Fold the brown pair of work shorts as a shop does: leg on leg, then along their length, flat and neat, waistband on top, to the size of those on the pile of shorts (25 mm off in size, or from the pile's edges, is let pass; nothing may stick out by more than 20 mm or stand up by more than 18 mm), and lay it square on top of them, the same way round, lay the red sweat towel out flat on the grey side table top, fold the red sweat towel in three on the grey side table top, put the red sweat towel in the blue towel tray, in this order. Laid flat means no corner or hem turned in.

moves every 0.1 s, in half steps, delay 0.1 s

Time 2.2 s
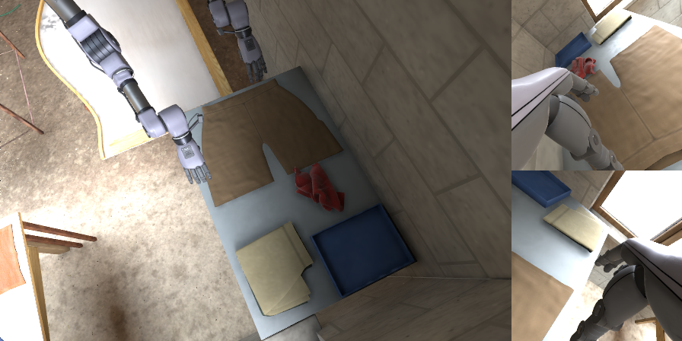C571 R443764346500600500541500409096t515488623i526605624m505606625r484606622l460602603e373695421 L486765451500600500459500591096t515512623i526395624m505394625r484394622l460398603e438702543

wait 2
R498500496498502498500
R493500491496506497500
R488502485493512495500
R486502482493514493500
R481500478491518491500
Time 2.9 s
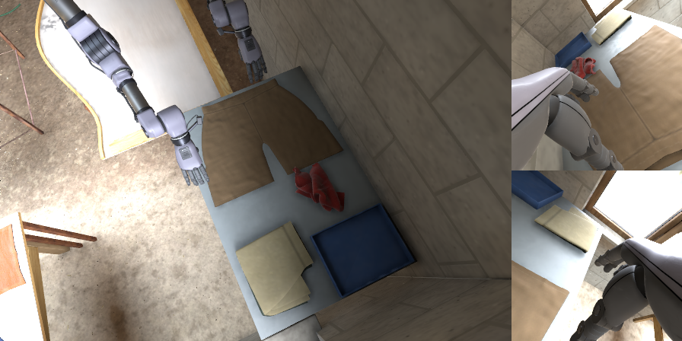C571 R441764343504600496535495406096t515488623i526605624m505606625r484606622l460602603e371696421 L486765451500600500459500591096t515512623i526395624m505394625r484394622l460398603e438702543

R476498473487522490500
R474496467482524486500
R469494463482524482500
R465492464479526478500
R463486462477526475500
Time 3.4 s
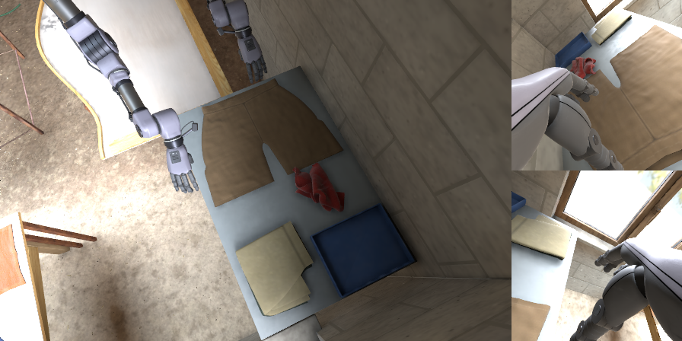C571 R434762333515597479511477403096t515488623i526605624m505606625r484606622l460602603e367699424 L486765451500600500459500591096t515512623i526395624m505394625r484394622l460398603e438702543

R463482464474524473500
R461478464474522469500
R460474471474518465500
R461468475473514461500
R461464481473508461500
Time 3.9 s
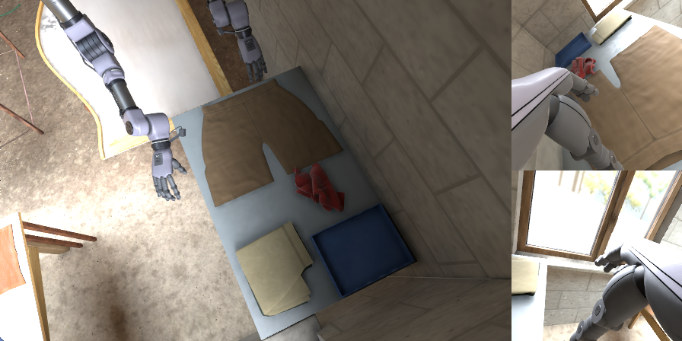C571 R424754323539578451482455413096t515488623i526605624m505606625r484606622l460602603e361704429 L486765451500600500459500591096t515512623i526395624m505394625r484394622l460398603e438702543

R472458489470498467500
R490450501465484480500
R506448513463474493500
R509452523466466502500
R512464535472462505500e490510531
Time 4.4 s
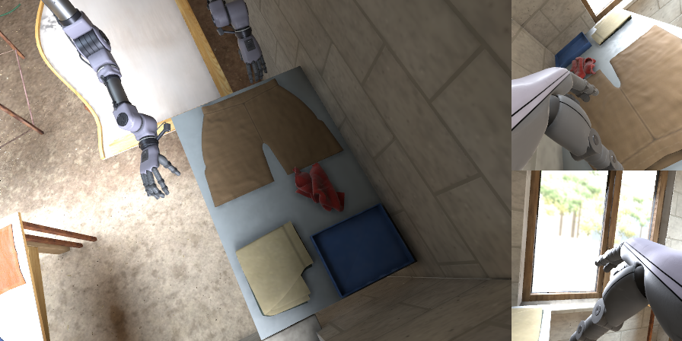C571 R424741325558557442493432427096t515488623i526605624m505606625r484606622l460602603e355708437 L486765451500600500459500591096t515512623i526395624m505394625r484394622l460398603e438702543

R507474543479460511500
R506488550488462516500
R496502553496462521500
R488516552503466524500
R480526551509472527500
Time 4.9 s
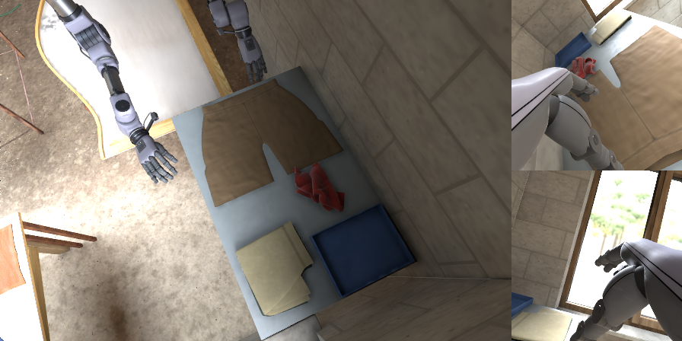C571 R424741338566563458525429434096t515488623i526605624m505606625r484606622l460602603e353710445 L486765451500600500459500591096t515512623i526395624m505394625r484394622l460398603e438702543

R468532550514476533500
R455536546518482534500
R446536539523490536500
R438534536523498537500
R433530532523504537500
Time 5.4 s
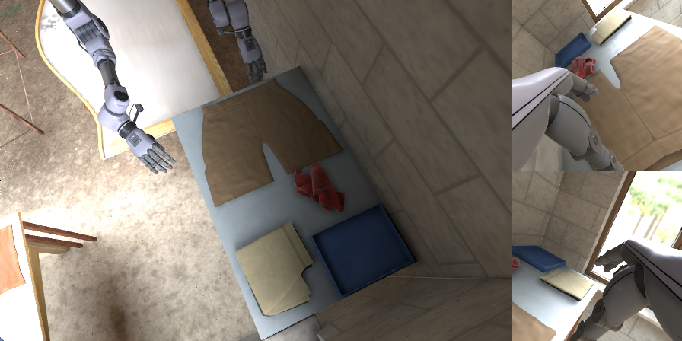C571 R411751351547586479553454429096t515488623i526605624m505606625r484606622l460602603e350711453 L486765451500600500459500591096t515512623i526395624m505394625r484394622l460398603e438702543

R427526531523508536500
R429520527520512534500
R428514523518514532500
R432508520516516528500
R438504518513518525500
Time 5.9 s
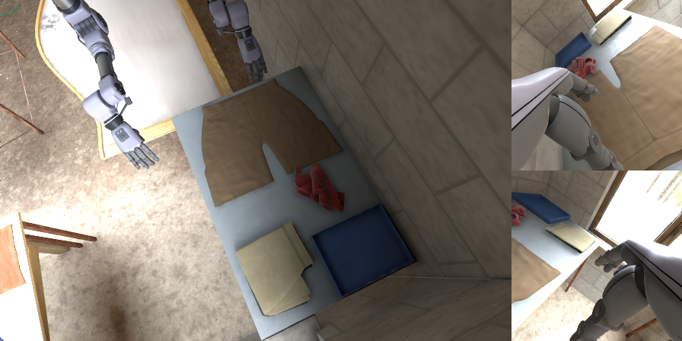C571 R389756359516598494552486416096t515488623i526605624m505606625r484606622l460602603e348711459 L486765451500600500459500591096t515512623i526395624m505394625r484394622l460398603e438702543

R444502517511518523500
R451500514509516521500
R461498509506512517500
R471496508505510511500
R481498506503506508500
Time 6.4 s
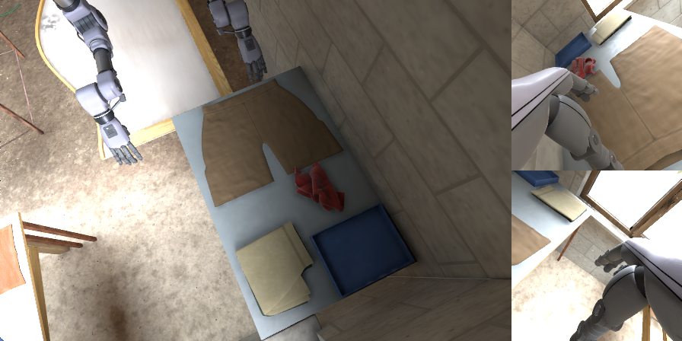C571 R378756362502600499543499410096t515488623i526605624m505606625r484606622l460602603e347711462 L486765451500600500459500591096t515512623i526395624m505394625r484394622l460398603e438702543

R490500503502504504500
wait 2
R500500500
hold
B500500501
B502498505
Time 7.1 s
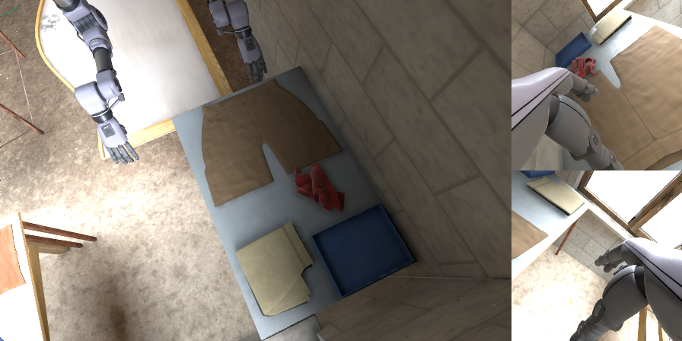C571 R377756362500600500541500409096t515488623i526605624m505606625r484606622l460602603e347711462 L486765451500600500459500591096t515512623i526395624m505394625r484394622l460398603e438702543

B506495512
B510492519
B513489526
B515486533
B519484540
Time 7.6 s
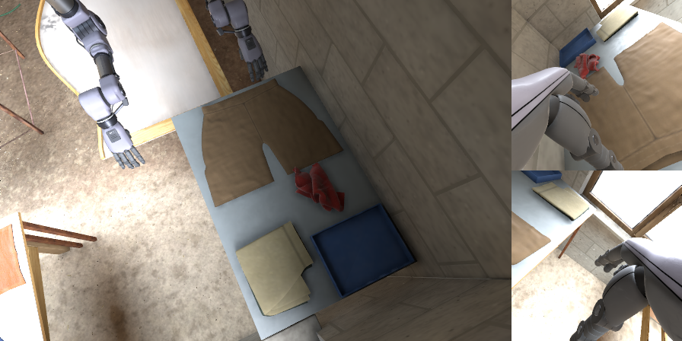C571 R386756355500600500549500413096t515488623i526605624m505606625r484606622l460602603e347711453 L487765453500600500451500587096t515512623i526395624m505394625r484394622l460398603e432702541

B522481546
B526479552
B528477558
B530475562
B533473567
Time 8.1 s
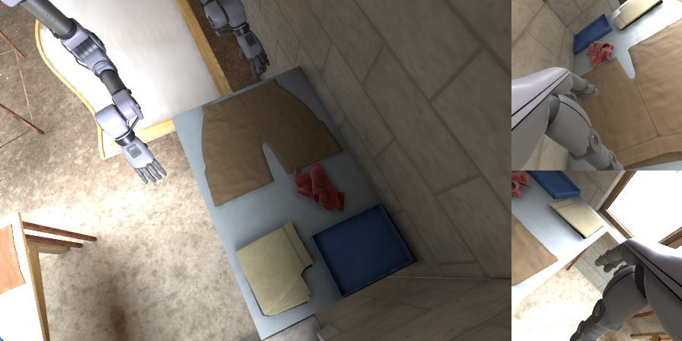C571 R407756342500600500564500424096t515488623i526605624m505606625r484606622l460602603e351711430 L487765457500600500435500576096t515512623i526395624m505394625r484394622l460398603e417702533

B535472572
B538471576
B539469580
B540468581
B542467585
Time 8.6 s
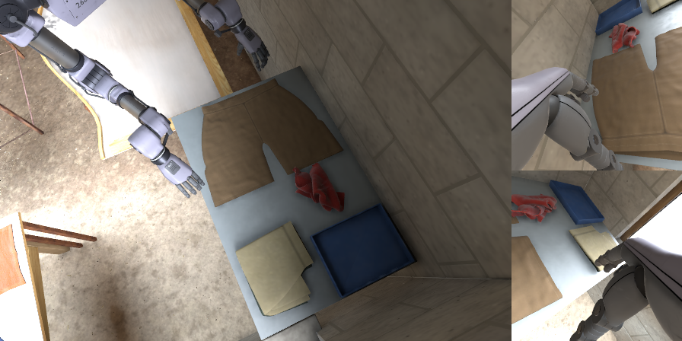C571 R446756330500600500585500447096t515488623i526605624m505606625r484606622l460602603e364711399 L487765464500600500415500553096t515512623i526395624m505394625r484394622l460398603e398702516

B542467585
B543467585
B543467585
B543467587
B542468586
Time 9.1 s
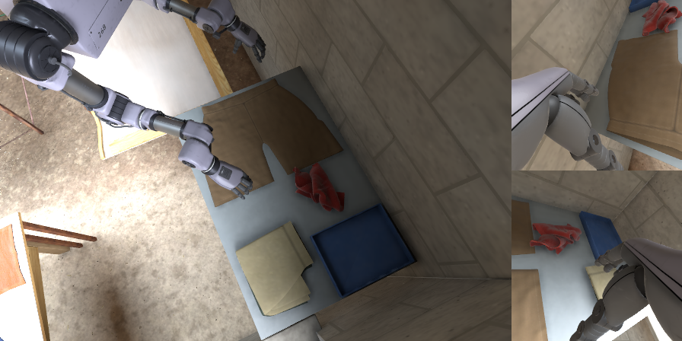C571 R483756329500600500596500473096t515488623i526605624m505606625r484606622l460602603e388711370 L485765469500600500404500527096t515512623i526395624m505394625r484394622l460398603e384702492

B542468585
B541468582
B539469578
B538470577
B536471573
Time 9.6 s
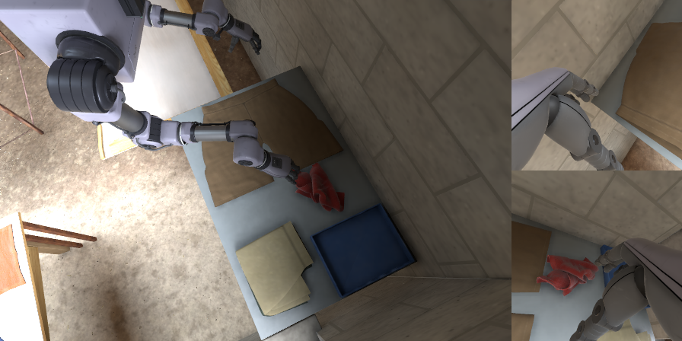C571 R521756341500600500600500503096t515488623i526605624m505606625r484606622l460602603e418711351 L481765475500600500400500496096t515512623i526395624m505394625r484394622l460398603e377702466

B533473568
B531475564
B528477558
B526479554
B523481548
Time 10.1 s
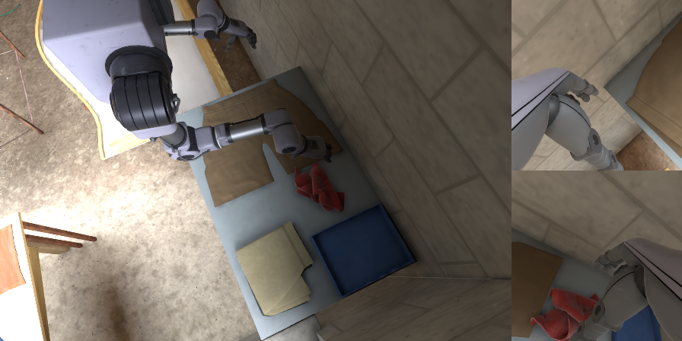C571 R549756358500600500596500528096t515488623i526605624m505606625r484606622l460602603e444711343 L477765479500600500404500472096t515512623i526395624m505394625r484394622l460398603e378702446

B520483542
B516485535
B513488528
B510492520
B507495513
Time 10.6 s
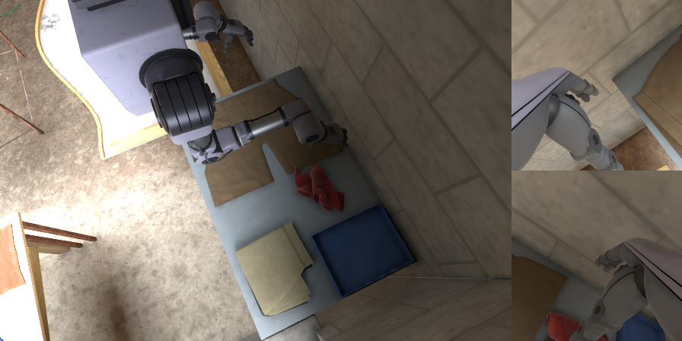C571 R559756367500600500593500538096t515488623i526605624m505606625r484606622l460602603e458711342 L475765480500600500407500462096t515512623i526395624m505394625r484394622l460398603e380702436

B503497507
hold
hold
hold
hold
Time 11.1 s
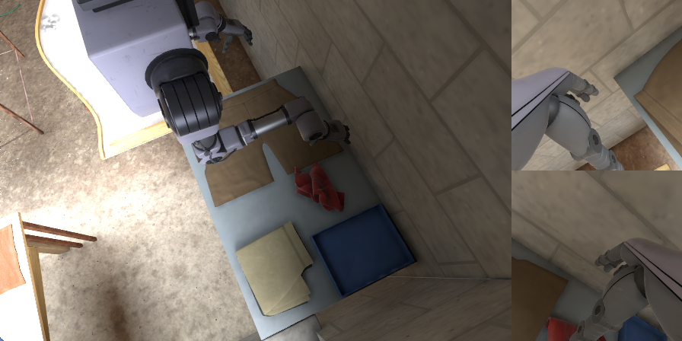C571 R560756369500600500592500539096t515488623i526605624m505606625r484606622l460602603e459711341 L474765480500600500408500461096t515512623i526395624m505394625r484394622l460398603e381702435

hold
R500502500 L500502500
R500510500e500510500 L500510500e500510500
R500522500e500524500 L500522500e500524500
R500536500e500538500 L500536500e500538500
R500548500e500542500 L500548500e502544500
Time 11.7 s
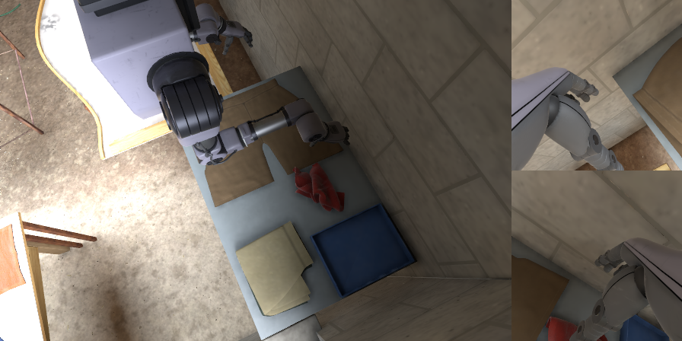C571 R560762369500600500592500539096t515488623i526605624m505606625r484606622l460602603e459716341 L474771480500600500408500461096t515512623i526395624m505394625r484394622l460398603e381706434

R500554500e500544498 L500554500e504546498
R500550500e500544498 L500550500e502544498
R500542500e500542500 L500542500e500542500
R500540500e500542500 L500540500e498540500
R500542500e500542500 L500544500e500542500
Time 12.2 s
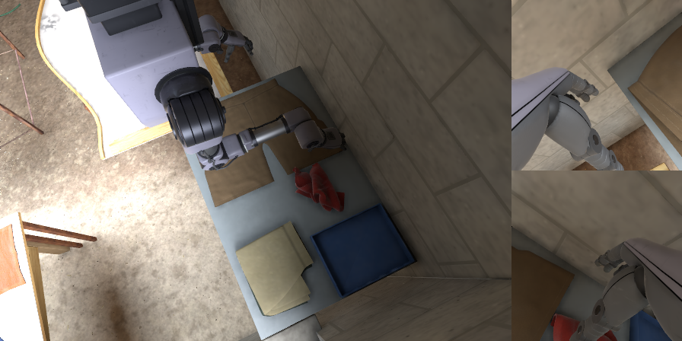C571 R560775369500600500592500539096t515488623i526605624m505606625r484606622l460602603e459727341 L474783480500600500408500461096t515512623i526395624m505394625r484394622l460398603e381718434

R500542500e500542500 L500544500e500542500
R500542500e500542500 L500542500e500542500
R500540500e500542500 L500538500e498542500
R500542500e500542500 L500540500e498542500
R500538500e500542500 L500538500e498542502
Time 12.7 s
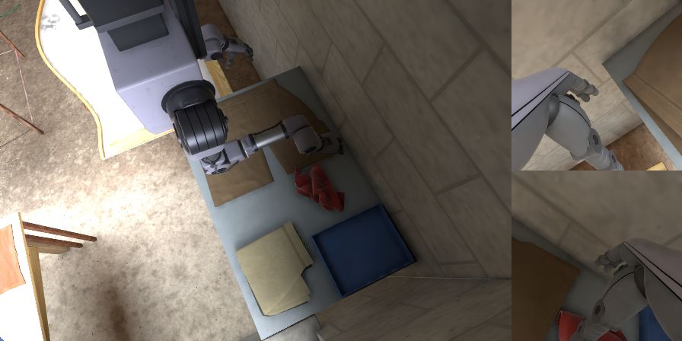C571 R560785369500600500592500539096t515488623i526605624m505606625r484606622l460602603e460738341 L474793480500600500408500461096t515512623i526395624m505394625r484394622l460398603e381729434

R500528500e500542502 L500530500e495540505
R500514500e500526502 L500514500
hold
L500500500
hold
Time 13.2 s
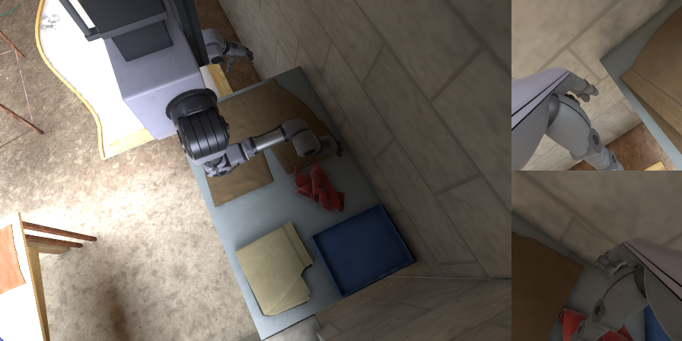C571 R560788369500600500592500539096t515488623i526605624m505606625r484606622l460602603e460744341 L474797480500600500408500461096t515512623i526395624m505394625r484394622l460398603e381734435

hold
R504506503t500501500i500499500m500499500r500499500 L508504499t500499500i500501500m500501500r500501500
R509510507t500504501i500498501r500496500l501498501 L516506498t500495501i500502501r500504500l501503501
R515514508t500519504i499490503m500492501l501497502 L524508497t500481504i499511503m500508501l501503502
R517518510t500504501i500496501m500497500r500498500l500499501 L526512495t500496501i500504501m500502500r500501500l500499500
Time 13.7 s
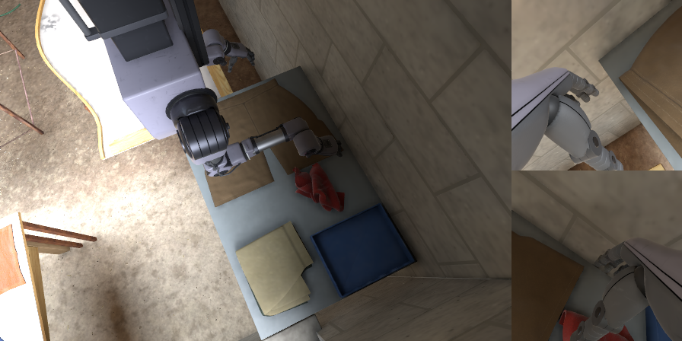C571 R561790370500600500592500539093t515494625i526602626m505604626r484603622l461600604e461744342 L477798479500600500408500461093t515505625i525399626m505396626r484397622l461401604e384736433

R520522512t500501500i500496500m500496500r500497500l500499501 L532514494t500500499i500503500m500503500r500503500l500501501
R522522513500498500500t500497499i500499499m500496500r500495500l501497502 L535514494500498500500t500503499i500500499m500504500r500505500l501503501
R524524515t500502499i500498498m500496500l501496502 L539516493t500498499i500502499l501504502
R526528515t500504500i500498498m500495500r500495500l501496502 L541518493t500496500i500504500m500505500r500505500l501504502
R526528517m500496500r500495500l501496502 L543518493t500496500i500504500m500504500r500505500l501505502
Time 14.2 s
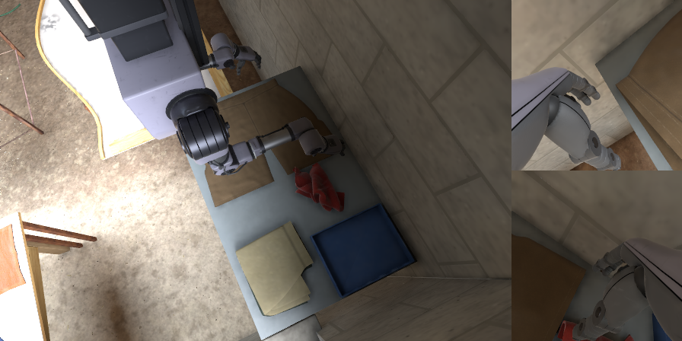C571 R567797373499600500592501540081t515499625i525592626m505597626r485597622l462595607e468744343 L486802478500600500408500460083t515501624i525404626m505403626r485403622l462404606e395741428

R527530519t500505500i500496499m500495500r501494500l501495502 L545520492t500495500i499506500m500505500r501506500l501507503
R529530519500498498500t500507500m500493500r500495500l502493502 L547520492t500495500i499508500m500507500r500505500l502508502
R528530517t500509500i500495500r501494500l501496502 L548518494500498500500t500495500i500504500m500509500r501506500l502508502
R526528517t500509500i500495500m500493500r501493500l501495501 L543518493t500493500i500504500m500510500r501507500l501506500
R526528517t500508500i499494500m500494500l501494500 L543518493i500505500m500505500l501505500
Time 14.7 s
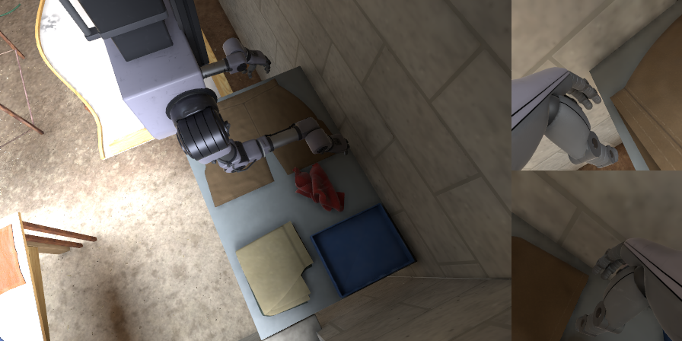C571 R575805378500600500591500541060t515510625i524585625m505586626r486586622l464586610e477743346 L500808475500600500409500459063t515492625i524413626m505416626r486414622l464417609e409744425

R524528515t500507500m500495500r500495500 L539518493t500493500i499508500m500505500r500505500l501504500
R522524515t500502500i500495500m500494500r501494500l501496500 L537516493i499510500m500505500r501506500l501505500
R520522514500498500500t500502500i500495500m500495500l501495500 L532514494t500496500i500504500m500506500l501505500
R517518510t500503500i500495500m500494500r500495500l501495500 L530510496t500496500i500505500m500506500r500505500l501504500
R515514508i500495500m500494500r500495500l501496500 L524510497500498500500t500496500i500505500m500506500r500505500l501504500
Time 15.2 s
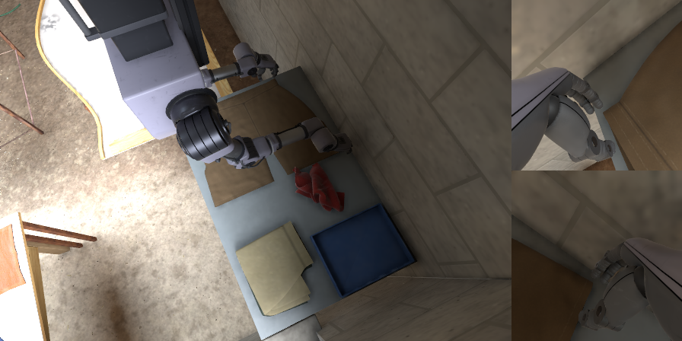C571 R581811382500600500591500541046t515516625i523578625m505577626r486578622l466577609e485741348 L509811474500600500409500459046t515485625i523424626m505424626r486422622l466424609e419745423

R511512507t500504500i500495500m500495500r500495500l501496500 L518508498t500496500r500505500
R506508503t500502500i500499500m500499500r500496500 L510504499t500496500r500504500
Rt500511498i500495499m500497499 Lt500498500i500502500
Rt500501500i500499500m500499500 Lt500493499i500504499m500502499
Rt500504500i500497500m500498500 Lt500498500i500499500m500500499
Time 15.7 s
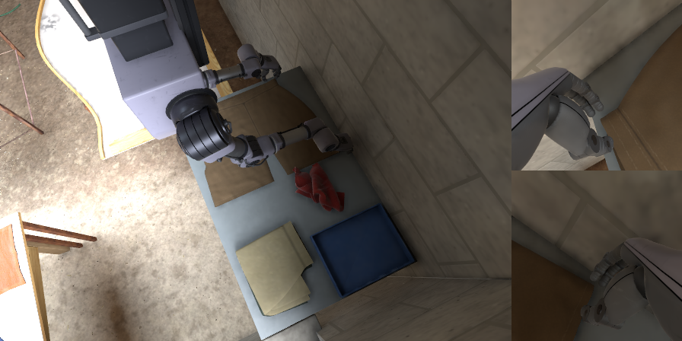C571 R582812383500600500591500541035t515523624i523573625m505573625r487573622l466574609e487740348 L510812474500600500409500459035t515478624i523430625m505428625r487426622l466426609e422745423

Rt500497500i500501500m500501500 Li500498500m500499500
R500506502m500501500 L500506498
R502512502i500501500m500501500 L500514498
R504518501 L502520498
R504522501 L502522500
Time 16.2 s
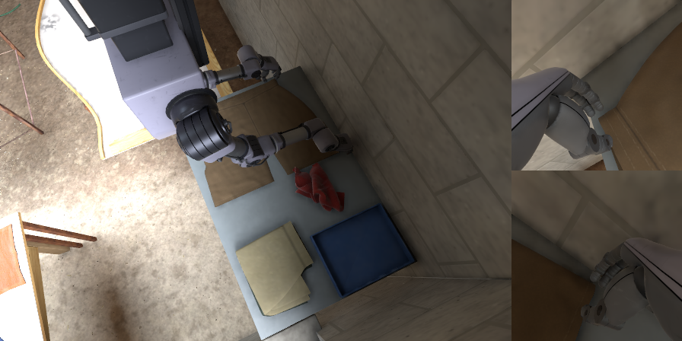C571 R582815383500600500591500541038t515521624i523573625m505574625r487573622l466574609e489740349 L511815474500600500409500459038t515479624i523427625m505427625r487426622l466426609e422745423

R502524502 L502524500
R502524502 L500524498
R502520502 L502520498
R502516502 L502516498
R502508502 L502510500
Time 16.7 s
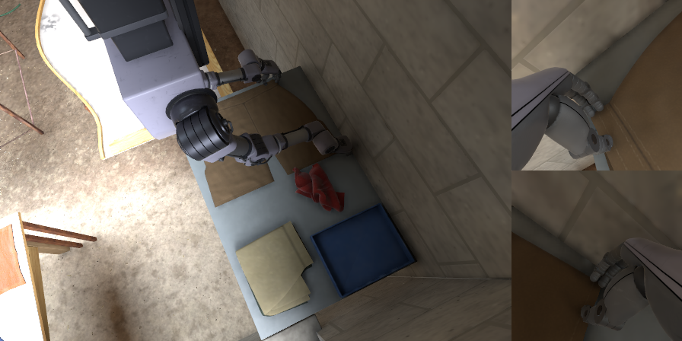C571 R583821383500600500591500541038t515521624i523573625m505574625r487573622l466574609e492738350 L511821473500600500409500459038t515479624i523427625m505427625r487426622l466426609e424745424

L500504500
hold
hold
R500502500
R500504500 L500502500
R500506500 L500506500
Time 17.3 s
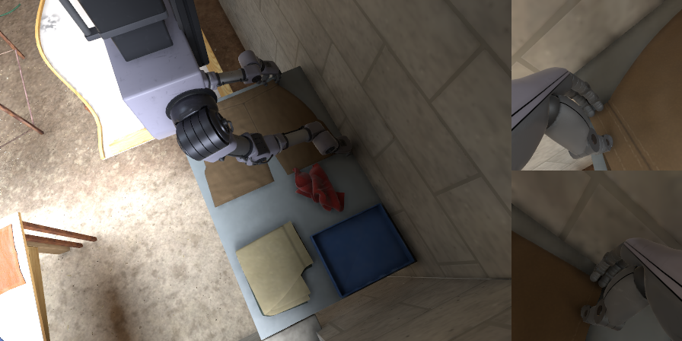C571 R583821383500600500591500541038t515521624i523573625m505574625r487573622l466574609e493738350 L511821473500600500409500459038t515479624i523427625m505427625r487426622l466426609e424745424

R500506500 L500508500
R500508500 L500506500
R500506500 L500506500
R500506500 L500508500
R500508500 L500508500
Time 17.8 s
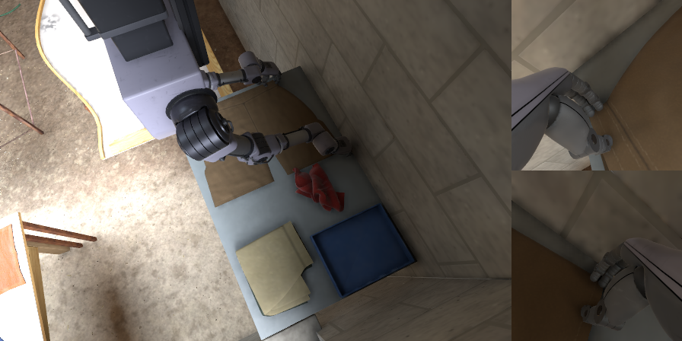C571 R583823383500600500591500541038t515520624i523573625m505573625r487573622l466574609e494737350 L511822473500600500409500459038t515480625i523428625m505427625r487426622l466426609e425745425

R500508500 L498508500
Lt500499500
Rm500501501
Lt499498500
Rt500502501
Ri500500501m500500501r500498500l500498500 Lt499497500i500501500m500501500r500502500l500502500
Rt500504500i500499500r500496500l501497500 Lt500495499i500502500r500505500l501504500
R496506499t501514497i499493499m500497499r501493500l501494500 L498506498t501487497i500505499m500503499r501506500l501506500
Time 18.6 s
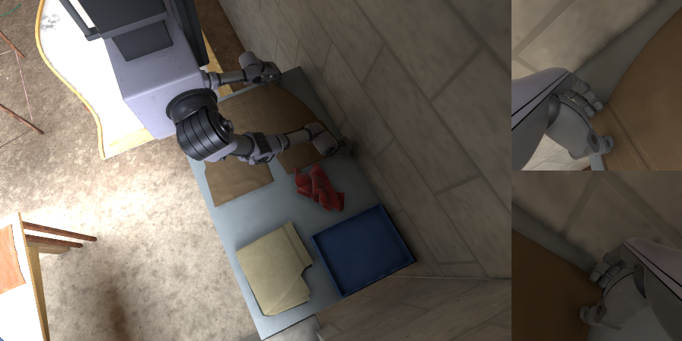C571 R584823384500600500591500541037t515519625i523572626m505571625r487571622l467572609e494737350 L511823473500600500409500459037t515480625i523429625m505428625r487428622l467428609e425745425

Rt501522495i499489498m500494499l501494500 Lt501481496i499509498m500504499r500505500
R496504499t501520495i499490498m500494499r500496500 L496504499t501479495i499510498m500505499
Rt501514496i499493498m500495499r500497500l501496500 Lt502480494i499511498m500506499r500503500l501503500
R498504498t500504499i500496499m500497500r500496500l501496500 L498504500t501490497r500504500l501504500
Rt499497502i500500501r500496500l501496500 L500506500t500500501i500503500m500503500r500505500l501505500
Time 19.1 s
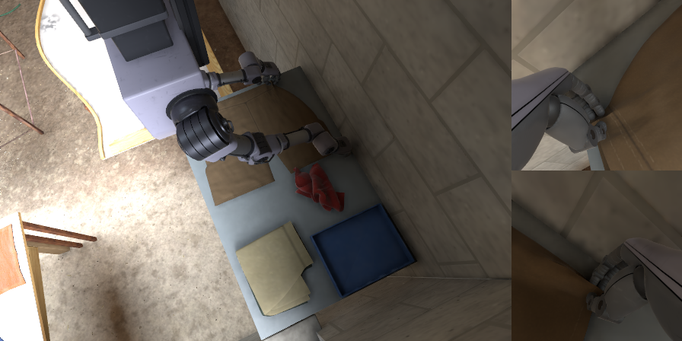C571 R583823383500600500591500541006t517541620i522561623m505564623r488565622l468565609e494737350 L511823473500600500409500459004t517456619i522440623m505435623r488434622l468434609e425745425

R500504500t499493503i500502501m500500501r500496500l501497500 Lt499505503i500500501m500502501r500504500l501504500
R498506498t499493502i500502501r500497500l501497500 Lt499507503r500504500l501503500
Rt499494502m500500501r500497500 L496506499500500500500t499507503i500498501l501503500
R496508499t499494502i500502501 Lt499506502m500500501r500503500
Rt499494502m500501501r500499500
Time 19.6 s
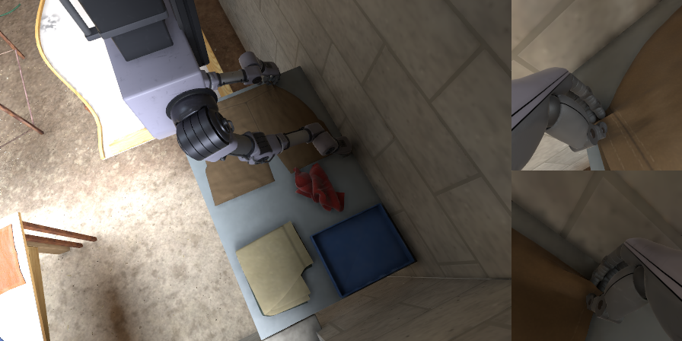C571 R584823384500600500591500541009t516537622i522561624m505562624r488559622l469560609e495737350 L512823473501600500409501459008t516462622i522441624m505438624r488441622l469440609e425745425

Rt499494502i500503501m500503501r500502500l500501500 Lt500505502i500497501m500499501r500499500l500499500
R494508497t499492502i500505501m500504502r499506500l499505500 Lt499508502i500495501m500497501r499494500l499494500
Rt499491502i500506501m500505501r499508500l498507500 Lt499509502i501493501m500495501r499492500l499493500
Rt499490502m500505501l499506500 Lt499509502r499493500l499494500
Rt499490502i500504501m500505501 Lt500509501i500495501m500496501
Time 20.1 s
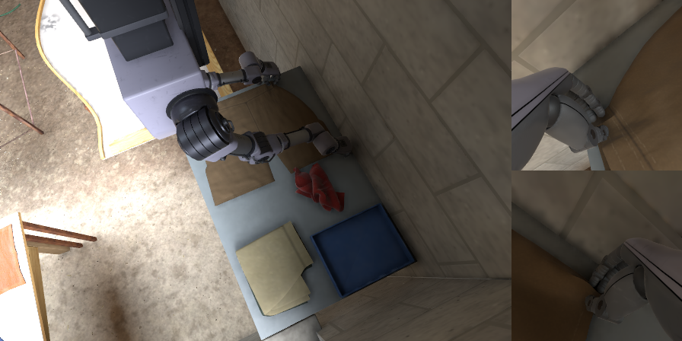C571 R584823384501600500591499541017t516533623i522565625m505564624r488566622l468567609e495737350 L512823474501600500409501459018t515468624i522435625m505435625r488434622l468434609e425745425

Rt499494502i500501501m500501501r500499500l500499500 Lt500506501i500498501m500499501r500501500l500501500
R493508495t499497501i500501500m500502501 L494506497t499506501l500501500
Rt500503500i500499500m500500501r500495500l501495500 Lt500499500i500499500r500503500l501503500
Rt500508498i500496499m500498500r500495500 Lt500492498i500502499m500501499r500504500l501504500
R494508497t500512497i500494498m500497499l501497500 L496508497t501486497i500505499m500503499
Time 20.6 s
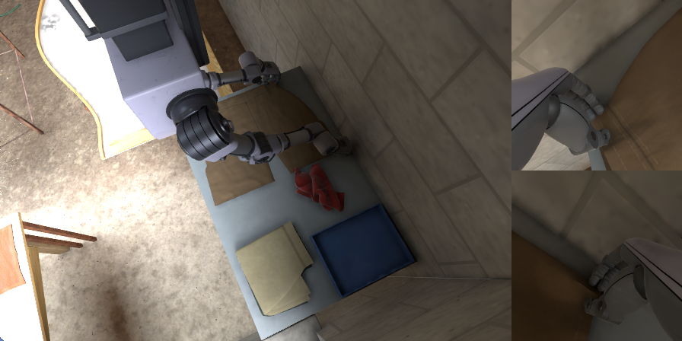C571 R584823384500600500591500541018t516532624i522565625m505565625r488563622l468564609e495737350 L512823474501600500409501459021t515470624i522434625m505434625r488436622l468435609e425745425

Rt501518494i499490497m500495498l500498500 Lt502479493i499510497m500505498
Rt502519492i499489496m500495498r500499500 Lt503473488i499515495m500508497r500501500
Rt503520490i499489496m500494498r500498500l500498500 Lt503476487i499515494m500508497r500502500l500501500
Rt502516492 Lt503482490i499513495m500507498l500502500
R496506499t502513494i499490497m500497500r500498500l500498500 L496506499t503484493i499513496r500502500
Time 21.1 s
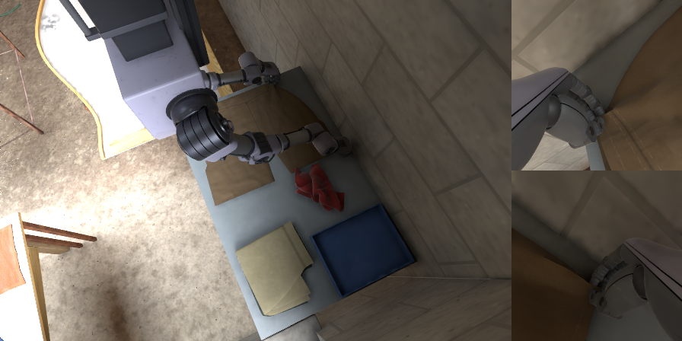C571 R584823384500600500591500541000t516546620i522559623m505559622r488560622l469561609e495737350 L512823473501600500409501459000t516453619i522440624m505439623r488439622l469438609e425745425

Rt502511496i499491498 Lt502487494i499512496r500502500l500502500
Rt501508497i499492498m500499500r500498500l500498500 L496508499t502490496i499511497m500505499r500502500l500502500
R496508499t501509496i499492498m500498500r500498500l500498500 Lt502491496i499510497r500502500l500502500
Rt501509497r500498500l500498500 L496506499t502490496r500502500
Rt502512495i499490497m500497500 Lt502486494i499512496m500506498l500502500
R494508497t503520490i499486495m500495499r500499500l500499500 Lt503479489i499516494m500508497
R494506497t503524487i499484494m500494498r500499500l500499500 Lt504477487i499518493m500509496r500501500
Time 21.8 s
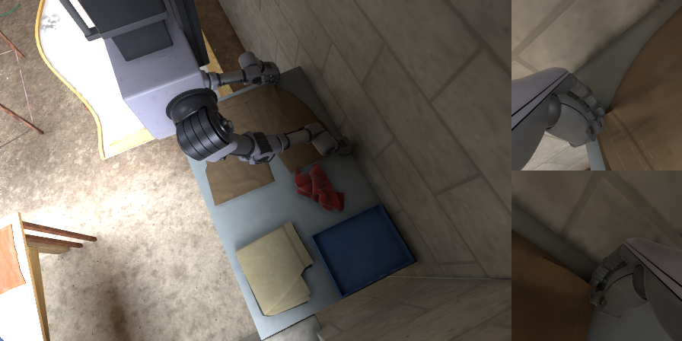C571 R584823384501600500591499541000t516546621i521558624m505556624r488556622l470557609e494737350 L512823473501600500409501459000t516453620i522440625m505440624r488443622l470443609e425745425

Rt504526485i499482492m500493497r500499500 Lt504476486i498519492m500510496
Rt504527484i498481492m500493497r500498500l500499500 Lt504475486r500501500
Ri498480492l500498500 L496506499m500510496l500501500
Rt504527484m500493497 Lt504475485i498520492r500501500
Rm500492497r500499500 Lm500511496r500501500l500501500
Rt505528484i498480491l500499500 Lr500501500l500501500
Ri498479491r500499500 Lt505475485i498521491r500501500
Rm500492496l500499500 Lt505474485m500511495r500501500l500501500
Rt505528483r500499500 L496506499
R494500497t505529483m500491496 L496502499
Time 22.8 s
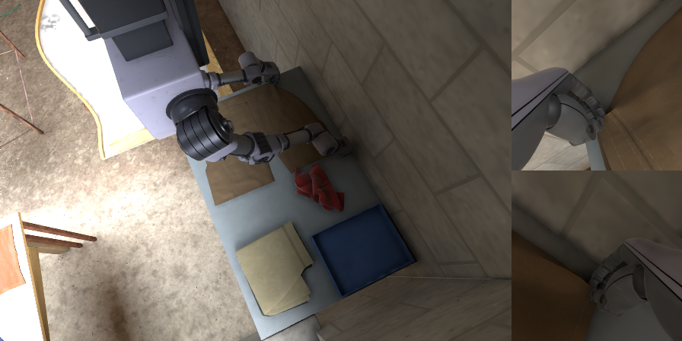C571 R584823384501600500591499541000t515547621i521558625m505556624r489553622l471554609e494737350 L512823473501600500409501459000t515452620i522440625m505441625r489446622l470445609e425745425

R494490497 L496496499r500501500
R498478498i498478490 L496488499t505474484i498522491m500511495l500501500
R500468500r500499500l500499500 L500482500m500511495
R500462500 L502478502
R498456498 L500474502t505473484m500511495
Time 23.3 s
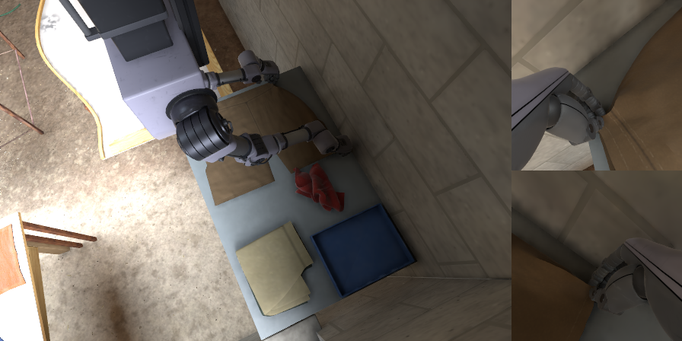C571 R583816383500600500591500541000t515547621i521558625m505556624r489551622l471553609e490739349 L511819473500600500409500459000t515452620i522440625m505442625r489447622l470446609e424745424

R496454497500500502500 L500472502500500502500i498522490
R496450497 L500470500m500511495r500501500
R491448495 L498468498i498523490l500501500
R487446494 L492468497
R481446492 L487468496
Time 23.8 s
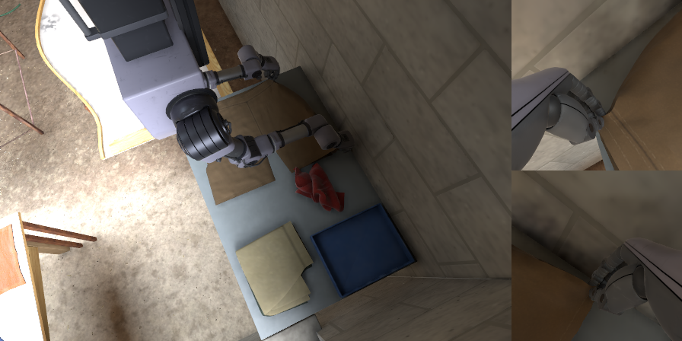C571 R580802382500600500591500541000t515547621i521558625m505556624r489551622l471553609e484741348 L510810473499600500409499459000t515452621i522440626m505442625r489448622l471447609e421745422

R479444491 L487466496m500512495
R476446489502500498500 L485468494502500498500
R474444487 L481468492501500496500t505472483
R470446486501500496500 L481468490501500496500r500501500
R470452488501500496500 L481468492501500496500
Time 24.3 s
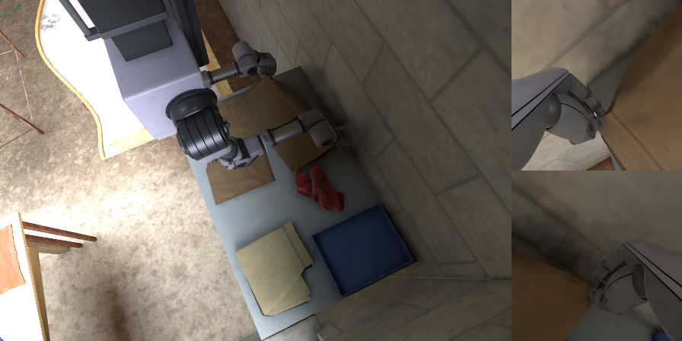C571 R573787379503600501591497541000t515547621i521558625m505556624r489551622l471553609e474743348 L506801471502600501409503459000t515452621i522440626m505443626r489448622l471447609e416744418

R481472492 L481470492501500496500
L481476492501500496500
L489486495
R502500500 L496494499
hold
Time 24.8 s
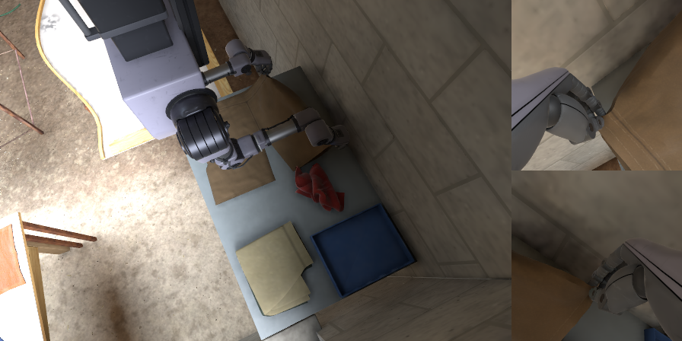C571 R572785378503600502591497541000t515547621i521558625m505556624r489551622l471553609e471743348 L502797469505600502409505459000t515452621i522440626m505443626r489449622l471447609e411743415

Li498524490
hold
Ll500501500
hold
Lt505471483
hold
R502500502 L502500502 B499500500
R506500503 L504500503i498524489m500512494 B497500500
R508500503 L508500503 B496500500
R508500503 L510500503 B495500500
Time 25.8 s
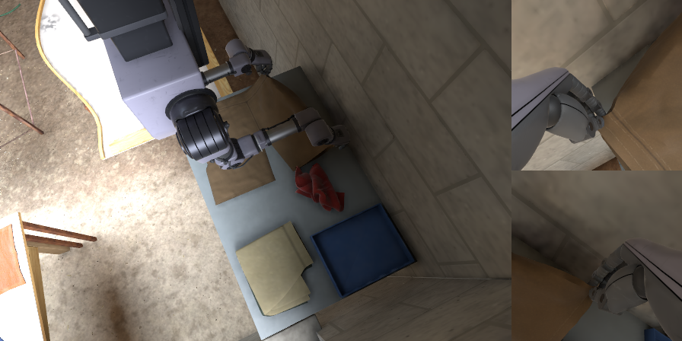C571 R572785378503600501591497541000t515547621i521558625m505556624r489551622l471553609e471743348 L502797469504600502409505459000t515452621i522440626m505443626r489449622l471448609e411744415

R513498506 L513500506 B493500500
R517498508 L515500508 B491500500
R517500508 L515500508 B490500500
R519500508 L519500508 B489500500
R521500509 L523498509 B489500500
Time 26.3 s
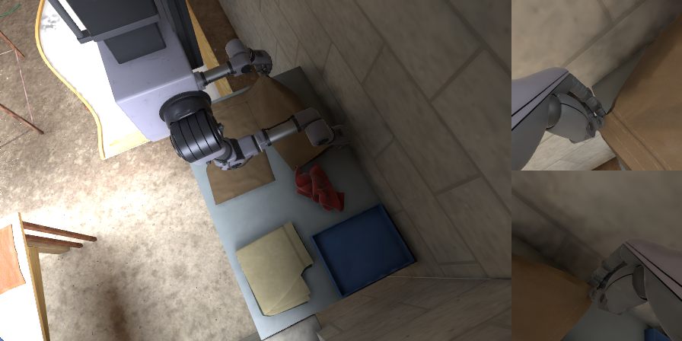C571 R572785378503600501591497541000t515547621i521558625m505556624r489551622l471553609e471742347 L502797469504600502409505459000t515452621i522440626m505443626r489449622l471448609e410744416

R524500511 L524498511 B488500500
R526500511 L526500513 B486499500
R528498513 L526500513 B485499500
R528500511 L528500511 B485500500
R532498514 L530498514 B484500500
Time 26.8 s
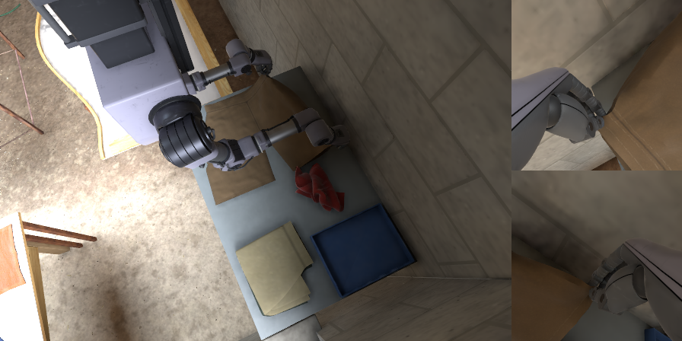C571 R572785378502600501591497541000t515547621i521558625m505556624r489551622l471553609e472740345 L502797469504600502409505459000t515452621i522440626m505443626r489449622l471448609e410745416

R532498514 L532498516 B483500500
R528500513 L528502513 B483500500
R532500514 L532500514 B483500500
R532500516 L532498516 B483500500
R532500514 L532498514 B482499500
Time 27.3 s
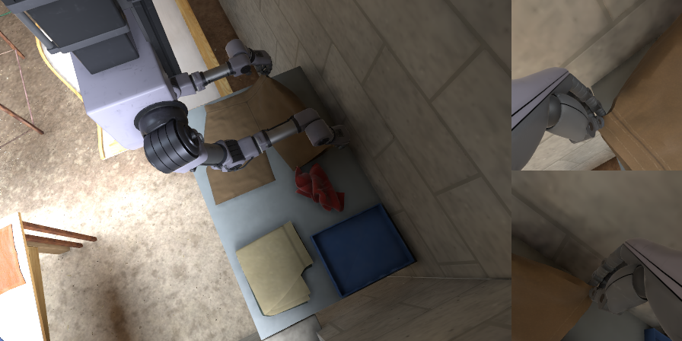C571 R572785378502600501591497541000t515547621i521558625m505556624r489551622l471553609e472737344 L502797469504600502409505459000t515452621i522440626m505443626r489449622l471448609e410745417

R530500512 L532498514 B482499500
R530500512 L528500513 B483500500
R530498514 L530500514 B484500500
R530498514 L530498516 B485500500
R528500511 L528500511 B486500500
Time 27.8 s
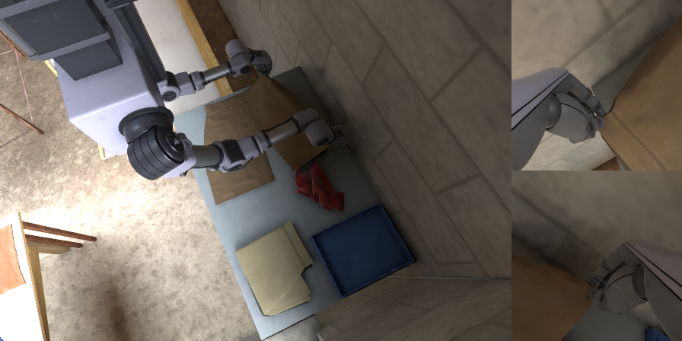C571 R572785378502600502591497541000t515547621i521558625m505556624r489551622l471553609e472733342 L502797470504600502409505459000t515452621i522440626m505443626r489449622l471448609e410744417

R528498511 L526500511 B486500500
R523498509 L524498511 B486500500
R523500509 L521500509 B487500500
R521500509 L521498509 B489500500
R517498508 L517500510 B491499500
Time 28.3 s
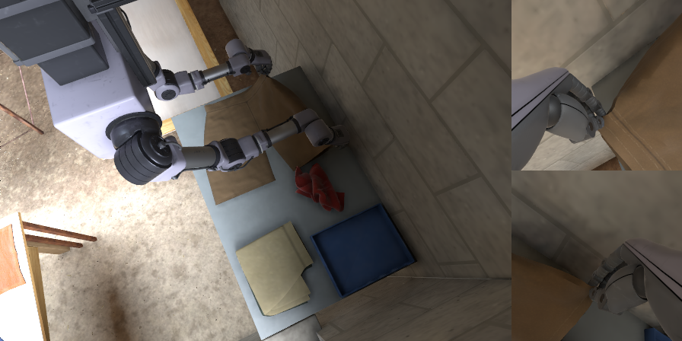C571 R571785378502600501591497541000t515547621i521558625m505556624r489551622l471553609e473729342 L502798469504600502409505459000t515452621i522440626m505443626r489449622l471448609e409743418

R517498508 L517498508 B491499500
R513500504 L513500504 B492500500
R511500505 L511498505 B494500500
R509500505 L509498505 B496500500
R506498503 L506500503 B497500500
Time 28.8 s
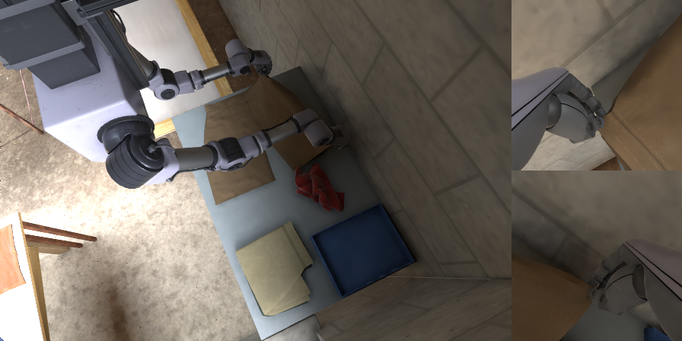C571 R571785378502600502591497541000t515547621i521558625m505556624r489551622l471553609e473726341 L502797469504600502409505459000t515452621i522440626m505443626r489449622l471448609e409742418

hold
R500500502 L500500502
hold
hold
hold
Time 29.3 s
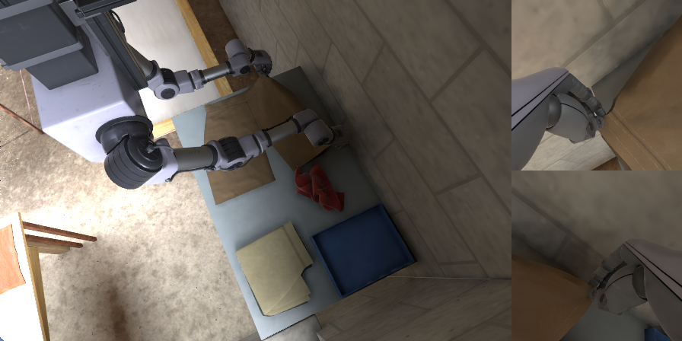C571 R572785378503600501591497541000t515547621i521558625m505556624r489551622l471553609e473726341 L502797469504600502409505459000t515452621i522440626m505443626r489449622l471448609e409742418

hold
hold
hold
hold
R494490497502498498500 L496494499502500498500
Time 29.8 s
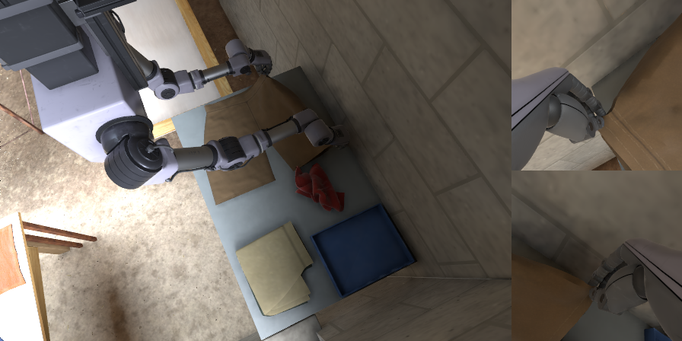C571 R572785378503600501591497541000t515547621i521558625m505556624r489551622l471553609e473726341 L502797469504600502409505459000t515452621i522440626m505443626r489449622l471448609e409742418

R485478494501494496500 L492488497501502496500
R474470489503492494500 L487484494503504494500
R470464488505490491500 L485480494503504492500
R464460484505488491500 L481478492503504492500
R459456481505486489500 L479478493505504489500
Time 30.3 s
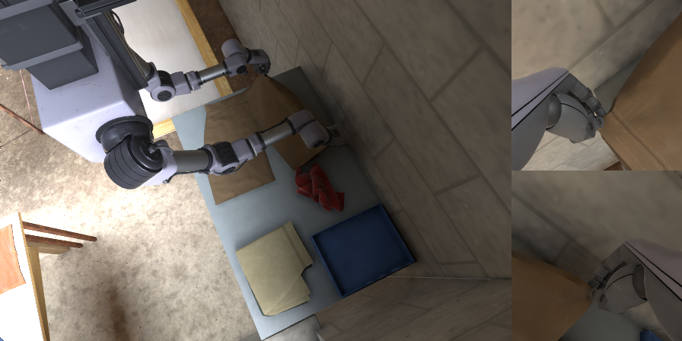C571 R566778376508600505588490547000t515547621i521558625m505556624r489551622l471553609e463733337 L500793468510599504409511461000t515452621i522440626m505443626r489449622l471448609e403743415

R455458479507486489500 L479480491505506489500
R455460479507486489500 L479482491505506489500
R457464479507486491500 L481484492505506489500
R463470480507490493500 L483488494503504492500
R470474484505492493500 L487490496503504494500
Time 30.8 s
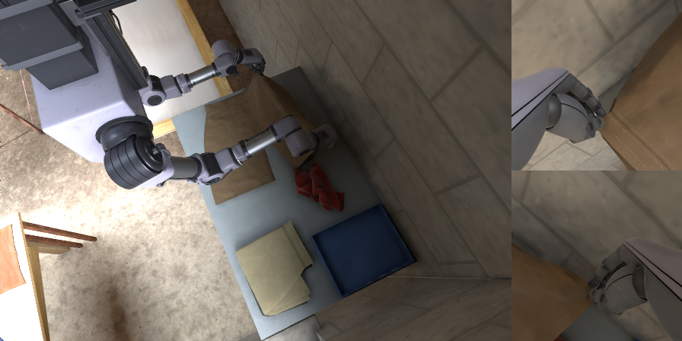C571 R554767370517598512580479557000t515547621i521558625m505556624r489551622l471553609e451740331 L494788466520598508408521466000t515451621i522440626m505443626r489449622l471448609e394745412

R474482489503492496500 L489492495501502494500
R487490496
hold
hold
R500500500
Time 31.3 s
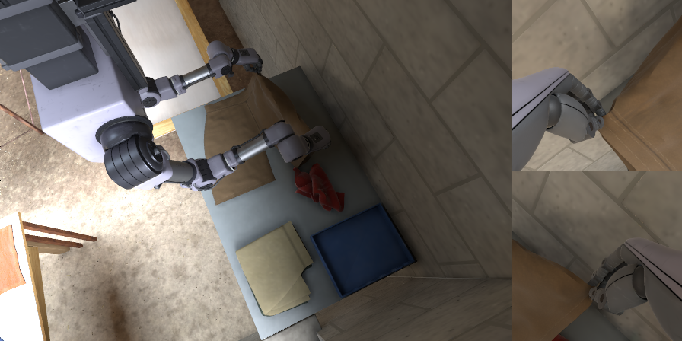C571 R551764369519597515577476559000t515547621i521558625m505556624r489551622l471553609e448741328 L493787465523597508409524467000t515451621i522440626m505443626r489449622l471448609e391745412

hold
B498500500
B488500500
L498500500 B472500500
B456500500
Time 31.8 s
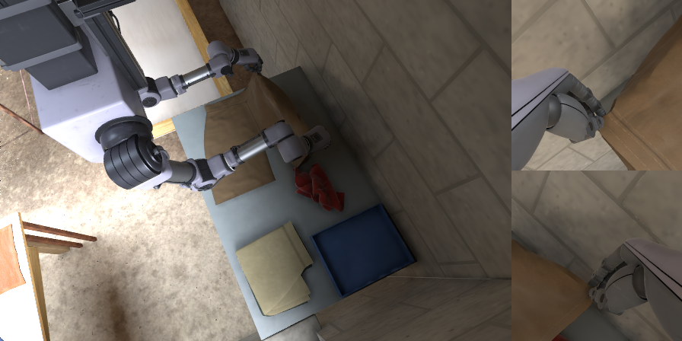C571 R549763368519597515577476559000t515547621i521558625m505556624r489551622l471553609e443741326 L491787464523597508409524467000t515451621i522440626m505443626r489449622l471448609e387745410

B446500501
B444500501
B447500500
B455500500
B469499500
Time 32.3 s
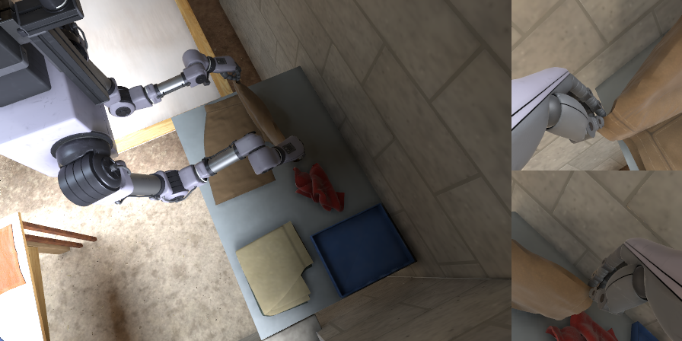C571 R520764356519597514577476559000t515547621i521558625m505556624r489551622l471553609e418741316 L462788452522597508409524467000t515451621i522440626m505443626r489449622l471448609e361745399

B485499500
hold
hold
hold
hold
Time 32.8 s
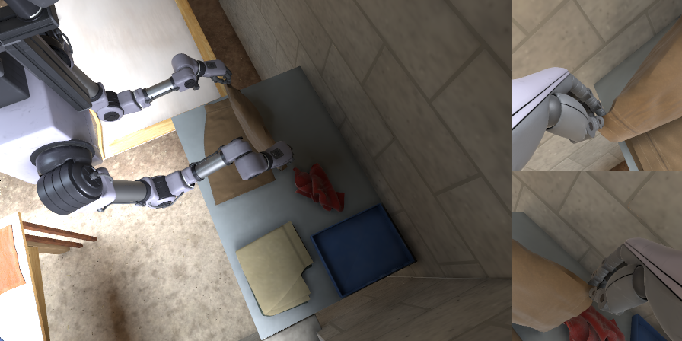C571 R518764355519597515577476559000t515547621i521558625m505556624r489551622l471553609e415741314 L460787451523597508409524467000t515451621i522440626m505443626r489449622l471448609e358745397

hold
hold
hold
hold
hold
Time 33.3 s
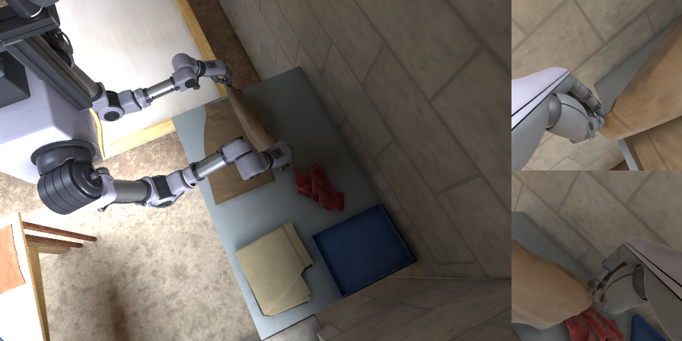C571 R517764355519597515577476559000t515547621i521558625m505556624r489551622l471553609e415741314 L459787451523597508409524467000t515451621i522440626m505443626r489449622l471448609e358745397

hold
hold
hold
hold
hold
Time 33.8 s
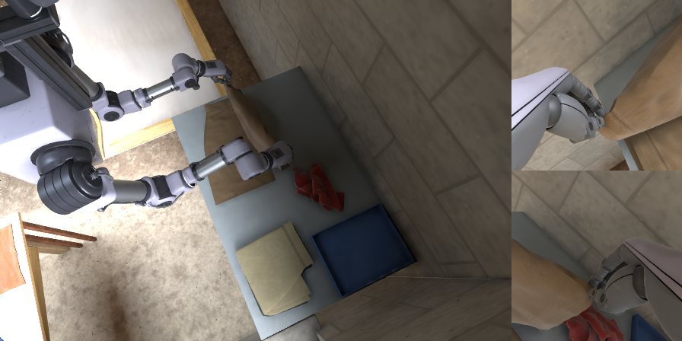C571 R517764354519597515577476559000t515547621i521558625m505556624r489551622l471553609e415741314 L459787451523597508409524467000t515451621i522440626m505443626r489449622l471448609e358745397

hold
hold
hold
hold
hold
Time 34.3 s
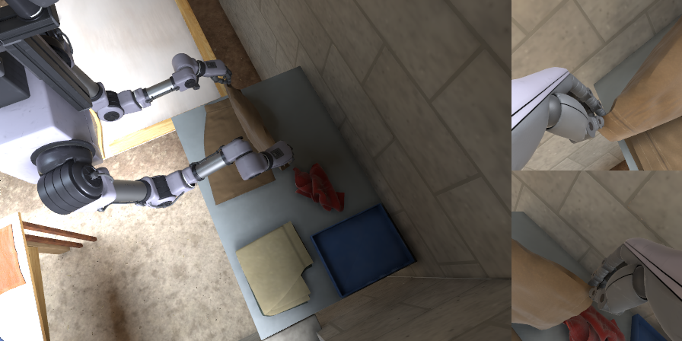C571 R517764354519597515577476559000t515547621i521558625m505556624r489551622l471553609e415741314 L459787451523597508409524467000t515451621i522440626m505443626r489449622l471448609e358745397

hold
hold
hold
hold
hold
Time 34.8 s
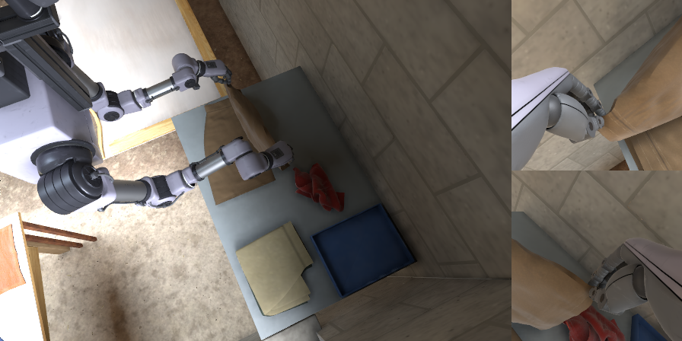C571 R517764354519597515577476559000t515547621i521558625m505556624r489551622l471553609e415741314 L459787451523597508409524467000t515451621i522440626m505443626r489449622l471448609e358745397

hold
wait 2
R504500500 L504500500 B499501500
R508500501 L508500501 B497501500
R512500501 L512500501 B495502500
R516500500 L516498500 B493503500
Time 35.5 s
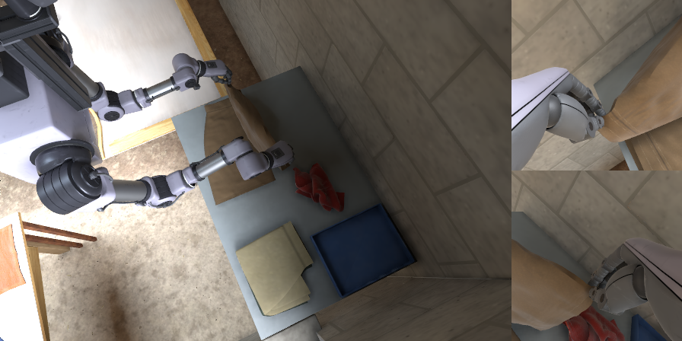C571 R518764354519597515577476559000t515547621i521558625m505556624r489551622l471553609e415741314 L460787451523597508409524467000t515451621i522440626m505443626r489449622l471448609e358745397

R520500502 L520498502 B491504500
R525498503 L525500503 B489504500
R526500501 L526500501 B487504500
R530500498 L530500498 B486505500
R530500500 L530500500 B486506500
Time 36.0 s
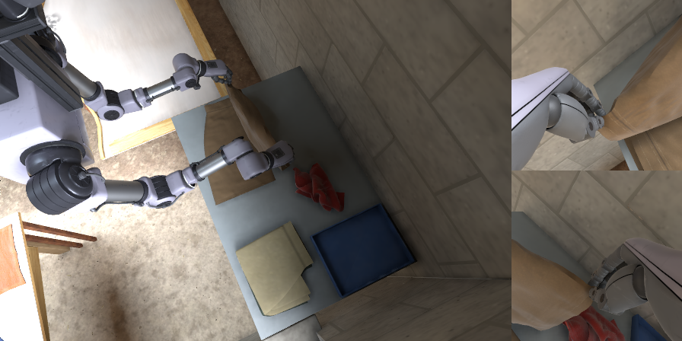C571 R518764354519597515577476559000t515547621i521558625m505556624r489551622l471553609e415739313 L460787450523597508409524467000t515451621i522440626m505443626r489449622l471448609e358744397

R532498502 L532500502 B485506500
R532498502 L533498504 B485506500
R530500498 L530500500 B485506500
R532500500 L532498500 B486506500
R531498502 L530500500 B486505500
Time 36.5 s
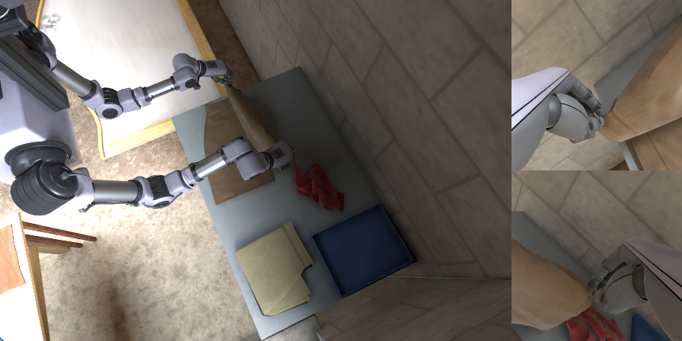C571 R518764355519597515577476559000t515547621i521558625m505556624r489551622l471553609e414736313 L460787451523597508409524467000t515451621i522440626m505443626r489449622l471448609e358742399

R526500501 L526500501 B487504500
R526498501 L526498501 B488504500
R522500501 L522500501 B490504500
R518498502 L518500502 B492504500
R514500500 L514498502 B493503500
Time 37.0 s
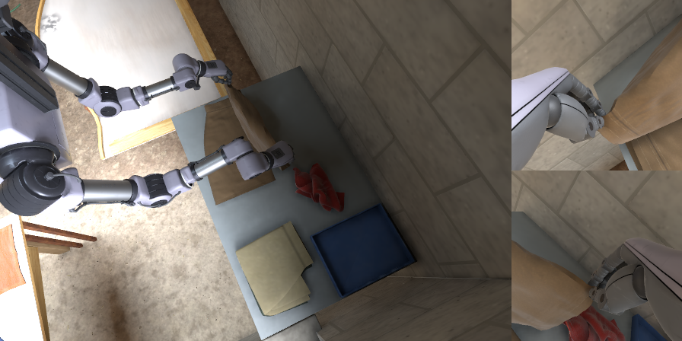C571 R518764355519597515577476559000t515547621i521558625m505556624r489551622l471553609e414733313 L460787451523597508409524467000t515451621i522440626m505443626r489449622l471448609e357741399

R510500499 L508500501 B495502500
R506500499
hold
hold
L500500500
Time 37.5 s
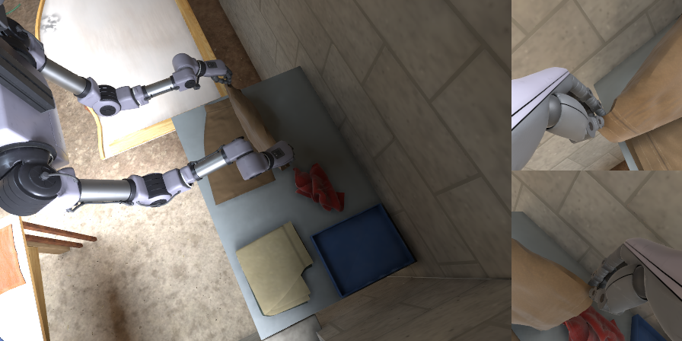C571 R518764355519597515577476559000t515547621i521558625m505556624r489551622l471553609e414732313 L460787451523597508409524467000t515451621i522440626m505443626r489449622l471448609e357740400

R498500500
hold
hold
hold
hold
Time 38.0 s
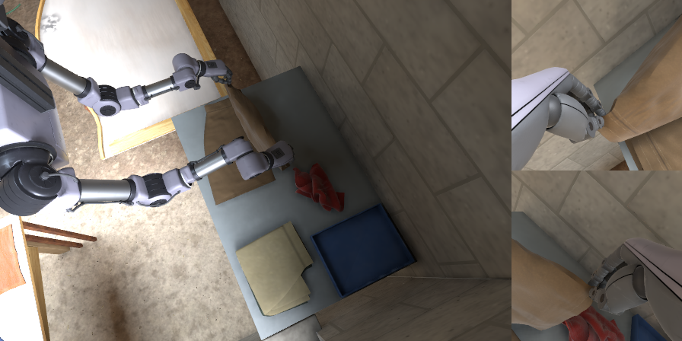C571 R518764355519597515577476559000t515547621i521558625m505556624r489551622l471553609e413732313 L460787451523597508409524467000t515451621i522440626m505443626r489449622l471448609e357740400

hold
hold
hold
hold
hold
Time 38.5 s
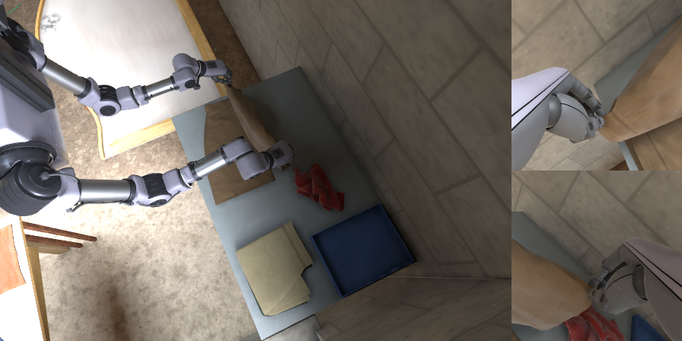C571 R518764355519597515577476559000t515547621i521558625m505556624r489551622l471553609e413732313 L460787451523597508409524467000t515451621i522440626m505443626r489449622l471448609e357740400

hold
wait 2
R494500497501502496500 L498500498502500498500
R487500494503502494500 L494502497501500494500
R481504490507504491500 L489504495503500492500
R478502489508504487500 L490504497505498489500
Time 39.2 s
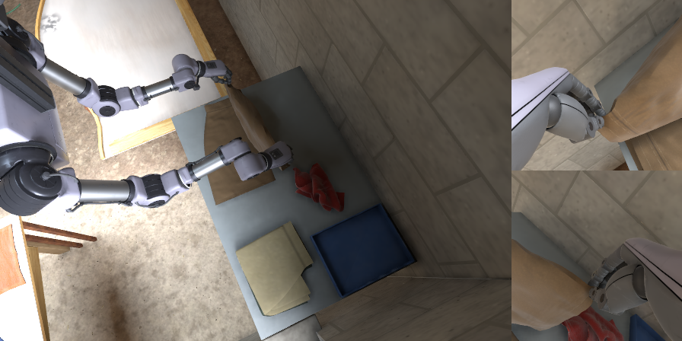C571 R516764354523596517577471557000t515547621i521558625m505556624r489551622l471553609e409735311 L459788450526596509410528467000t515451621i522440626m505443626r489449622l471448609e355741399

R474502487508504485500 L489506495504498487500
R470502486510506485500 L487508494504498485500
R468504484512506482500 L487508494506498483500
R464506482514506480500 L487508494506498483500
R462508483514508480500 L485510494506498481500
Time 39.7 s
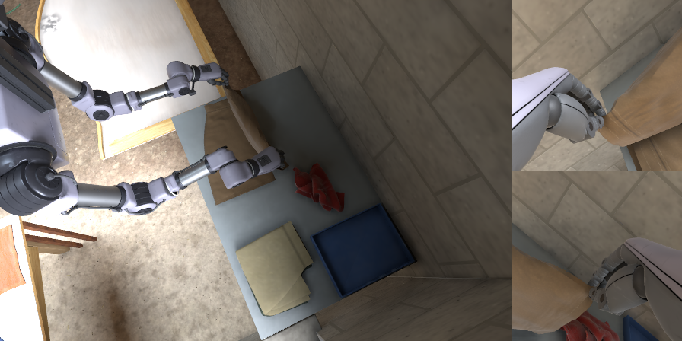C571 R508765350539589524574454550000t515548621i521558625m505556624r489551622l471553609e395741306 L456789449539591514415541468000t515451621i522440626m505443626r489449622l471448609e348743395

R462510483514510480500 L483510494508498481500
R461510481515510478500 L483512494508498481500
R459512479515510478500 L485512492507500479500
R459514481513510478500 L485514492507500479500
R462514483513512476500 L487514494507500479500
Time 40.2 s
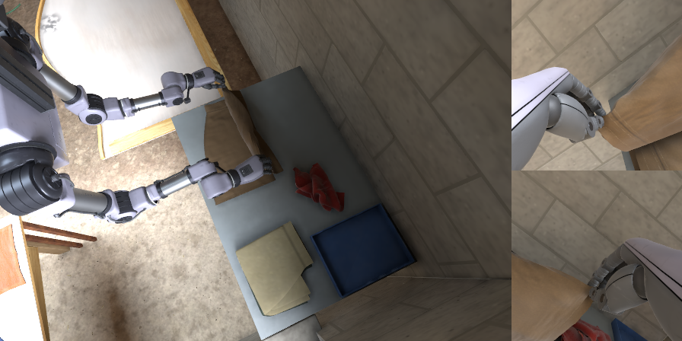C571 R498767345557576530567435536000t515548621i521558625m505556624r489551622l471553609e377745301 L452792447554581521424558470000t515451621i522440626m505443626r489449622l471448609e341744393

R462518483511512476500 L487514496508500481500
R462522483509512479500 L487514496508500481500
R464522486510512481500 L487514496508500481500
R468522486510514481500 L490512497508500483500
R472524485508516481500 L490512497508500483500
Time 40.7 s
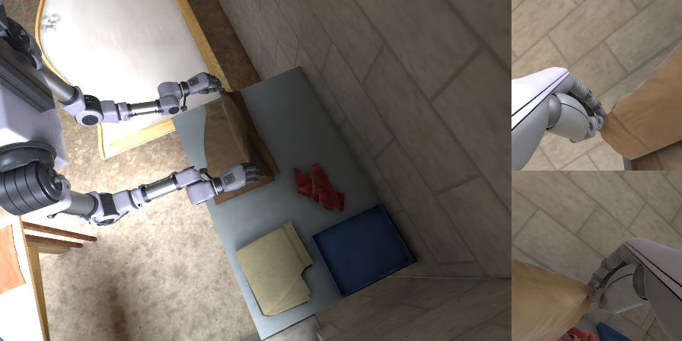C571 R489772341574560529556420522000t515548621i521558625m505555624r489551622l471553609e364745301 L450795446567569526436572475000t515451621i522440626m505443626r489449622l471448609e339744393

R472524487506514483500 L492512497506500485500
R476522489506510485500 L494512497504500487500
R479520491504508487500 L496510497504500487500
R483516492504508487500 L496508497505500489500
R487512496505506489500 L496506499503500492500
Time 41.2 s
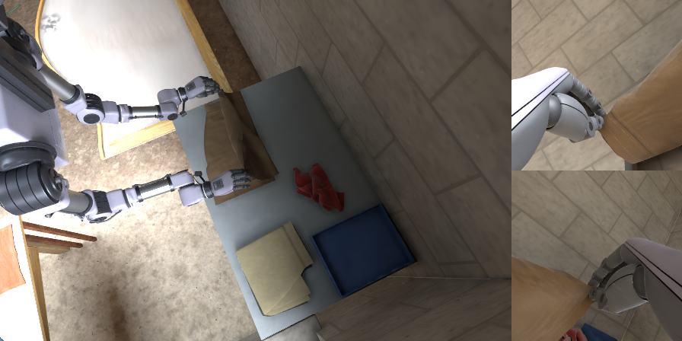C571 R483777338584548524547412512000t515548621i521558625m505555624r489551622l471553609e360744303 L448798445575559529445581479000t515451621i522440626m505443626r489449622l471448609e341744394

R494506497
hold
hold
R500500500
hold
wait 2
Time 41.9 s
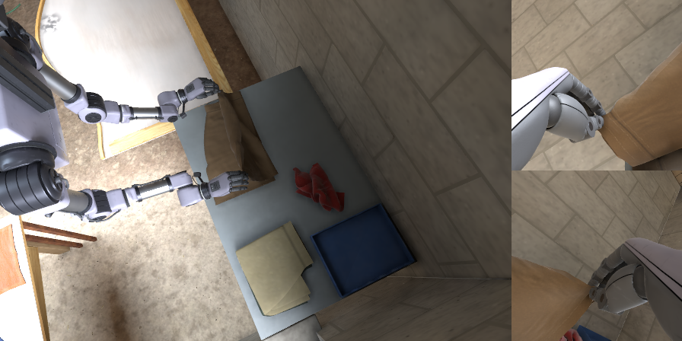C571 R482778337586546524545411511000t515548621i521558625m505555624r489551622l471553609e360744303 L448798445576558529446582479000t515451621i522440626m505443626r489449622l471448609e342744395

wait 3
R494504497 L496502499
R487508494498502502500 L494504499500500502500
R481512490 L490506497
R476514489499500504500 L489506495
R472518487499500504500 L487506494500500502500
R470520486499500504500 L485508494498500502500
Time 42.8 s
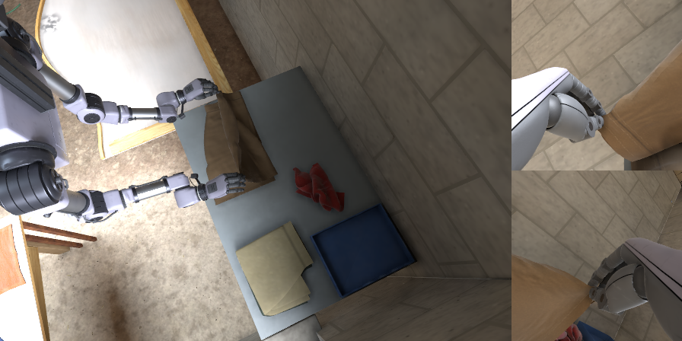C571 R477781335584549522547413512000t515548621i521558625m505555624r489551622l471553609e356744302 L446799444575559529445581479000t515451621i522440626m505443626r489449622l471448609e340744394

R468524486499500504500 L485510494498500502500
R468524484499500504500 L485510494498500502500
R466528484497498506500 L485512492499500504500
R466532484497498506500 L483514492
R466536484497498506500 L485514494500500504500
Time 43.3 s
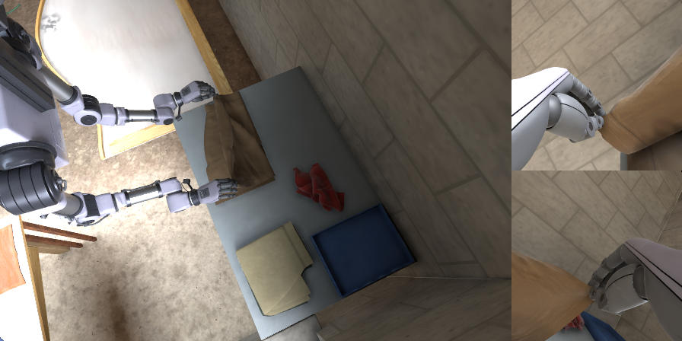C571 R468788331582553522551415514000t515548621i521558625m505555624r489551622l471553609e350743299 L441803442574561528443579478000t515451621i522440626m505443626r489449622l471448609e337745392

R470534484499498504500 L485514496499500504500
R472536485497498506500 L487516496499500506500
R472540485497498508500 L485518494497500506500
R472540487497498508500 L487520496497500506500
R474540487497496508500 L487518496499500506500
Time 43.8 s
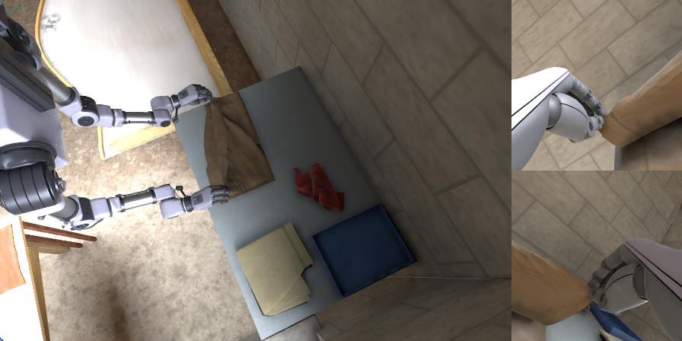C571 R461797327578558522556419517000t515548621i521558625m505556624r489551622l471553609e347742296 L438807441571565527439576477000t515451621i522440626m505443626r489449622l471448609e335745391

R478540489497496508500 L490518497499500504500
R478540489497496508500 L491518495499500504500
R481538490497498508500 L494516497499500504500
R485536492497498506500 L494516499499500504500
R489532493497496506500 L494516499499500504500
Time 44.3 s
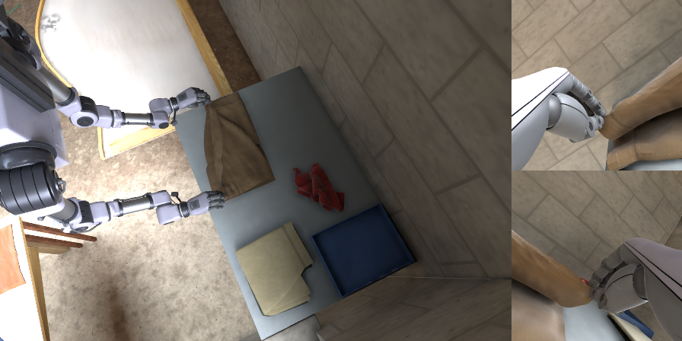C571 R455808324573564523561423521000t515548621i521559625m505556624r489551622l471553609e348742294 L435812440568568527436573476000t515451621i522440626m505443626r489449622l471448609e335745392

R489528493 L494512499499500504500
R491522493499498504500 L496510499499500504500
R494518497499498504500 L496510499
R498510498
hold
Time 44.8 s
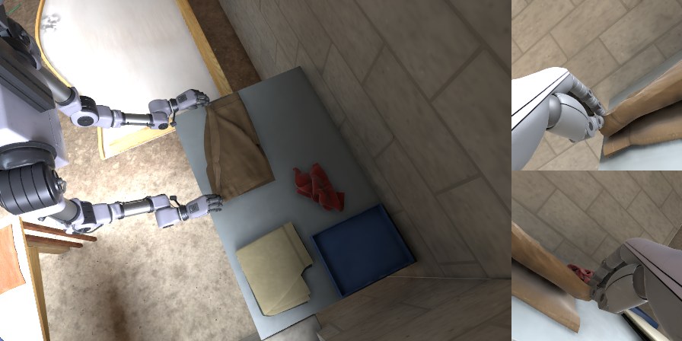C571 R453815323570567523563426524000t515548621i521559625m505556624r489551622l471553609e350743293 L434815439566571526434571475000t515451621i522440626m505443626r489449622l471448609e335745392

hold
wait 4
R498508498500500504500 L502506502498500502500
R496514499499500508500 L502510504497502506500
R498516498497498508500 L505512505497502506500
R496516497497498508500 L505512505497500506500
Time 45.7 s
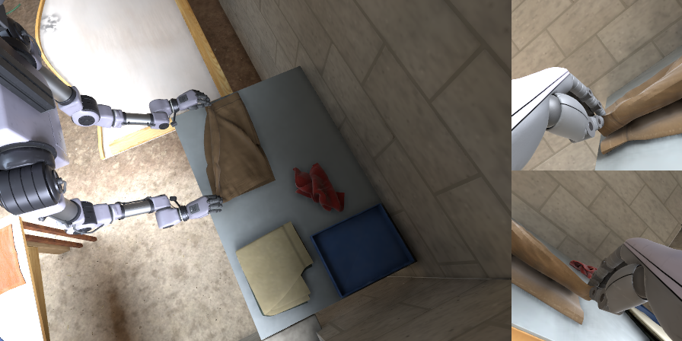C571 R452818323566571523567430525000t515548621i521559625m505556624r489551622l471553609e350743293 L435817440564573524431568474000t515451621i522440626m505443626r489449622l471448609e336745393

R498510496
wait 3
L500500500
Rt505526485i498479491m500492496r500501500l500501500 Lt505475484i498523490m500511494l500499500
Rt502511493i499488495m500498498r499506500l499506500 Lt503489493i499513494m500504496r499494500l499494500
Rt501490501i500502499m500507500r499508499l498510500 Lt501511502i500500498m500494499r499492499l498491500
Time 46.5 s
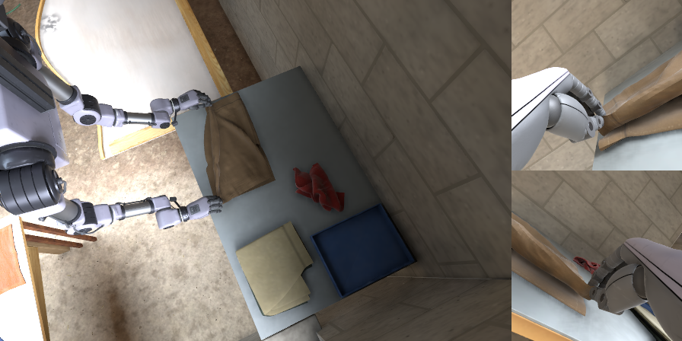C571 R452818323565572523568431525000t515548621i521559625m505556624r489552622l471553609e351743293 L435818440563574524431567473000t515451621i522440626m505443626r489449622l471447609e337745393

Rt500479503i501508500m500511501r499511500l497513500 Lt500522504i501493500m500490500r499488500l498489500
Rt500477504i501509500m500511501r499509500 Lt500525504i501492500m500490500r499491500
Rt499486503m500506501r499508500l499506500 Lt500516502m500494500r499492501l498493500
Rt500496501i500502500 Lt500505500i500498500m500499500
hold
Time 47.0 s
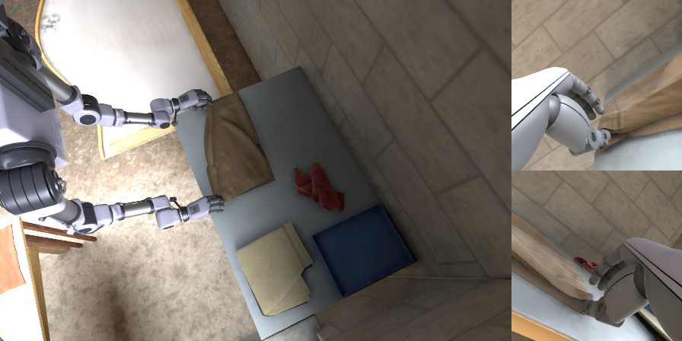C571 R452818322565572523568431525028t515525625i522568625m505568625r487567621l468568609e351743293 L435818440563574524431567473028t515475624i522432625m505432625r487433622l468433609e337745393

Rm500499500 Lt500499500r500499500
hold
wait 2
R494500497t500499500i500501500m500501500r500501500l500501500 L494500497i500499500m500499500r500499500l500499500
R485498494m500502500r500502500 L485498494t500501500i500498500m500498500r500498500l500498500
R477496491t500498500i500502500m500502500l500502500 L476496489
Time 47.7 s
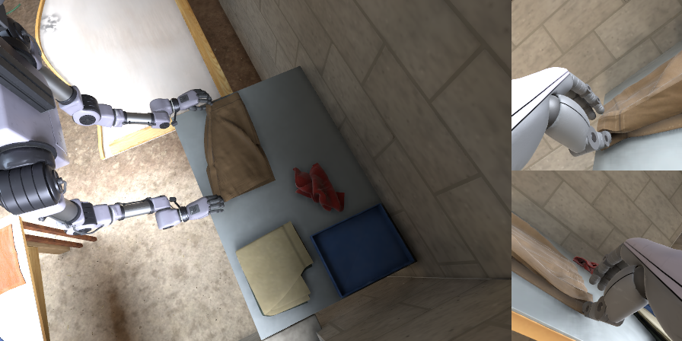C571 R450818322565572523568431525028t515526625i522568625m505568625r487569621l467569609e349743292 L434817440563574524431567473028t515474624i522432625m505432625r487431622l467431609e335745392

R472494489 L474494487t500502500
R472492487t500498500i500502500m500502500r500502500l500502500 L474490487t500502500i500498500m500498500r500498500l500498500
R474486487 L472488487i500499500
R472480487500498500500t500497500i500503500m500503500r500503500l499503500 L470482488500498500500t500503500i500498500m500497500r500497500l499497500
R474476489t500499500i500501500m500501500r500501500l500501500 L472476489t500502500m500499500r500499500l500499500
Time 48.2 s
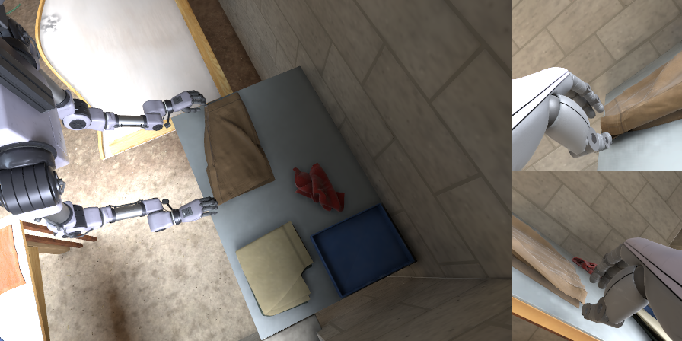C571 R443815319565572523568431526033t515523625i523571625m505571625r487571621l467572609e342740289 L426814436562574524431567473033t515477624i523429626m505429625r487429622l467428609e326745387

R476472489t500497500i500503500m500503500r500502500l499503500 L476472489500498500500t500503500i500497500m500497500r500498500l499497500
R481468490t500499500i500501500m500501500l500501500 L479470491500498500500t500501500i500498500m500499500l500499500
R483466492t500497500i500502500m500503500r500503500l499502500 L483468492500498500500t500502500i500498500m500498500r500497500l499498500
R487466494t500499500m500501500r500501500l500501500 L485470494500498500500r500499500
R491472495t500498500i500502500m500502500r500502500l500502500 L489474495t500502500i500498500m500498500r500498500l500498500
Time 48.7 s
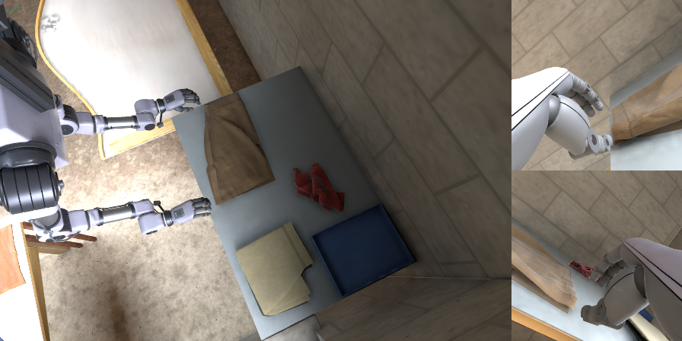C571 R438806316565572523568431526039t515520625i523574625m505574625r487574621l466575609e332736286 L420806434562575525431566472039t515480624i523426626m505426625r487426622l466425609e317743381

R496478497 L494478497
R498486498 L496488499
hold
L500500500
hold
hold
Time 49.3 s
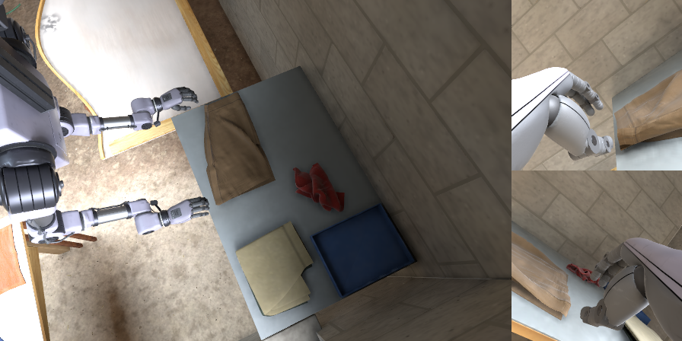C571 R437804316565572523567431526041t515519625i523575625m505575625r487576621l466576609e330735285 L420804434562575525431567472041t515481624i523425626m505425625r487424622l466424609e315743380

R500492500e500492500 L500492500e502492498
R500478500e500476500 L500478500e500476498
R500462500e500462500 L500462500e500462498
R500450500e496454499 L500450500e498456496
R498448500e494454499 L500448500e495456495
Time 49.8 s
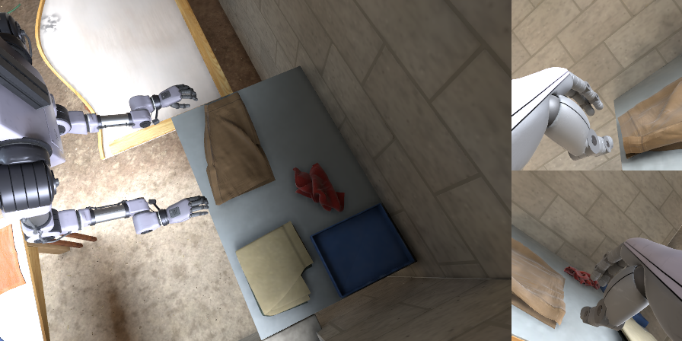C571 R438795316565572523567431526041t515519625i523575625m505575625r487576621l466576609e330728285 L420795434562575525431567471041t515481624i523425626m505425625r487424622l466424609e315736379

R498454500e498458498 L500454500e500458496
R500456500e500458500 L500458500e500458498
R502458502e502460500 L500460500e500458498
R500460500e502460500 L500460500e500458500
R500462500e502460500 L500460500e502458500
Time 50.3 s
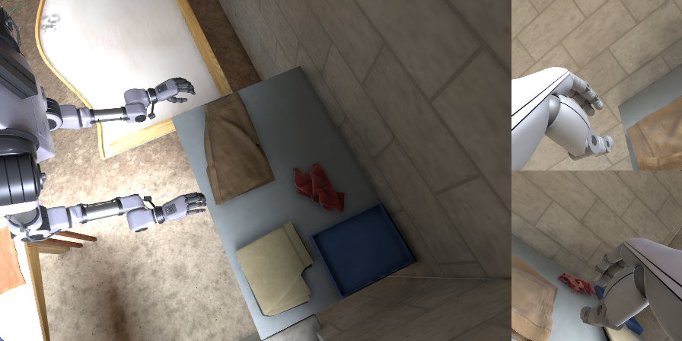C571 R437783316565572523567431526041t515519625i523575625m505575625r487576621l466576609e329716285 L420783433562575525431566472041t515481624i523425626m505425625r487424622l466424609e314725379

R500464500e504460500 L500464500e502458500
R500474500e508466501 L500474500e506462503
R500488500
R500498500
L500500500
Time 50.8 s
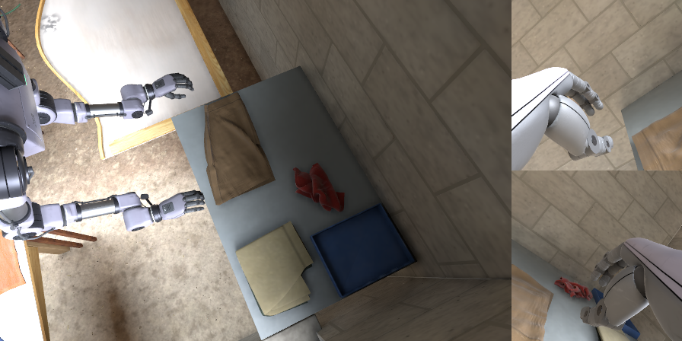C571 R437779316565572523567431526041t515519625i523575625m505575625r487576621l466576609e330710285 L420779433562575525431567472041t515481624i523425626m505425625r487424622l466424609e315718380

hold
hold
R500502500 L500502500
R500510500e500510498 L500510500e500510498
R500524500e500526498 L500524500e500526498
R500540500e502540498 L500540500e500540498
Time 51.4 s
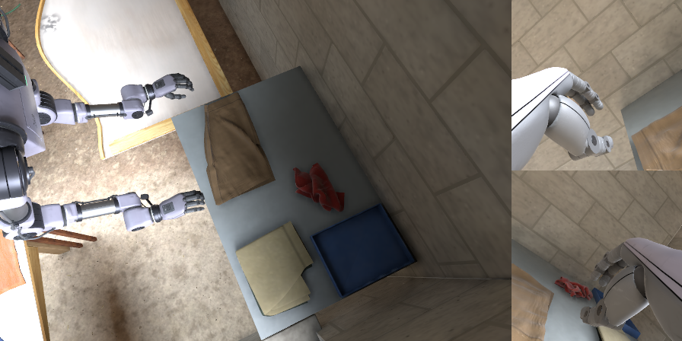C571 R437781316565572524567431526041t515519625i523575625m505575625r487576621l466576609e330712285 L420781433562575525431567472041t515481624i523425626m505425625r487424622l466424609e315720380

R500552500e504546500 L500552500e504544501
R500552500e506546499 L500552502e504544501
R500546500e502544500 L500544502e502542500
R500542500e500542500 L500542500e500542498
R500542500e500542498 L500542498e500542498
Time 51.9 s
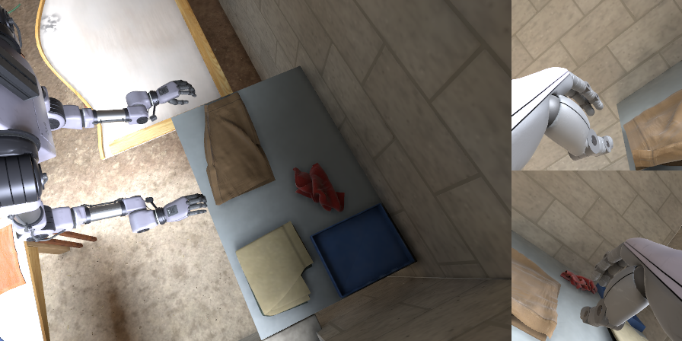C571 R437793316565572524567431526041t515519625i523575625m505575625r487576621l466576609e331724285 L420793434562575525431567472041t515481624i523425626m505425625r487424622l466424609e316732380

R500536500e498540498 L500538500e498540496
R500526500e492536497 L500526500e495538495
hold
hold
hold
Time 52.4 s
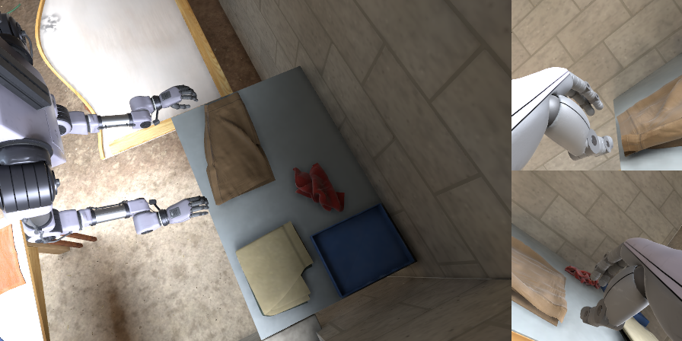C571 R437800316565572524567431526041t515519625i523575625m505575625r487576621l466576609e330731285 L420800433562575525431567472041t515481624i523425626m505425625r487424622l466424609e315739380

hold
hold
R502500504500496502500i500499500m500499500r500499500 L502500500500504502500i500501500r500501500
R507500505499492504500t500501500m500498500l500499500 L504500498500508502500t500499500i500502500m500502500r500502500l500501500
R509500509499488504500i500499500r500498500 L506500497500512502500t500495500i500503500m500501500
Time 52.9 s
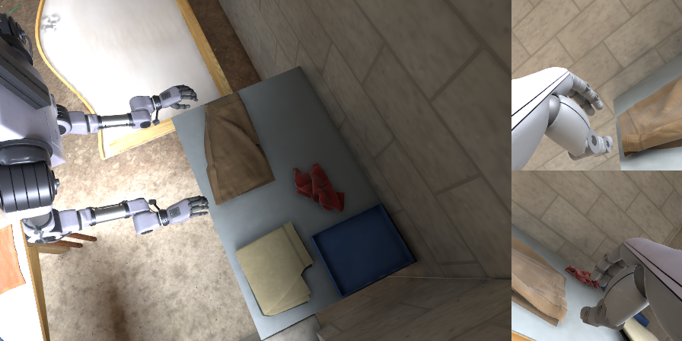C571 R438800317563573525568432528040t515519625i523574625m505574625r487575621l466576609e331731285 L420800433562575523430566474041t515481624i523426626m505425625r487425622l466424609e315739381

R509498511498484502500t500502500i500499500 L507500495500514504500t500499500i500502500m500501500r500502500
R510500513499482504500t500503500r500498500l500498500 L509500495499516504500t500498500i500502500m500501500l500502500
R514502512497482506500t501508499i500497500m500498500r500497500l501497500 L511502493499518504500t500494499i500504499m500503499r500503500l501503500
R516502516497480506500t500502500m500497500 L515502490499522504500t500499500i500501500m500503500
R517500520497476506500t500505499r500497500l501497500 L517502490499524506500t500496500i500503500m500501500r500503500l501503500
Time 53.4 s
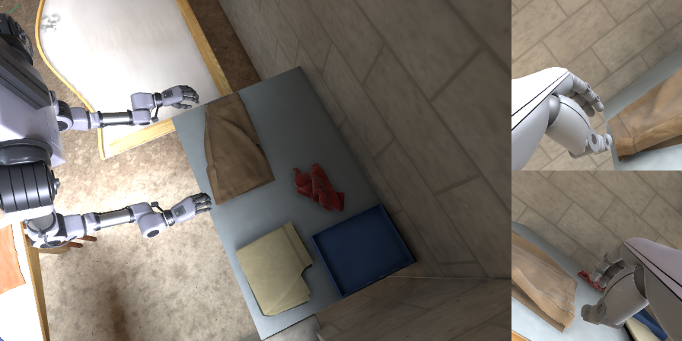C571 R440800320556576532566435539033t515525624i523572625m505572625r487572621l467573609e336733280 L422800431561577515424563483032t515475624i523430625m505428625r487428622l467427609e315740387

R519500522497474506500t501512497i500494499m500496499 L519502488499526506500t500501500i500500501l500501500
R519502522497474506500t500501500i500498500m500497500l500498500 L521502487499526506500t500498500i500503500m500503500r500503500l501503500
R521504524497474508500i500500501m500499500r500498500l500498500 L522504483499528506500t500496499i500503499m500502500
R522504528495474511500t500503500i500498500m500498500r500496500l501496500 L524504483499528508500t501488497i499507498m500504499r500503500l501504500
R524504531488478514500t500500501i500498500m500498500r500498500l501497500 L528506480500522516500t500500501i500502500m500502500l500502500
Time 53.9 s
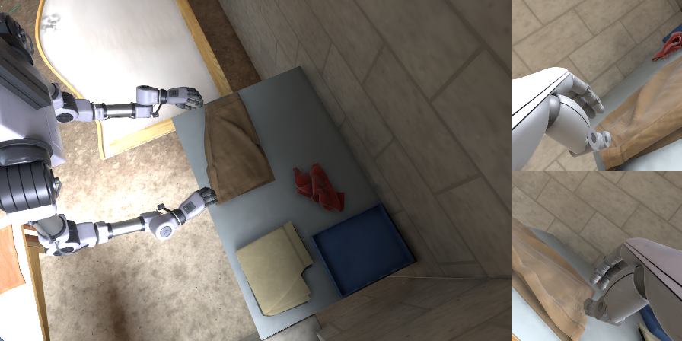C571 R445801327541582541558442558025t515529624i522569625m505568625r487568621l467569609e348736275 L428801426557582499418557504022t515470623i522434625m505431625r487433622l467432609e319741397

R524504533482486516500t500501500i500497500m500499500r500497500l501497500 L532506478501514524500t500500502i500502501m500504501r500503500l501503500
R524508533480490519500t501510497i499493498m500496499 L533508474501510528500t500504502i500498501m500501501
R526510533480490517500t500501500i500498500m500498500l501497500 L533510476503508528500t501492498i500504499m500502499r500503500l501503500
R525514535480490517500m500500501r500497500 L535512475503508526500t500498500i500502500m500502500
R525516535478492517500t500504499i500497500m500499500r500496500l501497500 L535516474503508526500t500497500i500501500m500501500r500503500l501503500
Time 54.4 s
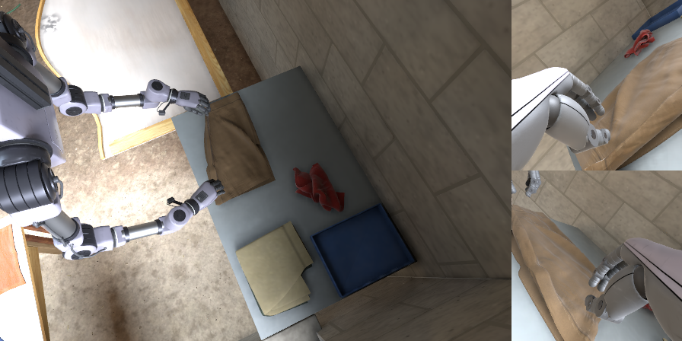C571 R451804336524593528558463572017t516533624i522564625m505565625r488564621l468564610e361739274 L436805420536593497408536513016t516467624i522437625m505435625r488437622l468436609e327742403

R524516533480492517500t499498501i500500501m500499500r500500501 L535518472503508526500t500490497i500505499m500503499
R524518531482492516500t499500501i500497500m500495500r500498500l500498500 L533518472503508524500t500499500i500502500m500502500r500502500l500502500
R522518532484494514500t500502500m500498500r500498500 L533516476503506522500t500501500i500499500m500501500
R520516530486494514500t501514496i499492498m500496499r500497500l500498500 L529516476502506520500t500496499i500502499m500501500r500502500l500502500
R515516526487494512500t500501500i500498500m500498500r500498500 L526516479502506518500t500502501i500500501m500501500
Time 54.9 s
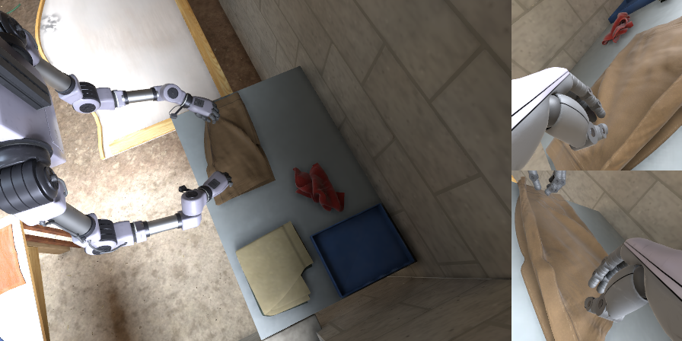C571 R456809343511598514558482580011t515535624i522561625m505562625r488561622l469562609e374740280 L443809414518598498403518519012t515465623i522439625m505437625r488439622l469438609e340741404

R517514524487494510500t500501500i500499500m500499500r500498500 L526514479502506516500t500501501i500502501m500504500
R513512521489496509500t501505498i500497499m500497499 L522510483502504514500t500498500i500501500m500502500
R510508515491498507500t500496501i500501500m500501500 L516510486501502510500t500501501i500501500m500500501
R505504509t500501500i500499500m500499500 L509506491501502506500t500501500i500501500m500499500
Rt500506498i500496499m500498499 Lt500493498i500505499m500503499
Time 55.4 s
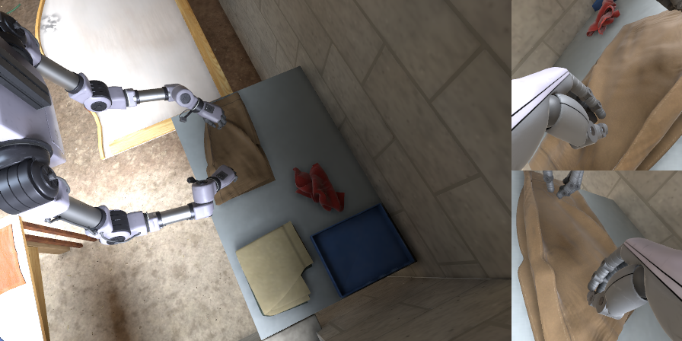C571 R459812348503600505556495583004t516539623i521557624m505559625r488559622l469560609e382741286 L448812409506600500403506523008t515463624i522441625m505439625r488441622l469440609e349739404

Rt501512496i499493498m500496499 Lt500501500i500501500m500502500
Rt499494502i500503501m500500501 Li500499500
R502502500
R500508500500498500500 L498506500
R498514500498498502500 L496514497500500502500
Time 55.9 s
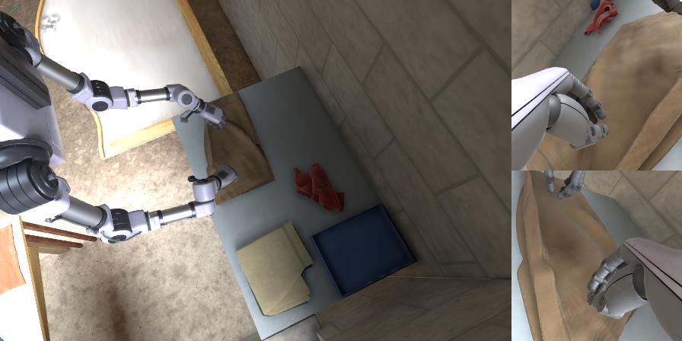C571 R460813348503600505555495583007t515537624i521558625m505558625r488559622l469560609e382741286 L448813409505600500403505523008t515464624i521442625m505441625r488441622l469440609e349739404

R496520499496500502500 L493520495500500504500
R498524498496500502500 L493524493500500504500
R498528498496500502500 L491526493500500504500
R496528499496500502500 L489526493
R498522498 L491522495500500504500
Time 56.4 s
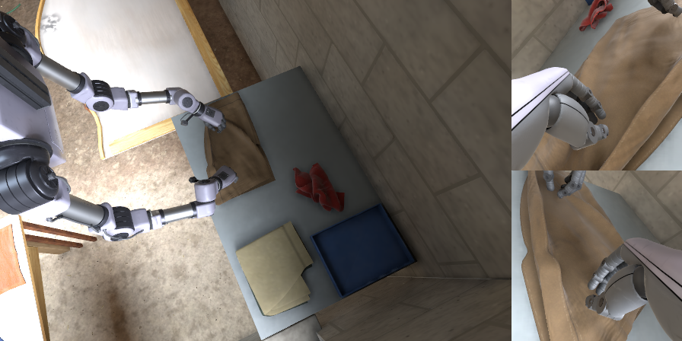C571 R459819347500600502555498583008t515536624i521559625m505558625r488559622l469560609e384740288 L446818407502600500403502523008t515464624i521442625m505441625r488441622l469440609e351738404

R498516498498500500500 L493518495
R500510500
hold
hold
hold
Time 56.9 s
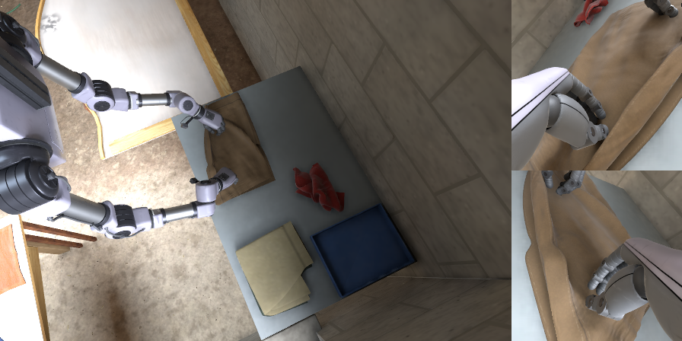C571 R458822347500600500555499583008t515536624i521559625m505558625r488559622l469560609e385740289 L445821407500600500403500523008t515464624i521442625m505441625r488441622l469440609e351738404

hold
R494500499 L494502499
R489500495 L490502497
R485502494 L485504496
R487502494 L485502496
R487502496498500500500 L488502498
R487502496 L487502496
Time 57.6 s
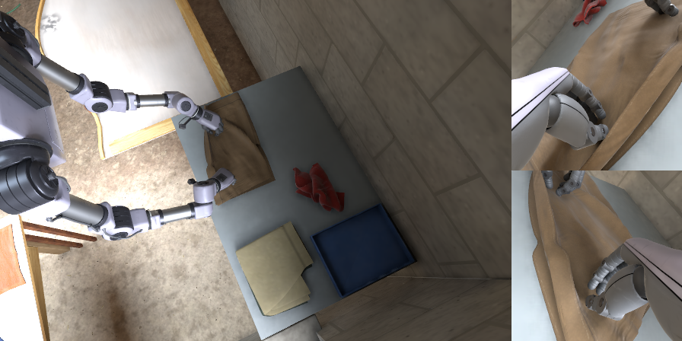C571 R455822346500600500555500583008t515536624i521559625m505558625r488559622l469560609e382741288 L442822406500600500403500523008t515464624i521441625m505441625r488441622l469440609e348739402

R485502496t501499500 L485502496
R485502494 L485504496
R485502494 L485502496
R487502494t500499501 L485502496498502502500m500501500
R485502494 L483502494t499501501
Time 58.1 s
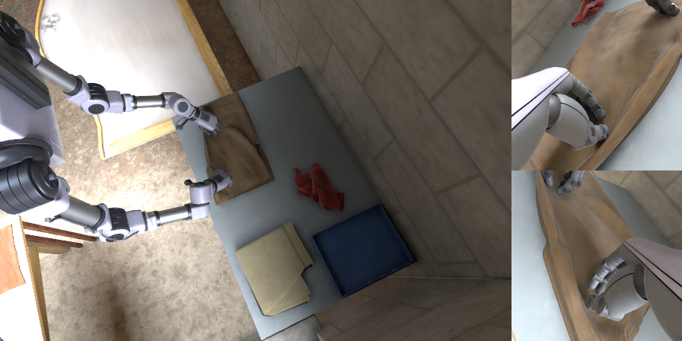C571 R452822345500600500555500583008t515535624i521559625m505558625r488559622l469560609e379741286 L439822405500600500403500524008t515464624i521441625m505441625r488441622l469440609e345740401

R485502496 L485502496500500500500
R489502495
L494502499t500501500m500501499
Rt500498500i500499500 Li500500501
hold
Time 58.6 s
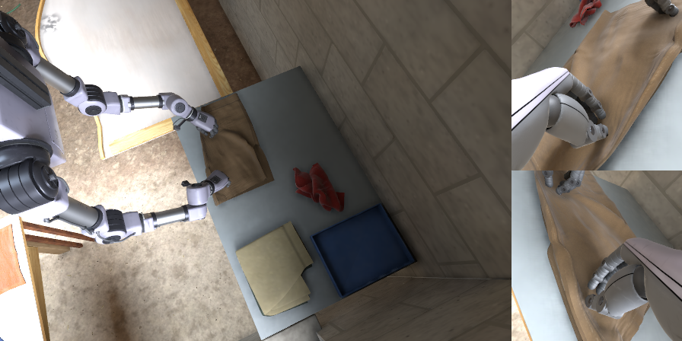C571 R450822344500600500555500583008t515536624i521559625m505559625r488559622l469560609e377741285 L437822404500600500403500524008t515464624i521441626m505442625r488441622l469440609e343740401

hold
hold
R498488500t500498500r500501500 L500490498t500502500
R500474500t500497500i500501500m500501499l500501500 L502476500t500503500i500499499m500499500r500499500l500499500
R502462502500502502500m500501500r500501500 L504462500t500502500i500499499
R506450503i500502500m500502500r500502500l500502500 L506450501i500498500m500498501
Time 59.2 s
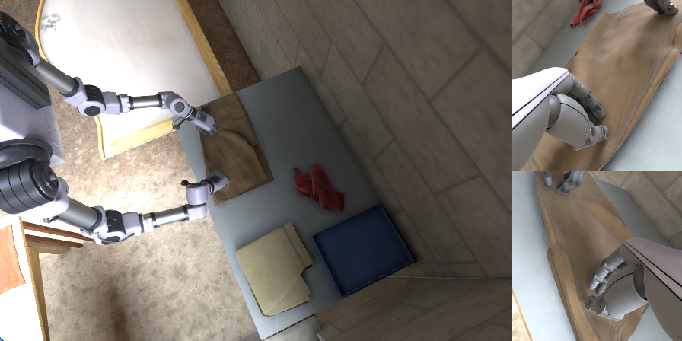C571 R450817344500600500556500583011t515533624i521559625m505559625r488560622l469561609e376741284 L437818404500600500403500524011t515467624i521441625m505441625r488440622l469439609e341741400

R505442505502500500500t500498500i500504500m500504500r500504500l499503500 L502442502500500498500t500502500i500496500m500496501r500497500l499497500
R501438506504500498500t500499500i500503500m500502500r500502500l500502500 L498438502t500501500i500498500m500498500r500498500l500498500
R499436508504500498500t500496500i500505500m500505500r500504500l499504500 L497436506500500496500t500504500i500496500m500495500r500495500l499496500
R499436512504500498500t500498500i500502500m500502500r500502500l500502500 L497436508t500501500i500499500m500499500r500499500l500499500
R498442512t500496500i500504500m500504500r500504500l499504500 L497440508500500496500t500504500i500496500m500496500r500496500l499496500
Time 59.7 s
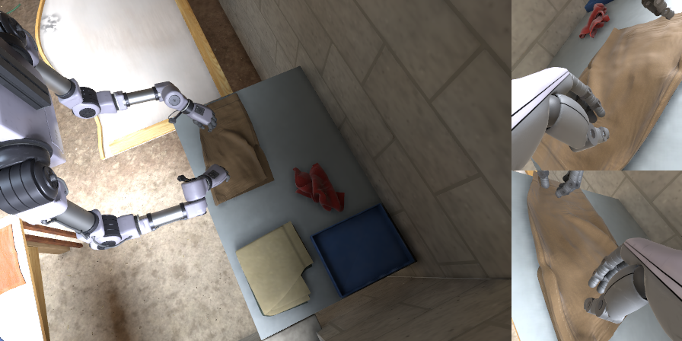C571 R451801346502600502556497583020t515529624i522564625m505564625r488564622l468565610e373740280 L437801405503600500403503524019t515470624i522437625m505436625r488436622l468435609e336741399

R496450513504500500500t500498500i500501500m500501500r500502500l500502500 L495450509498500496500t500501500i500499500m500499500r500499500l500499500
R497458510t500495500i500504500m500504500r500504500l499504500 L495460509t500504500i500496500m500496500r500496500l499496500
R497468510i500504500m500504500r500504500l499504500 L497468508500500498500t501505500i500495500m500495500r500495500l499495500
R499482506 L499482504l499496500
L498494500t500503500
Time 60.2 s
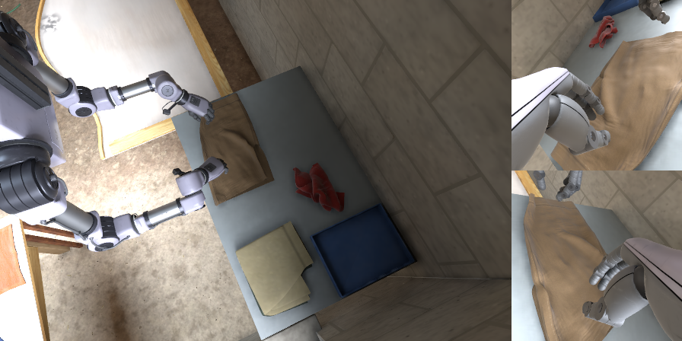C571 R450791349502600504556496583030t515524624i522569625m505569625r487570622l467571610e372740280 L436791407505600499403505523030t515475625i522431625m505431625r487430622l467430610e333741400

hold
R502500500502500498500
hold
R500502500500500500500 L500500500
hold
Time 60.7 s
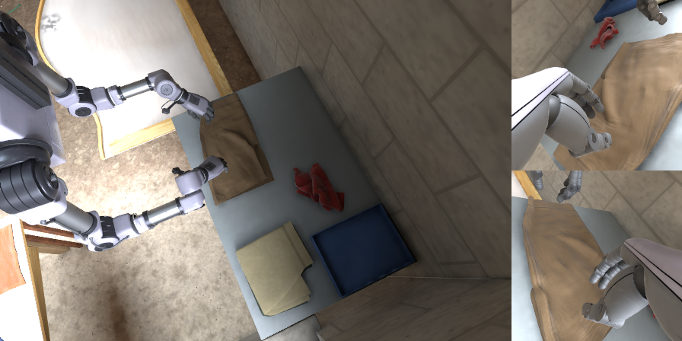C571 R450791349503600504556495583031t515524624i523570625m505570625r487570622l467571610e372740280 L436791407505600499403505524032t515476625i523430625m505430625r487429622l467429610e333741400

R500500500 B500503497
B500508493
B499514487
B498520482
B498527476
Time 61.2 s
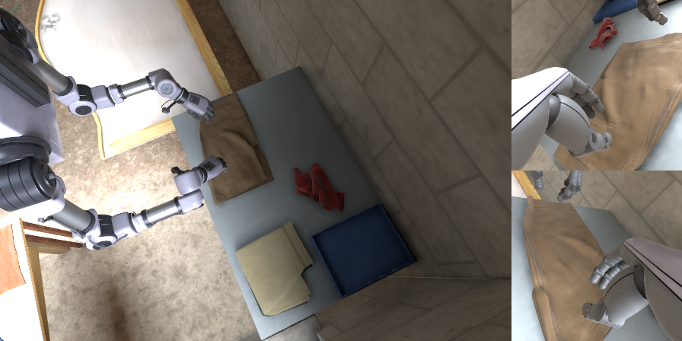C571 R448791350503600504559495581031t515524624i523570625m505570625r487570622l467571610e368740284 L436791408505600499404505527032t515476625i523430625m505430625r487429622l467429610e332741405

B499532471
B499538466
B498542462
B498547457
B498551454
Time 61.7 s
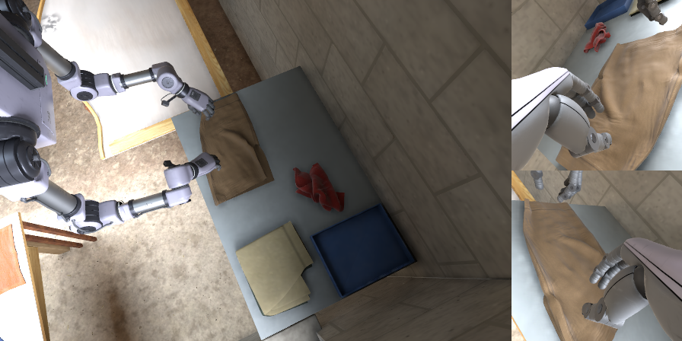C571 R440791355503600504569495573031t515524624i523570625m505570625r487570622l467571610e352740299 L435791414504600498408505539032t515476625i523430625m505430625r487429622l467429610e332741424

B498556450
B498560446
B499563443
B499566440
B499570437
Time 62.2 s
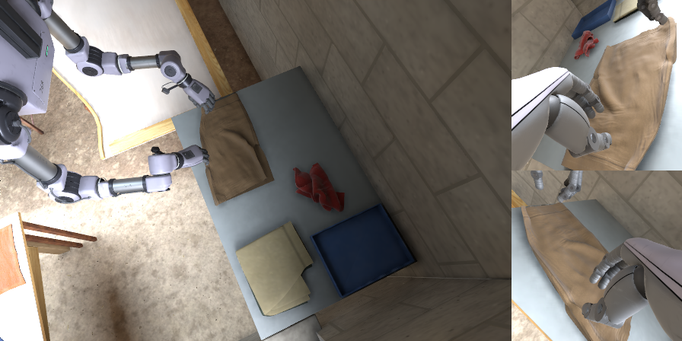C571 R428791364504600503582495557031t515524624i523570625m505570625r487570622l467571610e331740328 L436791423504600497418505557032t515476625i523430625m505430625r487429622l467429610e337741454

B499572436
B499573434
B499575431
R500500502 B499576431
B499577431
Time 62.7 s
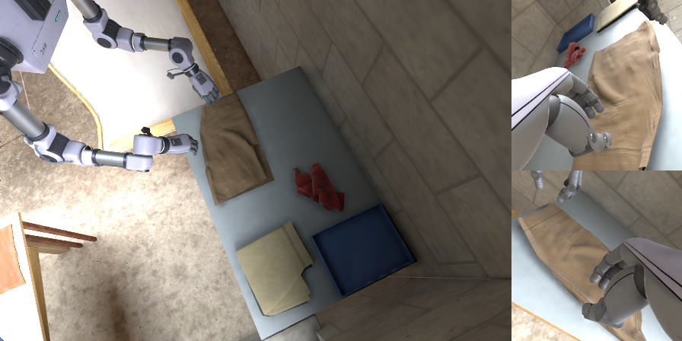C571 R418791377504600503592495538031t515524624i523570625m505570625r487570622l467571610e314740367 L439791433503600497432505573032t515476625i523430625m505430625r487429622l467429610e351741488

B499577431
B499576431
B499574433
B499571436
B499569437
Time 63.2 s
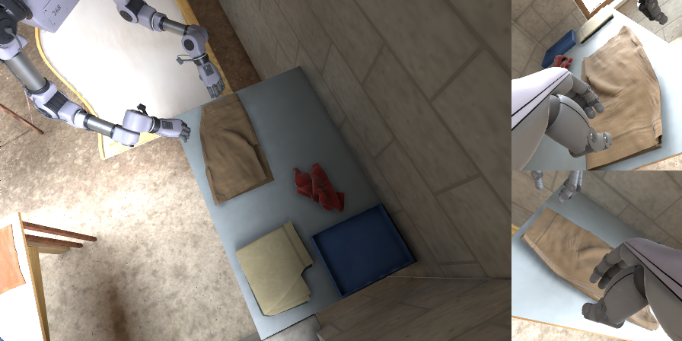C571 R410791395505600501599495511031t515524624i523570625m505570625r487570622l467571610e307740410 L445791444502600496455505589032t515476625i523430625m505430625r487429622l467429610e373741518

B499568439
B498565442
B498561445
B498557448
B499553452
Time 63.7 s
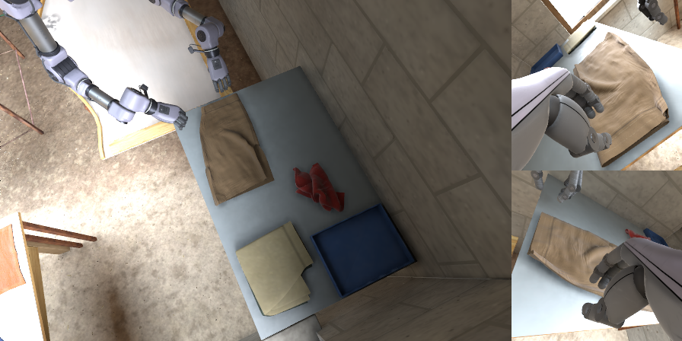C571 R408791411505600500599495490031t515524624i523570625m505570625r487570622l467571610e310740446 L452791451501600495475505597032t515476625i523430625m505430625r487429622l467429610e397741538

B499548457
B498543461
B498538465
B498532470
B499526476
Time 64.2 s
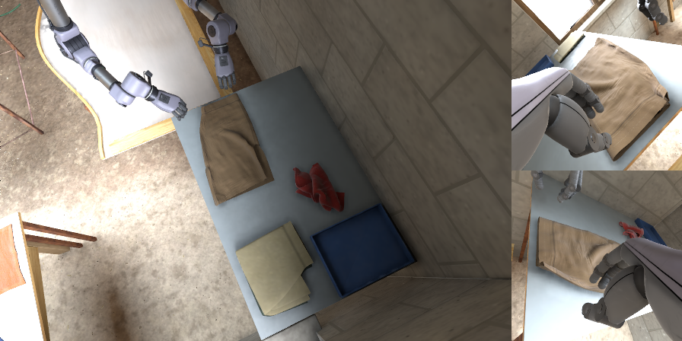C571 R408791421505600499597495477031t515524624i523570625m505570625r487570622l467571610e316740470 L458791455501600495488505599032t515476625i523430625m505430625r487429622l467429610e415741549

B499521481
B499515486
B499509492
hold
hold
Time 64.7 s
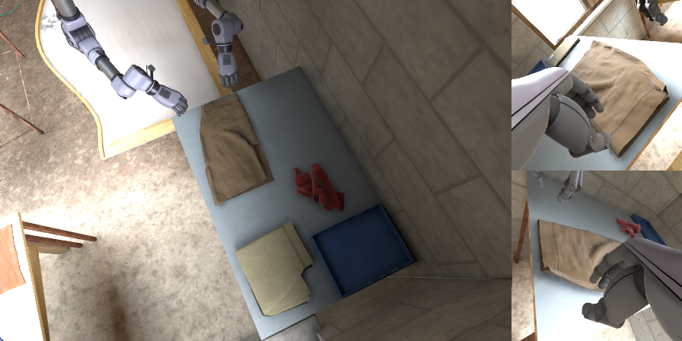C571 R408791424505600499596495472031t515524624i523570625m505570625r487570622l467571610e319740477 L460791455500600495493505600032t515476625i523430625m505430625r487429622l467429610e421741552

hold
R500506500 L500506500
R500518500e500518500 L500518500e500518500
R500530500e500534500 L500530500e500534500
R500532500e498538500 L500532500e500538500
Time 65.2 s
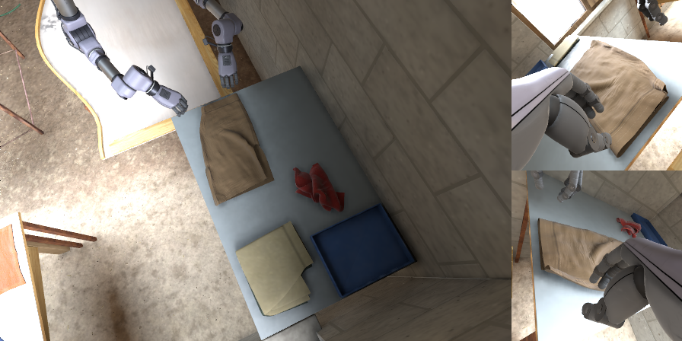C571 R408795424505600499596495472031t515524624i523570625m505570625r487570622l467571610e319744477 L459795455500600495493505600032t515476625i523430625m505430625r487429622l467429610e421745551

R500520500e500522500 L500520500e500522500
hold
hold
hold
hold
R507504507t500499500i500501500m500501500r500501500 L502504502500502500500t500501500i500499500m500499500l500499500
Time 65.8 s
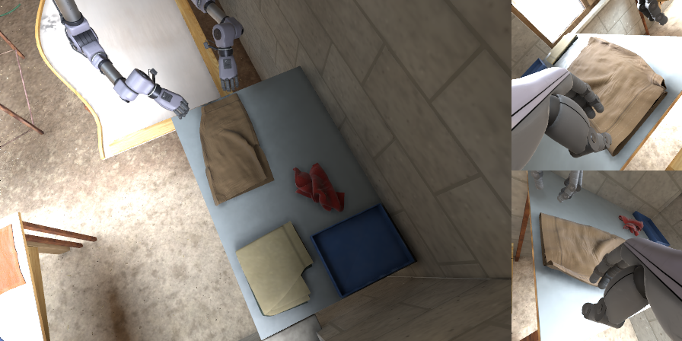C571 R408797424505600499596495472031t515524624i523570625m505570625r487570622l467571610e319746477 L459797455500600495493505600032t515476625i523430625m505430625r487429622l467429610e421748551

R514508512t500498500l500501500 L506508503500504500500r500499500
R521512520500498502500t500497500i500502500m500502500r500502500l500502500 L511510507502506500500t500502500i500498500m500498500r500498500l500498500
R525512523t500498500 L513512506502508500500t500501500
R531514526500498502500t500497500i500503500m500503500r500503500l499503500 L515516508502508500500t500503500i500497500m500497500r500497500l499497500
R534518530500498502500t500498500i500502500m500502500r500502500l500502500 L515518510502510500500t500501500i500499500m500499500r500499500l500499500
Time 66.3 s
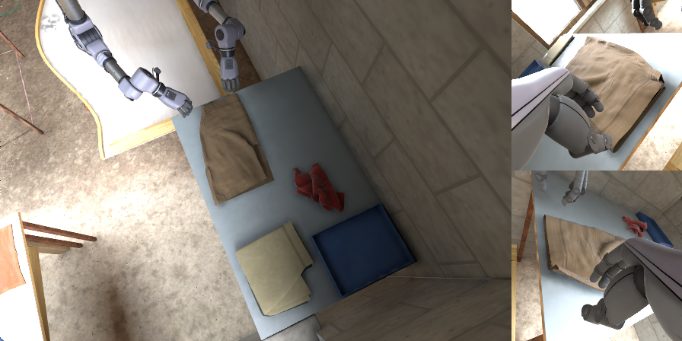C571 R414800429504600499596496473036t515521624i523572625m505572625r487573622l466573610e325747482 L462800457500600496498504600036t515478624i523428625m505427625r487427622l466427610e425747552

R536520532500498502500t500496500i500504500m500504500r500504500l499504500 L515520508504510500500t500504500i500496500m500496500r500497500l499496500
R538520534500498502500t500499500i500501500m500502500r500501500l500501500 L517520508504510500500t500501500i500499500m500499500r500499500l500499500
R536520532500498504500t500496500i500504500m500504500r500504500l499504500 L517518508502510500500t500504500i500496500m500496500r500496500l499496500
R534518532t500498500i500501500m500501500r500501500l500501500 L515520510502510500500t500501500i500499500m500499500r500499500l500499500
R532516528500498502500t500496500i500504500m500504500r500504500l499504500 L513518508502510500500t500505500i500496500m500496500r500496500l499496500
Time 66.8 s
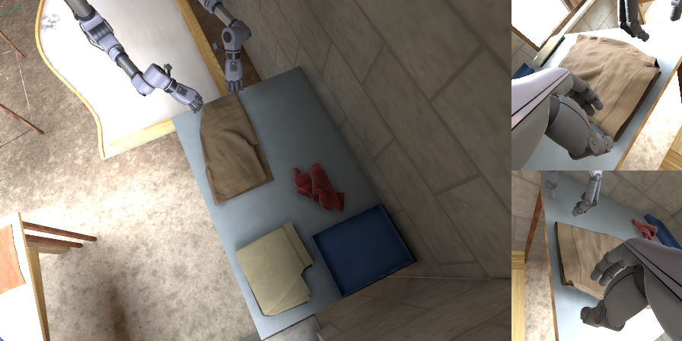C571 R423806438501600500597499475045t515517624i523577625m505577625r487577622l466578610e335748489 L466806459500600499508501600044t515482624i523424625m505423625r487423622l466423610e430747551

R527514525t500499500i500501500m500501500r500501500l500501500 L511514507502508500500t500501500i500499500m500499500r500499500l500499500
R523512519500498502500t500497500i500503500m500503500r500503500l499503500 L511512505502506500500t500504500i500497500m500497500r500496500l499497500
R516510514 L506510503500504500500
R509506509 L504506501500504500500i500498500
hold
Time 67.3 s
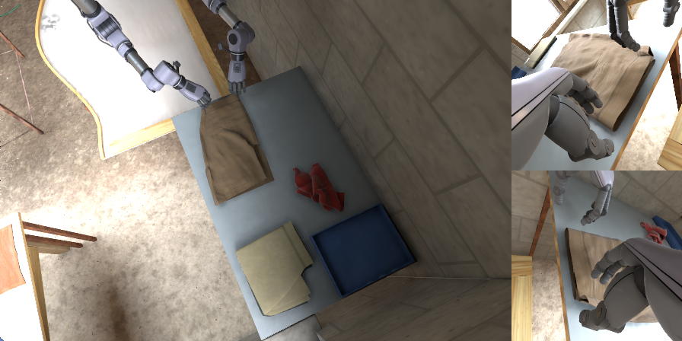C571 R429809442500600500597500476051t515514624i523580625m505580625r486580622l465581610e341747492 L469809460500600500513500599051t515486624i523420625m505420625r486419622l465419610e433746550

R500500500
hold
L500500498t500498500i500501500m500501500r500502500
L501500492t501495500i500502500l500501500
L502500486t500498500i500501500m500502500l500500499
L505500479m500501500r500503500l501503500
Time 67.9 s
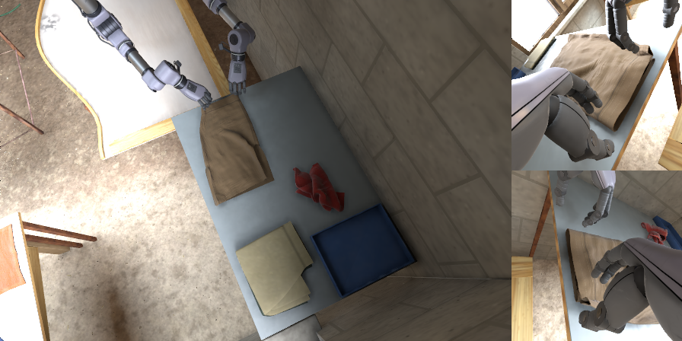C571 R429809442500600500597500476052t515514624i523580625m505580625r486580622l465581610e341747492 L469809459500600500514500599047t515483625i523421625m505421625r486421622l465420609e434746549

L505502475t501491499i500505500m500503500r501506500l501506500
L506504471t500499500i500501500m500502500r500502500l500502500
L508506469500498502500t500497500i500504500m500505500r500503499l501503500
L510508469t500497500i500505500m500505500r500505499l501505500
L508508469t500495500i499507500m500506500r501507500l501506500
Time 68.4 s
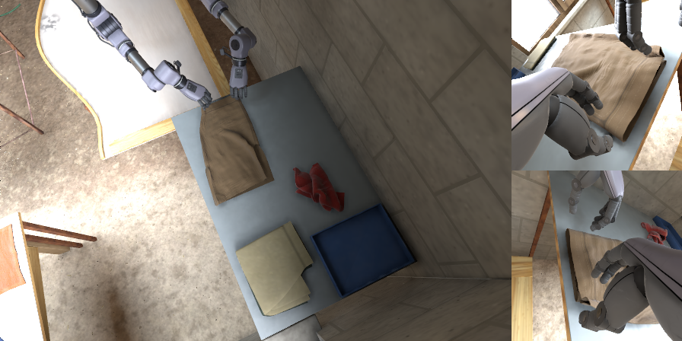C571 R429809442500600500597500476052t515514624i523580625m505580625r486580622l465581610e341747492 L470810452499600500513500599040t515480624i523425625m505426625r487426622l466425609e437744541

L506510469t500492500i499508500m500508500r501509500l502508500
L508512471t500491500r500505500l501505500
L509516475t500496500i499505500m500506500r500505500l501505500
L507518477t500496500i499505500m500506500r500505500l501505500
L505522479t500497500i499505500m500505500l501505500
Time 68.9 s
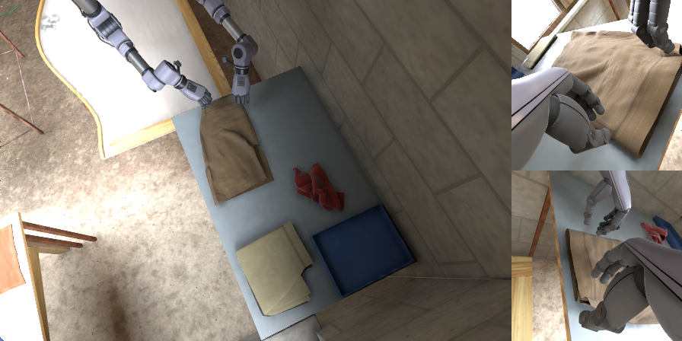C571 R429809442500600500597500476052t515514624i523580625m505580625r486580622l465581610e341747492 L473813445499600500513500599020t515470624i522435626m505436626r488436622l468435609e440741532

L504526483t500496500i500505500m500504500r500504500l501504500
L504526485t500495499i500504499m500502499r500502500
L505524489t501489497i499507498m500504499
L503520492t500499500i500501500m500501500l500501500
L501516496t500498500i500501500m500501500r500504500l501504500
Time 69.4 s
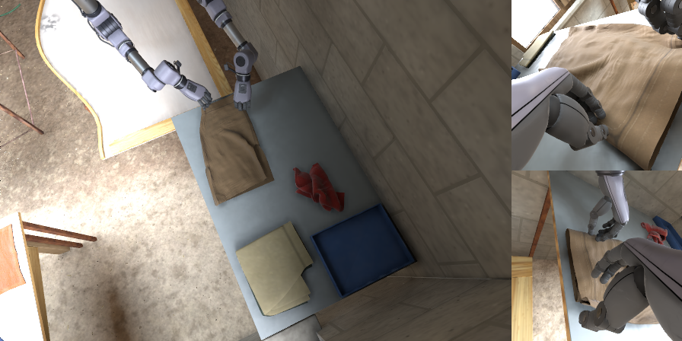C571 R429809442500600500597500476052t515514624i523580625m505580625r486580622l465581610e341747492 L474820440499600500513500599003t516461623i521444624m505442625r488441622l469440609e444738526

L500508498t499505502i500498501r500501500l500501500
L500504500t499500500i500501500m500501500r500502500l500502500
Lt500496498i500503499m500502499r500505500l501504500
Lt500496499m500502500l501505500
Lt500499500i500501500m500501500
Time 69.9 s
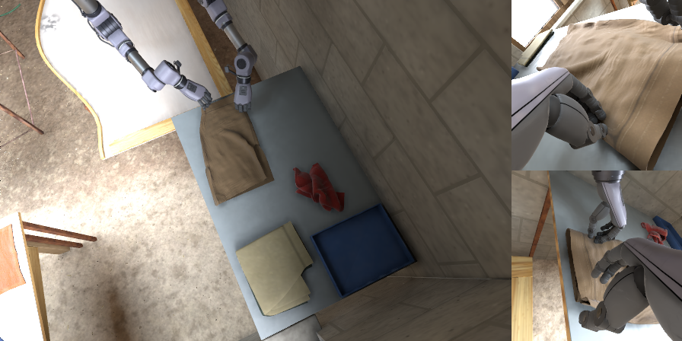C571 R429809442500600500597500476052t515514624i523580625m505580625r486580622l465581610e341747492 L474821440499600500513500599000t515460623i521445624m505444624r489446622l470445610e445737525

Lt500502501i500499501
L499500504r500501500l500501500
L495502511r500501500
L492504517l500501500
L492504517t500501500r500501500
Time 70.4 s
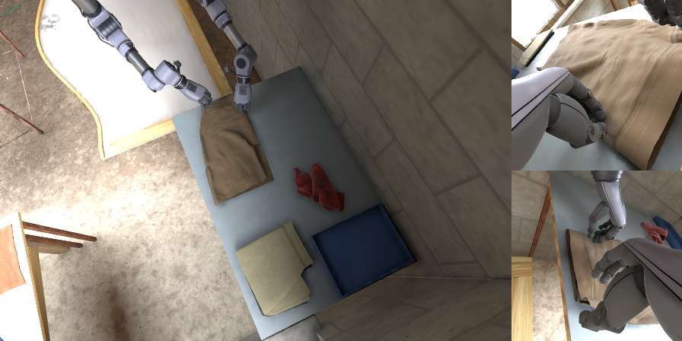C571 R429809442500600500597500476052t515514624i523580625m505580625r486580622l465581610e341747492 L473822441499600500513500599003t515461623i521444625m505444625r489448622l471447609e443738527

L492504517
L494502517t500502501
L492504519
L492504517
L492502517
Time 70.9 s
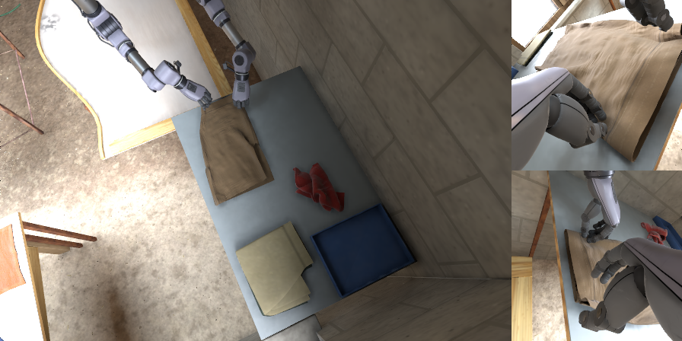C571 R429809442500600500597500476052t515514624i523580625m505580625r486580622l465581610e341747492 L472822446500600500513500599003t515461624i521444625m505444625r489449622l471447609e440741532

L492504519l500501500
L492504519
L492502519500500498500
L492504519
L492504519
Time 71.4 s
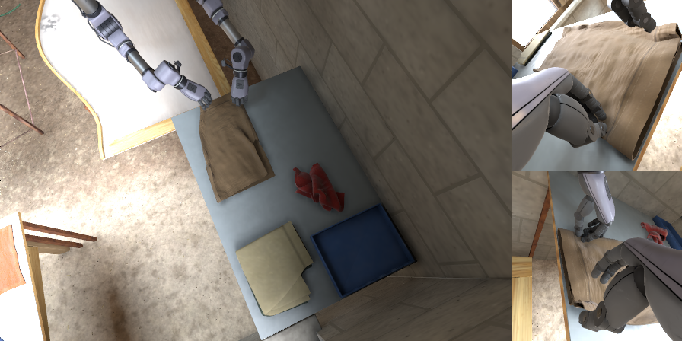C571 R429809442500600500597500476052t515514624i523580625m505580625r486580622l465581610e341747492 L470822450501600500513500599003t515461624i521444625m505444625r489449622l471448609e437743537

L492502517
L490504519
L492504515
hold
hold
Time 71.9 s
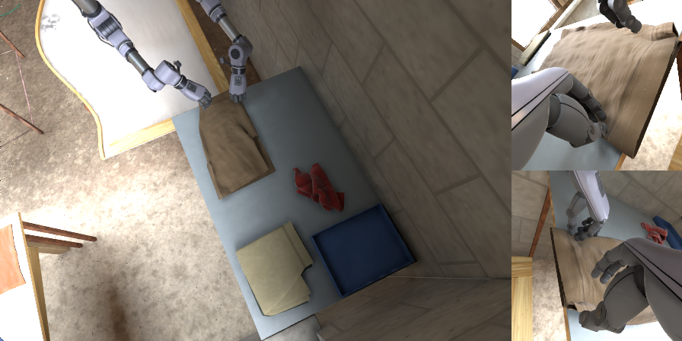C571 R429809442500600500597500476052t515514624i523580625m505580625r486580622l465581610e341747492 L468822453501600499513500599003t515461624i521444625m505444625r489449622l471448609e435744540

hold
hold
L497502508
L494504513
L492504515
L494502515
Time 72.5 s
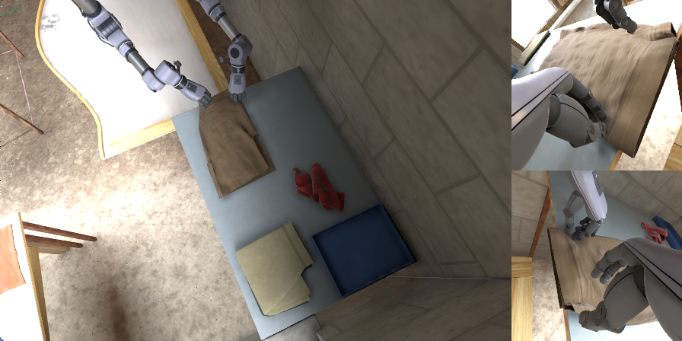C571 R429809442500600500597500476052t515514624i523580625m505580625r486580622l465581610e341747492 L467822455501600499513500599003t515461624i521444625m505444625r489449622l471448609e434745542

L494504517502502502500
L494504517
L494502515
L492502515
L492504515
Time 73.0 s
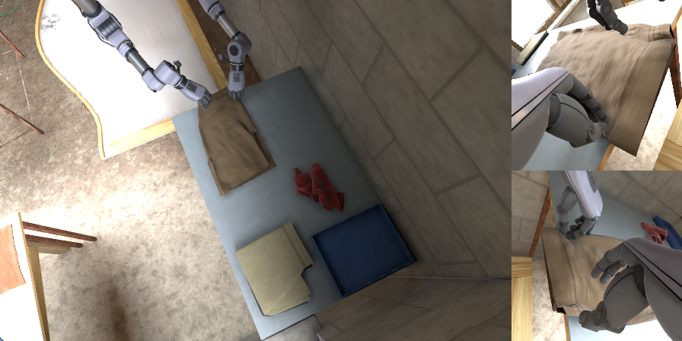C571 R429809442500600500597500476052t515514624i523580625m505580625r486580622l465581610e341747492 L466822459500600500514500599003t515461624i521444625m505444625r489449622l471448609e433746545

L494504515
L494502515
L494502515
L495504511
Lt500501500
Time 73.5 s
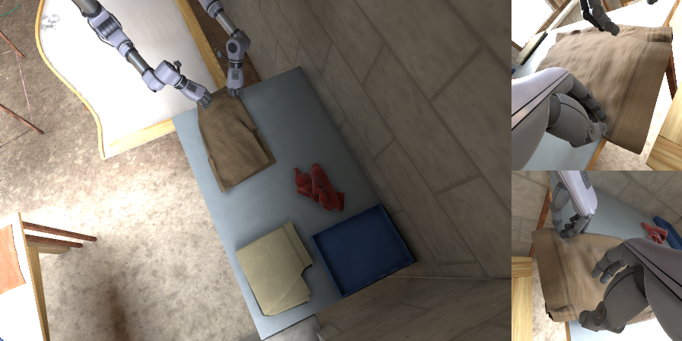C571 R429809442500600500597500476052t515514624i523580625m505580625r486580622l465581610e341747492 L465822462500600500514500599003t515462624i521444625m505444625r489449622l471448609e431746548

hold
hold
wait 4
R494498501500500496500 L499492504496500500500
R490494501499500490500 L497480506492502501500t500502501i500499500m500499501r500498500l499497500
R486494504498500486500 L497472508488502501500t500503501i500498500m500497501r499494500l499495500
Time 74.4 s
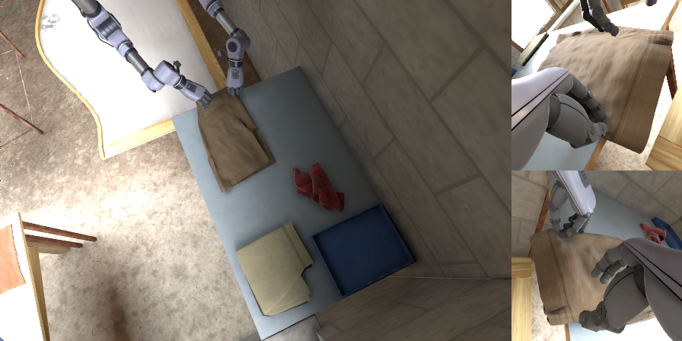C571 R428808442504600499597495476052t515514624i523580625m505580625r486580622l465581610e339747493 L464819463499600496514504599005t515463624i521443625m505444625r489448622l471447609e431747550

R486492504496500484500 L499468506484502502500r499492500
R486490504496502482500 L501466506482502502500t500504500i500496500m500496500r499492500l498492500
R482490504496502480500 L499468506480502504500t500501500i500499500m500499500r500497500l499496500
R480490502495500478500 L499470504476502505500t500504500i500496500m500497500r500496500l499494500
R480488502493500477500t500499500i500501500m500501500r500501500 L499474506474502505500t500501500i500499500m500499500r500499500l500498500
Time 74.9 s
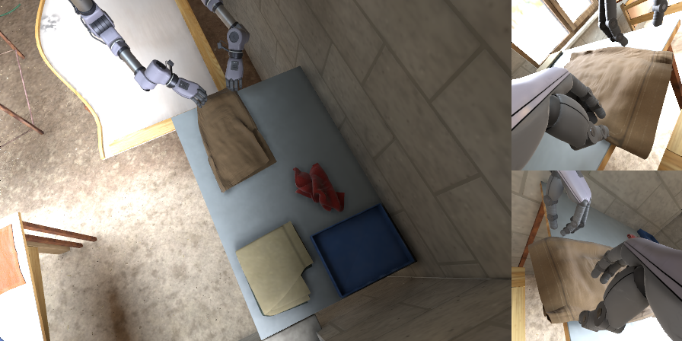C571 R424805443522597495595477476052t515514624i523580625m505580625r486580622l465581610e330747497 L464811463496597478516522596013t515467625i522439625m505439625r488439622l469438609e429747557

R480488504493502475500 L499472504474502505500t500504500i500496500m500496500r500496500l499496500
R478488505493504473500i500501500r500501500l500501500 L497472504472502505500t500501500i500499500m500499500r500499500l500499500
R476488501490504471500t500498500i500502500m500501500r500502500l500502500 L494470503470502506500t500504500i500496500m500496500r500496500l499496500
R476488501490504471500m500501500 L495472505471502508500t500501500i500499500m500499500r500499500l500499500
R478488501490504471500t500497500i500502500m500502500r500502500l500502500 L495474505471504508500t500504500i500496500m500496500r500496500l499496500
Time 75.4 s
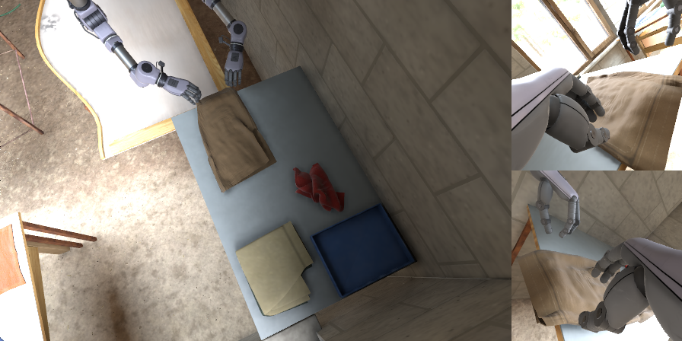C571 R419801443543589488586455476055t515512624i524582625m505582625r486582622l464583610e324745505 L463803464490590457516544588020t515470625i522436625m505436625r488435622l468434609e426747562

R478488503490506469500t500499500l500501500 L496474500468504506500t500501500i500499500m500499500r500499500l500499500
R476488501488506469500t500497500i500503500m500503500r500503500l500502500 L492476501467502506500t500504500i500496500m500496500r500496500l499496500
R476488501488506469500t501499500i500501500m500501500r500501500l500501500 L492478501467502508500t500501500i500499500m500499500r500499500l500499500
R478488499490506469500t501497500i500503500m500503500r500503500l500502500 L490482501471502508500t500504500i500496500m500496500r500496500l499497500
R480488498490504469500t500499500i500501500m500501500r500501500l500501500 L494484497470502506500t500501500i500499500m500499500r500499500l500499500
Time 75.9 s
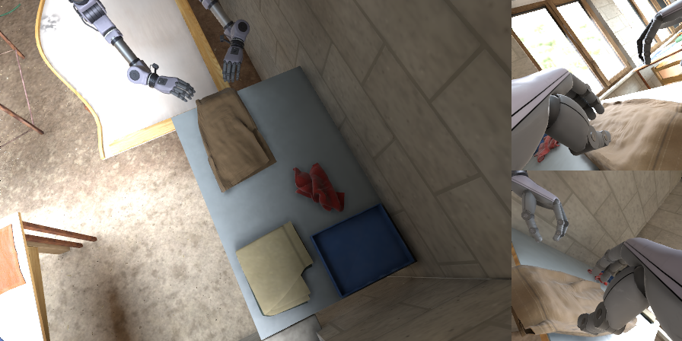C571 R414797443565572478569431478061t515509624i524585625m505585625r486585622l464585610e323742511 L461796463484573433514569571027t515474625i522432625m505432626r487432622l467431609e424747562

R480488498490504471500t500497500i500503500m500503500r500503500l500501500 L492488499470502506500t500504500i500496500m500496500r500496500l499496500
R482490498491506473500t500499500i500501500m500501500r500501500l500501500 L492488497470504506500t500501500i500499500m500499500r500499500l500499500
R484492498491506475500t500497500i500503500m500503500r500503500l499503500 L490490497472504505500t500504500i500496500m500496500r500496500l499496500
R486492498491504477500t500498500i500501500m500501500r500501500l500501500 L492494497474502505500t500501500i500499500m500499500r500499500l500499500
R484494498491502479500t500497500i500502500m500503500r500502500l500501500 L490498497478502505500t500505500i500496500m500497500r500497500l499497500
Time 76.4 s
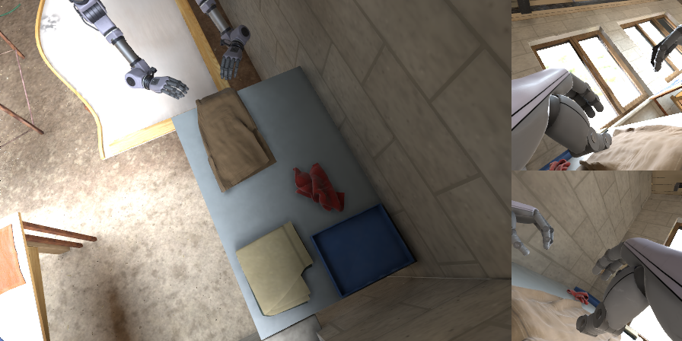C571 R410794443580552470549415482067t515506624i524588625m505588625r486588622l463588609e323743510 L458793462479552417512585551035t515478625i523428625m505428626r487427622l466427610e425747556

R486494498493502479500t500499500m500501500 L492498497480502504500t500502500i500499500m500499500r500499500l500499500
R490494497494502483500t500498500i500502500m500502500r500502500l500502499 L492500497482502504500t500504500i500497500m500496500r500496500l499497500
R492496499496502484500 L494500497484502504500t500501500i500499500m500499500r500499500l500499500
R492498499496502486500l499503499 L494500497486502504500t500504500i500496500m500496500r500496500l499496500
R492498499497502490500t500499500i500501500m500501500r500501500 L496500499488502503500t500507500i501494500m500494500r499494500l499494500
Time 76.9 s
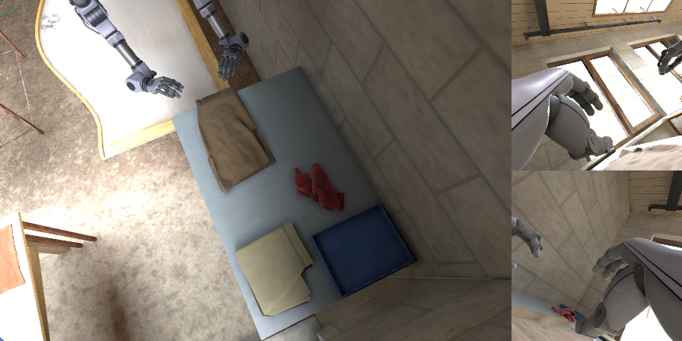C571 R406792442587536465533407486071t515504624i524590625m505590625r485590622l463588609e325744507 L456792461476536410509593535044t515482625i523423625m505423626r487423622l466423610e427747549

R496498499497502494500l499503499 Lt500510500i501491500m500491500r499491500l498491500
Lt500511500i501490500m500490500r499490500l498490500
Lt500510500i501490500m500490500r499491500l498492499
hold
Lr500497500
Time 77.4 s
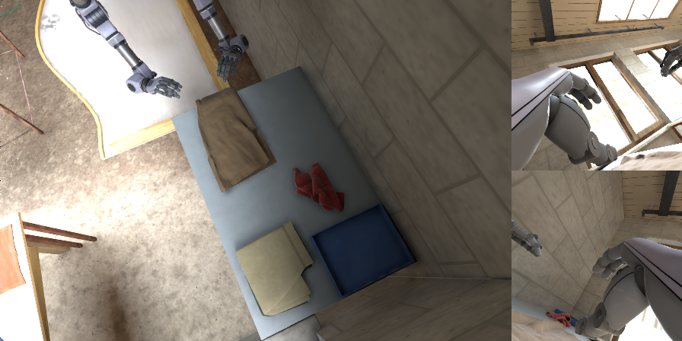C571 R406792442587534464532406487072t515503624i524590625m505591625r485591622l463590609e325744506 L456792461475534409509594533072t515497625i524410625m505409626r485410622l463410609e428747548

Ll500499500 B498501503
B492505515
B483509531
B477510540
B479509537
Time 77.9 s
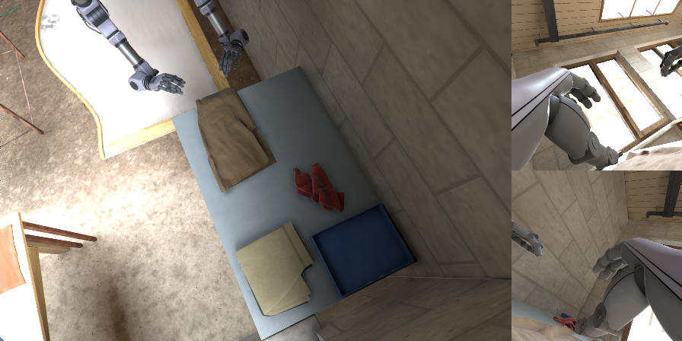C571 R411792452589534471532406489072t515503624i524590625m505591625r485591622l463590609e325744510 L459792475482535408506594534073t515497625i525409625m505409626r485409622l463410609e425747559

B488506522
R501498494
L503498492
hold
hold
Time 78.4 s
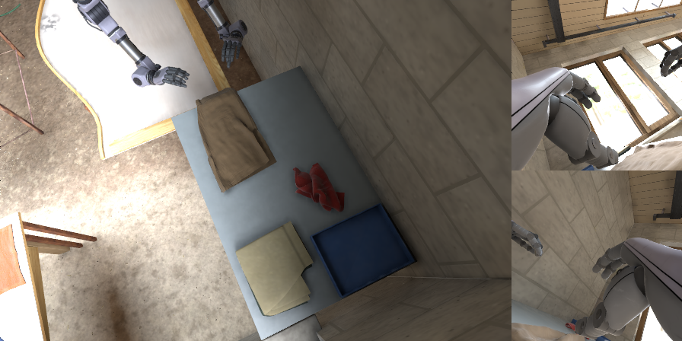C571 R413792456590534474533406491072t515503624i524590625m505591625r485591622l463590609e325744511 L460792481485534407505594534073t515497625i525409625m505409626r485409622l463410609e423747564

hold
hold
hold
hold
R500502500 L500502500
R500510500e500510500 L500510500e500510500
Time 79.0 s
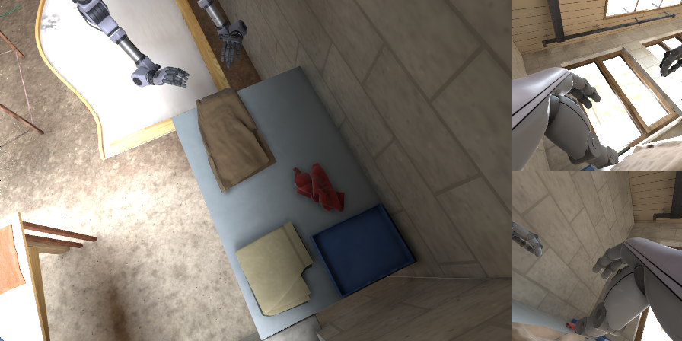C571 R413792456590534474533406491072t515503624i524590625m505591625r485591622l463590609e325744511 L460792481485535407505594534073t515497625i525409625m505409626r485409622l463410609e423747564

R500522500e500524500 L500522500e498524500
R500536500e500536500 L500536500e498538500
R500548500e502544498 L500548500e503542496
R500554500e505546493 L500554500e509542491
R500546500e503542496 L500546500e505540493
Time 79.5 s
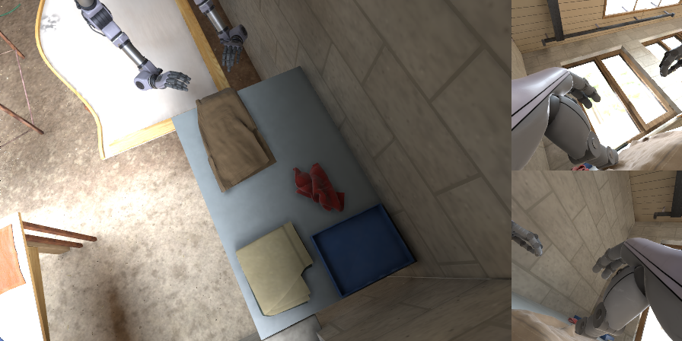C571 R413802456590534474533406491072t515503624i524590625m505591625r485591622l463590609e326753511 L460802481485534407505594534073t515497625i525409625m505409626r485409622l463410609e424755563

R500544500e500542498 L500542500e502540498
R500542500e500542500 L500542500e500542500
R500542500e498542500 L500542500e500542500
R500540500e498540502 L502540498e500542500
R500542500e498542500 L500542500e500542500
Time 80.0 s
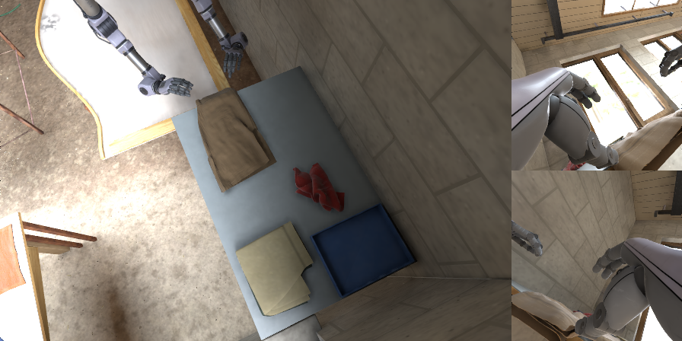C571 R413814456590534474533406491072t515503624i524590625m505591625r485591622l463590609e326765510 L460814481485534407505594534073t515497625i525409625m505409626r485409622l463410609e424766562

R500542500e500542500 L500542500e500542500
R500542500e500542500 L500544500e500544500
R500540500e498542502 L500540500e498542502
R500536500e497540504 L500536500e493544507
R500524500e493536509 L500524500e487542512
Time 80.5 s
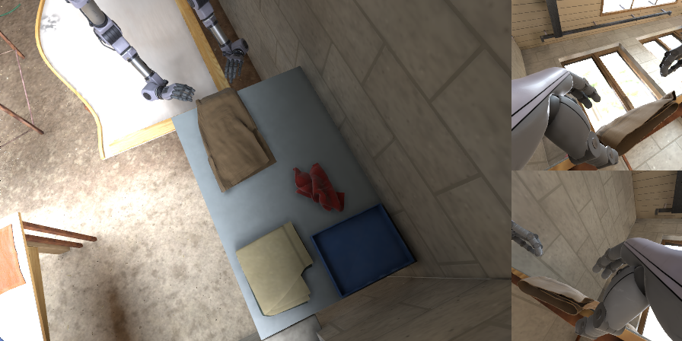C571 R413825456590534474533406491072t515503624i524590625m505591625r485591622l463590609e326776511 L460825481485535407505594534073t515497625i525409625m505409626r485409622l463410609e424778563

R498512500 L500512500e491524509
hold
hold
R502500500
hold
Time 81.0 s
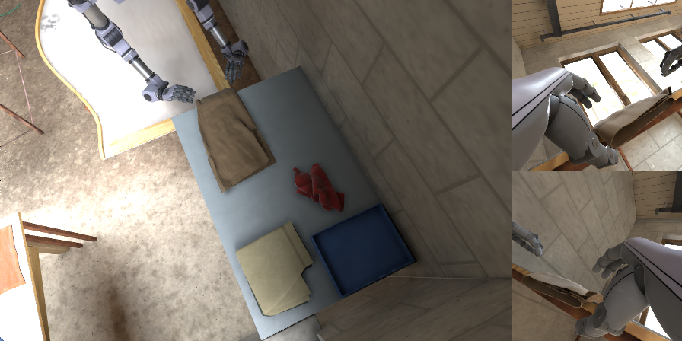C571 R413826456590534474533406491072t515503624i524590625m505591625r485591622l463590609e325778511 L460826481485535407505594534073t515497625i525409625m505409626r485409622l463410609e423781564

hold
R504502498 L500502496
R510504497 L499506492
R515504494 L501508488
R519506494 L500510484
R521506493 L500510480
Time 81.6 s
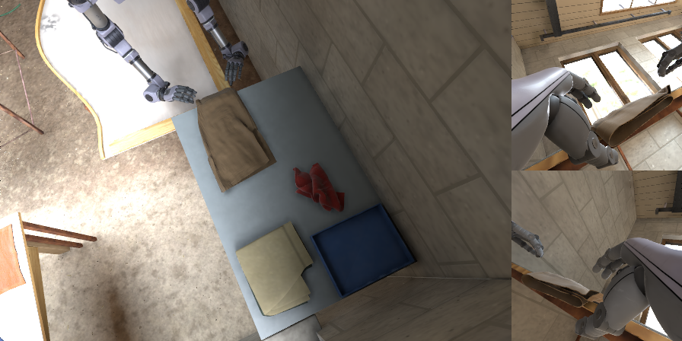C571 R415826455590534474533406491072t515503624i524590625m505591625r485591622l463590609e328779510 L460827479485534407505594534073t515497625i525409625m505409626r485409622l463410609e424780561

R525504491 L499510478
R525504491 L501506476500500498500
R529502490 L499504474
R529502490 L497502474
R529500490 L497500472
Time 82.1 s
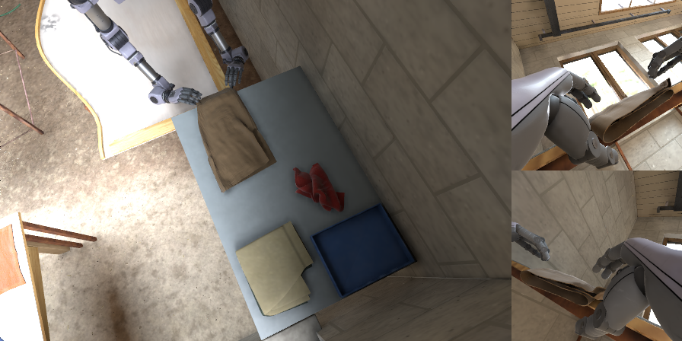C571 R422827453590534474533406490072t515503624i524590625m505591625r485591622l463590609e334780507 L459829473486534407505594534073t515497625i525409625m505409626r485409622l463410609e428778554

R527500491 L497500474
R527500491 L497500474
R523500491 L497500476
R521500493 L497500478
R518500496 L496500484
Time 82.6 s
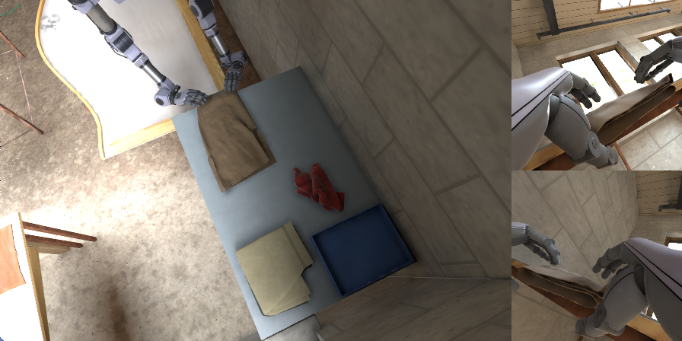C571 R429827451590534474533406491072t515503624i524590625m505591625r485591622l463590609e339780504 L458829466486534407505594534073t515497625i525409625m505409626r485409622l463410609e430776548

R514502496 L497500488
L499502494
R502500500
hold
hold
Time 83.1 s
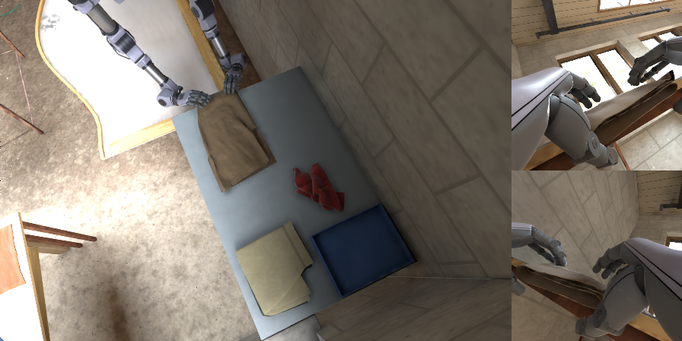C571 R431827450590534474533406491072t515503624i524590625m505591625r485591622l463590609e340781503 L458829464486534407505594534073t515497625i525409625m505409626r485409622l463410609e431776546

R498500500t500502500i500499500m500498500r500499500l500499500 L500498502i500502500m500501500r500501500l500501500
Rt500504500i500498500m500499500r500496500l501496501 Lt500496500i500505500m500505500r500504500l501504501
R498498500t501518500i499491500m500495500r500495500l501496501 L500498502r500505500l501504500
R498498500t500502500i500498500m500497500r500498500l501496500 L500498502t500496500i500505500m500505500r500505500l501502500
R498498500t500501500i500497500m500495500r500497500l501496500 L500498502t500496500i500504500m500505500r500505500l500500499
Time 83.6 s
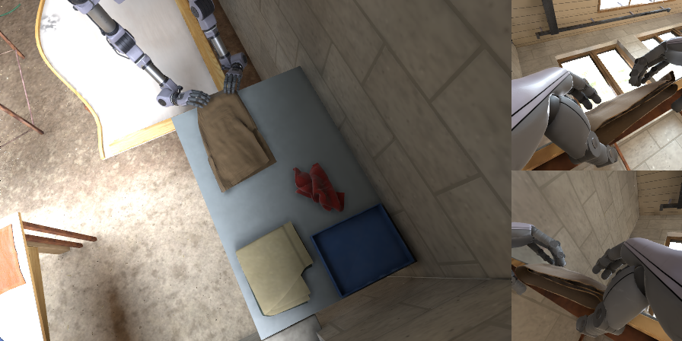C571 R431827450590534474533406491057t515514625i524585626m505587625r486587622l464585610e340780504 L458829464486534407505594534065t515494625i524414625m505414626r486414622l465418611e430776547

R498498500t500499500i500496500m500495500r500495500l501496500 L500496502t500496500i500505500m500505500r500505500l500498498
R498498500t500503500m500495500l501496500 L500496502t500496500i500505500m500505500r500504500
R498498500t500504500i500495500m500495500r500495500l501496500 L500498504t500496500i500505500m500505500r500504500l500500498
R498498500t500504500i500495500m500495500r500495500l501496500 L500498502t500496500i500504500m500504500r500504500l500502499
R498498500t500504500i500495500m500495500r500495500l501496500 L500496502t500496500i500504500m500504500r500505500l501505500
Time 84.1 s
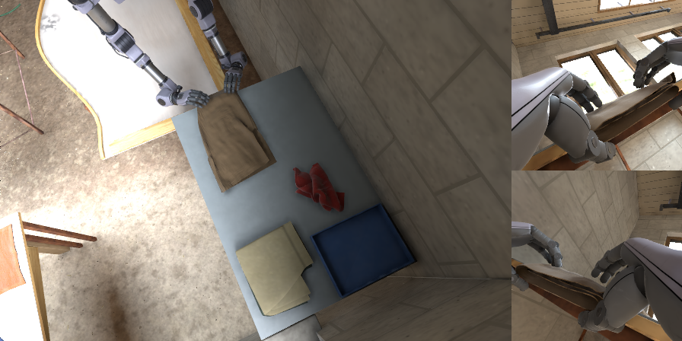C571 R430827450590534475533406490051t515514625i523580626m505580625r486581622l465579609e339780504 L458828465486534407505594534052t515488625i523421625m505421626r486420622l465418609e429777549

R498498500t500504500i500495500m500495500r500495500l501496500 L500496502t500496500i500504500m500504500r500505500l501506500
R498498500t500504500i500495500m500495500r500495500l501496500 Lt500496500i500505500m500505500r500505500l501506500
R498498500t500504500i500495500m500495500r500495500l501496500 L500498502t500495500i500505500m500504500r500504500l501506500
R498498500t500504500i500495500m500495500r500495500l501496500 L500496502t500494500i500505500m500505500r500504500l501505500
R496500502500498500500t500505500i500496500m500496500r500495500l501496500 Li500504500m500504500r500504500l501505500
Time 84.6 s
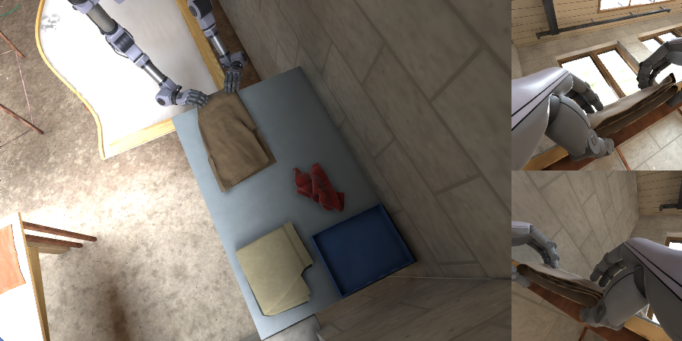C571 R430826450590534474533406491036t515520625i523571626m505571625r487572622l467572610e338780505 L458827465486534407505594534038t515481625i523429625m505429626r487428622l467428609e427778550

R496500502t500505500i500496500m500495500r500495500l501496500 L500498502t500495500i500504500m500505500r500505500l501505500
R498498500t500505500i500496500m500496500r500496500l501496500 L500498502t500495500i500504500m500504500r500504500l501504500
Rt500505500i500495500m500495500r500496500l501495500 L500498502t500495500i500505500m500505500r500505500l501504500
R498498500t500505500i500496500m500496500r500496500l501496500 L500496502t500494500r500504500l501504500
R498498500t500508498i500495499m500498499r500495500l501496500 L500496502t500494500i500504500m500505500r500505500l501504500
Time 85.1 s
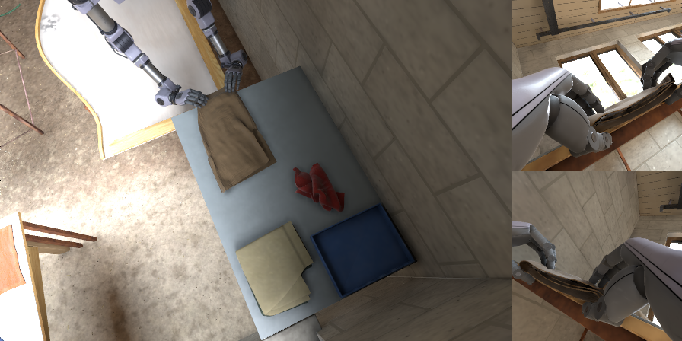C571 R429826451591534475533406491021t515528625i522564626m505564625r488565622l468565610e338780505 L458826466486534407505594534023t515474625i522436625m505436626r488436622l468435609e426778551

R498498500t502523492i499488496m500494498r501493500l501494500 L500498504t500494500i500504500r500504500l501504500
R498498500t504535484i498481493m500490496 L500498504t500494500i500505500m500505500r500505500l501504500
R498498500t504531484i499483493m500490496 Lt500494500i500505500m500505499r500504500l501504500
R498498500t503525487i499483493r500498500l500498500 L500498502t500492498i500504499r500505500l501504500
Rt503525487i499482493m500491497r500498500l500498500 L500496502t502478492i499512496m500508497r501507500l501506500
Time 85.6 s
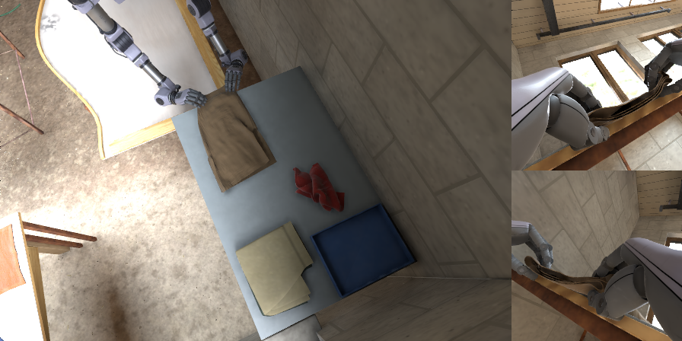C571 R429825451591534475533406491001t516543620i522559624m505560624r488558622l469559610e337780505 L458826467486534407505594534008t515465624i521442625m505442626r488442622l469441609e426779552

R496500502t503526486i498481492m500490497r500497500l501497500 Lt504466483i499518492m500511495l501506500
Ri498480491m500489496l501497500 Lt505465481i498520491m500512495
Rt504527485i498479492m500489496r500497500l501497500 L500500502
Lt505466481i498521491r500503499l500501500
R498500500i498478491m500489495 Li498522490m500513494l500502500
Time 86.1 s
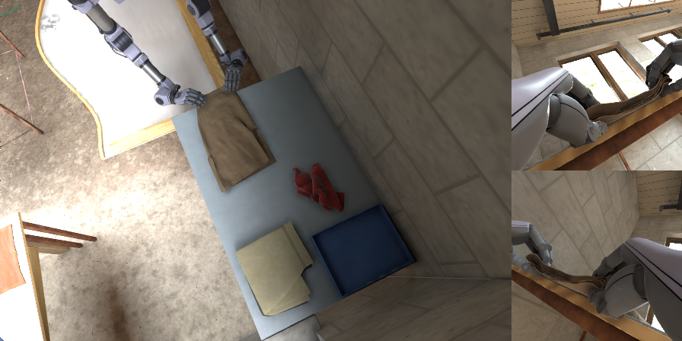C571 R428825451591534475533406491001t516543621i521559625m505559625r489555622l470555610e337780505 L458825467486534407505594534002t516460623i521443625m505443626r489447622l471448609e425779553

Rt504529484i498478490m500488495r500497499l500498500 Lt505465480r500503499
Li498523490r500503499
Ri498477490 Lm500513494l500501500
L500502502500498502500r500503499
Rm500487494 Lt505464480m500514494l500501500
Rt504530483r500497499l500499500 L498500502500500500500r500503499
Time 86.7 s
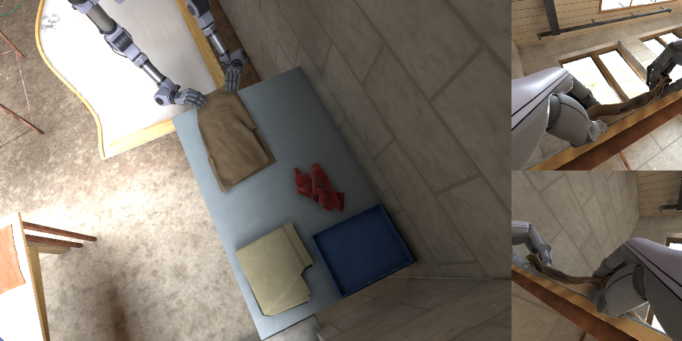C571 R428825451591534475533406491001t516543621i521559626m505559625r489554622l471553610e337780505 L458825467486534407505594534002t515460623i521443626m505444626r489448622l471449609e425779553

L500500502i498523489r500504499l500501500
Li498524489
Ri498476490 Lt505463479m500514493
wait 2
Ri498476489m500487494
Rl500499500
hold
Rt504531482
hold
R500498500 L500498500502500502500
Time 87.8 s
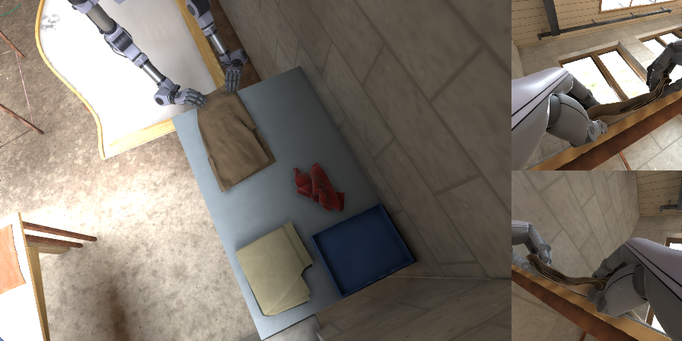C571 R428825451591534475533406491000t516543622i521558626m505559625r489553622l471552610e337780505 L459825467486534407505594534002t515460623i521444626m505444626r489449623l471450609e425779553

R500492498502500504500 L502492498504500503500
R501484496507500505500m500487494 L502484498506500503500
R503476494509502505500r500498500 L504478498509500505500
R503470492511502505500m500487494 L505470495511500507500
R505468491511502507500 L507466493511500507500
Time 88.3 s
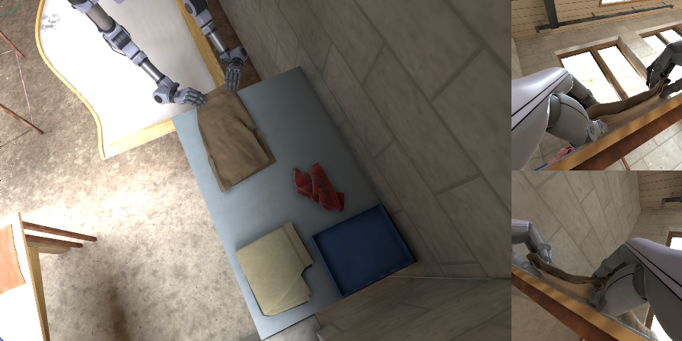C571 R429820449589540478537408484000t516543622i521558626m505558626r489551622l471552610e334780509 L459820466484541410501591541002t515460623i521443626m505444626r489451622l471450609e420780558

R504466487513500508500 L509464493511498507500
R508460485515500508500m500487494 L511460491513498508500
R508458483515500508500 L511458489515498508500
R508456481517500508500r500499500 L512456486517498510500
R509456479517500510500 L512456484517498510500
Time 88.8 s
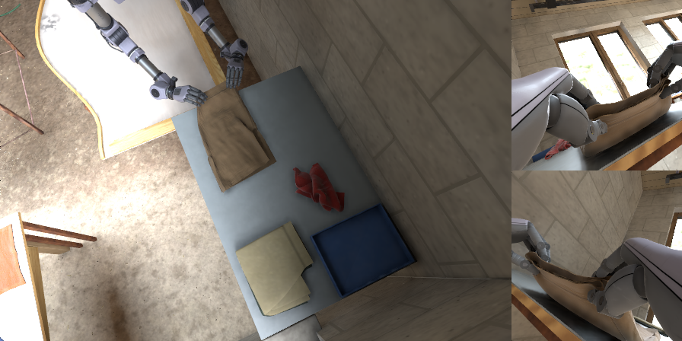C571 R431811446586548483543414473000t516543622i521558626m505558626r489551622l471552610e331779512 L461811463482550415494585552002t515460623i521443626m505444626r489451622l471450609e416781563

R511454476518498512500 L514452482517498510500
R511454474517498510500 L516454480517498510500r500501500
R511456474517498510500 L515456478517498510500
R511458474517500510500 L515456478517498510500
R513458472515500510500 L515458478515500510500
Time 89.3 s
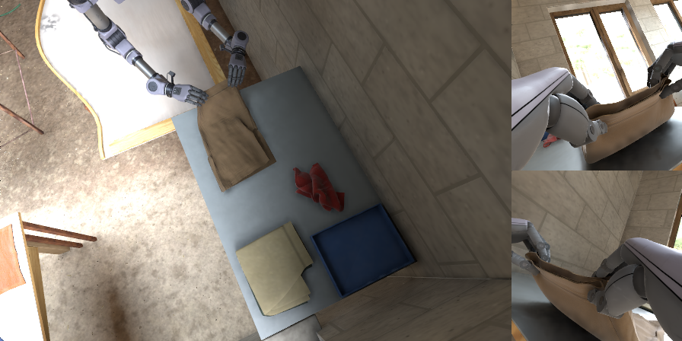C571 R435799440580559494552425459000t516543622i521558626m505558626r489550622l471552610e329780507 L464799457477562425485574566002t515460624i521443626m505444626r489452622l471450609e417781563

R513460472515498508500 L517460478515500510500
R513464474515498508500 L515464478515498508500
R511470476513498508500 L514468480513498506500
R508474481511498507500i498476489 L512474482511500507500
R508478483509500505500 L512476484509500505500
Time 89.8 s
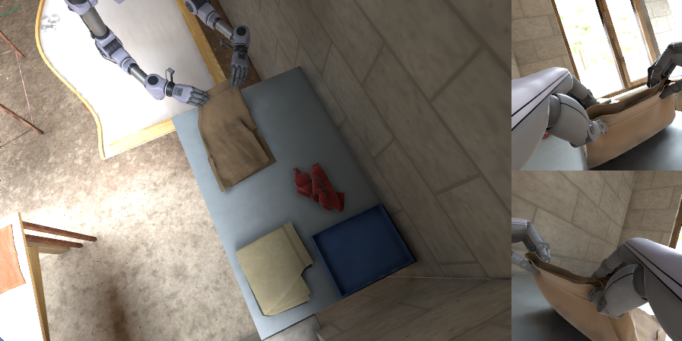C571 R438792435576565502557433452000t516543622i521558626m505558626r489550622l471552610e326781495 L467792453473568432480565573002t515460624i521444626m505444626r489452622l471450609e423780559

R508480483507500505500 L510480487509500505500
R504486487506500503500m500487494 L507486491506500503500
hold
Rt505532482 L502498500
Rl500499500
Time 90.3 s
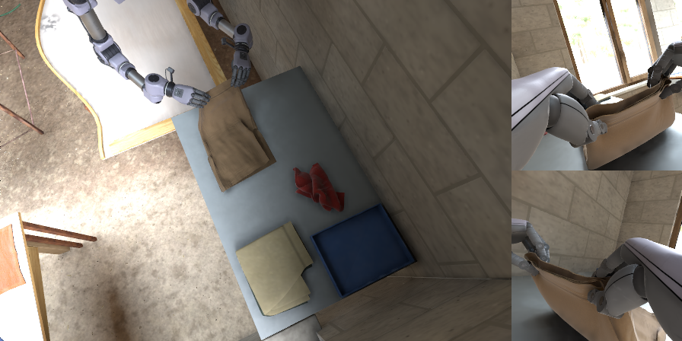C571 R439789433575566505558437449000t516543622i521558626m505558626r489550622l471552610e326781489 L468789451472570435478561576002t515460624i521444626m505444626r489452622l471450609e425780557

R500500498
Ri498475489m500486493
R500498498r500499500 L502496500
R498492500e498490496 L502490502e502490500
R498482498t505533481e498482496 L502482502e502480500
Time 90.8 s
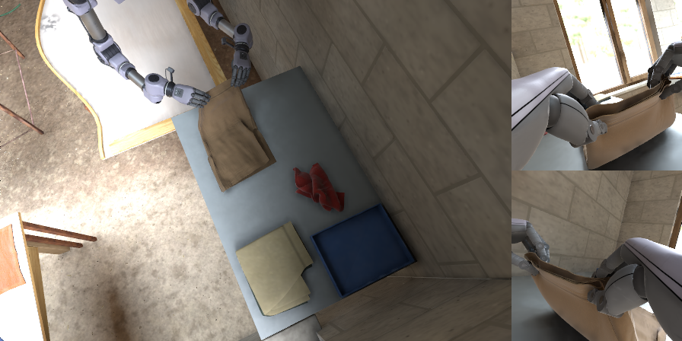C571 R439788433575566505558437449000t516543622i521558626m505558626r489550622l471551610e326781489 L468788451472570435478562576002t515460624i521444626m505444626r489452622l471450609e425779557

R500474498e498472496 L502476500e502472500
R500468498e500466496 L502468500e502466500
R498460498r500499499e498460496 L502460500e502460500
R498454500e495458495 L502452502e502458502
R498448500l500499500e495458493 L502446502e504458501
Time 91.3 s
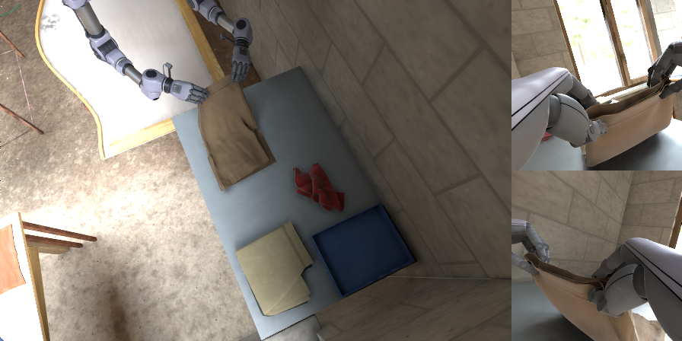C571 R439778433575566505558437449000t516543622i521558626m505558626r489549622l471551610e325772489 L468779451472570435478562576002t515460624i521444626m505444626r489452622l471450609e425770557

R500454498e497460492 L502452500e504460500
R500456498e497460494 L502456500e502458500
R498458498e498458496 L502458500e502458500
R498458498e498458496 L502458502e502458500
R498462498e498458498 L502462500e502458500
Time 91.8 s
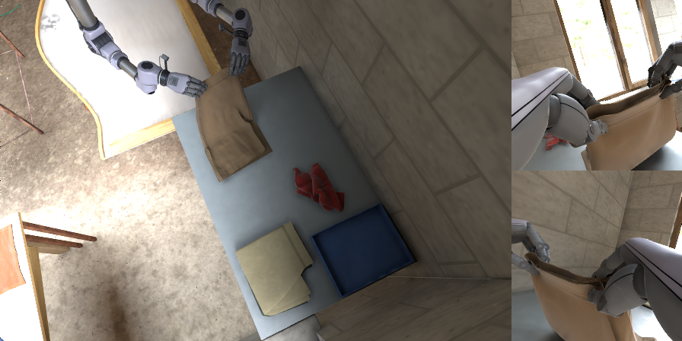C571 R439765433575566505559437449000t516543622i521558626m505558626r489549622l471550610e325761488 L468766451472570435478562576002t515460624i521444626m505444626r489452622l471450609e426759557

R498460498e498458498 L502460500e502458500
R498458498i498474488e498458496 L500456500e502458500
R498458498e498458496 L500456502e502458502
R500460498e498458496 L502460502e502458502
R500458500e498458496 L502458502e502458500
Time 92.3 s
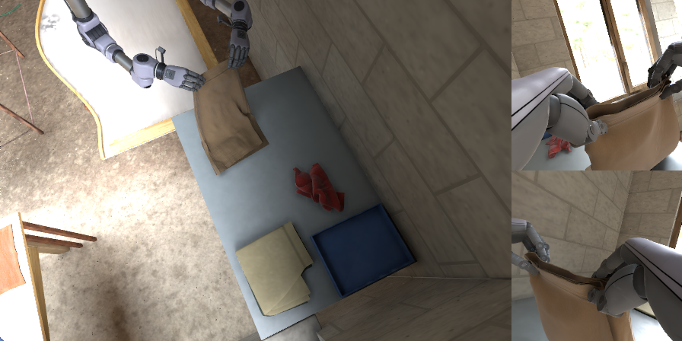C571 R439756433575566505559437449000t516543622i521558626m505558626r489549621l471550610e325750488 L468756451472570435478562576002t515460624i521444626m505444626r489452622l471450609e426748557

R498458500e498458496 L502458500e502458500
R498458498e498458496 L502458500e502458500
R498460498e498458496 L502460500e502458500
R500460498e500458496 L502460500e502458500
R500460498e498458498 L502460500e502458500
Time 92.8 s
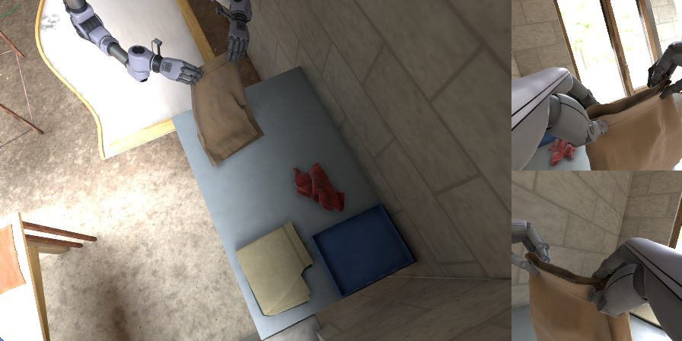C571 R439744433575566505559437449000t516543622i521558626m505558626r489549621l471550610e325739488 L468744451472570435478562576002t515460624i521444626m505444626r489452622l471450609e426737557

R498458498e498458496 L500458502e502458500
R498458498e498458496 L500458502e502458500
R498460498e498458496 L502460500e502458500
R500460498e498458496 L502460500e502458500
R500456498e498456496 L502456500e502456500
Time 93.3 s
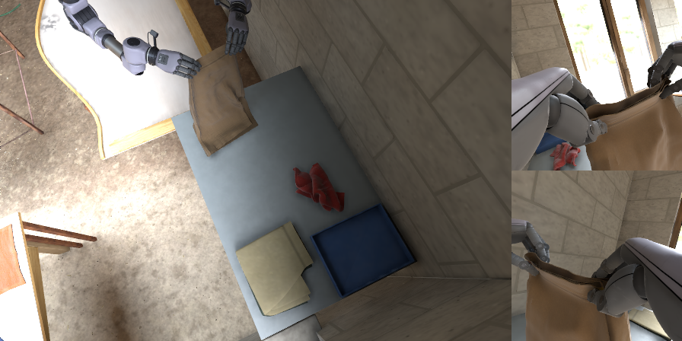C571 R439734433575566505559437449000t516543622i521558626m505558626r489549621l471550610e325728488 L468734451472570435478562576002t515460624i521444626m505444626r489452622l471450609e426726557

R498458498e498456496 L502456500e502456500
R498456498e498456496 L502456500e502456500
R498458498e498456496 L502458500e502456500
R500456498e498456496 L502456502e502456502
R498458498e498456496 L502456502e502456502
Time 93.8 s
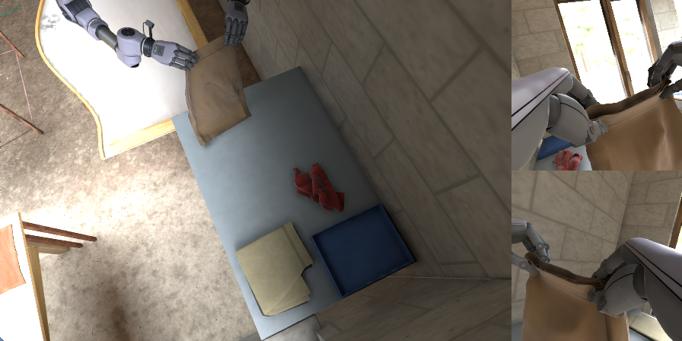C571 R439722433575566505559437449000t516543622i521558626m505558626r489549621l471550610e325716488 L468722451472570435478562576002t515460624i521444626m505444626r489452622l471450609e426714557

R498456498e498456496 L502456500e502456500
R498456498e498456496 L502456500e502456500
R500458498e498456498 L502458500e502456500
R500466498e500458500 L502466502e500458500
R498472498e500462502 L502472502e500462500
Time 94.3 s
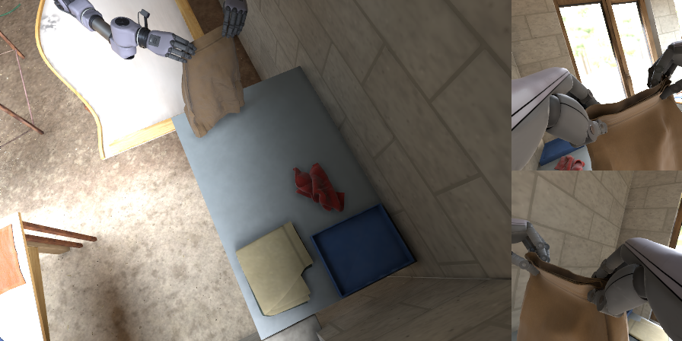C571 R439712433575566505559437449000t516543622i521558626m505558626r489549621l471550610e326705489 L468712451472570435478562576002t515460624i521444626m505444626r489452622l471450609e426703557

R498480498e498474500 L500480500e500474500
R498488498e498486498 L502488500e500486500
hold
hold
hold
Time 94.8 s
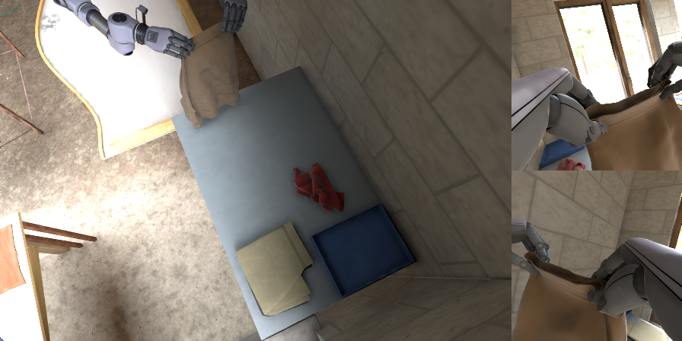C571 R439709433575566505559437449000t516543622i521558626m505558626r489549621l471550610e326701489 L468709451472570435478562576002t515460624i521444626m505444626r489452622l471450609e425699557

hold
hold
hold
hold
hold
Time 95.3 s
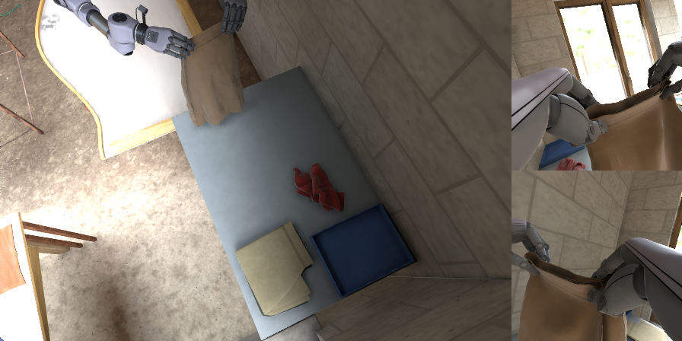C571 R439709433575566505558437449000t516543622i521558626m505558626r489549621l471550610e326701489 L468709451472570435478562576002t515460624i521444626m505444626r489452622l471450609e425699557

hold
hold
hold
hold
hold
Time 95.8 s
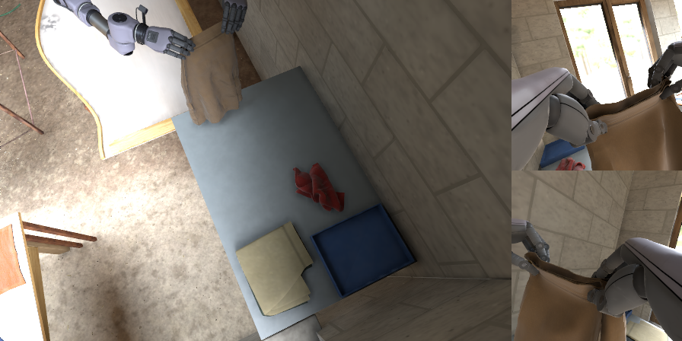C571 R439709433575566505558437449000t516543622i521558626m505558626r489549621l471550610e326701489 L468709451472570435478562576002t515460624i521444626m505444626r489452622l471450609e425699557

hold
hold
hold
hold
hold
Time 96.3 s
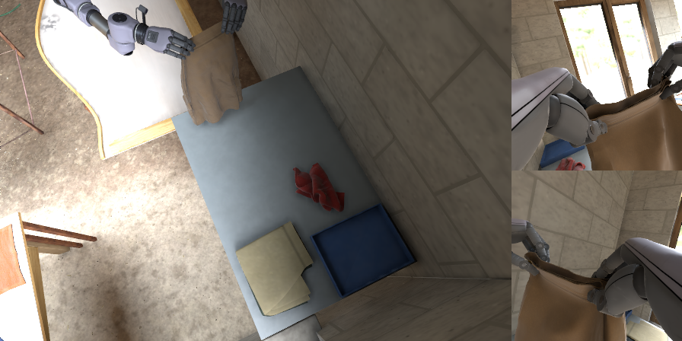C571 R439709433575566505558437449000t516543622i521558626m505558626r489549621l471550610e326701489 L468709451472570435478562576002t515460624i521444626m505444626r489452622l471450609e425699557

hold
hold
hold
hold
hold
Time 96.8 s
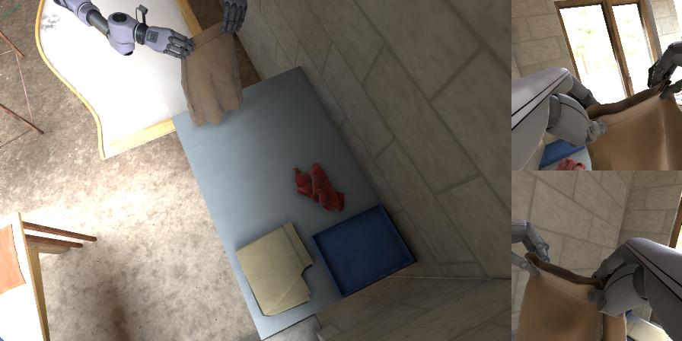C571 R439709433575566505558437449000t516543622i521558626m505558626r489549621l471550610e326701489 L468709451472570435478562576002t515460624i521444626m505444626r489452622l471450609e425699557

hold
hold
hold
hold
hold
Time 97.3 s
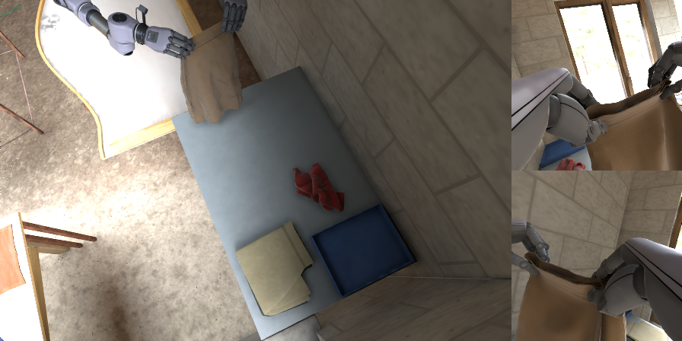C571 R439709433575566505558437449000t516543622i521558626m505558626r489549621l471550610e326701489 L468709451472570435478562576002t515460624i521444626m505444626r489452622l471450609e425699557

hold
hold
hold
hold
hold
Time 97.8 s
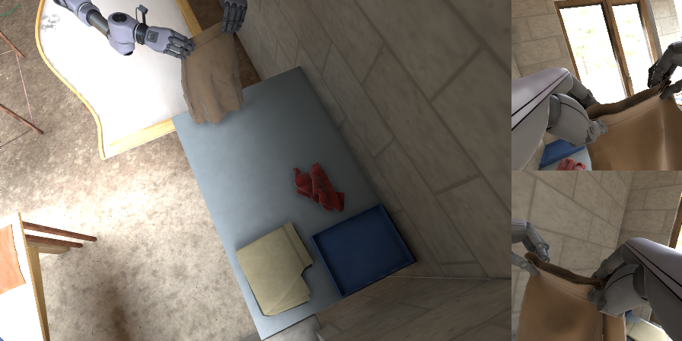C571 R439709433575566505558437449000t516543622i521558626m505558626r489549621l471550610e326701489 L468709451472570435478562576002t515460624i521444626m505444626r489452622l471450609e425699557

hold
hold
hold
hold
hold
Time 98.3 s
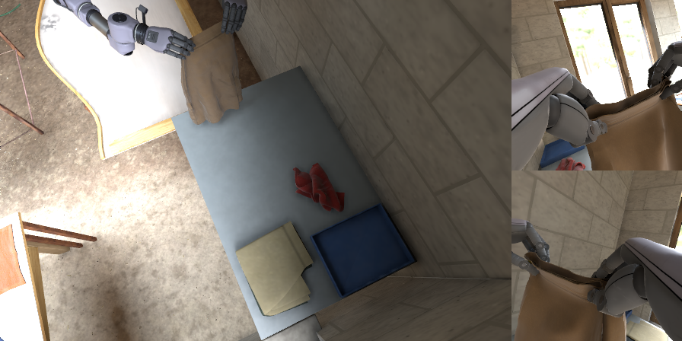C571 R439709433575566505558437449000t516543622i521558626m505558626r489549621l471550610e326701489 L468709451472570435478562576002t515460624i521444626m505444626r489452622l471450609e425699557

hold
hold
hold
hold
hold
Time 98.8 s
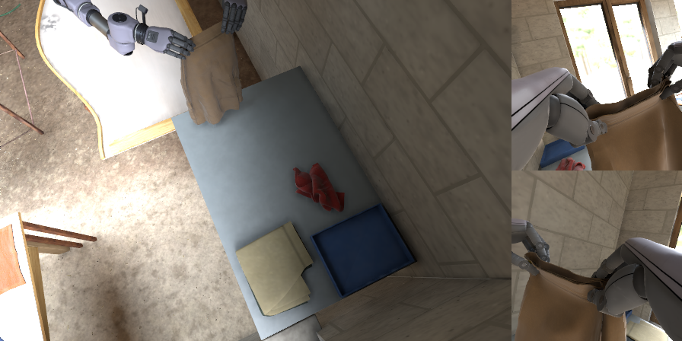C571 R439709433575566505558437449000t516543622i521558626m505558626r489549621l471550610e326701489 L468709451472570435478562576002t515460624i521444626m505444626r489452622l471450609e425699557

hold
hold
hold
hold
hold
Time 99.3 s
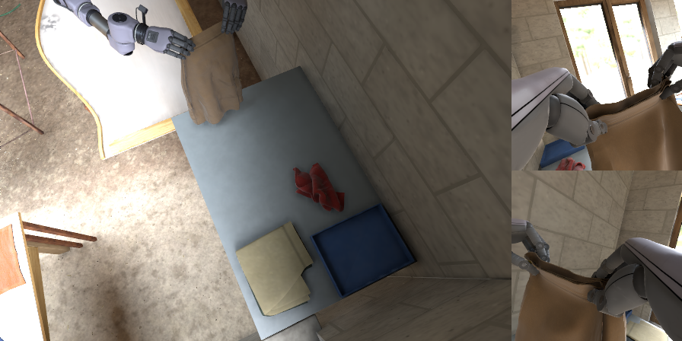C571 R439709433575566505558437449000t516543622i521558626m505558626r489549621l471550610e326701489 L468709451472570435478562576002t515460624i521444626m505444626r489452622l471450609e425699557

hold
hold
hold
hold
R502496498498498500500 L502498502500498500500
R507494495498496500500 L504494501500496500500
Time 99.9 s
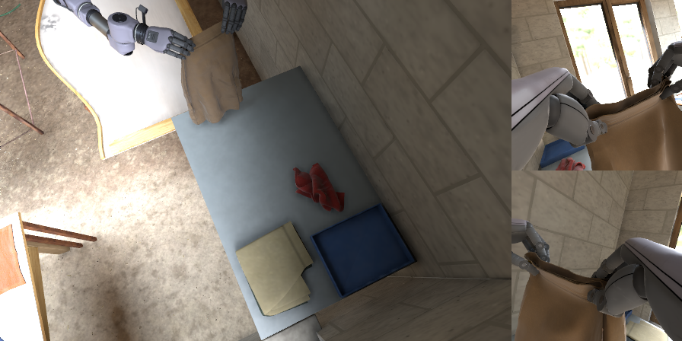C571 R439709433575566505559437449000t516543622i521558626m505558626r489549621l471550610e326701489 L468709451472570434477562575002t515460624i521444626m505444626r489452622l471450609e425699557

R511492493500496500500 L506492501498494500500
R513492490500494500500 L506490501498494500500
R515492490500494500500 L504492503498492500500
R519488490500494500500 L506490503498490500500
R521486489500492500500 L506488503496490500500
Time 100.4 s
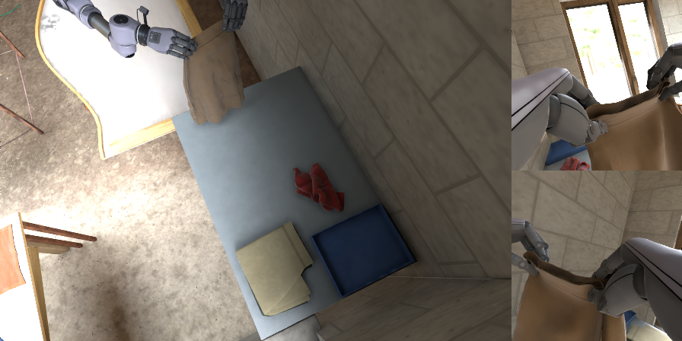C571 R442707431575566508560437452000t516543622i521558626m505558626r489549621l471550610e330701484 L470707451476569432473563573002t515460624i521444626m505444626r489452622l471450609e423700559

R521486489502492500500 L508486501496490502500
R523484487502492500500m500486493 L508484501496488502500
R525484487502492500500 L508484503496488502500
R525484487502490500500 L506486503496488502500
R525484487502490500500 L508486503496486500500
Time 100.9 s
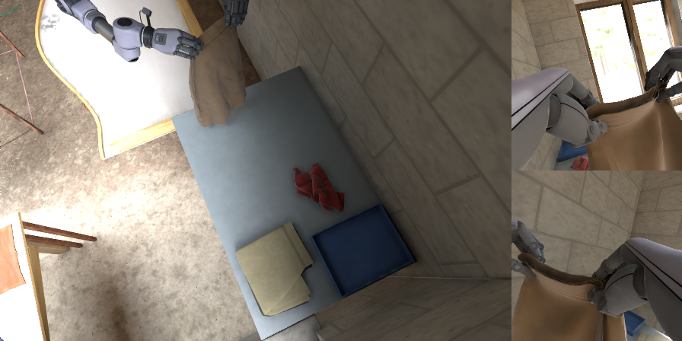C571 R449703428574565516564437456000t516543622i521558626m505558626r489549621l471550610e336701477 L472703452483566427463564567002t515460623i521444626m505444626r489452622l471450609e421701560

R525484487500492502500 L508486503496486500500
R527484489500492502500 L508486503496488500500
R525486489502492502500 L508486503496490502500
R523486489502492502500 L506486501496490502500
R521486487502494502500 L506486501498490502500
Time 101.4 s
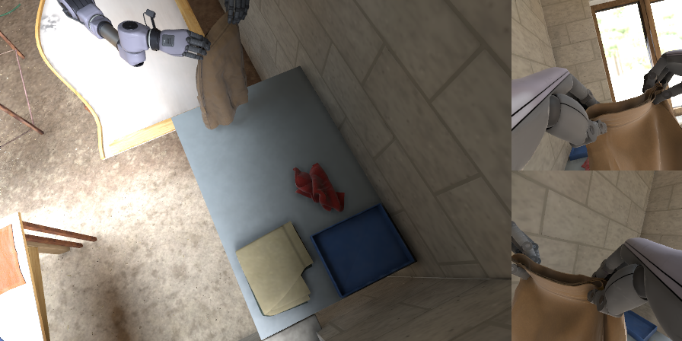C571 R456699425572566522568439460000t516543622i521558626m505557626r489549621l471550610e343699470 L475699452490563423455566560002t515460623i521443626m505444626r489452622l471450609e418701561

R519486490502494502500 L506488501498490500500
R517488492502494502500 L506490503498492500500
R515490492500496502500 L504492501498492500500
R513492492500498502500 L504492501500494500500
R509494495500498502500 L502494502500496502500
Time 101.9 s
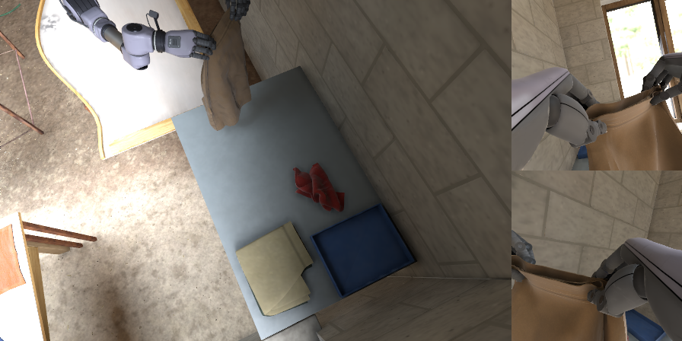C571 R460697423570566526571440462000t516543622i521558626m505557626r489549621l471550610e348697465 L476697452496562422451567556002t515460623i521443626m505444626r489452622l471450609e417701562

R506496497 L502496502
hold
hold
hold
hold
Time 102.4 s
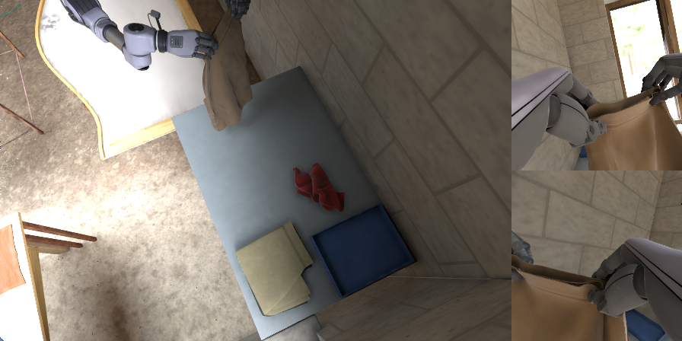C571 R461696423569567527571441462000t516543622i521558626m505558626r489549621l471550610e349697464 L476696453496563422449566556002t515460623i521443626m505444626r489452622l471450609e417701562

hold
hold
hold
hold
hold
hold
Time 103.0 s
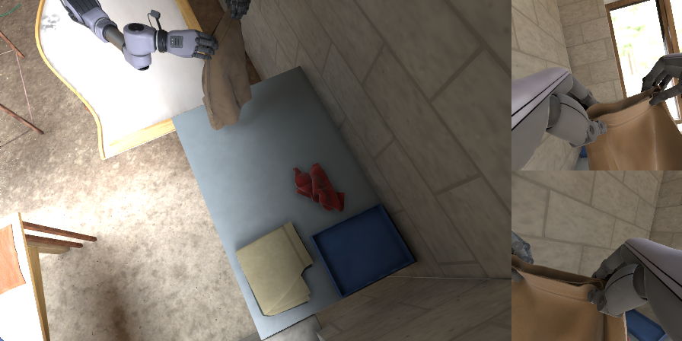C571 R461696423569567527571441462000t516543622i521558626m505558626r489549621l471550610e349697464 L476696453496563422449566556002t515460623i521443626m505444626r489452622l471450609e417701562

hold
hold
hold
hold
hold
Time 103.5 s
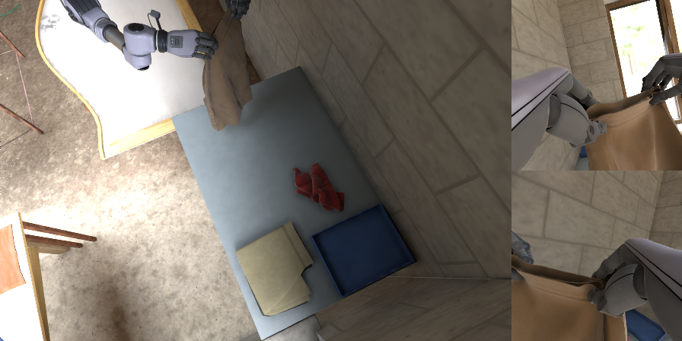C571 R461696423569567527571441462000t516543622i521558626m505558626r489549621l471550610e349697464 L476696453496563422449566556002t515460623i521443626m505444626r489452622l471450609e417701562

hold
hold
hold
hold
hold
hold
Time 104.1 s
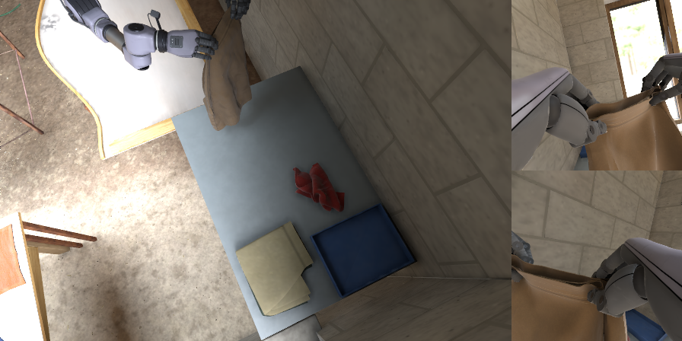C571 R461696423569567527571441462000t516543622i521558626m505558626r489549621l471550610e349697464 L476696453496563422449566556002t515460623i521443626m505444626r489452622l471450609e417701562

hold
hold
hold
B501497501
B502493503
B504489505
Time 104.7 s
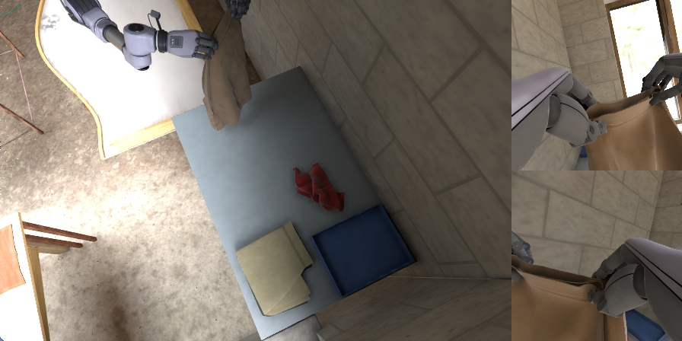C571 R461696422569567527572441463000t516543622i521558626m505557626r489549621l471550610e349697463 L476696452496563422449566556002t515460623i521443626m505444626r489452622l471450609e416701561

B505485507
B506481508
B507477510
B509473512
B510469514
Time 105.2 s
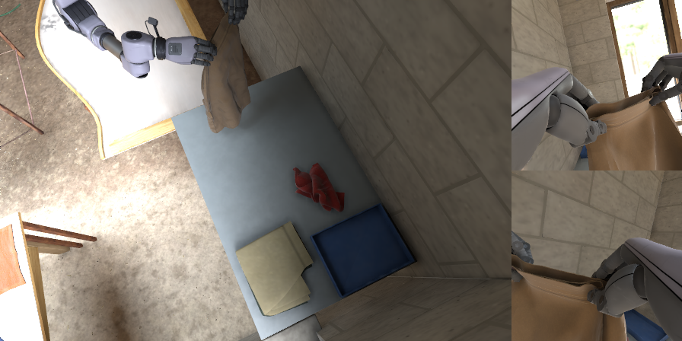C571 R460696414568567530573441465000t516543622i521558626m505557626r489549621l471550610e347697453 L474696445499563422447566554002t515460623i521443626m505444626r489452622l471450609e411701552

B511465516
B512462517
B514459518
B515456520
B516452522
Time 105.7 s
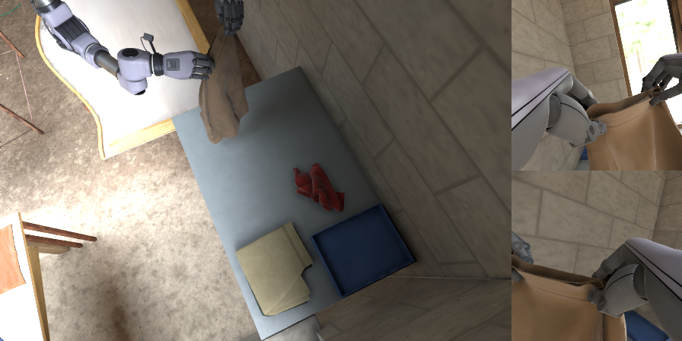C571 R459696402566567534575441470000t516543622i521558626m505557626r489549621l471550610e344697432 L471696433504563422444566550002t515460623i521443626m505444626r489452622l471450609e401701535

B516450523
B518446524
B519444525
B520441526
B520439527
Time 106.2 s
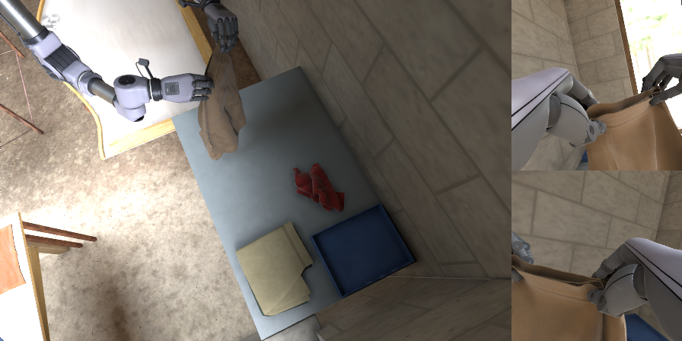C571 R459696382563567540577441477000t516543622i521558626m505557626r489549621l471550610e341697402 L468696415511563423440566545002t514460623i521443626m505444626r489452622l471450609e389701510

Ll500501500 B521437528
B522435530
B523433531
Rm500486493 B524431531
B524430531
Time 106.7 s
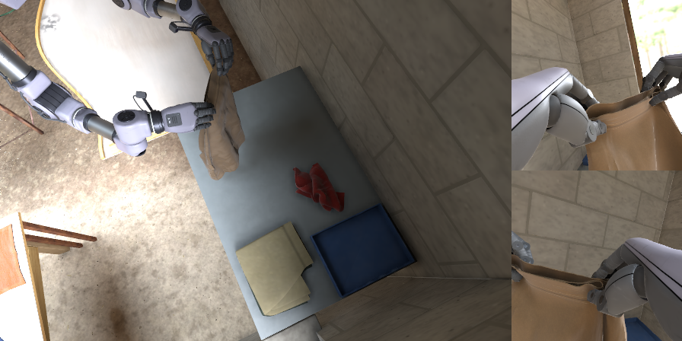C571 R461696359558567546579441485000t516543622i521557626m505557626r489549621l471550610e342697366 L467696393519563424435566538002t514460623i521443626m505444626r489452622l472451609e378701479

B524430532
B524429532
B525427533
B525427533
B526426534
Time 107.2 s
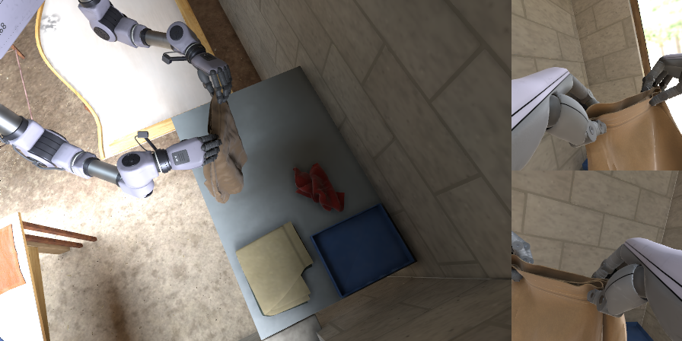C571 R467696333552567554581441496000t516543622i521557626m505557626r489549621l471550610e348697327 L469696366529563428431566529002t514460623i521443626m505444626r489452622l472451609e369701444

B526425534
B525427532
B525426533
B525427533
B525428532
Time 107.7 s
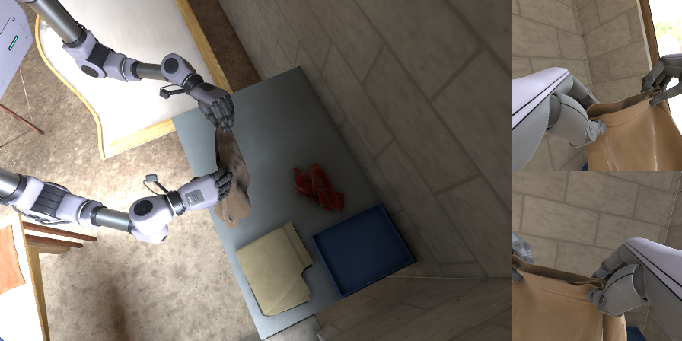C571 R476696308545567560580441506000t516543622i521557626m505557626r489549621l471550610e358697288 L473696342538563432428566521002t514460623i521443626m505444626r489452622l472451609e365701406

B524429532
B524431532
B523433530
B523433530
B522435529
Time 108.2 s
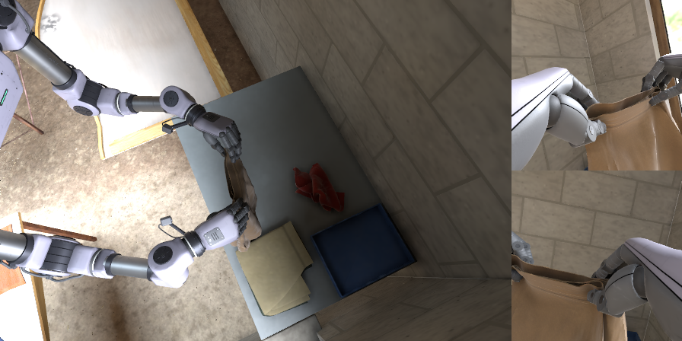C571 R487696287538567564579441515000t516543622i521557626m505557626r489549621l471550610e372697253 L481696320545563437426566512001t514460623i521443626m505444626r489452622l472451609e366701372

B521437529
B520441527
B519443526
B518445524
B517448523
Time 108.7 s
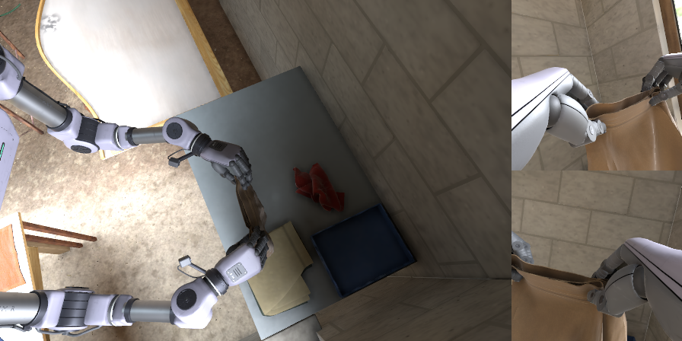C571 R498696269531567568577441523000t516543622i521557626m505557626r489549621l471550610e387697225 L488696302551563441425566505001t514460623i521443626m505444626r489452622l472451609e369701342

B516452522
B515455521
B514458519
B513460518
B512464516
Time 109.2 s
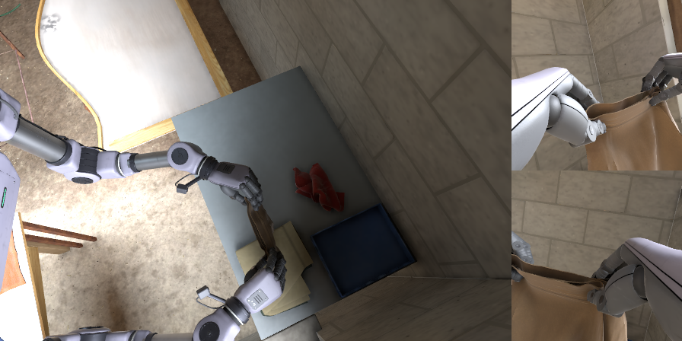C571 R507696258526567570576441528000t516543622i521557626m505557626r489549621l471550610e400697204 L495696289555563445425566500001t514460623i521443626m505444626r489452622l472451609e374701320

B510467514
B509472512
B508475511
B506482510
B503492508
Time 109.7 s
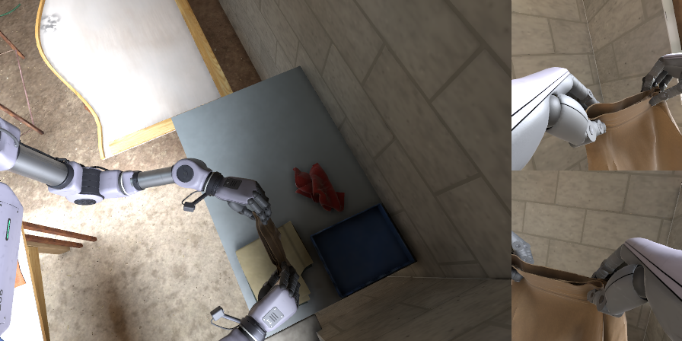C571 R513696251523567571574441531000t516543622i521557626m505557626r489549621l471550610e409697192 L500696282558563447425566496001t514460623i521443626m505444626r489452622l472451609e377701306

B500499506
B500501504
hold
hold
hold
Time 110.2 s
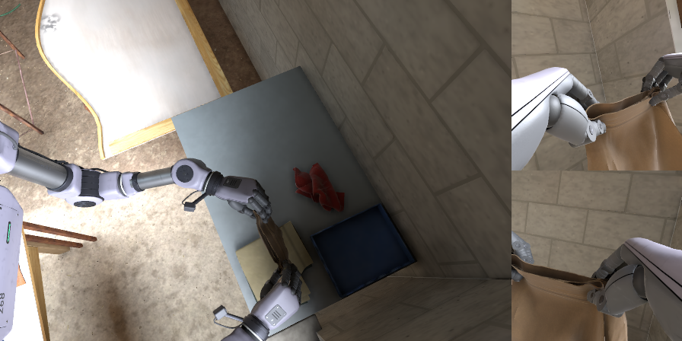C571 R513696253523567571574441532000t516543622i521557626m505557626r489549621l471550610e410697193 L499696284558563448425566496001t514460623i521443626m505444626r489452622l472451609e377701306

hold
hold
hold
R500500500 L500500500
hold
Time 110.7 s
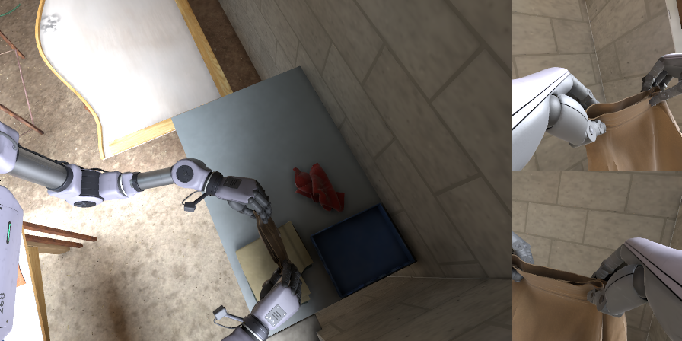C571 R513696253523567571574441532000t516543622i521557626m505557626r489549621l471550610e410697193 L499696284558563448425566496001t514460623i521443626m505444626r489452622l472451609e377701306

hold
hold
hold
hold
hold
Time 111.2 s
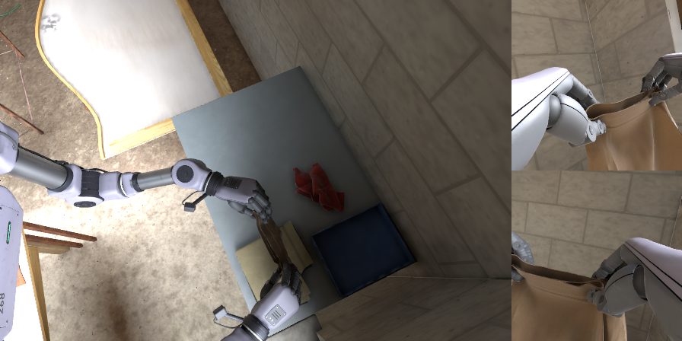C571 R512696253523567571574441532000t516543622i521557626m505557626r489549621l471550610e410697193 L499696284558563448425566496001t514460623i521443626m505444626r489451622l472451609e377701306

hold
hold
hold
hold
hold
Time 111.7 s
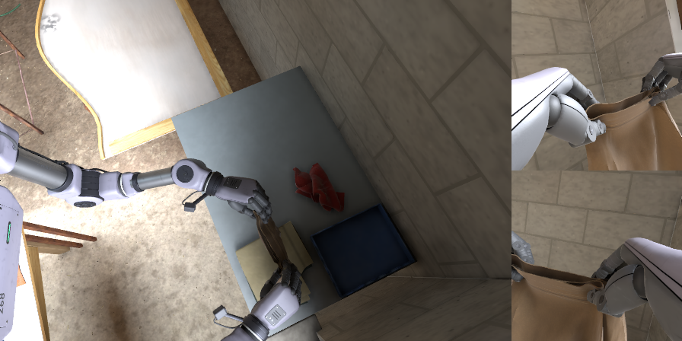C571 R512696253523567571574441532000t516543622i521557626m505557626r489549621l471550610e410697193 L499696284558563448425566496001t514460623i521443626m505444626r489451622l472451609e377701306

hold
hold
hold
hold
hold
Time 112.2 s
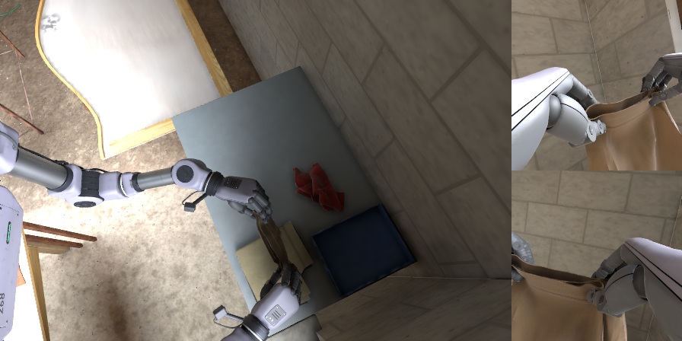C571 R512696253523567571574441532000t516543622i521557626m505557626r489549621l471550610e410697193 L499696284558563448425566496001t514460623i521443626m505444626r489451622l472451609e377701306

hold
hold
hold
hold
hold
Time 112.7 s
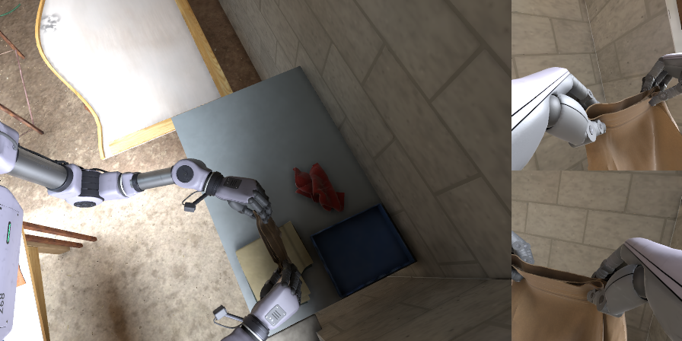C571 R512696253523567571574441532000t516543622i521557626m505557626r489549621l471550610e410697193 L499696284558563448425566496001t514460623i521443626m505444626r489451622l472451609e377701306

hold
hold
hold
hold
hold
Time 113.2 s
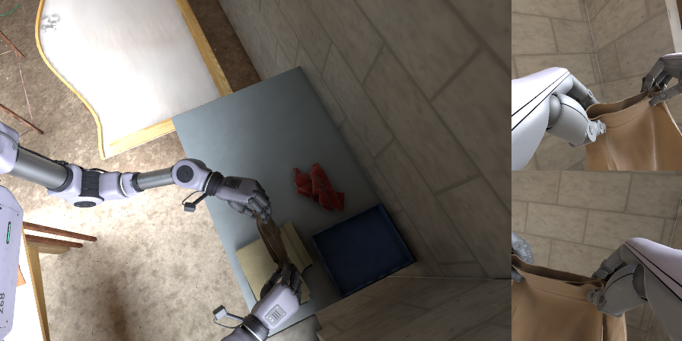C571 R512696253523567571574441532000t516543622i521557626m505557626r489549621l471550610e410697193 L499696284558563448425566496001t514460623i521443626m505444626r489451622l472451609e377701306

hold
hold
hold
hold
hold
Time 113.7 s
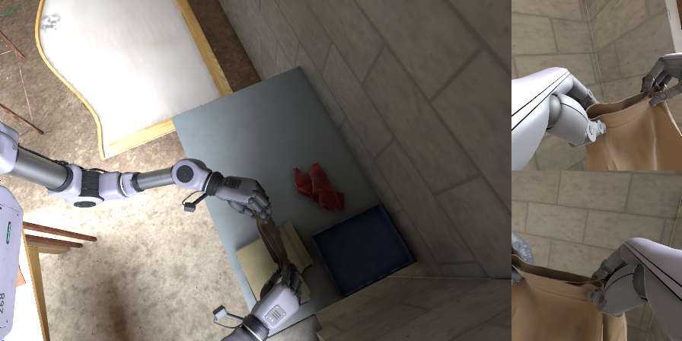C571 R512696253523567571574441532000t516543622i521557626m505557626r489549621l471550610e410697193 L499696284558563448425566496001t514460623i521443626m505444626r489451622l472451609e377701306

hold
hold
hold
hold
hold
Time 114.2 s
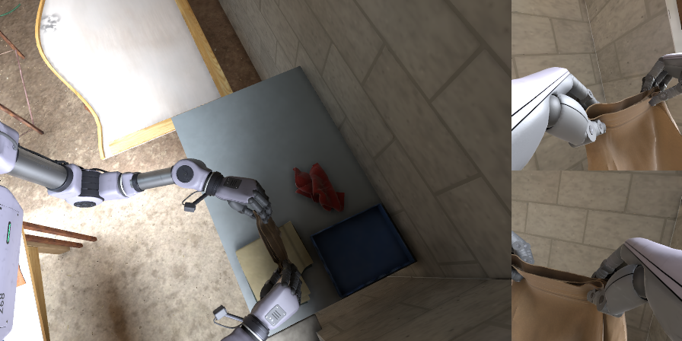C571 R512696253523567571574441532000t516543622i521557626m505557626r489549621l471550610e410697193 L499696284558563448425566496001t514460623i521443626m505444626r489451622l472451609e377701306

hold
R506498499 L504500501
R510500501 L510500503
R514500502498498502500 L514500502
R516500502 L514500502
R520500502498498502500 L519500504500500502500
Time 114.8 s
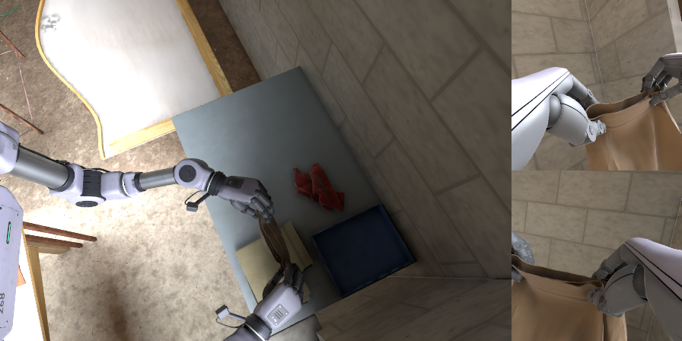C571 R515696254521567571574442533000t516543622i521557626m505557626r489549621l471550610e413696193 L502696285558563448425566496001t514460623i521443626m505444626r489451622l472451609e379701306

R522500501498498502500 L521500504
R525500503498498502500 L525500505500500502500
R527502503498498502500 L527502505500500502500
R529502505498498502500 L527504505
R531502504496496502500 L529502505500498502500
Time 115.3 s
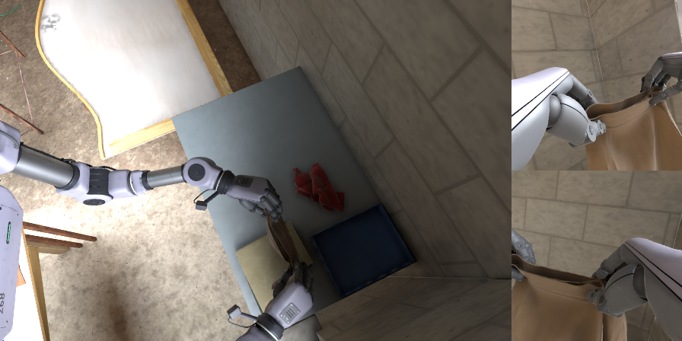C571 R522697255518569570575444535000t516543622i521557626m505557626r489549621l471550610e420693195 L508697286557564448424564496001t514460623i521443626m505444626r489451622l472451609e386699308

R531502504 L531502504500498504500
R533502504496498502500 L531502506
R533502504496498502500 L531504506500500504500
R532502502498496502500 L531504504500500504500
R533502504498496502500 L533502506500498504500
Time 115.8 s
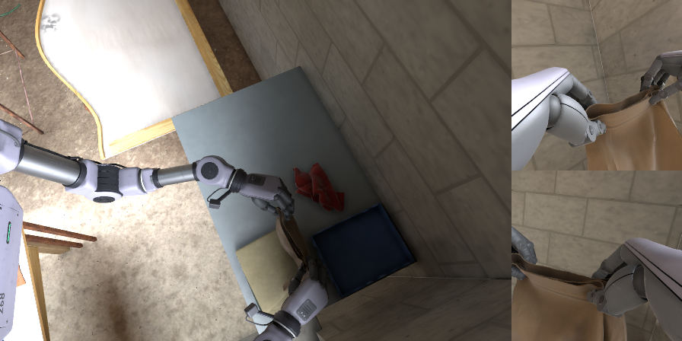C571 R530698256514571569575447539000t516543622i521557626m505557626r489549621l471550610e429688197 L517698287555566449422562496001t514460623i521443626m505444626r489451622l472451609e394697309

R533502504496498502500 L531502506500498504500
R533502504496498502500 L531502504
R531502502496498502500 L531502504502500504500
R529502503496498502500 L529502505
R529502505498498502500 L527502505500498504500
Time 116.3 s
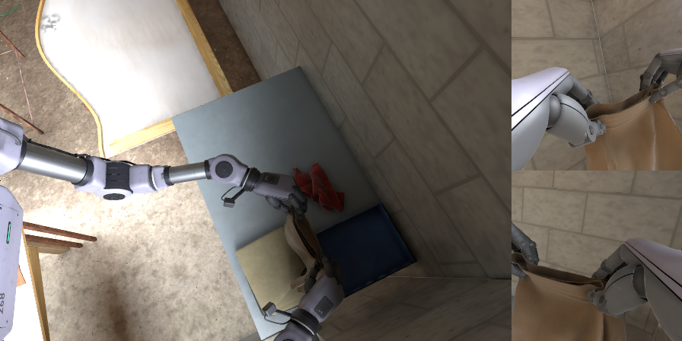C571 R538699257511573568576450542000t516543622i521557626m505557626r489549621l471550610e439681199 L525699288553568450420559496001t514460623i521443626m505444626r489451622l472451609e402694310

R525502503498498502500 L523502503500498504500
R522500501496498500500 L523502503502498504500
R520500502496498500500 L521500504502500504500
R518500502498498500500 L519500504500500504500
R514502502 L515500504
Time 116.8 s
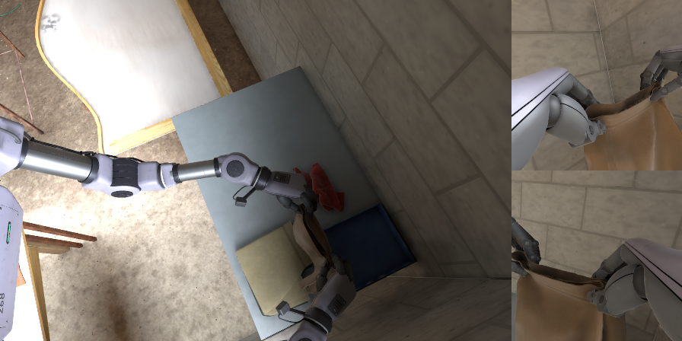C571 R543700258509574567575451544000t516543622i521557626m505557626r489549621l471550610e445674200 L530700289551570450418557495001t513460623i521443626m505444626r489451622l472451609e408691311

R512500502 L510502503500498502500
R508500501 L506500501
hold
hold
hold
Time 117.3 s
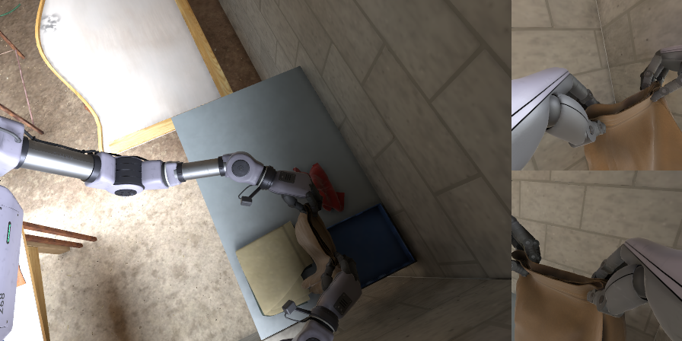C571 R545700258509574567575451544000t516543622i521557626m505557626r489549621l471550610e447672201 L532700289551571451417556495001t513460623i521443626m505444626r489451622l472451609e409690311

R500498498500498500500
hold
hold
hold
hold
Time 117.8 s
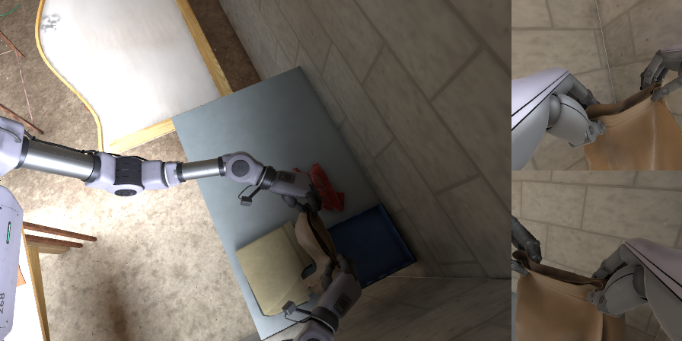C571 R545700258508574567575451545000t516543622i521557626m505557626r489549621l471550610e447672201 L532700289551571451417556495001t513460623i521443626m505444626r489451622l472451609e409690311

hold
hold
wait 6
R502500498498500500500 L502498500
R503500496 L506496497
R507498493 L509492495
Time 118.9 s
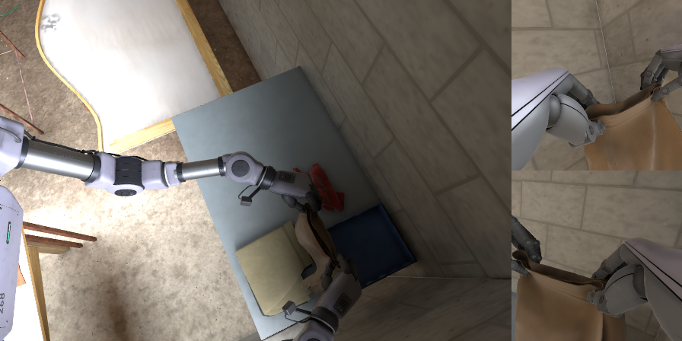C571 R545700258508574566575452545000t516543623i521557626m505557626r489549621l471550610e448672201 L532700289551571451417556495001t513460623i521443626m505444626r489451622l472451609e410690311

R507498493498498500500 L509492495
R507498491 L511492495
R507498489498498500500 L511490493
R507500489498496500500 L511488493
R507498491 L511490495500502500500
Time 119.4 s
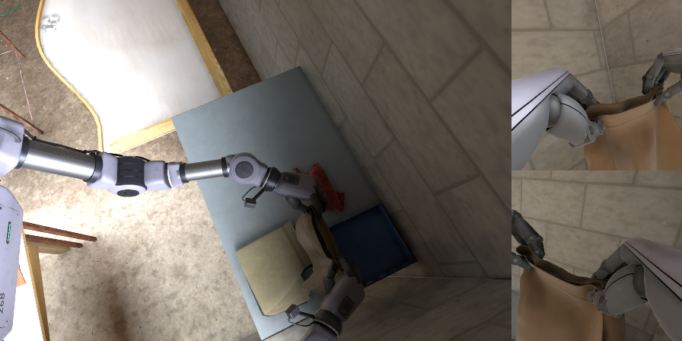C571 R547700255506575565574453547000t516543623i521557626m505557626r489549621l471550610e450669200 L535697287551571451417556495001t513460623i521443626m505444626r489451622l472451609e412688310

R507500493500498500500 L510492497
R505500495500498500500 L506494497502500500500
hold
R502498498 L502498500
R500500498
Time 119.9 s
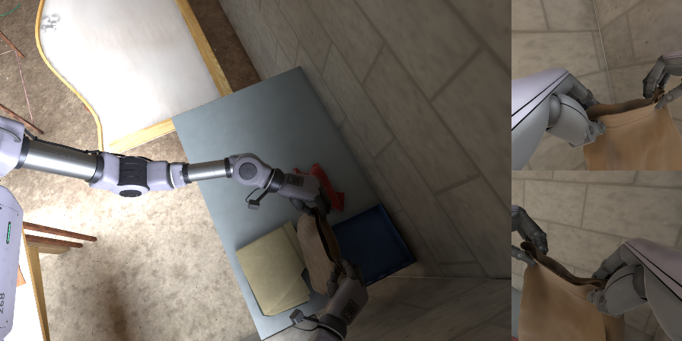C571 R548700254505575566574452548000t516543623i521557626m505557626r489549621l471550610e452666200 L537696286551571451417556496001t513460623i521443626m505444626r489451622l472451609e414687310

hold
hold
hold
hold
hold
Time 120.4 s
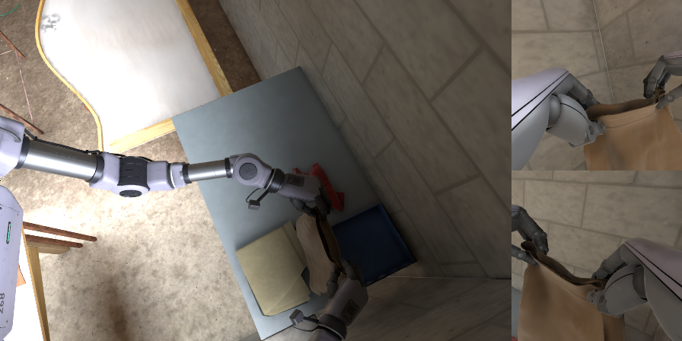C571 R548700254505575566574453548000t516543623i521557626m505557626r489549621l471550610e452666200 L537696286551571451417556496001t513460623i521443626m505444626r489451622l472451609e414687310

hold
hold
hold
hold
hold
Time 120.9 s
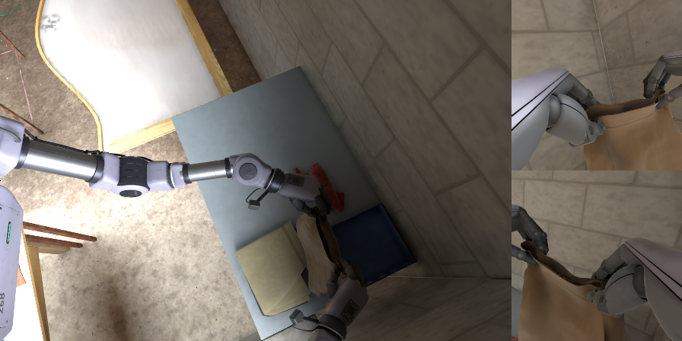C571 R548700254505575566574453548000t516543623i521557626m505557626r489549621l471550610e452666200 L537697286551571451417556496001t513460623i521443626m505444626r489451622l472451609e414687310

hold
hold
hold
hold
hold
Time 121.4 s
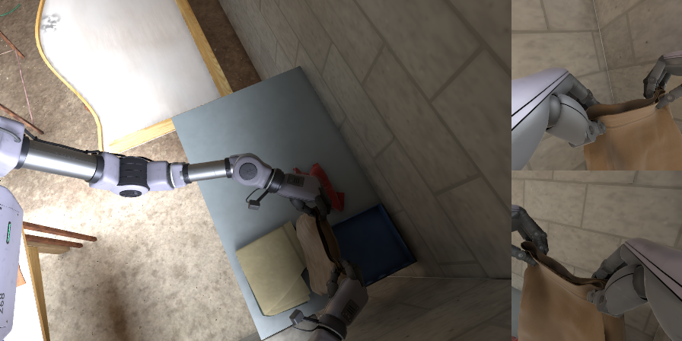C571 R548700254505575566574453548000t516543623i521557626m505557626r489549621l471550610e452666200 L537697286551571451417556496001t513460623i521443626m505444626r489451622l472451609e414687310

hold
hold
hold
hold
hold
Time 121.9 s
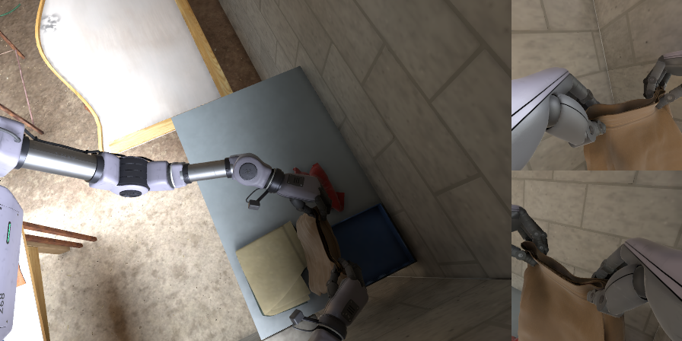C571 R548700254505575566574453548000t516543623i521557626m505557626r489549621l471550610e452666200 L537697286551571451417556496001t513460623i521443626m505444626r489451622l472451609e414687310

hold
R500502496 L498500498
R497504494 L496502497
R495508493 L493506495498500500500
R495508493 L495506493
R493508491 L495508491
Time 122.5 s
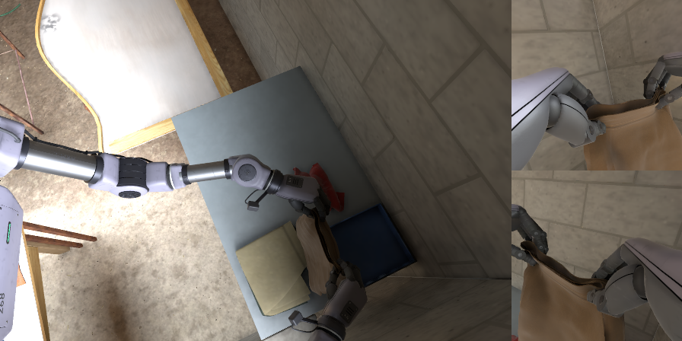C571 R547701253505575566574453548000t516543623i521557626m505557626r489549621l471550610e451668199 L536698285551571451417556495001t513460623i521443626m505444626r489451622l472451609e413688309

R493508489500498500500 L493508491
R490510487 L489510489500500502500
R490510487502498500500 L489510489
R488512487 L489510489
R488512487 L489510489498500500500
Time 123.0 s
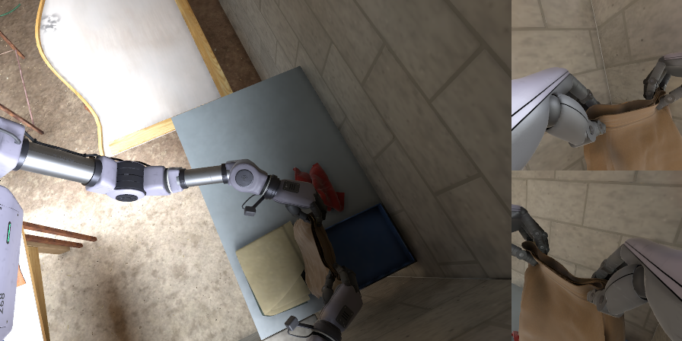C571 R544704250505575567573452549000t516543623i521557626m505557626r489549621l471550610e449670197 L533700282550571451417555495001t513460623i521443626m505444626r489451622l472451609e411689307

R486514486502498500500 L487510490
R484512488 L485510490498500502500
R482512488502498500500 L483510490
R480512488502498500500 L481512490
R480512488502498500500 L481510490
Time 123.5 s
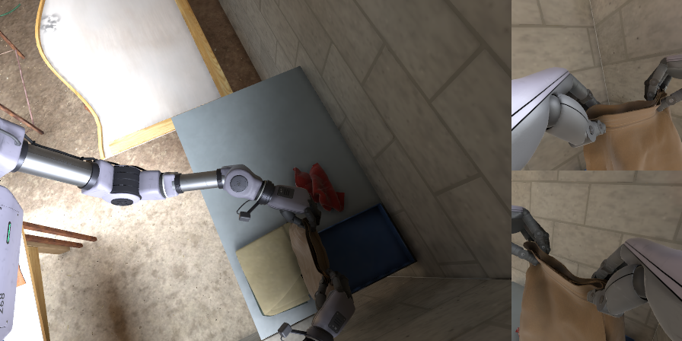C571 R540707247504573568572451549000t516543623i521557626m505557626r489549621l471550610e445675195 L529703279549571450416554495001t513460623i521443626m505444626r489451622l472451609e406692304

R480512488502498500500 L481510490
R480510488 L481510490500500502500
R480510486 L480510488
R480512486 L478510489500502502500
R478510489502498500500 L479508491
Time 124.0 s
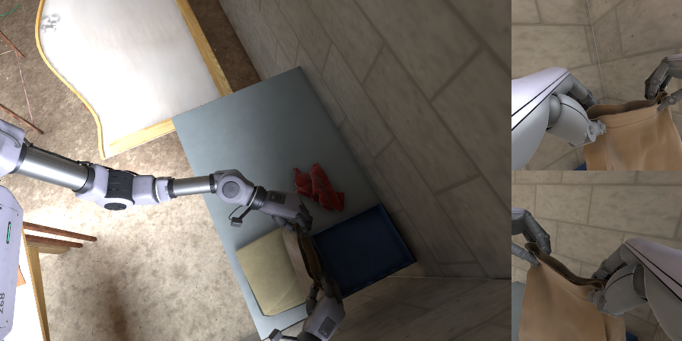C571 R534711244503573569572450549000t516543623i521557626m505557626r489549621l471550610e440680192 L524706276548572450416553495001t513460623i521443626m505444626r489451622l472451609e401694302

R478510489 L481508490
R480508488 L481508490
R480508488500500502500 L481508490498500502500
R481508490 L481508492
R483508490 L483506492
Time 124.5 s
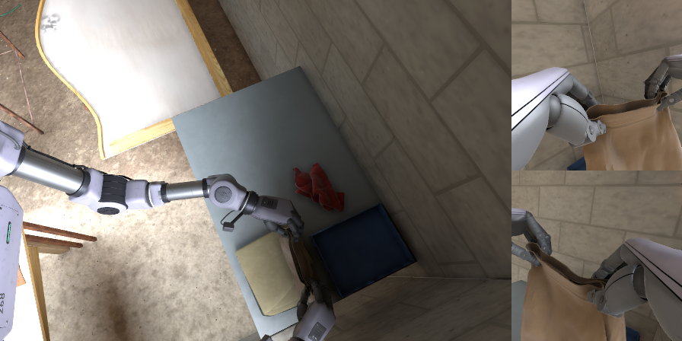C571 R529713242503572569572450549000t516543622i521557626m505557626r489549621l471550610e434684189 L519709273548572450415553495001t513460623i521443626m505444626r489451622l472451609e396696299

R485504490 L483504492
R483504492502500500500 L483502494
R485504492 L485504494500502502500
R487504494 L487504496
R489502493 L489502495
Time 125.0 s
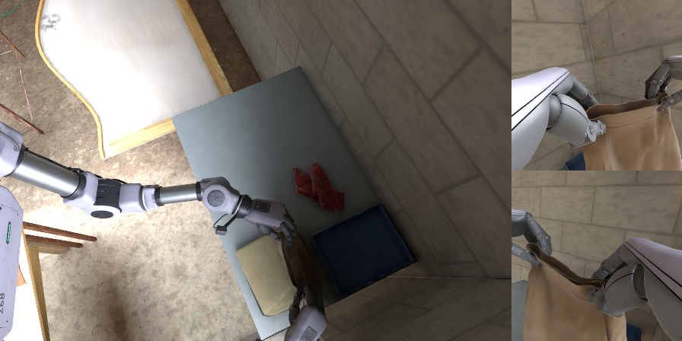C571 R525714239503571570572450548000t516543623i521557626m505557626r489549621l471550610e430687187 L515710271547573449415552496001t513460623i521443626m505444626r489451622l472451609e393697298

R489502493 L489502495
R491502495500500502500 L492502497500502502500
L496500499
hold
hold
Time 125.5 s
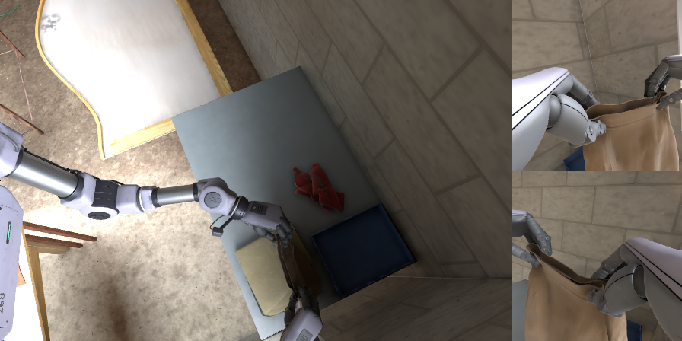C571 R523715239502571570572450548000t516543623i521557626m505557626r489549621l471550610e428688186 L513711270546573449414551496001t513460623i521443626m505444626r489451622l472451609e391697297

hold
hold
hold
hold
hold
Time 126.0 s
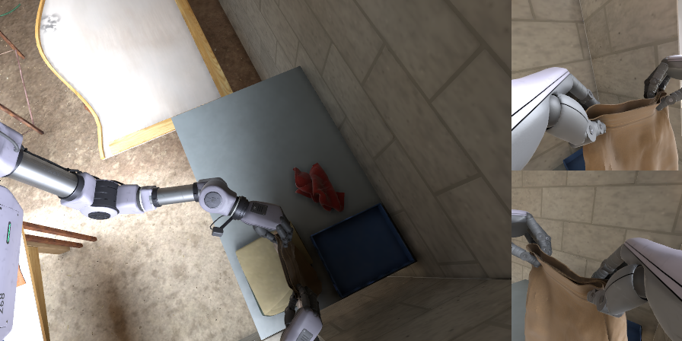C571 R523715239502571570572450548000t516543623i521557626m505557626r489549621l471550610e428688186 L513711270545573449414551496001t513460623i521443626m505444626r489451622l472451609e391697297

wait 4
R500500498
hold
R502500504500498500500 L501498506 B499501498
R506500515 L502498516500498500500 B498501494
R509498527500496500500 L501500526500494500500 B497500489
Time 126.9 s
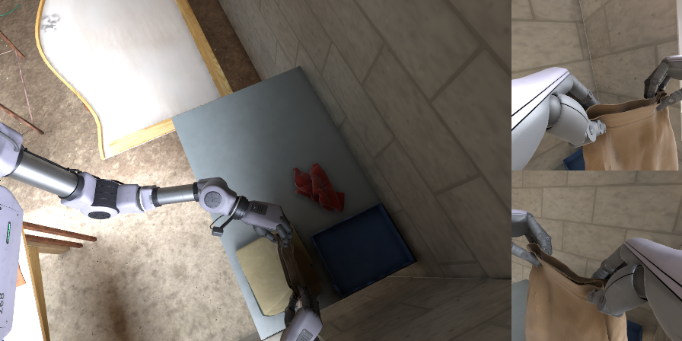C571 R523715239502571570572450548000t516543622i521557626m505557626r489549621l471550610e428687187 L513710271545573449414551497001t513460623i521443626m505444626r489451622l472451609e391697298

R510498533500494500500 L502500532500492500500 B496499485
R513498539500492500500 L503500538500492500500 B495499482
R513500543498492498500 L503498542500494500500 B495500481
R514500545498492500500 L503498542500494500500 B495500481
R513500539500494500500 L505498538500492500500 B495500482
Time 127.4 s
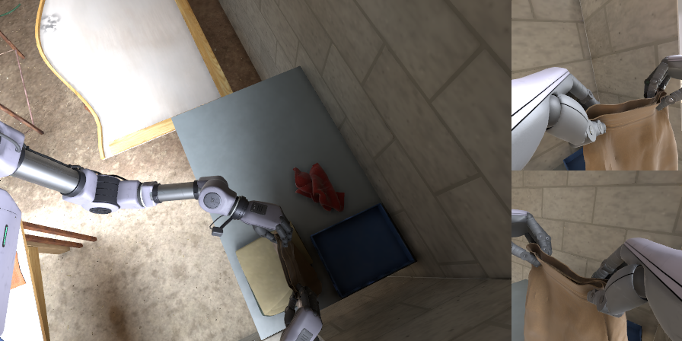C571 R523715239502571570572450549000t516543623i521557626m505557626r489549621l471550610e429683189 L513711271545573449414551497001t513460623i521443626m505444626r489451622l472451609e392698302

R512498533500494500500 L504500532 B495500484
R509498523 L501500522500496500500 B497500489
R506498515500498500500 L502498516 B498500494
hold
hold
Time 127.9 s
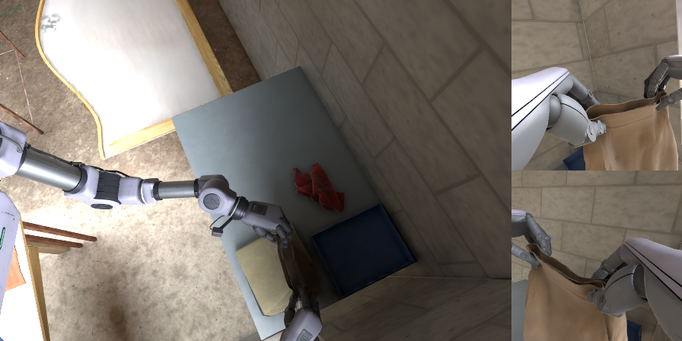C571 R522715239502571570572450548000t516543623i521557626m505557626r489549621l471550610e429680190 L512711270545573449414551497001t513460623i521443626m505444626r489451622l472451609e392698304

hold
hold
hold
R500498500
hold
hold
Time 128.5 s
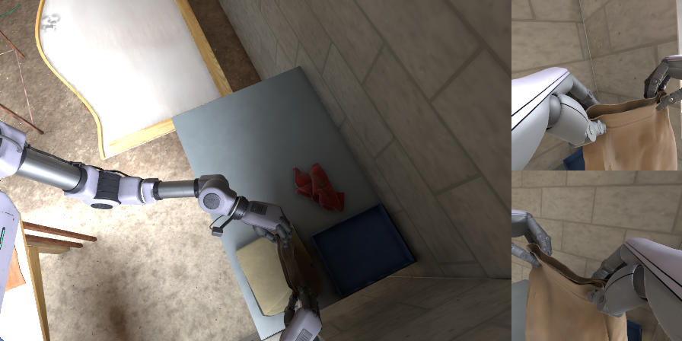C571 R523715239502571570572450548000t516543622i521557626m505557626r489549621l471550610e429681190 L512711270545573449414551497001t513460623i521443626m505444626r489451622l472451609e392698304

hold
R496500499 L496500499
R492502497 L492502497
R487502494 L485502496
R485500494 L485502496
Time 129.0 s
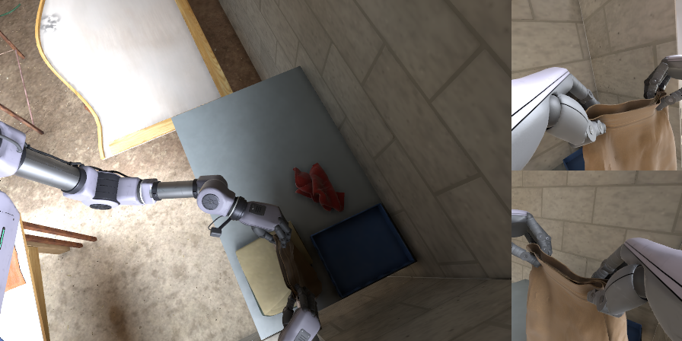C571 R521715238502571570572450548000t516543623i521557626m505557626r489549621l471550610e427682190 L511711270545573449414551497001t513460623i521443626m505444626r489451622l472451609e390699304

R483502494 L483502496498500500500
R481504494502498500500 L481504494
R479504493 L479506495
R479504493 L479506493
R477508493 L477506493
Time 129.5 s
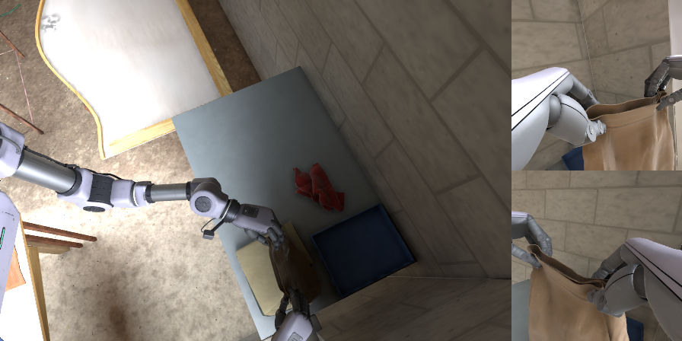C571 R516716237502571571572450548000t516543622i521557626m505557626r489549621l471550610e422686188 L506712268545573449414551496001t513460623i521443626m505444626r489451622l472451609e385700302

R477508491 L477508493
R475510491498500502500 L475510493500500502500
R477510493 L475510491
R477512493 L475512493500498502500
R475512491 L475514493500498502500
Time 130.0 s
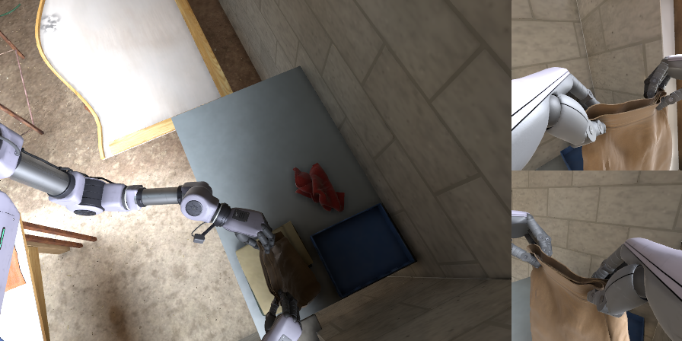C571 R509719234501571570573451548000t516543622i521557626m505557626r489549621l471550610e415690186 L499715266545573449414550496001t513460623i521443626m505444626r489451622l472451609e378701300

R477512493498500502500 L477514493
R479514493 L477514493500500502500
R479516493498500502500 L477516493499498504500
R477518493 L477518493500498504500
R479520493498500502500 L479520493500498504500
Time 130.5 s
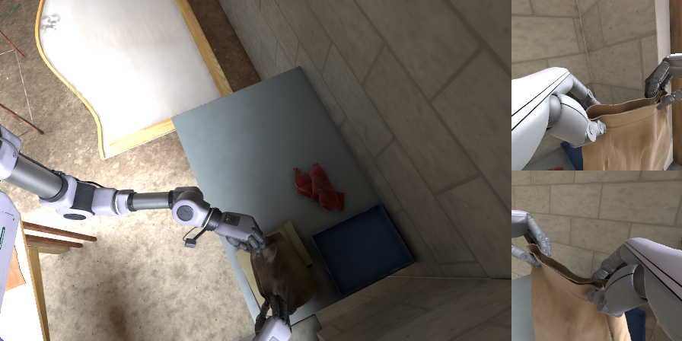C571 R502724232500572569574453549000t516543623i521557626m505557626r489549621l471550610e409693184 L492720264544575450412548494001t513460623i521443626m505444626r489451622l472451609e372701297

R481520492499498504500 L481522494500498504500
R481522494 L481522494500498504500
R483522494498500502500 L481522494502498504500
R483524494498500502500 L483522494502498504500
R485524496498500502500 L483522496500498504500
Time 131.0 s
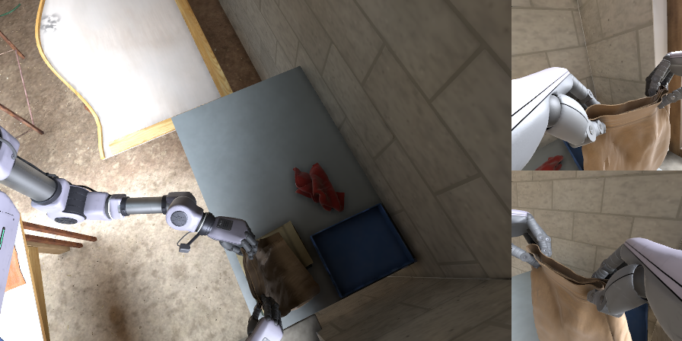C571 R498730231498573569575455550000t516543623i521557626m505557626r489549621l471550610e406694184 L487726262542577452411545493001t513460623i521443626m505444626r489451622l472451609e367701294

R485522496498500502500 L485522496500498504500
R488520498 L488522498
R489520495498498500500 L490520497500500504500
R492520497498498502500 L490518497500500504500
R494518497 L492516497502500504500
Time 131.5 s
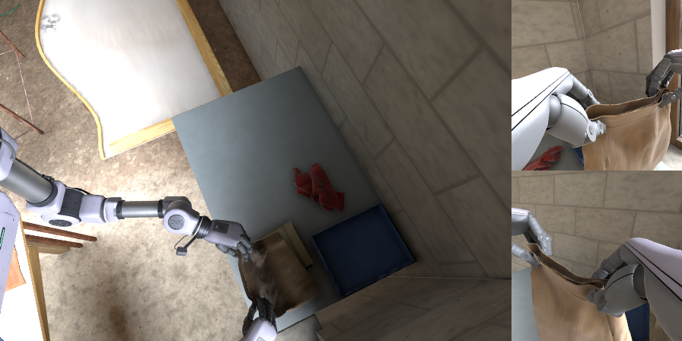C571 R495735230497574568575457551000t516543623i521557626m505557626r489549621l471550610e404695183 L485731262540578452410542493001t513460623i521444626m505444626r489451622l472451609e364701293

R494516497 L492514497500500504500
R494512499 L494512499500502504500
R496510499 L496510500
L498506500
hold
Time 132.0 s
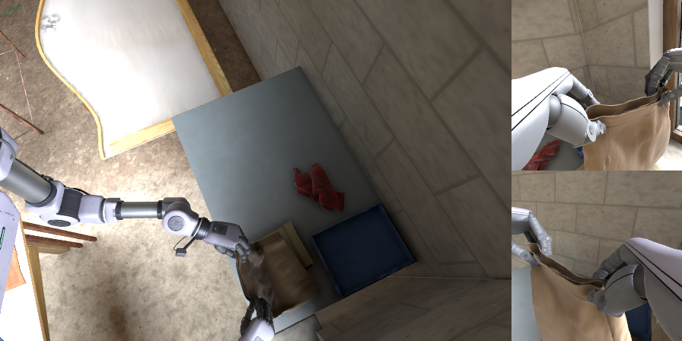C571 R493738230496574568575457551000t516543623i521557626m505557626r489549621l471550610e403695184 L483734261538579452409540494001t513460623i521444626m505444626r489451622l472451609e364701293

hold
R500500500
hold
hold
hold
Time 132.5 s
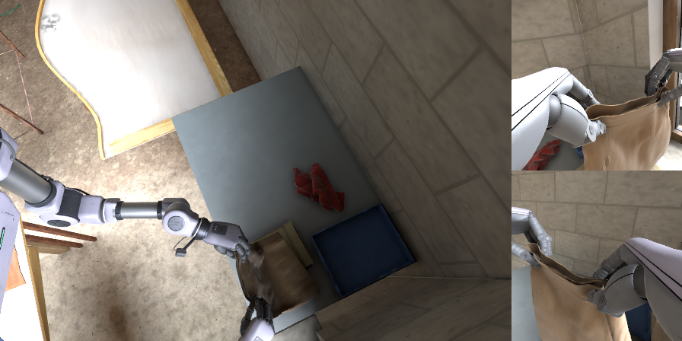C571 R493738230496574568575457551000t516543623i521557626m505557626r489549621l471550610e403695184 L483734261538579452409540494001t513460623i521444626m505444626r489451622l472451609e364701293

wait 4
R498498500 L498500502
R496498502 L497500504
R492500503 L493500505
R491500505 L491500505500500502500
R489500505 L489502505
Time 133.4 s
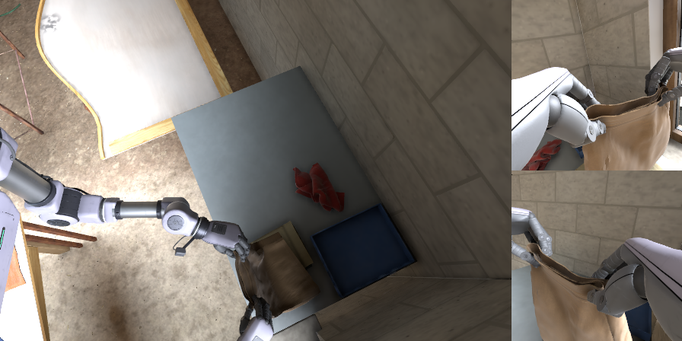C571 R492738230496574567575457551000t516543623i521557626m505557626r489549621l471550610e402696184 L482734262538580452408540494001t513460623i521444626m505444626r489451622l472451609e363701294

R489500505502500500500 L489502507
R487500506502502500500 L487502510
R485500508 L487502510
R485500508 L487502510502500502500
R485500506 L487502508
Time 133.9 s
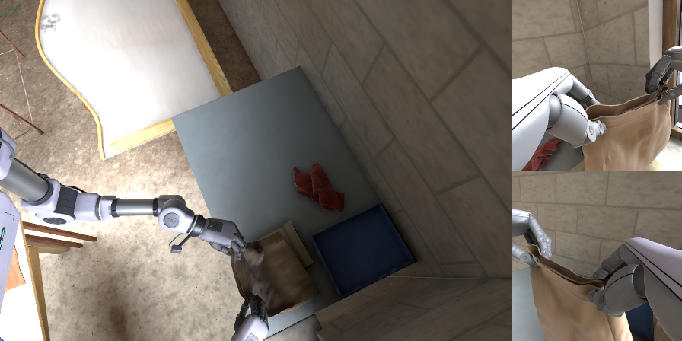C571 R488738232497573568575457550000t516543622i521557626m505557626r489549621l471550610e397697184 L478735264537580453408539494001t513460623i521444626m505444626r489451622l472451609e359701295

R485500506502502500500 L487502510500500502500
R485500508 L487502510
R487500508 L487502510
R489500505500500502500 L489502507500500502500
R489500505 L489502507
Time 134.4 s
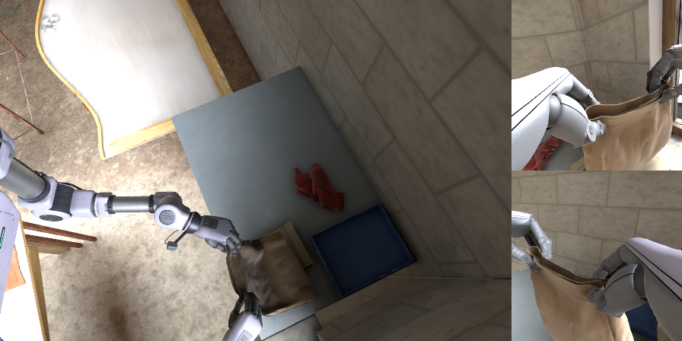C571 R485738234498573569576456548000t516543622i521557626m505557626r489549621l471550610e393699185 L475736266536580453408538494001t513460623i521444626m505444626r489451622l472451609e356701297

R491498505 L491500507
R492498503 L493500505
R494500501500502500500 L494500503
R496500500
hold
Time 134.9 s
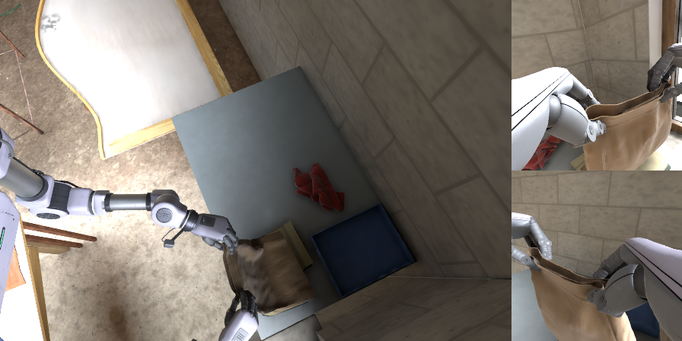C571 R483738235498572569577457547000t516543622i521557626m505557626r489549621l471550610e390699186 L473736267536581453407537494001t513460623i521444626m505444626r489451622l472451609e355700298

hold
hold
R500500500
hold
hold
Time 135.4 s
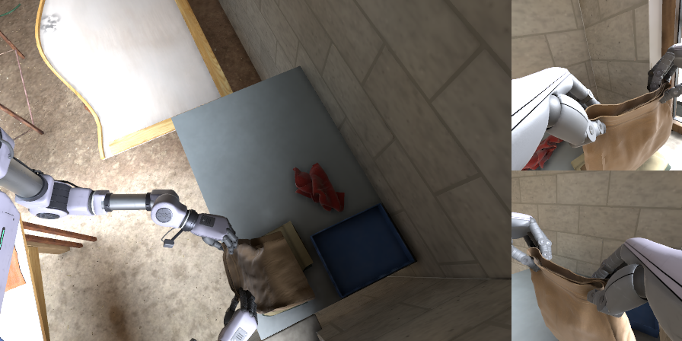C571 R483738235498572569577457547000t516543622i521557626m505557626r489549621l471550610e390699186 L473736267536581453407537494001t513460623i521444626m505444626r489451622l472451609e355700298

hold
hold
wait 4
R500506500e502506500 L500506500e500506502
R500520500e502520500 L500520500e500520502
R500536500e502534500 L500536502e500536502
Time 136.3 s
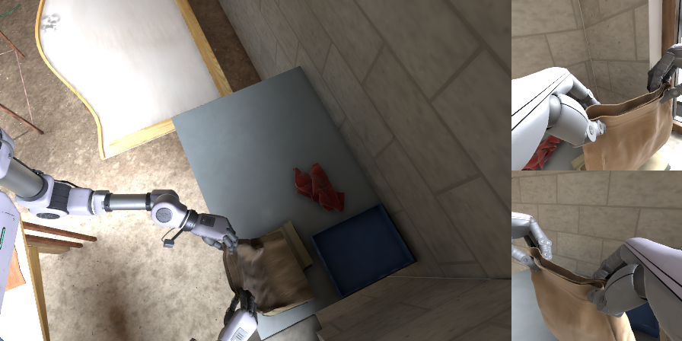C571 R483739235498572569577457548000t516543622i521557626m505557626r489549621l471550610e390701186 L473737267536581453407537494001t513460623i521444626m505444626r489451622l472451609e355702298

R500548500e504542500 L500548502e500542502
R500552500e504542501 L500554500e502542500
R502546498e502540500 L500548500e500542500
R502542498e502542500 L498544500e500542502
R500538500e500542498 L500536500e498542502
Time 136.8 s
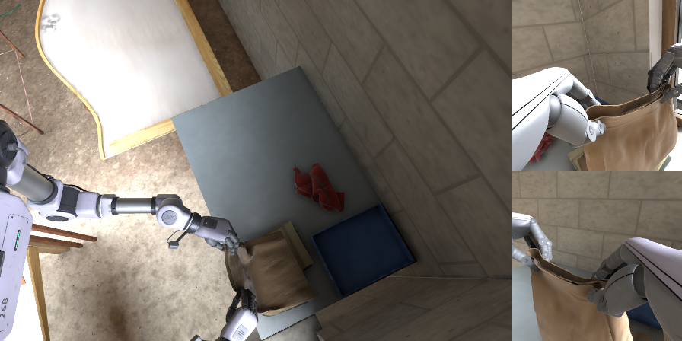C571 R483753235498572569577457547000t516543622i521557626m505557626r489549621l471550610e391712186 L473751267536581453407537494001t513460623i521444626m505444626r489451622l472451609e355713298

R500540500e500542500 L500540500e500542502
R500542500e500542500 L500542500e500542502
R500534500e500542498 L500536500e499542504
R500518500e498534496 L500518500e499534504
hold
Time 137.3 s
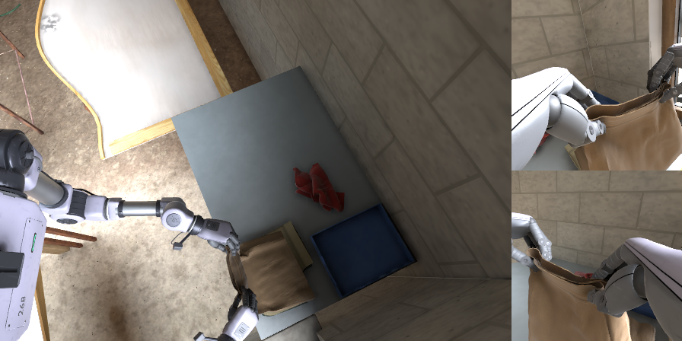C571 R483762235498572569577457547000t516543622i521557626m505557626r489549621l471550610e390723186 L473760267536581453407537494001t513460623i521444626m505444626r489451622l472451609e355724298

hold
hold
hold
hold
hold
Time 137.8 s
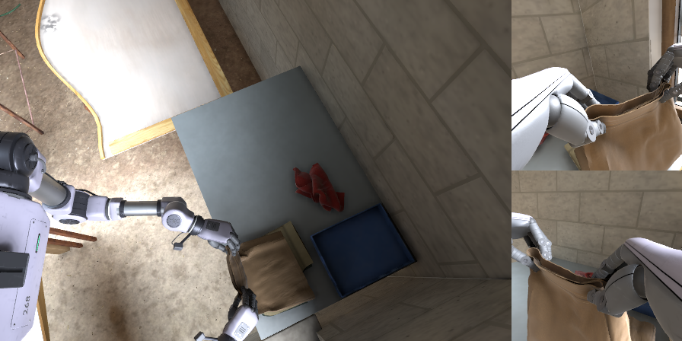C571 R483762235498572569577457548000t516543622i521557626m505557626r489549621l471550610e390723186 L473760267536581453407537494001t513460623i521444626m505444626r489451622l472451609e355724298

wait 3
B502501500
B511505500
B525512501
B538518501
B545522501
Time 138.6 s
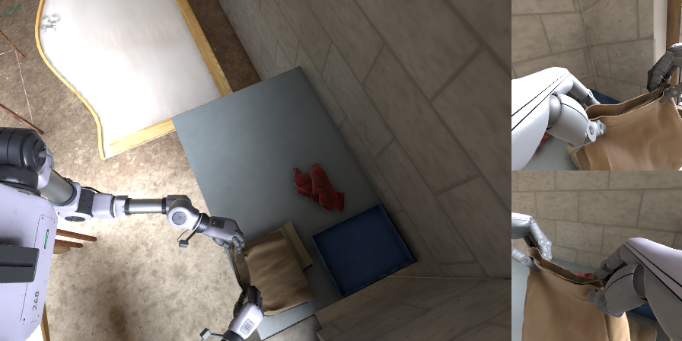C571 R494762241498572569577457548000t516543622i521557626m505557626r489549621l471550610e399723191 L484760273536581453407537494001t513460623i521444626m505444626r489451622l472451609e364724303

B546522501
R500500500 B537518501
B525512501
hold
hold
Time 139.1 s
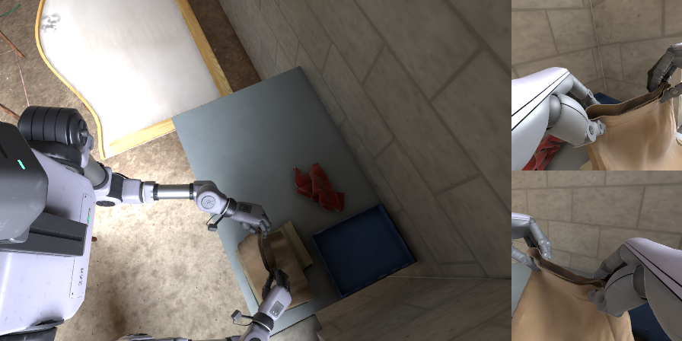C571 R508762250497572569576457548000t516543622i521557626m505557626r489549621l471550610e416723199 L499760281536581453407537494001t513460623i521444626m505444626r489451622l472451609e380724312

hold
hold
hold
hold
hold
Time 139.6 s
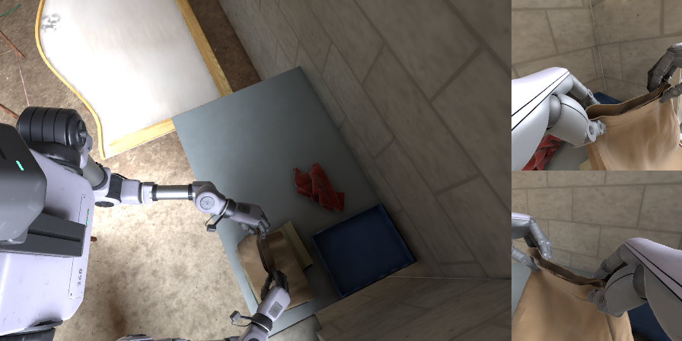C571 R507762249498572569577457548000t516543622i521557626m505557626r489549621l471550610e415723199 L498760281536581453407537494001t513460623i521444626m505444626r489451622l472451609e379724311

hold
hold
hold
hold
hold
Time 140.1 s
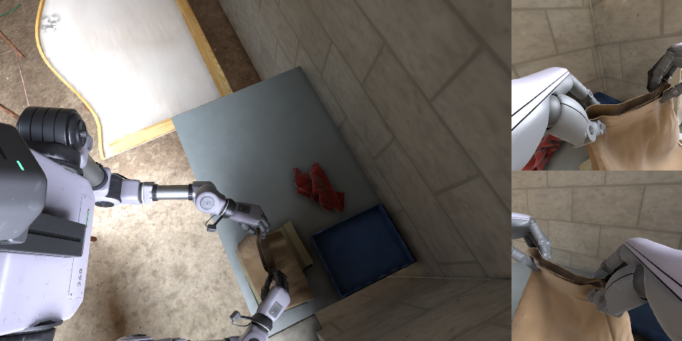C571 R507762249498572569577457548000t516543622i521557626m505557626r489549621l471550610e415723199 L498760281536581453407537494001t513460623i521444626m505444626r489451622l472451609e379724311

hold
hold
hold
hold
hold
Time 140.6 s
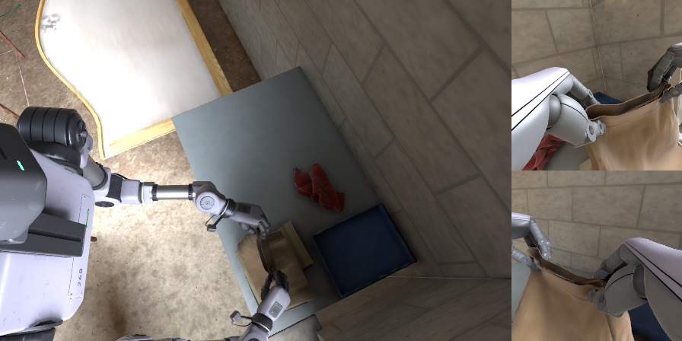C571 R507762249498572569577457548000t516543622i521557626m505557626r489549621l471550610e415723199 L498760281536581453407537494001t513460623i521444626m505444626r489451622l472451609e379724311

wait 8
R504500501500498502500 L500502500
R506502503 L500504502498498502500
R511504505500496504500 L502508502496496502500
R513508504501494506500 L502510504496494502500
R517508504501492506500 L502512502496494502500
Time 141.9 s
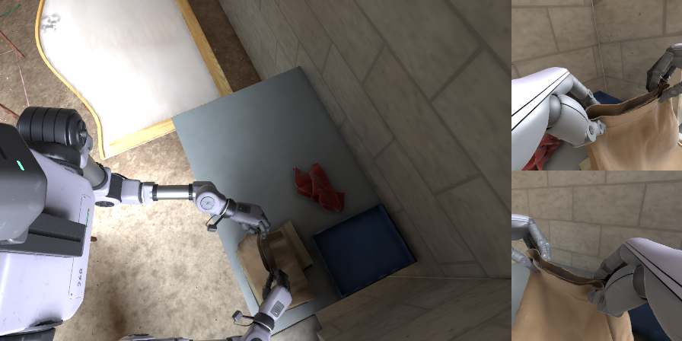C571 R509763250493572569576459550000t516543622i521557626m505557626r489549621l471550610e419722200 L498761281536580452407536490001t513460623i521444626m505444626r489451622l472451609e379724311

R517508506499492506500 L502512502496494502500
R517508508499492506500 L502512504497494504500
R517508508499492508500 L502512504495494505500
R517508506499494506500 L502512504494496503500
R515506506497494506500 L500512502496496502500
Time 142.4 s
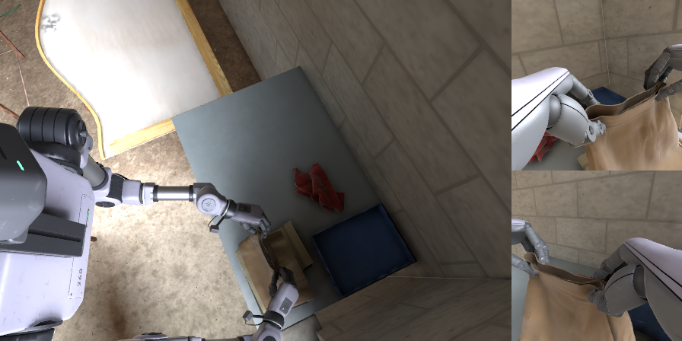C571 R513765252485571568575464555000t516543622i521557626m505557626r489549621l471550610e430719201 L499764282536579451407533485001t513460623i521444626m505444626r489451622l472451609e380724311

R511504505497494506500 L500510502496496502500
R511502505 L502506502496496502500
R504502501498498502500 L502504502498498502500
Rr500499500
hold
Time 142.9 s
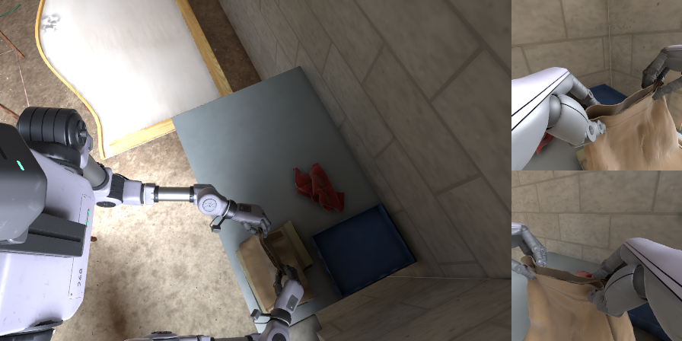C571 R515766253480572566575467558000t516543622i521557626m505557626r489549621l471550610e434717202 L499766282536579450407530481001t513460623i521444626m505444626r489451622l472451609e381724311

hold
hold
R502506500e502506500 L500506500e500508500
R502522500e502522500 L500522500e500522500
R500540500e502536500 L498540500e500538500
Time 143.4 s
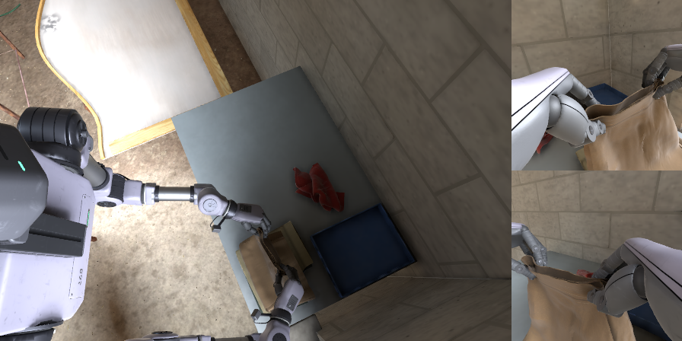C571 R515768253480572566574467558000t516543622i521557626m505557626r489548621l471550610e434719202 L499768282536579450407530481001t513460623i521444626m505444626r489451622l472451609e381726311

R500550498e504542500 L498550500e500544500
R500550500e504542501 L500550500e502544498
R502546500e504542500 L500548500e502544500
R502538500e500542500 L500540500e498542502
R500526498e496542497 L500528500e497540504
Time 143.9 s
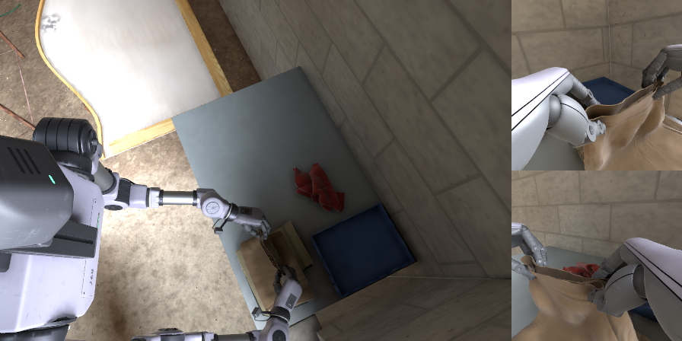C571 R515781253480572566575467558000t516543622i521557626m505557626r489548622l471550610e435730202 L499781282536579450407530481001t513460623i521444626m505444626r489451622l472451609e381738311

R500512498e496526497 L500512500
hold
hold
hold
hold
hold
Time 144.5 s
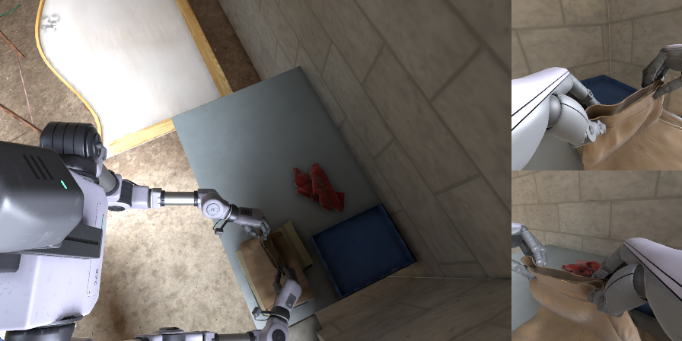C571 R515782253480572566575467558000t516543622i521557626m505557626r489548622l471550610e434733202 L499782282536579450407530481001t513460623i521444626m505444626r489451622l472451609e380741311

B504501500
B515506500
B529513501
B541518501
B542518501
B536515501
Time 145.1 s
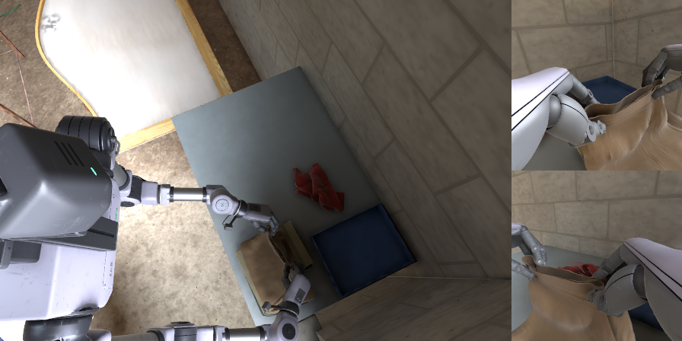C571 R528782259480572566574467558000t516543622i521557626m505557626r489548622l471550610e449733209 L512782289536579450407531481001t513460623i521444626m505444626r489451622l472451609e395741318

B522509501
hold
hold
hold
hold
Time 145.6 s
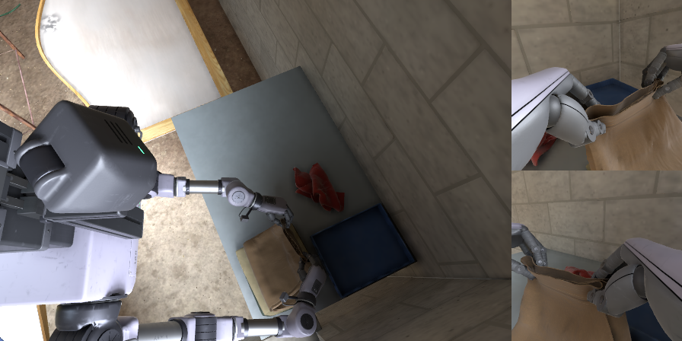C571 R535783263479572566574468559000t516543622i521557626m505557626r489548621l471550610e455733212 L519783292536579450407530481001t513460623i521444626m505444626r489451622l472451609e400741321

hold
hold
hold
hold
hold
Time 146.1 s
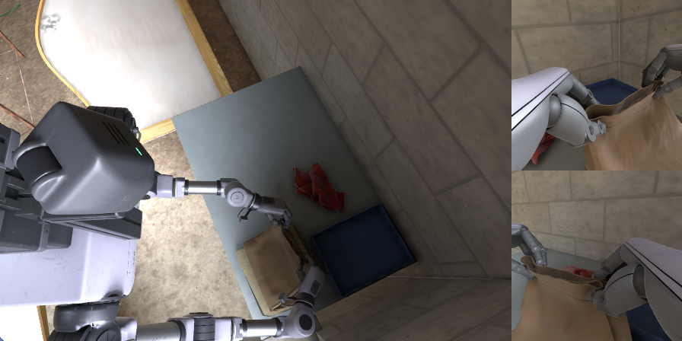C571 R535782263479572566574467559000t516543622i521557626m505557626r489548621l471550610e455733212 L519782292536579450407530481001t513460623i521444626m505444626r489451622l472451609e400741321

L500502500
R500510500e500512500 L500512500e500512500
R500528500e500528500 L500526500e500528500
R500544500e502540500 L500542500e500540500
R500550500e504542501 L500550500e500544500
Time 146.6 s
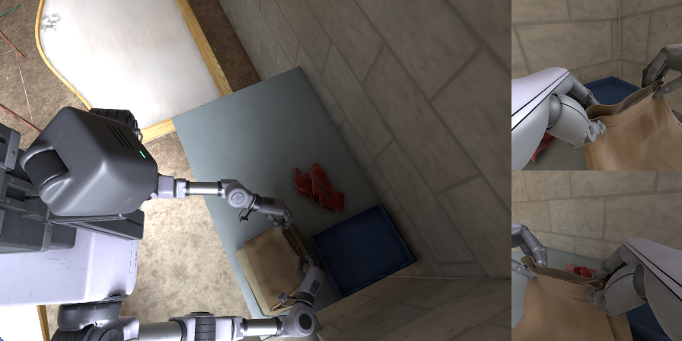C571 R535789263479572566574467559000t516543622i521557626m505557626r489548621l471550610e455738212 L519789292536579450407530481001t513460623i521444626m505444626r489451622l472451609e401745321

R500548500e502542500 L500550500e500544500
R500538500e498542500 L500538500e498542500
R500524500e496536499 L498524500e496534502
hold
hold
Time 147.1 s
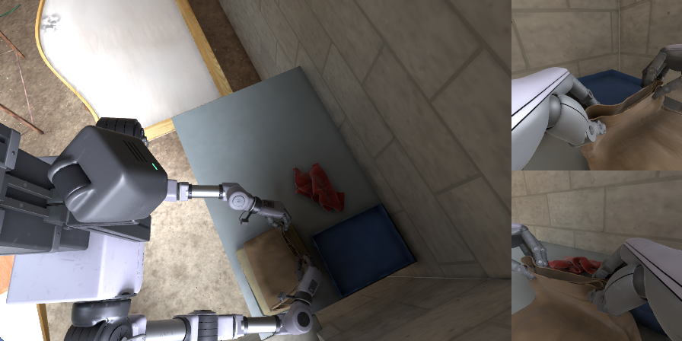C571 R535796263479572566574467558000t516543622i521557626m505557626r489548621l471550610e454747212 L519796292536579450407530481001t513460623i521444626m505444626r489451622l472451609e400755321

hold
hold
hold
R500496498 L500496500
R498492498 L498492500500500498500
R496488499500498498500 L496490499
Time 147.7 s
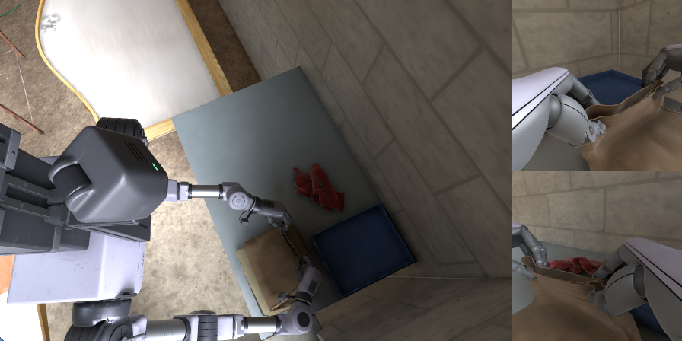C571 R535795263479572566574467559000t516543622i521557626m505557626r489548621l471550610e454747211 L519795292537578450407531481001t513460623i521444626m505444626r489451622l472451609e400754321

R496488497502498498500 L494488499
R496486497 L496484499500502498500
R496484497 L496484499
R494482497500500498500 L494484497498502498500
R494482497 L492482497498500496500
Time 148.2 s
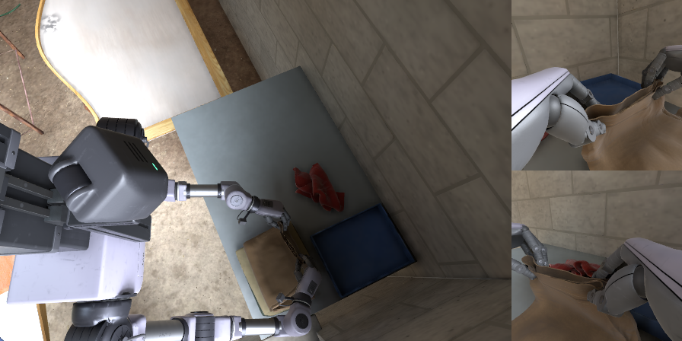C571 R533791262480572566573466559000t516543622i521557626m505557626r489548621l471550610e451748210 L517791292537577449407533482001t513460623i521444626m505444626r489451622l472451609e398754320

R491480495 L492480497
R491478495502498498500 L492478497500502498500
R491478495 L492478497500502498500
R491478495 L490478497500500496500
R489476495 L487478496500500496500
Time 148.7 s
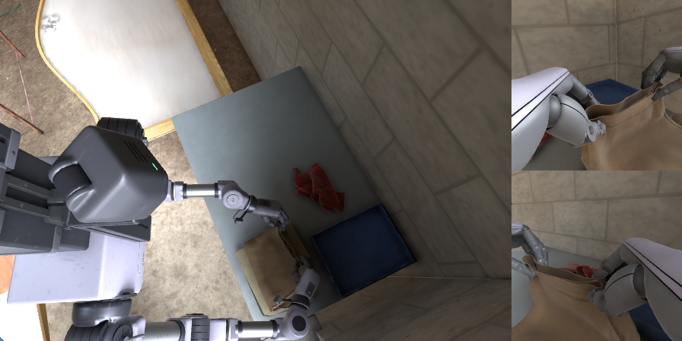C571 R531786261481572567572464559000t516543622i521557626m505557626r489548621l471550610e448750209 L515786291539576449408535482001t513460623i521443626m505444626r489451622l472451609e395753319

R487476494500500498500 L487476494500502496500
R487476494 L487476496
R487474494 L485476496498502498500
R487474492498498500500 L487474494
R485476492 L485474492500500498500
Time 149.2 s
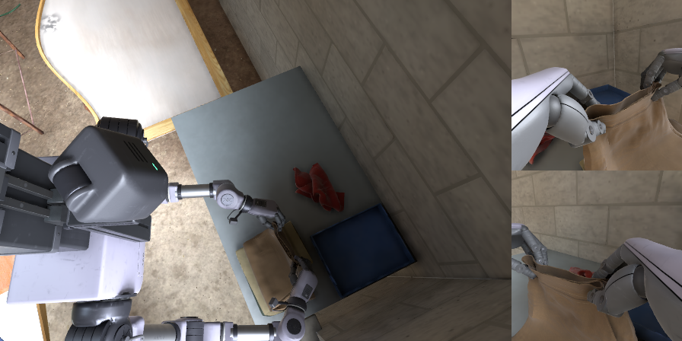C571 R528779259481573566572464560000t516543622i521557626m505557626r489548621l471550610e443751206 L512779289540575447409537483001t513460623i521443626m505444626r489451622l472451609e391752317

R485472492498500498500 L483472492500502498500
R483472492 L483472494500504498500
R483472492 L483472494500506500500
R485470490 L483470492500506500500
R482468488500500498500 L483470490498508500500
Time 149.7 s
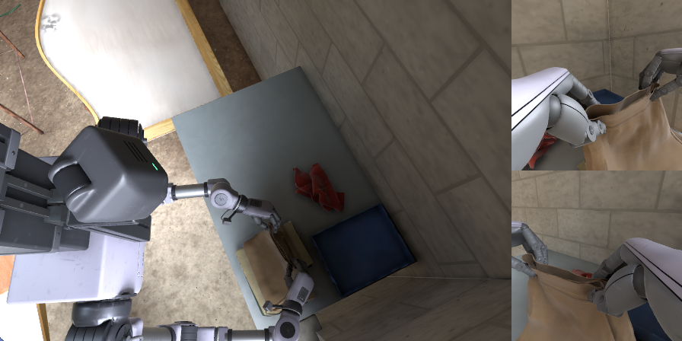C571 R523771257482574565572464560000t516543622i521557626m505557626r489548621l471550610e438752202 L507771287539575446408538486001t513460623i521443626m505444626r489451622l472451609e387751315

R480470488 L481470490498510502500
R478472489 L479472491499510504500
R478476489498500500500 L481476490499508504500
R478480487 L481480490497508504500
R478486487 L479484491497508506500
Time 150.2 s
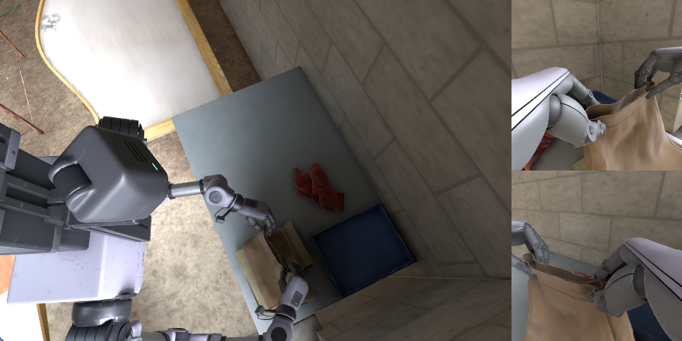C571 R517765254483575564572465560000t516543622i521557626m505557626r489548621l471550610e433752197 L501765284532575442406534493002t514460623i521443626m505444626r489451622l472451609e385750315

R480490488500500500500 L479492491499508506500
R478494489498500500500 L479496491499508506500
R478498487 L479498491499510508500
R478500487498502500500 L479498491499510508500
R480500488 L481500490499510506500
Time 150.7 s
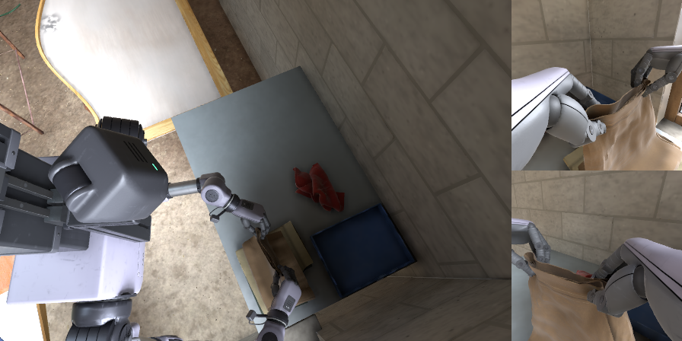C571 R511764251484576563572466560000t516543622i521557626m505557626r489548621l471550610e427751192 L495764281523576439404528500002t514460623i521443626m505444626r489451622l472451609e383749314

R480500486 L481502490497510506500
R480500486 L481500490497510506500
R480500488498500498500 L481498490499508504500
R482500488 L481500492499508504500
R482500488 L481500492497508504500
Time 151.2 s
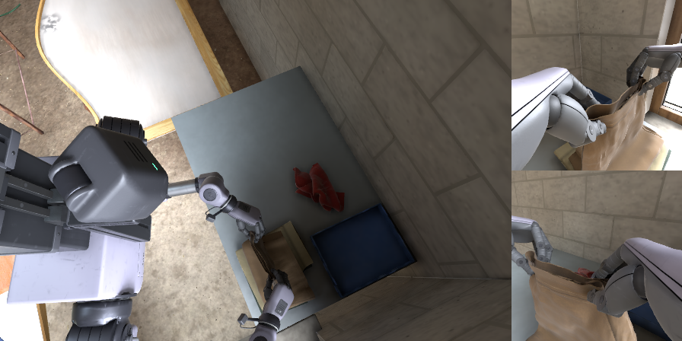C571 R506764248484576563572466560000t516543622i521557626m505557626r489548621l471550610e422750188 L491764278515576436403524506002t514460623i521443626m505444626r489451622l472451609e382749314

R485500490 L483500494496508502500
R485502490 L483500492496508502500
R487502490 L485502494498508502500
R487500490 L487500496498508500500
R491500491502500498500 L487500496498506500500
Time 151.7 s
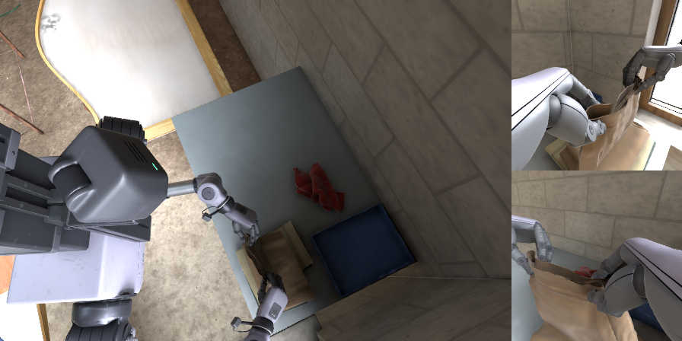C571 R501764246484576563572465560000t516543622i521557626m505557626r489548621l471550610e418749184 L486764276509574433403523512002t514460623i521443626m505444626r489451622l472451609e380748314

R493500493 L490500497498504500500
R495500495 L494500499
hold
hold
hold
hold
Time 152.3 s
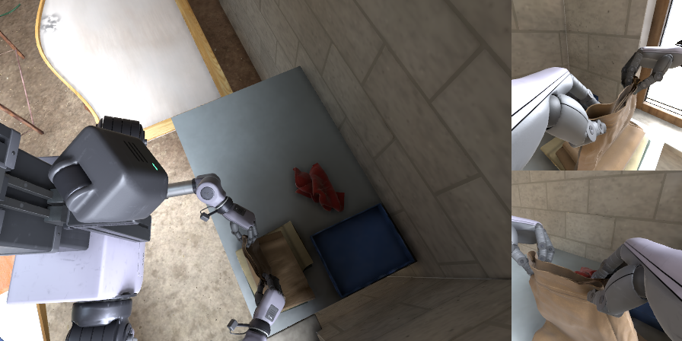C571 R500764245485576563572465560000t516543622i521557626m505557626r489548621l471550610e416748183 L485764275508574433404523513002t514460623i521443626m505444626r489451622l472451609e379748313

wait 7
R502494498e502492500 L500494502e501494506
R502478498e502478500 L500478502e501480506
R504462498e504464498 L500462502e501466506
R504452498e504456498 L500450502e503460506
R504448498e503454496 L500446502e503458506
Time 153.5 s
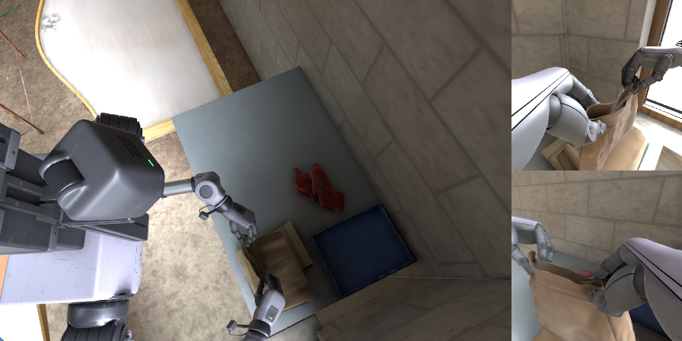C571 R500755245485576563572464560000t516543622i521557626m505557626r489548621l471550610e416742183 L485755275508573433404523513002t514460623i521443626m505444626r489451622l472451609e380741313

R502452498e504456498 L500452502e501458506
R502464498e500458502 L500464502e499458506
R502478498e499466504 L498478502e499464506
hold
hold
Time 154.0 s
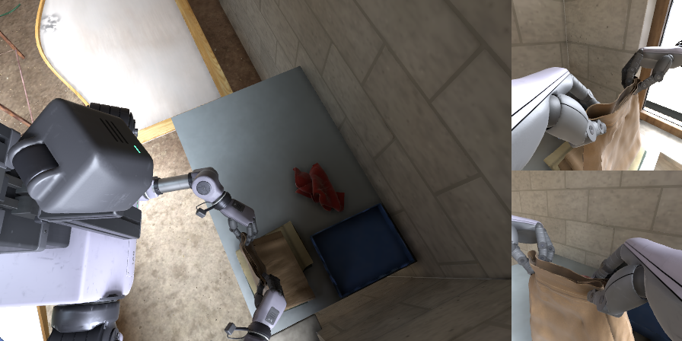C571 R500748245485576563572465560000t516543622i521557626m505557626r489548621l471550610e416733183 L485748275508574433404523513002t514460623i521443626m505444626r489451622l472451609e379732314

hold
hold
hold
B499500500
B493497500
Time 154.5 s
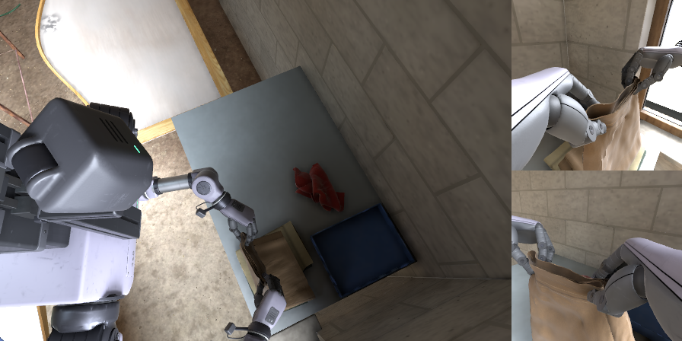C571 R500748245485576563572464560000t516543622i521557626m505557626r489548621l471550610e416733183 L485748275508574433404523513002t514460623i521443626m505444626r489451622l472451609e379732314

B480492500
B468487499
B464485499
B471488499
B486494500
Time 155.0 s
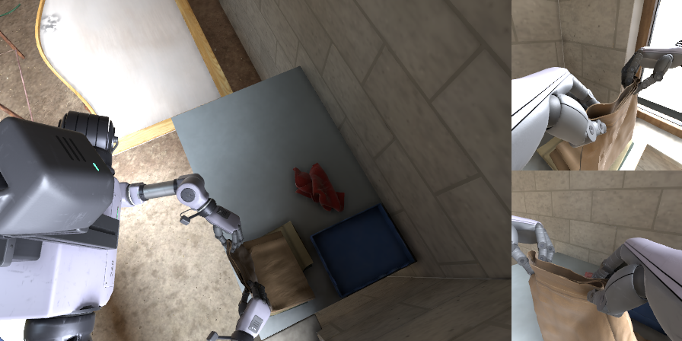C571 R485748238485576563572465560000t516543623i521557626m505557626r489548621l471550610e402733176 L470749268508574433403523513002t514460623i521443626m505444626r489451622l472451609e366732307

hold
hold
hold
hold
hold
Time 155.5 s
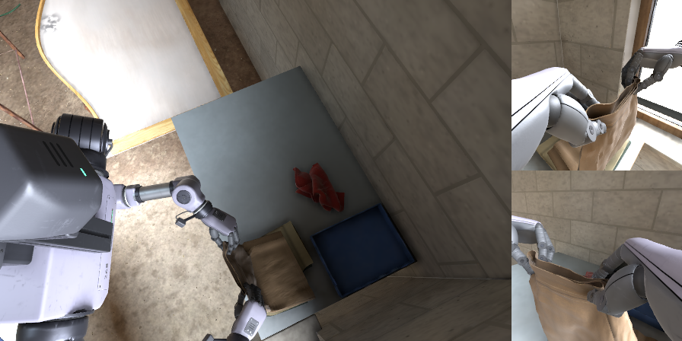C571 R486748238485576563572465560000t516543622i521557626m505557626r489548621l471550610e401733176 L471748268508574433404523513002t514460623i521443626m505444626r489451622l472451609e365732307

hold
R500500500 L500500500
hold
hold
hold
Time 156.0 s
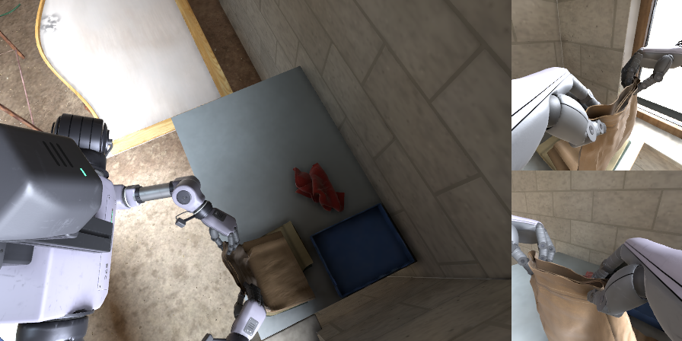C571 R486748238485576563572465560000t516543622i521557626m505557626r489548622l471550610e401733176 L471748268508574433404523513002t514460623i521443626m505444626r489451622l472451609e365732307

R502508498e502508500 L500508502e500510502
R502524498e502524500 L500524500e500526502
R502540500e502538500 L500540500e500538502
R500548500e500544502 L500550502e498544502
R500548500e500544502 L500548502e499542504
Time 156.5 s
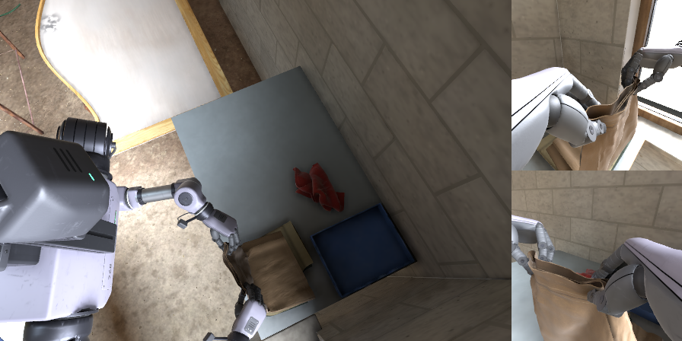C571 R486756238485576563572465560000t516543622i521557626m505557626r489548621l471550610e401740177 L471756268508574433404523513001t514460623i521443626m505444626r489451622l472451609e365739307

R502544498e500542500 L498542502e500544502
R502528498e503536496 L500526500e500538500
L500510500
hold
hold
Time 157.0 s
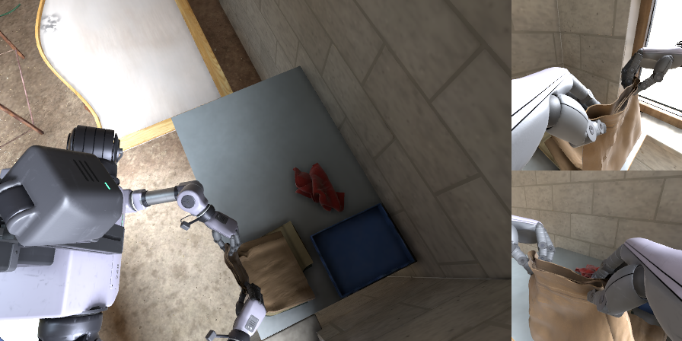C571 R486762238485576563572464560000t516543622i521557626m505557626r489548621l471550610e401746176 L471762268508574433404523513002t514460623i521443626m505444626r489451622l472451609e365746306

hold
hold
hold
hold
hold
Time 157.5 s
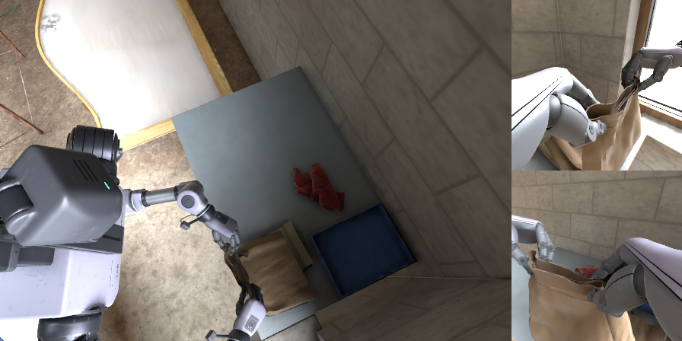C571 R486762238485576563572464560000t516543622i521557626m505557626r489548621l471550610e401746176 L471762268508574433404523513001t514460623i521443626m505444626r489451622l472451609e365746307

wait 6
B502501500
B510503500
B521507500
B527509500
B523508500
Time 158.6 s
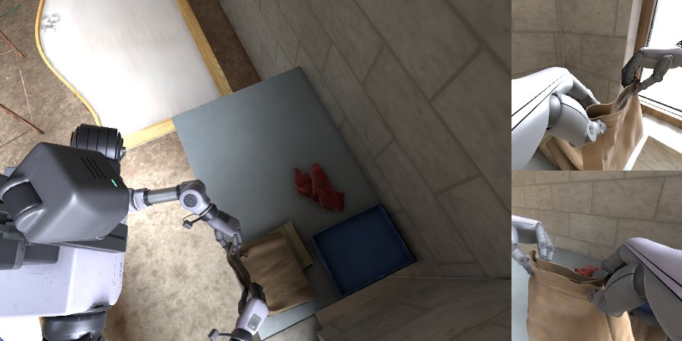C571 R493762241485576564572464559000t516543622i521557626m505557626r489548621l471550610e408746179 L478762271508574433404523513001t514460623i521443626m505444626r489451622l472451609e372746309

hold
hold
hold
hold
hold
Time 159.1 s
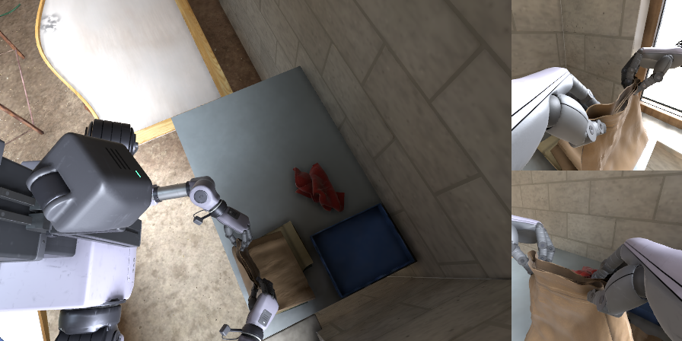C571 R495762242485576563572465560000t516543622i521557626m505557626r489548621l471550610e411746180 L480762272508574433404523513001t514460623i521443626m505444626r489451622l472451609e375746310

hold
R500500500
hold
hold
L500500500
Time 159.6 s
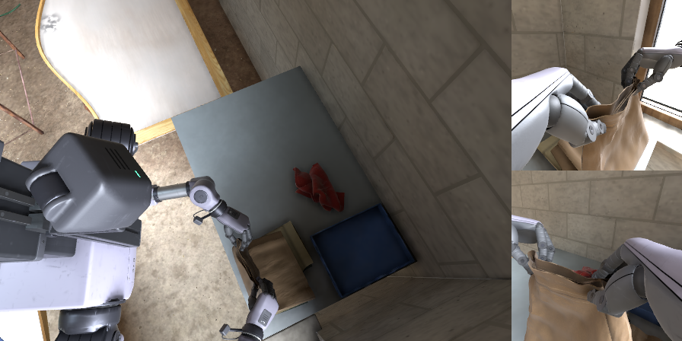C571 R495762242485576563572465560000t516543622i521557626m505557626r489548621l471550610e411746180 L480762272508574433404523513001t514460623i521443626m505444626r489451622l472451609e375746310

hold
hold
R502502500 L500500502500502502500
R504506501 L502502502
R508508503502500502500 L502502504500500500500
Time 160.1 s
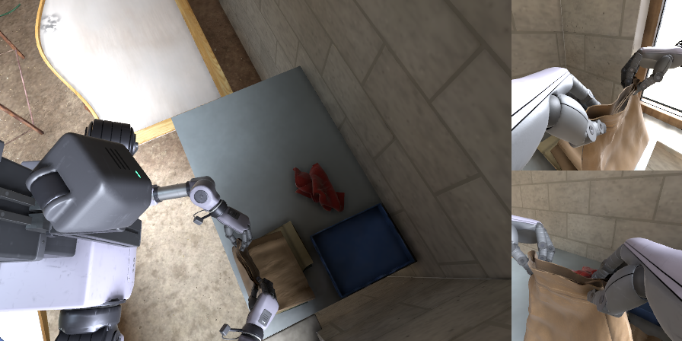C571 R496763242485576563572465560000t516543622i521557626m505557626r489548621l471550610e411747181 L480762272507574433403522514001t514460623i521443626m505444626r489451622l472451609e376746311

R508508503 L502502504498498498500
R509508505 L500504504500496500500
R509510505 L502504504500496500500
R511512505500500500500 L504504503500496498500
R513512504 L504506503500496498500
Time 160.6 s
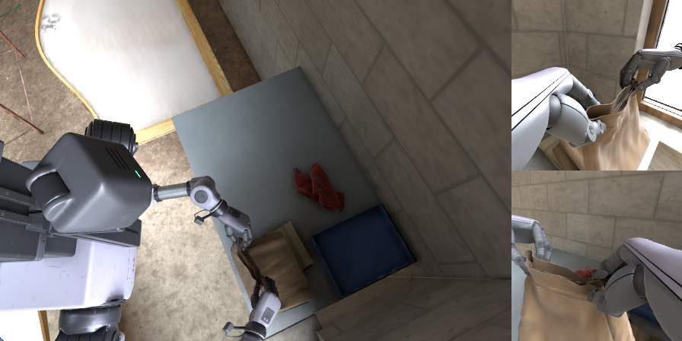C571 R498765244484575564572464559000t516543622i521557626m505557626r489548621l471550610e413748184 L481763273509573433403523511002t514460623i521443626m505444626r489451622l472451609e375746311

R513512504502500500500 L503508506500496500500
R513514504 L505508505502496500500
R513516506500500502500 L507510507502496498500
R515516506500500502500 L509510507502494498500
R515516506 L509512507502494498500
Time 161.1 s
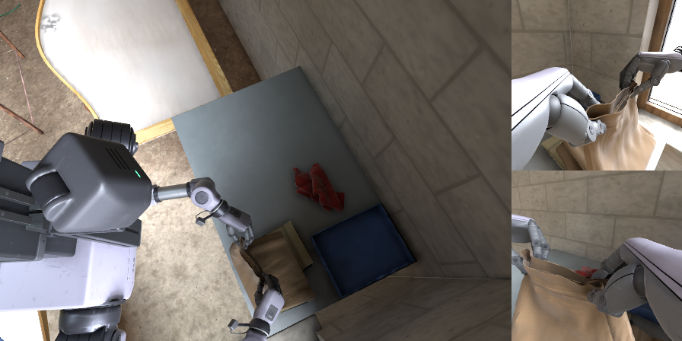C571 R501769246483574566573464559000t516543622i521557626m505557626r489548621l471550610e416749188 L483766274514574434403524507002t514460623i521443626m505444626r489451622l472451609e375746311

R517518506500500500500 L509512507502494498500
R517518506 L509514509502494498500
R517516506500500500500 L509514509502492498500
R517516506500500502500 L509514509502492500500
R517518506 L511514509504494500500
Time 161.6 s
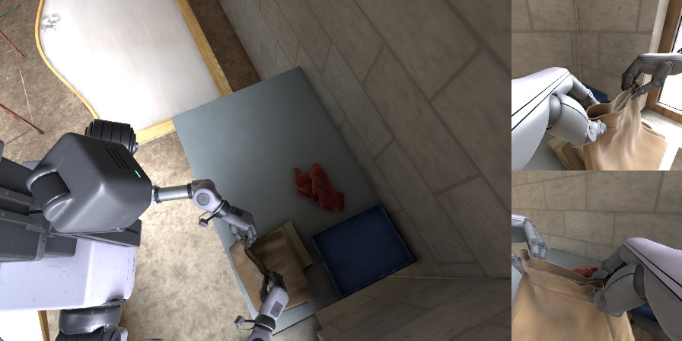C571 R505773248482573566573464559000t516543622i521557626m505557626r489548621l471550610e420751192 L486770276519575436403525501002t514460623i521443626m505444626r489451622l472451609e375746311

R517518506 L513514508504494498500
R519516506498498500500 L513516508502494498500
R517516504498498502500 L511516509502492500500
R517516506 L513516510502492500500
R517516504 L515518510502492500500
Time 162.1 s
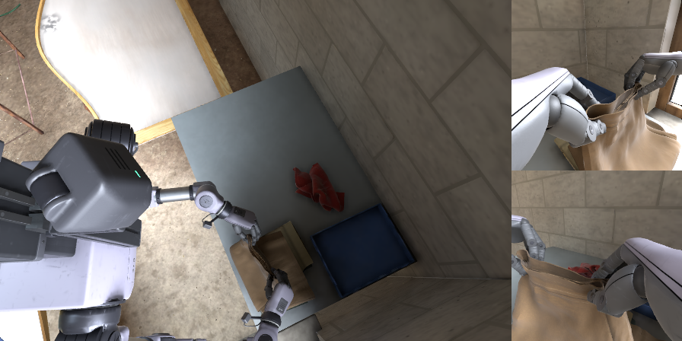C571 R509777250480573566573466559000t516543622i521557626m505557626r489548621l471550610e424751196 L490774278523576439404526497002t514460623i521443626m505444626r489451622l472451609e376746311

R517516504498500502500 L515518510502492500500
R517514504 L515518510502492500500
R515512504 L515520510502492498500
R513512504498500500500 L515520508502492500500
R512512502 L515516508502492500500
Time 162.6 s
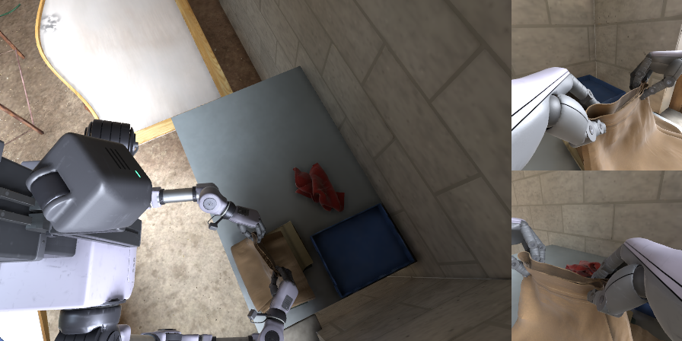C571 R512781252479573565573467560000t516543622i521557626m505557626r489548621l471550610e429751199 L494779280528577443404527490001t514460623i521443626m505444626r489451622l472451609e378747311

R512510502498500502500 L515516508502492500500
R510508503498500502500 L513516506502494500500
R508508503 L511514507502494500500
R508508503498498500500 L511512505
R508506503 L509510505502496500500
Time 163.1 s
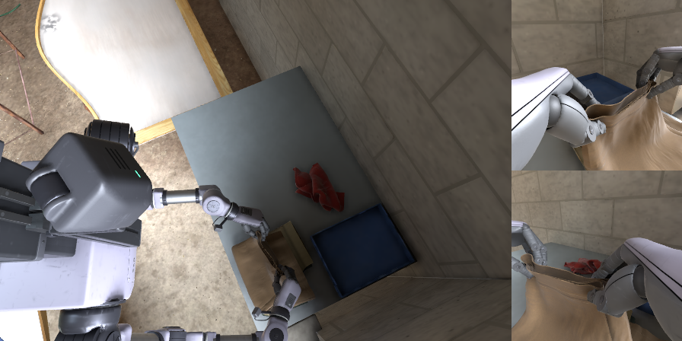C571 R515784253478573564573469561000t516543622i521557626m505557626r489548621l471550610e432750200 L498783282531578445405527485001t513460623i521443626m505444626r489451622l472451609e381748312

R506502501498500500500 L506506503
L502502502500498500500
hold
hold
hold
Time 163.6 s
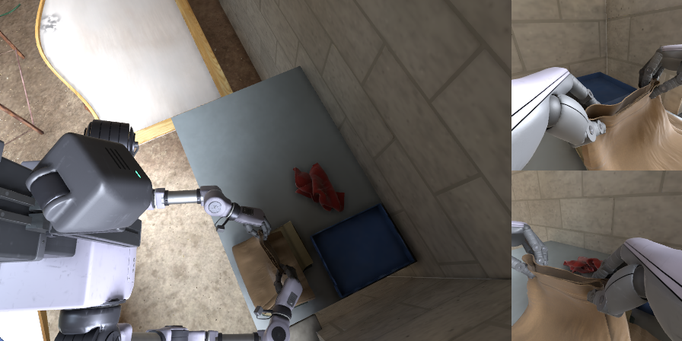C571 R515784253478574564573469561000t516543622i521557626m505557626r489548621l471550610e432750201 L499784282532578446405527483001t513460623i521443626m505444626r489451622l472451609e381748312

R502502500 L502502502
R504504501500500502500 L504504501
R506504503 L506504503
R508504503 L506504503
R508506503 L507506505500498500500
R508506503500500502500 L507508505
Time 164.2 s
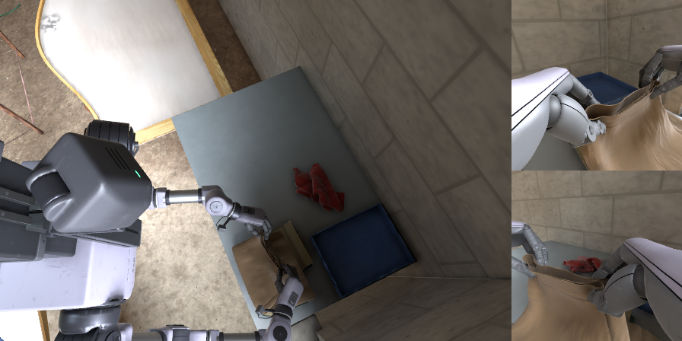C571 R517785254477573564574470561000t516543622i521557626m505557626r489548621l471550610e434750202 L500785283532578446405527483001t513460623i521443626m505444626r489451622l472451609e383749313

R509508505 L509508505500498502500
R511508505498500502500 L509508505
R513508504 L511508507
R513508504500502502500 L511510507498498502500
R513510506500502502500 L511510507
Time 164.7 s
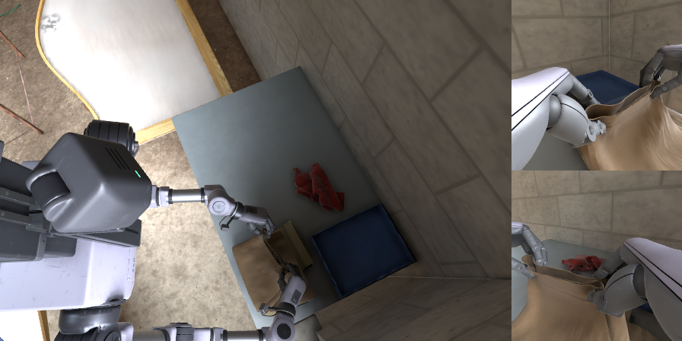C571 R519788255476573564574471561000t516543622i521557626m505557626r489548621l471550610e438749203 L503787284532578446405526482001t513460623i521443626m505444626r489451622l472451609e385750314

R513510506498500502500 L511510507
R513510506498500502500 L513512506500498502500
R515512506498500502500 L513512506
R513514506498500502500 L513512506500498502500
R515512506498500502500 L513512508500498502500
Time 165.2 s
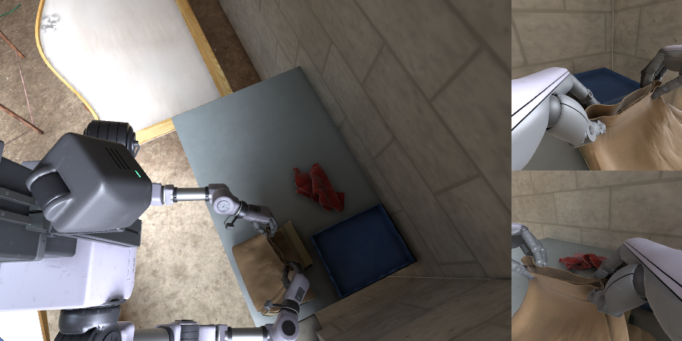C571 R523791257475573563575474560000t516543622i521557626m505557626r489548621l471550610e442748205 L506791286532578446405525480001t513460623i521443626m505444626r489451622l472451609e389751316

R515512506499502504500 L513512508500498502500
R515514508 L513514508498498502500
R515514508498500502500 L515514508498498502500
R517514506496500502500 L515516508500496504500
R517514506497500504500 L515514506
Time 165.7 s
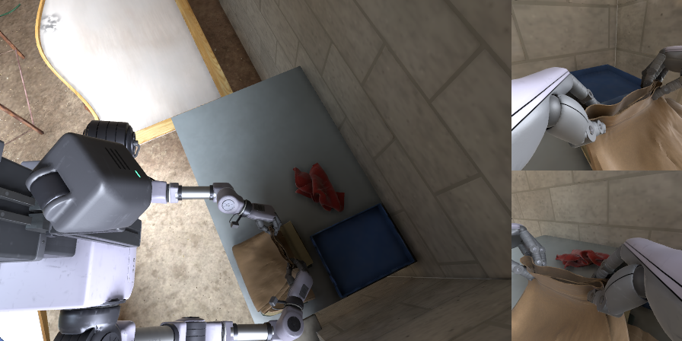C571 R526794259473573563576476560000t516543622i521557626m505557626r489548621l471550610e448746208 L510794288531578446405522478001t513460623i521444626m505444626r489451622l472451609e393752319

R515516506497500504500 L513514506500498502500
R515514508 L513516508499498504500
R515514508496502502500 L513516508499498504500
R517514508497502504500 L515514508499498504500
R515516506497502506500 L513516508497498504500
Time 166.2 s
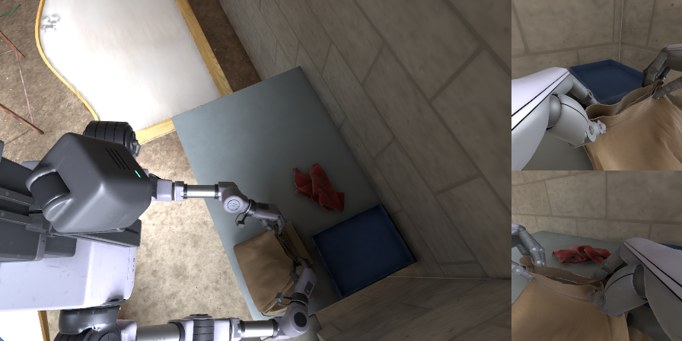C571 R531799261471574561578481560000t516543622i521557626m505557626r489548621l471550610e454743210 L514799290529579446405519476001t513460623i521444626m505444626r489451622l472451609e398753321

R515516506497500506500 L513516508499498504500
R515516506497500504500 L513516508500498504500
R515514506497500504500 L513516506500498504500
R515514506497502506500 L513514506
R515514506495502505500 L511514507499500504500
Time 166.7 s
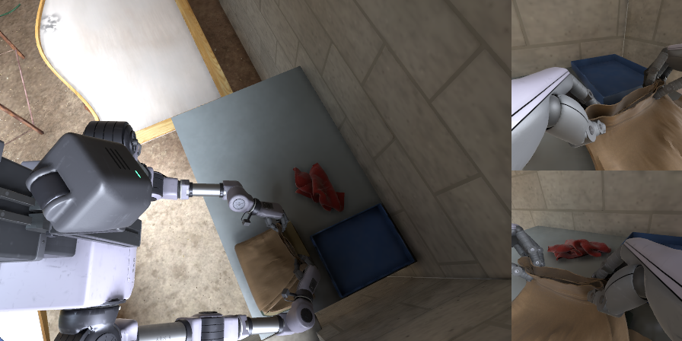C571 R534803263467573559579487560000t516543622i521557626m505557626r489548621l471550610e463738212 L517803292528579446405516474001t513460623i521444626m505444626r489451622l472451609e403754322

R513514506495502505500 L511514507499500504500
R513514506495502505500m500486493 L511514507499498504500
R513512504495502505500 L511514507499498504500
R511512505494502503500 L509514507
R511510505494502501500 L509512507498500502500
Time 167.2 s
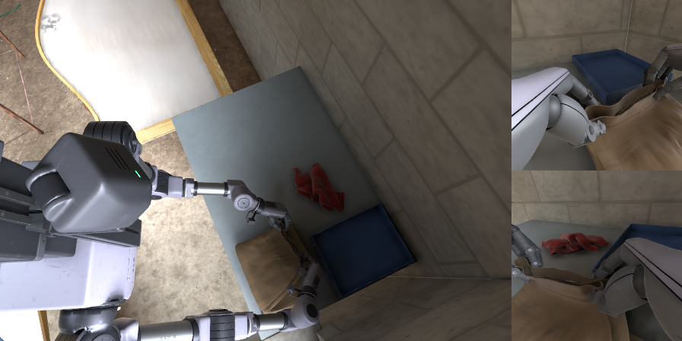C571 R537807264465574557580493559000t516543622i521557626m505557626r489548621l471550610e471732214 L520807293525579445404512473001t513460623i521444626m505444626r489451622l472451609e407754324

R509510505494502501500 L509510505497498504500
R509510505494504501500 L509510505
R508510503494504501500 L509510505498498502500
R506510503494504501500 L507510505498500502500
R506506503494504501500 L506508503499500504500
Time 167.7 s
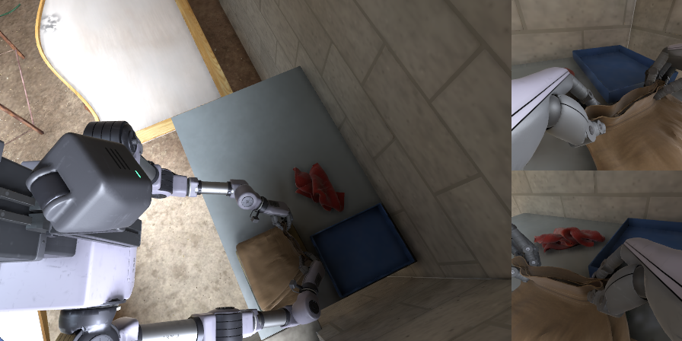C571 R539810265466577554582497557000t516543622i521557626m505557626r489548621l471550610e475727216 L522809294524579443404509472001t513460623i521444626m505444626r489451622l472451609e410754325

R506506503494504499500 L504508503499498504500
R504506501 L502508504498498502500
R504506501498502498500 L502506504
L504502501498500500500
hold
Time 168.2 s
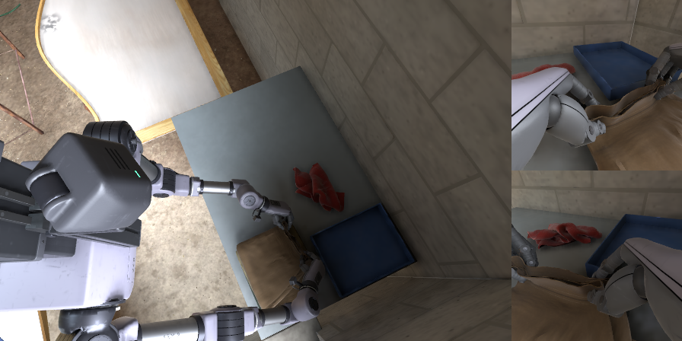C571 R540811266468579552584498555000t516543622i521557626m505557626r489548621l471550610e476726217 L523811295523578442404506471001t513460623i521444626m505444626r489451622l472451609e412754326

hold
hold
Rt505533481i498475489 Lt507464480
Rt503523488i499482492m500492495r500504501l499504500 Lt505474488i499516493m500509495r500497500l499496501
Rt501503498i500496497m500501498r499508500l498510500 Lt503494497i500503497m500499497r499492500l498489501
Rt500488502i501506499m500507499r499512500l497512500 Lt502509501i501493499m500493499r498482501l497486500
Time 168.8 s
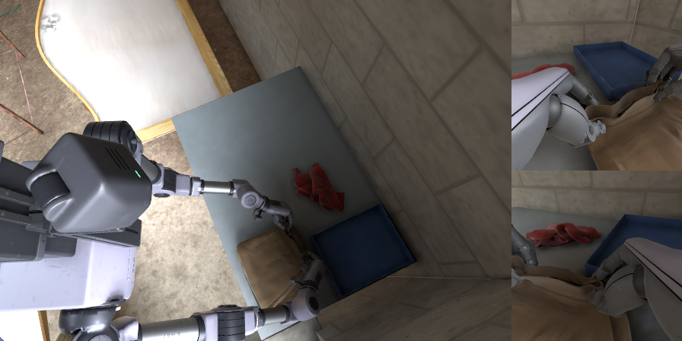C571 R540811266468579552584498555001t516542622i521558626m505558626r489552622l470554610e476727217 L523811295522578442404506471002t513460623i521443626m505442626r489448622l471447610e412754326

Rt499486502i501507499m500508499r499508499 Lt502513501i501492499m500493499r499487500l498491500
Rt499486502i501507500r499509500l499506500 Lt501513502i501493500m500493500l499495499
Rt499494501i500503500l499504500 Lt500506501m500497500l499496500
Rt500499500m500500501 Lt500501500i500500501
Rt500500499i500501500m500501500r500503500l499503500 Lt500501500i500499500m500499500r500498500l499496500
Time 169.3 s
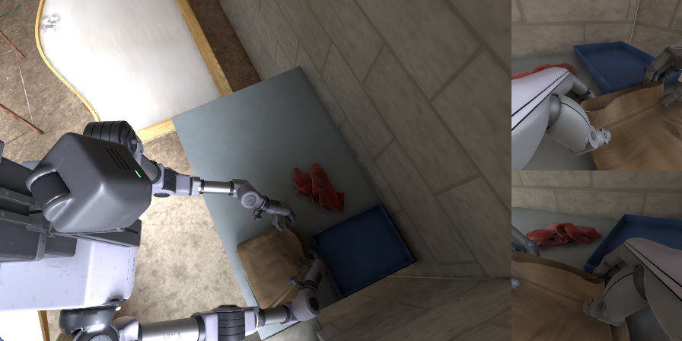C571 R540811266468579552584498555023t515527625i522566625m505566625r488564621l468565610e476726217 L523811295522578442404506471024t515473625i522434625m505434625r488435622l468435610e412754326

Rt500496500i500504500m500504500r500505500l499506500 Lt500504500i500496500m500496500r500495500l499494500
Rt500492500i501507500m500508499r499508500l498508500 Lt500508500i501492500m500492500r499492500l498492500
Rt500492500i501508500m500508500r499509500l498508500 Lt500508500i501492500m500492500r499492500l498492500
Rt500494500
hold
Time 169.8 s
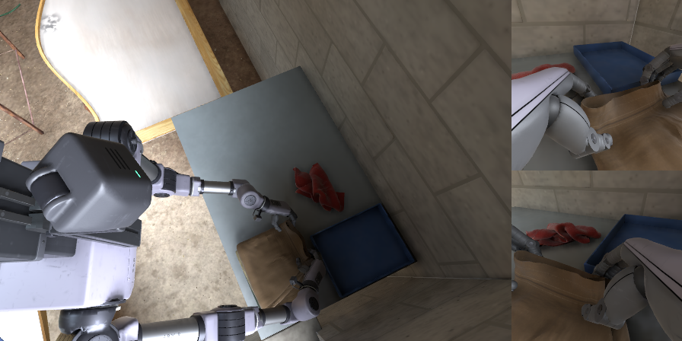C571 R540811266468579552584498555038t515520624i523574625m505574625r487574622l466574610e476726217 L523811295522578442404506471039t515480624i523426625m505426625r487426622l466425610e412754326

Rt500499500m500501500
hold
Rt500499500i500501500m500502500r500501500l500501500 Lt500501500i500499500m500499500r500499500l500499500
Rt500495500i500505500m500505500r500504500l499505500 Lt500505500i500496500m500496500r500495500l499496500
Rt500492500i501508500m500508500r499507500l499507500 Lt500508500i501493500m500492500r499492500l499493500
Rt500492500i501508500m500507500r499507500l499506500 Lt500508500i501492500m500492500r499492500l498493500
Rl499504500
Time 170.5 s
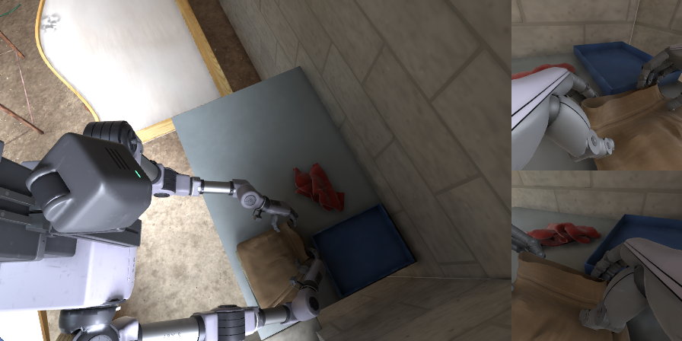C571 R540811266468579552584498555054t515513624i524582625m505581625r486581622l465582610e476726217 L523811295522578442404506471053t515487625i524419625m505419625r486419622l465418610e412754326

Rm500502500
Rr500501500
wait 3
R500498500e504492501 L500496500
R500488500e504482501 L500486500e500486500
R500472500e502470500 L500474500e500472500
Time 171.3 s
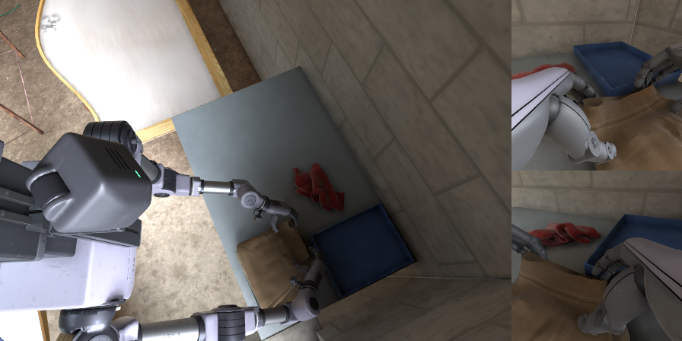C571 R540811266468579552584498555060t515509624i524585625m505584625r486584622l464584610e476725217 L523811295522578442404506471060t515490625i524415625m505416625r486415622l464415610e412753326

R500456500e492468499 L500460500e500460500
R500448500e471486495 L500450500e498456502
R498448500e467490494 L500446500e498458502
R498454500e483474496 L500454500e498458502
R500456500e496462499 L502458500e500458500
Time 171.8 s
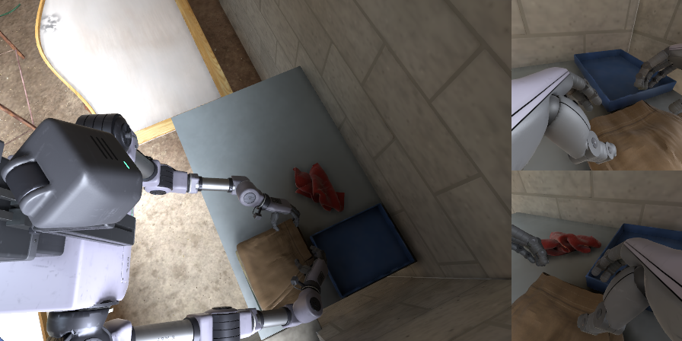C571 R540799266468579552584498555060t515509624i524585625m505584625r486584622l464584610e472719216 L523799295522578442404506471060t515490625i524415625m505416625r486415622l464415610e412742326

R500458500e500458500 L502458500e500458500
R498456500e498460498 L500454500e500456500
R500460500e502456500 L498460500e500458500
R500458500e502456500 L500460500e500458500
R500458500e500458500 L500460500e500458500
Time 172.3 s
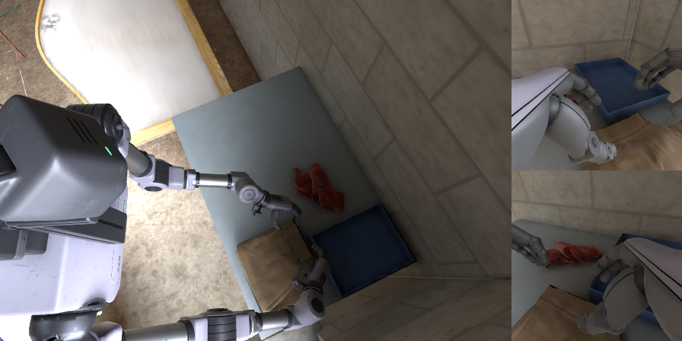C571 R540787266468579552584498555060t515509624i524585625m505584625r486584622l464584610e472707216 L523787295522578442404506471060t515490625i524415625m505416625r486415622l464415610e412730326

R498458500e500458500 L500458500e500458500
R500464500e514444502 L500464500e502456500
R500476500e541422507 L500476500e504462498
R500490500e531448506
Re510486501 L500498500
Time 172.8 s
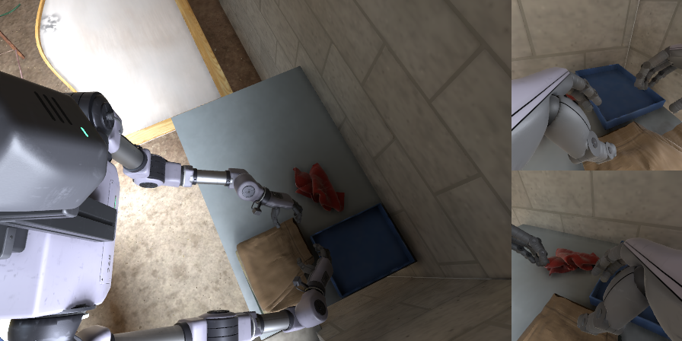C571 R540778266468579552584498555060t515509624i524585625m505584625r486584622l464584610e476693217 L523779295523578442404506471060t515490625i524415625m505416625r486415622l464415610e412721326

hold
hold
R504498500
hold
L500498500
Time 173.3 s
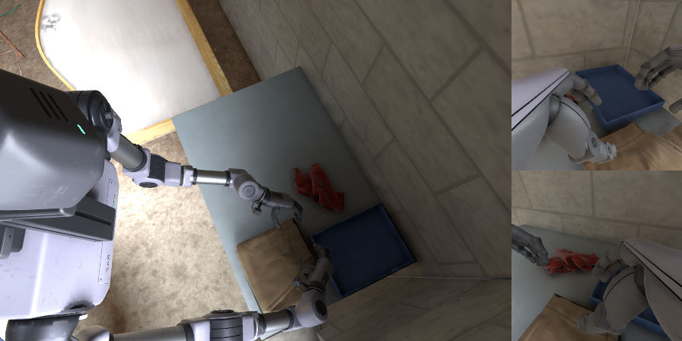C571 R540779266468579552584498555060t515509624i524585625m505584625r486584622l464584610e477693217 L523779295522578442404506471060t515490625i524415625m505416625r486415622l464415610e412721326

L500496502500500498500
L502492504500500496500
L503490506499500494500
L505486507499500492500
L505482509499500490500
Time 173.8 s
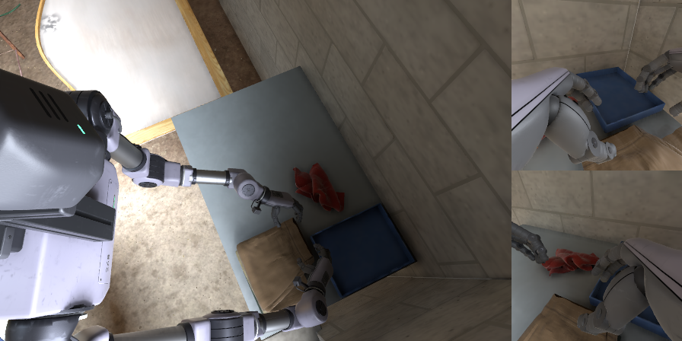C571 R540779266468579552584498555060t515509624i524585625m505584625r486584622l464584610e477693217 L524777296526577441405510471060t515490625i524415625m505416625r486415622l464415610e411721326

L506478513501498488500
L506478517501498488500
L505478522500498486500
L506476530500496484500
L504476534502492484500
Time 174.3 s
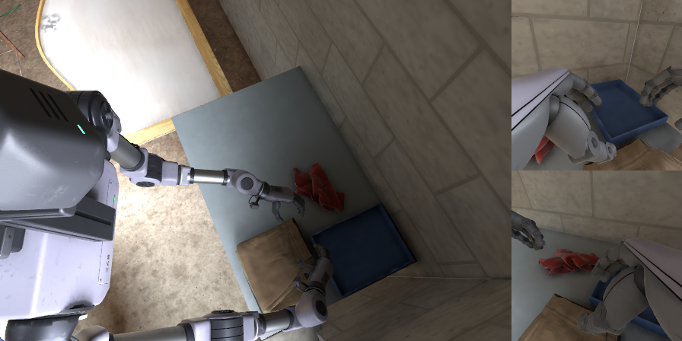C571 R540779266468579552584498555060t515509624i524585625m505584625r486584622l464584610e477693217 L525771301536573442407521470060t515490625i524415625m505416625r486415622l464415610e409721326

L505478540502490486500
L504482546504490485500
L500486552506488487500
L495492557507486489500
L492498563509484491500
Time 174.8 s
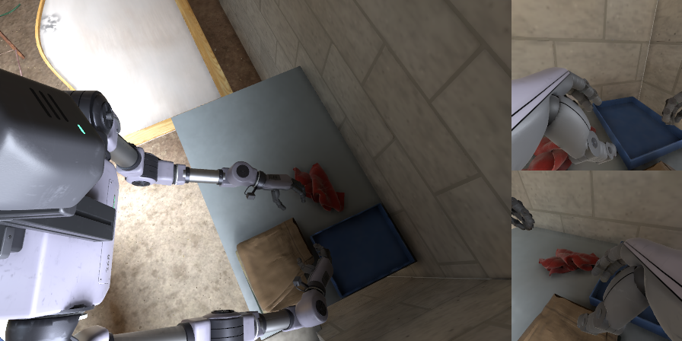C571 R540779266468579552584498555060t515509624i524585625m505584625r486584622l464584610e477693217 L526766314550570449414534462060t515490625i524415625m505416625r486415622l464415610e405721327

L489504572511482495500
L487512574514482498500
L481522577516484502500
L475532576519484506500
L469540572519486510500
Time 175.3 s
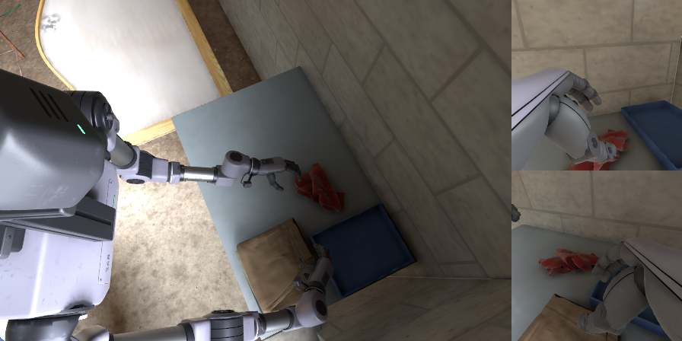C571 R540779266468579552584498555060t515509624i524585625m505584625r486584622l464584610e477693217 L523770333557574464420539455060t515490625i524415625m505416625r486415622l464415610e401721329

L464546567518490514500
L461550561518494518500e485498508
L456556554519498522500e487498506
L454558538517504522500e489498505
L453558528515510524500e489498507
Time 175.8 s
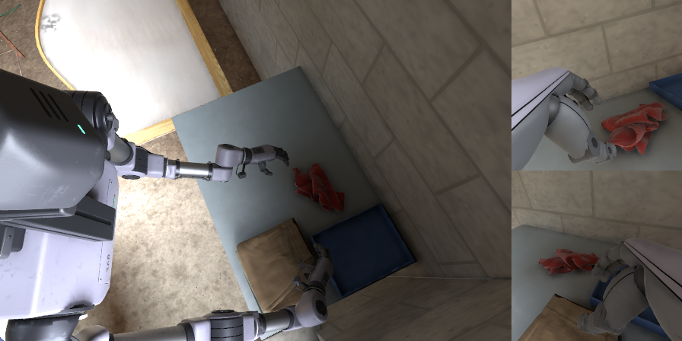C571 R540779266468579552584498555060t515509624i524585625m505584625r486584622l464584610e477693217 L511785350545587481416534457060t515490625i524415625m505416625r486415622l464415610e397720333

L450556516511516527500
L450556500509522525500
L446556491507524521500
L451548480504528518500
L459538475504532514500
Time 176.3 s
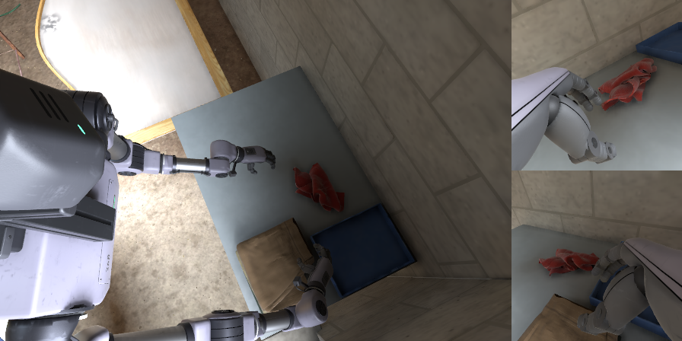C571 R540779266468579552584498555060t515509624i524585625m505584625r486584622l464584610e477693217 L497800350523596482405519477060t515490625i524415625m505416625r486415622l464415610e394720336

L464528472503534510500
L473520473505536505500
L481512474504538501500
L487504473504540498500
L489498473503538494500
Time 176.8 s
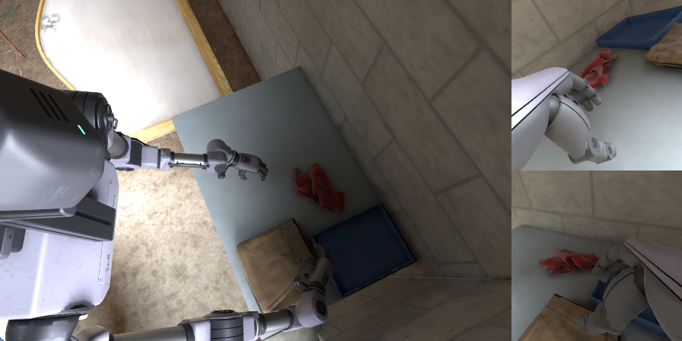C571 R540779266468579552584498555060t515509624i524585625m505584625r486584622l464584610e477693217 L490805343513597480402515510060t515490625i524415625m505416625r486415622l464415610e393719340

L491496473503538490500
L495492472502536486500
L499488474502532484500
L499486474502530484500
L499486478500526484500
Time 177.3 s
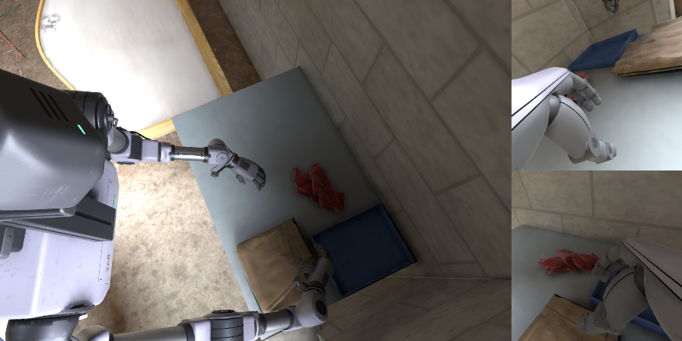C571 R540779266468579552584498555060t515509624i524585625m505584625r486584622l464584610e477693217 L488803336518596478411525537060t515490625i524415625m505416625r486415622l464415610e393718344

L499484478500524484500
L502482480500522484500
L502484482500518484500
L502486488500514486500
L503486490501512488500
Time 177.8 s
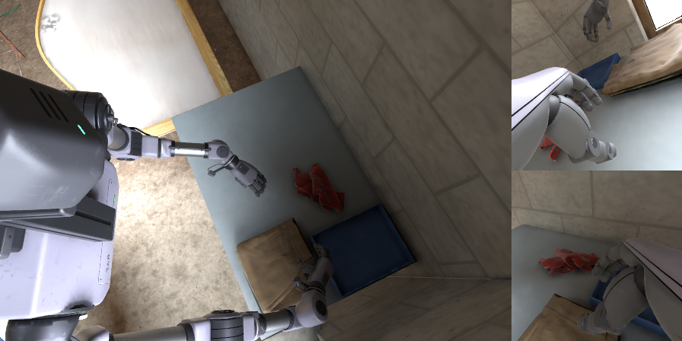C571 R540779266468579552584498555060t515509624i524585625m505584625r486584622l464584610e477693217 L489798330528592475426538555060t515490625i524415625m505416625r486415622l464415610e393718347

L503488490499510490500
L501492492499508494500
L501496496500504496500
hold
hold
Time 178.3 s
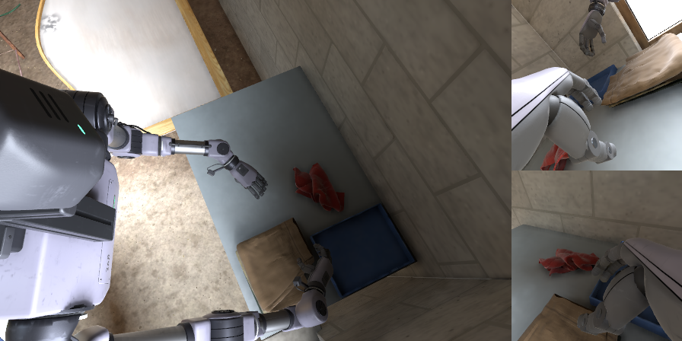C571 R540779266468579552584498555060t515509624i524585625m505584625r486584622l464584610e477693217 L490796329532591473431542559060t515490625i524415625m505416625r486415622l464415610e393717348

Re488512498
R493502495500502498500
R482502488500504496500
R470504484500506496500i500499500
R463504478499508494500
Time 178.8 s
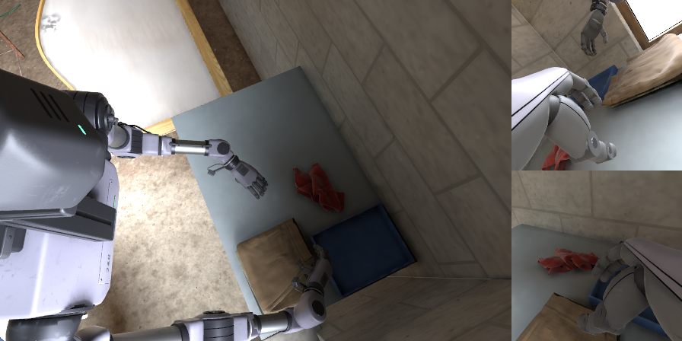C571 R537779264471580552585496553060t515509624i524585625m505584625r486584622l464584610e464705215 L490796329532591473431542559060t515490625i524415625m505416625r486415622l464415610e393717348

R454504473499510490500t500501500m500499500r500499500
R443506467499512488500
R435508462498512486500i500499500l500499500
R433508460498514486500
R428508456498514486500t500501500
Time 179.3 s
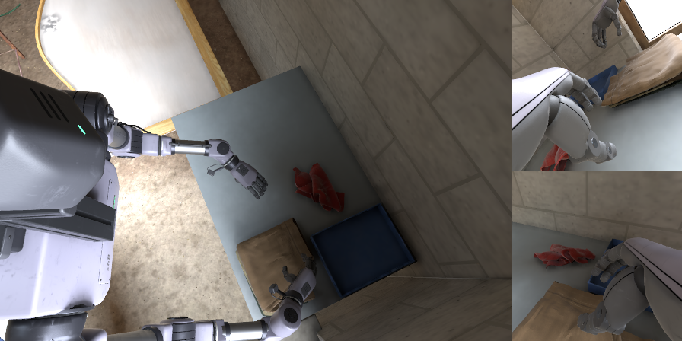C571 R523781255485584553589488544059t515510624i524583625m505584625r486584622l464584610e436718209 L490796329532591472431542559060t515490625i524415625m505416625r486415622l464415610e393717348

R422508453498516484500
R419510452496516482500i500499500m500499500r500499500
R415510450496518482500l500499500
R415512448498518482500t500502500r500499500
R415512448498518482500t500501500i500499500m500499500r500499500
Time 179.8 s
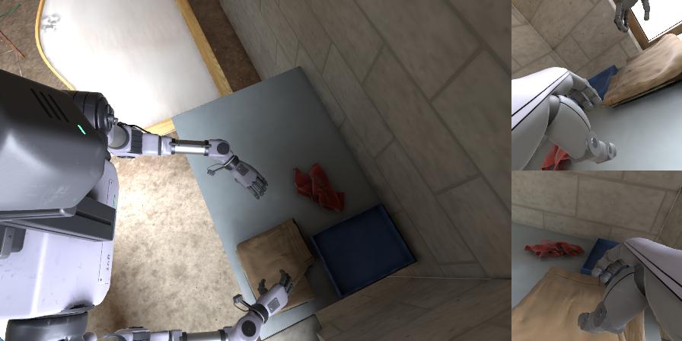C571 R504783244504586551592477532057t515511624i524583625m505583625r486583622l464583610e404720202 L490796329532591472431542559060t515490625i524415625m505416625r486415622l464415610e393717348

R415514448496518482500t500501500r500499500
R417514450496516482500m500499500
R419514452496516482500t500502500i500499500r500499500l500499500
R422512453496516484500t500501500m500499500
R426512457496516486500t500501500r500499500
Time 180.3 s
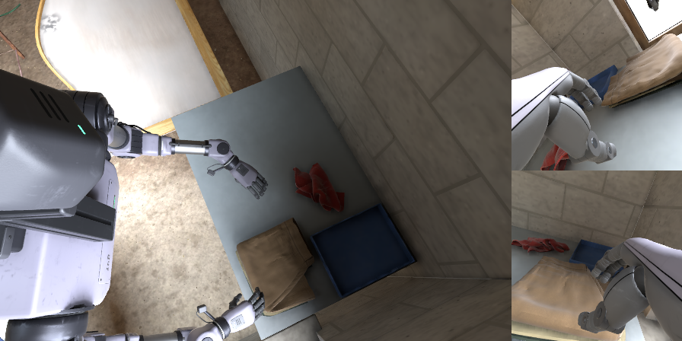C571 R481786229527585546591462518054t515513624i524581625m505582625r486582622l465582610e380714203 L490796329532591472431542559060t515490625i524415625m505416625r486415622l464415610e393717348

R433512460496516486500
R441512465496514486500i500499500m500499500
R450512468497512488500
R454510471497510490500
R461508479497508492500
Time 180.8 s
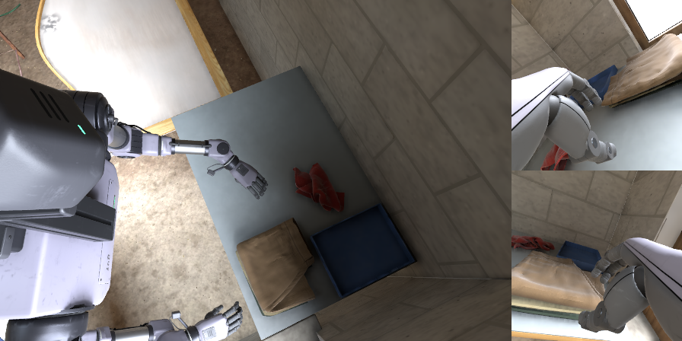C571 R466788220541582540587452508053t515513624i524580625m505581625r486581622l465581610e368708205 L490796329532591473431542559060t515490625i524415625m505416625r486415622l464415610e393717348

R474504485497506494500
R487502492
hold
hold
hold
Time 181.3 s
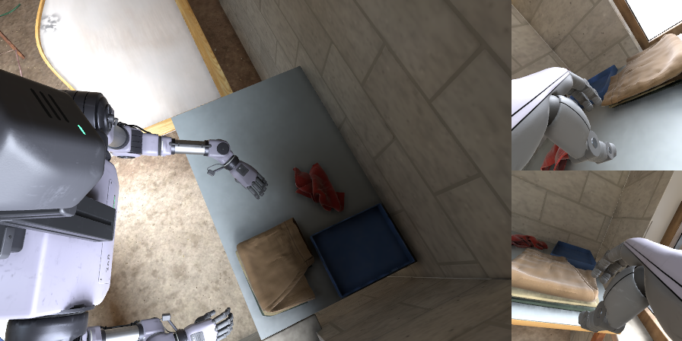C571 R463788217544581538586450507053t515513624i524580625m505581625r486581622l465581610e366707206 L490796329532591473431542559060t515490625i524415625m505416625r486415622l464415610e393717348

L500498500
Re496504500 Le494506501
Re490508497 Le490514503
Re485514496 Le486520504
R500498500e481514494 L500498500e482524504
Re479518495 Le481528506
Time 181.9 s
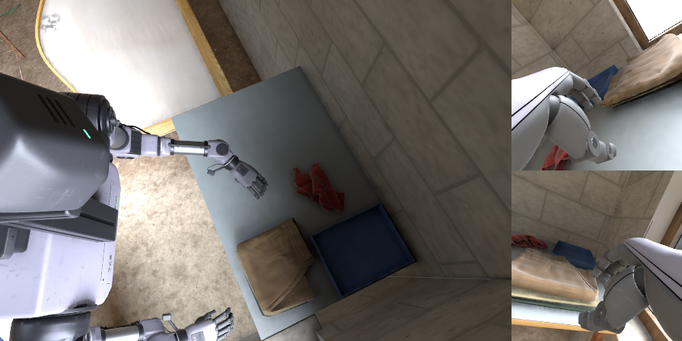C571 R463788217544582538586450507053t515513624i524580625m505581625r486581622l465581610e363709205 L490796329532591473431542559060t515490625i524415625m505416625r486415622l464415610e390721348

Re479520493 Le481530506
Re479522493 Le481534508
Re479524491 Le481536508
Re479524491 Le481536508
Re481524490 Le483534510
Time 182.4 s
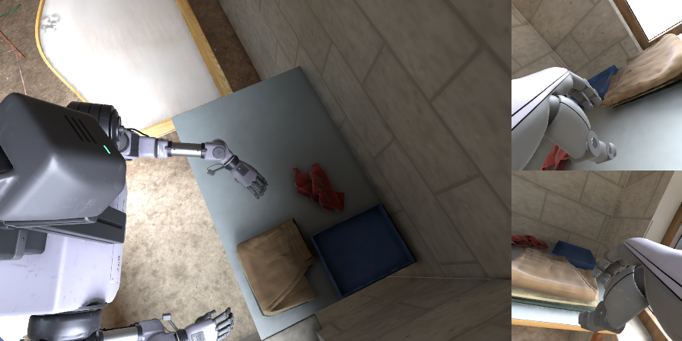C571 R463788217544582538587450507053t515513624i524580625m505581625r486581622l465581610e358715202 L490796329532591473431542559060t515490625i524415625m505416625r486415622l464415610e385730350

Re483522490 Le485534510
Re485520490 L500500500e487530510
Re487520492 Le489528509
Re489516493 Le493522507
R500502500e491512495 L500502500e495518507
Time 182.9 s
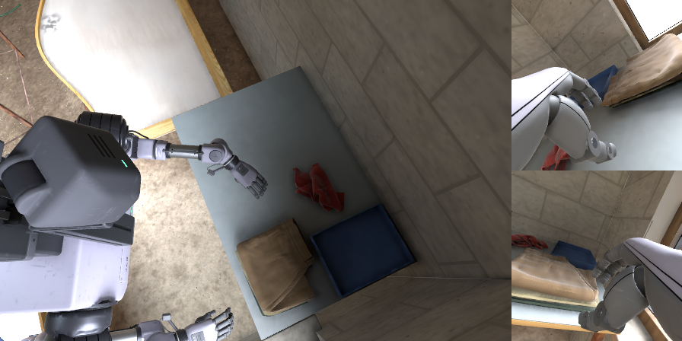C571 R463788217544582538587450507053t515513624i524580625m505581625r486581622l465581610e354721199 L489796329532591473431542559060t515490625i524415625m505416625r486415622l464415610e382738353

Re496510497 Le497512504
hold
hold
hold
hold
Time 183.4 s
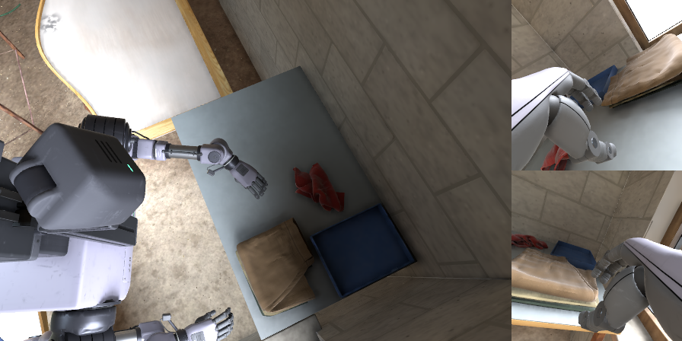C571 R463788217544581538586450507053t515513624i524580625m505581625r486581622l465581610e353722199 L489796329532591473431542559060t515490625i524415625m505416625r486415622l464415610e382739353

hold
Rt505502501i500504500m500501500
Rt529516499i502516499m500511501r500504501
Rt549540487i504543488m500532501r499515500l498508497
Rt547560469i505551478m500559486r496539494l495522492
Rt518567456i504540476m500553480r495552480l493530485
Rt489553463m500530483r496542477l494526483
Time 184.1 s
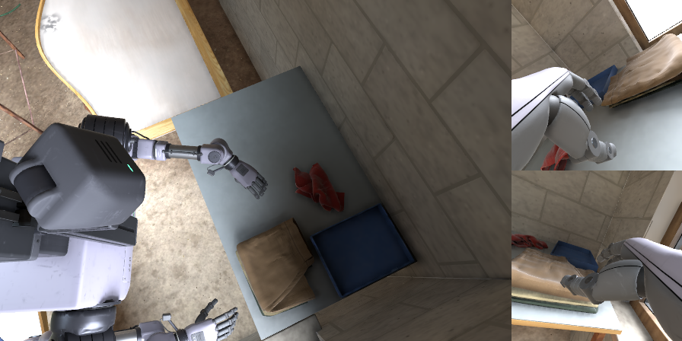C571 R463788218544581538586450507048t574574595i529635606m505638615r482621616l460603602e353722199 L489796329532591473431542559060t515490625i524415625m505416625r486415622l464415610e382739353

Rt484528481i501508491m500511491l496516487
Rt491509494m500508492r499509492
Rt496504498r500503497l499505494
R501502508500498500500t496503499r500501499
R506502519498496498500
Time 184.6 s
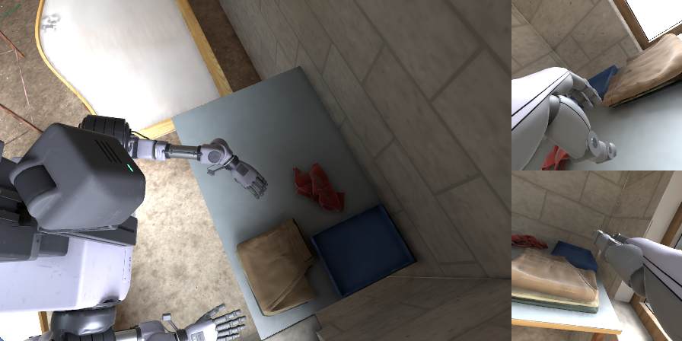C571 R463788218544581538586450507031t559602575i530643597m505653602r480644598l456620587e353722199 L489796329532591473431542559060t515490625i524415625m505416625r486415622l464415610e382739353

R510504531498492496500l500501499
R513506539498488496500
R514510545496486497500t501500500
R516512548495484495500
R519514554495482493500t499500500
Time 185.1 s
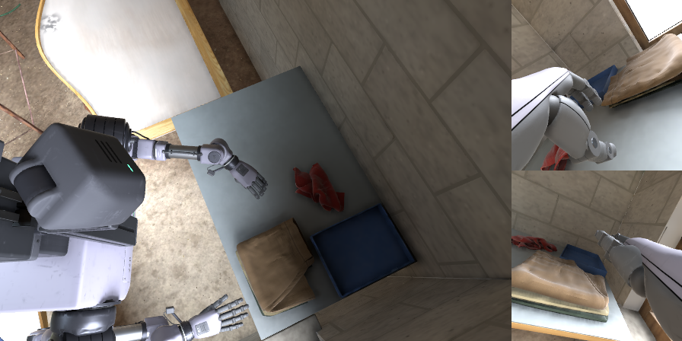C571 R466791229543581539583447518030t557603575i530643597m505653602r480644598l456622585e357727205 L489796329532591473431542559060t515490625i524415625m505416625r486415622l464415610e382739353

R519518558495480493500t497501500
R518522560495478493500
R519526558495478493500t499501500
R519530556495478493500t501500500
R519536556493476493500
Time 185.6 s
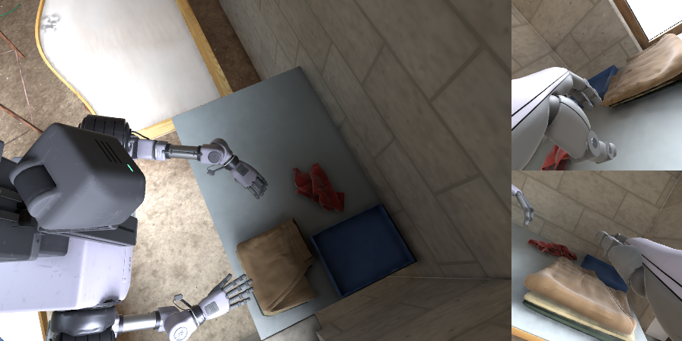C571 R471797244541581543574443536029t555604575i530643597m505653602r480644598l456622585e367734213 L489796329532591473431542559060t515490625i524415625m505416625r486415622l464415610e382739353

R517538554493474493500t501500500
R516540550493474491500t502499500
R515542542493474491500t499500500
R515544538493474493500
R512544533493476493500t499500500
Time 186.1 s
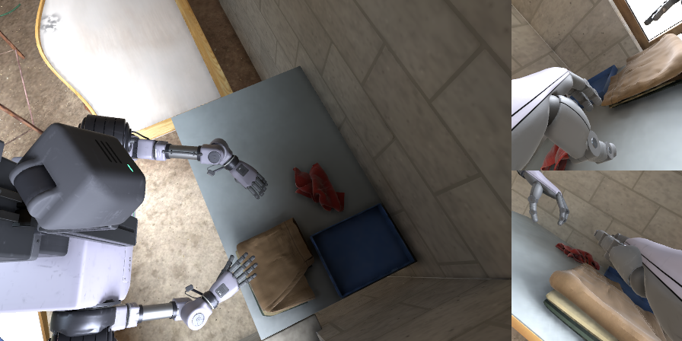C571 R475808257537581546558441556029t555604575i530643597m505653602r480644598l456622585e380741218 L489796329532591473431542559060t515490625i524415625m505416625r486415622l464415610e382739353

R512544529493476493500
R509544523493482493500t501500500
R508544517496490497500
R504544514500496500500 L500500500
R503546512
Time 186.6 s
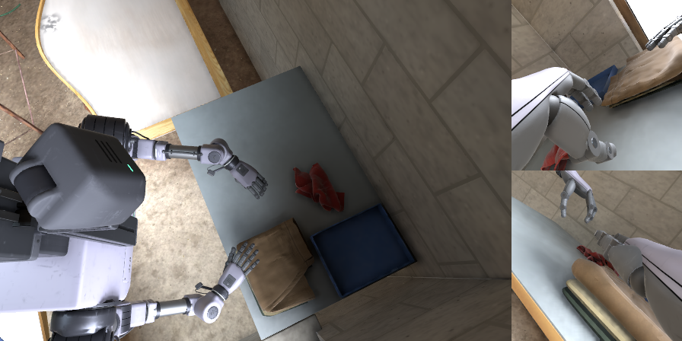C571 R477818263535581548548441565030t556604575i530643597m505653602r480644598l456622585e392745220 L489796329532591473431542559060t515490625i524415625m505416625r486415622l464415610e382739353

R503546510
R503542508
R503536506
R502530502
R500522502
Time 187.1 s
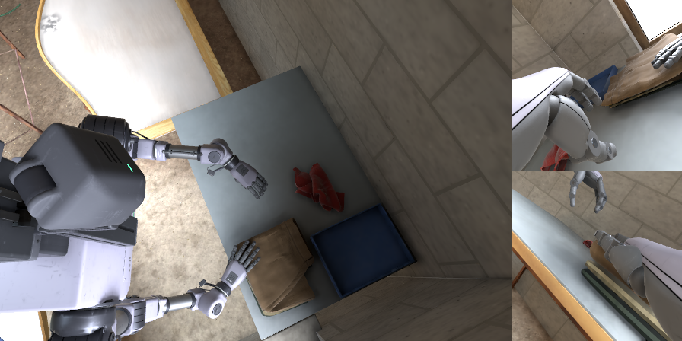C571 R478830265534581548547441565030t556604575i530643597m505653602r480644598l456622585e402747221 L490796329532591473431542559060t515490625i524415625m505416625r486415622l464415610e382739353

hold
R500502500
hold
hold
R500502500
R500506500
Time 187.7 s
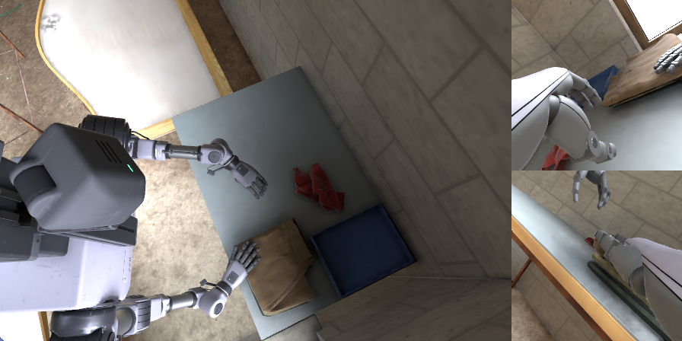C571 R478831265534581548548441565030t556604575i530643597m505653602r480644598l456622585e403747222 L490796329532591473431542559060t515490625i524415625m505416625r486415622l464415610e382739353

R500508500
R500510500
R500510500
R500510500
R500510500
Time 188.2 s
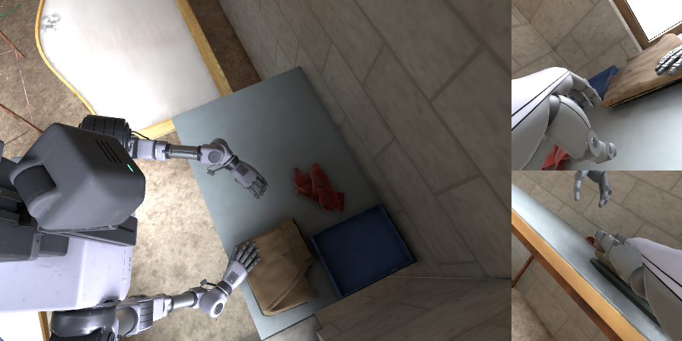C571 R478833265535581548547441565030t556604575i530643597m505654602r480644598l456622585e406747222 L490796329532591473431542559060t515490625i524415625m505416625r486415622l464415610e382739353

R500510500
R500508500t501500500
R500508500
Rt499500500
R500506500t497501500m500499501l500499502
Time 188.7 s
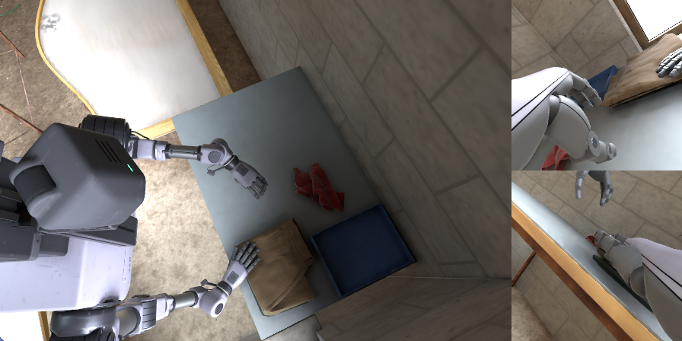C571 R478835265535580548547441565030t557603574i530643597m505654602r480645597l456623584e408747222 L490796329532591473431542559060t515490625i524415625m505416625r486415622l464415610e382739353

Rt496501500
Rt499501500
R498504500i500500501r500500501
Rl500499501
hold
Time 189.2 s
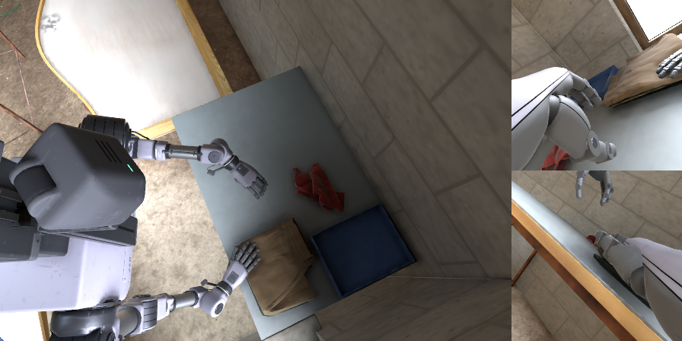C571 R478835265535580548547441565030t556604574i530644597m505653602r480646597l456623585e408747222 L490796329532591473431542559060t515490625i524415625m505416625r486415622l464415610e382739353

Rr500500499l500499501
R500504500r500501499l501498502
R500506500r500501498
R500508500l501498502
Rr500501498
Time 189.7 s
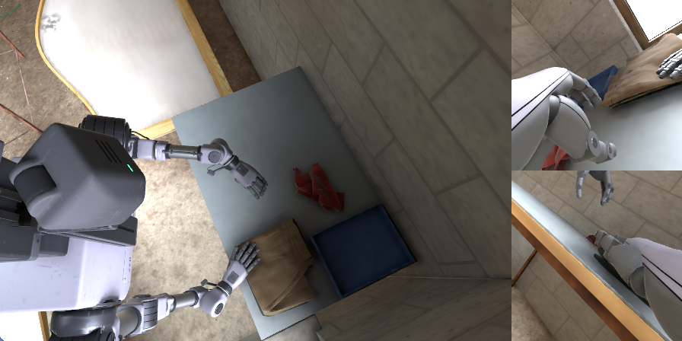C571 R478836265535580548547441565029t556604574i530644597m505653602r480645597l456622585e409747222 L490796329532591473431542559060t515490625i524415625m505416625r486415622l464415610e382739353

R498508500
R498508500i500499500r500501497
Rr500501497
R498508500r500501496
Rm500500499
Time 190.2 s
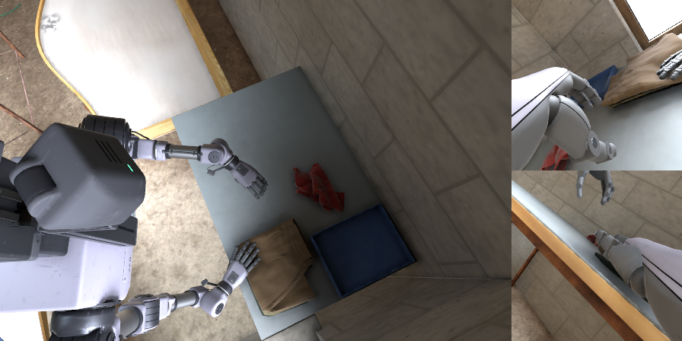C571 R478836265535580548547440565029t556604574i530643597m505653602r480645597l456622585e410747222 L490796329532591473431542559060t515490625i524415625m505416625r486415622l464415610e382739353

R498508500r500501496
R498508500r500500499l501498503
R498508500m500500501r500499503
R498508500r500497505
Ri500500501r500498504l501497504
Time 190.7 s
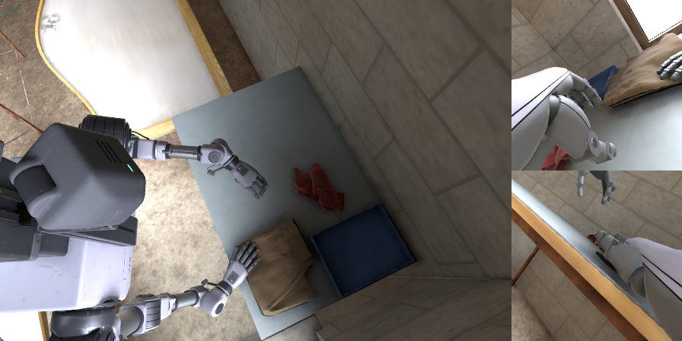C571 R478837265536580548547440565030t556604574i530643597m505654601r480646595l456623584e411747222 L490796329532591473431542559060t515490625i524415625m505416625r486415622l464415610e382739353

hold
Rl501496504
Rm500499501r500498502
hold
Rm500499501
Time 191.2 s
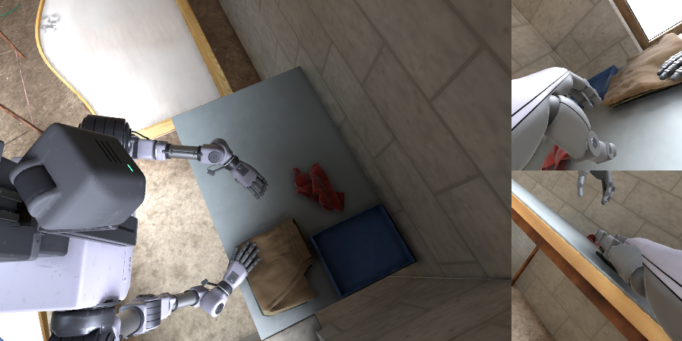C571 R479837265536580548546440565030t556604574i530644597m505653602r480645597l456622585e411747222 L490796329532591473431542559060t515490625i524415625m505416625r486415622l464415610e382739353

R498500500i500499501m500499501
R498486500r500499502
R498472498t499500500
R500460498
R501452496i500500499m500501499r500500499l500500501
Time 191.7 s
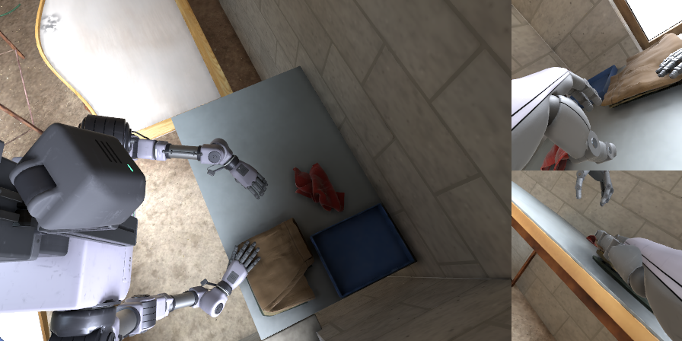C571 R478831265534581548547441566029t555604574i530643598m505653603r480644599l456619588e403747222 L489796329532591473431542559060t515490625i524415625m505416625r486415622l464415610e382739353

R503452496t501500500l500502498
R505458489500504500500i500501499l499502497
R510464483500508500500r500501499
R514470470500512500500
R521476459500514500500t501500500
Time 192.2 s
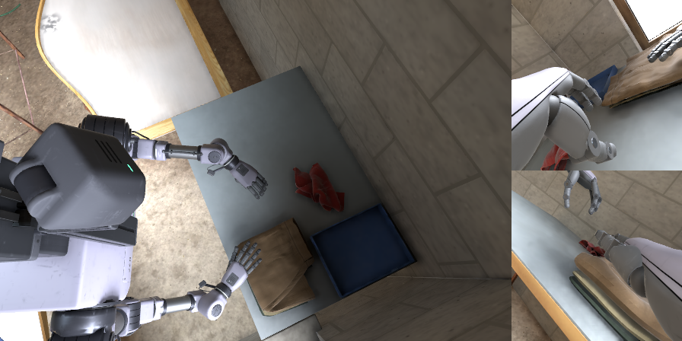C571 R480821262536581546550442564030t556604574i530643597m505654602r480645597l456622585e394746219 L489796329532591473431542559060t515490625i524415625m505416625r486415622l464415610e382739353

R526482450500514502500
R528488448500512502500t499500500
R526492450500512500500t497501500
R521494459500510500500t496501500
R513498472t499500500
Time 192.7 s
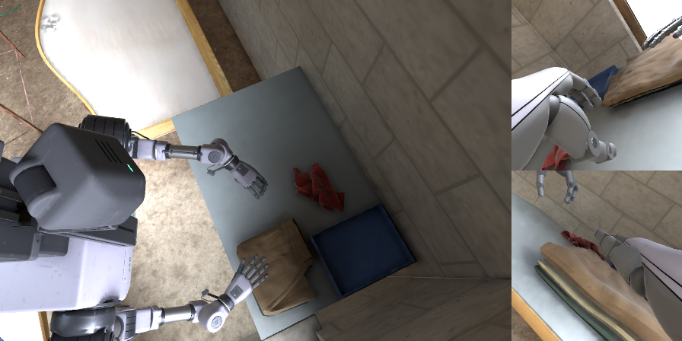C571 R487818248540582542558442557029t554604574i530643597m505654602r480645597l456622585e393746213 L490796329532591473431542559060t515490625i524415625m505416625r486415622l464415610e382739353

R506500487
hold
R500500500
R500500500
R500504500
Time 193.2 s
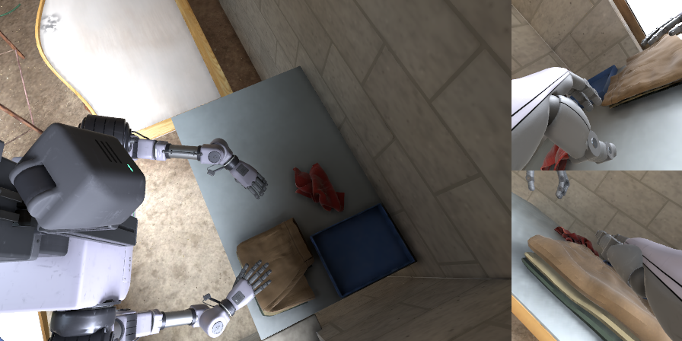C571 R488817246540582541559442557030t555604574i530643597m505654602r480645597l456622585e394746212 L489796329532591473431542559060t515490625i524415625m505416625r486415622l464415610e382739353

R500510500
R500518500
R500524500500502498500
R500530500
R498534500
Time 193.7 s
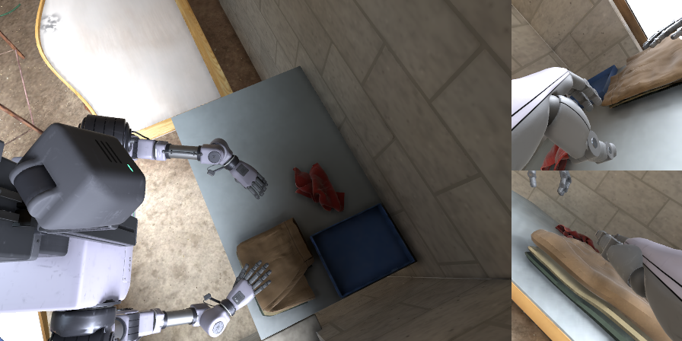C571 R488823246541581541558442556030t555604574i530643597m505654602r480645597l456622585e397746213 L489796329532591473431542559060t515490625i524415625m505416625r486415622l464415610e382739353

R498536498
R500536498
R500534500498500498500
R500532500
R498528500
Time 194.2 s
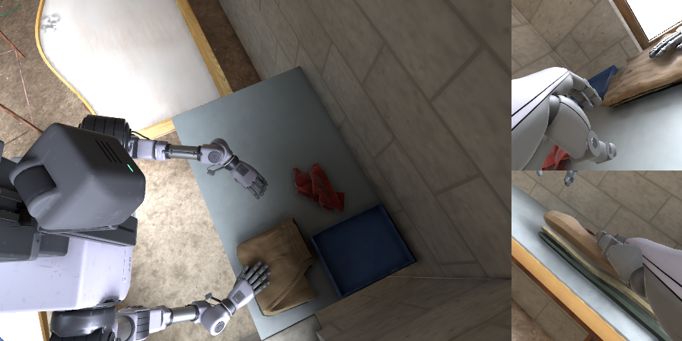C571 R488832246542581540558441557030t555604574i530643597m505654602r480645597l456622585e405747215 L490796329532591473431542559060t515490625i524415625m505416625r486415622l464415610e382739353

R498522500
R500514500
hold
Rt501500500
Rl500499502
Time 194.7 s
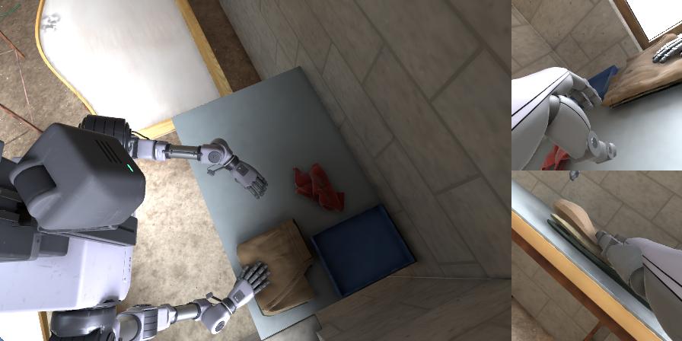C571 R488835246543581540558441557030t555604574i530643597m505654602r480645597l456623584e409748215 L490796329532591473431542559060t515490625i524415625m505416625r486415622l464415610e382739353

Rr500499501
R500504500
R498508500
R498508500
R498508500
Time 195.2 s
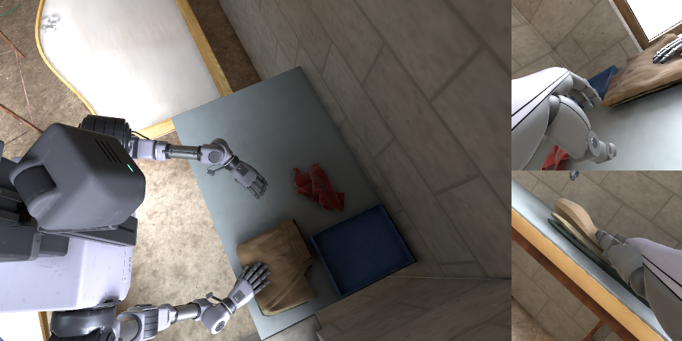C571 R488835246543581540558441557030t555604574i530643597m505654601r480645597l456623585e410748215 L490796329532591473431542559060t515490625i524415625m505416625r486415622l464415610e382739353

R498508498l500498502
R498510500r500499502
hold
R498508500m500499501
R498510498t501499501
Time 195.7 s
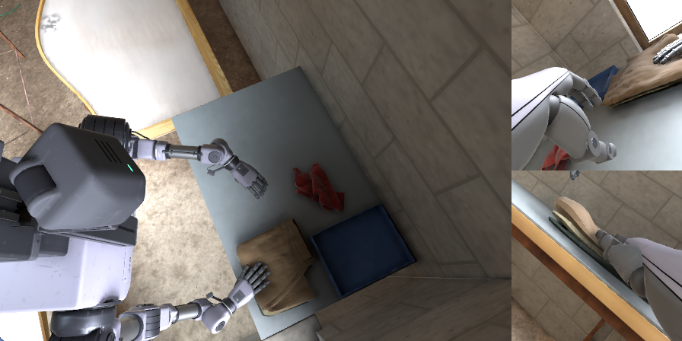C571 R488836246543580541557441556029t555604574i530644596m505654602r480645598l456622585e411748216 L490796329532591473431542559060t515490625i524415625m505416625r486415622l464415610e382739353

hold
Ri500499501
R498510500498500502500t502499500r500499501
hold
R498510500
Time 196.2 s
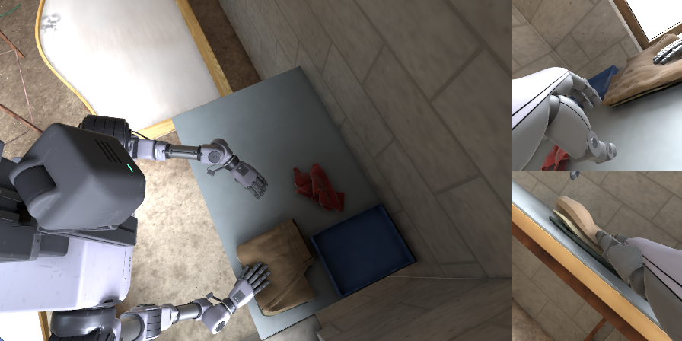C571 R488836246543580541557440556030t555604574i530643597m505653602r480645598l456622585e412748216 L490796329532591473431542559060t515490625i524415625m505416625r486415622l464415610e382739353

Rr500499501
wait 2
R496502499l501498502
R498494498r500498501
R498488500
R498480500t501500500r500499500
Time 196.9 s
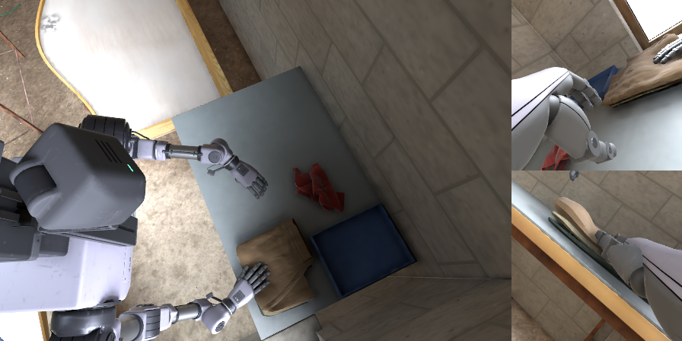C571 R488834246543581541558441557030t556603574i530643597m505653602r480643598l456621586e409748215 L490796329532591473431542559060t515490625i524415625m505416625r486415622l464415610e382739353

R498474500t499500500r500501499
R500470498t498501500r500501500l500501500
R502470498t499501500r500501500l500501499
R502470498r500501500l500501499
R502474500
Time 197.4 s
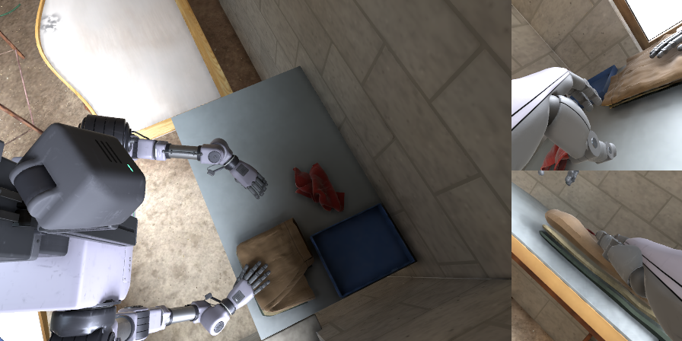C571 R488827246542581540558442557029t555604574i530643597m505653602r480645598l456620588e401747214 L490796329532591473431542559060t515490625i524415625m505416625r486415622l464415610e382739353

R502478498l500499501
R503484496500502500500t501500500r500501498l500502497
R505490489500504500500
R510494481500506500500
R514494470500508500500t497501500r500501498
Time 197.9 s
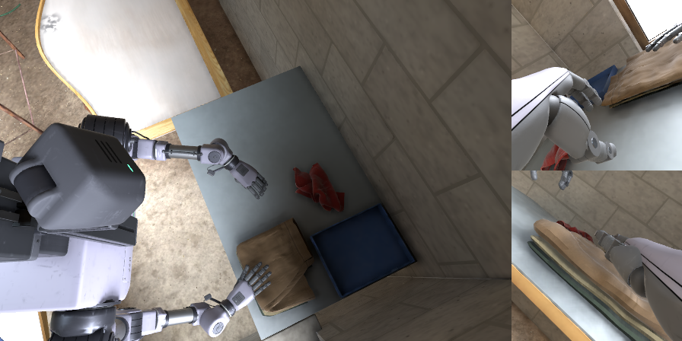C571 R489823244543581539559442556029t557604574i530643597m505653602r480644599l456619589e398746213 L489796329532591473431542559060t515490625i524415625m505416625r486415622l464415610e382739353

R519494459500510500500t496501500
R522496453500510500500t498501500
R524498453500510500500t502499500
R525498455500508500500r500503497
R521498461500508502500
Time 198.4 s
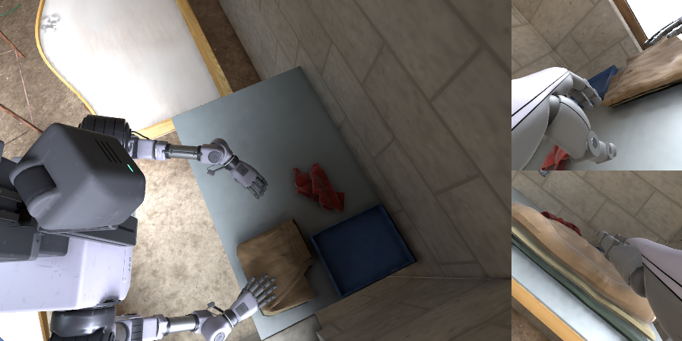C571 R495822232546581536564442550029t555604574i530643597m505653602r480643600l456620589e400746207 L490796329532591473431542559060t515490625i524415625m505416625r486415622l464415610e382739353

R516498468498508502500r500503496
R509500479498508500500
R505502489500506500500r500500499
R500510498500504500500r500499501
R500518500
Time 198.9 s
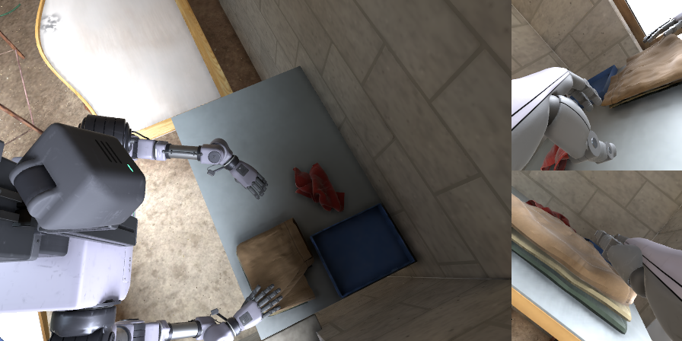C571 R497822226547582533567443546029t556604574i530643597m505653602r480645597l456620589e401746206 L489796329532591473431542559060t515490625i524415625m505416625r486415622l464415610e382739353

R500526502
R500528500
R500532500
R500532500
R500530500
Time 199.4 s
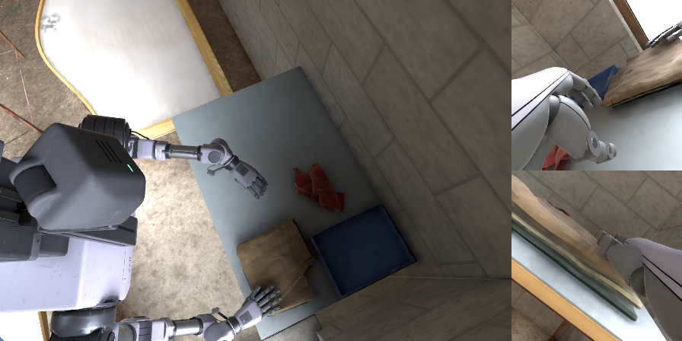C571 R497830226548582533568442546029t556604574i530643597m505653602r480645598l456620588e408747208 L489796329532591473431542559060t515490625i524415625m505416625r486415622l464415610e382739353

R500526498
R500524498
R498520500l499502496
R498514500l500500499
Rl500500499
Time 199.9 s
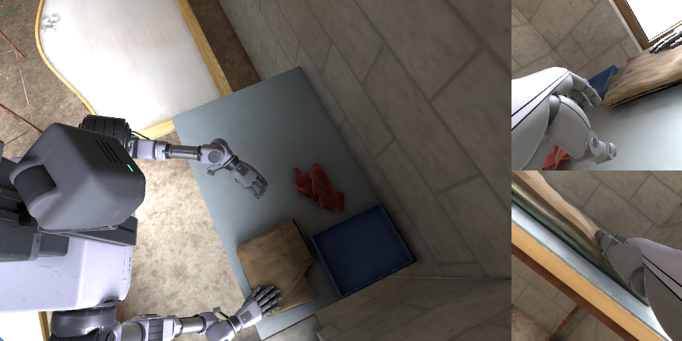C571 R498835226548581533567442546030t556604574i530643597m505654602r480645597l456620588e415747209 L490796329532591473431542559060t515490625i524415625m505416625r486415622l464415610e382739353

Rl500500498
Rl499504494
Rl499504493
R498508500l500501496
R498510500l500502495
Ri500501500l499503493
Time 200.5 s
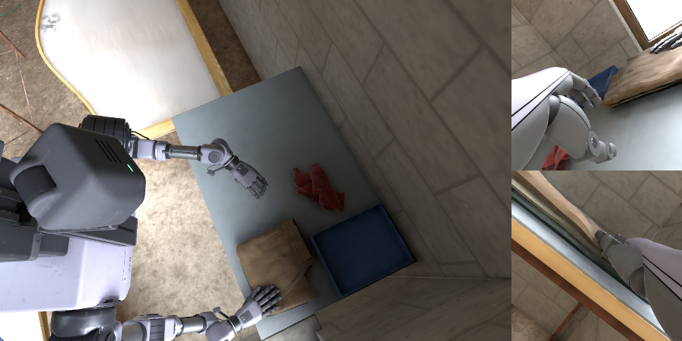C571 R498836226548581533567442546030t556604574i530643597m505654601r480645597l456622584e416747209 L490796329532591473431542559060t515490625i524415625m505416625r486415622l464415610e382739353

R496508500
R496510500l499502498
Rr500499501l500498504
R498510500i500499501
Ri500498501
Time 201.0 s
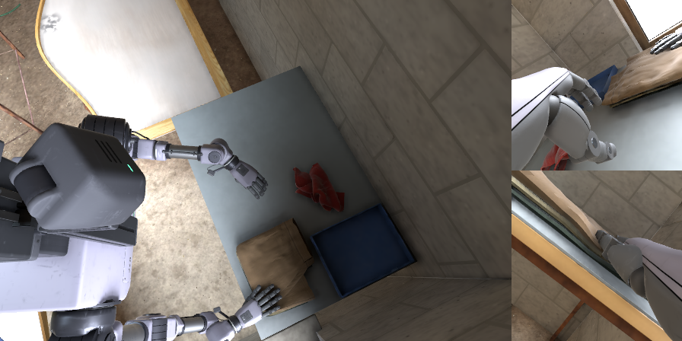C571 R497836226548581533567442546030t555604574i530644596m505654601r480645597l455624582e417747209 L490796329532591473431542559060t515490625i524415625m505416625r486415622l464415610e382739353

Ri500499501m500499502l500498504
R496510500i500499501l501498504
Rl501497504
R496512500i500498502m500499500
Rm500500499r500499501
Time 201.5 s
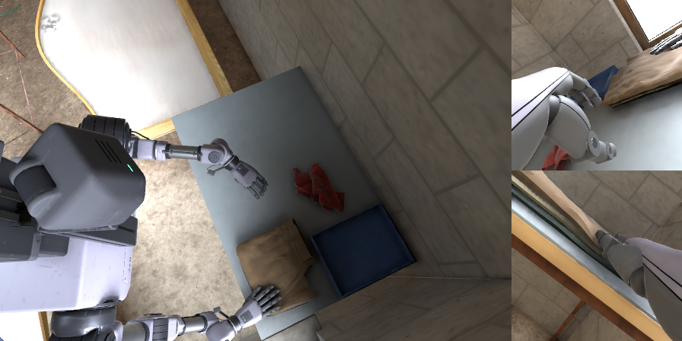C571 R498836226548581533567441546030t555604574i530644596m505654602r480645597l456622586e418747209 L490796329532591473431542559060t515490625i524415625m505416625r486415622l464415610e382739353

R496510499m500498501
Rt500500501r500499501
Rt499500501m500498503
R496510500r500499501
hold
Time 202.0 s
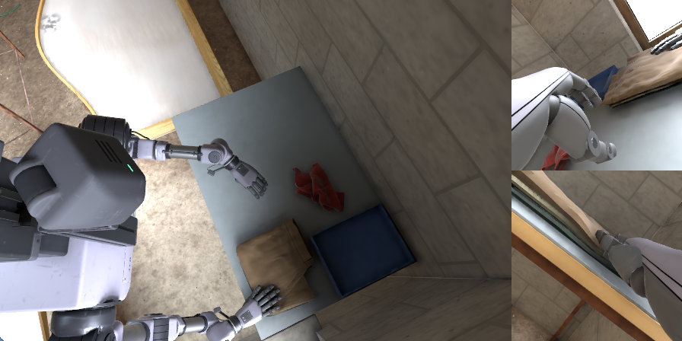C571 R498836226548581534567441546029t555604574i530643597m505654601r480644597l456622586e418747209 L490796329532591473431542559060t515490625i524415625m505416625r486415622l464415610e382739353

Rm500498502
R496504500i500498502
R496490500
R496476499
R496460499l500500499
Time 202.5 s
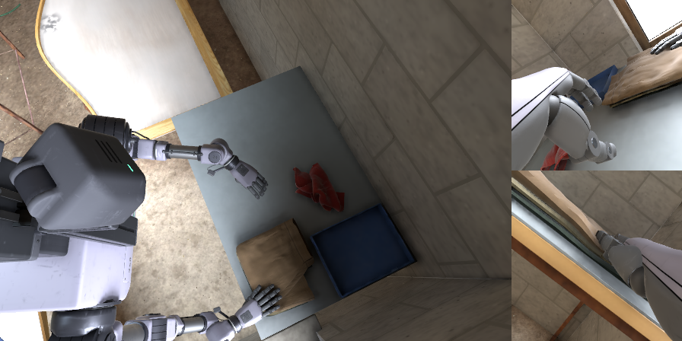C571 R497835226548582533567442546028t555604575i530642598m505652603r480644598l456621586e412748208 L490796329532591473431542559060t515490625i524415625m505416625r486415622l464415610e382739353

R498444498i500501500m500501499r500501500l500501499
R496438499502504502500t501500500i500501499r500501499
R490436497504508503500i500501499
R479434496507510507500
R469434492509514509500t501500499r500499500
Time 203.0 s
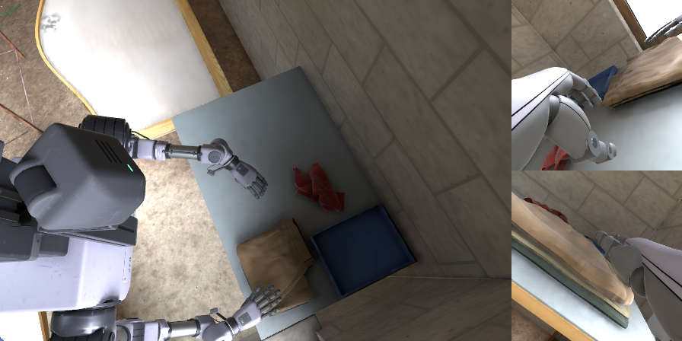C571 R495820226546583532571444543029t556604575i530643597m505653602r480643601l456622586e394745205 L490796329532591472431542559060t515490625i524415625m505416625r486415622l464415610e382739353

R460436487509516511500r500499500
R450440486509514511500t500500499r500503496
R441444483509514509500t499500500
R439454483509514507500
R439462483509512507500
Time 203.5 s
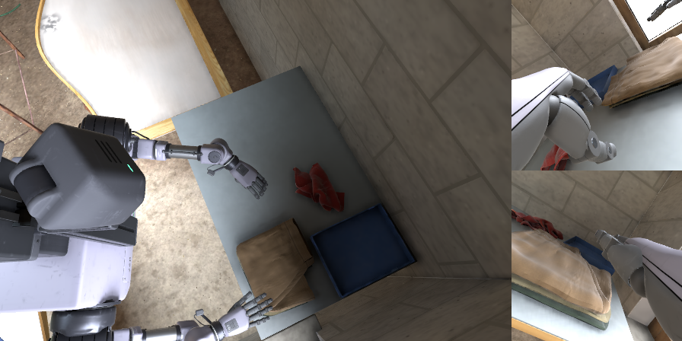C571 R483804222543584533581448528029t555604574i530643597m505653602r480641602l456622586e373737200 L490796329532591472431542559060t515490625i524415625m505416625r486415622l464415610e382739353

R446470485507510507500
R454476488505508505500
R467484492504504503500
R483494496502502502500
hold
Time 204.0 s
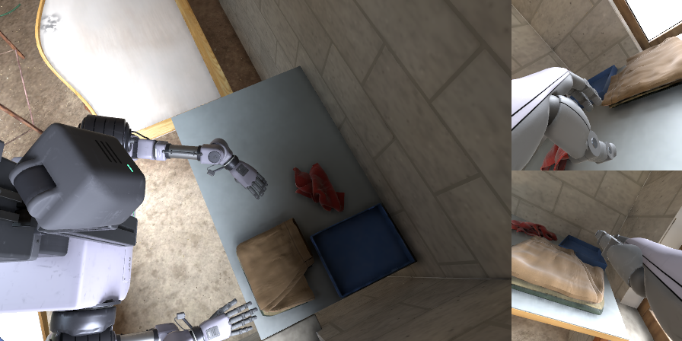C571 R471797219541585535585451519029t555604574i530643597m505653602r480641602l456622586e363730198 L489796329532591473431542559060t515490625i524415625m505416625r486415622l464415610e382739353

hold
R502500500
B502502501
B511508505
B524517511
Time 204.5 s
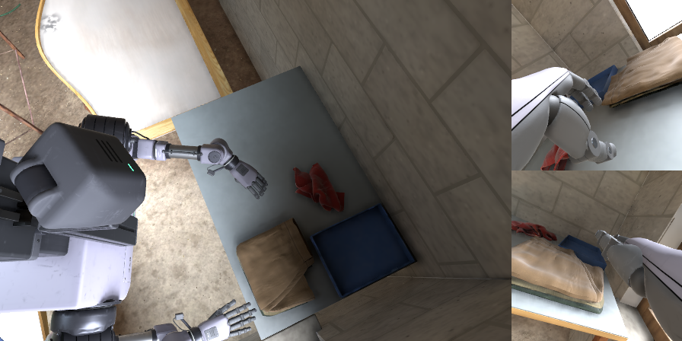C571 R473797221540585535585452520029t555604574i530643597m505653602r480641602l456622586e365730199 L491797331532591473430542558060t515490625i524415625m505416625r486415622l464415610e383739354

B536525516
B539528518
B536526517
B525518512
B512508505
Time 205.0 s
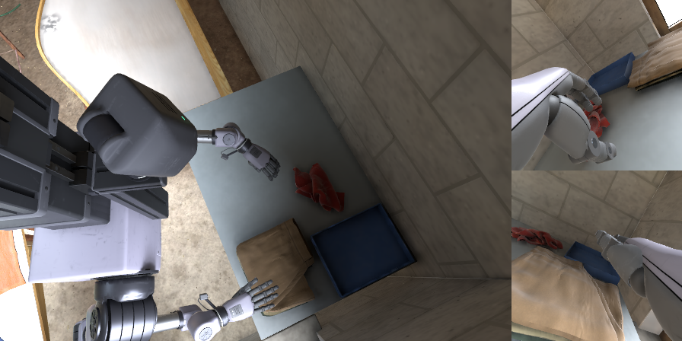C571 R493797240539585537584451525029t555604574i530643597m505653602r480641602l456622586e386730211 L505796351534591475428542554060t515490625i524415625m505416625r486415622l464415610e395739367

hold
hold
hold
hold
hold
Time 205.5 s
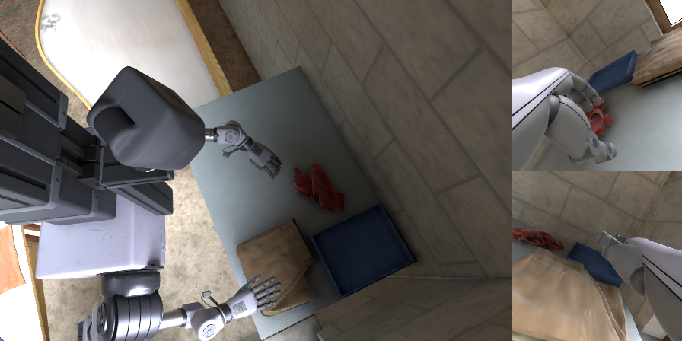C571 R492797239538585537584451524029t555604574i530643597m505653602r480641602l456622586e386730211 L504796350534591475428542554060t515490625i524415625m505416625r486415622l464415610e395739367

hold
hold
hold
R493502511500496498500
R487506524498492496500
R480510533498490496500
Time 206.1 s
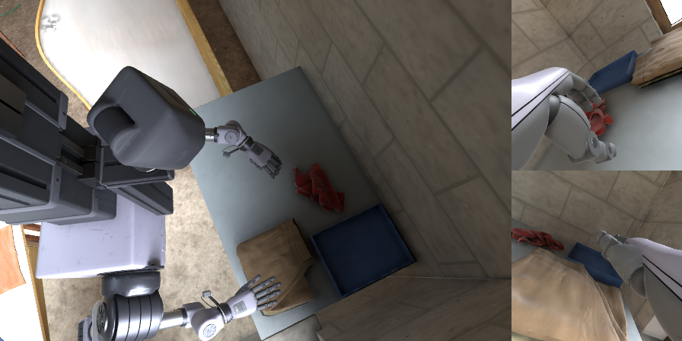C571 R491798241539584537582450527029t555604574i530643597m505653602r480641602l456622586e386730212 L504796349534591475428542554060t515490625i524415625m505416625r486415622l464415610e395739367

R477510539500488496500
R473514544497484494500
R471520546497482492500
R472524548497480492500
R470528550497478490500
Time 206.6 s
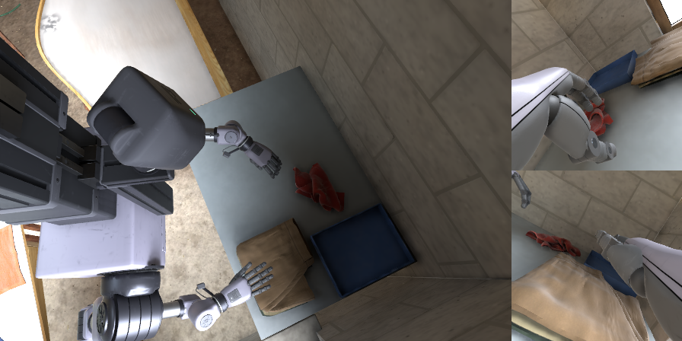C571 R484802252538583540575447540029t555604574i530643597m505653602r480641602l456622586e385731220 L504796350534591475427542554060t515490625i524415625m505416625r486415622l464415610e395739367

R472534548497476490500
R473538546497476490500
R477540539497476490500
R480544533495474491500
R487546522495476493500
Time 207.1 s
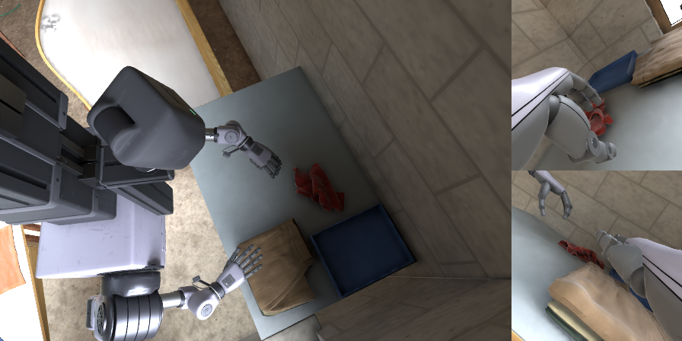C571 R478811263537581545560442555029t555604574i530643597m505653602r480641602l456622586e390735226 L504796350534591475427542554060t515490625i524415625m505416625r486415622l464415610e395739367

R492546513495478493500
R495546507497482494500
R498548502498488496500
R500548500
R500548500500498500500
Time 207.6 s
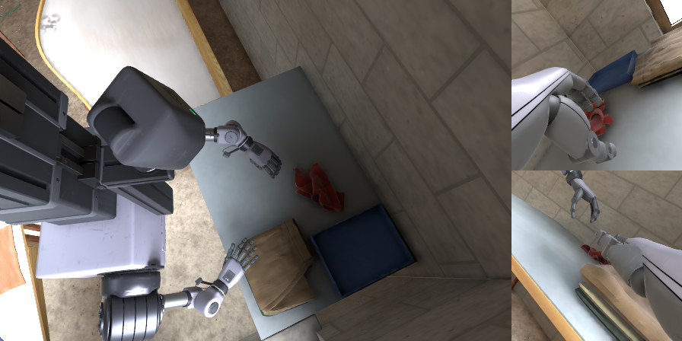C571 R476823266535581548547441566029t555604574i530643597m505653602r480642602l456622586e401740226 L504796350534591475428542554060t515490625i524415625m505416625r486415622l464415610e395739367

R500546500
R502542500
R500536500
R500528500
R500516500r500503496
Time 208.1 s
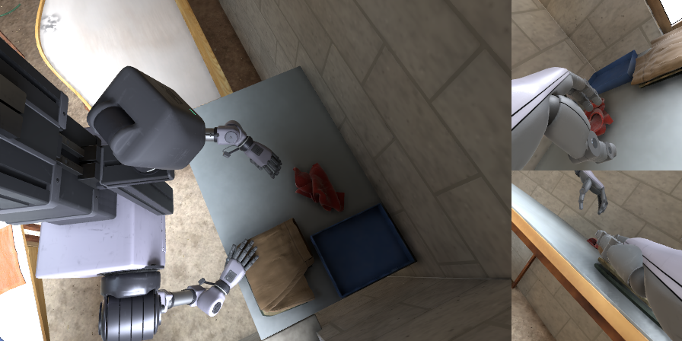C571 R476835266535581548547441566029t555604574i530643597m505653602r480642601l456622586e411744228 L504796350534591475428542554060t515490625i524415625m505416625r486415622l464415610e395739367

R500506500r500500499
Rr500500499
Rr500500498
Rr500501497
R498508500r499505492
R498512500r500502496
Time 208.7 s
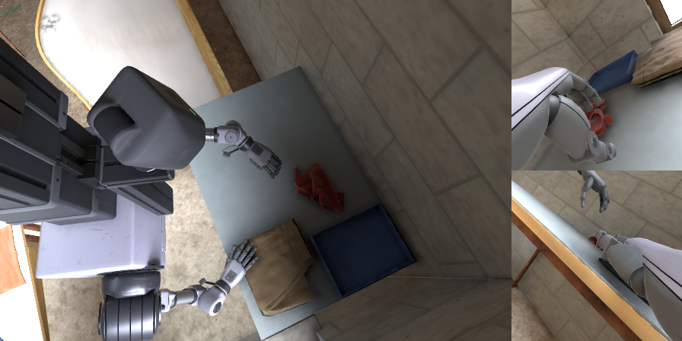C571 R476836266535580548547441566029t555604574i530643597m505653602r480643600l456622585e412744228 L504796350534591475428542554060t515490625i524415625m505416625r486415622l464415610e395739367

R500512500r500502494
R500510500r500503493l500499500
R498510500r500504491l500499501
R498510500
R498512500r500502499l501498503
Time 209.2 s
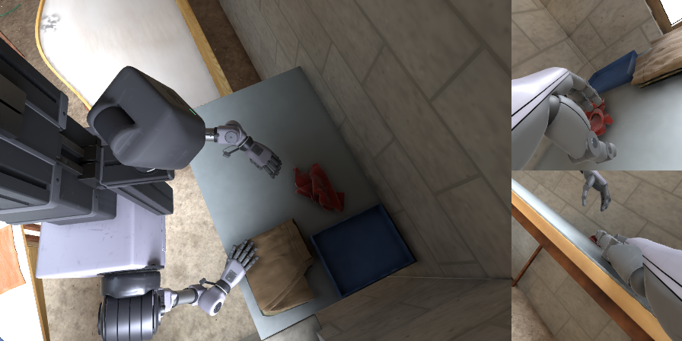C571 R476837266535580548546440566030t555604574i530644596m505654601r479649589l455624582e414745228 L504796350534591475428542554060t515490625i524415625m505416625r486415622l464415610e395739367

R498512500i500499501r500498505l501497504
Rl501496505
R498512500r500498504l501495506
R498514500r500497505
Rr500496505l501495506
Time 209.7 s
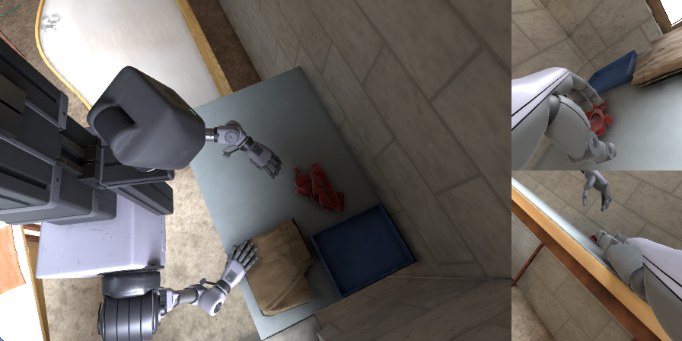C571 R477838266536580548545440566030t555604574i530644596m505654601r480647594l455624583e416745229 L504796350534591475428542554060t515490625i524415625m505416625r486415622l464415610e395739367

R496514500i500498502m500499502r501496505l501494507
Rr500496504
Rm500498502r500496504l501494507
R494514501r500496504l502493507
Rr500497504l502493507
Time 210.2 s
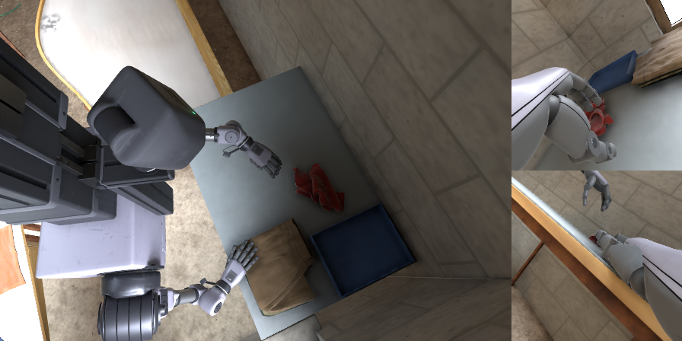C571 R477838266537579548545439566029t555604574i530643597m505653602r480645597l456623584e416746229 L505796349534591475428542554060t515490625i524415625m505416625r486415622l464415610e395739367

Rl502493507
Rr500496505
Ri500499502l502494508
hold
R494504501l502493508
R494494501
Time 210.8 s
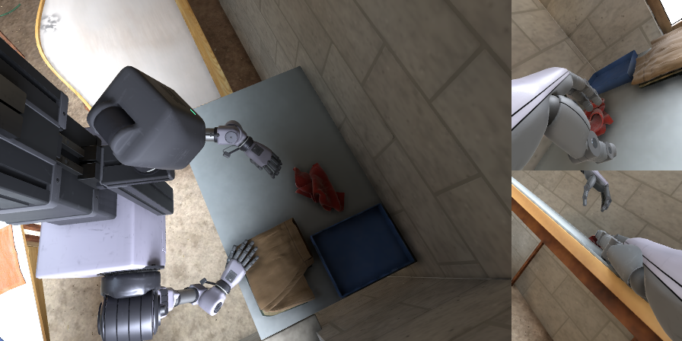C571 R477838266537579548545439566030t555604574i530644597m505653602r480645598l456622586e415745229 L505796349534591475428542554060t515490625i524415625m505416625r486415622l464415610e395739367

R496484500m500499501
R498474500
R500466500m500501500r500499501
R502460498i500500499m500501499r500502498l500499501
R502458498i500501499r500503497l499502497
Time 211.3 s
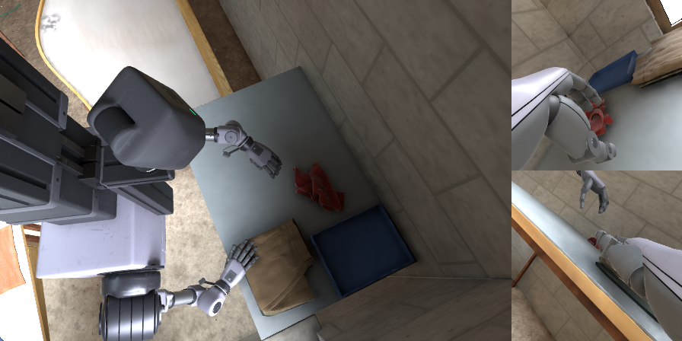C571 R476830266534581548547441566029t555604574i530642599m505653602r480642601l457616592e406743227 L504796350534591475428542554060t515490625i524415625m505416625r486415622l464415610e395739367

R504458498i500501498r500502497l499505495
R502468498l499505495
R503478496
R507488493500504500500r500501499
R511496489498508502500
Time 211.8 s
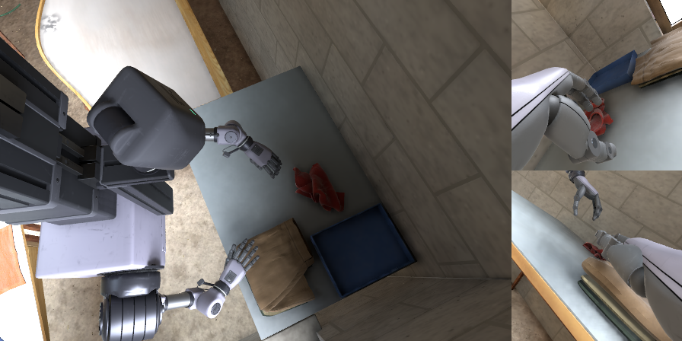C571 R477823265534581548547441566029t555604574i530643597m505653602r480644598l456622586e400740225 L504796350534591475428542554060t515490625i524415625m505416625r486415622l464415610e395739367

R520500483498508502500
R529500476498508502500
R538500469498508502500
R544500464498510502500
R551502459498510502500
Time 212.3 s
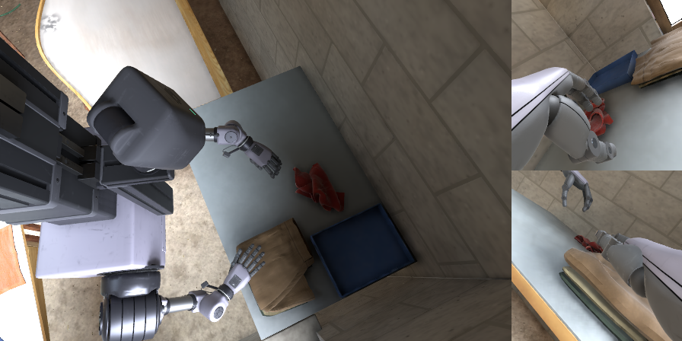C571 R484823259536582544553443563029t555604574i530643597m505653602r480645597l456622586e403741222 L504796350534591475428542554060t515490625i524415625m505416625r486415622l464415610e395739367

R559502454498508502500
R562502450498508502500
R566500447498510502500
R564500450496510502500
R566502449496510502500
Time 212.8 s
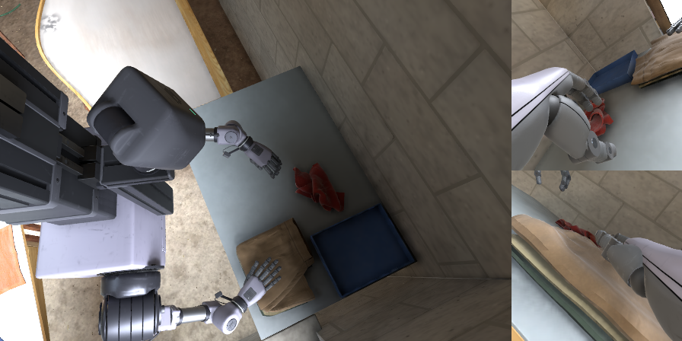C571 R502823245537584539561446558029t555604574i530643597m505653602r480645597l456622586e414744215 L504796350534591475428542554060t515490625i524415625m505416625r486415622l464415610e395739367

R563502452498510502500
R557502455498508502500
R550502462498508502500
R546500464496508502500
R539500471496508502500
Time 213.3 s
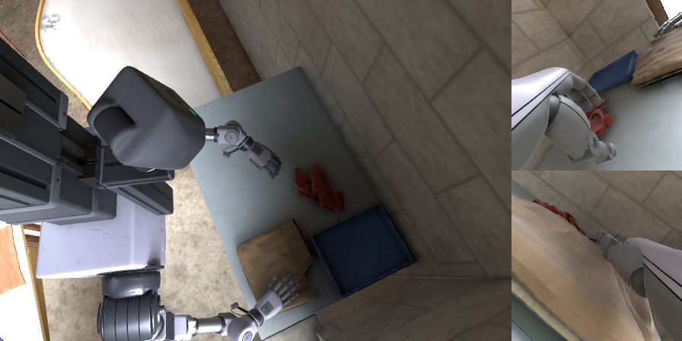C571 R516824234538585536566448554029t555604574i530643597m505653602r480645597l456622586e425745211 L504796350534591475428542554060t515490625i524415625m505416625r486415622l464415610e395739367

R531502476498508502500
R524504481498506500500
R518508486498504500500
R513518490
R509528493
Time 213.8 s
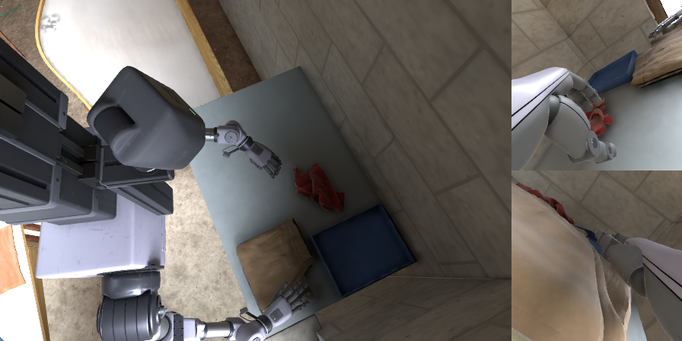C571 R523826228539586532569450552029t555604574i530643597m505653602r480645597l456622586e432745210 L504796349534591475428542554060t515490625i524415625m505416625r486415622l464415610e395739367

R507536495
R507540493
R505540495
R504536498
R502534498
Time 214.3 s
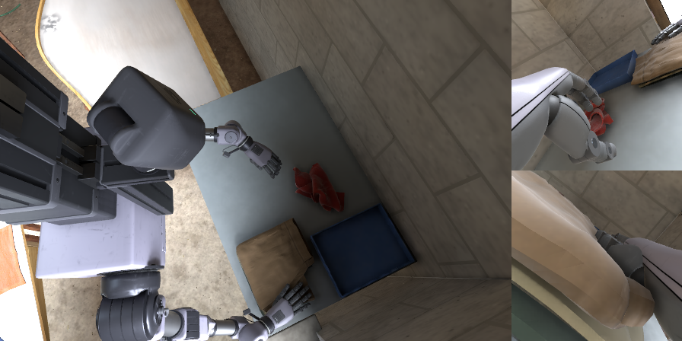C571 R525835227540586533569449551030t555604574i530644596m505653602r480645597l456622586e446745214 L504796350534591475428542554060t515490625i524415625m505416625r486415622l464415610e395739367

R498530496
R496526497t500500501i500499502r500499501
R492522499i500498503r500499502
Rt498500502
Ri500497504r500498502
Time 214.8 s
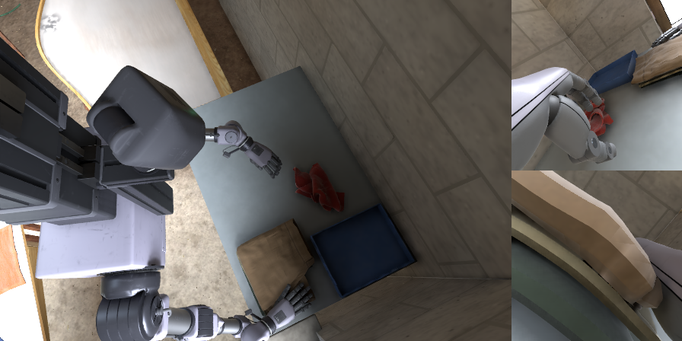C571 R526836227539586533569449551030t557604573i530645595m505654601r480646596l456622586e451745215 L504796349534591475428542554060t515490625i524415625m505416625r486415622l464415610e395739367

Rt499500502m500499502r500497503
Rt499499502r500498502
Rt497500502i500497504m500498502
Rt495501502
Ri500497503
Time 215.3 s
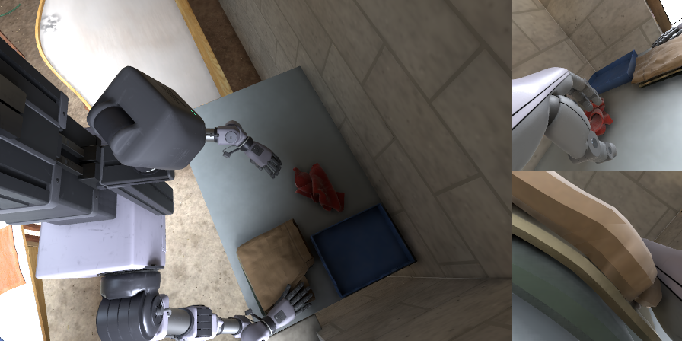C571 R526836226539586533569449551030t557604574i530644597m505653602r480645597l456622586e450745215 L505796349534591475428542554060t515490625i524415625m505416625r486415622l464415610e395739367

Rt497500502i500499501
Rr500498501
Ri500499500
R490514501t499500501i500499500
R490502501i500499500
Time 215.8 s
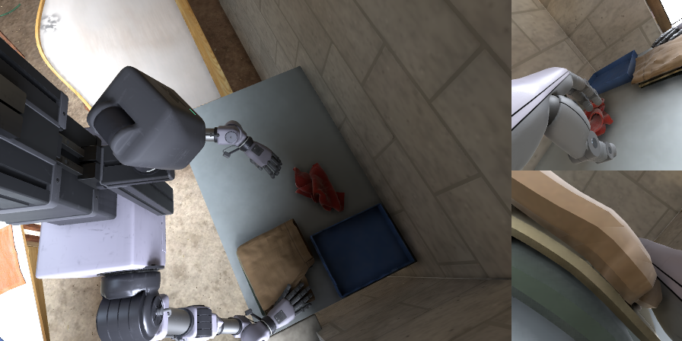C571 R526836227539586533569449551029t556604575i530643598m505653602r480644597l456622586e449745215 L505796349534591475428542554060t515490625i524415625m505416625r486415622l464415610e395739367

R492488501t500500501i500499499r500499502
R496472500t498500501i500500497m500500499
R498458500t497501500i500502496r500501500
R498448500t495502500i500503495m500501499
R500448500t499500500i500501499r500501499
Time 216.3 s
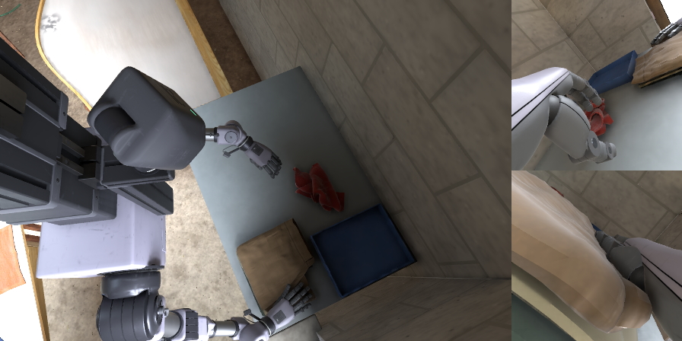C571 R525828227538587532570450552029t553604575i530643596m505653602r480644598l456622586e436745210 L504796350534591475428542554060t515490625i524415625m505416625r486415622l464415610e395739367

R500456502t501500499
R501466508498500502500i500500501
R500476514495500507500t502500499
R499480526491498509500
R499482540489498509500
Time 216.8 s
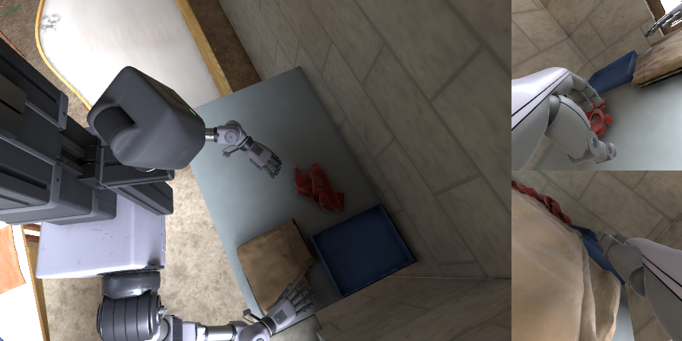C571 R525819229534590528571455554029t555604574i530644596m505653602r480644598l456622586e427744207 L504796349534591475428542554060t515490625i524415625m505416625r486415622l464415610e395739367

R500484552491498509500
R499488561491498509500
R498490569491498509500
R497492571493498509500
R498494567493498507500
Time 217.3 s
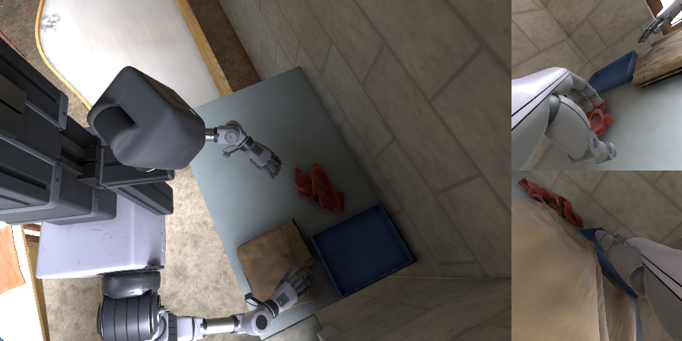C571 R524816244527594521574466558029t555604574i530644597m505653602r480644598l456622586e425745213 L504796350534591475428542554060t515490625i524415625m505416625r486415622l464415610e395739367

R500496563495498507500
R499498557497498506500
R498500547497498504500
R498500532
R500500514498500502500
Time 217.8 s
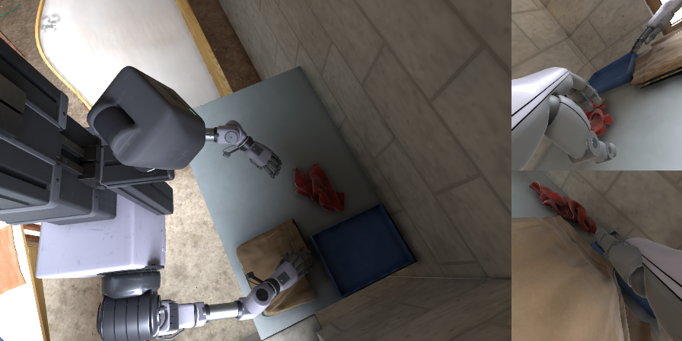C571 R524816259522596516575473561029t555604574i530644597m505653602r480644598l456622586e425746220 L504796350534591475428542554060t515490625i524415625m505416625r486415622l464415610e395739367

hold
R500500498
hold
hold
R500510500
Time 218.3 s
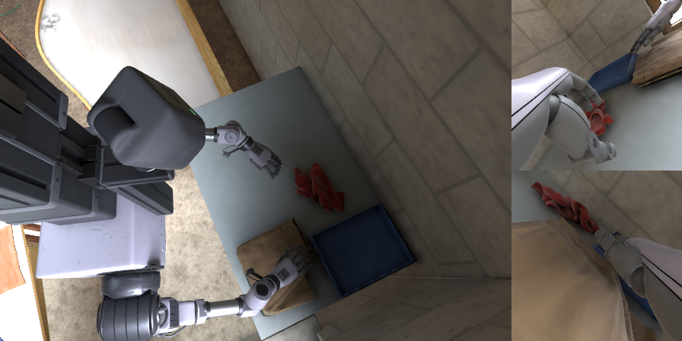C571 R524816259521596516575474561029t555604574i530644597m505653602r480644598l456622586e425746220 L504796350534591475428542554060t515490625i524415625m505416625r486415622l464415610e395739367

R498520502502500500500
R499530504502502500500
R499536504502502498500
R499538504502502498500
R499538504502502498500
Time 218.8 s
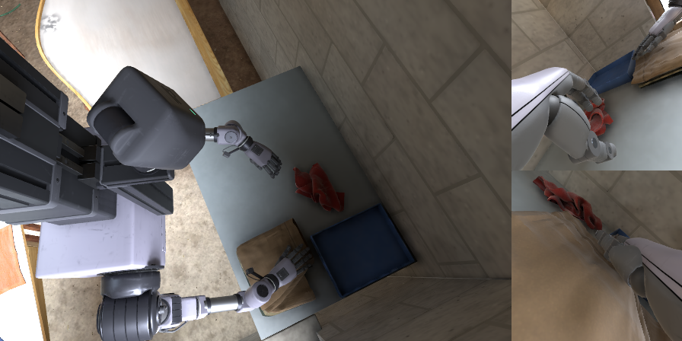C571 R523823260522596517575472560029t555604574i530644597m505653602r480644598l456622586e427747224 L504796350534591475428542554060t515490625i524415625m505416625r486415622l464415610e395739367

R499532504
R499524504502502500500
R498514500
hold
Ri500499501
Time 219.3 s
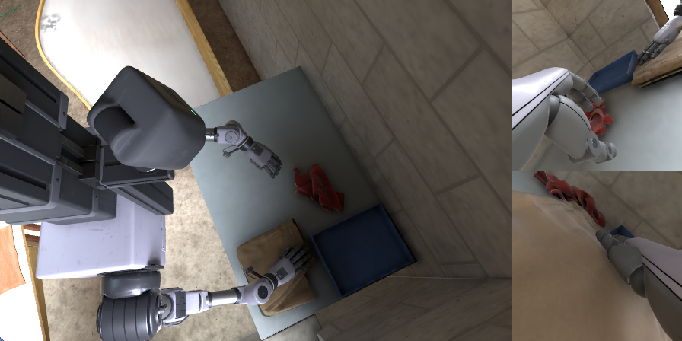C571 R523829261523595519576470558030t555604574i530644596m505654602r480645597l456622586e429747227 L504796350534591475428542554060t515490625i524415625m505416625r486415622l464415610e395739367

R500502500
hold
R500504500
R500506500
R500506500
hold
R498506500
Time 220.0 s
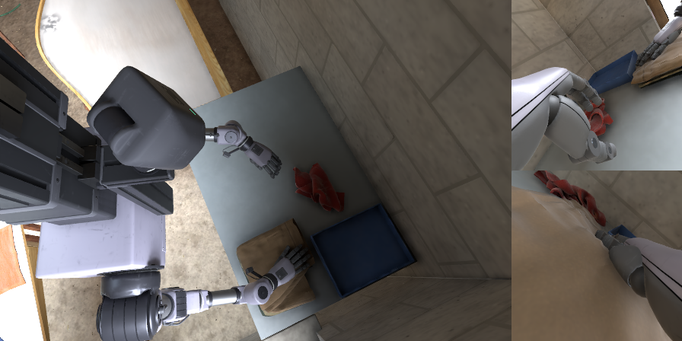C571 R523829261523595519576470558030t555604574i530644596m505654601r480645597l456622586e430748228 L504796350534591475428542554060t515490625i524415625m505416625r486415622l464415610e395739367

hold
R500506500
R500506500i500499502
hold
R500504500t501500500i500498502r500499501
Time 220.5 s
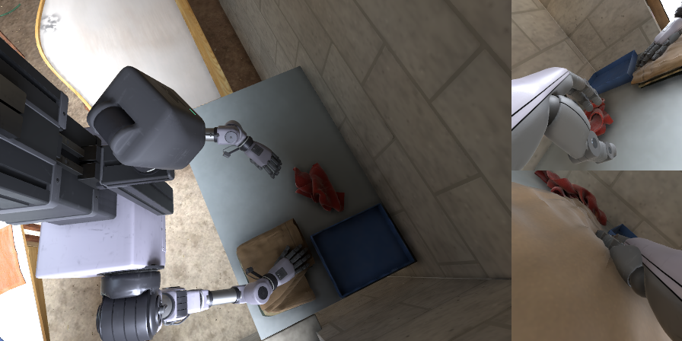C571 R523830261523595519576470558030t555604574i530644596m505654601r480645597l456622586e430748228 L504796350534591475428542554060t515490625i524415625m505416625r486415622l464415610e395739367

R500506500i500499500
R500506500i500499500
R498504500498500500500t502499500i500499501
Rt501499500i500498502
hold
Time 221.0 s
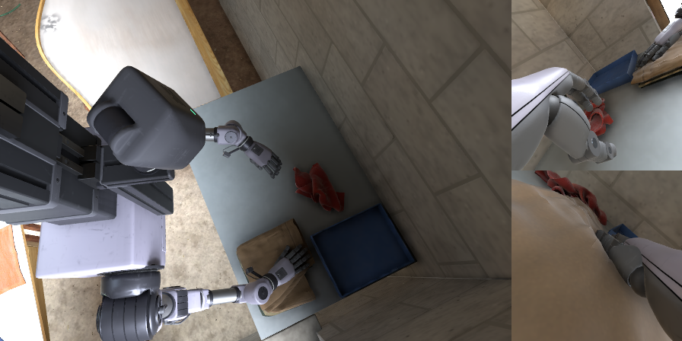C571 R523831261524595518576470558030t556604574i530643596m505654601r480645597l456622586e431748228 L504796350534591475428542554060t515490625i524415625m505416625r486415622l464415610e395739367

R500504500t500499500
Rt500500501i500499502
hold
hold
R498488500t500500499
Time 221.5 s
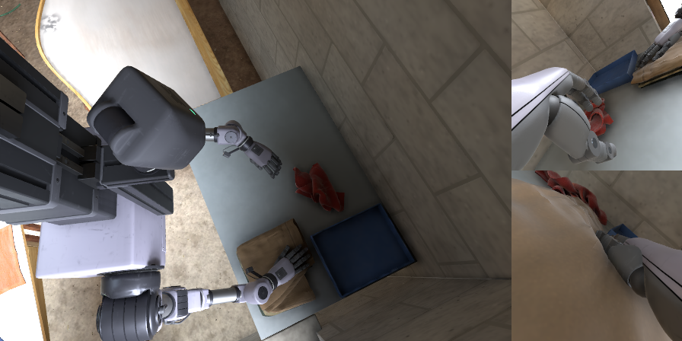C571 R523831261524595518576470558030t556604575i530643597m505654601r480645597l456622586e431748228 L504796350534591475428542554060t515490625i524415625m505416625r486415622l464415610e395739367

R498474500
R498460498t500500499
R498452498i500500499
R498444496i500501499
R494442497502498500500r500500499
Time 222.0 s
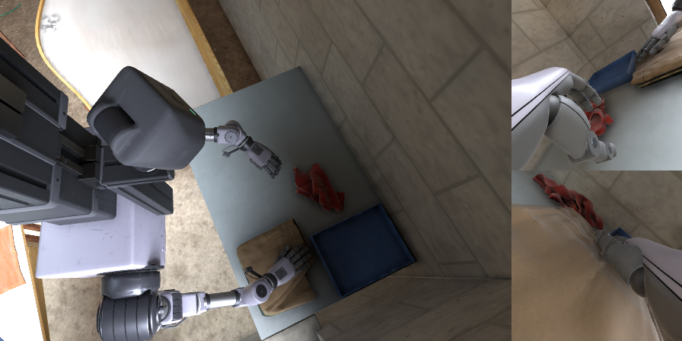C571 R522820260523596518576471558029t555604574i530643598m505653602r480644598l456622586e425747224 L504796350534591475428542554060t515490625i524415625m505416625r486415622l464415610e395739367

R488442499504496498500
R478444501504492498500
R464446502504490498500r500501500
R454450504503488496500
R444456507505490495500
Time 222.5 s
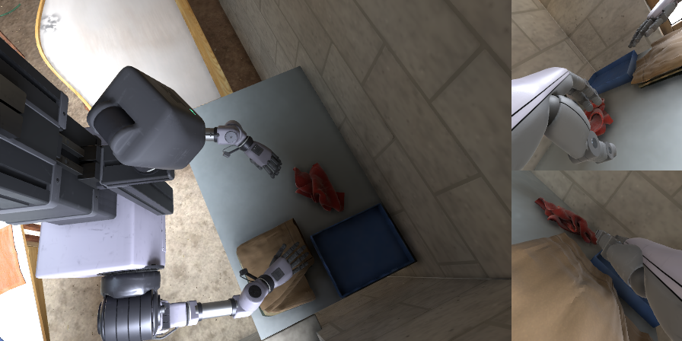C571 R517807261524595521572468562030t555604574i530643597m505653602r480645597l456622586e414744217 L504796350534591475428542554060t515490625i524415625m505416625r486415622l464415610e395739367

R438462508506490497500
R438468508504492498500
R444474507502492498500
R450480506502494498500
R462488505502496498500
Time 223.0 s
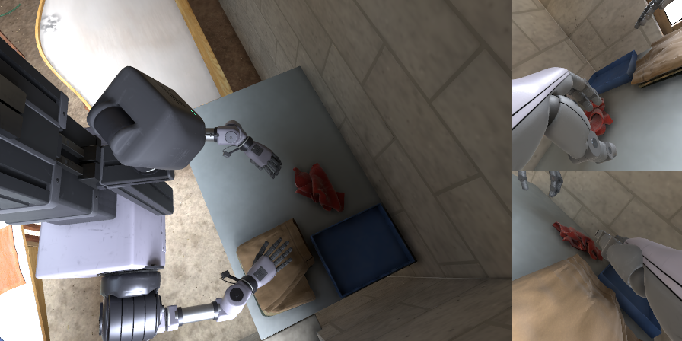C571 R501798263525593526565464567030t555604574i530643597m505653602r480645598l456622586e400739215 L504796350534591475428542554060t515490625i524415625m505416625r486415622l464415610e395739367

R478494503502498500500
hold
hold
hold
R504508503502500498500
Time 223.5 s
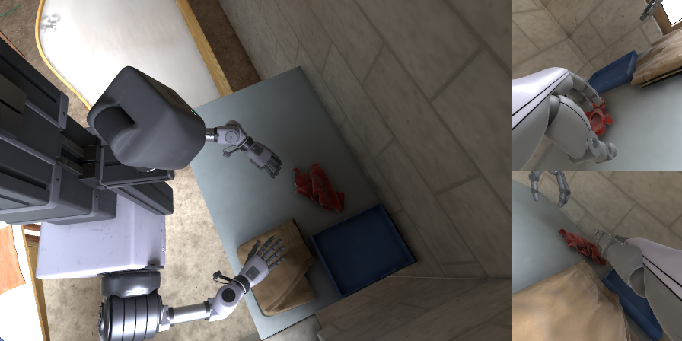C571 R497796263525593527564463567030t555604574i530643597m505653602r480645598l456622586e398738215 L504796350534591475428542554060t515490625i524415625m505416625r486415622l464415610e395739367

R509516509
R514524512503502496500
R518530514505504495500
R518536516505504495500
R518540516505504493500
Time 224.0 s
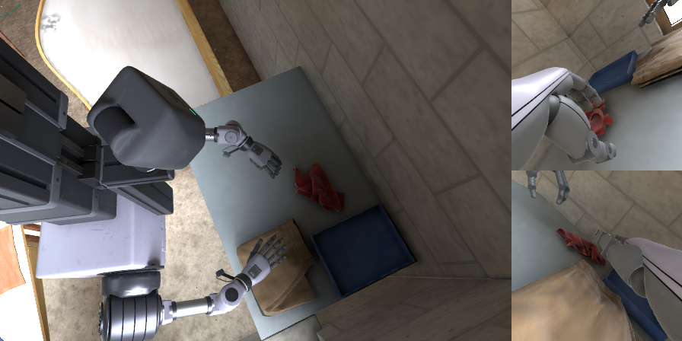C571 R501803266529591530564458564030t555604574i530643597m505653602r480645598l456622586e401741222 L504796350534591475427542554060t515490625i524415625m505416625r486415622l464415610e395739367

R516544516507504491500
R516548514507504491500
R513550510507504491500
R509552507507504493500
R504552503505504495500
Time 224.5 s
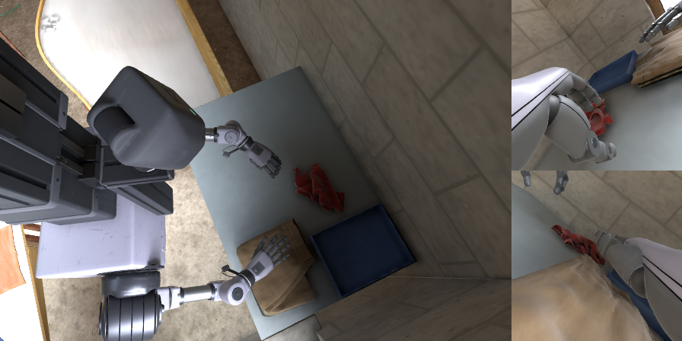C571 R505814270537586535563449559030t555604574i530643597m505653602r480645598l456622586e409744231 L504796350534591475428542554060t515490625i524415625m505416625r486415622l464415610e395739367

R502552502501502496500
R500548500
R500546500
R500544500
R500538500
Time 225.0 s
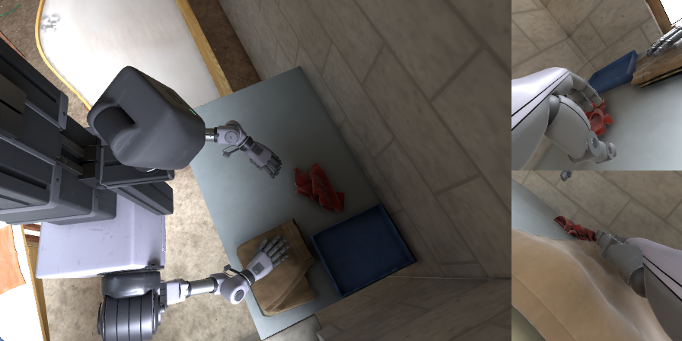C571 R505828270539585536562447557030t555604574i530643597m505653602r480645598l456622586e418746234 L504796350534591475428542554060t515490625i524415625m505416625r486415622l464415610e395739367

R500530500
R498522500
R500512500
Rt500500501
R498506500
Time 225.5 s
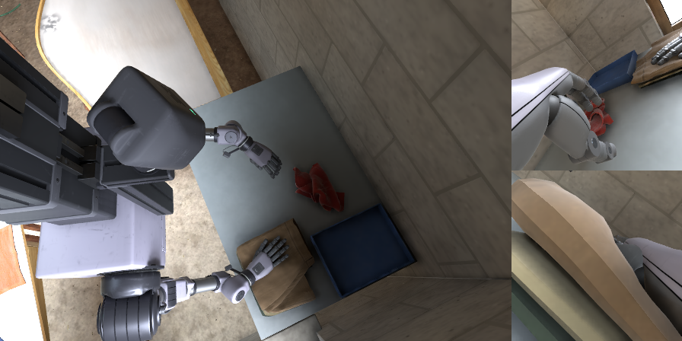C571 R506833270539585535562447558030t556604574i530643597m505654602r480645597l456622585e422747235 L504796349534591475428542554060t515490625i524415625m505416625r486415622l464415610e395739367

hold
Rl500499500
R498506500502500500500i500499500
R498508500
R500510500
R500510500
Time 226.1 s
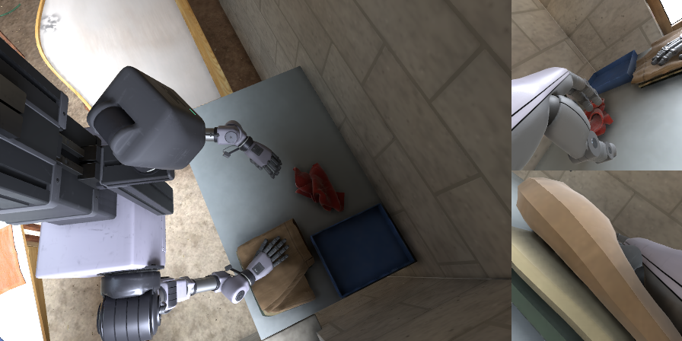C571 R506833270539585536562447557029t555604575i530643596m505654602r480645597l456622584e422747235 L504796350534591475428542554060t515490625i524415625m505416625r486415622l464415610e395739367

R498510500
R498510500r500499500l500499501
R498510500
R498510500t500500499l500499502
hold
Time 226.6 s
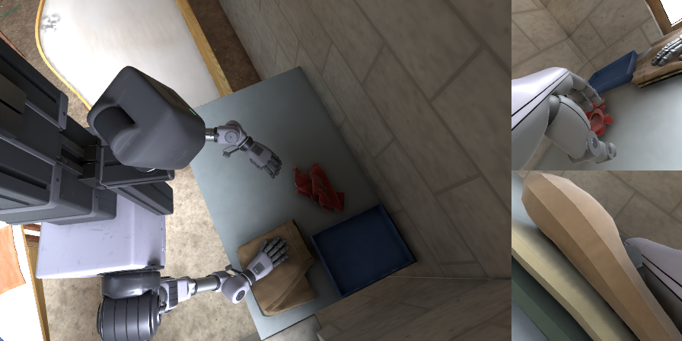C571 R506834270539585535562447558029t555604574i530643596m505654601r480644597l456622585e423747235 L504796349534591475428542554060t515490625i524415625m505416625r486415622l464415610e395739367

R498510500t501500500m500499501
Ri500500501
R496512500r500500501
Ri500499502
R498510500
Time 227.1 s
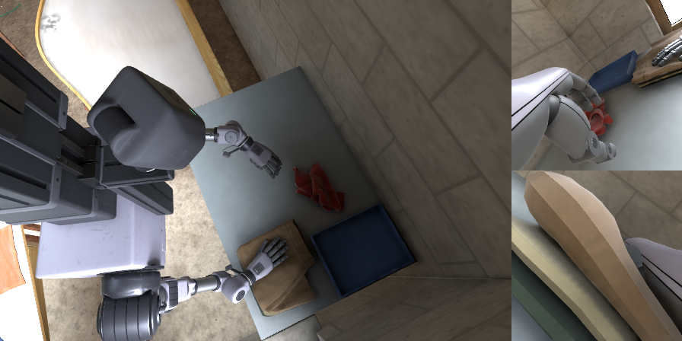C571 R506834270539585535563448558029t556604574i530644597m505653602r480645597l456622585e423747235 L504796349534591475428542554060t515490625i524415625m505416625r486415622l464415610e395739367

hold
Rr500499501
Rt501499500i500499501
Rm500500501
Rt500500501
hold
Rm500500499
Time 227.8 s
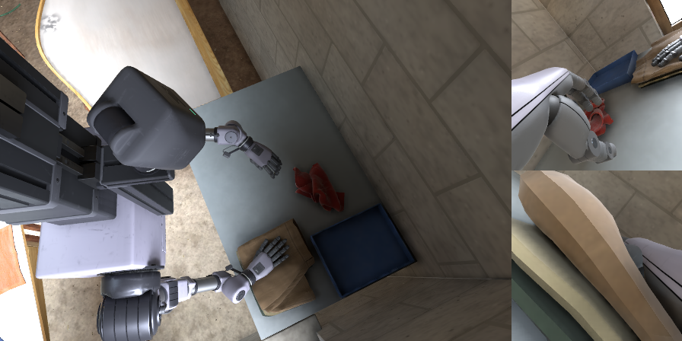C571 R506834270539585535563448558030t556604574i530643597m505654602r480644598l456622585e423747235 L504796349534591475428542554060t515490625i524415625m505416625r486415622l464415610e395739367

R496508500m500501499
R496496500m500499500
R496482500i500499500
R498466500m500499501l500499501
R498450498i500501499
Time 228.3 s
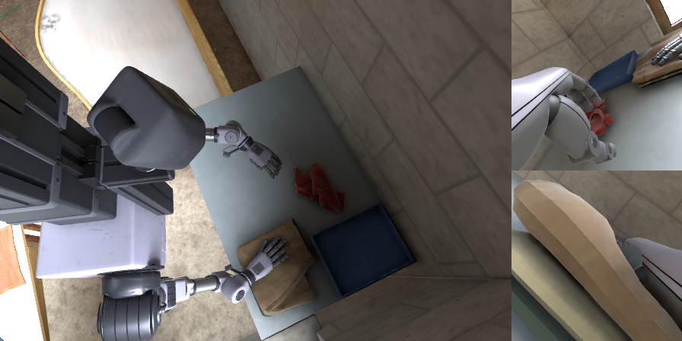C571 R505830270539585535563448558029t556604575i530642598m505653602r480644598l456621586e419746235 L504796350534591475428542554060t515490625i524415625m505416625r486415622l464415610e395739367

R498438498r500500499l500501499
R496432497500500500500
R493428495497498504500
R489428489493496509500r500501500
R484430486491494509500
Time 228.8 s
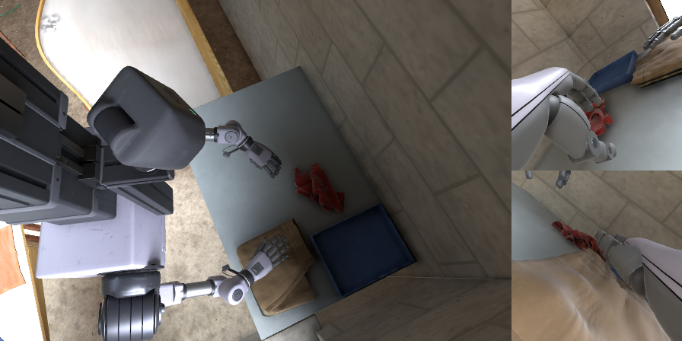C571 R504815269536587534563450559030t556604575i530643597m505653602r480644597l456622585e406743229 L504796350534591475428542554060t515490625i524415625m505416625r486415622l464415610e395739367

R480434482491494509500
R478442483493494509500
R480450482495496507500
R482460484497496506500
R484470488497496506500
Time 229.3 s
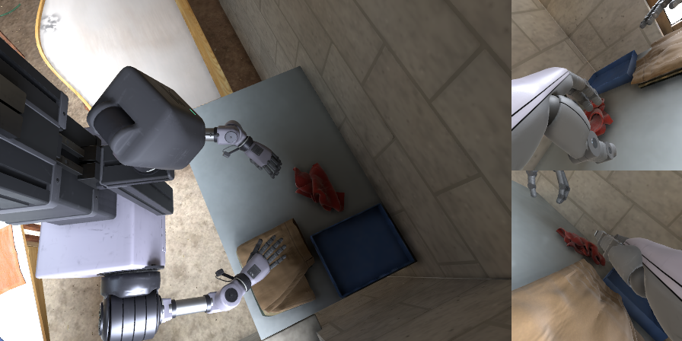C571 R498798264528592528564460566030t556604575i530643597m505653602r480645598l456622585e398738217 L504796350534591475428542554060t515490625i524415625m505416625r486415622l464415610e395739367

R493484493
R498494498
hold
hold
B500500501
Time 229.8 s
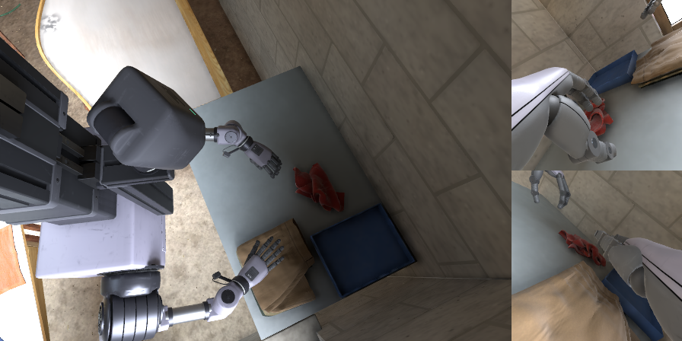C571 R497796263526592528564462567030t556604575i530643597m505653602r480645598l456622585e397737215 L504796350534591475428542554060t515490625i524415625m505416625r486415622l464415610e395739367

B506503510
R500500500 B517507526
B529513543
B538518557
B544521566
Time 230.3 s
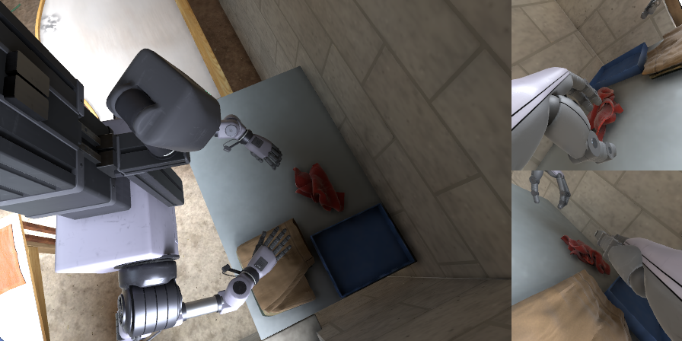C571 R511796282522592531554462575030t556604575i530643597m505653602r480645598l456622585e415737219 L507796368537591479421542544060t515490625i524415625m505416625r486415622l464415610e396739370

B544520566
B540519560
B531515548
B520510531
B508504514
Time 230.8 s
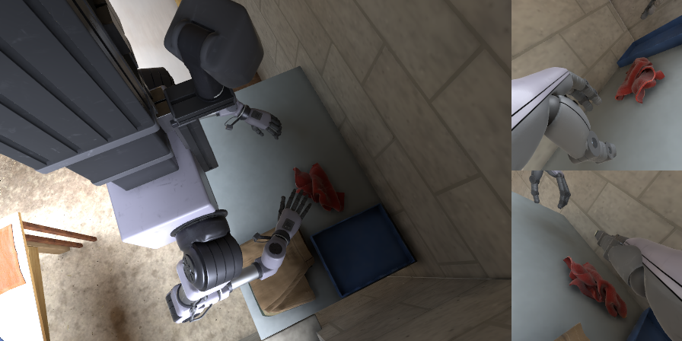C571 R526796309516592535540462583030t556604575i530643597m505653602r480645598l456622585e446738231 L506796394540591486414542529060t515490625i524415625m505416625r486415622l464415610e397739376

hold
hold
hold
hold
hold
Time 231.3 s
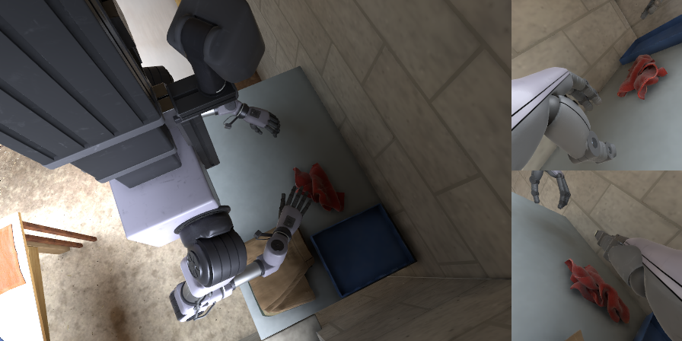C571 R525796308516592535540462583030t556604575i530643597m505653602r480645598l456622585e446737231 L506796393540591486414542529060t515490625i524415625m505416625r486415622l464415610e397739376

hold
hold
Rt510492504i499495506m500498502r500499500
Rt523468520i498485515m500489510r501494506l500499502
Rt514438538i497476520m500475518r501487512l501495506
Rt479416544i497470520m500463518r502479516l503488512
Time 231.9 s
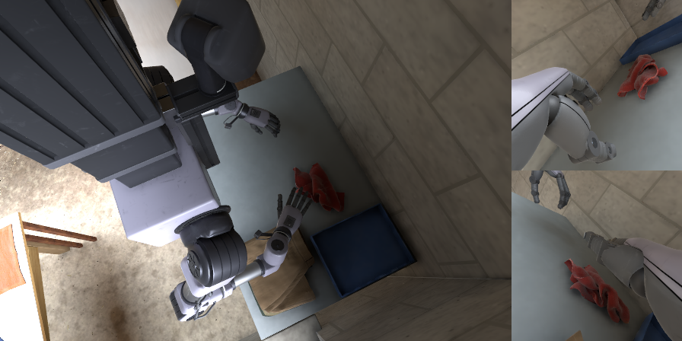C571 R525796308516592535540462583047t577573595i528629612m505640613r481638604l456621587e446737231 L506796393540591486414542529060t515490625i524415625m505416625r486415622l464415610e397739376

Rt441416529m500466512r503475515l503487512
Rt450446511i499487506l503486511
Rt469473498r502484506
Rt488490497
Rt494497499i500498501m500498500r501493502l501497502
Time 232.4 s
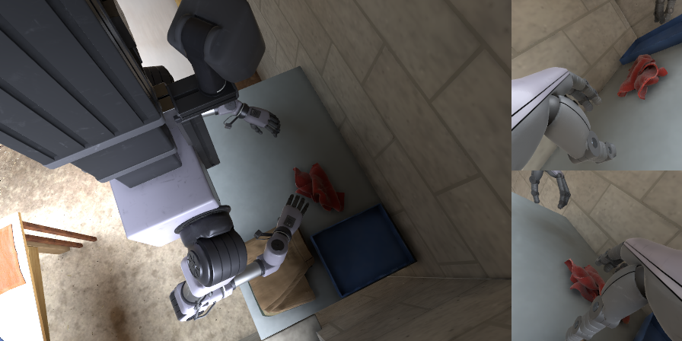C571 R525796308516592535540462583096t518489624i526606624m505607625r484608621l460603603e446737231 L506796393540591486414542529060t515490625i524415625m505416625r486415622l464415610e397739376

R506498503498500502500m500498500
R513498504494500503500t499503501i500496501r500497501
R519496508492502503500t499502501i500501500m500501500r500497500l500498501
R521494509491502505500t500510503i500497501m500499501r500495500l501497502
R526494511489502507500t500501500i500498500m500498500r500499500l500499500
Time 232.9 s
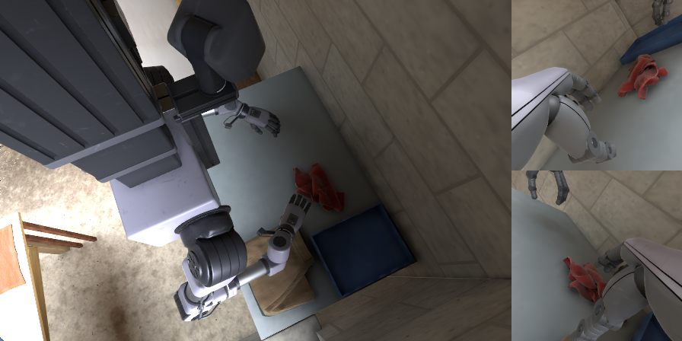C571 R529795310513595529542469585094t515494625i526603625m505605626r484601622l461599605e450739231 L506796393540591486414542529060t515490625i524415625m505416625r486415622l464415610e397739376

R530494512485502506500t500502500i499494501m500495500r500498500l500498501
R532494514485504506500t500502500i500496500m500492500r500495500l501497501
R532492514485504508500t500504500i500495500m500495500r501493500l501495502
R534492514485504508500t500504500m500494500l501495502
R536492514485502508500t500504500i500496500m500495500r500495500l501497501
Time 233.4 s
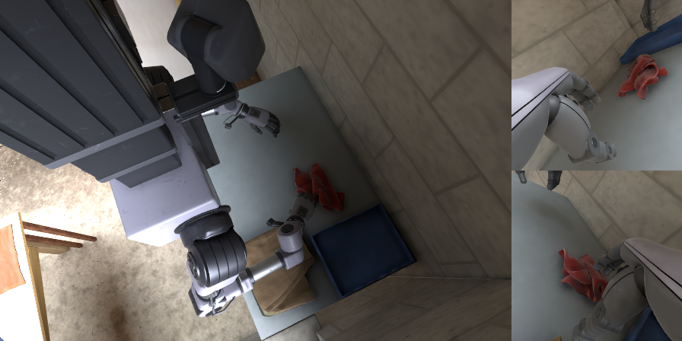C571 R537794312508598516546482587083t515498625i525595626m505597626r485595622l463590609e461743235 L506796393540591486414542529060t515490625i524415625m505416625r486415622l464415610e397739376

R534492514485502508500t500507500i500497500m500492500r500495500l501497501
R532494512485504508500t500505500i500495500r500495500l501497500
R528494511487504506500t500506500i499493500m500495500r500495500l500498500
R524496511489502505500i500496500m500495500r500495500l500498499
R519496510491500505500i500497500m500495500r500495500
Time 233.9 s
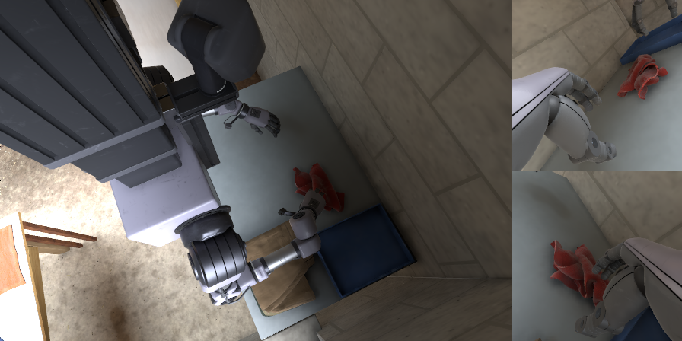C571 R545793315501600502549497587066t515506625i524587626m505586626r486586622l465582611e471746242 L506796393540591486414542529060t515490625i524415625m505416625r486415622l464415610e397739376

R515496506493502505500t500503500i500497500m500496500r500496500
R508498503i500497500
Rt500503500i500497500
Rt500506500m500497500
Rt500514499i500494499m500495499
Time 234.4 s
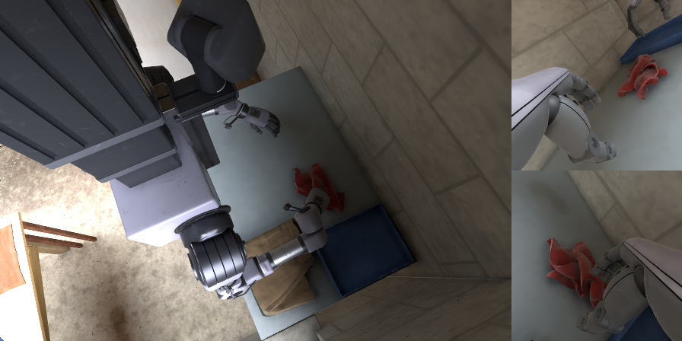C571 R546792316500600500550500587056t516512625i524583626m505582626r486583622l464583609e474747245 L506796393540591486414542529060t515490625i524415625m505416625r486415622l464415610e397739376

Rt499500500i500499500m500500499
Ri500501500m500502500 L500500502
L499504504502498502500
L497506508504496503500
L494510513504492503500
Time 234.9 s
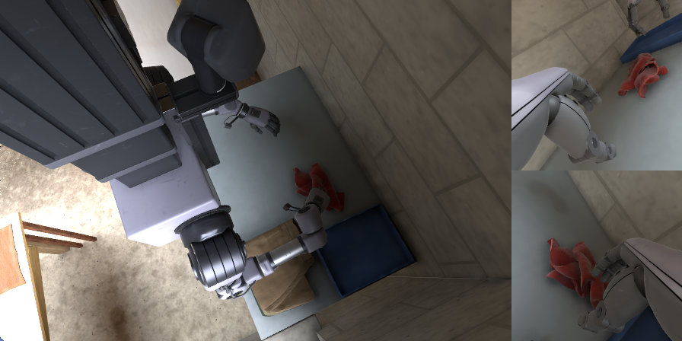C571 R546792316500600500550500587057t514511625i524583626m505583625r486583622l464583609e473747245 L506797394539591489413540528060t515490625i524415625m505416625r486415622l464415610e397739375

L492512519507490505500
L491514525511488507500
L490516530513486506500
L488516532513484506500
L484514536515482506500
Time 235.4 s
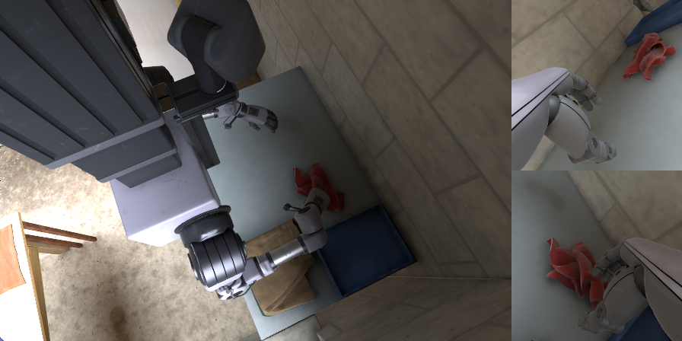C571 R546792316500600500550500587057t514511625i524583626m505583625r486583622l464583609e473747245 L502801402534594502408533521060t515490625i524415625m505416625r486415622l464415610e396740372

L485512540519480506500
L483510542521480505500
L481504541523480505500
L481498541525480503500
L483492538526480501500
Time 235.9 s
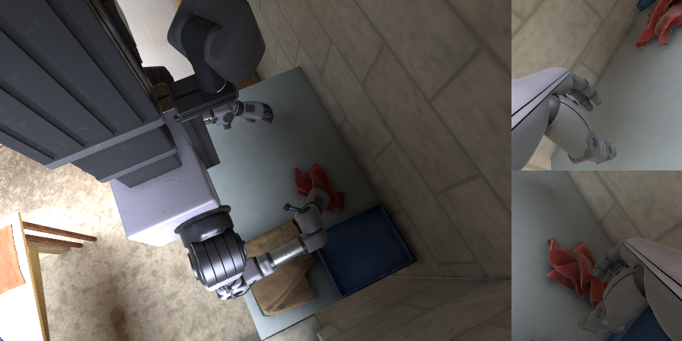C571 R546792316500600500550500587057t514511625i524583626m505583625r486583622l464583609e473747245 L498802414528592526404527509060t515490625i524415625m505416625r486415622l464415610e395740367

L484486534526482499500
L486480530528486499500
L489476522530488496500
L494470513530492494500
L502462504529496490500
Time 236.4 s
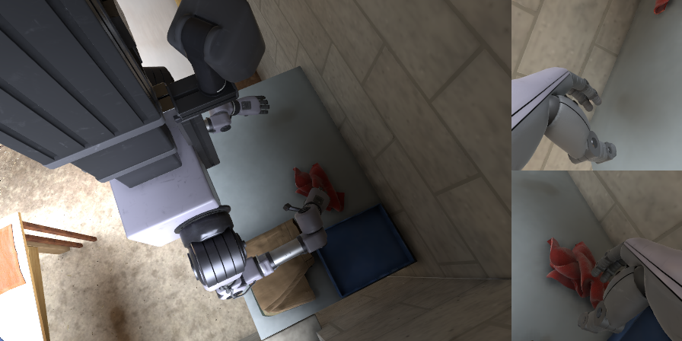C571 R546792316500600500550500587057t514511625i524583626m505583625r486583622l464583609e473747245 L495796421527583549404528505060t515490625i524415625m505416625r486415622l464415610e393739359

L520448498526498483500
L545432488517502472500
L572416477507510461500
L589406467501518456500
L593410452497526460500
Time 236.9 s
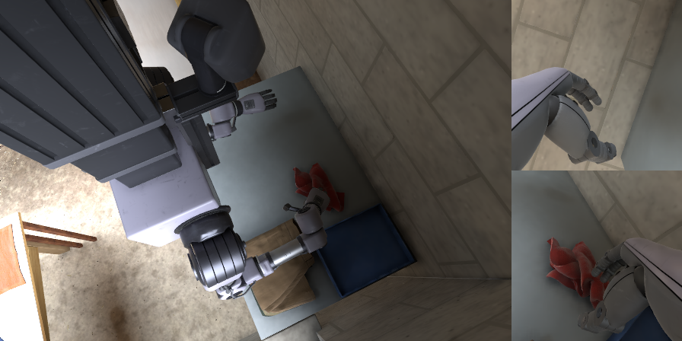C571 R546792316500600500550500587057t514511625i524583626m505583625r486583622l464583609e473747245 L509777417550566556416552514060t515490625i524415625m505416625r486415622l464415610e397741355

L593418438494534467500
L590434426491540477500
L577456420490542487500
L564476415488542498500
L556494413487542508500
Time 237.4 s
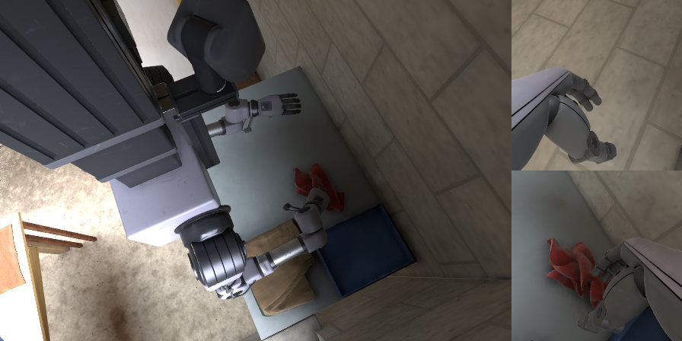C571 R546792316500600500550500587057t514511625i524583626m505583625r486583622l464583609e473747245 L533762393576560527435567536060t515490625i524415625m505416625r486415622l464415610e408745359

L545512420486540516500
L532528430485534524500
L522540437486528532500
L516548450487522538500
L509552463489516540500
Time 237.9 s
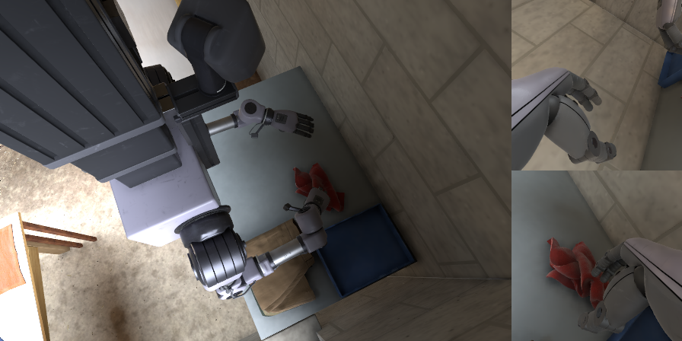C571 R546792316500600500550500587057t514511625i524583626m505583625r486583622l464583609e473747245 L539772375560580501429553546060t515490625i524415625m505416625r486415622l464415610e418747363

L503554475491510543500
L496552486493502543500
L494552497495496543500
L490548503497494539500
L489544507496490537500
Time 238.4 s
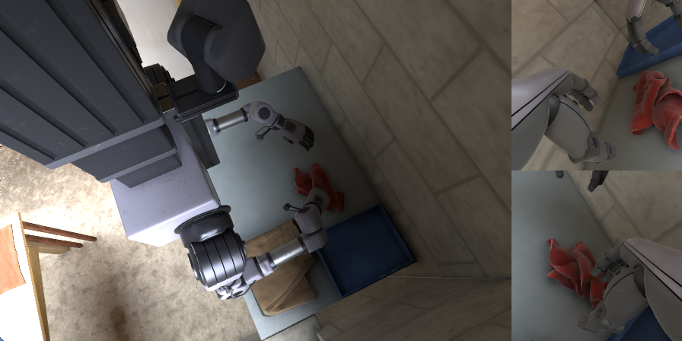C571 R546792316500600500550500587057t514511625i524583626m505583625r486583622l464583609e473747245 L536787373527596497413525543060t515490625i524415625m505416625r486415622l464415610e426747367

L489534511498488532500
L490530513501488528500
L492524515503488524500
L492520513502488520500
L493514511500490516500
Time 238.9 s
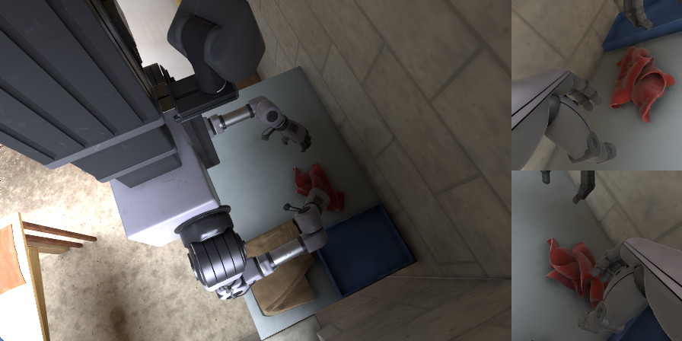C571 R546792316500600500550500587057t514511625i524583626m505583625r486583622l464583609e473747245 L533794377504600500406504532060t515490625i524415625m505416625r486415622l464415610e431747369

L495510509501494512500
L497506506501496506500
hold
hold
hold
R493504505t501500500i500499500m500499500r500499500l500499500
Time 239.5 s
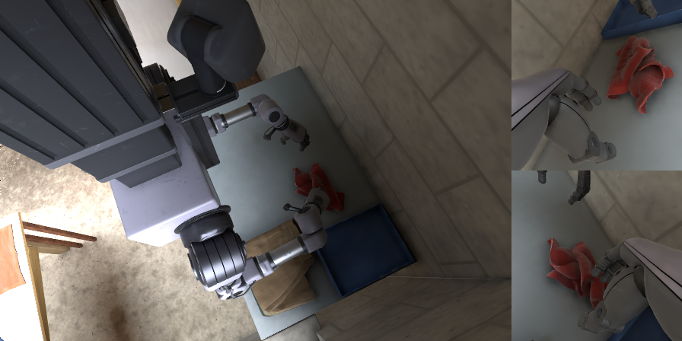C571 R546792316500600500550500587057t514511625i524583625m505583625r486583622l464583609e473747245 L532795378500600500405500530060t515490625i524415625m505416625r486415622l464415610e432747370

R485510512500498500500t501503500i500498500r500498500l500498500
R480516517t501510499i500495500m500497500
R478520519t500502500i500498500r500497500l501497500
R476526521t500501500i500498500
R477530523t499500500i500498500m500499500
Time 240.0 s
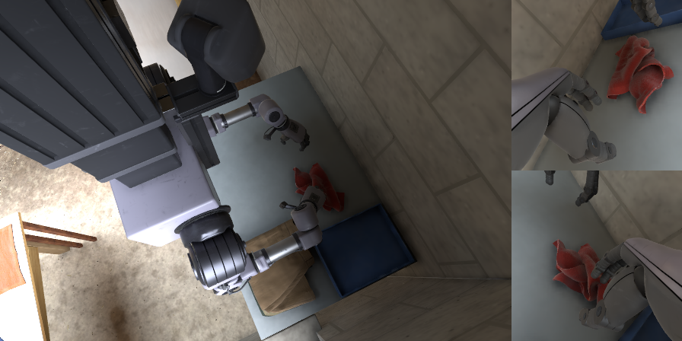C571 R541797320500600500549500587049t515515625i523579626m505580625r486580622l465580609e468747250 L532795378500600500405500530060t515490625i524415625m505416625r486415622l464415610e432747370

R479532523500498500500t500501500i500499500r500497500l500498500
R481536523t500508499i500496500m500497500r500496500l501496500
R484538520500498498500t500502500i500497500r500498500l501497500
R490538515t500504500i500497500r500498500
R495538511t500498500i500499500m500498500
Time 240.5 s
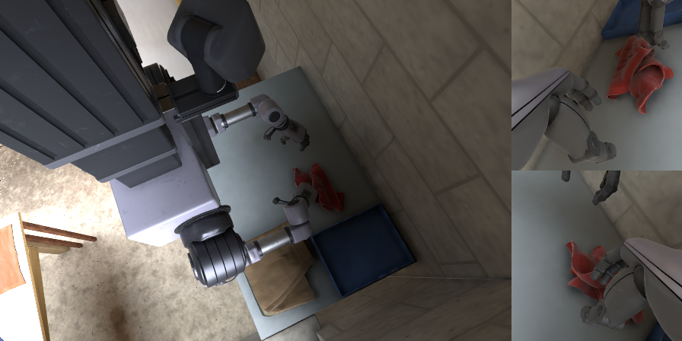C571 R537806325500600500548500588041t515520624i523575626m505577625r487577622l466576609e464747256 L532795378500600500405500530060t515490625i524415625m505416625r486415622l464415610e432747370

R501538510
R503536508
R505534507
R505528505
R506520503
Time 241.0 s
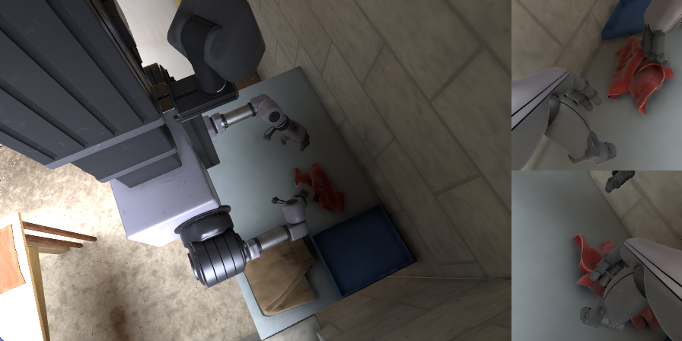C571 R537815327501600500548500588042t515518624i523575626m505575625r487576622l466576609e466747259 L532795378500600500405500530060t515490625i524415625m505416625r486415622l464415610e432747370

R504510501
hold
hold
hold
R500506502
R502510504
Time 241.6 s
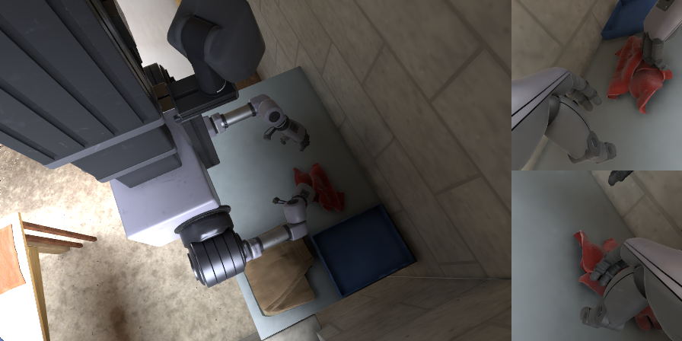C571 R538818328501600500548500588042t515518624i523575626m505575625r487576622l466576609e467747259 L532795378500600500405500530060t515490625i524415625m505416625r486415622l464415610e432747370

R505514507502500502500
R507516509
R509516511
R510514513
R507510511i500501500
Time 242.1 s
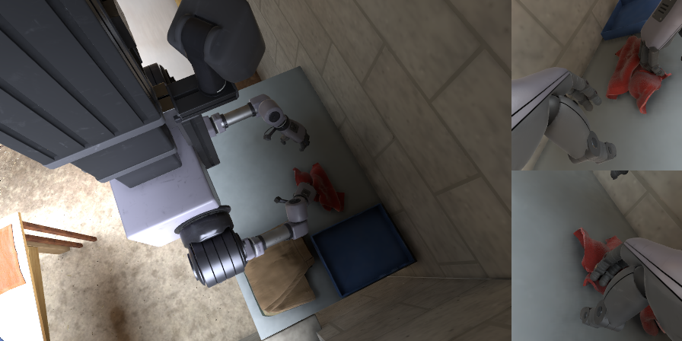C571 R540821331500600501548499588041t515518624i523574625m505575625r487575622l466576609e471747262 L532795378500600500405500530060t515490625i524415625m505416625r486415622l464415610e432747370

R507508509
R503506506
R500506504
Ri500502500
hold
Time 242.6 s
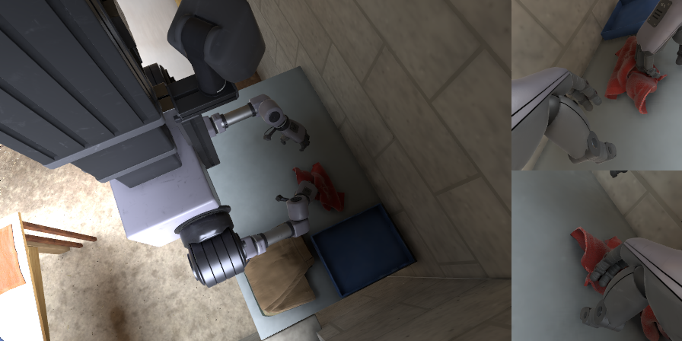C571 R541822332501600501548499588040t515519624i523573625m505574625r487574622l466575609e472747263 L532795378500600500405500530060t515490625i524415625m505416625r486415622l464415610e432747370

Rt500501500i500499500m500500501r500498500l500498500
Rt500502500i500499500r500496500l501496500
R498504498t501510499i500495500m500498500r501494500l501494500
Rt500502500i500499500m500499500r500499500l500499500
Rt500505500i500497500m500498500r500499500l500499500
Rt499499500i500499500m500500501
Rt500502500r500498500l500498500
Rt501510498i500495499m500497499r500495500l501495500
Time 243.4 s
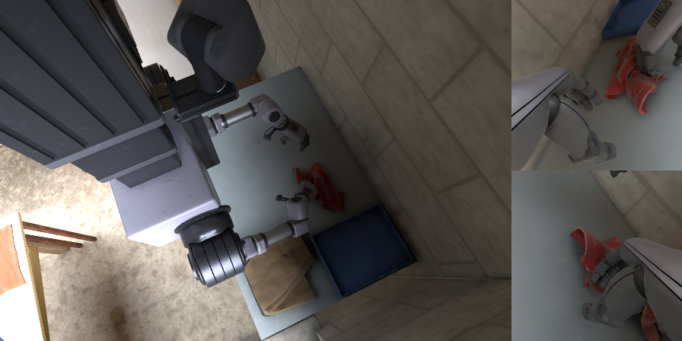C571 R541822332500600501548499588031t515524624i523570625m505571625r487570622l467571609e472748263 L532795378500600500405500530060t515490625i524415625m505416625r486415622l464415610e432747370

R498504498t500501500i500498500m500497500r500498500l500498500
Rt500501500m500499500r500497500l501497500
R498504498t500506499i500496499m500497500r500497500l501497500
Rt500498501i500499500m500498500r500501500l500501500
Rt500503500i500497500r500498500l500499500
R498504498t499497501i500501501r500499500
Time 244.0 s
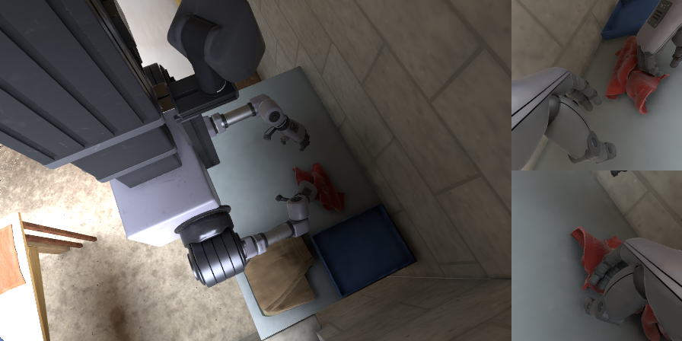C571 R541822332500600501548499588022t515530624i522566625m505567625r488566622l468567609e472748263 L532795378500600500405500530060t515490625i524415625m505416625r486415622l464415610e432747370

hold
Rt501509498i500496499m500497500r500497500l501497500
Rt500500501i500499500m500499500r500499500l500499500
Rt500501500i500497500m500497500r500498500l500498500
R498504498t500501500m500499500r500497500l501498500
Rt501514496i499493498m500496499l501497500
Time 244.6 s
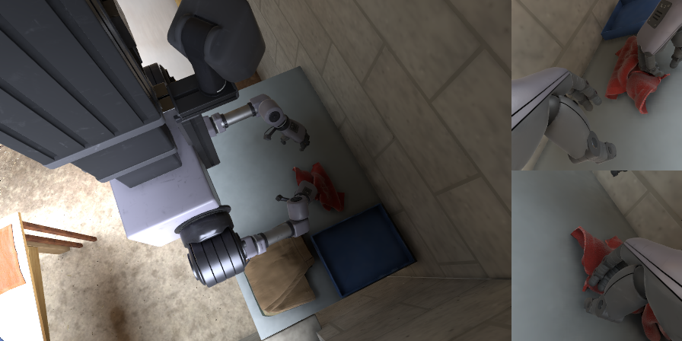C571 R541822332500600501548499588017t515532624i522564625m505565625r488562622l469563609e472748263 L532795378500600500405500530060t515490625i524415625m505416625r486415622l464415610e432747370

Rt500499500i500498500m500498500r500501500l500501500
Rt499500500i500499500m500499500r500499500l500499500
R498504498t500505498i500496499m500498500r500498500l501498500
Rt500498502i500500501m500498501r500498500l500498500
Rt500497501i500501500m500501500r500499500l500498500
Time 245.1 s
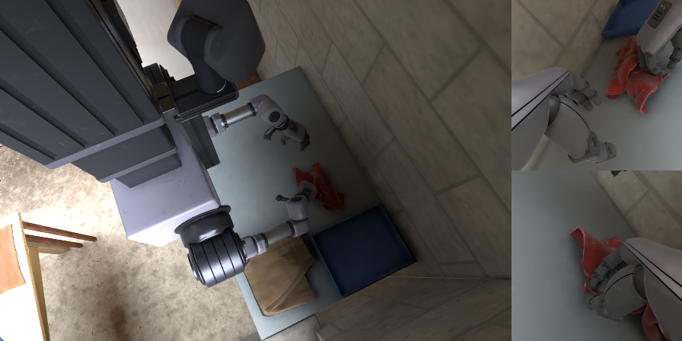C571 R541822332500600501548499588009t515537623i522560625m505562625r488560622l469561609e472748263 L532795378500600500405500530060t515490625i524415625m505416625r486415622l464415610e432747370

Rt501507498i500495499m500498499r500497500l501497500
Rt500499501i500500501m500499501r500499500l500499500
Rt500499501i500498501m500497501r500499500l500499500
Ri500499501m500496501
Rt500503499i500498499m500499499r500497500l501497500
R498506496t501512496i500494497m500497498r500496500l501496500
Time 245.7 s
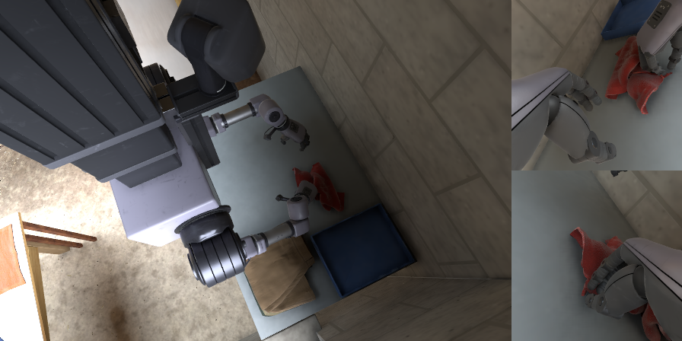C571 R541822332500600501548499588005t515538624i521557625m505559625r488557622l470558609e472748263 L532795378500600500405500530060t515490625i524415625m505416625r486415622l464415610e432747370

Rt500501501i500497500m500497500r500498500l501498500
Rt499499502m500497501r500496500l501496500
Rt499499502i500498501m500497501r500495500l501495500
Rt500503500i500496500m500495500r500495500l501495500
Rt500506500i500496500m500495500r500495500l501495500
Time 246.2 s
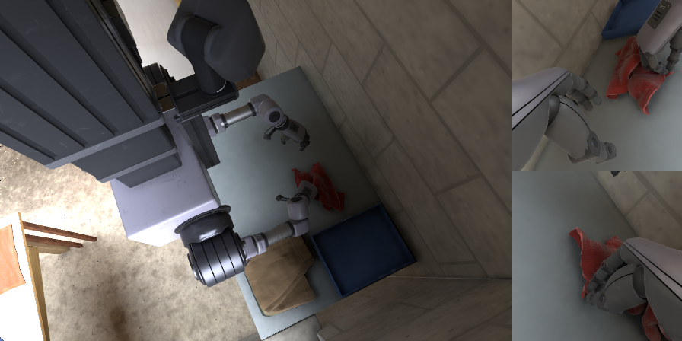C571 R541822332500600501548499588000t515541625i521554625m505555625r489551622l471552610e472748263 L532795378500600500405500530060t515490625i524415625m505416625r486415622l464415610e432747370

Ri500495500m500495500
Rt500505500i499494499m500495500
R498504496t501510497m500497499
Rt504527489i499486494m500493496
Rt506540480i498479490m500489494
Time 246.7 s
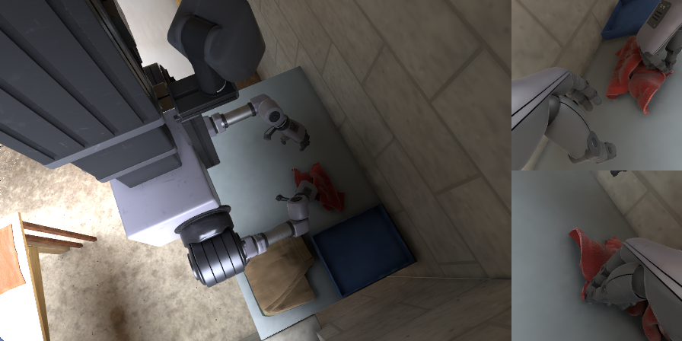C571 R541822332500600501548499588000t514545625i521552626m505551626r489547622l472548610e472748263 L532795378500600500405500530060t515490625i524415625m505416625r486415622l464415610e432747370

Rt507543476i498475488m500487493
Rt508541476
Rt508539477
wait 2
R495500493
R493496489498500500500
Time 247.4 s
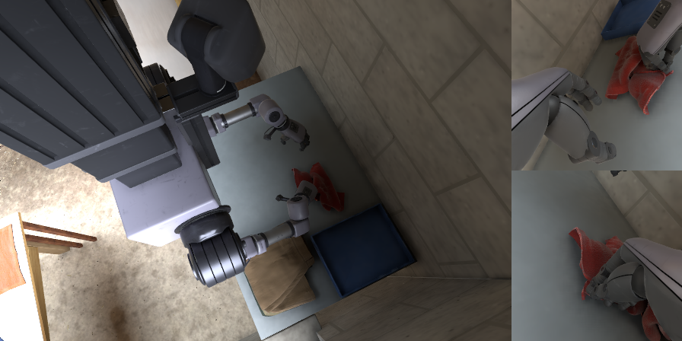C571 R541822332500600501548499588000t513549624i521551626m505552627r489547622l472548610e472748263 L532795378500600500405500530060t515490625i524415625m505416625r486415622l464415610e432747370

R490490485
R490482485498500502500i498476488
R488476485
R485474490498500500500
R481472492
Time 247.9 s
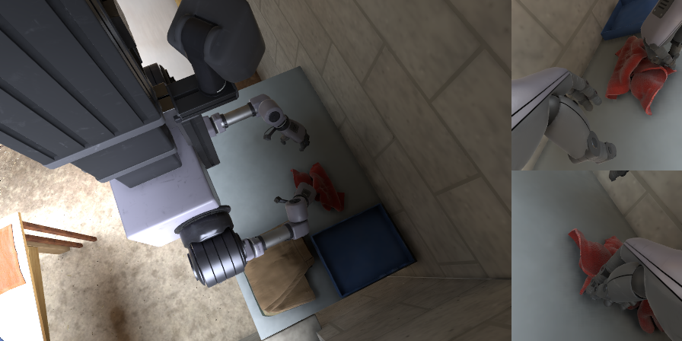C571 R538818328499600500548501588000t512549624i521551626m505552627r489547622l472548610e467747260 L532795378500600500405500530060t515490625i524415625m505416625r486415622l464415610e432747370

R479472495
R481474496
R484476498t503494501i500500499m500498499r500503500l499504500
R486478500t503493500i500501500m500499499
R488484501r500503500
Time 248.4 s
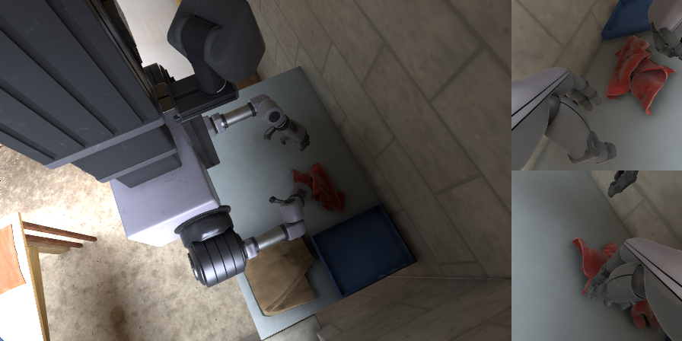C571 R533810327500600499548501588000t514544625i521553626m505552626r489549622l471551609e461746259 L532795378500600500405500530060t515490625i524415625m505416625r486415622l464415610e432747370

R494492501t502500499i500498500
R498496500t501504498i500497499m500499499
Ri500496499
hold
Ri500497499m500499500 Li500501500m500501500r500501500l500501500
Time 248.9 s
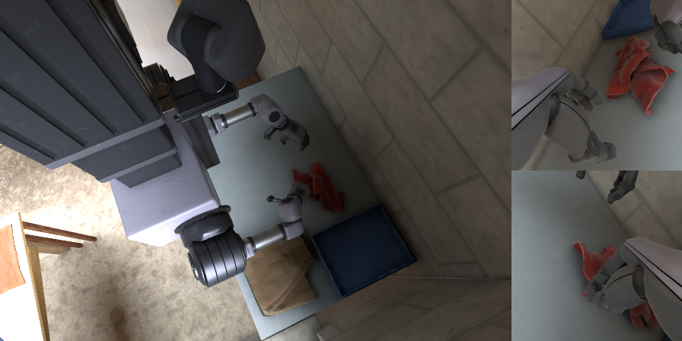C571 R532809327500600499548501588000t515543623i521552626m505551625r489551622l471552610e460746259 L532795378500600500405500530060t515490625i524415625m505416625r486415622l464415610e432747370

L503504492500498500500
L504508481500496500500t500498500i500502500
L505512471500494500500t500496500r500502500l500501500
Rm500499499 L506514467500492500500t500490500i500504500m500502500r500504500l501503500
L507518463502490500500t500498500i500503500m500503500r500502500l500501500
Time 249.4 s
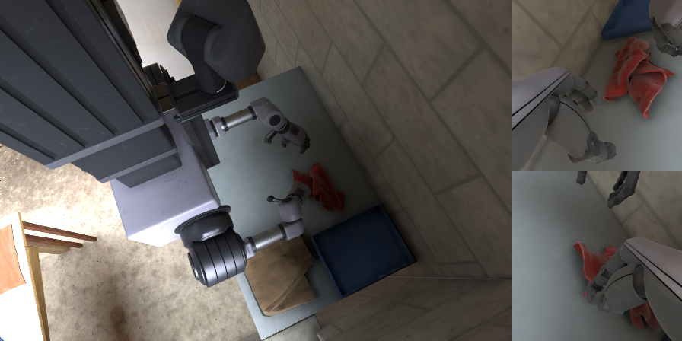C571 R532809327500600499548501588000t514542624i521550626m505550625r489551622l471552610e460746259 L533797373500600500403500526054t515486625i524418625m505417625r486418622l465418610e433748364

Rm500499500 L507524461502488500500t500495500i500504500r500504500l501504500
Rt501504498i500500499 L507528459500486500500t501487497i499509499m500505499
L507530461500486500500t500499500i500502500m500502500l500501500
L508534467500486500500t500502500i500501500m500504500r500503500l500502500
L505540473498486500500t500499500i500501500m500501500r500504500l501504500
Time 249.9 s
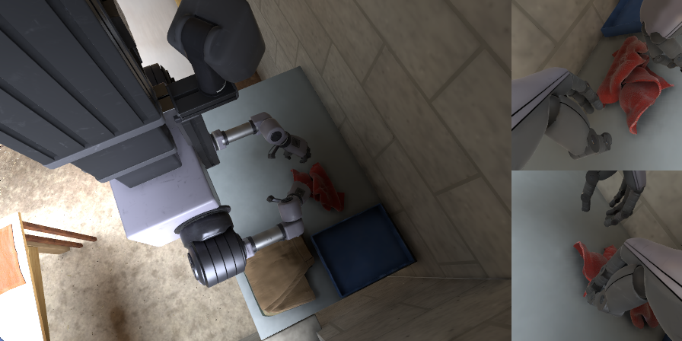C571 R532809327500600499548501588000t514541623i521550625m505550626r489551622l471552610e460746259 L535804363500600500401500515041t515479624i523424625m505421625r486422622l465421610e434747352

Ri500501500 L504540483498488498500t500501500i500501500r500501500l500499500
L503540490498492498500t500500501i500502500m500503500r500502500l500501500
Rt501504498 L503540492500496498500t500496500i500503500m500502500l500502500
L505538491502498500500t500501500i500500501m500500501l500499500
Ri500502500 L503538492t499500500i500499500m500500501l500501500
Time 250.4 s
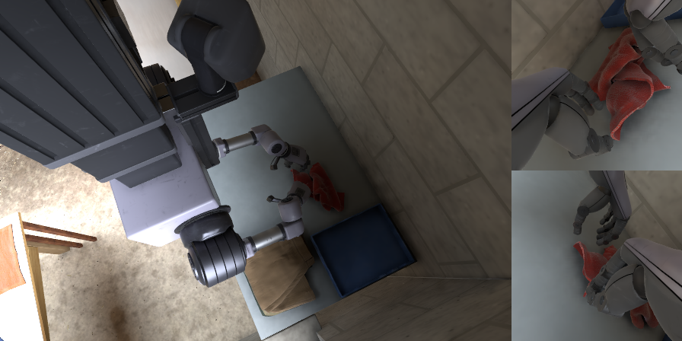C571 R532809327500600499548501588000t514540623i521550625m505550626r489551622l471552610e460746259 L536815359500600499400500507037t515478624i523427625m505425625r487425622l466424610e435747350

L503534494t500503500i500499500m500501500
L502530498
L500522500502498500500t500501500
L500514500
hold
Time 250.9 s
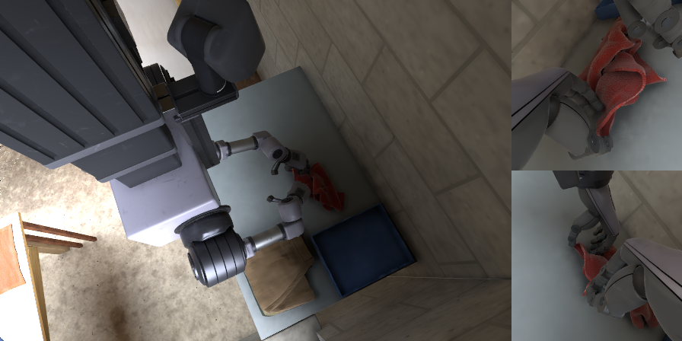C571 R532809327500600499548501588000t514540623i521550625m505550626r489551622l471552610e460746259 L536822359500600500400500506040t515480624i523426625m505425625r487426622l466424610e438747350

Rt501504499
hold
Lt500499500i500501500m500501500r500502500
L498502498t500497500r500504500l501503500
Lt501486497i499507499m500504499r500505500l501506500
L498502496t502472492i499514497m500507498
L498502496t504463485i498521494m500511497r500503500l501504500
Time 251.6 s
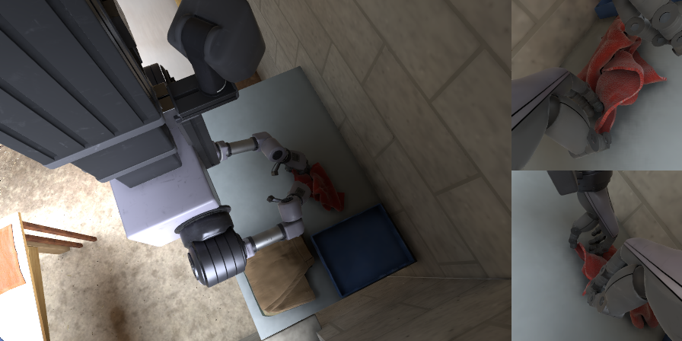C571 R532809327500600499548501588000t514540623i521550625m505550626r489551622l471552610e460746259 L536822358500600500400500506020t516466621i522433624m505430624r487430622l467430610e437747350

Rt500503498i500503500 Lt503472488i499517495m500510498r500504500l501504500
L500502498t502483492i499514496m500509498r501506500l501506500
Lt503484493i499515496m500507499r501506500l501506500
L500502496t502486494r500505499l501505500
Lt502487495i499514496m500506499r500505499l501504500
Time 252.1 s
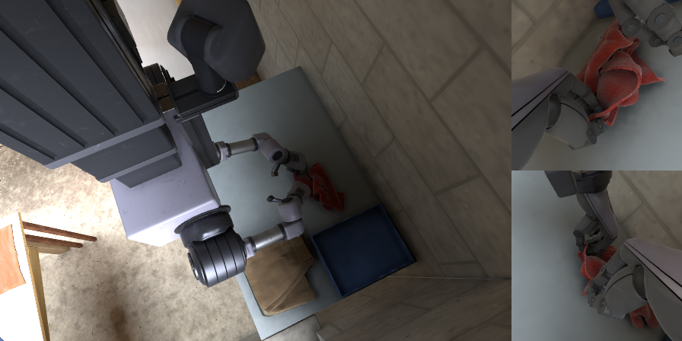C571 R532809327500600499548501588000t514540622i521550625m505550626r489551622l471552610e460746259 L536822357500600500400500506001t516454619i522439624m505438624r488439622l469438610e437747350

Lr500504500l501504500
Rt501504499 Lt502485493i499515495m500507498r500503500
Lt503483492i499516495m500508498r500503500l501503499
Lt503480489i499518493m500508497
Lt504476487i498520492m500509496r500502500
Lt504475486i498521491m500510496l500501500
Lt505475486r500501500
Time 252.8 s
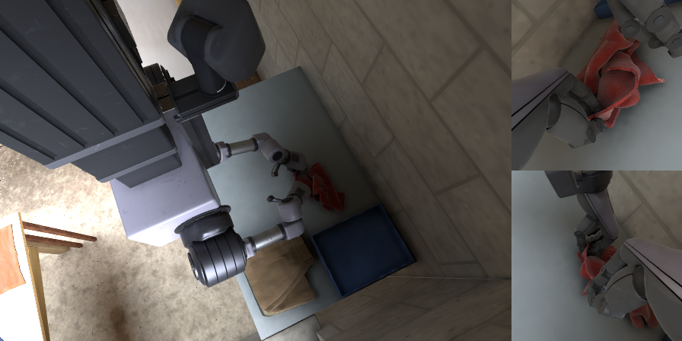C571 R532809327500600499548501588000t514540622i521550625m505550626r489551622l471552610e460746259 L536822357501600500400501506000t514454620i522440625m505442624r488445621l470444609e437747350

Lr500501500l500502500
Lt505475485i498522491m500510496r500502500
hold
Lt505474485
Lm500510496r500501500l500501500
Li498522491
Lt506473485r500501500l500501500
L498502500i498523490m500511495
L496496500500502502500t506472484r500501500l500501500
L496490500500504502500r500501500
L496484500500508502500l500501500
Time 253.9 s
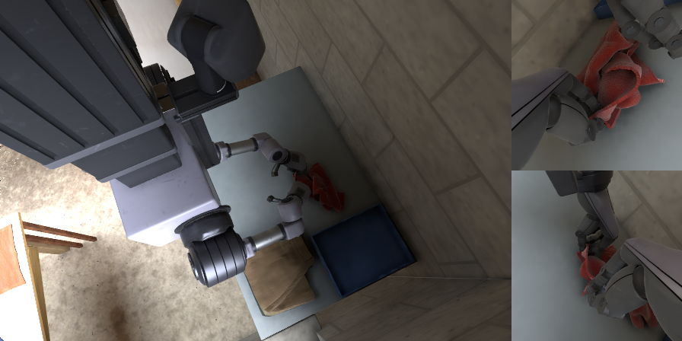C571 R532809327500600499548501588000t514540622i521550625m505550626r489551622l471552610e460746259 L536821357500600500400500507000t514454621i522441626m505442625r489448622l471446609e437747349

Ri500502500 L494478501500508502500
L492472503498508500500
L488472503498508500500
L486472504500508500500
L484474502500508500500m500511495
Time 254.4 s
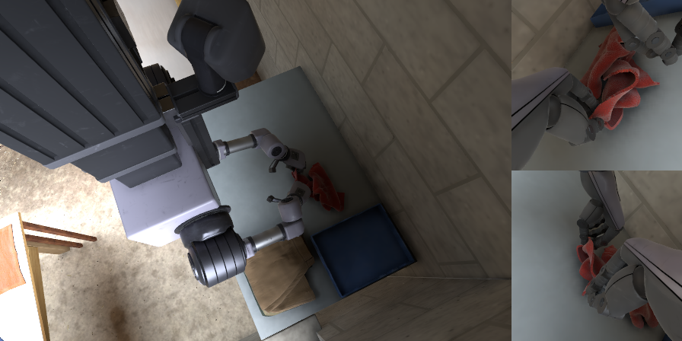C571 R532809327499600499548501588000t514540622i521550625m505550626r489551622l471552610e460746259 L533814358499600500401499515000t514454621i522441626m505443625r489448621l471447609e434747349

L484476502500506500500
L484478504500506500500
L486482504500506500500i498524490
L490486503
Lm500511495r500501500
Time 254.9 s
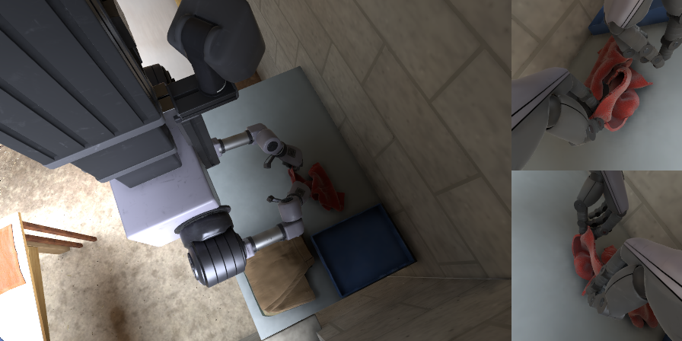C571 R532809327499600499548501588000t514540622i521550625m505550626r489551622l471552610e460746259 L530809359500600500402500520000t514454621i521441626m505443625r489448621l471447609e430747350

L498498500t506471483m500511495l500501500
Li498524489
hold
Lm500512495
R500500498i500505501 L498498500
R500496496502498500500t501500500m500502500r500502500l500502500 L496492502500502500500
R499494492504496498500t501496500i501508501m500504500r500504500l499504500 L495484507t506470483r500501500l500501500
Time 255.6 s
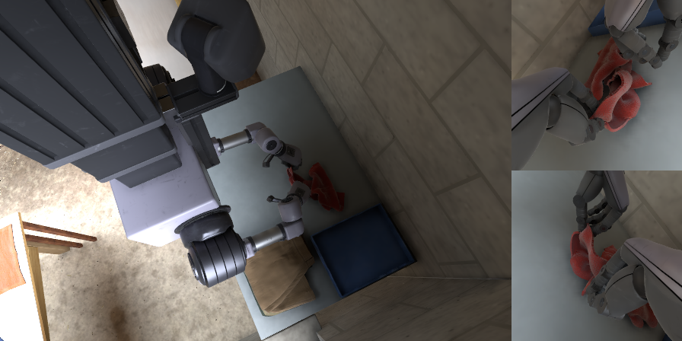C571 R532809327500600500547501588000t514540622i521551626m505550626r489551622l471552609e460746258 L529808359499600500402499520000t514454621i521441626m505444625r489449621l471448609e429747350

R501490490506496497500t500491501i501507500m500508500r499508500l499505500 L493478509
R501488488508496497500t500495501i501508501m500505500r500504500l499504500 L489472509498500498500m500512494
R500486484508494497500t500495501i501508500m500506500r500505500l499506500 L487468510t506470482i498525489
R498484482508494497500t500498501i501506500 L485464512500502498500
R500482482510494497500t500496500i501506499m500506500r499506500l499506500 L485460512500502498500
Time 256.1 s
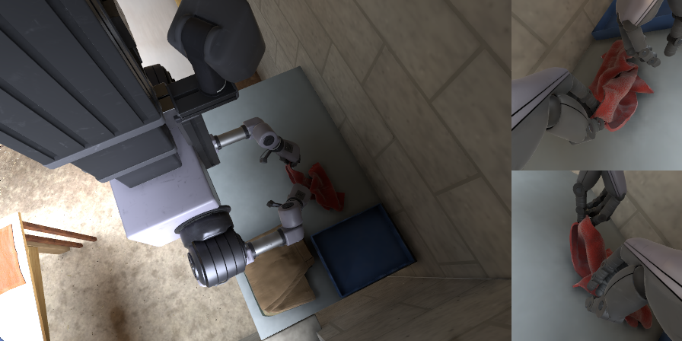C571 R532806324502600505544495590012t514533624i522560627m505558625r488559622l469560609e459746252 L527801361501600499402501521000t514454621i521441626m505443626r489450621l471449609e425747352

R500482480510492497500t500499500i500502499m500503500r500503500l499503500 L486458514500502496500
R499482478510492497500t501496500i500504500m500505500r500505500l499505500 L486456514
R499480478509492495500t501498500i500502500m500503500r500503500l499503500 L484456516500502498500
R500480480511492495500t500495500i500505500m500505500r500505500l499505500 L484458514500502498500
R498482480510492497500t500498501i500501500m500502500r500502500l500502500 L484460514500502498500
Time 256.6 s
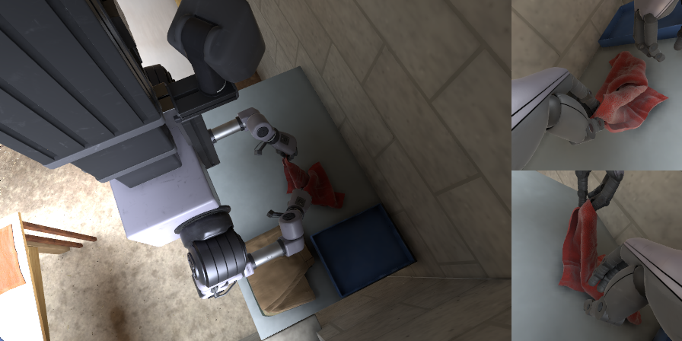C571 R532800319505599514537485592022t515528624i522565626m505565625r488565622l468566609e459745243 L523790365503600499403503523000t514454622i521441626m505443626r489450621l471449609e420747356

R500484480510494497500t500496501i500504500m500504500r500504500l499504500 L486460514498502496500
R500484484510494497500i500502500l500502500 L488462514
R500486486508494497500t500495500i500505500m500505500r500505500l499505500 L487468512
R500490486506496497500t500499500i500501500m500501500r500501500l500501500 L491474507500500498500
R501492488504496498500t500497500i500503500m500503500r500503500l499503500 L493478507
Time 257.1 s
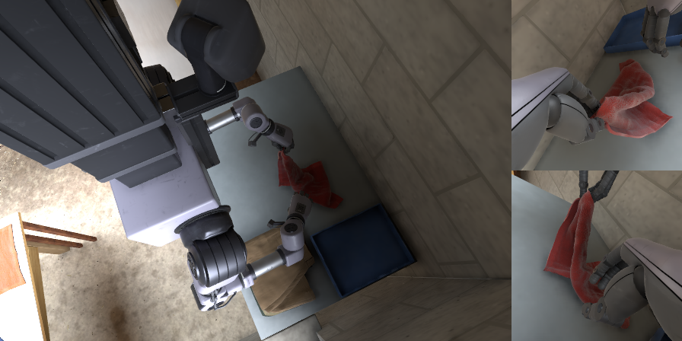C571 R532796315507597523531476592033t515523625i523571626m505571625r487571622l467572610e460743236 L519780368506600498403506524000t514454621i521441626m505443626r489450621l471449609e416746363

R499494492504496498500t500495500i501505500m500506500r500506500l499505500 L495482507
Rt500491500i501509500m500509500r499509500l498508500 L497490504
Rt500490500i501510500m500510500r499510500l498508500
Rl499506500
hold
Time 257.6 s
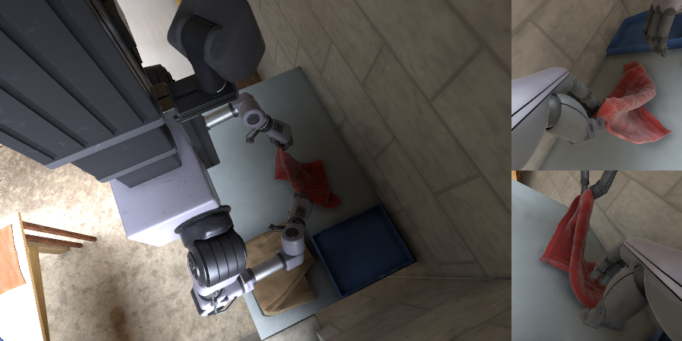C571 R532795313508596525529474592053t515513625i524581626m505581625r486582622l465581610e460743234 L518777369506600498403506524000t514454621i521441626m505443626r489450621l471449609e415746365

hold
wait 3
R498500502498502502500i500499500m500499500r500499500 L500508504
R496502502496504502500t500501500m500498500r500498500l500499500 L501516506
R495504505494504503500i500498500 L499522510500500502500
R493504505492506503500t500502500 L498528512500500504500
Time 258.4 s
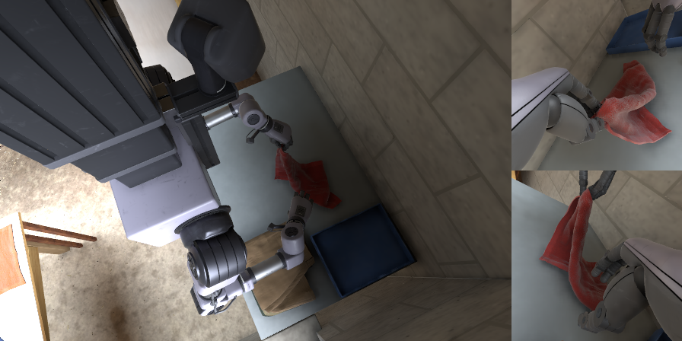C571 R532795314507597523531476592056t515511625i524582626m505582625r486582622l465582610e459743235 L518779370506600498403506524000t514454621i521441626m505443626r489450621l471449609e415746365

R493504507490506503500t500502500r500498500l500498500 L500532518502500504500
R491506509490506503500t501509499i500496499m500497499r500497500l501497500 L498534520502500504500
R491506509491506505500t500502500i500497500m500497500l500499500 L499536522500500504500
R491506509491508505500t500505500i500496500r500497500l501497500 L497538527500500504500
R493506509488508503500t500512498i499493499m500495499 L499536528500500504500
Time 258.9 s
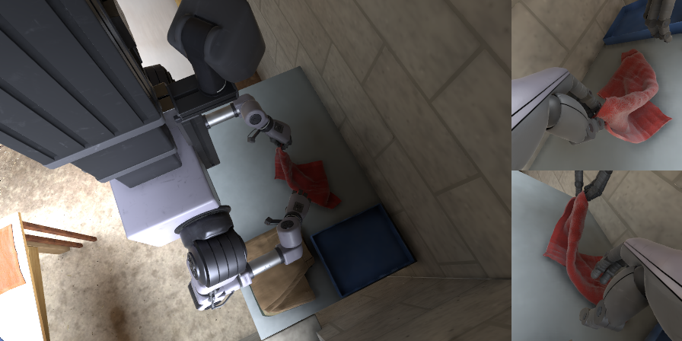C571 R529797315505599514536485592047t515517624i523578625m505579625r486579622l465580610e457743240 L518788375502600499403502524000t514454622i521441626m505443626r489450621l471449609e416746369

R491508507488508503500t500501500i500498500m500498500r500497500l500499500 L498534531502500504500
R491506509491508505500m500498500l500499500 L498530531
R491508507491508505500t500495501i500501501m500499501r500498500l500498500 L498528531
R493506507490506503500 L497524529
R495504507490506503500t500501500i500499500m500499500r500499500l500500499 L499518526
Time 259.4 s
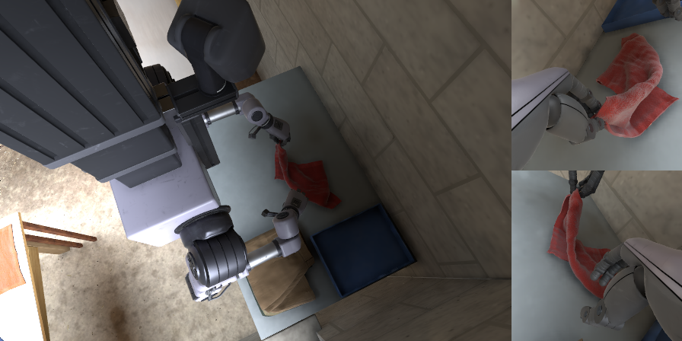C571 R527799317501600504544496590041t515519624i523575626m505575625r487575622l466576610e454744246 L517797384500600500403500524000t514454622i521441626m505443626r489450621l471449609e416745375

R497504504492506503500t500501500m500499500l500499500 L499514522
R497504504 L498512518
R496502502498502502500 L499506510
Rl500499500
hold
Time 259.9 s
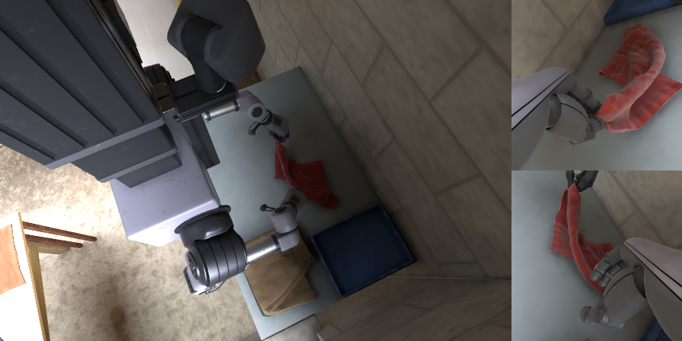C571 R526800318499600500547500588040t515520624i523574626m505574625r487575622l466575610e453744248 L517800388500600500403500524000t514454622i521441626m505443626r489450621l471449609e417745378

hold
hold
hold
L500500498
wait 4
L500500498
L501500494 B499503500
L505500489 B499505500
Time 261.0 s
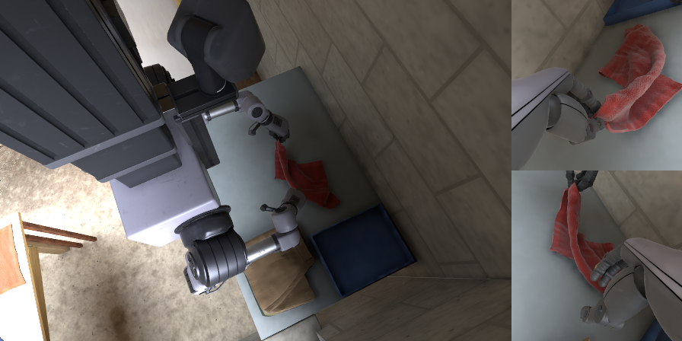C571 R526800318499600500547500588040t515520625i523574626m505574625r487575622l466575609e453744249 L517800387500600500403500524000t514454622i521441626m505443626r489450621l471449609e416745378

L507500489 B499507500
L510500485 B500509500
L512500480 B500511500
L511500478 B499513500
L513500476 B499514500
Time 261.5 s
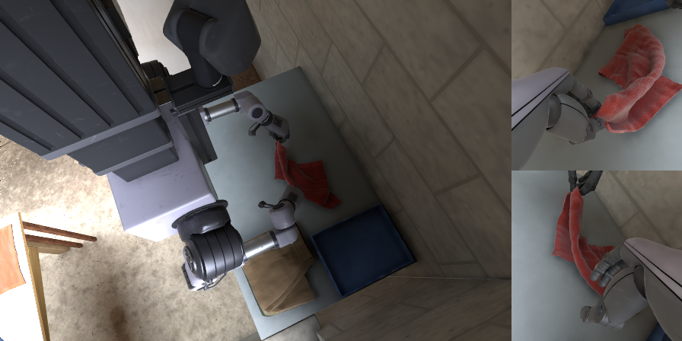C571 R524800323500600500547500588040t515520625i523574626m505574625r487575622l466575609e451744253 L517800387500600500403500524000t514454622i521441626m505443626r489450621l471449609e417746378

L513500474 B499515500
L515500474 B499516500
L517498472 B499516500
L515500472 B499516500
L517500472 B499516500
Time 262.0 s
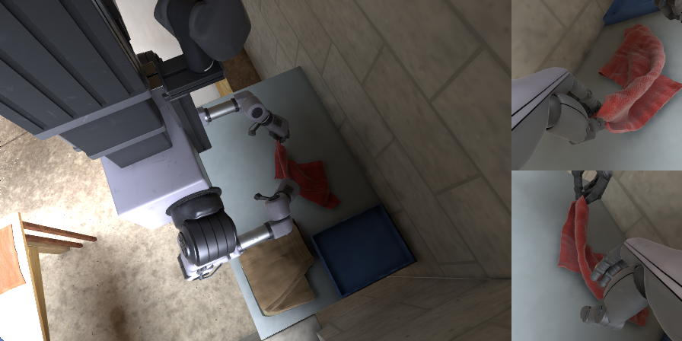C571 R519800330499600500547500588040t515520625i523574626m505574625r487575622l466575609e447744261 L517800387500600500403500524000t514454622i521441626m505443626r489450621l471449609e416747378

L513500474 B499515500
L513500474 B499514500
L513500476 B499513500
L511500478 B499512500
L508498485 B499510500
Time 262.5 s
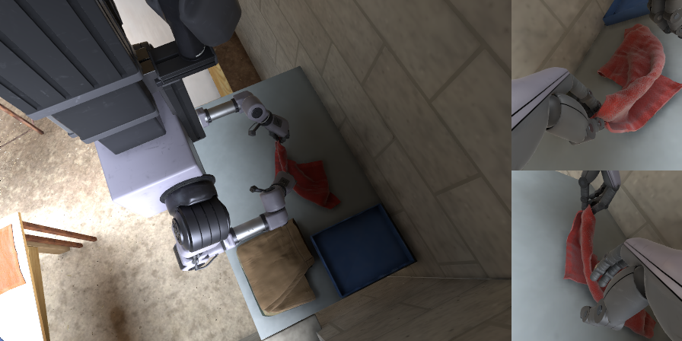C571 R516800336499600500547500588040t515520625i523574626m505574625r487575622l466575609e443744267 L517800387500600500403500524000t514454622i521441626m505443626r489450621l471449609e416748378

L506500487 B500508500
L506500487 B500506500
L505500493
B500501500
hold
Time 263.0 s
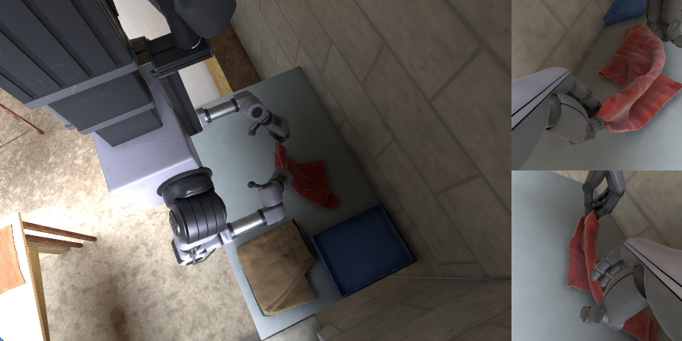C571 R515800339499600500547500588040t515520625i523574626m505574625r487575622l466575609e442744269 L517800387500600500403500524000t514454622i521441626m505443626r489450621l471449609e416748378

hold
hold
hold
hold
hold
R501504508500498500500i500499500r500499500
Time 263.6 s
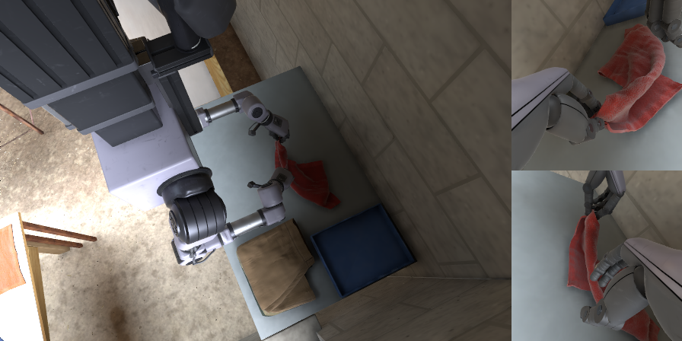C571 R515800339499600500547500588040t515520625i523574626m505574625r487575622l466575609e442744269 L517800387500600500403500524000t514454622i521441626m505443626r489450621l471449609e416748378

R500510516500494500500m500499500
R501514522500490500500
R501518524500488500500i500499500r500499500l500499500
R501522528500488500500t500501500
R502526532500486500500t500502500i500499500m500499500r500499500l500499500
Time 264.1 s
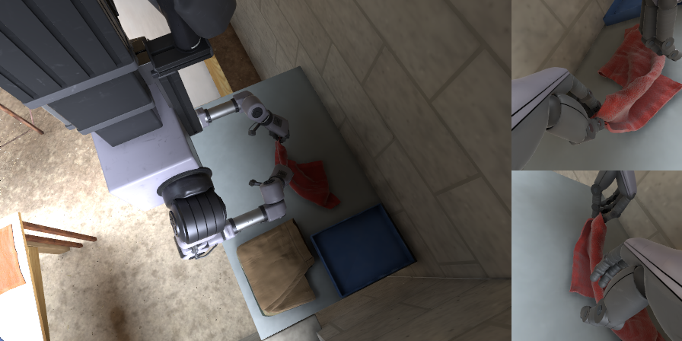C571 R515805345499600500538500592038t515520625i523573626m505573625r487573622l466574609e444745275 L517800387500600500403500524000t514454622i521441626m505443626r489450621l471449609e416748378

R502532532500484500500l500499500
R504532530500484500500i500499500m500499500r500499500l500499500
R505534528500484500500l500499500
R505536528502484498500
R507534523502488498500
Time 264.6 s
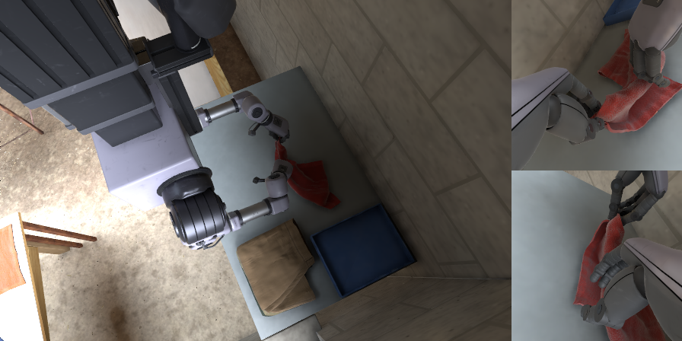C571 R516813352500600500525500597036t515521625i523572626m505572625r487572622l466573609e450746282 L517800387500600500403500524000t514454622i521441626m505443626r489450621l471449609e416748378

R506534517500492500500
R506532513
R505530511
R505524507
R505520505
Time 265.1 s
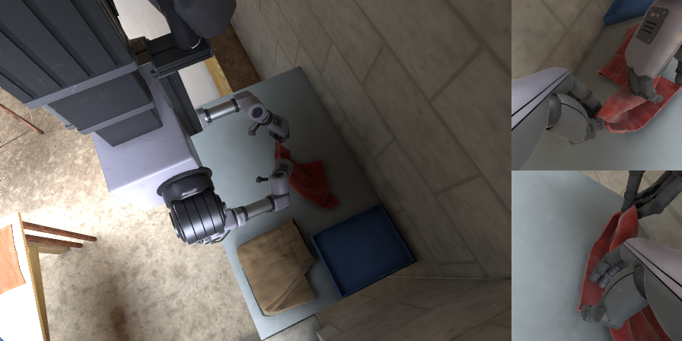C571 R518821356500600500522500598036t515521625i523572626m505572625r487572622l467573609e456747286 L517800387500600500403500524000t514454622i521441626m505443626r489450621l471449609e416748378

hold
hold
hold
hold
R498504500500500496500
R498506500499500488500
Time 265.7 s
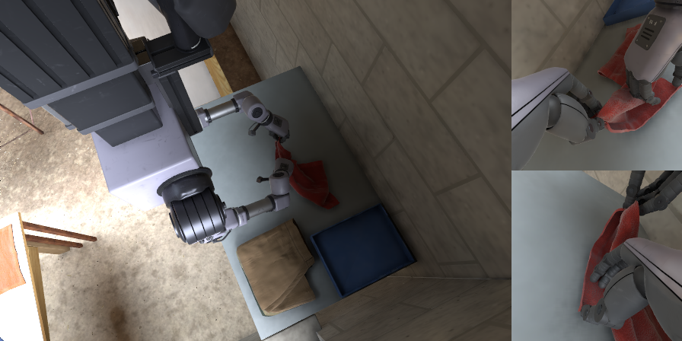C571 R518822357502600500522499598035t515521625i523572626m505571625r487571622l467573609e456747286 L517800387500600500403500524000t514454622i521441626m505443626r489450621l471449609e416748378

R496506502500500484500
R497504504500500482500r500501500
R499504504500500486500t500501500
R498504502499500492500
Rm500501501
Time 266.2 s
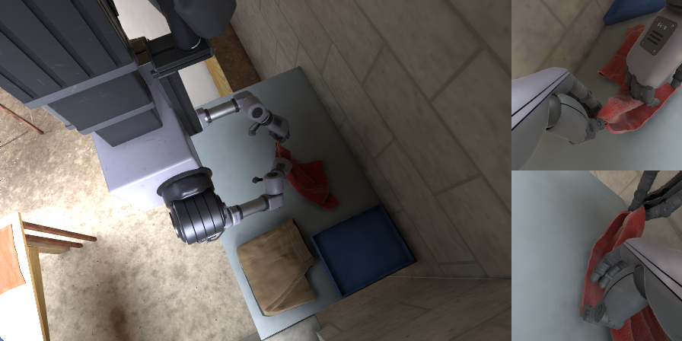C571 R518822357514599501521496598035t515521625i523571625m505571625r487572621l467573609e451746287 L517800387500600500403500524000t514454622i521441626m505443626r489450621l471449609e416748378

R500506500i500501500
Rm500501501
hold
Rm500502500
hold
Ri500502500
hold
Rt499501500
Rm500501500r500497500l501497500
Rt500509499i500497500m500498500r501495500l501495500
Rt502517496i499492499m500496499l501495500
Rt503522494i499489498m500494499r500496500
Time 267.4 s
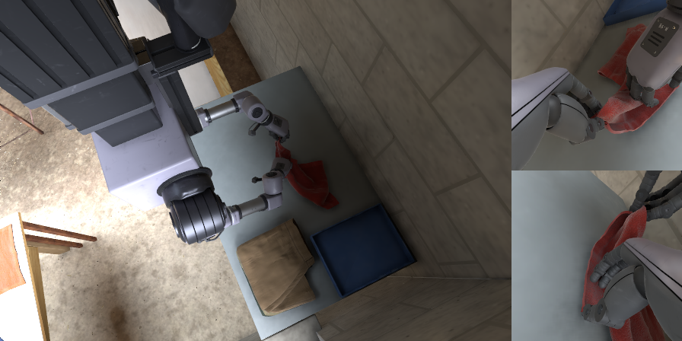C571 R518822358515599500521496598029t515527624i523570625m505571625r487570622l467569609e451746287 L517800387500600500403500524000t514454622i521441626m505443626r489450621l471449609e416748378

Rt502521493i499487497m500493499r500495500l501497500
R498506496t501511496i499492498m500494499r500495500l501496500
Rt500501501i500497500m500497500r500495500l501496500
Rt499497502i500498500r500495500l501496500
R498506496t499494503i500499501m500499501
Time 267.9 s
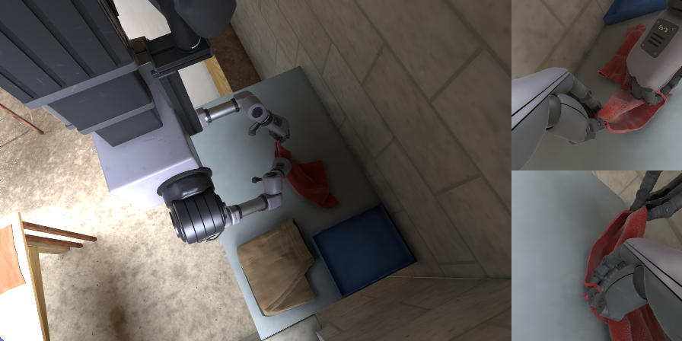C571 R519823358515599501521496598006t516540622i522560624m505563624r488563622l469562609e451746287 L517800387500600500403500524000t514454622i521441626m505443626r489450621l471449609e416748378

Rt499494502r500495499l501497500
R498508496i500501501r500497499l500499500
Rt500494502i500503501m500501501r500500499l500502500
Rt500491502i500505501m500503501r500503500l499505500
R497506494t500491502r500504500l499505500
Rt499491502i500506501m500503501
Rt499492502r500503500
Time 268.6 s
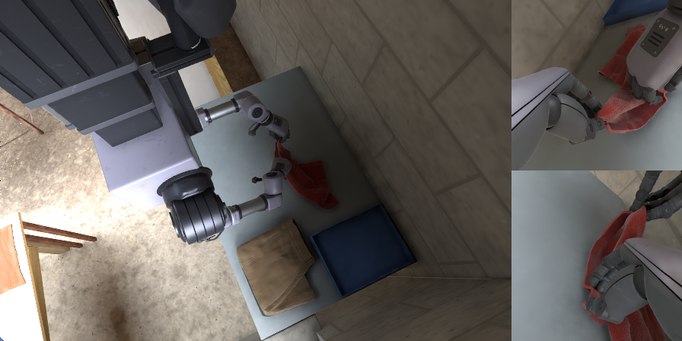C571 R518822358515599501521496598018t515531624i522564625m505565625r488565621l468566610e451746287 L517800387500600500403500524000t514454622i521441626m505443626r489450621l471449609e416748378

Rt500498501i500502501r500498500l501498500
Rt500504499i500498500m500499500r501494500l501494500
R498506498t501509498i500496499m500498499
Rt501511497i500494498m500497499
Rt502514495i499492498m500496499
R498506496t502516493i499491497m500495498r500498500l500499500
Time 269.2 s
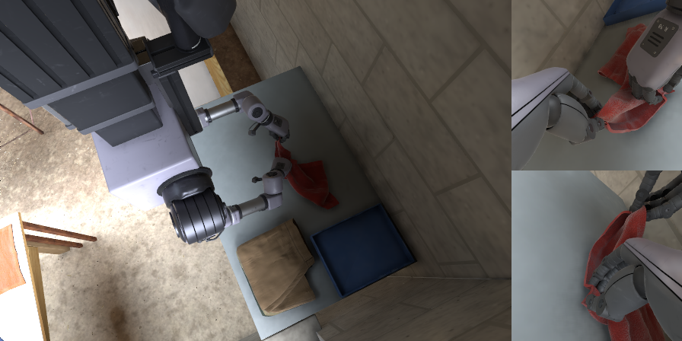C571 R519823358515599501521496598006t516540622i522560624m505563624r488561622l469560609e451746287 L517800387500600500403500524000t514454622i521441626m505443626r489450621l471449609e416748378

Rt501513495m500496499r500498500
R498506496t501510497r500498500l500499500
Rt501508497i499493498r500498500l500499500
R498508496t501506498i499494499r500497500l500499500
Rt501510495i499491497m500496499l500499500
R498506496t501511495i499491497l500499500
Rt503521490i499486495m500493498r500497499l500499500
Rt504524487i499483493m500492497
R498508496t504527485i499482493m500491497l500499500
Rt504527484i498481492r500497500l500498500
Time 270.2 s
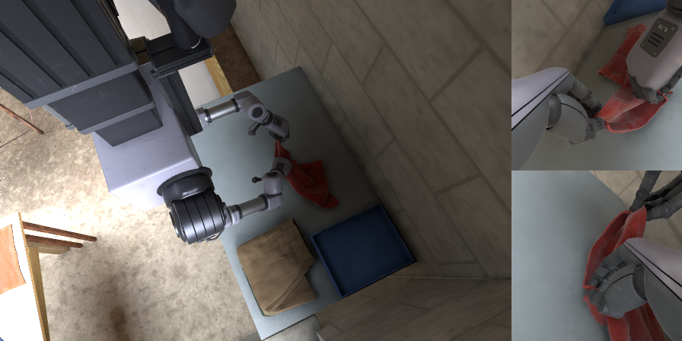C571 R519823358515599501521496598000t516545621i521559624m505559624r488558622l470557609e451746287 L517800387500600500403500524000t514454622i521441626m505443626r489450621l471449609e416748378

Rm500491496
Rt504528484i498480492m500490496r500497499
R497506494r500497499l500499500
Rr500497499
Rt505529484i498479491m500489496r500497500l500499500
Rl500499500
Rt505529483r500497499l500499500
R498504496498500502500t505530483i498478491r500497499l500499500
R497500494499500504500m500488495l500499500
R499494494499502508500t505530482i498478490l500499500
R499486492497502510500t505531482i498477490m500488495r500498500l500498500
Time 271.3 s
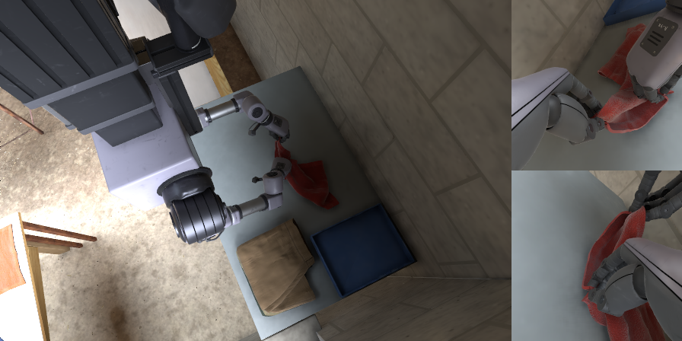C571 R518822357512599501522497598000t515545622i521558626m505558625r489553622l471554609e451746287 L517800387500600500403500524000t514454622i521441626m505443626r489450621l471449609e416748378

R499478492497500510500
R499474490499500508500
R498474486499500508500m500487494
R498474484499500508500
R498474482501500508500
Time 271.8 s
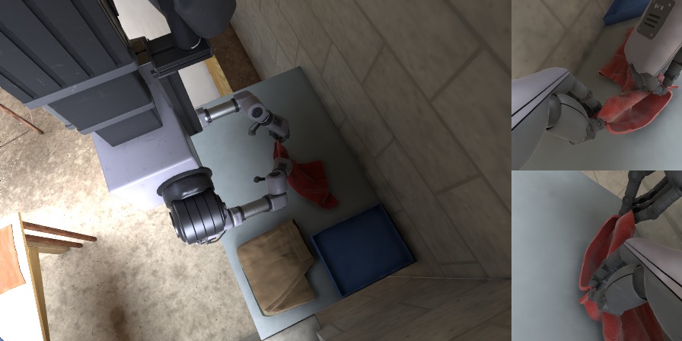C571 R518815354504600499522500598000t515545622i521558626m505558625r489551622l471552609e452747284 L517800387500600500403500524000t514454622i521441626m505443626r489450621l471449609e416748378

R496478482501500506500
R496482482500500504500
R496486486500500504500
R499490490
R500496496498500502500
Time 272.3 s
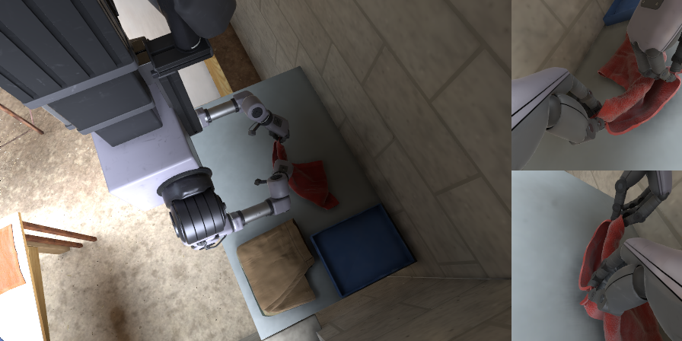C571 R517811350500600500522500598000t515545622i521558626m505558625r489551622l471552609e451747280 L517800387500600500403500524000t514454622i521441626m505443626r489450621l471449609e416748378

hold
hold
hold
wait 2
R504492500 L500496500
R508482497502498500500 L500490500
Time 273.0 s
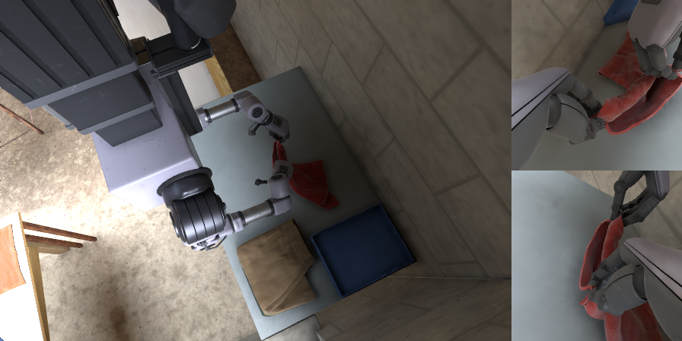C571 R517810350499600499522501598000t515545622i521558626m505558625r489551622l471552609e451747280 L517800387500600500403500524000t514454622i521441626m505443626r489450621l471449609e416748378

R511476495502496500500 L500486502500502498500
R515470494502496500500 L500482502
R516466496504496500500 L500478502
R518462496504494500500 L500474502500500498500
R517458494504494500500 L500472504500502496500
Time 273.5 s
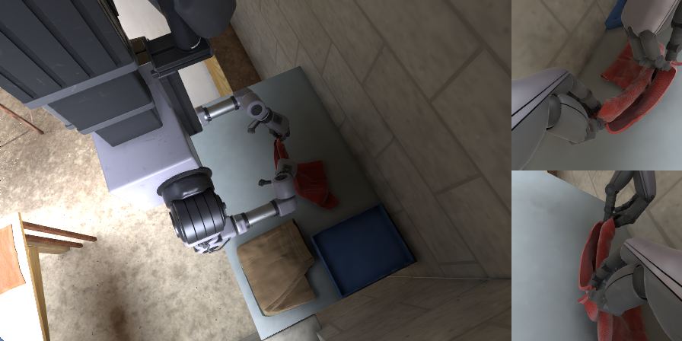C571 R520802349500600502518498598000t515545622i521558626m505558625r489551622l471552609e455747278 L517794387502600500403502524000t514454622i521441626m505443626r489450621l471449609e416748378

R520450496504494500500 L500468504
R522448497504494500500 L500462504498502498500
R524446497504492500500 L502460502498502498500
R522442497504492500500 L502456504498502498500
R522440497504492500500 L502454504500502496500
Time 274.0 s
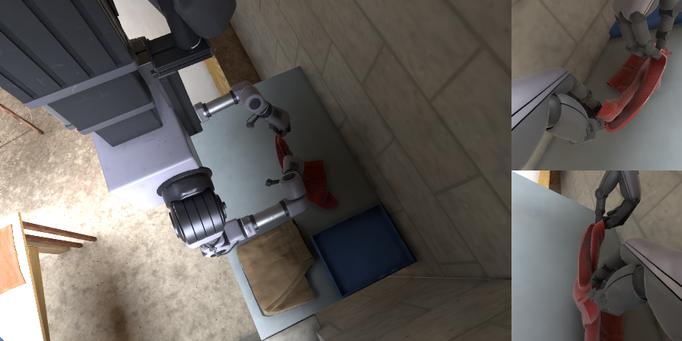C571 R526788348501600506512494599000t516545622i521558626m505558625r489551622l471552609e462748275 L517784388504600499404504526000t514454622i521441626m505443626r489450621l471449609e416748381

R522442497506492499500 L500454504500502496500
R522440497506492499500 L498452502498502496500
R520440500506492499500 L500450502498502496500
R520440502506492499500 L502448502500502496500
R518444500506492501500 L502448502499502494500
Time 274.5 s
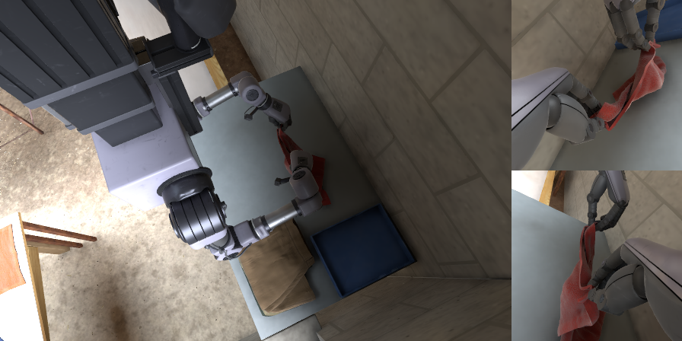C571 R532770348501599512504488599000t516545622i521558626m505558625r489551622l471552609e472747273 L518770389509600498404509528000t515454621i521441626m505443626r489450621l471449609e416748384

R518446498506492501500 L502448502
R516448500504494500500 L500452502498502496500
R514452502504494500500 L500456502498502496500
R512458502504494500500 L500460502
R510464501504496501500 L502464502500502498500
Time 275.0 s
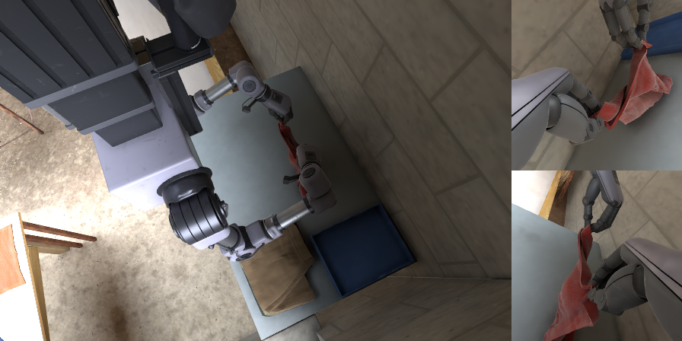C571 R536758348500599516498484599000t516545622i521558626m505558626r489551622l471552609e482746272 L518758389512599496405513529000t515454621i521441626m505443626r489450621l471449609e419747389

R510470501504496501500 L502468502500502498500
R506476501 L500476502500502498500
R504486500 L500486500
L500496500
hold
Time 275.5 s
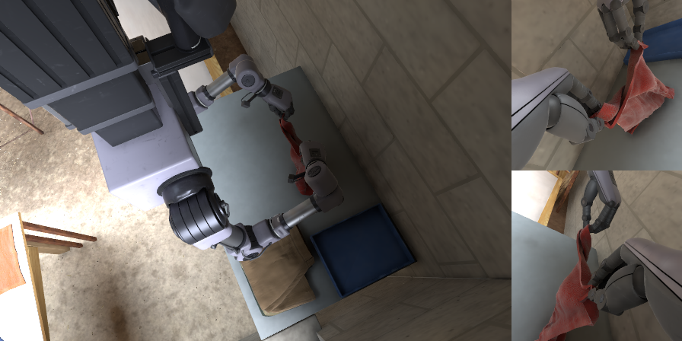C571 R537753348499598517496483598000t516545622i521558626m505558626r489551622l471552609e486745273 L518754389513599496406514530000t515454621i521441626m505443626r489450621l471449609e421747391

hold
hold
R500500500
hold
L500500502
hold
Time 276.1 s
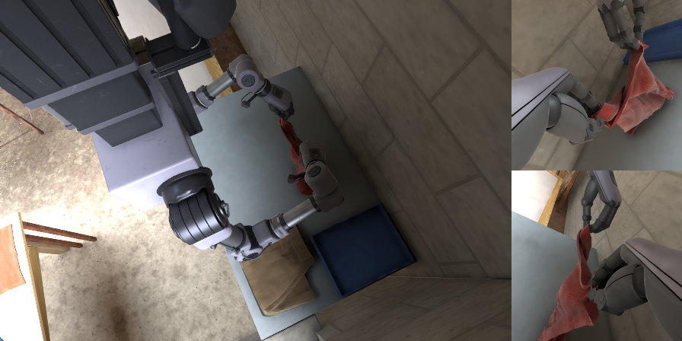C571 R537753348499598517496483598000t516545622i521558626m505558626r489551622l471552609e486745273 L518754390513599496406514530000t515454621i521441626m505443626r489450621l471449609e421747391

hold
hold
hold
R500496500 L500494500
R500486500e500486500 L500484500e500486500
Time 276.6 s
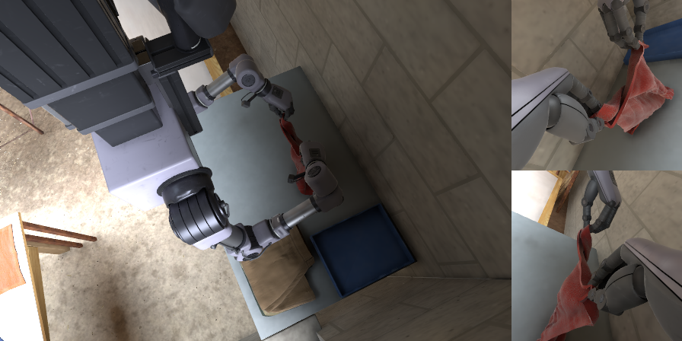C571 R537753348499598517497483598000t516545622i521558626m505558626r489551622l471552609e486745273 L518753390513599496406514530000t515454621i521441626m505443626r489450621l471449609e421747391

R500472500e500470500 L500472500e498470500
R502460500e500458500 L500460500e498458500
R500452500e502456500 L500452500e500456502
R500446500e504456500 L500446500e505456505
R500452500e504458500 L500452502e502458504
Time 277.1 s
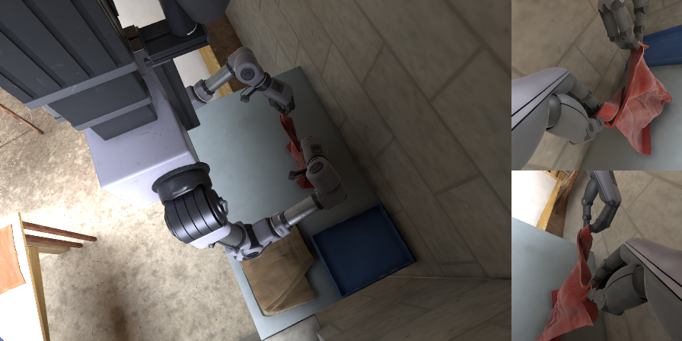C571 R537741348499598517497483598000t516545622i521558626m505558626r489551622l471552609e486735273 L518741390513599496406514530000t515454621i521441626m505443626r489450621l471449609e422737392

R500456500e502458500 L500458502e500458502
R500458500e500458500 L500460500e500458500
R502458500e500458500 L500458500e500458500
R502458500e500458500 L500458500e500458500
R500456500e500458500 L500456500e500458500
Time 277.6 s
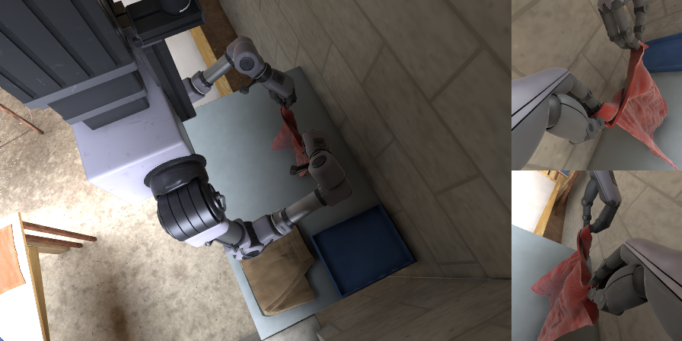C571 R537730348499598517497483598000t516545622i521558626m505558626r489551622l471552609e487724273 L518730390513599496406514530000t515454621i521441626m505443626r489450621l471449609e422726392

R500460500e498458498 L500460500e498458500
R500458500e500458500 L500458500e498458500
R500458500e500458498 L500458500e498456500
R500458500e500458500 L500458500e500458500
R500460500e500458498 L500460500e498458500
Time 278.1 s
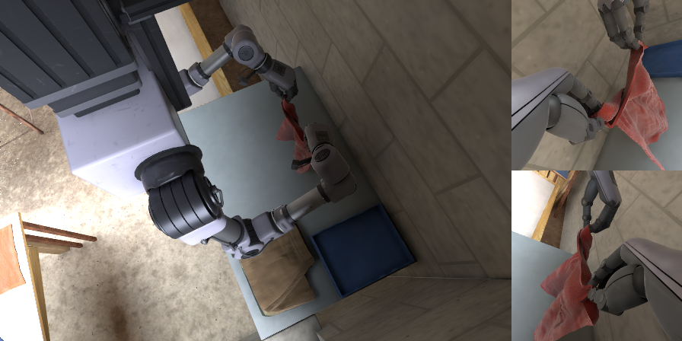C571 R537718348499598517496483598000t516545622i521558626m505558626r489551622l471552609e487713273 L518718390513599496406514530000t515454621i521441626m505443626r489450621l471449609e422715392

R500458500e500458500 L500458500e500458500
R500462500e498458498 L500462500e498458500
R500470500e494460497 L500470500e494458497
R500482498e494472499 L500482500e494472497
hold
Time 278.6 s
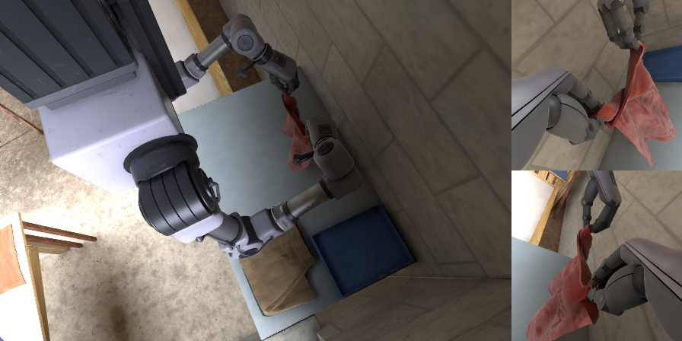C571 R537711348499598517496483598000t516545622i521558626m505558626r489551622l471552609e486702273 L518711390513599496406514530000t515454621i521441626m505443626r489450621l471449609e421704391

hold
hold
hold
hold
hold
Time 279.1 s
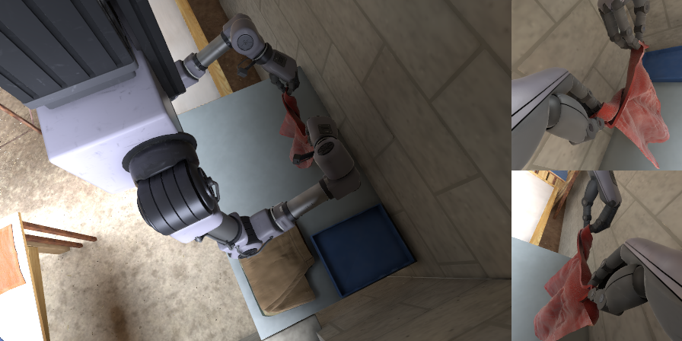C571 R537711348499598517496483598000t516545622i521558626m505558626r489551622l471552609e486702273 L518711390513599496406514530000t515454621i521441626m505443626r489450621l471449609e421705391

hold
hold
R500500500
hold
hold
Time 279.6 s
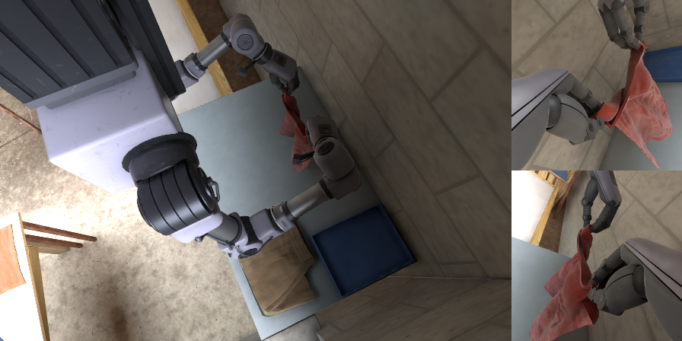C571 R537711348499598517496483598000t516545622i521558626m505558626r489551622l471552609e486702273 L518711390513599496406514530000t515454621i521441626m505443626r489450621l471449609e421705391

hold
hold
hold
hold
hold
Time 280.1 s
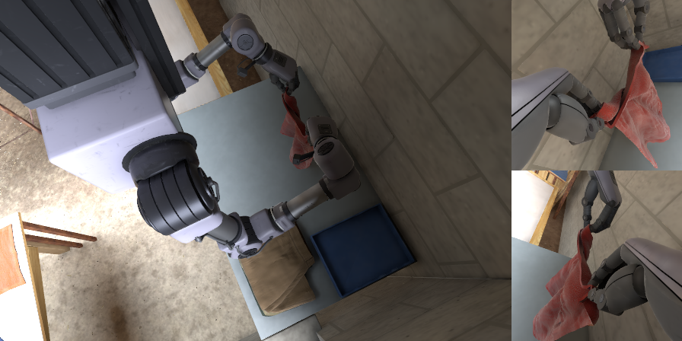C571 R537711348499598517497483598000t516545622i521558626m505558626r489551622l471552609e486702273 L518711390513599496406514530000t515454621i521441626m505443626r489450621l471449609e421705391

hold
hold
hold
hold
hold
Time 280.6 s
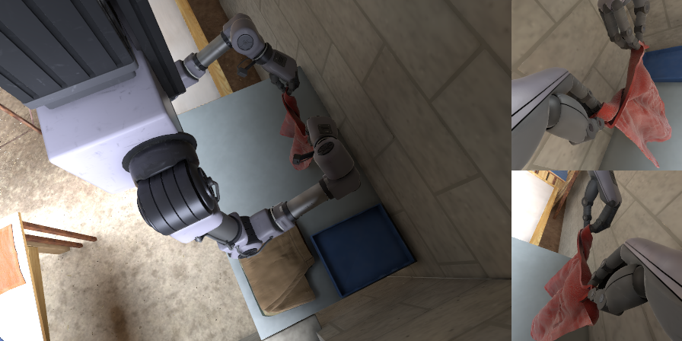C571 R537711348499598517496483598000t516545622i521558626m505558626r489551622l471552609e486702273 L518711390513599496406514530000t515454621i521441626m505443626r489450621l471449609e421705391

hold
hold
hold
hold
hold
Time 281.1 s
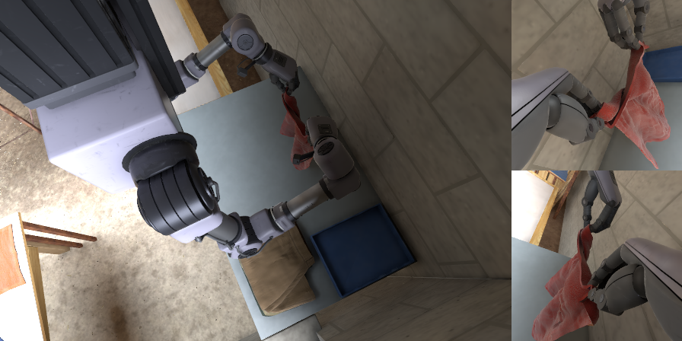C571 R537711348499598517496483598000t516545622i521558626m505558626r489551622l471552609e486702273 L518711390513599496406514530000t515454621i521441626m505443626r489450621l471449609e421705391

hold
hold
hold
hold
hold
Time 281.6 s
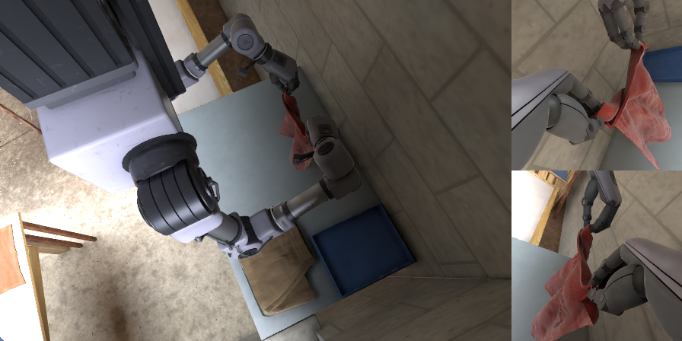C571 R537711348499598517496483598000t516545622i521558626m505558626r489551622l471552609e486702273 L518711390513599496406514530000t515454621i521441626m505443626r489450621l471449609e421705391

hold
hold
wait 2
B499503500
B495513500
B489527500
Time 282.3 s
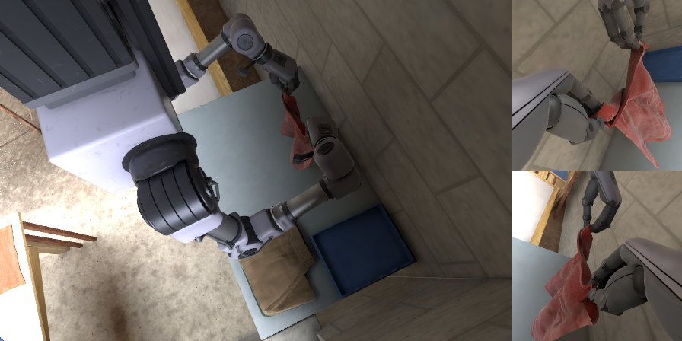C571 R536711349499598517496483598000t516545622i521558626m505558626r489551622l471552609e484702274 L518711390513599496406514530000t515454621i521441626m505443626r489450621l471449609e420705393

B485540500
B483545500
B484541500
B489529500
hold
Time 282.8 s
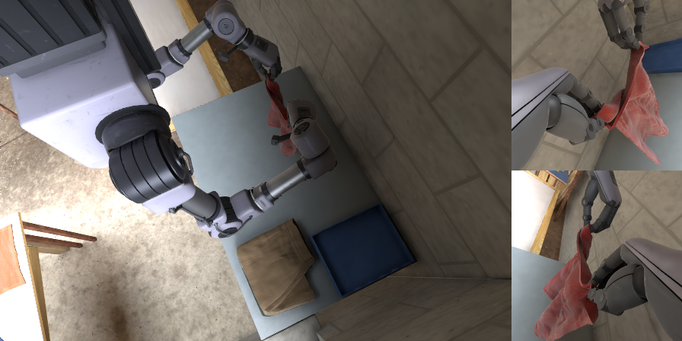C571 R519711365499598518497482598000t516545622i521558626m505558626r489551622l471552609e469702289 L501711406513599496406514530000t515454621i521441626m505443626r489450621l471449609e404705408

hold
hold
hold
hold
hold
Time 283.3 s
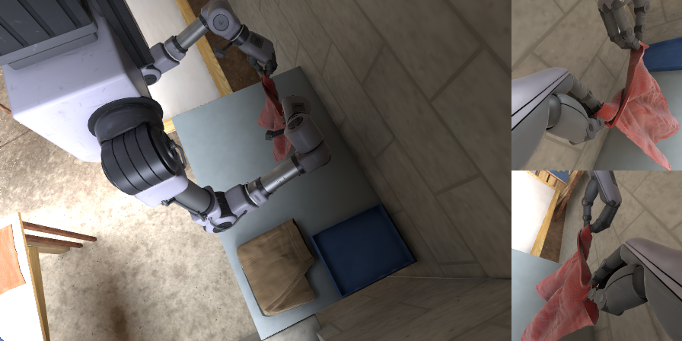C571 R520711365499598517496483598000t516545622i521558626m505558626r489551622l471552609e469702289 L502711406513599496406514530000t515454621i521441626m505443626r489450621l471449609e404705408

L500500500
R500502500 L500502500
R500512500e500512500 L500512500e500512500
R500528500e500528500 L500528500e500528500
R500542500e500540500 L498542500e498540500
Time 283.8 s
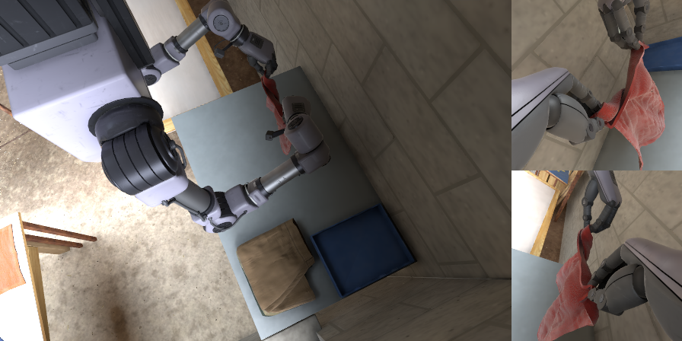C571 R520714365499598517496483598000t516545622i521558626m505558626r489551622l471552609e469705289 L502714406513599496406514530000t515454621i521441626m505443626r489450621l471449609e404707408

R500552500e496544499 L500554500e496544497
R500552500e496544499 L500552500e496544499
R500546500e498544498 L500544500e500544500
R502540500e502542500 L500540500e500542502
R500538500e502542500 L500540500e500542502
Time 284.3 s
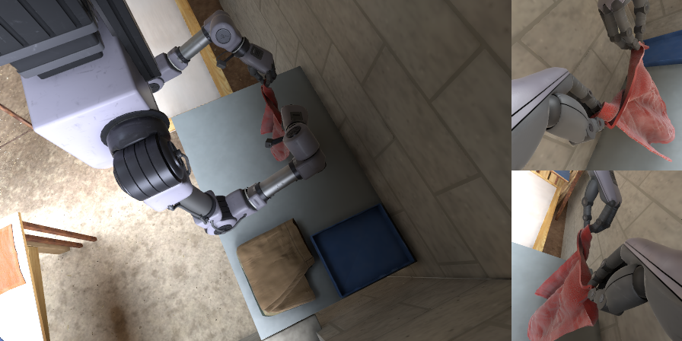C571 R520727365499598517497482598000t516545622i521558626m505558626r489551622l471552609e468717289 L501727406513599496406514530000t515454621i521441626m505443626r489450621l471449609e403719407

R500540500e502542500 L500540500e500542502
R500542500e500544500 L500542502e502544502
R500536500e504542500 L500536502e504544503
R500518500e506530501 L500518500e506532503
hold
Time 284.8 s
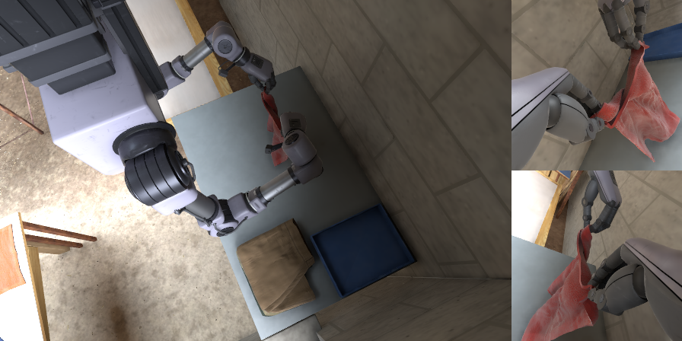C571 R520736365499598517497482598000t516545622i521558626m505558626r489551622l471552609e469727289 L501736406513599496406514530000t515454621i521441626m505443626r489450621l471449609e404729408

L500500500
hold
hold
hold
hold
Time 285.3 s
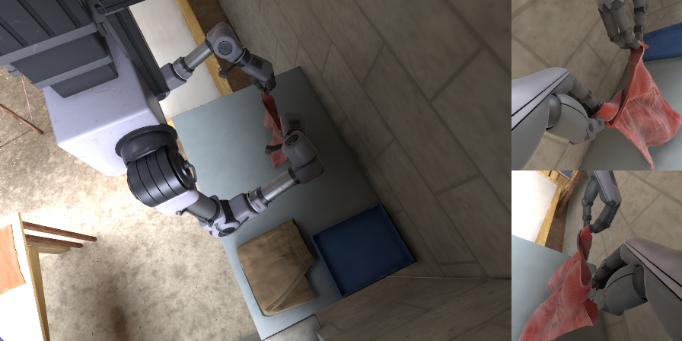C571 R520736365499598517496483598000t516545622i521558626m505558626r489551622l471552609e469727289 L501736406513599496406514530000t515454621i521441626m505443626r489450621l471449609e404730408

hold
R508500503 L508500503
R517500506 L517500508
R526500511 L526500513
R530500514 L530500514
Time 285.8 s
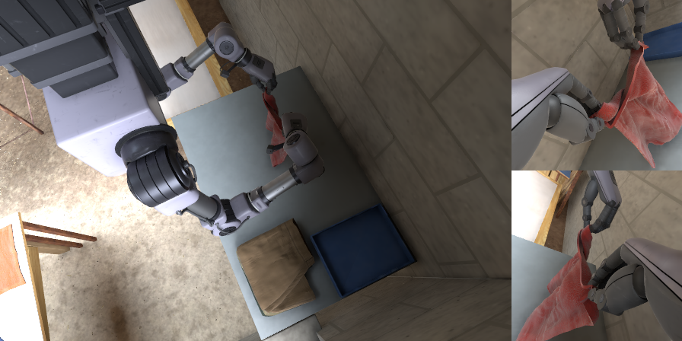C571 R522736366499598517497483598000t516545622i521558626m505558626r489551622l471552609e471727291 L504736407513599496406514530000t515454621i521441626m505443626r489450621l471449609e407729409

R536502516 L534500516
R540500517 L540500517
R543500521 L543500521
R547500522 L545500523
R551500522 L549500522
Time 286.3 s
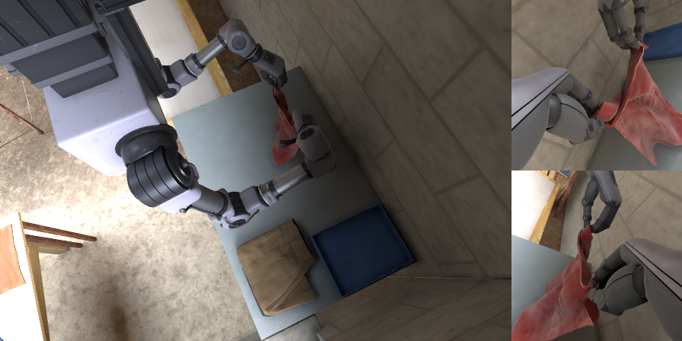C571 R534736371499598517496483598000t516545622i521558626m505558626r489551622l471552609e480724297 L515736413513599496406514530000t515454621i521441626m505443626r489450621l471449609e417728412

R551500522 L551502522
R551502524 L551502524
R552502526 L551500524
R551500524 L551500522
R551500522 L549500522
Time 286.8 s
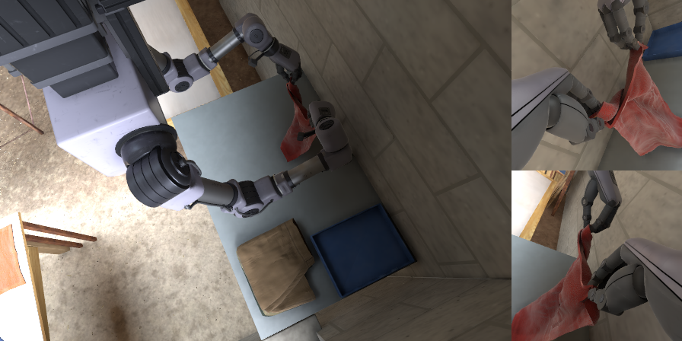C571 R547737378499598517496483598000t516545622i521558626m505558626r489551622l471552609e490719305 L529736419513599496406514530000t515454621i521441626m505443626r489450621l471449609e429724416

R547500518 L545500521
R540500517 L541500519
R536500516 L536500518
R532500516 L530500516
R526500513 L526500513
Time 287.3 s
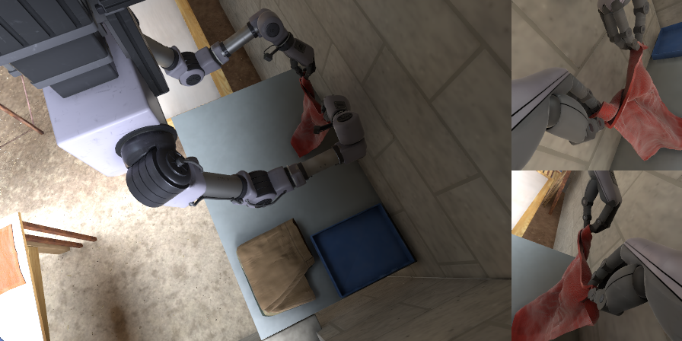C571 R557737382499598517496483598000t516545622i521558626m505558626r489551622l471552609e498713310 L539737423513599496406514530000t515454621i521441626m505443626r489450621l471449609e438719419

R519500508 L519500508
R511500505 L511500505
hold
hold
hold
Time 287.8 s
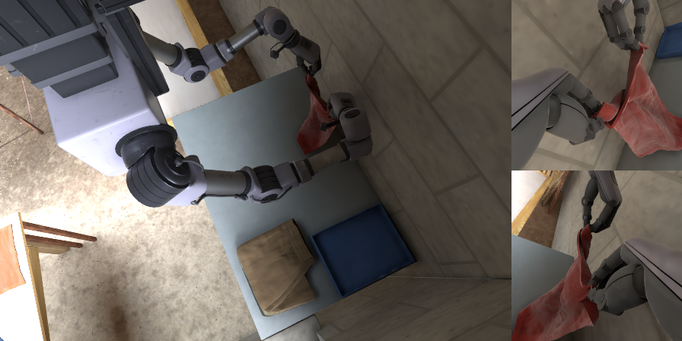C571 R561737384499598517496483598000t516545622i521558626m505558626r489551622l471552609e500711311 L542736425513599496406514530000t515454621i521441626m505443626r489450621l471449609e441718420

hold
hold
R494504497 L492506497
R485508492 L485510492
R476514489498498500500 L476514489
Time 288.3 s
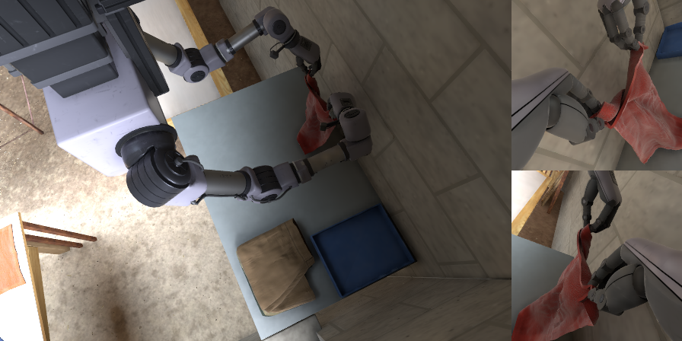C571 R559738383499598517496483598000t516545622i521558626m505558626r489551622l471552609e499712310 L541738424513599496406514530000t515454621i521441626m505443626r489450621l471449609e439719419

R474514487 L474512489
R474516487 L472516489
R470518486 L470518488
R466520484498500500500 L468520484
R466522484 L464522484
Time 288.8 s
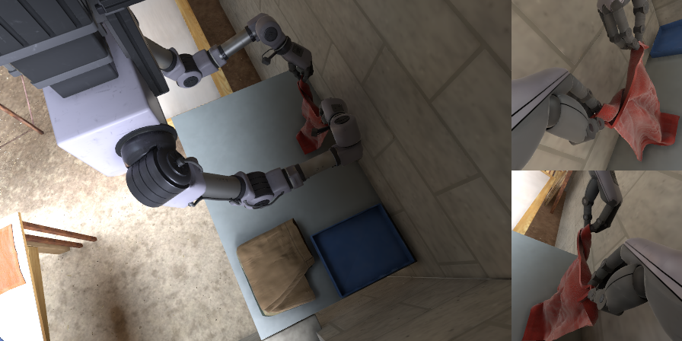C571 R551742379499599516496484599000t516545622i521558626m505558626r489551622l471552609e492718307 L533742421513599496406514530000t515454621i521441626m505443626r489450621l471449609e431723416

R464524482 L462524483
R459526481498500500500 L459528481
R457530479 L457530481
R457532479498500500500 L455532479498500502500
R455534479498500500500 L455532479500500504500
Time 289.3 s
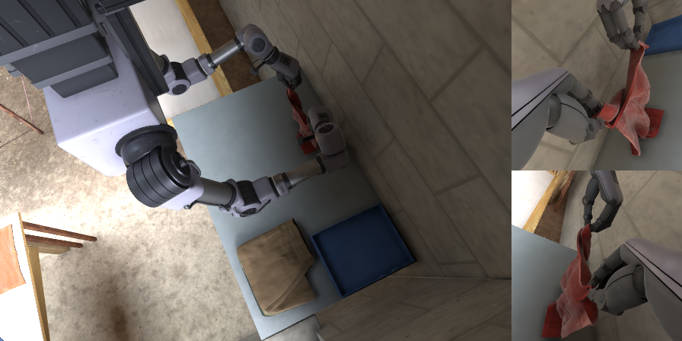C571 R541749374499599515496485599000t516545622i521558626m505558626r489551622l471552609e482723301 L522749416513599496406513530000t515454621i521441626m505443626r489450621l471449609e419727411

R453536478496500500500 L453536478
R451538478 L451538478500500502500
R449540478 L449540476
R449542476498500498500 L449542476500500504500
R449542476496500499500 L449542476
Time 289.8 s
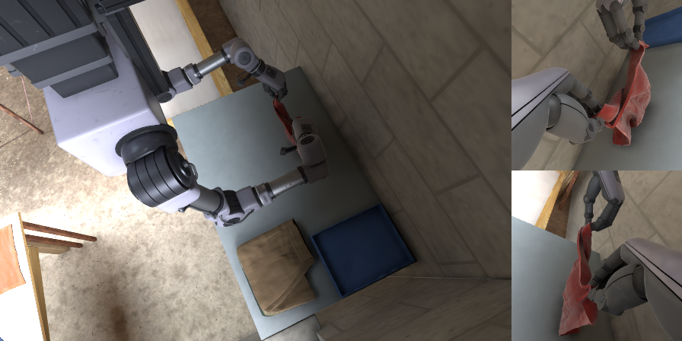C571 R528760368500599513496487599000t516545622i521558626m505558626r489551622l471552609e468728295 L509760410510599496405511530000t515454621i521441626m505443626r489450621l471449609e406730404

R449544476 L449542476
R447544476498498500500 L447546476500502502500
R446546474498498500500 L447548476500502504500
R449546476496500500500 L447546476502500504500
R449548476 L447546476
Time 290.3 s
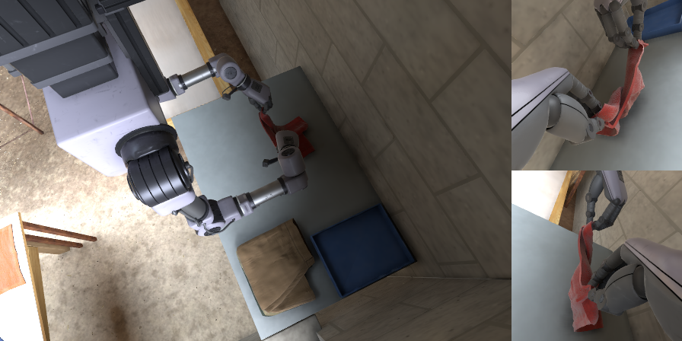C571 R514772362500600510495490599000t516545622i521558626m505558626r489551622l471552609e453730289 L495772403508600497405508530000t515454621i521441626m505443626r489450621l471449609e391729397

R447548476498500500500 L449548476500500502500
R449550476496500500500 L451550476500500502500
R451548478 L451550478500500502500
R451550478 L451550478500500502500
R451550478498500498500 L451550478500500502500
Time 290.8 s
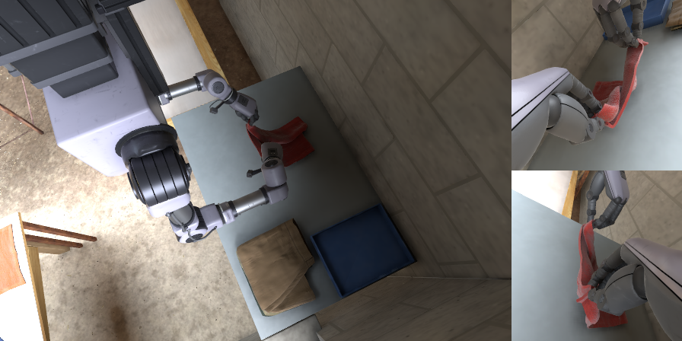C571 R502783356500600508495492600000t516545622i521558626m505558626r489551622l471552609e440729284 L483783398507600498405507530000t515454621i521441626m505443626r489450621l471449609e379727390

R453548480496500499500 L453548478502500502500
R455546479 L455546479502500502500
R457544479496500500500 L455544479500500502500
R457544479 L455544481500500502500
R460542483 L457542481500500502500
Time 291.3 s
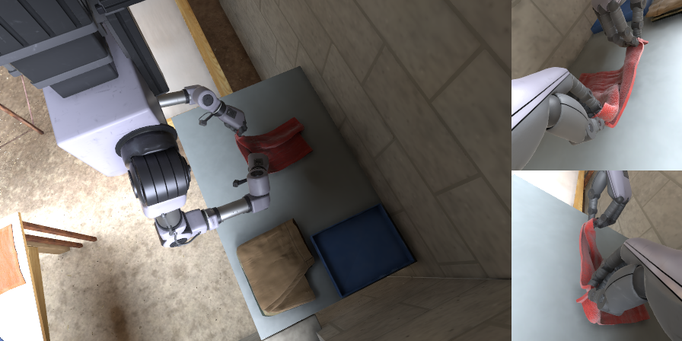C571 R489796351500600505495495600000t516545622i521558626m505558625r489551622l471552609e430727281 L470796392505600498405505530000t515454622i521441626m505443626r489450621l471449609e372724385

R460540483498500500500 L462540483
R464536482496500499500 L464538482502500504500
R462536483 L464536482
R466532484498500500500 L466532484
R468532486498500500500 L466532486500502502500
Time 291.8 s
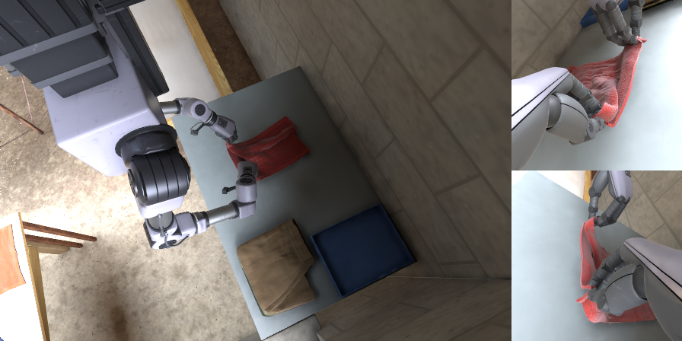C571 R478807346500600503495497600000t516545622i521558626m505558625r489551622l471552609e424725280 L459807387503600499405503530000t515454622i521441626m505443626r489450621l471449609e368721381

R470528488496500500500 L470530488
R472526487 L474526487500500502500
R476524487 L474522489500500504500
R478520489498500500500 L479520491
R481518492 L483518492502500502500
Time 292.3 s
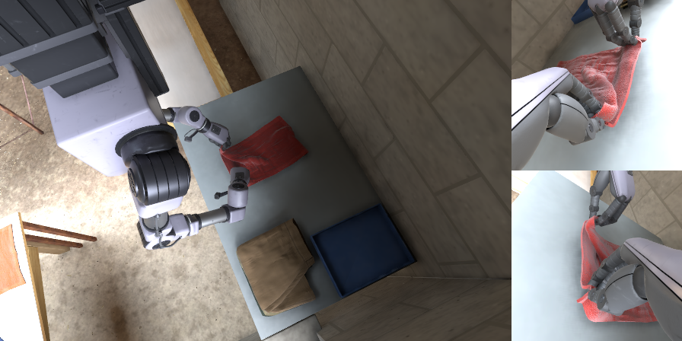C571 R471814342500600501495499600000t516545622i521558626m505558625r489551622l471552609e421724280 L452813384501600499405501531000t515454622i521441626m505443626r489450621l471449609e367720379

R483516494 L485516492
R491508495 L489510495
R498502498
R502500500500500498500
R500500500
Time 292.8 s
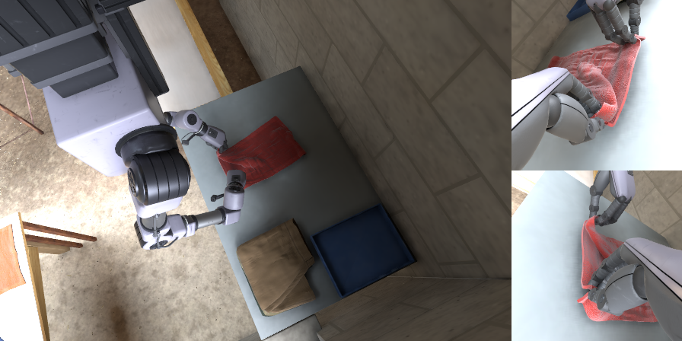C571 R469816341500600500495500600000t516545622i521558626m505558625r489551622l471552609e420724280 L450816383500600500405500531000t515454622i521441626m505443626r489450621l471449609e366720378

hold
hold
R494508497 L494506497
R485514494 L485514494
R479518491 L479518493
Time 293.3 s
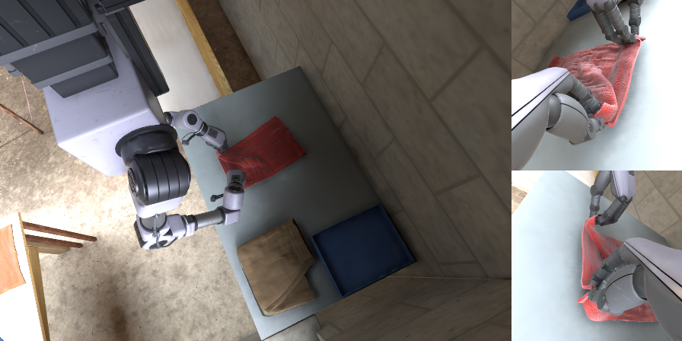C571 R468817341500600500495500600000t516545622i521558626m505558625r489551622l471552609e419723280 L449817382500600500405500531000t515454622i521441626m505443626r489450621l471449609e366720378

R481516492498500500500 L481516492
R487510496 L489510495
hold
hold
hold
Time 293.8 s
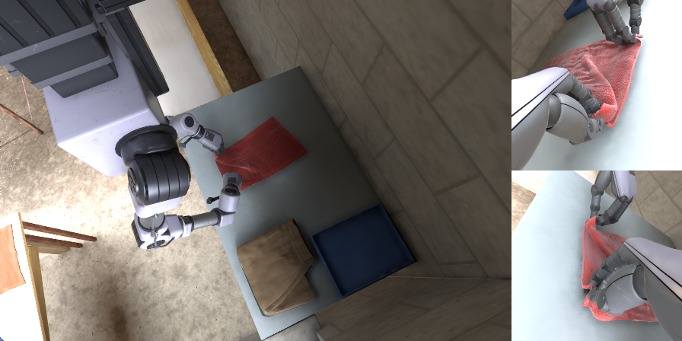C571 R465819340500600499495501600000t516545622i521558626m505558625r489551622l471552609e418723280 L446819381500600500405500530000t515454622i521441626m505443626r489450621l471449609e366719377

hold
Rt503524487i498482492m500490496r500502500l500502500 Lt504477487i498521491m500509495r500498500l500498501
Rt501506497i499493497m500497498r499506500l499505500 Lt502495497i499509496m500502498r499493500l499493501
Rt500490501i500502499m500503499r499508500l498509500 Lt501511502i500499498m500496499r499492500l498490500
Rt499486503i500504500m500504500r499509500l499506500 Lt500515503i500497499m500494500r499491500l498493500
Rt499485503i500504500m500504500l499506500 Lt500516503i500497499m500494500r499493500l499494500
Rt500492501 Lt500508502i500497501m500497501
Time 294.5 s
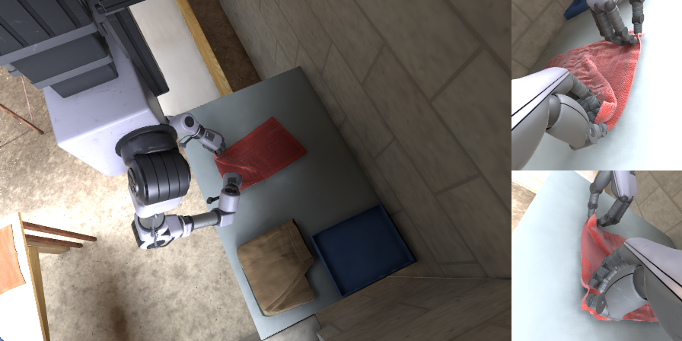C571 R465819340500600499495501600016t515531625i522562625m505562625r488562622l469562609e418723280 L446819381500600500405500531017t515469624i522438625m505437625r488438621l469438610e366719377

Rt500499500i500501500 Lt500502500
Rt500501500l500501500 Lt500501500i500499500r500498500l500498500
Rt500497500i500504500m500503500r500504500l499504500 Lt500503500i500496500m500496500r500495500l499495500
Rt500493500i501507500m500507500r499507500l498507500 Lt500507500i501493500m500493500r499493500l498493500
Rr499507500
Rl499504500
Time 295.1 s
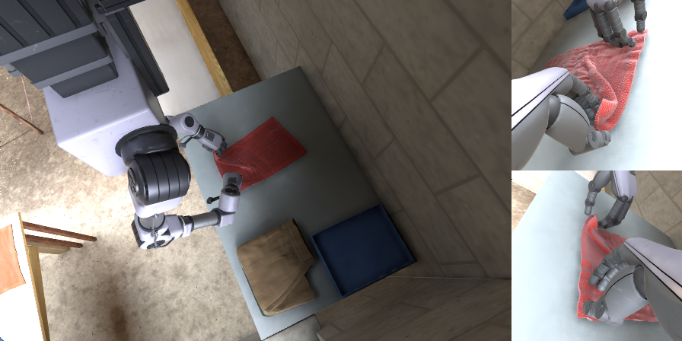C571 R465819340500600499495501600029t515525624i522569625m505569625r487569622l467569609e418723280 L446819381500600500405500531030t515475624i522431625m505431626r487431621l467430610e366719377

Lt500501500
hold
Rt500497500i500503500m500503500r500503500l499503500 Lt500503500i500497500m500497499r500496500l499497500
Rt500493500i501507500m500507500r499506500l499506500 Lt500507500i501493500m500493500r499493500l499493500
Rt500492500i501507500m500507500r499507500l499507500 Lt500507500i501493500m500493500r499493500l499493500
Rt500495500
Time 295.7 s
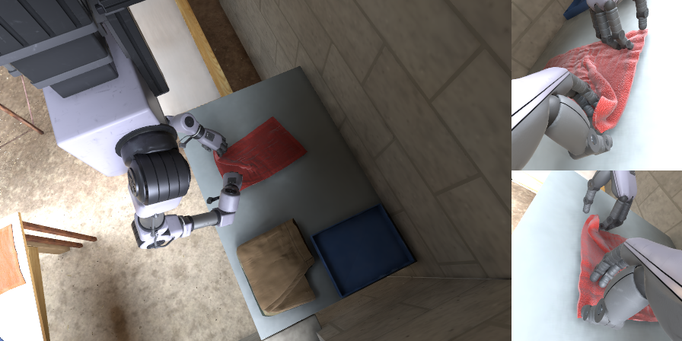C571 R465819340500600499495501600043t515518624i523576625m505576625r487576622l466576610e418723280 L446819381500600500405500531043t515482624i523424625m505424626r487424621l466423610e366719377

Ri500502500
hold
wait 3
R500488498 L498492500
R497476494 L496484500
R497464492502502502500 L492476503
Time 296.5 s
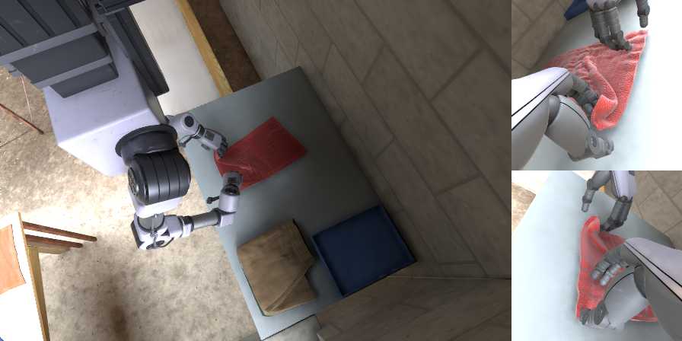C571 R464816339500600499495501600046t515516624i523577625m505577625r486578622l465578610e417722279 L445817381500600500405500531047t515484624i523423625m505422626r486422621l465422610e365719377

R499458490 L493472505498498500500
R501454490502504500500 L493468505
R503456490502508500500r500499500l500499500 L495464505
R504454487502518500500 L495460509500498500500
R507454489504524500500t500501500 L496458513500496498500t500499500i500501500m500501500r500501500l500501500
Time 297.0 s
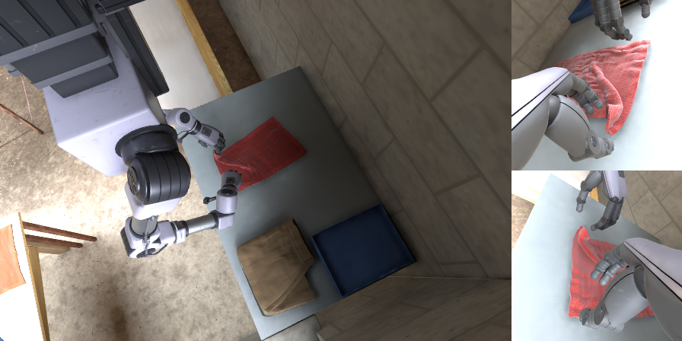C571 R465804336500600502505498600046t515516624i523577625m505577625r487577622l466578610e411718273 L444808383500600500404500529047t515484624i523423625m505422626r486422621l465422610e358715377

R511456489504526500500i500499500m500499500 L496456517500494496500
R513458488504526500500r500499500l500499500 L498456516497494494500
R515460490504528500500t500504500i500498500 L502458520497494494500m500501500
R517464490506528499500t500501500m500499500r500499500 L505460522500492496500t500499500r500501500
R519470492506526497500 L505464524500492496500i500501500l500501500
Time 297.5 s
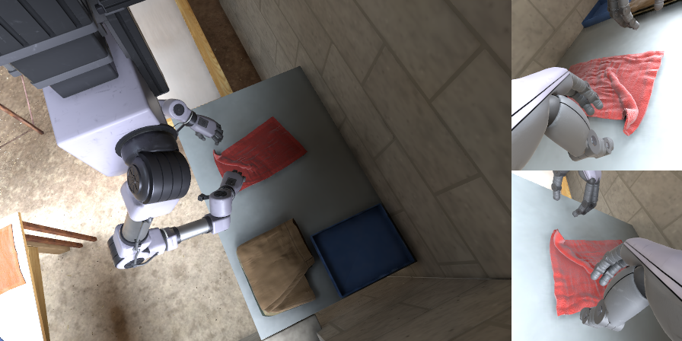C571 R468794334501600505527494596042t515519624i523576625m505576625r487576622l466577610e407713265 L444797388504600498403504524044t515483624i523423625m505424625r487423621l466423610e352712381

R519474492504522498500r500499500l500499500 L507466521500494496500r500501500
R519480494502520500500 L507470521500494496500m500501500
R520486496502518500500 L508474519500494496500
R516490496502514500500 L508480517500496496500
R512494499502510498500 L506484513
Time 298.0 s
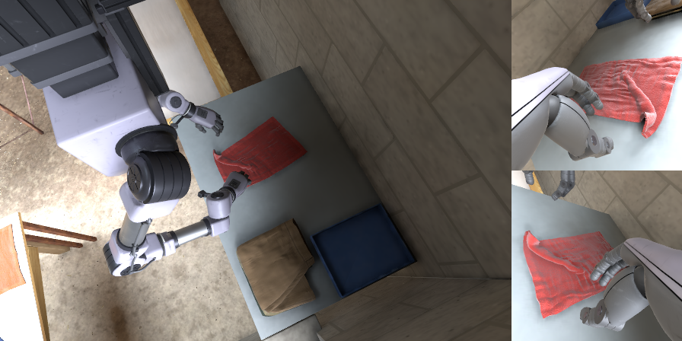C571 R473789332503600508544492589043t515518624i523575625m505576625r487576622l466576610e406711262 L446790393508600498402508518043t515482624i523424625m505425625r487424621l466423610e348710386

R508496499502506498500 L505490507
hold
hold
hold
B500497505
B498488519
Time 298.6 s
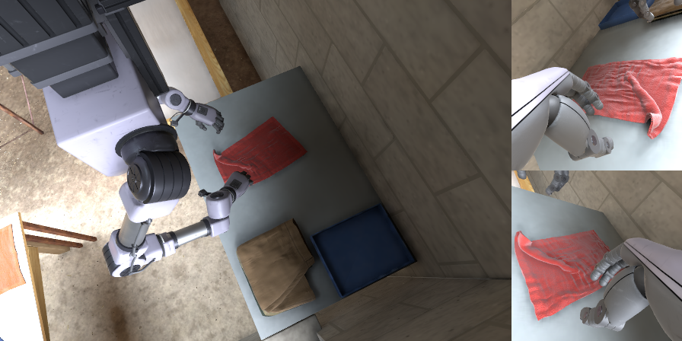C571 R474789332504600509546490588043t515518624i523575625m505576625r487576622l466576610e407711261 L446789394508600498402508518043t515482624i523424625m505425625r487424621l466423610e348710387

B496476537
B494466551
B494461558
B495463556
B496470546
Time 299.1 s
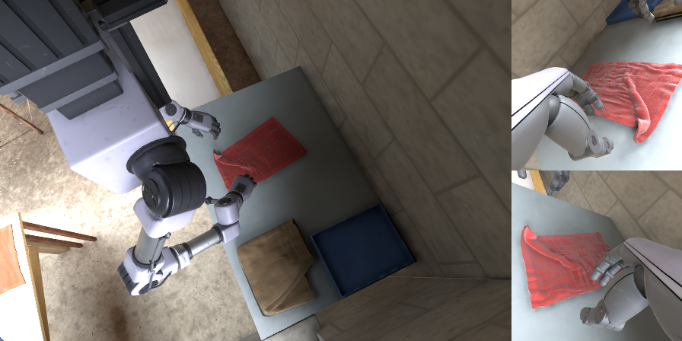C571 R481789326503600509530491595043t515518624i523575625m505576625r487576622l466576610e426711245 L442789382508600499400508501043t515482624i523424625m505425625r487424621l466423610e347710359

B497482527
hold
hold
hold
hold
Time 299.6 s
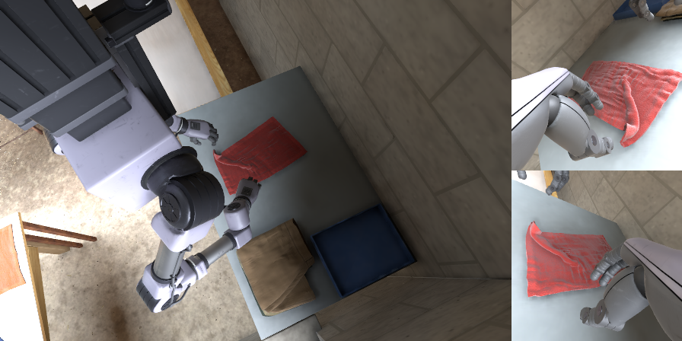C571 R483789325502600509525490596043t515518624i523575625m505576625r487576622l466576610e432711241 L442789379508600500400508496043t515482624i523424625m505425625r487424621l466423610e347710351

hold
hold
hold
R500510500e500510500 L500510500e500510500
R500526500e500526500 L500526500e500526500
R500540500e500540500 L500540500e500540500
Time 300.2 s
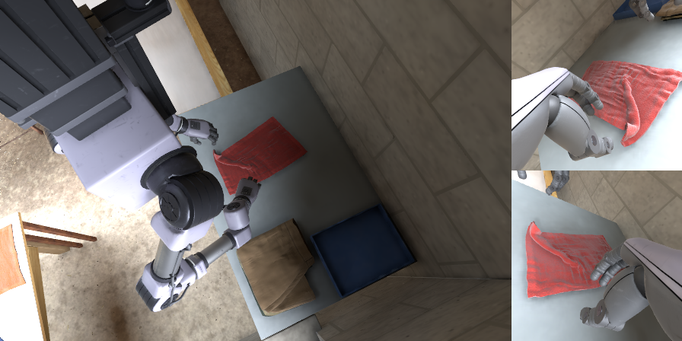C571 R483790325502600509525491596043t515518624i523575625m505576625r487576622l466576610e432713241 L442790379508600500400508496043t515482624i523424625m505425625r487424621l466423610e347713351

R500546500e500544500 L500546500e500544500
R500542500e500544500 L500542500e500544500
R500530500e500534498 L500530500e498534500
R500514500
L500504500
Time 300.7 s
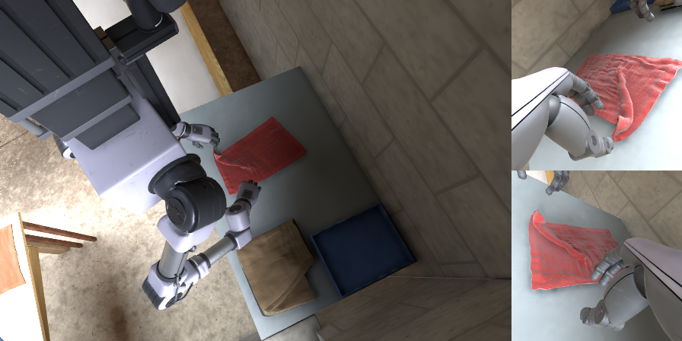C571 R483800325502600509525490596043t515518624i523575625m505576625r487576622l466576610e432722241 L442800379508600500400508496043t515482624i523424625m505425625r487424621l466423610e347722351

R500500500
hold
hold
R503500510500498500500 L502500498500504500500r500501500l500501500
R506500519t500499500i500501500m500501500r500501500l500501500 L503500494502508500500t500495500i500503500m500502500r500502500l500502500
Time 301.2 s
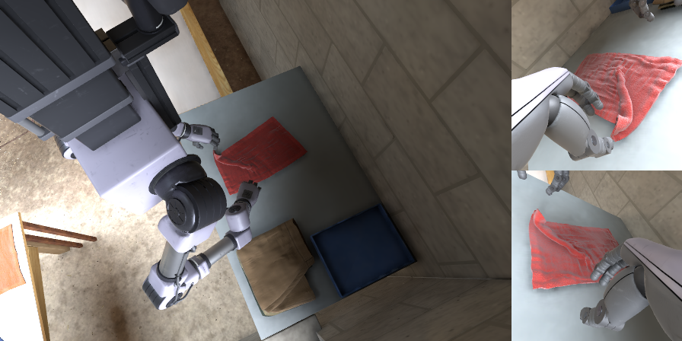C571 R483800326502600509524491597043t515518624i523575625m505576625r487576622l466576610e432722242 L442800379508600500400508498043t515482624i523424625m505425625r487425621l466424610e347722351

R509500527498496500500 L505500493502510500500t500499500i500502500r500501500l500500499
R510500529498494500500t500498500i500502500m500502500r500502500l500502500 L503500492502512500500t500497500i500502500r500502500l500502500
R512500533500494500500 L505502489502514500500t501491498i500505499m500503499
R513502537498494500500r500502500 L506502487502514502500t500498500i500502500m500502500r500502500l501503500
R515502538498494500500t500498500i500502500m500502500r500502500l500502500 L508502487502516502500t500497500i500502500m500502500r500502500
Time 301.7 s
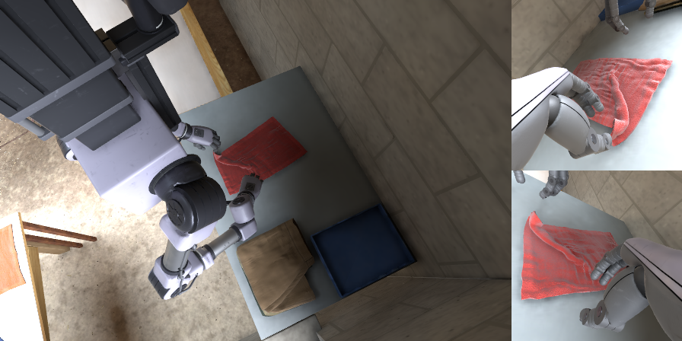C571 R486800334502600508520492598046t515516624i523577625m505578625r486578622l465578610e434728249 L443800376508600501401508508031t515475624i523429625m505428625r487427621l466427609e349723350

R515502542498492500500m500501500 L509502489504518500500t500503501r500501500l500501500
R516502544498492500500t500497500i500503500m500502500r500503500l499503500 L506504487504520500500t500499500i500501500r500503500l500502500
R516504546498492500500t500499500i500501500r500501500l500501500 L506506487502520500500t500492498i500504499m500503499r500504500l501504500
R516504546498490500500t500497500i500503500m500503500r500503500l499503500 L508506487504522500500t500498500i500502500m500503500r500502500l501503500
R516506546498490500500t500499500i500501500m500501500r500501500l500501500 L508506487504522501500t500495499i500503500m500501500r500503500l501503500
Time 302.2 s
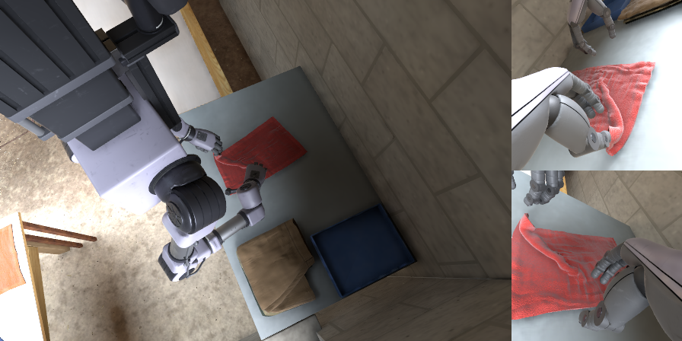C571 R490801346501600506513494599052t514513624i524580625m505581625r486581622l465581610e438734261 L445801373509600503404508526025t515471623i522432625m505431625r487431621l467431609e353725348

R516506546498490500500t501496500i500504500m500504500r500504500l499504500 L508508485504524501500t500503501i500499501r500501500l500501500
R516508546498490500500t501499500i500501500m500501500r500501500l500501500 L508510487504524501500t500499501i500502500m500503500r500504500l501503500
R516508544498490500500t500496500i500504500m500504500r500504500l499503500 L508510487504526500500t500499500m500501500
R515508542498490500500t500498500i500501500m500501500r500501500l500501500 L508510487504526500500t501487496i499508498m500504499r500505500l501504500
R515510540498488500500t500495500i500504500m500504500r500504500l499504500 L507512489504526501500t500499500i500502500m500502500r500501500l500502500
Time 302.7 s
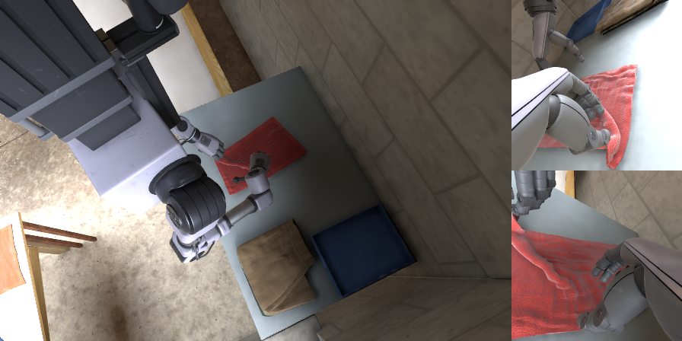C571 R494803358501600504503496600060t515509624i524584625m505584625r486585622l464585610e444738274 L447804369509599506412505548019t515468623i522436625m505433625r488436621l468435609e358728348

R515512538498488500500t500498500i500501500m500501500r500501500l500501500 L507514491504526501500t500500502i500503501m500504501r500504500l501504500
R514512535496488500500t500496500i500504500m500504500r500504500l500501500 L509514491504526501500t499503502m500503501
R510512531496490500500t500499500i500502500m500502500r500502500l500501500 L507514491504526501500t500498500i500504500m500505500r500504500l501504500
R509512527498490500500t500495500i500505500m500505500r500505500l499504499 L505514493504528500500t500496499m500502499
R509512525498490500500t500498500i500502500m500502500r500502500l500502499 L505514495504526500500t501488497i499506498m500503499r500503500l501503500
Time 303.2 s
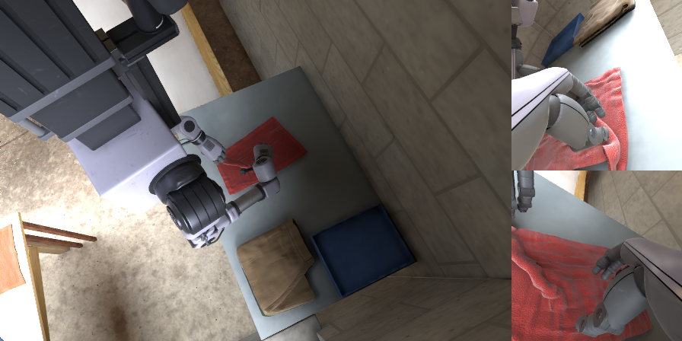C571 R497807367500600501493499600069t515505625i524589626m505589625r485589622l463589609e451740284 L449808367510599508427502568012t515466624i522440625m505439625r488440621l469440609e364731349

R509512521498490500500t500495500i500504500m500504500r500504500l499503499 L503514496504522501500t500501500i500501500m500501500r500501500l500501500
R508514517498492500500i500503500m500503500l499503499 L506514497504518501500t500500501i500501500m500503500r500501500l500501500
R506518515 L504518498t500494498i500503499m500502499r500501500
R506520513r500501500 L504520498t500502501i500500501m500500501
R505522511 L504520498t500501500i500499500m500499500
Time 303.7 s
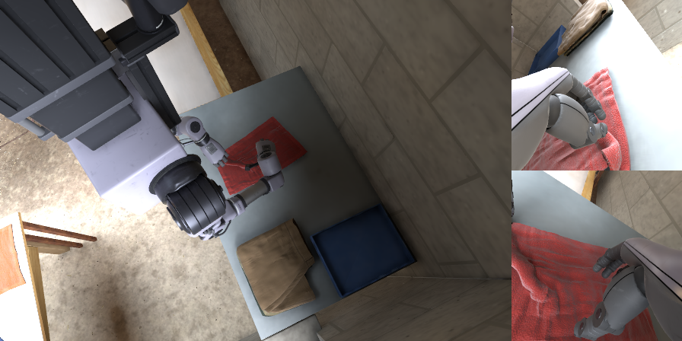C571 R499811372500600500487500599078t515500625i525593626m505593625r485593622l462593608e457741289 L450813366511599509436500577005t515462623i521443625m505441625r488443621l470442609e368733350

R505522509 L504520498t501492497i500504498m500503499
R505522509 L502520500t500501501i500501500m500501500
R503524508 L502520500t500499500i500501500
R503522506 L502520500t501492497i500505498m500502499
R502522504 L504520501t499503501i500499501m500501500
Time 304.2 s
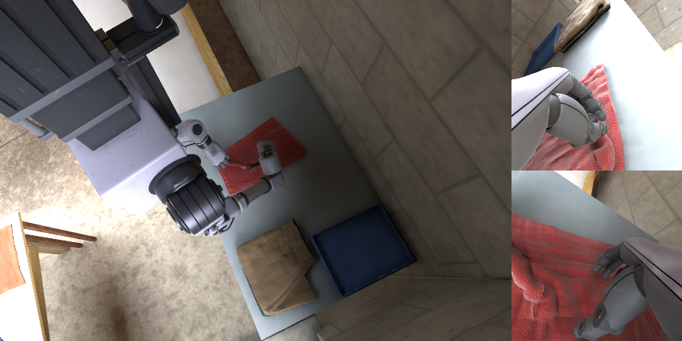C571 R500818374500600500487500599078t515500625i525593626m505593625r485593622l462593608e460741292 L451818366511599509436500577000t516457622i521446624m505444624r488443621l470442609e370734351

R502520502 L502518502m500500501
R502518502 L500516500m500499501
R500514502 L500512500i500499500
R500512502 L502510500
hold
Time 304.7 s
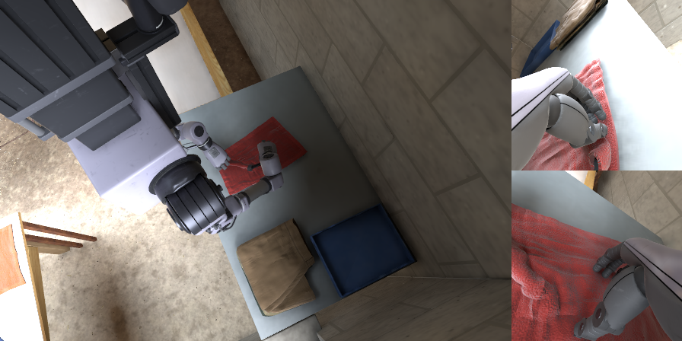C571 R501822374500600500487500599078t515500625i525593626m505593625r485593622l462593608e462741294 L452822366510599509436500577005t515463624i521443625m505443625r488443621l470442609e372735352

R500502500
hold
Lt501500500
L500502500
R500502500
R500504500
R500504500
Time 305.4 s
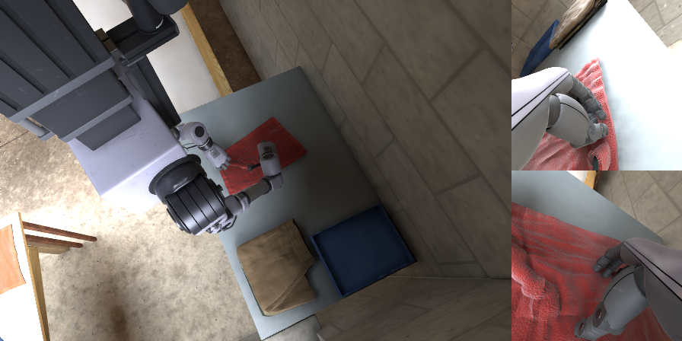C571 R501822374500600500487500599078t515500625i525593626m505593625r485593622l462593608e462741294 L452822366511599509436500577005t515463624i521443625m505443625r488443621l470442609e372735352

R500504500 L500502500
R500504500
L500502496500498500500
L499502492500496500500
Rt500501500m500501501 L496502486500494500500t499500500
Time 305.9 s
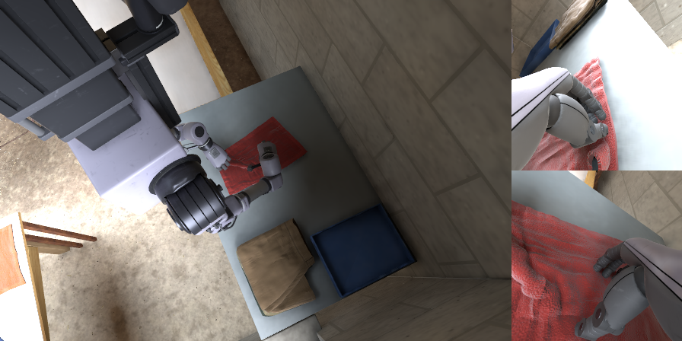C571 R501822374500600500487500599078t515500624i525593626m505593625r485593622l462593608e463741294 L452822366511599509435500576005t515463624i521443625m505443625r488443621l470442609e372735351

L496502484500490500500r500499501
L496502480500488500500
R500504498i500501500m500502500 L497502476500488500500
L497504474500488500500i500498501
R500502498 L495504474500486500500
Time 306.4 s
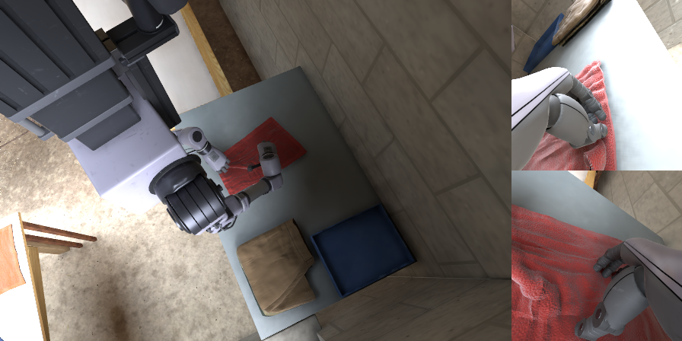C571 R501822374500600500487500599078t515500624i525593626m505593625r485593622l462593608e463741294 L451822360510599511428500569005t514463624i521444625m505443625r488442622l470442609e371732345

L495504476500486500500t501501500
Ri500500499 L493504477498488500500i500497501
L495504476498490500500r500500499
Rt500501500 L494504481500490500500i500496501
Ri500501500 L494504483500492502500
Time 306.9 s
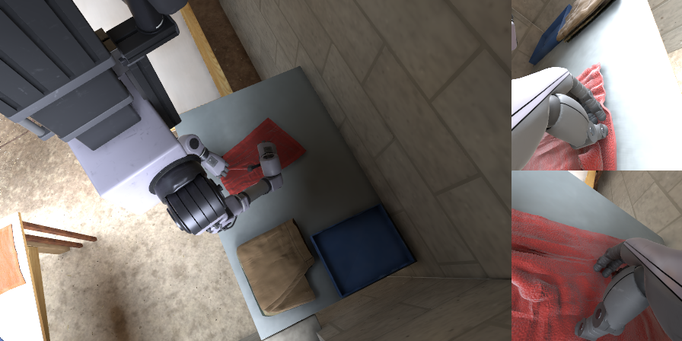C571 R501822374500600500487500599078t515500624i525593625m505594625r485593622l462593608e463741294 L450822355509599511421500561005t515464624i521444625m505443625r488442621l470442609e370730339

L497504488500494502500t501500500i500496501
R500504500i500500501 L499504490500496500500i500496501
Lt501499500i500495501
hold
hold
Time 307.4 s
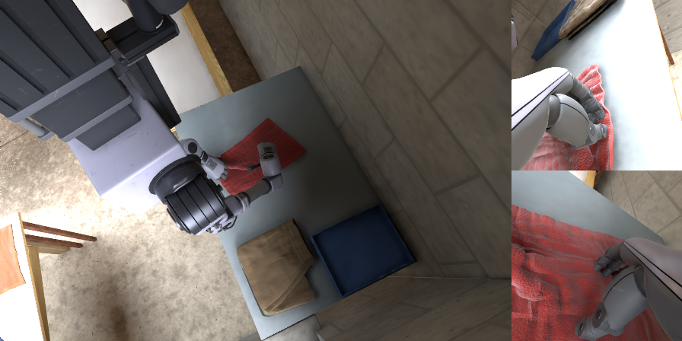C571 R501822374500600500487500599078t515500624i525593626m505594625r485593622l462593608e463741294 L450822354508599512419500558005t515463624i521444625m505443625r488442621l470442609e370729337

L498504498i500495502
L496502499t500499501
R500502498 L492502499
Rm500500501 L486504500
L482504500t500501500
Ri500499500 L480504498t500502500
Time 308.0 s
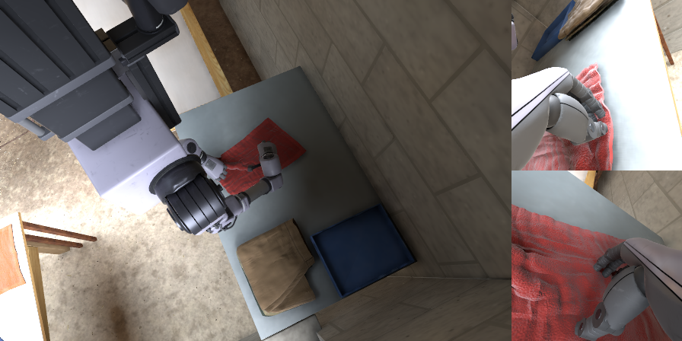C571 R501822374500600500487500599078t515501624i525593626m505594626r485593622l462593608e463741294 L448822354508599511418500558004t515461625i522440626m505443625r488442621l470442609e368728337

L480504498t500503500i500499500
L482504498t500503500
Rt499500500 L484506498t499503500i500501500
L488504499t499503500
Li500501500
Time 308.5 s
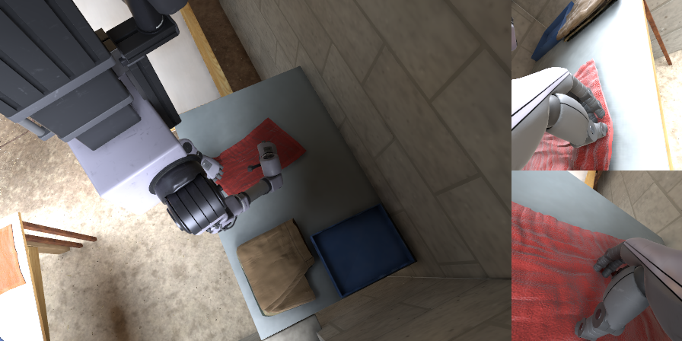C571 R501822374500600500487500599078t515501624i525593626m505594626r485593622l462593608e463741294 L444822353509599511418500558006t515463624i521441626m505443625r488442621l470442609e365727337

Rm500500499 L494504499
Ri500500499 Lt500502501i500502499
hold
Li500502499
Rm500499501
R500496500t500501500 L496498500
R500488500i500498501m500498501r500499500l500499500 L496490500t501502500m500499500r500499500l500499500
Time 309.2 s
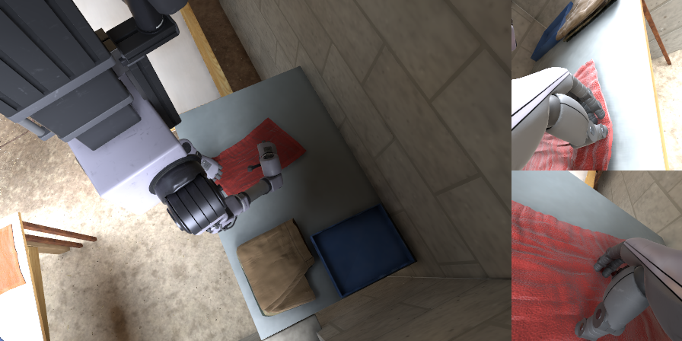C571 R501822374500600500487500599077t515501624i525593625m505593625r485593622l462593608e462741294 L444822353508599512419500558007t515465625i521442625m505443625r488442621l470442609e365726337

R500480498i500499501 L496480500i500500499
R500474498t500501500i500498501m500499500 L500474502t500500499i500499500m500498500l500499500
R500470498i500499500r500499500l500498501 L500470504i500498501r500499500l500499500
R502468498t500501500m500499500r500499500l501497501 L501466506t500501500i500497501m500498500r500498500l500498500
R501466496500504500500i500501500m500500499r500497500 L499466506498494500500i500497500m500498500r500497500l499497500
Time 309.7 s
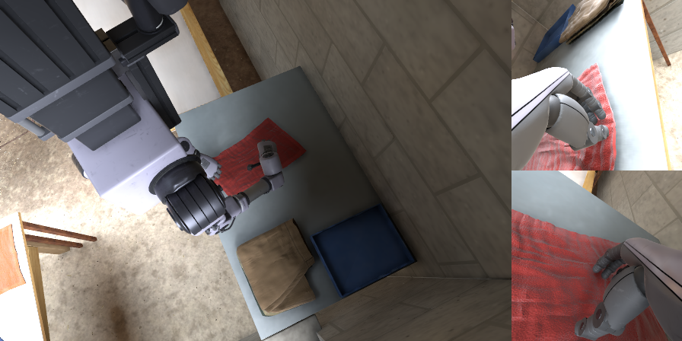C571 R501815374500600500487500599074t515502624i525591626m505591626r485592622l463590609e460741292 L443815354508599512419500558010t515466624i522441626m505441625r488441621l469440609e362724335

R501464490500508500500t501508500i500497500m500498499r501494500l501496501 L499466508496486502500i500498500l500498500
R502464484500510500500t500501500i500499500m500499500r500499500 L500466514494480503500t500504500i500497500m500496500r500497500l499497500
R503460475500514500500t500503500i500496500m500496500r500498500l501496500 L501464524494474503500t500502500i500499500m500499500r500499500l500499500
R502462468500516500500t500504500i500496500m500495500r500496500l501496500 L504464534494472501500t500504500i500496500m500496500r500496500l499496500
R501464460500516500500t500506500i499495500m500494500l501496500 L505468538494472503500t500501500i500499500m500499500r500499500l500499500
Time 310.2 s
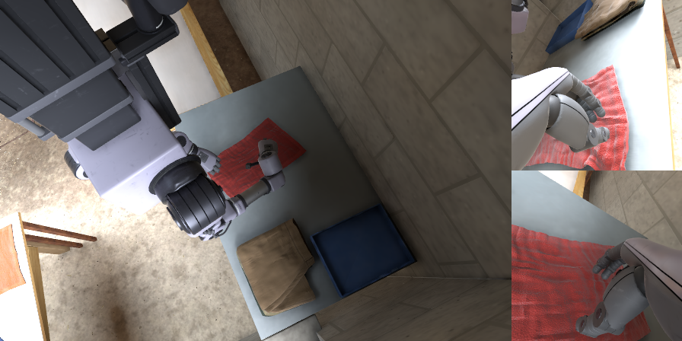C571 R501805368500600500498500600065t515507624i524587626m505587625r486587622l464584609e454741285 L443805359505600508409501542017t515469624i522437625m505437625r488437621l468436609e358722335

R502466453500516500500i500496500m500495500r500495500l501496500 L508470545492472503500t500504500i500496500m500496500r500496500l499496500
R504468449500514500500t500504500i500495500m500495500r500495500l501496500 L510472549494474503500t500501500i500499500m500499500r500499500l500499500
R504470449500512500500t500504500i500495500m500495500r500495500l501496500 L508474551494476503500t500504500i500496500m500496500r500496500l499496500
R504472447498512500500t500504500i500495500m500495500r500495500l501496500 L508478551494476503500t500501500i500499500m500499500r500499500l500499500
R502478449498512500500t500504500i500495500m500495500r500495500l501496500 L508482549496480500500t500504500i500496500m500496500r500496500l499496500
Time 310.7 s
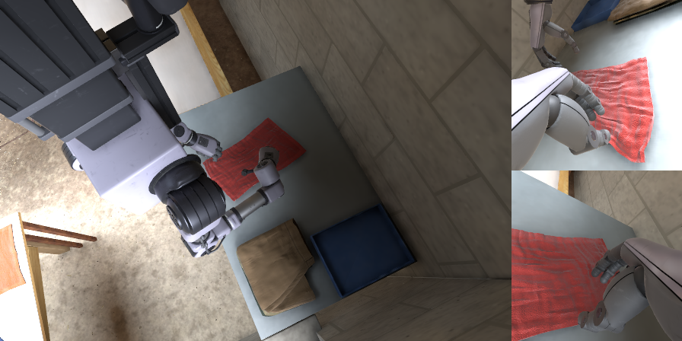C571 R502797356500600500510500600052t515514624i524580626m505580625r486580622l465578609e450739271 L445799370501600503402500521025t515473624i522433625m505433625r487433621l468432609e354724346

R502480451500510500500t500504500i500495500m500495500r500495500l501496500 L508484545496482500500t500501500i500499500m500499500r500499500l500499500
R501484460500508500500t500504500i499495500m500495500r500496500 L507488537498484502500t500504500i500496500m500496500r500496500l499497500
R502488468500508500500t500504500i500496500m500497500 L506490532498488502500t500504500i500496500m500496500r500496500l499497500
R502494482t500506499i500496499 L502496520t500504500
Rt501513498i499493499m500497500 L501498508500498500500
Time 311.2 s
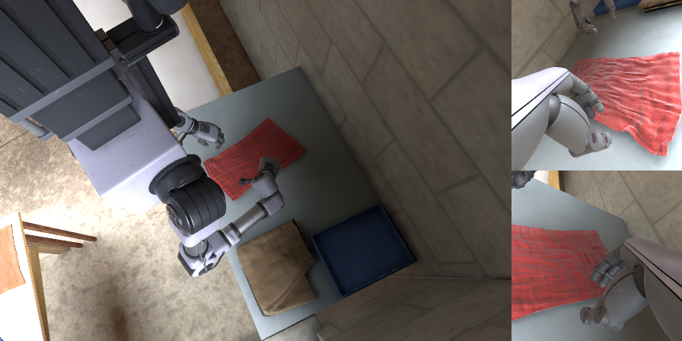C571 R502793346500600500518500598038t515520624i523573626m505573625r487573622l466573609e450737260 L447795380499600500400499507034t515477624i523428625m505428625r487428621l467428609e352726355

R500500500t500501500i500501500m500500501 L500500500l500499500
Ri500502501
Rt499494501m500501500
Ri500501500 L497506494500498500500
L497512488
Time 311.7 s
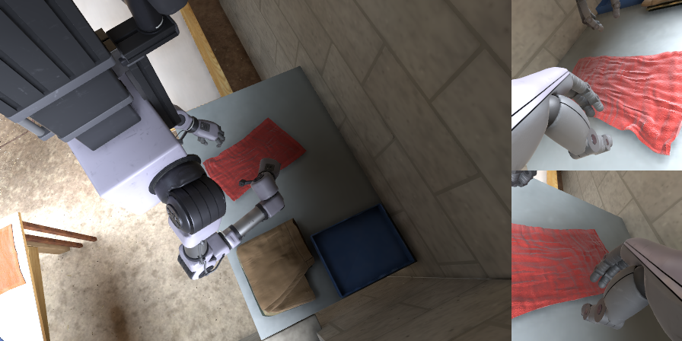C571 R503792346500600500518500598036t515521624i523572626m505572625r487573622l466573609e450737260 L446796380499600500400499506037t515479624i523428625m505427625r487427621l466427609e352726355

L494520485500496500500
L490524483500494500500t500501500i500499500m500499500l500499500
L490530481500492500500
L489534479500492500500r500499500
L491536479500492498500
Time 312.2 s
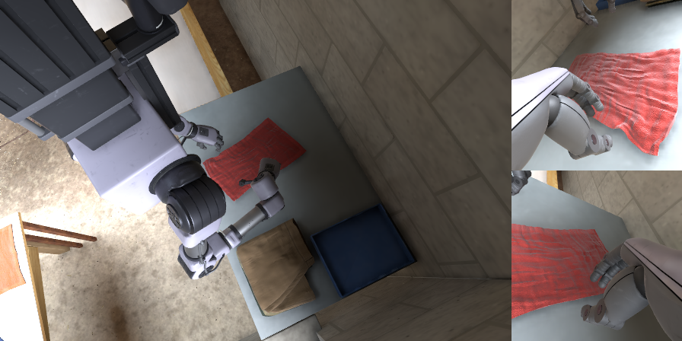C571 R502793345500600500518500598036t515521624i523573625m505572625r487573622l466573609e450737260 L444802376499600500400499501038t515479624i523427625m505427625r487427621l466426609e353725348

L492540481500492498500t500501500i500499500l500499500
L492542483500492500500
L496542486500492500500
L497540490500494500500
L499540494500496500500
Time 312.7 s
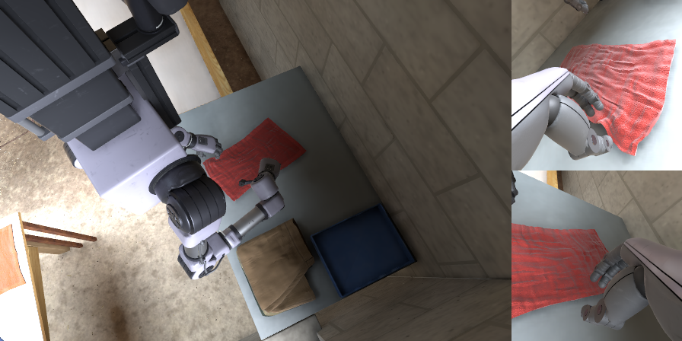C571 R503793345500600500518500598036t515521624i523573625m505572625r487573622l466573609e450737260 L443812372500600499400500494039t515480624i523426625m505426625r487426621l466425609e356725343

L500536496
L500532496
L500526498
L500522498
L500512500
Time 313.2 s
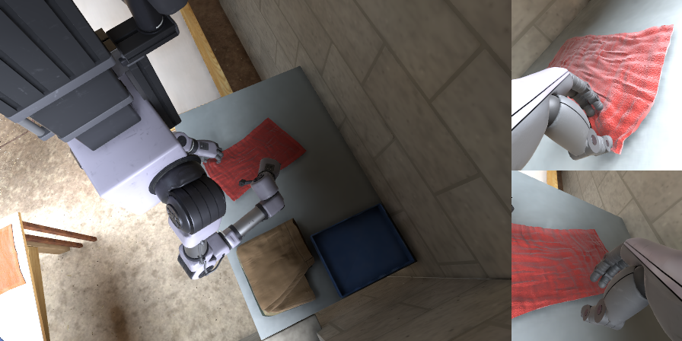C571 R502793345500600500518500598036t515521624i523573625m505572625r487573622l466573609e450737260 L443821371500600500400500493039t515480624i523426625m505426625r487426621l466425609e360727343

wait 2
Lm500499500
L500502500
hold
L500502500
L500504500
Lt500502500i500499500m500498500r500498500l500499500
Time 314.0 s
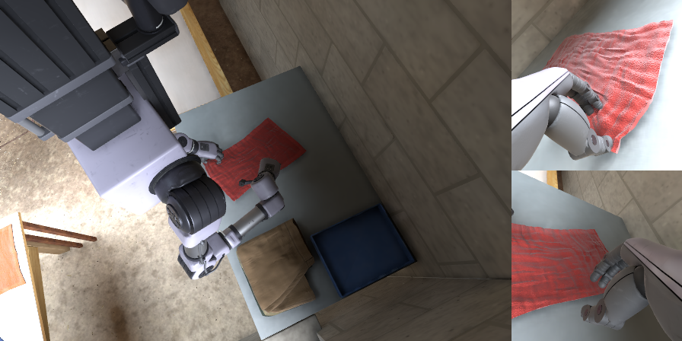C571 R503793345500600500518500598036t515521624i523573625m505572625r487573622l466573609e450737260 L442822371500600500400500493040t515480624i523426625m505426625r487426621l466425609e361727343

Lt500503500i500497500m500496500r500497500l499497500
L500504500t500504500m500496501
Li500497500m500496501l500499500
Lt500503500i500497500r500499500l500499500
Lt500505500i501494500m500494501r500497500l499498500
L498504498t500505500m500494501
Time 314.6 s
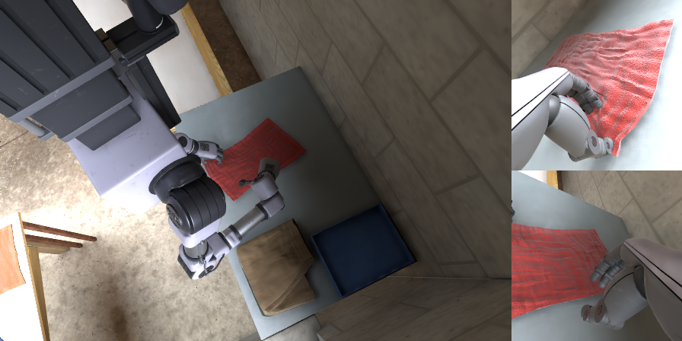C571 R502793345500600500518500598036t515521624i523573625m505572625r487573622l466573609e450737260 L443822371500600500400500493046t515484624i523423625m505423625r487423621l465422609e361727343

Lt501505500i500495500m500494501
hold
L500506500
hold
Lt500502501i500499501
L500504498t500501501i500500501
hold
Lt500501500i500499500m500497501r500501500
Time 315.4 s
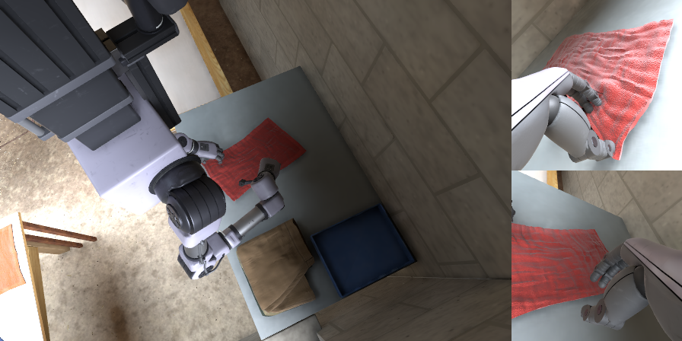C571 R502793346500600500518500598036t515521624i523573625m505572625r487573622l466573609e450737260 L442822371500600500400500493052t515487625i524419626m505421625r486421621l465421609e361727343

Lt500495499i500502499m500501500r500504500l501504500
L500496498t500490499i500505499m500502500r500505500
L500486500t500489499i500506500m500503500l501504500
L500474500t500494499i500504500m500503500r500504500l501503500
L500466500i500503500m500503500r500504500l501504500
L500464500t500501500i500501500m500501500r500501500l500501500
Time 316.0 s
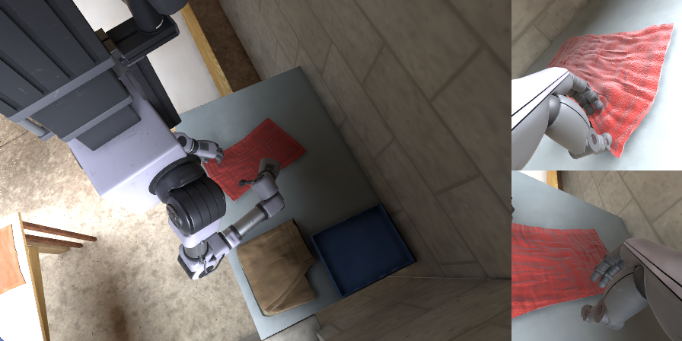C571 R503793346500600500518500598036t515521624i523573625m505572625r487573622l466573609e450737260 L443818371500600500400500493037t515476623i523425625m505424625r487428621l466427609e358726343

L500462502500502500500t500504501i500499500r500498500l500498500
L505462507500504500500t500507501i500496500m500497500r499494500l499494500
L512462513500506500500t500505501i500499500m500499500r500497500l499497500
L519466524500506500500t500503500i500499500m500499500r500498500l500498500
L524466531500506500500i500501500m500501500
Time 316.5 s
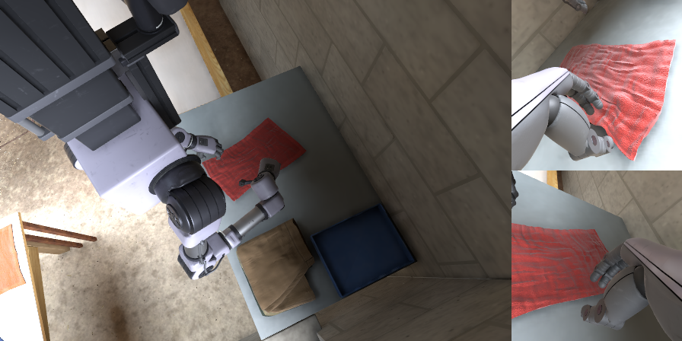C571 R502793345500600500518500598036t515521624i523573625m505572625r487573622l466573609e450737260 L444809373500600500400500496044t515482624i523424625m505423625r487424621l466423609e356725345

L527470537500506500500
L531474538500506500500t500499500r500501500l500501500
L531480538500504500500t500496500i500502500
L529484537500504500500t500499500i500501500m500501500
L524488533500504500500t500497500i500501500
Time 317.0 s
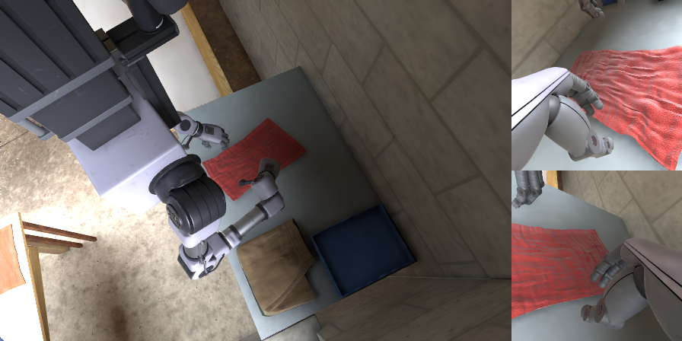C571 R503793345500600500518500598036t515521624i523573625m505572625r487573622l466573609e450737260 L452802382500600500400500501042t515481624i523425625m505424625r487424621l466424609e359730355

L519492526t500501500
L512498515
L505500505i500499500
hold
hold
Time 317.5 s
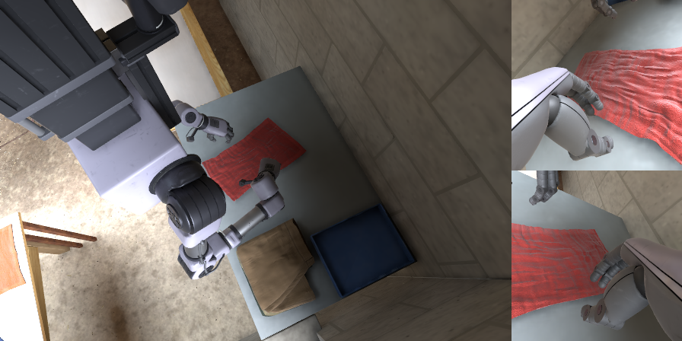C571 R502793345500600500518500598036t515521624i523573625m505572625r487573622l466573609e450737260 L455801387500600500400500502042t515482624i523425625m505425625r487424621l466424609e361732359

R507504507500502500500 L511502505l500501500
R514506514i500499500r500499500 L522504511500498500500t500499500i500501500m500501500r500501500
R523510521500504500500 L530504518500496500500t500496500i500502500
R526512527500506500500t500501500 L535506522500496500500t500499500i500501500l500501500
R528514531500508500500 L541508525500494500500t500497500i500501500m500501500r500501500
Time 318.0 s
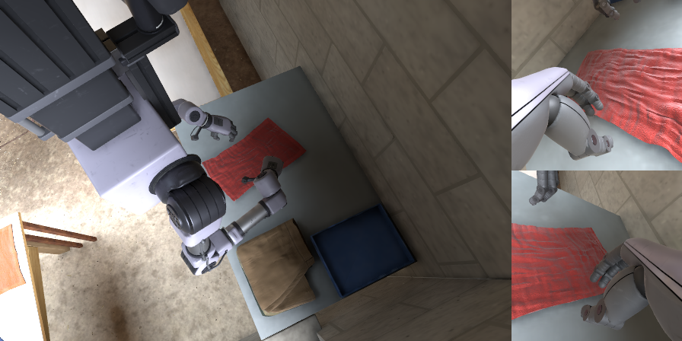C571 R507795350500600500522500598036t515521624i523572625m505572625r487572622l466573609e453738265 L462802391500600500400500500039t515480624i523426625m505426625r487425621l466425609e366735360

R533516536500510500500l500499500 L548510528500492500500t499500500r500501500l500501500
R537518540500510500500m500499500 L554508530500492500500t500496500i500502500r500501500l500501500
R541520541500510500500t500501500r500499500 L557510533500492500500t500501500i500501500m500501500r500501500l500501500
R542520545500510500500 L559510537500492500500t500497500i500501500r500501500l500501500
R542522545500510498500l500499500 L561512537500492500500t500501500i500501500m500501500l500501500
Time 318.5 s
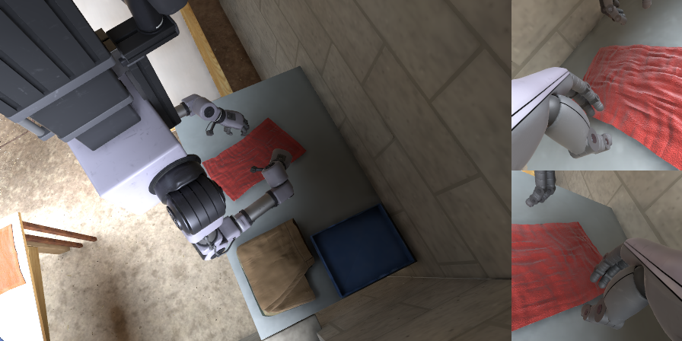C571 R517800361500600500531501595034t515523624i523572625m505571625r487572622l467572609e460741276 L476805400500600500400500492035t515477624i523428625m505427625r487427621l466426609e380739366

R542520545500510498500i500499500 L563510535502492500500t500497500r500501500l500501500
R544522545500512500500m500499500r500499500 L563512535502492500500t500501500i500501500m500501500l500501500
R544520545502512500500 L561510537500492498500t500497500i500501500r500502500l500501500
R539520541500510500500 L557510535500492498500t500501500m500501500r500501500l500501500
R535518538500508500500t500501500 L552510532500492500500t500498500i500501500r500501500l500502500
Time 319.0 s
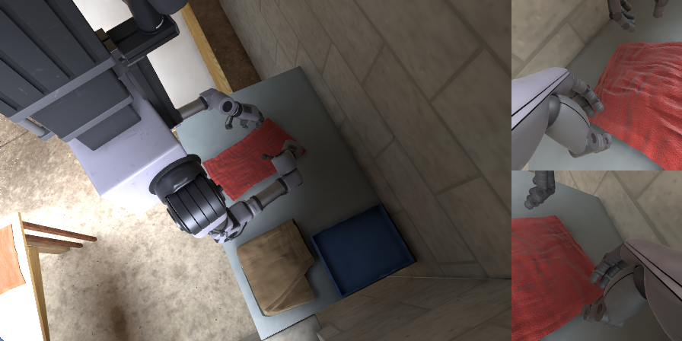C571 R527805372500600500539501592033t515523624i523571625m505570625r487571622l467572609e470741289 L491807408500600500401500485033t515476624i523429625m505428625r487428621l467427609e396742373

R535516536500508498500 L550510528500492500500t500501500m500501500r500501500
R532514532500508498500 L545506525500494500500t500497499i500501500
R526514527500508500500l500499500 L537506522502494500500t500501500
R521512524502506500500i500499500 L532506518t500501500m500501500
R516508518502504500500 L524504513500496500500
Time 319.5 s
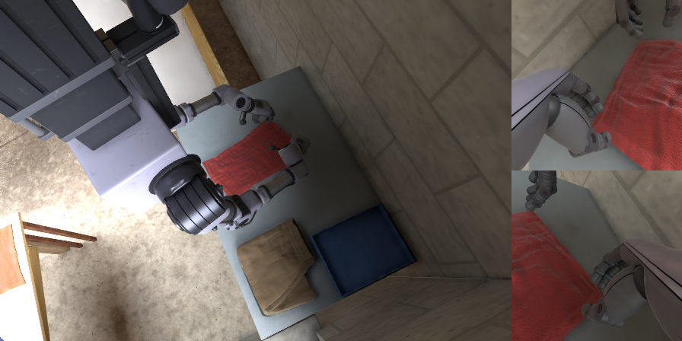C571 R536809380500600500546500589032t515523624i523570625m505570625r487571622l467571609e478740297 L503810415500600500402500480031t515476624i523430625m505430625r487429621l467429609e408741379

R509504509500502500500 L511502509500498500500
L504500503
R500500500
hold
R500502502 L500502500
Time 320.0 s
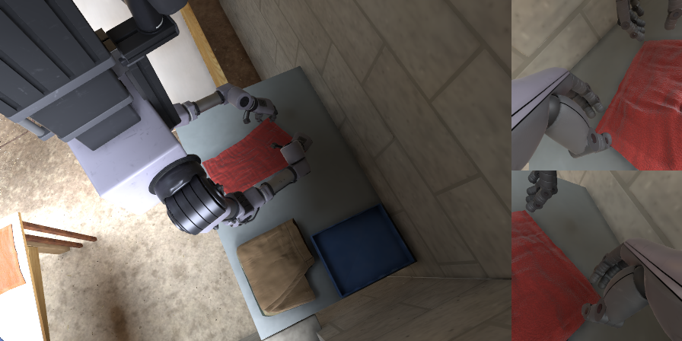C571 R537810381500600500546500589032t515523624i523570625m505570625r487571622l467571609e479739299 L504810415500600500402500479032t515476624i523430625m505430625r487429621l467429609e409740380

R502508502 L502508502
R506518503502500500500 L504518503500500498500
R511528505 L509528505
R513534506502500498500 L509534505502500498500
R515536508504500498500 L511536507501500496500
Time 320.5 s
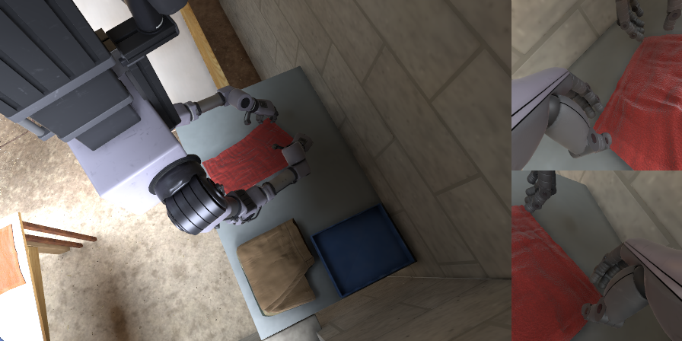C571 R539816383501600501546499589032t515523624i523570625m505570625r487571622l467571609e483738301 L506816416501600500402501479032t515476624i523430625m505430625r487429621l467429609e412740382

R513536508504500498500 L511536505
R511530509 L511530505
R509522507502502498500 L508522503500498498500
R504512503 L502512502
L500506500
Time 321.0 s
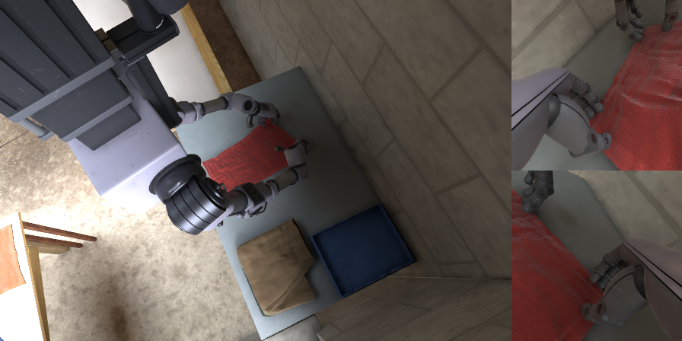C571 R541822384502600503547496588032t515523624i523570625m505570625r487571622l467571609e488736305 L508822417503600500402503478031t515476624i523430625m505430625r487429621l467429609e417738385

hold
L500500500
hold
R500504500 L500504500
R500506500
L500504500
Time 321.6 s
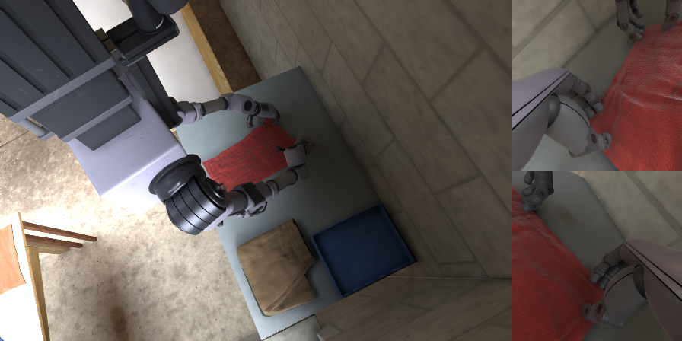C571 R542822384502600503547496588032t515523624i523570625m505570625r487571622l467571609e488736306 L508822418503600500402503478032t515477624i523430625m505430625r487429621l467429609e417738386

R498506498t500502500i500499500m500498500r500498500l500498500 Lt500499500i500501500m500501500r500501500l500502500
Rt500505500i500498500m500499500r500495500l501496500 L498506498t500496500r500504500l501504500
Rt501514497i499493499m500497499r501494500l501495500 Lt501485497i499507499m500503499r501506500l501505500
Rt502523494i499489497m500494498l501495500 L498504498t502475493i499512497m500506498l501504500
Rt502524492i499488496m500493498r500497500l501496500 Lt503470489i499515495m500508497r500504500l501503500
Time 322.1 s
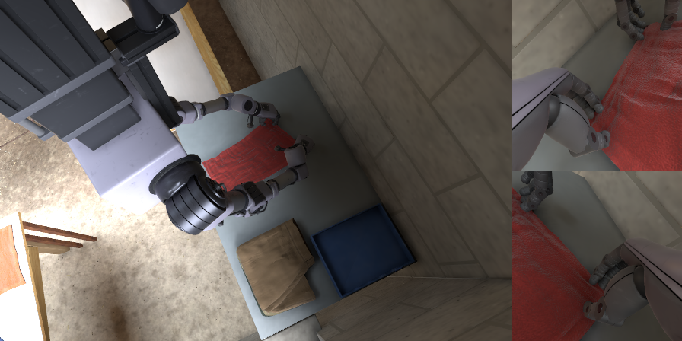C571 R541823384502600503547497588009t516539621i522561624m505565624r488564622l468565609e488736306 L508823418503600500402503478007t516459620i522439623m505435623r488435621l468434609e417738386

Rm500494499r500497500l501497500 L498504498t502480492i499512496m500507498r500503500l501504500
R500502498t500505499i500496499r500497500l501497500 Lt500495499i500505499m500504500r500504500l501504500
R500504498t500499501i500497500m500498500r500497500 L500504500t500505503i500502500m500501501r500504500l501504500
R500506498t499496502i500499500m500499500r500497500l500498500 Lt499522508i501490503m500494504r500496500l499496500
R500500500t499494503i500500501m500499501r500497500l500498500 L500500500t499521507i501488504m500492504
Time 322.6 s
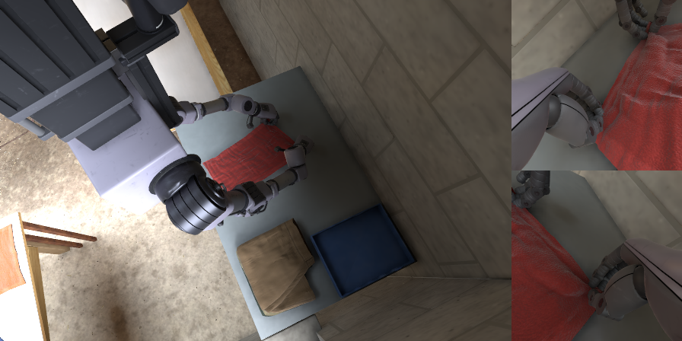C571 R542823385502600503547496588003t517542620i522559623m505562624r488560622l469561609e489735306 L508823418503600500402503478001t516457620i521442623m505440623r488439621l469438610e418738386

Ri500500501 Li501487503m500491503
Rt500498501l500498500 Lt499511502i501491502m500492502
Ri500498500m500498500r500498500l500498500 Lt499509502
Rt500501500 Lt499510502
Rt500500501l500499500 Lt499507502i500497501l500501500
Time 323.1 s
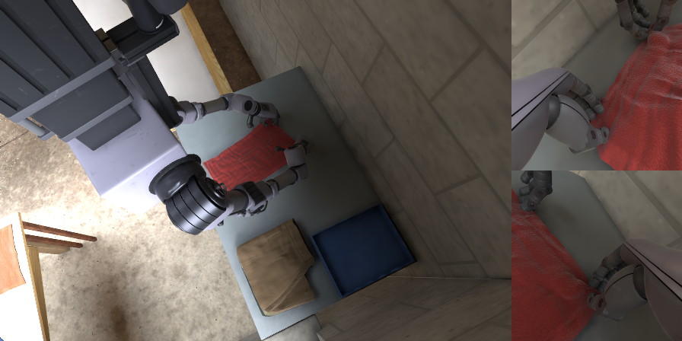C571 R542823385502600503547496588005t516540622i521558624m505561625r488557622l470558609e489736306 L508822418504600500403504478022t515469624i522432626m505433625r488434621l468433609e418738386

R496500497t501510497i500494498m500496499r500499500l500499500 L496502497t499499501i500504500m500503500r500503500l501504500
R495494495t502523489i499487495m500492497r500499500l500499500 L493498495t500497500i499508499m500505500r500504500l501505500
R493490493t503529484i499483493m500490496r500498500l500498500 L491492493t500496500i499508499m500506500r500504500l501505500
R493482495i499482492m500491496 L491484493t500496500i499507500m500506500r500504500l501506500
R491480495m500490496l500498500 L491480493t500496500i499505500m500506500r500504500l501506500
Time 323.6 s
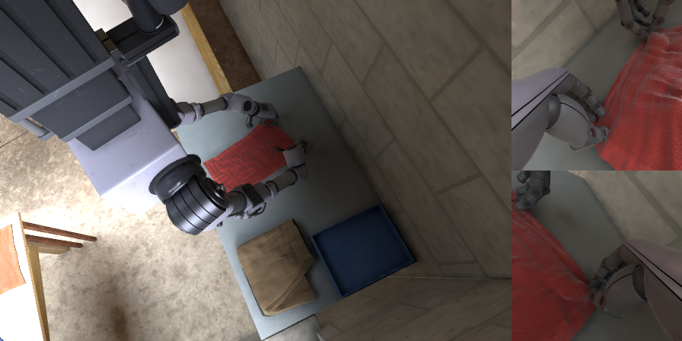C571 R540821384502600503547496588000t515547620i521557624m505559624r489555622l470556609e486737304 L507821417503600500402503478011t515466624i522441626m505439626r488439621l469440610e415739384

R491478495t504524486i498481492r500498500l500498500 L491478493t500496500i499506500m500506500r500504500l501506500
R491482495m500489496 L491482495t500496500i499507500m500506500r500505500l501506500
R495484495t504525486i498480492r500498500l500498500 L494486497t500496500i499506500m500506500r500505500l501506500
R496490497i498480491m500488495r500498500 L498490498t500495500m500505499r500505500l500502500
Rt505526485i498479491l500498500 Lt501491497i500506497m500503498r500505500
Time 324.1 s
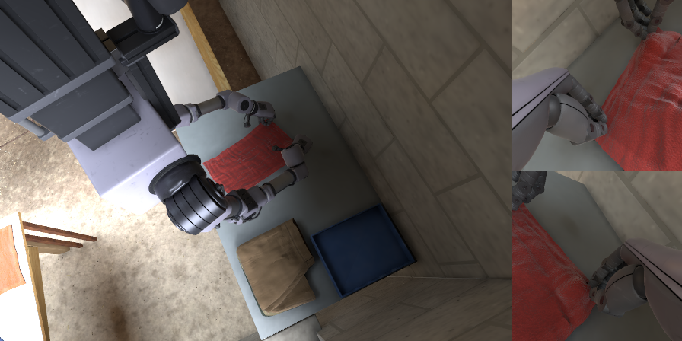C571 R538816382502600503547496588000t515547620i521557625m505557625r489552622l471554610e482738300 L505816415503600500402503478000t515460625i521448626m505449625r489447622l471448610e411740381

Rt505527484r500498500 Lt503478490i499513494m500507496
Rm500488494l500498500 Lt503475488i499515493m500507497
Ri498479490 Lt502485494i499510496m500504499
Rt505528483m500488494r500499500 Lt502492497i499506498m500502500
Lt501496498i500504499m500500499r500499500l500499500
L500500500502500502500t501500499i500500499m500499500r500498500l500498500
Ri498478490 L502502500t500507500i501491501m500494500r499494500l499495500
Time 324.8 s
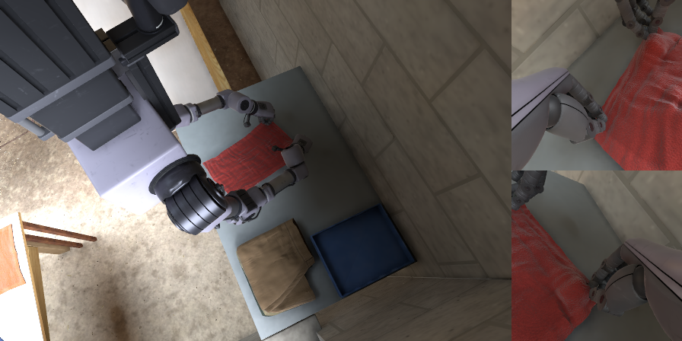C571 R538816382502600503547496588000t515547621i521556625m505557625r489550622l471552610e482738300 L505816415503600500402503478000t514457623i521448626m505449625r489449621l471447610e411740381

L504502500502500502500t500505501i500496500m500497501r500497500l499497500
L504504501504500501500t500507501i500495500m500495501r500495500l499496500
Rt505529483l500499500 L504504501504500503500i500499499m500497500
Rm500488495 L504506501504500503500t500505501i500495500m500494500r499494500l499494500
Rr500499500 L504506501504500503500t500501500i500499500m500498500r500498500l500498500
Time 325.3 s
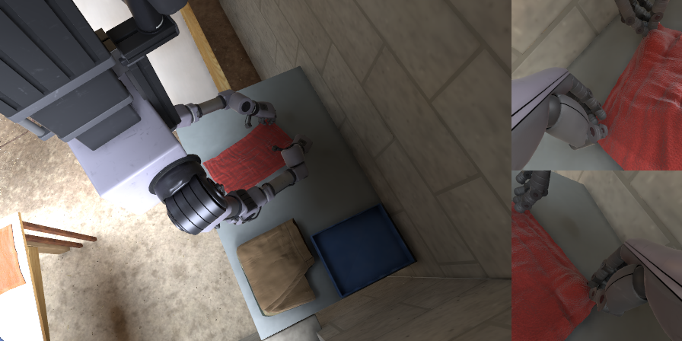C571 R538816382502600503547496588000t515547621i521556625m505556625r489550622l471551610e482738300 L506817416501600504402502478008t515465624i521442625m505443625r488442621l470442610e413740381

L504508501504500503500t500503500i500496500m500496500r500496500l499496500
Rt505524485i498479490m500492496l500499500 L504508501t501506500i501495500m500494500r499494500l499494500
L504510503502500502500t500509500i501491500m500491500r499491500l498491500
Lt500509500i501491500m500491500r499491500l498492500
Rr500502500l500502500 Lm500494500l499494500
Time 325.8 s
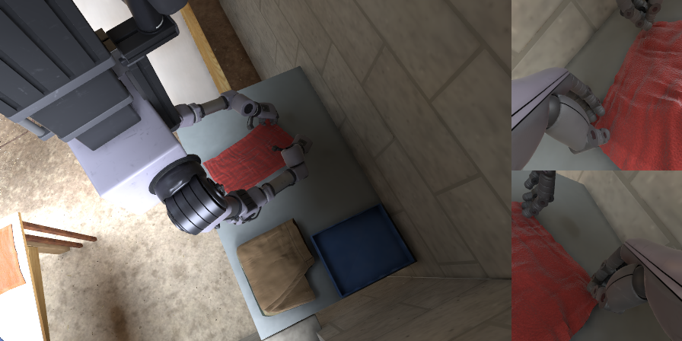C571 R538816382502600503547496588000t514551619i521554625m505552624r489549622l471550610e482738300 L507819416498600507402500478026t515473624i522433626m505433625r487433621l467432610e415739382

hold
Lt501500500i500501500m500499500r500501500l500500499
Rt504516490i499485493m500495498r500502500l500502500 Lt500501500i500499500m500499500r500499500l500499500
R500502502t501500498i500495498m500500501r500503500l499504500 Li500499500l500499500
R500504504498500498500t500484503i501506501m500508502r499508500l499507500 L500500500500502500500m500499500
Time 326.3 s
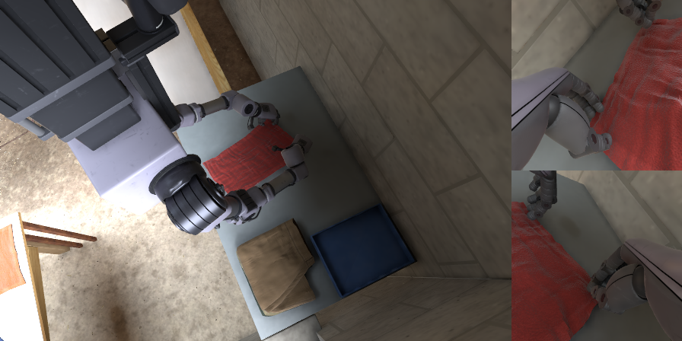C571 R539816382502600503547496588000t515550619i521555625m505552624r489552622l471553609e482738301 L507819416498600507402500478035t515478624i523428626m505428625r487428621l467427609e415739382

R502504504496498499500t499485503i500504501m500506502r500504500l499504500 L500500500498504500500t500502500i500499500m500499500r500499500l500499500
R502506504496498499500t499484504i501507502m500508502r500505500l499505500
R502506504496498499500t500492502i500504501r500503500 L500502500500502500500m500499500r500499500
R500508504t500494501i500505500m500506500r499506500l499506500 L498504500500504500500i500499500l500499500
R500508504496498499500t500499500i500501499m500501499r500502500l500502500 L498502500498504498500t500501500m500499500r500499500
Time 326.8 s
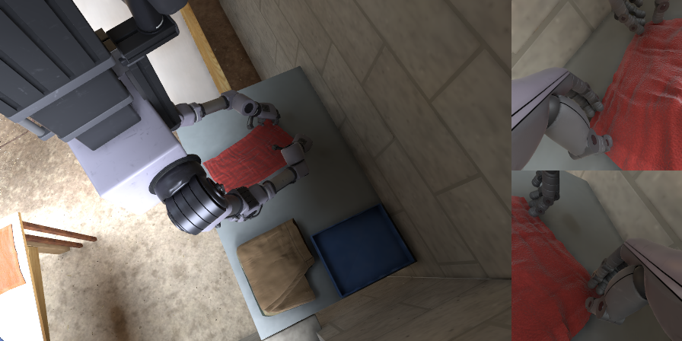C571 R539818383503600500546499589015t514532623i522562627m505561626r488560622l469561609e483738303 L507820416498600506402500481038t515479624i523427626m505427625r487427621l466426609e416739383

R502508504t500497500i500503499m500504499r500504500l499504500 L500502500498504498500i500499500m500499500r500499500l500499500
R502508504498500498500t500494501i501506500m500506500r499506500l499506500
R502512502t501491501i501509500m500509500r499510500l498508500 L502504500500502500500
R500510502t501491501i501509499m500509500r499510500l498509500 L500506500
R502510502 L500506500
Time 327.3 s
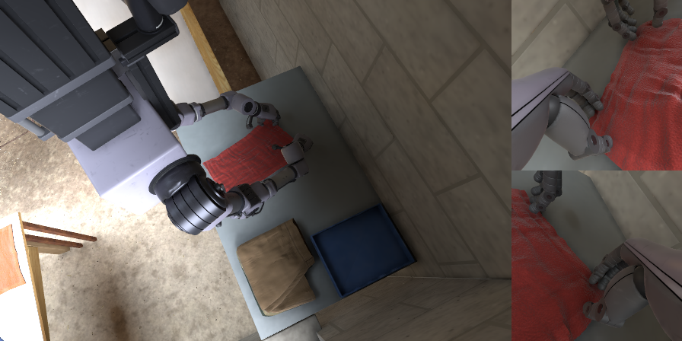C571 R539820384504600498545500589033t515523624i523571626m505571625r487571622l467571610e485737305 L507821416499600505401500484039t515480624i523426626m505426626r487426621l466425610e416739383

R502508500l499504500 L500508500
R500508500 L500508500
R500506500 L500506500
hold
hold
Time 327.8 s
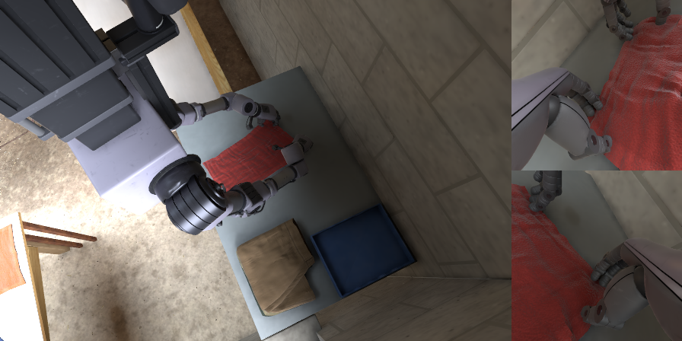C571 R540822384504600498545500589039t515520625i523574625m505574625r487574622l466575610e486736306 L507822416499600505401500484039t515480624i523426626m505426625r487426621l466425610e417739384

hold
R500502500 L498502498
R500504500t500499500 L498504498
R500506500 L500506500
L500506500
R500506498
Ri500500501 L498506498i500498500
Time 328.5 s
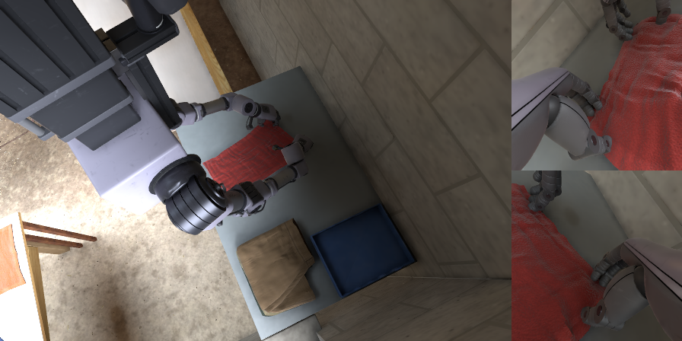C571 R540822384504600498545500589040t515519624i523574625m505574625r487574622l466575610e487736306 L507822416500600505401501484039t515480624i523427625m505426625r487426621l466425610e417739384

hold
Rt499501500m500501500
Ri500499500r500498500l500498500 Li500499500r500502500l500502500
Rt500508499i500496499m500498500r501494500l501495500 L498506500t501493500i500503500m500502500r501506500l501506500
R498506496t501515497i499492498m500496499r501494500l501494500 Lt501486498i500506499m500504499
Rt501518496i499491498m500495499r500495500l501495500 Lt501482496i499509499m500505499
Rt502520495i499490498m500494499r500497500l501496500 Lt502481495i499511498m500506499r500503500l501503500
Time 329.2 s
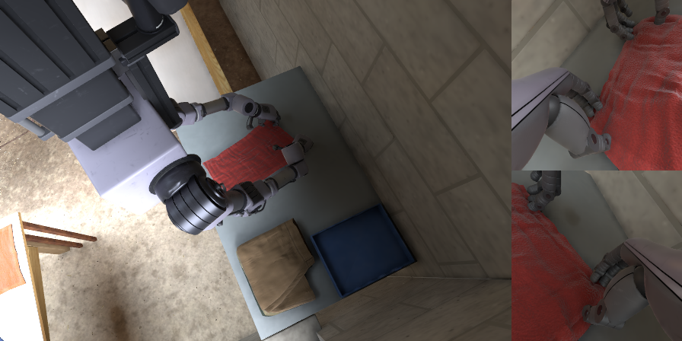C571 R540823384505600498545500589026t515528623i522568624m505571624r487569622l467570610e487736306 L507822417500600505401501484027t515472623i523430624m505429625r487431621l467431610e417739384

R498506498t501512497m500495499r500497500l501496500 L496506499t501490497i499507499m500505499r500504500l501504500
Rt500502500i500496500m500497500r500496500l501496500 Lt500500501i500503500m500503500r500504500l501504500
Rt499495503i500499501m500498501r500495500l501496500 L496506499t499506503r500504500l501504500
R498506496t499493503i500500501m500499501l501497500 Lt499507503i500500501r500503500
R498508496t499494502r500497500l501497500 L494508499t499506502m500501501r500503500l501503500
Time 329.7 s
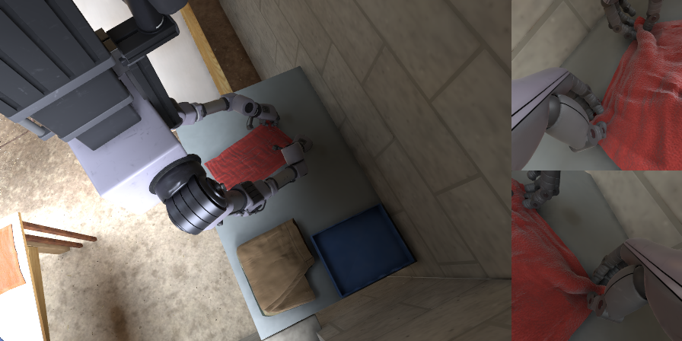C571 R540823385505600498545499589011t516537622i522561624m505565624r488562622l469563610e487736306 L507823417500600505401501484013t516464622i522437624m505435624r488437622l469437610e417738384

Rm500499501r500497500l501497500 Lr500503500
Rt500495502 Lt500504501l500502500
Rt500495502i500502501r500499500l500499500 Lr500501500
Rt500493502i500504501m500502500r500503500l499503500 Lt500505501i500497501m500499500r500497500l499497500
Rt499491501i501506501m500504500r499508500l499507500 Lt500507501i500496501m500497500r499493500l499493500
Rt499490502i501507501r499508500l499507500 L494508499t500507501i500495501m500496500r499492500l498493500
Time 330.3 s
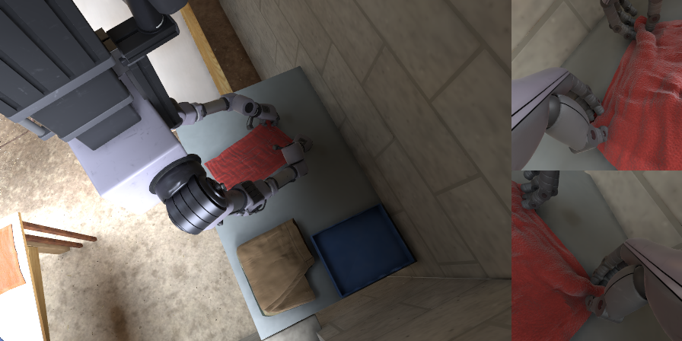C571 R540823385505600498545499589015t516534623i522563624m505565624r488563622l469563610e487736307 L507823417500600505401501484018t515469623i522437625m505435625r488437621l468436610e417738384

Rt499490502i501507501m500504501l499506500 Lt499507501i501494501l499495500
Rt499491502m500503501 Lt499506501i501494501m500497501
R495508493t500495501i500502501m500500501r500499500l500499500 L494506497t500502501i500497501r500502500l500502500
R495508493t500497501i500502501m500501501 Lt500496499i500501500m500501500r501506500l501506500
Rt500503500i500499500m500499500r500495500l501495500 Lt501490498i500504500m500502500
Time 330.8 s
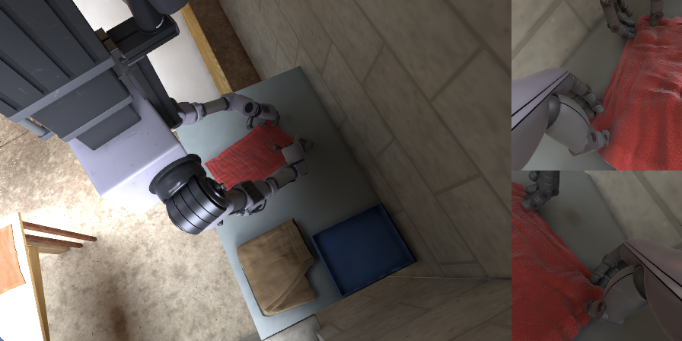C571 R540822385505600498545499589023t515529624i522567625m505568625r487567622l468568610e487736306 L507822417500600505401501484024t515472624i522434625m505432625r487433622l468432610e417739384

Rt501508499i500497499m500498499 Lt501486497i500506499m500504499
R495508495t501514496i499493498m500496498 Lt502483495i499509498m500504499
R495506495t502520493i499489497m500494498 Lt501484494i499510497m500505498r500502500l500501500
Rt503523490i499486496m500493498r500499500l500499500 L496508499t501487495i499511497m500506499r500503500l500502500
R498506496t502519491i499488496m500494498r500498500l500498500 Lt501493497i499509497r500503500l501503500
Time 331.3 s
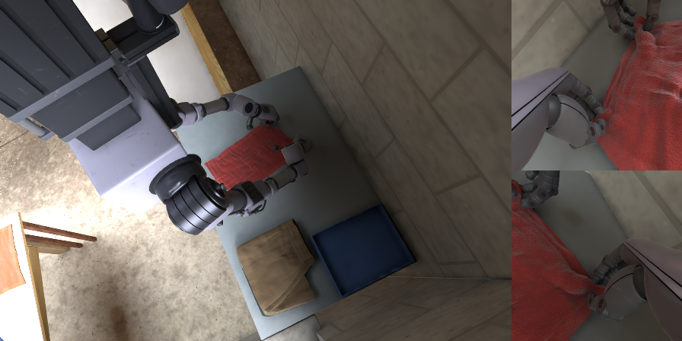C571 R540823384505600498545500589004t516544620i522561624m505563623r488563622l469563610e487736306 L507823416500600505401501484000t517451618i521442623m505439623r488439622l469438610e417739384

Rt502516493m500495499r500498500 Lt500499500i500506498m500502500r500503500
R500506496t502513494i499490497r500498500l500498500 L492508499t500502502i500504500r500503500l501503500
R500508496t501510496i499491498r500498500l500498500 Lt499506503i500502500m500499501
Rt501507498i499493499m500497500r500498500 Lt499507503i500501500r500502500
Rt501511496i499491498m500496499 Lt500506503i500501500l500502500
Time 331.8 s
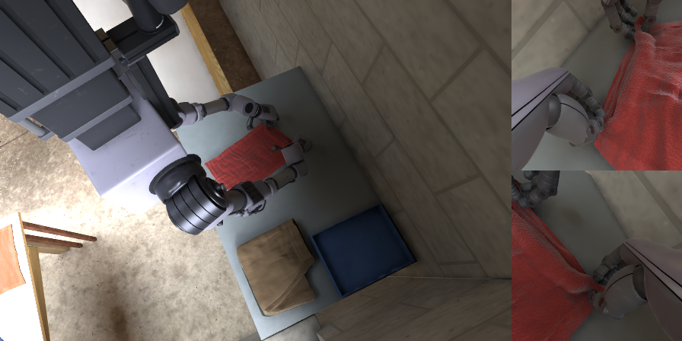C571 R540823385504600498545499589003t516543621i522561624m505562624r488560622l469561610e487736306 L508823416500600505401501483000t516454620i521443624m505440624r488443622l470442610e417738384

Rr500499500l500499500 Lt500505502r500501500
Rt502519491i499487496m500493498r500499500l500498500 Lt500498499i500503499m500501500
R498506496t503520490i499486495r500499500 Lt501489496i499507498m500503499r500501500
Rt504526486i499483493m500491497r500499500 Lt502481491i499511496m500506498
Rt504528484i499482492m500490496r500499500 Lt503477488i499515494m500507497
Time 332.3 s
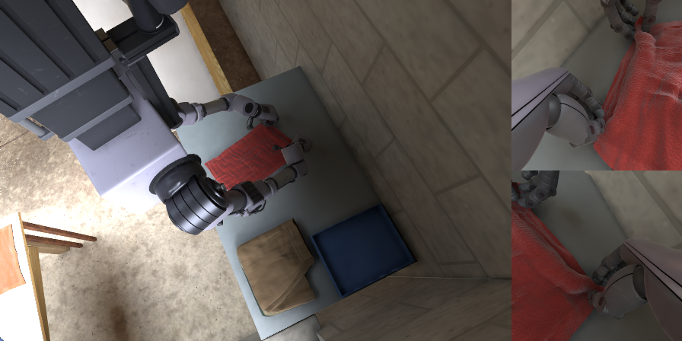C571 R540823385505600498545499589002t516544621i522560624m505561625r488558622l470558610e487736306 L508823416500600505401501483000t515450619i521444624m505443623r488445622l470443610e417738384

Rt504528484i498481492r500499500l500499500 Lt504478487i499517493m500507497r500501500l500501500
R499508494t504528484r500499500 Lm500506498
Rm500490496r500499500 Lt505480488i498518492m500507498r500501500l500502500
R498500498500500500500 L498500498500500500500t500512506i500497501m500498502r500502500l501503500
Rt504528484 Lt500509506m500501502r500505500l501506500
Ri498480492r500499500l500499500 Lm500502502l501506500
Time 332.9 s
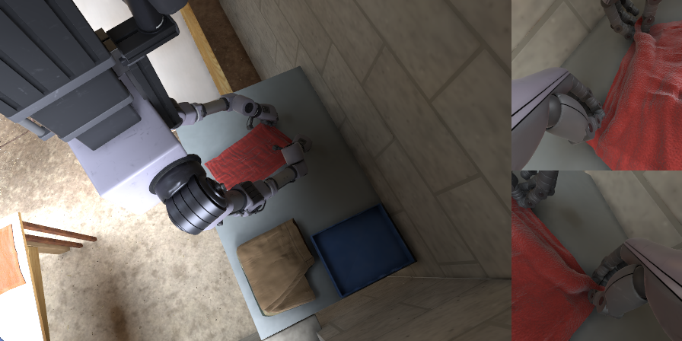C571 R540823385505600499545499589002t516544621i522561625m505561625r488556622l470558610e486736306 L507822416500600505401501483000t515454622i521442625m505444625r489447622l471447610e417739384

R500502500t504529484m500489496 Lt500501502m500504501r500505500
L498504500t500497501m500505500r500504500
Ri498479492 L498504500m500506499
Rt504529483i498478491r500499500l500499500 Lm500506500
Rm500488495 Lt501490496i500502499m500504498r500498500l500498500
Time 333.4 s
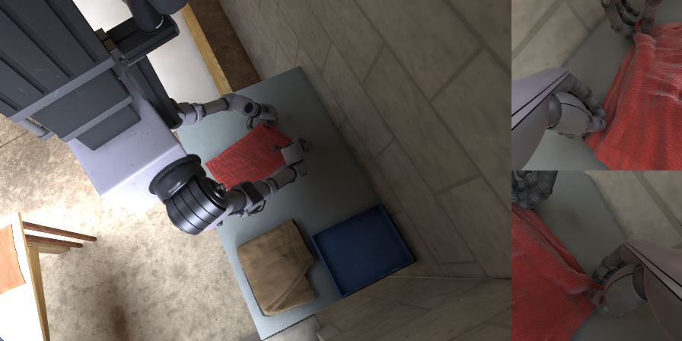C571 R540822385505600499545499589002t516544622i522561625m505560625r488555622l470557610e486736306 L508822416500600505401501483000t515455625i521442625m505448627r489453622l472451610e417739384

Rt504530483 Lt503475489i499511496m500507495
Lt505462479i499518493m500511493
Lt506463478i498519492m500513493
L498500500t506469482i499518492m500511494r500499500
Rr500499500 L496494500500500498500t503486493i499513497m500507497l500499500
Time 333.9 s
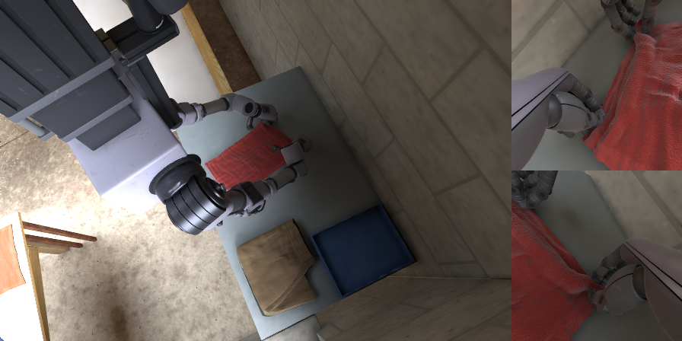C571 R540822385505600499545499589001t516544622i522561625m505560625r489555622l470556610e486736306 L508822416500600505401501483000t514448623i521443625m505448626r489451622l471449610e417739384

Rl500499500 L496490499t501507500i500505500m500499499r500495500l499495500
L498490498500498498500t501513501i500501500m500497499r500495500l499496500
L500490500500498496500t500510501i500502499l499496500
L500490500t500507501i500499500m500498501r500497500l499497500
L498492500500500498500t500504501m500497501r500497500l499496500
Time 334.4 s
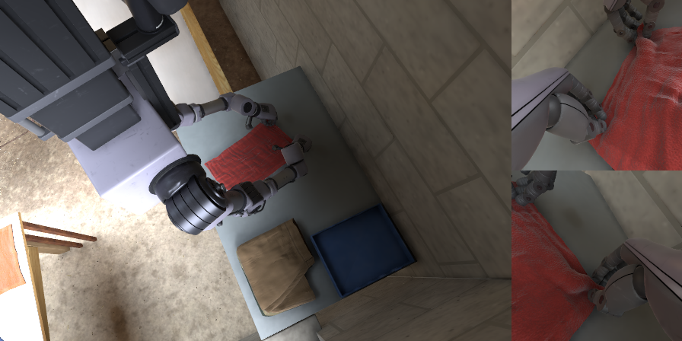C571 R540822385505600499545499589001t516544622i522561625m505560625r489554622l470555610e486736306 L507820416503600505402504483001t515461624i521444625m505445625r489445622l470444610e415739383

L498494498498498498500t500504500i500497500r500497500
L494498497t500504500i500497500m500496500r500496500l499497500
L494498497500500498500t500504500i500497500l499497500
L491498495t500502500
L489498495t500502500i500498500m500498500r500498500
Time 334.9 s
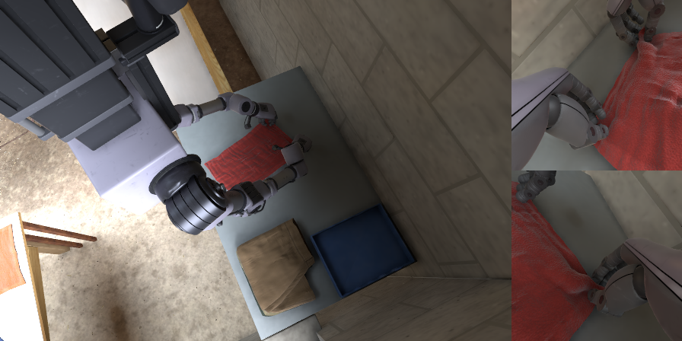C571 R540822385505600499545499589001t516544622i522561625m505560625r489554622l470555610e487736306 L506819416504600504402505482010t515466624i522441625m505441625r488441622l469439610e412740381

L489500495t500503500i500497500m500497500r500497500l499498500
L489500495i500497500m500497500r500497500l499497500
L492502497t500502500m500497500r500497500
L496502499t500505500i500495500m500495500r500495500l499495500
L498504498t500508500i501492500m500492500r499492500l498493500
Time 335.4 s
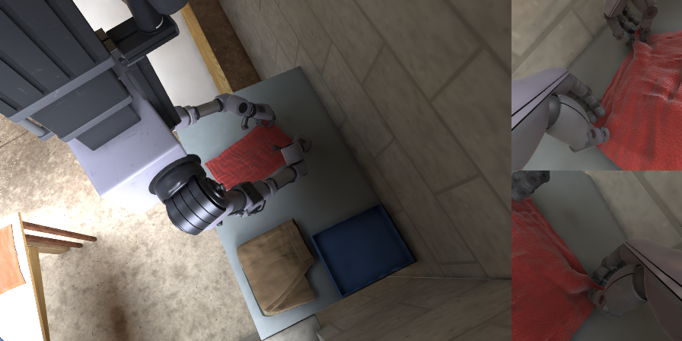C571 R540822385505600499545499589001t516544622i522561625m505560625r489554622l470555610e487736306 L504819415504600504402505482019t515470624i522436625m505436625r488436622l468435610e410740380

L498506498t500510500i501490500m500490500r499490500l498491500
L498508500t500510500i501491500m500491500r499491500l498491500
L500510500m500494500
L500514500
L500514500t500501500i500499500
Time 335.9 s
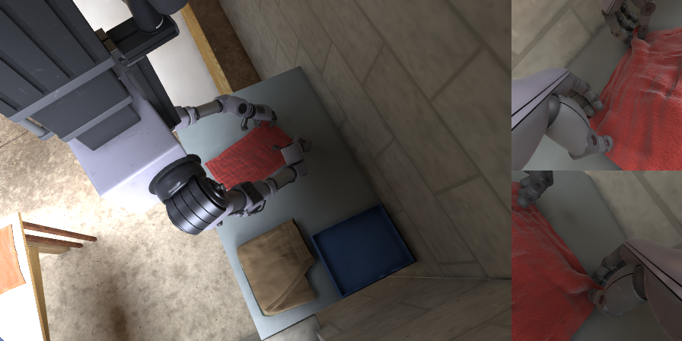C571 R540822385505600499545499589001t516544622i522561625m505560625r489554622l470555610e487736306 L503821414504600504402505482043t515482624i523424625m505424625r487424622l466423610e411740381

L498510500
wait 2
L498504498
L500506498
hold
L498506498
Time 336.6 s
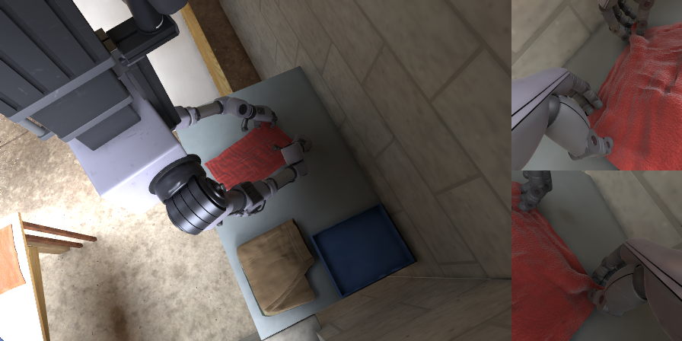C571 R540822385505600499545499589001t516544622i522561625m505560625r489554622l470555610e487736306 L504822415504600504402505482044t515483624i523424625m505424625r487424622l466423610e412740381

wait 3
L498508498
Lt500497500i500502500m500502500r500502500l500501500
L496506499t500494500r500505500l501504500
Lt501486498i500506499m500503499r501506500l501506500
Lt501479496i499510498m500505499l501505500
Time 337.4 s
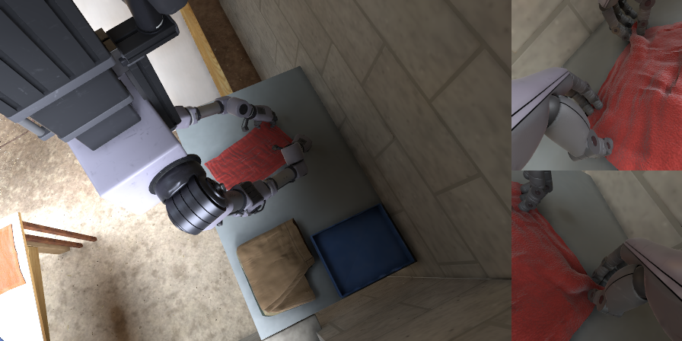C571 R540822385505600499545499589001t516544622i522561625m505560625r489554622l470555610e487736306 L503822415504600504402505482041t515482624i523426625m505425625r487427622l466426610e412740381

L498504498t502478495i499511498m500507499r500503500l501504500
L500504498i499509499m500506499r500504500l501504500
Lt500497500i500504500m500505500r500505500l501505500
L498504500t499504502r501506500l501505500
L496506500t499506503r500505500l501505500
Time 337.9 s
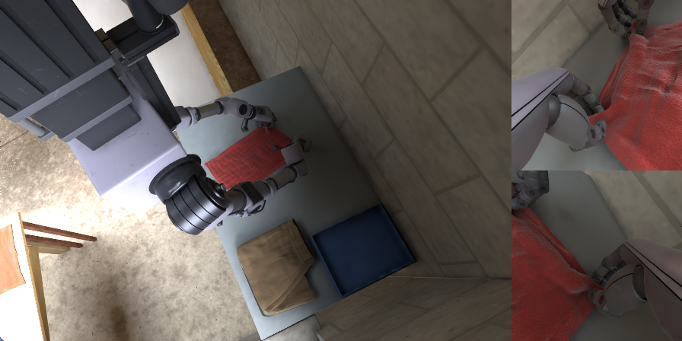C571 R540822385505600499545499589001t516544622i522561625m505560625r489554622l470555610e486736306 L504823415505600504402505482010t516460620i522437624m505433624r488434622l468434610e412740381

L496508500t499506502i500499501m500502500
L496508499t499506502r500502500l501502500
L496508499t499506502r500502500l500502500
Lt499506502
Lt499508502i500497501m500500501r500498500l500498500
Lt499510502i501494501m500497501r499493500l499493500
Lt499512502i501493501m500496501r499491500l498493500
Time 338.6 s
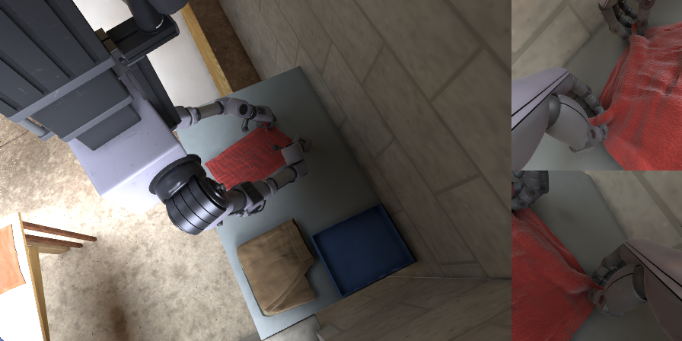C571 R540822385505600499545499589001t516544622i522561625m505560625r489554622l470555610e486736306 L504823415505600504402506482015t515465623i522437625m505434625r488437622l468436610e412740381

Lt500512502i501493501m500496500l499494500
Lt500512502i501494501m500497500
L494508497t500512502m500497500
Lt499513502
Lt499506501i500501500m500501500r500502500l500501500
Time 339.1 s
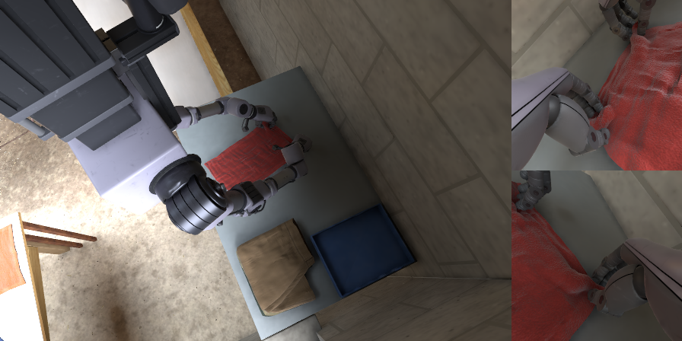C571 R540822385505600499545499589001t516544622i522561625m505560625r489554622l470555610e486736306 L504822415505600504402506482028t515472623i523430626m505429625r487430622l467430610e412740381

Lt500499500i500502499m500501500r500505500l501504500
Lt501490498i499507498m500503499
L494508497t502482496i499510498m500505499
Lt503474491i499513497m500507498
Lt503475489i499514496m500509498r500502500l500502500
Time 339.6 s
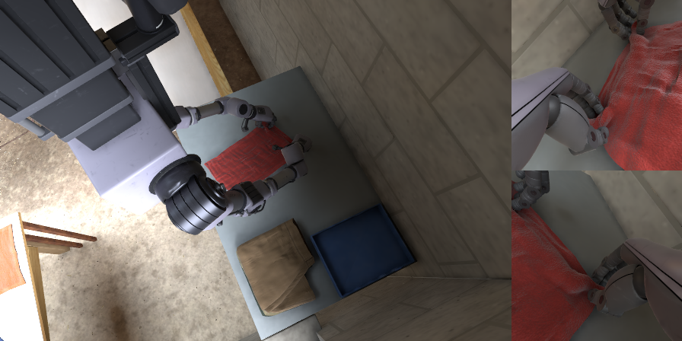C571 R540822385505600499545499589001t516544622i522561625m505560625r489554622l470555610e487736306 L504823415505600504402505482006t517456620i522438624m505434624r488435622l468434610e412740381

Lt502483492i499513496m500508498r500504500l501504500
L496506499t501487494
L496508499t501489496i499512497m500504499r500504500l501504500
Lt501493498i499510498m500503500
Lt500497499i499507498m500502500r500502500l501503500
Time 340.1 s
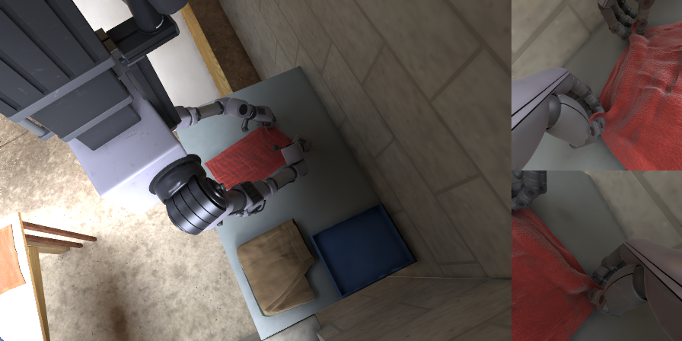C571 R540822385505600499545499589001t516544622i522561625m505560625r489554622l470555610e487736306 L504823415505600504402506482001t517455620i522439624m505438624r488440622l469440610e412740381

L494510499t500500501i500505499r500502500
Lt499501501m500501500r500502500
L494508499
Lt500496499i499506499m500502500
Lt501487494i499511496m500505498l500501500
Lt503479489i499516494m500507497r500501500
Lt504474486i498519493m500509497
Lt504474485i498519492
Lt504473485i498520492m500509497r500501500l500501500
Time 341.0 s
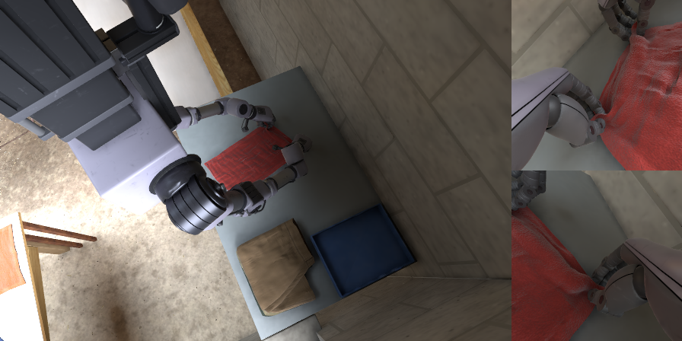C571 R540822385505600499545499589001t516544622i522561625m505560625r489554622l470555610e486736306 L504823415505600504402506482000t516455621i522440625m505440624r488444622l470443610e412740381

Lt504473484r500502500l500502500
Lt504472484i498521491m500510496
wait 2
R496500497 L492504497l500501500
R493494495 L489500495i498522491
R491492493 L487496494
R491488491i498477491 L489490493r500501500
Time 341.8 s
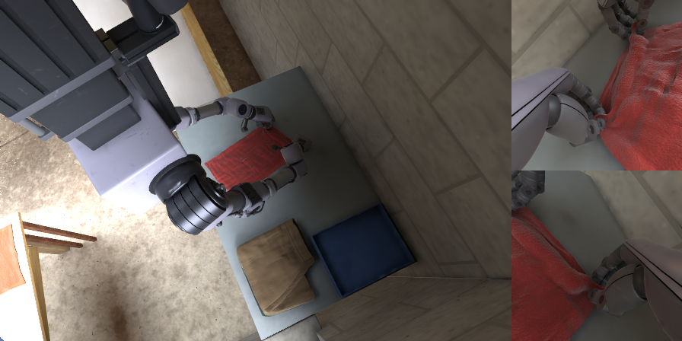C571 R538821384504600498545499589001t516544622i522561625m505560625r489554622l470555610e485737305 L502822414504600504402505482000t516455621i522440625m505440624r489445622l470445610e411740380

R491484491502500498500 L489486493502500500500
R489484491 L489482493m500511496
R487484490t504531482m500488495 L487482492
R487482490i498477490 L487480492500500498500t504471484
R486480488502500498500 L485482490t505471483l500501500
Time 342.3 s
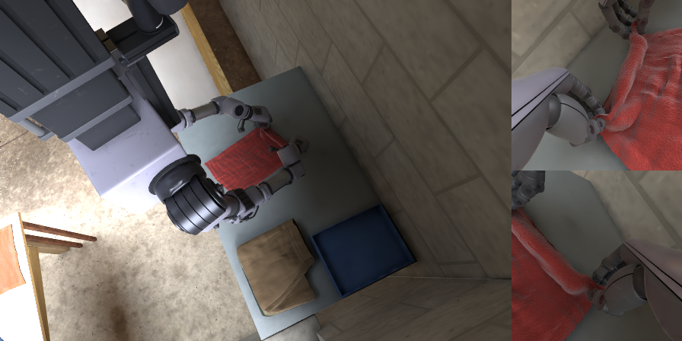C571 R536817382506600499545498589001t516544622i522561626m505560625r489554622l470555610e479739300 L500818412505600505402506482000t516455621i522440625m505441625r489446622l470445610e405741376

R482482486r500499500 L482482488502500498500i498523490r500501500
R478482485502500498500m500487494l500499500 L482480486
R478478485502500498500 L480478484502500498500
R477478481501500496500 L478478485503500496500
R475480481501500496500 L476480483
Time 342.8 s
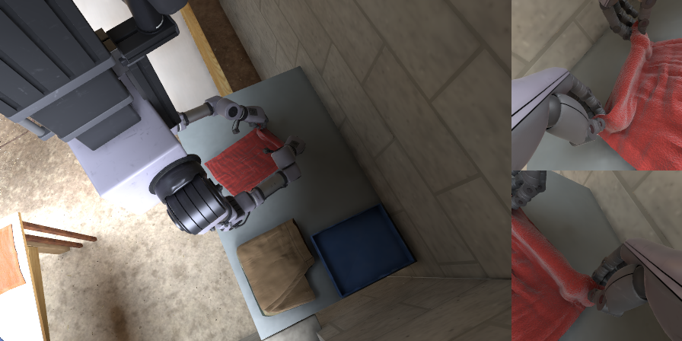C571 R530811377509600501545495589001t516544622i522561626m505560625r489553622l470554610e470741294 L494812408508599507402509483000t516455621i522440625m505441625r489447622l470446610e398742371

R473482479504500498500 L475482481502500498500m500512495
R473486479504500498500 L475486481502500498500
R473494477501500496500 L473494481503500496500
R473502479501500496500 L473500481503500496500
R471506479503500496500 L473506481503500496500
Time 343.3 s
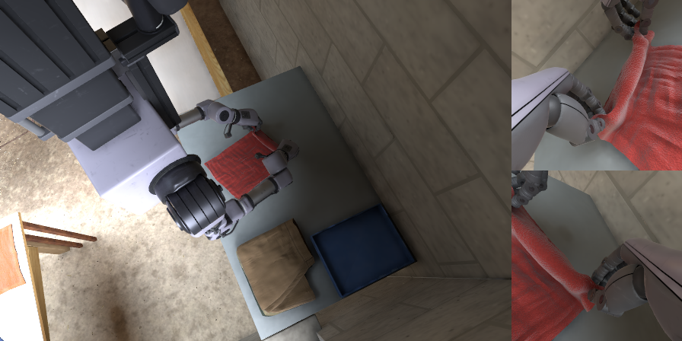C571 R523809372512599503545492589001t516544622i522561626m505560626r489553622l470554610e460741288 L488809403511599510402513483000t516455621i522440625m505441625r489447622l470446610e389741364

R473510477 L473510481
R473512479502500498500 L473512481502500498500t505471483
R475514479503500496500 L476512483503500496500
R475514481 L478514485
R477514481502500498500 L478516485502500498500
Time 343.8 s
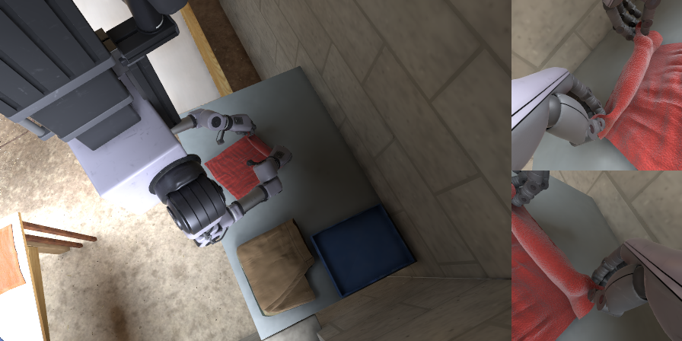C571 R516812366515599506545488589001t516544622i522561626m505560626r489553622l470554610e452741282 L481812398514598512403516483000t516455621i522440625m505441625r489447622l470446610e384739359

R482514486 L482514488502500498500
R484514488502500498500 L482514488i498523490
R484514488 L485514490502500500500
R486514488 L487514492502500498500
R489514489 L489514491
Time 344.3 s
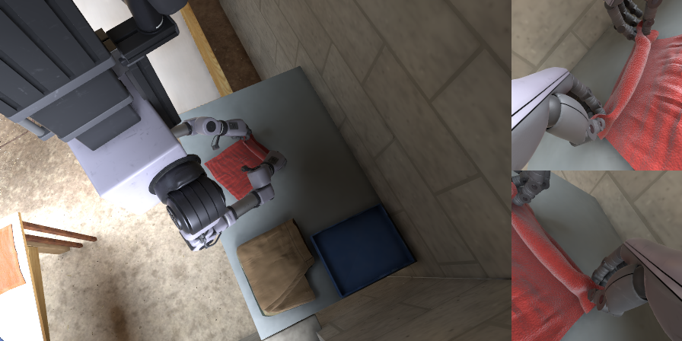C571 R512816363516598507544486589001t516544622i522561626m505560626r489553622l470554610e449740280 L477816395516598513403518483000t516455621i522440625m505441625r489447622l470446610e382738356

R491514491500500498500 L489514493
R491512493502500498500 L491512495502500500500
R493508495 L492510497
R496504497 L496504497
hold
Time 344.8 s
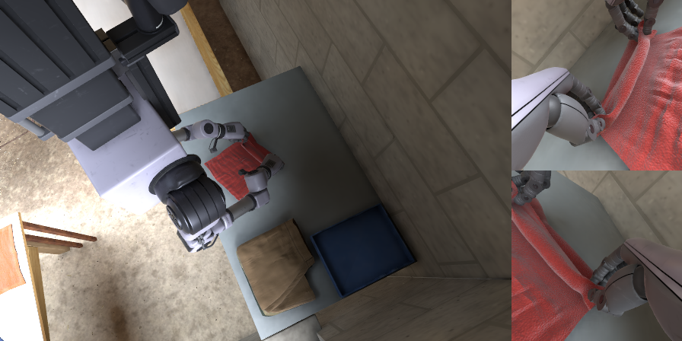C571 R510818361517598508544485588001t516544622i522561626m505560626r489553622l470554610e447739279 L475818394516598514403519484000t516455621i522440625m505441625r489447622l470446610e381738354

hold
hold
R498498498
R496498497
R491496493
R489496491
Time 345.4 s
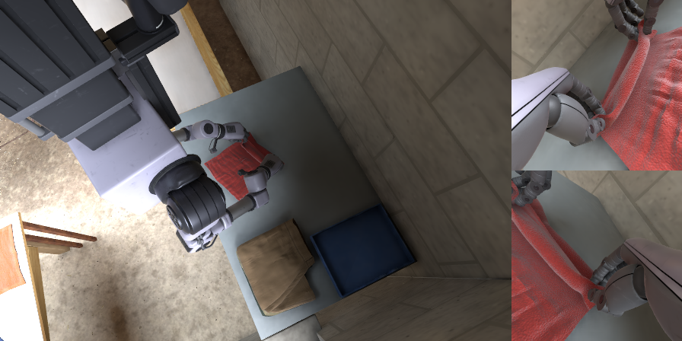C571 R509817361517598508544485588001t516544622i522561626m505560626r489553622l470554610e446739279 L475818394516598514403518484000t516455621i522440625m505441625r489447622l470446610e381738354

R487498490
R487500490 Lt505470483
R487500490
R487502490 Ll500501500
R489504491 Li498524490r500501500
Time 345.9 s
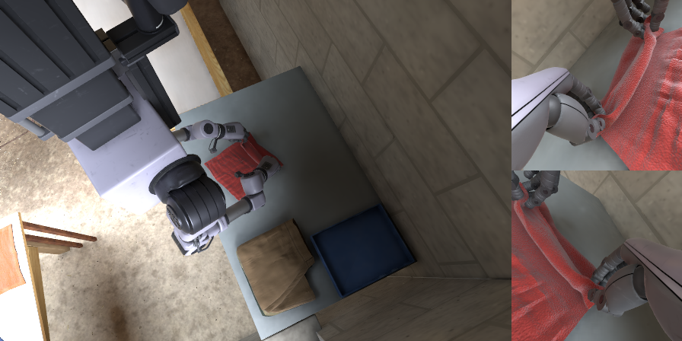C571 R505817358517598508544485588001t516544622i522561626m505560626r489553622l470554610e443738276 L475818394516598514403518484000t516454622i522440626m505440626r489447622l470446610e381738354

R493504495 Lt505470482
R496502497
Lm500513494
hold
hold
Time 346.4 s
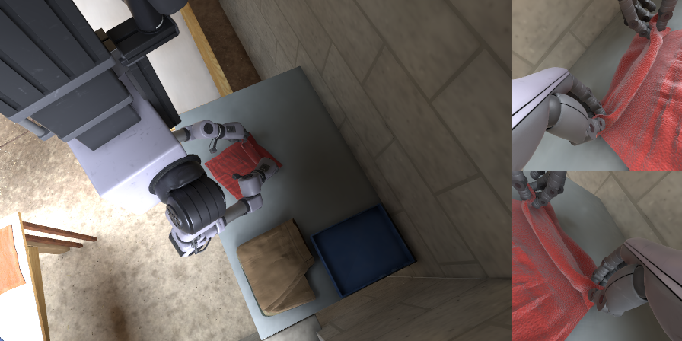C571 R504818357517598508544485588001t516544622i522561626m505560626r489553622l470554610e442738276 L475818394516598514403518484000t516455622i522440626m505441626r489448622l471446610e381738354

Rt504528485i498478491m500488495l500501500 Lt504473485i498522491m500512495
Rt501514494i499486495m500492497r500503500l499503500 Lt502486494i499514495m500508497r500497500l499497500
R500498500t499496501i500495499m500498499r499507500l499505500 L500498500t500505501i500503498m500501499r499493500l499495500
Rt499489502i500499499m500500499r499507500l499505500 Lt499511502i500500499m500499499r499492500
Rt499489502l499505500 L500498500t499513502l499495500
Rt499491502 Lt499510502i500499500m500499500
Rt500496501 Lt500503501
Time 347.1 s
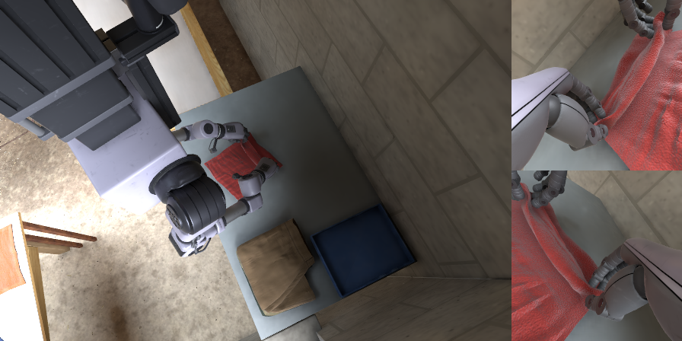C571 R504817357517598508544485588013t515533624i522560625m505560625r488560622l469561610e442738276 L475818394516598514403518484013t515468624i522440625m505440625r488440622l469440610e381738354

Rt500498500i500502500m500502500r500502500l500502500 Lt500502500i500497500m500498500r500498500l499497500
R500498500i500503500m500503500r500503500l499503500 Lm500497500r500497500l499497500
Ri500502501r500502500l500502500 L500498500t500501500m500498501r500498500
Rt500497500i500504501m500504501r500504500l499504500 Lt500503500i500496500m500496500r500496500l499496500
R500498500t500498500i500502500m500502500r500502500l500501500 L500498500t500502500i500498500m500498500r500498500l500498500
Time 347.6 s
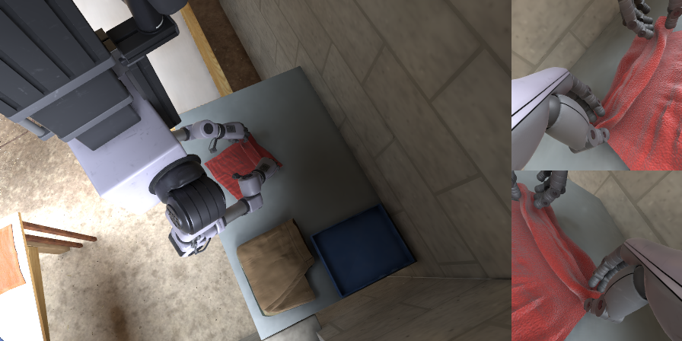C571 R504817357517598508544485588019t515530624i522564626m505564625r488564622l468565610e442738276 L475818394516598514403518484019t515470624i522437625m505437625r488436622l468435610e381738354

Rt500496500i500504500m500504500r500505500l499504500 L500496500t500505500i500495501m500495500r500495500l499495500
R500498500t500499500i500501500m500501500r500501500l500501500 Lt500502500i500499500m500498500r500498500l500499500
Rt500497500i500503500m500503500r500503500l499503500 L500498500t500504500i500496500m500496500r500496500l499496500
R500498500t500499500i500501500m500501500r500501500l500501500 L500498500t501501500i500499500m500499500r500499500l500499500
Rt500496500i500504500m500504500r500504500l499504500 L500498500t501504500i500496500m500496500r500496500l499496500
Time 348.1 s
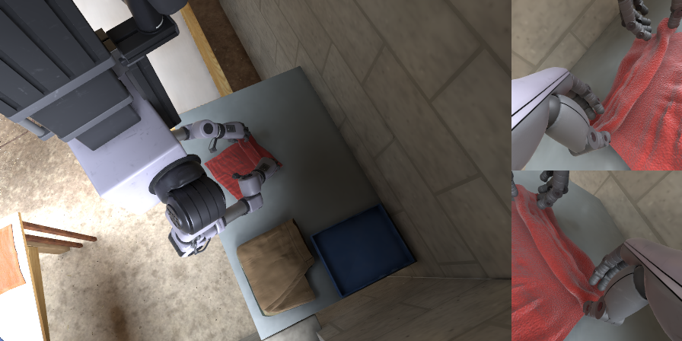C571 R504816357517598508544485588026t515526624i522568626m505567625r487568622l467569610e441738276 L475817394516598514403519484028t515475624i522432625m505431625r487431622l467431610e380738354

R500498500t500493500i501507500m500507500r499506500l499506500 L500498500t500506500i501494500m500494500r499494500l499494500
Rt500493500r499506500l499506500 Lt500506500
Rm500504500
hold
Li500499500
hold
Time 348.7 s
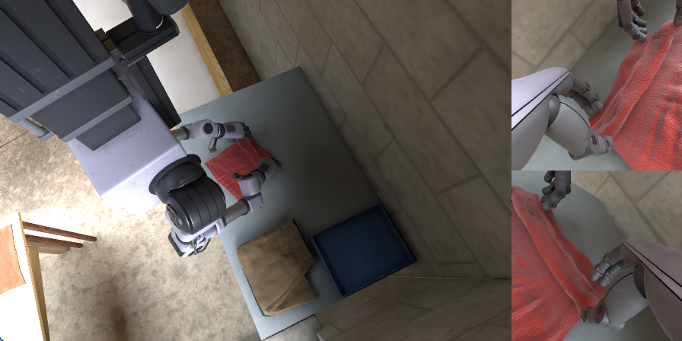C571 R504816357517598508544485588042t515519624i523575626m505575625r487575622l466576610e441738276 L475817394516598514403518484042t515481624i523425625m505425625r487425622l466424610e380738354

Rt500499500i500501500m500501500r500501500l500501500 Lt500501500i500499500m500499500r500499500l500499500
Rt500497500i500503500m500503500r500503500l499503500 Lt500503500i500497500m500497500r500497500l499497500
L500498500
R500498500
hold
R500500500
hold
Rt500499500i500501500m500501500r500501500l500501500 Lt500501500i500499500m500499500r500499500l500499500
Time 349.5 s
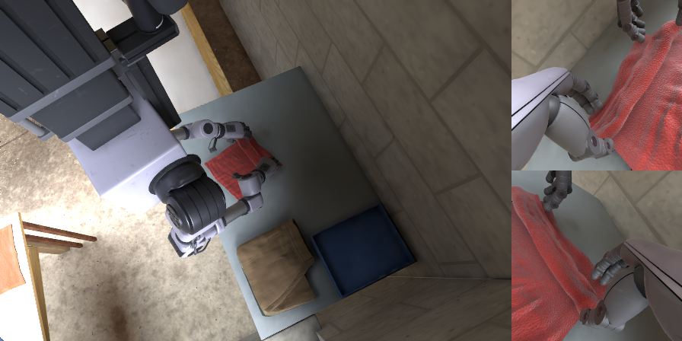C571 R504816357517598508544485588047t515516624i523578626m505578625r486578622l465578610e441738276 L475816394516598514403518484047t515484624i523422625m505422625r486422622l465422610e380738354

R496502502500498502500 L501500496498500500500
R491502505498496502500 L505502491498500502500t500501500m500499500r500499500
R489504509499496504500t501497500i500502500m500502500r500502500l500502500 L509504489497502504500t500503500i500498500m500498500r500498500l500498500
R487504510499496504500t501498500i500501500m500501500r500501500l500501500 L510504487495504505500t500502500i500499500
R489506511499496506500t500496500i500504500m500504500r500504500l499504500 L510504487495504507500t500504500i500496500m500496500r500496500l499496500
R489508511499494506500t500499500i500501500m500501500r500502500l500501500 L508506487495504507500t500501500i500499500m500499500r500498500l500499500
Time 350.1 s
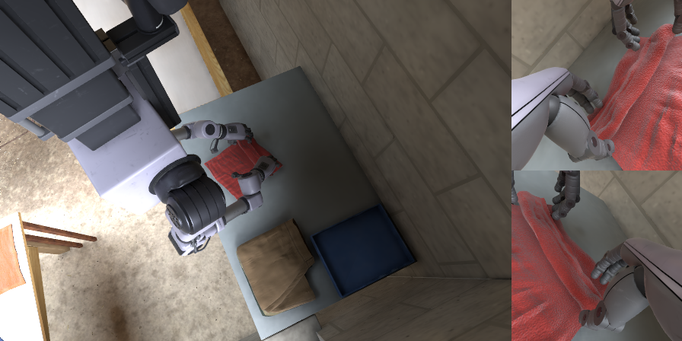C571 R502817359514599507542488590051t515514624i523579626m505580625r486580622l465580610e441738277 L477817391514599510402515485051t515486624i523421625m505420625r486420622l465420610e382738354

R493508511499494506500t500496500i500504500m500504500r500504500l499504500 L509508493495506507500t500504500i500496500m500496500r500496500l499497500
R495508509497494506500t500499500i500501500m500501500r500501500l500501500 L510510497495506507500t500501500i500499500m500499500r500499500l500499500
R499512508t500496500i500504500m500504500r500504500l499504500 L510510501497502504500t500504500i500496500m500496500r500496500l499496500
R505512509t500499500i500501500m500501500r500501500l500501500 L510512501t500501500i500499500m500499500r500499500l500499500
R507508509t500496500i500504500m500504500r500504500l499503500 L510508503t500504500i500496500m500496500r500496500l499497500
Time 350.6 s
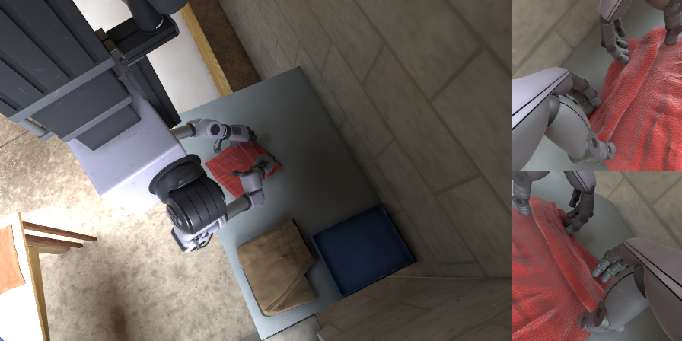C571 R500820362509599506539491592060t515510625i524584626m505584625r486585622l464585610e444739280 L480820390508599506401509488060t515491624i524416625m505415625r486415622l464414610e386739356

R509504509t500494500i501506500m500505500r500505500l499504499 L511504507t500506500i500495500m500495500r500495500l499496499
R509502509t500495500m500505500 L511502507t500505500
R509502509 L511502507
R511500509r500501500 L513500508i500499500
R511500509 L513498508
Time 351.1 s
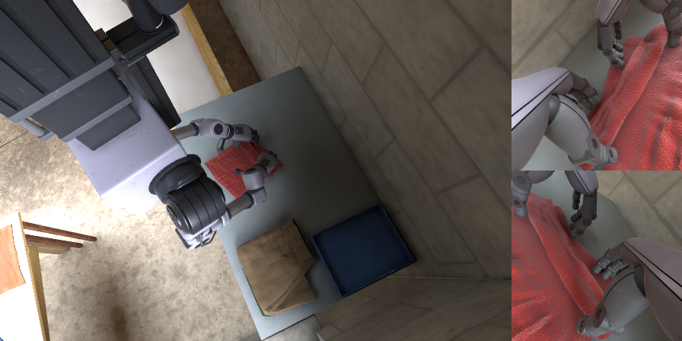C571 R503821364509599506539491592070t515504625i524590626m505589625r485589622l464587610e447740282 L482821391509599506401509488070t515496624i524411625m505411625r485410622l463412609e389740358

R511500509 L511500509
R509500507 L509500509
R511500507 L509500509
R509500505 L507500507
R509500505 L507500505
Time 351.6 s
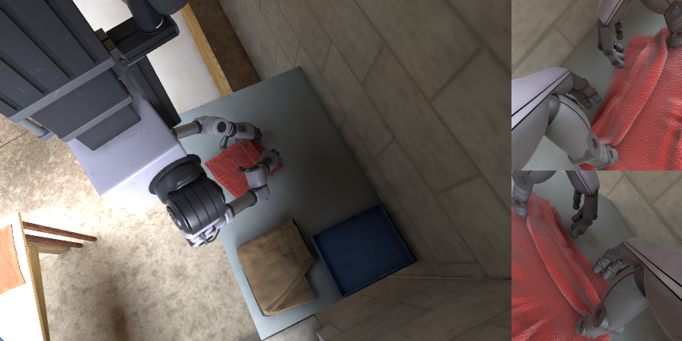C571 R506821366509599506539491592071t515504625i524590626m505590625r485590622l464587610e449740284 L485821394509599506401509488071t515496624i524411625m505411625r485410622l463412609e391740360

R506500503 L505500505
hold
hold
hold
R500500498500500502500
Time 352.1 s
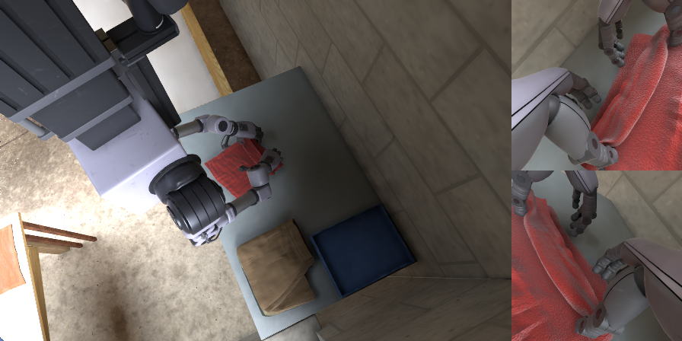C571 R506821367509599506539491592071t515504625i524590626m505590625r485590622l464587610e450740284 L486821394509599506401509488071t515496624i524411625m505411625r485410622l463412609e392741361

R500500496 L498500500498502502500
R499498494499500504500 L494498501497502504500
R497498494497498504500 L492498501
R497500492497498504500 L492498499497502504500
R497500490497498504500 L490500497497502504500
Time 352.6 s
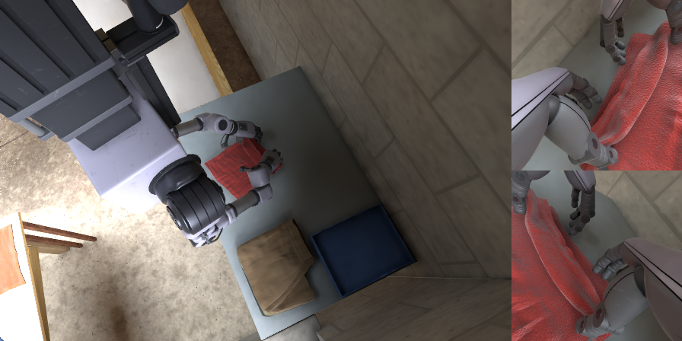C571 R506820366506600505538493592071t515504625i524590626m505590625r485590622l464587610e451740283 L485820394506600505401507488071t515496624i524411625m505411625r485410622l463412609e391741362

R495500489497498506500 L490498499497502504500
R495500489497498506500 L485500496497502506500
R492500485497498504500 L485500496497502506500
R490500485497498504500 L483500494497504504500
R486500484497498504500 L481500492497504504500
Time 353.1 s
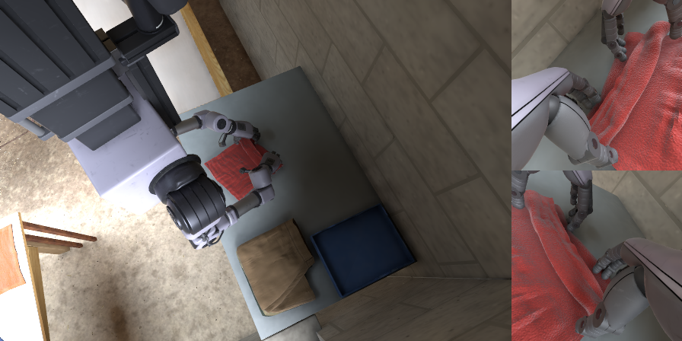C571 R504820362501600502537498593071t515504625i524590626m505590625r485590622l464587610e451740281 L481820393501600501400502491071t515496624i524411625m505411625r485410622l463412609e389740362

R486500482497498504500 L479502491497502504500
R484500482497496504500 L479502491497502504500
R484500482497496504500i500499500m500499500 L476500489497504504500
R484500484t500504500r500497500l500500499 L479500491
R484500482t500501500r500499500l500501500 L478500489498502502500r500501500l500499500
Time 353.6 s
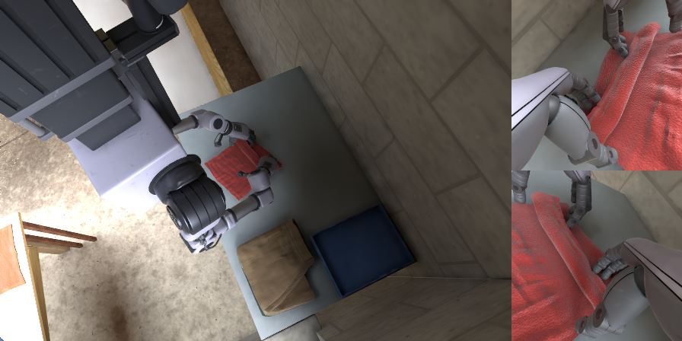C571 R500820357497600499534502594070t515505625i524589626m505589625r485589622l464586610e448740278 L475820391498600498400498494071t515496624i524411625m505411625r485410622l463412609e385740361

R484500482t500502500i500499500m500499500r500498500l500501499 L478500489t500499500i500501500m500501500
R484500484t500499500r500501500l499503499 L479500491t500498500i500502500
R484500486500498500500t500503500i500499500r500497500l500500499 L480502488t500496500r500504500l501503500
R484500486t500500499i500499500m500499500r500500499l499503499 L482500488t500499500m500501500r500501500l500501500
R486500486t500503500i500499500r500497500l500501499 L482500488
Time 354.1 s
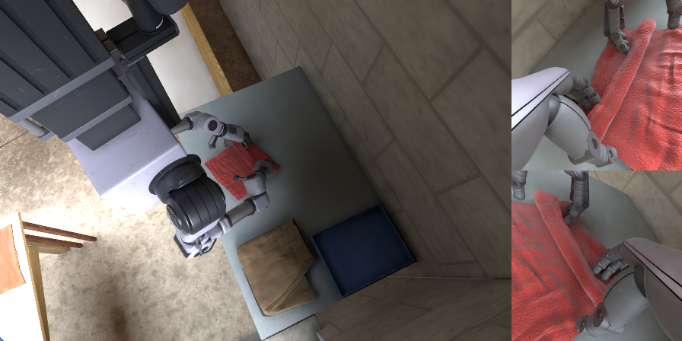C571 R496820353497600499533502594067t515507625i524588626m505589625r486587622l464584611e445738274 L470820388497600498400497494067t515494624i524412625m505411625r486413622l464414610e381739359

R486500486t500499500i500499500m500499500r500501500l499504499 L483500490500502500500t501500500i500501500m500502500r500499500
R486500488i500499500m500499500l500502499 L485500492t501500500
R487500490t500499500i500499500m500499500r500501500 L487500492t500499500r500501500
R489500491l500502499 L489502491
R489500491 L491500493
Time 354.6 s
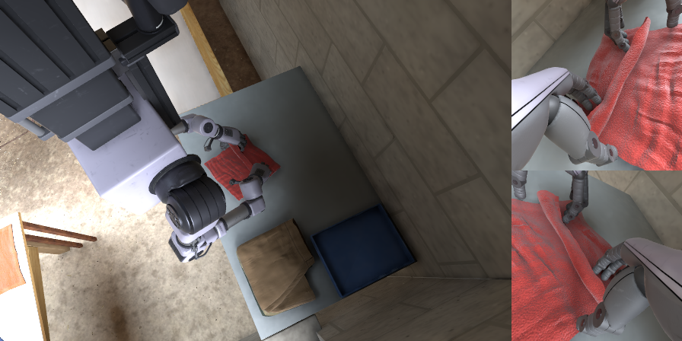C571 R492820350497600499533502594065t515507624i524587626m505587625r486587622l464586610e441737271 L465820385497600498400497495066t515493624i524413625m505413625r486413622l463413609e377738357

R491502493500498500500 L491500493
R493502495 L491500493
R498500498
hold
hold
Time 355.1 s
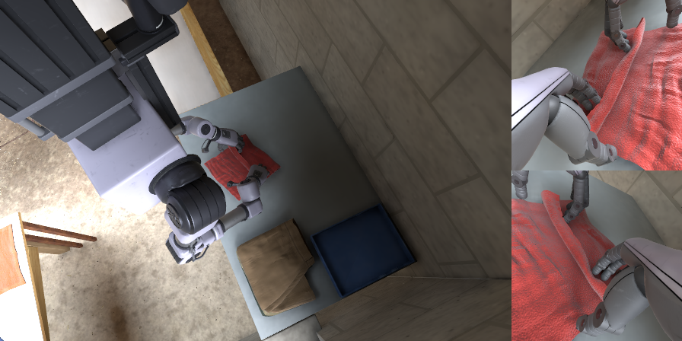C571 R491820349497600499533502595065t515507624i524587626m505587625r486587622l464587609e440737271 L464820384497600498400497495065t515493624i524413625m505413625r486413622l463413609e376737356

R500500500
Rt500502500i500499500m500498500r500498500l500498500 Lt500498500i500502500m500502500r500502500l500502500
R502500502500502500500t500503500m500499500r500496500l501496500 L502502500500500498500t500497500m500501500r500504500l501505500
R503502506502504498500t500511500i500495500m500497500r500495500l501495500 L502502498501498496500t500489500i500506500m500503500r500505500l501506500
R503502508503504496500t500502500i500498500r500498500l500498500 L502502498503496496500t500498500i500503500r500502500l500501500
R503502506503502496500t500503500i500495500m500495500r500497500l500498500 L502502498503496496500t500497500i500505500m500505500r500503500l500502500
R503502506503502496500i500495500m500495500r500497500l500498500 L504502498503496496500m500505500r500503500l500502500
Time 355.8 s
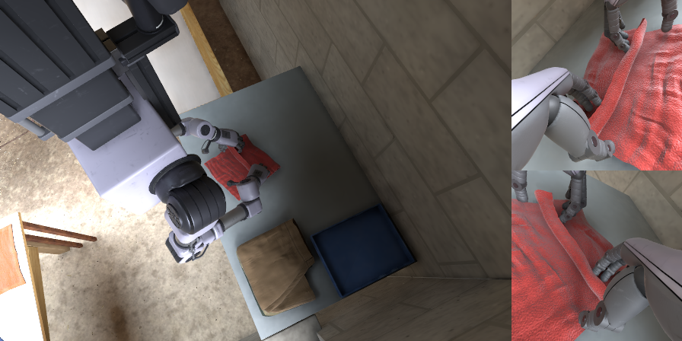C571 R491821350499600500535500594056t515513624i524584626m505584625r486583622l465582609e440737271 L465821384500600499400500493055t515487624i524417625m505416625r486418622l464417609e376737354

R503500506503504496500t500507500i500497500m500499500r500496500l501497500 L504502498503496496500t500492500i500504500m500502500r500505500l501505500
R503500506501504496500t500501500m500499500r500499500l500499500 L504502498503498496500t501478496i499510499m500504499r500504500l501504500
R503502506501504496500t500502500i500497500m500496500r500497500l501496500 L504500498503498496500t500499500i500502500m500503500r500502500l500502500
R503500506501504496500t500503500i500495500m500495500r500495500l501495500 L504500498t500503500i500503500m500505500r500503500l501503500
R501500506i500495500m500495500l501495500 L504500498502498498500t500506501i500502500m500505500r500504500l501504500
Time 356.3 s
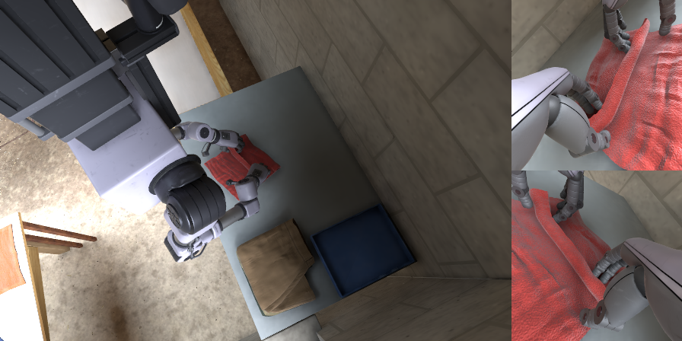C571 R492821351503600502538497592045t515517624i523577626m505577625r487577622l466577609e439736272 L466821383504600503401504491040t515479624i523425625m505423625r487423622l466423609e376736352

R501500506502502498500t500504500i500495500m500495500r500495500l501496500 L504500500502496498500t500499500i500504500m500505500r500505500l501504500
R503500506t500504500m500499500r500495500l501496500 L506500501t500495500m500501500r500505500l501505500
R500500504502502500500t501518496i499490498m500495499r500495500l501495500 L506502499500498500500t501482496i499508498m500504499r500505500l501504500
R500500504t503532489i499483495m500491497r500495500l501496500 L506500499500498500500t500500501i500502500m500503500r500502500l500502500
R500500504500502500500t504537485i498479494m500487497r500496500l501496500 L506500499t500501501i500502501m500504500r500503500l501503500
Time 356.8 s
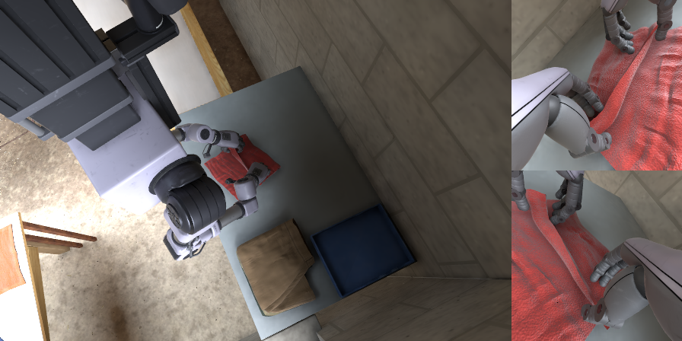C571 R492821353504600504539495592014t516537621i522564623m505569624r487569622l467570609e438736273 L467821383505600503401505488024t516469623i522432624m505429625r487431622l467430609e377736351

R501502506500502498500i499485495m500489497r500495500l501495500 L504500500500498498500t499502502i500501501m500504501r500504500l501504500
R501500506t502516492i499487496m500492498r501494500l501494500 L504500501i500504500m500504500r500504500l501504500
R500500504500502500500t502515492i499484495m500494499r501494500l501494500 L504500500t500496500i500505500m500505500r500505500l501504500
R502500504t502515493r500495500 L506500501502498500500t500496500m500505500l501504500
R503500506t502517492i499483494m500494499r500496500l501497500 L506500501t500495500i500505500m500505500r500504500l501504500
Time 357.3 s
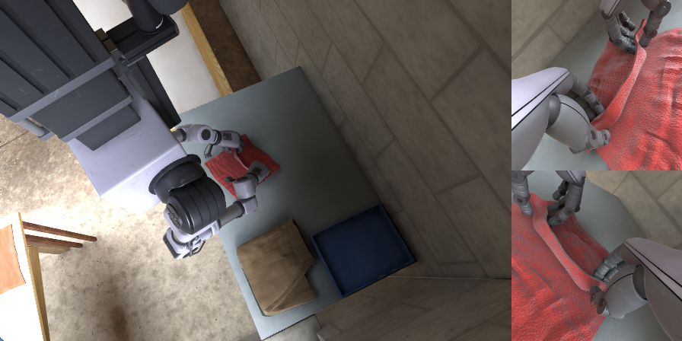C571 R493821354505600503541495591000t516547618i522561624m505560623r488561622l469562609e438737275 L469821383506600504401506487020t515470625i522436625m505435625r488437622l468436609e378736351

R503500506t503519490i498481493m500493498r500497500l501497500 L506500501500500500500i500504500m500505500r500504500l501504500
R502500504t503519490r500497500l501497500 Lt501486496i499507498m500504499r500505500l501505500
R502500504t503520489i498479492m500492497 L504500500t503471488i499515495m500508497r500506500l501505500
Rt503521488r500498500l500498500 L504500500t505463480i498520491m500511495l501504500
R502500504i498479492m500492497r500498500 L506500501t505468482
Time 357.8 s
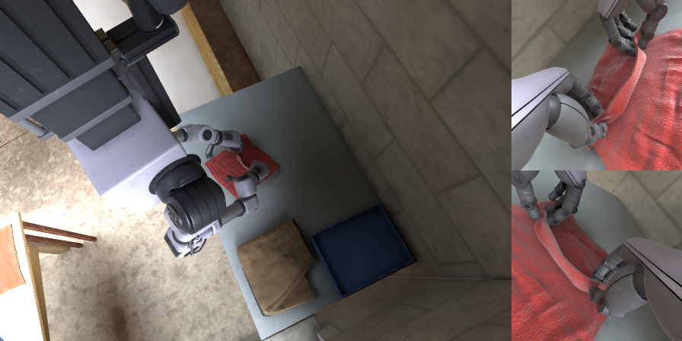C571 R493821355505600504541495591000t516548619i522561625m505558623r488557622l470558609e439737276 L470821383506600504401506487003t515460623i521443624m505441624r488443622l470442609e379737351

R502500504t504522488i498478492m500492497l500498500 Lr500502499l500502500
Ri498478491m500491497 L504500501t505468482i498519492r500503499
Rt504523487i498478491r500499500l500498500 Lm500510496
Rt504524486i498477490m500490496r500498500 L500500500i498520491l500501500
Lt505468482m500511496r500503500l500502500
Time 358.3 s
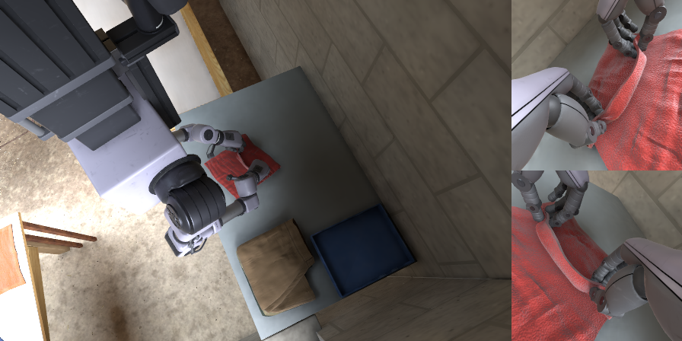C571 R494821356505600503541495591000t516548619i522560625m505557624r489554622l470555609e439737276 L470821383506600504401506487002t515459622i521442625m505442624r489445622l470445609e380737351

Rl500499500 Lt505467482
Li498521491
Lm500511495
Lt505467481
L500500500t505466481m500512495r500503499l500501500
R502496502 L502494502i498522490
R504488503 L504488503
R507482505 L505484505
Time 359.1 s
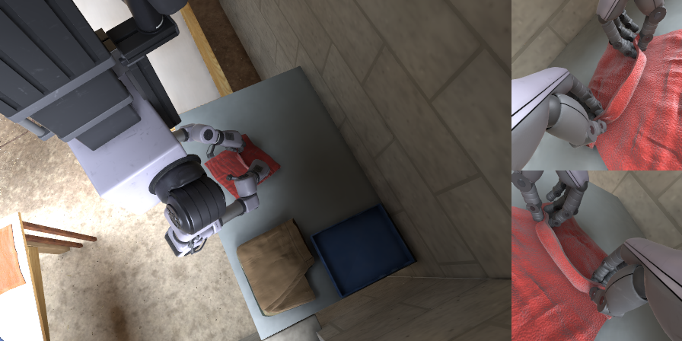C571 R494820356505600503541495591000t516548619i522560625m505557624r489553622l470554609e439737276 L471820384506600504401506487002t515459623i521443625m505442625r489447622l471447609e379737351

R509482505 L505482507
R511478507500498500500 L509476509500500502500
R513474508 L513474508
R515472510 L515472510498502500500
R518472512 L514470512498502500500
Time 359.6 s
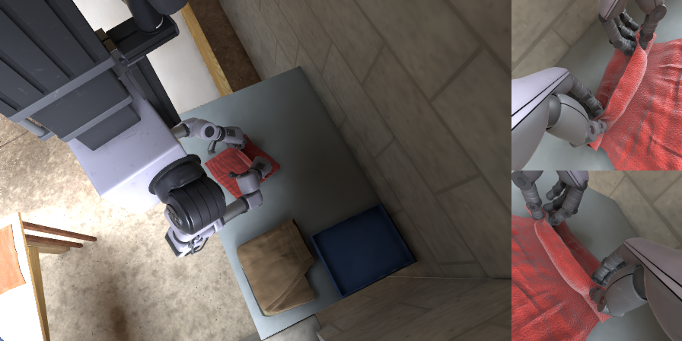C571 R497814358505600503540495591000t516548619i522560625m505557624r489553622l470554609e439737276 L473814386505600503401505487002t515459623i521443625m505442625r489447622l471447609e380737352

R518472514500498500500 L516470514
R520470514 L518470514500500502500
R522468515 L520470516
R522468517 L522468517
R525470519 L525470519
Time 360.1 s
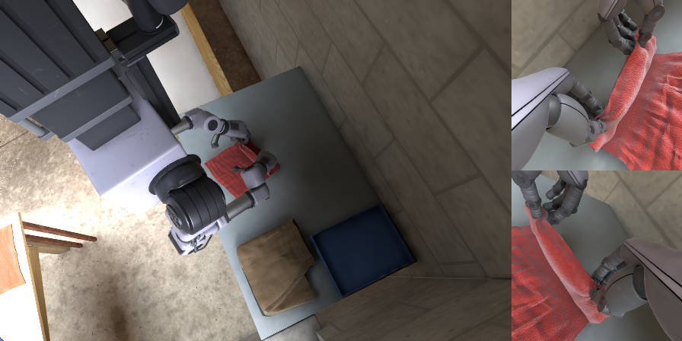C571 R502806361505600503539495592000t516548619i522560625m505557624r489553622l470554609e442738278 L478806390504600503401504488002t515459623i521443625m505442625r489447622l471447609e382738354

R527472519 L527470519
R527476519 L527476519
R527480521 L527482519
R527486521 L527486521
R527488519 L527490521
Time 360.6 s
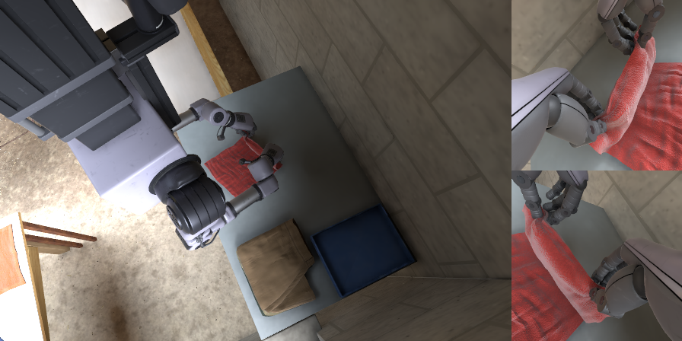C571 R509800367505600504539495592000t516548619i522560625m505557624r489553622l470554609e448740282 L484800395504600503401504488002t515459623i521443625m505442625r489447622l471447609e388740359

R524490517 L525490519
R522492517 L522492517
R520494518 L520496516
R518496516 L520498514
R518498512 L518498512
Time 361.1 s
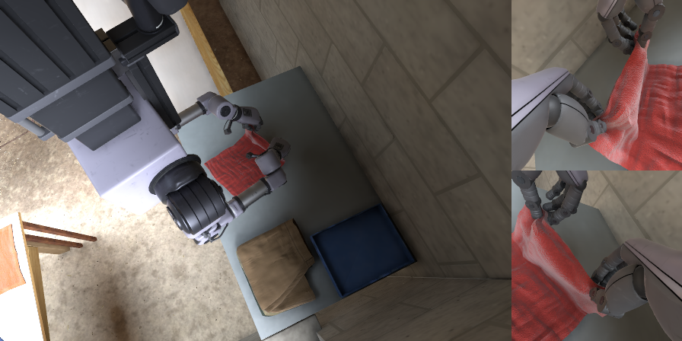C571 R515798371505600504539495592000t516548619i522560625m505557624r489553622l470554609e454741286 L491798399504600503401504488002t515459623i521443625m505442625r489448622l471447609e393741363

R513500508 L513498508
R507500505 L507500505
R502500502
hold
R500500500
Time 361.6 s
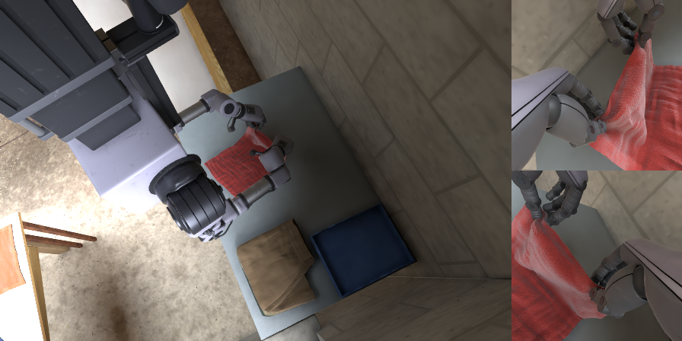C571 R517798373505600504539495592000t516548619i522560625m505557624r489553622l470554609e456741287 L493798401504600503401504488002t515459623i521443625m505442625r489448622l471447609e395741365

hold
hold
R504502503 L506502503
R511504509 L511504509500502498500
R518506514500498500500 L518504514
R522508515 L520508518502502500500
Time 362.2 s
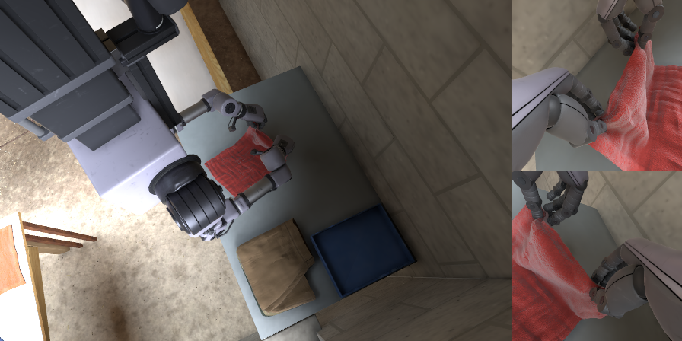C571 R519799375505600503539495592000t516548619i522560625m505557624r489553622l470554609e458741289 L495799403505600503401505489002t515459623i521443625m505442625r489448622l471447609e397741367

R524510517502498498500 L527510519502502500500
R529510521502498498500 L529510521502502498500
R529512523502496498500 L529510523502504498500
R531512522 L529512523502504498500
R529512521502498498500 L531512522502502498500
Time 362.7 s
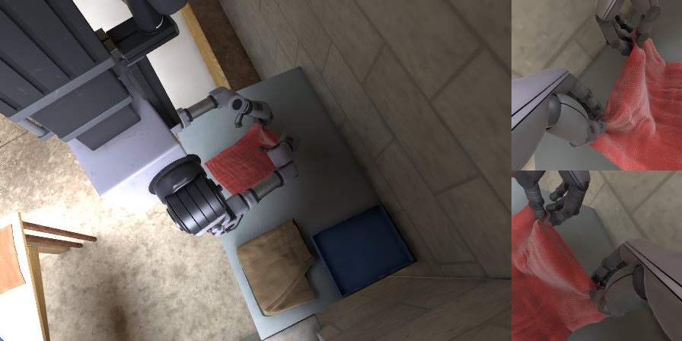C571 R526802380506600505536493593000t516548619i522560625m505557624r489553622l470554609e467741293 L503801408506600505401507491002t515459623i521443625m505442625r489448622l471447609e404741373

R529512521502498498500 L529512523502502498500
R527510521502498498500 L527510521502502498500
R522508517502498498500 L522508517502502498500
R516508512500498498500 L518506514502502498500
R513506508 L513506510
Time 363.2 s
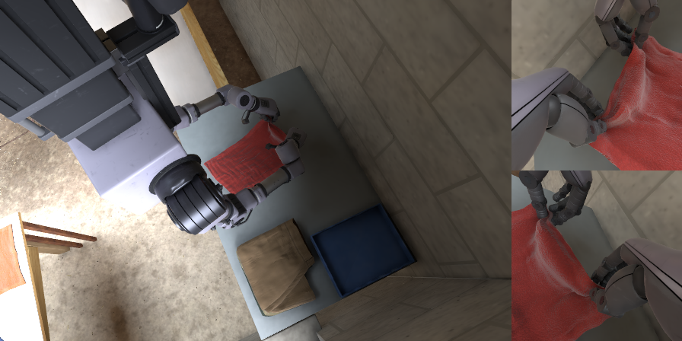C571 R533805385508600506534492594000t516548619i522560626m505557624r489553622l470554609e474740298 L510804413508599506401509493002t515459623i521443625m505442625r489448622l471447609e410740378

R509502507
L504500501
hold
hold
hold
hold
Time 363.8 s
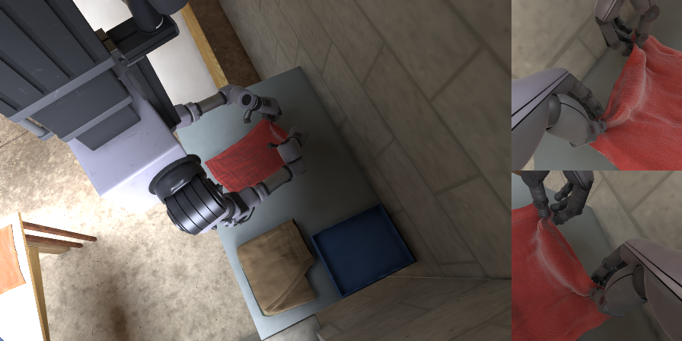C571 R534805385508600506534492594000t516548619i522560626m505557624r489553622l470554609e475740299 L510804414508599506401509493002t515459623i521443625m505442625r489448622l471447609e412740379

R496498497 L494498497
R491494493502500500500 L489494493
R485492490 L485494490
R482492488 L484494488502500498500
R482490486502498498500 L482492486
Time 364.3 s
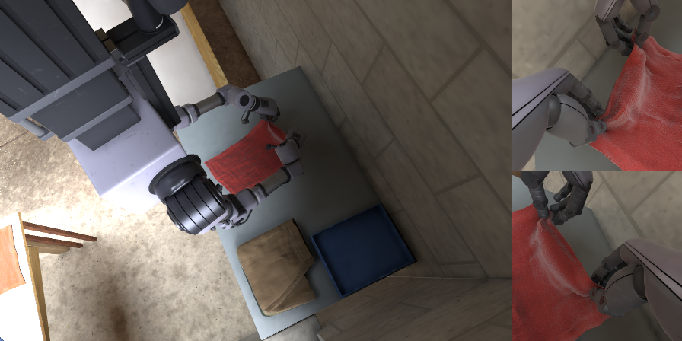C571 R531803384508599507534491593000t516548619i522560626m505557624r489553622l470554609e472740296 L508803412509599507401509493002t515459623i521443625m505442625r489448622l471447609e408741377

R480490484 L478490483
R478492483 L476492483
R473492481 L473492481502500500500
R471494479502500498500 L471494479502500498500
R469494478 L469496478
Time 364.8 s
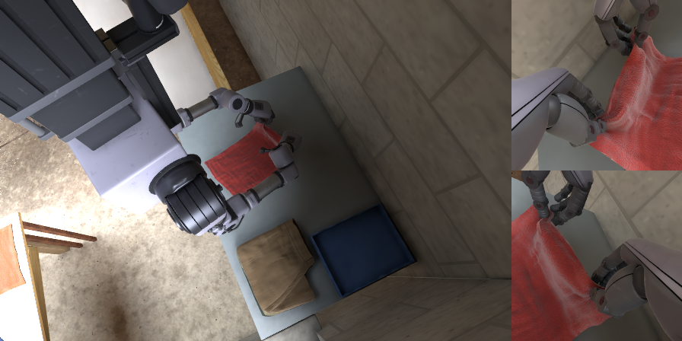C571 R525801379510599508533489594000t516548619i522560626m505557624r489553622l470554609e464741291 L501801407510599508401511494002t515459623i521443625m505442625r489448622l471447609e401741371

R469496476502500498500 L469496478502500498500
R467496474502500498500t504524486 L467496476504500498500
R467500474503500496500 L467498474503502496500
R467502474r500499500 L465502474
R467506474501500496500i498476490 L465506474501500496500
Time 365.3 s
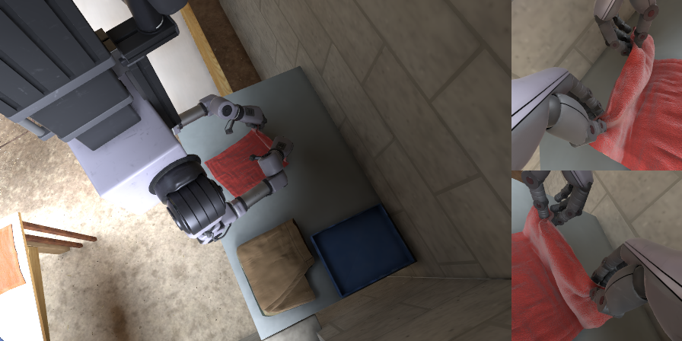C571 R516800372513599510533486593000t516548619i522561626m505557624r489553622l470554609e453741284 L492800401513599510401514495002t515459623i521443625m505442625r489448622l471447609e391741363

R467510476503500496500 L467510476503500496500
R467516474503500496500l500499500 L467516474503500496500
R469520476503500496500t504525486m500490496 L469518476503500496500r500501500
R471520479 L473518479
R471520479504500498500 L473520479502500498500
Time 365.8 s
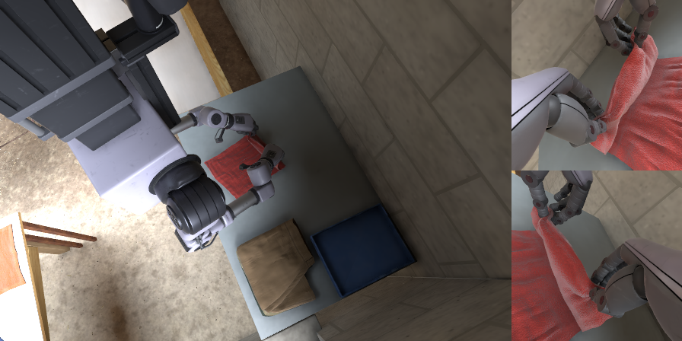C571 R507805365516598513532482593000t516548620i522561626m505557625r489552622l471553609e444739279 L483804394517598513402518495002t515458623i521442625m505442625r489449622l471447609e383739356

R476518483503500496500t504525485i498475489m500489495r500499500l500499500 L475520481503500496500
R478520483 L478520483
R480520486502500498500 L480520484502500498500l500501500
R482520486502500498500 L482520488502500498500
R484518488502500498500 L484518488502500498500
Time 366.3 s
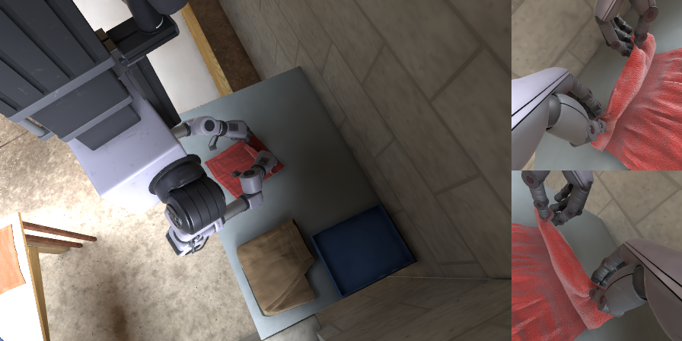C571 R502809362519597515532479592000t516548620i522561626m505557625r489551622l471553609e439737276 L479809390520597514402520495002t515458623i521442625m505442625r489449622l471448609e380737351

R487518490502500498500 L487518490502500498500
R489514493 L489514493
R491510495500500498500 L491512493
R494506497 L495508495502500500500
L498504498
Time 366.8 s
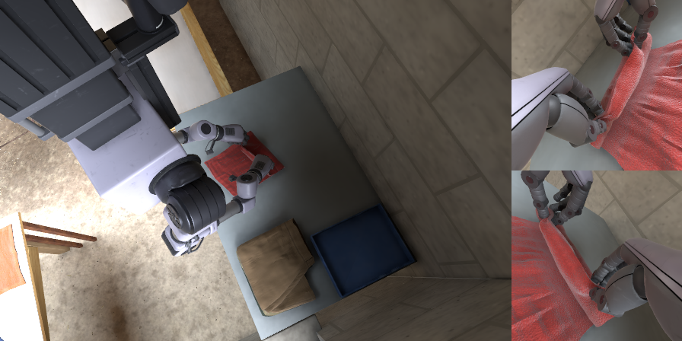C571 R500812360520597516532478592000t516548620i522561626m505557625r489551622l471553609e436736276 L476813388521597516402522496001t515458623i521442625m505442625r489449622l471448609e379736349

R502500500
hold
hold
hold
R498502498 L498502498
R496506497 L498504496498500500500
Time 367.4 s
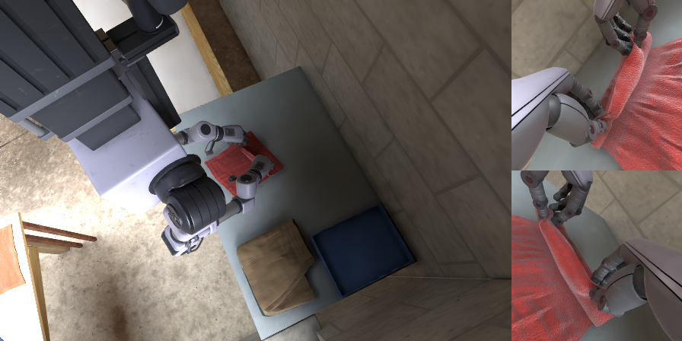C571 R500813360520597516532478592000t516548620i522561626m505557625r489551622l471553609e436736276 L476813388521597516402522495001t515458623i521442625m505442625r489449622l471448609e379736349

R491510495498500502500 L493508493496502502500
R489514493 L493512493
R489516493496498502500 L491514493499502504500
R489516491497498504500 L491516491497502504500
R493514493498498502500 L491516493
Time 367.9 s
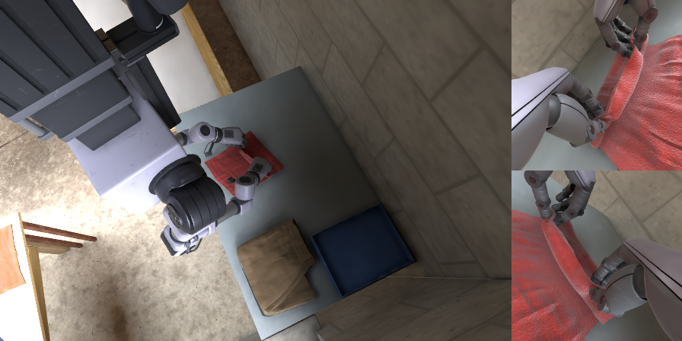C571 R497816358518597514531481593000t516548620i522561626m505557625r489551622l471553609e436736276 L473816386518597513402519496002t515458623i521442625m505442625r489449622l471448609e379736349

R493514495498498502500 L493514493498502502500
R494514497498498502500 L493512495
R496510497498498500500 L496508497500502502500
L498504498
hold
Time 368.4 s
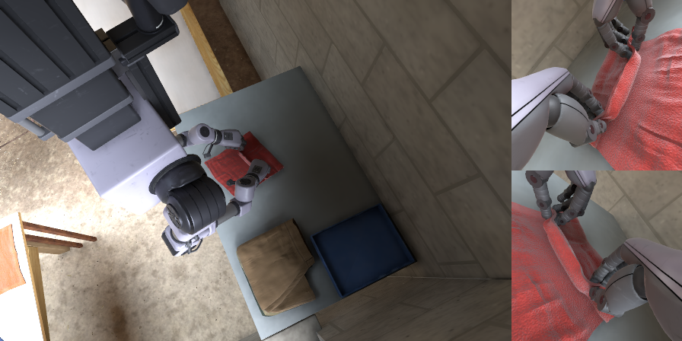C571 R496819357517598513530483594000t516548620i522561626m505557625r489551622l471553609e437736276 L472819385517598512402517498001t515458623i521442625m505442625r489449622l471448609e379736349

hold
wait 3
R500500500500500502500t504523487i498476490m500490495 L500500502t505468483i498521491l500499500
Rt503519490i498479492m500491496 L498500502498500502500t502481492i499514495m500507497r500497500l499497500
R502500500498500502500t502512495i499483494m500494497r500502500l500502500 L498502502t500499499i500504498m500502499r499494500l499493500
Rt500499501i499491497m500498499r500505500l499505500 L496500502t500505501i500500499m500501500r499494500l499495500
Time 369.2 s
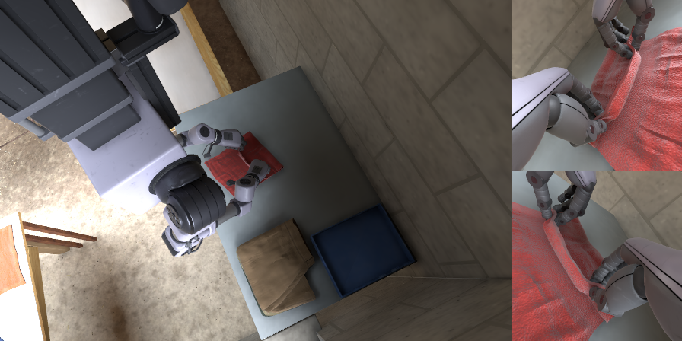C571 R496819357516598513530483594000t516548620i522561626m505557625r489551622l471553609e437736276 L472819385516598512401517498002t515459623i521442626m505442625r489447621l471446609e379736350

Rt499487504i500499499m500503500r499508500l498507500 L496500500t499509501i500497500m500497500r499493500l499495500
R500500498498498502500t499487504i500498499m500501500r500505500 L496500500498500502500t499506501i500499500m500499500r500497500
Rt499484503i500502499m500505500r499506500l499506500 L496502500499500504500t500508501i500496500m500496500r500495500l499494500
R502498498497500504500t500494501i500501500m500501500r500502500l500502500 L496500502497500504500t500502500i500498500m500498500r500498500l499497500
R498498496497500504500t500496500i500504500m500504500r500505500l499504500 L494500501497500504500t500503500i500496500m500495500r500495500l499495500
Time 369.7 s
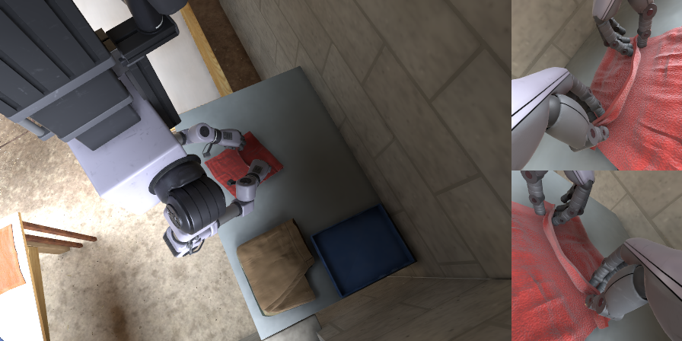C571 R496819356514598511530486594015t515531624i522561625m505561625r488561622l469562609e438737275 L471819386514599510401514497017t515470625i522438625m505438625r488438621l469437609e378736351

R497498494497500504500t501500500i500502500m500501500r500502500l500502500 L494498501497500504500t500499500i500499500m500499500r500498500l500498500
R497500492497500504500t500496500i500505500m500505500r500505500l499505500 L494498499497500504500t500503500i500496500m500496500r500496500l499496500
R497500492497500504500t500499500i500502500m500502500r500501500l500502500 L492498499497500504500t500501500i500499500m500499500r500499500l500499500
R495500493497500504500t500496500i500504500m500504500r500504500l499504500 L492500497497500504500t500505500i500496500m500496500r500496500l499496500
R495498493497500504500t500499500i500501500m500501500r500501500l500501500 L490498497497500504500t500501500i500499500m500499500r500499500l500499500
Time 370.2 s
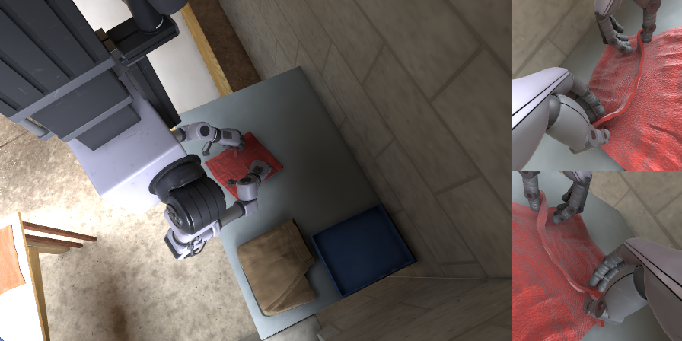C571 R495819355510599508530489595021t515529624i522565625m505565625r488565622l468566609e439737274 L469819385510599508401510497022t515471624i522435625m505435625r488435621l468434609e377736352

R495498491497500504500t500495500i500504500m500504500r500505500l499504500 L490498497497500504500t500504500i500496500m500496500r500496500l499496500
R495498491497500504500t500499500i500501500m500501500r500501500l500501500 L490498497497500504500t500501500i500499500m500499500r500499500l500499500
R493498489497500504500t500496500i500504500m500504500r500504500l499504500 L489498495497500504500t500504500i500496500m500496500r500496500l499496500
R493498489497500504500t500494500i501507500m500507500r499506500l499506500 L489498495497500504500t500507500i501494500m500494500r499494500l499494500
Rt500492500i501508500m500508500r499508500l498507500 Lt500508500i501493500m500493500r499493500l499493500
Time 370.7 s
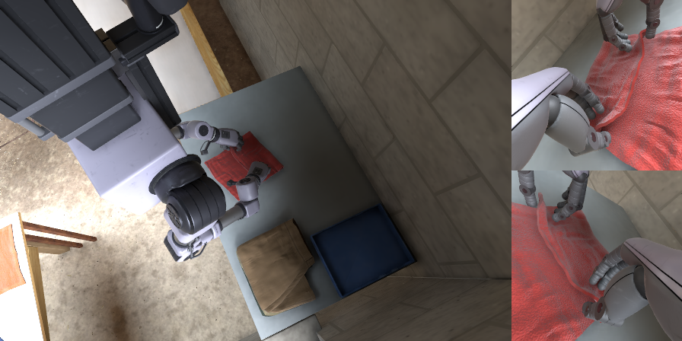C571 R493818352506600504531494595033t515523624i523571625m505571625r487571622l467572609e439736272 L466818384506600504400506497034t515477624i523429625m505429625r487429622l467428610e375736353

Rl499505500 L498500500m500495500
hold
Li500499500r500499500
R500498498 L500498498
R495494493502502500500 L493494495
R488488485502502502500t500499500m500501500l500501500 L486488488500498498500i500499500m500499500r500499500l500499500
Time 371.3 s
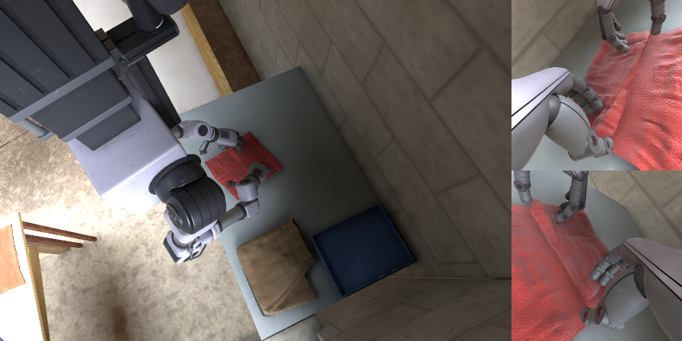C571 R492818351506600504531494595043t515518624i523576625m505576625r487577622l466577609e438736271 L465818384505600504400506497044t515483624i523424625m505424625r487424622l466423609e374736352

R481486478502504502500 L477486481498496498500
R478484472502506502500t500499500i500501500r500501500 L473484477498494496500t500501500i500499500
R472486469502506502500 L467486474498494496500
R468490466502504502500 L462490470498494498500
R464498466 L460498469
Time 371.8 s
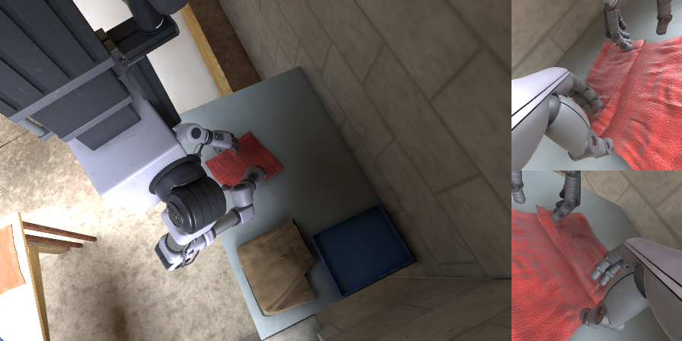C571 R487814345504600506535493593045t515517624i523577625m505577625r487577622l466577609e431732264 L458814378508600503401508492046t515483624i523423625m505423625r487423622l466422609e366731345

R462502466 L460502469
R460506467 L458506467
R460508469 L460508469
R463512474 L464512472
R465514478 L467514476
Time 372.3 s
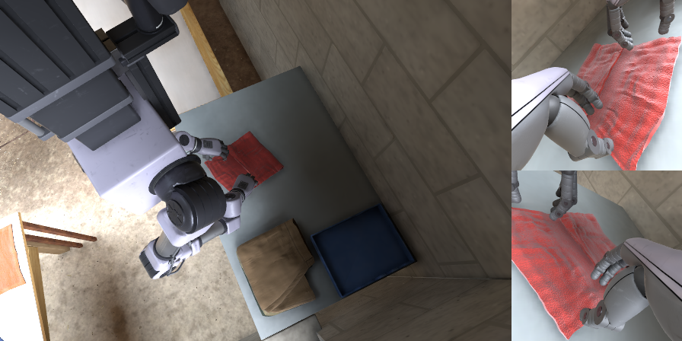C571 R476816335504600507535492593045t515517624i523577625m505577625r486577622l466577609e423726260 L447816369507600502401508491046t515484624i523423625m505423625r487423622l466422609e361725338

R472514483 L473514481
R480512486 L480512484
R489506491 L489506493
L496502499
hold
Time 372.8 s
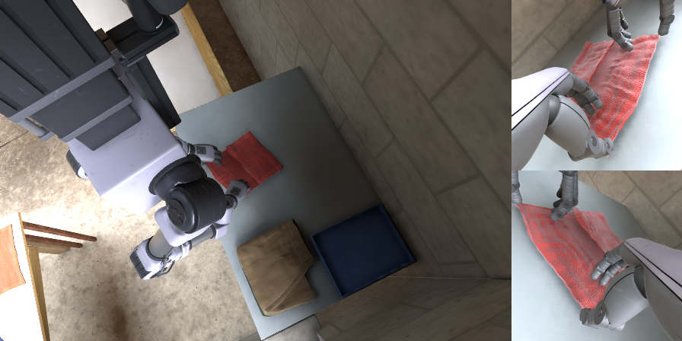C571 R471818332504600507535492593045t515517624i523577625m505577625r486577622l466577609e419724260 L442818366507600502401508492046t515484624i523423625m505423625r487423622l466422609e360723335

hold
R504502503 L502502500
R507504505 L502506500
R509506507502502500500 L504508500500500498500
R509508505 L504508500
R507508505 L502510500
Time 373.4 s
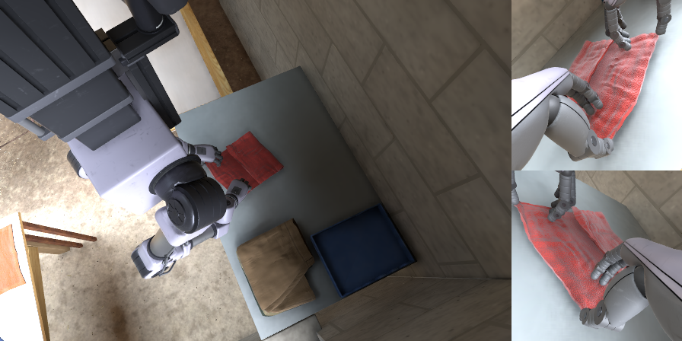C571 R472819333504600507536492593045t515517624i523577625m505577625r486577622l466577609e421725261 L443819366508600502401508491046t515484624i523423625m505423625r487423622l466422609e361724335

R507510505500500498500 L500512502
R504512503 L500510502
R500512500 L500510500
R500510498 L502508500
R500508500 L500506500
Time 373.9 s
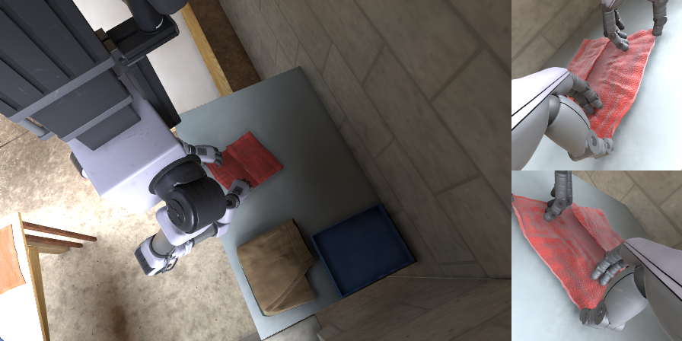C571 R473822334505600507536491593045t515517624i523577625m505577625r486577622l466577609e422727263 L443822366508600502401509491046t515484624i523423625m505423625r487423622l466422609e363725336

L498504500
R500504500
Lt501500500
hold
Rt500499500
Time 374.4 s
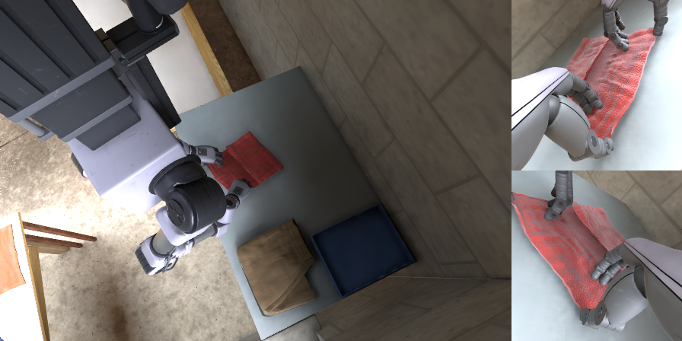C571 R473822334505600507537492593045t515517624i523577625m505577625r486577622l466577609e422727263 L443822366508600502401508491045t515483624i523423625m505423625r487423622l466422609e363725336

L500504500
hold
Lt501501501
Rt501499501
hold
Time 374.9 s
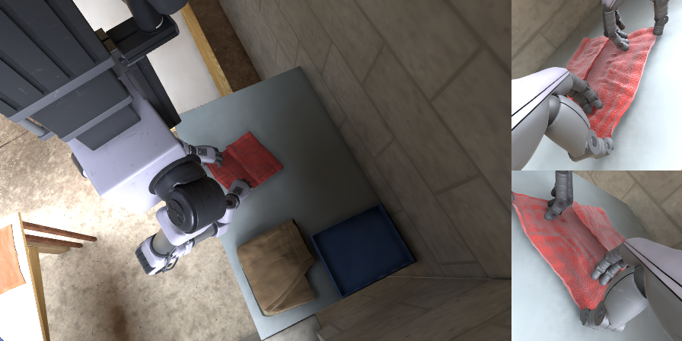C571 R473822334505600507537492593045t515517624i523577625m505577625r486577622l466577609e422727263 L443822366508600502401508491045t515483624i523423625m505423625r487423622l466422609e363725336

R500504500 L500504498
hold
Rt500501500i500499500m500498500r500498500l500499500 Lt500499500i500502500m500502500r500502500l500501500
R500504498t500503500m500499500r500495500l501496500 Lt500496500r500505500l501504500
R500502498t501510499i500495500m500497500r501494500l501495500 L500502500t501488498i500506499m500503499r501506500l501506500
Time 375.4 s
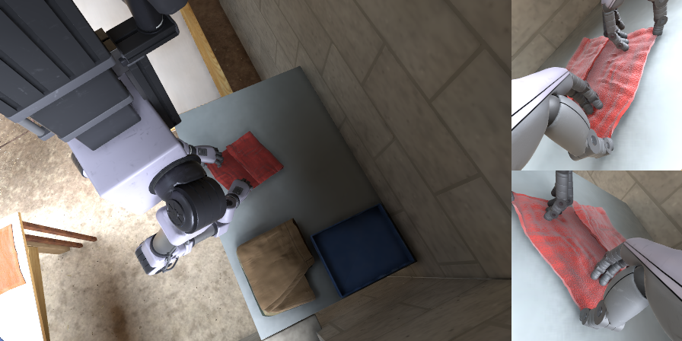C571 R473822334505600506536492593043t515518624i523576625m505576625r487574622l466575609e422727263 L443822366508600502401508492042t514482624i523425625m505425625r487426622l466425609e363725336

Rt501501500i500499500m500499500r500499500l500499500 Lt502482497i499509499m500505499l501505500
Rt501507499i500496499m500497499r500498500l500498500 Lt502482496i499509499m500506499r500504500l501504500
Rt500499500i500499500m500499500r500501500l500500499 L502502500t501488497i499507499m500506499r500504500l501504500
Rt500504500i500498500m500499500r500497500l501497500 L500502500t500497500r500505500l501505500
R500502502t501510499i500495500m500497500r500496500l501496500 L500502500t499503502i500501500m500503500r500505500l501505500
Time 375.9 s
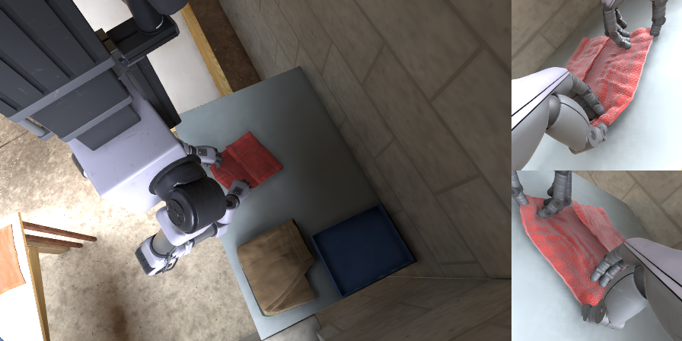C571 R473822334505600507536492593036t515522624i523572625m505573625r487572622l467572609e422727263 L443823366508600502401508491014t516462621i522435624m505432624r487433622l468432610e363725336

R500504502t501516497i499492499m500496499 L500504502t499506503i500499501l501504500
Rt500496501i500502500m500500501r500503500l499503500 Lt499505502r500503500l501503500
R502504502t499489502m500502501l499504500 L498506500t499504501m500501501r500503500
Rt499485503 L498506500t499504501m500501501l500502500
R498506498t499489502i500499501m500499500r500499500l500499500 Lt499505501
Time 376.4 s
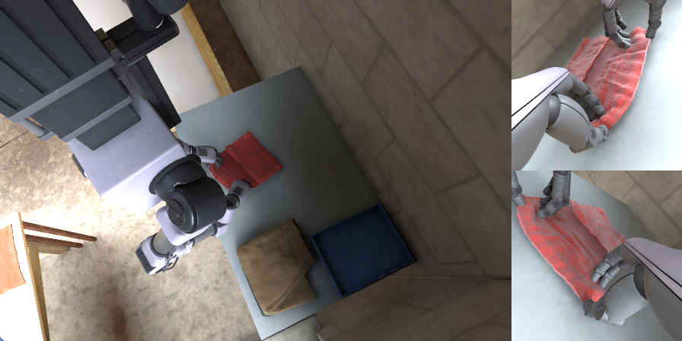C571 R474822335505600507537491593030t516527623i523572625m505572626r487573622l466573609e422727263 L443823366509600502401509491017t516466623i522435625m505433625r488438622l469437610e364725336

R498506496t499494501i500501500 Lt499506501i500498500m500500501r500498500l500499500
Rt500502500i500498500m500498499r500495500l501495500 Lt499509502i500496501m500497501r499494500l499494500
Rt500505499i500497499m500497499r500495500l501495500 Lt499510502i500494501m500496500r499492500l498492500
Lt499511502m500495500
Rt500501500i500499500m500499500r500498500 Lt499513502i500495501
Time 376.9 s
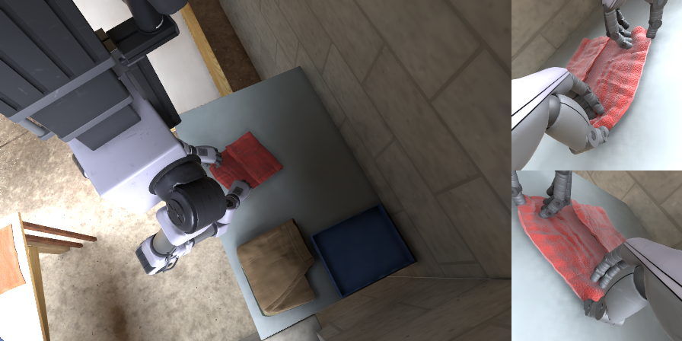C571 R473823334505600507536492593023t515531623i522569625m505569625r487567622l468567609e422727263 L444823366509600502401509491022t516468623i522431625m505430625r487430622l467430610e364725336

Rt500499501l500499500 L496504500t499514502m500497501
Rt500498501i500501500r500499500 Lt499515502i500497500r500499500
Rt500499501i500499500r500499500l500499500 Lt499508502i500501500m500500501r500502500l500502500
Rt501504500i500497500m500498500r500499500l500499500 Lt499502501r500504500l501503500
Rt501509498i500495499m500497499 Lt500494499i500506499m500502499r500505500l501505500
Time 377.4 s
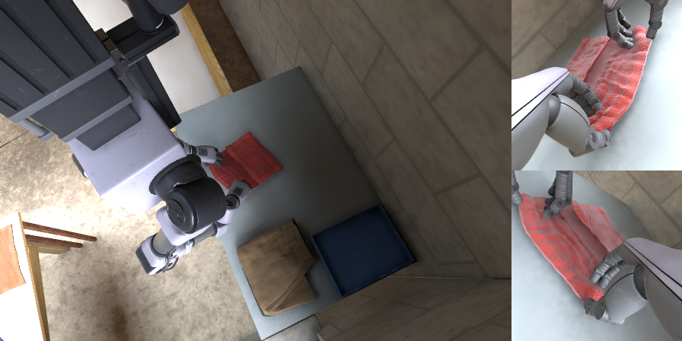C571 R473823334505600507536492593020t515532623i522568625m505568625r488566622l468566609e422727263 L443823366508600502401509491027t516471623i522430625m505429626r487433622l467432610e363725336

Rt501508498r500499500l500499500 Lt501486497i499509498m500505498
R500502502t501506498i500496499m500497499r500498500l500498500 Lt501481494i499512497m500506498r500502500
Rt500506498i500496499m500497500 L502502500t502479492i499512496m500507498r500502500l500502500
R500504500t500505499m500497500 Lt501488496i499509498r500503500l501503500
Rt500503500r500498500l500499500 L498504498t500496499i500506499m500503500r500503500
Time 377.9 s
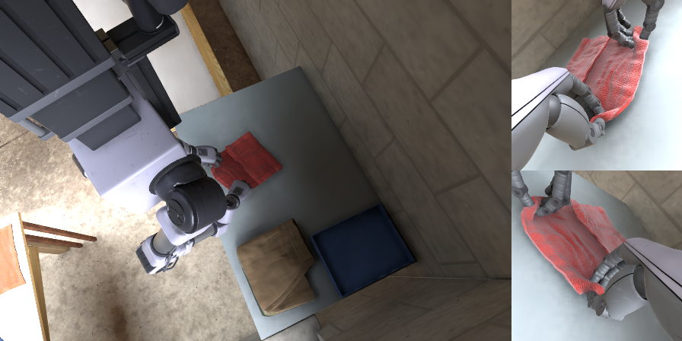C571 R474823335505600508536491593006t516542620i522563623m505564624r488563622l468564609e422727264 L443823366508600502401509491003t516455619i522439624m505436623r488437622l468436610e363725336

Rt500499501i500499500l500498500 L498506500t500501501i500504500r500503500l501503500
R500506498t500496502i500500501m500499501r500498500 Lt500503502i500503500m500501501r500503500l501503500
Rt499494502i500501501m500500501l500498500 Lt499505502i500501500r500503500
R498506498t499494502r500498500 Lt499506502
Rt499496502i500501501m500500501l500498500 Lt499505502l500501500
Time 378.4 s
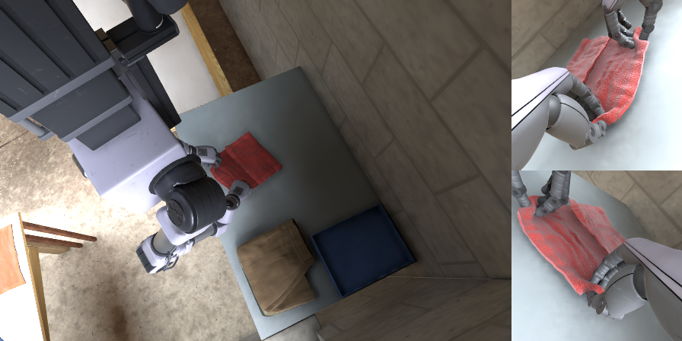C571 R474823335505600508536491593008t516540621i522562624m505563624r488561622l469562609e422727264 L443823366509600502401509491008t516461622i522440624m505437624r488441622l469440610e364725336

Rt500498501 Lt500504502i500499501m500500501r500499500l500499500
Rt500501500i500499500m500499500 Lt500506502i500498501r500497500l499497500
Rt501509497i500494499m500496499r500499500l500499500 L498508500t500505502i500497501m500498501r500498500l500498500
Rt501512496i499493498m500495499 Lt500498500i500501500m500501500r500502500l500502500
Rt501510496r500499500 L498506498t500492498i500504499m500502500
Rt501513495i499491498m500495499r500498500l500499500 Lt501487495i499507498m500504499
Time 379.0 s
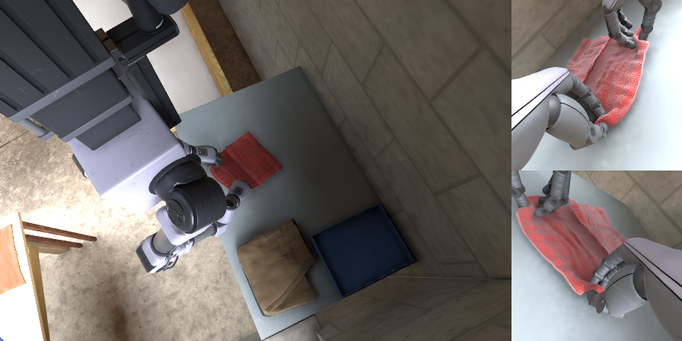C571 R474823335505600508536491593004t516543621i522561624m505562624r488559622l469560609e422727264 L443823366509600502401509492008t516462623i522440625m505437625r488440622l469439610e364725336

Rt502517492i499489496m500493498 Lt502482492i499511496m500506498r500502500l500501500
Rt503522489i499486495m500492497l500499500 L496504499t503480491i499512496m500507498l500501500
Rt504527485i499483493m500490496r500499500l500499500 Lt504473485i499517493m500509497
Rt504528484i499482493 L496506499t504472484i499518493l500501500
Rm500489496r500499500l500499500 Lt504472483i498519492m500510496r500501500l500501500
Ll500501500
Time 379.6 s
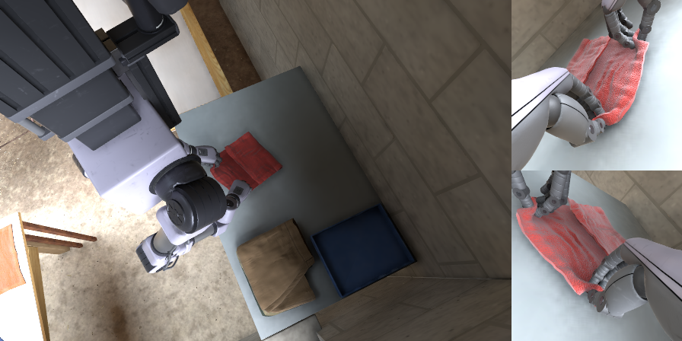C571 R474823335505600508536491593002t516544621i522561624m505561624r488558622l470558609e422727264 L444823366509600502401509491000t516455621i522440624m505439624r488443622l470442610e364725336

Rt504528484r500498500l500499500 Li498520492r500502500l500501500
Ri498481493 L496508499t504472484l500501500
Rl500499500 Lm500511496l500501500
Rm500488496 L496506499
Rt504529483r500498499 Ll500501500
Rl500499500 Lt505471483i498521491r500501500
Ri498480492
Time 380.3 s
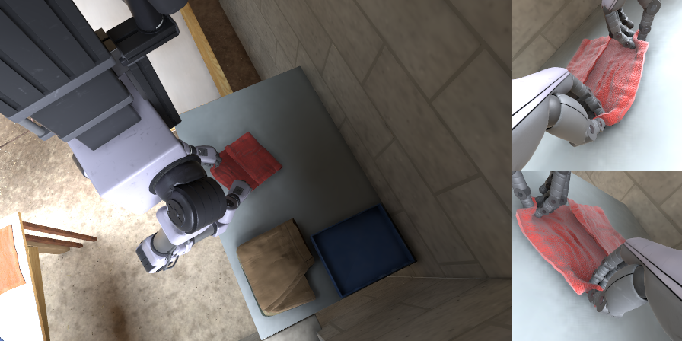C571 R474823335505600508536491593002t516544621i522560625m505560625r488557622l470556609e422727264 L444823366509600502401509491000t516455621i522441625m505439625r489445622l470444609e364725336

hold
R498506496
R500502496 L498502500
R502498498496500502500m500488495 L500498502500500504500
R504492501t504530483r500498500 L505492505l500501500
R509488507 L509486507m500511495
R509484509498500500500l500499500 L511482509500500502500r500501500
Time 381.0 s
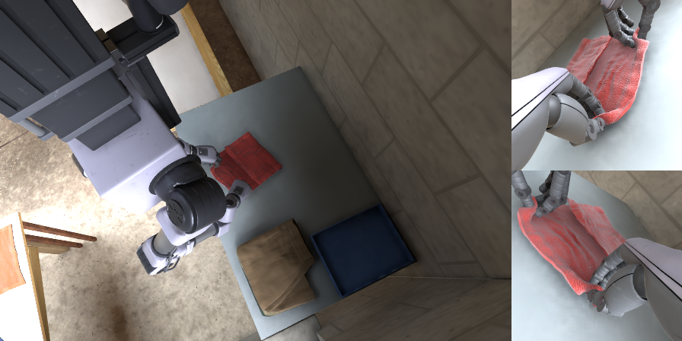C571 R475821335504600506536492593001t516544622i522560625m505560625r488556622l470556609e423727263 L444821367507600503401508492000t516454621i522440625m505440625r489445622l470445610e363725337

R511482509m500488495 L513480508
R513480510498500502500 L515480510498500502500
R515478510496498502500 L514480512499500504500
R518478512 L516478514
R518478512496500502500 L518478514498500502500
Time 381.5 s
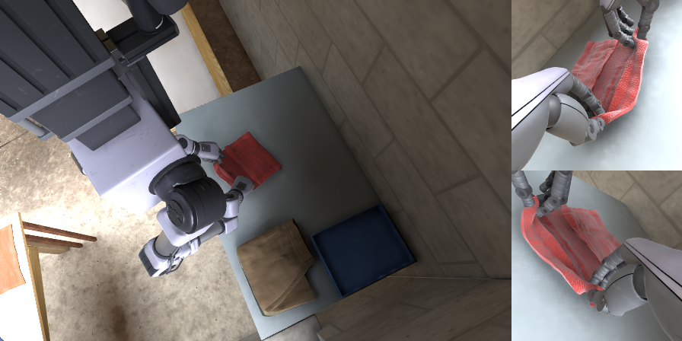C571 R478816338504600504536495593001t516544622i522560625m505560625r488556622l470555609e425728261 L448816370505600503400505492000t516454621i522440625m505440625r489446622l470445609e362726339

R520476514 L520476516499500504500
R522474517498500502500 L523474519
R525474519498500502500 L525474519498500502500
R525474519496500502500 L525474519498500502500
R527476519496500502500 L527476523499500504500
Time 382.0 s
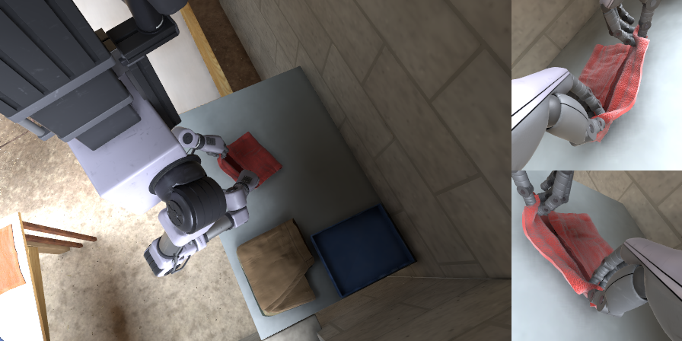C571 R483810342502600502536498593001t516544622i522560625m505560625r488556622l470555609e429730263 L453810374502600501400502492000t516454621i522440625m505440625r489446622l470445609e363728343

R529478521496500502500 L527480523499500504500
R529484521 L529486523499500504500
R529490521498500502500 L531490522
R531498520497498504500m500488495 L531498524496502502500
R531504522497498504500 L531504524497502504500
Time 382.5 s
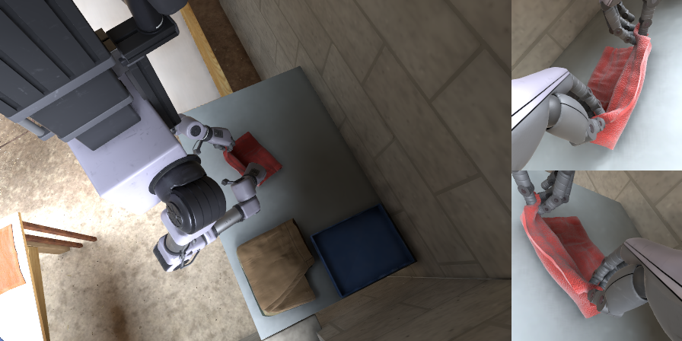C571 R491806347499600499536502593001t516544622i522560625m505560625r488556622l470555609e435734267 L461806380499600500400499492000t516454621i522440625m505440625r489446622l470445609e369733348

R533508524497498504500 L531508526
R531510522 L531510526499500504500
R531512520498498502500i498479492 L529512525496502502500
R529512521498498502500 L527512523496502502500
R525514519497498504500t504531482i498479491m500488495r500498499 L525512519499502504500
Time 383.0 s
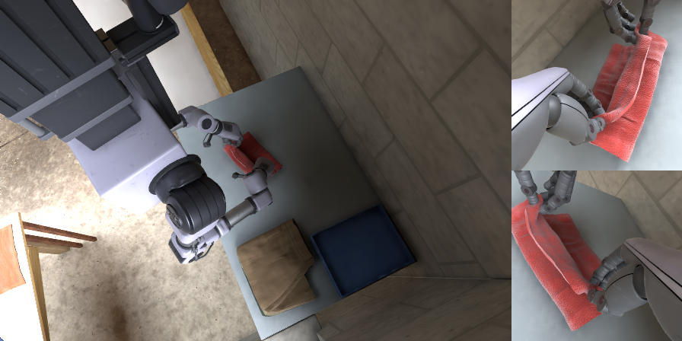C571 R499808353496600497534505594001t516543622i522560625m505559625r489555622l470555609e445738273 L469808386496600497400496493000t516454621i522440625m505440625r489446622l470445609e378738356

R520516516m500487495l500499500 L520514518499502504500
R520516514498500502500 L518516516
R518516512498500502500t504532482 L516518514498500502500
R515518510498498502500 L516518512496500502500
R513518508498498502500i498479491 L516518512498502502500
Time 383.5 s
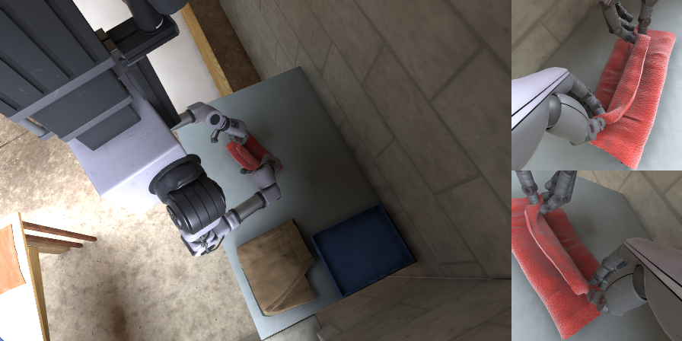C571 R504812357493600494534508594001t516543622i522560625m505559626r489554622l470554609e452740278 L474812390493600495400493494000t516454621i522440625m505440625r489446622l470445609e384740362

R513518508498498502500r500498500 L511518511498502502500
R511518507498500502500t504533481m500487494 L509518507498500502500
R509514505498500502500l500499500 L509514505
R504512503 L507512505500500502500
R504506501i498478491
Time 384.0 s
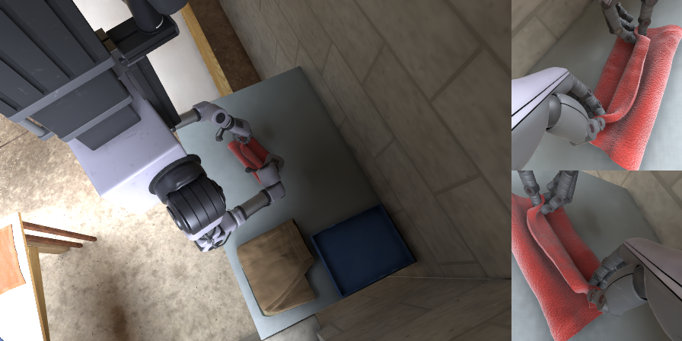C571 R506817359491599493532510594001t516543622i522560625m505559626r489554622l470554609e457741280 L477817392491599494401491495000t516454621i522440625m505440625r489446622l470445609e389741365

R502502502 L500504502
hold
Rm500486494
hold
Rt504532482i498479491m500487494 L500498500t503476487i498519493m500509497
R498498500t502520491i499485495m500491496r500501500l500502500 L502498500t502483492i499515495m500507498
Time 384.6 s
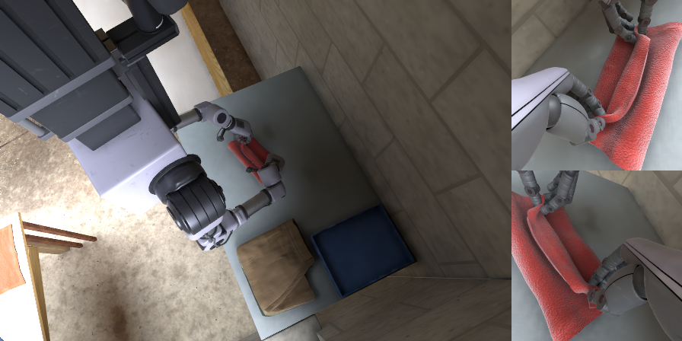C571 R507817359491599493532510594001t516543623i522560625m505559626r489553622l471553609e457741281 L477817393491599494401491495000t516454621i522440625m505440625r489446622l470445609e389741365

R498498502502500498500t500501499i500494498m500497498r500504500l499505500 L504498500500500498500t502485493i499514495m500506497
R498496502t499491501i500500499m500501499r499506500l499506500 L504496500t501493497i499509497m500504498r500498500l500498500
R498496502502502498500t499492502i500499500m500500499 L504496498502498498500t500505501i500503499m500501499r500495500l499495500
R499496504t499489501i500503500m500503499r499505500l499506500 L506496497t499513503i500497500m500497500r499492500l498492500
R499498504t499493501i500502500m500503500l499504500 L505498495i500499500m500499500r500495500l499495500
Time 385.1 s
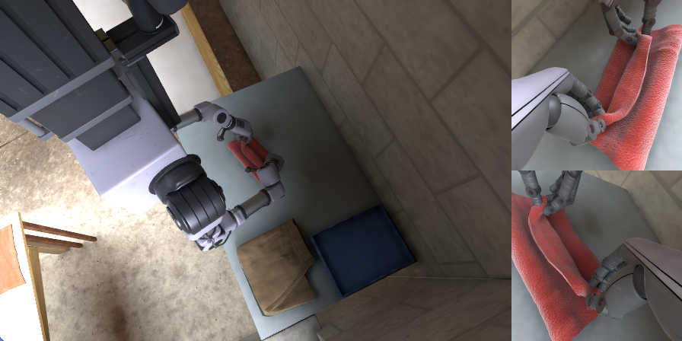C571 R506816359493600494533508594011t515534624i522560625m505560625r488560622l469561609e456741281 L478816392492600495400492494005t515461623i522441625m505441625r488441622l469440609e389741364

R499498504502500498500t500495500i500505500m500505500r500505500l499505500 L504498498502500498500t499512502i500495501m500495501r500495500l499495500
R499496504t500499500i500502500m500502500r500502500l500502500 L504498498t500504500i500498500m500498500r500498500l500499500
R497498504502502498500t500497500i500504500m500504500r500504500l499504500 L503498496502498498500t500504500i500496500m500495500r500496500l499496500
R497498504502502498500t500499500i500502500m500502500r500502500l500502500 L503496496t501500500i500499500m500499500r500499500l500499500
R495498505t500495500i500505500m500505500r500505500l499505500 L501498494500498498500t500503500i500496500m500496500r500496500l499496500
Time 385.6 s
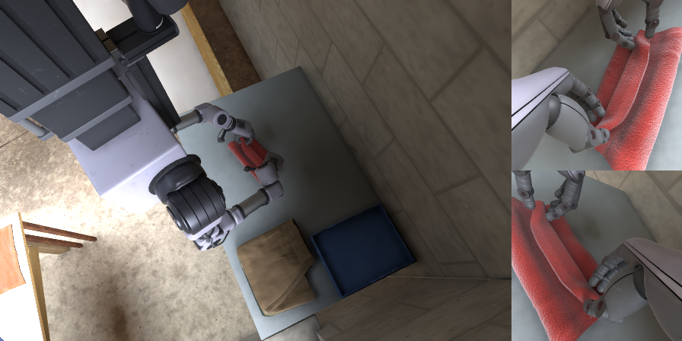C571 R506816361494600496534506594023t515528624i522565625m505566625r488566622l468567609e454741281 L479816392494600496400494493021t515471625i522436626m505435625r488435622l468434610e389741363

R495498505502500498500t500498500i500502500m500502500r500502500l500502500 L501498494t500502500i500498500m500499500r500498500l500498500
R495498505t500495500i500504500m500504500r500505500l499504500 L501498494502500498500t500505500i500495500m500495500r500495500l499495500
R495498505502502498500t500499500i500502500m500502500r500502500l500501500 L503498494t500501500i500499500m500499500r500499500l500499500
R495498505t500496500i500505500m500505500r500505500l499504500 L503500492502498498500t500504500i500496500m500496500r500496500l499497500
R493500507t500498500i500502500m500502500r500501500l500502500 L503498492502498498500t500501500i500499500m500499500r500499500l500499500
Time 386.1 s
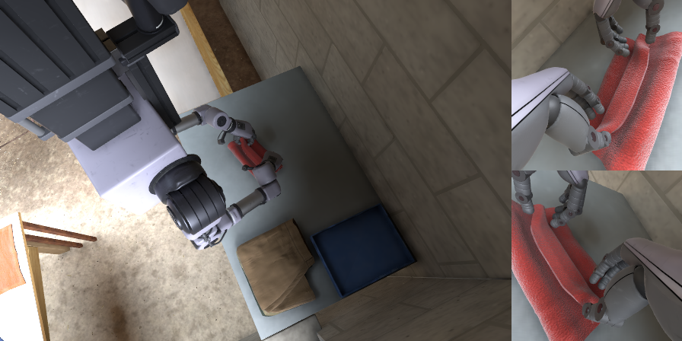C571 R504815362496600497535504593032t515524624i523570625m505571625r487571622l467571609e452740282 L480815390496600497400496492028t515475625i522432626m505431625r487431622l467430610e389740361

R493498507502500498500t500495500i500504500m500504500r500504500l499505500 L503498492502498498500t500505500i500495500m500496500r500496500l499496500
R493498505502502498500t500498500i500501500m500501500r500501500l500502500 L503498492t500502500i500499500m500499500r500499500l500499500
R493498505502502498500t500495500i500504500m500504500r500505500l499504500 L503500490502498498500t500504500i500496500m500496500r500496500l499496500
R491500505t500498500i500502500m500502500r500502500l500501500 L503500490t500501500i500499500m500499500r500499500l500499500
R489500505502500498500t500495500i500505500m500505500r500505500l499504500 L503500490502500498500t500504500i500496500m500496500r500496500l499496500
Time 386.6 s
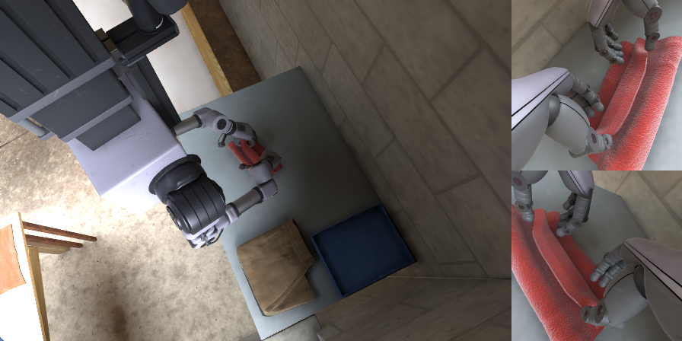C571 R502815364498600498536503593042t515518624i523575625m505575625r487576622l466576609e449740283 L481815387498600498400498491038t515479625i523427626m505427625r487427622l466426610e389740357

R489498507502502498500t500498500i500502500m500501500r500501500l500501500 L503498490502500498500t500502500i500499500m500499500r500499500l500499500
R489498507502502498500t500496500i500504500m500504500r500504500l499504500 L502498488t500505500i500496500m500496500r500496500l499496500
R489500505t500498500i500501500m500502500r500502500l500502500 L502498488502498498500t500501500i500499500m500499500r500499500l500499500
R489500505502500498500t500495500i500504500m500505500r500505500l499505500 L504500487t500504500i500496500m500496500r500496500l499496500
R489500505t501493500i501507500m500507500r499507500 L503500490t500506500i501494500m500493500r499493500l499494500
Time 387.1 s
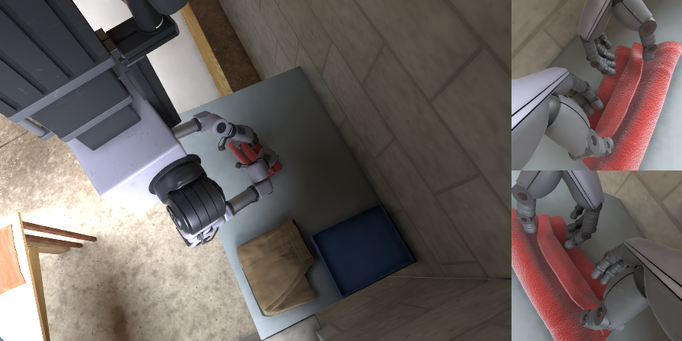C571 R500815365500600500537501593051t514514624i523579625m505580625r486580622l465581609e446739284 L482815384499600500401499490045t515483625i523423626m505423625r487423622l466423610e389739354

Rt501490500i501510500m500509500r499509500l498508500 L501500494t500510500i501490500m500490500r499490500l498492500
R498500502t500492500i501508500m500508500r499508500l499507500 Lt500511500i501489500m500489500r499490500l499494500
Lt500509500m500492500r499492499l499496500
Ri500502500l500502499
Lr500498500l499496499
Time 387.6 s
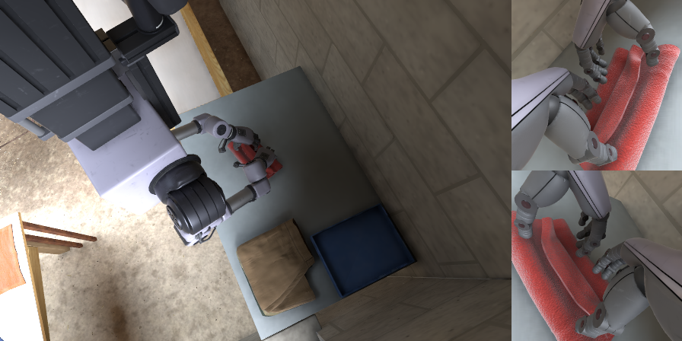C571 R499815366500600500537500593072t515503625i524590625m505591625r485591622l463588609e445739284 L482815384499600499400499490072t515497625i524410626m505410625r485409621l463413610e389739353

L500500500502500498500
R502500498500500498500l499503499 Li500499500r500501500l500498499
R502500498502500498500r500499500 Lt500499500i500500499m500501500r500503500l500501500
R502500498502500498500r500501500l500502499 L500500500502500498500t501494500i500503500m500502500r501506500l501505501
R502502498502500498500t500502500i500499500m500499500r500499500 Lt500501500i500499500m500501500r500501500l500500501
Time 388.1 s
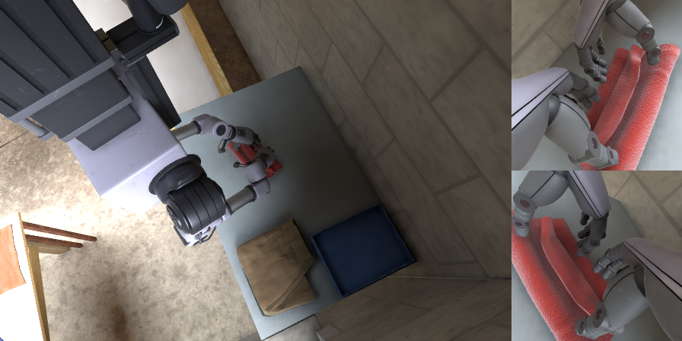C571 R499815366501600501537499593073t515503624i524590626m505591625r485591622l463588609e444739284 L482815384501600501401501490071t515496625i524411625m505410625r486412622l463412609e389739353

R502502498502498498500t500507500i500497500m500498500 L498500500502502498500t500501500i500500501
R502502500501498496500t500501500i500499500m500499500 L500500502503502496500t500501500i500499500l500500501
R504500500503498496500r500501500l499503499 L500502502503502496500t500501500i500499500l500499500
R502500500503498496500t500498500m500499500r500499500 L500502502504502498500r500501500l500501500
R504502500503498496500r500501500l500502499 L502502502504502498500t500495500i500502500m500502500r500504500l501503500
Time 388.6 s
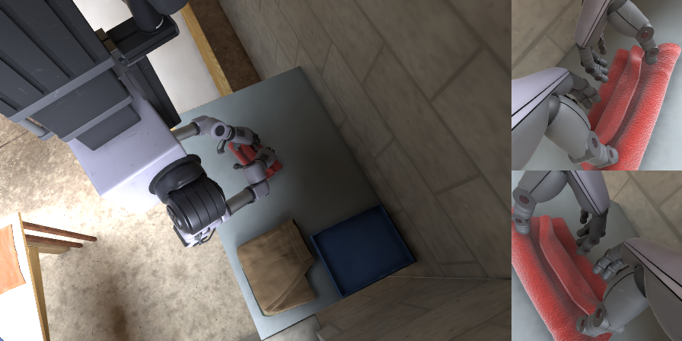C571 R500815365504600503536496593069t515505625i524589626m505589625r485590622l464586610e444739283 L482815384504600503400504492072t515497625i524410626m505411625r485411622l463412610e388738352

R504502501503500496500t500502500i500499500r500498500 L502504504503502496500t500499500i500501500m500501500r500501500l500499500
R504504501503498496500t500507500i500497500m500498500r500497500 L502504504503502496500t500499500l499497499
R504504501503498496500t501500500i500499500m500499500 L502504504503502496500t501493500i500504500m500503500r500502500l500500499
R506504501503498496500t500504500i500497500m500498500l499502499 L504504501503502494500t500500499i500501500m500501500r500499500l500498499
R506504501503498496500t500498500i500499500m500499500l500501499 L502506504503502494500t500500499m500501500r500501500l500498499
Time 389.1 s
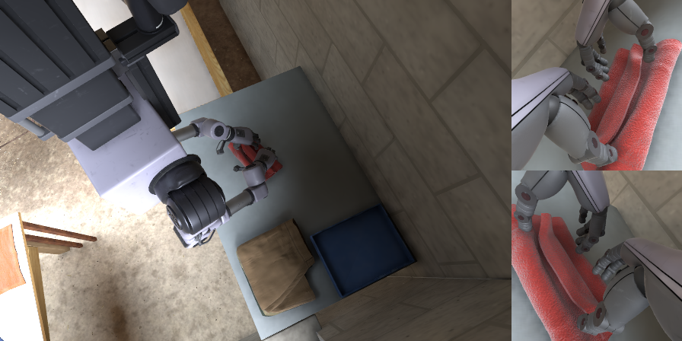C571 R501816366508599506534491594064t515508625i524587626m505587625r486587622l464584610e445739282 L483816385508599506401509494063t515491625i524413626m505413625r486414622l465418611e388739353

R506506501503498496500 L502506504503502496500t500502500i500501500r500499500l500499500
R506508503503498496500l500502499 L505506505503502496500i500501500l500499500
R509510505l500502499 L507510505l500498499
R509512505 L509510505l499497499
R509510507l500502499 L509510507502500500500l500498499
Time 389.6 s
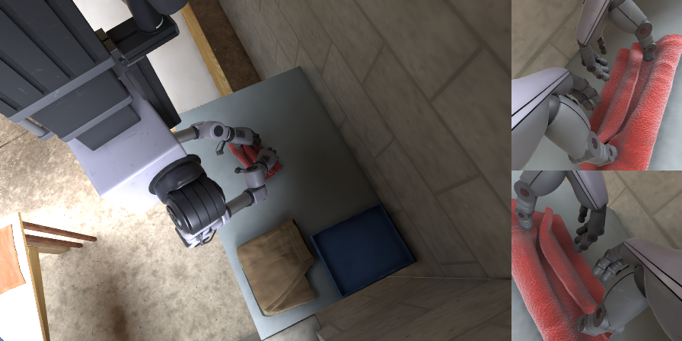C571 R503818367511599508532488594064t515507625i524586626m505587625r486587622l465581611e447740283 L484818386511599508401512495065t515493625i524413626m505413625r486413622l465418611e389739354

R509506509 L511506507l500499499
R511502511 L511504509
R513498510l499505499 L514500512
R515498510 L514500512l499496499
R513498508l499505499 L513498508l499494499
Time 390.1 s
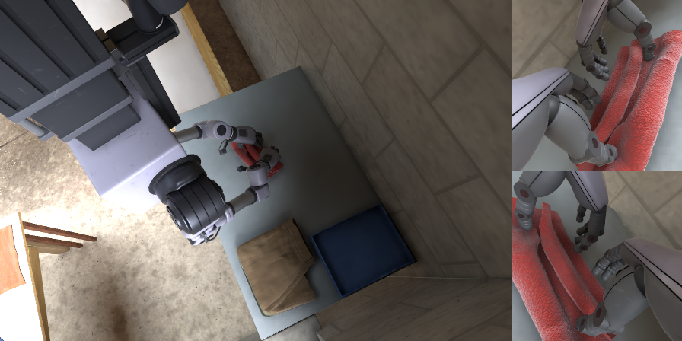C571 R506819369511599508532489594065t515507625i524586626m505587625r486587622l464583611e450740285 L487819389511599509401512495066t515493625i524413626m505413625r486413622l465420611e392740356

R511498509l499504499 L513498508
R509498507l499504499 L511498507t499499500
R509496507 L509496507l499496499
R509496505 L509494507l499496499
R509494507 L509494507l499496499
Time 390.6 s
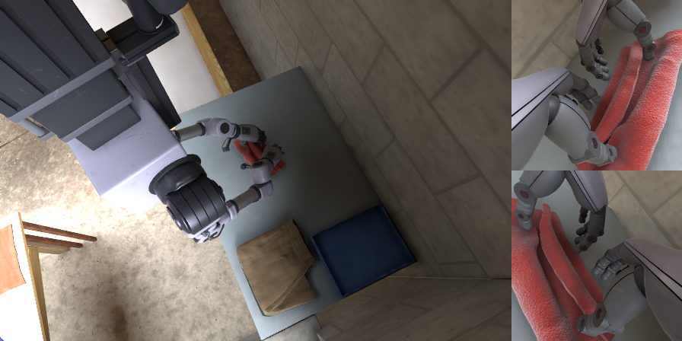C571 R509818371511599508532489594065t515507625i524586626m505587625r486587622l463588609e453741287 L490818390511599509401512495065t515493625i524413626m505413625r486413622l464414610e394740358

R507494505 L507494505
R507494505 L505496505
R504496503 L505496505
R504498503 L504496503t501500500
R502498502
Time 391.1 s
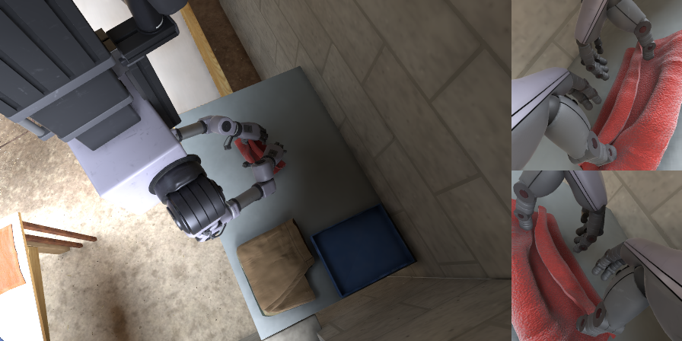C571 R510817372511599508532488594065t515507625i524586626m505587625r486587622l463588609e454741288 L492817392512599509401512495065t514493625i524413626m505413625r486413622l463411609e395740359

hold
L500500500
hold
Rl500499500 Li500499500l500501500
R500498500 Li500501500l500499500
R500496500500500504500 L500498500498500500500i500499500l500501500
R498494500501500506500t500502500i500499500m500499500r500497500l501497500 L500494500t500499500r500502500l501503500
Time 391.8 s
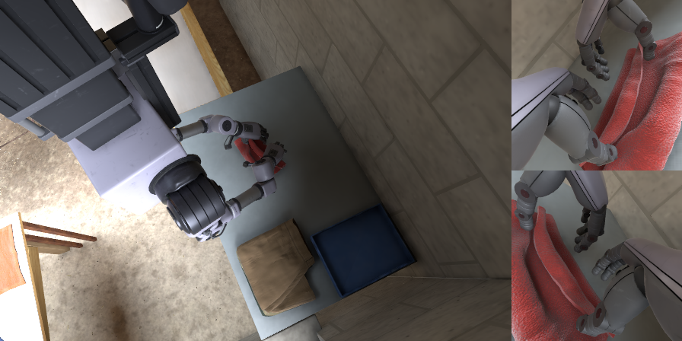C571 R510816373510599508532489594065t515507625i524586626m505587625r486587622l464587609e454741287 L492816392511599508401512495065t515493625i524413626m505413625r486413622l463411609e395740359

R498492502503500508500t500507500i500497500m500498500r501494500l501494500 L500492500498500502500t500494500i500502500m500502500r500505500l501507500
R494494503503498510500t500501500i500499500m500499500r500498500l500498500 L496494500t500499500i500501500m500501500r500501500l500501500
R494496503503498512500 L496494500498500502500t500498500m500501500r500501500l500501500
R494500503501500510500t500499500i500500499m500499500 L494492501498500502500t500494500i500503500m500503500r500503500l501503500
R493504505498502502500t500499500i500500499r500500499 L494492503498498502500t500501500i500499500m500501500r500499500l500501500
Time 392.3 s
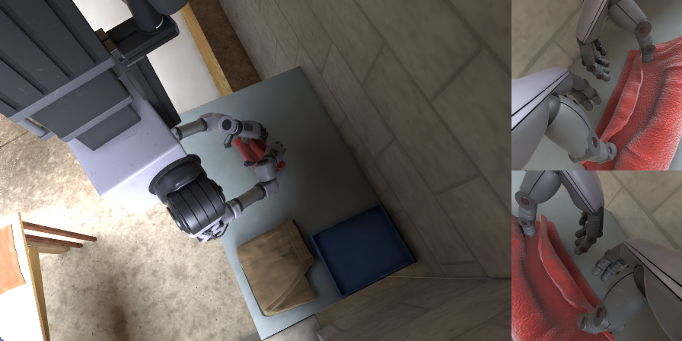C571 R509815373501599511533490594061t515509625i524584625m505585625r486584622l464584609e455741287 L491814392510599507401510495059t515489625i524414626m505415625r486417622l464417609e394740359

R489508505498502498500t500501500i500499500r500498500l500498500 L490492503498498502500t500496500i500502500m500502500r500502500l500501500
R489510505496502497500t500506500i500497501m500498500r500499500 L490494501498498502500t500502500i500502500r500499500l500498500
R494510503t500501500i500499501l500499500 L492494499
R498510502t500503500i500497500l500501500 L494494499
R498510500500502500500t500498500i500501500 L494498499498500502500
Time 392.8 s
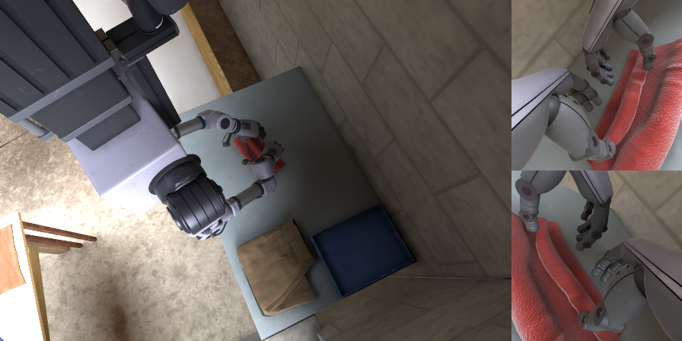C571 R507817374503600508534491594056t515512625i524583626m505583625r486583622l464583609e454741289 L489813392508599506401509494057t515489625i524417626m505417625r486417622l464416609e392740359

R498510500i500501500
R500508500i500501500 L498500500
R500506500 L498498500
R500504500
hold
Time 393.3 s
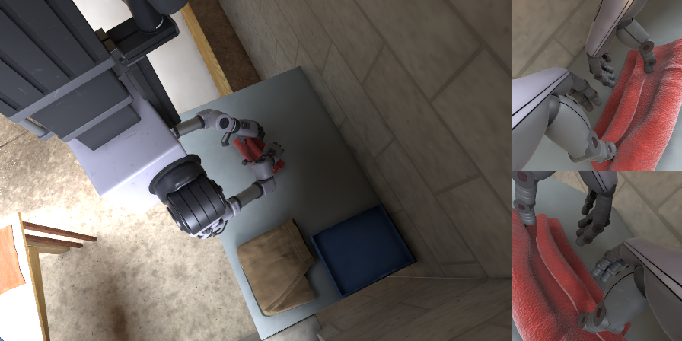C571 R507819374503600508535491593057t515511625i524583625m505583625r486583622l464584609e455741290 L488812392507600505401508494057t515489625i524417626m505417625r486417622l464416609e392740359

hold
hold
R498496500
R498490498
R496490499
R496494497500498500500i500501500
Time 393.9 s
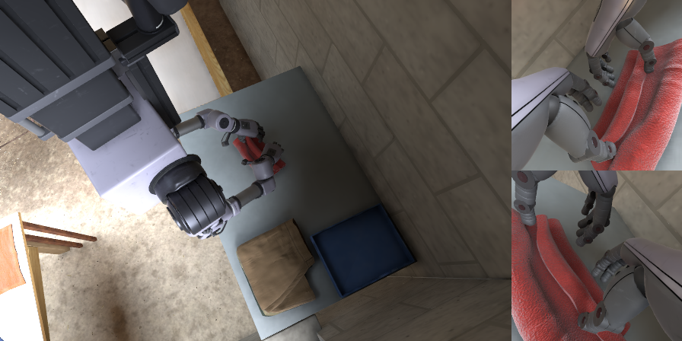C571 R507818374503600508535491593057t515511625i524583625m505583625r486583622l464584609e453741289 L488812392507600505401508494057t515489625i524417626m505417625r486417622l464416609e392740359

R493496495
R491498493m500501500r500501500
R491502495
R494506497t500499500l500501500
R498510498
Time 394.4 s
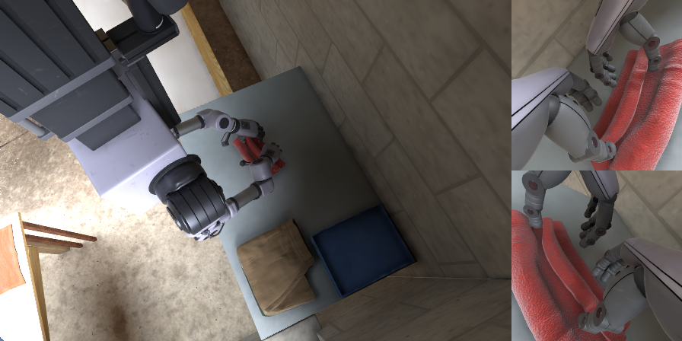C571 R505818373503600508534491594058t515510625i524583625m505584625r486584622l464584609e452740288 L488812392507600505401508494057t515489625i524417626m505417625r486417622l464416609e392740359

R498512498 L500500500498500500500
hold
R500504500
R500502500
hold
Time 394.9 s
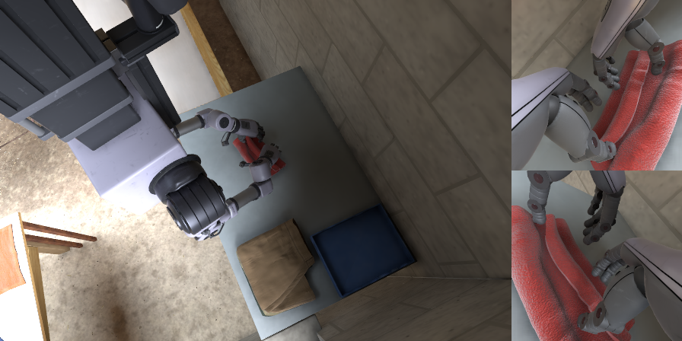C571 R505820373503600508534491594059t515510625i524583625m505584625r486584622l464585609e452740288 L488812392507600505400508493057t515489625i524417626m505417625r486417622l464416609e392740359

Rt500501500i500498500m500498500r500498500l500499500
R500502498502500500500t500503500m500499500r500495500l501495500
R500502496t501511499i500495500m500497500r501494500l501494500
R499502494502500500500t500502500i500498500r500498500l500499500
R500502496502500500500t500503500i500496500m500495500r500498500l500498500
R500502496t500503500i500498500m500499500r500496500l501496500
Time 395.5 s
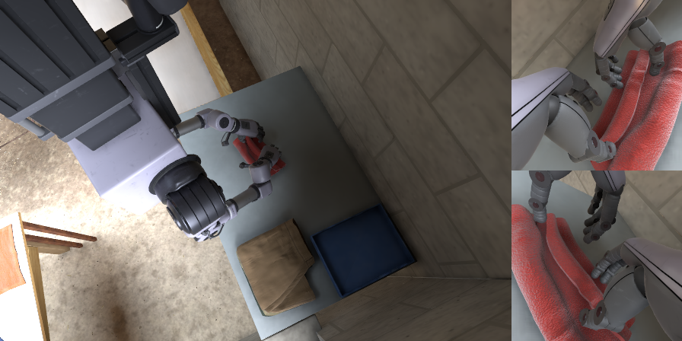C571 R504820372503600509534490594049t515515624i523579625m505580625r486579622l465580610e452740287 L488812392507600505400508493057t515489625i524417626m505417625r486417622l464416609e392740359

R500502496502502500500t500512498i499493499m500498499l501495500
R499502494t500501500i500498500m500498500r500498500l500499500
R498502496502500500500t500502500i500496500m500495500r500497500l500498500
R500502498t500500501r500497500l501497500
R500502496502500500500t500502500i500495500m500495500r500496500l501496500
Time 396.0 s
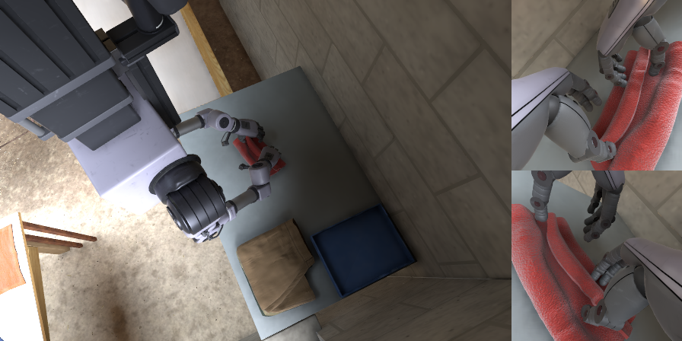C571 R504820371503599511534489593036t515522624i523573625m505574625r487573622l466574610e451740286 L488812392507600505400508493057t515489625i524417626m505417625r486417622l464416609e392740359

R499502494t500503500m500496500r500496500l501496500
R497502494t500503500i500495500m500496500r500496500l501496500
R498502496502500498500m500495500r500496500l501496500
R500502496t500502500i500496500r500496500l501496500
R498502496t500502500i500496500m500496500r500496500l501496500
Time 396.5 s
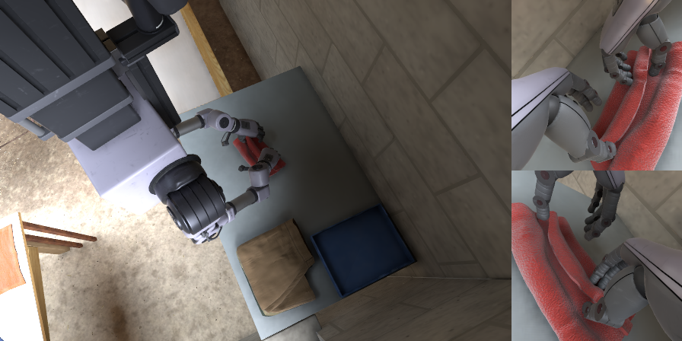C571 R504820370504599512535487593026t515526624i522567625m505568625r487567622l468568610e451740286 L488812392507600505400508493057t515489625i524417626m505417625r486417622l464416609e392740359

R499502494t500502500i500495500m500496500r500496500l501496500
R497502494t499502501m500496500r500496500l501496500
R497502494502500500500t499502501i500496500m500495500r500496500l501496500
R499502494t499502501i500496500m500495500r500496500l501497500
R499502494t500504500i500495500m500495500r500496500l501496500
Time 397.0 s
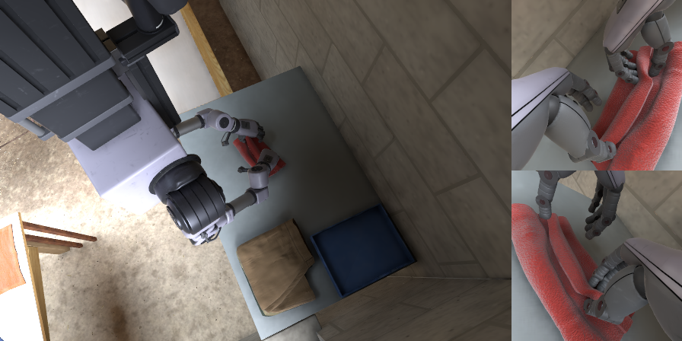C571 R503820369504599513535487593015t515531624i522561626m505561625r488561622l469562610e450740284 L488812392507600505400508493057t515489625i524417626m505417625r486417622l464416609e392740359

R499502494t500504500m500496500r500497500
R499502494t500504500i500495500m500495500r500496500l501496500
R497502494502498500500t499504500i499494500m500495500r501494500l501494500
Rt499504500i499493499m500494500r501494500l501494500
Rt499506500i499491499m500494500r501494499l501494500
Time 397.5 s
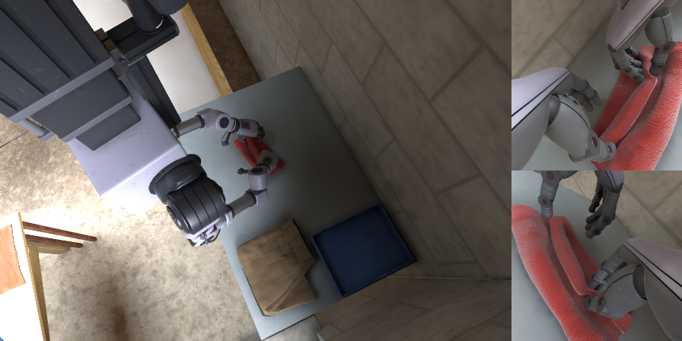C571 R503820368504599514534486593006t515535625i521556627m505556627r489552622l471554610e449740284 L488812392507600505400508493057t515489625i524417626m505417625r486417622l464416609e392740359

R500502496t500505499i499491498m500493499r501494499l501494500
Rt500506498i500494498m500496498
Rt502523492i499486495m500491496
R498504498t504537483i498479490m500487493
Rt506545476i498474487m500485492r500499500
hold
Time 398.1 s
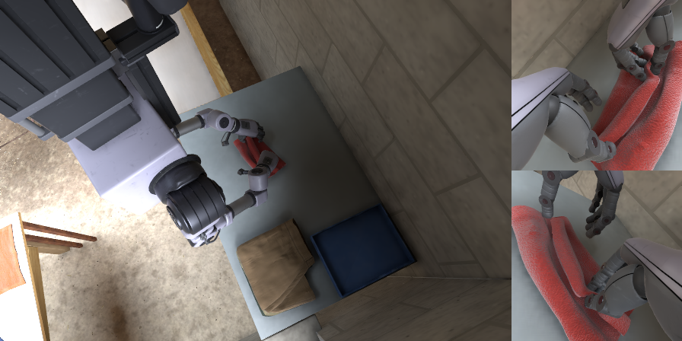C571 R503820367504599514534486593003t515536625i521553626m505554627r489548622l472549610e449740283 L488812392507600505400508493057t515489625i524417626m505417625r486417622l464416609e392740359

Ri498475488
hold
R498498498 L498498500
R498494498 L498496498
R498492496498502500500 L496494497
R497488494 L495494495
R497482492498500500500 L495492495
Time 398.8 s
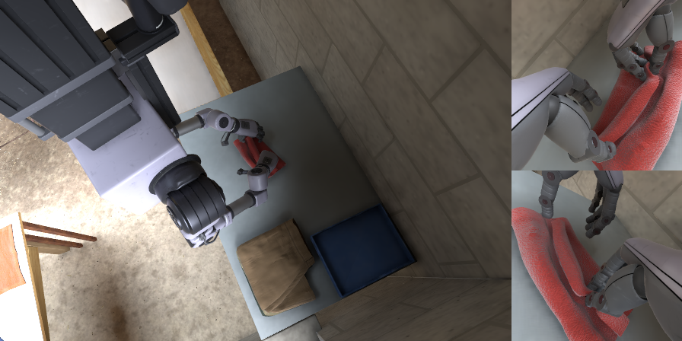C571 R502819366504599513535487593003t515537625i521554626m505555627r489547622l472548610e448740282 L487811392507600505400507493057t515489625i524417626m505417625r486417622l464416609e391740358

R497480492498500500500 L496490497
R497480494 L494492497
R495480495498500500500 L491492495
R495480493 L491492493
R497482492498500500500 L493494493
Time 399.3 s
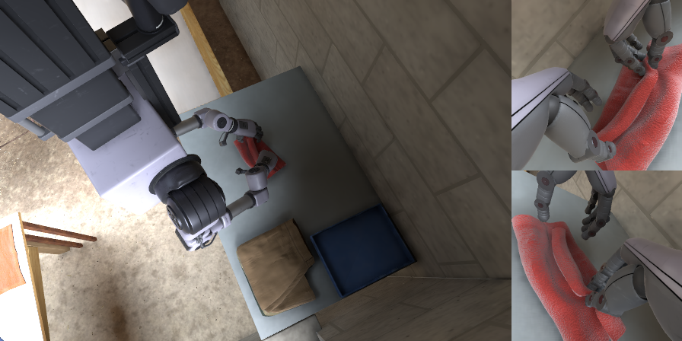C571 R502814365505599511535488593003t515536625i521554626m505555627r489547622l472548610e445739279 L485809390507600505401508493057t515489625i524417626m505417625r486417622l464416609e388739356

R497484494 L493496495
R498484496498500502500 L493496495
R498486496 L493496495
R500490496 L495498495
hold
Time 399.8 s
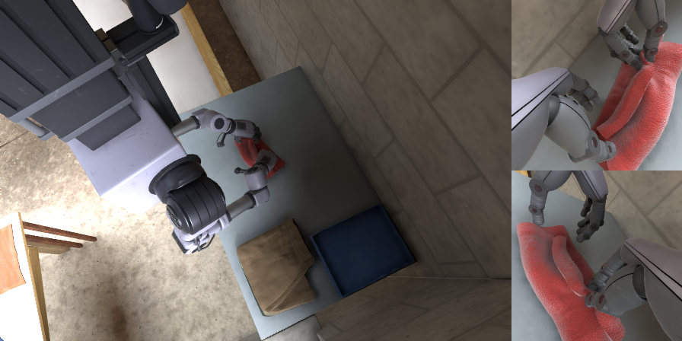C571 R501810363504599510535489593003t515536625i521554626m505554627r489547622l472548610e444738278 L484808389507600505400507493057t515489625i524417626m505417625r486417622l464416609e387739355

R500498500
hold
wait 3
L504502500500500502500i500501500m500501500r500501500l500501500
L508506499t500499500m500502500r500502500l500502500
L512508499498500502500t500497500m500501500
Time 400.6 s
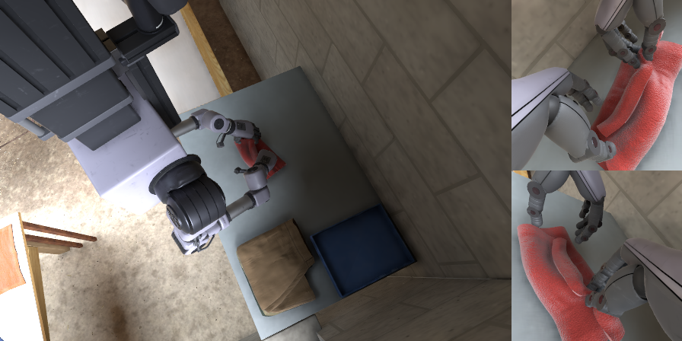C571 R501809363504599510535489593003t515536625i521554626m505554627r489547622l472548610e444738278 L484808389506600505400507494057t515489625i524417626m505417625r486417622l464417609e388739355

L514510498497502504500t500492499i500504499m500502499r500502500l500502500
L514514498497502504500t500499500i500502500m500502500
R500500500 L516516498497502504500t500495500i500503500m500503500r500502500l500502500
L514518496497500504500t500502500i500501500m500501500
L512518499497500504500t500501500m500501500
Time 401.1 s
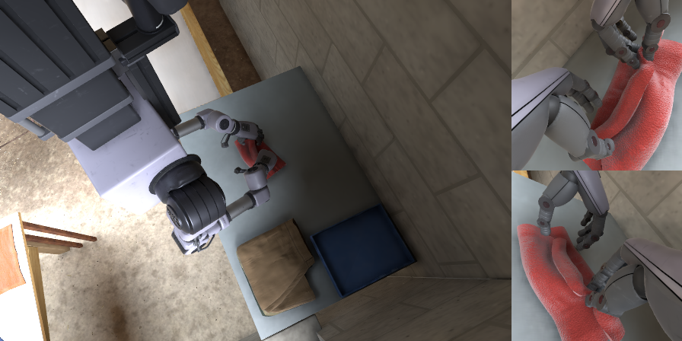C571 R501809363504599510535489593003t515536625i521554626m505554627r489547622l472548610e444738278 L488812388503600502400503495048t515483624i523421625m505421625r486420622l465420609e393740357

L510520497497502504500r500501500
L508522497499502504500i500501500l500501500
L508520497500500504500
L506518497
L504514500500500502500
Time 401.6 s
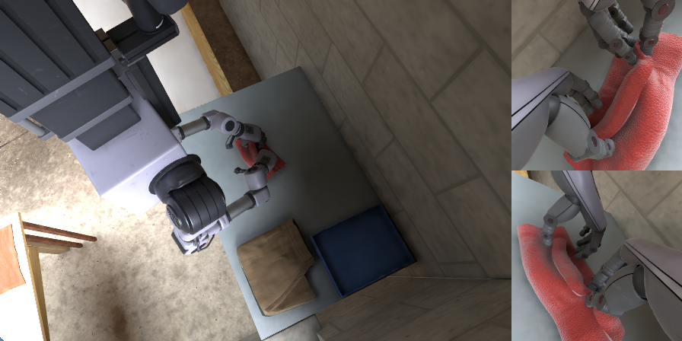C571 R501809363504599510535489593003t515536625i521554626m505554627r489547622l472548610e444738278 L490818387499600500400499495049t515485624i523422625m505421625r486421622l465421609e397740359

L502512500
L500506500
hold
hold
L498502500500500498500
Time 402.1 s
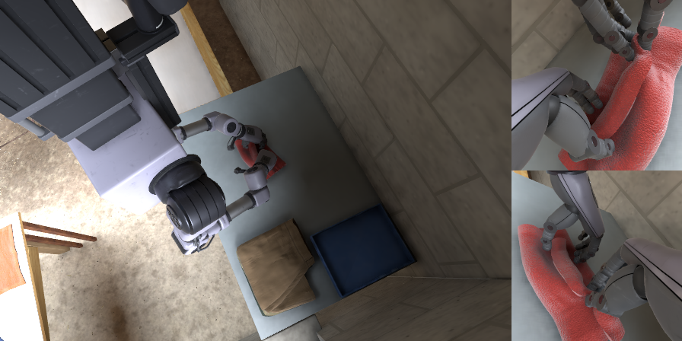C571 R501809363504599510535489593003t515536625i521554626m505554627r489547622l472548610e444738278 L490819387498600500400498495049t515485624i523422625m505421625r486421622l465421609e398741360

L498504498499500494500
L496504499499502492500
L496504499501502490500
L498502500501502490500
L496502499501502492500t500498500i500502500m500502500r500502500l500502500
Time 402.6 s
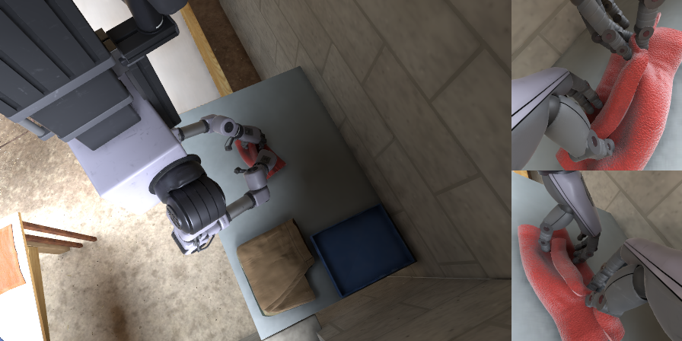C571 R501809363504599510535489593003t515536625i521554626m505554627r489547622l472548610e444738278 L490820387506600500400506497049t515485624i523422625m505421625r486421622l465421609e396740360

L496502500499500494500t500497500i500501500m500501500r500505500l501504500
L496502499500500496500t500490499i500505500m500502500r501506500l501505500
L496502500t500498500i500502500m500502500r500502500l500502500
L496502500502500498500t500496500i500502500r500502500l500502500
L496502500500500496500t501485497i499508499m500505499r500504500l501504500
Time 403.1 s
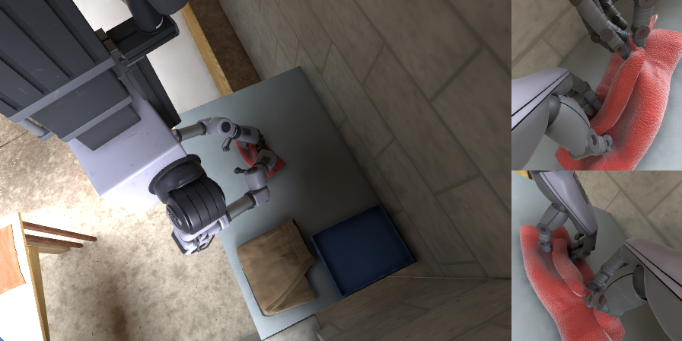C571 R501809363504599510535489593003t515536625i521554626m505554627r489547622l472548610e444738278 L489820387509600500400509497039t515479624i523426625m505424625r487427622l466426609e395740359

L494500499t500499500i500503500m500502500r500503500l501503500
L496500500500500498500t500499500i500503500m500504500r500503500l501503500
L496500500t499502502i500502501m500504501r500503500l501503500
L494502501500500498500t499499501i500504500m500504500r500504500l501503500
L494502501t500498501i500505500m500505500r500504500l501504500
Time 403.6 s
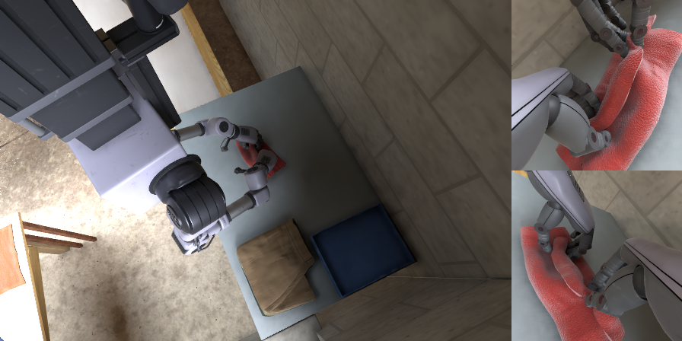C571 R501809363504599510535489593003t515536625i521554626m505554627r489547622l472548610e444738278 L488820387511599500401511497027t515473624i522432626m505430625r487432622l467431609e393740359

L494502501502500498500t500498500m500505500r500504500
L496500500t500497500i500504500m500505500r500504500l501504500
L494500501500500498500i500504500m500505500r500504500l501504500
L496500500500500498500t500487496i499507498m500503499r500505500l501505500
L496502500500500498500t502473489i499515495m500507497r500505500l501505500
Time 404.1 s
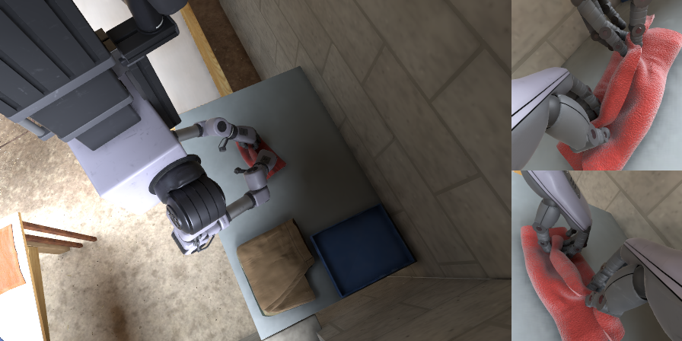C571 R501809363504599510535489593003t515536625i521554626m505554627r489547622l472548610e444738278 L486820387513599500401513497009t516463622i522440624m505438625r488439622l469438609e392740359

L496502499500500498500t504465482i498519492m500510496r500504500l501504500
L496500499500500498500t504472485
L494500501500500498500t504473485i499518493r500502500
L494500501502500498500t504472485m500508497r500502500l500502500
Li498520492m500509497r500502500
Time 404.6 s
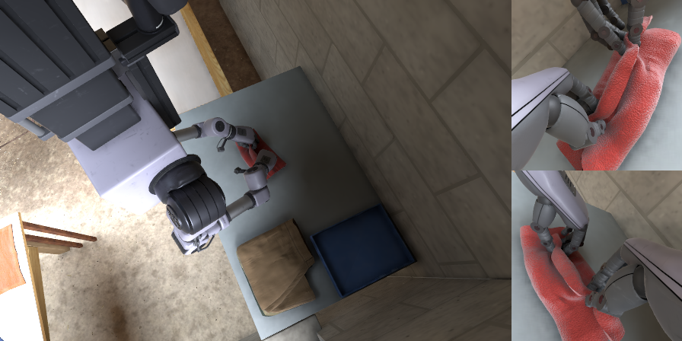C571 R501809363504599510535489593003t515537625i521554626m505554627r489547622l472548610e444738278 L485820387515599501401515497002t516457621i522440625m505440624r488443622l470442609e391740358

L498500500500500498500t504471484r500502500l500502500
Li498521491m500510496r500502500l500502500
Li498522491r500502500
Lm500510496
Lt504470484l500501500
Lt504470483m500510496r500501500
Li498523491m500511496r500502500l500501500
Li498523490l500501500
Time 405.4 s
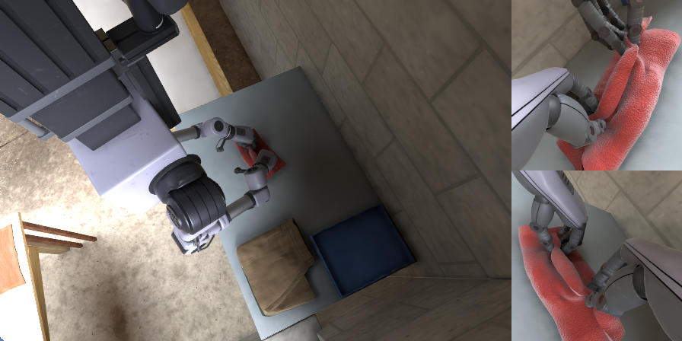C571 R501809363504599510535489593003t515537625i521554627m505554627r489547622l472548610e444738278 L485820387515599500401515497002t516458622i522441626m505442625r489447622l470446609e390740358

Lt505469482l500501500
L498498500i498524490m500511495l500501500
L498494500500500502500r500501499
R500498498 L496490500l500501500
L496486502500498502500t505468482m500511495r500501500
R498498498 L494486501500498504500t505467482r500501500
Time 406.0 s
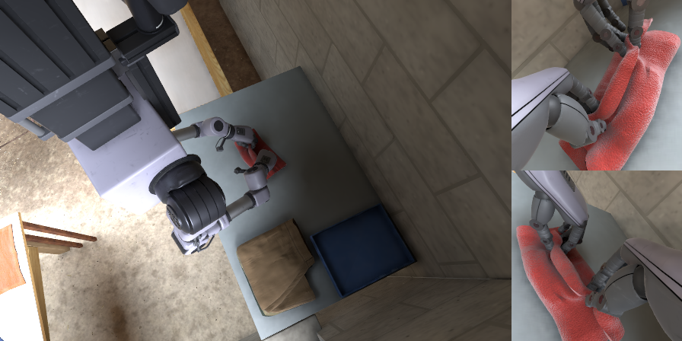C571 R501809363504599510535489593003t515537625i521554627m505554627r489547622l472548610e443738277 L484818387514599501401514496002t516458622i521441626m505442625r489448622l471447609e389740357

R498496498498498500500 L494484501
R498496496 L492482501500500504500i498524489m500512495l500501500
R500496496 L492482501t505467481i498525489r500501500
R498496496 L490482501500498504500
R498494496 L488482499r500501500
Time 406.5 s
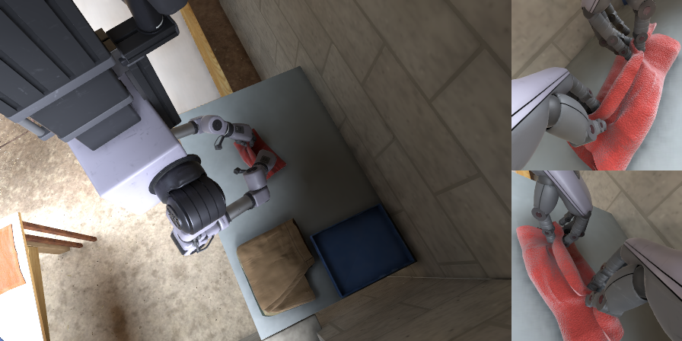C571 R500808362503600509534490593003t515537625i521554627m505554627r489547622l472548610e443738277 L482814387511599501401511495002t516458623i522441626m505442625r489448622l471448609e386739356

R495492495 L486478498499500504500
R495492493498500500500 L483478496
R493492493 L479478495500498502500
R489490489496500500500 L475478493500498502500
R486492486 L473478491500498504500r500501500
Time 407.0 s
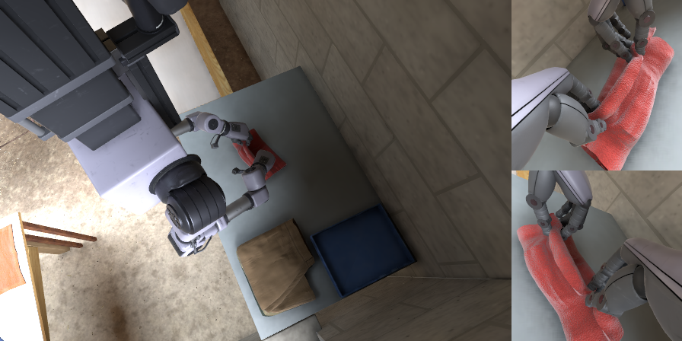C571 R497806360503600508535492593003t515537625i521554627m505554627r489547622l472548610e440737276 L477807385508600501401508494001t516457622i522440626m505442625r489449622l471448609e381738353

R486492488496500500500i498473487m500483492 L471482494
R486496486 L471488492500500502500t505467481
R486498484496498500500 L471494492500500502500l500501500
R486500482 L470496488i498527488m500513494
R486500482 L472498487500500502500
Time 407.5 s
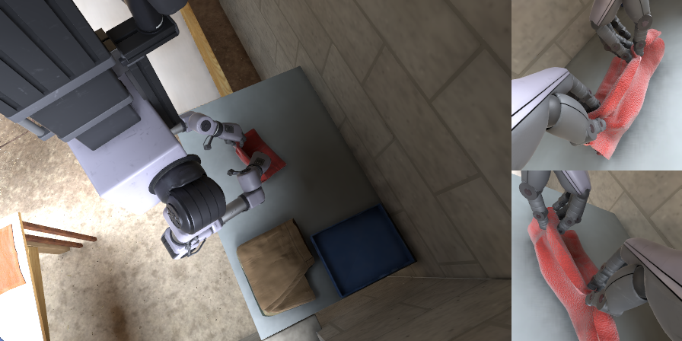C571 R493805357502600506534494594002t515538625i521555627m505554627r489547621l472548610e436736274 L470805382507600501400507493001t516456622i522439627m505442626r489450622l471449609e375735349

R483500480498500498500 L470500486
R483500480 L472500487500502502500
R483502480 L474500487
R486502482 L474500489500500502500
R488506483496498499500 L477504491
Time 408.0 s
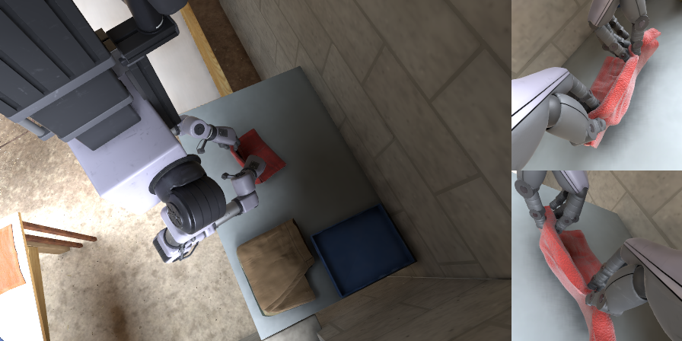C571 R487805353502600506535494594001t515538625i521555627m505554627r489547621l472548610e431733271 L464805378505600500400505493001t516456622i522439627m505442626r489450622l471449609e370732345

R488508483 L479508493
R490510485498500498500 L481510494
R490512485 L481512494
R492512487 L483512494
R494512487 L485510496
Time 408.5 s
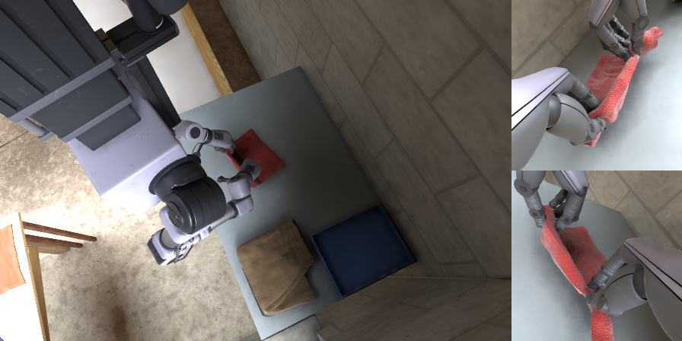C571 R484807351501600505535495594001t515538625i521555627m505554627r489547621l472548610e428731269 L460807375505600500400505493001t516456622i522439627m505442626r489450622l471449609e367730343

R496510486 L488510498
R497508488 L490508499
L492504501
R503504496 L494502503
hold
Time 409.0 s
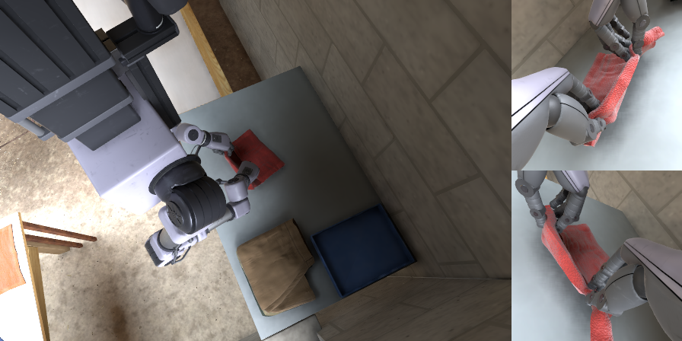C571 R482808350501600505535495594001t515538625i521555627m505554627r489547621l472548610e427731269 L459808374505600500400505493001t516456622i522438627m505442626r489450622l471449609e367730343

hold
R508498499t506542477i498471487 L499498506
R510494503 L501494508
R513492506 L505492509
R513490508t506543476m500482491 L507492511502502500500
R515490510 L510492513
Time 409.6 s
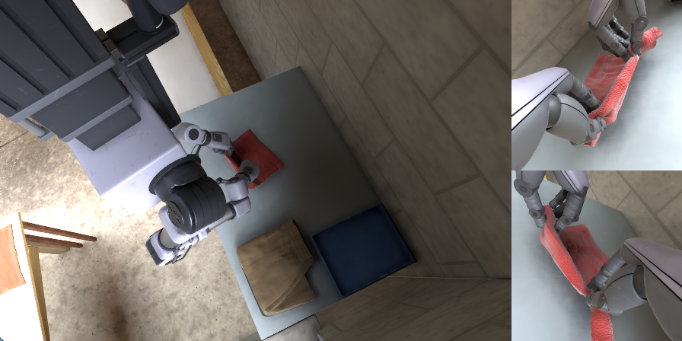C571 R484807351502600505534495594001t515538625i521554627m505554628r489547621l472548610e427731270 L460807375505600500400505493001t516456622i522439627m505442626r489450622l471449609e367730343

R516492512 L510494513
R518496514i498472486 L514496512
R522498515 L516498514
R524500517 L518500518
R526504517 L521504520
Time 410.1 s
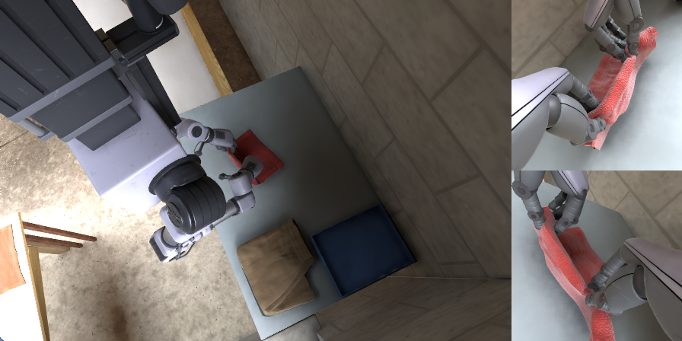C571 R488806355502600505534495594001t515538625i521555627m505555628r489547621l472548610e431734273 L464806378505600501400505493001t516456622i522439627m505442626r489450622l471449609e370732346

R527506519 L521508520
R527508519 L521510520
R527512519 L521514520
R527516519 L519516520
R526518517 L518518518
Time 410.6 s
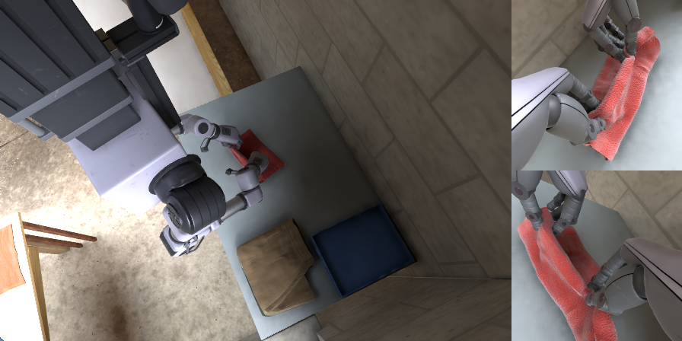C571 R494808361502600505534495594001t515538625i521555627m505555628r489547621l472548610e438737277 L470809383505600501400505493001t516456622i522439627m505442626r489450622l471449609e375736351

R524520515 L516520516
R522522511 L514520514
R519522510 L512520513
R515520508 L507520511
R513518508 L505518509
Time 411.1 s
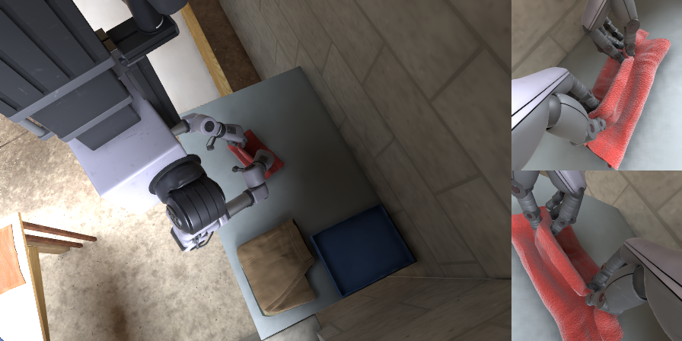C571 R499814364502600505534495594001t515538625i521555627m505555628r489547621l472548610e444739281 L473814386505600500400505493001t516456622i522439627m505442626r489450622l471449609e380738355

R513518506 L505516509
R511518505 L505516507
R510514503 L503514506
R508512501 L500512504
L500506504
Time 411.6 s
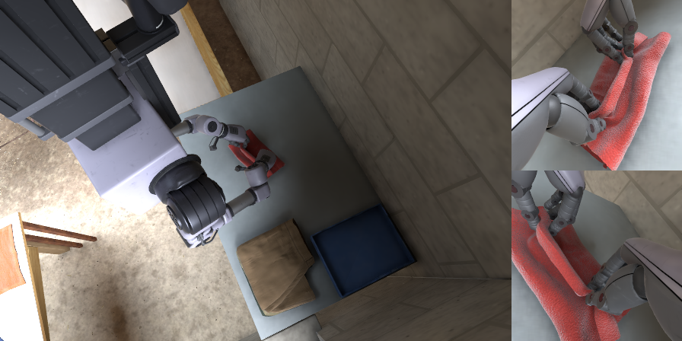C571 R500817366502600505534495594001t515538625i521555627m505555628r489547621l472548610e447740283 L475817387505600501400505493001t516456622i522439627m505442626r489450622l471449609e382739357

hold
hold
hold
R504500500502500498500t505539479i498474488m500484491r500501500l500501500 L500500502502500498500t504471484i498526489m500512495l500499500
R504500501t503527489i499483493m500489494r500502500l499503500 L504500501t502485493i499517494m500508497r500497500l499497500
R504500501502502498500t500507497i500498498m500498496r499507500l499506500 L506498501500498498500t500502501i499506498m500502499r499493500l499495500
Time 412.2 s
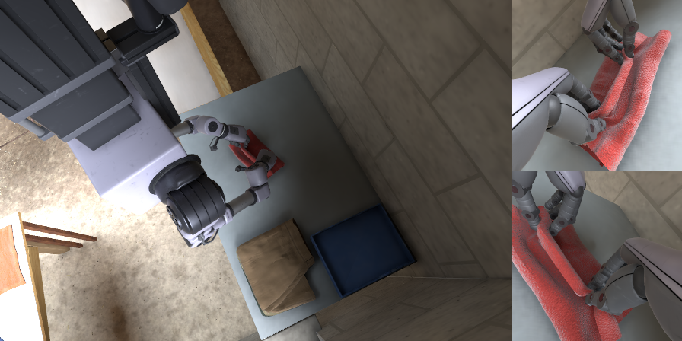C571 R501818366502600506535494594002t515538625i521555627m505555628r489549621l471550610e447740283 L476818388506600501400506493002t516457622i522439627m505441626r489448622l471447609e383739357

R506500503504502498500t500504499i500497498m500497497r500504500l499503499 L508498503500498496500t499507502i500504498m500501499l499495500
R504500503t500500499i500499498m500499497r499506500l499504499 L506498501t499511502i500501498m500498499r499492500l499495500
R504498503502502498500r500503500l499504500 L506498501500498498500t498507501i500503498m500501499r500498500
R504498503502502498500t499498499i500501498m500502498r499506500l499507501 L508496501500498498500t499508500i500500499m500497500r500496500l499495500
R503498506504502500500t499501499i500500498m500500498r500503500l499503500 L508496501501498496500t500502500m500498500r500498500
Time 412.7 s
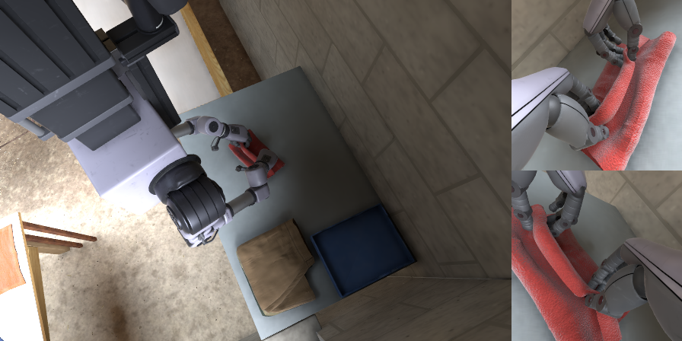C571 R502818367504600508536491593006t515536625i521557625m505557625r488556621l470557609e447740283 L478817388508600501401508491012t515468625i522441625m505441625r488440622l469440609e384739357

R502498504504502500500t499497499i500503498m500504498r500505500l499505500 L508498501501498496500t500503500i500495500m500495500r500495500l499494500
R504498503i500503499m500503500l499503500 L508498501500498498500t501500500i500497501m500498500r500498500l499497500
R505498505502502498500t500494499i501507500m500506501r500505500l499506500 L508496503500498498500t500503500i500495501m500495500r500495500l499495500
R505498505502502498500t501496501i500505502r500504500 L508496503500498498500t500501500i500498500m500498500r500498500l500499500
R502498504502502500500t501494501i501506502m500506501r499506500l499506500 L508498501500498498500t500504500i500496500m500496500r500496500l499496500
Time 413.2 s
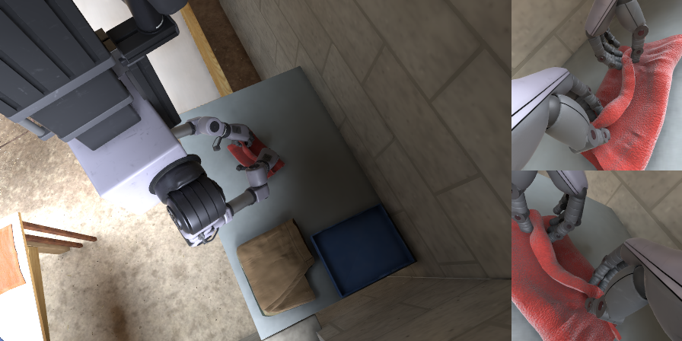C571 R503817368505599510537489592018t515530624i522564624m505563625r488563621l468564609e447740284 L480816389511599502401511490022t515471625i522435625m505435625r488434622l468434609e385739356

R506498503502502500500i500503501 L508498501500498498500t500501500i500499500m500499500r500499500l500499500
R509498505502502500500t500494500i500505500m500506500r499506500l499506500 L508498503500498498500t500504500i500496500m500497500r500496500l499496500
R507498505502502500500t500499500i500501500m500501500r500501500l500501500 L509496505500498498500t500501500i500499500m500499500r500499500l500499500
R507496505502502500500t500497500i500503500m500503500r500503500l499503500 L508496503502498498500t500504500i500496500m500496500r500496500l499496500
R507496505502502500500t500499500i500501500m500501500l500501500 L508496503502498498500t500501500i500499500m500499500r500499500l500499500
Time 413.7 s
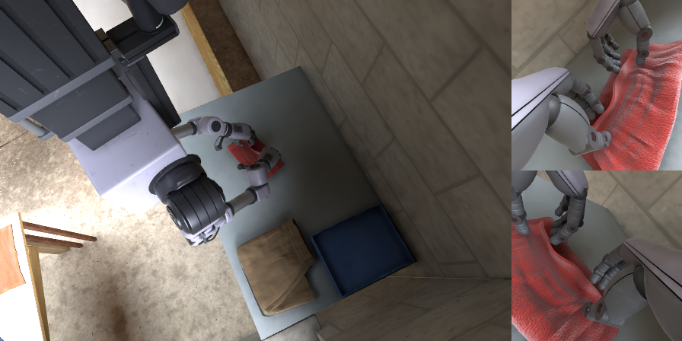C571 R505816370506599512539487591029t515525624i522569625m505569625r487569621l467570609e448740284 L482816389513599502402513488028t515475625i522431625m505431625r487431622l467430609e386739356

R509496505502502498500t500495500i500505500m500505500r500505500l499505500 L508498503500498498500t500504500i500496500m500496500r500496500l499497500
R507496505t500492500i501507500m500507500r499507500l499507500 L509498505500498498500t500507500i501494500m500494500r499494500l499494500
R504498503i501507500m500507500r499507500l499507500 L504498501t500508500i501492500m500492500r499493500l499493500
Lm500495500
Rt500498500 Li500498500
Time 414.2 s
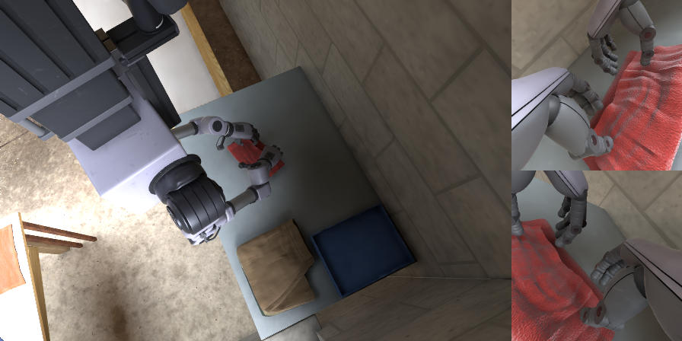C571 R506816371507599512540486591046t515517624i523577625m505577625r486578621l465578609e449740285 L484815390514599502402514487046t515483625i523422625m505423625r487423622l465422609e387739356

hold
R500498500
R501492494500500502500 L496494502
R500486486498500502500 L491486507499502504500
R502478480496498502500 L487478508499504506500
R499472476494496503500 L483472508499504506500
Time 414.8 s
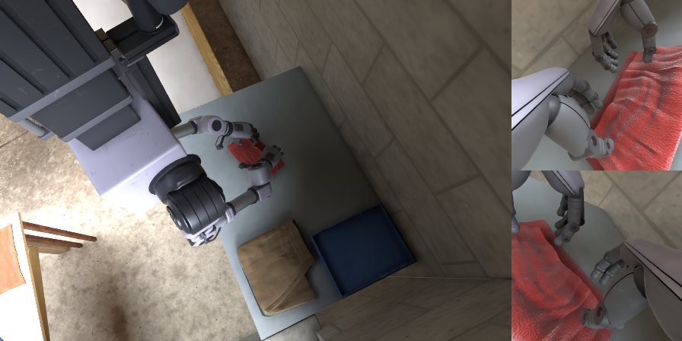C571 R506813368505599511539487591047t515516624i523578625m505578625r486578621l465578609e448740282 L482812391511599502401512488047t515484625i523423625m505422625r486422622l465422609e385739357

R499468472494496503500 L480468504499504506500
R496466466495496505500 L476466505499504506500
R494466465494496503500 L472466501499504504500
R491466463496496502500 L469468498499504504500
R487466461496496502500 L467468496500504504500
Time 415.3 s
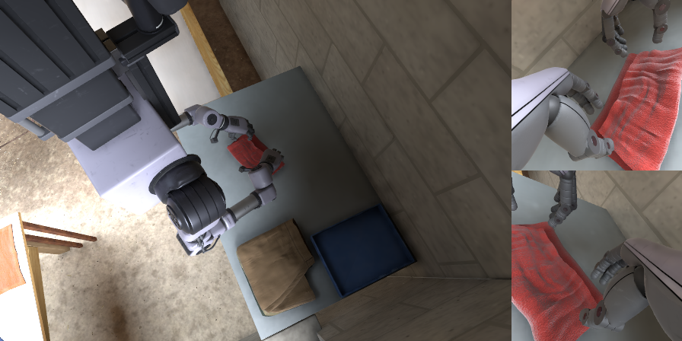C571 R505805360503600507537492593047t515516624i523578625m505578625r486578621l465579609e446739274 L476804392508600501401508491047t515484625i523423625m505422625r486422622l465422609e378738358

R485468464496496502500 L467470494500504504500
R486474467496496500500 L469474494499504504500
R486478471 L471478494
R487482475498498502500 L477482491500502502500
R489486479498498502500 L483488492500502502500
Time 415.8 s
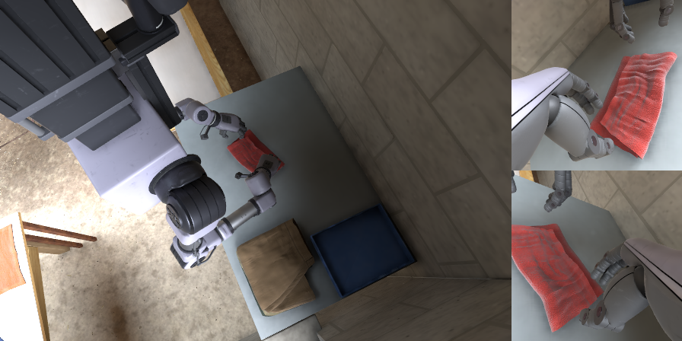C571 R501797351502600505534495594047t515516624i523578625m505578625r486578621l465579609e443736265 L468797390504600500400504494047t515484625i523423625m505422625r486422622l465422609e370735357

L492494497
R498498498
L500500500
hold
L500502500
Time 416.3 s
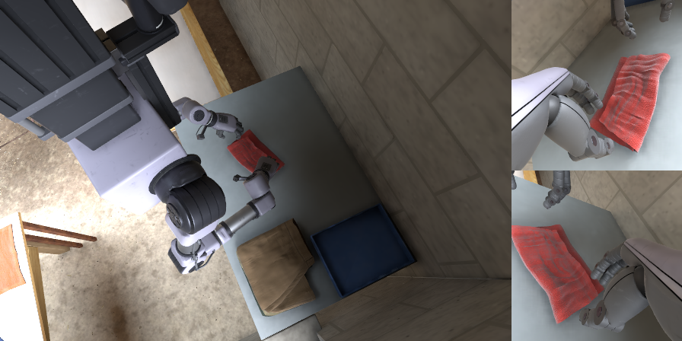C571 R500796349501600504533496594047t515516624i523578625m505578625r486578621l465579609e443736264 L466796389504600500400504495047t515484625i523423625m505422625r486422622l465422609e369735357

R500508500e500510502 L500510500e500510502
R500526500e500526502 L500526500e500526502
R500542500e500540502 L500540500e500540500
R500550500e500544502 L500550500e502544502
R500550500e500544502 L500550500e502544502
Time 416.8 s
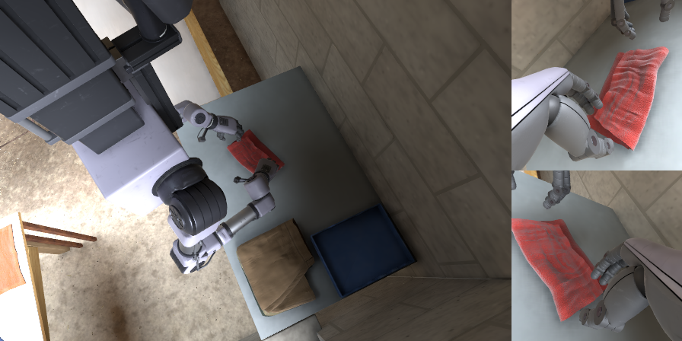C571 R500804349501600504533496594047t515516624i523578625m505578625r486578621l465579609e443743264 L466804389504600500400504495047t515484625i523423625m505422625r486422622l465422609e369742357

R500546500e500544502 L500546500e500542500
R500540500e500544500 L500538500e500542500
R500526500e500538498 L500526500e498538500
hold
hold
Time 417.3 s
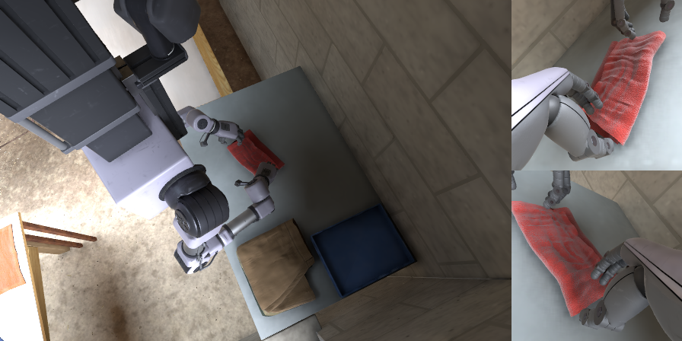C571 R500813349501600504533496594047t515516624i523578625m505578625r486578621l465579609e443753264 L466813389504600500400504495047t515484625i523423625m505422625r486422622l465422609e368752357

hold
hold
hold
R497500504t500499500i500501500m500501500 L501500496t500501500i500499500m500499500r500499500l500499500
R493502507500498500500t500498500r500501500l500501500 L503502492500498498500
R489504509502496500500i500501500m500501500 L503504490t500501500m500499500r500499500l500499500
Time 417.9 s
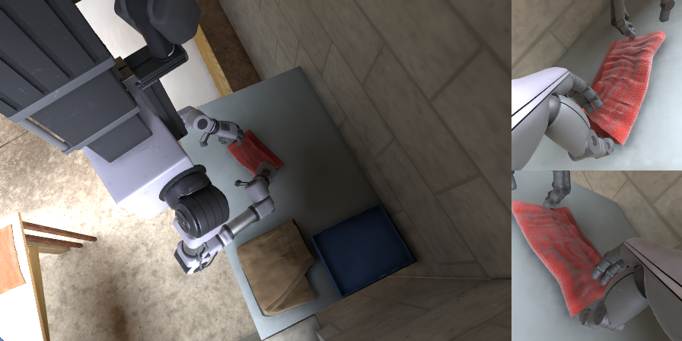C571 R499813350501600504533496594048t515515624i523578625m505578625r486578621l465579609e442752265 L466813388504600500400504494048t515484625i523422625m505422625r486422622l465421609e369751356

R487504510504496498500i500501500m500501500r500502500l500501500 L504504487500496498500t500501500i500499500m500499500r500499500l500499500
R487504512504496498500t500498500i500502500m500502500l500502500 L506506485501496496500t500502500i500498500m500499500r500498500l500498500
R487506512504496500500t500499500 L506508483501494496500m500499500
R487510512504496500500t500498500i500503500m500503500r500502500l499503500 L504508483500494496500t500502500i500498500m500498500r500498500l500498500
R487512510504494498500i500501500m500501500l500501500 L504508487499494494500
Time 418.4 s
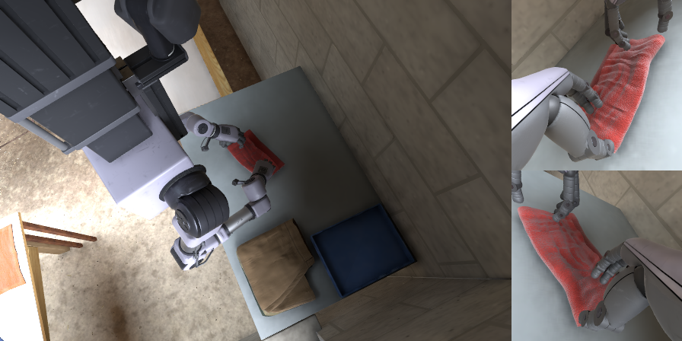C571 R497814353502600507529493595052t515513624i523580625m505580625r486580621l465581609e439752267 L467814385507600501401507490051t515486625i523420625m505421625r486420622l465419610e370750350

R489512509504494498500t500497500i500503500m500503500r500503500l499502500 L503512490501494494500t500502500i500498500m500498500r500498500l500498500
R493512507504496500500t500498500i500501500m500501500r500501500l500501500 L501514492501494496500i500499500r500499500l500499500
R497512504504496500500t500498500i500502500m500502500r500502500l500502500 L501514494500496496500i500499500m500499500r500499500l500499500
R498514502 L502514500m500499500
R500516502 L502516502
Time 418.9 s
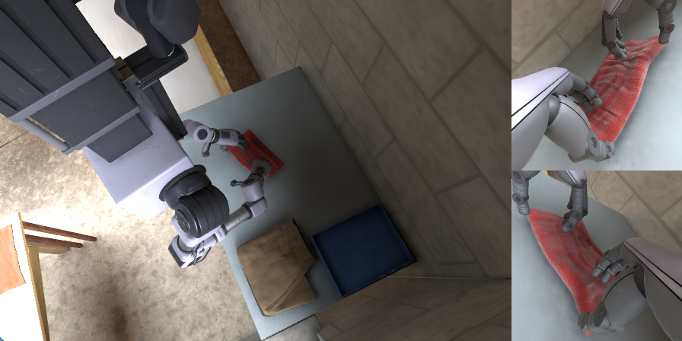C571 R494817355503599510525489596058t515511624i524583625m505583625r486583621l464584609e438752269 L468817383511599501402511486055t515488625i524418625m505418625r486418622l464417610e370749347

R502518502 L502516502
R504516501 L502516500
R502514500 L502514502
R502512500 L502512502
R502510500 L502510502
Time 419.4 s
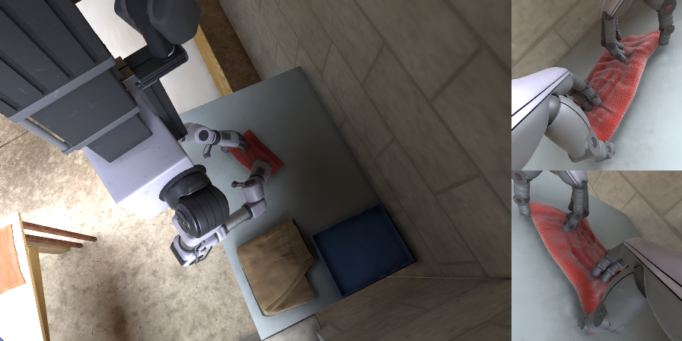C571 R495821355503599511525489596058t515510624i524583625m505584625r486584621l464584609e440753270 L469821383511599501402511486055t515488625i524418625m505418625r486418622l464417610e372750348

hold
R500504500 Li500499500
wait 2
R500502502t500502500i500498500m500499500r500498500l500498500 L502502502t500498500i500502500m500501500r500502500l500501500
Rt501507500i500497500r500495500l501495500 L502502504t501495500i500503500r500505500l501504500
R502502504500500500500t501520498i499490500m500495500r501494500l501494500 L504502503t501482498i499509500m500504500r500505500l501506500
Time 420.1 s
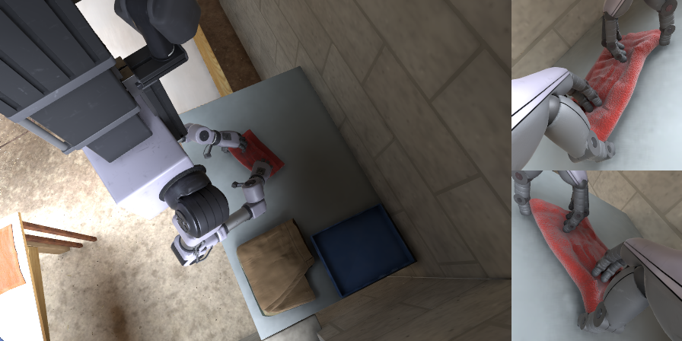C571 R495822355503599511525489596057t515511624i524582625m505583625r486583621l464583609e440753270 L469822383511599501402511486054t515488625i524419625m505419625r486419622l465418610e372750349

R502502504t502532493i499483498m500491499r500495500l501495500 L504502503500498500500t502469493i499516498m500508499r500505500l501505500
R502502502t503536488i498478496m500487498r501494500l501495500 L504502503t503462487i498522495m500513498r501506500l501506500
R500504502t502523492i499482496m500488498r501492500l501493500 Lt502475491i499518496m500512498r501508500l502507500
R500504500t500504499i499490498m500491499r501490500l502491500 L500502502500500502500t501494499i499510498m500509499r501509500l502509500
R502502500t500497502i499493499m500495500r501492500l502492500 L500502502t500501502i499507499m500505500r501507500
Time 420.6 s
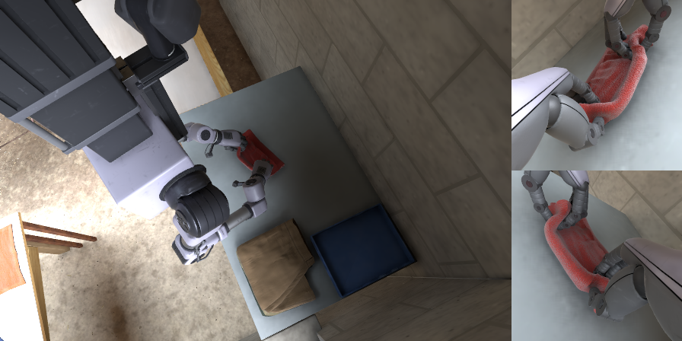C571 R496822357503599511525488596007t517545618i522566624m505569623r487571621l467571609e440753271 L471822384512599501402512485007t517454618i522435624m505432624r487430622l467430610e373751349

R504502500t499493504i500497500m500498501r500496500l501497500 L502502502t499506503i500504500m500502501r500503500l501503500
R504504501t499487505i500500501m500500502r500500501l500501500 L500504502t499513505i500500501m500500501r500500499l500499500
R506504501500500500500t498484504i500503501m500502501r500502500l499503500 L502504504502500500500t498517505i500496501m500499501r500498500
R506502501502500500500t499489503i500502501m500501501r500499500l500499500 L503504506502500498500t499511503i500498501m500500501r500501500l500500499
R506504501504500498500i500501501m500500501r500499500l500499500 Lm500501501r500501500l500501500
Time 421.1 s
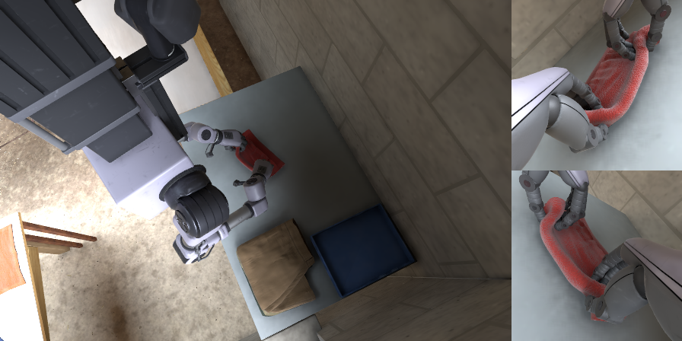C571 R497822357503599512525487596024t515528624i522567625m505568625r487568622l467569609e441753271 L471822385512599502402513486023t515471624i522435625m505432625r487432622l468432609e374751349

R506504503t500500501r500498500 L502502504500498498500t500499501r500502500l500502500
R506504503502500500500t500503500i500497500m500497500r500498500l501497500 L503502506502498498500t500498500i500501500m500503500r500503500l501503500
R508504503502500500500t501514496i499494498m500497499r500495500l501494500 L503504506501500496500t501489497i500504499r501506500l501505500
R508504501t502527490i499486496m500493498r500495500 Lt502476492i499511497m500506498l501505500
R506502499502502498500t504536483i498480493m500491497 L500504504500500498500t504468485i499517494m500509496
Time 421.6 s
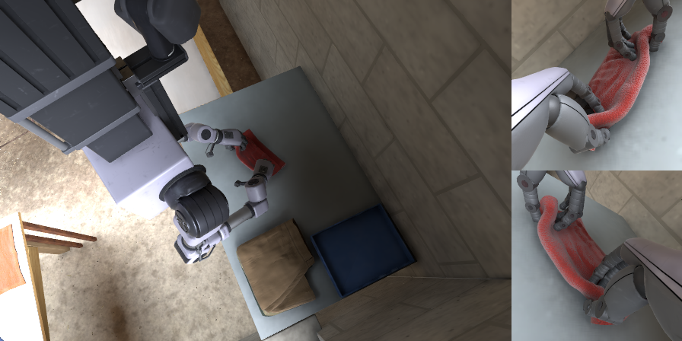C571 R498822358504599515525485596014t516535622i522564625m505565624r488563622l468564609e442754271 L472822386515599502402516485014t516465623i522437625m505435625r488437622l468437609e374751350

Rt504527486m500491497l500498500 L500504502500500498500t504472485i499518493m500509496r500502500
R501504496502500500500t504524487i498481493m500491497r500498500l500498500 L498502502502500498500t504474486i499518493m500509497r500502500l500502500
Rt504524487m500490497r500497500l500498500
Ri498480493r500496500l501498500 Lt504474486i498519493m500510497r500503500l500502500
R502504498t504522489i498481493l500498500 L498504500t503476487i498518494
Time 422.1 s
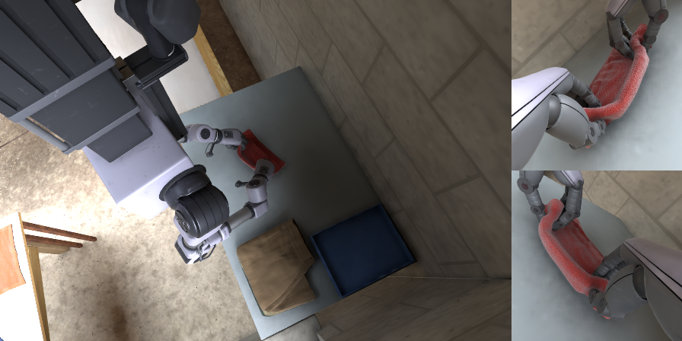C571 R499822359504598517525482595003t515544620i522562625m505563625r488560622l469560609e442754271 L473822386517598503403518485005t516457621i522438624m505437624r488440622l469441609e374751350

Rt504525486i498479492m500489496r500497499l500498500 Lt504473485i498520492m500510496r500503499l500501500
Ri498478492r500497499 Li498520492m500511496r500503499l500501500
Rt504526486m500489496l500499500 Lt504472484i498521492r500503499l500501500
Ri498478491m500488496l500499500 Ll500501500
Rt505527485i498478491r500496499l500499500 Lt504471484m500511496l500501500
Rl500499500 Lr500503500l500501500
Ri498477491l500499500 Ll500501500
Li498521491m500512495
Lr500503499
Rt505528484m500488495l500499500
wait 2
R504500498 L500498502
R506494501 L502492504
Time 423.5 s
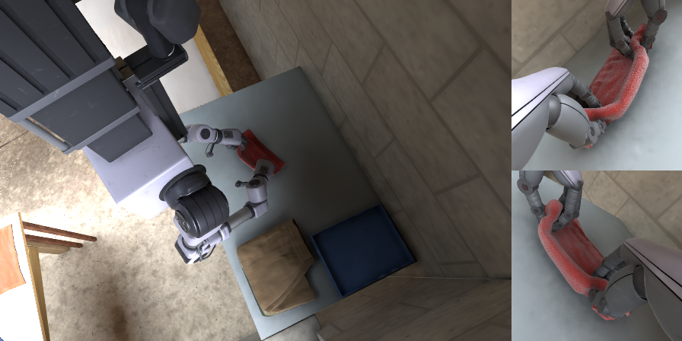C571 R499821359504598517525482595003t515544621i522562626m505562625r488558622l470556609e442754271 L473821386517598503403518485004t516458621i522439625m505438625r488442623l470443609e374751350

R508488503 L507488505
R511484505498500498500m500487495 L509484507500500502500
R513478508 L511478509i498522491
R513476510r500497500 L511474511498500502500
R515472510498500500500i498477490 L514472512t504470483
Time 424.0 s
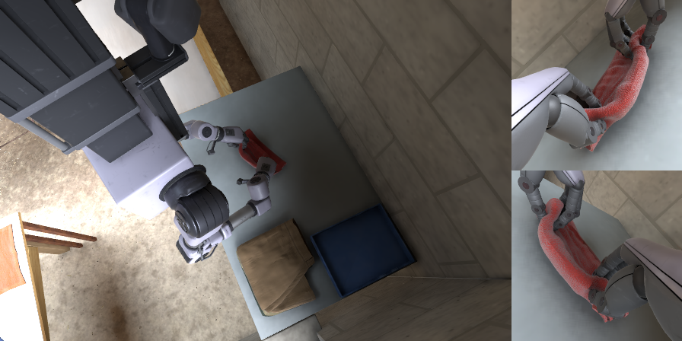C571 R502816361505599516525483596003t515544621i522562626m505562626r488557622l470556609e444754272 L475816388516599502402516485004t516458622i522439625m505439625r488443622l470443609e375752351

R516472512 L516472512500500502500
R518470512498500500500 L518470512500500502500l500501500
R518468514498500500500 L518468514
R522466515 L520468516500500502500
R522466517498500500500 L522466517
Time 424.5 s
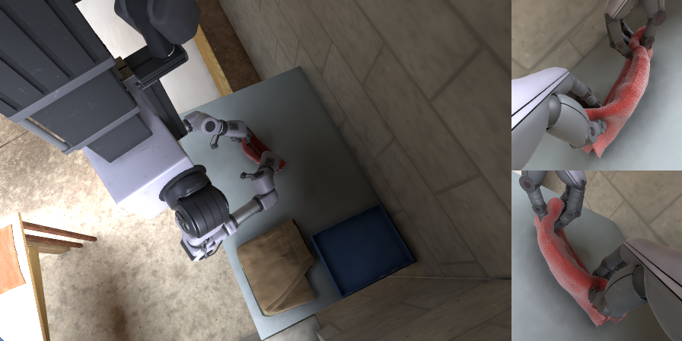C571 R506808364504599514525485596003t515544621i522561626m505562626r488556623l470556609e448755274 L480808391515599502402515485004t516458622i522439625m505439625r488443622l470444609e378753353

R524468517 L522466517
R522468517 L522468517498500502500
R520468516498500500500 L520468518
R520466514 L518466516500500502500
R516464512t505529484 L514466512
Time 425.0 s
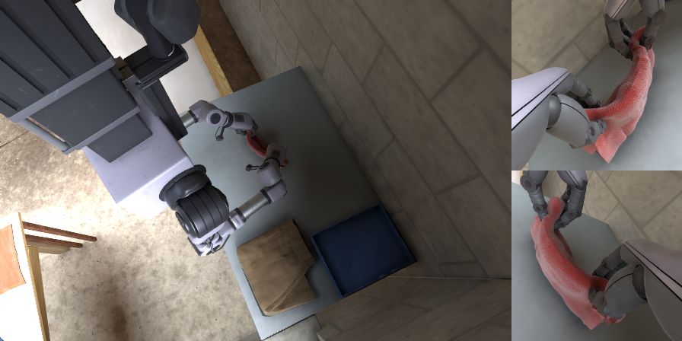C571 R512799368504599513525486596003t515544621i522561626m505562626r488556623l470556609e453757278 L486799396513599502402514485004t516458622i522439625m505439625r488443622l470444609e383755358

R511466509498500500500 L511466509500500502500
R509468507 L509468507
R509466507i498476490l500499500 L509468507
R509468505 L507468505500500502500
R506472503498500500500m500487494 L506472503
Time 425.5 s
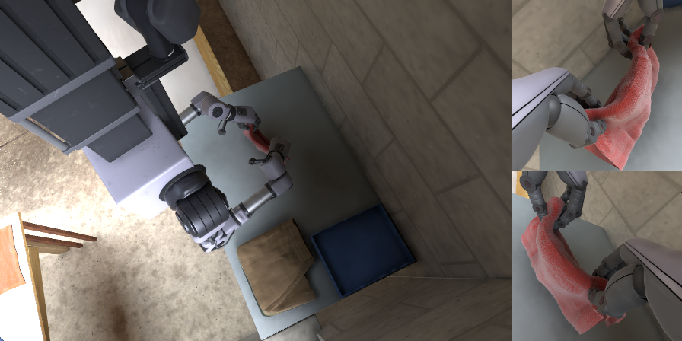C571 R514791370504599512525487596003t515544621i522562626m505562626r488556623l470555609e456757281 L488791397512599502402513485004t516458622i522439625m505439625r488443622l470444609e386756360

R504474501 L504474503
R502476502 L502476504
R502482502 L500480504
R502486502 L502486502
R502490502 L502490502
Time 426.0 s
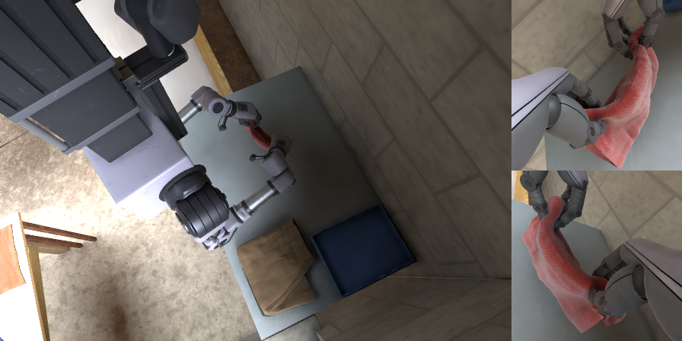C571 R515786371504599512525488596003t515544621i522562626m505562626r488556623l470555609e458758283 L489786398512599502402512485004t516458622i522439625m505439625r488443622l470444609e388757361

L500496500
hold
hold
hold
hold
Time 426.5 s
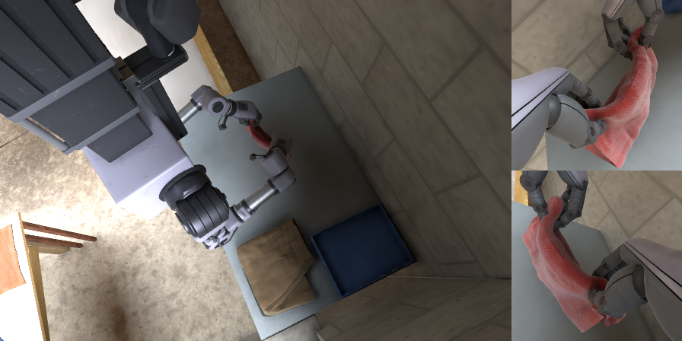C571 R515785371504599512525488596003t515544621i522562626m505562626r488556623l470555609e458758283 L489785398512599502402512485004t516458622i522439625m505439625r488443622l470444609e388757361

hold
hold
hold
hold
hold
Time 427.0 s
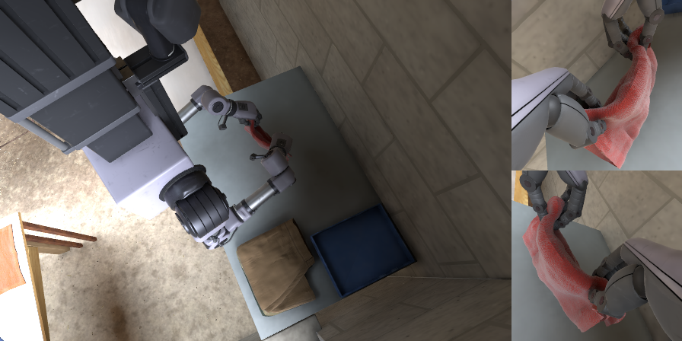C571 R515785371504599512525488596003t515544621i522562626m505562626r488556623l470555609e458758283 L489785398512599502402512485004t516458622i522439625m505439625r488443622l470444609e388757361

B500500499
B502498494
B506495484
B511491472
B515488461
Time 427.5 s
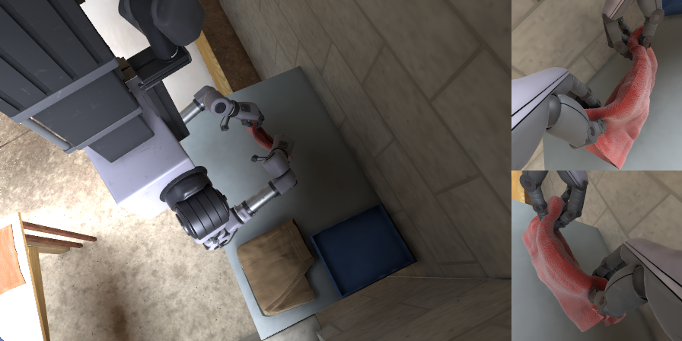C571 R521785365504599511530488595003t515544621i522562626m505562626r488556623l470555609e459758281 L497785394512599501401512491004t516458622i522439625m505439625r488443622l470444609e393757362

Rr500497499 B519485451
B522482441
R502500498 B524479434
B526477428
B527476424
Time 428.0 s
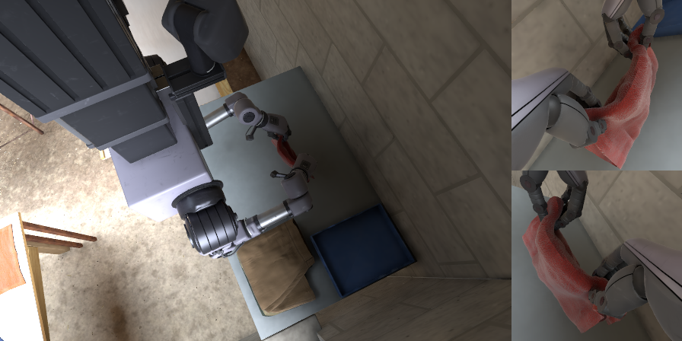C571 R545785339507599510551488585003t515544621i522561626m505562626r488556623l470555609e465758273 L528785373512599499402512514004t517458622i522439625m505439625r488443622l470444609e418757366

B528475422
B529475420
B529475421
L498500500500500502500 B529475421
B527476426
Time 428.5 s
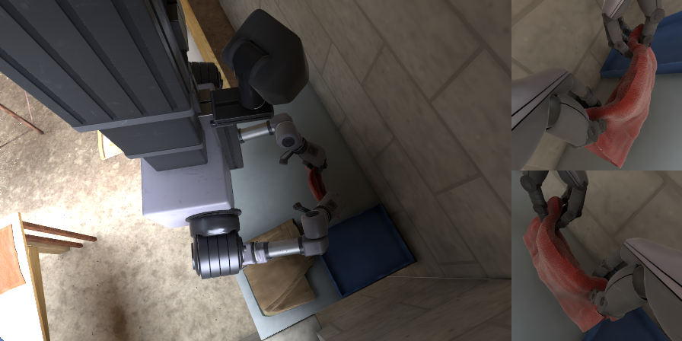C571 R565785301509599508574488566003t514544621i522561626m505562626r488556623l470555609e469758260 L558785338510599495410511542004t517458622i522439625m505439625r488443622l470444609e451757363

Rm500486494 B526478429
B523480437
B520483444
B517485453
B513489464
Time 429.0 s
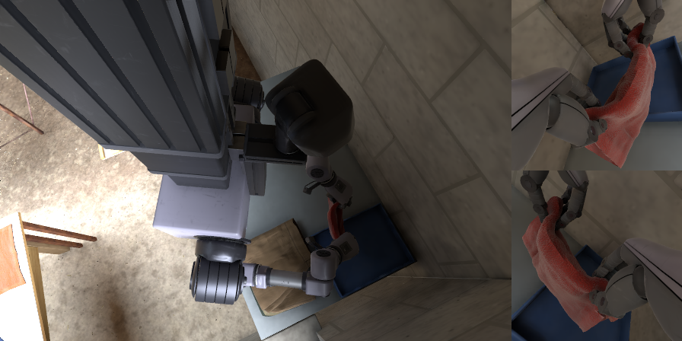C571 R571785272511599506585488551003t513544621i522561626m505562626r488556623l470555609e469758250 L572785310509599493420511559004t518458622i522439625m505439625r488444622l470444609e475757354

Lm500511496 B509493474
Lr500502500 B504498486
hold
Li498523491
hold
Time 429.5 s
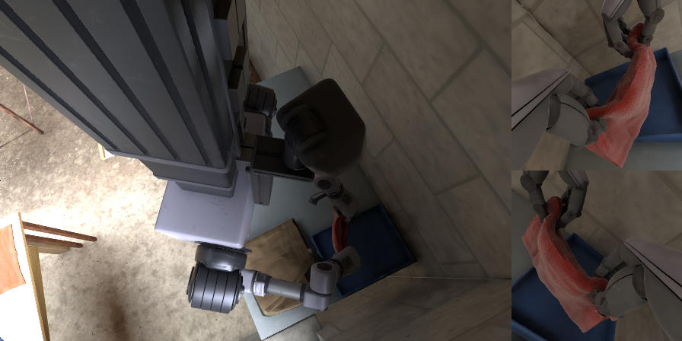C571 R571785266511599505588488546003t513544621i522561626m505562626r488556623l470555609e468758248 L574785303509599493423511563004t518458622i522439625m505440625r489444622l470444609e479757352

Lt503469483
Lm500511495l500501500
Lr500502499
Li498524490m500512495
Ll500501500
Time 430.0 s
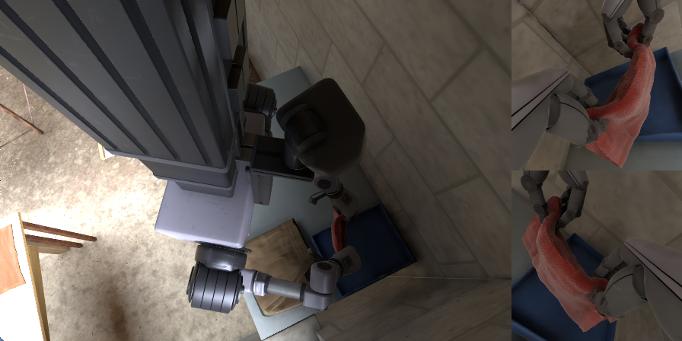C571 R571785266511599505588488546003t513544621i522561626m505562626r488556623l470555609e468758248 L574785303509599493423511563004t518458622i522438626m505440625r489445622l470445609e479757352

Lt502468482
hold
R500500500 L500500500
hold
L502500500
R503498496 L508498497500504500500i498525490
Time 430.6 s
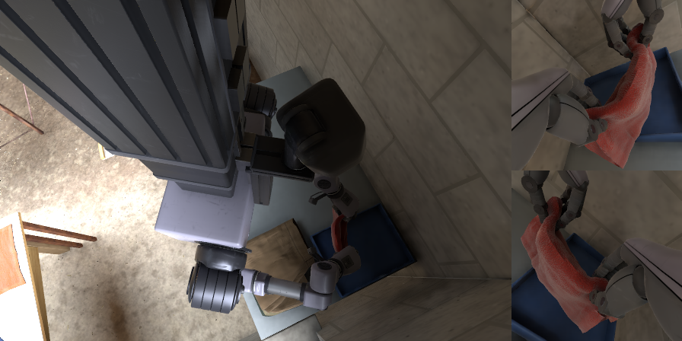C571 R571785266511599505588488546003t513544621i522560626m505562626r488556623l470555609e468758249 L574785303509599493423511563003t518457622i522438626m505440625r489445622l470446609e480757352

R507496493 L515496494500506498500
R509494493498502498500 L519494492500508498500r500502500
R509494493 L521494491500510498500
R509494493 L525496491500512500500
R513494488498502500500 L529494486498512498500
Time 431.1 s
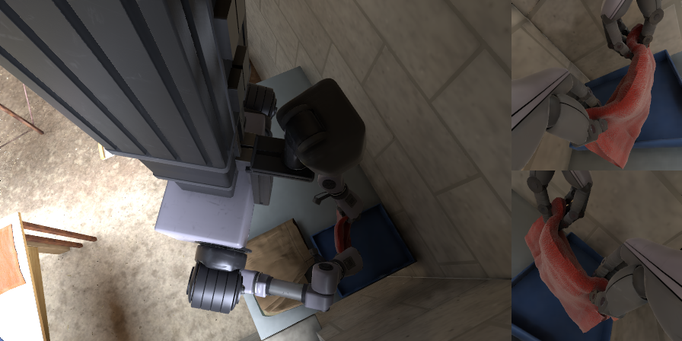C571 R573784264512599504588488546003t513544621i522560626m505562626r488556623l470555609e470758247 L579784301509599492428512569003t518458622i522439626m505440625r489446622l470446609e487758352

R515494488498502498500 L532494484498514498500
R515494488498502498500 L533494486500514498500
R515494488498502498500t507530483 L536494485500516498500
R517494488498504498500 L540492481498518496500
R519494488498504498500 L540494479498518496500t502468481
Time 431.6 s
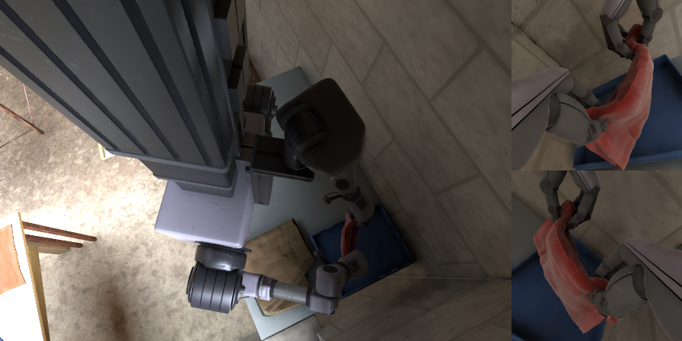C571 R577783261513599502589488544003t513544621i522561626m505562626r488556623l470555609e474758244 L587783297510599490438514577003t518457622i522439626m505440625r489446622l470446609e499758350

R519494488498502498500 L540494479498518498500
R519494488498502498500 L541494477498518498500
R521496487498504498500 L544494478500518496500
R521498487496504499500 L543498476500520496500
R521500487 L543498475498520496500
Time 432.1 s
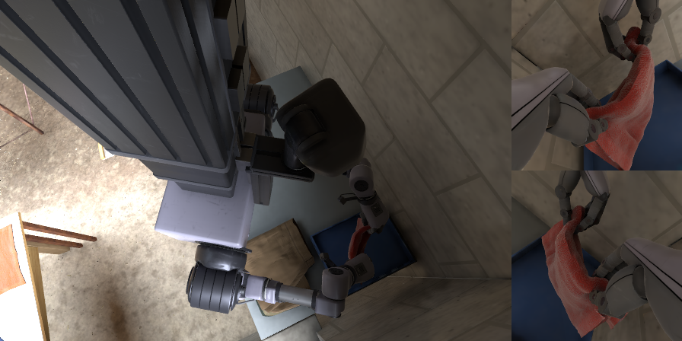C571 R583782257514599499590487542003t513544621i522560626m505562626r488556623l470555609e478758242 L599782290510598486454517587003t519457622i522438626m505441625r489446622l470446609e513756347

R521500489498502498500 L543500476498520496500
R519500490498504496500 L541502477498518496500l500501500
R519500490 L539502477500518498500
R521502489498502498500 L539502477500518498500
R521502489496502499500 L539500477498518496500
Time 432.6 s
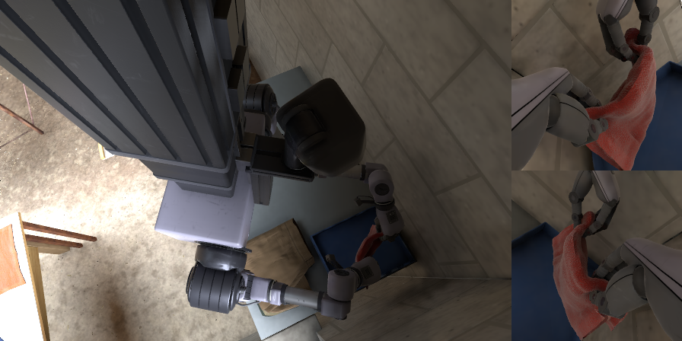C571 R588782254516599497591486540003t513544621i522560626m505562626r488556623l470555609e482758241 L610782283510598483470519593003t519457622i522438626m505441625r489446622l471447609e528751343

R519502494 L536502477498516496500m500512495
R517504494498502498500 L532504480500516498500
R517504492498504498500 L530502480500514498500
R515504494 L530502482498514496500r500501499
R513504494 L524504485498512496500
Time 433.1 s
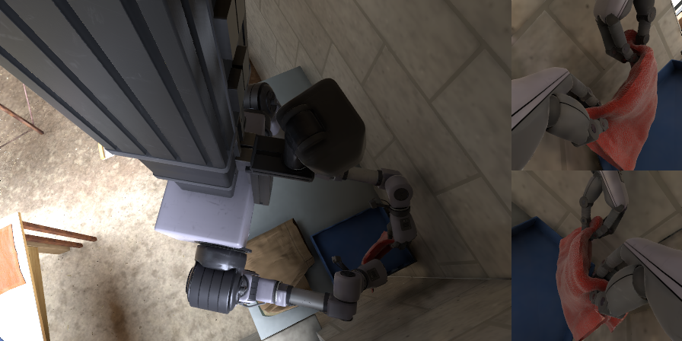C571 R593783253517598494591486538003t513544621i522560626m505562626r488556623l470555609e486757241 L618783278510597480484521596003t519457622i522438626m505441625r489447622l471447609e540744340

R511502495498502498500 L522504485500510498500
R511502495 L520504485500508498500i498526489
R510504499 L517502488500508498500
R506504499 L511502493500506500500
hold
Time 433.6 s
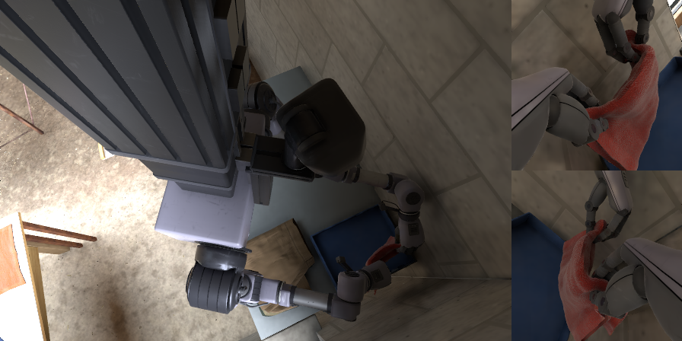C571 R596784252518598493592486538003t513544621i522560626m505562626r488556623l470555609e488757241 L623784275509597479491522597003t519457622i522438626m505442625r489447622l471447609e547738338

R500500498 L502500500
hold
hold
hold
hold
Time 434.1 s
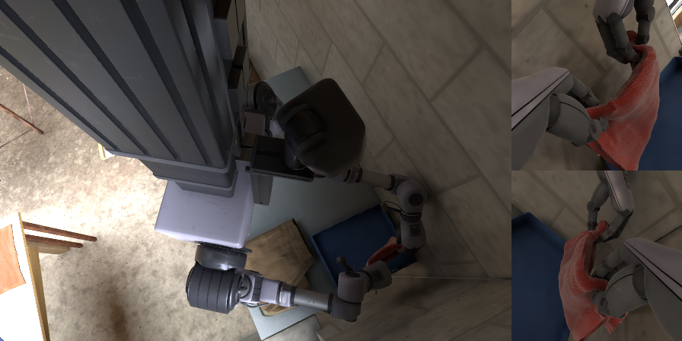C571 R596784251518598493592486538003t513544621i522561626m505562626r488556623l470555609e488757240 L623784274509597479492522597003t519457622i522438626m505442625r489447622l471447609e548738338

hold
hold
hold
hold
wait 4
R500500500502502498500
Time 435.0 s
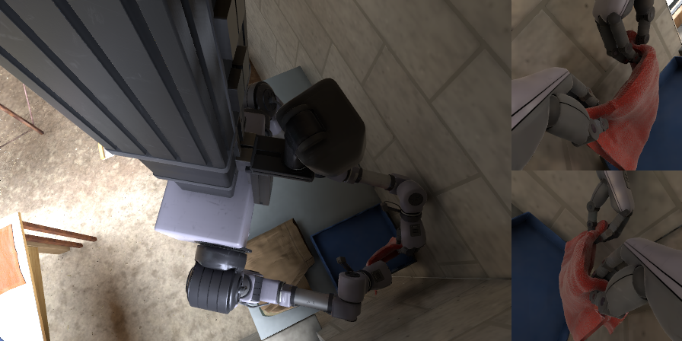C571 R596784251518598493592486538003t513544621i522561626m505562626r488556623l470555609e488757240 L623784274509597479492522597003t519457622i522438626m505442625r489447622l471447609e548738338

R498500500504506498500 L502500500498498500500
R496500500506508497500
R496500502506508497500 L500502500496496500500
R496502502508510497500 L500504500496496499500
R496504500510512497500 L500506500496494500500
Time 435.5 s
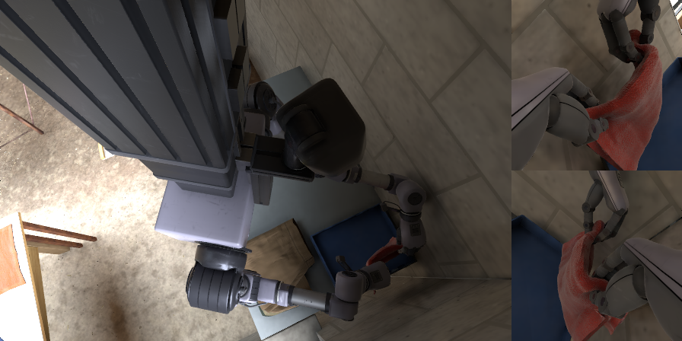C571 R596784252520598497593482531002t513544621i522560626m505562626r488556623l470555609e486757241 L624784274509597476489525596003t519457622i522438626m505441625r489447622l471447609e547739338

R496504500512512497500 L502506500496494500500
R496506500511514495500 L504506498496494500500
R494508501511514495500 L502508498494494501500
R494510501511516495500 L502510500494494501500
R496510499513516494500 L502512500494494501500
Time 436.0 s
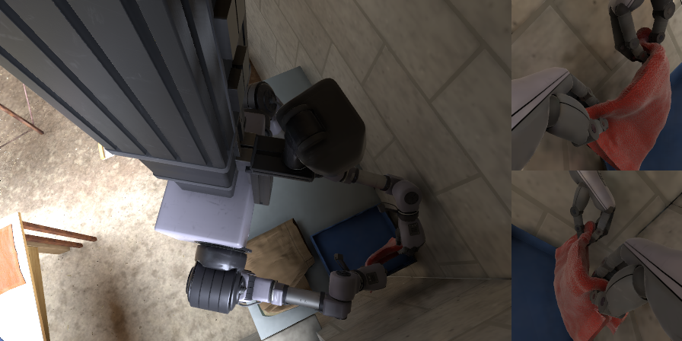C571 R594786252524597504596475516002t513544621i522561626m505563626r488556623l470555609e481758241 L624786274510596473484529594003t519457622i522438626m505441625r489447622l471447609e546740339

R498510500513516494500 L502512500494492501500r500501500
R498512498512514497500 L502512498496492500500
R496514499510512497500 L502514498496494499500
R500514498506508497500 L502514498
R500516500 L502516500
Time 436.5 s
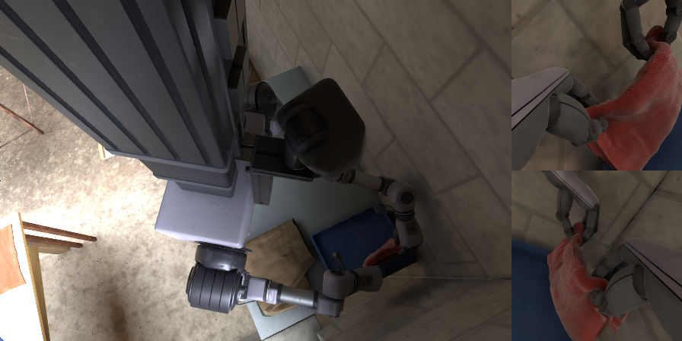C571 R594789252529595511596471502002t513544621i522561626m505563626r488556623l470555609e477758242 L624790273511594469478533592003t519457622i522438626m505441626r489447622l471447609e544741339

R500520500 L504516498500500500500
R500520498 L502518498
R500520498 L502520498
R500520498 L502520500
R502518500 L502518500
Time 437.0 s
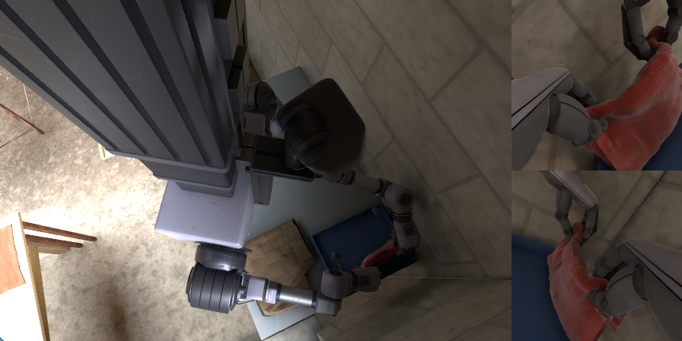C571 R594795252529595511596471502002t513544621i522561626m505563626r488556623l470555609e477758242 L625795273511594469478533592003t519457622i522438626m505441626r489447622l471447609e546739338

R502516498 L502516500
R500514498 L502512498
R500512498 L502508500
L500506500
hold
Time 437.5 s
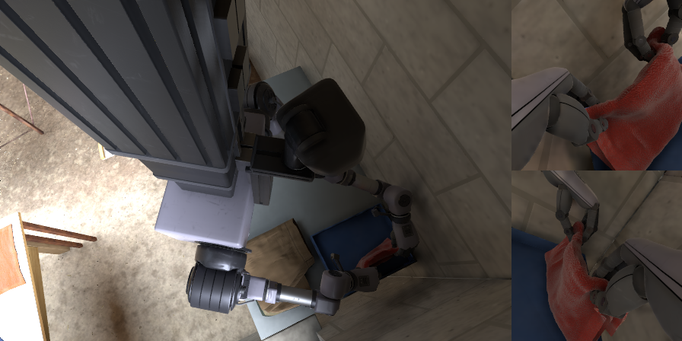C571 R595797252529595511596471502002t513544621i522561626m505563626r488556623l470555609e477758242 L625798272511594469478533592003t519457622i522438626m505441626r489447622l471447609e547738338

R500500500
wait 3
R497500504 L499500504
R493502507 L495502509
R489504511 L490504515
R488504514 L488504516
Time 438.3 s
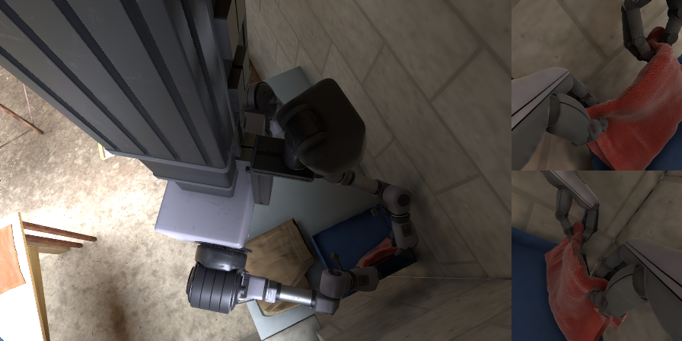C571 R594798253529595511596471502002t513544621i522561626m505563626r488556623l470555609e476758243 L624798274511594469478533592003t519457622i522438626m505441626r489447622l471447609e545740339

R488504516 L486506518
R488506518502500500500 L486506520
R486510518 L485510522
R484512518 L485510522
R484512518 L483514522500500502500
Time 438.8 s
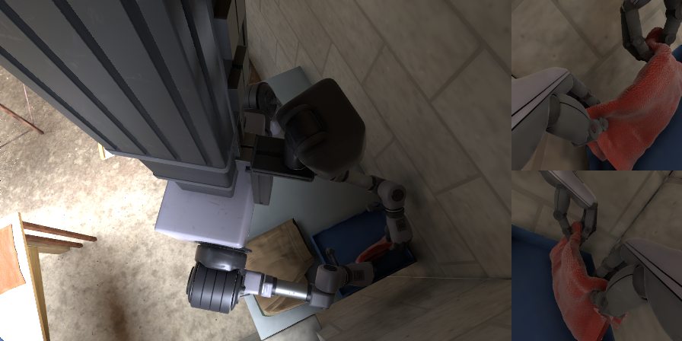C571 R590800257529595511596471502002t513544621i522561626m505563626r488556623l470555609e473758248 L620800279511594469478533592003t519457622i522438626m505441626r489447622l471447609e540744342

R484514520 L485514522
R486516518 L484516520
R488516518 L484516520
R488518516 L486518518
R490518513 L488520518
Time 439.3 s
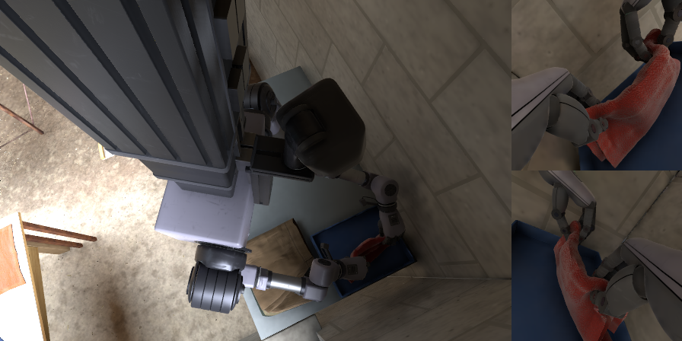C571 R587804262529595511596471502002t513544621i522560626m505563626r488556623l470555609e470757253 L616804284511595469478532592003t519457622i522438626m505441626r489447622l471447609e536747346

R491518511 L490518513
R493516509 L491516511
R493512507 L493514509
R495510505 L495512507
R498506502 L499506504
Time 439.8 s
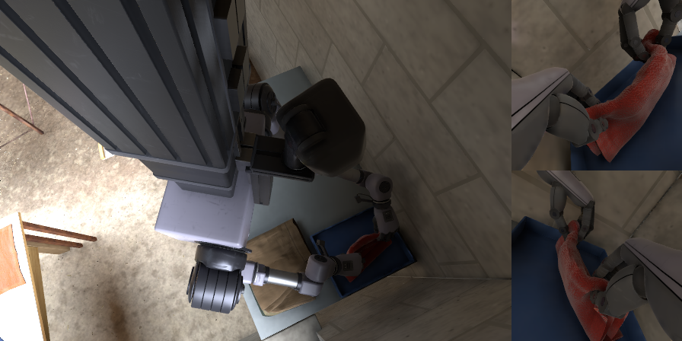C571 R585808265529595511596471502002t513544621i522560626m505563626r488556623l470555609e468757255 L613808288511595469478532592003t519457622i522438626m505441626r489447622l471447609e534748347

hold
R500500500
hold
L500500500
R498504502 L498502502
R495508507 L495506507
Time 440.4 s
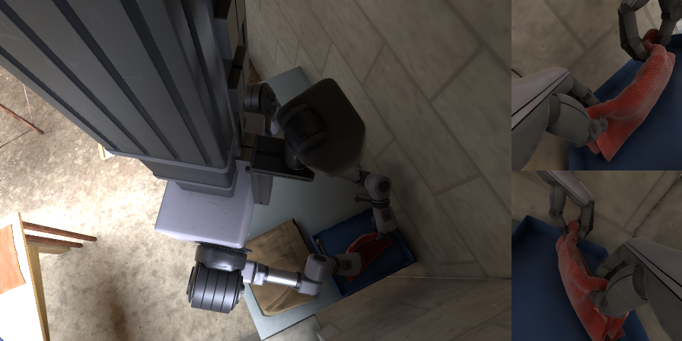C571 R584809265529595511596471502002t513544621i522560626m505563626r488556623l470555609e468757255 L613809288511595469478532592003t519457622i522438626m505441626r489447622l471447609e534748347

R491512509 L491512511
R491514511 L490516513
R491516511 L488518516
R490520513 L486520516500500498500
R490520513 L486520516
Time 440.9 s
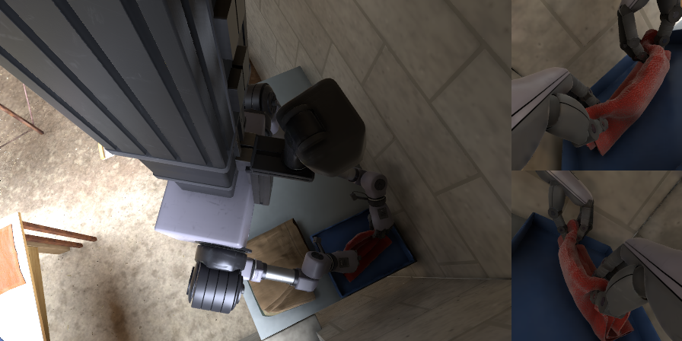C571 R582813268529595511596471502002t513544621i522560626m505563626r488556623l470555609e467757257 L610813292511594469478533592003t519457622i522438626m505441626r489447622l471447609e532749349

R490520513 L488520516
R491518511i498477490 L490520515
R491518509 L492518513
R493516507 L491514509
R495512507l500499500 L495510507
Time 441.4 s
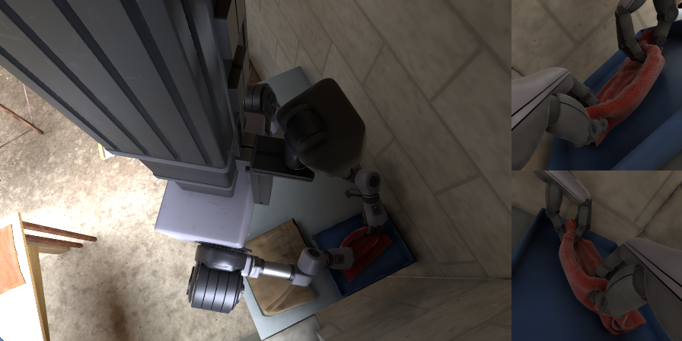C571 R580818271529595511596471502002t513544621i522560626m505563626r488556623l470555609e466756259 L607818295511594469478533592003t519457622i522438626m505441626r489447622l471447609e530750351

R497506504
L500502502
hold
hold
R500500500498498500500t506525487i498480492m500488495r500499499l500502500 L500500502500500502500t501472485i498523491m500509495r500499500l500498500
Rt504506497i500494497m500498497r499508500l498510501 Lt498491495i499509496m500500498r499491500l498490501
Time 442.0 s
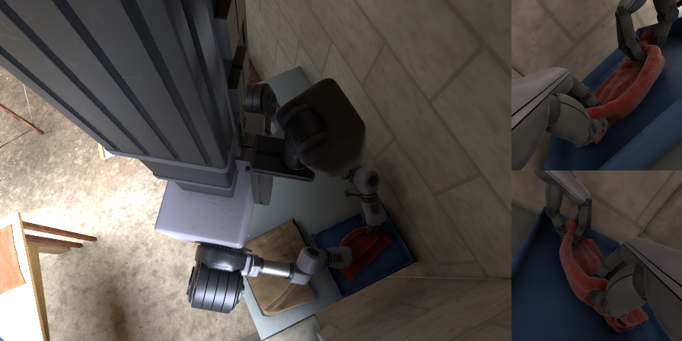C571 R580818271529595511596471503003t513544621i522561626m505563626r488557622l470555609e466756260 L607818296511595469478533592003t519457622i522438626m505441625r489446622l470445609e530750351

R498500500t503482503i501510500m500509499r498517500l497515501 L500500502t496514502i501494499m500489500r499486500l497486501
R496500500t502473503i501515500m500513499r499514499l497516500 L499498504t496523502i501488499m500486500r498483500l496483500
R496500500t502472503i501515500m500513500r499509499 Lt496525502i501487500m500487500
R496498500t500485501i501508500m500506500r499506499l498508499 L499500504t499515501i501492500m500494500r499493500l499493499
R496498500t500496500i500502500m500501500 L499500504t500504500i500498500
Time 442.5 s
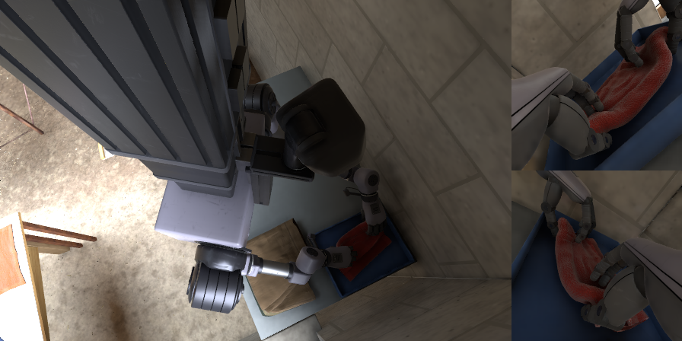C571 R579818271529595511596471503046t515516625i523577626m505577625r487574622l466574610e465756260 L607818296511595469478532592042t515482624i523425625m505425625r487427622l466426610e530750352

R496498502t500501500r500503500 L497500504i500501500
R496500502t500502500i500499500 L497500504t500498500
R496500500 L499498504
R494500501 L499498504
R494500501 L499500504
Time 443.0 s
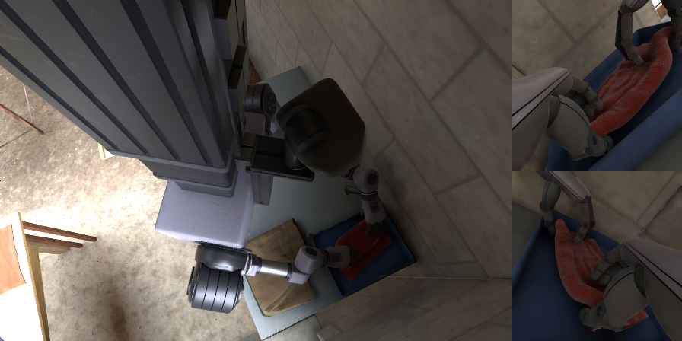C571 R577818272529595511596471503044t515517625i523576626m505576625r487576621l466577609e464756261 L607818298511595469478532592040t515481624i523426625m505425625r487426622l466425609e529751353

R494500501 L497500504
R496498500
hold
L498500502
hold
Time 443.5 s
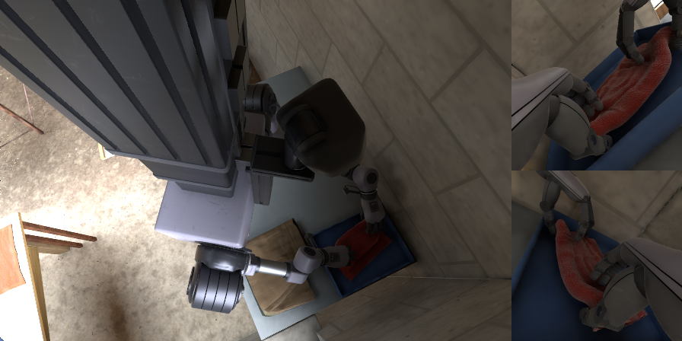C571 R577818272529595511596471503044t515517625i523576626m505576625r487576621l466577609e463756261 L606818298511595469478532592039t515480624i523426625m505425625r487426622l466425609e528751353

hold
Lt500502500
R498498500t500498500i500502500m500502500r500502500l500502500 L502498500
R496492499 L502492500
R492486499i500502500m500502500r500502500l500502500 L500484500
R492480499502502500500t500495500i500504500m500504500r500505500l499505500 L500476498t500499500
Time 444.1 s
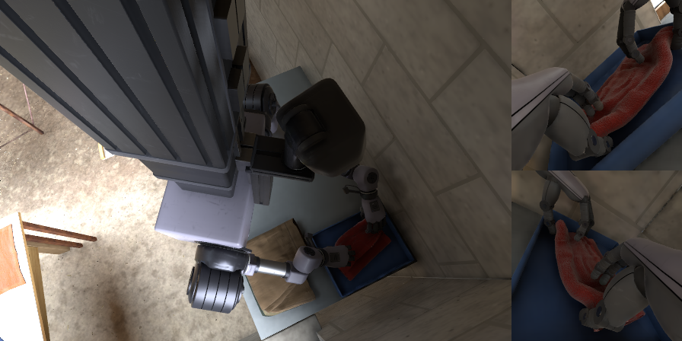C571 R576816272529595511596471503048t515516625i523578626m505579625r486579621l465579609e462755261 L606815298511595469478532592041t515481624i523426625m505425625r487426622l466425609e528751354

R490474499t500498500i500502500m500502500r500502500l500502500 L500472500t501500500i500499500r500499499l500499500
R490468497t500495500i500504500m500504500r500504500l499504500 L499470506
R490464497t500498500i500502500m500501500r500501500l500501500 L495468511t500502500i500498500m500498500r500498500l500498500
R489462495t500495500i500505500m500504500r500504500l499504500 L492466515
R491462495 L492464515t500502500i500498500m500498500r500497500l500498500
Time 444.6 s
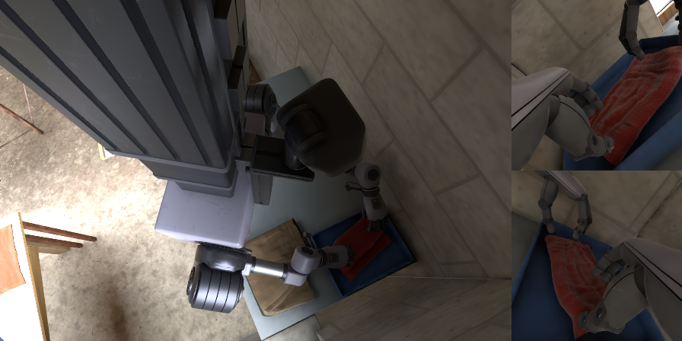C571 R573808271529595511596471502057t515510625i524583626m505583625r486583622l464584609e457754262 L605808300511595469478532592044t515482624i523424625m505424625r487424622l466424609e524753357

R493460493m500503500 L493462511t500502500m500498500l500498500
R495462493r500501500 L498462502t500502500i500498500m500498500r500498500l500498500
R497464490 L498464500t500502500i500498500l500498500
R499466488 L496466500t500502500i500498500m500498500r500498500l500498500
R501468490 L496468500
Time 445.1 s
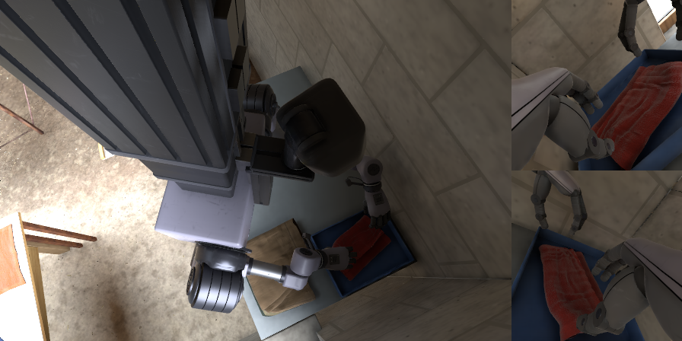C571 R572798269529595511596471502063t515508625i524586626m505585625r486585622l464586609e455754262 L604798301511595469478532592049t515485624i523421625m505421625r486421622l465421609e521753359

R501474490 L498472498t500502500i500498500r500498500l500498500
R501478492 L498476498m500499500
R501486494 L498484498
R502492498
hold
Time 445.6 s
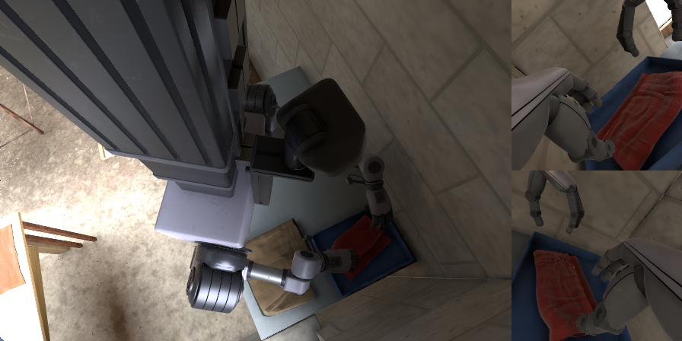C571 R572793267529595511596471502063t515508625i524586626m505585625r486585622l464586609e455754260 L603793301511595469478532592052t515487624i524420625m505420625r486419622l465419609e521754360

R500500500 L500500500
hold
R500504500t500502500i500498500m500498500r500499500l500498500
R500510500t500505500m500499500
R502518500t500501500i500500499l500499500
R504524500t500502500i500498500m500497500r500496500l501497500
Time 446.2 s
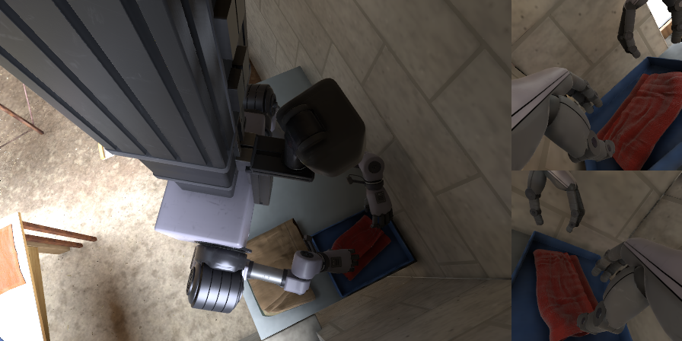C571 R572795267529595511596471502059t515511625i524584625m505584625r486584622l464584609e455754260 L603793301511595469478532592052t515487624i524420625m505420625r486419622l465419609e521754360

R504532500t500504500i500495500m500495500r500495500l501495500
R504536500m500495500r500495500
R504538500t500506500i500495500m500495500r500495500l501496500
R504538500i500495500m500495500r500495500l501495500
R504538501t500505500i500495500m500495500r500495500
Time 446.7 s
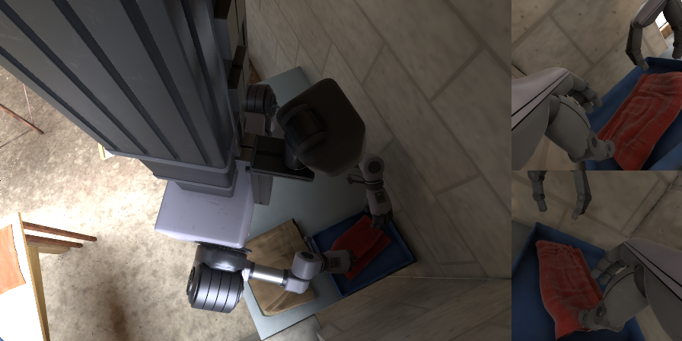C571 R573804267529595511596471502046t515517625i523577625m505577625r487577622l466577609e457755258 L603793301511595469478532592052t515487624i524420625m505420625r486419622l465419609e521754360

R504534501t500504500i500495500m500495500r500495500l501496500
R504530500t500504500i500495500m500495500r500495500l501495500
R504524500t500504500i500495500m500495500r500495500l501495500
R502516500t500505500i500495500m500495500r500496500l501496500
Rt500505500m500497500
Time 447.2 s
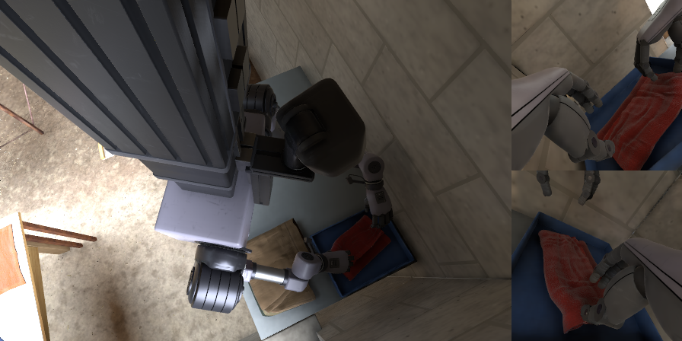C571 R574812267529595511596471502030t515524625i522569625m505568625r487569622l467569609e459756257 L603793301511595469478532592052t515487624i524420625m505420625r486419622l465419609e521754360

R500502500t500508498i500496499m500498499
R500500500t500501500i500499500m500499500
Rt499500500
R500502500
R500506500
R500510500m500501500
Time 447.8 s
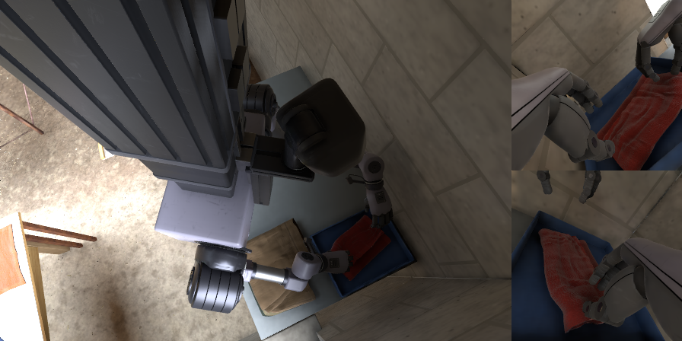C571 R574812267529595511596471502025t515527624i522567625m505567625r487568621l467569609e459756257 L603793301511595469478533592052t515487624i524420625m505420625r486419622l465419609e521754360

R500510500
R500510500
R500510500
R500512500
R500512500
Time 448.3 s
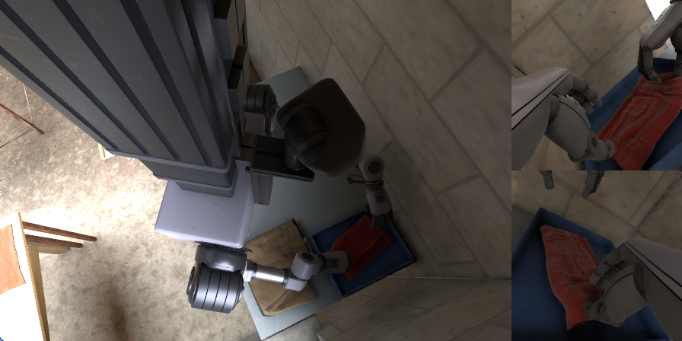C571 R574815267529595511596471502026t515527624i522567625m505568625r487568621l467569609e460756257 L603793301511595469478533592052t515487624i524420625m505420625r486419622l465419609e521754360

R500512500498498502500
R500510500
R500510500500500500500
R500512500
R500512500t500499500
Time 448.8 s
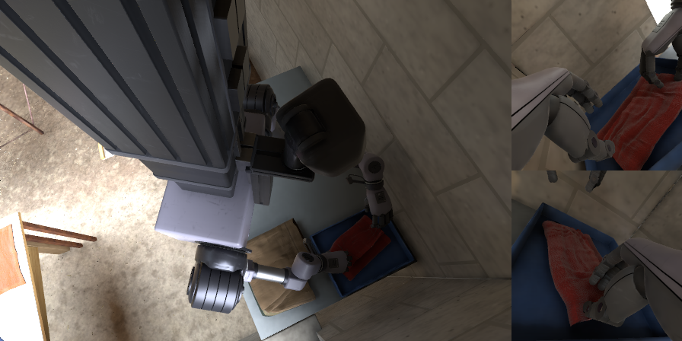C571 R574818267528595511596471503026t515527624i522567625m505568625r487568621l467569609e461756257 L603793301511595469478533592052t515487624i524420625m505420625r486419622l465419609e521754360

R500512500
R500498500
Rt500498501
Rt500497501
hold
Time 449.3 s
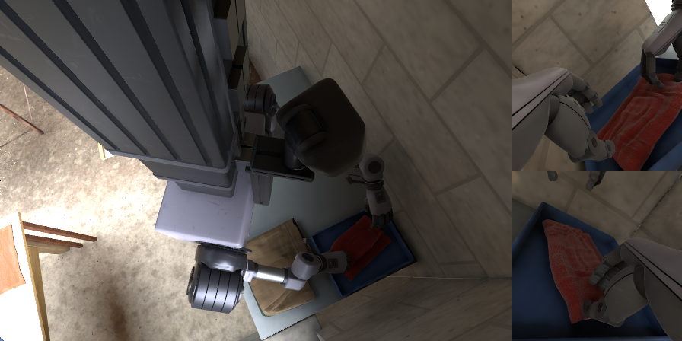C571 R575818267528595511596471503025t515527624i522567625m505568625r487568621l467569609e461756257 L604793301511595469478533592052t515487624i524420625m505420625r486419622l465419609e521754360

hold
Rt500497501
R500500500
R500492500
R498482500
R498474500
R500468500t500498500i500502500m500501500r500501500l500501500
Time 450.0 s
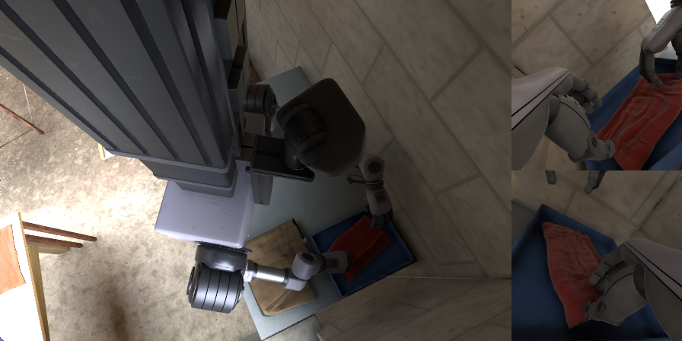C571 R574815267528595511596471503028t515525625i522567625m505568625r487568621l467569609e460756257 L603793301511595469478533592052t515487624i524420625m505420625r486419622l465419609e521754360

R500462500t500498499i500503500m500502500r500502500l500502500
R500456500t500500499i500501500m500501500r500501500l500501500
R498454500t500497500i500504500m500504500r500504500l499504500
R498454498t500499500i500502500m500502500r500502500l500502500
R496456497t500495500i500505500m500505500r500505500l499505500
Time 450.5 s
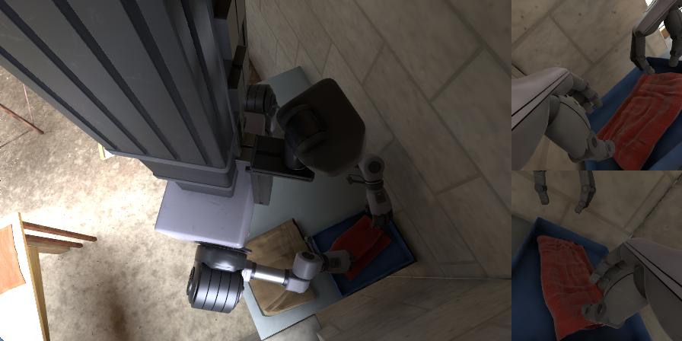C571 R574804267528595511596471503034t515522625i523571625m505571625r487572622l467572609e457755258 L603793301511595469478533592052t515487624i524420625m505420625r486419622l465419609e521754360

R494458497t500499500i500501500m500501500r500501500l500501500
R494460499t500496500i500504500m500504500r500504500l499504500
R494466499t500499500i500501500m500501500r500501500l500501500
R496474499t500495500i500504500m500504500r500504500l499504500
R496482499t500493500i501507500m500507500r499507500l499506500
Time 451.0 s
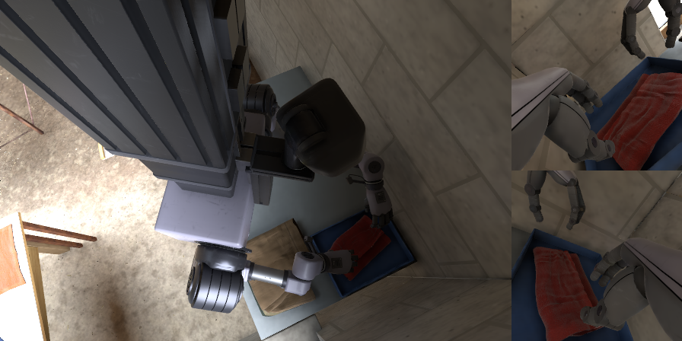C571 R572794266528595511596471503044t515517625i523576625m505576625r487577622l466577610e455754259 L603793301511595469478533592052t515487624i524420625m505420625r486419622l465419609e521754360

R498490498t500490500i501510500m500510500r499510500l499506500
Rl499507500
R500500500
hold
L500498500
R500492500e498490500 L500492500e500492500
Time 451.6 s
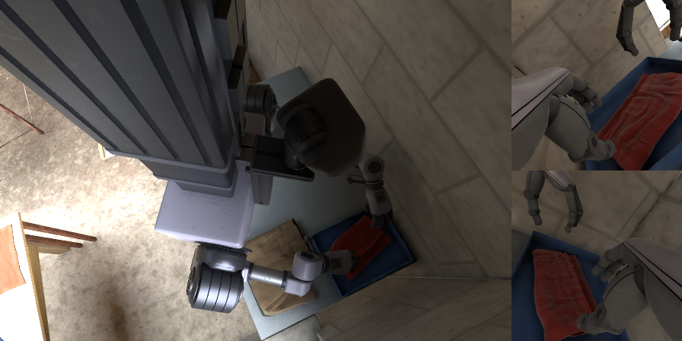C571 R572793266528595511596471503062t515509625i524585625m505585625r486585622l464586610e455754259 L603793301511595469478533592052t515487624i524420625m505420625r486419622l465419609e521754360

R500478500e498478500 L500480500e500478500
R500464500e498464500 L500466500e500464500
R500456500e498458500 L500454500e500458500
R500446500e498456502 L500446500e500456502
R500446500e500456502 L500446500e500456502
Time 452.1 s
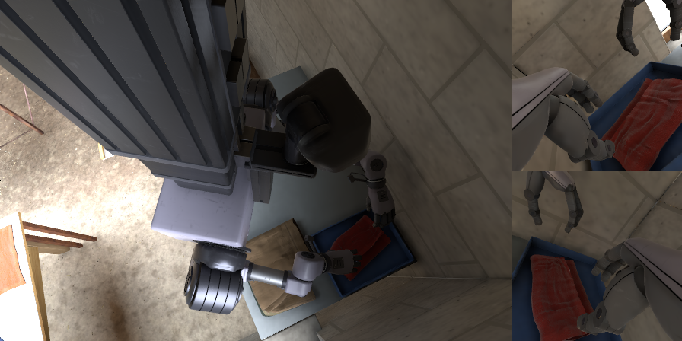C571 R572784266528595511596471503062t515509625i524585625m505585625r486586622l464586610e455746259 L603784301511595469478533592052t515487624i524420625m505420625r486419622l465419609e521745360

R502454500e500458500 L500454500e500458500
R500462500e500458500 L500462500e500458500
R500456500e498456500 L500458500e500456500
R500458500e498458500 L500458500e500458500
R500458500e498458500 L500458500e500458500
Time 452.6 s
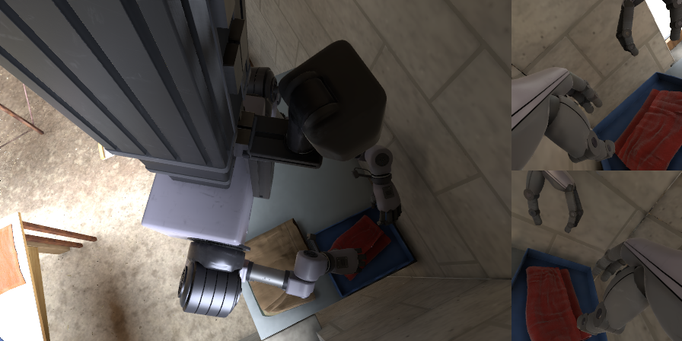C571 R572771266528595511596471503062t515509625i524585625m505585625r486586622l464586610e455734259 L603771301511595469478533592052t515487624i524420625m505420625r486419622l465419609e521733360

R500460500e498458500 L500460500e500458500
R500460500e498458500 L500460500e500458500
R500458500e500458500 L500456500e500458500
R500460500e500458500 L500460500e500458500
R500460500e500456500 L500460500e500456500
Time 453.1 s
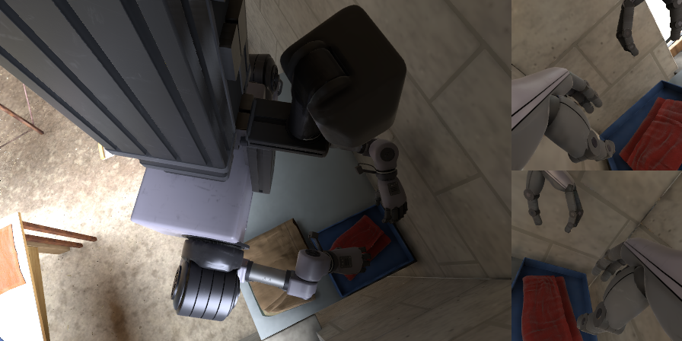C571 R572760266528595511596471503062t515509625i524585625m505585625r486586622l464586610e455723259 L603760301511595469478532592052t515487624i524420625m505420625r486419622l465419609e521722360

R500470500e500458498 L500470500e500458498
R500482500e500470498 L500482500e500470498
L500494500
hold
R500498500
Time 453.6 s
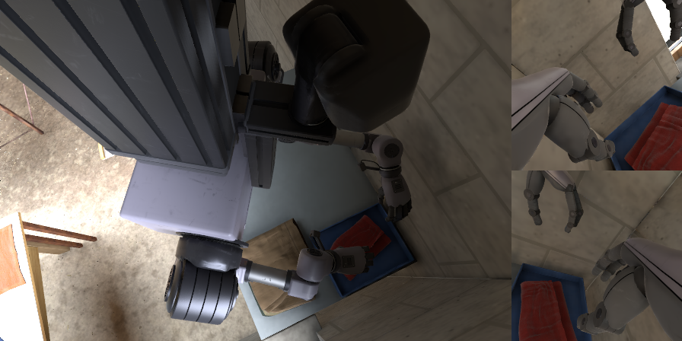C571 R572756266528595511596471503062t515509625i524585625m505585625r486586622l464586610e455717259 L603756301511595469478532592052t515487624i524420625m505420625r486419622l465419609e521716360

hold
hold
hold
hold
hold
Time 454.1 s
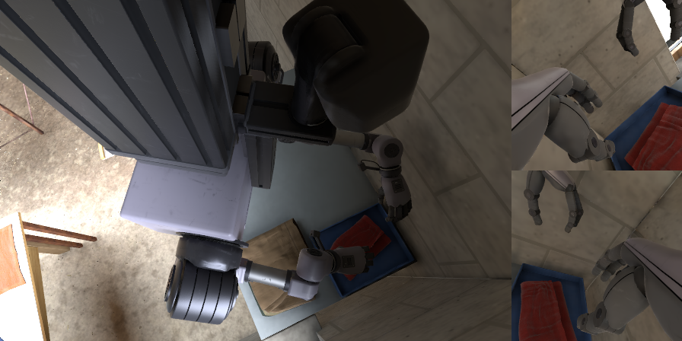C571 R572755266528595511596471503062t515509625i524585625m505585625r486586622l464586610e455717259 L604755301511595469478533592052t515487624i524420625m505420625r486419622l465419609e521716360

hold
hold
hold
hold
hold
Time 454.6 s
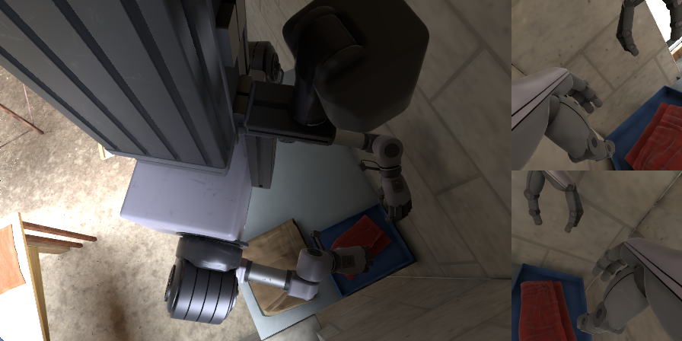C571 R572755266528595511596471503062t515509625i524585625m505585625r486586622l464586610e455717259 L604755301511595469478533592052t515487624i524420625m505420625r486419622l465419609e521716360

done
